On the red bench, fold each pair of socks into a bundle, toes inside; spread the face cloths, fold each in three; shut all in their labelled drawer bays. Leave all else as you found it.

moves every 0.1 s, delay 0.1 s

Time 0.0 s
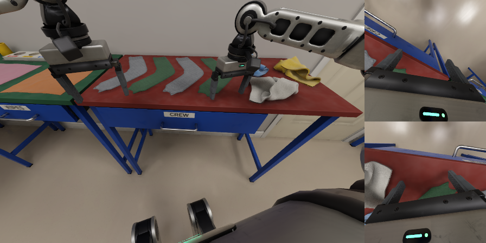C546 R541564346500600500404500473110e599519306 L444550324500600500404500472110e396505271 E483547

hold
R500499500 L500499500
R500495500e500495500 L500495500e500495500
R500490500e500490500 L500490500e500490500
R500486500e500485500 L500486500e500485500
R500482500e500482500 L500483500e500482500
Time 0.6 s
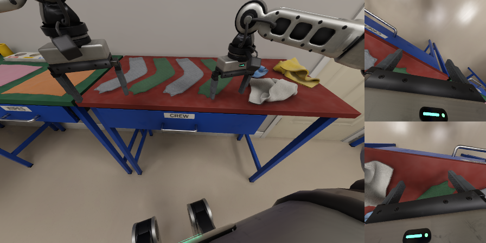C546 R541564346500600500404500473110e599519306 L444549324500600500404500472110e396505271 E483547

R500478500e500480500 L500478500e500480500
R500474500e499478500 L500474500e501478500
R500477500e500479500 L500477500e501479500
R500481500e500481500 L500480500e500480500
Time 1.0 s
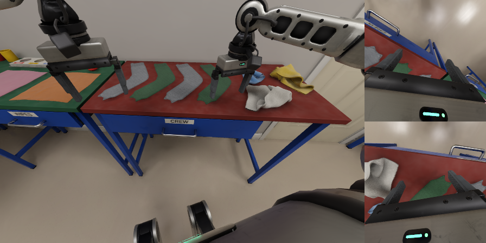C546 R541562346500600500404500473110e599518306 L444548324500600500404500472110e396505271 E483547

R500482500e500481500 L500481500e500480500
R500480500e500480500 L500480500e500480500
R500479500e500480500 L500480500e500480500
R500480500e500480500 L500481500e500480500
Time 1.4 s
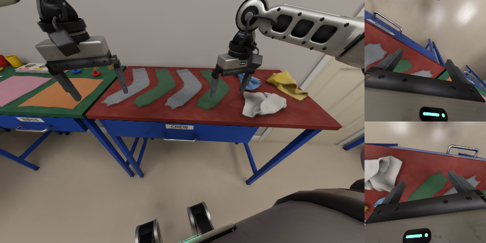C546 R541562346500600500404500473110e599518306 L444548324500600500404500472110e397505271 E483547

R500482500e500481500 L500482500e500481500
R500482500e500481500 L500481500e500482500
R500482500e500482500 L500481500e500482500
R500482500e500482500 L500482500e500482500
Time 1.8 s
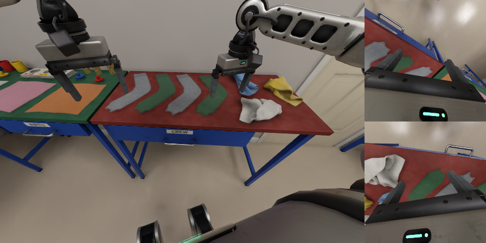C546 R541562346500600500404500473110e599518306 L444548324500600500404500472110e397505271 E483547

R500482500e500482500 L500482500e500482500
R500481500e500482500 L500482500e500482500
R500481500e500482500 L500482500e500482500
R500483500e500482500 L500482500e500482500
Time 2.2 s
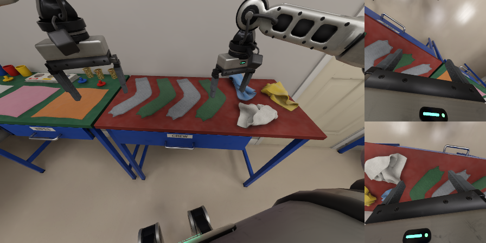C546 R541562346500600500404500473110e599518306 L444548324500600500404500472110e397504271 E483547

R500483500e500482500 L500483500e500482500
R500483500e500482500 L500483500e500482500
R500482500e500482500 L500482500e500482500
R500482500e500482500 L500482500e500482500
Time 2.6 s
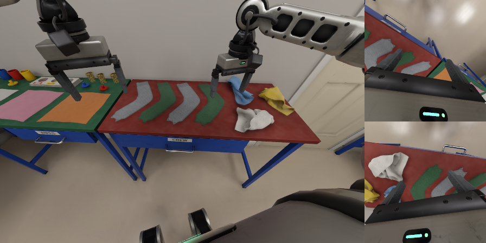C546 R541562346500600500404500473110e599518306 L444548324500600500404500472110e397504271 E483547

R500482500e500482500 L500482500e500482500
R500482500e500482500 L500482500e500482500
R500482500e500482500 L500482500e500482500
R500482500e500482500 L500482500e500482500
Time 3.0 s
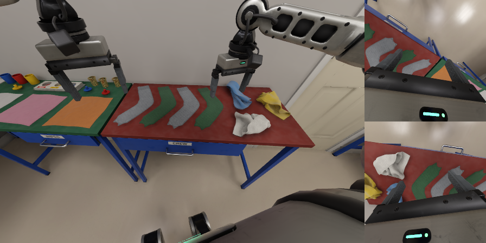C546 R541562346500600500404500473110e599518306 L444548324500600500404500472110e397504271 E483547

R500483500e500482500 L500483500e500482500
R500485500e500483500 L500485500e499483500
R500489500e501485500 L500489500e499486501
R500494500e501491500 L500494500e499492500
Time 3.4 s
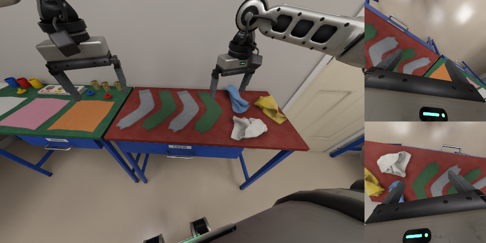C546 R541563346500600500404500473110e599518306 L444548324500600500404500472110e396505271 E483547

hold
hold
R500499500
hold
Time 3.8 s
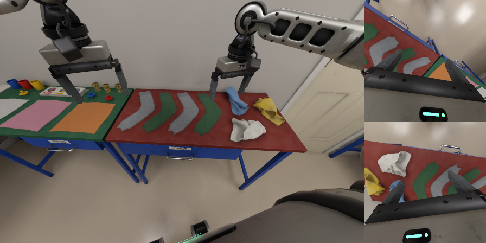C546 R541564346500600500404500473110e599519305 L444550324500600500404500472110e396505271 E483547

hold
E494500
E477499
E459497
E454497
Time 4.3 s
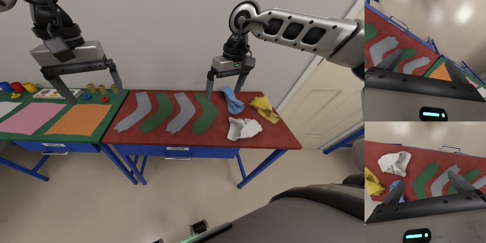C546 R535564348500600500405500468110e595519311 L440550321500600500406500467110e394505266 E480547

E467498
hold
hold
hold
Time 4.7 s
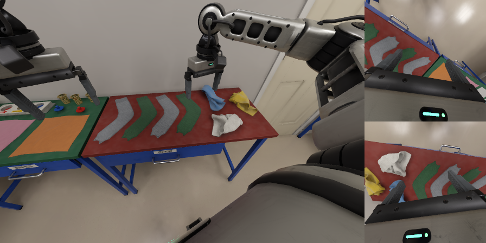C546 R518564352500600500411500455110e584519323 L428550312500600500411500455110e391506251 E472546

hold
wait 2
R494502497500508500496
R488504493500515500492
R486505492500518500500
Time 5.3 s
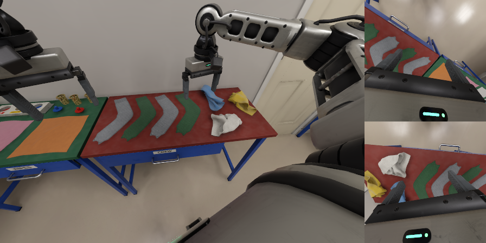C546 R515565351500600500406500465102e582519324 L428550312500600500411500454110e391506251 E472546

R486505492500518500496
R486505492500518500500
R486505492500518500496
R486506493500518500500
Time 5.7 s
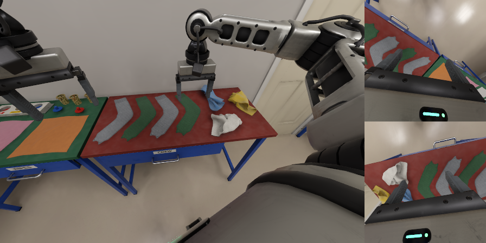C546 R510567348500600500401500489094e579519326 L428550312500600500411500454110e391506251 E472546

R486506493500518500496
R486505493500518501500
R486504492500518501496
R487505492500518500500e490495503
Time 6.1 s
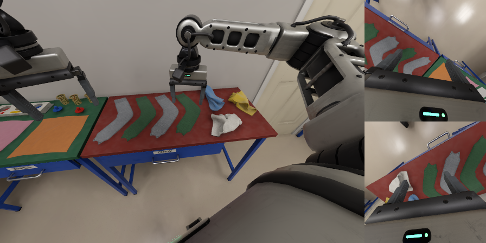C546 R504569345500600500401500517086e574519328 L428550312500600500411500454110e391506251 E472546

R486505492500518500496e487497504
R486504493500518500500e488499504
R486505493500518500496
R486505493500518500500
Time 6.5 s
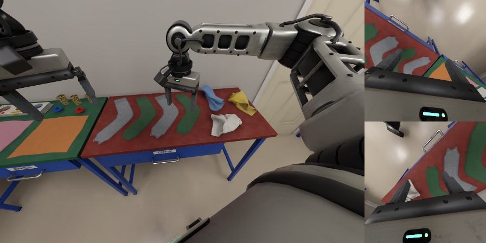C546 R498572341500600500410500543078e569519330 L428550312500600500411500454110e391506251 E472546

R486505492500518500496
R486505492500518501500
R487505492500518501496
R487505492500518500500
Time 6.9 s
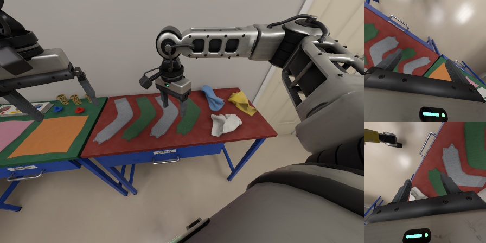C546 R491574338500600500425500566070e564519331 L428550312500600500411500454110e391506251 E472546

R487505493500517500500
R492503496500510500500
R497501499500503500500
R500500500
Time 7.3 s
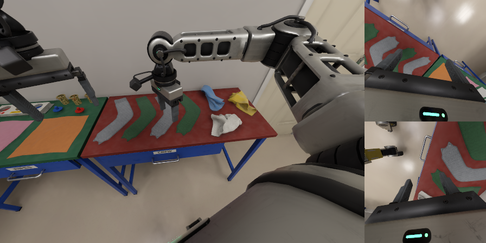C546 R487576336500600500440500580070e559519332 L428550312500600500411500454110e391506251 E472546

hold
L500501500
R500503500e501501499 L500504500e500505500
R500510500e500508499 L500510500e500511500
R500517500e500517500 L500517500e500517500
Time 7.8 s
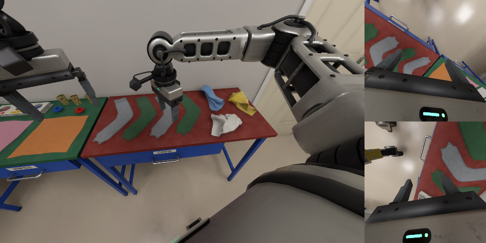C546 R487576336500600500440500580070e559518332 L428550312500600500411500454110e390506251 E472546

R500523500e500522500 L500523500e500521500
R500528500e500524500 L500528500e499525500
R500526500e500524500 L500526500e499524500
R500522500e500522500 L500521500e500521500
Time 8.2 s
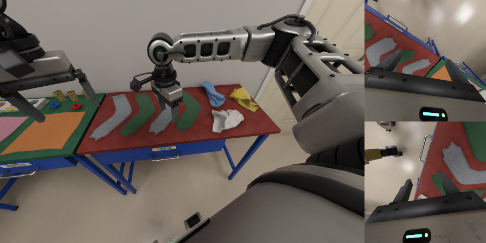C546 R487577336500600500439500580070e559520332 L428552312500600500411500454110e390508251 E472546

R500520500e501521500 L500520500e500521500
R500520500e500520500 L500520500e500521500
R500519500e500520500 L500520501e500520500
R500520500e500520500 L500519500e500519500
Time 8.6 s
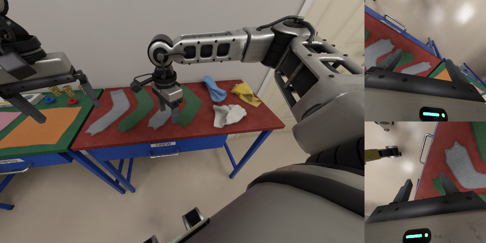C546 R487577336500600500439500580070e559519332 L428552312500600500411500454110e390507251 E472546

R500519500e500519500 L500518500e500519500
R500517500e500518500 L500517500e500518500
R500512500e500515499 L500513500e501515500
R500506500e500509499 L500506500e501509500
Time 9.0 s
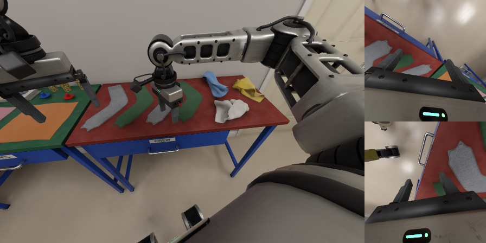C546 R487577336500600500439500580070e559519332 L428552312500600500411500454110e390507251 E472546

hold
hold
hold
hold
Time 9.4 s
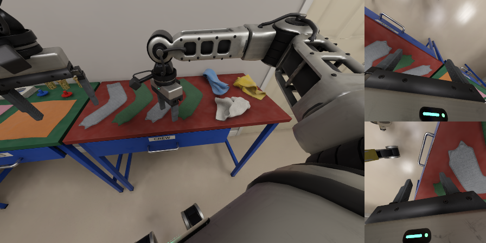C546 R487575336500600500439500580070e559518332 L428550312500600500411500454110e391506251 E472546

hold
B507500509
B520500525
L498501501 B535501543
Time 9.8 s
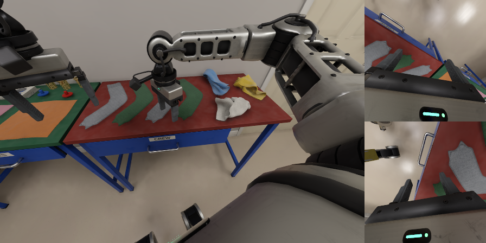C546 R487575336500600500439500580070e558518333 L427550312500600500411500454110e390506251 E472546

R498501502 B545502555
R498501501 L498501500 B549503560
B547503557
B540502549
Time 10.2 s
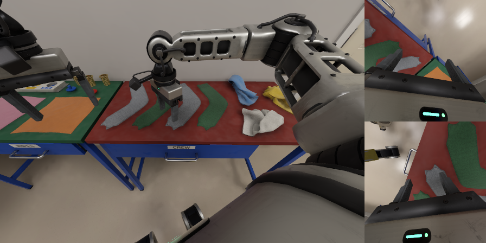C546 R487576336500600500439500580070e559518332 L427550312500600500411500454110e390506251 E472546

B527501535
B513500516
R502499498 L503499499 B508500495
R502499499 B518500476
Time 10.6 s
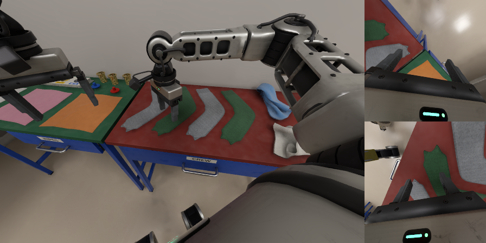C546 R487576336500600500439500580070e559518332 L427550312500600500411500454110e391506250 E472546

R501500502 B534499459
R500502503 L499502504 B547498447
B553497441
B552497442
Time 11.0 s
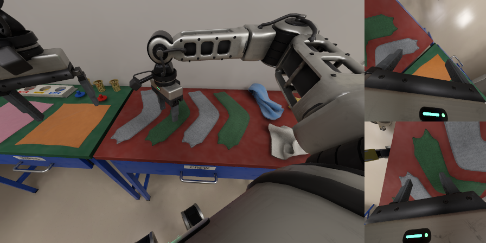C546 R487576336500600500439500580070e561518334 L428550312500600500411500454110e390506257 E472546

B544498450
B531499465
L500499498 B515500483
hold
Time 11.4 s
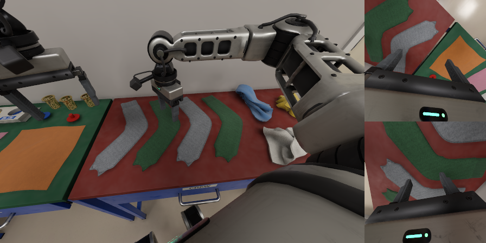C546 R487576336500600500439500580070e559518332 L428550312500600500411500454110e391506251 E472546

L499499497
hold
R499500501
hold
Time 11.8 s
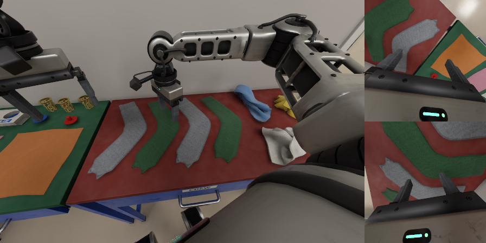C546 R487576336500600500439500580070e559518332 L427550312500600500411500454110e390506251 E472546

hold
hold
R504502509500507502500 L516507500500504500496
R508504518501514503497 L532514500500508500492
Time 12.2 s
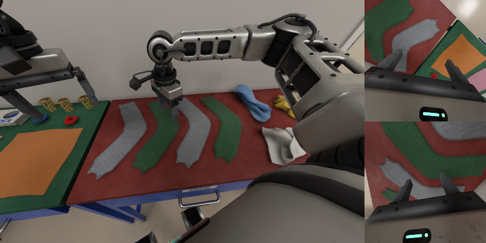C546 R487576336500600500440500580070e559518332 L428550312500600500411500455109e391506251 E472546

R509505522501517504500 L539516501500509500500
R508505521501517504500 L538516501500509500496
R508504521501517504500 L537516501500509500500
R509505520501517504500 L537515501500510500495
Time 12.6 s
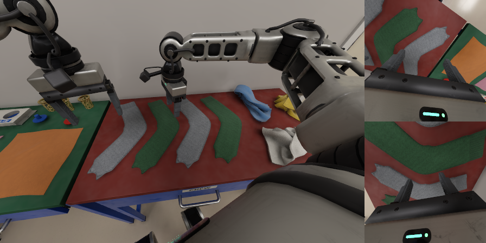C546 R491578345494600502463496593067e564520331 L445557312500600500405500468098e396508258 E472546

R509505520501517504500 L536515501500510500500
R508504520501517504497 L535515500500509499496
R507504520501517504500 L534515500500509499500e519503516
R507504519501517504500 L533514501500509500496
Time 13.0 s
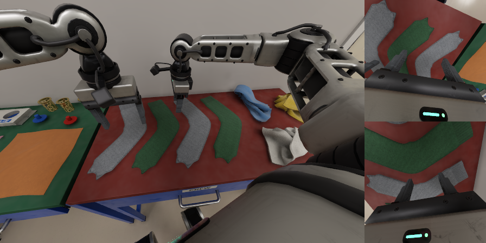C546 R495580354489599506489493599064e569522330 L461564312500600500402500482089e403510266 E472546

R508504518501517504500 L532513501500509500500
R508504518501517504497 L531514500500509499496
R507504517501516504500 L529513500500509500500
R507504517501517504500 L529513501500509500496
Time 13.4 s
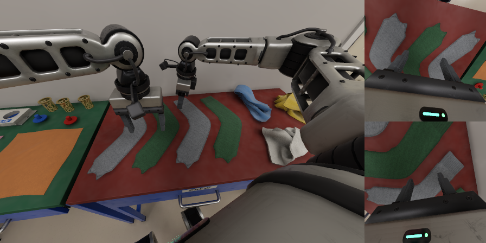C546 R498582362485598510515492598061e573524329 L475570312500600500400500496081e413512273 E472546

R506504516500517504500 L528512501501510500500
R505504515500517504500 L526512500501510500496
R506504514501517504500e503500499 L524512500500509500500
R506504513501516504497e504497498 L523511501500509499496
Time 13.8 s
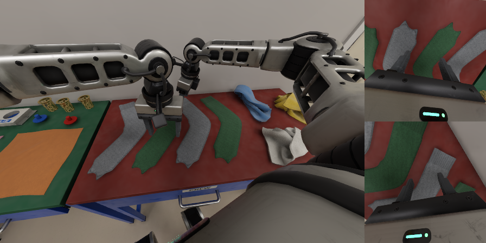C546 R501583369483597515541493591061e575525328 L487576312500600500401500510073e422515278 E472546

R505503512501516504500e503501499 L521510501500509499500
R504503511501517503500e503504499 L519510500500509500495
R504504510501517503500e502501499 L517510500500509500500
R503504509501517504497 L515510501500509500496
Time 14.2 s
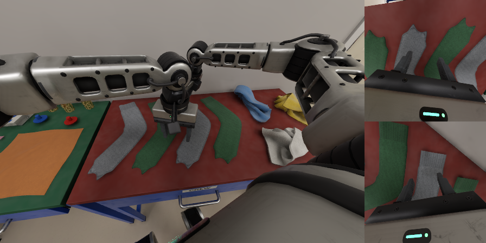C546 R503585374482596521563495577058e576526328 L496581312500600500403500524064e430519281 E472546

R502503508501517504500 L512508501500509500500
R502503506501517504500 L511508500500509500496
R502504504501517504500 L509508500500510500500
R501504503501515504500 L507508501501509500500
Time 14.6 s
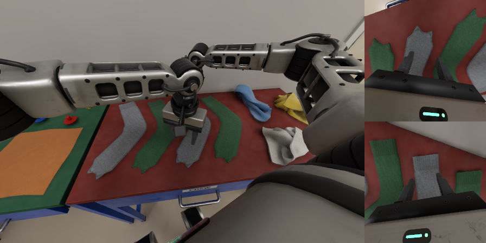C546 R504586378483595527581498558055e576526328 L501584312500600499407500538056e436521282 E472546

R500507503501509502500 L507512501501505499500
R500510503500503500500 L508517501
R500513502 L508519501
R500513502500500500500 L508519501
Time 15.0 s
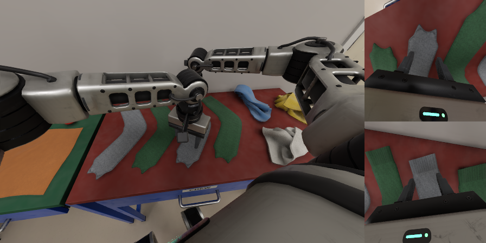C546 R505590379484594530588500548055e576527328 L504590313500600500410500544056e439524283 E472546

R499516501 L507518501
R500517501 L506516501
R500511501 L503509500
L501503500
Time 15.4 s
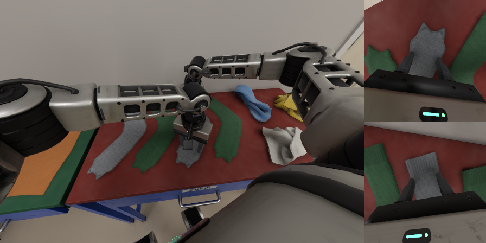C546 R505596379484594530588500548055e575530328 L507597313500600500410500544056e442529283 E472546

hold
R500500500 L500500500
hold
R500501500 L500501500
R500502500 L500502500
R500502501 L500502500
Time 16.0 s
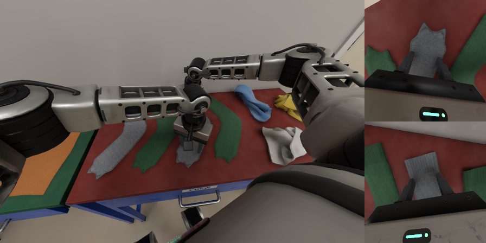C546 R504597379484594530588500548055e575530328 L507598313500600500410500544056e443529283 E472546

R500502501 L500502500
L500502500
R499501500 L500502500
R499501500 L500503500
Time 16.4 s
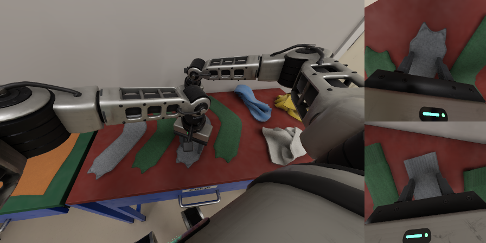C546 R504598380484594530588500548055e575531328 L507599313500600500410500544056e443530283 E472546

R500502501 L500503500
R500502501 L500503500
R500501500500500500490 L500503500500500501491
R500501500500500500490 L500503500
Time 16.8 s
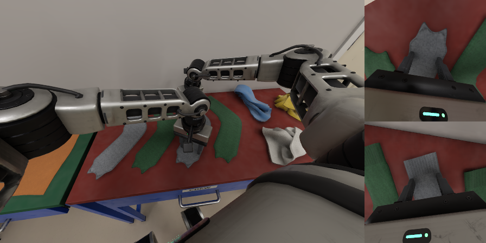C546 R504598380484594530588500548046e574531329 L507600313500600500410500544054e443530283 E472546

R500502501
hold
R500502500500500500495 L499503500499500500494
R500502500
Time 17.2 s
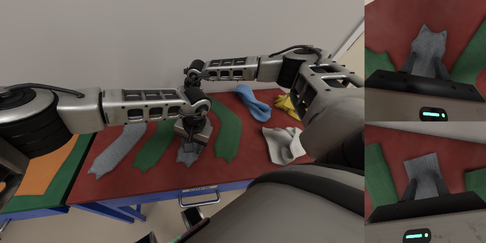C546 R504599380483594530588500548045e574531329 L507600313500600500410500544041e443530283 E472546

R500502501 L500503500500500500500
hold
R500503500500500500492 L499502500500500500492
L499503500
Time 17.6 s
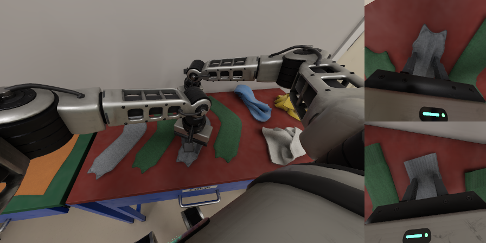C546 R504599380483594530588500548032e574531329 L507600313500600500410500544033e444530283 E472546

R500503500
hold
R500503500499500500494 L500503500500500500494
hold
R500503500500500500493 L500503500499500500492
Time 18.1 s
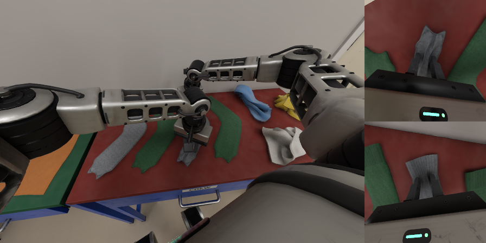C546 R504599380483594530587500548026e574531329 L507600313500600500410500544027e443530283 E472546

hold
R501503501499500499493 L499503500500500500493
hold
R501504500500500500495 L499503500500500500495
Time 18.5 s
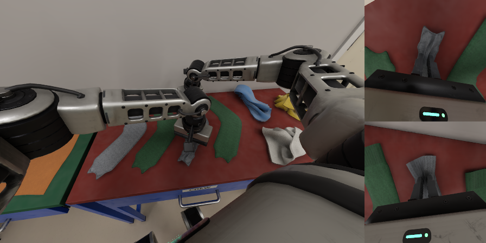C546 R504599381483594530587500549012e574531329 L507600313500600500410500544013e443530283 E472546

hold
R501503500 L500503500499500500495
hold
R500504500
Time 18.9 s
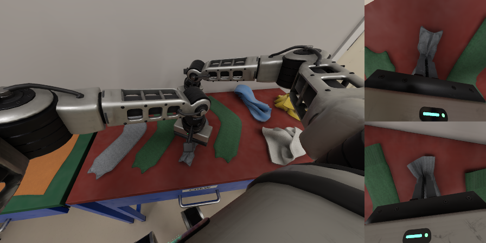C546 R504599381483594530587500549007e574531329 L507600313500600500410500544004e443530283 E472546

hold
R501504500
L500503500500500500500
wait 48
R500496500 L499495500
R500487499 L498486499
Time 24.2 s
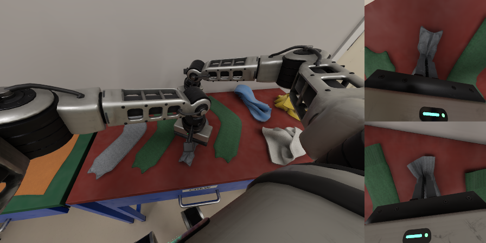C546 R504599381483594530587500549007e574531329 L507600313500600500410500544004e443530283 E472546

R498480499 L497480499
R497478499 L496479499
R497479499 L496480499
R496480499499501499500 L495480499
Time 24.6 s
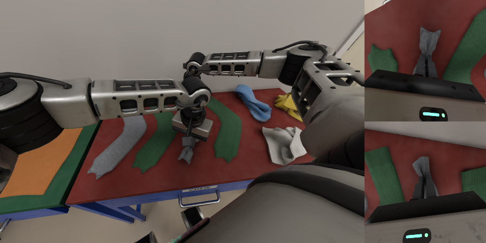C546 R503591380483594530587500549007e575529329 L506592313500600500410500544004e441526283 E472546

R494477499 L493477499
R490475499 L490475499
R487474499 L486474498
R484474498 L484474497
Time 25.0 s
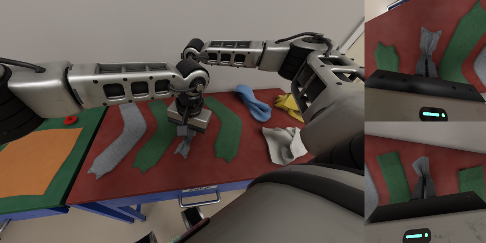C546 R500581379484594529588500548007e573525329 L503582313500600500410500544004e438521282 E472546

R482475497e487487503 L483475498
R483477498e486488503 L483477498
R489487499e490493502 L489487499
R496496500 L497496499
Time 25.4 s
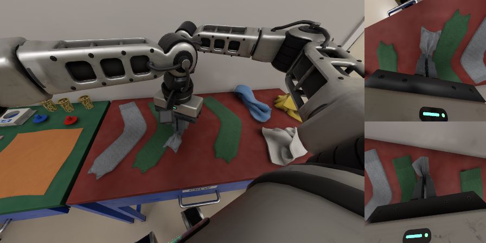C546 R493571379484594529588500548007e567521331 L496571312500600500410500544004e431515280 E472546

hold
hold
hold
hold
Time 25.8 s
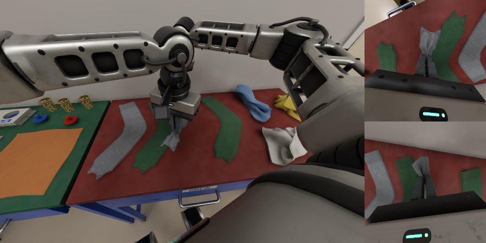C546 R492570378484594529588500548007e566520331 L495570311500600500410500544004e430515280 E472546

hold
hold
hold
hold
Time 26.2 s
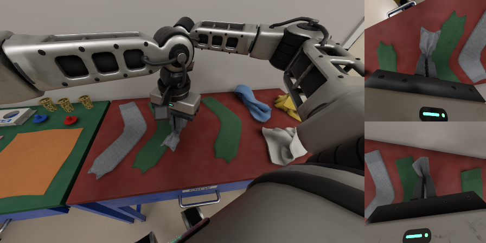C546 R492570378484594529588500548007e566520331 L495570311500600500410500544004e430515280 E472546

hold
hold
R485499498501499501500 L484499499
R470499496 L469499498
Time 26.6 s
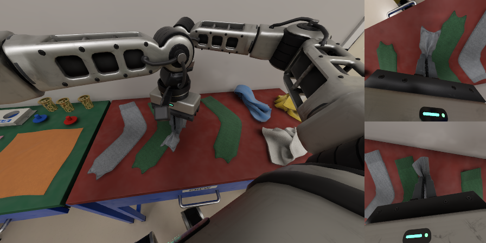C546 R492570378484594529588500548007e566520331 L495570311500600500410500544004e430515280 E472546

R463499495501500500500 L463499497
R464499496502500501500 L465499496
R465498496 L465499496
R465498495502500501500 L465499497
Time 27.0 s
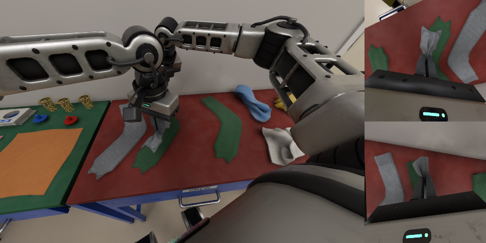C546 R478569377483593531587500548007e554520333 L480570310500600500410500544004e417515275 E472546

R464499495502500501500 L464500497
R465500496502500502500 L465500496
R465500496503500502500 L465500496
R467499496 L467500497
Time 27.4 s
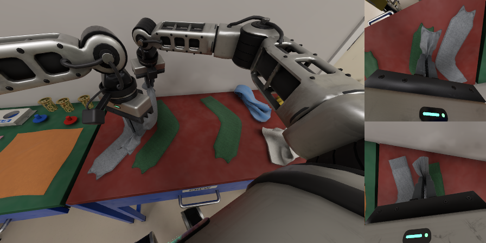C546 R462569375481592533587500548007e541520333 L465570309500600500410500544004e405516268 E472546

R472501497 L473501497
R478503497501499501500 L478502497
R481505497 L481505497
R482506498500500500500 L482507498
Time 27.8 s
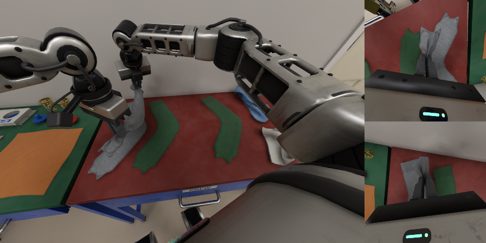C546 R450569374480591535587500549007e529520331 L452570308500600500410500544004e397517262 E472546

R483509498 L483510498e490503490
R484512498 L484512498e491502490
R486514498 L486514498e492506492
R489515498 L489514499
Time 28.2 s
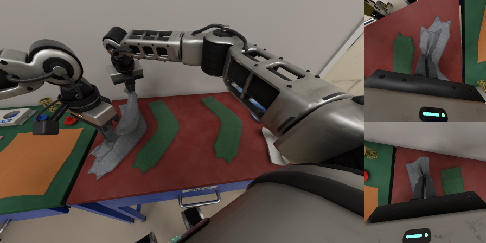C546 R442573373480591535587500549007e521523329 L445574307500600500410500544004e392518257 E472546

R494509499 L494509499
R499504500
hold
hold
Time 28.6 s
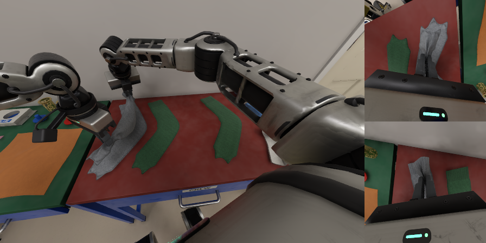C546 R439578372480591535587500549007e517525328 L442578306500600500410500544004e390521256 E472546

hold
hold
hold
hold
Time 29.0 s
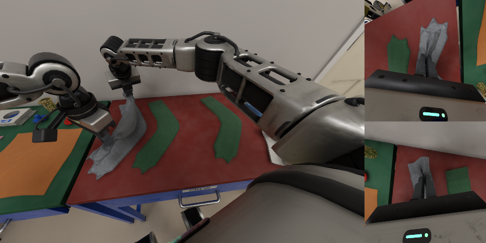C546 R439578373480591535587500549007e518525328 L442578306500600500410500544004e390521256 E472546

hold
hold
hold
hold
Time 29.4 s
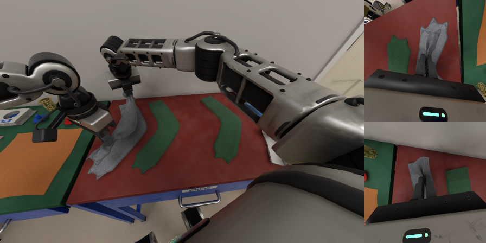C546 R439578373480591535587500549007e518525328 L442578306500600500410500544004e390521256 E472546

hold
hold
hold
R506500501 L506501501
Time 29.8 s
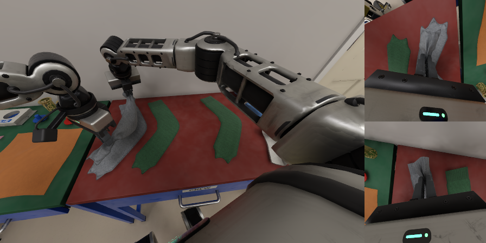C546 R439577373480591535587500549007e518525328 L442578306500600500410500544004e390521256 E472546

R512501502 L512502502
R514502502 L515503502
R513503501 L514503501
R511505501 L511506501
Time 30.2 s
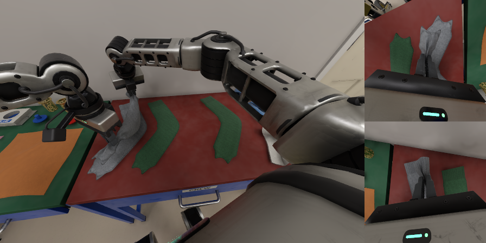C546 R443578373480591536587500549007e522525330 L446579307500600500410500544004e392521259 E472546

R507507501 L508509501
R500509501 L500510500
R493510499 L493510499
R489511498 L490511498
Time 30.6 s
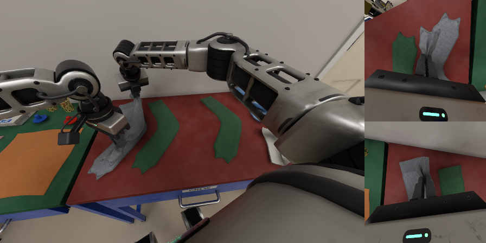C546 R446581374480591535587500549007e525526331 L449582307500600500410500544004e394523261 E472546

R489511498 L489511498
R490510499 L489510499
R490510499 L489509499
R489510498 L489509499
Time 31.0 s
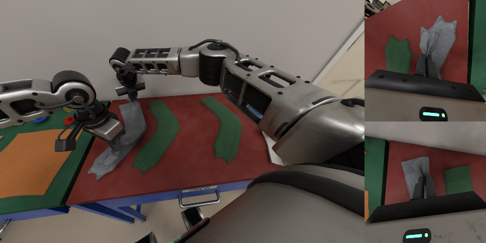C546 R442585373480591535587500549007e520529329 L444587307500600500410500544004e392525258 E472546

R489510498 L489510498
R489509499 L489510498
R490510499 L490510498
R491511499 L490511499
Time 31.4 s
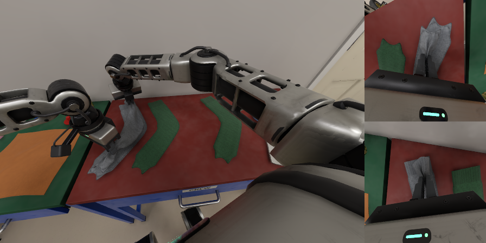C546 R437590372480591535587500549007e514532327 L440591306500600500410500544004e389528255 E472546

R491512499 L491512499
R491512498 L492512499
R493511499 L493511499
R496507500 L496507500
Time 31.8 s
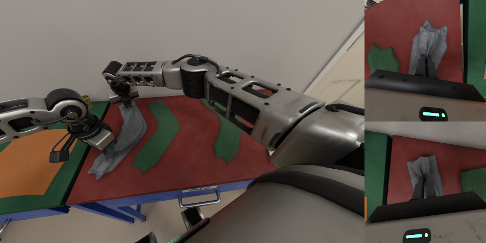C546 R432596372480591535587500549007e508536323 L435597305500600500410500544004e387531253 E472546

hold
hold
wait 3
L500500499
hold
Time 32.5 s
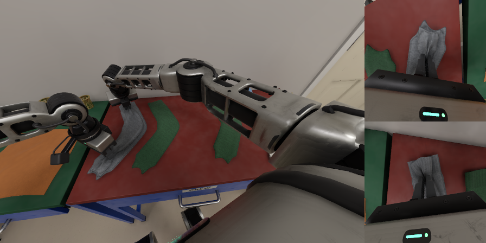C546 R432597372480591536587500549007e507536323 L435598306500600500410500544004e387531253 E472546

hold
hold
R501502500500500500505 L501501500500500500510
R502504500500501500510 L501502500500500500513
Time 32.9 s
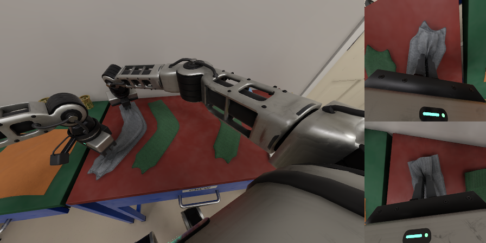C546 R432597372480591536587500549009e507536323 L435598305500600500410500544004e387531252 E472546

R502504500 L501502500
R501502500500500500508 L501501501500500500508
hold
R500500500500500500508 L500500500500500500509
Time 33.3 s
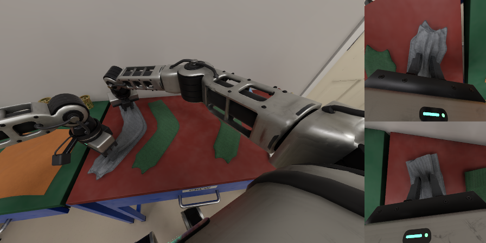C546 R432598372480591536588500548025e508537323 L435599306500600500410500544025e387531253 E472546

hold
R500500500500500500509 L500500500501500500509
L500500500
R500500500500500500508 L500500500500500500508
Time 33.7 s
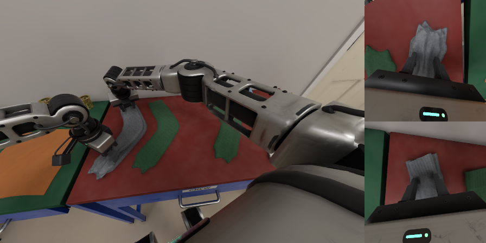C546 R432598372480591536588500548042e508537323 L435599305500600501410500544043e387531253 E472546

hold
R500500500500500500508 L500500500500500500509
hold
hold
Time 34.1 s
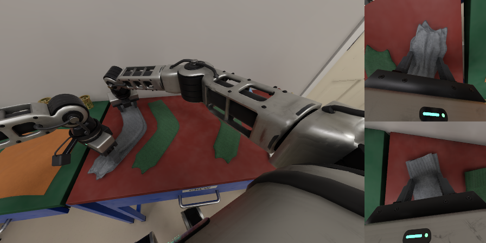C546 R432598372480591536588500548058e508537323 L435599305500600501410500544060e387531253 E472546

hold
R500494500 L499491500500497500500
R500488500 L499483500499494500500
R500484500 L499483500499493500500
R501483500 L498488500500492500500
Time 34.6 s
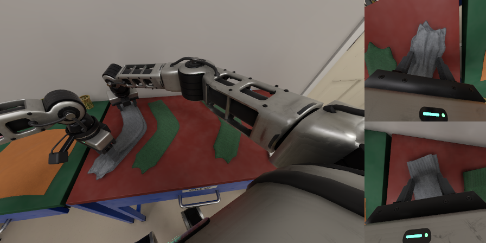C546 R432595372480591536588500548058e508535323 L435595305500600500408500540060e387530252 E472546

R502487500 L499493500500489500500
R503492500 L499496499500485500500
R505495499 L499498499500483500500
R507494498 L499498499500482500500
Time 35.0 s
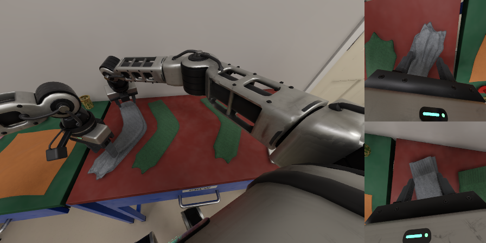C546 R433590372480591536588500548058e510532325 L434592305500600500403500524060e387528252 E472546

R509494498 L499498499500483500500
R511494498 L499498498500483500500
R514493498 L499499498500483500500e499493498
R515492498e518490508 L499499498500483500500e500493499
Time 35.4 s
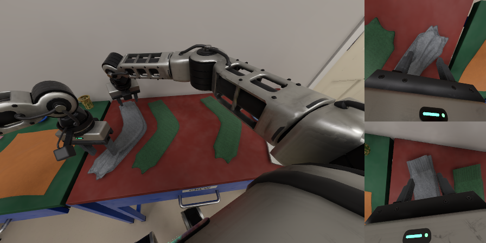C546 R437587371480591536588500548058e516530327 L434591305500600500400500497060e386528251 E472546

R517492498 L500498497499483500500
R518492497 L499498497500483500500
R520493497 L499499497500483500500
R521491497 L499498497500483500500
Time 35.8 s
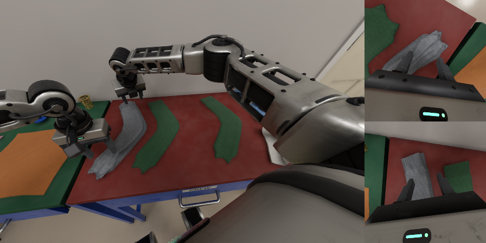C546 R444584370480591536588500548058e524526331 L433590303500600500404500471060e386526250 E472546

R522490496 L499498496500483500500
R523491496 L498498496500483500500
R524491496 L498499496500483500500
R524490496 L498499496500483500500
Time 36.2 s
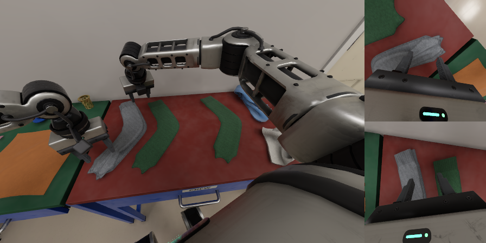C546 R454580368480591536588500548058e535523333 L433589302500600500415500447060e385525249 E472546

R525489496 L499499496500483500500
R527489496 L499499496500483500500
R527490496 L498499496500483500500
R527490496 L498498496500483500500
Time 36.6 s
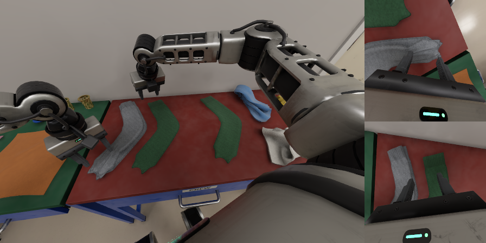C546 R465575366480591536588500548058e547521334 L432589300500600500432500426060e384525247 E472546

R527489496 L498499495500483500500
R526489496 L499499495500484500500
R516494497 L499500497500490500500
hold
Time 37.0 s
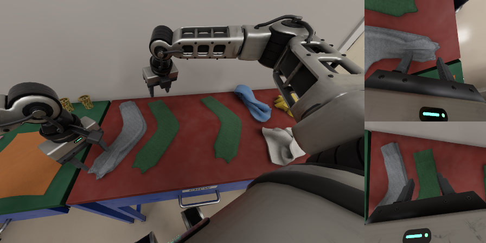C546 R477570364480591536588500548058e559519332 L431588298500600500453500411060e383525245 E472546

hold
R500500500
L501501500
L501508501502500499500
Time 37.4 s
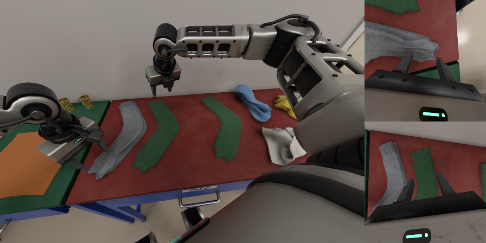C546 R479570364480591536588500548058e560519332 L431588298500600500456500410060e382525245 E472546

L501516501504500498500
L500519501505500497500
L501518501505500497500
L500511501
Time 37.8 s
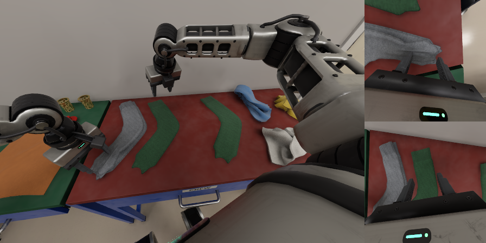C546 R479570364480591536588500548058e561519332 L432594298503600505456506410060e381529243 E472546

L500503500
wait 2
L500500500
L500501500
L500503500
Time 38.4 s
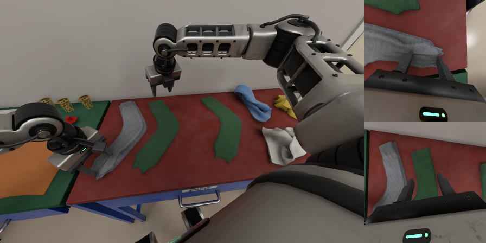C546 R479570364480591536588500548058e560519332 L432597299504600507456509410060e381530242 E472546

L500504500
L500504500
L500503500
hold
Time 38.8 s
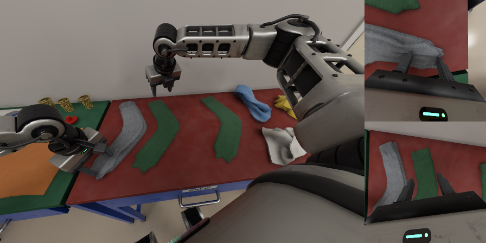C546 R479570364480591536588500548058e560519332 L432598299504600507456509410060e381531242 E472546

L501501501
L501502501500500500490
L500503500
L500503500
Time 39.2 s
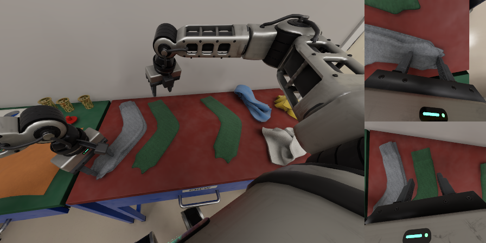C546 R479570364480591536588500548058e560519332 L432599299504600507456509410055e381531243 E472546

L500503500
L500503500
hold
L500503500
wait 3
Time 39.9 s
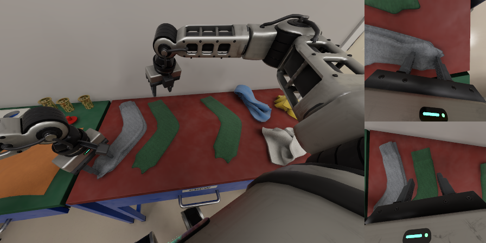C546 R479570364480591536588500548058e560519332 L432600299504600507456508410050e381532243 E472546

hold
hold
L500504500
hold
L500503500
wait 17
L500504500
hold
L500503500
hold
hold
hold
hold
hold
hold
hold
hold
hold
hold
hold
L500504500
hold
L500503500
hold
L500503500501500500490
hold
hold
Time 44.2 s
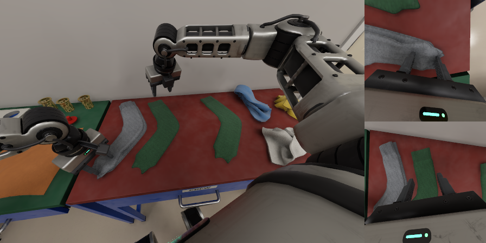C546 R479570364480591536588500548058e560519332 L432600299503600508456508410040e381532243 E472546

hold
hold
L500504500
hold
hold
hold
L500503500
hold
hold
hold
hold
L500504500
hold
hold
hold
L500503500
hold
hold
hold
hold
L500504500
hold
hold
hold
L500503500
hold
hold
hold
hold
L500504500
hold
hold
hold
L500503500
hold
hold
hold
hold
L500504500
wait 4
L500503500
hold
hold
hold
L500504500500500499490
hold
hold
L500503500
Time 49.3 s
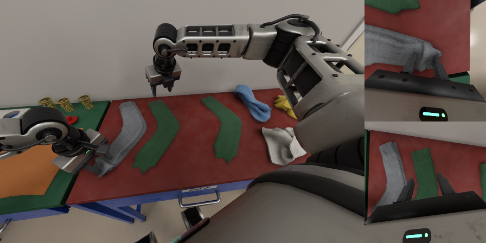C546 R479570364480591536588500548058e560519332 L432600299504600508456509410040e381532243 E472546

hold
hold
L499503500500500500497
hold
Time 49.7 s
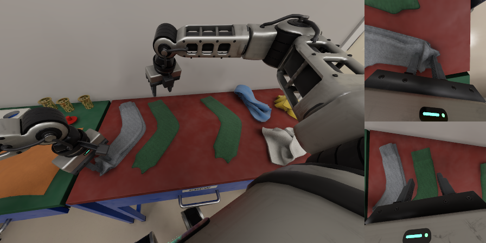C546 R479570364480591536588500548058e560519332 L432600299504600508456509410028e381532243 E472546

L500503500500500500490
L500503500500500500490
L500503500500500500491
hold
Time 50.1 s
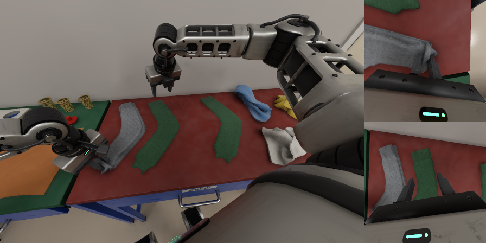C546 R479570364480591536588500548058e560519332 L432600299504600508456509410009e381532243 E472546

L500503500500500500495
L500503500499500500495
hold
hold
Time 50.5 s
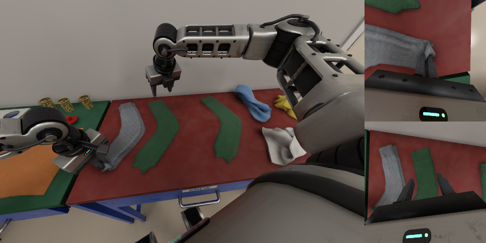C546 R479570364480591536588500548058e560519332 L432600299504600508456509410006e381532243 E472546

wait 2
L499498498500500500500
L498492496
L499489495
L499488494
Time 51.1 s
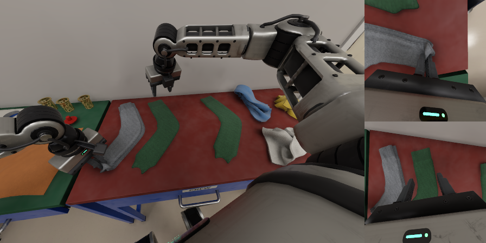C546 R479570364480591536588500548058e560519332 L431597298504600508456509410006e381531242 E472546

L499489493
L499490492
L500491490
L500493490
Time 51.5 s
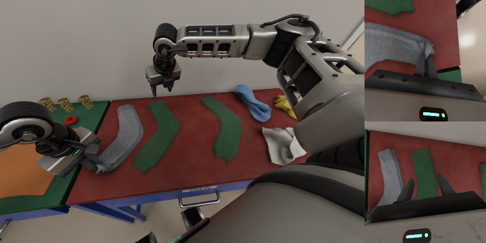C546 R479570364480591536588500548058e560519332 L431592294504600508456509410006e379529238 E472546

L500496494
L500499498
hold
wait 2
L500500493
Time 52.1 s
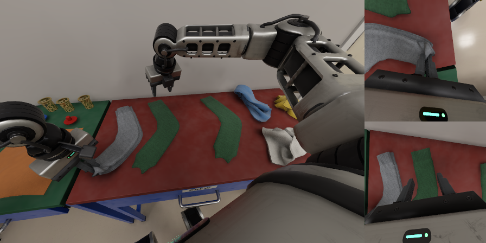C546 R479570364480591536588500548058e560519332 L431591292504600508456509410006e379528237 E472546

L500499485
L500499482
L500499483
L500499483
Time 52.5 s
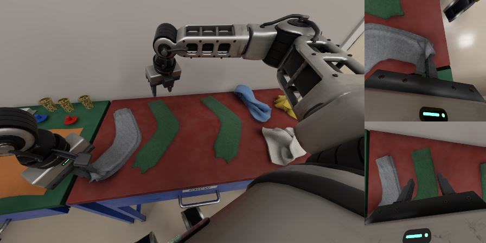C546 R479570364480591536588500548058e560519332 L431591287504600508456509410006e377528233 E472546

L500499484
L500500490
L500500497
hold
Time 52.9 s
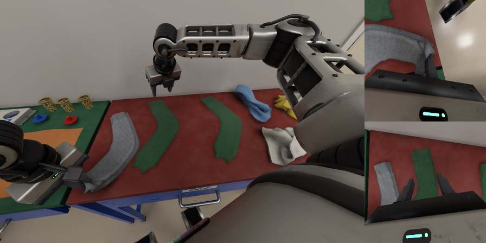C546 R479570364480591536588500548058e560519332 L431591281504600508456509410006e376528229 E472546

hold
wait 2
L502493505499499501500
L503486510497498502500
L504484513496498502500
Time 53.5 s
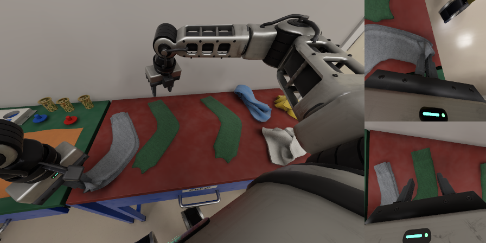C546 R479570364480591536588500548058e561519332 L431590282503600507457508410006e376528230 E472546

L504486514496498501500
L504488515496497502500
L505490515495497502500
L505492517494496503500e513489525
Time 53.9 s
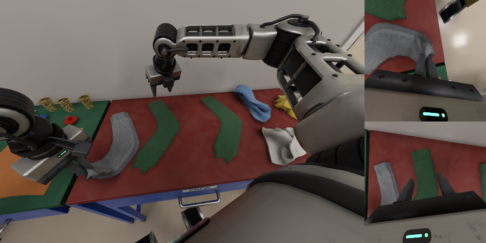C546 R479570364480591536588500548058e560519332 L433583288500600501460501408006e379524239 E472546

L505494518493495503500e515492527
L505495518492495503500e516495526
L505497517493495502500
L504498518492495503500
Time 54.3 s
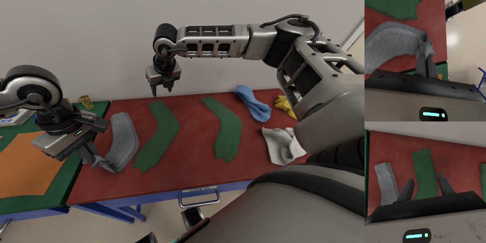C546 R479570364480591536588500548058e560519332 L435580295497599490466490406006e386521250 E472546

L504500518491495503500
L503504518491495502500
L502506517492496502500
L501508516491496503500
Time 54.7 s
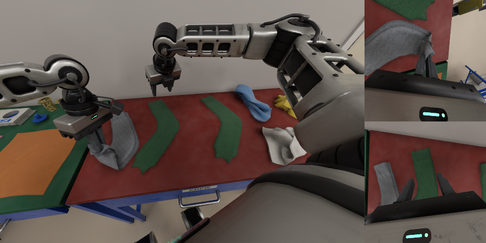C546 R479569364480591536588500548058e560518332 L437580303494597477474476406006e394521261 E472546

L501510516491495503500
L502511515491495502500
L502511514491496502500
L501513514492497502500e526507517
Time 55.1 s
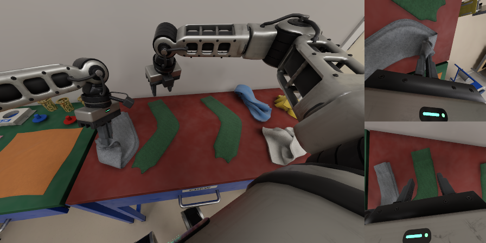C546 R479569364480591536588500548058e560518332 L438584310493593463482462409005e405524269 E472546

L501514513492497501500e529506518
L501515512492496501500e530509516
L501515510493497502500
L500508506
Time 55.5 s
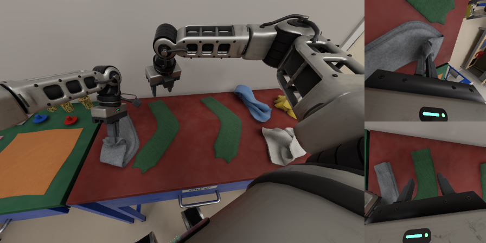C546 R479570364480591536588500548058e560519332 L439591316493587451487450414005e417529277 E472546

L500502502
L500500501500499500500
L500500500
hold
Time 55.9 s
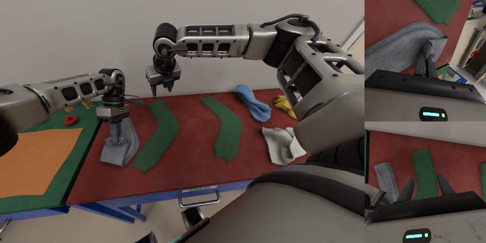C546 R479569364480591536588500548058e560519332 L439593318493585448489447416005e422531279 E472546

L500500500500500500520
L500501502502500500500
L501503503504500500505
L501502507507499499500
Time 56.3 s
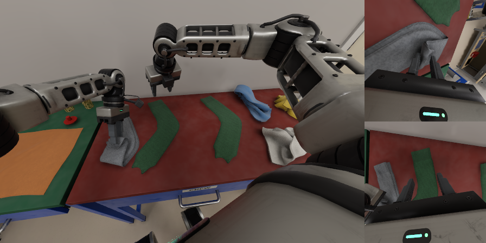C546 R479569364480591536588500548058e560519332 L439593318493585449489448415025e422531279 E472546

L501500511509499499500
L501499514510499499500
L502498514509499499504
L501497514510497500500
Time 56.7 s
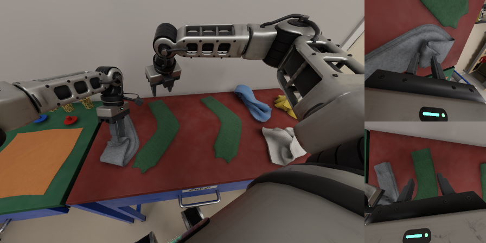C546 R479569364480591536588500548058e560519332 L439593322495591459490459409030e419529278 E472546

L500495514511495500503
L498489514512493500500
L497485514513491501503
L496481513514490501500
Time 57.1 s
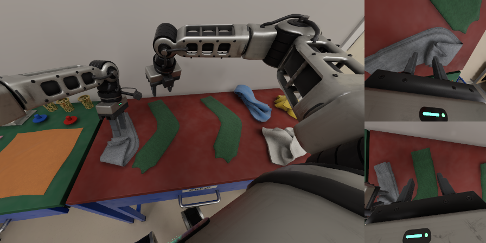C546 R479570364480591536588500548058e560519332 L439590328498597475496474403037e415526276 E472546

L496480512513491500500
L498487508507495500500
hold
L500500500500500500500
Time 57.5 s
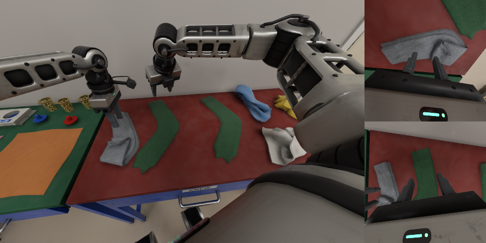C546 R479569364480591536588500548058e560519332 L438583334499600491508491401040e410520273 E472546

hold
hold
hold
L499501499 B500500499
R501500500 B500500497
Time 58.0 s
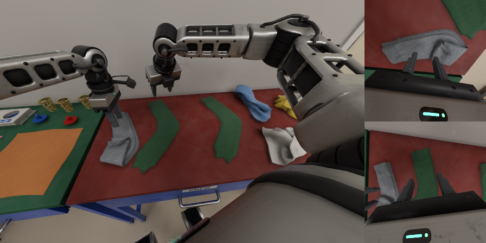C546 R479569364480591536588500548058e560519332 L438583333499600491508491401040e410520272 E472546

R503500500 L498500499500499500500 B500500495
R504500501500501500500 L498500498 B501500493
R505500501 L497500496500499500500 B501500490
R505500501500501500500 L495500495500499500500 B501500488
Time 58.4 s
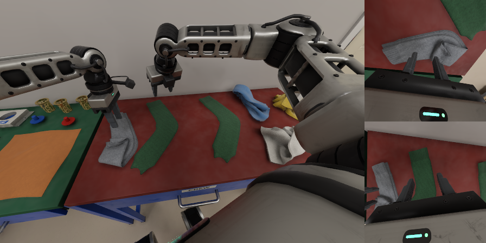C546 R479569364480591536588500548058e561519332 L437583333499600491509491401040e409520272 E472546

R505500501500501500500 L494500494500498500500 B502500487
R504500501500501500500 L493500494500497500500 B502500485
R503500501 L491500493500497500500 B502500483
R504500500500501500500 L491500491500498500500 B502500482
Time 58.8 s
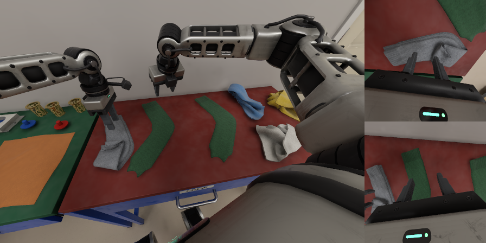C546 R482570364481591536589500546058e563519331 L435583330499600491512491401040e406520270 E472546

R504500500 L490500489500497500500 B503500481
R503500501 L488500488500496500500 B503500480
R503500501500501500500 L488500488500496500500 B503500478
R503500500 L488500487500496500500 B503500477
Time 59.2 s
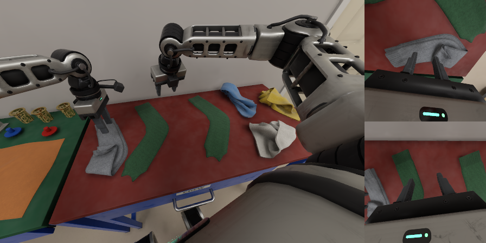C546 R483570364481591536589500546058e564519331 L430583326500600492517492402040e400519265 E472546

R502500500 L487500487500496500500 B503500477
L486500486499496500500 B503500477
R500500500 L486500485499496500500 B503500477
R501500500 L487500484500496500500 B503500477
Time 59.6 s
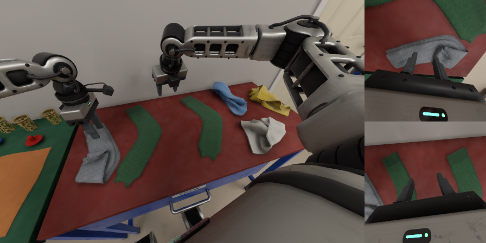C546 R484569364482591536589500545058e566519331 L424583319500600491524491403040e393519259 E472546

L487500484500495500500 B502500477
L487500484500495500500 B502500477
L488500485500496500500 B503500478
R499500501 L488500485500496500500 B503500479
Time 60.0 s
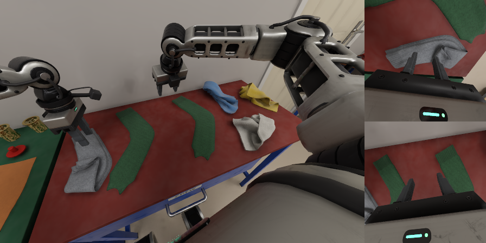C546 R484569364482591536589500545058e565519331 L418583313501600492530492405040e388518253 E472546

R498500501 L488500485500495500500 B503500480
R498500499 L489499485500496500500 B502500481
R497500499 L490500485499496500500 B502499482
R497500499500499500500 L491500486499496500500 B502499484
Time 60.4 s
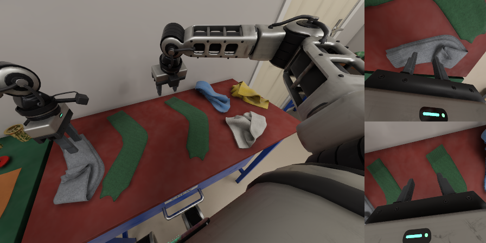C546 R484569364482591536589500545058e565519331 L413583306501600492536492407040e383518245 E472546

R497500500 L491500487500497500500e494497487 B502500486
R496500499500499500500 L491500488500497500500 B502501488
R495500499 L493500489500497500500 B501500489
R496500500500499500500 L494500491500497500500 B501500491
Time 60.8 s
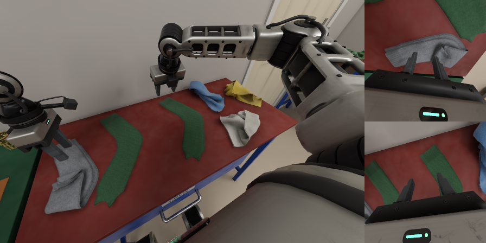C546 R482570364481591536589500546058e563519331 L409583301502600492541492409040e380518239 E472546

R497500500 L496500492 B501500493
R495500499500499500500 L495500494500499500500 B501500496
R495500499 L496500495499498500500
R495500499500499500500 L497500496
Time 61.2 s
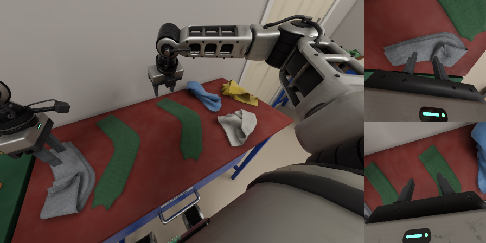C546 R480570364481591536588500547058e562519332 L407583297502600492543492410040e379518235 E472546

R496500499 L498500497
hold
hold
L498500502500499500500
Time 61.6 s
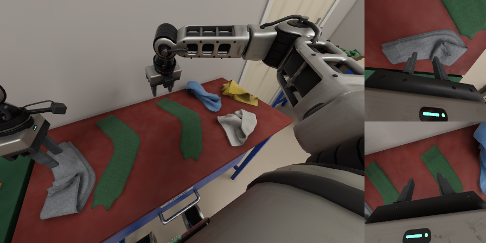C546 R479570364480591536588500548058e561519332 L406583296502600491545491411040e378518234 E472546

L487502511500495500500
L476503521500490499500
L472504525499487498500
L472505525499486499503
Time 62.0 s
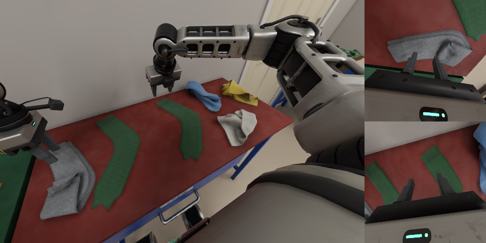C546 R479570364480591536588500548058e561519332 L400584301503600491552491415040e379519237 E472546

L474506524500485499500
L477507521500485499500
L482509515500485499500
L488510510500487500500
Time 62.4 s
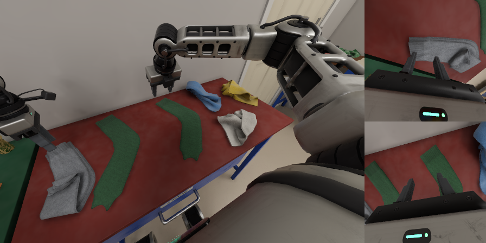C546 R479570364480591536588500548058e561519332 L389586311508599491569488429043e382522245 E472546

L493511505500493500500
L496513503
L497515502
L498515501
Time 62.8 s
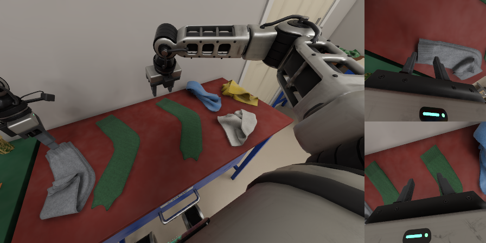C546 R479570364480591536588500548058e561519332 L385591314510599492577487438043e384525248 E472546

L499515500
L499513501
L499508500
hold
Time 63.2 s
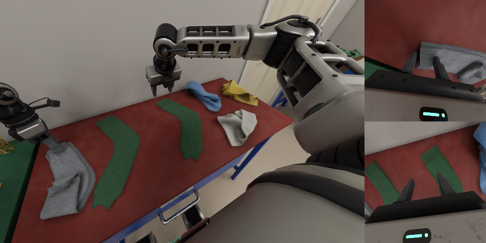C546 R479570364480591536588500548058e561519332 L385598314510599492577487437043e384528249 E472546

L500500500
hold
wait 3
L500502500
L501504500
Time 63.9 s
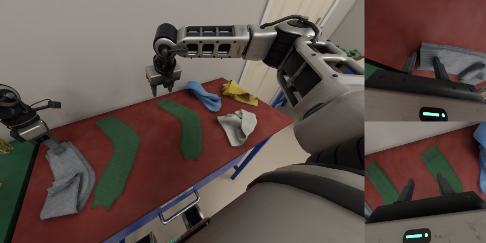C546 R479570364480591536588500548058e561519332 L384598314509599492577487437043e384529249 E472546

L501504500
L500503500500500500491
hold
L500501499
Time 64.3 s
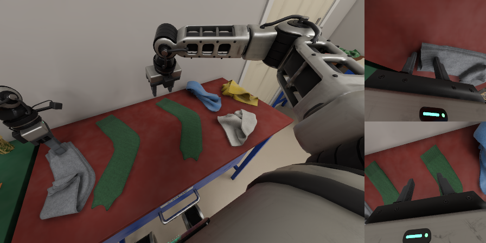C546 R479570364480591536588500548058e561519332 L385600314509599492577488437034e384529249 E472546

L500502499
hold
L501503499
hold
L501504499
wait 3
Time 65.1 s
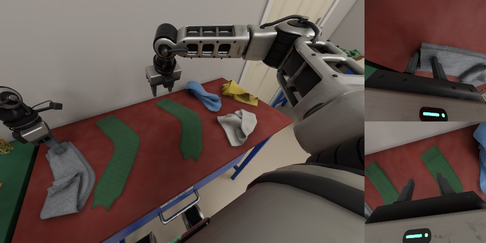C546 R479570364480591536588500548058e561519332 L384600314509599493577488437034e384529248 E472546

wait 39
L501504499500500499490
hold
hold
hold
hold
hold
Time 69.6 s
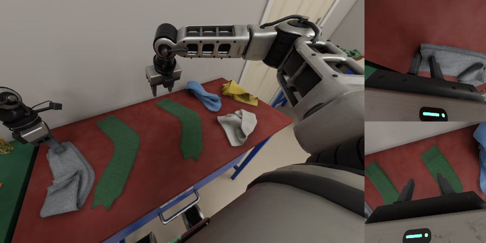C546 R479570364480591536588500548058e560519332 L385600314509599493577488437024e384529248 E472546

L500504499
hold
hold
hold
hold
hold
L500505499
hold
L500504499
hold
hold
hold
hold
hold
hold
L500505499
hold
L500504499
hold
hold
hold
hold
hold
hold
L500505499
hold
hold
L500504499
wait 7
L500505499
hold
hold
L500504499
hold
hold
hold
hold
hold
L500505499499500500490
hold
L500504499
hold
hold
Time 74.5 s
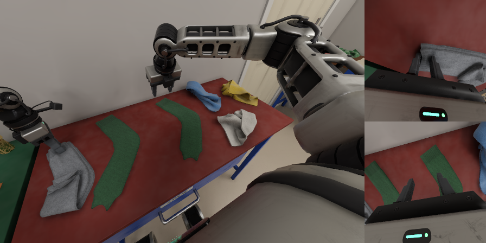C546 R479570364480591536588500548058e561519332 L385600314509599492577488437015e384530248 E472546

L500504500500500500497
L500505500
hold
L500504500500500500494
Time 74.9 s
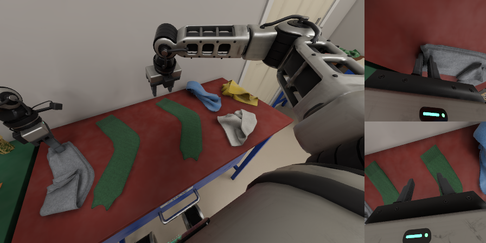C546 R479570364480591536588500548058e560519332 L385600314510599492577488437012e384530248 E472546

L500504500500500500494
hold
hold
hold
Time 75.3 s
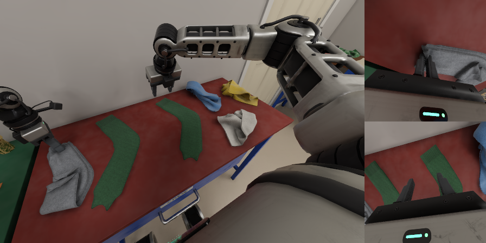C546 R479570364480591536588500548058e560519332 L385600314510599492577488437006e384530248 E472546

hold
L499504499
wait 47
L500496499500499502500
L501486498501499503500
L502480497502501502500
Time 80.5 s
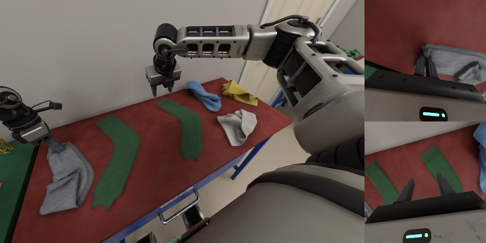C546 R479570364480591536588500548058e561519332 L385599314509599493577489438006e384529248 E472546

L503478496502502502500
L506480495502502503500
L508482494502503503500
L509483492502503503500
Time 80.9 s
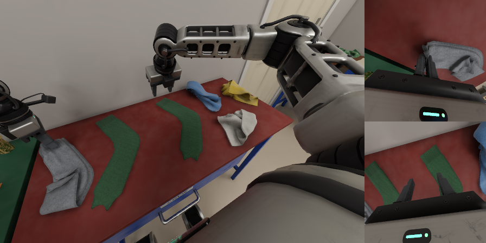C546 R479570364480591536588500548058e561519332 L387590312505600496576494436006e382524243 E472546

L510483491502503502500
L511485490502503502500
L512486490502504503500
L512488489504506504500
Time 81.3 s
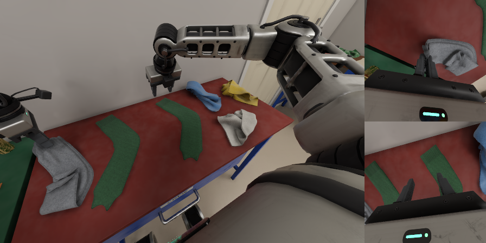C546 R479570364480591536588500548058e561519332 L391583308501600499573499432006e380520238 E472546

L512489488505507504500
L512490487505507504500
L512491487505507504500
L512492487505507504500
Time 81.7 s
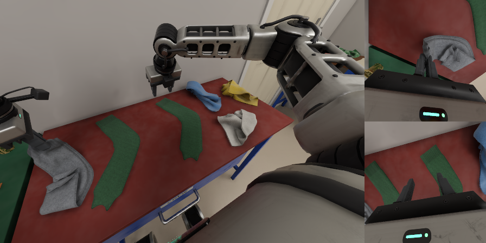C546 R479570364480591536588500548058e561519332 L397577302494600507565510425006e377517229 E472546

L513493486504506504500
L514494486504506504500
L512495487504505503500e498496487
L507497492503503502500e499496491
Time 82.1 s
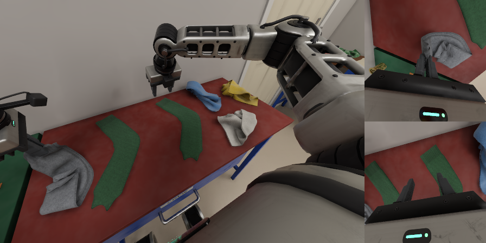C546 R479570364480591536588500548058e561519332 L402575297489598514558518420006e376516225 E472546

L503499497
L500500500499500500490
L500500500
hold
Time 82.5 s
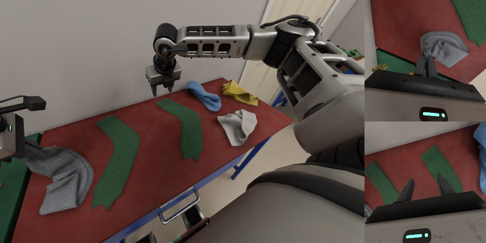C546 R479570364480591536588500548058e561519332 L404574295488598517555521419005e376515222 E472546

hold
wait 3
L499500501
hold
hold
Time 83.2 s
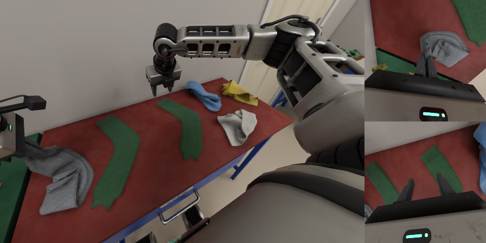C546 R479569364480591536588500548058e561519332 L404574295488598517556521419005e376515223 E472546

hold
L505502492500504500500
L509504485501507500500
L509504483501507500500
L509505483500507500500
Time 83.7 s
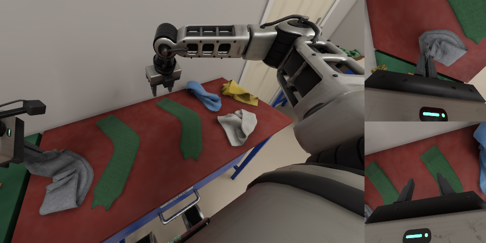C546 R479570364480591536588500548058e561519332 L406575292489598518551521417005e375516220 E472546

L510507483500507500500
L510508483500508500500
L509508484500508500500
L508509485500507500500
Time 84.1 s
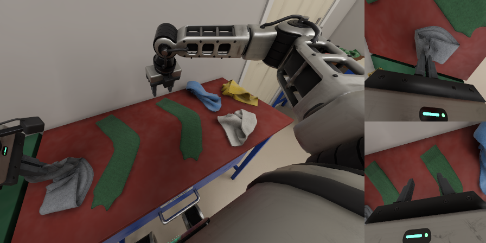C546 R479569364480591536588500548058e561519332 L410578283491598520540522411005e374519213 E472546

L507511485499505500500
L506512485499504500500
L505513485500504499500
L505514486500504500500
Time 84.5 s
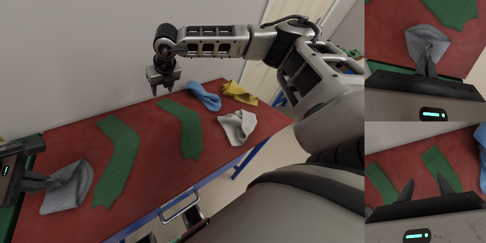C546 R479570364480591536588500548058e561519332 L413582277492598519534521408005e373521210 E472546

L504515487500504500500
L503515489500504500500
L501509493
L500503498500501500500
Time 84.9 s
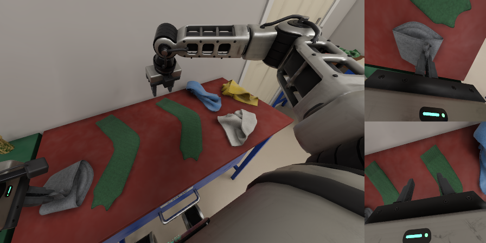C546 R479570364480591536588500548058e561519332 L414588272494598520529521407005e373524205 E472546

L500500500
hold
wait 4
L500501500
L501504499498500500500e500496505
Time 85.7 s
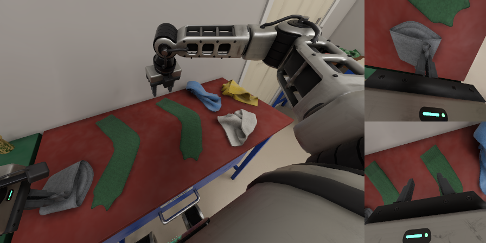C546 R479570364480591536588500548058e561519332 L414589271494598520528521406005e373524204 E472546

L503506498496500499510
L503506497495500498503
L503506496494500498511
L502504496495500499500
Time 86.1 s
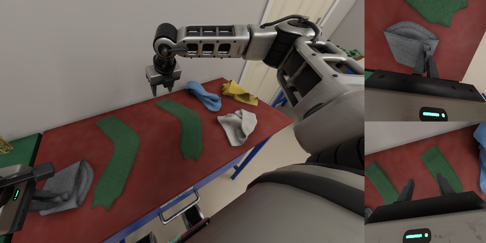C546 R479569364480591536588500548058e561519332 L415591270496599514529515405012e373523207 E472546

L502501495496500499500
L503500492495500498500
L504498489494501498506
L504495490494502498500
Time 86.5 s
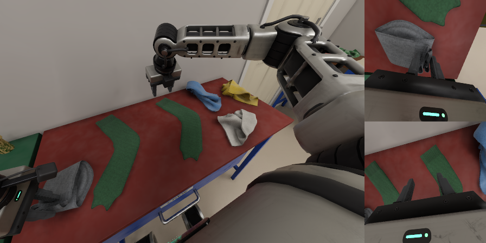C546 R479569364480591536588500548058e561519332 L417592266498600505529506404032e373523208 E472546

L504491492494504498504
L505485497496506499500
L506479501499507500504
L507476503500507500500
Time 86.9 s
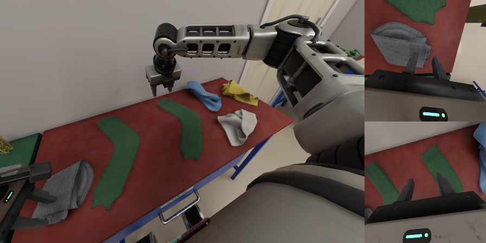C546 R479569364480591536588500548058e561519332 L419587265500600500522500402040e373522209 E472546

L506478503500506500500
L503487502
L501496501
hold
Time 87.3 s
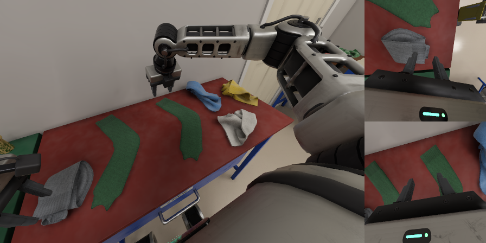C546 R479569364480591536588500548058e561519332 L421579266500600500516500401040e374518211 E472546

L500500500
L502500501500501500503
R500503503500498500500 L514499508501508500500
R501505507500497500500 L526498516502515501500e505488535
R502507509499497500500 L531498519502517501500
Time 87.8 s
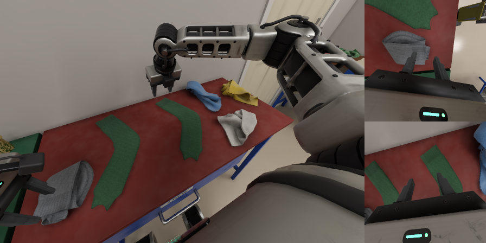C546 R479570364480591536587500549058e561519332 L423579267500600501511501401043e374518215 E472546

R501506508499496500500 L532498519502517501503
R500506507500496499500 L531499519502518501500
R501506507500497499500 L531499519503518501500
R501506507499497500500 L530499518503518501500
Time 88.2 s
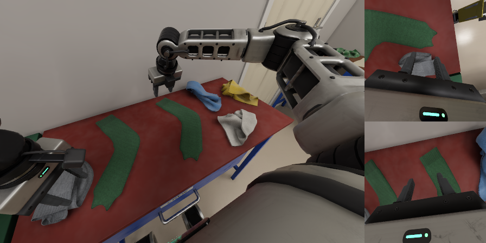C546 R479573368479592534584500554058e561521332 L437578275498600504484503401046e379513233 E472546

R501505507499496500500 L529499517502518501505
R501506507500496500500 L529500517502518500500e519495531
R501506506500496500497 L529500517502517500500
R501506506500497500500 L528499517503517501500
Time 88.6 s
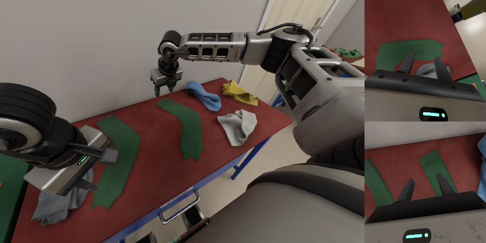C546 R480575371477592531581500558058e561522332 L451578283499600508457506410051e387511248 E472546

R501506505499497499500 L528499517503518501504
R501506505499496499500 L527500516502518501500
R501506505500496500500 L526500516502517501500
R501506505500496500500 L527500517503517501500
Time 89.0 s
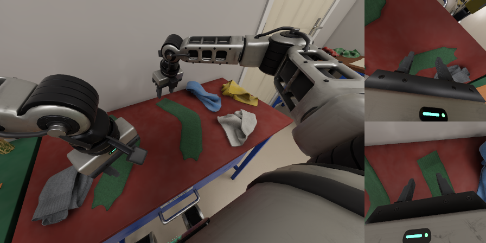C546 R480578373476593529578500563055e561524332 L463578290499599511434508425055e396511260 E472546

R501506505500496500500 L529501518503518501500
R502507505499496499500 L532503520503518502500
R503508506499497499500 L535505523503517503500
R502509506500496500500 L536507524503516503500e538503522
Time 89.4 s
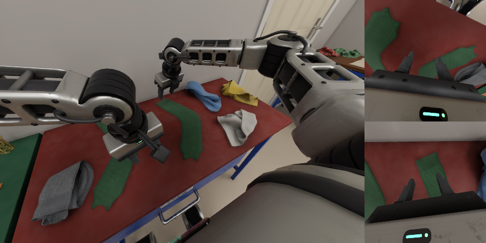C546 R481581375475593527574500567055e561526333 L476579298500599515417509446055e408512270 E472546

R502508506500496500500 L536510524503516503500e538503519
R503508505499496499500 L535511524503517503500
R502508505499496499500 L534512523503517503500
R501509504500496500500 L530513521504517503500
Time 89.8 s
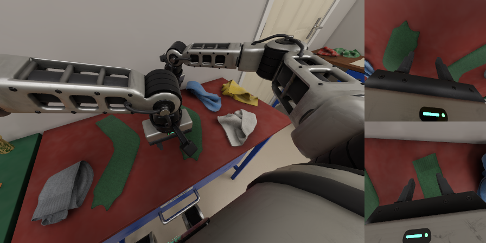C546 R482585378474593525570500572055e560527333 L492582308500598519405506469055e424514278 E472546

R501508504500496500500 L526513519504518503500
R501507503499496499500 L521512515503518503500
R500508502499496499500 L516511511503516503500
R500511502 L511513508503511501500
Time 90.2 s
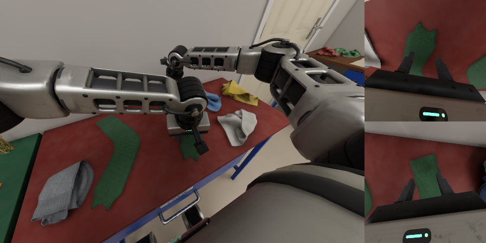C546 R482588380474594522565500576055e560529333 L504588316501597523400502496055e437518282 E472546

R499514502500499500500 L508515505501506500500
R499517502 L505517504
R499517502 L504516502
R500511501 L502510501501500500500
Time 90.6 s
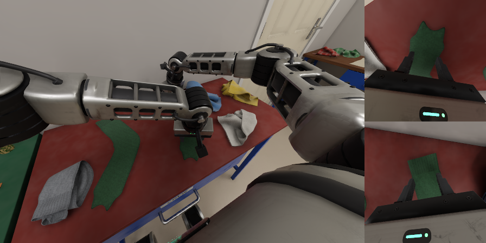C546 R482594380473594521563500578055e558532333 L508595319502597525400500507055e441522283 E472546

hold
R500500500
hold
L500500500
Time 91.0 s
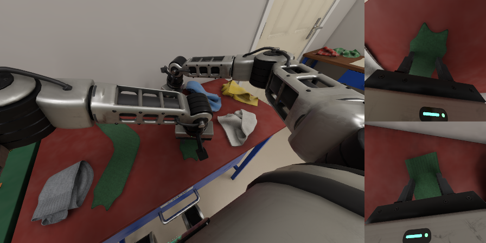C546 R482597381473594521563500578055e558533333 L509597319502597526400500507055e442524283 E472546

R500501500 L500502500
R500503500 L500503500
R500504500 L500504500
R499504500 L500504500
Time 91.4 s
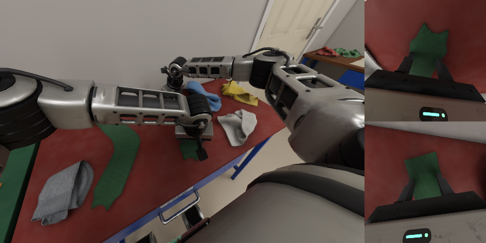C546 R482598381473594521563500578055e558534333 L509598319502597526400500507055e442524283 E472546

R499504500 L500504500
R500504500 L500504501
hold
hold
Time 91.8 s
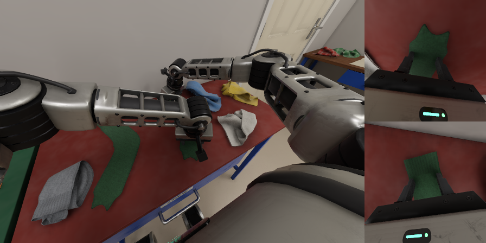C546 R482599381473594521563500578055e557534333 L509599320502597526400500507055e442525283 E472546

hold
R500503500 L500503500
R500504500500500500492 L500503500499500500493
hold
L500504500500500500500
hold
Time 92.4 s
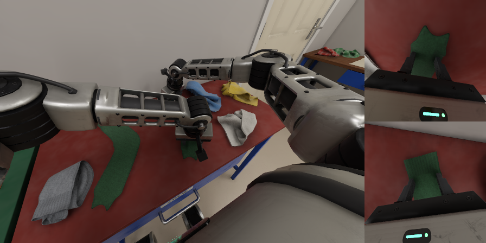C546 R482599381473594522563500578055e558535333 L509600320502597526400500507048e442525283 E472546

hold
hold
hold
hold
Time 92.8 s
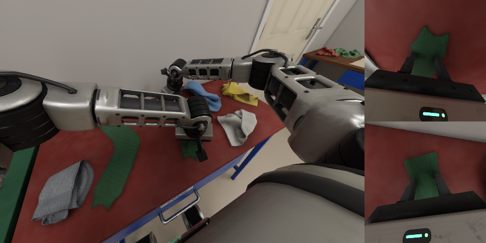C546 R482599381473594522563500578047e558535333 L509600320502597526400500507048e442525283 E472546

R500504500500499499493 L500503500499500500493
hold
hold
hold
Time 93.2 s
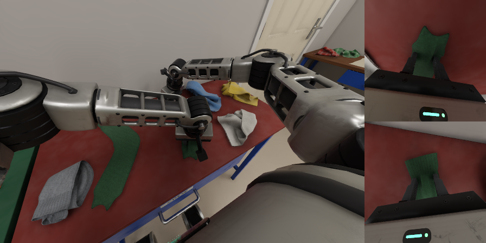C546 R482599381473594522562499578040e557535333 L509599320502597526400500507041e443525283 E472546

R501504500500500500493 L500503500500500500493
hold
hold
R501504500499500500493 L500503500500500500492
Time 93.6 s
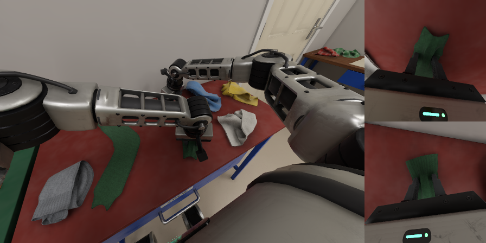C546 R482599381473594522562500578033e558535333 L509599320502597526400500507034e443525283 E472546

hold
hold
R501504500500501499493 L500504500499500500494
hold
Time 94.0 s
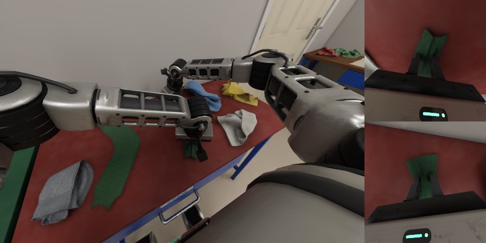C546 R482599381473594522563500578019e558535333 L509599320501597526400500507020e443525283 E472546

hold
hold
R501504500499499499493 L500503500500500500492
hold
R501504500500500500500
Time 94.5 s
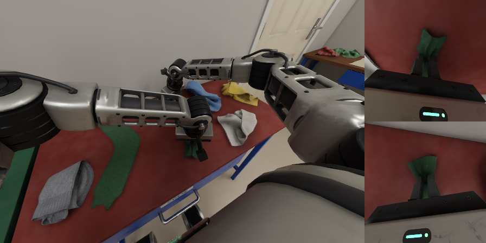C546 R482599381473594522563500578012e558535333 L509599320501597526400500507013e443525283 E472546

hold
R501504500500500500494 L500504500499500500494
R501504500499500499494 L500504500499500500494
hold
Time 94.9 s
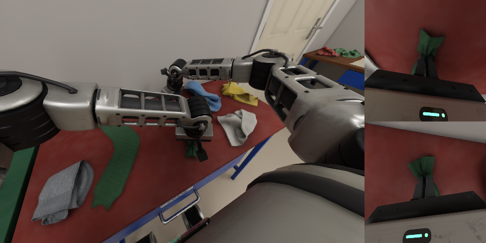C546 R482599381473594522563500578005e558535333 L509600320501597526400500507006e443525283 E472546

L500503500500500500500
hold
hold
hold
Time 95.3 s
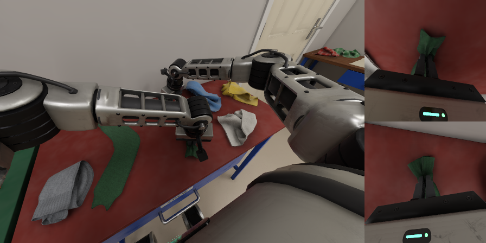C546 R482599381473594522563500578005e558535333 L509599320501597526400500507005e443525283 E472546

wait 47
R500495499 L499494499
R499486498 L497485498
R496479498 L495480498
R494478497500501500500 L494479496
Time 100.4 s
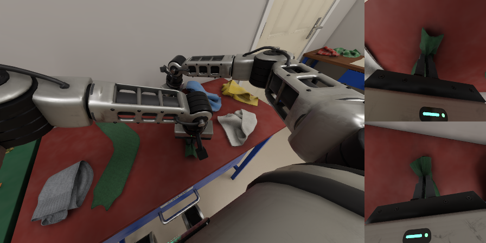C546 R481594380473594521563500578005e558532333 L507594319501597526400500507005e441522283 E472546

R491479495 L491479495
R489478494 L489478494
R485478492e490487501 L485478492e491492498
R481478490e487486501 L481479490e478486493
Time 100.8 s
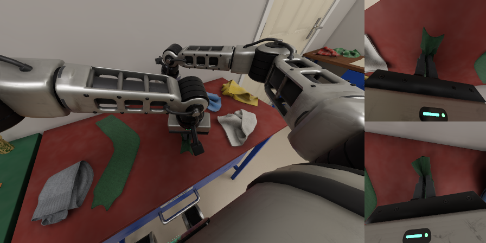C546 R476584378474594522563500577005e555527334 L502584316501597526400499507005e434516281 E472546

R478480488 L477480488
R476483487 L476483487
R474488487 L475488486
R472492486 L473492486
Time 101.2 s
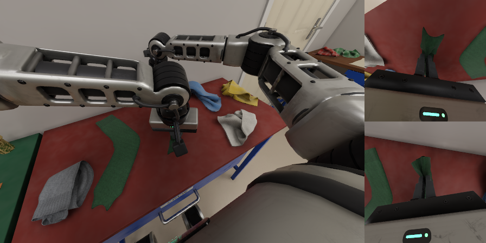C546 R467577373474594521563500577005e549524334 L493578311502597526400500507005e426512278 E472546

R472495485501500501500 L471496485498500500500
R471498485501500502500 L471499485
R471500485501500502500 L471501485498500500500
R471501484502500502500 L471501485497500500500
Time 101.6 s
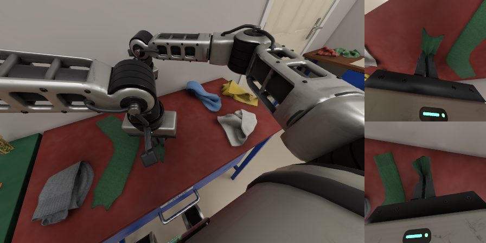C546 R454576366472593522563500577005e540523334 L481576305502597524400500507005e413510272 E472546

R471500484 L471500484
R472500485501500502500 L473501485498500501500
R477501488 L477501488498500501500
R483502491 L483502491
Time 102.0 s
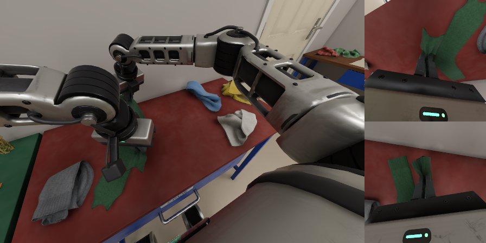C546 R442576360470592524563500577005e530523332 L468576299502598521400500507005e402510264 E472546

R486503492 L486504492
R487504492 L487505492
R488507493 L488508493
R490508495 L490509494
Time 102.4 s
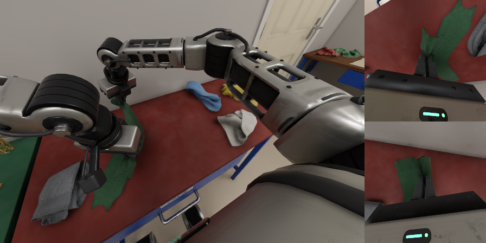C546 R436577356470592524563500577005e524524330 L462578295501598521400500507005e395511259 E472546

R495506497 L494506497
R499502499
hold
hold
L500500500
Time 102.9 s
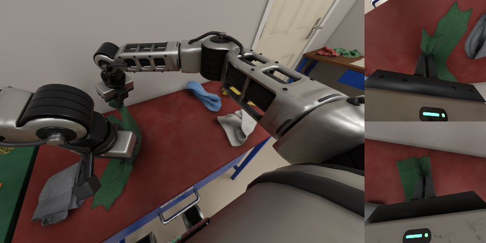C546 R434579355470592524563500577005e521525330 L460580294501598521400500507005e393513257 E472546

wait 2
R499500500 L500501499
R496504498 L496504497
R492508495501499500500 L493508496
R490510494 L491510495
R491509495 L491510494e493502492
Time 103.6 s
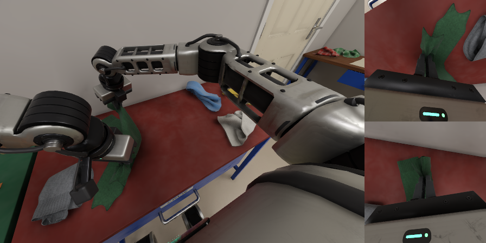C546 R431582354470592525563500578005e518526329 L457583292501598521400500507005e391515255 E472546

R491509495 L491509495
R491509495 L491509495
R490509495 L490510495
R490509494 L491509494
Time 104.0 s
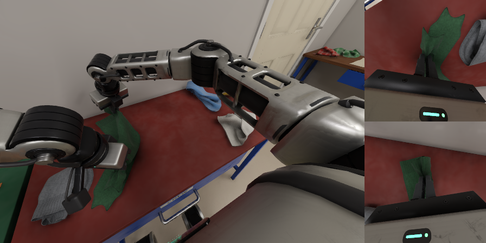C546 R427585352470592525563500578005e515528327 L454586290501598521400500507005e389515252 E472546

R491510494 L491509494
R491510495 L491509495
R491509495 L491509495
R491509495 L491510495
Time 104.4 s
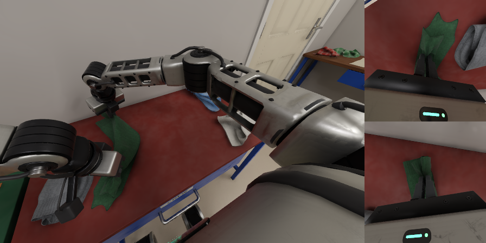C546 R423590349470592525563500578005e511531325 L450590288501598521400500507005e386518249 E472546

R491511495 L491511495
R492511496 L492511495
R493511496 L493511496
R494511496 L493510496
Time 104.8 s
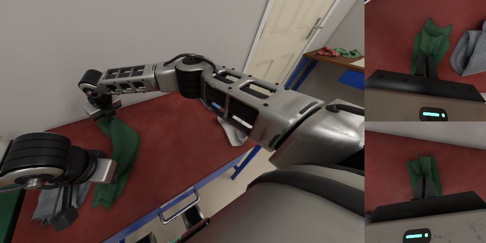C546 R419595347470592525563500578005e506534322 L445596286501598521400500507005e382522245 E472546

R496507497 L496506498
L499502499
hold
hold
hold
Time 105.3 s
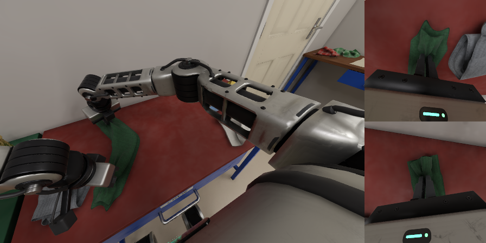C546 R418597347470592525563500578005e505535321 L444597285501598521400500507005e382522243 E472546

R500503501500500500505 L500502500500500500504
R501505501499500500515 L500504500500500500514
R501504500
R501501500500500500509 L501501500500500500510
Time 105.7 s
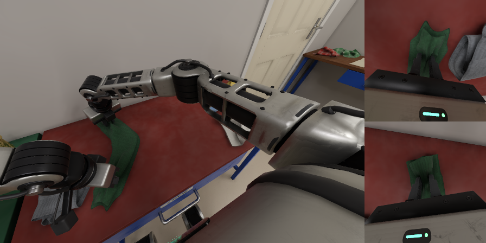C546 R418598347470592524563500578020e505536321 L444599285501598520400500507019e382523244 E472546

R500501500
R500501500500500500510 L500500501500500500510
R500500500
R500500500500500500509 L500500500500500500511
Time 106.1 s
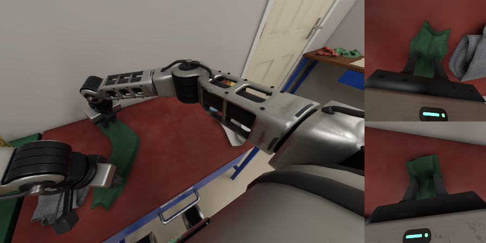C546 R418598347470592524563500578039e505536321 L445599285501598520400500507039e382523244 E472546

hold
R500500500500500500510 L500500500500500500509
hold
hold
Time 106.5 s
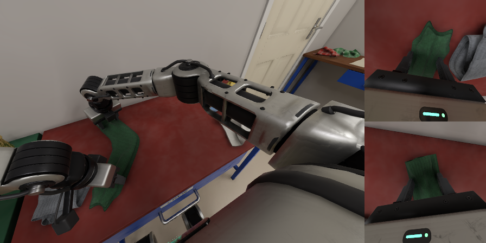C546 R418598347470592524563500578058e505536321 L445599285501598520400500507059e382523244 E472546

hold
R500494500 L499491500499498500500
R501488500 L499483499499495500500
R501483501 L499484499498494500500
R502481501 L499488499498494500500
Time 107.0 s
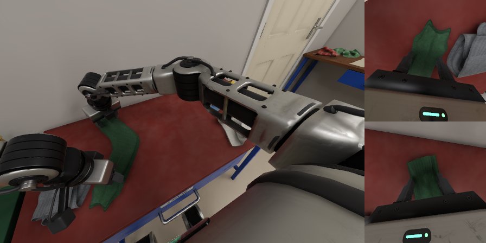C546 R418594347470592524563500578058e505534322 L444594285500598519400500502059e382521243 E472546

R503485501500496498500 L499493499498491499500
R504489500500491497500 L499496499499487499500
R507492500500488496500 L499497499499485499500
R511492501500486495500 L500498499498484498500e501496502
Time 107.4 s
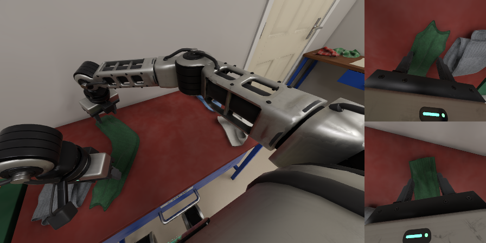C546 R420588347470593522555498583058e507531323 L444591285499599517401501486059e382519243 E472546

R516491502499486495500 L500499499498483498500
R519490502499487495500 L499499498498483499500
R524490503500487495500 L499499498498483499500
R527489503500486495500 L500498498499483498500
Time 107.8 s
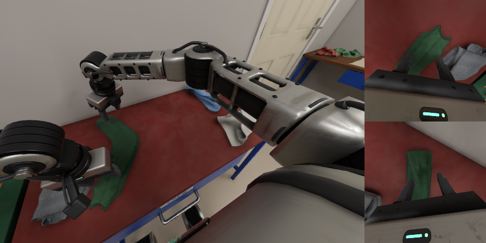C546 R427584348474595515537495593058e512529325 L443591284497599513408502461059e383519244 E472546

R530487504499486495500 L500498497499483498500
R532486505499487495500 L500498497498483499500
R536486505499487495500 L500499497498483499500
R539486506500487495500 L500499497499483498500
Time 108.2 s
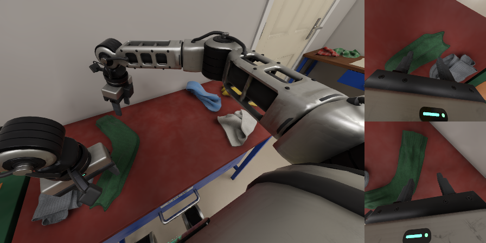C546 R443578350479597509513494599058e526524331 L444590283496599510423503436059e383519245 E472546

R541485506500487494500 L500499497499483498500
R542484506499487494500 L500499497498483499500
R544483507499487495500 L500499497498484499500
R545484507499487495500e533490502 L500499496499484498500e500497498
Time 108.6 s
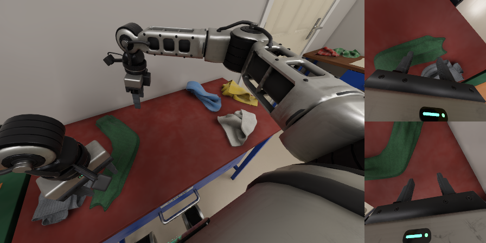C546 R460572352484599505495494600058e537522333 L443589281496600507440503420059e383519245 E472546

R545483507499487495500e532490500 L500499496499484498500
R545483507499488495500e532491498 L500498497498485499500
R545483507500488495500 L500499497498485499500
R546484507500488495500 L500499497499485499500
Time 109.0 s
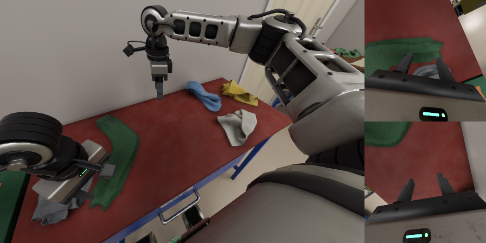C546 R480564355490600502476496597058e552517333 L443588280497600504461502408059e383518244 E472546

R545483507499489495500 L500499496499485498500
R545483508499489495500 L501499497499486498500
R545483508500489496500 L500500497498486499500
R542484507500490496500 L500500497498487499500
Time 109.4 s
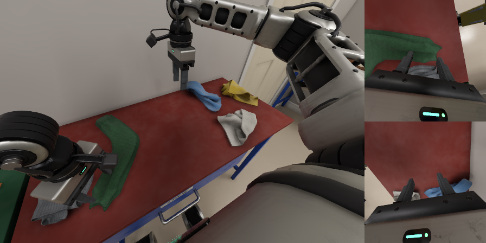C546 R500556357497600500459498591058e565515330 L444588278499600502483501401059e382519243 E472546

R526491504499493497500 L500500498499492499500
R508497501 L500500499500497500500
R500500500500500499500
hold
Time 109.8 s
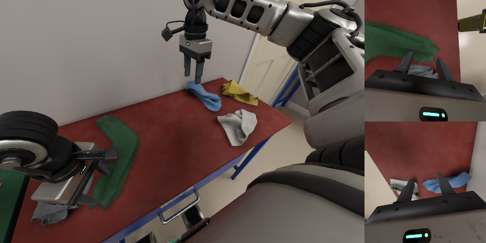C546 R509553359500600500451500587058e572515328 L444588278500600500493500400059e382519243 E472546

L500501500
L499509500502501500500
L499518500505501499500
L499521500506500499500
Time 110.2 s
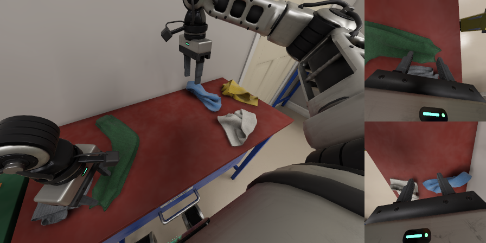C546 R509553359500600500451500587058e572515328 L443591278500600502493502400059e382520243 E472546

L499519501505500500500
L500514500503500500500
L500509500
L499508500
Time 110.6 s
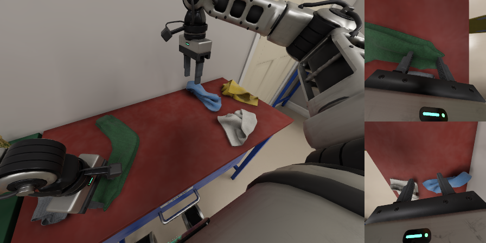C546 R509553359500600500451500587058e572515328 L443598278500600509493509401059e381525242 E472546

L499507500e499501500
L500505500e501499502
hold
hold
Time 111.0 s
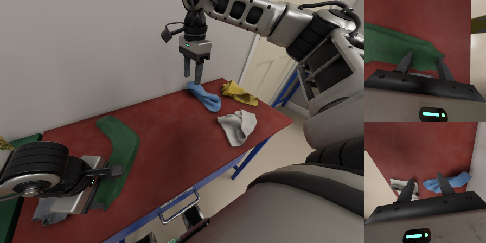C546 R509553359500600500451500587058e572514328 L443599278500600508493508401059e381525242 E472546

hold
L500505500501500500485
hold
hold
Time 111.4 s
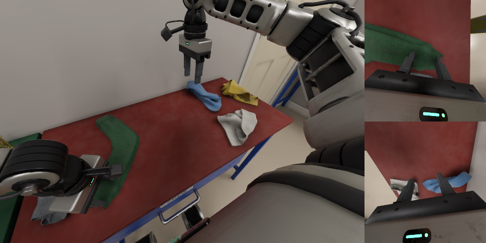C546 R509553359500600500451500587058e572514328 L443599278500600508493508401045e381525242 E472546

hold
L499505501501500500485
hold
L499504501501500500497
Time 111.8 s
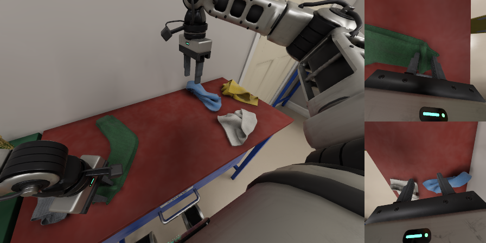C546 R509553359500600500451500587058e572514328 L443599278501600508492508401030e381525242 E472546

hold
L499504500500500500487
hold
L500504500500500500497
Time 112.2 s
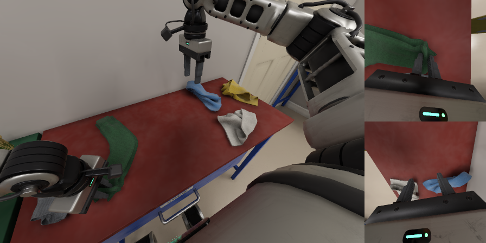C546 R509553359500600500451500587058e572514328 L443599278501600509492509401015e381525242 E472546

hold
L500504499500500500487
hold
hold
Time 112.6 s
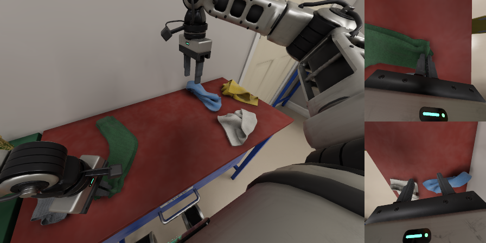C546 R509553359500600500451500587058e572514328 L443599278501600509492509401004e381525242 E472546

hold
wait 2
L501497497499499500500
L502491495
L504487492498499501500
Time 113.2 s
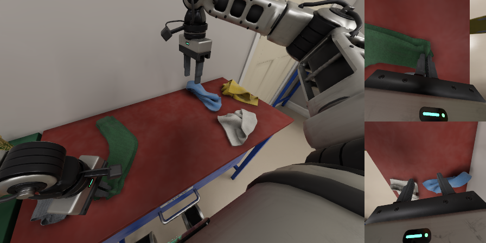C546 R509553359500600500451500587058e572514328 L443598277501600509493509401004e381525241 E472546

L507486489497499501500
L510489486496500500500
L512492483495500500500
L513494482495500500500
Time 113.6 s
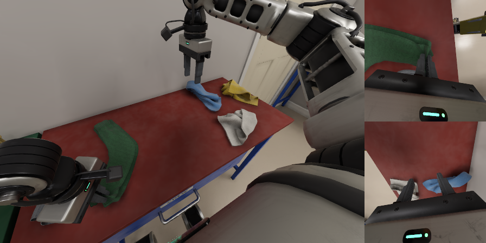C546 R509553359500600500451500587058e572514328 L447593272500600504493504400004e381522242 E472546

L512495484496500500500
L507497490497500500500
hold
hold
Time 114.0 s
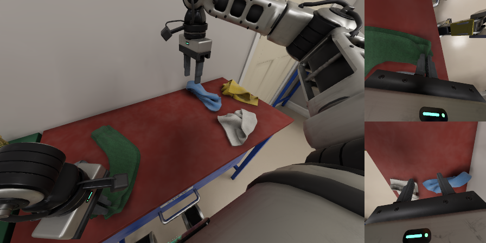C546 R509553359500600500451500587058e572514328 L451591266500600499493499400004e383521246 E472546

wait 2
L500499500
L500492504499499500500
L499485509499498500500
L498484512499497500500
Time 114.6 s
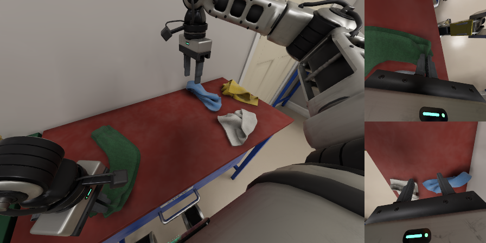C546 R509553359500600500451500587058e572514328 L451588268500600499494499400004e383520246 E472546

L497485513498497500500
L497487515497497500500
L497489517497496500500e504491505
L498492518496496500500
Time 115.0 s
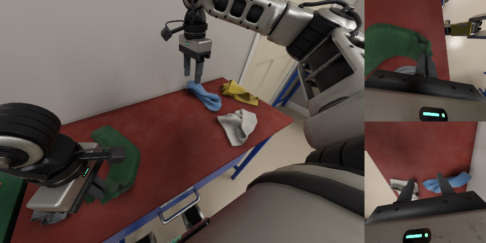C546 R509553359500600500451500587058e572514328 L450582274500600495499495400004e384517246 E472546

L498494519494495500500
L498496519494495500500
L498497519494495500500
L497498518493495499500
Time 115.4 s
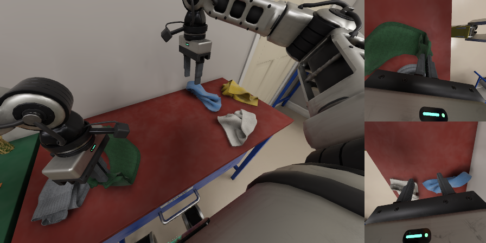C546 R509553359500600500451500587058e572515328 L449580283501599486507486401004e388516252 E472546

L497500518492495499500
L496504517491495499500
L495507517491495499500
L495508516491495499500
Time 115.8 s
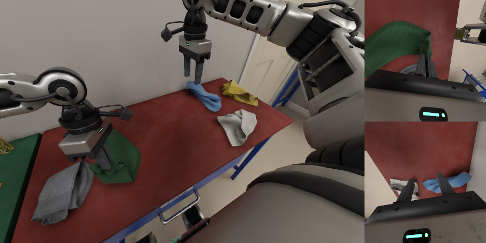C546 R509553359500600500451500587058e572515328 L447581290504597474513474404004e391518256 E472546

L496510515490495499500
L496511515491496499500
L496511514492496498500
L496512513492496498500
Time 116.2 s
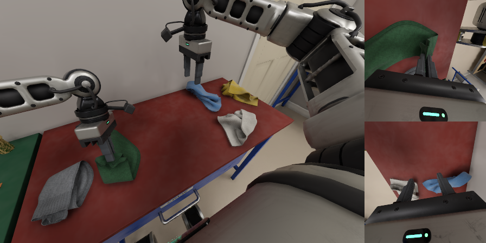C546 R509553359500600500451500587058e572515328 L445585297508592461518461410004e396522262 E472546

L496514513492497498500
L497515512492497498500
L497514510493497499500
L498509506496498500500
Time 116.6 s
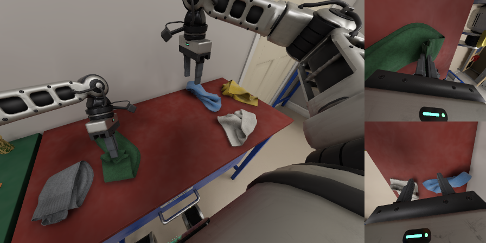C546 R509553359500600500451500587058e572515328 L444592303513585450522448417004e403530269 E472546

hold
hold
hold
L499501502501500500515
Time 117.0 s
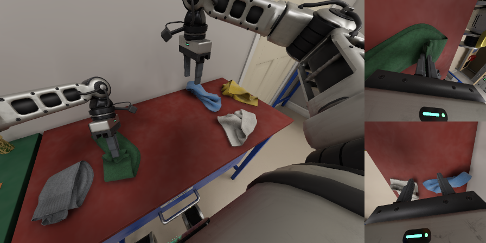C546 R509553359500600500451500587058e572515328 L444593303513585449522447418004e404530269 E472546

L499503503503500500525
L498503505505500501500
L497501508506500502500
L497499511508499502500
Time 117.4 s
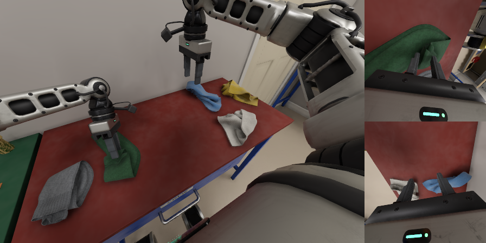C546 R509553359500600500451500587058e572515328 L443594305512588454523452415029e403530269 E472546

L497499513508499502503
L496499514508499503500
L495498514508498503504
L493495513509495504500
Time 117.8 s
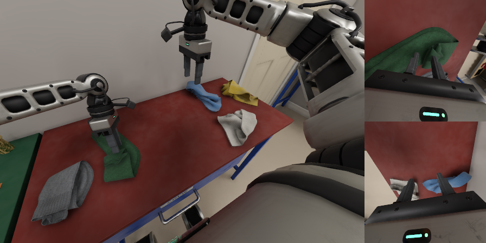C546 R509553359500600500451500587058e572515328 L442593311510593465526464411036e402528268 E472546

L491492513510491505504
L489488514511489505500e492484492
L487485514511488505504
L486482513510489506500
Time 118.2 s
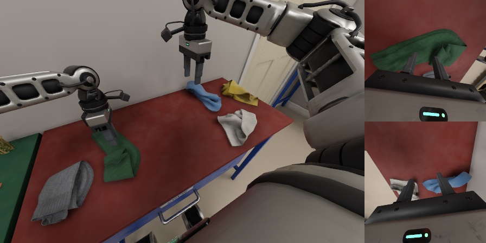C546 R509553359500600500451500587058e572515328 L436588318506598483543482411044e399521265 E472546

L486482512508490505500
L492489508505494503500
hold
L500500500
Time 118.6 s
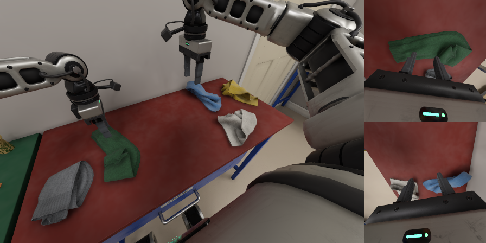C546 R509553359500600500451500587058e572515328 L433583321502600492552492415044e398518263 E472546

hold
L498500501500499499500
L488503509500495499500
L476506518499491499500
L472508521499488499500
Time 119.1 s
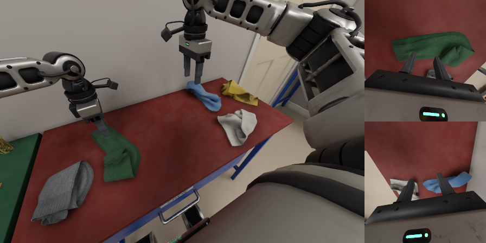C546 R509553359500600500451500587058e572515328 L429584324504600492556491418044e398519263 E472546

L472509521500486498500
L475510519500485498500
L480511516500485498500
L488514511500489499500
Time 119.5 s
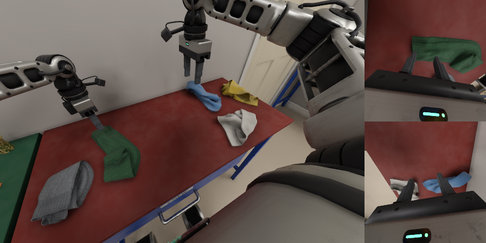C546 R509553359500600500451500587058e572515328 L418588333509599491572488431044e401523266 E472546

L493517506500494500500
L496518502
L498518501
L499514501
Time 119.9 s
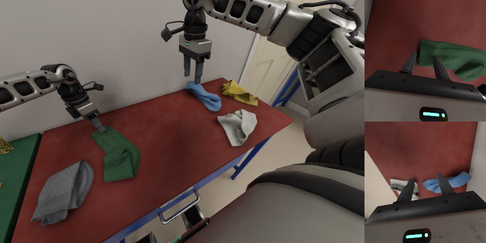C546 R509553359500600500451500587058e572515328 L415595335510599492577487438044e403528269 E472546

L500510500
L500508500
L500507500
L500505500
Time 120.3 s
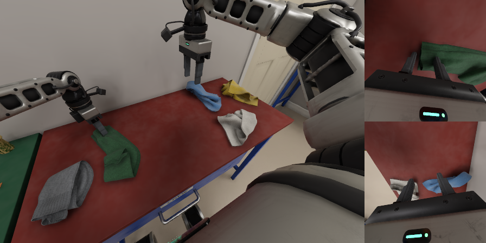C546 R509553359500600500451500587058e572515328 L414599335510599492577487438044e404531269 E472546

L500504500
hold
hold
L500504500500500499485
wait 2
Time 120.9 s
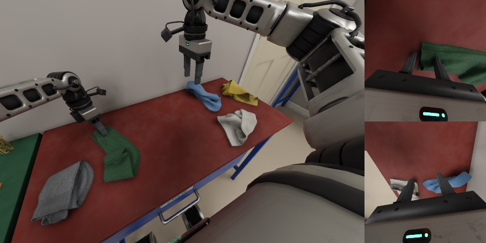C546 R509553359500600500451500587058e572515328 L414600336509599493577488438042e404531269 E472546

hold
L501503499499500500490
L501503499499500500490
L501502500500501500494
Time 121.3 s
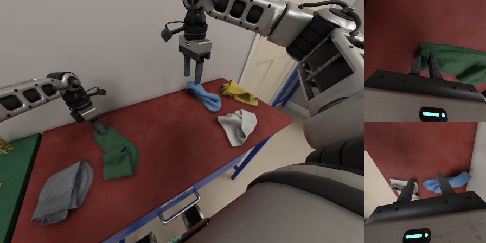C546 R509553359500600500451500587058e572515328 L414600336510599492577488438019e404531269 E472546

hold
L500503500500500500500
hold
L500503500500500500493
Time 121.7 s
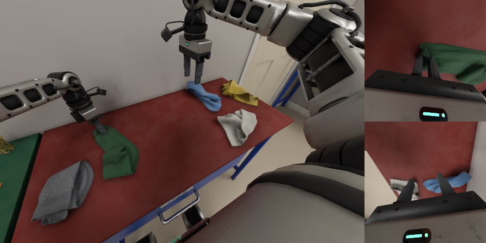C546 R509553359500600500451500587058e572515328 L414600336510599492577488437013e404531269 E472546

L500503500500500500493
hold
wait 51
L501494498501500501500
L502485497501500502500
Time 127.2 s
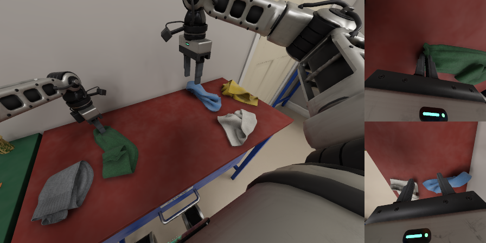C546 R509553359500600500451500587058e572515328 L414600336510599493577488437005e404531269 E472546

L503479497502500503500
L505479497502501502500
L507480495502502502500
L508481493502503503500
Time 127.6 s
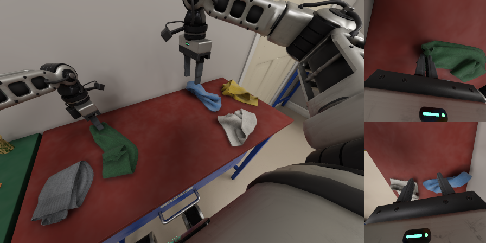C546 R509553359500600500451500587058e572515328 L416592334506600495577492436005e401526267 E472546

L509483492502503503500
L510484491502503502500
L512485490502504502500
L512486490502504503500
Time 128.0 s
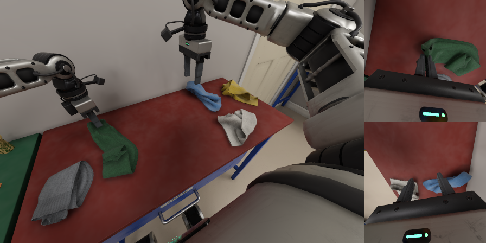C546 R509553359500600500451500587058e572515328 L421583330502600499574498432005e397519262 E472546

L512487489503505504500e495485491
L512489488505507504500e495485492
L513490488505507504500
L513491488505507504500
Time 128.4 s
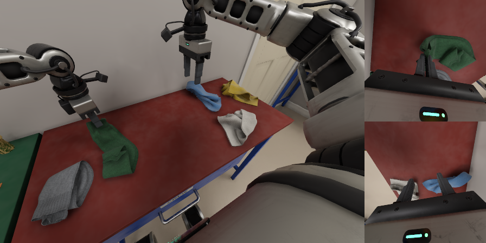C546 R509553359500600500451500587058e572515328 L425579326496600504568506427005e395514260 E472546

L513492487505507504500
L514493486505506504500
L514493486504506504500
L513495487503506504500
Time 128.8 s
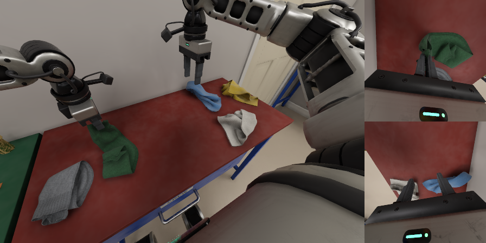C546 R509553359500600500451500587058e572515328 L431575320491599513560516421004e393510256 E472546

L508497492502503502500
hold
hold
hold
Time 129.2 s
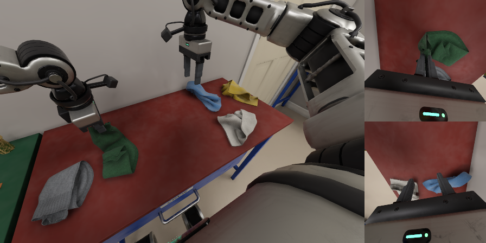C546 R509553359500600500451500587058e572515328 L435573316488598517555521419004e393508255 E472546

hold
L505502493501504501500
L510505485502507501500
L511506482503508501500
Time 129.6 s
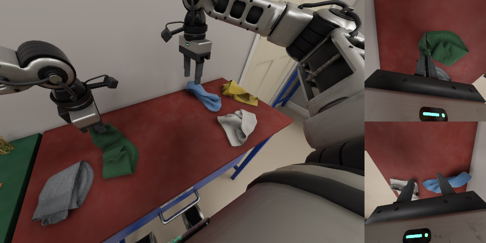C546 R509553359500600500451500587058e572515328 L436574315488598518553521418004e392508254 E472546

L510507483503508502500
L511508483502508502500
L510509483502508501500
L508511484502507501500
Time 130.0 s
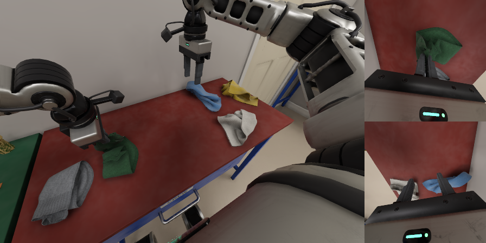C546 R509553359500600500451500587058e572515328 L440577307488597523542526413004e390508252 E472546

L507512485502505501500e498501498
L507512486502504501500e499501499
L505513487502504501500e498504499
L504514487502504500500
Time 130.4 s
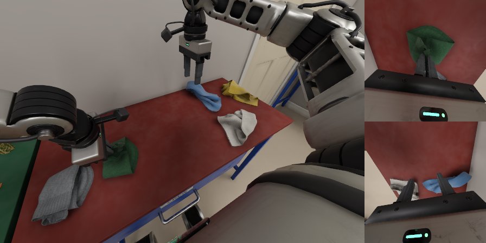C546 R509553359500600500451500587058e572515328 L444582301489596528534530411004e389509251 E472546

L503514487502504500500
L503514490502503501500
L504513492501503501500
L504512493499502500500
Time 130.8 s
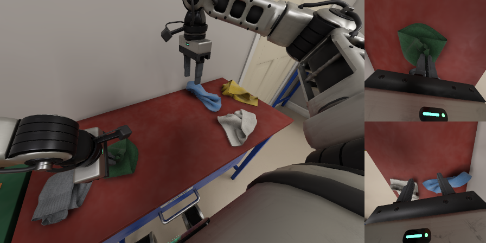C546 R509553359500600500451500587058e572515328 L445588295490594531529533410004e388512251 E472546

L503510495498500499500
L501506497498500499500
hold
L500500500
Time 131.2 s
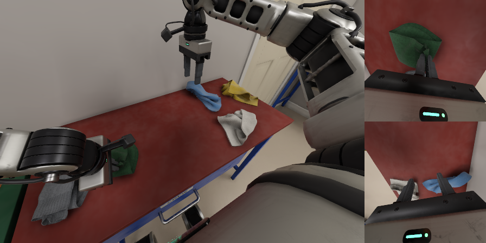C546 R509553359500600500451500587058e572515328 L446592293491595530528531409004e388515252 E472546

hold
hold
L500500498494500499522
L501499495488499497500
L503498492489499496500
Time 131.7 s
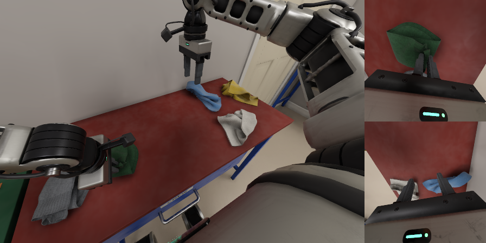C546 R509553359500600500451500587058e572515328 L446592292492597523528524407024e388515252 E472546

L505498489491500497505
L505496489491501497500
L505491492491502497505
L505484497493502498500e503490501
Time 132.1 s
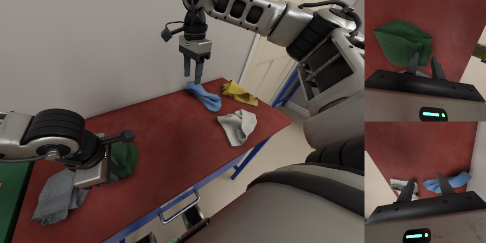C546 R509553359500600500451500587058e572515328 L449590288498600507528507404036e389514252 E472546

L506479500495503499503e505487502
L507477502496503499500e505488502
L507479502497502499500
L504487502
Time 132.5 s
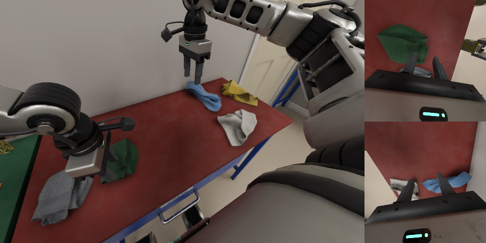C546 R509553359500600500451500587058e572515328 L451581288499600501525501403039e390510253 E472546

hold
L500500500
hold
B499500500
B491500500
B477500500
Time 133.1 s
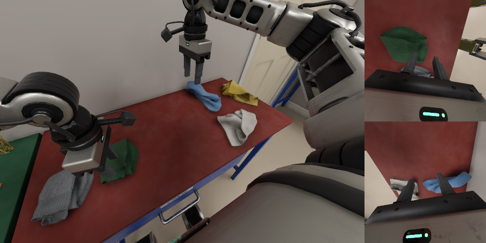C546 R509553359500600500451500587058e572515328 L452579288500600501524501403039e391508253 E472546

B462500499
L501499498500500500500 B451500499
B447500499
B450500499
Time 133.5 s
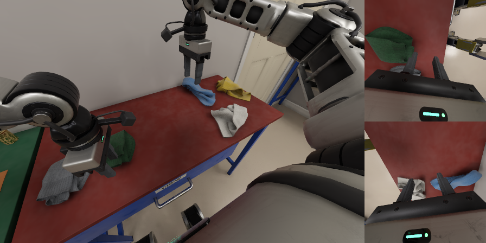C546 R509553359500600500451500587058e572515328 L452579288500600500524500403039e391508253 E472546

B458500499
B470500500
B486500500
B498500497
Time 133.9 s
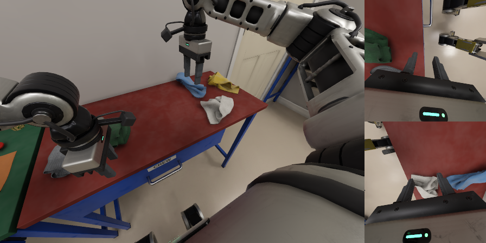C546 R509553359500600500451500587058e572515328 L452579288500600500524501403039e391508253 E472546

B503500490
B502500482
B500500473
R501500500 B499500465
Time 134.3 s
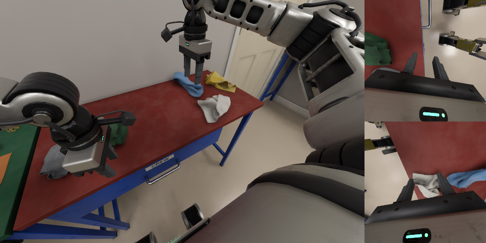C546 R509553359500600500451500587058e573515327 L452579288500600500524500403039e391508254 E472546

B499500458
R501500500 L501500501 B500500451
B500500445
R501500500 B500500439
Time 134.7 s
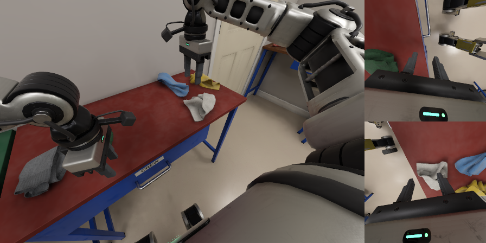C546 R509553359500600500451500587058e572515328 L452579288500600500524500403039e391508253 E472546

B500500434
B500500429
L500500500500501500500 B500500425
B500500423
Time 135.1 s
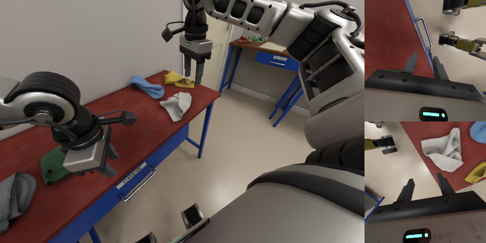C546 R509553359500600500451500587058e573515328 L452579288500600500524500403039e391508253 E472546

B500500421
B500500419
R501500500500501500500 B500500418
B500500419
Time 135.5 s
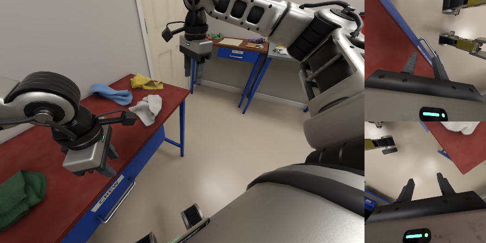C546 R509553359500600500451500587058e573515328 L452579288500600500524500403039e391508253 E472546

B500500421
B500500423
B500500426
B500500430
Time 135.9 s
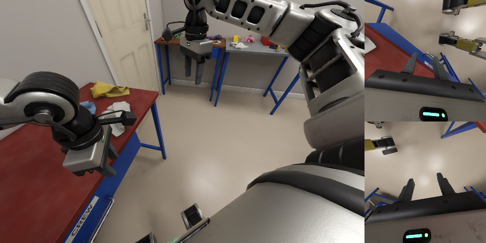C546 R510553359500600500452500588058e573515328 L452579288500600500524500403039e391508253 E472546

R499500500 B500500435
B500500440
B500500445
B500500452
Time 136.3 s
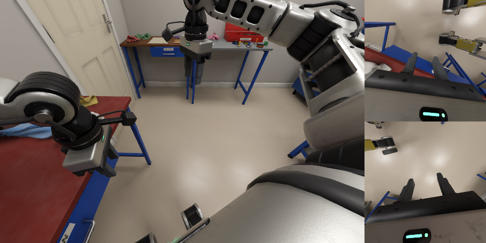C546 R509553359500600500452500588058e572515328 L452579288500600500524500403039e391508253 E472546

B500500459
B500500467
R499500500500499500500 B500500474
B500500483
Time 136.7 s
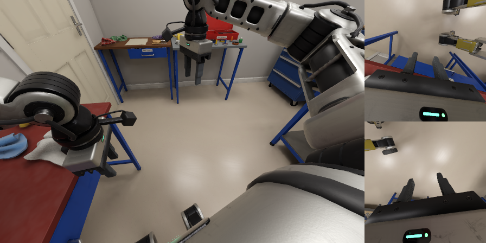C546 R509553359500600500452500588058e572515328 L452579288500600500524500403039e391508253 E472546

R498500500 L499500499500499500500 B500500491
B503500497
B513500500
R500500501 B528500500
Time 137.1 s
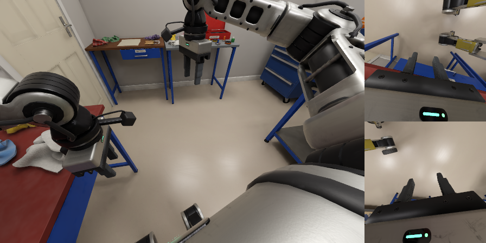C546 R509553359500600500451500587058e571515329 L452579288500600500524500403039e390508254 E472546

B542500500
B551500499
B557500499
B559500499
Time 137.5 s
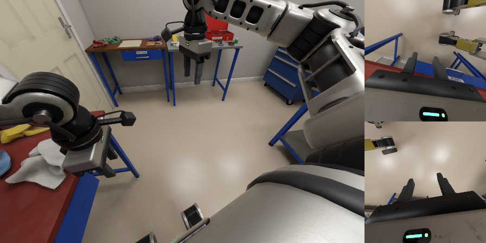C546 R509553359500600500451500587058e572515328 L452579288500600500524500403039e391508253 E472546

B556500500
B550500500
B540500500
B527500499
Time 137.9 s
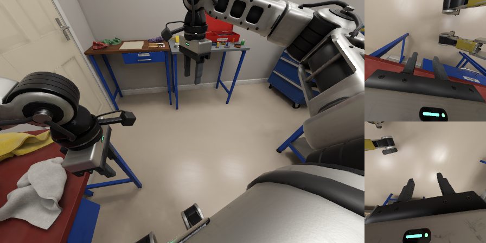C546 R509553359500600500451500587058e572515328 L452579288500600500524500403039e391508253 E472546

B513500500
B502500503
B499500509
B500500517
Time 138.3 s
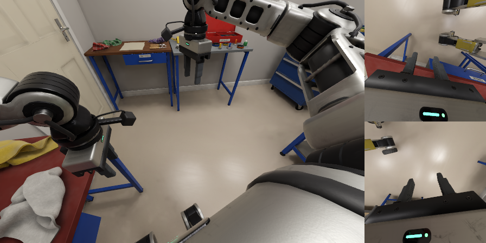C546 R509553359500600500451500587058e572515328 L452579288500600500524500403039e391508253 E472546

B502500525
R499500500 B502500533
B503500541
B503500548
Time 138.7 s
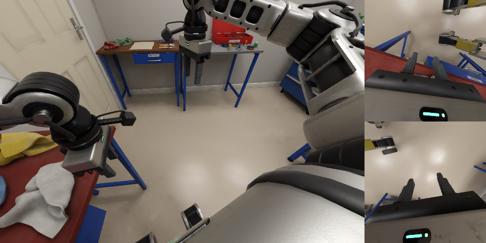C546 R509553359500600500451500587058e572515328 L452579288500600500524500403039e391508253 E472546

L499500500 B503500554
R499500500 B504500559
B504500565
B504500570
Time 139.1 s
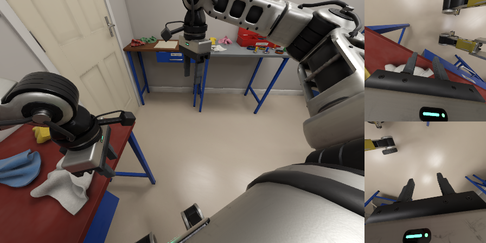C546 R509553359500600500451500587058e572515328 L451579288500600500524500403039e391508253 E472546

B504500573
B504500576
B504501579
B505501581
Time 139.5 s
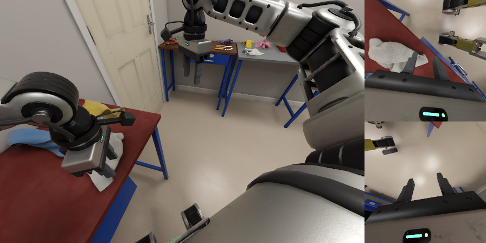C546 R509553359500600500451500587058e572515328 L452579288500600500524500403039e391508253 E472546

R499500500 B505500582
B504500581
B504500580
B504500579
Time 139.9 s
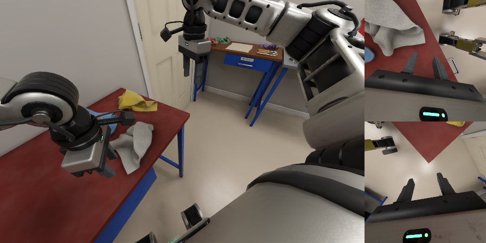C546 R508553359500600500451500587058e571515328 L452579288500600500524500403039e391508252 E472546

B505500576
B504501573
B504501569
B504500564
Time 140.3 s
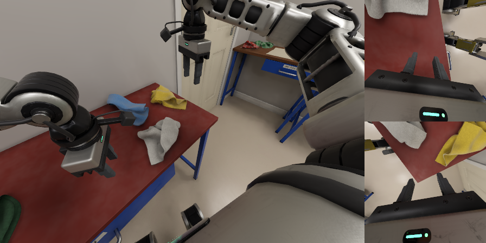C546 R508553359500600500451500587058e571515328 L452579288500600500524500403039e391508252 E472546

R501500500 B503500558
B503500552
B503500546
B502500539
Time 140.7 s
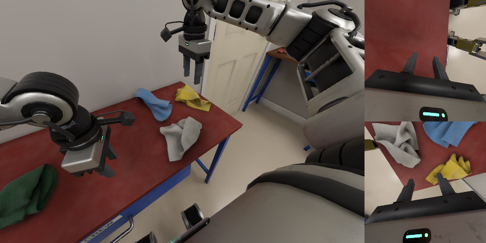C546 R509553359500600500452500587058e572515328 L452579288500600500524500403039e391508253 E472546

R501500500 B501500531
B501500523
B501500515
R501500500 L501500501 B501500507
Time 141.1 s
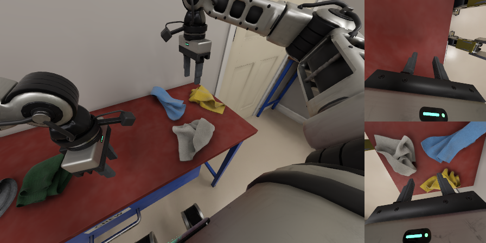C546 R509553359500600500451500587058e572515328 L452579288500600500524500403039e391508253 E472546

B506500502
B516500500
L499501501 B525500500
B524500500
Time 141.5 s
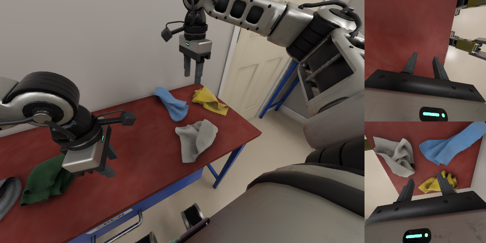C546 R509553359500600500451500587058e572515329 L452579288500600500525500403039e391508253 E472546

B513500500
hold
R501499498
hold
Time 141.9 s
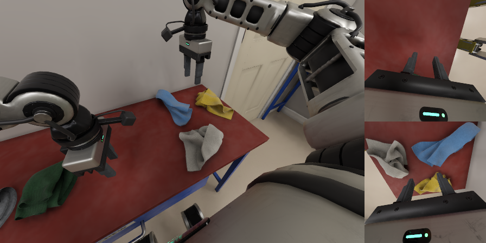C546 R509553359500600500452500587058e572515328 L452579288500600500524500403039e391508253 E472546

hold
hold
hold
E507502
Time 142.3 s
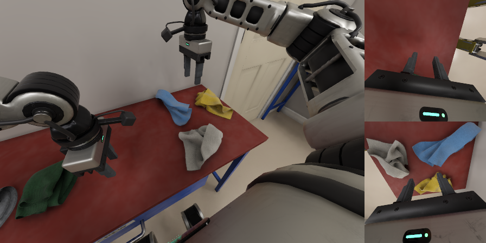C546 R509553359500600500451500587058e572515328 L452579288500600500524500403039e391508253 E472546

E528507
E552513
E563515
E552513
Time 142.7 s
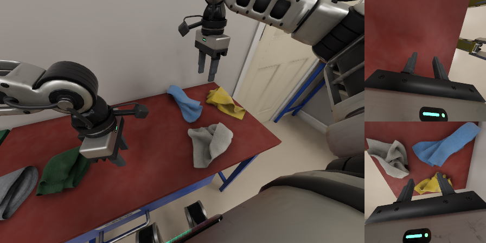C548 R526553357500600500464500593058e584514318 L460579294500600500511500401039e395508267 E480548

hold
hold
hold
hold
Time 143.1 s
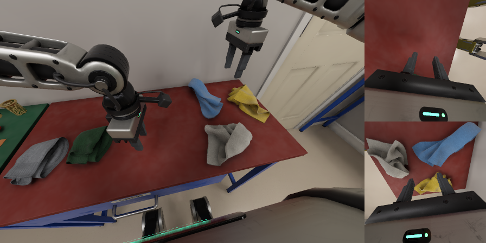C550 R543552352500600500477500597058e596514305 L469578300500600500497500400039e401507282 E488550

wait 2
L503500500500499500500
L520500498500495498500
L539500496501491497500
L548499495501489496500
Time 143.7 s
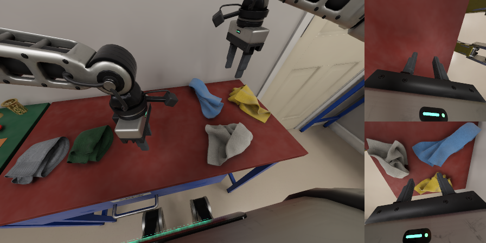C550 R543552352500600500477500597058e596514305 L475578299502600500502500400039e403507284 E488550

L548499495501488495497
L547500495501487495500
L547500496501486495500e538496512
L545500496501485494500
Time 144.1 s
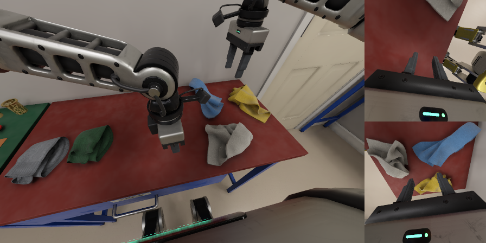C550 R543552352500600500477500597058e596513305 L496578297508600503521501402036e420507292 E488550

L541499496502485494500
L535500496502486494500
L531501497501487495500
L528506497501490496500
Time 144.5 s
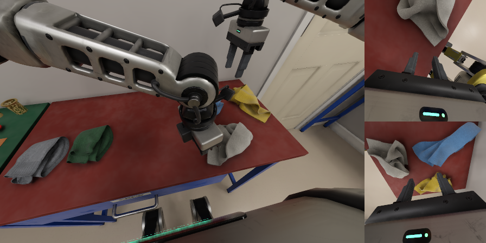C550 R543552352500600500477500597058e596513305 L515578295515599507544500410036e437505295 E488550

L526513497501493498500
L521520497501494498500
L515523498501495498500
L508522499501497499500
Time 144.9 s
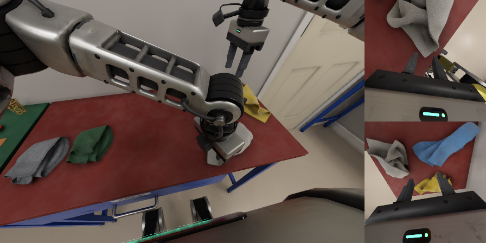C550 R543552352500600500477500597058e596513305 L524586293517598510553500415036e447509297 E488550

L502520500
L500518500
L500517500
L500511500
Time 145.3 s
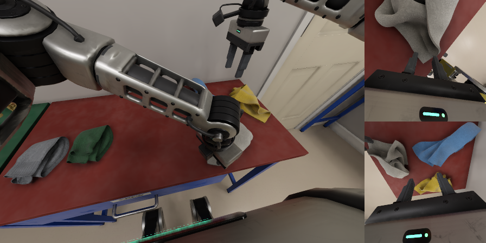C550 R543552352500600500477500597058e596513305 L525593293517598511554500416036e449512297 E488550

hold
hold
hold
L499502500
L498505500
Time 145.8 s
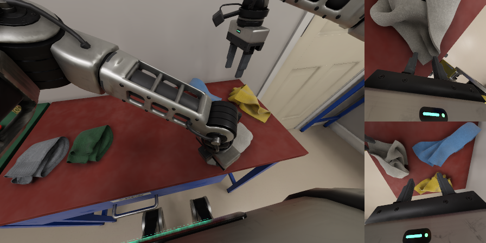C550 R543552352500600500477500597058e596513305 L525595293517598511554500416036e449514297 E488550

L498506500
L499506501
L499507500500499499497
L498507500
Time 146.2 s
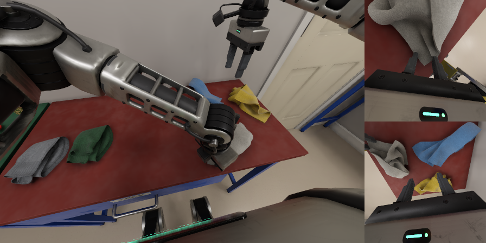C550 R543552352500600500477500597058e596513305 L524597294518598511554500416036e449515298 E488550

L498504500
hold
hold
hold
L499503500500500501503
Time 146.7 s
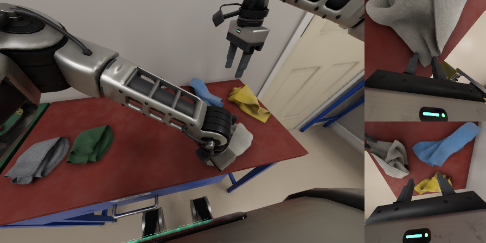C550 R543552352500600500477500597058e596513305 L524598293519598511555499416034e448516298 E488550

hold
hold
L499503500501500501490
L499503500501500501490
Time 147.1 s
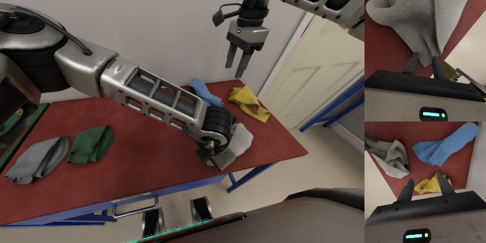C550 R543552352500600500477500597058e596513305 L524598293519598511555499416034e448516298 E488550

L498503501500500501497
hold
hold
L499503501500500501490
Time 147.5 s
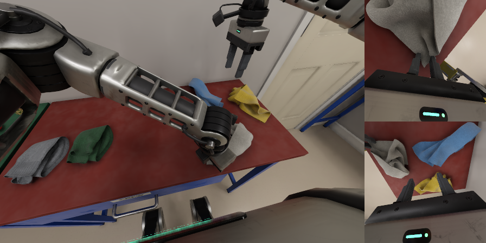C550 R543552352500600500477500597058e596513305 L524598293519598511554499416024e448516298 E488550

hold
hold
L499503501501500501493
L499503501501500501493
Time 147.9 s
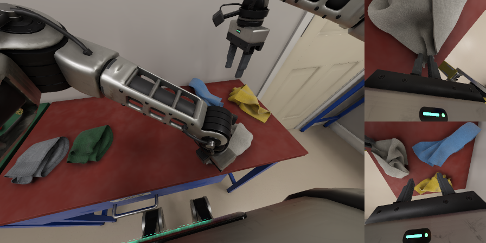C550 R543552352500600500477500597058e596513305 L524598293519598511554499416006e448516298 E488550

hold
hold
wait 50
L498494501
L496485502500500501500
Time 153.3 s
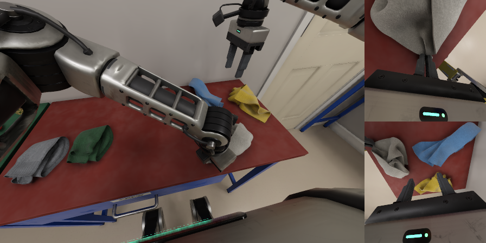C550 R543552352500600500477500597058e596513305 L524598293518598512554500416005e449516298 E488550

L496480503500501501495
L496477503
L494472506500500499500
L491468510501500498500
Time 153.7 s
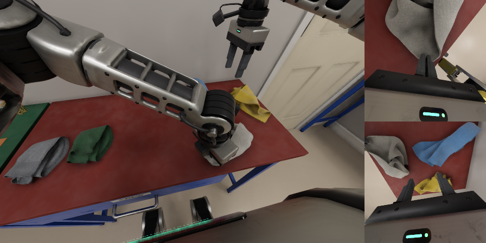C550 R543552352500600500477500597058e596513305 L522588295517598511554500416003e446511297 E488550

L489467512501500498500e481481494
L488467514501500499500e480483494
L488467515501500499500e480487494
L489469514501500498500
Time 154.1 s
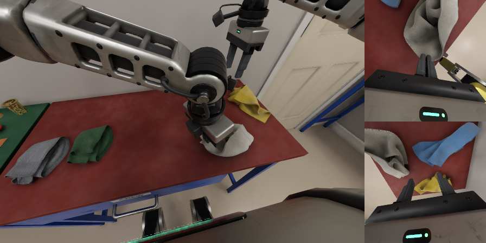C550 R543552352500600500477500597058e596514305 L517574300520597513554500416003e437504295 E488550

L493481508
hold
L500500500
hold
hold
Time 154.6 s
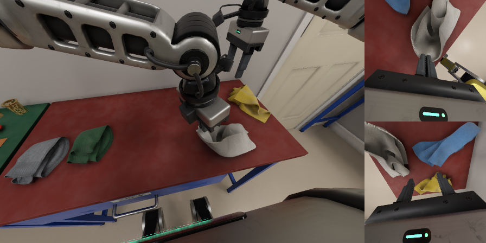C550 R543552352500600500477500597058e596514305 L515567303522597514554500416003e432501293 E488550

hold
hold
hold
hold
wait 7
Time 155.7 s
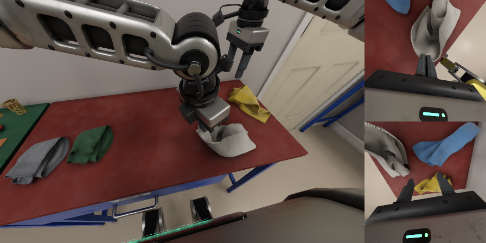C550 R543552352500600500477500597058e596514305 L515567303522597514554500416003e432501293 E488550

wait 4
R499502498500500500496 L486492504499502502500
R498504496500501500492 L472484507498503504500
R497506494 L466483507497504504500
R497507492500501500496 L465487506497504505500
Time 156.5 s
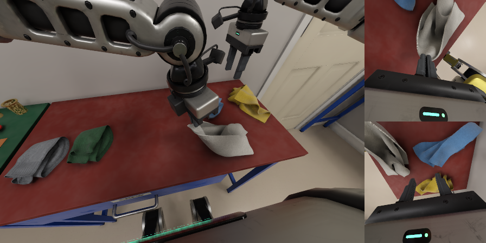C550 R543554350500600500478500598050e596514305 L505562306518598511550500414003e424500291 E488550

R497509491500501500500 L463491506497504505500
R497509491500501500500 L462494505497505505500
R496509490 L461498504497506505500
R495510489500500500496 L461501503498506505500
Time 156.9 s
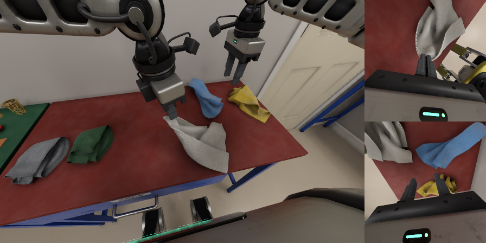C550 R541557347500600500479500598046e598515304 L490559308512599506545500411003e415500288 E488550

R495511488 L461503502498506505500
R494511488 L462505501498506505500
R494512487 L462506501498506504500e478504486
R494512486 L462507501498506504500e479503485
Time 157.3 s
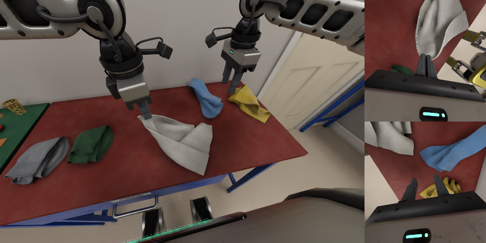C550 R538562341500600500479500598042e599517303 L471561309505600502535500406002e401503281 E488550

R494512485 L462509500498505505500
R494511486500500500497 L465509499498505504500
R496507492500500500497 L478506499
L493502500500501501500
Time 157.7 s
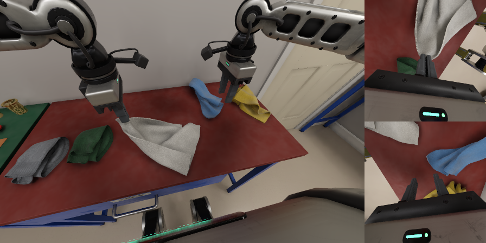C550 R536567336500600500479500598042e600519303 L458564309501600500529500404002e394505276 E488550

R500500500499500500497
hold
hold
R500500500
hold
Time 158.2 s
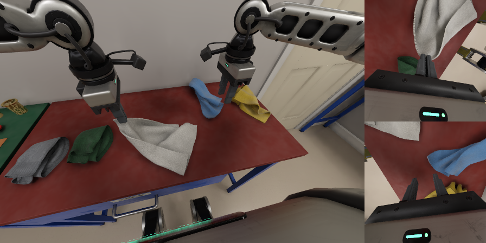C550 R536567335500600500479500598039e600519303 L457564309500600500529500404002e393506276 E488550

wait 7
R483505497500495500500
R466511495500489500500
R459513494501486500500
R460513494501486501500e472500517
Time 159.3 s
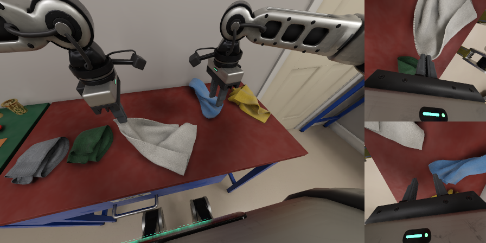C550 R524571334500600500466500594039e592520309 L457564309500600500529500404002e393506276 E488550

R461512494500487501500
R461512494500487500497
R460513494500486500497
R460513494500487500500
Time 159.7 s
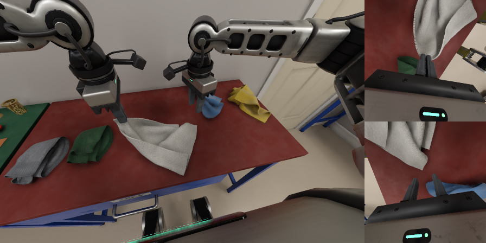C550 R509575332500600500450500586036e581520315 L457564309500600500529500404002e393506276 E488550

R461512493500487501500
R464511494500487501500
R478507497
R492502499500498500500
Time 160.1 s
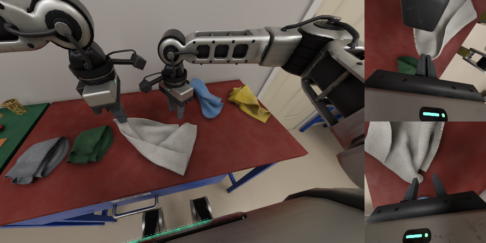C550 R493581329500600500434500575036e565523319 L457564309500600500529500404002e393506276 E488550

hold
hold
R500503500501492501500
R500506500500485501500
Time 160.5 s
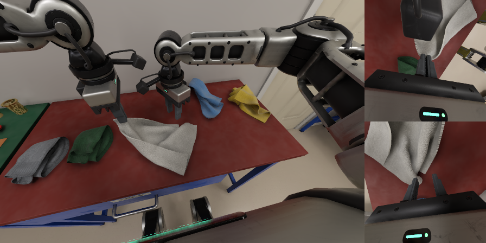C550 R492581329499600500430499572036e564524320 L457564309500600500529500404002e393506276 E488550

R499507500500483500500
R499506500500482500500
R499506499500482500500
R499506500500483500500
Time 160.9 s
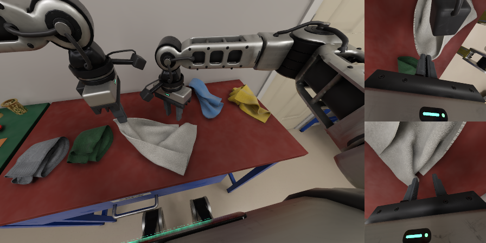C550 R492584329499600500415499553036e563525320 L457564309500600500529500404002e393506276 E488550

R499506500500482500500
R499506500500482500500
R499506500500483500500
R500506500500483500500
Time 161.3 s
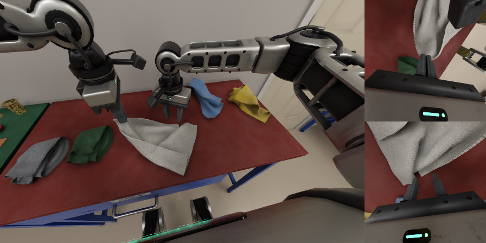C550 R491586329499600500404499529036e563527320 L457564309500600500529500404002e393506276 E488550

R500506500500482500500
R500506500500483500500
R499509499500487500500
R500512499500491500500
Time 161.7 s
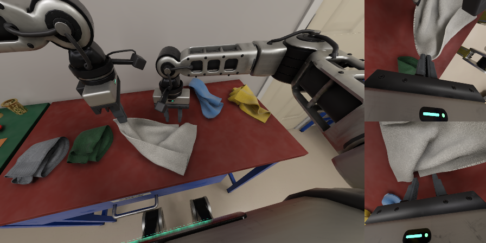C550 R491590329499600499400499501036e562529320 L457564309500600500529500404002e393506276 E488550

R500516499500495500500
R501518498e499504500
R500515498e499503500
R500509500
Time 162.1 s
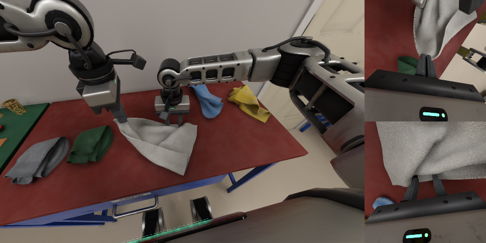C550 R491596328500600499400500497036e562531320 L457564309500600500529500404002e393506276 E488550

R500508500
R500507500
R500505500
hold
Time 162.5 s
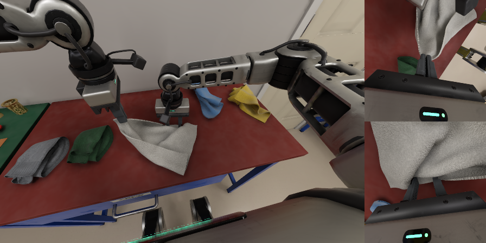C550 R491599329499600500400499497036e562532320 L457564309500600500529500404002e393506276 E488550

hold
R501505500500500500490
hold
R501505499500500499497
hold
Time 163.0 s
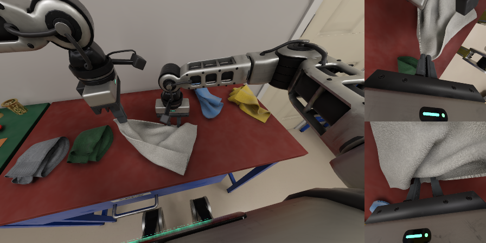C550 R491599329499600500400499497026e562532320 L457564309500600500529500404002e393506276 E488550

R501505500500500500490
hold
hold
hold
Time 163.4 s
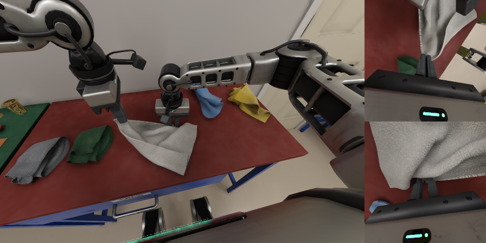C550 R491598329498600500400498496014e562532320 L457564309500600500529500404002e393506276 E488550

R502505500499501499493
R502505500499501499493
hold
R501505499500500499500
hold
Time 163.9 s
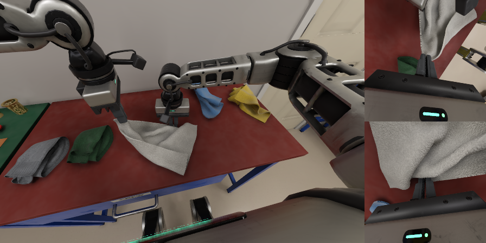C550 R491598329498600500400498497006e562532320 L457564309500600500529500404002e393506276 E488550

hold
hold
R502505500
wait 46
R503496501 L498499503500505501500
R504488502 L497497505500510501500
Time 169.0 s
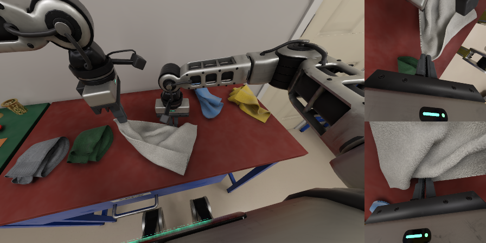C550 R491598329499600500400499497006e562532320 L457564309500600500529500404002e393506276 E488550

R503482502500500499495 L497496504499510500500
R503479502 L497495503500509500500
R504478501501500499500 L497495504501509500500
R505476501502499499500 L496494504502509501500
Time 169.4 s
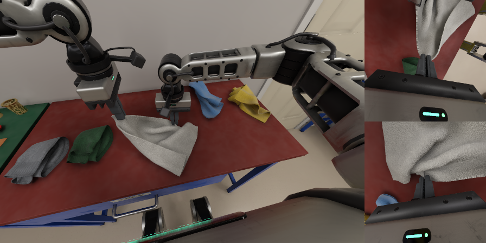C550 R493590329500600500400500497002e564527320 L456562311500600500514501401002e393506275 E488550

R507472500503498500500 L495494504503511502500
R509468500504497501500 L494493504504513502500
R510466499505497501500 L494492504505513502500
R509466498505497501500 L494491503505512502500
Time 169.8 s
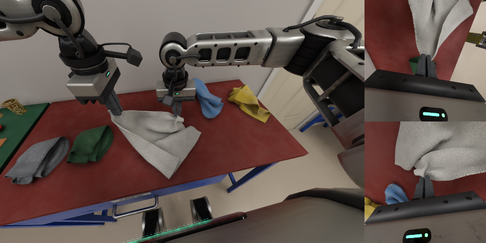C550 R496577329500600506400500493002e569520318 L453559313498600506496506400002e392505274 E488550

R508466496504497500500 L494490503504511502500
R508465496505497500500 L495489502504511502500
R506465496507497501500 L496486501506510503500
R504465495509497502500 L497483501509510504500
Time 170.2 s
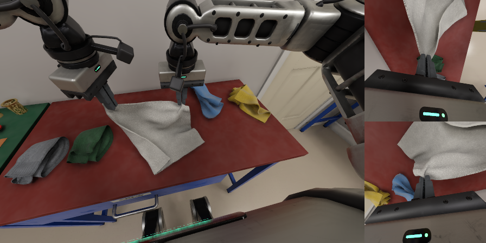C550 R499564328499599512401500490002e572514317 L451556314497599512480511403001e390505272 E488550

R504466494511497502500 L498479499511510505500e498487490
R504466493512497501500 L499476497511509506500e498485489
R504465492512497501500 L499472496511508506500e499485489
R503465491512497502500 L499469495511508505500
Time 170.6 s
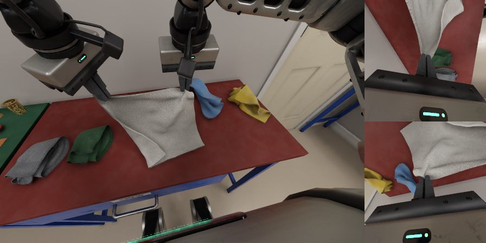C550 R501548325495596528401500485002e575506314 L450546313493596528465524409001e389500268 E488550

R503466490511497502500e505479490 L501467493511509505500
R503469490510497501500e504480490 L502468492510508505500
R502481494506498500500 L501480495506505503500
R500494498502499500500
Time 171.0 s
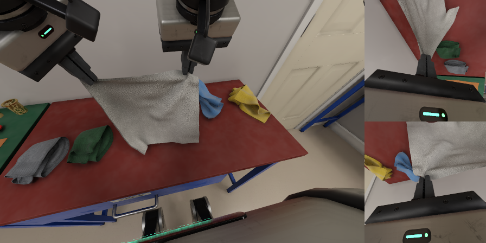C550 R502533321492589544402500481002e577497310 L451532311490589545452535420001e389494262 E488550

hold
hold
hold
L500500500
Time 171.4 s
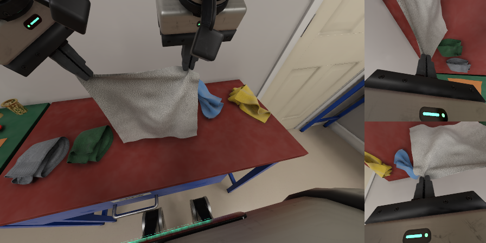C550 R502532321491589546402501480002e577496309 L451531310490588546451536421001e388493262 E488550

hold
hold
hold
hold
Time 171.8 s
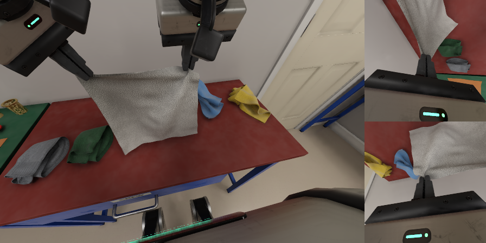C550 R502532321491589546402501480002e577496309 L451531310490588546451536421001e388493262 E488550

hold
hold
hold
hold
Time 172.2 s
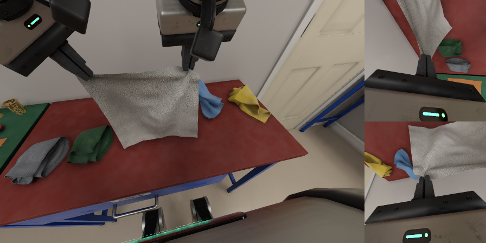C550 R502532321491589546402501480002e577496309 L451531310490588546451536421001e388493262 E488550

hold
hold
hold
hold
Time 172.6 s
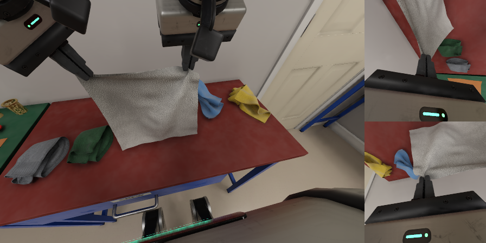C550 R502532321491589546402501480002e577496309 L451531310490588546451536421001e388493262 E488550

hold
hold
hold
hold
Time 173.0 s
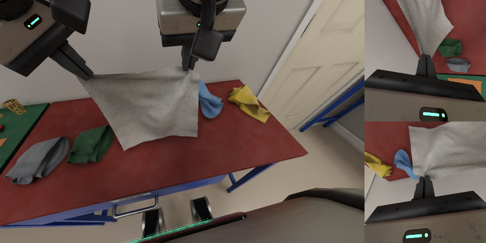C550 R502532321491589546402501480002e577496309 L451531310490588546451536421001e388493262 E488550

hold
hold
hold
hold
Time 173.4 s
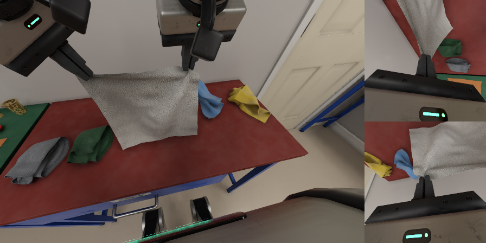C550 R502532321491589546402501480002e577496309 L451531310490588546451536421001e388493262 E488550

hold
hold
hold
hold
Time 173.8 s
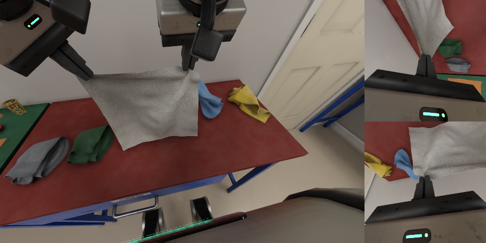C550 R502532321491589546402501480002e577496309 L451531310490588546451536421001e388493262 E488550

hold
hold
hold
hold
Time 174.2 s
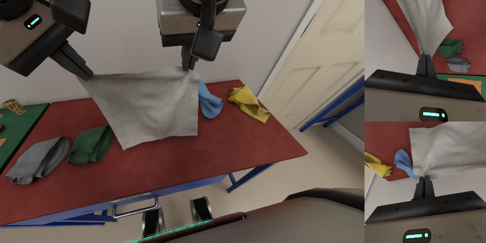C550 R502532321491589546402501480002e577496309 L451531310490588546451536421001e388493262 E488550

hold
hold
hold
hold
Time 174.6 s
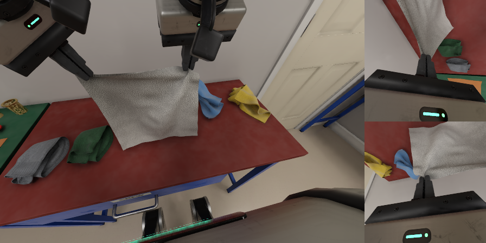C550 R502532321491589546402501480002e577496309 L451531310490588546451536421001e388493262 E488550

hold
R501498491497500499500 L500499490497501500500
R501496481494500499500 L501498480494502500500
R501496476493500499500 L501498476492503499500
R502498476492499498500 L502500476491503499500
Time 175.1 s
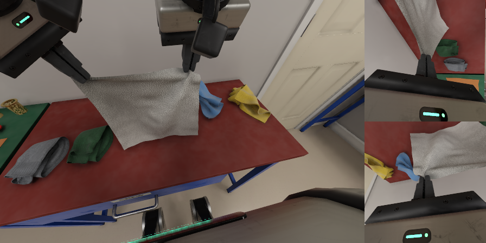C550 R503531317492591542402500480002e576495309 L451530306491590542449532420001e388493261 E488550

R503501479491499498500 L503502478491502499500
R504503482491500498500 L504504480491501499500
R504507484492500498500 L504507483492500498500
R502510487492500498500 L503510486492500498500
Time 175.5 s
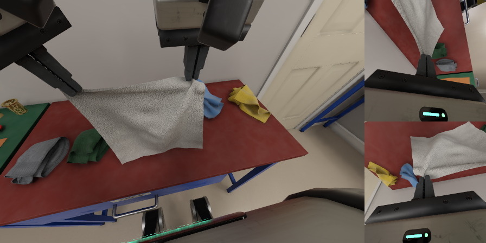C550 R504531307494595530402500480002e575495309 L452531296494595530447522418001e387493260 E488550

R501515495493500499500 L501514494493500499500e499504502
R499519504494500499500 L499519503494500499500e499507504
R498520512496500499500 L498520511495500499500e498510506
R496520517497500499500 L496520516497500499500
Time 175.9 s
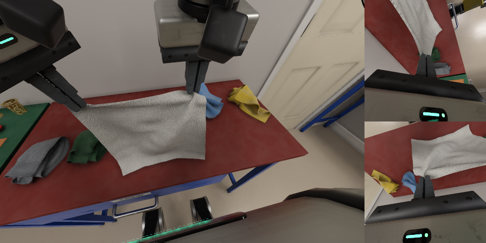C550 R504537305496598520402500480002e575498311 L452537293495598520448515416001e387495261 E488550

R496521520498500500500e501513505 L496521519498500500500
R495522521498499500500e501512505 L495522521498500500500
R495523523 L495523522498500499500
R494523523499500500500 L495523522
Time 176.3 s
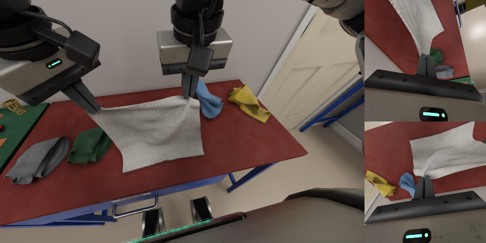C550 R502547313497599516402500480002e575504313 L451547301496599516448511415001e387500265 E488550

R495522523498500500500 L495522523499500500500
R495522524 L495522523499501500500
R495523524499500500500 L495523523499500500500
R495522523499500500500 L494523523498500500500
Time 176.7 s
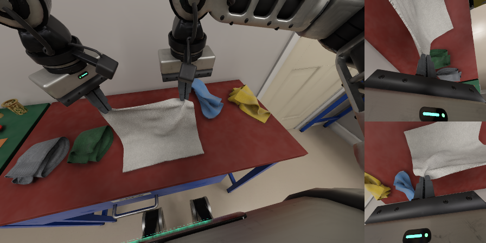C550 R500557324497599513402500480002e573511316 L449557311497599513448510415001e387506269 E488550

R495522523498500499500 L495522523498500499500
R495522523498500499500 L495522523498500499500
R495523523498500500500 L495522523498500500500
R495523523498500500500 L495523523498500500500
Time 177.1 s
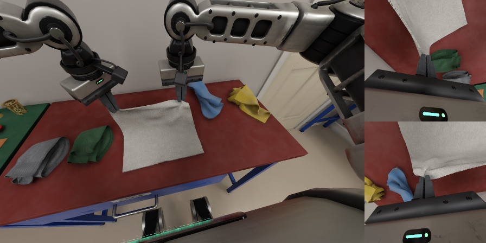C550 R498567334499599510402501480002e570517318 L446567322498599510448507415001e389512274 E488550

R495523524498499500500 L495523523498500499500
R494522523498499500500 L495522522498500499500
R494522523498500500500 L495522522498500500500
R495522523498500499500 L495522522497500500500
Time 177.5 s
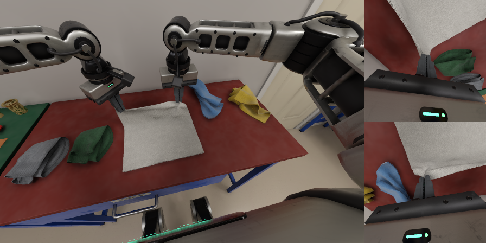C550 R496577344499600506402500479002e565523319 L444577332499600506448505415001e393517279 E488550

R496520520498500499500 L496520520e512507511
R496517517499500500500 L497517517499500499500
R497515516499500501500 L497514515
R497515516499500500500 L496515515499500500500
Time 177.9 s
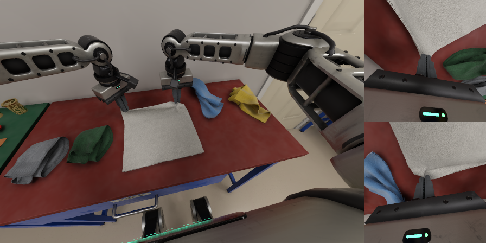C550 R494586353500600503402500480002e559527320 L443586341499600503448502415001e398521283 E488550

R496515515 L496516515
R496515515499500500500 L497515515499500500500
R497515515 L497515515
R497514515499500500500 L497514514499500500500
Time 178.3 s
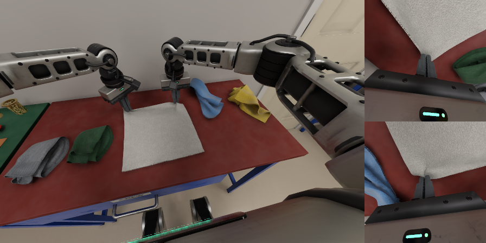C550 R493593360500600501402500480002e553531321 L441592347500600501448501414001e403525287 E488550

R498509509 L498509508
hold
R500499500
hold
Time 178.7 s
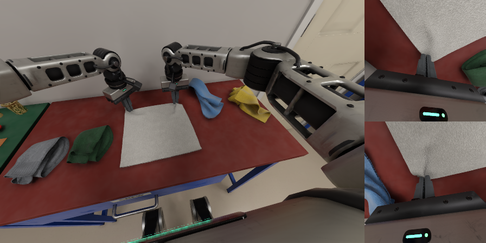C550 R492597364500600500402500480002e548533320 L440596351500600500448500414001e406528289 E488550

hold
R500502501 L498503501
R501504502500500500510 L497505502500500500510
R503504502500500500508 L498505501500500500509
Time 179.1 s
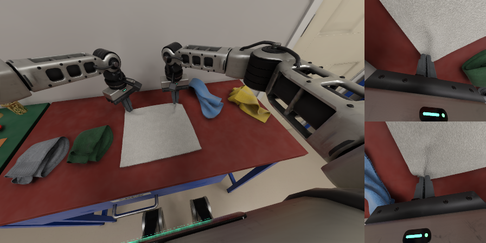C550 R492597365500600500402500480002e548533320 L440597352500600500448500414001e406528289 E488550

R505502501500500500510 L499502501500500500507
R506501501
R506501501500500500518 L499500501500500500514
R505500501
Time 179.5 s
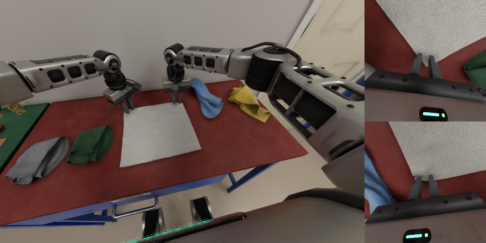C550 R494598365500600500402500480030e550534320 L439598352500600500448500414029e406529289 E488550

R505499501500501500500 L500499500
R504492501500507500500 L500493500500497500500
R502485501500513500500 L500485500500494500500
R501484500500515500500 L500484500500492500500
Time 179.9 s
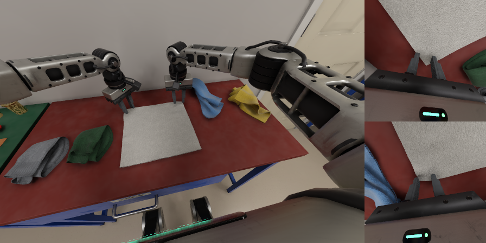C550 R496594366500600500400500490030e552532321 L439595352500600500452500412029e406527289 E488550

R501489500500516500500 L500488500500492500500
R501494500500517500500 L500493500500492500500
R500496500500517500500 L500497500500492500500
R500497500500517500500 L500498500500492500500
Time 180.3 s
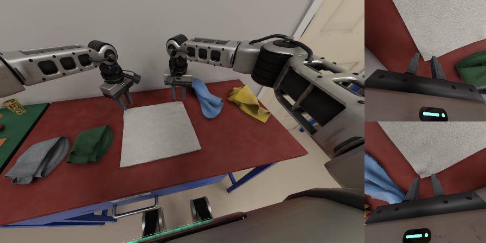C550 R496591365500600500401500512030e553531321 L439591352500600500462500408029e406526289 E488550

R500498500500517500500 L500498500500491500500
R501498499500517500500 L501498500500491500500
R501498499500517500500 L501498500500492500500
R500499499500517500500 L501498500500492500500
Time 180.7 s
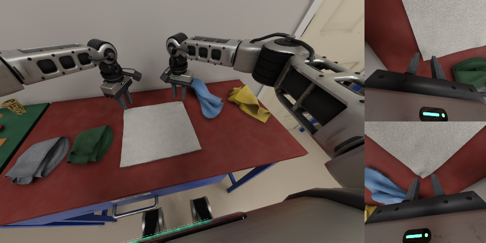C550 R496590365500600500407500538030e553530321 L439590352500600500474500403029e406525289 E488550

R500499499500517500500 L500499500500492500500
R501498499500517500500 L500499500500492500500
R501498499500517500500 L501498500500492500500
R501499499500517500500 L501498500500492500500
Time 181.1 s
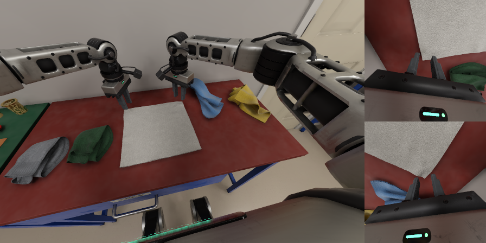C550 R497589365500600501421500561030e553530321 L440590352500600500487500401029e406525289 E488550

R501499499500517500500e500495501 L501498500500492500500
R501498499500517500500 L501498500500492500500
R501498499500517500500 L501499499500492500500
R501499499500517500500 L501499499500492500500
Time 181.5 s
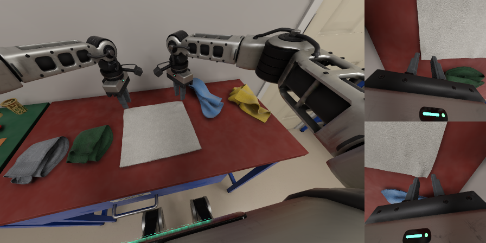C550 R497588364500600500439500579030e554528321 L440589352500600500499500400029e406524289 E488550

R501499499500517500500 L500499500500492500500
R501499499500517500500 L500499500500492500500
R501499499500517500500 L501499500500492500500
R501498499500517500500 L501499500500492500500
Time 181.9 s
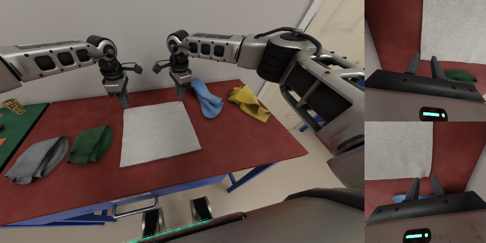C550 R497588364501600500462500593030e555528321 L440588352500600500512500401029e406524289 E488550

R501498499500516500500 L501499500500492500500
R500499499500510500500
hold
hold
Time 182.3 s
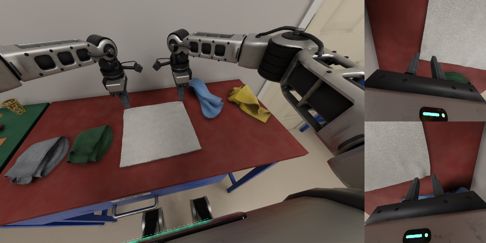C550 R498587364501600500480500598030e555527321 L441588352500600500520500402029e406524289 E488550

R496508500 L499507501
R493516500500499501500 L499514501
R492519500 L498518502
R492517500 L499516502
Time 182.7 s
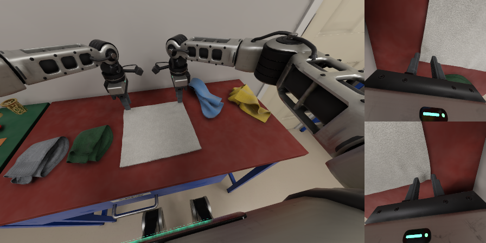C550 R496592364500600500480500598030e554529321 L440592352500600500520500402029e406525289 E488550

R495514500 L499514501
R498511500 L500511500
R500509500 L500509499
R500507500 L500507500
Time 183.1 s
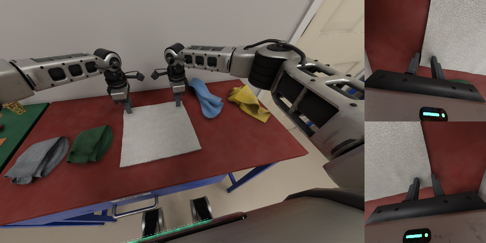C550 R494598364500600500479500598030e551533321 L440597352500600500520500402029e407528290 E488550

R500505500 L500504500
hold
hold
R500505500499500500490 L500503500500500499490
R500505500499500500490 L500503500500500499490
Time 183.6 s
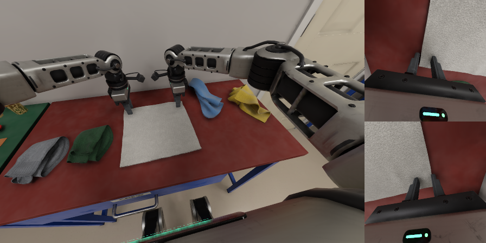C550 R494598364500600500479500598030e551533321 L440598353500600500520500402029e407529290 E488550

R500505500500500500500
hold
R500505500500500500492 L499504501500500500493
hold
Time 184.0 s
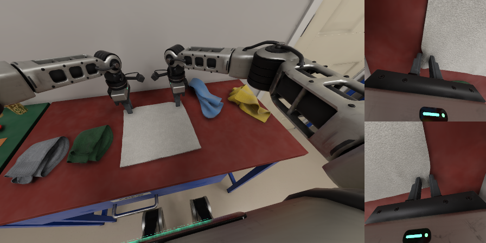C550 R494598364500600500479500598020e551533321 L440598352501600500520500402020e407529290 E488550

hold
hold
R500505500500500500493 L500504501500499500493
R500505500500500500493 L500504501500499500493
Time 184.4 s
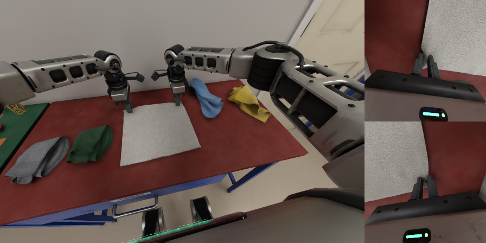C550 R494598364500600500479500598005e551533321 L440598353501600500520500402005e407529290 E488550

hold
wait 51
R502497499502500500500 L499496499502501501500
R503490497504500501500 L499489497505501502500
R503485495506500501500 L500484495507500502500e487485492
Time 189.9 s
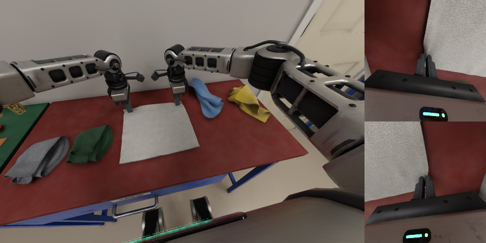C550 R494597363500600501479499598004e552533321 L440597352500600501520501402005e406529289 E488550

R502482494508500501500 L500483493507500502500e486484490
R502484492508500502500 L501484492508500502500e486487490
R503487490508500502500 L502486490508500502500e486489489
R503488489508500502500 L502488489508500501500e486489488
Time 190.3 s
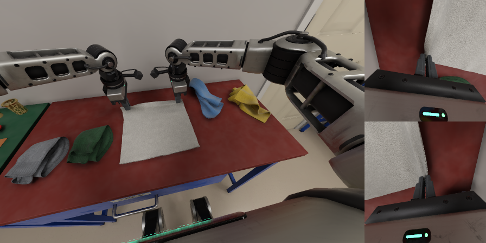C550 R495591360497599514479486597004e562527320 L441590349497599514519514403005e399522284 E488550

R503490487508500502500 L502490487508500501500e487490488
R503492486509500502500 L503492486509500502500e487494488
R504495485510501502500 L503495485510499503500e489495489
R504497485510501502500 L503497485510499502500
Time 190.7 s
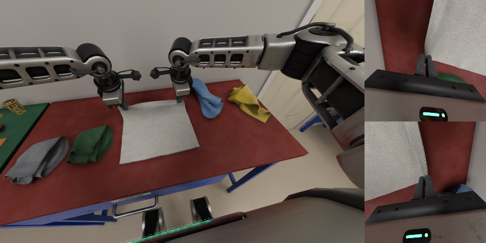C550 R496586355494597525480474594004e567525319 L441586344495597526519526405005e394519280 E488550

R504498484509500502500 L503498484509500502500
R504499484509500502500 L503498484509500502500
R504500485509500502500 L503501484509500502500
R503503485508500501500 L503504485508500502500
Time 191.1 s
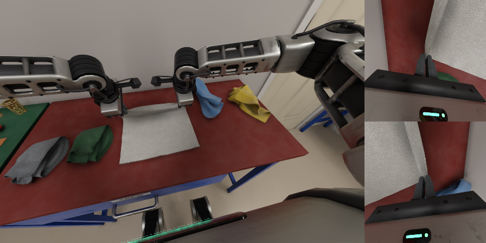C550 R498585348491591540482459589004e573524318 L443585337492591540519541411005e390517275 E488550

R503507485508500501500 L503507486508500502500
R504510487508500501500 L502509486508500502500
R504510488508500501500 L502510487507500502500
R503511488506500501500 L503511488506500502500
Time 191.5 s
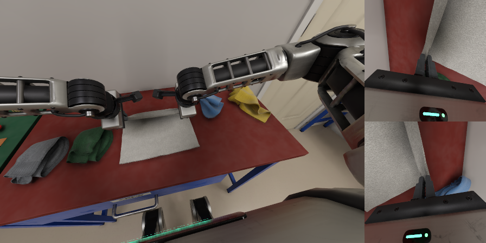C550 R499587342489585551482448583004e575526317 L444587330489585551517552417005e387520273 E488550

R502513488505500501500 L503513489505500501500
R502514490505500501500 L502514490505500501500
R502514492504500501500 L501514491504500501500
R501509495 L501509495502500501500
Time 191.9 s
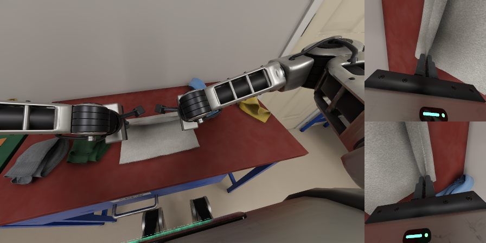C550 R500593337488580558483440578004e575530317 L445592325488580558516560421005e387524273 E488550

hold
hold
L500500500
R501500500499500500507 L500500500499500500506
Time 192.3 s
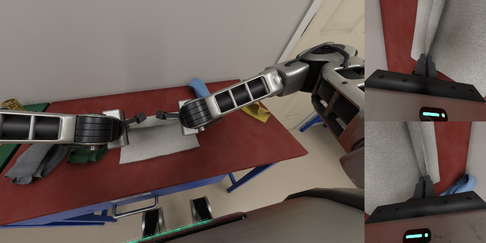C550 R500595335487579560483439578004e575532317 L445595324487579560516561422005e387526274 E488550

R501498498494501498500 L500499497493500499500
R502497495487501497517 L501497494487500497511
R502497493484500497500 L502497493484500496500
R502498493483500497529 L502498492484500496511e501488500
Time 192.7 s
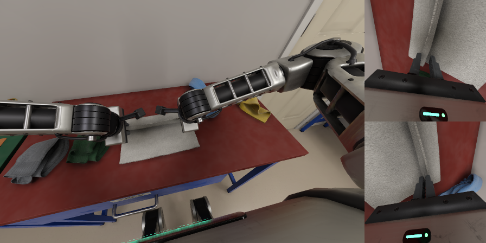C550 R501594334490587549483450585013e575530317 L446594322490587549517550415022e387524273 E488550

R501499493483500496500 L503500492484500496500
R501500491484500496512 L502501491483500496512
R502503490484500496500 L502503490483500496500
R502504491485500497500 L502503491485500497500
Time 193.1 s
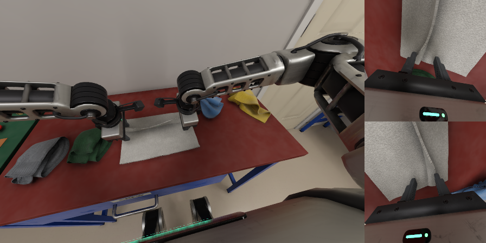C550 R501594330495597526481474595045e575528317 L446594318495597525519526405045e387521274 E488550

R501503494490500498500 L502502494490500498500
hold
hold
hold
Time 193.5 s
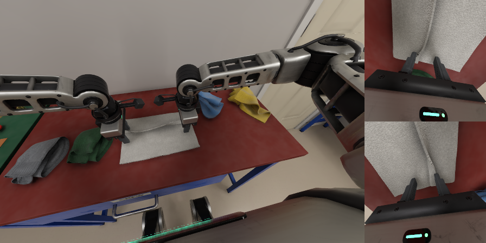C550 R502595328497599514480486597045e574529317 L447595316497599514520514403045e388521275 E488550

R501502494496500499500e499497501 L501503495496500499500
R502503488492500498500 L502504490492500498500
R503503487492500499500 L503503488493500498500
R503502488495500499500 L503501488495500499500
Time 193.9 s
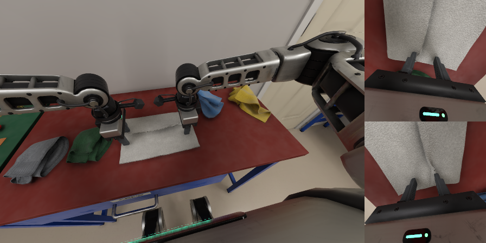C550 R502595325499600506480493598045e574528317 L448596314499600506520506402045e388521275 E488550

R503501488496500499500 L502501487496500500500
R503500487497500499496 L502501488497500499497
R503499488498500500500 L503499489e500496499
R502498489499500500497 L503496489499499500497
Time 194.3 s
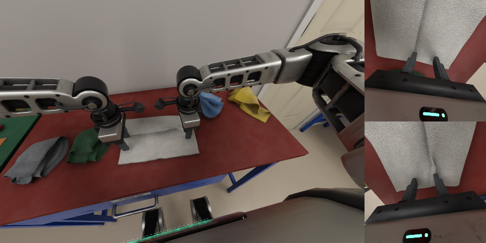C550 R504596319500600501480499598041e575529317 L449596308500600501520501402042e388522274 E488550

R502495491 L502494490
R502493492 L501494491500500500497
R502491492 L501492492
R502492493 L501492493
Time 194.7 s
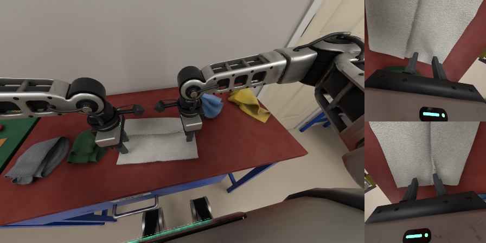C550 R504593315500600501480499598038e576528317 L450593303500600501521501402036e387520273 E488550

R501495496 L501495496
R500499499500499500497
R500500500
hold
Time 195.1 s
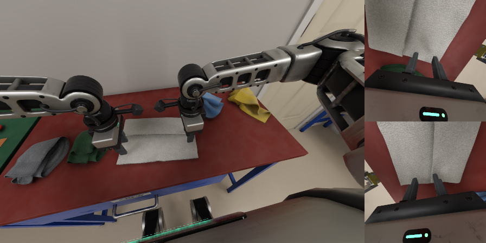C550 R505592314500600501479499598035e576527317 L450592302500600501521501402036e386519272 E488550

hold
hold
R501500487499503500500 L501500494499503500497
R502501474499506500495 L502500488499505500495
R503502469500507500500 L502501485500507500500
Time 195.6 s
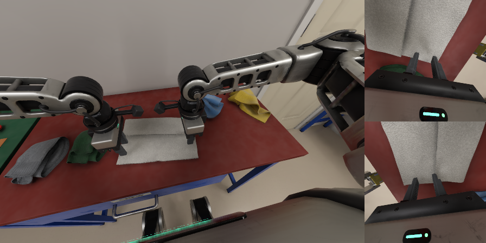C550 R505592310500600500482500598030e576527317 L450592300500600500518500402031e386519272 E488550

R503503470500508500500 L502503485500508500500
R502507478499507500500 L502507488499507500500
R501511487499505500500 L501510492499504500500
R501511494 L500511495500502500500
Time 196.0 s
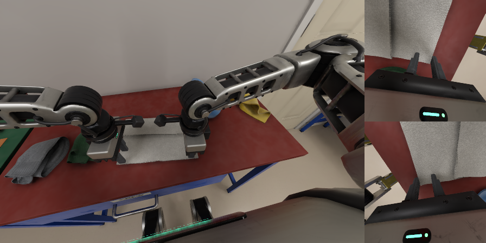C550 R506594299500600500493500600030e575529317 L451594295500600499508500400031e385520271 E488550

R500510497 L500510498
R500509499 L500509500
R500507500 L500507501
R500504501500500500497 L500504500500500500497
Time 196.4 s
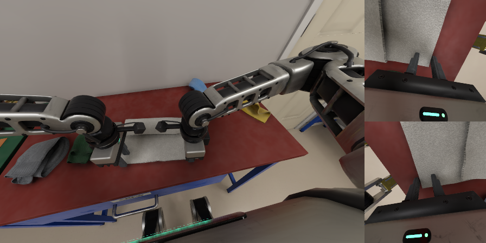C550 R506599298500600499494501600030e575532317 L451598294500600500506500400031e386523272 E488550

hold
hold
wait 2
R500503500500500499493 L500503500499500500492
hold
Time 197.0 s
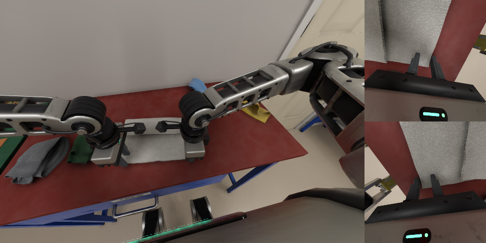C550 R506599298500600500494500600027e575532317 L451599294500600500506500400028e386523272 E488550

hold
hold
R500503499499500500492 L500503500500500500493
hold
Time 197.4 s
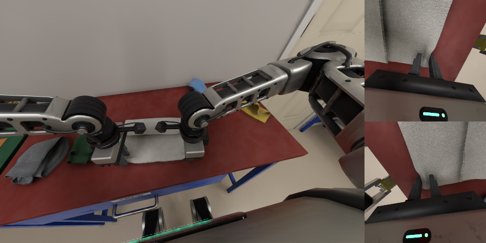C550 R506599298500600501494499600020e574532317 L451599294500600500506500400020e386523272 E488550

hold
hold
R500503500499499500494 L500503499499500500493
R500503499499499500494 L500503499499500500493
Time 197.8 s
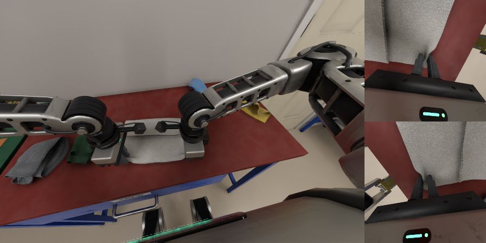C550 R506599298500600500494500600005e574532317 L451599294500600500506500400005e386523272 E488550

R501503499499500500500
hold
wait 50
R501495501497500499500 L499494500497500499500
R502487502494500499500 L498486502494500499500
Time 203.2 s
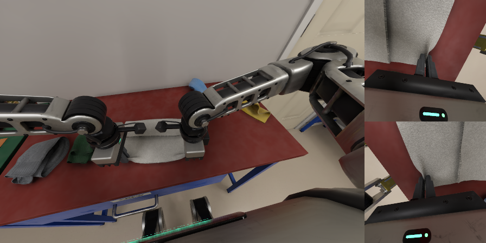C550 R506599298500600500494500600005e574532317 L451599294500600500506500400005e386523272 E488550

R501482505494499500500 L498482505494499499500
R500482507494499500500 L498483506494499500500
R500484508493500499500 L499484508493500500500
R500485510493500499500 L499485511493500499500
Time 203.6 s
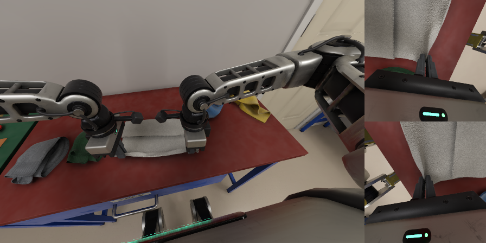C550 R506592300500600491493509599005e577529317 L450592296501600492507492401005e386520272 E488550

R499487511493500499500 L499486512493500499500
R499488512493500499500 L499488513493500500500
R499490513493500499500 L499491515493500500500e510495510
R499493514492500499500e497497501 L499493516492500499500e511496511
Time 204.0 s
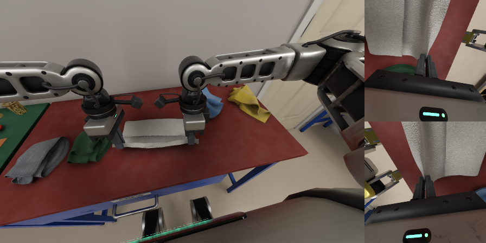C550 R506586304502598481493520598005e577527316 L450586301502598481507481402005e389518275 E488550

R498494515492500499500 L499494516492500499500
R499495515493500499500 L499495516492500500500
R499497515493500500500 L499497517493500500500
R499499516493500500500 L499498517493500499500
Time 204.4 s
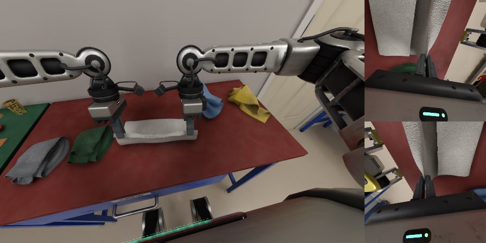C550 R506583311503595469494531595005e575527317 L449583308502595469507469405005e394518280 E488550

R499501516493500499500 L498501517493500499500
R499504515493500499500 L498504517493500500500
R499507515494500500500 L499507516494500500500
R499508514494500500500 L499508516494500500500
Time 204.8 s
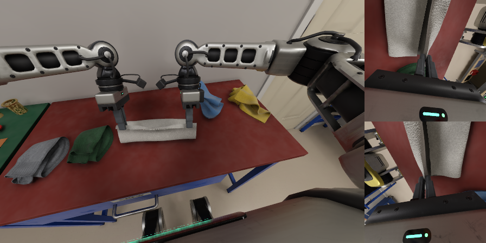C550 R505583318503591459494541591005e572529318 L449583316503591459506459409005e400520285 E488550

R499509514494500499500 L498509516494500500500
R499510514495500499500 L498510515495500500500
R499511513496500499500 L499511514496500500500
R499512512496500500500 L499512513496500500500
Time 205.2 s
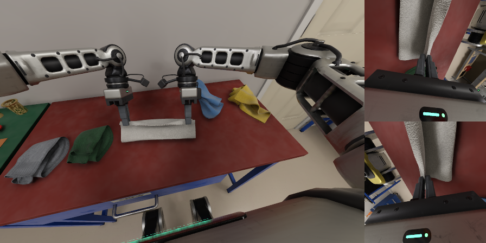C550 R505587324504587451494549587005e567532319 L448587323504587451506451413005e408525290 E488550

R499513512496500500500 L499513513496500500500
R499513510497500500500 L499513511497501500500
R500508506 L500509506
R500503502 L500503502500500500500
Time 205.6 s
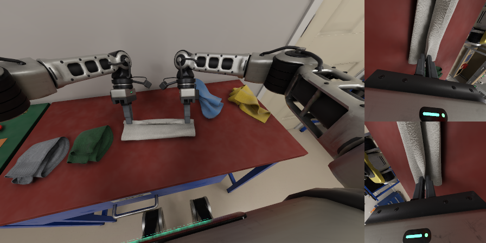C550 R504592329504584446494555584005e562536320 L448592328504584446506445416005e417530294 E488550

hold
hold
hold
R500498503507500500508 L499499505507500501508
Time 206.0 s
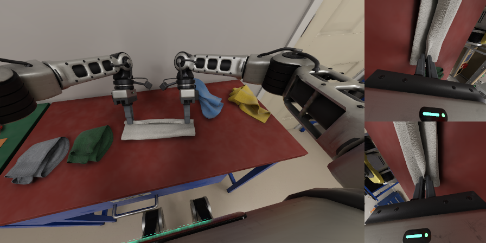C550 R504593330504584446494554584005e561536320 L448593329504584445506445416005e418531294 E488550

R499497507514500501521 L499497509514500501521
R499497509517500502500 L499497510517500501500
R499499509517501501514 L499499511517500501515
R499501510517501501500 L499501512517500501500
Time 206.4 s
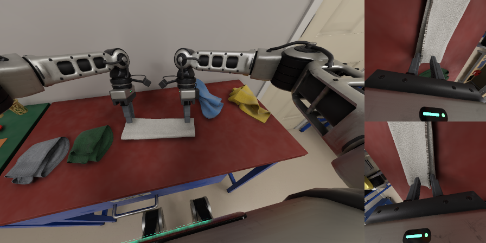C550 R504592333503593464494536593039e565533319 L448592333502593464506463407039e412527292 E488550

R499502511516500502505 L499503512517500501504
R499502513514500501500 L499502513515500501500
R499501514512500501500 L499501515512500500500
R499501513509500501500 L499500515509500500500
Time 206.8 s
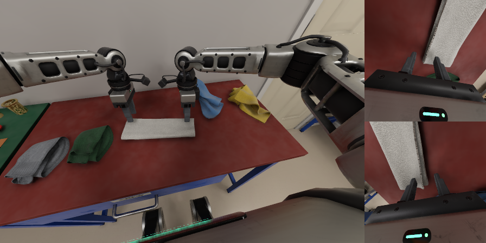C550 R504593338501599486494514599045e569530319 L447593338501599487506487401045e406524289 E488550

R499500513507500500500 L499499514507500501500
R499497512505500500500 L500497513505500501500e504495502
R499495511504500501500 L499496513504500500500
R499493510503500501500 L499493511503500500500
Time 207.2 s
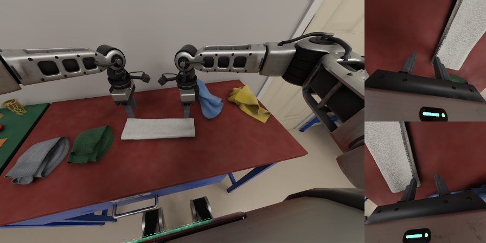C550 R503592344500600497494503600045e569529319 L447592345500600497507497400045e406522289 E488550

R499491508502500500500 L499491508502500500500
R499489507 L499489507
R500490506501500500500 L500490507501500500500
R500494503 L500494504
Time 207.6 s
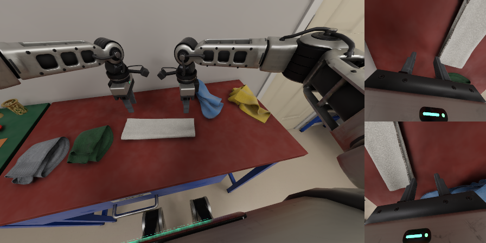C550 R503588347500600499494501600045e569527319 L447588348501600499507499400045e407521289 E488550

L500498501
hold
R500500500
R499500500500499500506 L500499500
R495500496500492500500 L498497498
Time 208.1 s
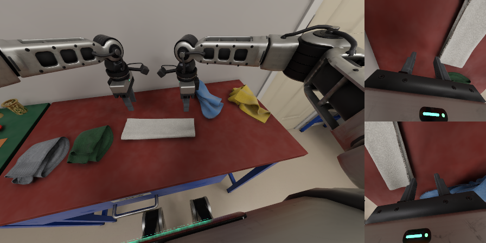C550 R503587347500600499494501600045e569526319 L447587349501600500507500400045e408520290 E488550

R490500492500486500507 L495495497
R487500490500483500500 L494495496
R486500490500482500507e491496502 L495495496e496499498
R487500490500482500500 L495495496e495495496
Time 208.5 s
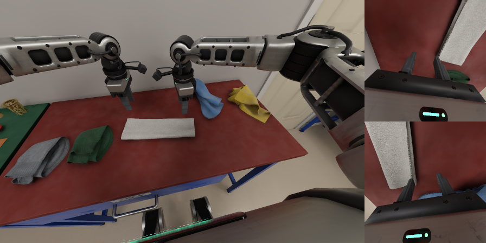C550 R499587345500600499476501597057e566526319 L445585348501600500507500400045e406519288 E488550

R488500491500483500506 L495494495e495493496
R489500491500483500500 L496494496e494496495
R489500491500483500506 L495496496500500501500
R489500492500483501500 L495496496
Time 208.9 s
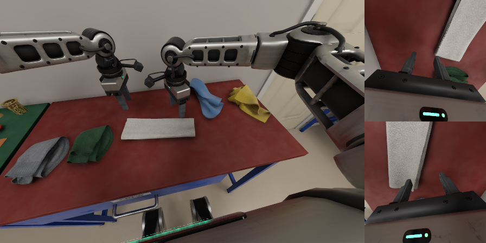C550 R493587340501600499448501586076e561525320 L443582346501600500507500400045e403517286 E488550

R489500492500482501506 L495495496
R490500492500482500500 L496494496
R490500492501483500507 L496494495
R491500493500483500500 L496495496
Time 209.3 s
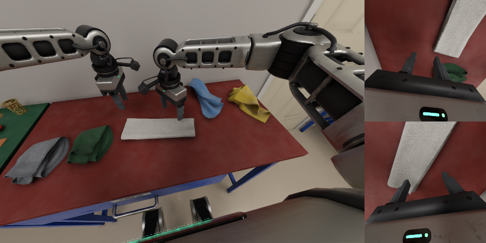C550 R489587337500600500427500569089e558525320 L441580344500600500507500400045e400516284 E488550

R492500493500483500506 L496496496
R492500494500483500500 L496496496
R492500494500483500505 L496495495
R493500494500483500500 L496494495
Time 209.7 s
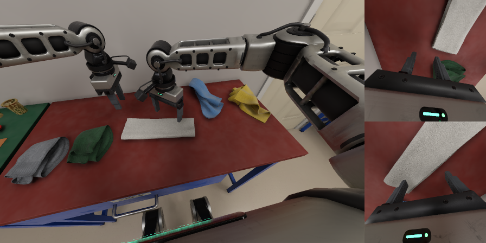C550 R485587334500600500413500550095e556526321 L439579342500600500507500400045e399515283 E488550

R492501493500483500500 L494493494
R489505490500483500500 L492490489
R485508487500483500500 L489487484
R486511487500482500500 L489486483
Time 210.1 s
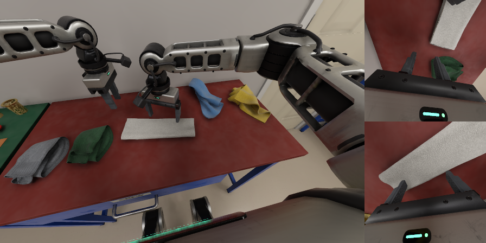C550 R481588331500600500403500525100e552526321 L437575339500600500506500400045e396513280 E488550

R489513490500483500500 L490487484500500500500
R494512495500488501500 L493490487
R497510498500493501500 L495492491
R500508500500497500500 L496494493
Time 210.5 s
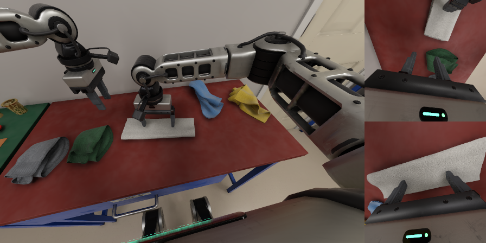C550 R476593326500600500400500502100e548529321 L432570332500600500506500400045e390511274 E488550

R500508500 L496495494
R500508500500500500500 L496496495
R500508500 L497497496
R500506500
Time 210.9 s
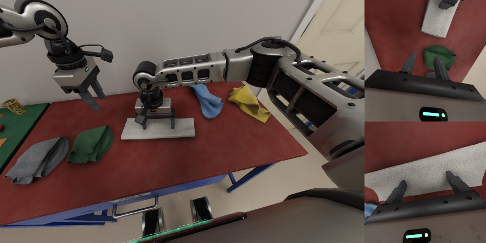C550 R476596326500600500400500499100e547531321 L430567329500600500506500400045e388510271 E488550

hold
hold
R503502498
R506502496
R511502493499499500500
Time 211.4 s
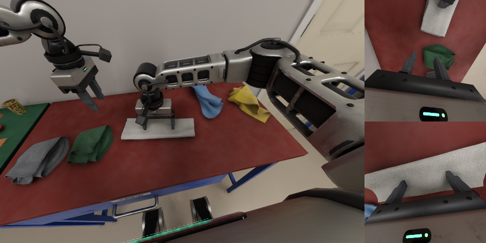C550 R476597326500600500400500499099e548531321 L430567329500600500506500400045e387510271 E488550

R514502490499498499500
R516502489500498499500
R516502489500498500500
R516502489
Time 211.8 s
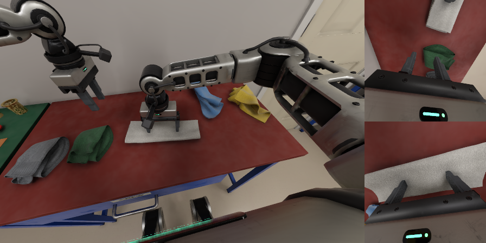C550 R481597322500600500400500496100e553531321 L430567329500600500506500400045e387510271 E488550

R516502488499499499500
R516503488499499499500
R515503489
R510502493500499500500
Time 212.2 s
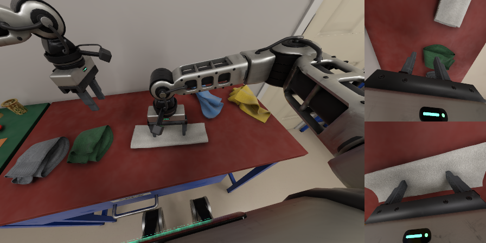C550 R488597318500600500400500494099e559530320 L430567329500600500506500400045e388510271 E488550

hold
hold
R501503499499500499500
hold
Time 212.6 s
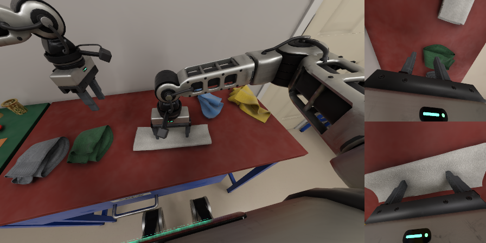C550 R490597316499600500400499493099e561530320 L430567329500600500506500400045e387510271 E488550

R503502498
R512502492
R522502485500499500500
R528502483500498499500
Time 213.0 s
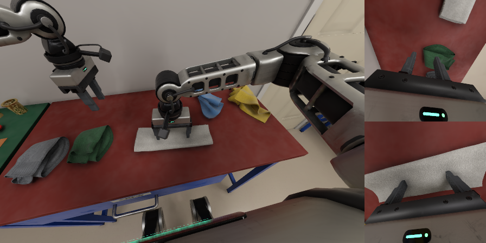C550 R492597315500600500400500493100e563530320 L430567329500600500506500400045e388510271 E488550

R529502484499498499500
R529502485499498499500
R530502487
R531502489500499499500
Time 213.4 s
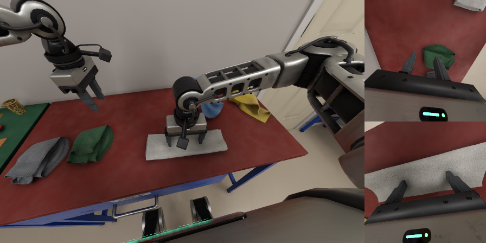C550 R503597308500600500401500490100e574530317 L430567329500600500506500400045e387510271 E488550

R532502490499498499500e530495489
R532502492499498499500 Le500498499
R532502494500498499500
R533502495
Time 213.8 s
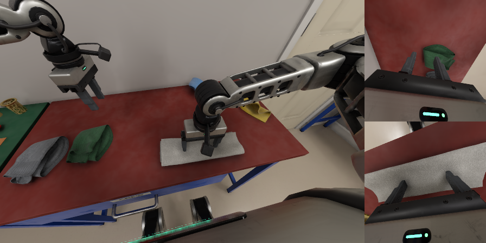C550 R516596303500600500401500487100e587528312 L430566329500600500507500400045e388509271 E488550

R533502496499499500500
R533502498499498500500
R533502499500498499500
R532502499
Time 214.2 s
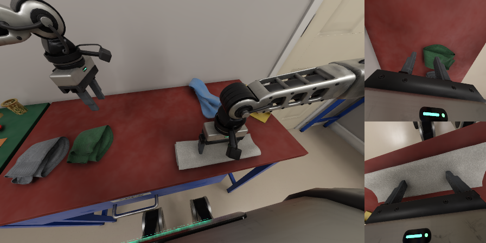C550 R530597302500600499401499485099e601528303 L430567329500600500506500400045e388509271 E488550

R532502499500499499500
R533502500
R533502501500499499500
R533502502500498499500
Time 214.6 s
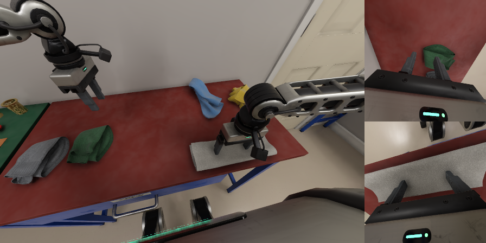C550 R544597301500600500401500483099e613528289 L430567329500600500506500400045e388509271 E488550

R533502503
R533502504499499499500
R530502504
R519502502500499500500
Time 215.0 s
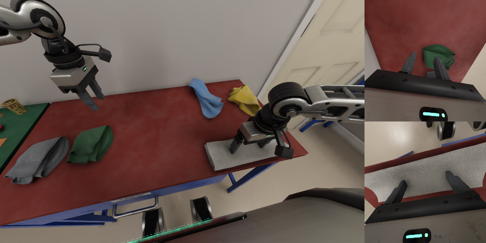C550 R557597303500600499402500480100e622529273 L430567329500600500506500400045e388509271 E488550

R508502500
R503502500500500499500
hold
R501500500
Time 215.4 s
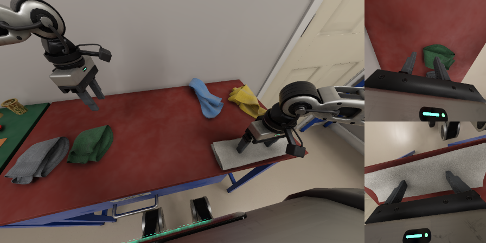C550 R562597303500600500402500479099e624529268 L430567329500600500506500400045e388509271 E488550

R501493501
R502484503500501499490
R504478507500503500490
R506476512500504500482
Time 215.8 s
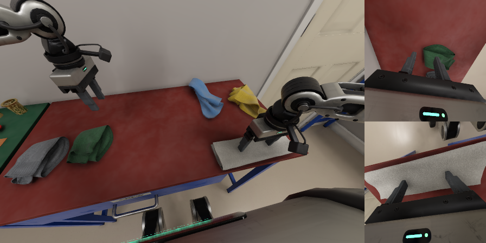C550 R563592304501600500402501481090e624528267 L430567329500600500506500400045e388509271 E488550

R512478522500505500500
R517481531500506500482
R520483535500506500500
R520484536500505499489
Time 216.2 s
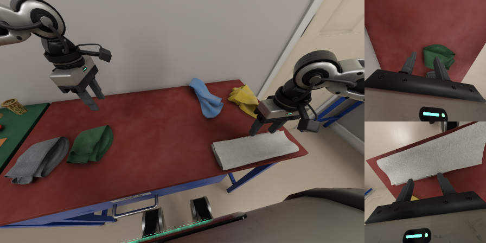C550 R568583313500600499401500488060e624527268 L430567329500600500506500400045e388509271 E488550

R520484536501504499500
R520484536501504500491
R520485536500504500500
R518486533500503499500e492492515
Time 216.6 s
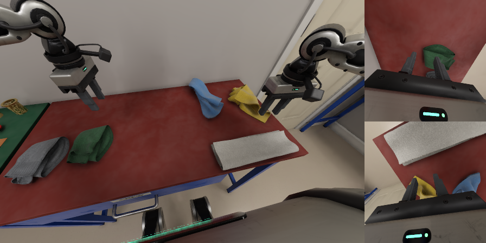C550 R577576328500600500400500495040e622526273 L430567329500600500506500400045e388509271 E488550

R511491520
R504497507
hold
hold
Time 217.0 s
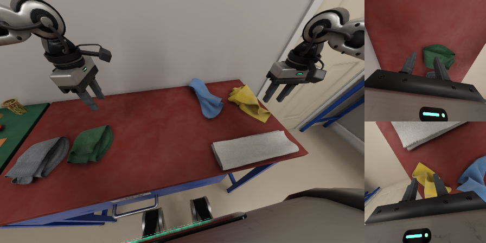C550 R582572337501600499400501497040e620524277 L430567329500600500506500400045e388509271 E488550

R506512495507502501500
R511524492514503501497
R511526492517502501500
R508524495516502501500
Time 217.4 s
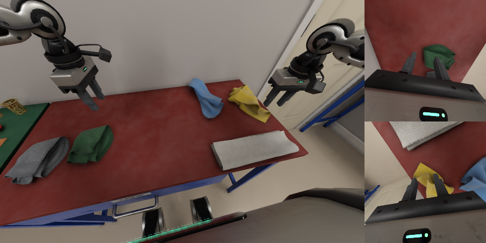C550 R584578336501600510400501500037e623526270 L430567329500600500506500400045e388509271 E488550

R506521498513502500500
R504519501510501500500
R502518503506501501500
R501518504
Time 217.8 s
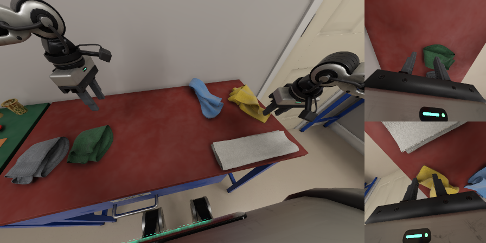C550 R587588335501595531400500502037e626529258 L430567329500600500506500400045e388509271 E488550

R500517506
R499516506
R499513505
R500509503
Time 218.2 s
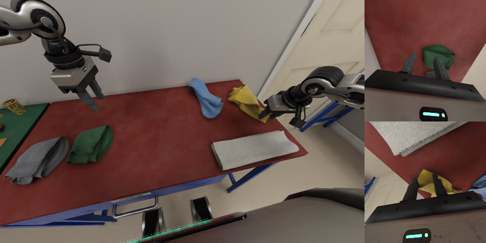C550 R587595337500595531400500503037e625529260 L430567329500600500506500400045e388509271 E488550

R500507502
R500506501
R500504501500500500497
hold
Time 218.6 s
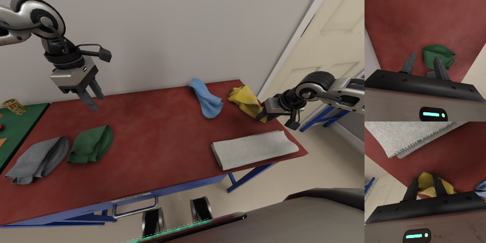C550 R587598338500595532400500503037e625529262 L430567329500600500506500400045e388509271 E488550

hold
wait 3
R500502499500500500490
hold
hold
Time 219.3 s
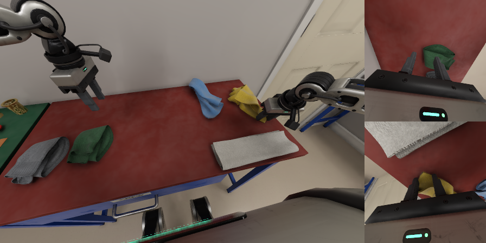C550 R587598338500595532400499502025e625529262 L430567329500600500506500400045e388509271 E488550

R501502500499500499500
R501502500499500499490
hold
hold
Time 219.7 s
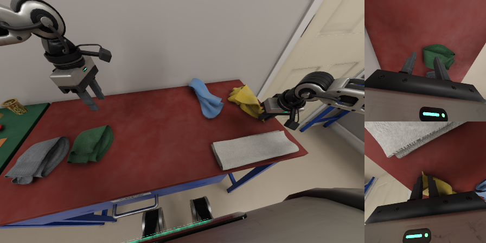C550 R587598338501595532400500502014e625529262 L430567329500600500506500400045e388509271 E488550

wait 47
R501502499500500500493
R501502499500500500493
R501502499499500500495
hold
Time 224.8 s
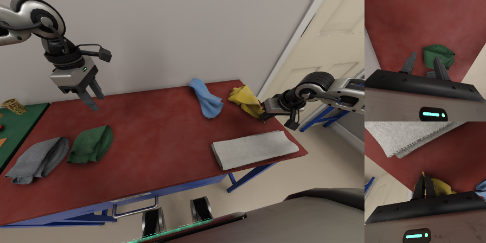C550 R587598338500595532400500502005e625529262 L430567329500600500506500400045e388509271 E488550

hold
hold
hold
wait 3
R499493499
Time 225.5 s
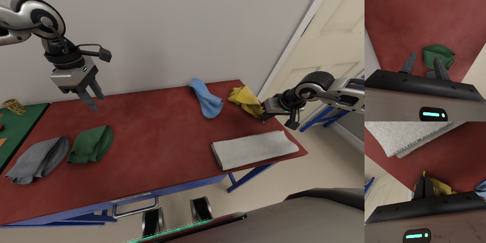C550 R587598338500595532400500502003e625529262 L430567329500600500506500400045e388509271 E488550

R498483499
R497475501
R496470503
R494466505501500499500
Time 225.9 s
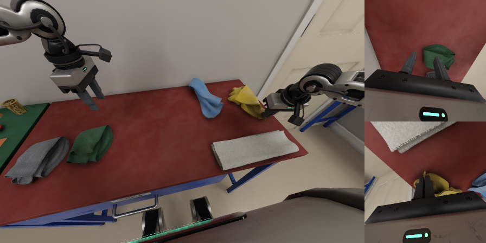C550 R586592338501595531400500503002e625529262 L430567329500600500506500400045e388509271 E488550

R493464507
R493463507501500500500
R493462508502500500500
R493462507502500500500
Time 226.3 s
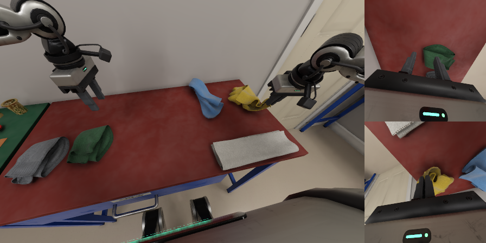C550 R583574341501594533400500503002e624527265 L430567329500600500506500400045e388509271 E488550

R493463505503500500500
R493463504504500500500
R492462503504500500500
R492462502504500500500
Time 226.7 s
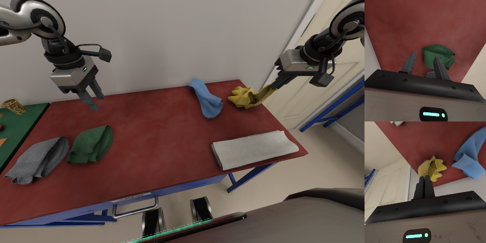C550 R580559343501593537400500502002e623526268 L430567329500600500506500400045e388509271 E488550

R493465502504500500500
R496478501503500500500
hold
hold
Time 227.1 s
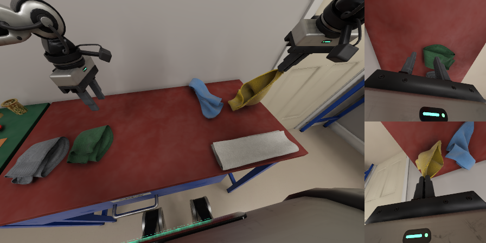C550 R578545344501591542400500503002e622523272 L430567329500600500506500400045e388509271 E488550

hold
hold
hold
hold
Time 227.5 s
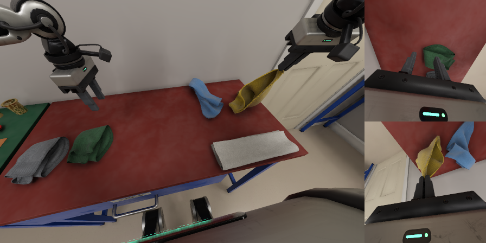C550 R578545344501591542400500503002e622523272 L430567329500600500506500400045e388509271 E488550

hold
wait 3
R498483503503500500500
R496467506506500500500
R494461507507500500500
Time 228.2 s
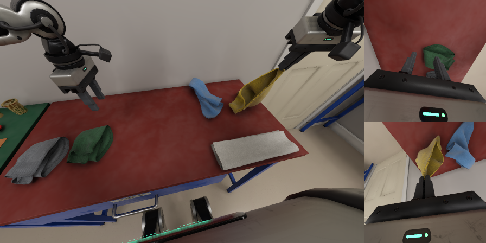C550 R577540345501589545400500502002e621522274 L430567329500600500506500400045e388509271 E488550

R494462506508500500500
R492462505509500500500
R491462504509500500500
R489463503508500501500
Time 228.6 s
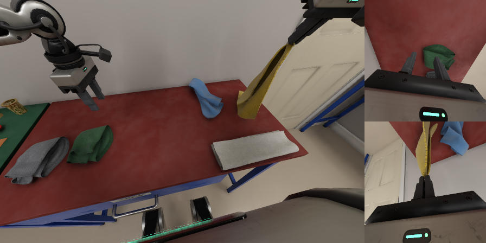C550 R575525347501584554400500502002e619519278 L430567329500600500506500400045e388509271 E488550

R488465501508500502500
R487467499507500503500
R486469497505499504500e493487507
R484471496504499504500e492485507
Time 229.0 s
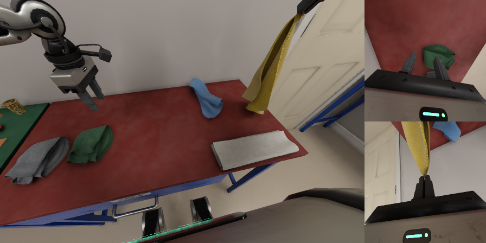C550 R569508348499577564400496502002e615512283 L430567329500600500506500400045e388509271 E488550

R481474496504500505500e491486508
R476478495505500505500e491488508
R472483494504499506500
R469489493502499508500
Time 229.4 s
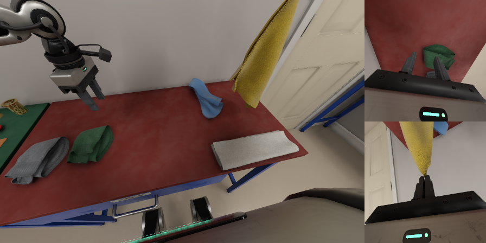C550 R561498346494573568400490501002e612507286 L430567329500600500506500400045e388509271 E488550

R468494493499498509500
R467498493498498509500
R466498493498498509500
R466498493499498507500
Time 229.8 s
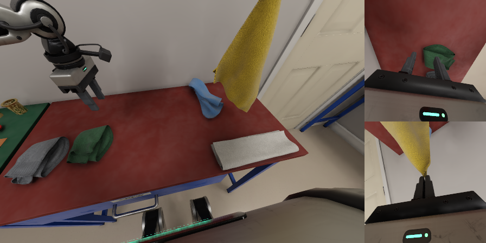C550 R547495343484571568402478499002e607504290 L430567329500600500506500400045e388509271 E488550

R467498493499499507500
R467499493499499507500
R467499492498499506500e487491508
R467499492498498506500e487490507
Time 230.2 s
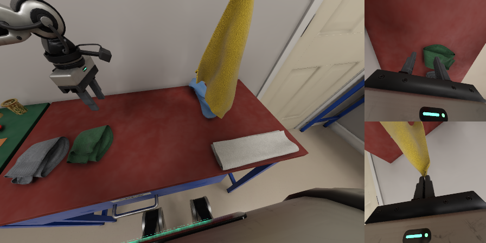C550 R532494340475570567405468498002e601501295 L430567329500600500506500400045e388509271 E488550

R467498493499498507500
R467499493499499507500
R467499493499499507500
R468499493499498506500
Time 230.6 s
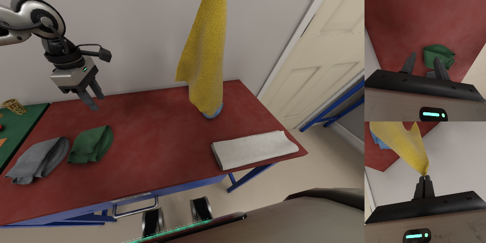C550 R517494337467569565409459497002e595497299 L430567329500600500506500400045e388509271 E488550

R471499493499498505500
R475500495
R478501496
R479501497500500501500
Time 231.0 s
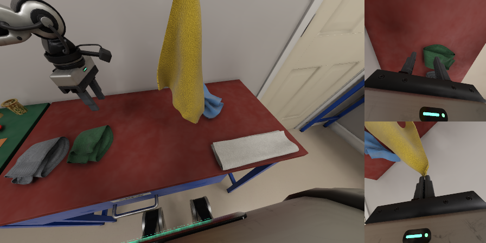C550 R503493334461567563412453496002e585493303 L430567329500600500506500400045e388509271 E488550

R479500497
R478501497
R478502498
R479502498
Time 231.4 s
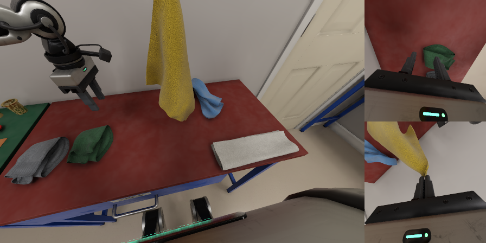C550 R495494333461567563412452496002e579491305 L430567329500600500506500400045e388509271 E488550

R479502498
R479502499
R479502500
R478503499
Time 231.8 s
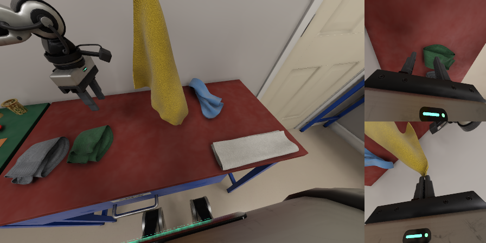C550 R484495332461567563412452496002e569489307 L430567329500600500506500400045e388509271 E488550

R478504500
R479504500
R481504500
R488502500
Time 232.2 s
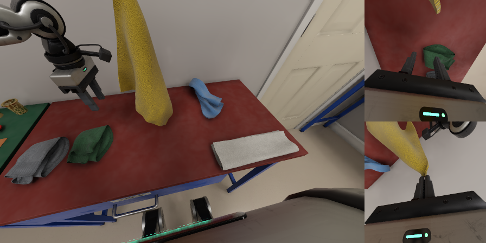C550 R476496333461567563412452496002e563488308 L430567329500600500506500400045e388509271 E488550

hold
R500500500
hold
hold
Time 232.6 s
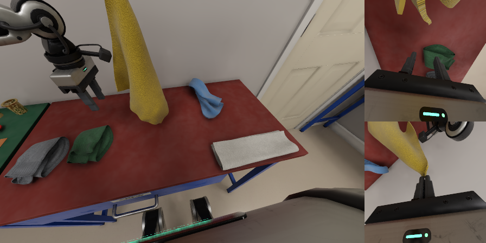C550 R473497333461567563412452496002e560487308 L430567329500600500506500400045e388509271 E488550

hold
hold
hold
hold
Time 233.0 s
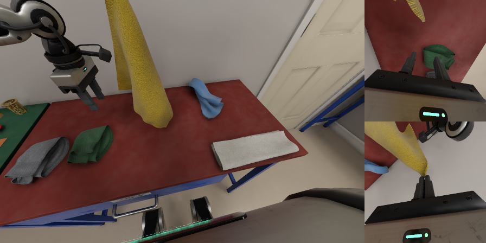C550 R473497333461567563412452496002e560487308 L430567329500600500506500400045e388509271 E488550

hold
hold
hold
hold
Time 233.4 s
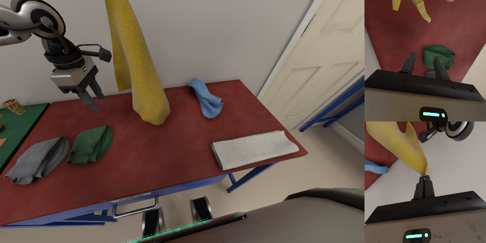C550 R473497333461567563412452496002e560487308 L430567329500600500506500400045e388509271 E488550

hold
hold
hold
hold
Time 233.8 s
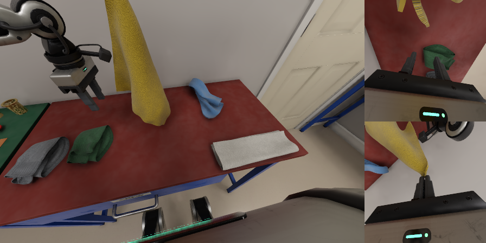C550 R473497333461567563412452496002e560487308 L430567329500600500506500400045e388509271 E488550

hold
hold
hold
hold
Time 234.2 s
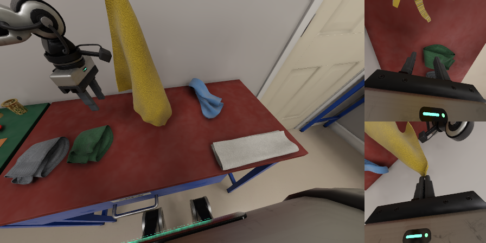C550 R473497333461567563412452496002e560487308 L430567329500600500506500400045e388509271 E488550

hold
hold
hold
hold
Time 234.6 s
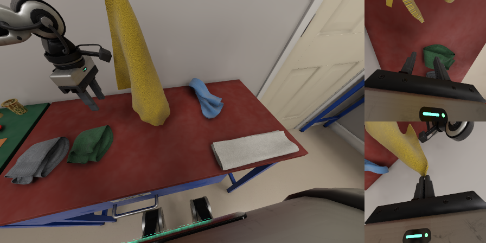C550 R473497333461567563412452496002e560487308 L430567329500600500506500400045e388509271 E488550

hold
hold
hold
hold
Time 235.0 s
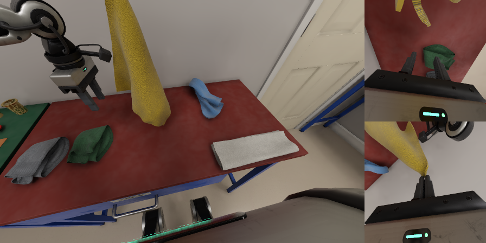C550 R473497333461567563412452496002e560487308 L430567329500600500506500400045e388509271 E488550

hold
hold
hold
hold
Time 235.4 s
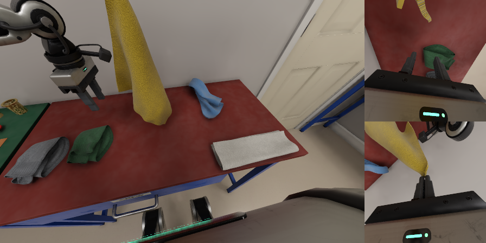C550 R473497333461567563412452496002e560487308 L430567329500600500506500400045e388509271 E488550

hold
hold
hold
hold
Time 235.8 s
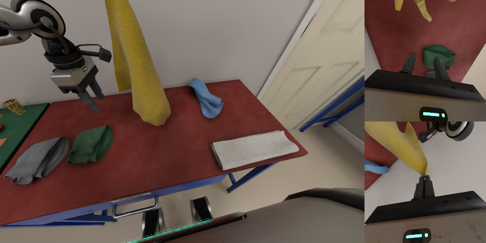C550 R473497333461567563412452496002e560487308 L430567329500600500506500400045e388509271 E488550

hold
hold
hold
hold
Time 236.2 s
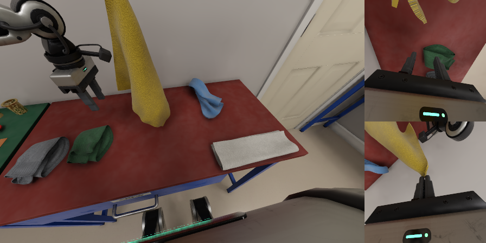C550 R473497333461567563412452496002e560487308 L430567329500600500506500400045e388509271 E488550

hold
hold
hold
hold
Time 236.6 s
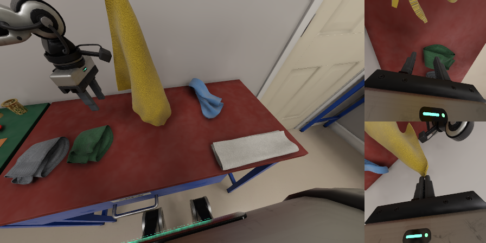C550 R473497333461567563412452496002e560487308 L430567329500600500506500400045e388509271 E488550

L501499501501500493503
L501498502502499486505
L500498501503498484500
L501498501503498484500
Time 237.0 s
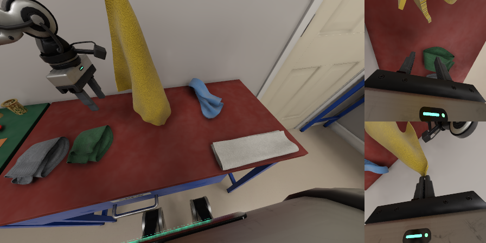C550 R473497333461567563412452496002e560487308 L430566329510599501507501400050e385511268 E488550

L502497501502499483500
L502497502502499483504
L501498502503499483500
L501497502503499484500
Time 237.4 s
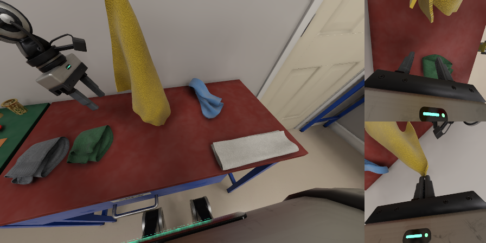C550 R473497333461567563412452496002e560487308 L431565330534594505510502400054e380517262 E488550

L501496501502498484500
L501496501502498483505
L501496502502499483500
L500496502503499484500
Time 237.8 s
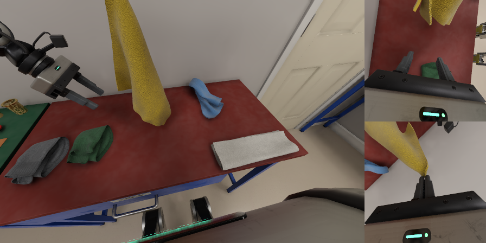C550 R473497333461567563412452496002e560487308 L431564331557582510513503401059e376522257 E488550

L500496502503499484500
L500496501502499484504
L500496501502498483500
L500495502502498483503
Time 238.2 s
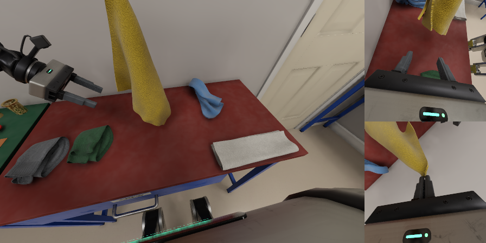C550 R473497333461567563412452496002e560487308 L431562331575565513515503401063e375528254 E488550

L499494502502499484500e499508496
L499495502503499484500e499507497
L499495501503498484500e499511497
L499495501502498483504e500514497
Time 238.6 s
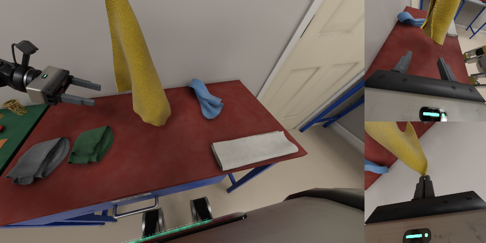C550 R473497333461567563412452496002e560488309 L431560332588544517518502402066e374532252 E488550

L499494501502499483500
L499495501502499485500
L499497501502499491500
hold
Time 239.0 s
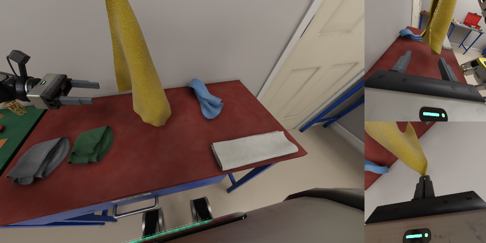C550 R473498333461567563412452496002e560488309 L431558333596520520520500402070e374538250 E488550

hold
L500500500
L500500500500500500493
L506497498500497500500
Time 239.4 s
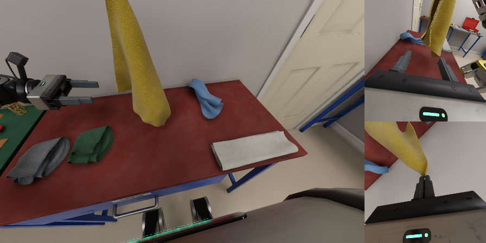C550 R473498333461567563412452496002e560488309 L430558333596518521521501402069e374539250 E488550

L516493496499491500491
L522491495499487500500
L523492497500485500495
L522495500500486499500
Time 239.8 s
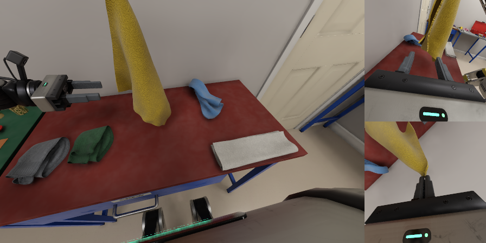C550 R473498333461567563412452496002e560488309 L438555331592518534535500406048e372537244 E488550

L521497503500490499500
L520500506500495500500
L519502508500498500497
L517503510
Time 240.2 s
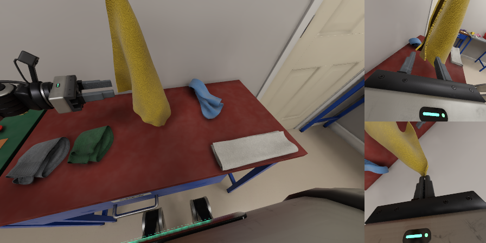C550 R473498333461567563412452496002e560488309 L448554333587517546546500411046e371537242 E488550

L515505511
L510504508
L504502504
hold
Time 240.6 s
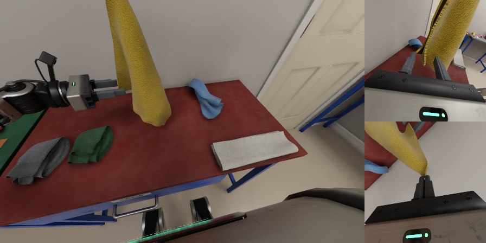C550 R473498333461567563412452496002e560488309 L452556337587517546547500411046e373539247 E488550

hold
hold
hold
hold
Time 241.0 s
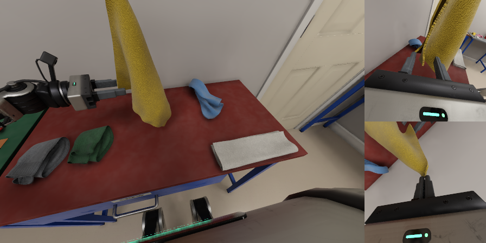C550 R473498333461567563412452496002e560488309 L452556337587517546547500411046e373539247 E488550

hold
hold
hold
hold
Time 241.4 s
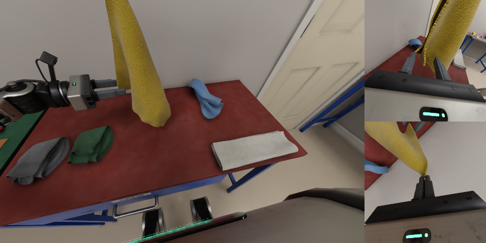C550 R473498333461567563412452496002e560488309 L452556337587517546547500411046e373539247 E488550

hold
L500500500500500500477
hold
hold
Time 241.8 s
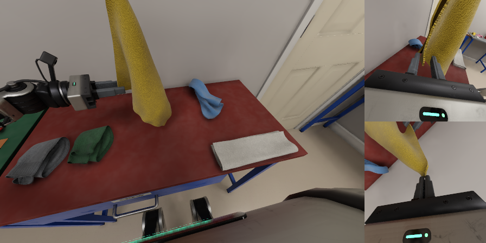C550 R473498333461567563412452496002e560488309 L452556337587517546547500411023e373539247 E488550

hold
L500500500500500500477
hold
hold
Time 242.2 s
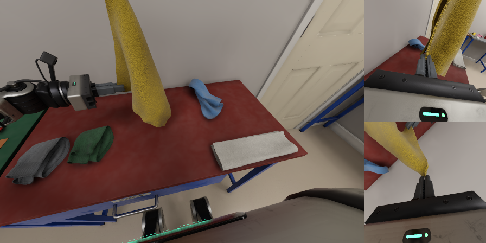C550 R473498333461567563412452496002e560488309 L452556337587517546547500411003e373539247 E488550

hold
hold
hold
hold
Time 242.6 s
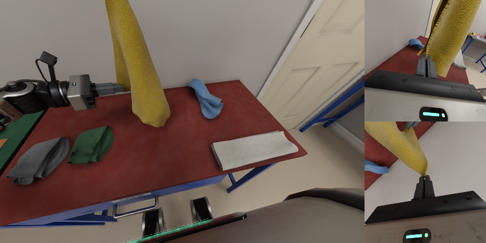C550 R473498333461567563412452496002e560488309 L452556337587517546546500411003e373539247 E488550

hold
hold
hold
hold
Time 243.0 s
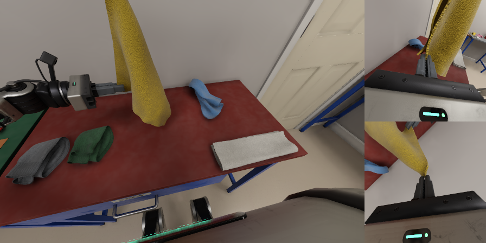C550 R473498333461567563412452496002e560488309 L452556337587517546546500411003e373539247 E488550

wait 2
R505500503499500498500 L497496500499500506500
R510500506498499497500 L495492501498500511500
R512501507497498496500 L494490502498500513500e498473503
R512501507497498496500e506501498 L493490502499500514500
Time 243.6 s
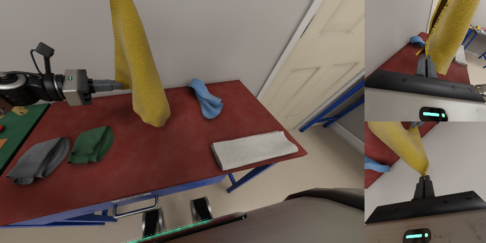C550 R475498334462569561411455496002e562488309 L451553337585527545546503411003e373535247 E488550

R511500507498499495500 L492489501499499514500
R511500507498499495500 L493490501498499513500
R511501507497499496500 L494490501498500513500
R512502508497499496500 L494490502498500513500
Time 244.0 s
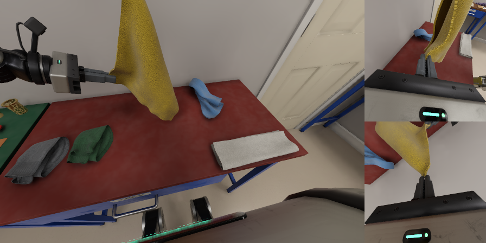C550 R480498337466574558408462496002e564488308 L448548338577544545545510412002e373524248 E488550

R512503507498499495500 L493489501499500513500
R511505507498499495500 L493489501499500513500
R511507508497498495500 L493489501498499513500
R511509508497498495500 L494489501498499514500
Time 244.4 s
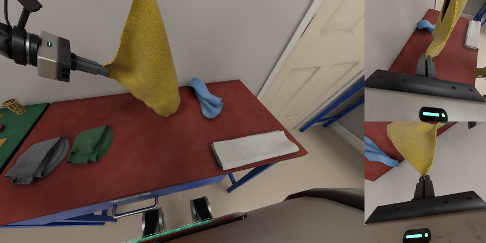C550 R485499340470579554405468495002e566489308 L445543338567560544543517411002e374516250 E488550

R511509507498499495500 L494489501499500514500
R511509507498499495500 L495490501499500513500
R510510507498499496500 L496490501498500513500
R509510508497498496500 L496490501498500513500
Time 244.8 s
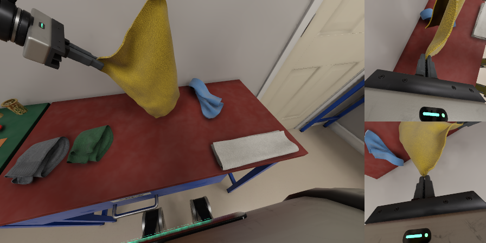C550 R490503344475583550404474494002e568491309 L442539339553573543539524411002e377509253 E488550

R509511507497498495500 L497490501499500513500
R509513507498499495500 L497490501499500513500
R509514507498499495500 L497491502499499513500
R508514507497498495500 L497491502498499514500e513480507
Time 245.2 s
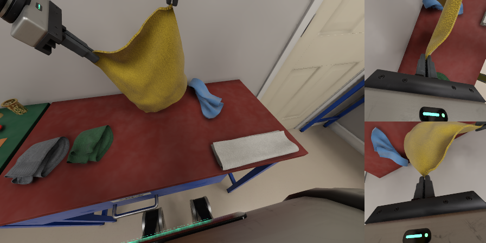C550 R495509347480587546402482492002e569494310 L441534339535584541534530411002e382500257 E488550

R507514507497498495500 L497492501498500514500e514480507
R506514506498499495500 L497493501499500513500
R506514506498499495500 L497494501499500513500
R506514506498498495500 L498493502498500513500
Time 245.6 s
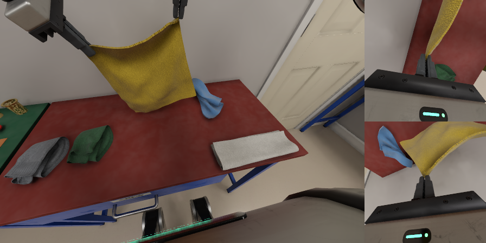C550 R497515350485589542401488491002e570496311 L440531340519590540529534410002e387494260 E488550

R506514507498498496500 L500494502498500513500
R505514507497499496500 L501495502499500513500
R504515506497499495500 L501495502499500513500
R503514505498498495500 L501495502499500513500
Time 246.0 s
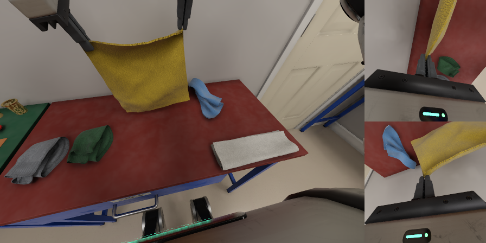C550 R500521353490592538401494489002e569498312 L439528340501593538522536409002e393488263 E488550

R502509503 L501497502499500508500
hold
hold
hold
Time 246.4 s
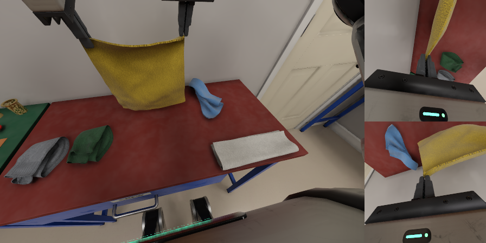C550 R500525354492593537401497488002e569500313 L440527341492593537519537409002e398485266 E488550

hold
hold
hold
hold
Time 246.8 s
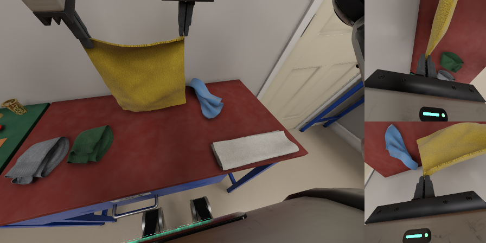C550 R500524354492593537401497488002e569500313 L440527341492593537519537409002e398485266 E488550

hold
hold
hold
hold
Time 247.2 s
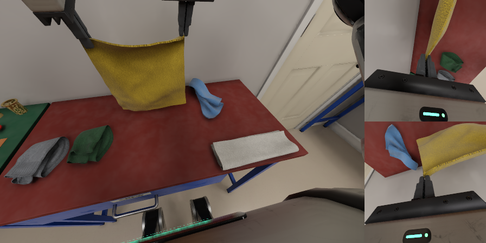C550 R500524354492593537401497488002e569500313 L440527341492593537519537409002e398485266 E488550

hold
hold
hold
hold
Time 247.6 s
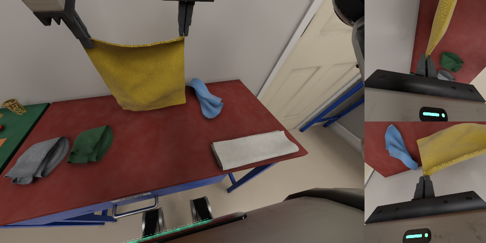C550 R500524354492593537401497488002e569500313 L440527341492593537519537409002e398485266 E488550

hold
hold
hold
hold
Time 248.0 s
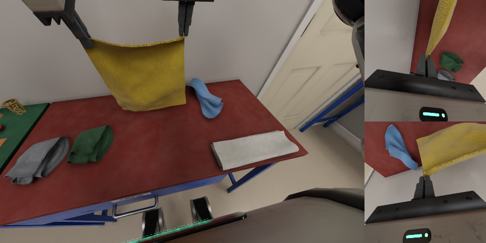C550 R500524354492593537401497488002e569500313 L440527341492593537519537409002e398485266 E488550

hold
hold
hold
hold
R499503509499500499500 L499504509499500500500
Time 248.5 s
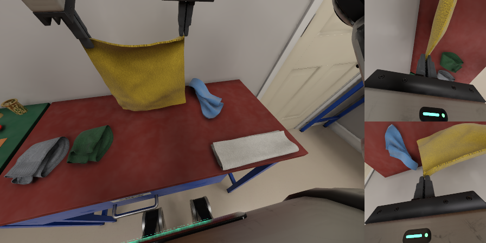C550 R500524354492593537401497488002e569500313 L440527341492593537519537409002e398485266 E488550

R497506518498500499500 L498507518
R496510522497500499500 L498511521498500500500
R497512519498500499500 L498513519498500499500
R498517513498500499500 L498517513498500499500
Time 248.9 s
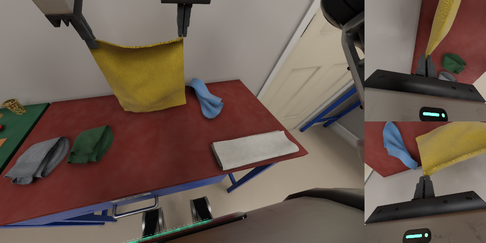C550 R499528361493594534401497488002e564501315 L439531348493594534519535408002e402488272 E488550

R499521507497500500500 L499521508497501500500e504506508
R500521500497500500500 L500521501497501500500
R502521494497500499500 L502520494
R502519488498500499500 L502518488499500499500
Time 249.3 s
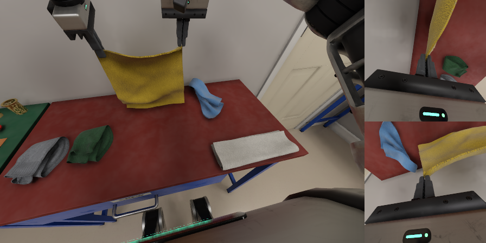C550 R499536363494595530401497488002e565506316 L439540351493595530519531407002e402490274 E488550

R503517484498500499500 L503517485
R504516483497500499500 L504516484499500500500
R504517484 L504516484499500500500
R504518484498500500500 L503516484498500500500
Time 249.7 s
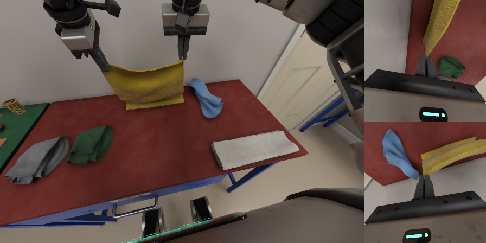C550 R500543357495596527401498488002e568508317 L440546345494595530519530407002e399491272 E488550

R504517483498500500500 L503516483
R504517483498500499500 L504516483
R504516483498500499500 L504516484
R504516483498500500500 L503516484499500499500
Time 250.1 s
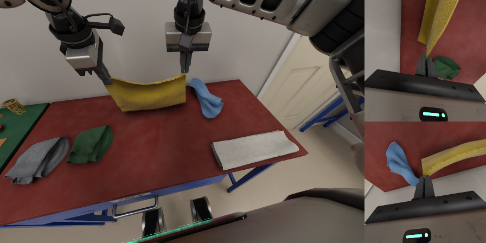C550 R502551350495597524401498488002e572512316 L442553338494596528520529406002e396493270 E488550

R504516483498500500500 L503516483498500499500
R504516483498500499500e507503498 L503516483e497500496
R504517483498500499500 L504515484e497500497
R504516483 L504515484499501500500e497502498
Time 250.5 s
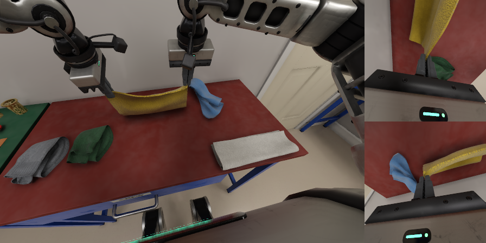C550 R503558342496597522401498488002e576514316 L443561331495596527520527406002e393494268 E488550

R503516483498500500500 L504516484
R503517483497500499500 L503516484499500500500
R504517484497500499500 L503515484
R504517484 L504515484499500500500
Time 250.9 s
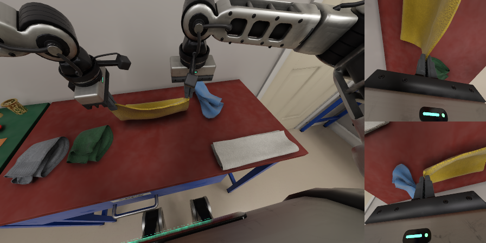C550 R505565335496598519401498489002e578517315 L444567323495596526520526406002e392495268 E488550

R504517483498500499500 L504516484
R504517483497500499500 L503516484498501500500
R504517483 L503515484
R504517484498500500500 L504515484499500499500
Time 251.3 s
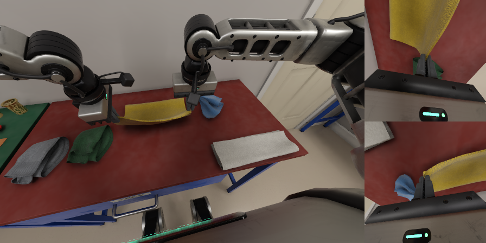C550 R506573327497599516401499489002e580521315 L446574316495597525519525405002e391497268 E488550

R504517483498500499500 L504515484499500499500
R503516483498500499500 L503516484
R503516483497500499500 L503516484499500500500
R504516483 L504515484499500500500e502502504
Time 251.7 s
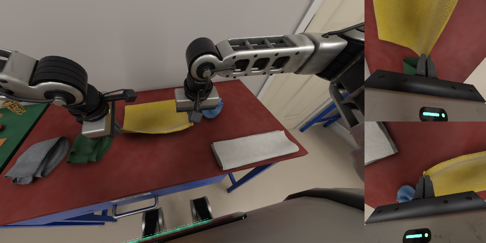C550 R508581320498599513401499489002e581524315 L447581309496597523520524405002e390499268 E488550

R504516483498500500500 L504514484498500500500
R504516482 L503514484
R504516482498499500500 L503515483
R504515483498499499500 L504515483
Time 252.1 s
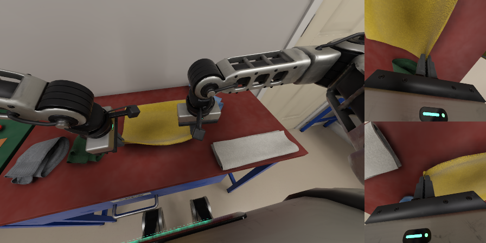C550 R510588312498599510401499489002e582528314 L449588302495598522520522405002e390501270 E488550

R504515483498500499500 L504514483499500500500
R504516482 L504514483
R504514483499500500500 L503513484498501499500
R502508489 L502508490e499510502
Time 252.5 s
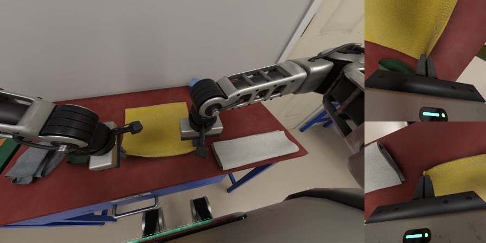C550 R511595305499600508401500488002e582532314 L451594295495598521520522404002e391505273 E488550

L501502497500500500500e498506501
R500500500499500499500
L500500500
R500500500500500500500
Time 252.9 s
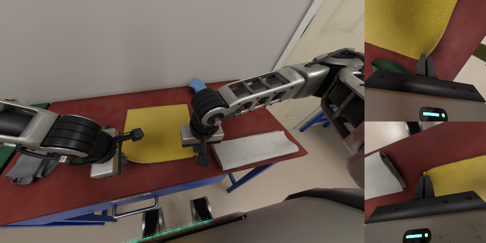C550 R512597302499600506401500488002e582534314 L451596292496598521520521404002e391508273 E488550

hold
R500501500500500500523 L500500500500500500526
L500500498499500500500
R500501500499501500515 L500499496497500500521
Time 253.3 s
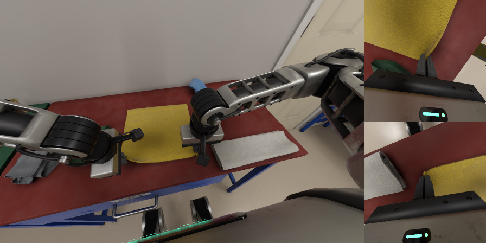C550 R512597302499600506401500488014e582534314 L451596292496598521520521404014e390508273 E488550

R500497500498503500500 L501496496496501500500
R500492500497506500500 L502493495495502499503
R500489499497506500500 L502491495496502499500
R500488499498506499500 L501490496496501499500
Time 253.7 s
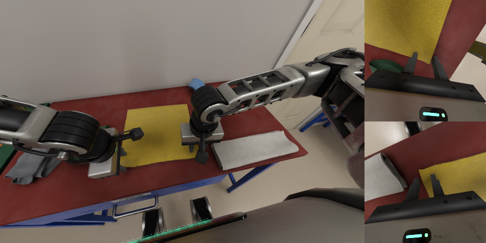C550 R512595302499600503400499494029e583533314 L451594290497599514518515403038e390506272 E488550

R499488499498507499500 L501491498496501499500
R499490499498509500500 L501492499497501499500
R499493500499513500500 L500494499498501500500
R499496500500516500500e499495501 L500496499
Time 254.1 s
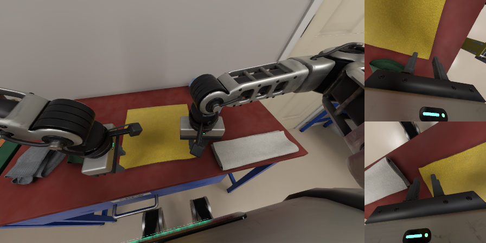C550 R511591301500600501400500504029e582532314 L452591289498599510517510402038e389504271 E488550

R499497499500518500500 L500497500499501500500
R499497499500518500500 L500497500498501500497
R499497499500518500500 L500497501
R499497499500518500500 L500497501499500500500
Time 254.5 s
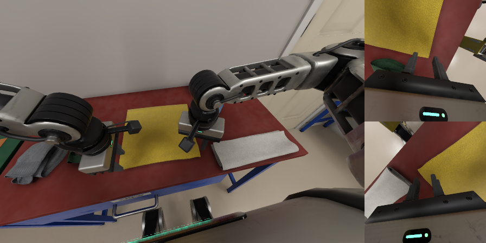C550 R511589301500600501405500530029e582530315 L452589289498600508516508402035e389504270 E488550

R498496499500518500500 L500497501499501499500
R498496499500518500500 L500496501
R498497499500518500500 L500496501498500500500
R498497498500518500500 L500497501498500500497
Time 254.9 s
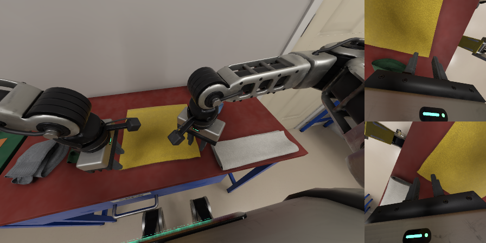C550 R510587301500600501419500559029e581530315 L452587289499600506515506401035e389503269 E488550

R498497498500518500500 L500497500
R497496498500518500500 L500496501499501500500
R497496498500518500500 L500496501498501500500
R498497499500518500500 L500497502
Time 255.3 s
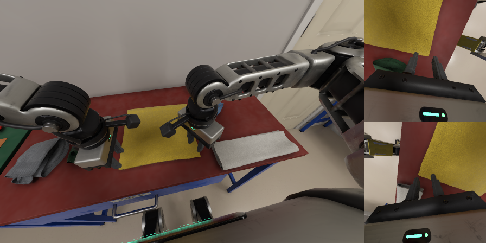C550 R509586300500600501435500576029e580530316 L452586290499600504514504401035e389503269 E488550

R498497498500518500500 L500497501499500500500
R497496498500518500500e497495502 L500496501499501500500
R497496498500517500500 L499496501499501499500e500497497
R497497498500518500500 L499496501498500499496
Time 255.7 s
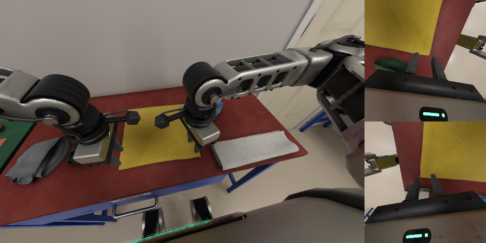C550 R508584299500600501459500591029e578529316 L452584290499600502513502401032e389502269 E488550

R497496498500518500500 L500496502
R498497498500517500500 L500497502499501500500
R499498499500510500500 L500498501
hold
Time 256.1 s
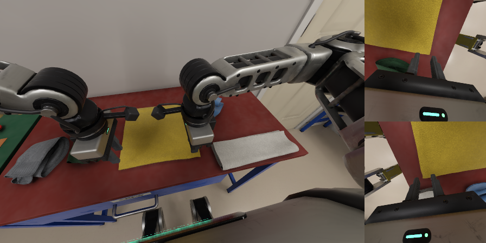C550 R507583298500600501485499599029e576528317 L452583291500600500513500401028e389501268 E488550

hold
hold
R500511501 L501511500500499500500
R500522502 L503522500
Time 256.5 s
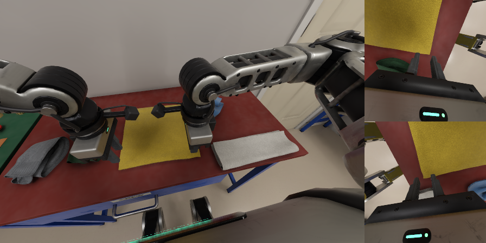C550 R507584298500600500487500599029e576529317 L452584291500600500513500401028e389502269 E488550

R501526502499499501500 L503526501500499500500
R501524501499498501500 L502524500500499500500
R501519500 L502519499
R500514499 L501514499e504504506
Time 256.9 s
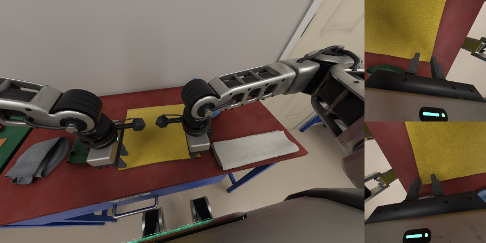C550 R507594299500600499486501599029e577534316 L453594291500600499514500401028e391506273 E488550

R500510500 L500510499
R500507500 L500507500
R500506500 L500507500
R500506500 L500506500
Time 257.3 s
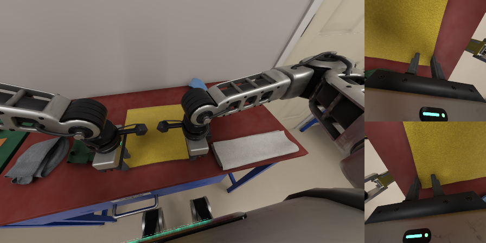C550 R507598299500600499486500599029e577536316 L453598291500600500514500401028e392508275 E488550

R500504500 L500504500
hold
hold
R500503500500500500490 L500503500500500500491
R500503500500500500490
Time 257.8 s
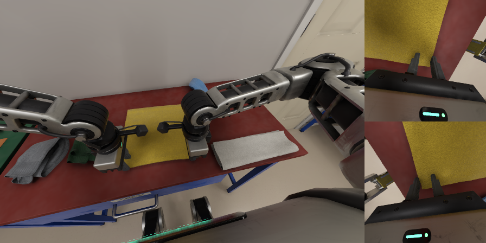C550 R507599299500600500486500599029e577537316 L453599291500600500514500401028e392509276 E488550

hold
L499503500499500500500
R500503500499500500494 L499503500499500500493
hold
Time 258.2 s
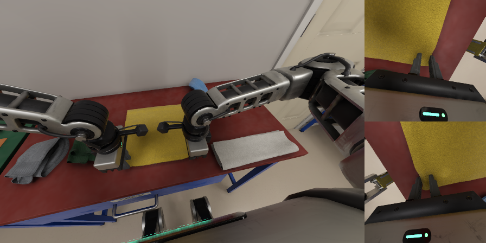C550 R507598299499600500486500599013e577537316 L453598291500600500514500401013e392509276 E488550

hold
hold
R500503500500500499493 L500503499499500500493
R500503500500500499493 L500503499499500500493
hold
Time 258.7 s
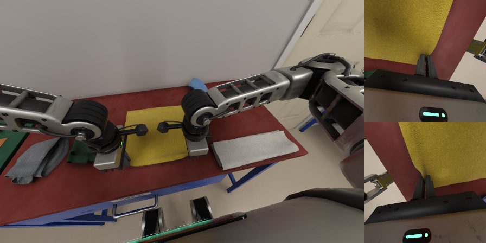C550 R507598299500600500486500599005e577537316 L453598291500600500514500401004e392509276 E488550

hold
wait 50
R501499500498500500500 L499499499498500499500
R501496500497500500500 L499496500497500499500
R501493501497500500500 L499493501497500499495
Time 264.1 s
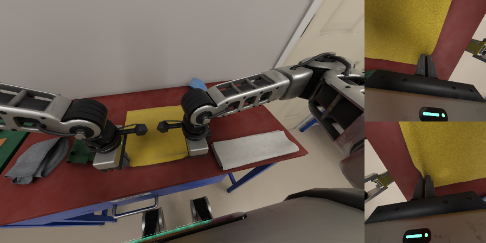C550 R507598299500600498486501599005e577537316 L453598291500600498514498401003e392508275 E488550

R501491502497500500500 L499491502
R500492503497500499500 L499492503498500500500
R500495503 L499495502498500500500
hold
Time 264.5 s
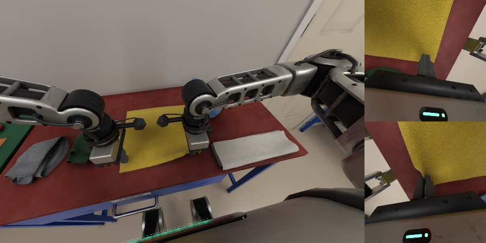C550 R507594300501600494486506599005e578535316 L453594292501600495514495401000e391507274 E488550

hold
R500500500 L501500498501499500511
L502500495502498500525
L503501494503498501500
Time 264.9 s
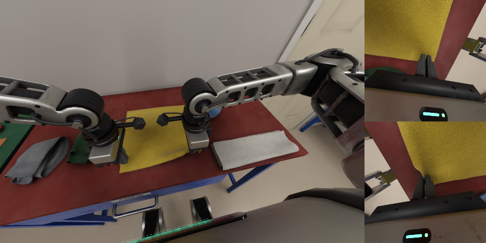C550 R508594300501600494486506599005e578535316 L453594291501600496515495401019e391507273 E488550

L503502495503498501506
L502504496502498500500
L501506497502499500500
L500507498
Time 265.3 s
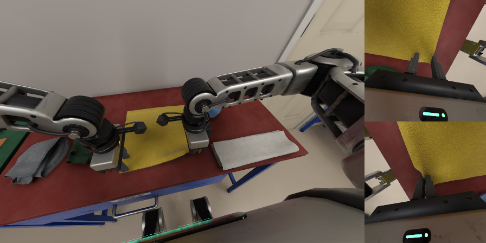C550 R507594300501600494486506599005e578535316 L454595289500600499518499402031e391507274 E488550

L500507499
L500507500
L500507500
hold
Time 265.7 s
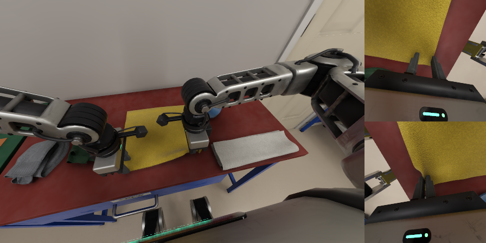C550 R507594300501600494486506599005e578535316 L454598289500600500518500402031e392509275 E488550

hold
L500503500
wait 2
L500503500499499500490
L500503500499499500490
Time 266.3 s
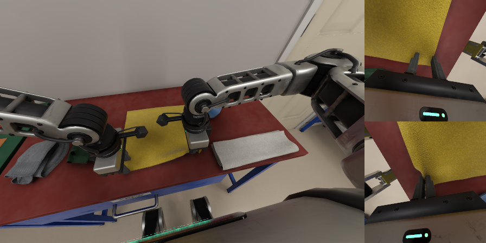C550 R507594300501600494486506599005e578535316 L454598289500600500519500402021e392509275 E488550

hold
hold
L500503500500500500490
L500503500500500500490
hold
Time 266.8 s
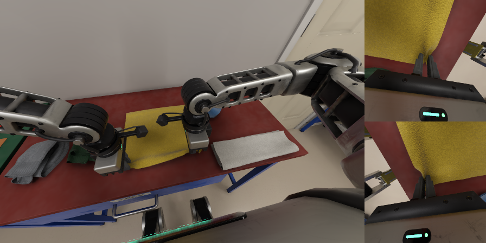C550 R507594300501600494486506599005e578535316 L454598289500600500519500402012e392509275 E488550

hold
L500503499499500500494
L500503499499500500494
hold
hold
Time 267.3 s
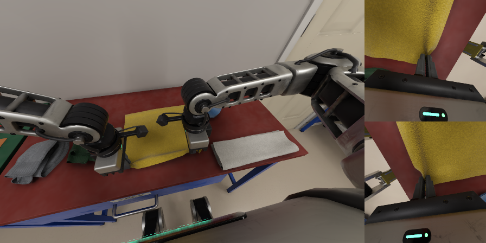C550 R507594300501600494486506599005e578535316 L454598289500600500519500402004e392509275 E488550

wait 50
L499500499499501500500
R499499500499499500500 L499496500498501499500
R499498500 L500494501497501499500
R499498501500499500500 L500493502497501500500
R500498501 L500493502498501500500
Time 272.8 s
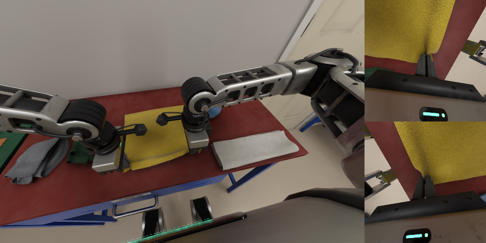C550 R507594300501600493485507599005e578535316 L454597289501600497518497402003e391508274 E488550

R500497501500499500500 L499493502498501499500
R499496502499499499500 L498493503497500499500
R499496502497499499500 L499492504496500500500
R499495504495500499500 L499491506494500499500
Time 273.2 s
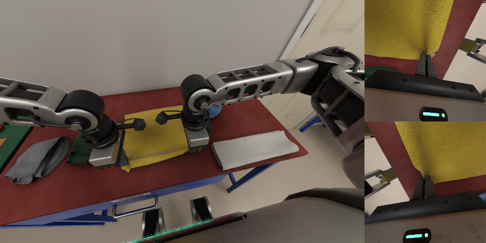C550 R507592301501600493483507598005e577534316 L453594290502600494517493402003e391507273 E488550

R499492507493500499500 L499489508493500499500
R498490508492500499500 L498490508493500499500
R498490509493500499500 L498491509493500499500
R498490510494500499500 L498492510493500499500e504498504
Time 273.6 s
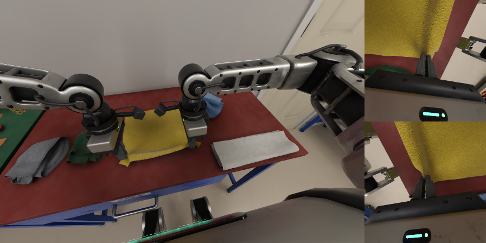C550 R507589303503599483483517597005e577533316 L453589293503599484516484403003e391507274 E488550

R499491510495500499500 L499493509495500499500
R499495506497500499500 L499496505497500499500
hold
L500500501
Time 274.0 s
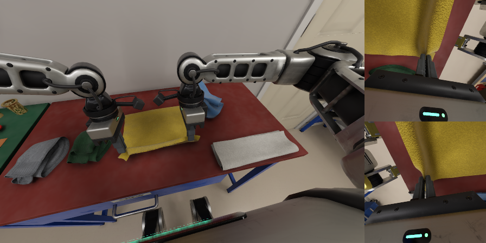C550 R506586307504597476484524596005e576532317 L452586297504597476516476404003e392507275 E488550

hold
hold
hold
R499498506497500500500 L499498504497500500500
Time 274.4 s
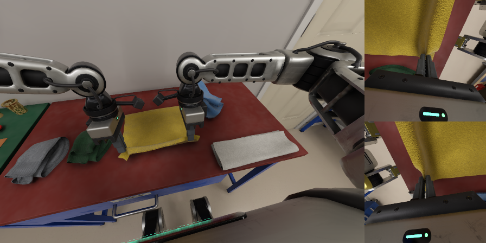C550 R506586307504597476484524596005e576532317 L452586297504597476516476404003e392507275 E488550

R498497511493499499500 L498495509494499499500
R497497513491499498500 L498495512492499498500
R497498513492499498500 L498496512492499498500
R497498513492498499500 L498497512492499499500
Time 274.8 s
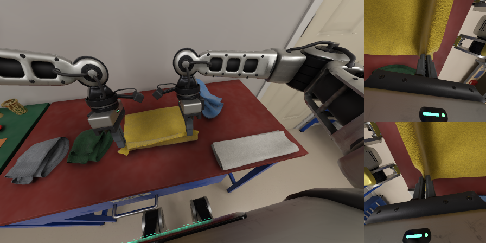C550 R505584311506594467483534593005e573533317 L452585301506594467517467407003e394508277 E488550

R497499513492499499500 L497499512492499499500
R497501513492499498500 L497501512492499499500
R497503513493500498500 L497503512493500499500
R497505513494500498500 L498505511493500499500
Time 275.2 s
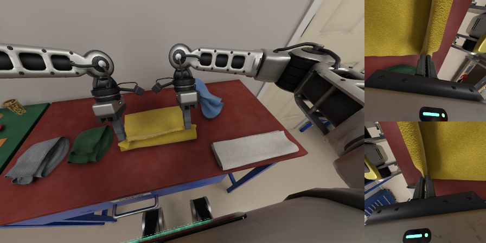C550 R504584317509589456482545587005e568534319 L450584306508589456517455412003e397512281 E488550

R498507512494500499500 L498507511494500498500
R498508511494500499500 L498508511494500498500
R498509510494500498500e485501502 L498508510494500499500
R498509509495500499500e486499502 L498508508495500499500
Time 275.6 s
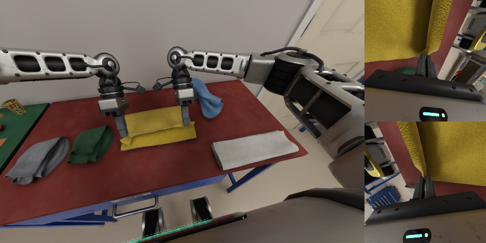C550 R503588323511583446484555582005e561536320 L449588312511584446516445418003e403518286 E488550

R498508509496500499500e490498500 L498508507496500499500
R499508507497500499500 L499509507497500500500
R498509507498500499500 L499510507498500500500
R499510506498500500500 L498510506498500500500
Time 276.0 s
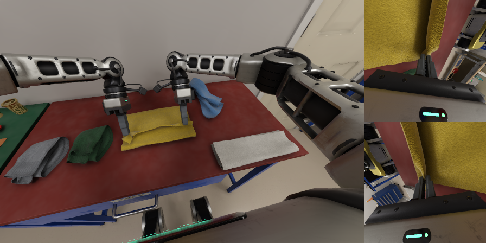C550 R502591326512581442484559579005e557536320 L449591314511581442516441421003e406521289 E488550

R499510505497500500500 L499509504497500499500
R500506503 L500506502
L500502501
hold
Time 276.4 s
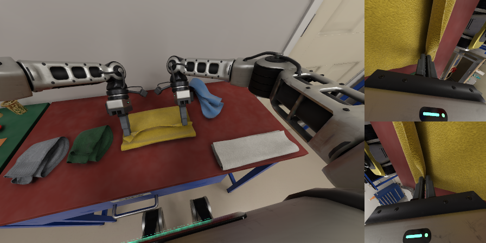C550 R502594328512579439485562577005e553538320 L449594316512579440515439423003e409525290 E488550

hold
hold
R500500501501500500505 L500500501501500501507
R499500503506500501500 L499500503506500502500
R498499505512500502514 L498499505511500502509
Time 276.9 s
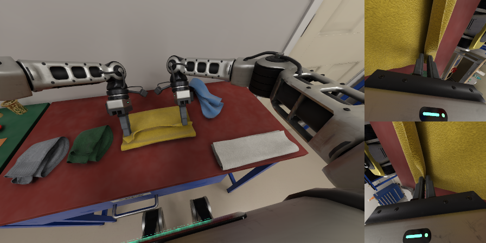C550 R502594328511580441485560578010e553538320 L449594316511580441516440421010e409524290 E488550

R498498506514500503500 L498499506514500503500e489484492
R498499506514500503509 L498499506515500503509e490482492
R499500507514500503500 L498500507514500503500
R498500507514500503510 L499500507514500503510
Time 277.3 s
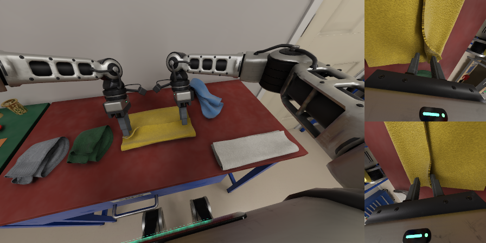C550 R501594331508591459482541589028e559535320 L448594319508591459518459411028e404518287 E488550

R498500508514500503500 L499500508514500503500
R498500508515500503507 L498500508514500503507
R498501510514500503500 L497501510514500503500
R498501512512500503500 L497501512513500502500
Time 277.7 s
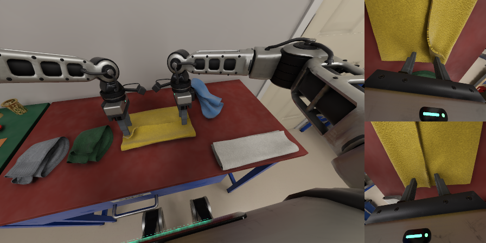C550 R500594334504598481481520596045e564531320 L447594322503598480519480404045e401514284 E488550

R497500514509500502500 L497500514509500502500
R497500515507500501500 L497500515506500501500
R497500516506500501500 L497500517506500501500
R496499517505500501496 L497499517505500501496
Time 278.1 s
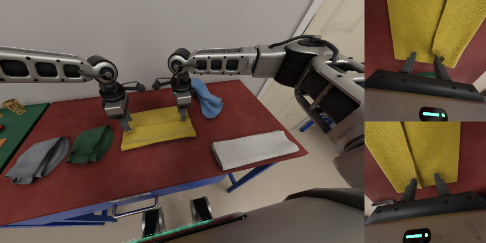C550 R499594342502600495481505598045e565530320 L446594330501600494519494402045e400512283 E488550

R496495517503500501500 L496495517504500501500
R496490517503500501496 L496491517503500501496
R497488517 L496488517502500501500
R497487517502500500494 L497486517502500500494
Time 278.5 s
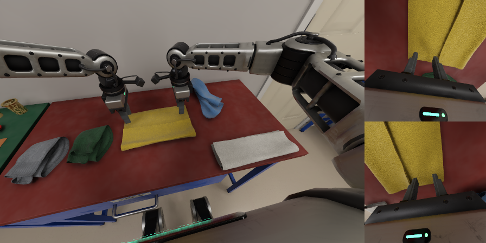C550 R497591348500600499481501598037e563529320 L444591336500600499519499402037e401512284 E488550

R496487516 L497486516
R496488514 L497488514
R498493509 L499493509
R500497503
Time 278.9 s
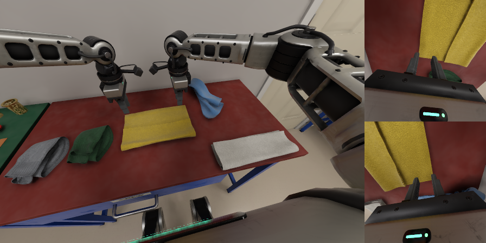C550 R496586355501600500481500598031e559527320 L443586343500600500520500402031e404511285 E488550

L500500500
hold
R500502500 L499502500
R501510500500499500500 L499510500
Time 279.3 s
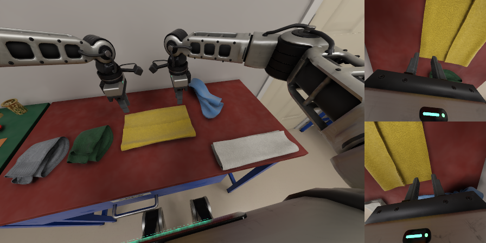C550 R496586355500600500481500598031e559526320 L443586343500600500520500402031e404511286 E488550

R503519500 L499518499500499500500
R503521500499499501500 L500520499e502507503
R501518499 L500517500e503505503
R501514500 L500514500
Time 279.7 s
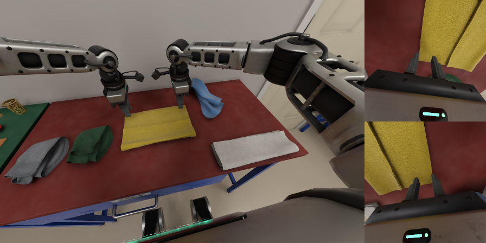C550 R497593355500600499479500598031e560530320 L443593343500600500520500402031e404513286 E488550

R500512500 L500512500
R500508500 L499509500
R500506500 L500506500
R500506500 L500505500
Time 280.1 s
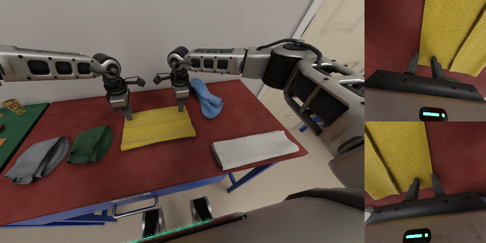C550 R497597355500600500479500598031e559532320 L443597343500600500520500402031e405516287 E488550

R500506500 L500505500
hold
hold
L500503500
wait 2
R500504500500500500490 L500503500500500500490
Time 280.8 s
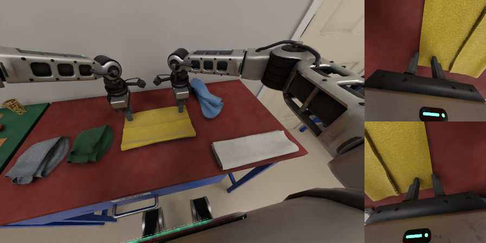C550 R497598355500600500479500598031e559533320 L443598343500600500520500402031e405516288 E488550

R500504500500500500490
R500504500500500500490
hold
hold
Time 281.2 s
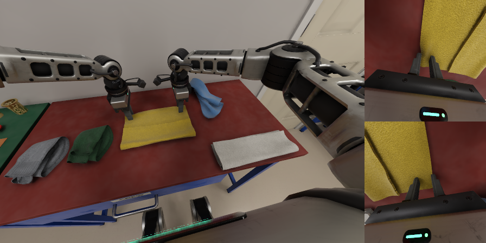C550 R497598355499600500479500598021e559533320 L443598343500600501520501402021e405516288 E488550

hold
R500504500500500500490 L499503500499499500490
R500504500500500500490 L499503500499499500490
hold
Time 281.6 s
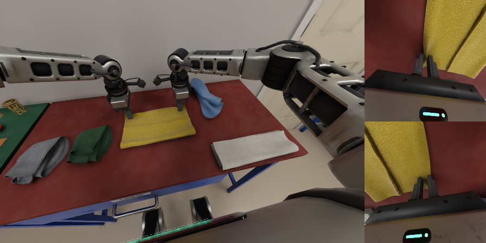C550 R497598355499600500479500598012e559533320 L443598343500600500521500402011e405516288 E488550

hold
R500504500500500500494 L500503500500500500494
R500504500500500500494 L500503500500500500494
hold
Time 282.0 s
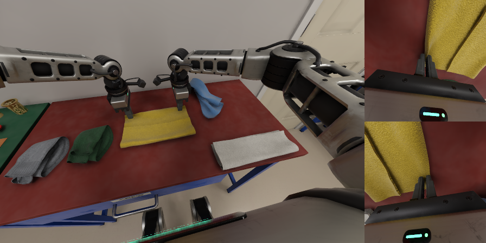C550 R497598355499600501479499598007e559533320 L443598343500600500521500402005e405516288 E488550

hold
R501504500499500499500
L499503500500500500490
hold
hold
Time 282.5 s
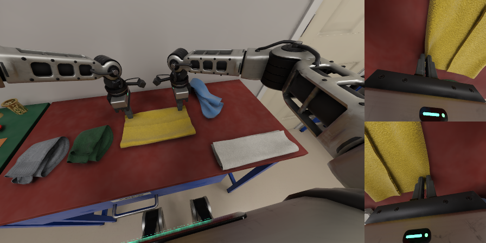C550 R497598355500600500479500598007e559533320 L443598343500600500521500402004e405516288 E488550

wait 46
R501502499500500500500 L500501499
R501501499501500500500 L500500499
R501499499 L500498499501500501500
R501498499501500500500 L500497499
R501497499 L500496499501500500500
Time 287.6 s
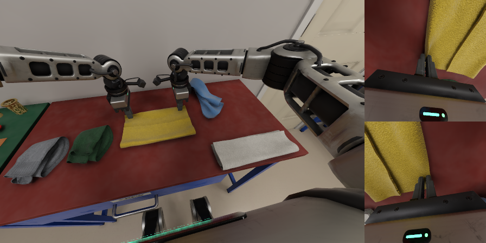C550 R497598355500600501479499598007e560532320 L443598343499600501521501402004e405516287 E488550

R500496499501500500500 L500495499501500500500
R500496498 L500495499502500500500
R501496499501500500500 L500497499
hold
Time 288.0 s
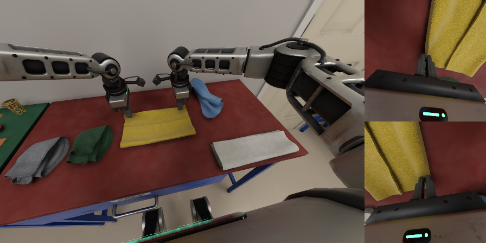C550 R497596354499600503479497598006e561532320 L443596342499600503521503402004e404514286 E488550

L500499500
R500500500
hold
hold
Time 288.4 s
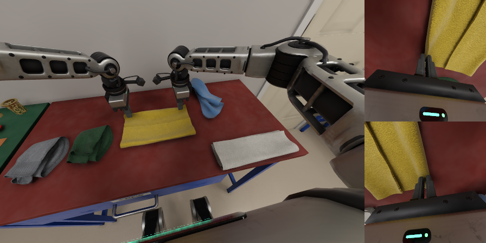C550 R497596354499600503479497598006e561531320 L443595342499600503521503402004e404514286 E488550

R500497499501500500500 L499497500502500501500
R500493498503500501500 L500494499503500501500
R501492498503500501500 L500493498503499501500
R501493497502500501500 L500493498503499501500
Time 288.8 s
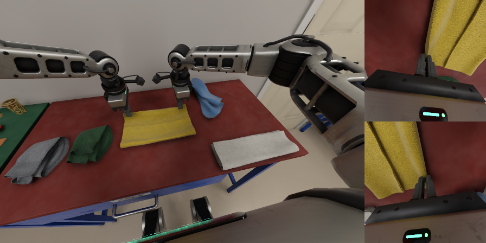C550 R497594354498600506479494598006e563530320 L443594342499600506521506402004e403513286 E488550

R500493496503500500500 L501493497503500501500
R501492495504500500500 L501492496503500501500
R502491494504501501500 L501492495504500501500
R502491493504500501500e510492498 L501491494505500501500
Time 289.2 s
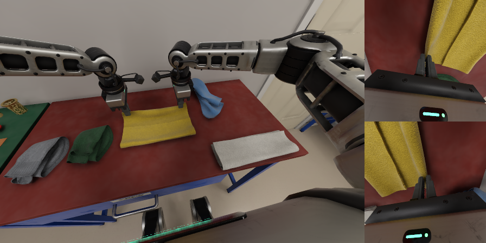C550 R498590352498599511479489597006e565528320 L443590340497599510521511403004e402510284 E488550

R502492492504500501500e509490498 L502491493505500501500
R502492492505500501500e509494498 L502492493505500501500
R502493491505500501500e508495498 L501493492505500501500
R502494490504500501500 L501494492505500501500
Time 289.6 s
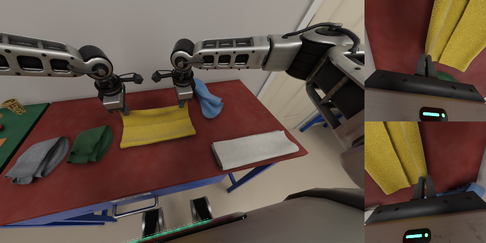C550 R498587348496598518480482596006e569525319 L444587337496598518521518404004e399506281 E488550

R502495489505500501500 L502495491505500501500
R503496489506500501500 L502496491506500502500
R503496488506500501500 L502496490506500502500
R503497488505500502500 L502497490506500501500e498491494
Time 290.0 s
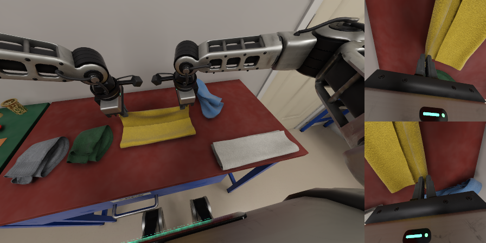C550 R499584343494596526480473594006e573523318 L445584333494596526520527406004e397503277 E488550

R503498488505500501500 L502498490506500501500
R502498488505500501500 L503498490506500501500
R503499489505500501500 L502499489505500501500
R503501489505500501500 L502500490505500502500e495503497
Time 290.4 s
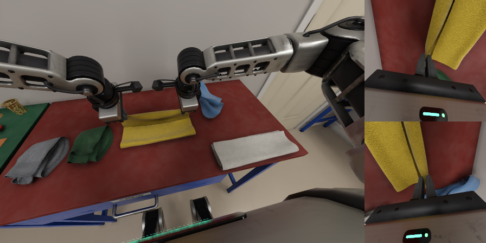C550 R500583338492594534481465592004e576522317 L446584329493594534520535408004e396500275 E488550

R503503488505500501500 L502502490505500502500e495507498
R503504488505500501500 L502504490505500501500e496507499
R503505488505500501500 L502505491506500501500e497506500
R502505489505500501500 L502505491506500501500
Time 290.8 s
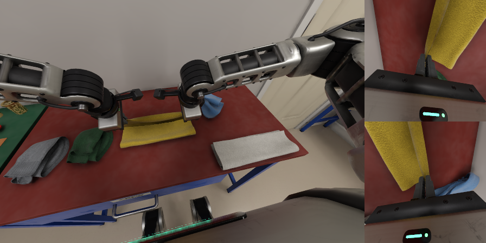C550 R502584333491590542481457589004e578523316 L447584324491591541519542411004e394501274 E488550

R502506490505500501495 L502506491505500501500
R502506490504500501500 L502506491504500501500
R503506490503500501500 L502507492504500501500
R502506491503500500500 L502507493503500501500
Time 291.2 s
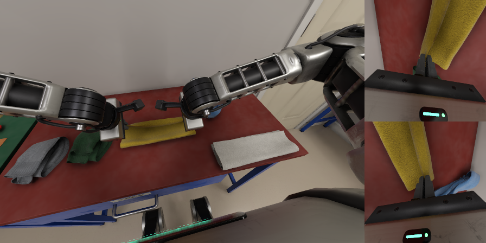C550 R503587328489587548482451585002e578525316 L447587320490587548518549415004e393504274 E488550

R502507492503500500500 L501507493503500501500
R502508493503500501500 L501507493503500501500
R502509493503500501500 L501508494503500501500
R501508494503500500500 L501508495503500501500
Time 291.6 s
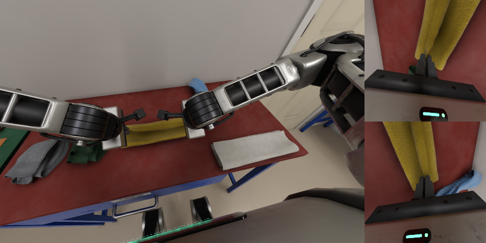C550 R503590325489585551483447583002e577527316 L448590317489585552518553417004e393506276 E488550

R500505496 L501505497
hold
L500500500
hold
R500500500499500500510 L500500500499500500510
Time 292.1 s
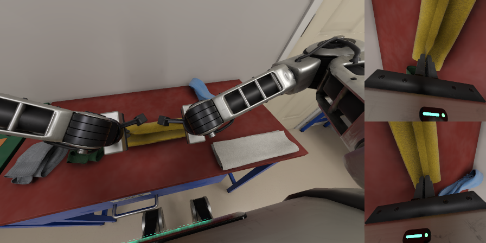C550 R504592323489584553482446582002e576529317 L448592316489584553517554418004e394508277 E488550

R501499497494500499508 L500499497494500499507e498500497
R502498495489500498509 L501498495489499497509e494502494
R502498493487500497500 L502499493487499497500e494501495
R502499493486500497512 L502500492486500497514e497497496
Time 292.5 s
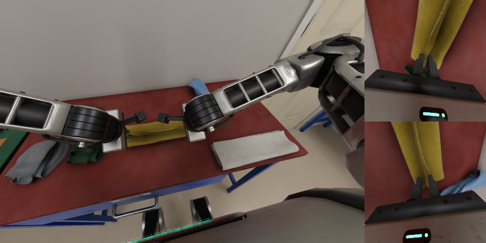C550 R504592322490589545482454587022e577528316 L449592315490588546519547414019e392509276 E488550

R502500492486500497500 L502500492486500496500e499496497
R502501491486500497511 L502501491486500496511
R502502490486500497500 L502502490486500497500
R502503489487500497500 L503503489487500497500
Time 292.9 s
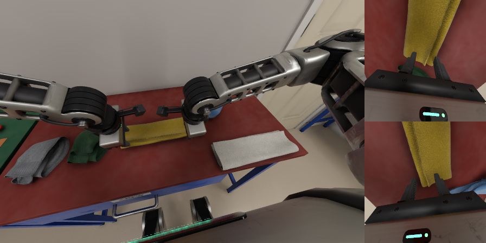C550 R505592318494597526480474594044e578527316 L449592311494596526521526406044e391508274 E488550

R503502488490500497500 L503502488489500498500
R503501487492500498500 L503500486492500498500
R503500485493500499500 L504499485493501498500
R504498485493500498504 L503498485493500498505
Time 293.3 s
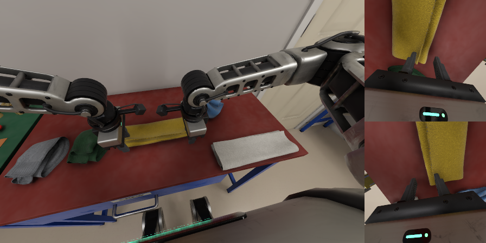C550 R506593313498600509479490597044e578528316 L451593306498600509521510403044e391509274 E488550

R503492488494500498500 L502493488494500499500
R502486492496500499506e500490499 L502487492496500500503
R500485501 L500484500e500491496
R498486510 L498485508e500491497
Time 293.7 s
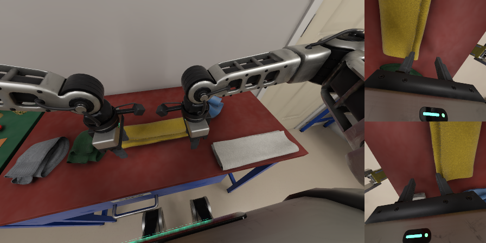C550 R507589308500600501479499598053e578525316 L452589300499600501521501402052e391507273 E488550

R496488516 L497489514e501494500
R495492519500500500503 L497492516499500500503e502499502
R495493521 L496493517e502499502
R496494520 L496494516500500500500e501499501
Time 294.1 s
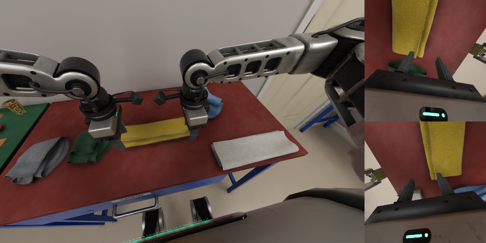C550 R506584314500600500479500598056e578523316 L451584306499600500521500402055e391505273 E488550

R497496512 L498496510e501499501
R499499504 Le500499500
R500500500500500500500
hold
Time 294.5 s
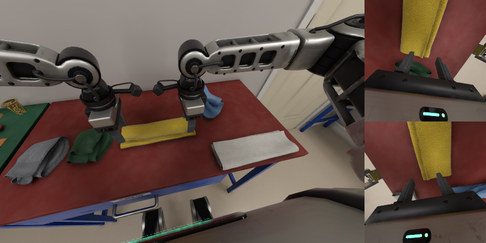C550 R505582320500600500479500598056e577522316 L450582310500600500521500402055e392505274 E488550

R500501502500500500491 L500501502500500500491
R498506509 L499506509
R495512516500500500489 L498511515500500499489
R495515518 L498515517500501499500
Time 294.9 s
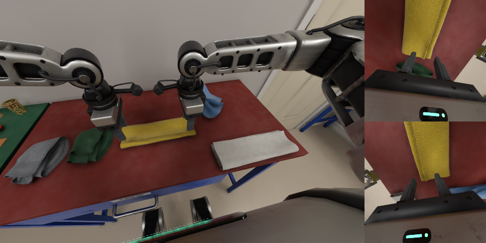C550 R504584322500600500479500598035e576523317 L449584313500600500521500402035e392506275 E488550

R496515516 L498516516
R497515511500500499500 L499515512
R498513507500500500496 L499513507501500500497
R499512504500500500500 L499512504
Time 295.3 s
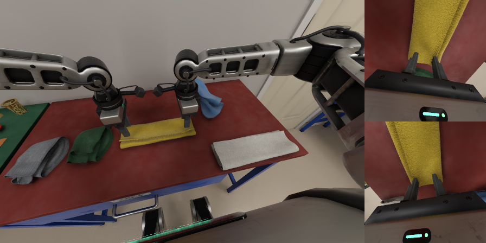C550 R502591328501600500479500598031e573526318 L449591318500600500520500402032e394510278 E488550

R500511503 L499510503
R499509502 L499509502
R499508500 L500508500
R500507500 L501507500
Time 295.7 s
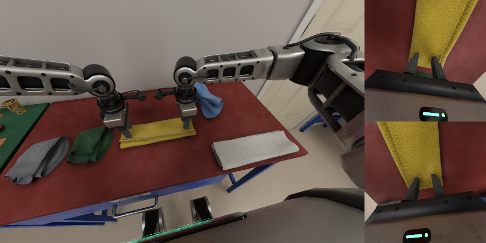C550 R502595329500600500479500598031e572529318 L449595320500600500520500402032e395513279 E488550

R500506500 L500506500
R500504500 L500504500
hold
hold
R502502495 L501502495
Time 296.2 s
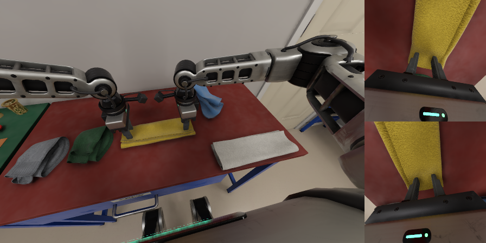C550 R502597329500600500479500598031e572530318 L449597320500600501520501402032e395514280 E488550

R503502491 L502502490
R503502488 L502502488
R503502487 L502502488e499496498
R503503488 L502502487
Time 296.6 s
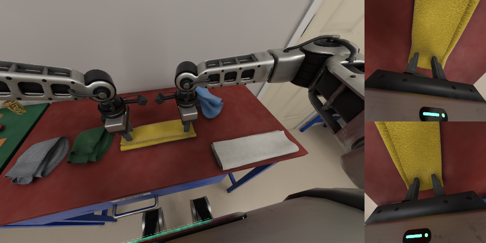C550 R503597326500600500479500598031e573530318 L449597317500600501520501402032e394513279 E488550

R503503488 L502502487
R503502487 L502503488
R504502487 L502502488
R504502488 L502502487
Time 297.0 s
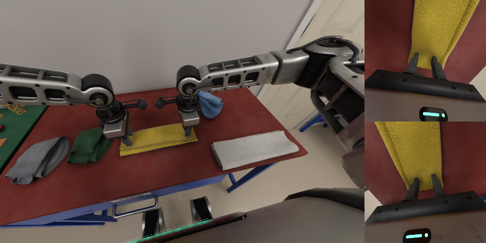C550 R504597321500600501480499598031e575530317 L450597311500600501520501402032e393512278 E488550

R503502488 L502502487
R503502487 L502502487
R503502488 L502502488
R503502493
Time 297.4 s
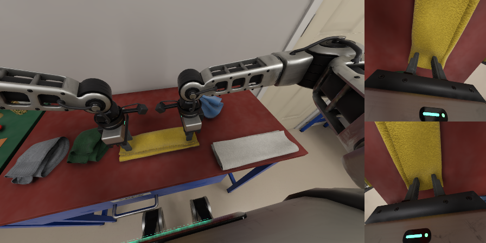C550 R504597317500600501479500598031e576530317 L451597307500600501520501402032e393511277 E488550

R502503497 L500502497
hold
R501502499 L500502498
hold
R502502495 L501502495
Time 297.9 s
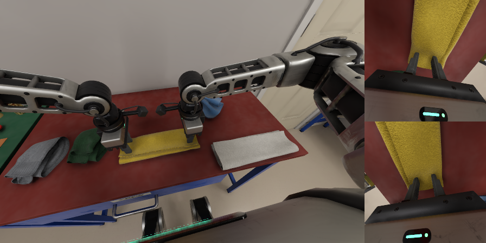C550 R505597315500600500479500598031e576530317 L452597305500600501520501402032e392511277 E488550

R503502490 L502502490
R503502487 L502502487
R503502486 L502502486
R504502487 L502502487
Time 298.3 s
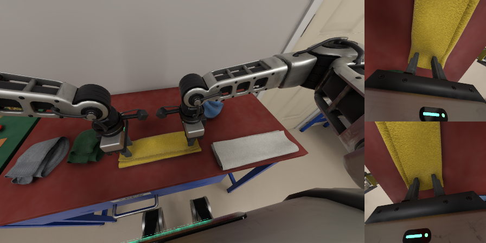C550 R506597310500600501479500598031e577530317 L453597301500600501520501402032e392511276 E488550

R504502486 L503502487
R503502486 L503502486
R503502487 L502502486e502497500
R504502486 L502502486
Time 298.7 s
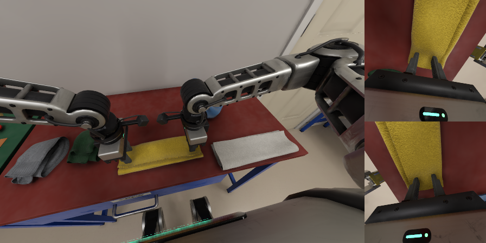C550 R507597306500600500479500598031e577530316 L454597296500600501520501402032e391511276 E488550

R504502486 L503502486
R503502486e499500500 L503502486
R503502486e500498501 L502502486
R504503487 L502502486
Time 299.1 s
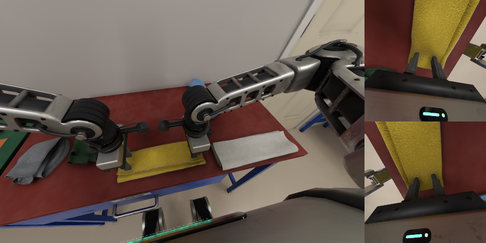C550 R508597300500600500480500598031e577531316 L455597290500600501520501402032e392510275 E488550

R504502487 L502502487
R504501486 L503502486
R503502486 L503502486
R502502490499500500500 L502502490
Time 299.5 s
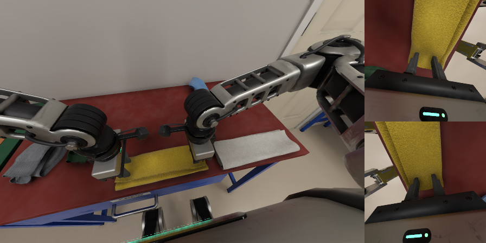C550 R509595295500600501480500598031e577529316 L456596285500600501520501402032e391509275 E488550

R501502495
R501502498
hold
hold
R501497499 L500497499
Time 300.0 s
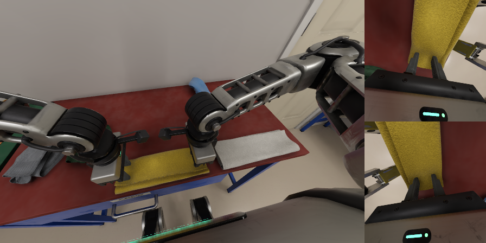C550 R509596293500600500480500598031e577529317 L456596283500600501520501402032e391509275 E488550

R501490499 L499491499499500500500
R500486500 L499487500
R500485501 L500485501499500500500
R500486502500505500500 L500485502500499499500
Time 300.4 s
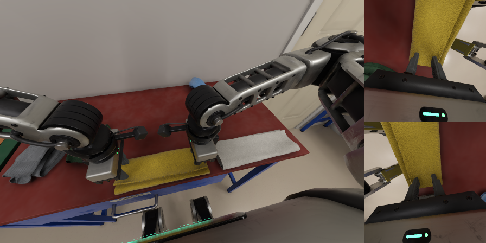C550 R510591293500600500480500598031e577527316 L456591283500600500520500402032e391508274 E488550

R501489503500511500500 L499488502501497496503
R502490505500515500500 L498489503502496494500
R503489508500517500500 L496489504502496493500
R504489511500518500500 L494488505502496492500
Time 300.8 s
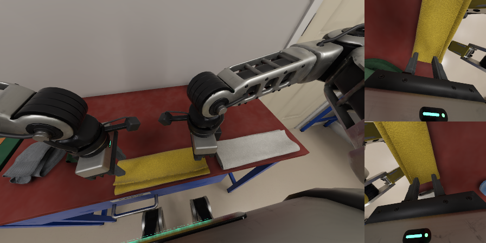C550 R510586295500600500497500600031e579525316 L455586284507600502524500403035e387506268 E488550

R505489513500518500500 L492487507503496492500
R507489514500518500500 L491487508503496492500
R508489515500519500500 L491487508502497492503
R508491516500518499500 L491487509502496492500
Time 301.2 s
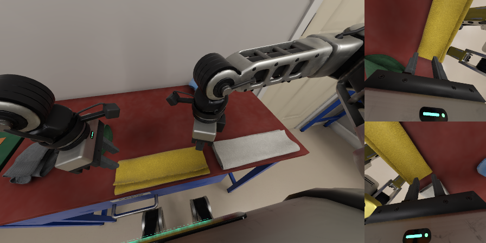C550 R513581301499600500525500597031e583522314 L452580287519598506530500405035e378509256 E488550

R508492518500518499503e509494495 L491488510502496493503
R507494518500518500500e511493494 L492489510503496493500
R507497517500518500500e509497495 L493490510503496492500e493507480
R506499514500518500500 L495492508503496492500
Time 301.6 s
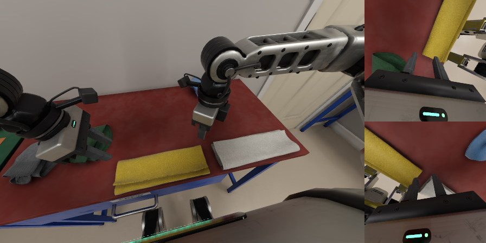C550 R516577308500600500551500586034e588520311 L448574292530595511536500407040e373512246 E488550

R505500512500518500500 L497494508504496493500
R504501510500518500500 L498495507504496494500
R504500510500518500500 L498495507504496494503
R504500510500518500500 L498495507504496493500
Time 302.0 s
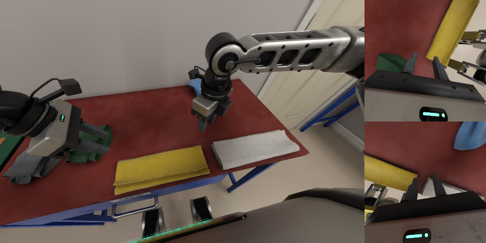C550 R519578313499600500573501569034e591520310 L447572295539590519541501409040e371515239 E488550

R504500511500518500500 L498495508505496493500
R504501512500518500500 L498495508505496493500
R505501512500518499500 L498495508504496493500
R505500512500518499500 L497495509504496493500
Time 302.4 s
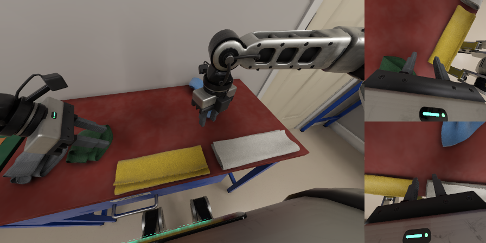C550 R521578318499600499589501546034e592521309 L446570299547584527547502412043e370519233 E488550

R504500513500518500500 L497495509504496493503
R504501514501518500500 L498495509505497493500
R505501514501518500500e503497498 L498495510505496493500
R505501514500518500500 L497495510504496493500
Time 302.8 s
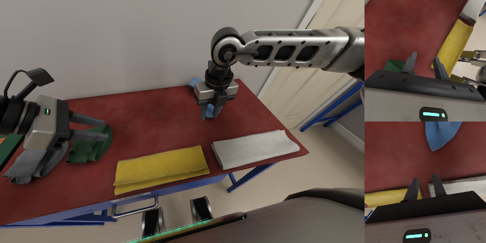C550 R523578325500600500599500516034e593521308 L445567303555575536553503415043e369522228 E488550

R505501514500518500500 L497495509504496493504
R505501514500518500500 L497495510504496493500
R505501515500518500500 L497495510505496493500
R505502516500518500500 L498495510505496493500
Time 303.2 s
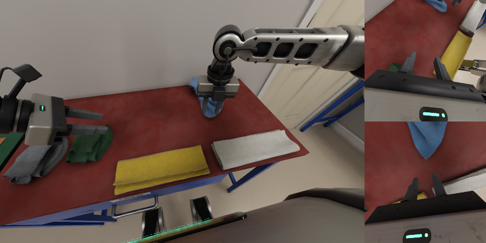C550 R525578330500600500600500491034e594521308 L444565307559568543558502418047e369523225 E488550

R505502516500518500500 L497495510504496494500
R505502516500518500500 L497495511504496494503
R505502516501518500500 L497496511505496493500
R505503516501518500500 L497496511505496493500
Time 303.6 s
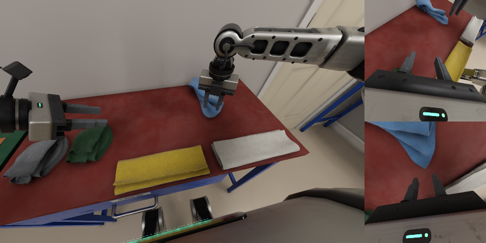C550 R527579337499600500593500464034e593521308 L443563312563559551563501422050e369525224 E488550

R505503516500518500500 L497495511504496493500
R504502512500512500500 L498497508503498495500
hold
R500500500500501500500
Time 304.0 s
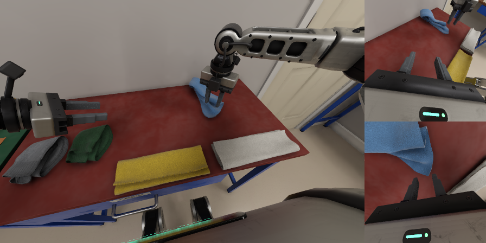C550 R529580343499600500584500445034e593522308 L442561316565550557566500425050e369526223 E488550

hold
R500500500
R500508500500497500500
R501520500500493500500
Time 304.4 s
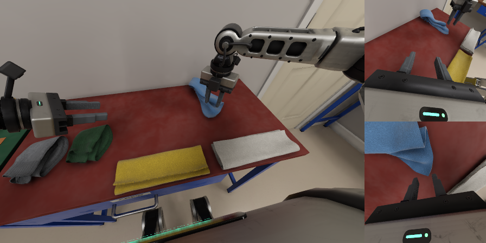C550 R529580343499600500584501445034e593522308 L442561316565550557566500425050e369526223 E488550

R501526500500491499500
R501526500500491499500e499507501
R500522499500493500500e499506501
R500516500e500505500
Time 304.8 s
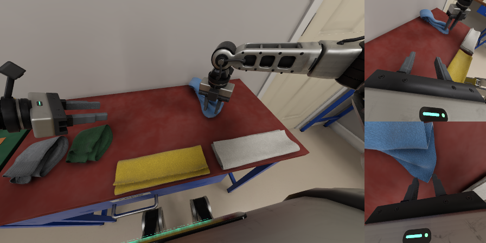C550 R530591343500600500590499456034e592526309 L442561316565550557566500425050e369526223 E488550

R500512500
R500509500
R500507500
R500507500
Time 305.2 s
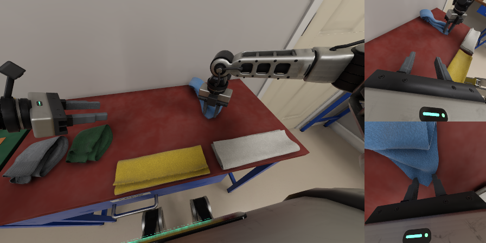C550 R530597343500600500591500457034e592528309 L442561316565550557566500425050e369526223 E488550

R500505500
hold
hold
R501503500500500500490
hold
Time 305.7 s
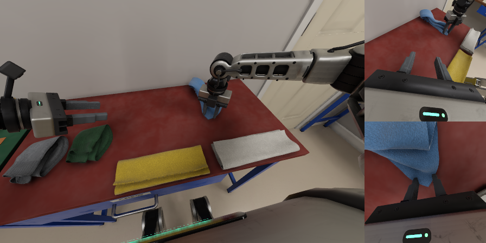C550 R530597343500600500590500457034e592528309 L442561316565550557566500425050e369526223 E488550

hold
hold
R500503499500500500490
hold
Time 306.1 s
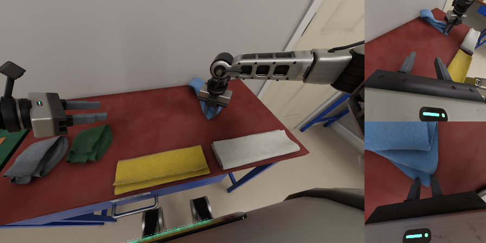C550 R530597343500600501591500457015e592528309 L442561316565550557566500425050e369526223 E488550

R501503500499500500497
hold
hold
R501503499500500499494
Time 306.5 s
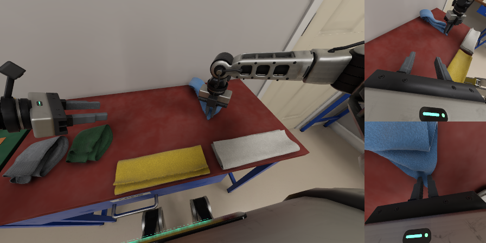C550 R530597343499600500591501458012e592528309 L442561316565550557566500425050e369526223 E488550

R501503499500500499494
R500503499499500500495
hold
hold
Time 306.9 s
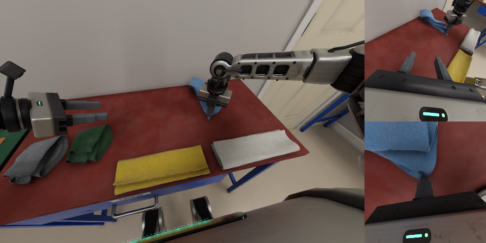C550 R530597343500600500590500457000e592528309 L442561316565550557566500425050e369526223 E488550

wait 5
R501499499
R501495498500500499519
R501493499
R500492500500500500520
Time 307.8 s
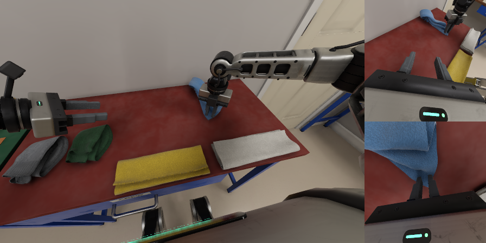C550 R530595343501600500591499458019e592528309 L442561316565550557566500425050e369526223 E488550

R500492500
R500493500
R500495500
hold
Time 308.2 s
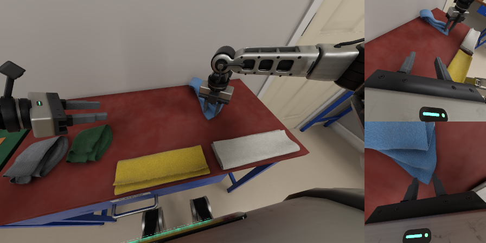C550 R530593343500600500591500458035e592527309 L442561316565550557566500425050e369526223 E488550

hold
hold
R499504498500499500500
R498507495500497500503
R498508496500497500500
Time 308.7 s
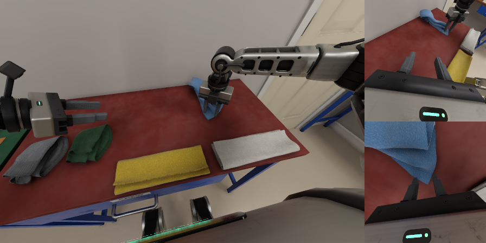C550 R529593342500600500591500459035e592527309 L442561316565550557566500425050e369526223 E488550

R499508498500497500500
R500507499
R500506500
R500506500
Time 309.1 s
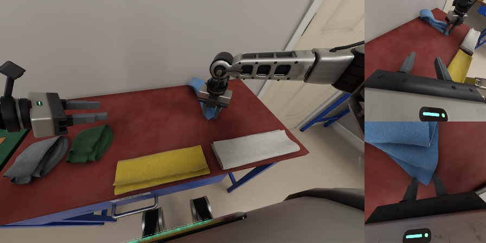C550 R529596341500600500592500462038e592528309 L442561316565550557566500425050e369526223 E488550

R500506500500500500497
R500505500
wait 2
L500500501
hold
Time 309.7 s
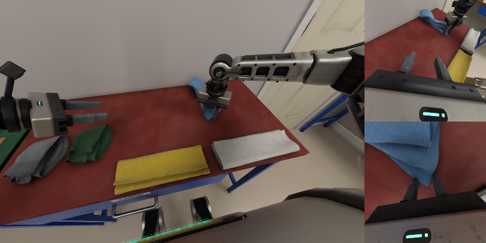C550 R529597342500600500592500462035e592529309 L442561316565550557566500425050e369526223 E488550

R501505499499500500503
hold
hold
R501505499499500500490
R501505499499500500490
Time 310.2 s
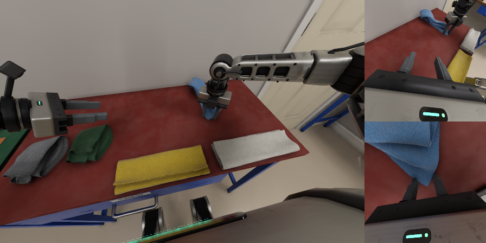C550 R529597341500600500592500462038e592529309 L442561316565550557566500425050e369526223 E488550

hold
hold
R501505499500500499492
hold
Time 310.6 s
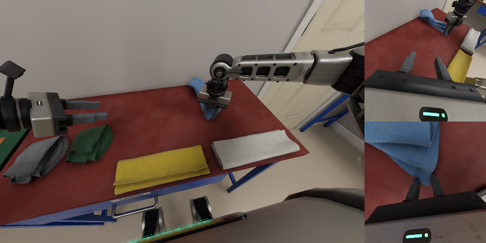C550 R529597341500600501592501462021e592529309 L442561316565550557566500425050e369526223 E488550

hold
hold
R501505499499500500492
hold
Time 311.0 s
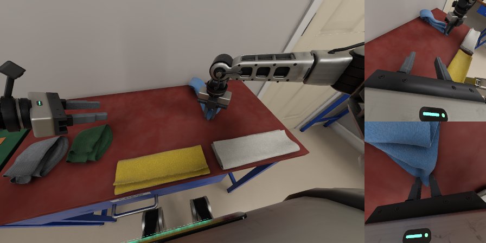C550 R529597341500600501593501462013e592529309 L442561316565550557566500425050e369526223 E488550

hold
hold
R502505499499501499493
R501505499499501499493
hold
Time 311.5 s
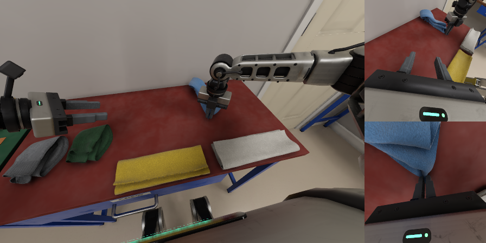C550 R529597341500600501592501462005e592529309 L442561316565550557566500425050e369526223 E488550

hold
hold
R502505499499500500490
hold
hold
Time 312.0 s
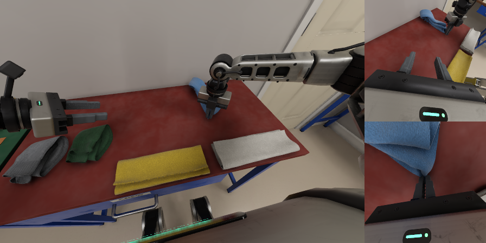C550 R529597341500600501592501461003e592529309 L442561316565550557566500425050e369526223 E488550

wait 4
R501498500501498500500
R500491501503496501500
R500486501503496502500
R499483501502496502500
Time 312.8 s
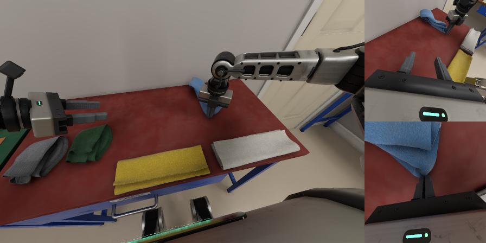C550 R529595341498600504594503465003e593528308 L442561316565550557566500425050e369526223 E488550

R499482501502497501500
R499482501502498501500
R497478502504497502500
R494472502506496503500e503488497
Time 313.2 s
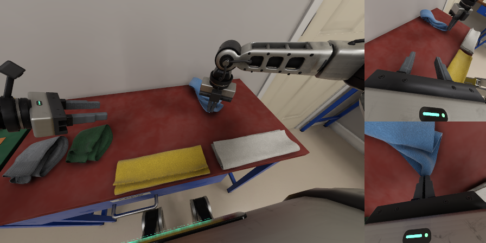C550 R528587342496600507595506469003e595525307 L442561316565550557566500425050e369526223 E488550

R491469502506496503500e501485498
R490468502505497503500
R489468501504497502500
R487468501504498502500
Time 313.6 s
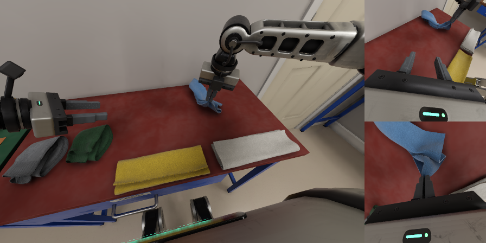C550 R525573343491598515596512475002e596520306 L442561316565550557566500425050e369526223 E488550

R487469501504498502500
R487469502504497502500
R487469502503497502500
R487469501503498502500
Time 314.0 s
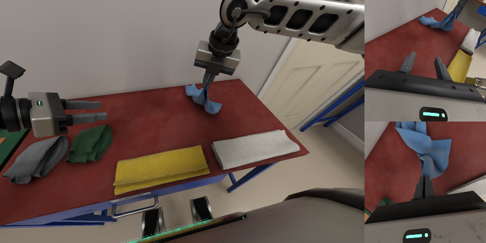C550 R518557344487597521596517480002e592513307 L442561316565550557566500425050e369526223 E488550

R487469501504498502500
R486469501505498502500
R486470500504498502500e490484501
R486470500504497502500
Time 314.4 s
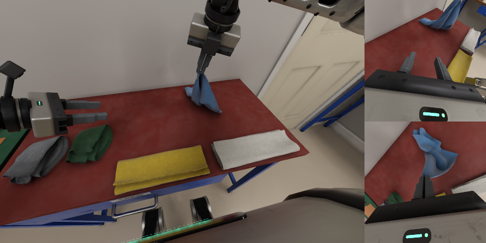C550 R513545344484595526596520483002e589509308 L442561316565550557566500425050e369526223 E488550

R486471501505497502500
R487474501504498502500
R487475500504498502500
R487475500505498502500
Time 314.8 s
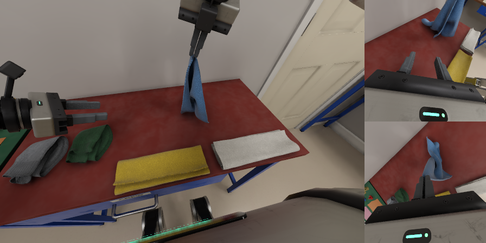C550 R507533344481593531596524488002e585503309 L442561316565550557566500425050e369526223 E488550

R486475500505498501500
R486475500504499501500
R485475500504498502500
R485475500505498502500
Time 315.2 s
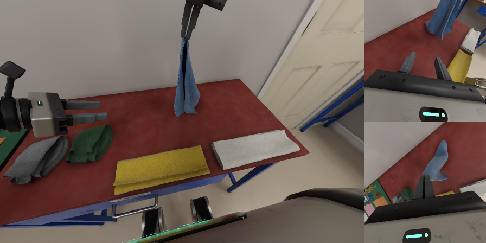C550 R501522344478590537596526492002e579498309 L442561316565550557566500425050e369526223 E488550

R485476500505498502500
R485476499505498502500
R485476499504498502500
R484476499504498502500
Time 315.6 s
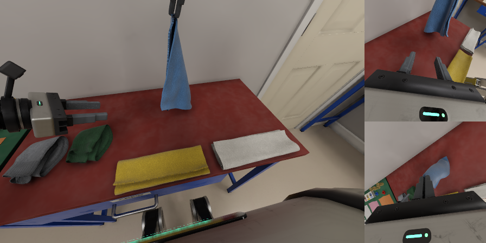C550 R494511344475587543596529497002e574493309 L442561316565550557566500425050e369526223 E488550

R483477500504498502500
R483476500505498502500
R484476499505499502500
R485478498504499502500
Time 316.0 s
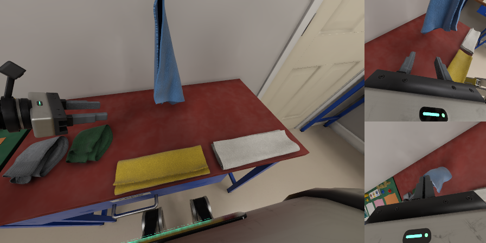C550 R487500344471583547595532501002e567488308 L442561316565550557566500425050e369526223 E488550

R490487499503499501500
hold
hold
hold
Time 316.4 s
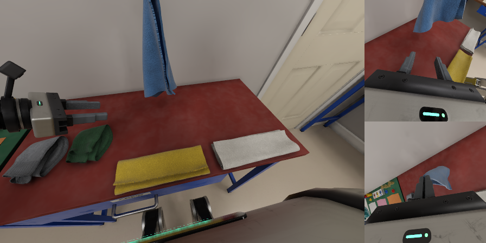C550 R483496344470581550594533503002e563485306 L442561316565550557566500425050e369526223 E488550

hold
hold
hold
hold
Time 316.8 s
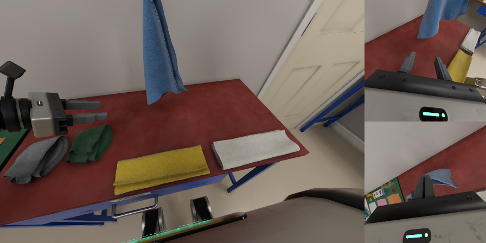C550 R484496344470581550594533503002e563485306 L442561316565550557566500425050e369526223 E488550

hold
hold
hold
hold
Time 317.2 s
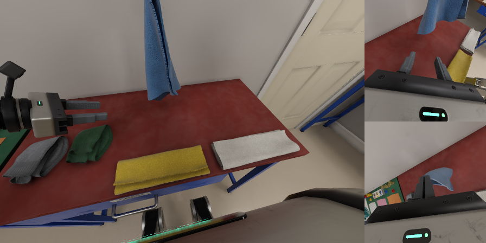C550 R484496344470581550594533503002e563485306 L442561316565550557566500425050e369526223 E488550

hold
hold
hold
hold
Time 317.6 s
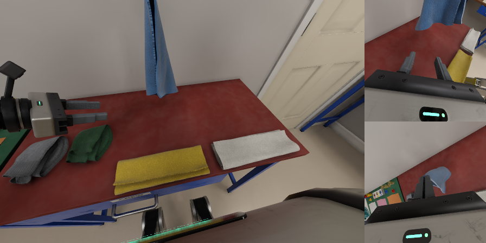C550 R484496344470581550594533503002e563485306 L442561316565550557566500425050e369526223 E488550

hold
hold
hold
hold
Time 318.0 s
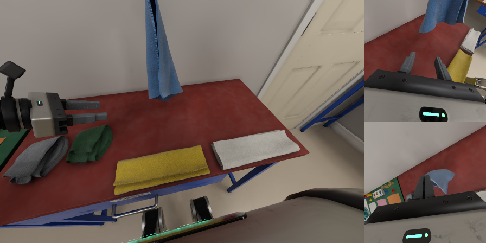C550 R484496344470581550594533503002e563485306 L442561316565550557566500425050e369526223 E488550

hold
hold
hold
hold
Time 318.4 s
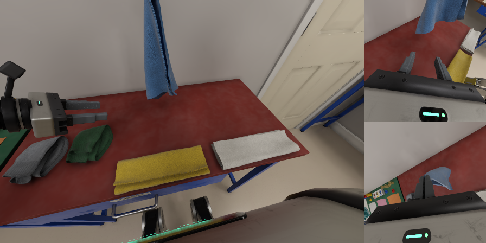C550 R484496344470581550594533503002e563485306 L442561316565550557566500425050e369526223 E488550

hold
hold
hold
hold
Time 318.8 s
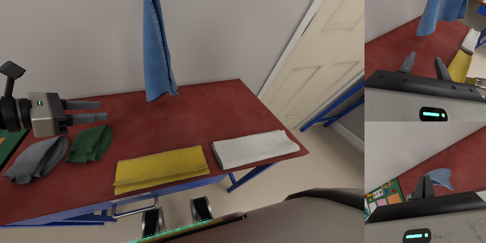C550 R484496344470581550594533503002e563485306 L442561316565550557566500425050e369526223 E488550

hold
hold
hold
hold
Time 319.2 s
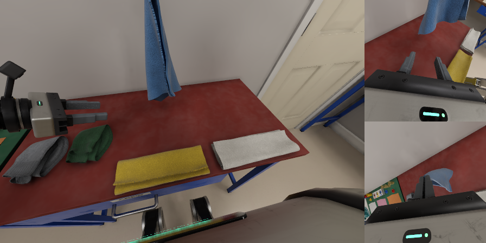C550 R484496344470581550594533503002e563485306 L442561316565550557566500425050e369526223 E488550

hold
hold
hold
hold
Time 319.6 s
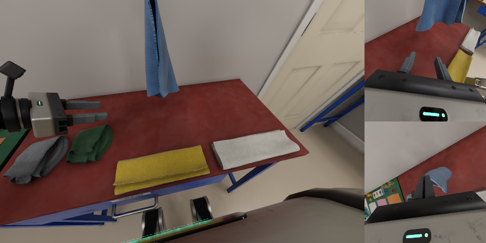C550 R484496344470581550594533503002e563485306 L442561316565550557566500425050e369526223 E488550

hold
hold
hold
hold
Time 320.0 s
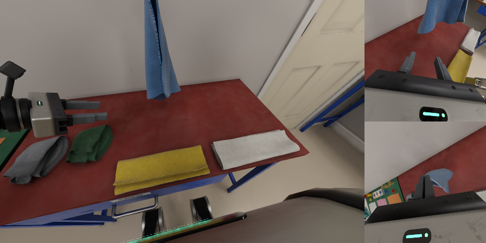C550 R484496344470581550594533503002e563485306 L442561316565550557566500425050e369526223 E488550

hold
hold
hold
hold
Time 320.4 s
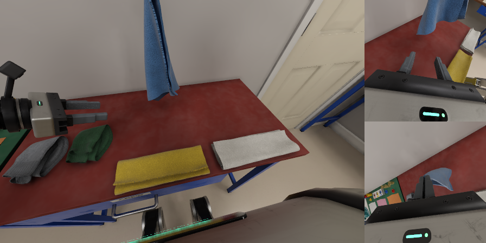C550 R484496344470581550594533503002e563485306 L442561316565550557566500425050e369526223 E488550

hold
hold
hold
hold
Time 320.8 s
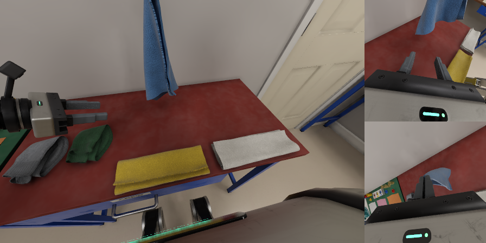C550 R484496344470581550594533503002e563485306 L442561316565550557566500425050e369526223 E488550

hold
hold
hold
hold
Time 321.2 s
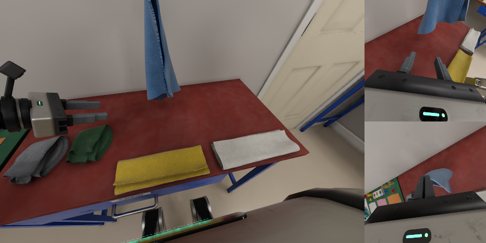C550 R484496344470581550594533503002e563485306 L442561316565550557566500425050e369526223 E488550

hold
hold
hold
hold
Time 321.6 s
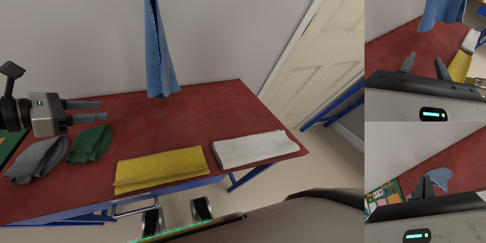C550 R484496344470581550594533503002e563485306 L442561316565550557566500425050e369526223 E488550

hold
hold
hold
hold
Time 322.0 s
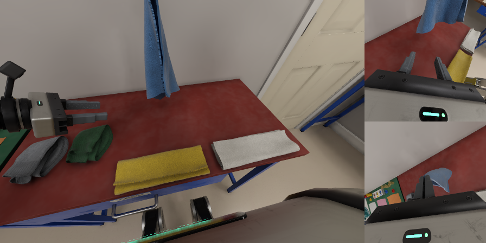C550 R484496344470581550594533503002e563485306 L442561316565550557566500425050e369526223 E488550

hold
hold
hold
hold
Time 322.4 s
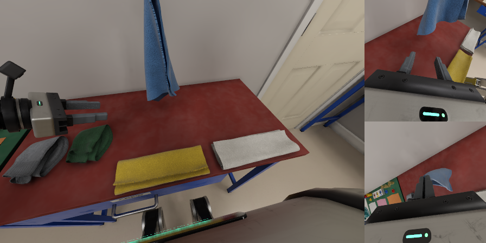C550 R484496344470581550594533503002e563485306 L442561316565550557566500425050e369526223 E488550

hold
hold
hold
hold
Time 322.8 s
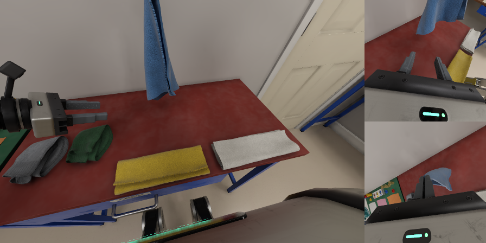C550 R484496344470581550594533503002e563485306 L442561316565550557566500425050e369526223 E488550

hold
hold
hold
hold
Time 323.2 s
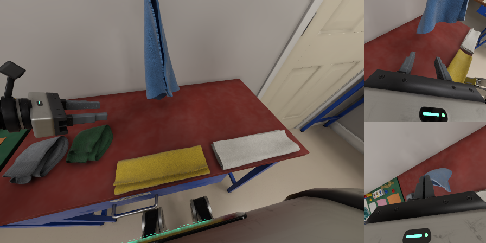C550 R484496344470581550594533503002e563485306 L442561316565550557566500425050e369526223 E488550

hold
hold
hold
hold
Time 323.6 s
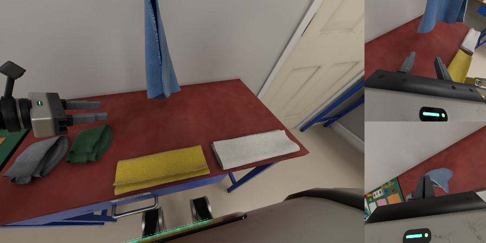C550 R484496344470581550594533503002e563485306 L442561316565550557566500425050e369526223 E488550

hold
hold
hold
hold
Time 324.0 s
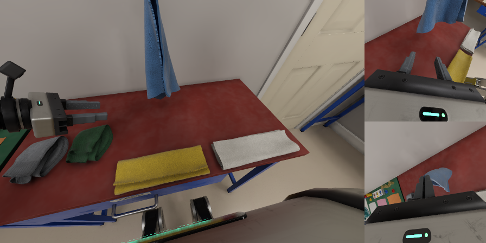C550 R484496344470581550594533503002e563485306 L442561316565550557566500425050e369526223 E488550

hold
hold
hold
hold
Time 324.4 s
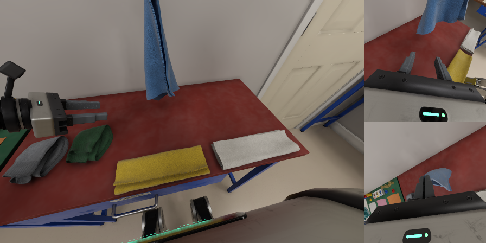C550 R484496344470581550594533503002e563485306 L442561316565550557566500425050e369526223 E488550

hold
hold
hold
R500500501498503502500
R500500501497506503500
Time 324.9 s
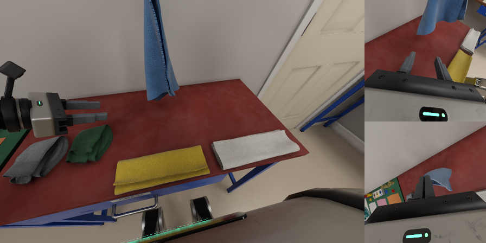C550 R484496344470582549594534501002e563485307 L442561316565550557566500425050e369526223 E488550

R500500501497507504500e500497498
R500499501497507504500
R501499502496507505500
R500501502496507505500
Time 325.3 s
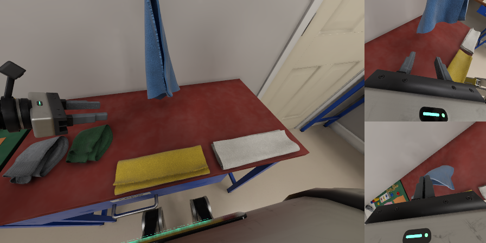C550 R484496344470582548591540489002e563484306 L442561316565550557566500425050e369526223 E488550

R500501502497507504500
R500500501497508504500
R500500501497508504500
R500500501496507504500
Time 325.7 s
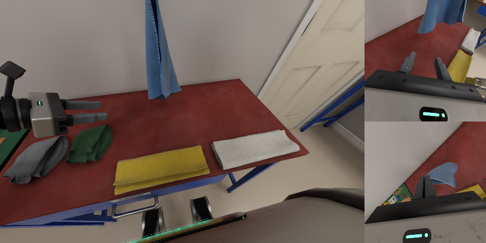C550 R484496345470583548587544478002e563484306 L442561316565550557566500425050e369526223 E488550

R500500501496507504500
R500500501497508504500
R500500502497508504500
R500500502497507505500
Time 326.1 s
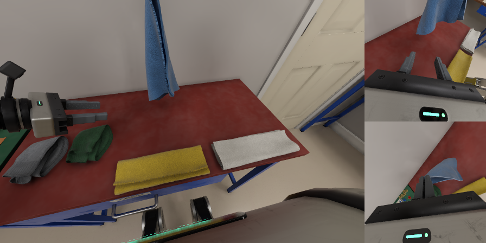C550 R484496345471583547580548465002e562484306 L442561316565550557566500425050e369526223 E488550

R500500501496507505500
R500500501496507504500
R500500501497507504500
R500500501497508504500
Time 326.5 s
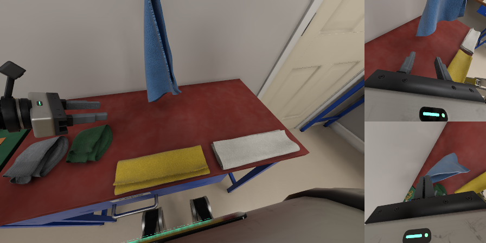C550 R484496346470584545574551455002e562485306 L442561316565550557566500425050e369526223 E488550

R500500502497508504500
R500500501496507504500
R500500501496507504500
R500500501497507504500
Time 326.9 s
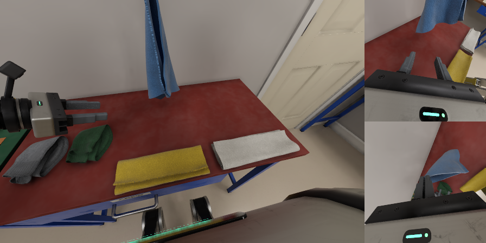C550 R484496347470584544565552445002e562485306 L442561316565550557566500425050e369526223 E488550

R500500501497508505500
R500500501497508505500
R500500501496507504500
R500500502496507504500
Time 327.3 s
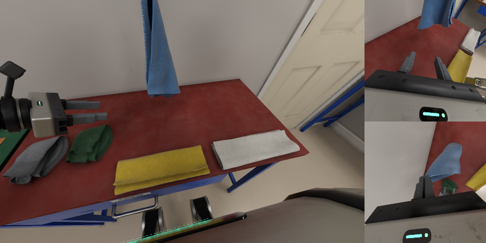C550 R484496347469584544554554435002e562485306 L442561316565550557566500425050e369526223 E488550

R500500502497507504500
R500500501497508504500
R500500501496508504500
R500500501496507504500
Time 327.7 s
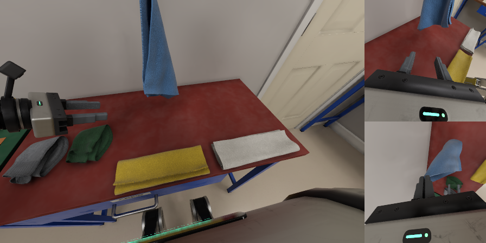C550 R484496348469585543543553427002e561485307 L442561316565550557566500425050e369526223 E488550

R500500502497507504500
R500500502497507504500
R500500501498505503500
hold
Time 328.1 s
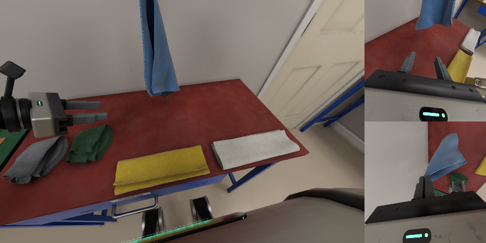C550 R484496348468585542532551421002e561485307 L442561316565550557566500425050e369526223 E488550

hold
hold
hold
hold
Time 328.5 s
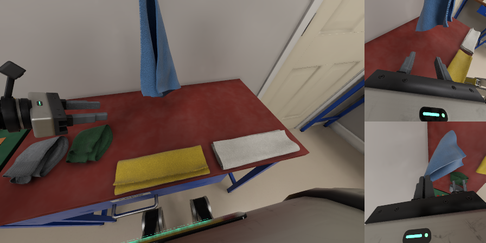C550 R484496348468585542531552420002e561485307 L442561316565550557566500425050e369526223 E488550

hold
hold
hold
hold
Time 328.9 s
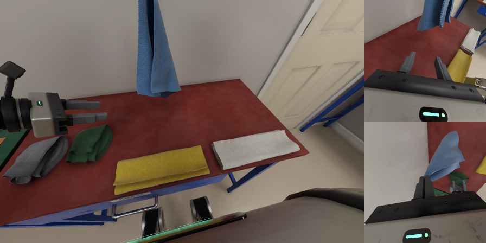C550 R484496348468585542531552420002e561485307 L442561316565550557566500425050e369526223 E488550

hold
hold
hold
hold
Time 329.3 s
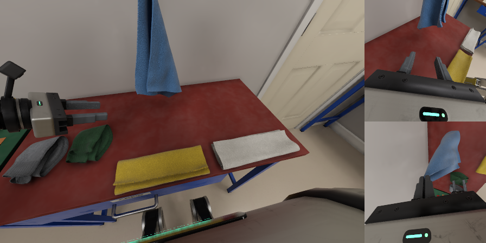C550 R484496348468585542531552420002e561485307 L442561316565550557566500425050e369526223 E488550

hold
hold
hold
hold
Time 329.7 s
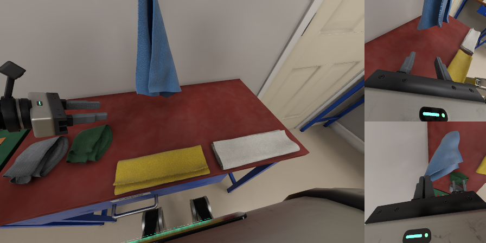C550 R484496348468585542531552420002e561485307 L442561316565550557566500425050e369526223 E488550

hold
hold
hold
hold
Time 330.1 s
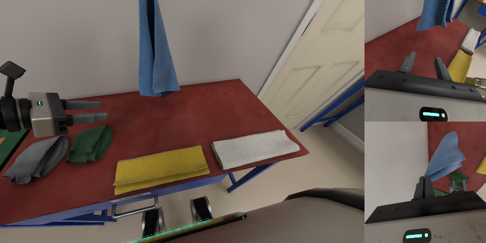C550 R484496348468585542531552420002e561485307 L442561316565550557566500425050e369526223 E488550

hold
hold
hold
hold
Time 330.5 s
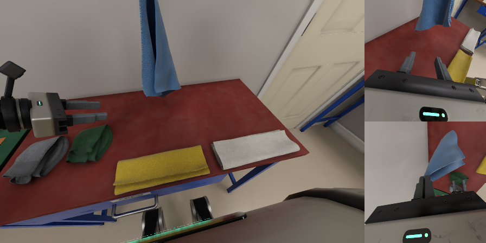C550 R484496348468585542531552420002e561485307 L442561316565550557566500425050e369526223 E488550

hold
hold
hold
hold
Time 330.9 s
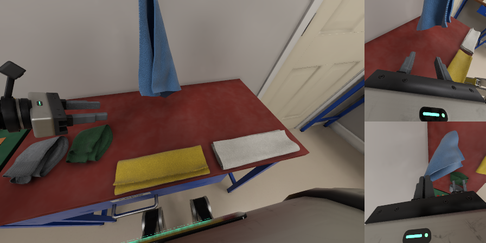C550 R484496348468585542531552420002e561485307 L442561316565550557566500425050e369526223 E488550

hold
hold
hold
hold
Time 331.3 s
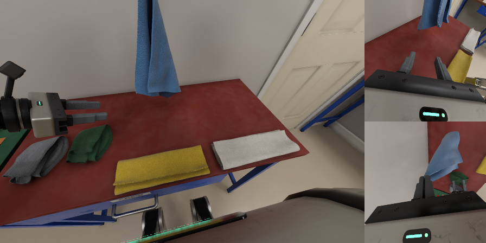C550 R484496348468585542531552420002e561485307 L442561316565550557566500425050e369526223 E488550

hold
hold
hold
hold
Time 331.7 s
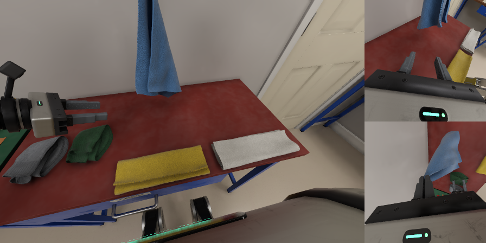C550 R484496348468585542531552420002e561485307 L442561316565550557566500425050e369526223 E488550

hold
hold
hold
hold
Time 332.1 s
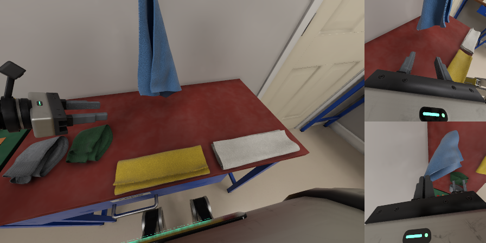C550 R484496348468585542531552420002e561485307 L442561316565550557566500425050e369526223 E488550

hold
hold
hold
hold
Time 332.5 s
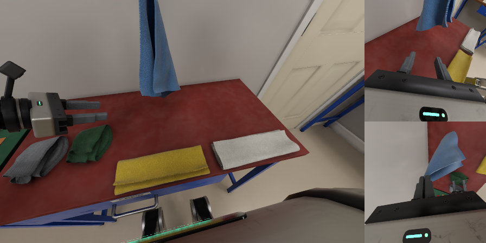C550 R484496348468585542531552420002e561485307 L442561316565550557566500425050e369526223 E488550

hold
hold
L507497502500499500497
L515494504501498499500
R500500500 L518493505501497499497
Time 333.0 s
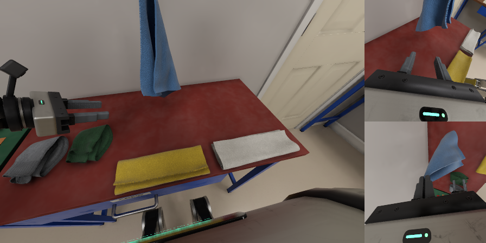C550 R484496348468585542531552420002e561485307 L444560316565550557566500425047e369525224 E488550

L517494505501497499496
L517494504e502489516
L517494504500498499500
L516493505501498499500
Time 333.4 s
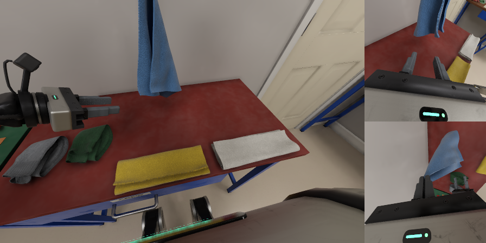C550 R483496348468585542531552420002e561485307 L451558318563548560569500428043e369522231 E488550

L516493505501498499496
L517493505501497499500
L517494505501497499497
L517494505
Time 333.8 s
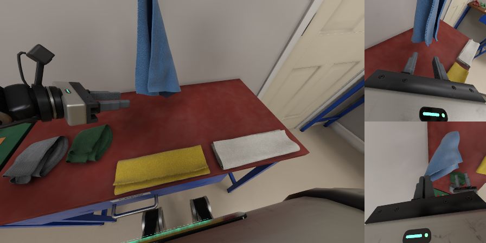C550 R483496348468585542531552420002e561485307 L459555320562547563572500430036e370518238 E488550

L516494505500498500500
L516493505500497499500
L515493504501497499500
L510496502
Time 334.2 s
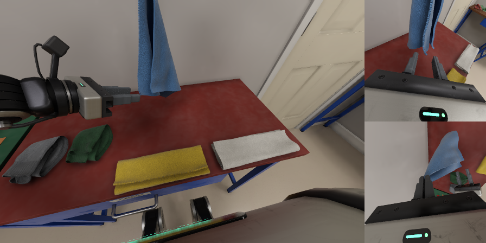C550 R483496348468585542531552420002e561485307 L466552323560546566574499433036e373518247 E488550

L503499501500500500497
L500500500500500500497
hold
hold
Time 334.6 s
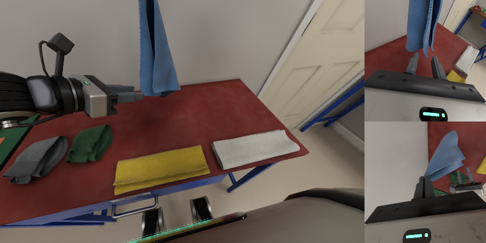C550 R483496348468585542531552420002e561485307 L468551323559546566575500433033e374518250 E488550

hold
L503502504
L506505508500500500497
L508506509
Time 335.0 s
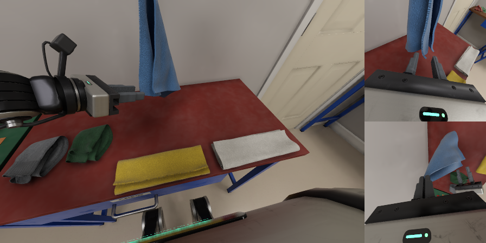C550 R484496348468585542531552420002e561485307 L469552324559546566574500433030e374519251 E488550

L508505509
L508505508e507500514
L507505508
L504503505
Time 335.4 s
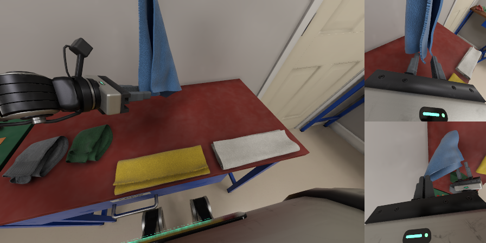C550 R483496348468585542531552420002e561485307 L472554328559546566575500433030e376520257 E488550

L501501502500500500497
L500500500
hold
hold
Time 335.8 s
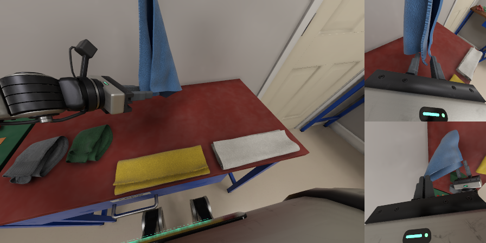C550 R483496348468585542531552420002e561485307 L473555329559546566575500433027e377520259 E488550

hold
L500500500500500500487
hold
hold
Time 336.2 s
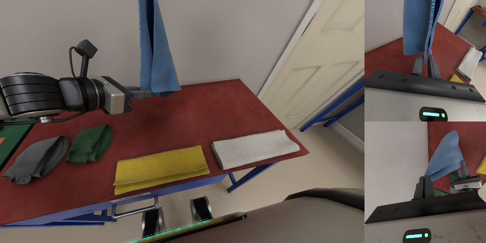C550 R484496348468585542531552420002e561485307 L473555329559546566575500433014e377520259 E488550

hold
L500500500500500500493
L500500500500500500493
L500500500500500500495
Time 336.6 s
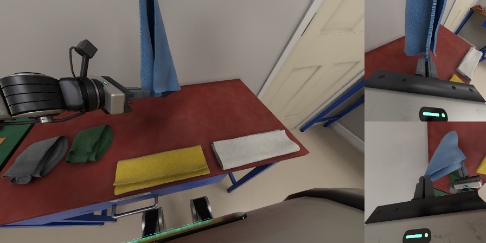C550 R484496348468585542531552420002e561485307 L473555329559546566575500433004e377520259 E488550

hold
hold
hold
hold
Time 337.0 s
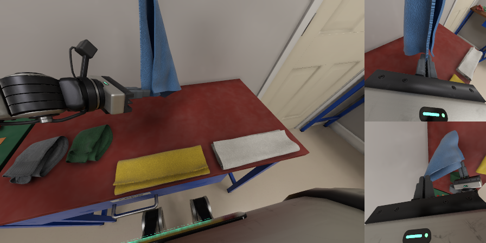C550 R483496348468585542531552420002e561485307 L473555329559546566575500433002e377520259 E488550

hold
hold
hold
hold
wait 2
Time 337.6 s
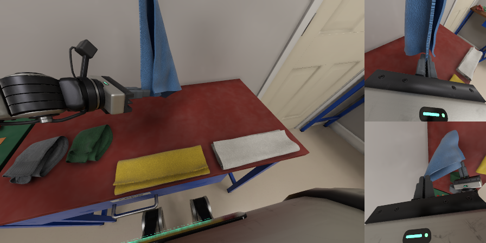C550 R483496348468585542531552420002e561485307 L473555329559546566575500433002e377520259 E488550

R502500502501494497500 L496497502499501503500
R504499504502488494500 L491494504498502506500
R505499505503487493500 L490493504498503508500
R505500505503487493500 L490493503498503508500
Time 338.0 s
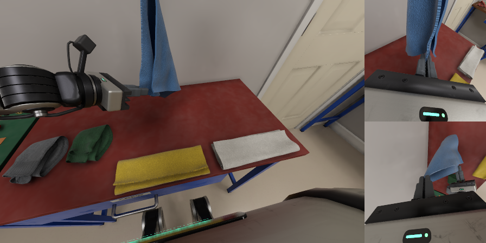C550 R484496349468586541541551424002e561485307 L471554330558549565573502432002e378516258 E488550

R505500505503487493500 L490493504498502508500e503478496
R505500505503486493500 L490493504499502508500e505479497
R505500505503486493500 L490493504499503508500
R505500504503486493500 L490492504498503508500
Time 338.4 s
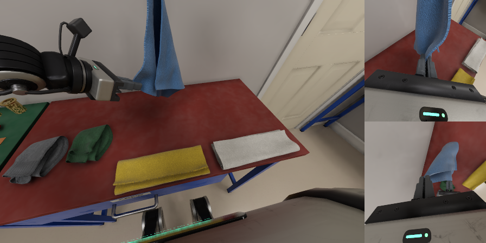C550 R487496352469587538563548439002e560486308 L466550331554558561570510429002e379505256 E488550

R506500504503487493500 L490493505498502508500
R506501505503487493500 L490492505499502508500
R506501505503486493500 L490492504499503508500
R506502504503486493500 L490492504498503508500
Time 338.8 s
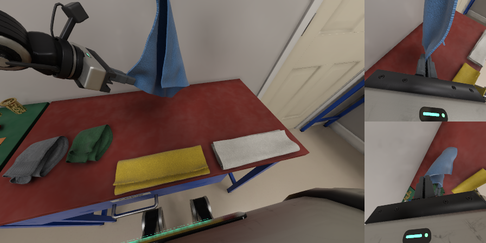C550 R489496353471589536577544453002e560486308 L462547333549565558566516427002e380502255 E488550

R506503504503487493500 L490491504498503508500e504491500
R506504505503487493500 L490491504498503508500
R506505504503486493500 L489492505498502508500
R506506504503486493500 L489492505499502507500
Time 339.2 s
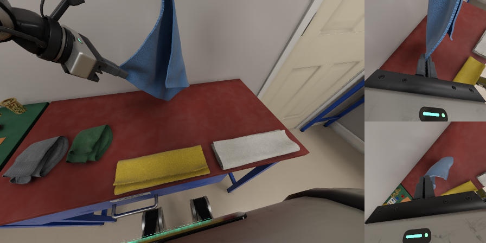C550 R492497355473590534589537472002e560487308 L458543335544572554560521423002e382498256 E488550

R506506504503487493500 L490491505499503508500
R505507504503487493500 L490491506498503508500
R505507504503487493500 L491492506498502508500
R505507504503486493500 L491493506499502508500
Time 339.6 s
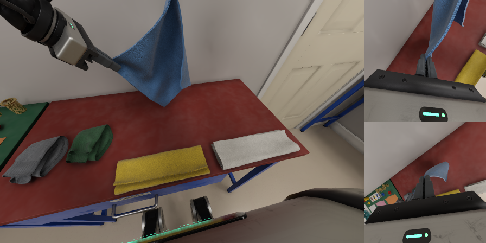C550 R494500357476592532596528493002e560489309 L453540337537578550555526420002e384496257 E488550

R504507503503486493500 L491492505499502508500
R504508503503487493500 L491492505498503508500
R504509503503487492500 L491492506498503508500
R504510503503486493500 L491492506499502508500
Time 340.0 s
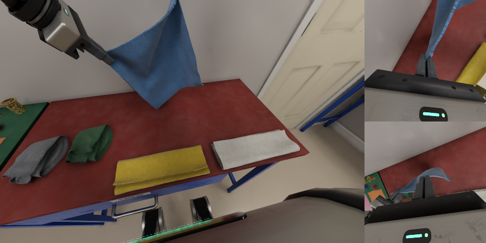C550 R497504359480593532597515516002e561490310 L449536340528584547548530417002e387493260 E488550

R504510503503486493500 L491492506499502507500
R504510503503487493500 L492492506498503507500
R503510503503487493500 L493493506498503508500
R502510503503486493500 L493494506499502508500
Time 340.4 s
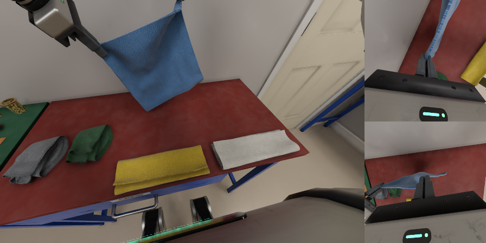C550 R498508360483593532594505534002e562492311 L445533343521587544542533415002e390491261 E488550

R502510502503486493500 L493494506499502508500
R501511502503487493500 L494494506498503508500
R500511503503487493500 L495494507498503508500
R501510503502486493500 L494495507499502508500
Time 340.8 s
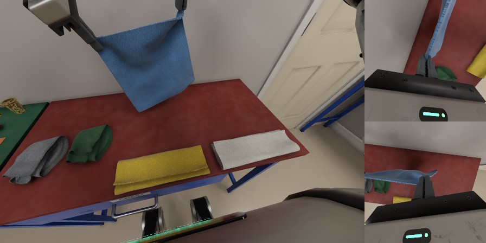C550 R499513361487593533583492555002e563494312 L442530346511591541534535413002e395488265 E488550

R501510502503486493500 L494495506499502508500
R501510502503487493500 L495495505498503508500e512492505
R501511503503487493500 L495495506498503508500
R500511503503486493500 L495495506498502508500
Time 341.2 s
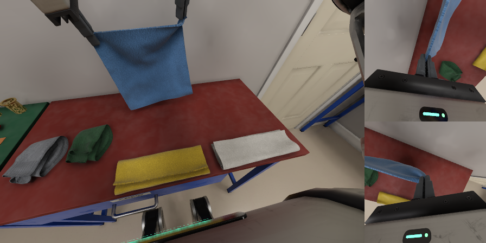C550 R499517362489593534571483568002e563496313 L440528348503592539527537411002e399486267 E488550

R500511503503486492500 L495496506498502508500
R501510503503488493500 L495497506499503507500
R501507501502493496500 L497498504500502504500
hold
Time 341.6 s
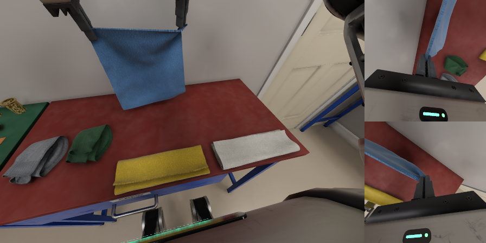C550 R499522363492593536553473580002e563498313 L438526351494593537520537409002e404484270 E488550

hold
hold
hold
hold
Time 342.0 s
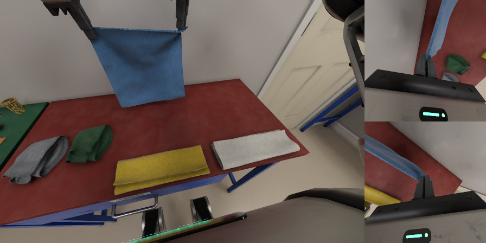C550 R499523363492593537552472581002e564498314 L438525351493593537519538409002e404484270 E488550

hold
hold
hold
hold
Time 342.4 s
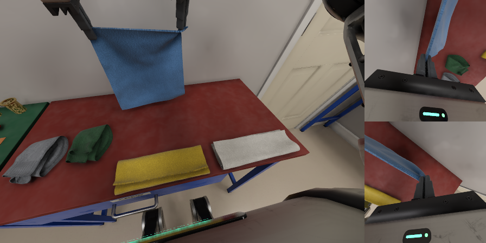C550 R499523363492593537552472581002e564498314 L438525351493593537519538409002e404484270 E488550

hold
hold
hold
hold
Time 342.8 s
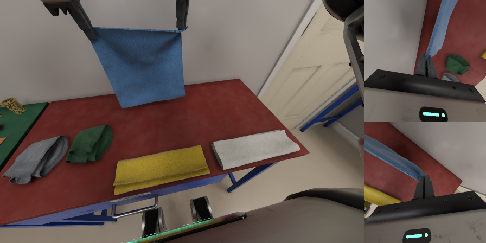C550 R499523363492593537552472581002e564498314 L438525351493593537519538409002e404484270 E488550

hold
hold
hold
hold
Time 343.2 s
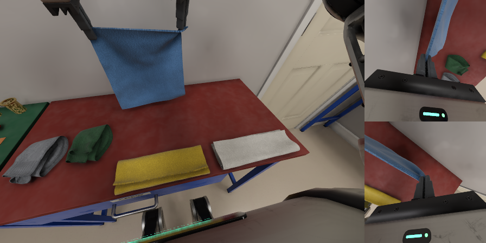C550 R499523363492593537552472581002e564498314 L438525351493593537519538409002e404484270 E488550

R499501506499499499500 L499501505499500501500
R497502511 L498502510
R497504513 L497503513499500500500
R496504512500500500500 L497503512
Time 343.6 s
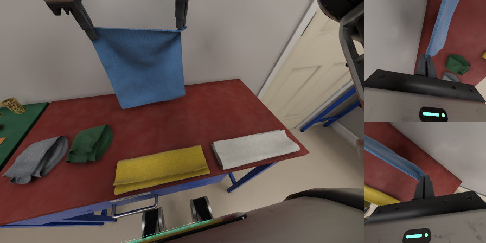C550 R498523366493593536551473582002e561498314 L438526353492593536519537409002e406484272 E488550

R497505512499500500500 L498503512499500500500
R497505511 L498504512
R497506511499500499500 L498506511499501500500
R497507510499500499500 L498506510499501500500
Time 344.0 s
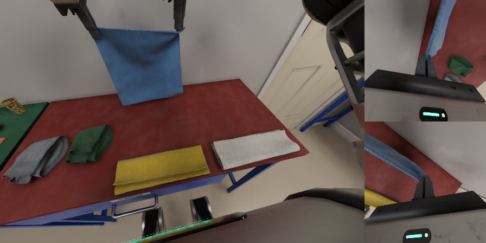C550 R497525372493594534551474582002e556499315 L437528359492594534519535408002e409487277 E488550

R497509509498500499500 L498509509498500500500
R498512509 L498511508498500500500
R498514507498500500500 L499513507498500499500
R499514504498500500500 L499514504498500499500
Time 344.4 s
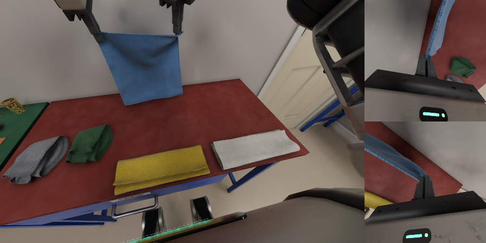C550 R496530376494595532551476582002e552502316 L436532363493595532519532407002e411490281 E488550

R501516499498499499500 L500516500
R502518495498499499500 L501517495499500500500
R503517490498499499500 L502517490
R503516486498499499500 L503516486
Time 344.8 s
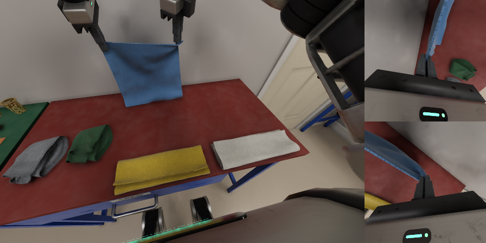C550 R496536375494596529551478583002e554504317 L436538363494595530520531407002e410492281 E488550

R503516484498499499500 L503515484499501500500
R504517484497500500500 L503516484e491498492
R504517483497500500500 L503517484
R504517483498499499500e512504500 L504516483499500500500
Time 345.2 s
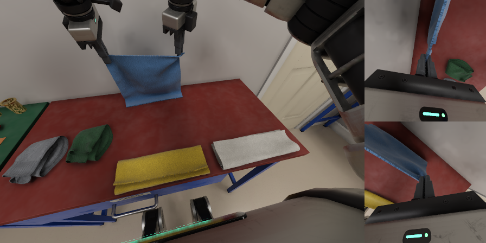C550 R497544369495596526550480584002e560508318 L438546357494595529519530407002e405492278 E488550

R504517482498499499500e511503500 L504516482
R504517482498499500500 L503517483499500499500
R504517482498499500500 L504517483
R504517483498499499500 L504516483499500500500
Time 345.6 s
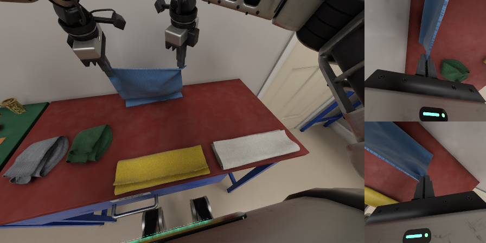C550 R499551361495597524549482585002e566510317 L439553349494596529519529406002e401492275 E488550

R504517483498499499500 L503516482
R504517483498500499500 L503516482499500500500
R504517483497500499500 L504516483
R504517483497499499500 L504516483
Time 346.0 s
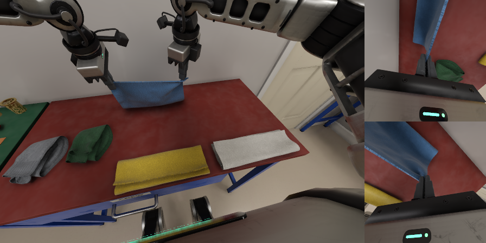C550 R500559353496598521548483586002e570513317 L441560341494596528520529406002e398493272 E488550

R504518482 L503517483
R504518482498499500500 L503517483499500500500
R504517483497498500500 L504517484
R504517484 L504516484
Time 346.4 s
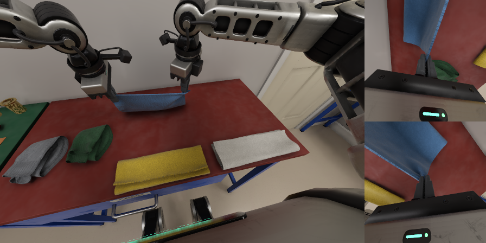C550 R502567346496598518547486587002e573517317 L442568334494596527520528406002e395494271 E488550

R504518483498499499500 L503516483
R504517483498499499500 L503517483e497501498
R504517483497499499500 L504517483e498501499
R504517483497499499500 L504516483e498502500
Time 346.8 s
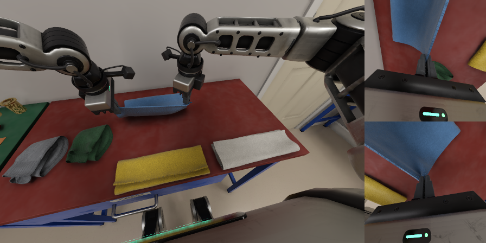C550 R504574338497599515546488588002e576520316 L444575326494596527520528406002e394496271 E488550

R504517483498499499500 L503516483
R504517482498498499500 L503516483e495510501
R504516483 L504515484e492515501
R504515484498499500500 L503514484
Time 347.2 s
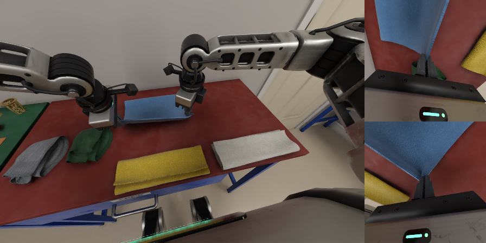C550 R505582330498599511544491589002e578524316 L445582319494596527520528406002e393498271 E488550

R504515484498499500500 L503514484
R504515484498499499500 L504514484
R504515483498499499500 L504514484
R504515483498499499500 L503514484
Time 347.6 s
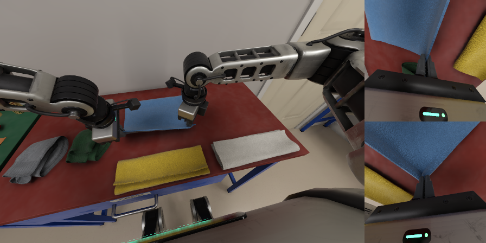C550 R507589323498600509543493590002e579527316 L447589312494596527520528406002e391502272 E488550

R504515483498499499500 L503513483e496512502
R503513484 L503512484e494517501
R502508491499499500500e501501499 L502508491e494512500
hold
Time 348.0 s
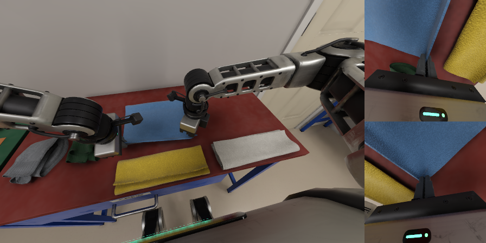C550 R508595316499600507542494591002e580530315 L448594305494596527520528406002e390508273 E488550

R501500500
hold
R500499501 L500499501
R498492508501500500500 L498492508
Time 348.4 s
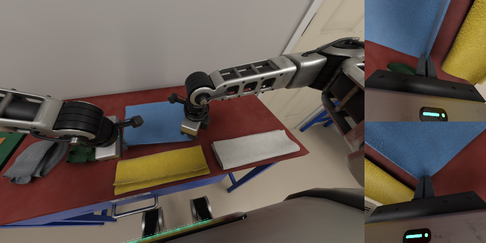C550 R508596315499600506541495591002e580530315 L448595304494596527520528406002e390509273 E488550

R496484516502501500500 L497484516499501500500
R495480520502501501500 L496480519
R495479520502501501500 L496480519
R496479519502501500500 L496480519
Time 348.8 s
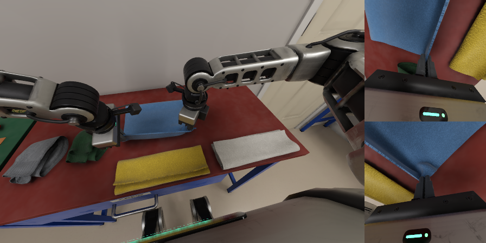C550 R507589322498600509542493590002e580527315 L447588311494596526519527406002e390506272 E488550

R495479519502501500500 L496480519
R495479520502501501500 L496480519
R495478521502501501500 L496479519
R496477521503501501500 L496478520e503491499
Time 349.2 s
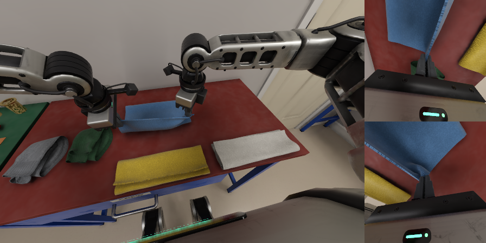C550 R504578332497599512544491589002e577522316 L445578320494596526519527406002e390502270 E488550

R496477521503501501500 L495478520e504492500
R495477521502501501500 L496478520e504492500
R495477520502501500500 L496478521e505492501
R496476520503501500500 L495478520
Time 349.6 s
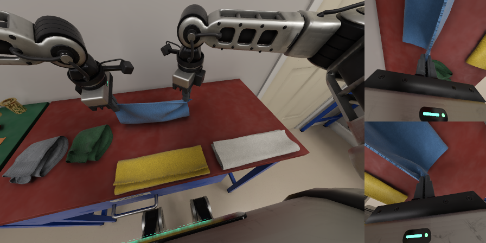C550 R503569340496599515546488588002e576518316 L444569328494596526519527406002e392499270 E488550

R496476521503501501500 L495477520
R496476521503501501500 L496477520
R496477520503501501500 L496478520501500500500
R495478519503501500500 L496479519
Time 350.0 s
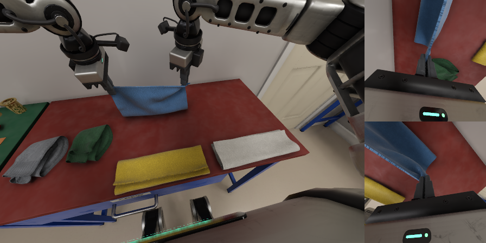C550 R501558349496598519547485587002e572514317 L442559337494596526519527406002e394497272 E488550

R496478519503501500500 L496479518
R496479519 L496480518501500500500
R496479519502501501500 L496480518
R495479518503501501500 L495480518501500500500
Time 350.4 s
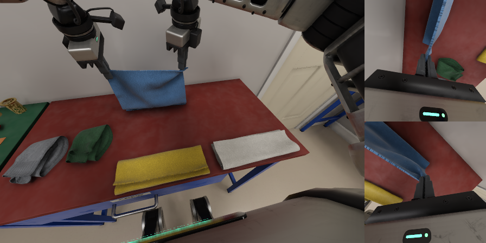C550 R499549357495597522548483586002e567510317 L440550345494596528519528406002e398495274 E488550

R496478518503500501500 L496479518501501500500
R496478518503500501500 L496479518502501501500
R496479518503501500500 L496479517
R497481516503501500500 L497481515
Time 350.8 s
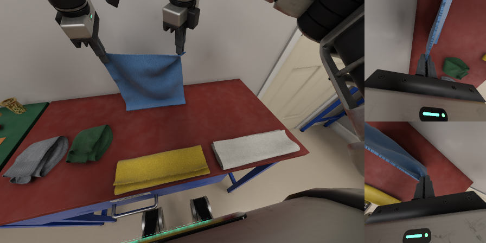C550 R498539365494596526549480585002e562506317 L438541353494595530519530407002e402494276 E488550

R498484513 L498484512501500500500
R498486511502500501500 L498486511
R498486509 L497487510501500501500
R498487509502501500500 L498488509501500501500
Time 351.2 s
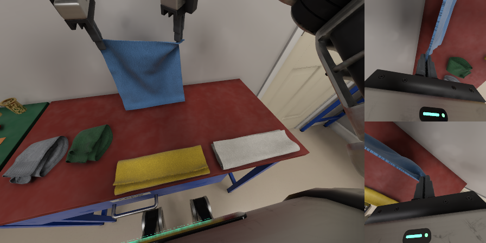C550 R497532371493596528550479584002e557503316 L437534359494595531519531407002e406492279 E488550

R498487509502501500500 L498487509
R498487509502500500500 L498487509501500500500
R498487509502500500500 L498487508
R498487509503500501500 L498487508501500500500
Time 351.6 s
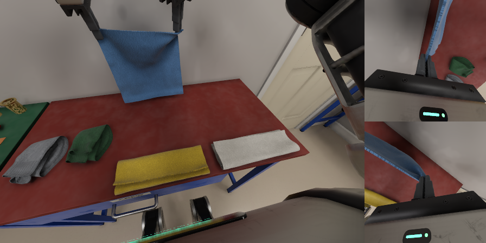C550 R496526375494595531551477583002e552500315 L436528363493595532519532407002e410491281 E488550

R498487508 L498487507
R499491504 L499492504
L500498501501501501500
R500500500501501500500
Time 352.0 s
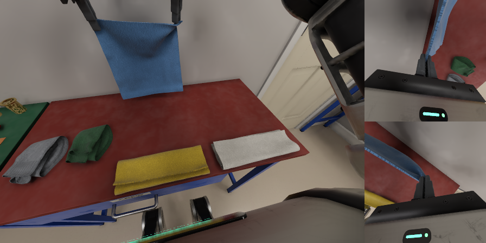C550 R495522377493594533551475583002e548498314 L436524365494594532519533408002e414491282 E488550

L500500500500500500500
hold
hold
L500500500
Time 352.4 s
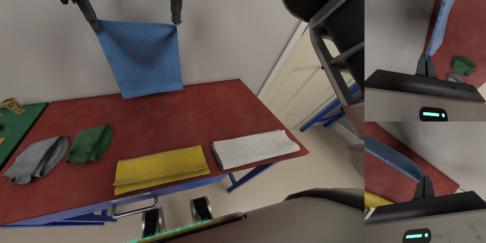C550 R495522377493594533551475582002e549498314 L436524365493594533519534408002e414490282 E488550

hold
hold
hold
hold
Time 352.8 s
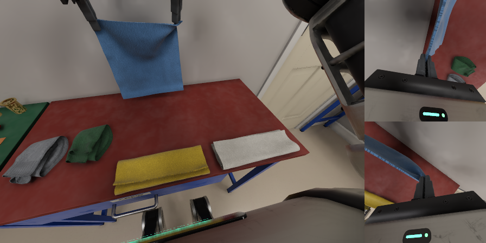C550 R495522377493594533551475582002e549498314 L436524365493594533519534408002e414490282 E488550

hold
hold
hold
hold
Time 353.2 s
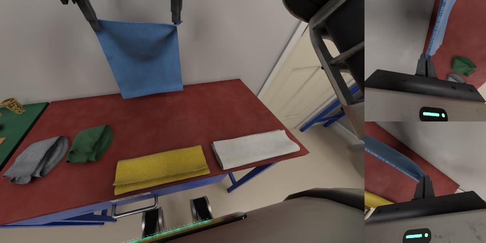C550 R495522377493594533551475582002e549498314 L436524365493594533519534408002e414491282 E488550

hold
hold
R502500489500499499500 L502500489
R505500478 L505500478e484491485
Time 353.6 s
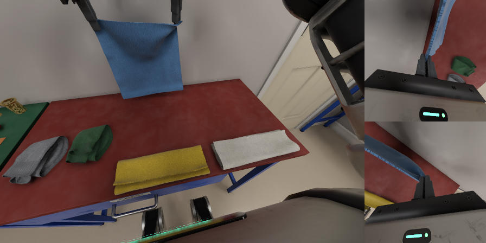C550 R495522377493594533551475582002e549498314 L436524365493594533519533408002e414490282 E488550

R507499473499499499500 L506499472499500500500e484490483
R507501473499498499500 L506500473e485493484
R506502474499498499500 L506501474e486495485
R506501474499498499500 L506501474499500499500e487495486
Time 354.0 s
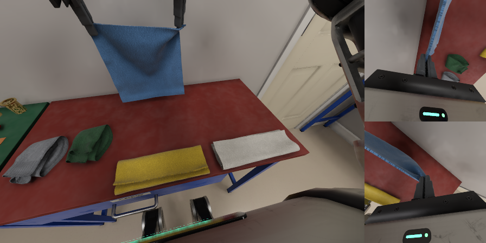C550 R498522365493594533549474584002e558498314 L439524353493594532519533408002e407487275 E488550

R506500473499498499500 L506500473
R506500474499498499500 L505501474498500500500
R506501474 L505501474
R506501474499498499500e513495495 L506501474
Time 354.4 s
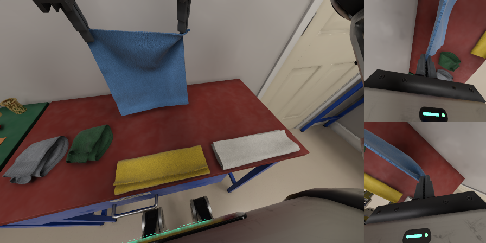C550 R501523352494595531546475585002e567497313 L441525340493595531519532407002e400485268 E488550

R505501475498498498500 L506501474499500500500
R505501476498498498500 L505501475498500499500
R505502476499497499500 L505502477
R506502476499497499500 L505502476498501500500
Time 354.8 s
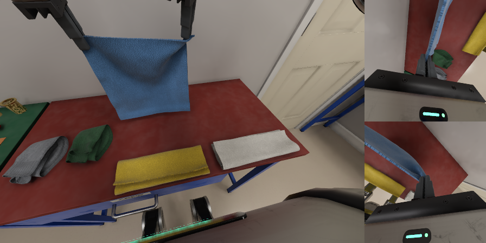C550 R502523343494595530543476587002e571496311 L443525330494595530520530407002e397484264 E488550

R506502476499498499500e510495494 L506502476498501500500
R505502476499498499500e510490491 L505502476498500500500
R505502476498497499500e509492493 L505503476498500500500
R506503477498497499500 L505503476498500499500
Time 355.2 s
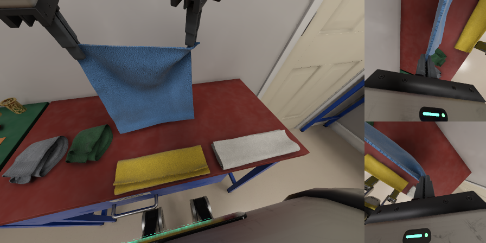C550 R505524332494596528540476589002e575494308 L446526320494596528519529406002e394484259 E488550

R505505478498497498500 L505504478498500499500
R504507480498496498500 L504506480497500500500e497498492
R503508485498496498500 L503508484497500500500
R503509489498497499500 L503509489498500499500
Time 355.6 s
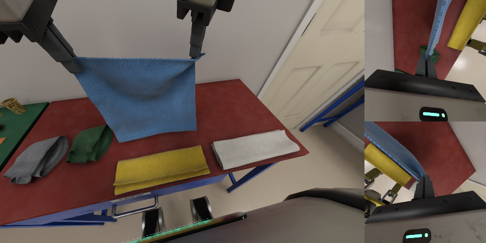C550 R507527322495597525534478592002e579494307 L448529310494597525520525405002e392483255 E488550

R502511492498498499500 L502511492498500499500
R502512493498497499500 L501512493497501500500
R501512495498497499500 L501513495497501500500
R501513497498497499500 L501513497498500499500
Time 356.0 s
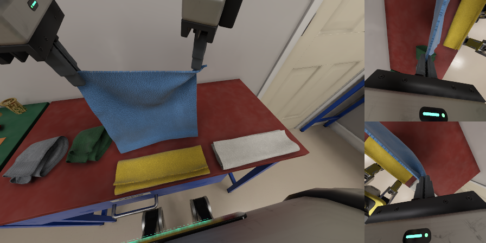C550 R507532319495597522530481593002e580496308 L448534306495598522519522404002e390485255 E488550

R500514500498497498500 L500514500498500499500
R499514503498496498500 L499514503498500500500
R498513507498496499500 L498513507498500500500
R499512509499497499500 L498512509
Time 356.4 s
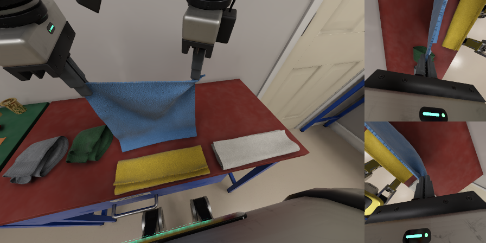C550 R507538319497598519525483595002e580498309 L448539307496598519520520404002e390487257 E488550

R499512510499497499500 L498511510498500500500
R498512510 L497511510
R497513512499497500500 L497513512499500499500
R497515513499496499500 L497515513499500499500e502504507
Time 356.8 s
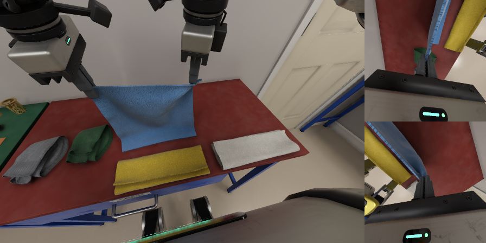C550 R506543324497598517522484596002e579502311 L447545312496598517520517404002e390489260 E488550

R497516514499497499500 L497516514
R497516515500497499500 L497515515499500500500
R497516515500497499500 L496515515
R497515515499498500500 L496515515499500500500
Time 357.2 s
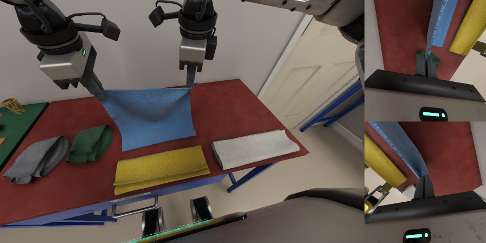C550 R505550330497599516517485597002e577506313 L446552318497599516520516403002e391491264 E488550

R497515515499498500500 L496515515
R497516516500497499500 L497515515
R497515516500497499500 L496515515499500499500
R497515515499497500500e494505503 L496515516
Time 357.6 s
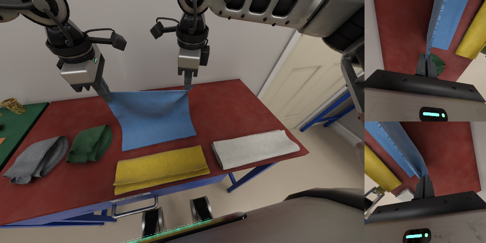C550 R504557337498599514513486598002e575510315 L445558325497599515520515403002e393495269 E488550

R496516516499497500500 L497516516499500500500
R496516516500497499500 L497516516
R497517516500497499500e492514505 L496516517499500500500
R497517516499497499500 L496516516
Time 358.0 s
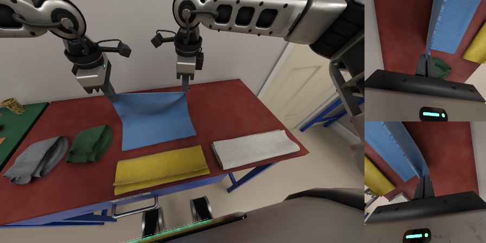C550 R502564344498599513509487599002e573513316 L443565332497599513520514403002e395499273 E488550

R497517517499497499500 L496517516499500499500
R496517517499496500500 L496517517499501499500
R496517517499496500500 L496516517498500500500
R497517517499497499500 L496516517
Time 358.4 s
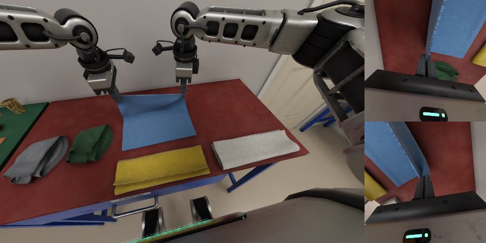C550 R500572352498599511504489599002e569518318 L441573340498599511520511403002e397504278 E488550

R497517517499497499500 L496516517499500500500
R496517517500496499500 L496516517
R497517516499496499500 L496516516499500500500
R497516515499497500500 L497516515498500500500
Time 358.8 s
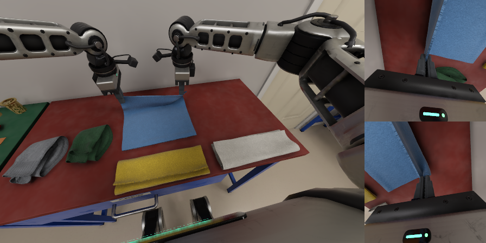C550 R499579359499600509499491600002e564522320 L440580347498600509520510403002e401509283 E488550

R497515515499498500500 L497515515
R497514514499498499500 L497514514499500499500
R497514513499497499500 L496513514499500499500
R497514514 L497513514
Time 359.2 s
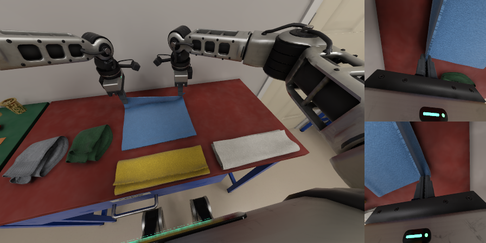C550 R498586366499600507495493600002e558526320 L438587354499600507520507402002e406514288 E488550

R497514514499498500500 L498513513499500500500
R497514513498497499500 L497514513498500500500
R497514513 L497514513498500500500
R497513512499498500500 L497512512498500500500
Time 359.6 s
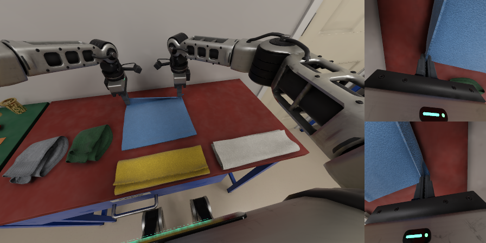C550 R496592372500600504492495600002e551530321 L437593360499600505520505402002e411520291 E488550

R499508508499498500500 L498507508
hold
hold
hold
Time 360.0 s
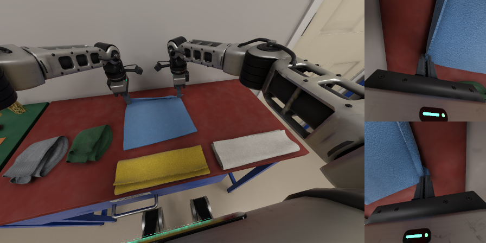C550 R496595374499600503490496599002e545532320 L437595363499600504520504402002e416524294 E488550

hold
hold
R499499501500500500521 L499500501500500499520
R499498502501500500533 L499499503501500499532
R498496502501499500500 L500499503
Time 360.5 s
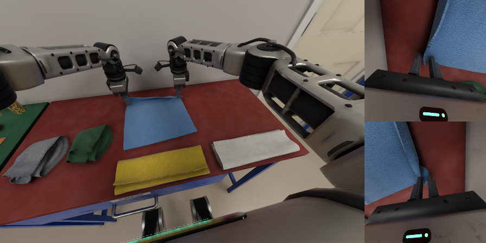C550 R496594375499600504490496599029e545532320 L436595363500600504520504402034e416524294 E488550

R499495502501499500500 L500498503501500500503
R499494503501498500500 L500496503500499500500
R499492503500497500504 L500493503
R499491503 L500492503
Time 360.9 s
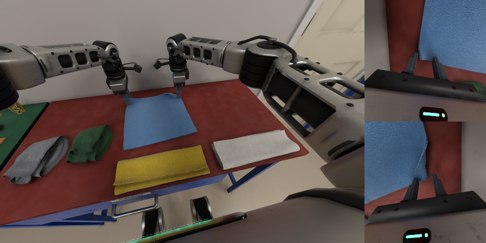C550 R495592376499600505487495599039e544531320 L436593364500600505521505402037e417524294 E488550

R499491502500498500500 L500492502500499500500
R499489501500497500500 L500490501
R500486500500496500495 L500486500500499500496
R501484498500496500500 L500483497500499500500
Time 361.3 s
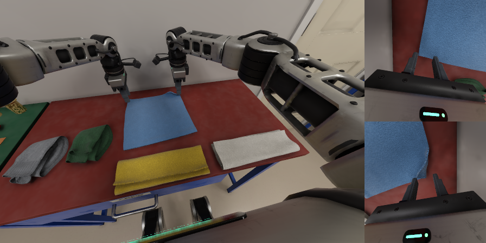C550 R495587377499600505484495599039e543529320 L436589365500600504522504403036e417523294 E488550

R501484496500495499497 L501482495500498500500
R501484495500496499500 L501481494500498500497e495482495
R501485496500497500500 L501482494e495484495
R501491498 L501489496
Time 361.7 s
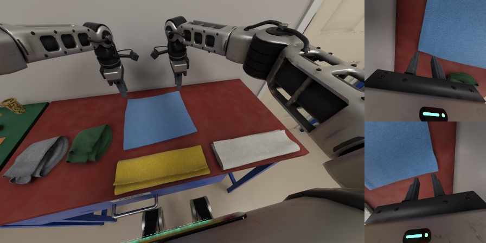C550 R495580375500600505477495597031e545526320 L437581363499600505525505403030e415517293 E488550

R500497499500499500500 L501497499500500500500
hold
L500500500
R500500497 L501500497
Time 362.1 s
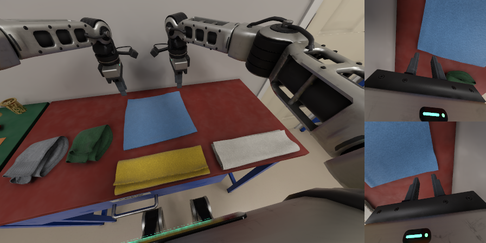C550 R495579375499600505476495597031e547524320 L437580362499600505525505403030e414515292 E488550

R501501486499499500500 L505500484499499500500
R503501473 L509500470
R504500467498499500500 L511500463499499500500
R504501466 L511500462498499500500
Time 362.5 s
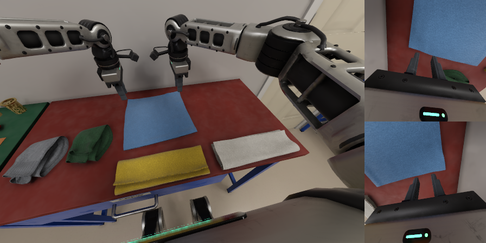C550 R496579366499600504475496597031e552524321 L440580353499600504526504403030e409512289 E488550

R504502466498499500500 L512501462497499499500
R505502466498498499500 L512501462
R506503466497498499500 L511502464498499500500
R507504467 L511503465498499500500
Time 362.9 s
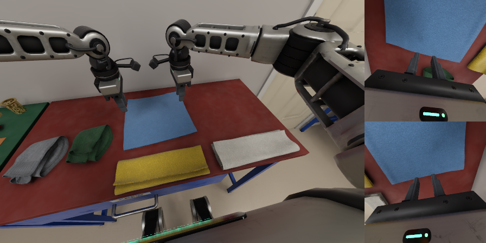C550 R498580352500600502473498596031e562524320 L444580337500600502527502404030e400508282 E488550

R508506468 L510505467e492492490
R508507469 L509506468
R509510470e517500496 L510509470
R509512471 L509512471
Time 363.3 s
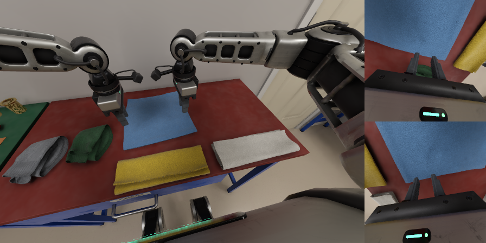C550 R501583337500600501472499596031e570525319 L449582322500600501528501404030e397505278 E488550

R509514473 L508514473
R508515476 L507516476
R506515483 L505516483
R503514490 L503514490
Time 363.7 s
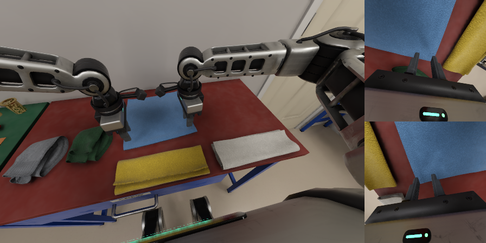C550 R505590326500600500472500596031e576527317 L452590310500600500528500404030e395507277 E488550

R501514494 L502514494
R501514495 L501514496
R501512497 L501512498
R501509499 L500508499
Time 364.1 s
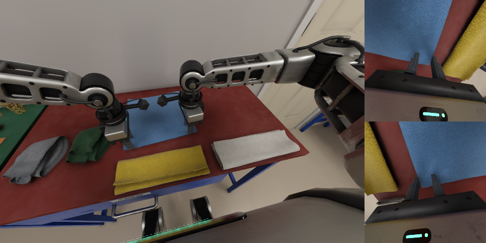C550 R506595323500600500472500596031e576529317 L453595308500600500528500404030e395509278 E488550

R500507500 L500507500
R500506500 L500506500
R500504500 L500504500
hold
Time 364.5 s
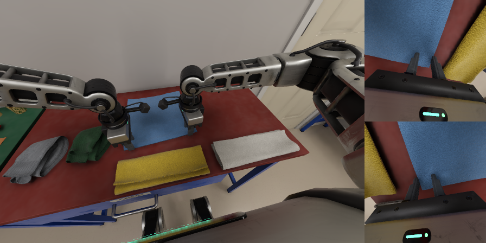C550 R506597323500600500472500596031e576531317 L453597308500600500528500404030e395511279 E488550

hold
R500503500499500500493 L500502500499500500494
hold
hold
R500503500
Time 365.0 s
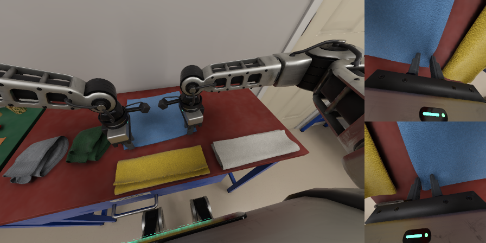C550 R506597324500600500472500596024e576531317 L453597308500600500528500404025e395511279 E488550

R500503500500500500495 L500503500500500500494
hold
hold
R500503500499500500493 L500503500499500500494
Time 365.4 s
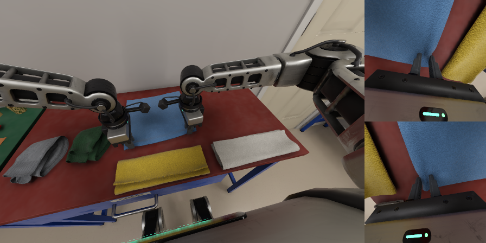C550 R505597324500600500472499596019e576531317 L453597308500600500528501404019e395511279 E488550

hold
hold
R501504500500500500494 L500503500500500500493
R501504500500500500494 L500503500500500500493
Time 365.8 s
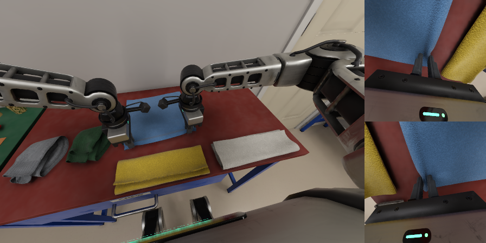C550 R505597324499600500472500596005e577531317 L453597309500600500528500404006e395511279 E488550

R501503500500500499500
hold
hold
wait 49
R501501500 L499500499
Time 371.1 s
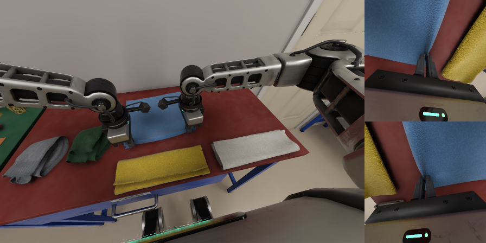C550 R505597323500600500472500596005e576531317 L453597309500600500528500404006e395511279 E488550

R501498499 L499497498
R501495498 L500495498500500499500
R501493498 L500493498500500499495
R500493498 L499493498
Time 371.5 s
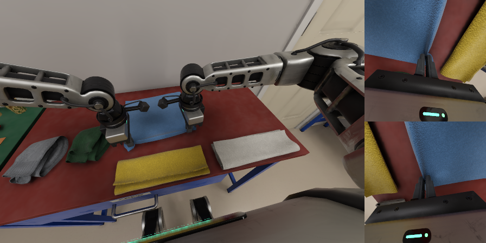C550 R506596323500600500472500596005e577531316 L453596308500600500528500404003e395510278 E488550

R501493497 L500493497
R501492494499501499500 L500492495500501500500
R502492492500502499500 L500491493500502500500
R502492490500502500500 L501492492e499492496
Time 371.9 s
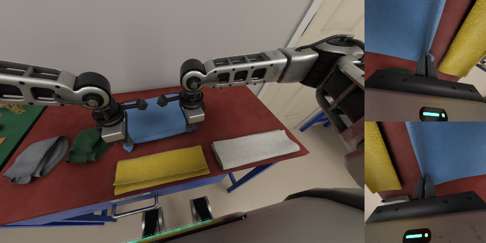C550 R506592321501600499473501596005e577529316 L453592306501600500527500404002e393508277 E488550

R502492489 L501493491500501501500
R502493489500501500500 L501493491500501501500
R502494489 L501494491500501500500
R503494488500501500500 L501494491500502500500
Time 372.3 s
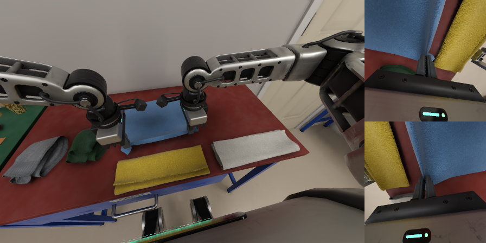C550 R507589316500600500475500597005e578527316 L453589302500600500525500403002e393505275 E488550

R503495488 L501494491
R502495488500501500500 L502495490499501500500
R502495487499502499500 L501496490499501500500
R502496487 L501496490500502500500
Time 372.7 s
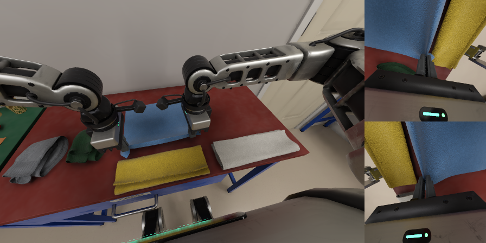C550 R508586310500600500477500597005e579526316 L454586298501600499523499403002e392504273 E488550

R502496488500501500500 L501496490
R502497487500502500500 L502496490500502500500
R503498488 L502497490
R502499493 L501499493
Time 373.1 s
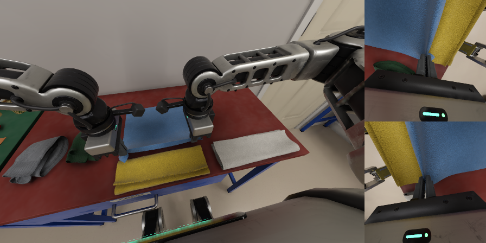C550 R508585305500600500479501598005e579526316 L455585293501600500521499402002e391503272 E488550

L500500498
R500500500
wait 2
R499498504496500499500 L499498504496501500500
R498495508492500499500 L498496507492501499500
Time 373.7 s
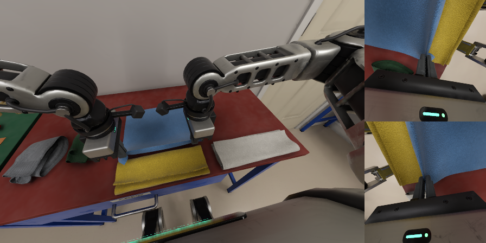C550 R509585304500600499479501598005e579525316 L455584292501600499521499402002e391503271 E488550

R498496510491500498500 L498497509491500498500
R498497510492501498500e495498502 L498498510492500498500e500503503
R497498510492500498500 L497498510492501499500e505502506
R497499511491500498500 L498499510491501499500
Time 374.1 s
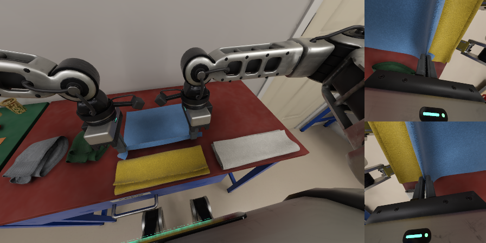C550 R508583308503599487480513597005e578525316 L454583296503599487520487403002e391504273 E488550

R498500512491500498500 L498500511491500498500
R498500513492500498500 L497500512491500498500
R497500513492500498500 L497500512491500498500
R497500513492500498500 L498500512492500498500
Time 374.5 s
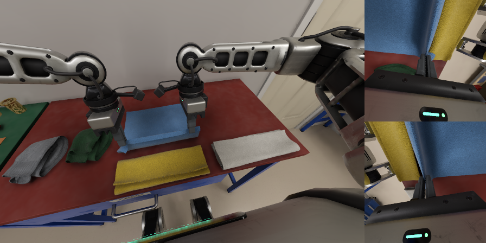C550 R507582313505596474480527594005e575527317 L453583301505596474519473406002e394507276 E488550

R497501512492500498500 L497501511492500498500
R498502512492500498500 L497501511492500498500
R498503512492500498500 L498503511492500499500
R498504512493500499500 L497505511492500499500
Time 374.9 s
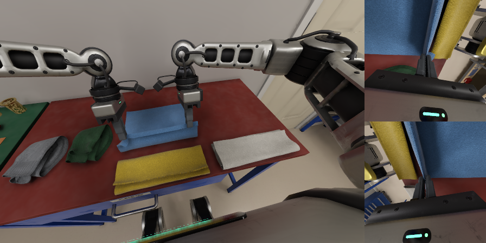C550 R505583318508592462481539590005e570529319 L452583306508592462518461410002e397511280 E488550

R497506512494500499500 L497506511493500499500
R497507511493500498500 L498506511493500498500
R498507511493500498500 L498507510493500498500
R498507510494500498500 L498508509493500499500
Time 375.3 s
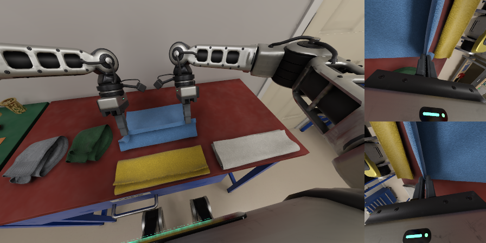C550 R504585324510587452482549585005e564531320 L451585311510587452517451415002e401515285 E488550

R498508508495500499500 L498508508495500499500
R499508508496500499500 L498508507496500499500
R499508507497500499500 L498508506497500499500
R499509506497500499500 L499509505497500500500
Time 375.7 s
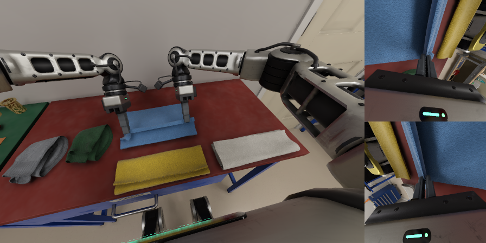C550 R504588328511582444483557581005e558534320 L450588315512582445516443419002e405520288 E488550

R499510506497500499500 L499509505496500500500
R499509505497500499500 L499509504496500500500
R499506503 L499506502
hold
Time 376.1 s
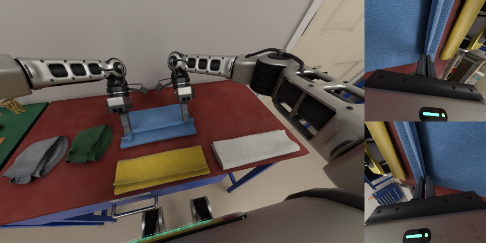C550 R503592330512579440484561578005e553537320 L450592317512579440516439422002e409525291 E488550

hold
R500499503506500502505 L499500503506500501510
R500499505512500503514 L498499506512500502517
R499498506515500504500 L499498507515500503500e489482492
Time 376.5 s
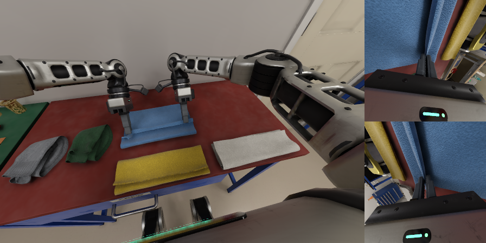C550 R503593331512581443484558580010e554537320 L449593317511581443517442420006e408524290 E488550

R498499507515500504510 L499499507515500503510
R498500507515500503500 L499500507514500503500
R499501507514500503511 L498500508514500503511
R498500508514500504500 L498501508515500503500
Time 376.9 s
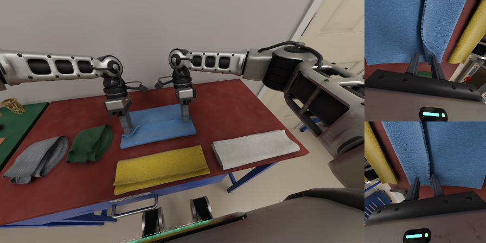C550 R502593334508593463481538591029e561533320 L449593321508592463519462409029e404518287 E488550

R498501509515500503505 L498501509515500503504
R498501511514500503500 L497500511513500503500
R497500513511500503500 L497500513511500502500
R497500515508500502500 L497500515509500502500
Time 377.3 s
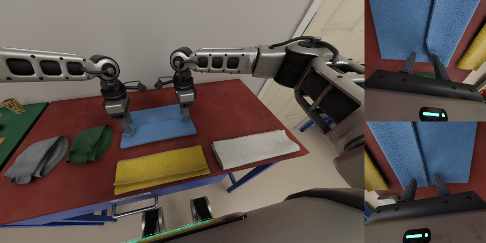C550 R502593338503599484480516597045e566531319 L448593325503599483520483403044e401513284 E488550

R497500516506500501500 L496500516507500502500
R496500517505500501500 L496500517505500501500
R496499517505500501496e495495501 L497499517504500501497
R496494518504500501500 L497494517503500501500
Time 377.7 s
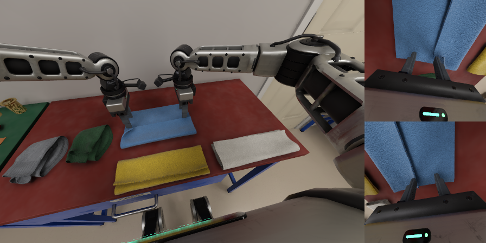C550 R500593345501600495480505598045e566530319 L446593332501600495520495402044e401513284 E488550

R496489518503500501496 L496490518503500500493
R496488517 L496488518503500500500
R496488516501500500494 L496487517502500500493
R496487515 L497487517
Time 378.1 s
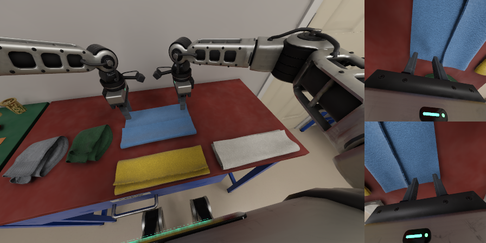C550 R499589353500600499480501598037e563527320 L445589340501600499520499402037e403512285 E488550

R497488514 L496488516
R498493508 L498493510
R500497502 Le503497501
hold
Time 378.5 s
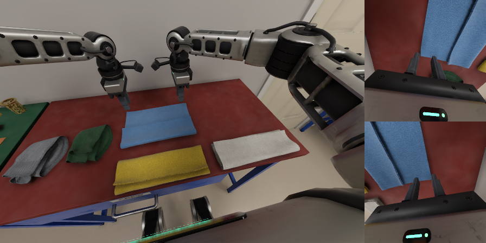C550 R497585358500600499480501598031e559525320 L443584346501600500520500402030e406512287 E488550

R500500500
R500502500 L500502499
R501511499500499500500 L501509498500500501500
R503519498 L503518498500499501500
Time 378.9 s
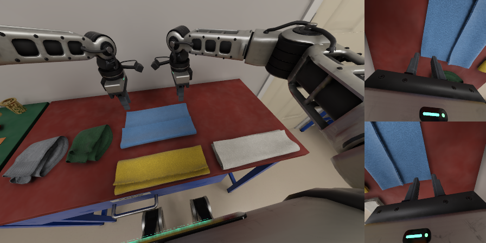C550 R497584358500600500480500598031e559525320 L444585346501600500520500402030e406511287 E488550

R503521498501499500500 L503520499
R501518499 L502518499500499500500
R500515499 L501514499
R500511500 L500511500
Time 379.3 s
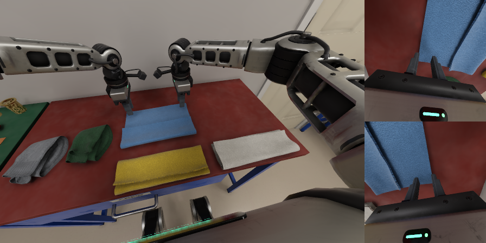C550 R498593357500600500478500598031e560529320 L445593345500600500521500402030e407515288 E488550

R500508500 L500508500
R500507500 L500507500
R500506500 L500506500
R500505500 L500505500
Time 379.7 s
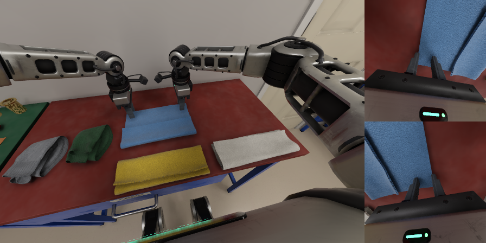C550 R498597357500600500478499598031e560531320 L445597345500600500521500402030e407517289 E488550

hold
L500503500
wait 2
R500504500500500499493 L500503500500500500494
hold
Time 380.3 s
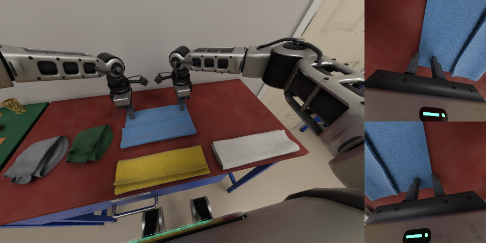C550 R498597357500600501478499598031e559532321 L445597345500600500521500402030e407518289 E488550

hold
hold
R501504501499500500494 L499503500500500500494
hold
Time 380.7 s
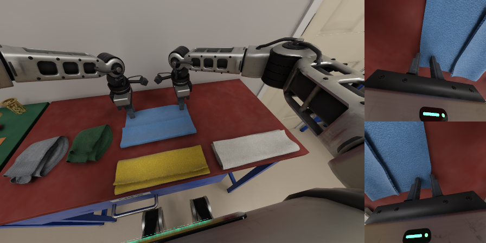C550 R498597358500600501478499598019e559532321 L445597345500600500521500402019e407518289 E488550

R500504500500500500500
hold
R500504500500500500494 L499503500499500500494
hold
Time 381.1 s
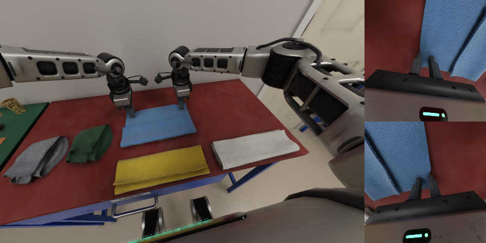C550 R498597358500600501478499598013e559532321 L445597345500600500521500402014e407518289 E488550

hold
hold
R501504500500500500493 L500503500500500500493
R501504500500500500493 L500503500500500500493
L499503500
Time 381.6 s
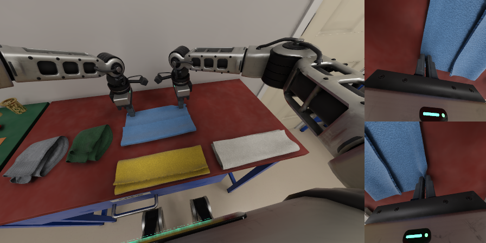C550 R498597358500600501478499598005e559532321 L445597345500600500521500402005e407518289 E488550

hold
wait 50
R501503500 L499501500500500501500
R501501499 L499500499
R501499499 L500498499501500501500
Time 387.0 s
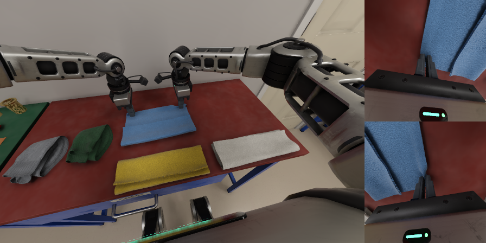C550 R498597357500600501478499598005e559532320 L445597345500600500521500402005e407517289 E488550

R501498499501500500500 L499497499
R501496499 L499496499501500500500
R501496499501500500500 L500496499501500500500
R501496499 L500495500
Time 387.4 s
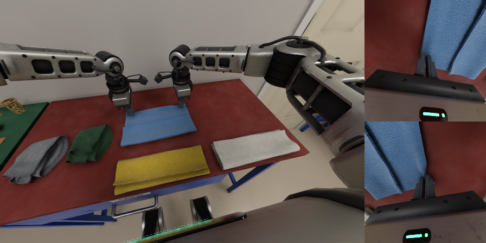C550 R498596357500600502478498598004e560531320 L445596344499600502521502402005e406516288 E488550

R501496499501500500500 L500496500501499501500
hold
L499499499500500500500
hold
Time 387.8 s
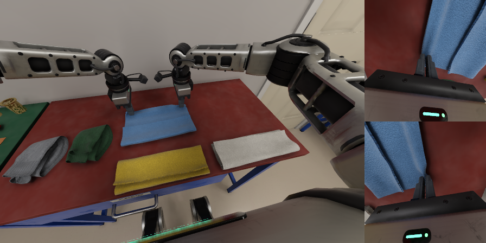C550 R499594356499600503478497598004e561530320 L445594344498600503522503402005e406515288 E488550

L500500500
R501500500 L500500500
R501497500501500500500 L500497499501500500500
R500493499503500500500 L500494498503500501500
R500491498503500501500 L501493498503500501500
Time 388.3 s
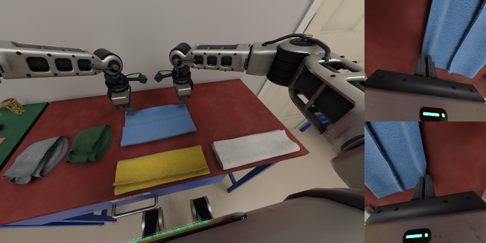C550 R499594356499600503478497598004e562530320 L445594344499600503522504402005e405515287 E488550

R501492497503500501500 L501493497503500500500
R501492496503500501500 L501492496504500500500
R501491495504501501500 L501491495504500501500e496488494
R502490494505500501500 L501491494504500502500
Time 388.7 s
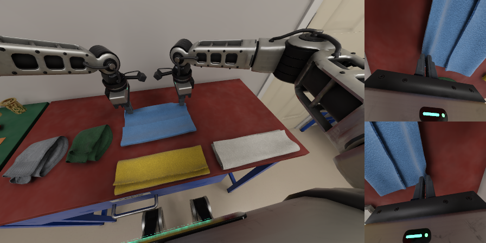C550 R499590355498600508478492597004e565528320 L445590343498600509522509403005e403511285 E488550

R502490493505500501500 L502491493504500501500
R502491492504500501500 L502491491504500501495
R502492491504500501500 L502492491505500501500
R502493491505500501500 L502493491505500501500
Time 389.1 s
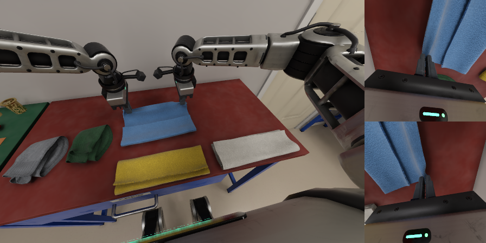C550 R500586352497599515479484596004e569525319 L446586340497599515521516404003e401507282 E488550

R502494490505500501500 L502494490505500502500
R503495489505500501500 L502495489506500502500
R503496488506500501500 L503496488506500501500
R503497488506500501500 L503496487505500501500
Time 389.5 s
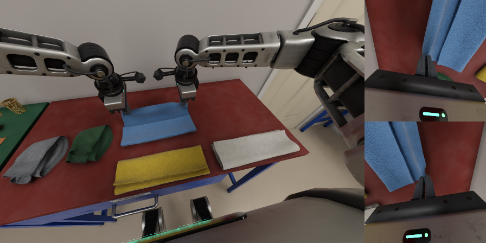C550 R500583347495597523479476595004e573523318 L447584335494597524521524405003e399503279 E488550

R503497489505500501500 L502497488505500501500
R503498489505500501500 L503498488506500502500
R503499488505500501500e508494497 L503499487506500502500
R503500488505500501500e506496498 L503499487505500501500e500493496
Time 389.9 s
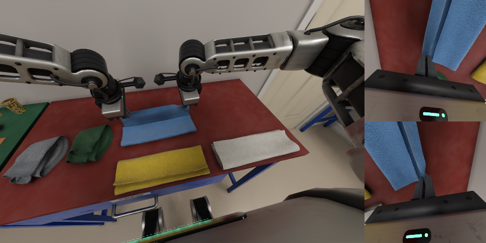C550 R502582342493595532479468592004e577522316 L448582330493595532520533408003e397500276 E488550

R503500488505500501500 L502501487505500501500
R503503488505500501500 L503502488505500501500
R503505488505500501500 L503504488505500501500
R503505489505500501500 L502505489505500502500
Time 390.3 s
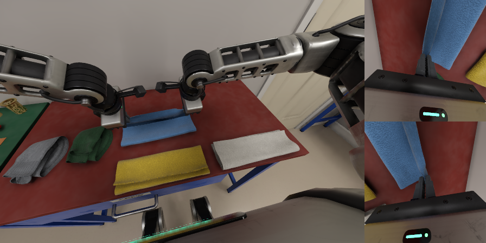C550 R503583337492592539480460589004e579522316 L449583324492592539520540411003e396499275 E488550

R503506489504500501500 L502506489505499502500
R503506489504500501500 L502507489505500501500
R503506490504500501500 L502507489504500501500
R502506491504500501500 L502506490504500501500
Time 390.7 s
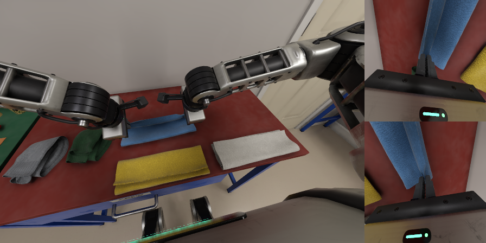C550 R504585332490588546481453586004e580524315 L450585319490588546519547414003e396500276 E488550

R502507491503500500500 L502507491503500501500
R502508491503500500500 L502508492503500501500
R502508492503500501500 L502508492503500501500
R502509493 L502508492503500501500e505504506
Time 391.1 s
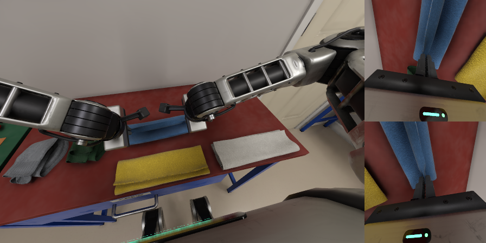C550 R505588328489586550481449584004e580526315 L451588315489586550518552416003e397502278 E488550

R502508494502501500500 L502508493
R501505496502500500500 L500505497
L499502499501500500500
L500500500
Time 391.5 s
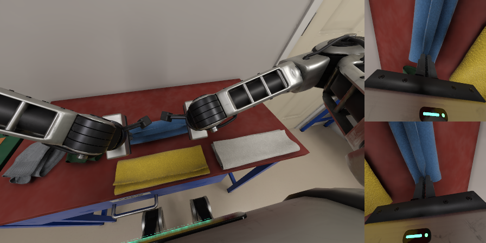C550 R505591325489584553482446582004e579528316 L452591312488584553518554418003e399504280 E488550

hold
R500500500499500500507 L500500500499499500510
R501499498494500499500e500493500 L500499497494499499508e494501496
R501498495489500497511 L501498494489500498509e490503493
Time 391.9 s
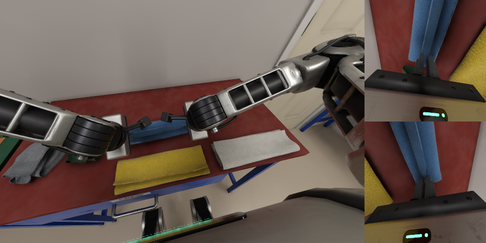C550 R505591325489584553482446582011e579528316 L452591312488584553518554418013e399504280 E488550

R501498493486501497500 L501498493486500497500e491500492
R502500493485501497508 L502499493485500497508
R502501493486500497500 L502500493486500497500
R502501492486499497505 L503501493486500496506
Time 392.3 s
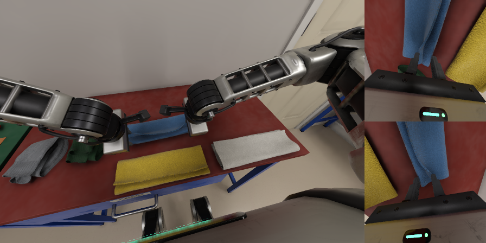C550 R506591323493593535481464591030e580525315 L452590309491593535520536409030e395504277 E488550

R502501491486500497500 L502502492486500496500
R502502491486500497500 L502502490486500497500
R502502490488500497500 L503501489488500497500
R503500489491500497500 L503500489491500498500
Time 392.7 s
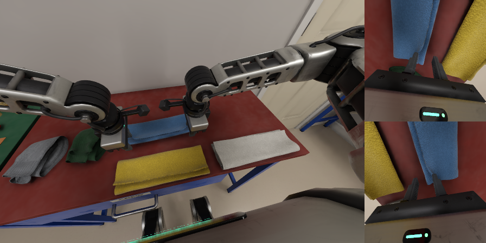C550 R507591319496599514479485597035e580525315 L453591305496599514522515403036e394505276 E488550

R503495489493500498500 L502496490493500498500
R502491491494500499500 L502491491494500499500
R501488494496500499500 L501487494496500499500
R501485496497500499503 L501485496497500499503
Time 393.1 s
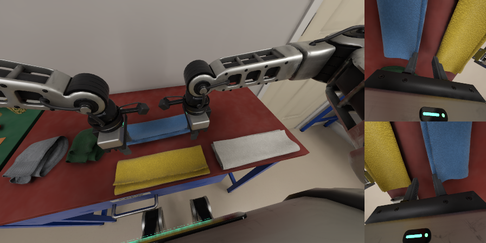C550 R508589314499600502479497598035e580525315 L454589301499600502522503402036e394505275 E488550

R501480495 L501481497
R502477494500500500505 L501477497500500500504e501486493
R502476493 L500475497
R502477492 L500477498
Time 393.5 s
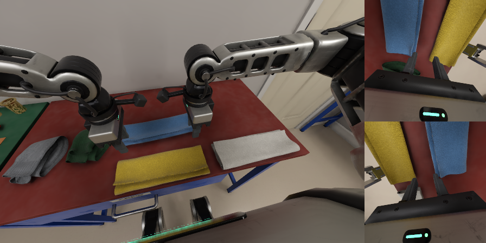C550 R508581312500600500479500598040e580521315 L455581299500600500522500402040e393501272 E488550

R501486495 L500486499
hold
L500500500
hold
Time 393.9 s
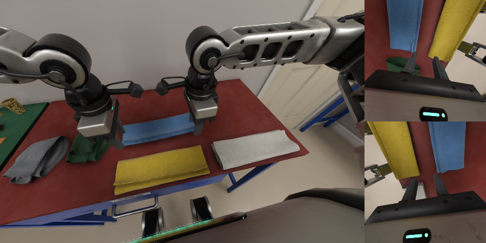C550 R509575310500600500479500598040e581518314 L455574299500600500522500402040e392498270 E488550

R500500500 B499500500
B492500500
B479500500
B465500500
B453500499
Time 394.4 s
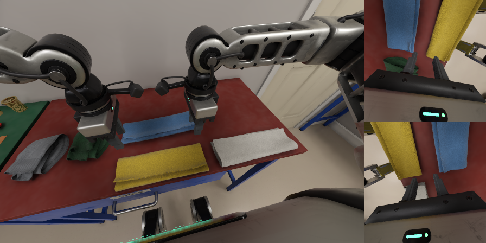C550 R509575310500600500479500598040e581518311 L455575299500600500522500402040e393498268 E488550

B445500499
B442500499
B443500500
B448500500
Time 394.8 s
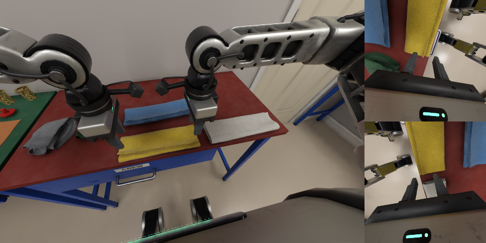C550 R509575310500600500479500598040e581518311 L455574299500600500522500402040e393498267 E488550

B457500500
B470500499
B484500499
hold
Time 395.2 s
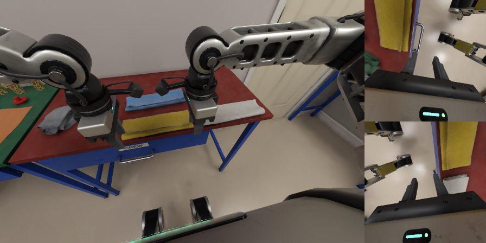C550 R509574310500600501478499598040e581518315 L455574299500600501522501402040e392498271 E488550

hold
hold
hold
hold
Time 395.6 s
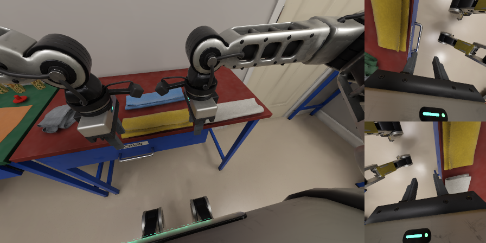C550 R509575310500600500479500598040e581518314 L455574299500600500522500402040e392498270 E488550

hold
E502500
E518505
E543512
E564518
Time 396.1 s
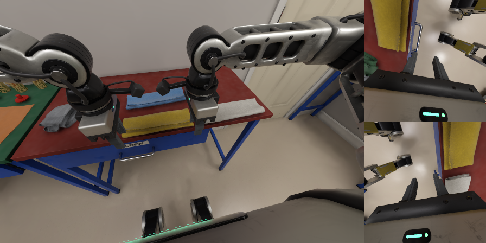C550 R512574310500600500482500598040e584518311 L457574300500600500518500402040e394498274 E490551

E567519
E549513
hold
hold
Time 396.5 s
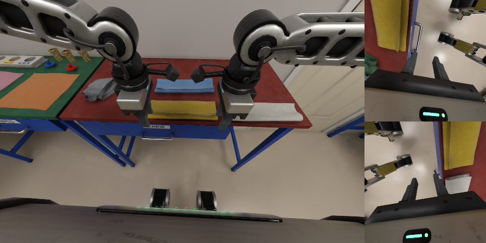C554 R530573305500600500506500600040e600517290 L475573309500600500494500400040e406497299 E504554

hold
hold
hold
hold
L498514500506502496500
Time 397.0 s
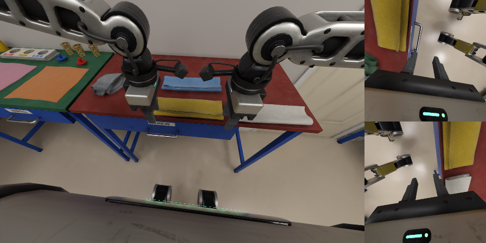C555 R532573304500600500510500600040e602517286 L477573310500600500491500400040e409497302 E506555

L497528500512503492497
L497533500515504491500
L497532500515505491500
L497531500515505490500
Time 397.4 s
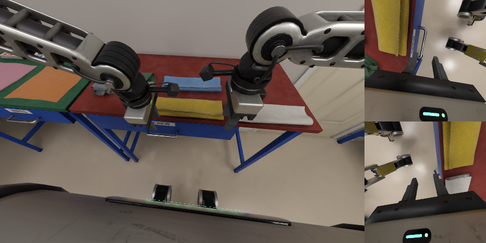C555 R532573304500600500510500600040e602517286 L476585310511598518487519403037e404502302 E506555

L497529501515504490497
L498527502514504490500e477546491
L499526504514505490500e473554484
Re501500500 L497524505514504491500e476548480
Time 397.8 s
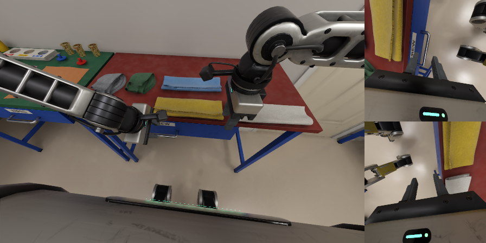C555 R532573304500600500510500600040e602517286 L475597311527589536485541410034e396517300 E506555

L497521504513503493500e481539479
L499512503508502496500e486531481
Le490523484
Le492519486
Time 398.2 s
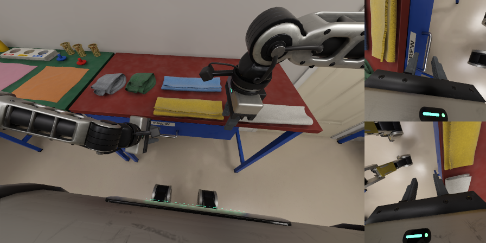C555 R532573304500600500510500600040e602517286 L474605312536580547486555417034e387535291 E506555

L500500500e492518486
Le494517487
Le495517487
L500500500e496517487
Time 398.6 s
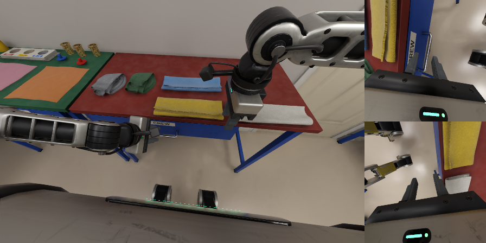C555 R532573304500600500510500600040e602517286 L474605312536580547486555418034e384543286 E506555

Le496516487
Le497516487
Le499517487
Le499517486
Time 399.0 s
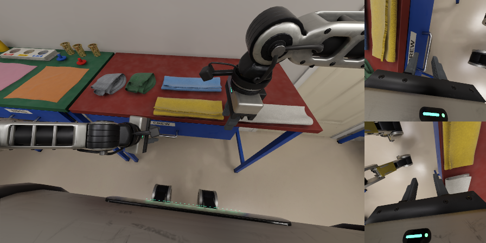C555 R532573304500600500510500600040e602517286 L474605312536580547486555418034e383550280 E506555

Le500516487
Le501517486
Le502518485
Le502518484
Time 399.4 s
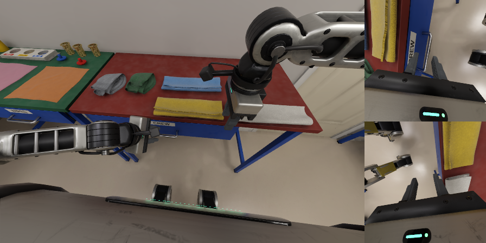C555 R532573304500600500510500600040e602517286 L474605312536581547486555417034e383558274 E506555

Le504519484
Le505520483
Le507521482
Le508522480
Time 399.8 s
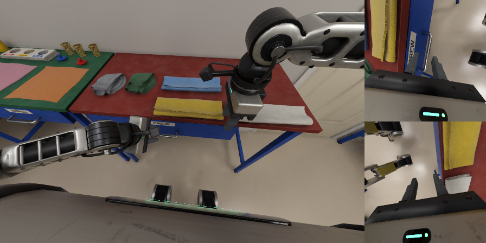C555 R532573304500600500510500600040e602517286 L474605312536580547486555417034e385566267 E506555

Le510522479
Le513523479
Le516524478
Le519524476
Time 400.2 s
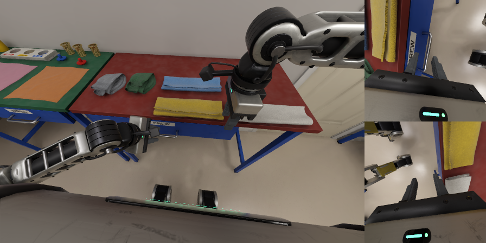C555 R532573304500600500510500600040e602517286 L474605312536580547486555417034e391578255 E506555

Le522524475
Le525523475
Le527522476
L500500500501500500500e531521476
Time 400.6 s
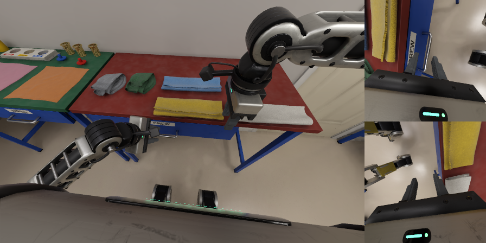C555 R532573304500600500510500600040e602517286 L474605312537580547486555417034e399586247 E506555

L500501501501500499500e530517475
L499509502505501496500e512504469
L498518504510503494500e492490464
L497521505513504493500e484484466
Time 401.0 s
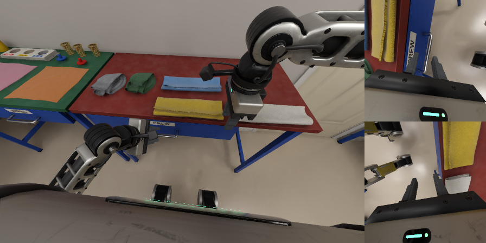C555 R532573304500600500510500600040e602517286 L474608313541576551487560421034e409592235 E506555

L497521505514504492500e483483473
L498521505514504491500e485485480
L498519505513504491500e490489486
L497511503508502495500e495494493
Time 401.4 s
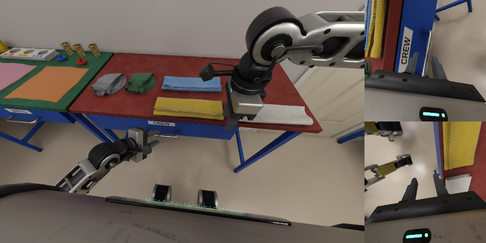C555 R532573304500600500510500600040e602517286 L473617315553559561491576435034e402585223 E506555

hold
hold
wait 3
L501500501
hold
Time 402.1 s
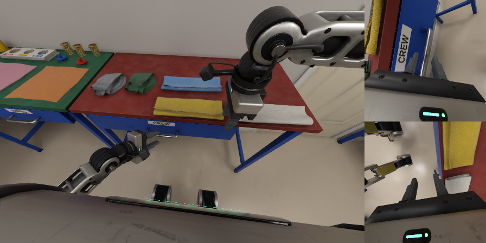C555 R532573304500600500510500600040e602517286 L472618315555555563492579439034e401584222 E506555

hold
hold
L502502503500500499497
L505504506
L506506506
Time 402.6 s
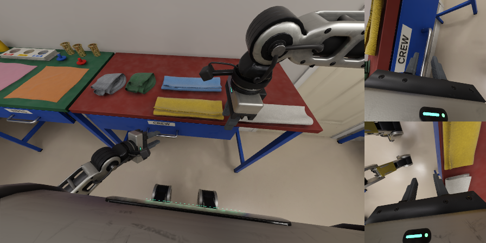C555 R532573304500600500510500600040e602517286 L473619317555554563493579439031e401584222 E506555

L505506506
L505506506
L505506507500500500497
L506505506
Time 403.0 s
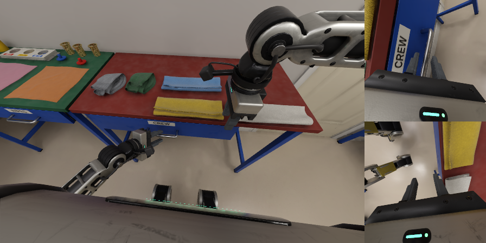C555 R532573304500600500510500600040e602517286 L476622319555554563493579439028e404587225 E506555

L505505506
L503503504
hold
hold
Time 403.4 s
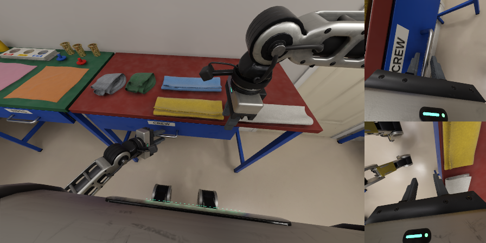C555 R532573304500600500510500600040e602517286 L477623321555554563493579439028e406589227 E506555

L500500500500499500472
hold
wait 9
B499500500
B497500500
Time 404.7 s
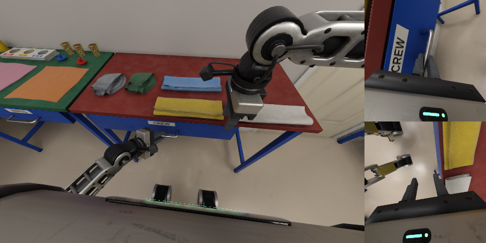C555 R532573304500600500510500600040e602517286 L478624321555554564493579439011e407589227 E506555

B494500500
B493500500
B492500500
B492500500
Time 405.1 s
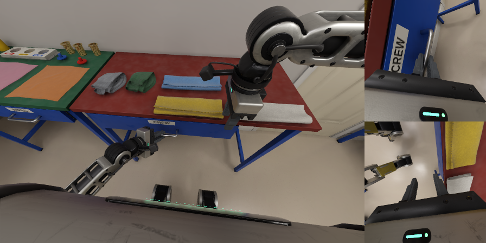C555 R532573304500600500510500600040e602517286 L478624322555554564494579439012e407590227 E506555

B491500500
B490500500
B490500500
B490500500
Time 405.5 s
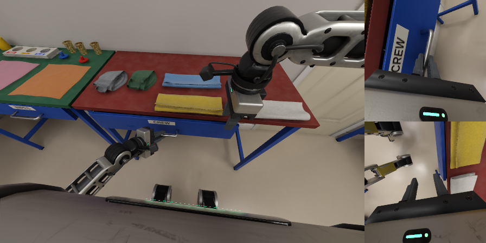C555 R532573304500600500510500600040e602517286 L478624322555554564494579439011e407589227 E506555

B490500500
B490500500
B491500500
B492500500
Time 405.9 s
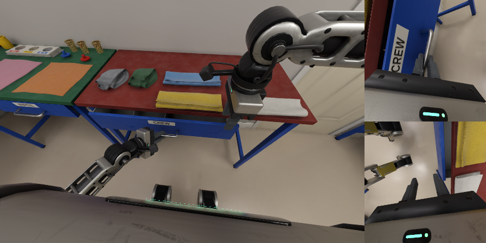C555 R532573304500600500510500600040e602517286 L478624322555554564494579439011e407589227 E506555

B493500500
B494500500
B495500500
hold
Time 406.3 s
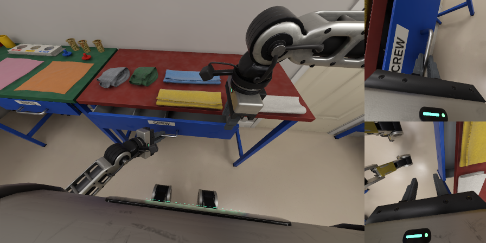C555 R532573304500600500510500600040e602517286 L478624322555554564494579439011e407589227 E506555

B498500500
hold
hold
B498500499
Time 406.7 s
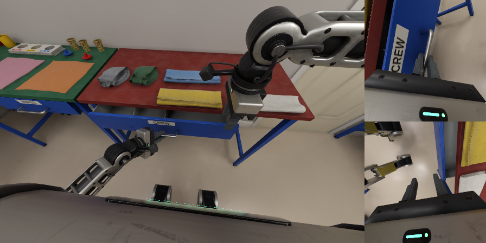C555 R532573304500600500510500600040e602517286 L478624322555554564494579439011e407589227 E506555

B496500499
B495500500
B494500500
B493500500
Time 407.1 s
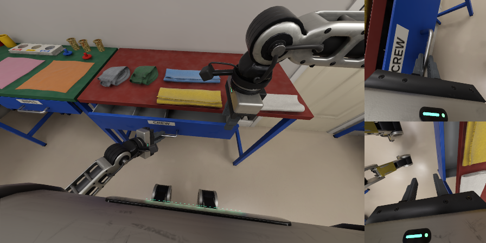C555 R532573304500600500510500600040e602517286 L477624322555554564494579439011e407589227 E506555

B492500500
B491500500
B490500500
B489500500
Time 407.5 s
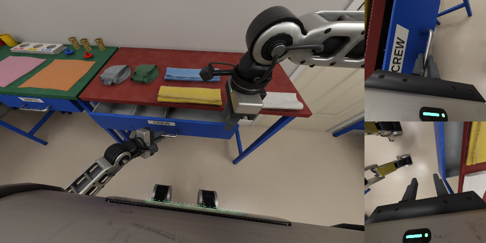C555 R532573304500600500510500600040e602517286 L477624322555554564494579439011e407589227 E506555

B488500500
B487500500
B487500500
B486500500
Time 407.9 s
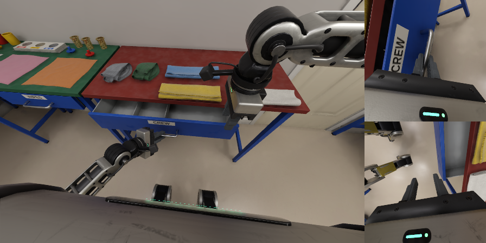C555 R532573304500600500510500600040e602517286 L477624322555554564494579439011e407589227 E506555

B485500500
B485500500
B484500500
B484500499
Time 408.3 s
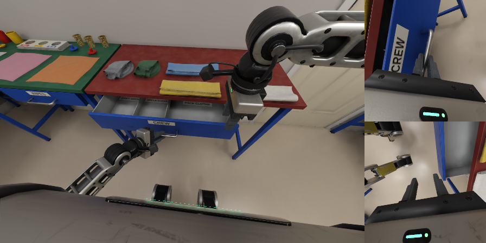C555 R532573304500600500510500600040e602517286 L478624322555554564494579439011e407589227 E506555

B484500499
B483500500
B483500500
B483500500
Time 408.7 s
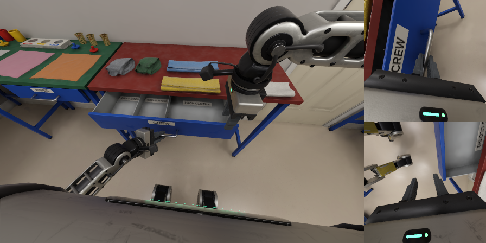C555 R532573304500600500510500600040e602517286 L477624322554554564494579439011e407589226 E506555

B483500500
B484500500
B484500500
B484500500
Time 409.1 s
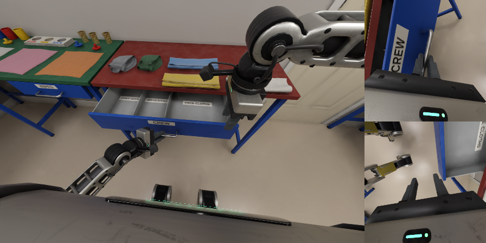C555 R532573304500600500510500600040e602517286 L477624322554554564494579439011e407589227 E506555

B484500500
B485500500
B486500499
B487500499
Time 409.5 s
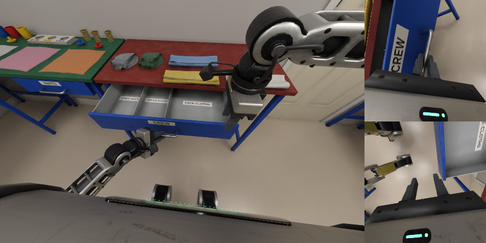C555 R532573304500600500510500600040e602517286 L478624322554554564494579439012e407589227 E506555

B487500500
B487500500
B488500500
B490500500
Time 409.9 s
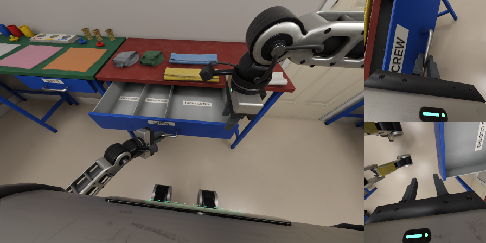C555 R532573304500600500510500600040e602517286 L477624322554554564494579439012e407589227 E506555

B491500500
B492500500
B493500500
B494500500
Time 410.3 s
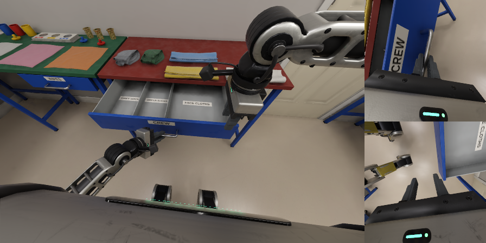C555 R532573304500600500510500600040e602517286 L477624322554554564494579439011e407589227 E506555

B495500500
B496500500
B497500500
hold
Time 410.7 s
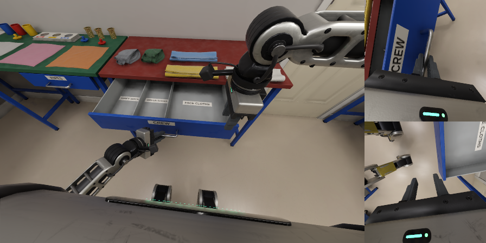C555 R532573304500600500510500600040e602517286 L477624322554554564494579439011e407589227 E506555

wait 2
L500500499500500500500
L500500497
L499500494e503499493
L499500493e504499490
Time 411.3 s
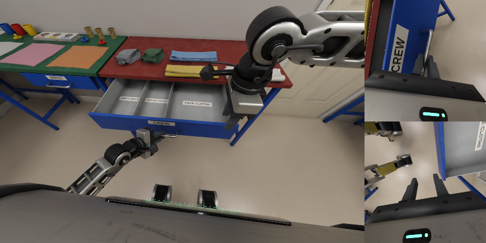C555 R532573304500600500510500600040e602517286 L477624321554554564494579439011e407589226 E506555

L499500493e503499491
L499500493e503499491
L499500493e503499491
L499500493e502498491
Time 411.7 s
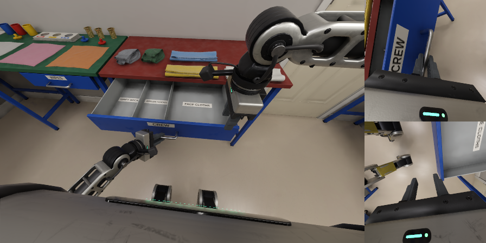C555 R532573304500600500510500600040e602517286 L477624319554554564494579439012e409589223 E506555

L499500493e502498492
L499500493e503498491
L499500493e503498491
L499500493e502498491
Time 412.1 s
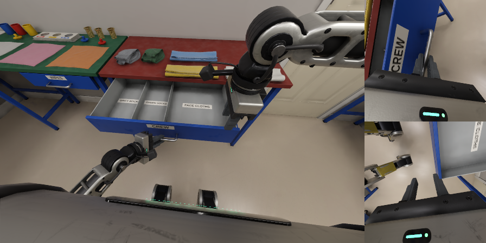C555 R532573304500600500510500600040e602517286 L477624317554554564494579439012e410589219 E506555

L499500492e502498491
L499500492e503498491
L499500493e503497491
L499500493e503497492
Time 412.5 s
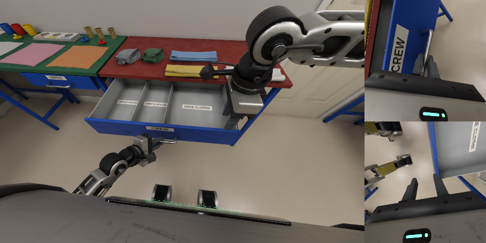C555 R532573304500600500510500600040e602517286 L477623314554554564494579439012e411588216 E506555

L499500494e502498493
hold
hold
hold
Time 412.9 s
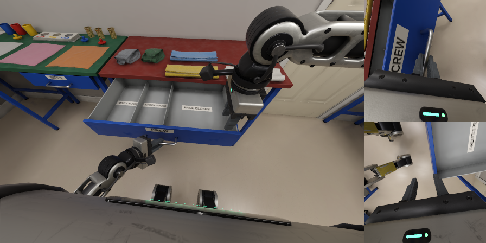C555 R532573304500600500510500600040e602517286 L476624312554554564494579439011e412587214 E506555

L499499497500500500517
L497498496
L494497493
L493496491
L492494490
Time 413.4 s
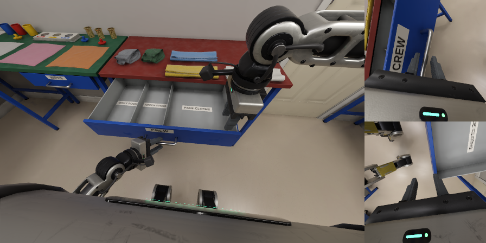C555 R532573304500600500510500600040e602517286 L475623311555554564494579439028e411586212 E506555

L492493491499500500500
L495493493497499502500
L497493496494498504503
L498494498491498506500
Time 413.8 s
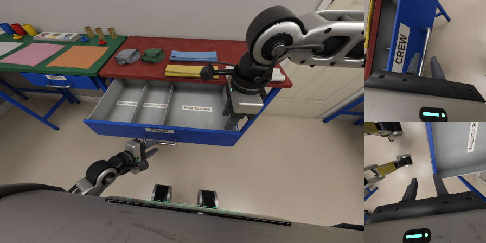C555 R532573304500600500510500600040e602517286 L472619306553557563493577436028e410583208 E506555

L499495500489498508500
L500495500487497508500
L500494500487496508500
L501493500488497508500e513517527
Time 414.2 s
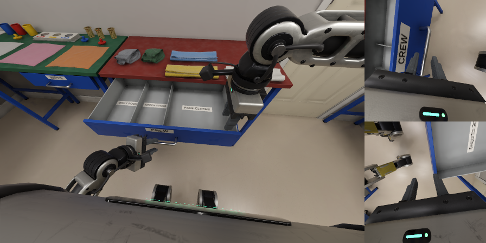C555 R532573304500600500510500600040e602517286 L472617306543572554488564424031e417590214 E506555

L502493500487497508500e488511545
L500493501487497508500e484508552
L499492501487497509503e500510546
L501490500487497508500e510510545
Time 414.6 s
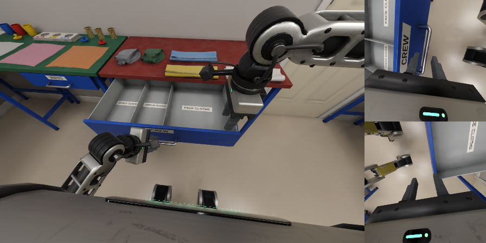C555 R532573304500600500510500600040e602517286 L472614306531586541485547413031e415595233 E506555

L501488501487497508503e509506549
R500500502 L502483503488498508500e508502556
R500500504500500500503 L504478504489498507503e496490568
R501500506 L504477506489498507500e476470580
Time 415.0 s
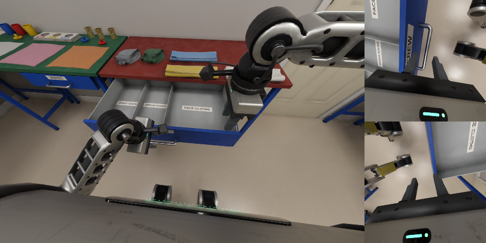C555 R532573305500600500510500600040e602517286 L472608307519594527484530406037e418596250 E506555

R501500507 L501478507489498507500e471455578
R501500509 L501478508490497506503e480451566
R501500511 L502476511490497505500e491453556
R501500515500500500503 L503475517491498505500e499457546
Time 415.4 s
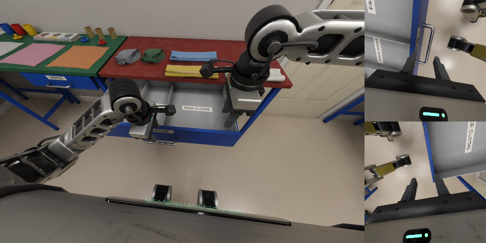C555 R533573308500600500510500600043e602517287 L474598310508599513486514402043e410580283 E506555

R500501520500501500500 L503475523494499503500e505464535
R499502524 L504477528496499501504e506470526
R499502526 L505480530497500501500e506470523
R499502529500501500504 L505483532498500501500e506468521
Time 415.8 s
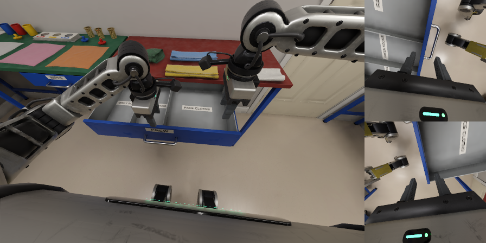C555 R533574317500600500510500599046e598518289 L475586322502600503488503401047e412560302 E506555

R499503531 L504486533498499501500e506468518
R499503532 L504488535498499501505e507469516
R500504533 L505491536e509469515
R500504535501500500504 L505494536e508472512
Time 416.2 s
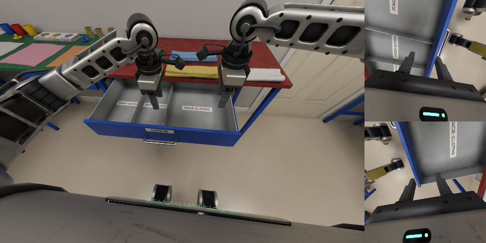C555 R532575329500600499511501599050e594519292 L477581334500600500489500401052e414549308 E506555

R499504536 L504495536e511474511
R499505537 L504496536500500500503e516481510
R500506537 L504497536
R500505532 L504499531
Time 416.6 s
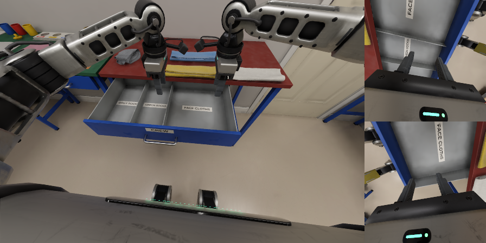C555 R532577345500600500511500599054e586520297 L479578351500600499488499401055e420538313 E506555

R500502518 L502499517
hold
L500500500
hold
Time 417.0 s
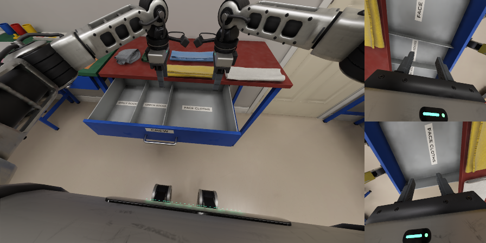C555 R533578354500600500511500599054e580521300 L480578359500600499488499401055e425536315 E506555

hold
R500500500
L500500499
hold
hold
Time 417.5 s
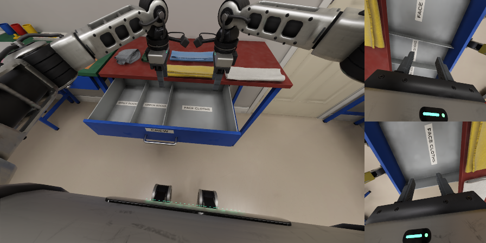C555 R533578354500600500511500599054e580521300 L480578359500600500488500401055e425536315 E506555

hold
B505500500
B518500500
B534500500
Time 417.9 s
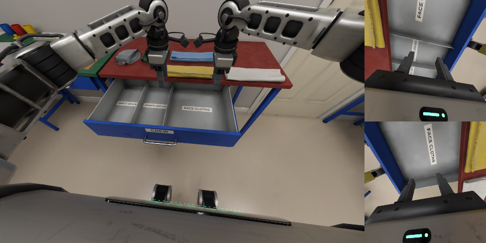C554 R533578354500600501511499599054e580521299 L480578359500600500488500401055e425536314 E506555

B546500500
L500502501 B553500500
B554500500
B550500500
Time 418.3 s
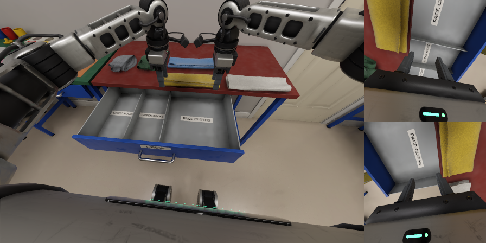C555 R533578354500600500511500599054e580521297 L480578359500600500488500401055e425536312 E506555

B540500500
B526500500
hold
hold
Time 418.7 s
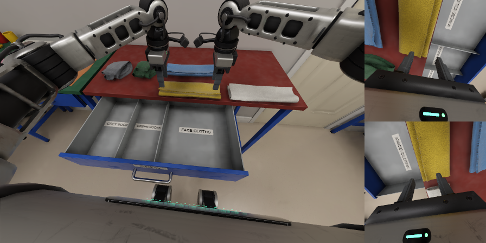C555 R533578354500600500511500599054e580521299 L480578358500600499488499401055e425536314 E506555

hold
hold
hold
hold
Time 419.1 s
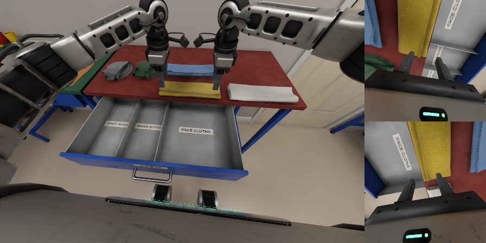C555 R533578354500600500511500599054e580521300 L480578358500600500488499401055e425536315 E506555

hold
R500506507 L500505509
R500511513500500500497 L501511517500500500495
R500515515 L502514520
R500515514 L502515518
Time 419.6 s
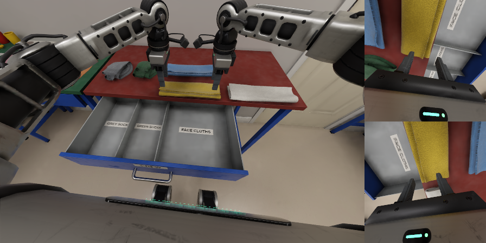C555 R533580357500600500511500599051e578523301 L481580362500600499488499401055e427537315 E506555

R500515511500501500500 L501514513501501500500
R500514508 L501514509
R500512506 L500513506
R500512504 L500512504
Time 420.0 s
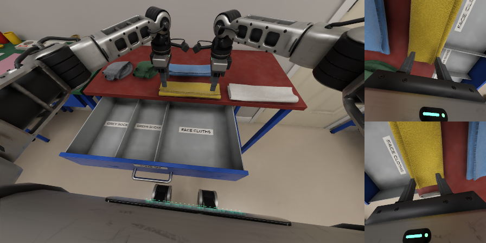C555 R533587362500600500512500599051e573526302 L481587368500600500488500401050e432538316 E506555

R501511503 L500511503
R501510502 L501509501
R500508500 L501508500
R499507500 L500507500
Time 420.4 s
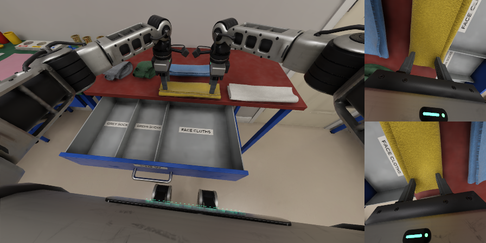C555 R533592363500600500512500599051e571529303 L481592370500600500488500401050e434540316 E506555

R500506500500500500497 L500506500
R500506500500500500508 L500506500
R500505500 L500505500
hold
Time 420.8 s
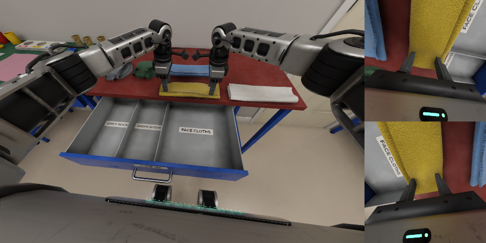C555 R533594363500600500512500599049e571530303 L481594370500600500488500401050e434541316 E506555

hold
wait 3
R500503500500500500492 L500503500500500500490
L500503500500500500490
hold
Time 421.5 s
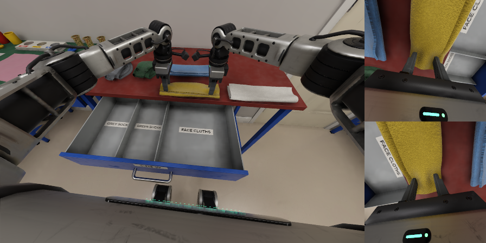C555 R533594363500600500512500599041e571530303 L481594370500600500487500401040e434541316 E506555

hold
R500503500500500500493 L499503501500500500494
hold
hold
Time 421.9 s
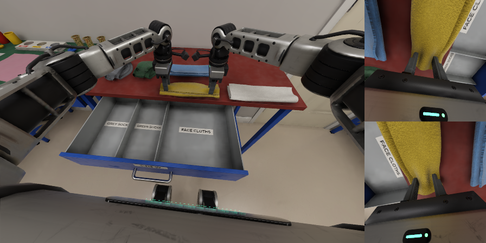C555 R533594363500600500512500599035e571530303 L481594370500600501487500401035e434541316 E506555

hold
R501503500500500500492 L500503500499499500492
hold
L499503500500500500500
R500503500499500500493 L499503500500500500493
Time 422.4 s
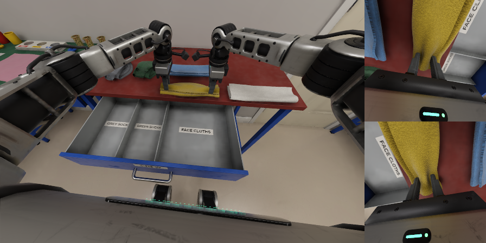C555 R533594363500600501512499599027e571530303 L482594370500600500488500401027e434541316 E506555

L500503500500500500500
hold
hold
R501503500500500500490 L499503501500500500490
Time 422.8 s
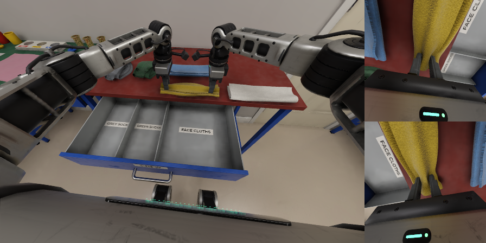C555 R533594363500600500512500599021e571530303 L482594370500600500488500401021e434541316 E506555

R501503500500500500490 L499503501500500500490
R501504500
R501504500500500500492 L499503500499500500492
R501504500500500500492 L499503500499500500492
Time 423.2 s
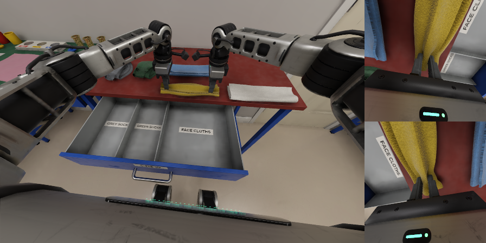C554 R533594363500600501512499599014e571530303 L482594370501600500488500401013e434541316 E506555

R501504500499500500493 L499503500500500501493
R501504500499500499494 L499503500500500501493
R501504500500500499494 L499503500500500500493
R501503500500500500494
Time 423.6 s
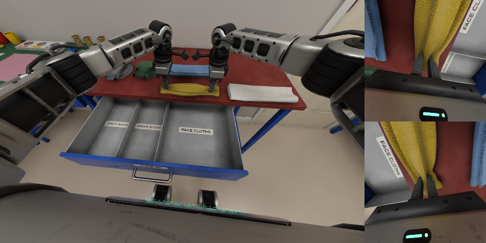C554 R533594363500600500512500599011e571530303 L482594370500600500487500401013e434541316 E506555

hold
hold
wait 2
R501500500 L499499500499499501500
R501495500499499499500 L499495500
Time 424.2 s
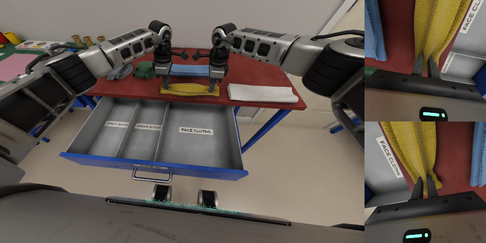C555 R533594363499600501512499599011e571530303 L482594370500600501487501401013e433541316 E506555

R502492499 L499492499
R502491498 L499490499
R502490498 L499489498500499500500
R503489498 L500489497
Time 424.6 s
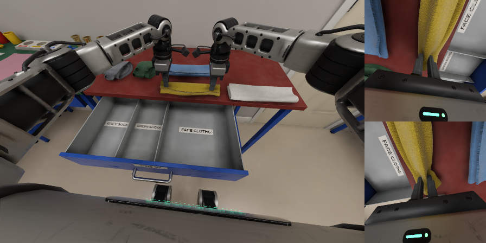C555 R533590362500600500512500599011e572528302 L482590369500600500488500401012e433539316 E506555

R503489495 L501489495
R503489492 L501489492
R504490490 L501489490
R504491490 L501491490
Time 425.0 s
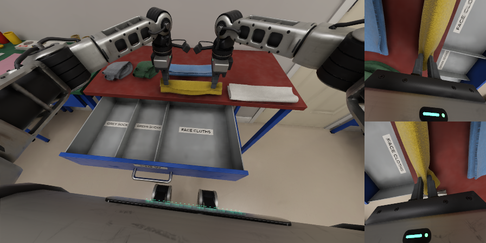C555 R534586360500600500512500599011e575526302 L482585366500600500489500401012e432538316 E506555

R502494494 L500495494
R501498498 L499499498
hold
hold
R504500490 L502500490
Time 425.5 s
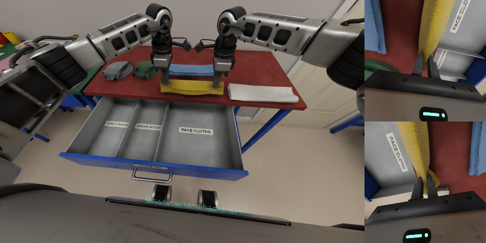C555 R534584358500600500512500599011e578525301 L483584364500600500489500401012e430537316 E506555

R506500480 L505500480
R508500476 L506500476
R507500476 L506501477
R506500477 L505501477
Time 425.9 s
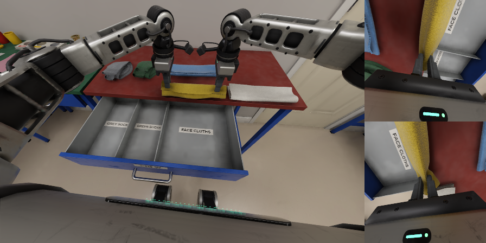C555 R536584351500600500512500599011e585524298 L485583357500600500489500401012e427539315 E506555

R506501477 L505501476
R506502476 L505502476
R505504476 L504504476
R504508478 L503508478
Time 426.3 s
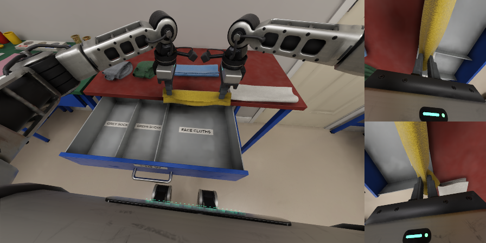C555 R538584341500600500512500599011e593524294 L487584347500600500489500401012e424541314 E506555

R503513480 L502513480
R503517483 L502517483
R503519485 L502519485
R502521488 L501521488
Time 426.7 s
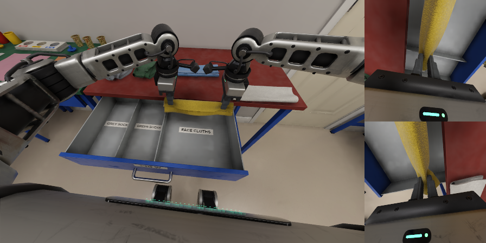C555 R540589332500600500512500599011e598526290 L488589338500600500489500401012e422544312 E506555

R501522490 L500523491
R501523494 L500524494
R501524497 L500524496
R501524498e499508500 L500524498
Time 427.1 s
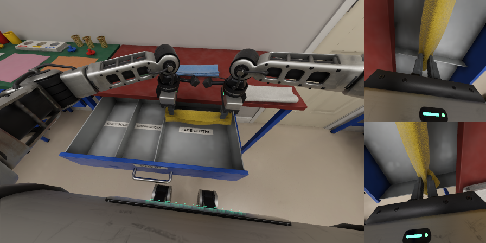C555 R540600328500600500512500599011e599532289 L489600333500600500489500401012e421550310 E506555

R501524498e496507502 L500525499
R500524499e497510501 L500524499
R500524499 L499524499
R501520499 L500521500
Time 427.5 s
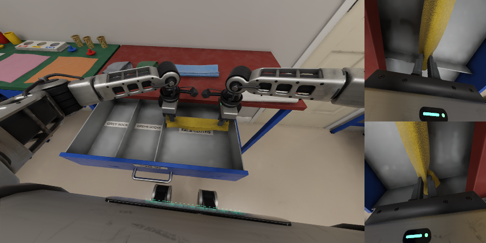C555 R540611327500600500512500599011e598536289 L489611333500600500489500401012e421555308 E506555

R500516500 L500517500
R500514501 L500515500
R500514501 L499514500
R501513500 L499513500
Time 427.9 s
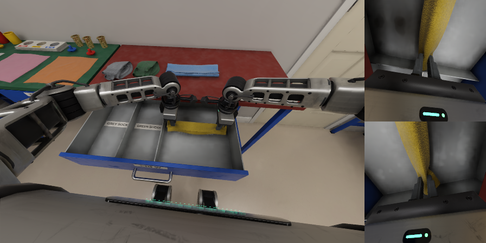C555 R540618327500600500512500599011e597540289 L489619333500600500489500401012e422558307 E506555

R501512499 L500512500
R500507500 L500508500
hold
R500500500
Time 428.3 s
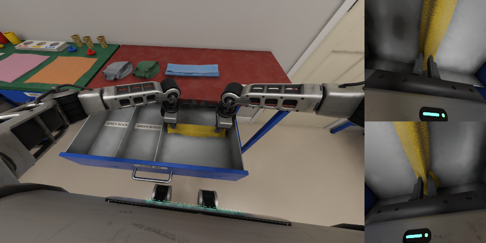C555 R540622327500600500512500599011e596541289 L489623332500600500489500401012e422559307 E506555

hold
R500500500500500500510 L499500501500500501510
R500501500500500500503
R500501500500500500507 L500500500500501500511
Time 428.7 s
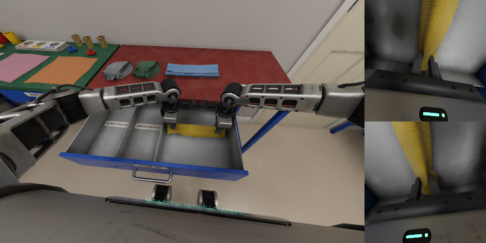C555 R540622327500600500512500599018e596541290 L489623333499600500489500401023e422559307 E506555

R500501500
R499501500500500500514 L501501500500500500515
R499502500
R500502500500500500513 L500502500500500500513
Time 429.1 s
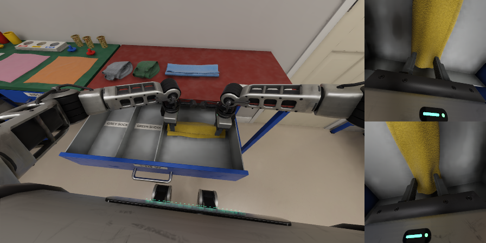C555 R540623327500600500512500599042e596542290 L489623333499600500488500401043e423559307 E506555

hold
R500501501 L500501500
hold
R500500500
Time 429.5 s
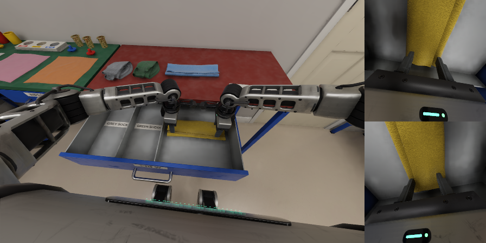C555 R540624327500600500512500599055e596542290 L489623333499600500488500401056e423559307 E506555

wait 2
R500500500500500500513 L500500500500500500512
R500498498 L500499498
R499497496 L500498496
R499496496 L499497495
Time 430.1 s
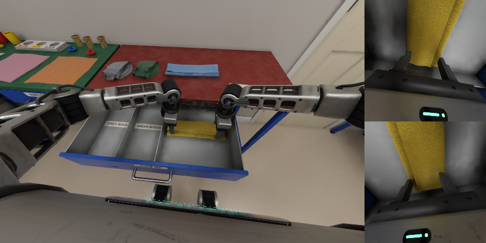C555 R540623326500600500512500599068e596542289 L489623332499600500488500401068e422559307 E506555

R500497496 L500497495
R500497496 L500497496500500499500
R499497495500499501511 L500497496500500499512
R499497495 L500498495
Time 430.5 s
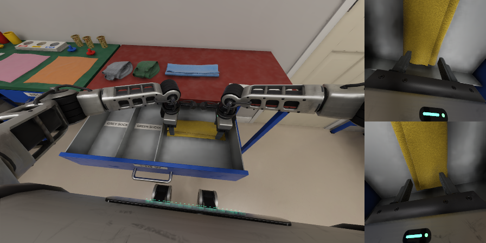C555 R540622325500600500512500599068e597541289 L489622330500600500488500401068e421559306 E506555

R500498495500500500500 L500499494
R500499494 L499499494
R499500494 L499499495
R499500494 L499500495
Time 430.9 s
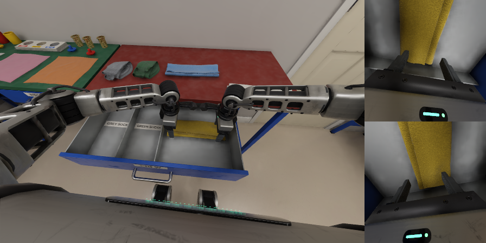C555 R540621322500600500511500599079e598541288 L489621328500600500488500401080e420559306 E506555

R499500494 L499500494
R499500495500500500511 L500500494500500500511
R499500495 L500500494
R500500494 L499500494
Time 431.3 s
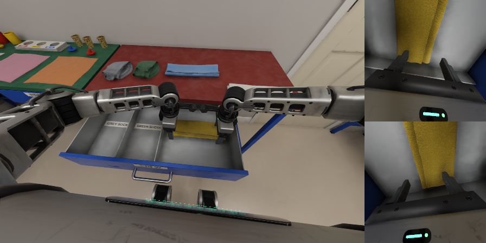C555 R539621320500600500511500599090e599541288 L488621326500600500488500401089e419559305 E506555

R500500494 L499500494
R499500494 L500500494
R499500494 L500500495
R500500495 L499501495
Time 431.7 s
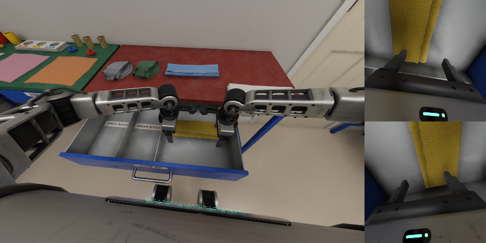C555 R539621317500600500511500599090e600541287 L488621323500600500488500401091e418560305 E506555

R500501495 L499501494
R499501494500500500512 L499500494500500500512
R499500494 L499500495
R499500494 L499500495
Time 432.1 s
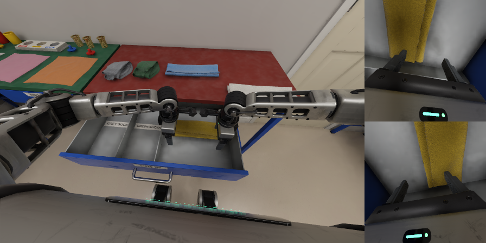C555 R539621314500600500511500599102e600541286 L488621320500600500488500401103e417560304 E506555

R499501494 L500500494
R500501494 L500501494
R500500495 L499501495
R499500495 L499500495
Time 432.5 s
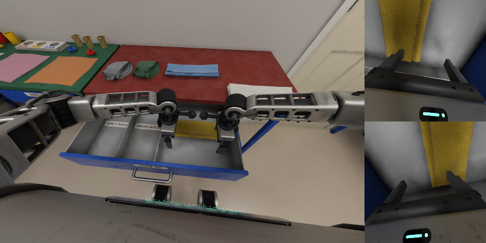C555 R538621312500600500511500599102e601542286 L487621318500600500488500401103e417560304 E506555

R499500495 L500500494e499504497
R500501494500500500506 L500501494500500500505
R500502495 L500502495
R499503495 L499503495
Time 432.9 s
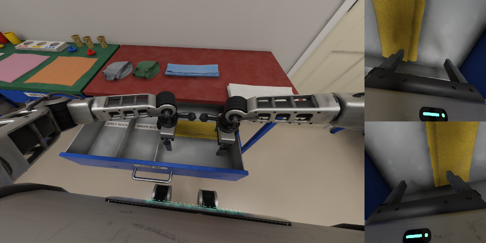C555 R538622310500600500511500599108e601542285 L487622316500600500488500401107e416562303 E506555

R499503495 L499503495
R500503495 L499503495
R500503496 L500503496
R499504497 L500504497
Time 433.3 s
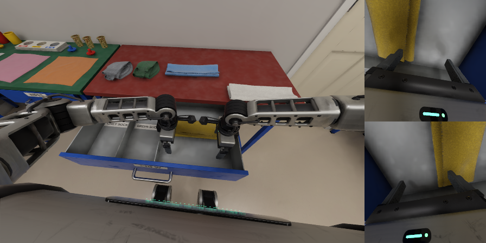C555 R538623308500600500511500599108e602543285 L487623313500600500488500401108e416562302 E506555

R499505498 L500505498
R500506499 L500506498
R500506499 L500506499
R500505499 L500506500
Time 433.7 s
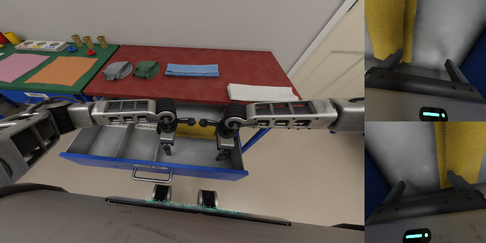C555 R538625307500600500511500599108e601544285 L487625312500600500488500401108e416563301 E506555

R500505500 L500505500
R500506500 L500505500
R500505500 L500505500
R500503500
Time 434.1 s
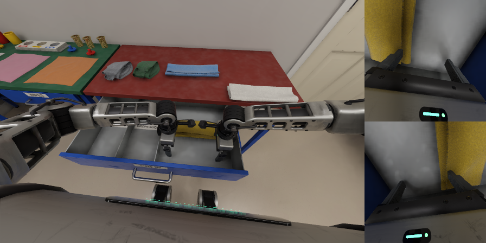C555 R538627307500600500511500599108e601545285 L487627312500600500488500401108e416564301 E506555

hold
L500502499
hold
hold
R501501504e498496503 L500502504
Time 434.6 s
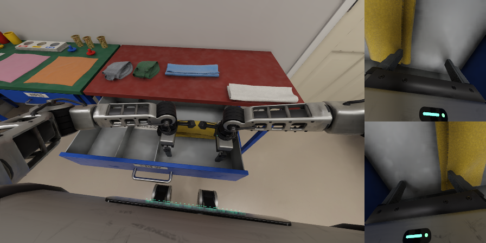C555 R538628307500600501511499599108e601545285 L487628312500600501488501401108e416565301 E506555

R501501509 L501502509
R501502512 L501501512
R501501512 L501501512
R502501512 L501502512
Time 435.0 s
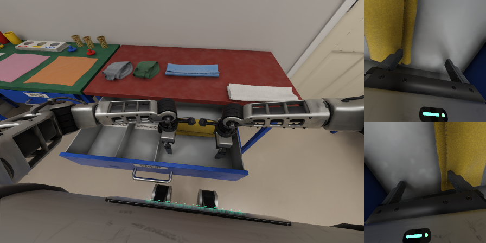C555 R538628310500600501511499599108e600544286 L487628316500600501488501401108e417564302 E506555

R501501512 L500501512
R501501512 L500501512
R501501511 L501502510
R501501507 L500502506
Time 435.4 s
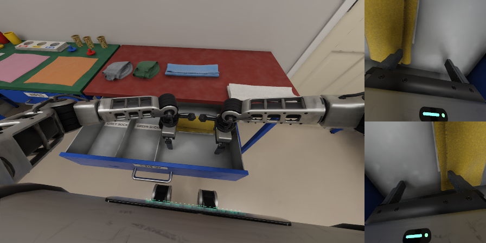C555 R539628315500600501511499599108e599544287 L488628321500600501488501401108e418563303 E506555

hold
hold
hold
R500502505 L500502506
R501502510 L501502511
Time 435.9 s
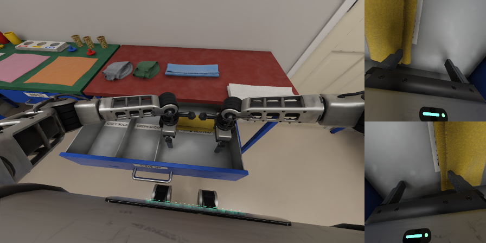C555 R539628317500600501511499599108e598544287 L488628322500600501488501401108e419563303 E506555

R501501512 L501501512
R502501512 L501501512
R501502512 L501502512
R501502513 L501502512
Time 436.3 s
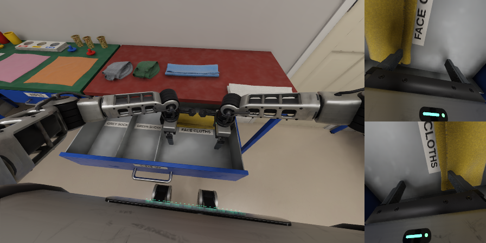C555 R539628321500600501511499599108e597544288 L488628327500600501488501401108e420562304 E506555

R501501513 L500501512
R501501511 L500501511
R501502507 L500502507
L500502503
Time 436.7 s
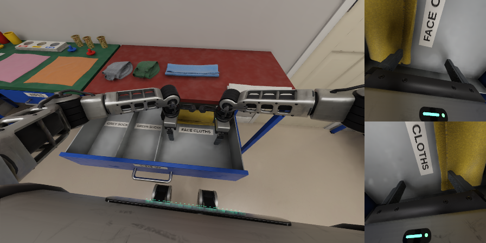C555 R540628326500600501511499599108e595544290 L489628332500600501488501401108e422562305 E506555

hold
hold
R500483498499501500491 L500483498498500500491
R500465497498501500475 L499464497498500500475
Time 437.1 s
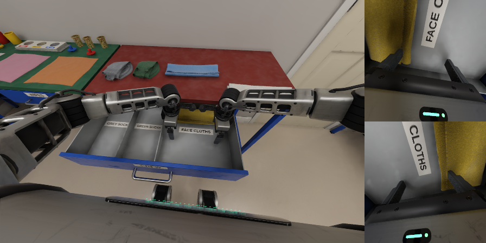C555 R540627327500600501511499599108e595544290 L489627333500600501488501401105e423562305 E506555

R499456497 L499456497
R499456497499500500480 L499456497499500501480
R499457499500500500500 L499457499500500501500
R499457501501500500477 L498457502501500500477
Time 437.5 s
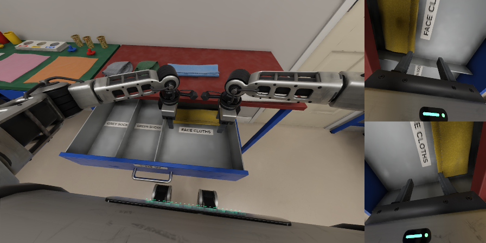C555 R540608326500600500512500599063e598536289 L488608331500600499488499401063e420555308 E506555

R498457504502500499500e503475500 L498457504502500500500
R498459508503500499480 L498458508503500500481
R498465519505500499500 L498465520505500499500
R498472531507500499488 L498473531507500499487
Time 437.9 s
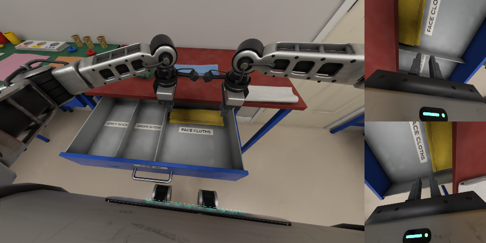C555 R539589328501600504512496599020e600526289 L488589334500600504488504401021e419546311 E506555

R498480540507500499500 L498480538507500500500
R498487543507500499494 L498486542507500500494
R498493544508500500500 L498493545508500499500
R498497545509500500500 L498497545509500499500
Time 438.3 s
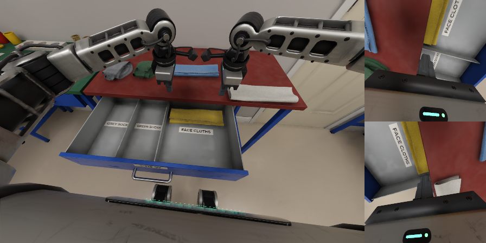C555 R538581346502599514512485598000e594522293 L487581352501599514488514402000e421540313 E506555

R498500546509500499500 L498500546509500499500
R498503546509500499500 L498502546509500499500
R498504546509500499500 L498504546509500499500
R498504546509500499500 L498504546509500499500
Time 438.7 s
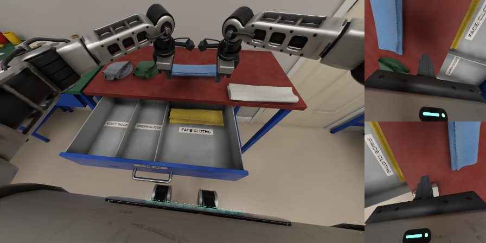C555 R537581366503596527512473596000e586523297 L486581372503596527489527404000e426538315 E506555

R498506546509499499500 L499506546509500499500
R499509545509499499500 L499509545509500499500
R499514543509500499500 L499514543509500499500
R499518538509500499500 L499517538509501499500
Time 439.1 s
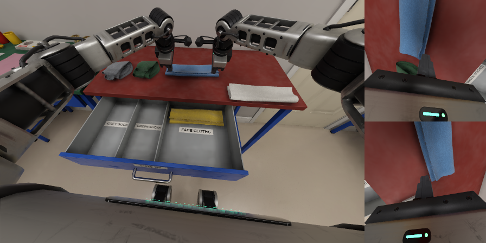C555 R537584386504592538511461592000e573527302 L485584392504592538490539408000e434537316 E506555

R500513523 L500513522
R501505508 L500505507502500500500
R500500501
hold
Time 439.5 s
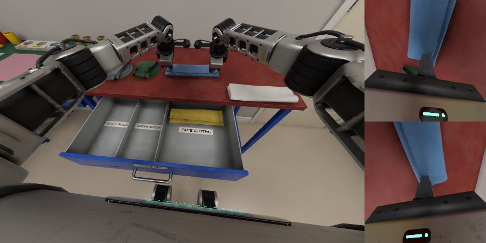C555 R537588394505590544511456589000e563531304 L485588400505590544489544411000e441539317 E506555

hold
hold
R501502503501500500500 L501502502501500500500
R501504507 L501504505
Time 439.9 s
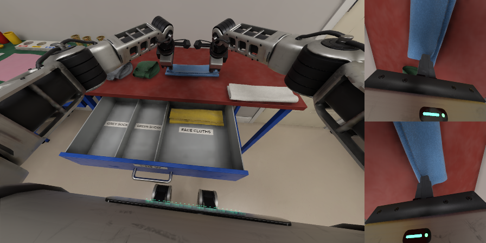C555 R537588394505589544511455589000e563531304 L485588400505590544489544411000e441539317 E506555

R500506508501500500500 L501505505501500500500
R500505507 L501505505
R501505506502500499500 L501506504502500499500
R500507505 L501507503
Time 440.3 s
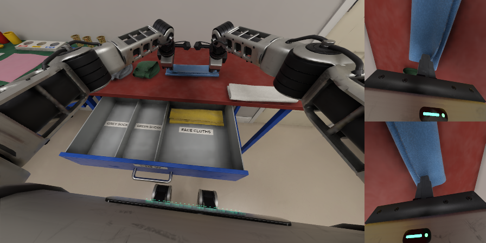C555 R538590397505589546511454588000e559533304 L486591402505589546489546412000e443539317 E506555

R500509503 L500508502
R499508502 L500508501
R500505501 L500506501
L500504500
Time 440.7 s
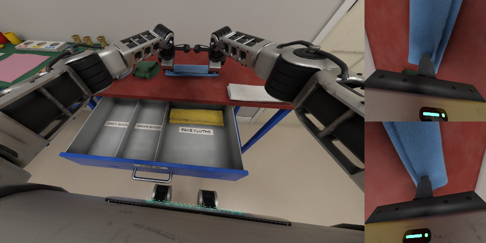C555 R538593399506588547510453588000e555535304 L486593403506588547490547412000e444541316 E506555

hold
hold
hold
R500502495 L499503495
R499502490 L499503490
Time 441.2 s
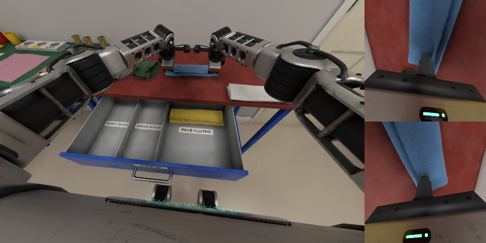C555 R537593398506588547510453587000e557535304 L486593403506588547490547413000e443541316 E506555

R499503487 L498503487
R499502486 L498503486
R500502486 L498503487
R500503486 L499503487
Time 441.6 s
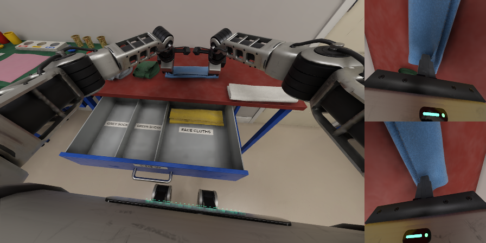C555 R537593394506588547510452587000e565534304 L486593398506588547490548413000e437542316 E506555

R499503486 L498503486
R499502485 L498503486
R499502486 L498503487
R500503487 L498503488
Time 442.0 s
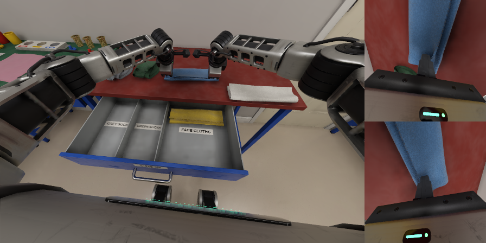C555 R536593388506588547510452587000e572532302 L485593392506588547490548413000e432543315 E506555

R500503491 L499503492
hold
hold
hold
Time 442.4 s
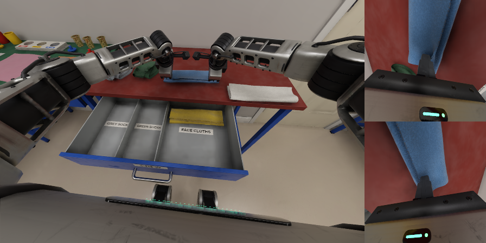C555 R536593385506588547510452587000e575532302 L485593389506588547490548413000e429543314 E506555

R500502492 L499503493
R500502486 L499503486
R499502483 L498503484
R499503483e510494497 L498503484
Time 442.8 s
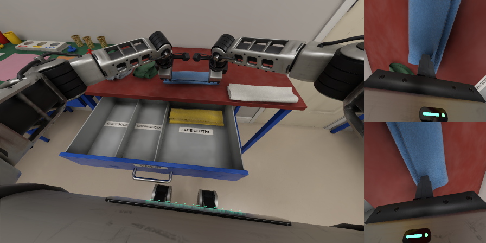C555 R536593380506588547510452587000e578531300 L484593385506588547490548413000e425544313 E506555

R499503483 L498503484e491506496
R500502483 L498503484
R499503483 L498503485
R499502484 L498503484
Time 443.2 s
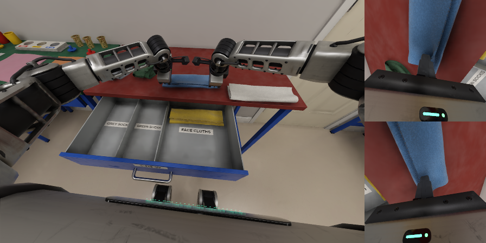C555 R535593373506588547510452587000e583529299 L484593378506588547490548413000e421546312 E506555

R499502483 L498503484
R500503483 L498503484
R499503483 L498503484
R499502483 L498503484
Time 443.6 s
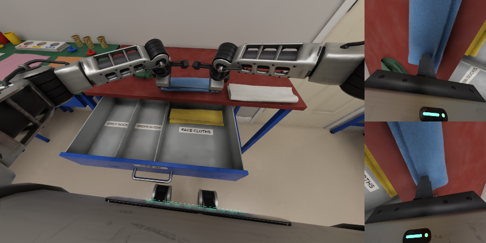C555 R534594367506588547510452587000e586528298 L483593373506588547490548413000e418546311 E506555

R499502483 L498503484
R499502484 L498503485
R500502490 L498503491
hold
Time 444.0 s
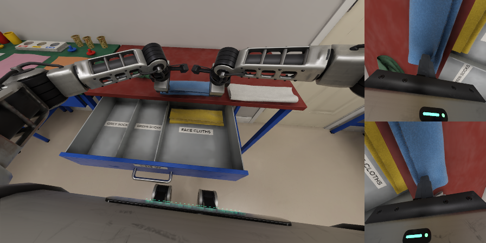C555 R534593361506588547510452587000e589528296 L483593367506588547490548413000e415547309 E506555

hold
R501497499498501500500 L500498498498500501500
R501492499496501501510 L499493498496500501510
R501491500492500501500 L499491500492500501500
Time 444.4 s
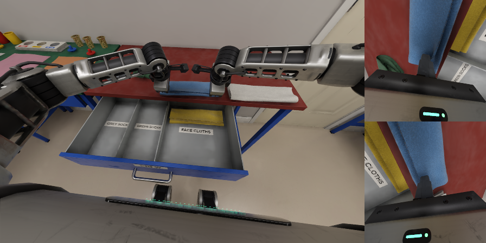C555 R534592360506589546511454588000e589527296 L482593366505589546489546412000e415546309 E506555

R501492501489500501514 L500491502489500502514
R500493504487500501500 L501493504487500502500
R501494506486500501513 L501495506486500502514
R500497507485500502500 L500497506484500502500
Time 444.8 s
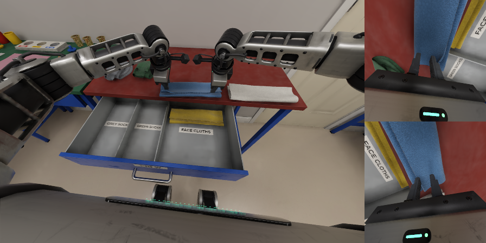C555 R534589361504595530512470595036e586526297 L482589367503595530489530405037e419543312 E506555

R501500506484500502513 L500499505483500502512
R501502505483500502500 L500502504484500502500
R500503504484500501500 L501503504485500501500
R499503502491500501500 L500502502491500501500
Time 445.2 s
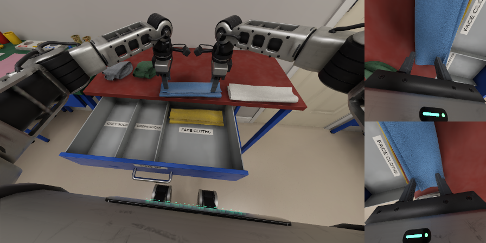C555 R534589364500600505512495599050e576527301 L482589369500600505488505401050e430540315 E506555

R500501501
R501500500500500500500 L500499500500500500500
hold
hold
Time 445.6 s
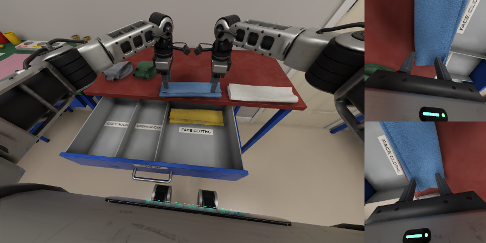C555 R534589364500600500512500599050e571528303 L483589370500600499488499401050e435539316 E506555

R500502502 L499502498
R501503503 L498504495
R500505504500500499500 L498506495501499500500
R500506503 L499506496
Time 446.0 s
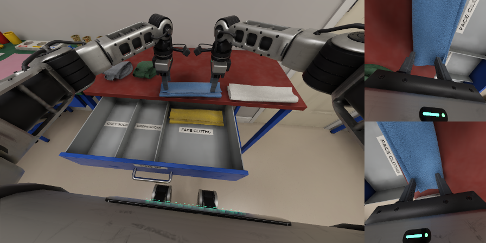C555 R534590365500600500512500599050e570528303 L482590368500600500488500401050e434539316 E506555

R500507501 L500507497
R501507501 L500508499
R500508501 L500508500
R500507500 L500507500
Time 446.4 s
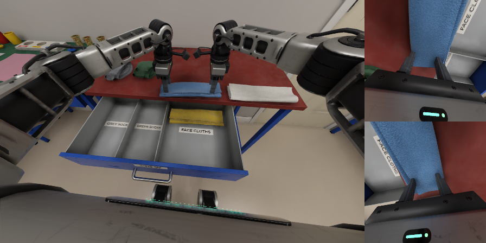C555 R534594366500600500512500599050e569530303 L482594368500600501489501401050e432541315 E506555

R500505500 L499506500
hold
hold
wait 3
R500503500500500500490 L499505499499500500491
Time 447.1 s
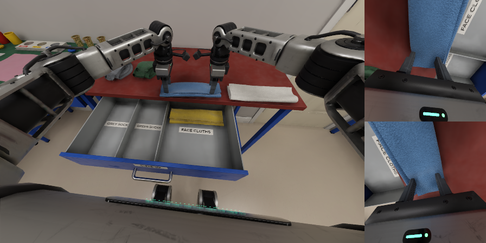C554 R534594366501600500512500599050e568531303 L482594368500600501488501401050e432541316 E506555

R500503500500500500490
hold
hold
R500503500500500500495 L499504500499499501495
hold
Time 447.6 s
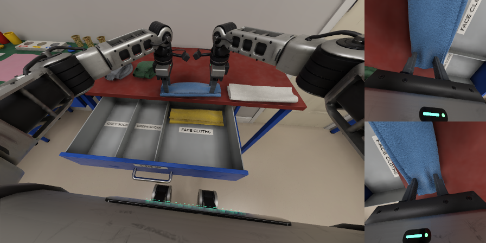C555 R534594366500600500512500599040e569531303 L482594367500600501488501401041e432542315 E506555

L499503501500500500497
hold
hold
R500503500499500500490 L499504500500500501494
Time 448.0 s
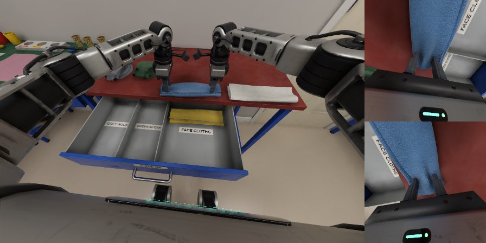C555 R534594366500600500512499599036e569531303 L482594367500600501489501401033e432542315 E506555

R500503500499500500490
R500504500500500500500
R500503500500500500495 L500503500499500500493
hold
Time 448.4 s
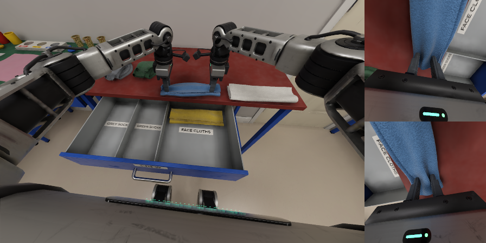C555 R534594366500600500512500599026e569531303 L482594367500600501489501401028e432542315 E506555

L499503501500500500500
R500504500500500500490 L499503501500500500490
R500504500500500500490 L500504501500500500490
L500504500
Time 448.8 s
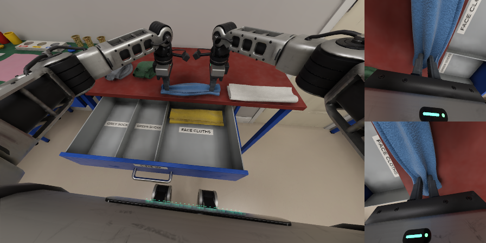C554 R534594366501600500512500599014e569531303 L482594368500600500488500401013e432542315 E506555

hold
hold
R501504500499500500493 L499503500500500500493
R501504500500500500493 L499503500500500500493
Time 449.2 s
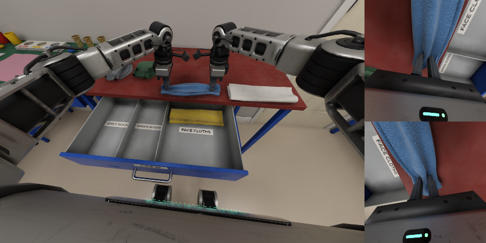C554 R534594366501600500512500599014e569531303 L482594367500600500488501401009e432542315 E506555

R501504500500500500494 L499504501500500500495
R501504500500500500494 L499504501499499501495
R501504500499500500495
R501504500499500500495 L499504500500500500500
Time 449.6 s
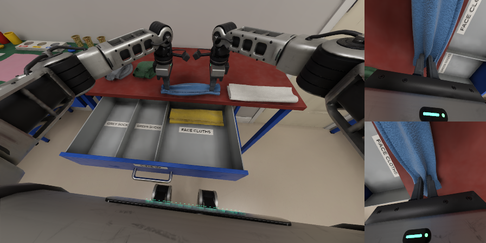C554 R534594366501600501511499599010e569531303 L482594368500600500489500401008e432542316 E506555

R500504500500501500495
hold
hold
R501498500499500501500 L499498500
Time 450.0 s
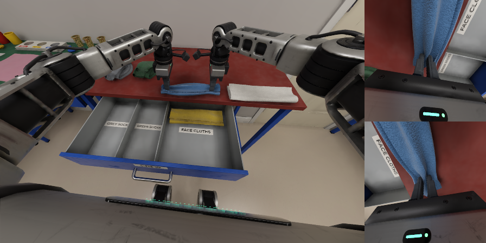C554 R534594366501600501512499599010e569531303 L482594367500600500489501401008e432542315 E506555

R501493499 L499492500
R501489498 L499488500
R501486497 L499486499500501501500
R501486495 L499486498
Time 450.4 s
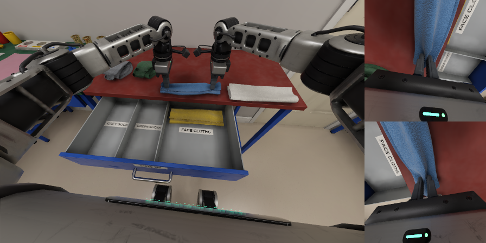C555 R534589365500600500511500599010e571528303 L482589367500600500488500401008e432539316 E506555

R501488494 L500487497
R501488493 L500488497
R501489493 L500490497
R501494496 L500494497
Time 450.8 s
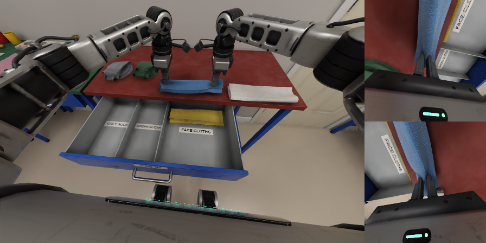C555 R534584362500600500512500599010e574525302 L482584366500600500488500401008e431537316 E506555

R501498499 L500498499
hold
hold
R502500490 L502500491
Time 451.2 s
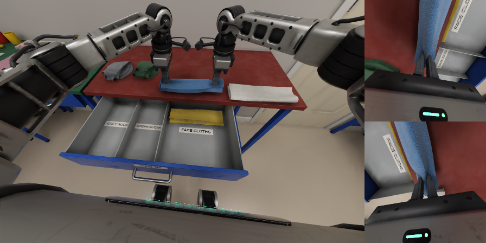C555 R534584361500600500512500599010e575525302 L482584365500600500488500401008e431537316 E506555

R504500480 L504500481
R505499476 L504500477
R504500476 L504501478499500500500
R504501476e520496491 L504501478
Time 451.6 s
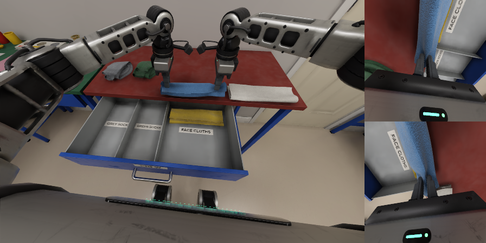C555 R536584353500600500512500599010e582524299 L484584358500600500488500401008e427538315 E506555

R505500475e519496491 L504500478
R505500475e516497492 L504500478
R504501476 L504501478
R504501477 L504501478
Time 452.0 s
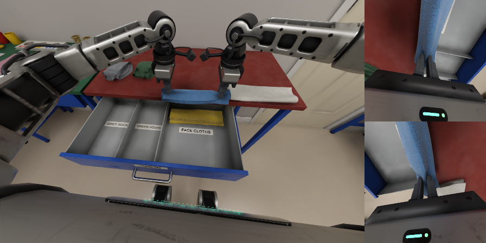C555 R538584343500600500512500599010e590522295 L486584348500600500488500401008e424539314 E506555

R504502477 L504502477
R504507477 L504507478
R504511479 L504511480
R504515482 L503515482
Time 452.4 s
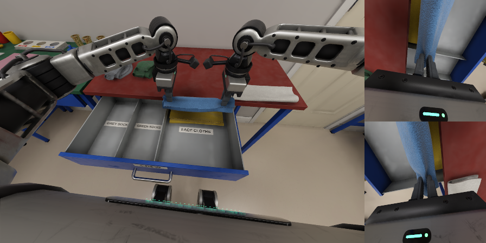C555 R539585333500600500512500599010e597523291 L487585338500600500488500401008e421542313 E506555

R503517484 L503517484
R502519485 L502519486
R502520487 L501520488
R501522491 L501522491
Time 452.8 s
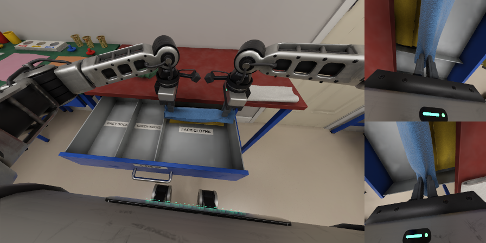C555 R540593326500600500512500599010e600526288 L488593331499600500488500401008e420546311 E506555

R501523494 L501523495
R501523496 L500524496
R500524497 L500524496
R500524498 L499524497
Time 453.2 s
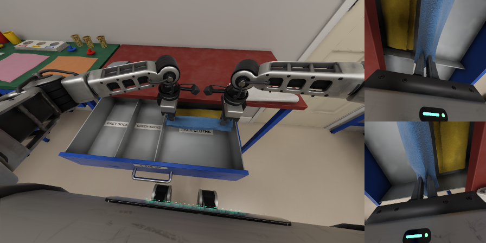C555 R541605323500600500512500599010e601532288 L489605329500600500488500401008e420552309 E506555

R500523498 L499524498
R500524498e497508501 L500523499
R500524499 L500524499
R500524500 L500524500
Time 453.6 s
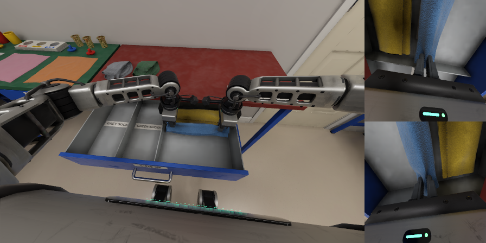C555 R540615322500600500512500599010e600536288 L489614328499600500488499401008e420556308 E506555

R500522500 L500522500
R500513500 L500513500
L500504500
R501500500
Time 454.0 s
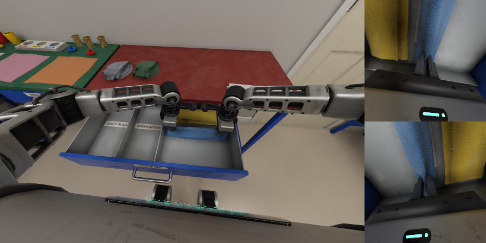C555 R540622322500600500512500599010e598540288 L489622328499600500488500401008e421559306 E506555

L500500500
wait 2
R500500500
R500501500 L500501500500500499504
R500502500 L500502500
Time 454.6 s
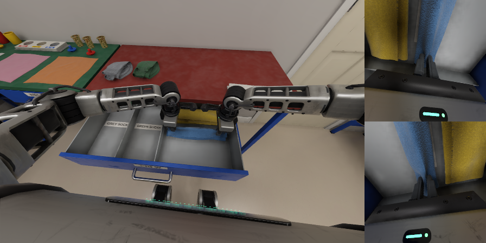C555 R541622322500600500512500599010e598540288 L489622328500600500488500401008e421559306 E506555

R500502500500500500510 L499502500500499500513
R500502500 L499502500
R500502500500500500519 L500502500500500500531
L500502500
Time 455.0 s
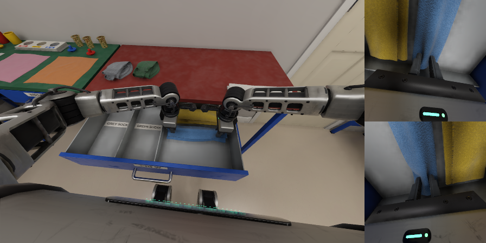C555 R541623322500600500512500599038e598541288 L489623328500600500489500401039e420560306 E506555

R500501500500500500517 L500502500500500500517
R500502500 L500502500
hold
R499501499 L500501500
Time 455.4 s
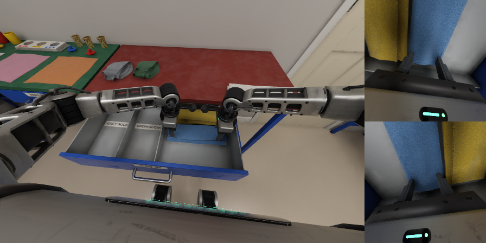C555 R541624322500600500512500599055e598541288 L489624328500600500489500401056e420560306 E506555

hold
R500500500
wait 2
R500481500 L500481500501501500500
R501463501500500500496 L500461500501501500496
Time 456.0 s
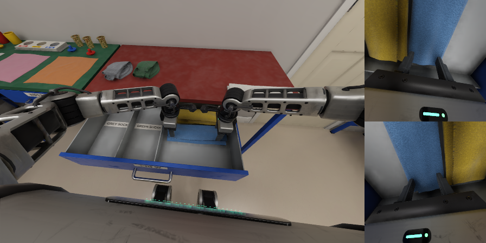C555 R541623322500600500512500599055e599540288 L489623328500600500489500401056e420559306 E506555

R501455502 L498454501
R500456503 L496456502
R500456504 L493456504
R502457506 L490457506
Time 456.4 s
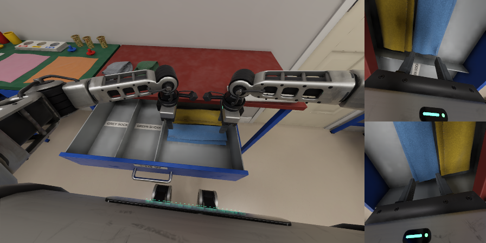C555 R541606323500600500512500599051e601533287 L488606328501600501488501401052e418552308 E506555

R507461513 L485462511
R511466520 L481466518
R515473526e498484501 L477473524
R519480530 L474480528
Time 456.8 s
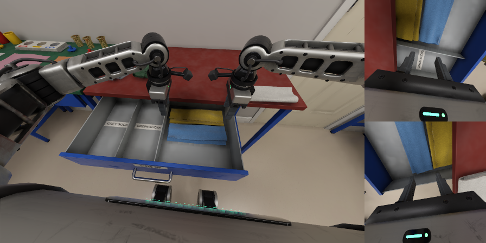C555 R543588328500600500512500599051e602525287 L482588333500600501488501401052e414544309 E506555

R521490534 L473490529
R523498537 L475497529
R523502538 L476502529
R523504538 L476503529
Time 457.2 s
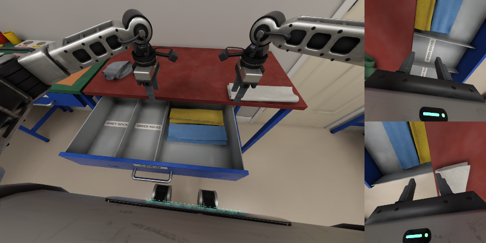C555 R553583343500600499512501599051e600522289 L470582346501600500488500401052e410539308 E506555

R521510535501501499500 L476510529
R518516529 L478515527
R510512517 L487512516
R503505505 L496504505
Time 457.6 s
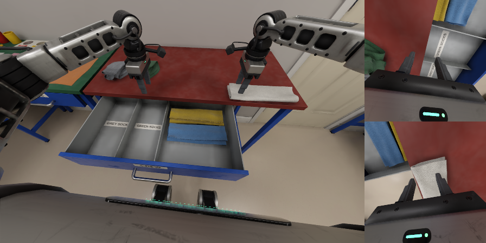C555 R562586358500600499512501599051e593525293 L460586359501600500488500401052e409539308 E506555

hold
hold
R502504501
R503506502500499500500
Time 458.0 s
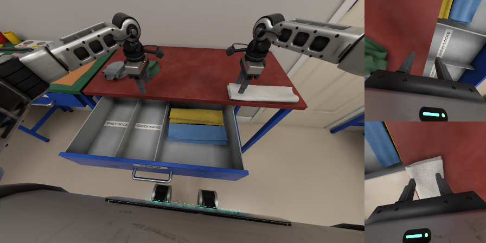C555 R563587359500600500512500599051e593526294 L459587360500600500488500401052e409540308 E506555

R503507503
R502508502
R501508501
R501508501
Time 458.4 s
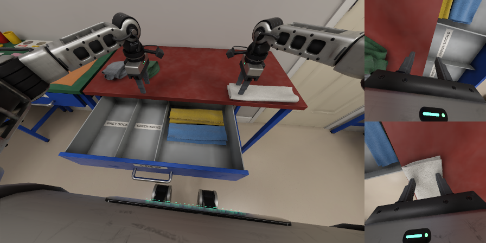C555 R564590360500600500511500599051e592527294 L459587360500600501488501401052e409540308 E506555

R500508500
R500507500500500500497
R500505500500500500496
R500504500500500500490
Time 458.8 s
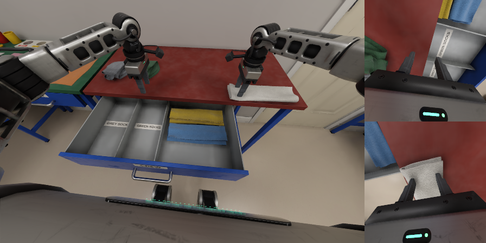C555 R564593360500600500512500599050e592529294 L459587360500600501488501401052e409540308 E506555

hold
R500503499500500500510
hold
hold
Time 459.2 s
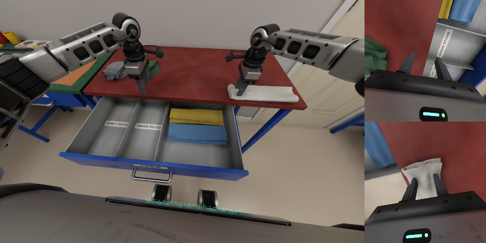C555 R564594360500600500512500599049e592529294 L459587360500600501488501401052e409540308 E506555

hold
hold
R495503501
R489503501
R485503501
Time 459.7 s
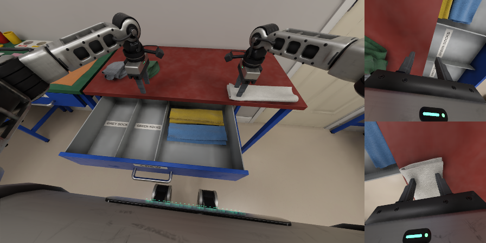C555 R563594360500600500512500599050e591529295 L459587360500600501488501401052e409540308 E506555

R484503501
R485503501
R485503501
R485503501
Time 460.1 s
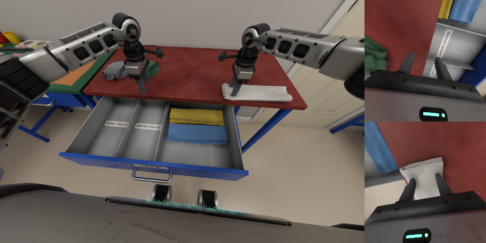C555 R556594361500600500512500599050e587529297 L459587360500600501488501401052e409540308 E506555

R486503501
R485503501
R486503501
R491503501
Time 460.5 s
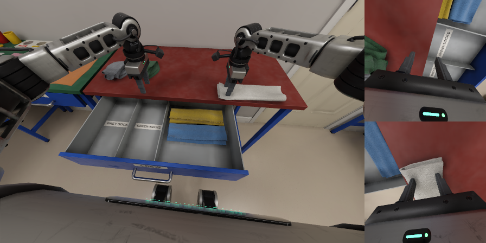C555 R551594362500600500512500599050e584529298 L459587360500600501488501401052e409540308 E506555

R496503500
hold
hold
R492503500
R485503501
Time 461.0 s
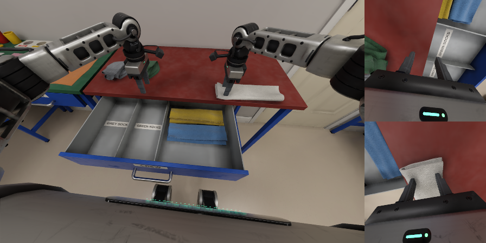C555 R549594362500600500512500599050e583529299 L459587360500600501488501401052e409540308 E506555

R481503501
R482503501
R482503501
R482503501
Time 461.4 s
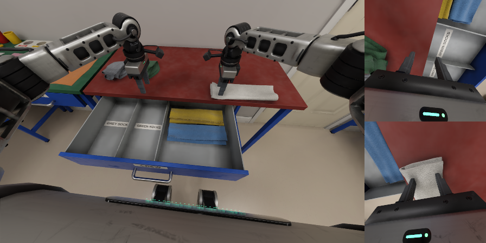C555 R543594363500600500512500599050e578529301 L459587360500600501488501401052e409540308 E506555

R481503501
R481503501
R482503502
R482503502
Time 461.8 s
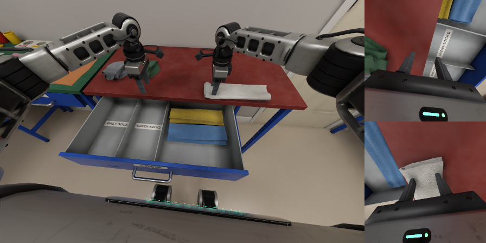C555 R534594364500600500512500599050e571530303 L459587360500600501488501401052e409540308 E506555

R481503501
R481503501
R482503501
R482503501
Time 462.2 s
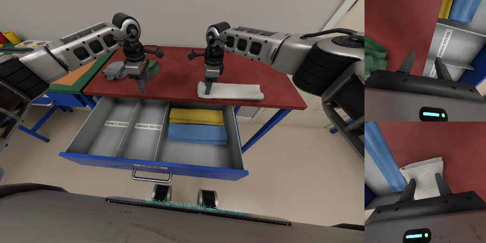C555 R528594364500600500512500599050e566530304 L459587360500600501488501401052e409540308 E506555

R481503501
R481503501
R481503501
R482503501
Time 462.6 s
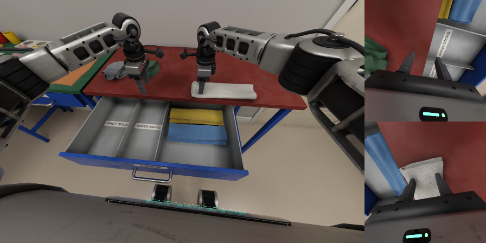C555 R520594365501600500512500599050e559531305 L459587360500600501488501401052e409540308 E506555

R488503501
hold
hold
hold
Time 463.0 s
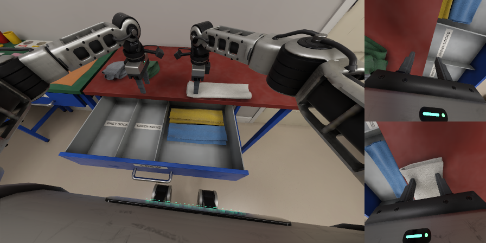C555 R516594366500600500512500599050e553531305 L459587360500600501488501401052e409540308 E506555

R503490499 L503500502
R508478499 L508499504499500501500
R519481499500500501500 L520497503
R528490497 L530496502
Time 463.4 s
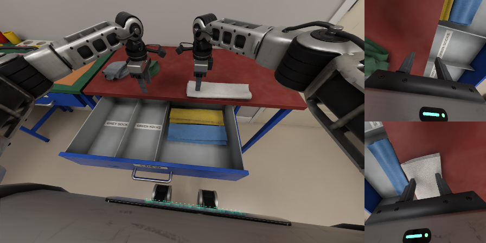C555 R518588365500600500511500599050e556528305 L462587361500600500488500401052e411539309 E506555

R533496497 L534497503
R533497497 L535497503
R533498497 L535498502
R533499497 L535498502
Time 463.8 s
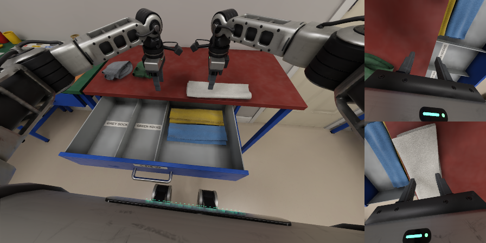C555 R533586364499600500511500599050e570526303 L477586362499600499488499401052e422539314 E506555

R532500497 L534499503
R531500497 L534500503
R531501498 L535501504
R531502498 L535501504
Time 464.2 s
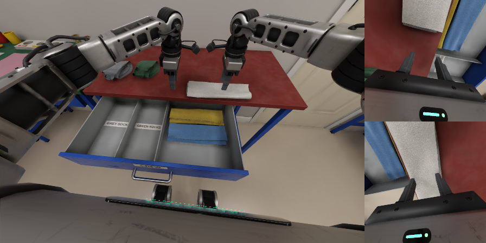C555 R549586362499600500511500599050e583526299 L494585363499600499488499401052e440537317 E506555

R531504497 L534503504
R530504497e517499492 L534504504
R529505498e515498492 L534505504
R527505498 L532505505
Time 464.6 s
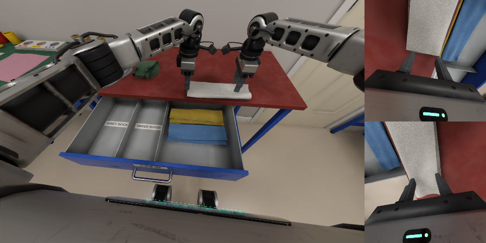C555 R560588361499600500511500599050e589527296 L507587364499600499488499401052e452536316 E506555

R517503499 L520503503
R506501500
L499500501
hold
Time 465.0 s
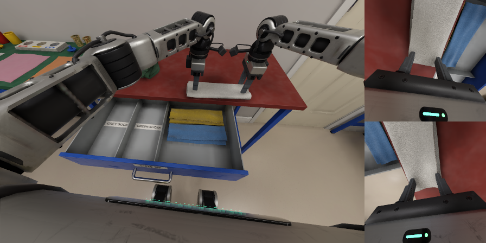C555 R566589361499600500511500599050e593527294 L514588365499600500488499401052e464535314 E506555

R500501500 L500501500
R499503498 L500504501
R499505497 L500506502500500499500
R500506497500500499500 L500507502
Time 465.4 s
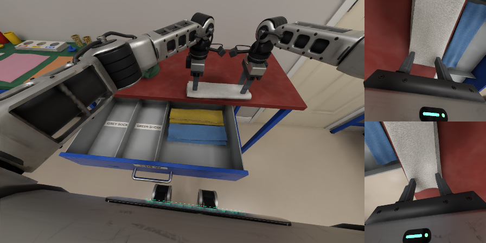C555 R566590360499600500511500599050e593527293 L514590366500600500488500401052e464535314 E506555

R500506498 L500508501
R499507499 L500509501
R500508500 L500508501
R500508500 L500508500
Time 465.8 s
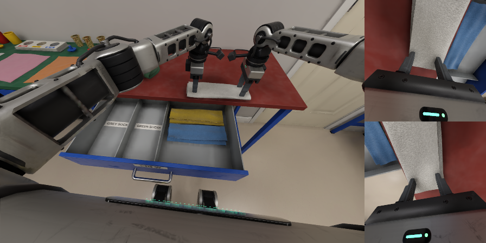C555 R566593359500600500511500599050e593528293 L514593366500600500488500401052e465536314 E506555

R500508500 L500507499501500500497
L500505500500500500496
hold
hold
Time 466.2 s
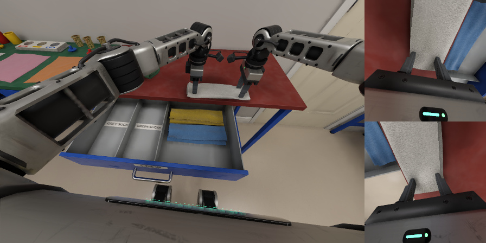C554 R566594360500600501511499599050e593529294 L514594366500600500488500401048e465537314 E506555

hold
hold
R501505499499500500490 L500503501500500500494
R501505500499500500490
R501504500
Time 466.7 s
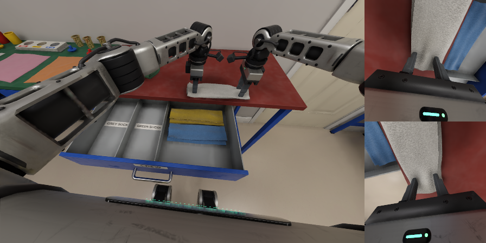C554 R566594360500600500511500599040e593529294 L514594366500600500488500401042e465537314 E506555

hold
R501504500500501500494 L500504500500500500492
hold
hold
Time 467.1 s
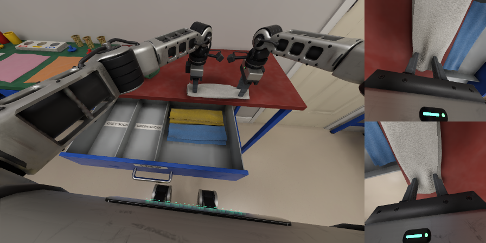C554 R566594360500600501512499599035e593529294 L515594366501600500488500401034e465537314 E506555

hold
R501504500499500500492 L500503501500499500493
hold
hold
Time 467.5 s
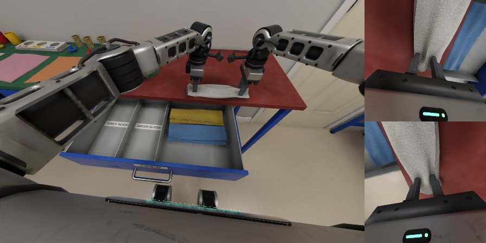C554 R566594360500600500512500599027e593529294 L515594366501600500488500401028e465537314 E506555

R501505499500500499492 L499504500500500500492
hold
hold
R501504500499500500500
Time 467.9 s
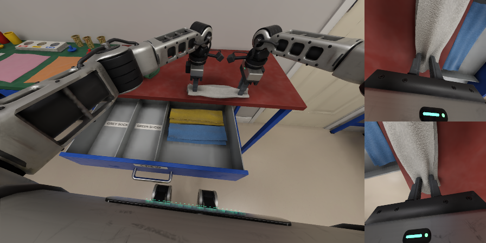C554 R566594360500600501512499599020e593529294 L515594366501600501488501401022e464537314 E506555

R501504500499500500492 L499504501499500501490
L499504501499500501490
L499505500
L499505500500500500500
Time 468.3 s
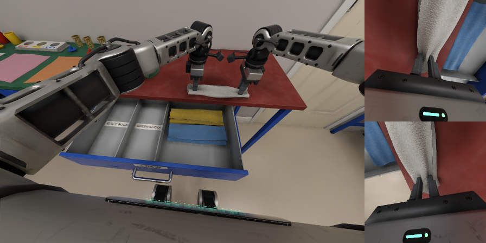C554 R566594360500600501512499599015e593529294 L515594366501600500488500401015e465537314 E506555

R501505499499500500492 L499505500500500500492
R501505499499500500492 L499505500500500500492
R501505500499500500494 L499505501500499500494
R501505500500500499494 L499505501499499501494
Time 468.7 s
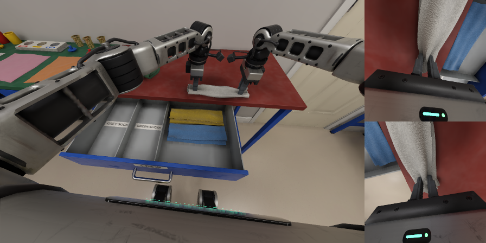C554 R566594360500600500512500599012e593529294 L515594366501600501488501401013e464537314 E506555

R501505500500500499494 L499505500499500501494
hold
R501505500499500500500
hold
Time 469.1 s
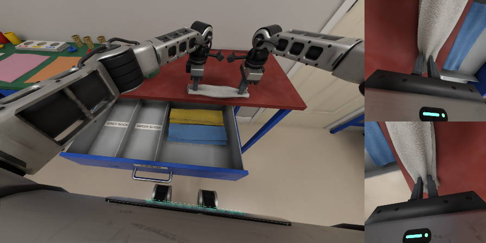C554 R566594360500600501512499599012e593529294 L515594366501600501488501401013e465537314 E506555

hold
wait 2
R501499499 L498499500
R501493498 L497494499
R501489497 L496489497
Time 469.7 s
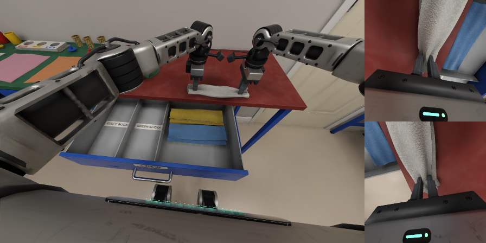C555 R566593359500600500512500599012e593529294 L515593366500600500488500401012e465537314 E506555

R500487497 L497486496
R499487496 L497487495
R498488494 L496488494
R497489493 L495488494
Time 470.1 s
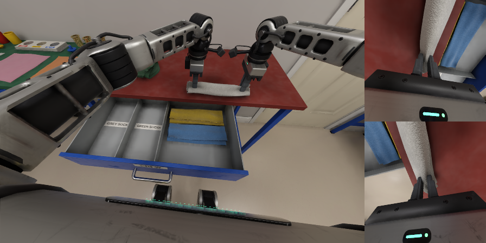C555 R565588358500600500512500599011e595526292 L514588364500600500488500401012e460535315 E506555

R497489493 L495489494
R499493496 L497494496
hold
L499500500
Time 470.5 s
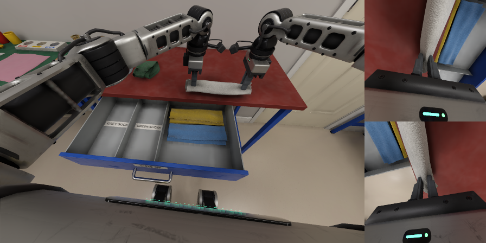C555 R564584355500600500512500599011e597524291 L512584362501600500488500401012e456534316 E506555

hold
hold
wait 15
R493499491 L492498491
R486497482 L486496482e473509502
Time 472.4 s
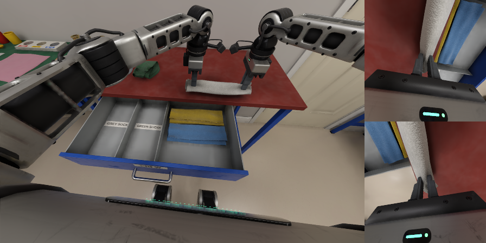C555 R563584354500600500512500599011e597524291 L511584360500600500488500401012e453535316 E506555

R484497478 L483496478
R485498478 L484498477499499501500
R485499477 L485499477
R486499477499500500500 L485500476
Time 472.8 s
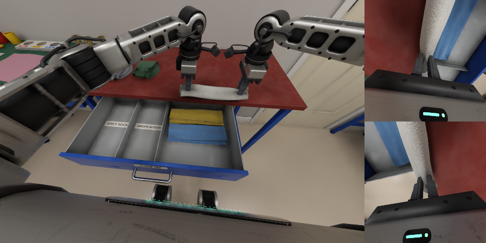C555 R557583346500600500512500599011e600523289 L505583352500600500489500401012e444538317 E506555

R486499477 L486500476
R487500476 L486500476e479500498
R488502476 L487501476e479495498
R488503476 L487503476
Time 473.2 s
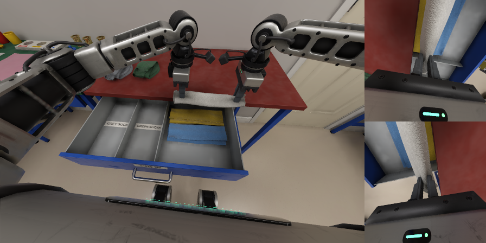C555 R550583335500600500512500599011e602523286 L499583341500600500489500401012e434540316 E506555

R488505476 L488505476
R488506476 L488506476
R489507476 L489506477
R490507476e502499498 L489507477
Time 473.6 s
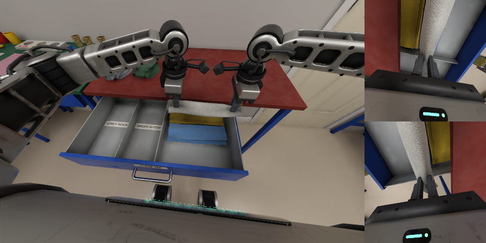C555 R545585325500600500512500599011e604523285 L493585331500600500489500401012e425541314 E506555

R491508476 L490508476
R492509476 L491509476
R493511476 L493511476
R495512476 L494512476
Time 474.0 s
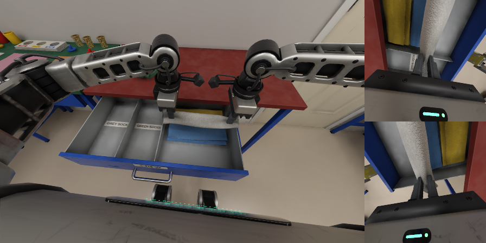C555 R541589314500600500512500599011e605524284 L489588320500600500489500401012e419543312 E506555

R495513477 L495513478
R496515478 L496515479
R497517480 L496517480
R497518481 L496519481
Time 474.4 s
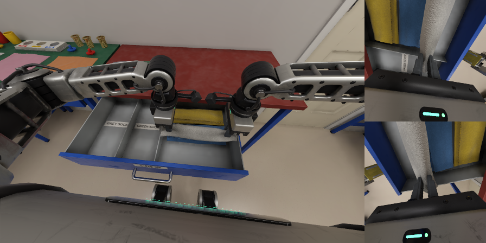C555 R539595304500600500512500599011e606527283 L487595310500600500489500401012e416547309 E506555

R498521484 L497521485
R499524488 L498524488
R499525492 L499525491
R499526493 L499525493
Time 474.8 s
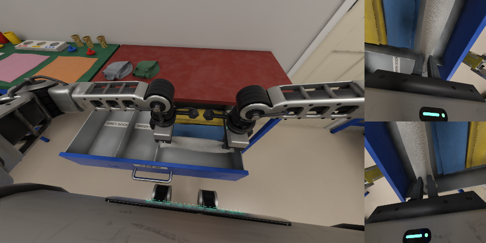C555 R538605298500600500512500599011e606532283 L486605304500600500489500401012e414552307 E506555

R500526496e497511501 L499526495
R500527497 L500527497
R500527499 L500527499
R501525500 L500525500
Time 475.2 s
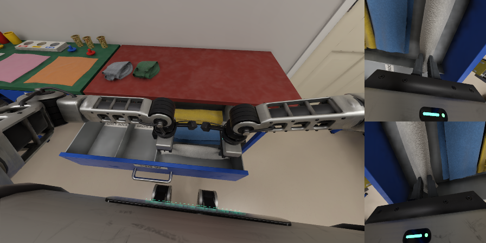C555 R537617296501600499512500599011e604538283 L486617302499600500489500401012e414558304 E506555

R501515500 L500515500
hold
hold
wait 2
R500500499 L500500500
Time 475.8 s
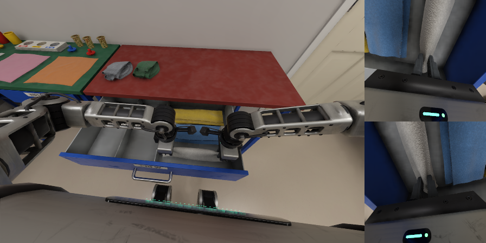C555 R538622297501600500512500599011e604542283 L486622302500600500489500401012e414561302 E506555

R500501499 L500501500
R500501499500500501500 L500502500500501500500
R500501499500500501506 L500502499500501500505
R500501499
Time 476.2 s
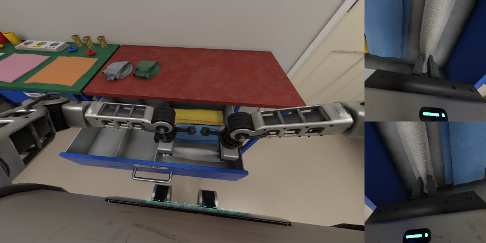C555 R538622296500600500512500599012e604542283 L486622302500600500488500401012e414561302 E506555

R500502500500500500511 L500501500500500500511
R500502500 L500502500
R499501500500500500516 L500502500500500500515
R499501500
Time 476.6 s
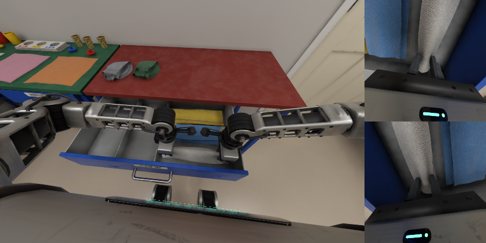C555 R538623296500600500512500599038e604543283 L486623302500600500488500401038e414561302 E506555

R500502500500500500516 L500501500500500500516
L500502500
R500502500
R500501500 L500501500
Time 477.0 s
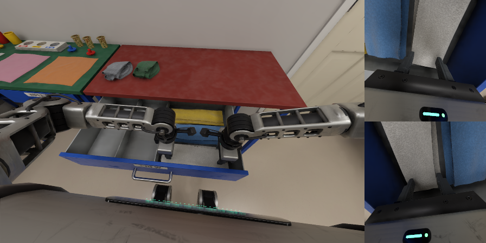C555 R538624296500600500512500599056e604543283 L486624302500600500488500401056e414561302 E506555

hold
hold
hold
R500480500 L501480500
R501460501 L500460500500499500503
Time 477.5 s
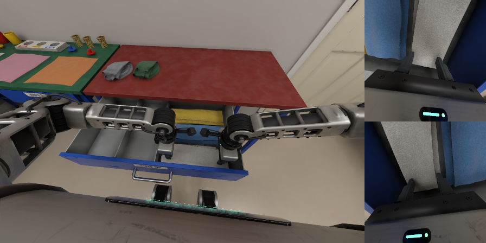C555 R538623296500600500512500599056e604543283 L486623302500600500488500401056e414561302 E506555

R502453503 L498455502501495500500
R503454504e505472499 L495458505501492500500
R504457506 L493458509501491500500
R505462507 L491459511501490500507
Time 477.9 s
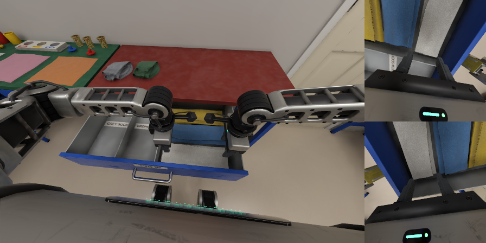C555 R538603297499600500512500599056e607533282 L485604304500600501496501400059e413554305 E506555

R506474506 L490467513501487500500
R508486504 L490475517502484499505
R511492503500500499500 L489479524503483498500
R514493504 L487479530503483498506
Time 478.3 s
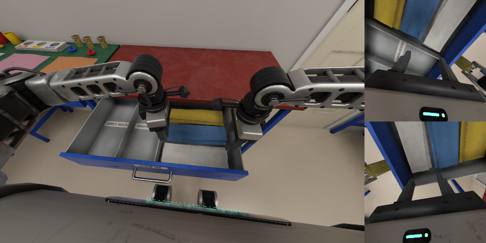C555 R542592300500600500512500599056e610526278 L480589312501600505521504402071e408546306 E506555

R517494504 L485480535503483499500
R519495503 L484481539503484499505
R519495503 L484482541504484498500
R518496503 L484485542503484498505
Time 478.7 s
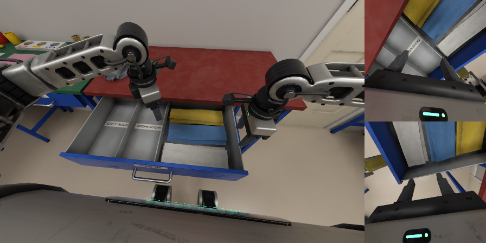C555 R549590301500600500512500599056e614525274 L474581326502600509542507410082e405542305 E506555

R518497502 L484488543503484499500
R518497502 L484490543503484499505
R517497502 L484494542504484498500
R516498502 L485497541504483497503
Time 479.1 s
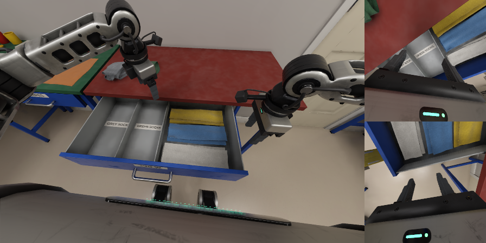C555 R557588302500600500512500599056e619524267 L467576345502599514563509423092e404539305 E506555

R515498502 L486499541504483496500
R514498502 L486500541505483496504
R513499501 L487500542505483496500
R512499501 L487500543505484495503
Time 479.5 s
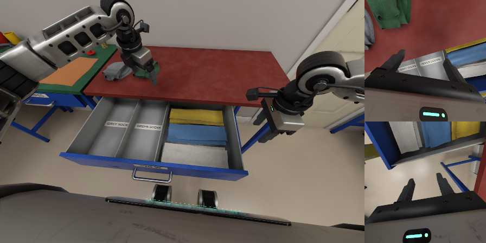C555 R564587303500600500512500599056e621524261 L461576364503598520582509443099e405538306 E506555

R512499501 L487500543505484495500
R513499501 L486500544505483496503
R513499501 L487500545505483496500
R512499501 L488500545505483495503
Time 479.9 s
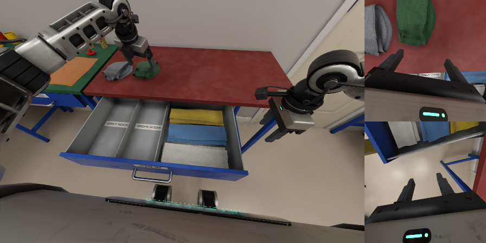C555 R569587303500600500512500599056e623525257 L455575383504596527594505466105e411537309 E506555

R511500501 L488500545505484495500
R510500500 L488500543504485496500
R506500500 L493500527503491498500
L498500510502497500500
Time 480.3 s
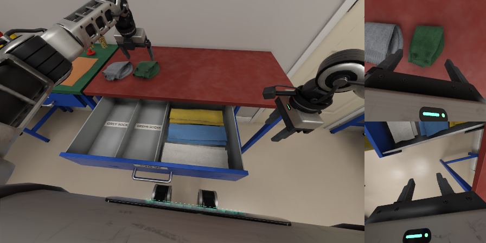C555 R574587303500600500512500599056e625525253 L450576401504595532599500489108e424534315 E506555

hold
hold
L501500500
hold
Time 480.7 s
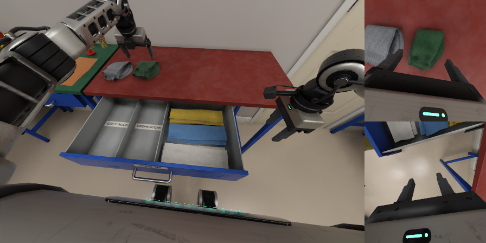C555 R574587303500600500512500599056e625525253 L449576402503594534599500490108e426533315 E506555

L500504499500501500500
L499511499499504500500
L499517499499507500500
L499519499499508500500
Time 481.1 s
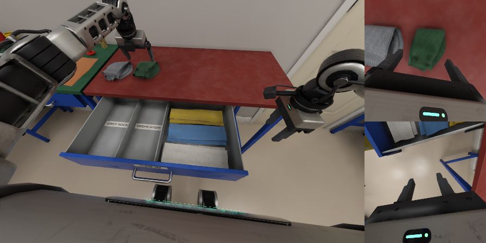C555 R574587303500600500512500599056e625525253 L449579402504594533599500486108e426534315 E506555

L499519499500508500500
L500519499500505500500
L500519499500502500500
L500519500
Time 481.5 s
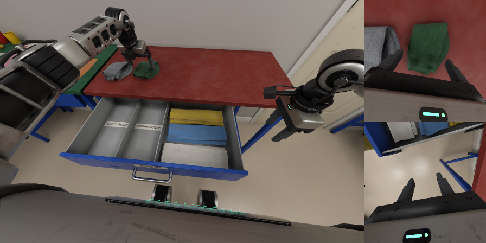C555 R574587303500600500512500599056e625525253 L449587402507595532597500477108e426538315 E506555

L500515500
L500508500
hold
hold
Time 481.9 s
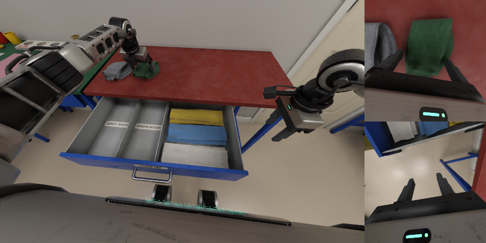C555 R574587303500600500512500599056e625525253 L449592402508594532597500476108e426540314 E506555

L501501501
L502504502
L502505502
L501505501
L500505501
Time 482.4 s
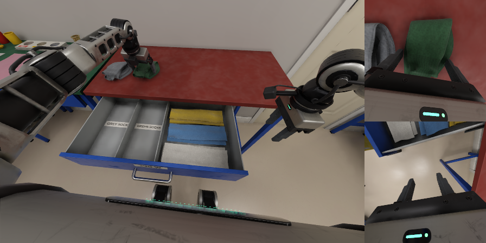C555 R574587303500600500512500599056e625525253 L449594402508594532597500476108e428541315 E506555

L500506500
L500504500500500499500
hold
hold
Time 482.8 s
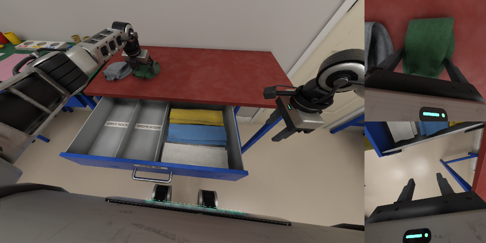C555 R574587303500600500512500599056e625525253 L450596402508594532597500476108e429541315 E506555

hold
hold
L500502500
L500503500499500501492
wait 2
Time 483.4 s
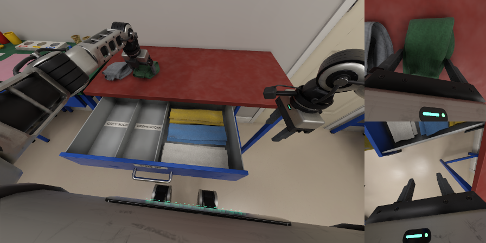C555 R574587303500600500512500599056e625525253 L450596403509595531597499476100e429541315 E506555

hold
L499503500500500500490
hold
L499502500500500501500
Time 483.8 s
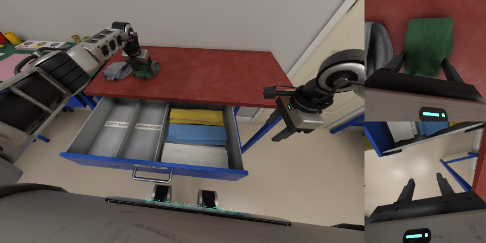C555 R574587303500600500512500599056e625525253 L450596403509595531597499476090e429541315 E506555

hold
L499502500500500501490
hold
hold
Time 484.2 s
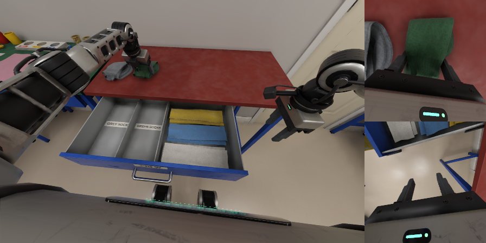C555 R574587303500600500512500599056e625525253 L450596403509595531597499476080e429541315 E506555

hold
L499503500500500501490
hold
hold
hold
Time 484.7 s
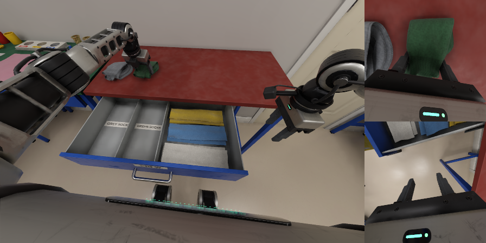C555 R574587303500600500512500599056e625525253 L450596403509594532597499476070e429541315 E506555

L499503500500500501490
hold
hold
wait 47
L499503500500500501490
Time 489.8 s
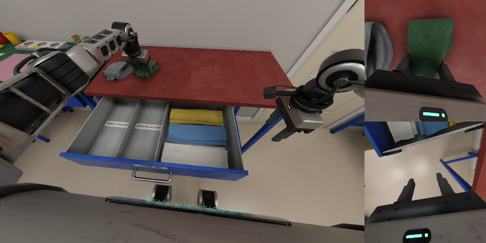C555 R574587303500600500512500599056e625525253 L450596403509594532597499476060e429541315 E506555

L499503500500500501490
hold
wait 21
L499503500499500501497
hold
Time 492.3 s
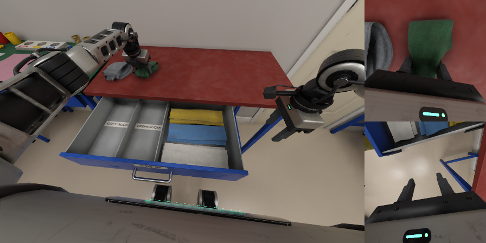C555 R574587303500600500512500599056e625525253 L450596403509594532597499476050e429541315 E506555

L499503500500500500497
hold
L499503500500500501497
hold
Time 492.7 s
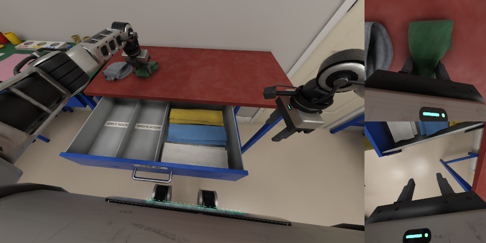C555 R574587303500600500512500599056e625525253 L450596403509594532597499476042e429541315 E506555

L499503500500500501497
hold
L499503500500500500497
hold
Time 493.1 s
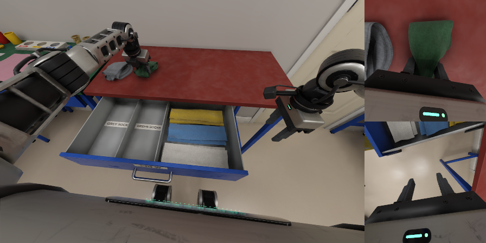C555 R574587303500600500512500599056e625525253 L450596403508594532597499476039e429541315 E506555

L499503500499500501497
hold
L499503500500500501497
hold
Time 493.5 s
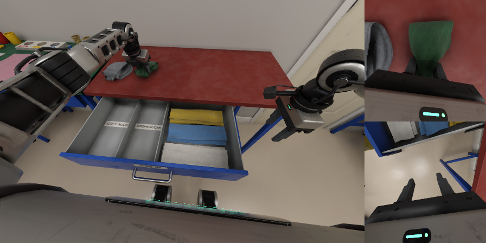C555 R574587303500600500512500599056e625525253 L450596403508595531597499476034e430541315 E506555

L499503499500500500497
hold
L499503500499500500497
hold
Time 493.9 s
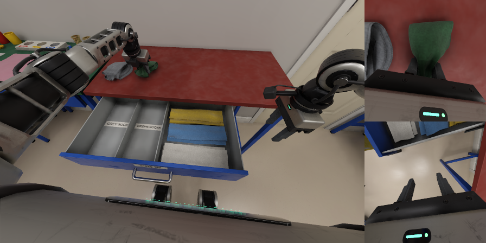C555 R574587303500600500512500599056e625525253 L450596403509594532597499476029e429541315 E506555

L499503500500500501497
hold
L499503500500500501497
hold
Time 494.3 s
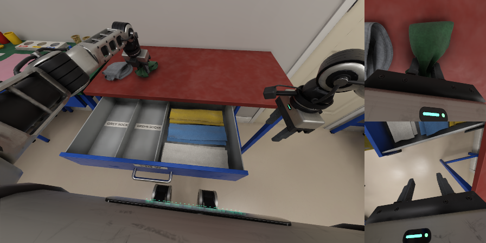C555 R574587303500600500512500599056e625525253 L450596403509594532597499476025e429541315 E506555

L499503500500500500497
hold
L499503500499500500497
hold
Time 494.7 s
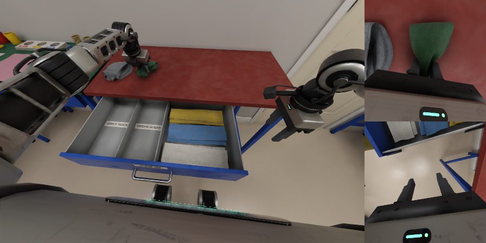C555 R574587303500600500512500599056e625525253 L450596403509594532597499476020e429541315 E506555

L499503499500500501497
hold
L499503500500500500497
L499503500
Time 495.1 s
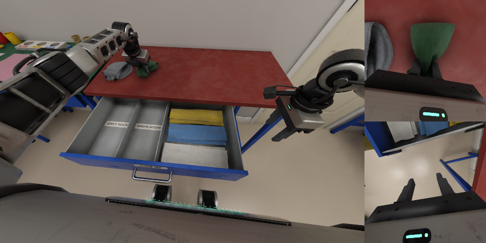C555 R574587303500600500512500599056e625525253 L450596403508594532597499476019e429541315 E506555

L499503500499500501497
hold
L499503500500500500497
L499503500500500500500
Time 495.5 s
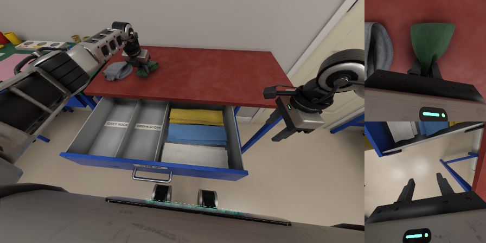C555 R574587303500600500512500599056e625525253 L450596403508595531597500476018e430541315 E506555

L499503500500500501497
hold
L499503500499500500497
hold
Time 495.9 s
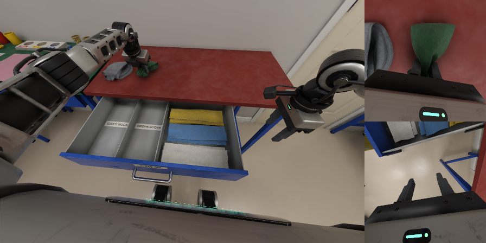C555 R574587303500600500512500599056e625525253 L450596403508594532597500476017e429541315 E506555

L499503500500500500497
hold
L499503499500499501497
hold
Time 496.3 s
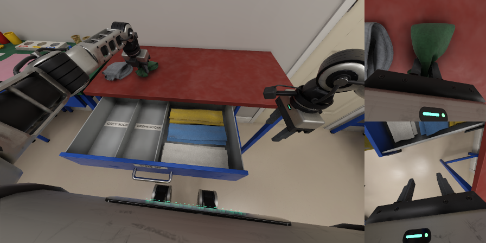C555 R574587303500600500512500599056e625525253 L450596403509594532597499476017e429541315 E506555

L499503500499500500497
hold
hold
L499503500500500501500
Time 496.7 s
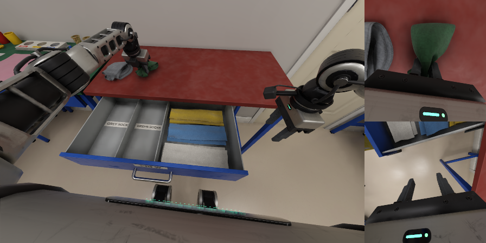C555 R574587303500600500512500599056e625525253 L450596403509595531597499476017e429541315 E506555

hold
hold
L499497498
L499492497500500501500
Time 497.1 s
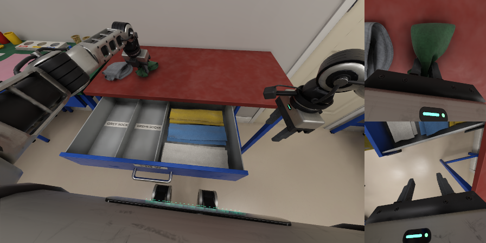C555 R574587303500600500512500599056e625525253 L450596403508594532597499476017e429541315 E506555

L499488496500500501497
L500486495500500501497
L500487494500500500497
L501488493500500500497
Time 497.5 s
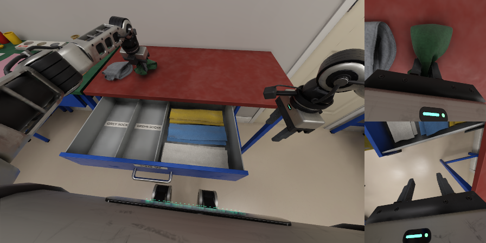C555 R574587303500600500512500599056e625525253 L449591401507595532597501476017e425540314 E506555

L501488493500500500497
L501489493
L500493496500500500497
hold
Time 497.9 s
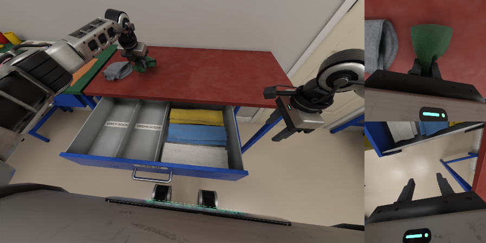C555 R574587303500600500512500599056e625525253 L450586398507595532597501476017e420539313 E506555

L500500500
hold
hold
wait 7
L500498487
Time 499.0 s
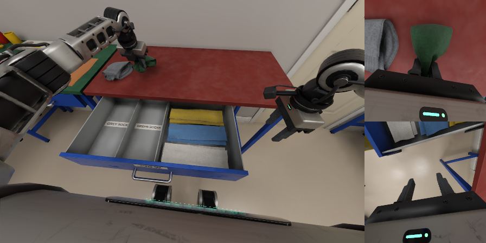C555 R574587303500600500512500599056e625525253 L450586397507595532597501476017e420539313 E506555

L501496474500499500500
L501496469500498500500
L502496469
L502496469499499500500
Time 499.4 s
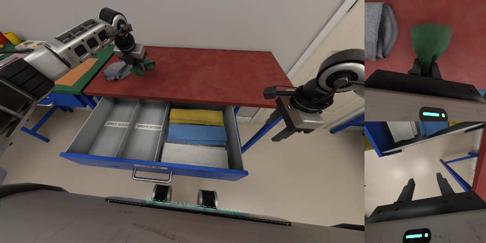C555 R574587303500600500512500599056e625525253 L450584387506594532598501478017e411541309 E506555

L501497469499498499500
L501498469500498499500
L502499469500498500497
L502498469499498500500
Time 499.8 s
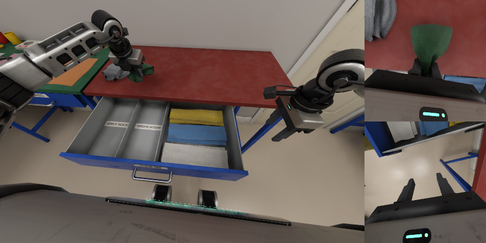C555 R574587303500600500512500599056e625525253 L450583373506594532598500480017e401542302 E506555

L502499469
L502500470499498500497
L502500470
L502501469500499500500
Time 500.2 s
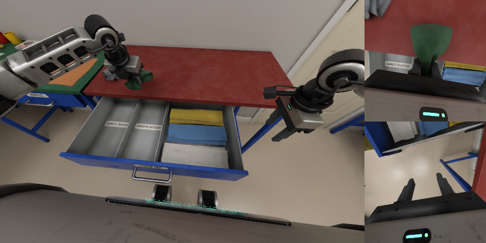C555 R574587303500600500512500599056e625525253 L451582360505595532599500483017e394542297 E506555

L502502469500499500500
L503502470499498500497
L503503470
L503504470500499500500
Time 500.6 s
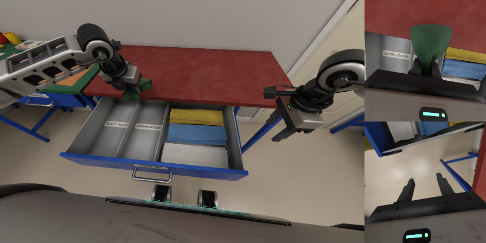C555 R574587303500600500512500599056e625525253 L452583346505595532599500485017e389543292 E506555

L502505470500498500500
L503506471500498500497
L503508472
L502515475499499500500
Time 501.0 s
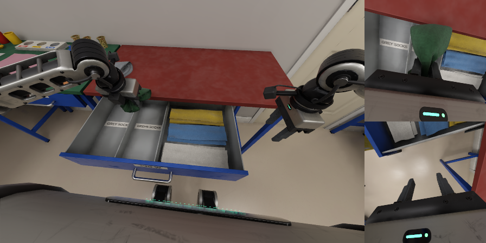C555 R574587303500600500512500599056e625525253 L453586333504594533599500487016e386543287 E506555

L501522480
L501526486500500500497
L501528490500500500500
L501529492
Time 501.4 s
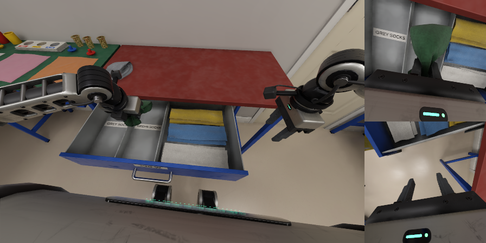C555 R574587303500600500512500599056e625525253 L454595325504595532599500488016e384546283 E506555

L500530494
L500530496
L500530497e501507498
L500530497
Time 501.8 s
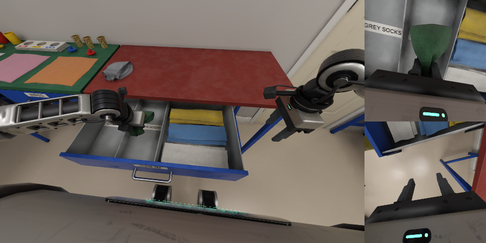C555 R574587303500600500512500599056e625525253 L454609323504595532599500488016e384551281 E506555

L500529498
L500530498
L500528499
L500517500
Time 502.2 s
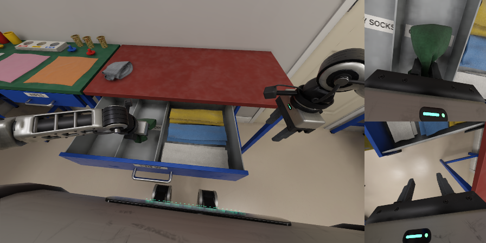C555 R574587303500600500512500599056e625525253 L454622322504595532599500488016e385555280 E506555

L500505500
hold
hold
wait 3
L500502501
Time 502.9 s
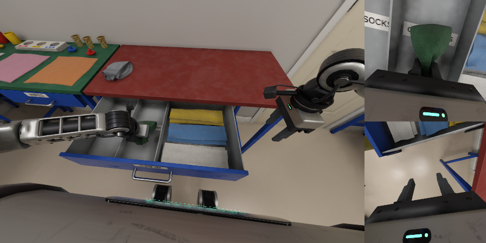C555 R574587303500600500512500599056e625525253 L454625322504595532599500488016e386556280 E506555

L500504501
L500505500
L499505500500499500500
L499505501
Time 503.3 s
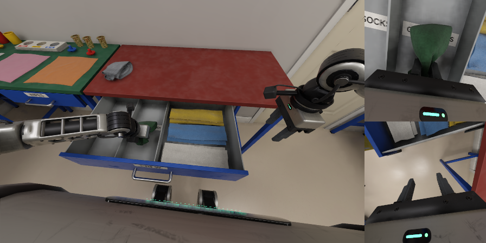C555 R574587303500600500512500599056e625525253 L454627322504595532599500488016e386557280 E506555

L500505500
L500503500
hold
hold
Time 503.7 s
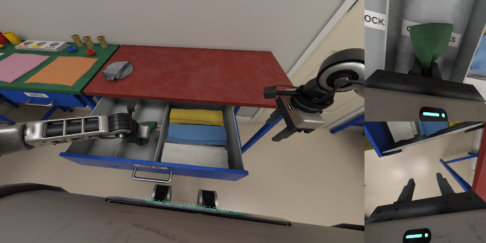C555 R574587303500600500512500599056e625525253 L454628322504595532599500488016e386558280 E506555

L500500500500500500513
hold
hold
hold
L500500500500500500515
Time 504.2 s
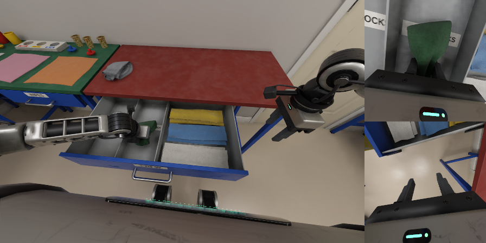C555 R574587303500600500512500599056e625525253 L454628322504595532599500488030e386558279 E506555

hold
L500500500500500500515
hold
L500499500500500500515
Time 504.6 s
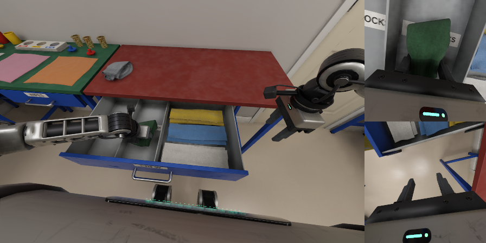C555 R574587303500600500512500599056e625525253 L454628322504595532599500488060e386558279 E506555

hold
L500499500500500500515
hold
L500499500500500500512
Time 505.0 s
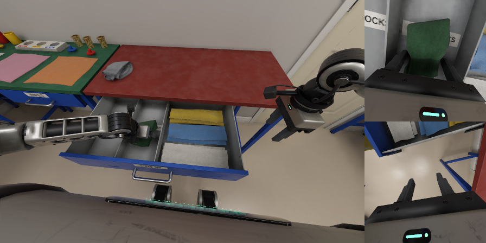C555 R574587303500600500512500599056e625525253 L454628322504595532599500488090e386558279 E506555

hold
hold
hold
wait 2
L500488499
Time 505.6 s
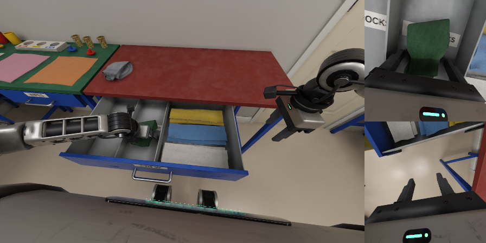C555 R574587303500600500512500599056e625525253 L454627322504595532599500488102e386557280 E506555

L500476498
L500471498
L500472499
L498473502
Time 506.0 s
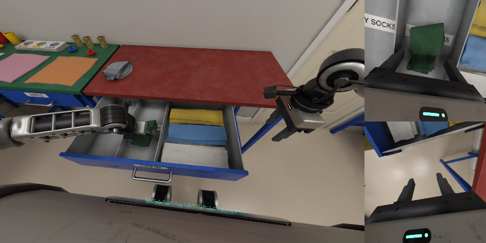C555 R574587303500600500512500599056e625525253 L454617321504595532599500488102e385554280 E506555

L496474503
L493474505
L491475507
L490476509
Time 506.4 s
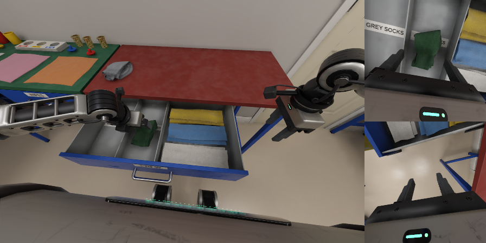C555 R574587303500600500512500599056e625525253 L451606323504595532599500488102e382549279 E506555

L490478509
L493487505
L498496502
hold
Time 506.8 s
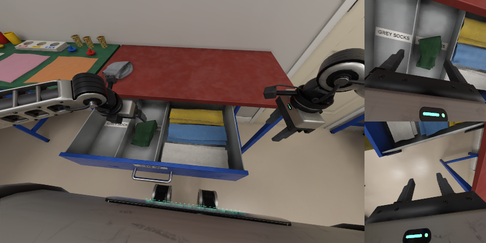C555 R574587303500600500512500599056e625525253 L448598326504595532599500488102e380545278 E506555

hold
L491487511501501500503
L481473523502502499505e493482494
L478469529e493482495
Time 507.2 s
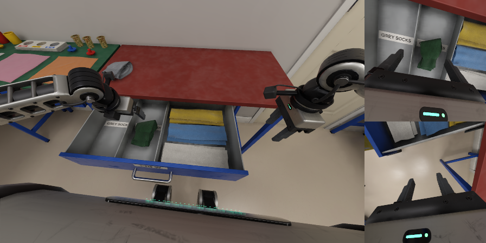C555 R574587303500600500512500599056e625525253 L445594329504594533599500487107e380543278 E506555

L478473530501502500500e497487499
L478476533502502500500
L478479535502502500503
L478484537502502500500
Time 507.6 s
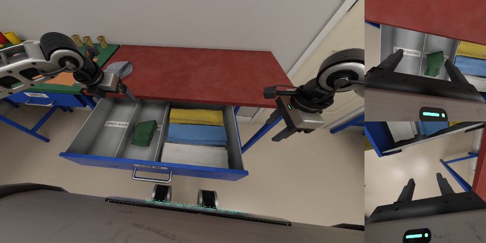C555 R574587303500600500512500599056e625525253 L436583343506593535599500485110e378537277 E506555

L478488538501502500500
L478491540501502500500
L479493541502502500500
L480494541502503500500
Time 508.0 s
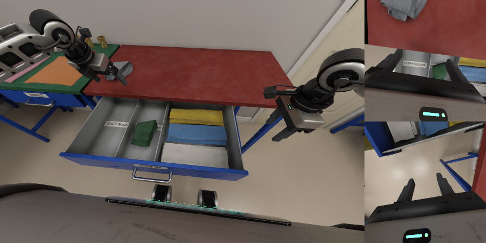C555 R574587303500600500512500599056e625525253 L426578361507593536598499481110e380537282 E506555

L480494541502503500500
L480494542502502500500
L481496542501502500500
L484499543501502500500
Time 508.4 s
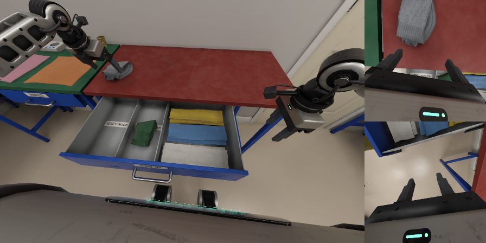C555 R574587303500600500512500599056e625525253 L417575381510592537597499476110e389538293 E506555

L486502543502502501500
L488511539
L490519534
L494516520
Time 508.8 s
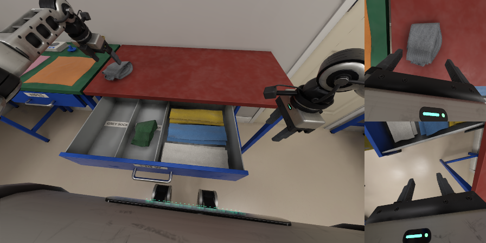C555 R574587303500600500512500599056e625525253 L412578397511592538597499474110e400536303 E506555

L499506507
hold
hold
L500507501
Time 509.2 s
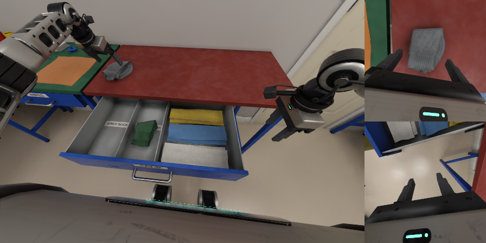C555 R574587303500600500512500599056e625525253 L411581400510592538597500475110e406536307 E506555

L500513502
L501515503499500500500
L501515502
L500514501
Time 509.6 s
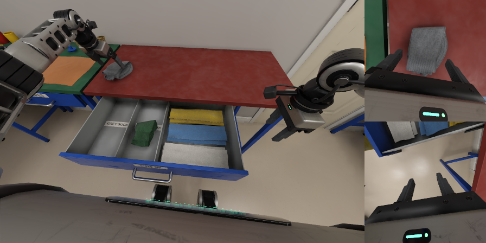C555 R574587303500600500512500599056e625525253 L411586401510592538597500475110e408537308 E506555

L500515500
L500515500
L500514500
L500508500
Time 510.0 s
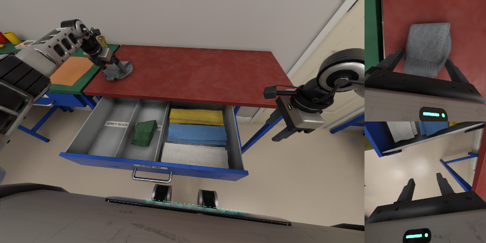C555 R574587303500600500512500599056e625525253 L411592401510592538597500475110e410540308 E506555

hold
hold
L500502500
L500504500
L500506500
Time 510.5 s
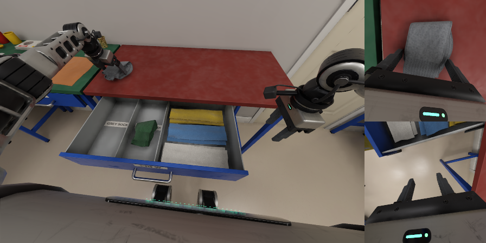C555 R574587303500600500512500599056e625525253 L411594401510592538597500475110e410541308 E506555

L500505500
L500503500
L500503500500500501500
hold
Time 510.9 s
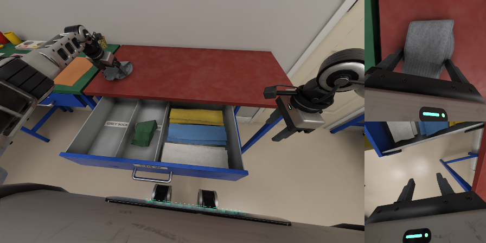C555 R574587303500600500512500599056e625525253 L411595401510592538597500475109e411541308 E506555

hold
L500503500500500501497
hold
L500503500500500501497
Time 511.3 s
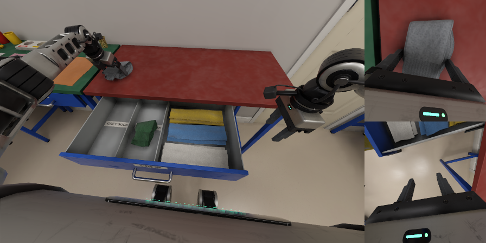C555 R574587303500600500512500599056e625525253 L411595401510592538597500475107e410542308 E506555

L499503500
L499503500499500501497
hold
L499503500500500501497
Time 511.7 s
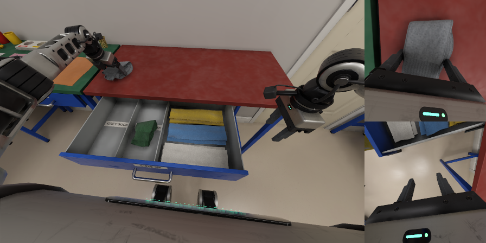C555 R574587303500600500512500599056e625525253 L412595401510592538597500474101e410542308 E506555

R500500500
L498503500500499501497
hold
L499503500500500501497
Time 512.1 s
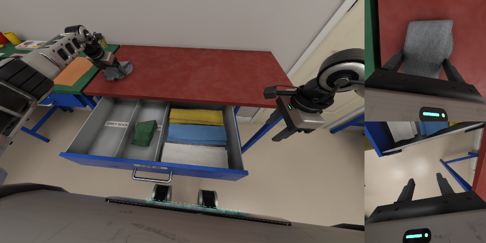C555 R574587303500600500512500599056e625525253 L412595401510592538597500475095e410542308 E506555

hold
hold
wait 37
L499503500499500501497
hold
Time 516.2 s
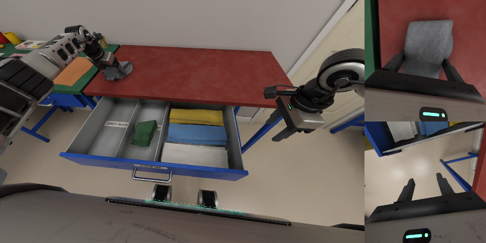C555 R574587303500600500512500599056e625525253 L412595401510592538597500475092e410542308 E506555

hold
L498503499500500501497
hold
hold
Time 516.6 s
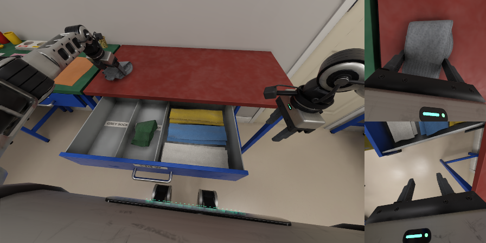C555 R574587303500600500512500599056e625525253 L412595401510592538597500475092e410542308 E506555

L499503500500500501497
hold
L499503500499500501497
hold
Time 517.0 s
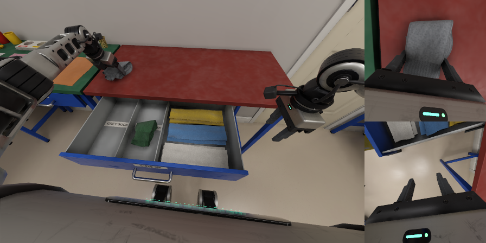C555 R574587303500600500512500599056e625525253 L412595401511592538597500475086e410542308 E506555

L499503500500500501497
hold
L498503500500499501497
hold
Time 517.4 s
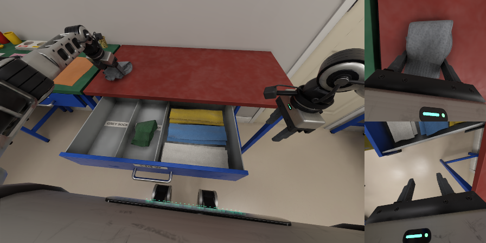C555 R574587303500600500512500599056e625525253 L412595401511592538597499474081e410542308 E506555

L499503500500500501497
hold
L499503499499500501497
hold
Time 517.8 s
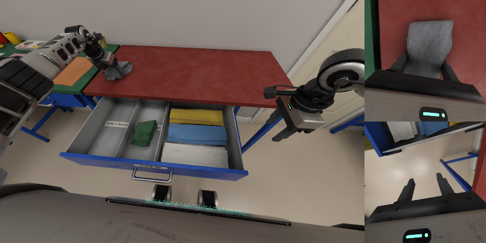C555 R574587303500600500512500599056e625525253 L412595401510592539597500475075e410542308 E506555

hold
L499503500500500501497
hold
L498503500500500501497
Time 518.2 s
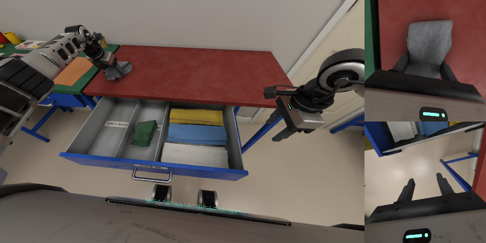C555 R574587303500600500512500599056e625525253 L412595401510592538597500475069e410542308 E506555

hold
L499503499499500501497
hold
L499503500500500501497
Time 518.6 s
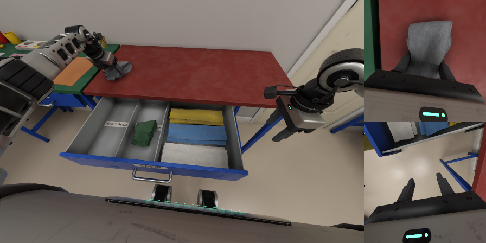C555 R574587303500600500512500599056e625525253 L412595401510592538597500475063e410542308 E506555

hold
L499503500500500501497
hold
L498503499499500501497
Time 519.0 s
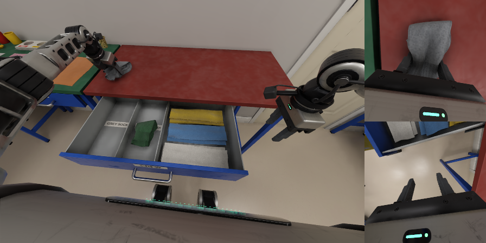C555 R574587303500600500512500599056e625525253 L412595401510592539597500475058e410542308 E506555

hold
L499503500
L499503500500500501497
hold
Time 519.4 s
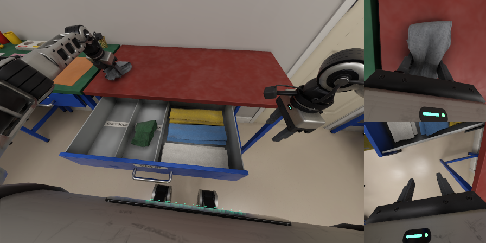C555 R574587303500600500512500599056e625525253 L412595401510592538597500475055e410542308 E506555

L499503500500500500497
hold
L499503500499500501497
hold
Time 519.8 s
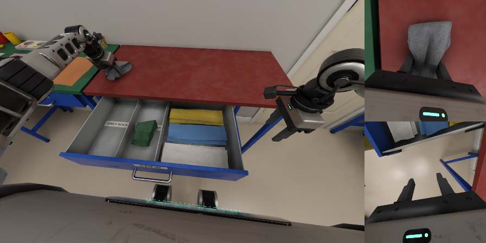C555 R574587303500600500512500599056e625525253 L412595401510592538597500475049e410542308 E506555

L499503499500500501497
hold
L498503499500500500497
hold
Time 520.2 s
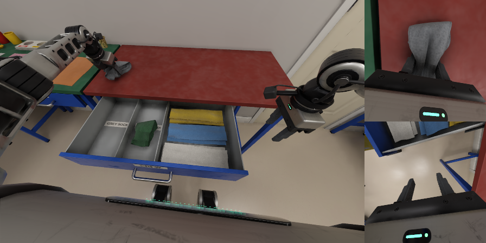C555 R574587303500600500512500599056e625525253 L412595401510592539597500474044e410542308 E506555

L498503500499500501497
hold
L499503500499500501497
hold
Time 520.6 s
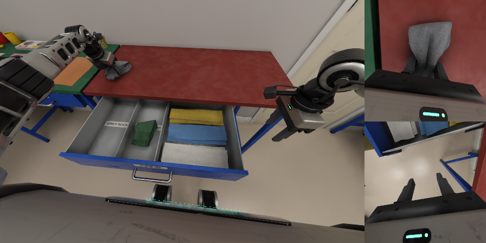C555 R574587303500600500512500599056e625525253 L412595401510592538597500474038e410542308 E506555

L499503499500499500497
hold
L499503500500500501497
hold
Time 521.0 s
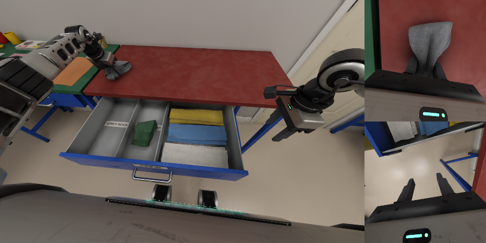C555 R574587303500600500512500599056e625525253 L412595401510592539597500475033e410542308 E506555

L499503500499500501497
hold
L499503499500500500497
hold
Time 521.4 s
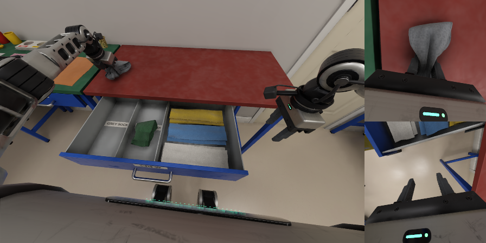C555 R574587303500600500512500599056e625525253 L412595401510592538597500475028e410541308 E506555

L499503500499500500497
hold
L499503500500500501497
hold
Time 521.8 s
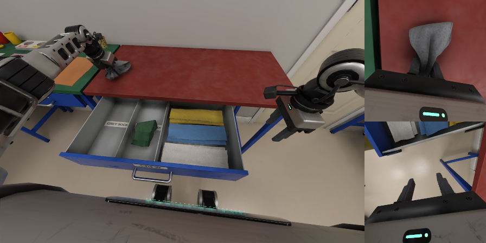C555 R574587303500600500512500599056e625525253 L412595401510592538597500475023e411541309 E506555

L499503499499500501497
hold
L499503499500500500497
hold
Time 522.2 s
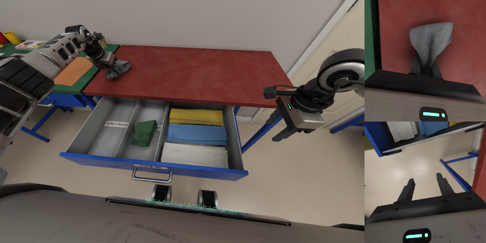C555 R574587303500600500512500599056e625525253 L412595401510592538597500475020e410541308 E506555

L499503499499500500497
hold
L499503500499500501497
hold
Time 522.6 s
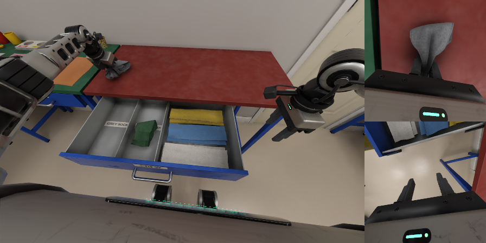C555 R574587303500600500512500599056e625525253 L412595401510592538597500475017e410542308 E506555

L499503499500500500497
hold
L499503500500500501497
L499503500
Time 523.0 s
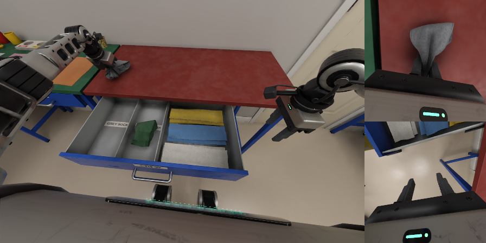C555 R574587303500600500512500599056e625525253 L412595401510592539597500474016e410542308 E506555

L499503500499500500497
hold
L499503499499499501497
hold
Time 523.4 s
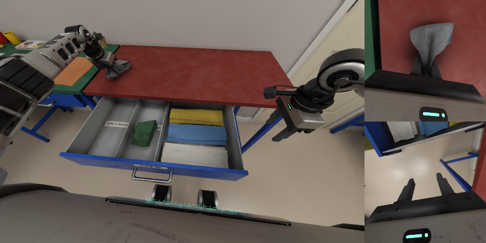C555 R574587303500600500512500599056e625525253 L412595401510592538597500474016e411541309 E506555

L499503499500500500497
hold
L499503500499500500497
hold
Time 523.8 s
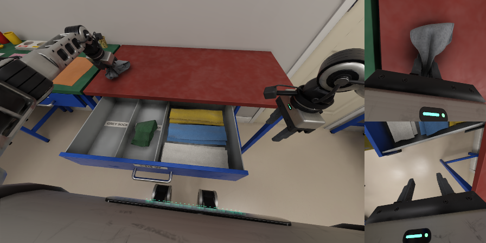C555 R574587303500600500512500599056e625525253 L412595401510592539597500475016e410542308 E506555

hold
L499497498500500501500
L499491496
L499487495500500501497
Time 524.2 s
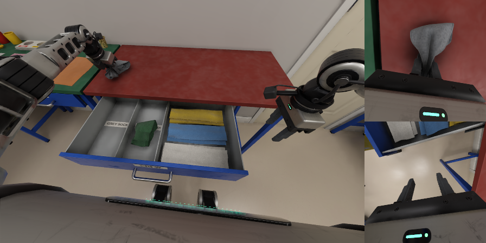C555 R574587303500600500512500599056e625525252 L412595401510592538597500475016e410541308 E506555

L500486494500500500497
L501487492500500500497
L501488491
L500488491499500500497
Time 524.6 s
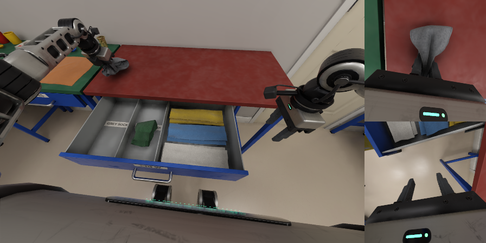C555 R574587303500600500512500599056e625525252 L412589398509592538597501475016e404540305 E506555

L500489491
L501493495
hold
hold
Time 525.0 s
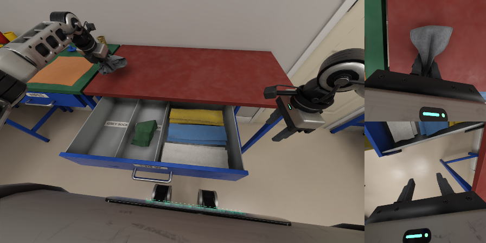C555 R574587303500600500512500599056e625525253 L412585395509592537597501475016e400539302 E506555

hold
L502497488501499500500
L503495475
L502495470500498500500
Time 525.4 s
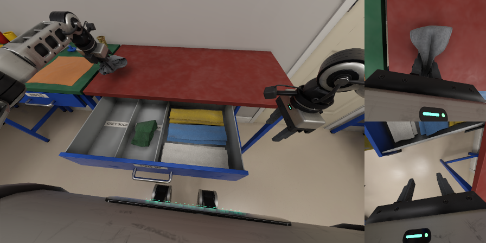C555 R574587303500600500512500599056e625525252 L412584393509592538597501475016e398540300 E506555

L503496471499497499500
L504497470
L503497470500498500497
L503498471500497500500
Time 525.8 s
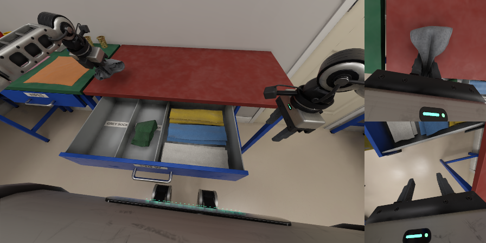C555 R574587303500600500512500599056e625525252 L413582380508592538598500478016e387540290 E506555

L503499471500497499500
L503499471500498499497
L503500470500498500500
L503501471
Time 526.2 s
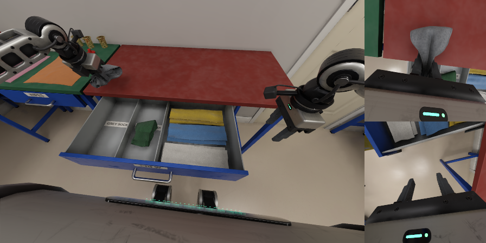C555 R574587303500600500512500599056e625525253 L415582365507592539598500483016e378537278 E506555

L502501471499499500497
L502502471
L502503471500499499500
L502504471500498500500
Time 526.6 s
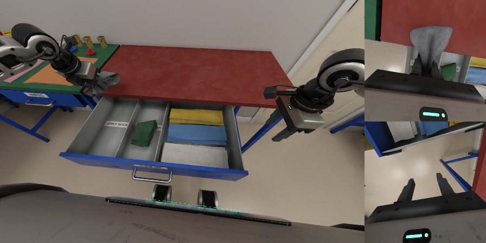C555 R574587303500600500512500599056e625525252 L416582354506592539599500484016e375535271 E506555

L502504471
L502505471499499500497
L502506472499498499500
L502511474
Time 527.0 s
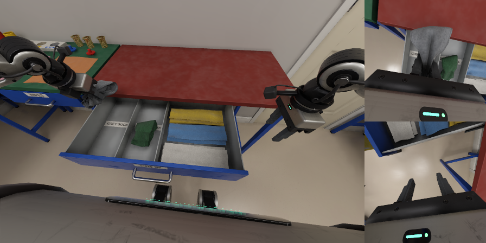C555 R574587303500600500512500599056e625525252 L416584341505592539599500486015e371530261 E506555

L502516477500499500497
L501522482
L500525487
L500528490
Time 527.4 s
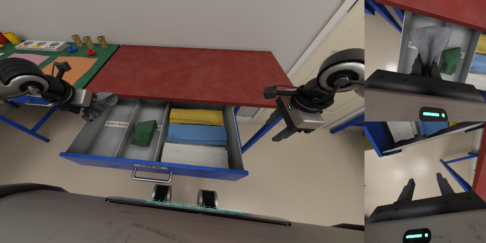C555 R574587303500600500512500599056e625525253 L417592330505592539599500488015e370526254 E506555

L501529492
L501529495
L500528496
L499529497
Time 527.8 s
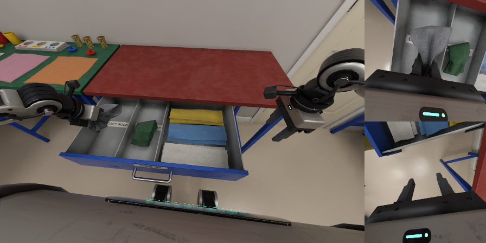C555 R574587303500600500512500599056e625525253 L417604327505592539599500488015e370527255 E506555

L499529497
L499529498
L500527498
L500516499
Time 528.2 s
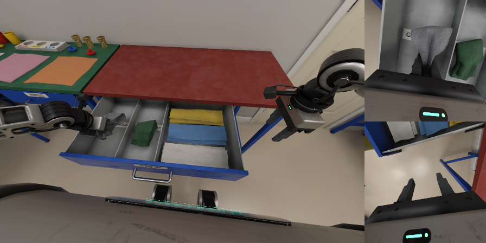C555 R574587303500600500512500599056e625525252 L417618326505592539599500488015e371533259 E506555

L500505500
hold
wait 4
L500500500
L500503500
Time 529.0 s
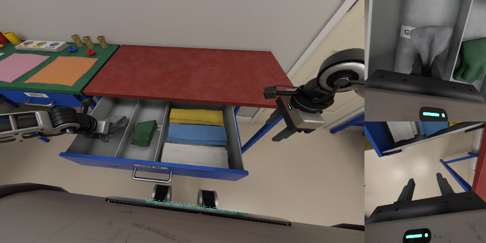C555 R574587303500600500512500599056e625525252 L417621326505592539599500488015e371534259 E506555

L500505500
L500506500
L499506500
L499506500
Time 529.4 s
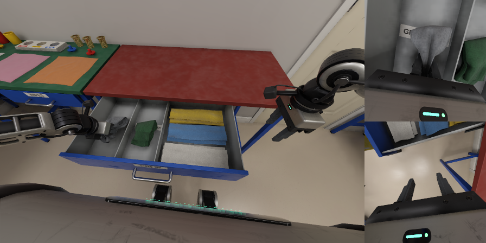C555 R574587303500600500512500599056e625525252 L417623326505592539599500488015e371535260 E506555

L500505500
L500505500
L499506500
L500506500500499500500
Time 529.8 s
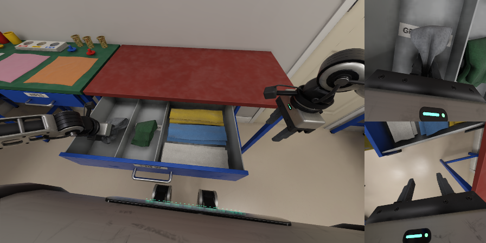C555 R574587303500600500512500599056e625525253 L417625326505592539599500488015e371536261 E506555

L500505500
L500505500500500500497
L500504500
hold
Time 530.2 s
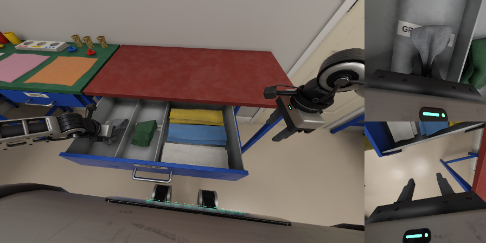C555 R574587303500600500512500599056e625525253 L417628326505592539599500488015e372538261 E506555

hold
L499500500
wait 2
L500500500500500500514
hold
L500500500500500500515
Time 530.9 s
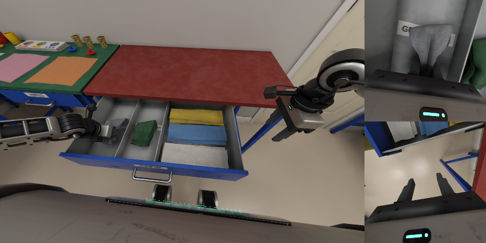C555 R574587303500600500512500599056e625525253 L417628326505592539599500488030e372538261 E506555

hold
L500500500500500501515
hold
L500499501500500500515
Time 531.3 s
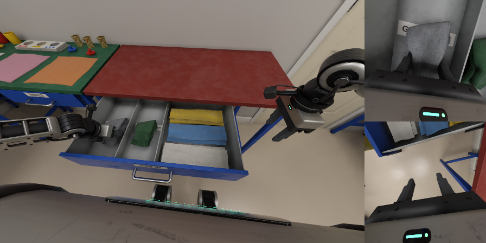C555 R574587303500600500512500599056e625525253 L417628326504592539599501488060e372538261 E506555

hold
L500499500500500500512
hold
L500499500500500500510
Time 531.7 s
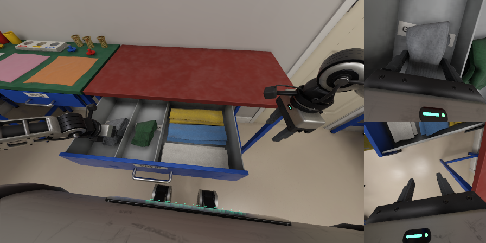C555 R574587303500600500512500599056e625525252 L417628326504592539599500488087e372538261 E506555

hold
hold
hold
L500499500
hold
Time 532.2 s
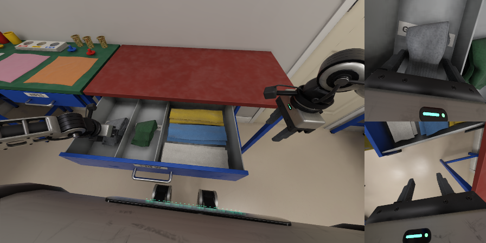C555 R574587303500600500512500599056e625525252 L417627326504592539599500488097e372538261 E506555

hold
L500488499
L500476499
L500471499500499499500
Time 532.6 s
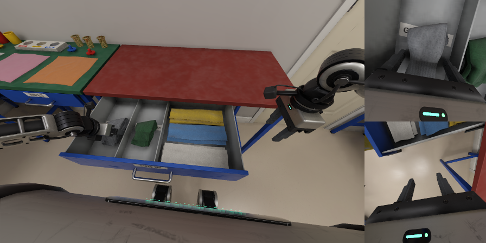C555 R574587303500600500512500599056e625525252 L417623326504592539599500488097e372536261 E506555

L501472499
L501472499
L502472499
L503472499
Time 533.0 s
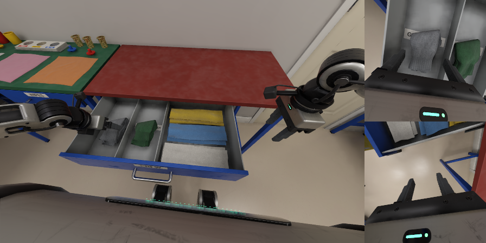C555 R574587303500600500512500599056e625525252 L417611325505592539599500489097e370530257 E506555

L504472499
L504472500
L505475500
L503485500
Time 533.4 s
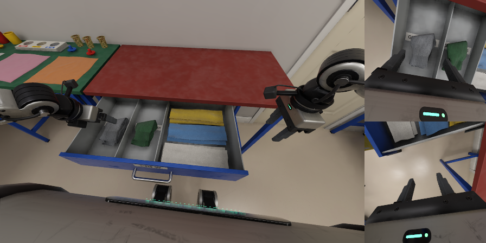C555 R574587303500600500512500599056e625525253 L419598325505592539599500489097e369525254 E506555

L501495500
hold
hold
B498500500
B491500500
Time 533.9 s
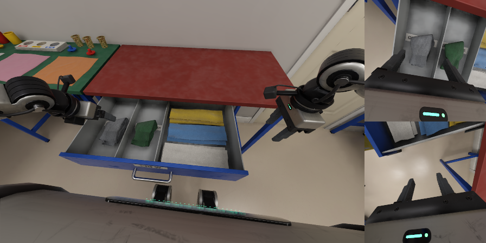C555 R574587303500600500512500599056e625525253 L419596325505592539599500489097e369524253 E506555

B479500500
B464500500
B452500500
B445500499
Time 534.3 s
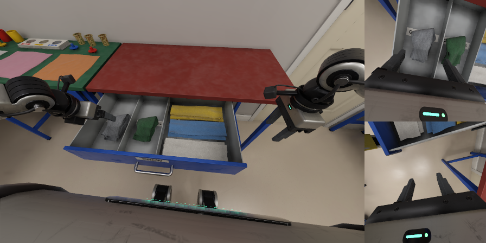C555 R574587303500600500512500599056e625525252 L419596325505592539599500489097e369524253 E506555

B443500499
B445500500
B452500500
B463500500
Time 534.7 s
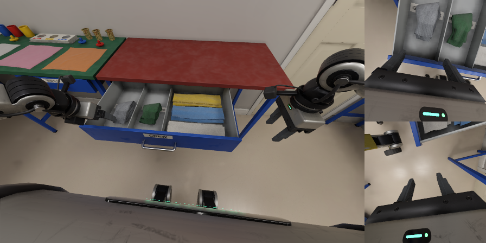C555 R574587303500600500512500599056e625525253 L419596325505592539599500489097e369524253 E506555

B478500500
L500501501 B492500500
hold
hold
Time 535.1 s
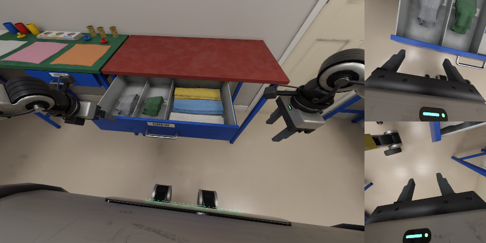C554 R574587303500600500512500599056e625525253 L419596325505592539599500489097e369524253 E506555

hold
hold
L503500500500500500485
L517500498501500500500
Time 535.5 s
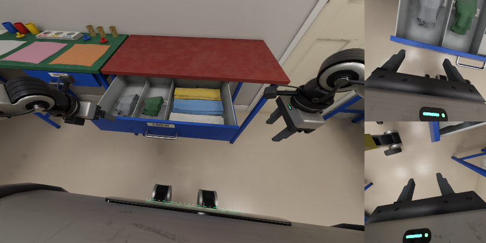C555 R574587303500600500512500599056e625525252 L419596325505592539599500489097e369524253 E506555

L533500496502500500474
L540501496
L541502496502499500481
L541502496
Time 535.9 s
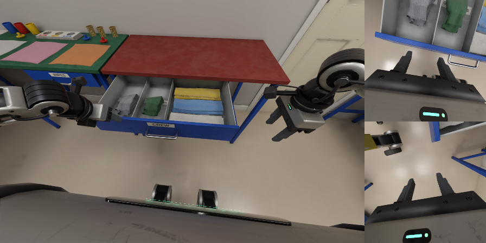C555 R574587303500600500512500599056e625525253 L433596323505591541599500489050e372535263 E506555

L541502496502500500475
L541503496502500500500
L541505496503500500491
L540507496503500500500e530531531
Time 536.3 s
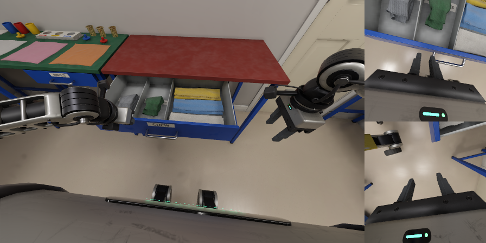C555 R574587303500600500512500599056e625525253 L449597322504590544599500490021e379547274 E506555

L540509496503500500488
L538513497503500499500
L534519497503500499500
L526528499
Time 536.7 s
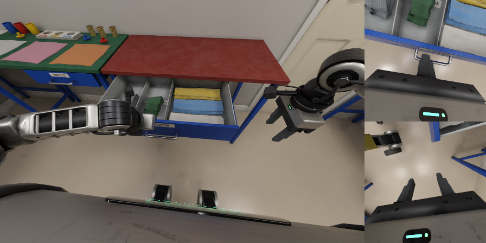C555 R574587303500600500512500599056e625525253 L467601320505588548599500490000e393560286 E506555

L518532502501500500500
L509521502
L503507500
hold
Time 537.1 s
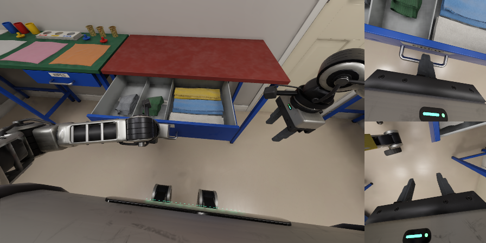C555 R574587303500600500512500599056e625525252 L475612320505587550600500490000e401569287 E506555

hold
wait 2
L499499501
hold
L500499501
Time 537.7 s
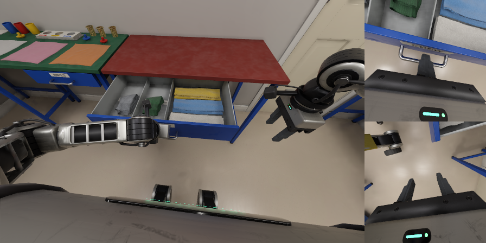C555 R574587303500600500512500599056e625525253 L475612320505587550600500490000e401569287 E506555

hold
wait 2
L500501503
L501501505
L501500506
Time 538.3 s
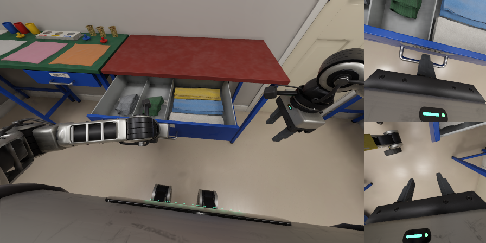C555 R574587303500600500512500599056e625525253 L475612321505587550600500490000e401569287 E506555

L501499505
L500500505
L500500506
L500500507
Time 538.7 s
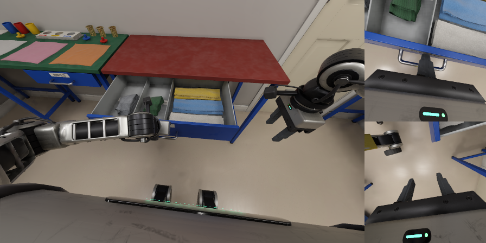C555 R574587303500600500512500599056e625525253 L476612323505587550599500490000e401568288 E506555

L500500510
L501500513
L501500516
L501500518
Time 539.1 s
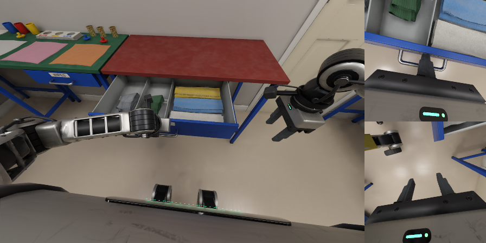C555 R574587303500600500512500599056e625525253 L476612327505587549599500490000e402568289 E506555

L501500519
L501500521
L501500523e505494509
L501500524
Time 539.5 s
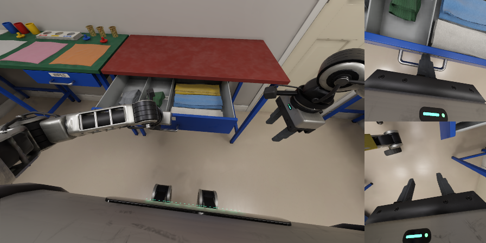C555 R574587303500600500512500599056e625525253 L477612334505587549599500490000e404567291 E506555

L501500524
L501499524
L501499524
L501499524
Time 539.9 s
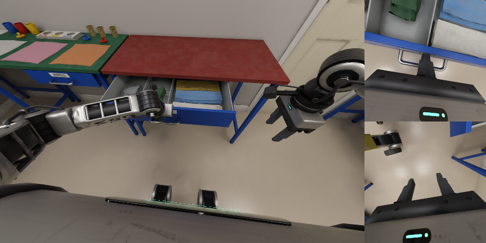C555 R574587303500600500512500599056e625525253 L478612345505587549599500490000e407565296 E506555

L501500523
L502500523
L502500524
L501500524
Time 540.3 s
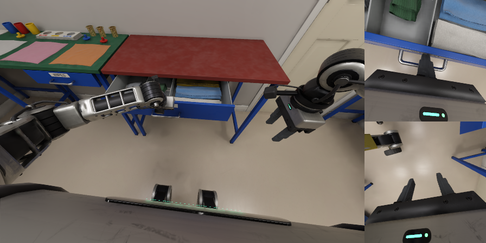C555 R574587303500600500512500599056e625525253 L479612354505587549599500490000e410564298 E506555

L501499523
L501499523
L501499523
L502500523
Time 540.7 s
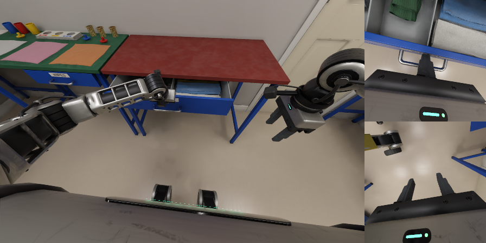C555 R574587303500600500512500599056e625525253 L480612364505587549599500490000e414563301 E506555

L502500523
L502500523
L501500522
L501500522
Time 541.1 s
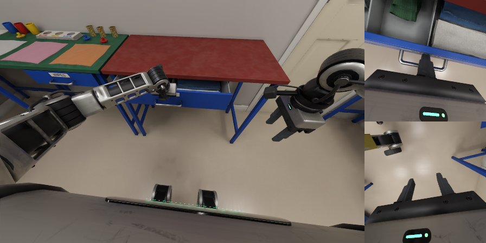C555 R574587303500600500512500599056e625525253 L481612375505587549599500490000e421562305 E506555

L501500522
L502500521
L502500519
L501500517
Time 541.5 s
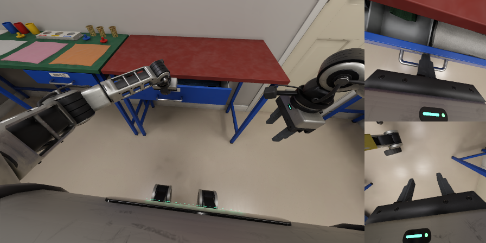C555 R574587303500600500512500599056e625525253 L481612383505587549599500490000e426560307 E506555

L501499514
L501499511
L501500510
L501500508
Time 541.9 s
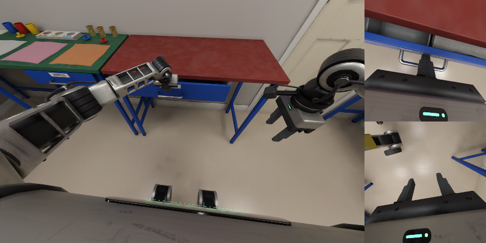C555 R574587303500600500512500599056e625525253 L482612389505587549600500490000e430559309 E506555

L500500505
L500500503
hold
hold
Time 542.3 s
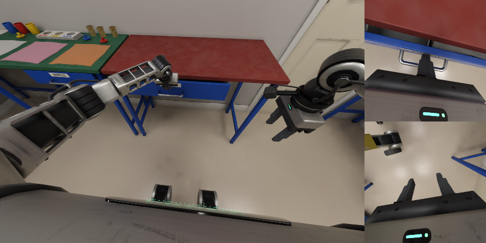C555 R574587303500600500512500599056e625525253 L482612391505587549599500490000e432558310 E506555

hold
L500500502
L500500504
L500500506
L500500506
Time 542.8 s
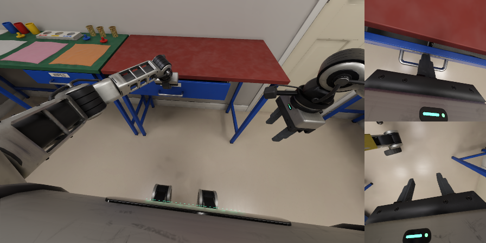C555 R574587303500600500512500599056e625525253 L482612392505587549599500490000e433558310 E506555

L500500506
L500500506
L501500506
L501500505
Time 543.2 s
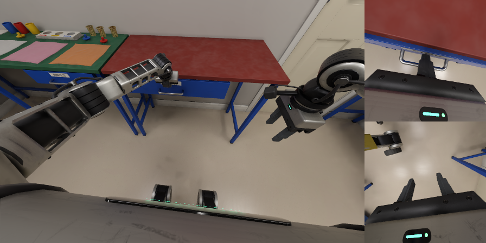C555 R574587303500600500512500599056e625525253 L482612395505587550600500490000e436557311 E506555

L501500504
L501500503
L501500503
L500500503
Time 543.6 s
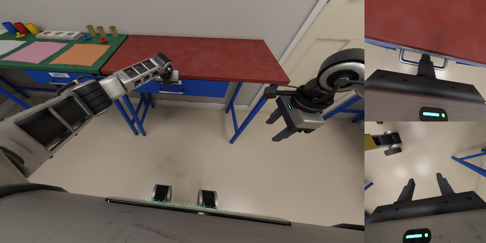C555 R574587303500600500512500599056e625525252 L483612397505587550599500490000e438556311 E506555

L500500503
L500500504
L501500504
L500501500500500500500
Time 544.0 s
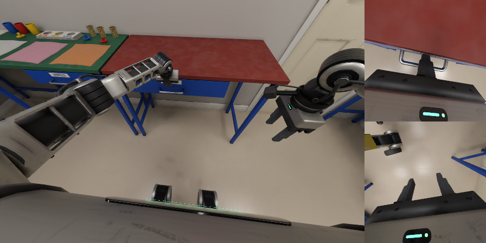C554 R574586303500600500512500599056e625525253 L483612398505587549600500490000e440556312 E506555

L500500500
hold
hold
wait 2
L500499498501500500510
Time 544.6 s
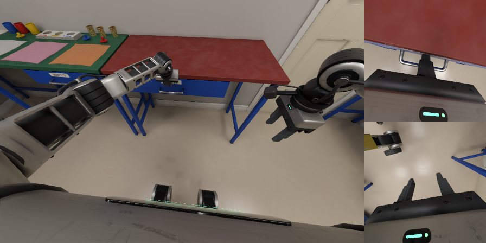C555 R574587303500600500512500599056e625525252 L483612397505587549600500490000e439556311 E506555

L499493486
L495488472500500500523
L489485466499500500500
L485486465497500500511
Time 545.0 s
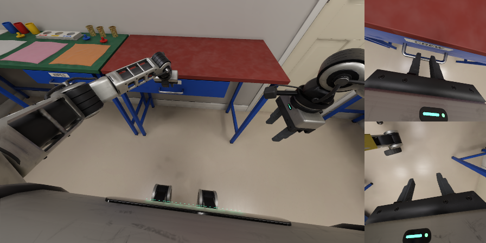C555 R574587303500600500512500599056e625525253 L481608389505586550599500490023e431557310 E506555

L481486467496500500500
L477487469496500501509
L474487471496500501500
L473487472496499500507
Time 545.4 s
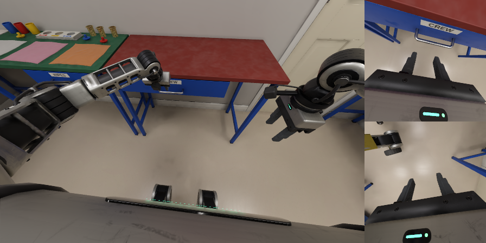C555 R574587303500600500512500599056e625525252 L473602375505589546599500490043e416557305 E506555

L473487472497500500500
L473487472497500500507
L473487472497500501500
L473487473497500501507
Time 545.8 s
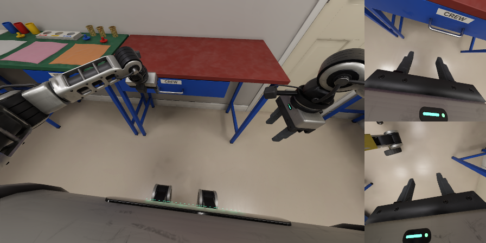C555 R574587303500600500512500599056e625525252 L459595362504590542600500490057e399553297 E506555

L473487473497500500500
L472487472497500500506
L472487472
L475488475498500500500
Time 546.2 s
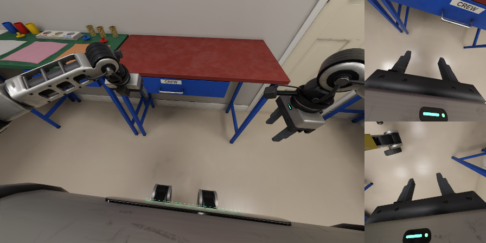C555 R574587303500600500512500599056e625525252 L449590351504592540599500490070e390549289 E506555

L485493484
hold
L500500500
hold
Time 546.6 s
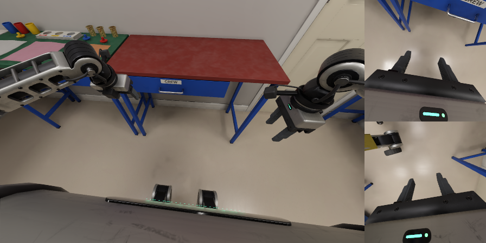C555 R574587303500600500512500599056e625525252 L443588346504592539599500490070e383545283 E506555

hold
hold
hold
hold
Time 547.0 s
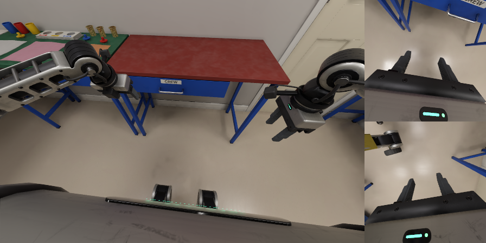C555 R574587303500600500512500599056e625525252 L443588346504592538600500490070e383545283 E506555

hold
hold
hold
hold
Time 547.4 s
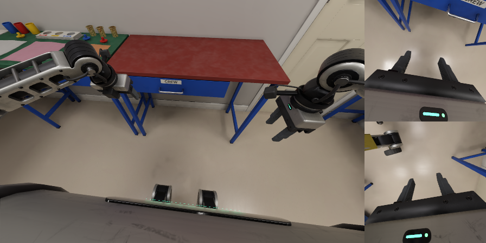C555 R574587303500600500512500599056e625525252 L443588346504592538600500490070e383545283 E506555

done
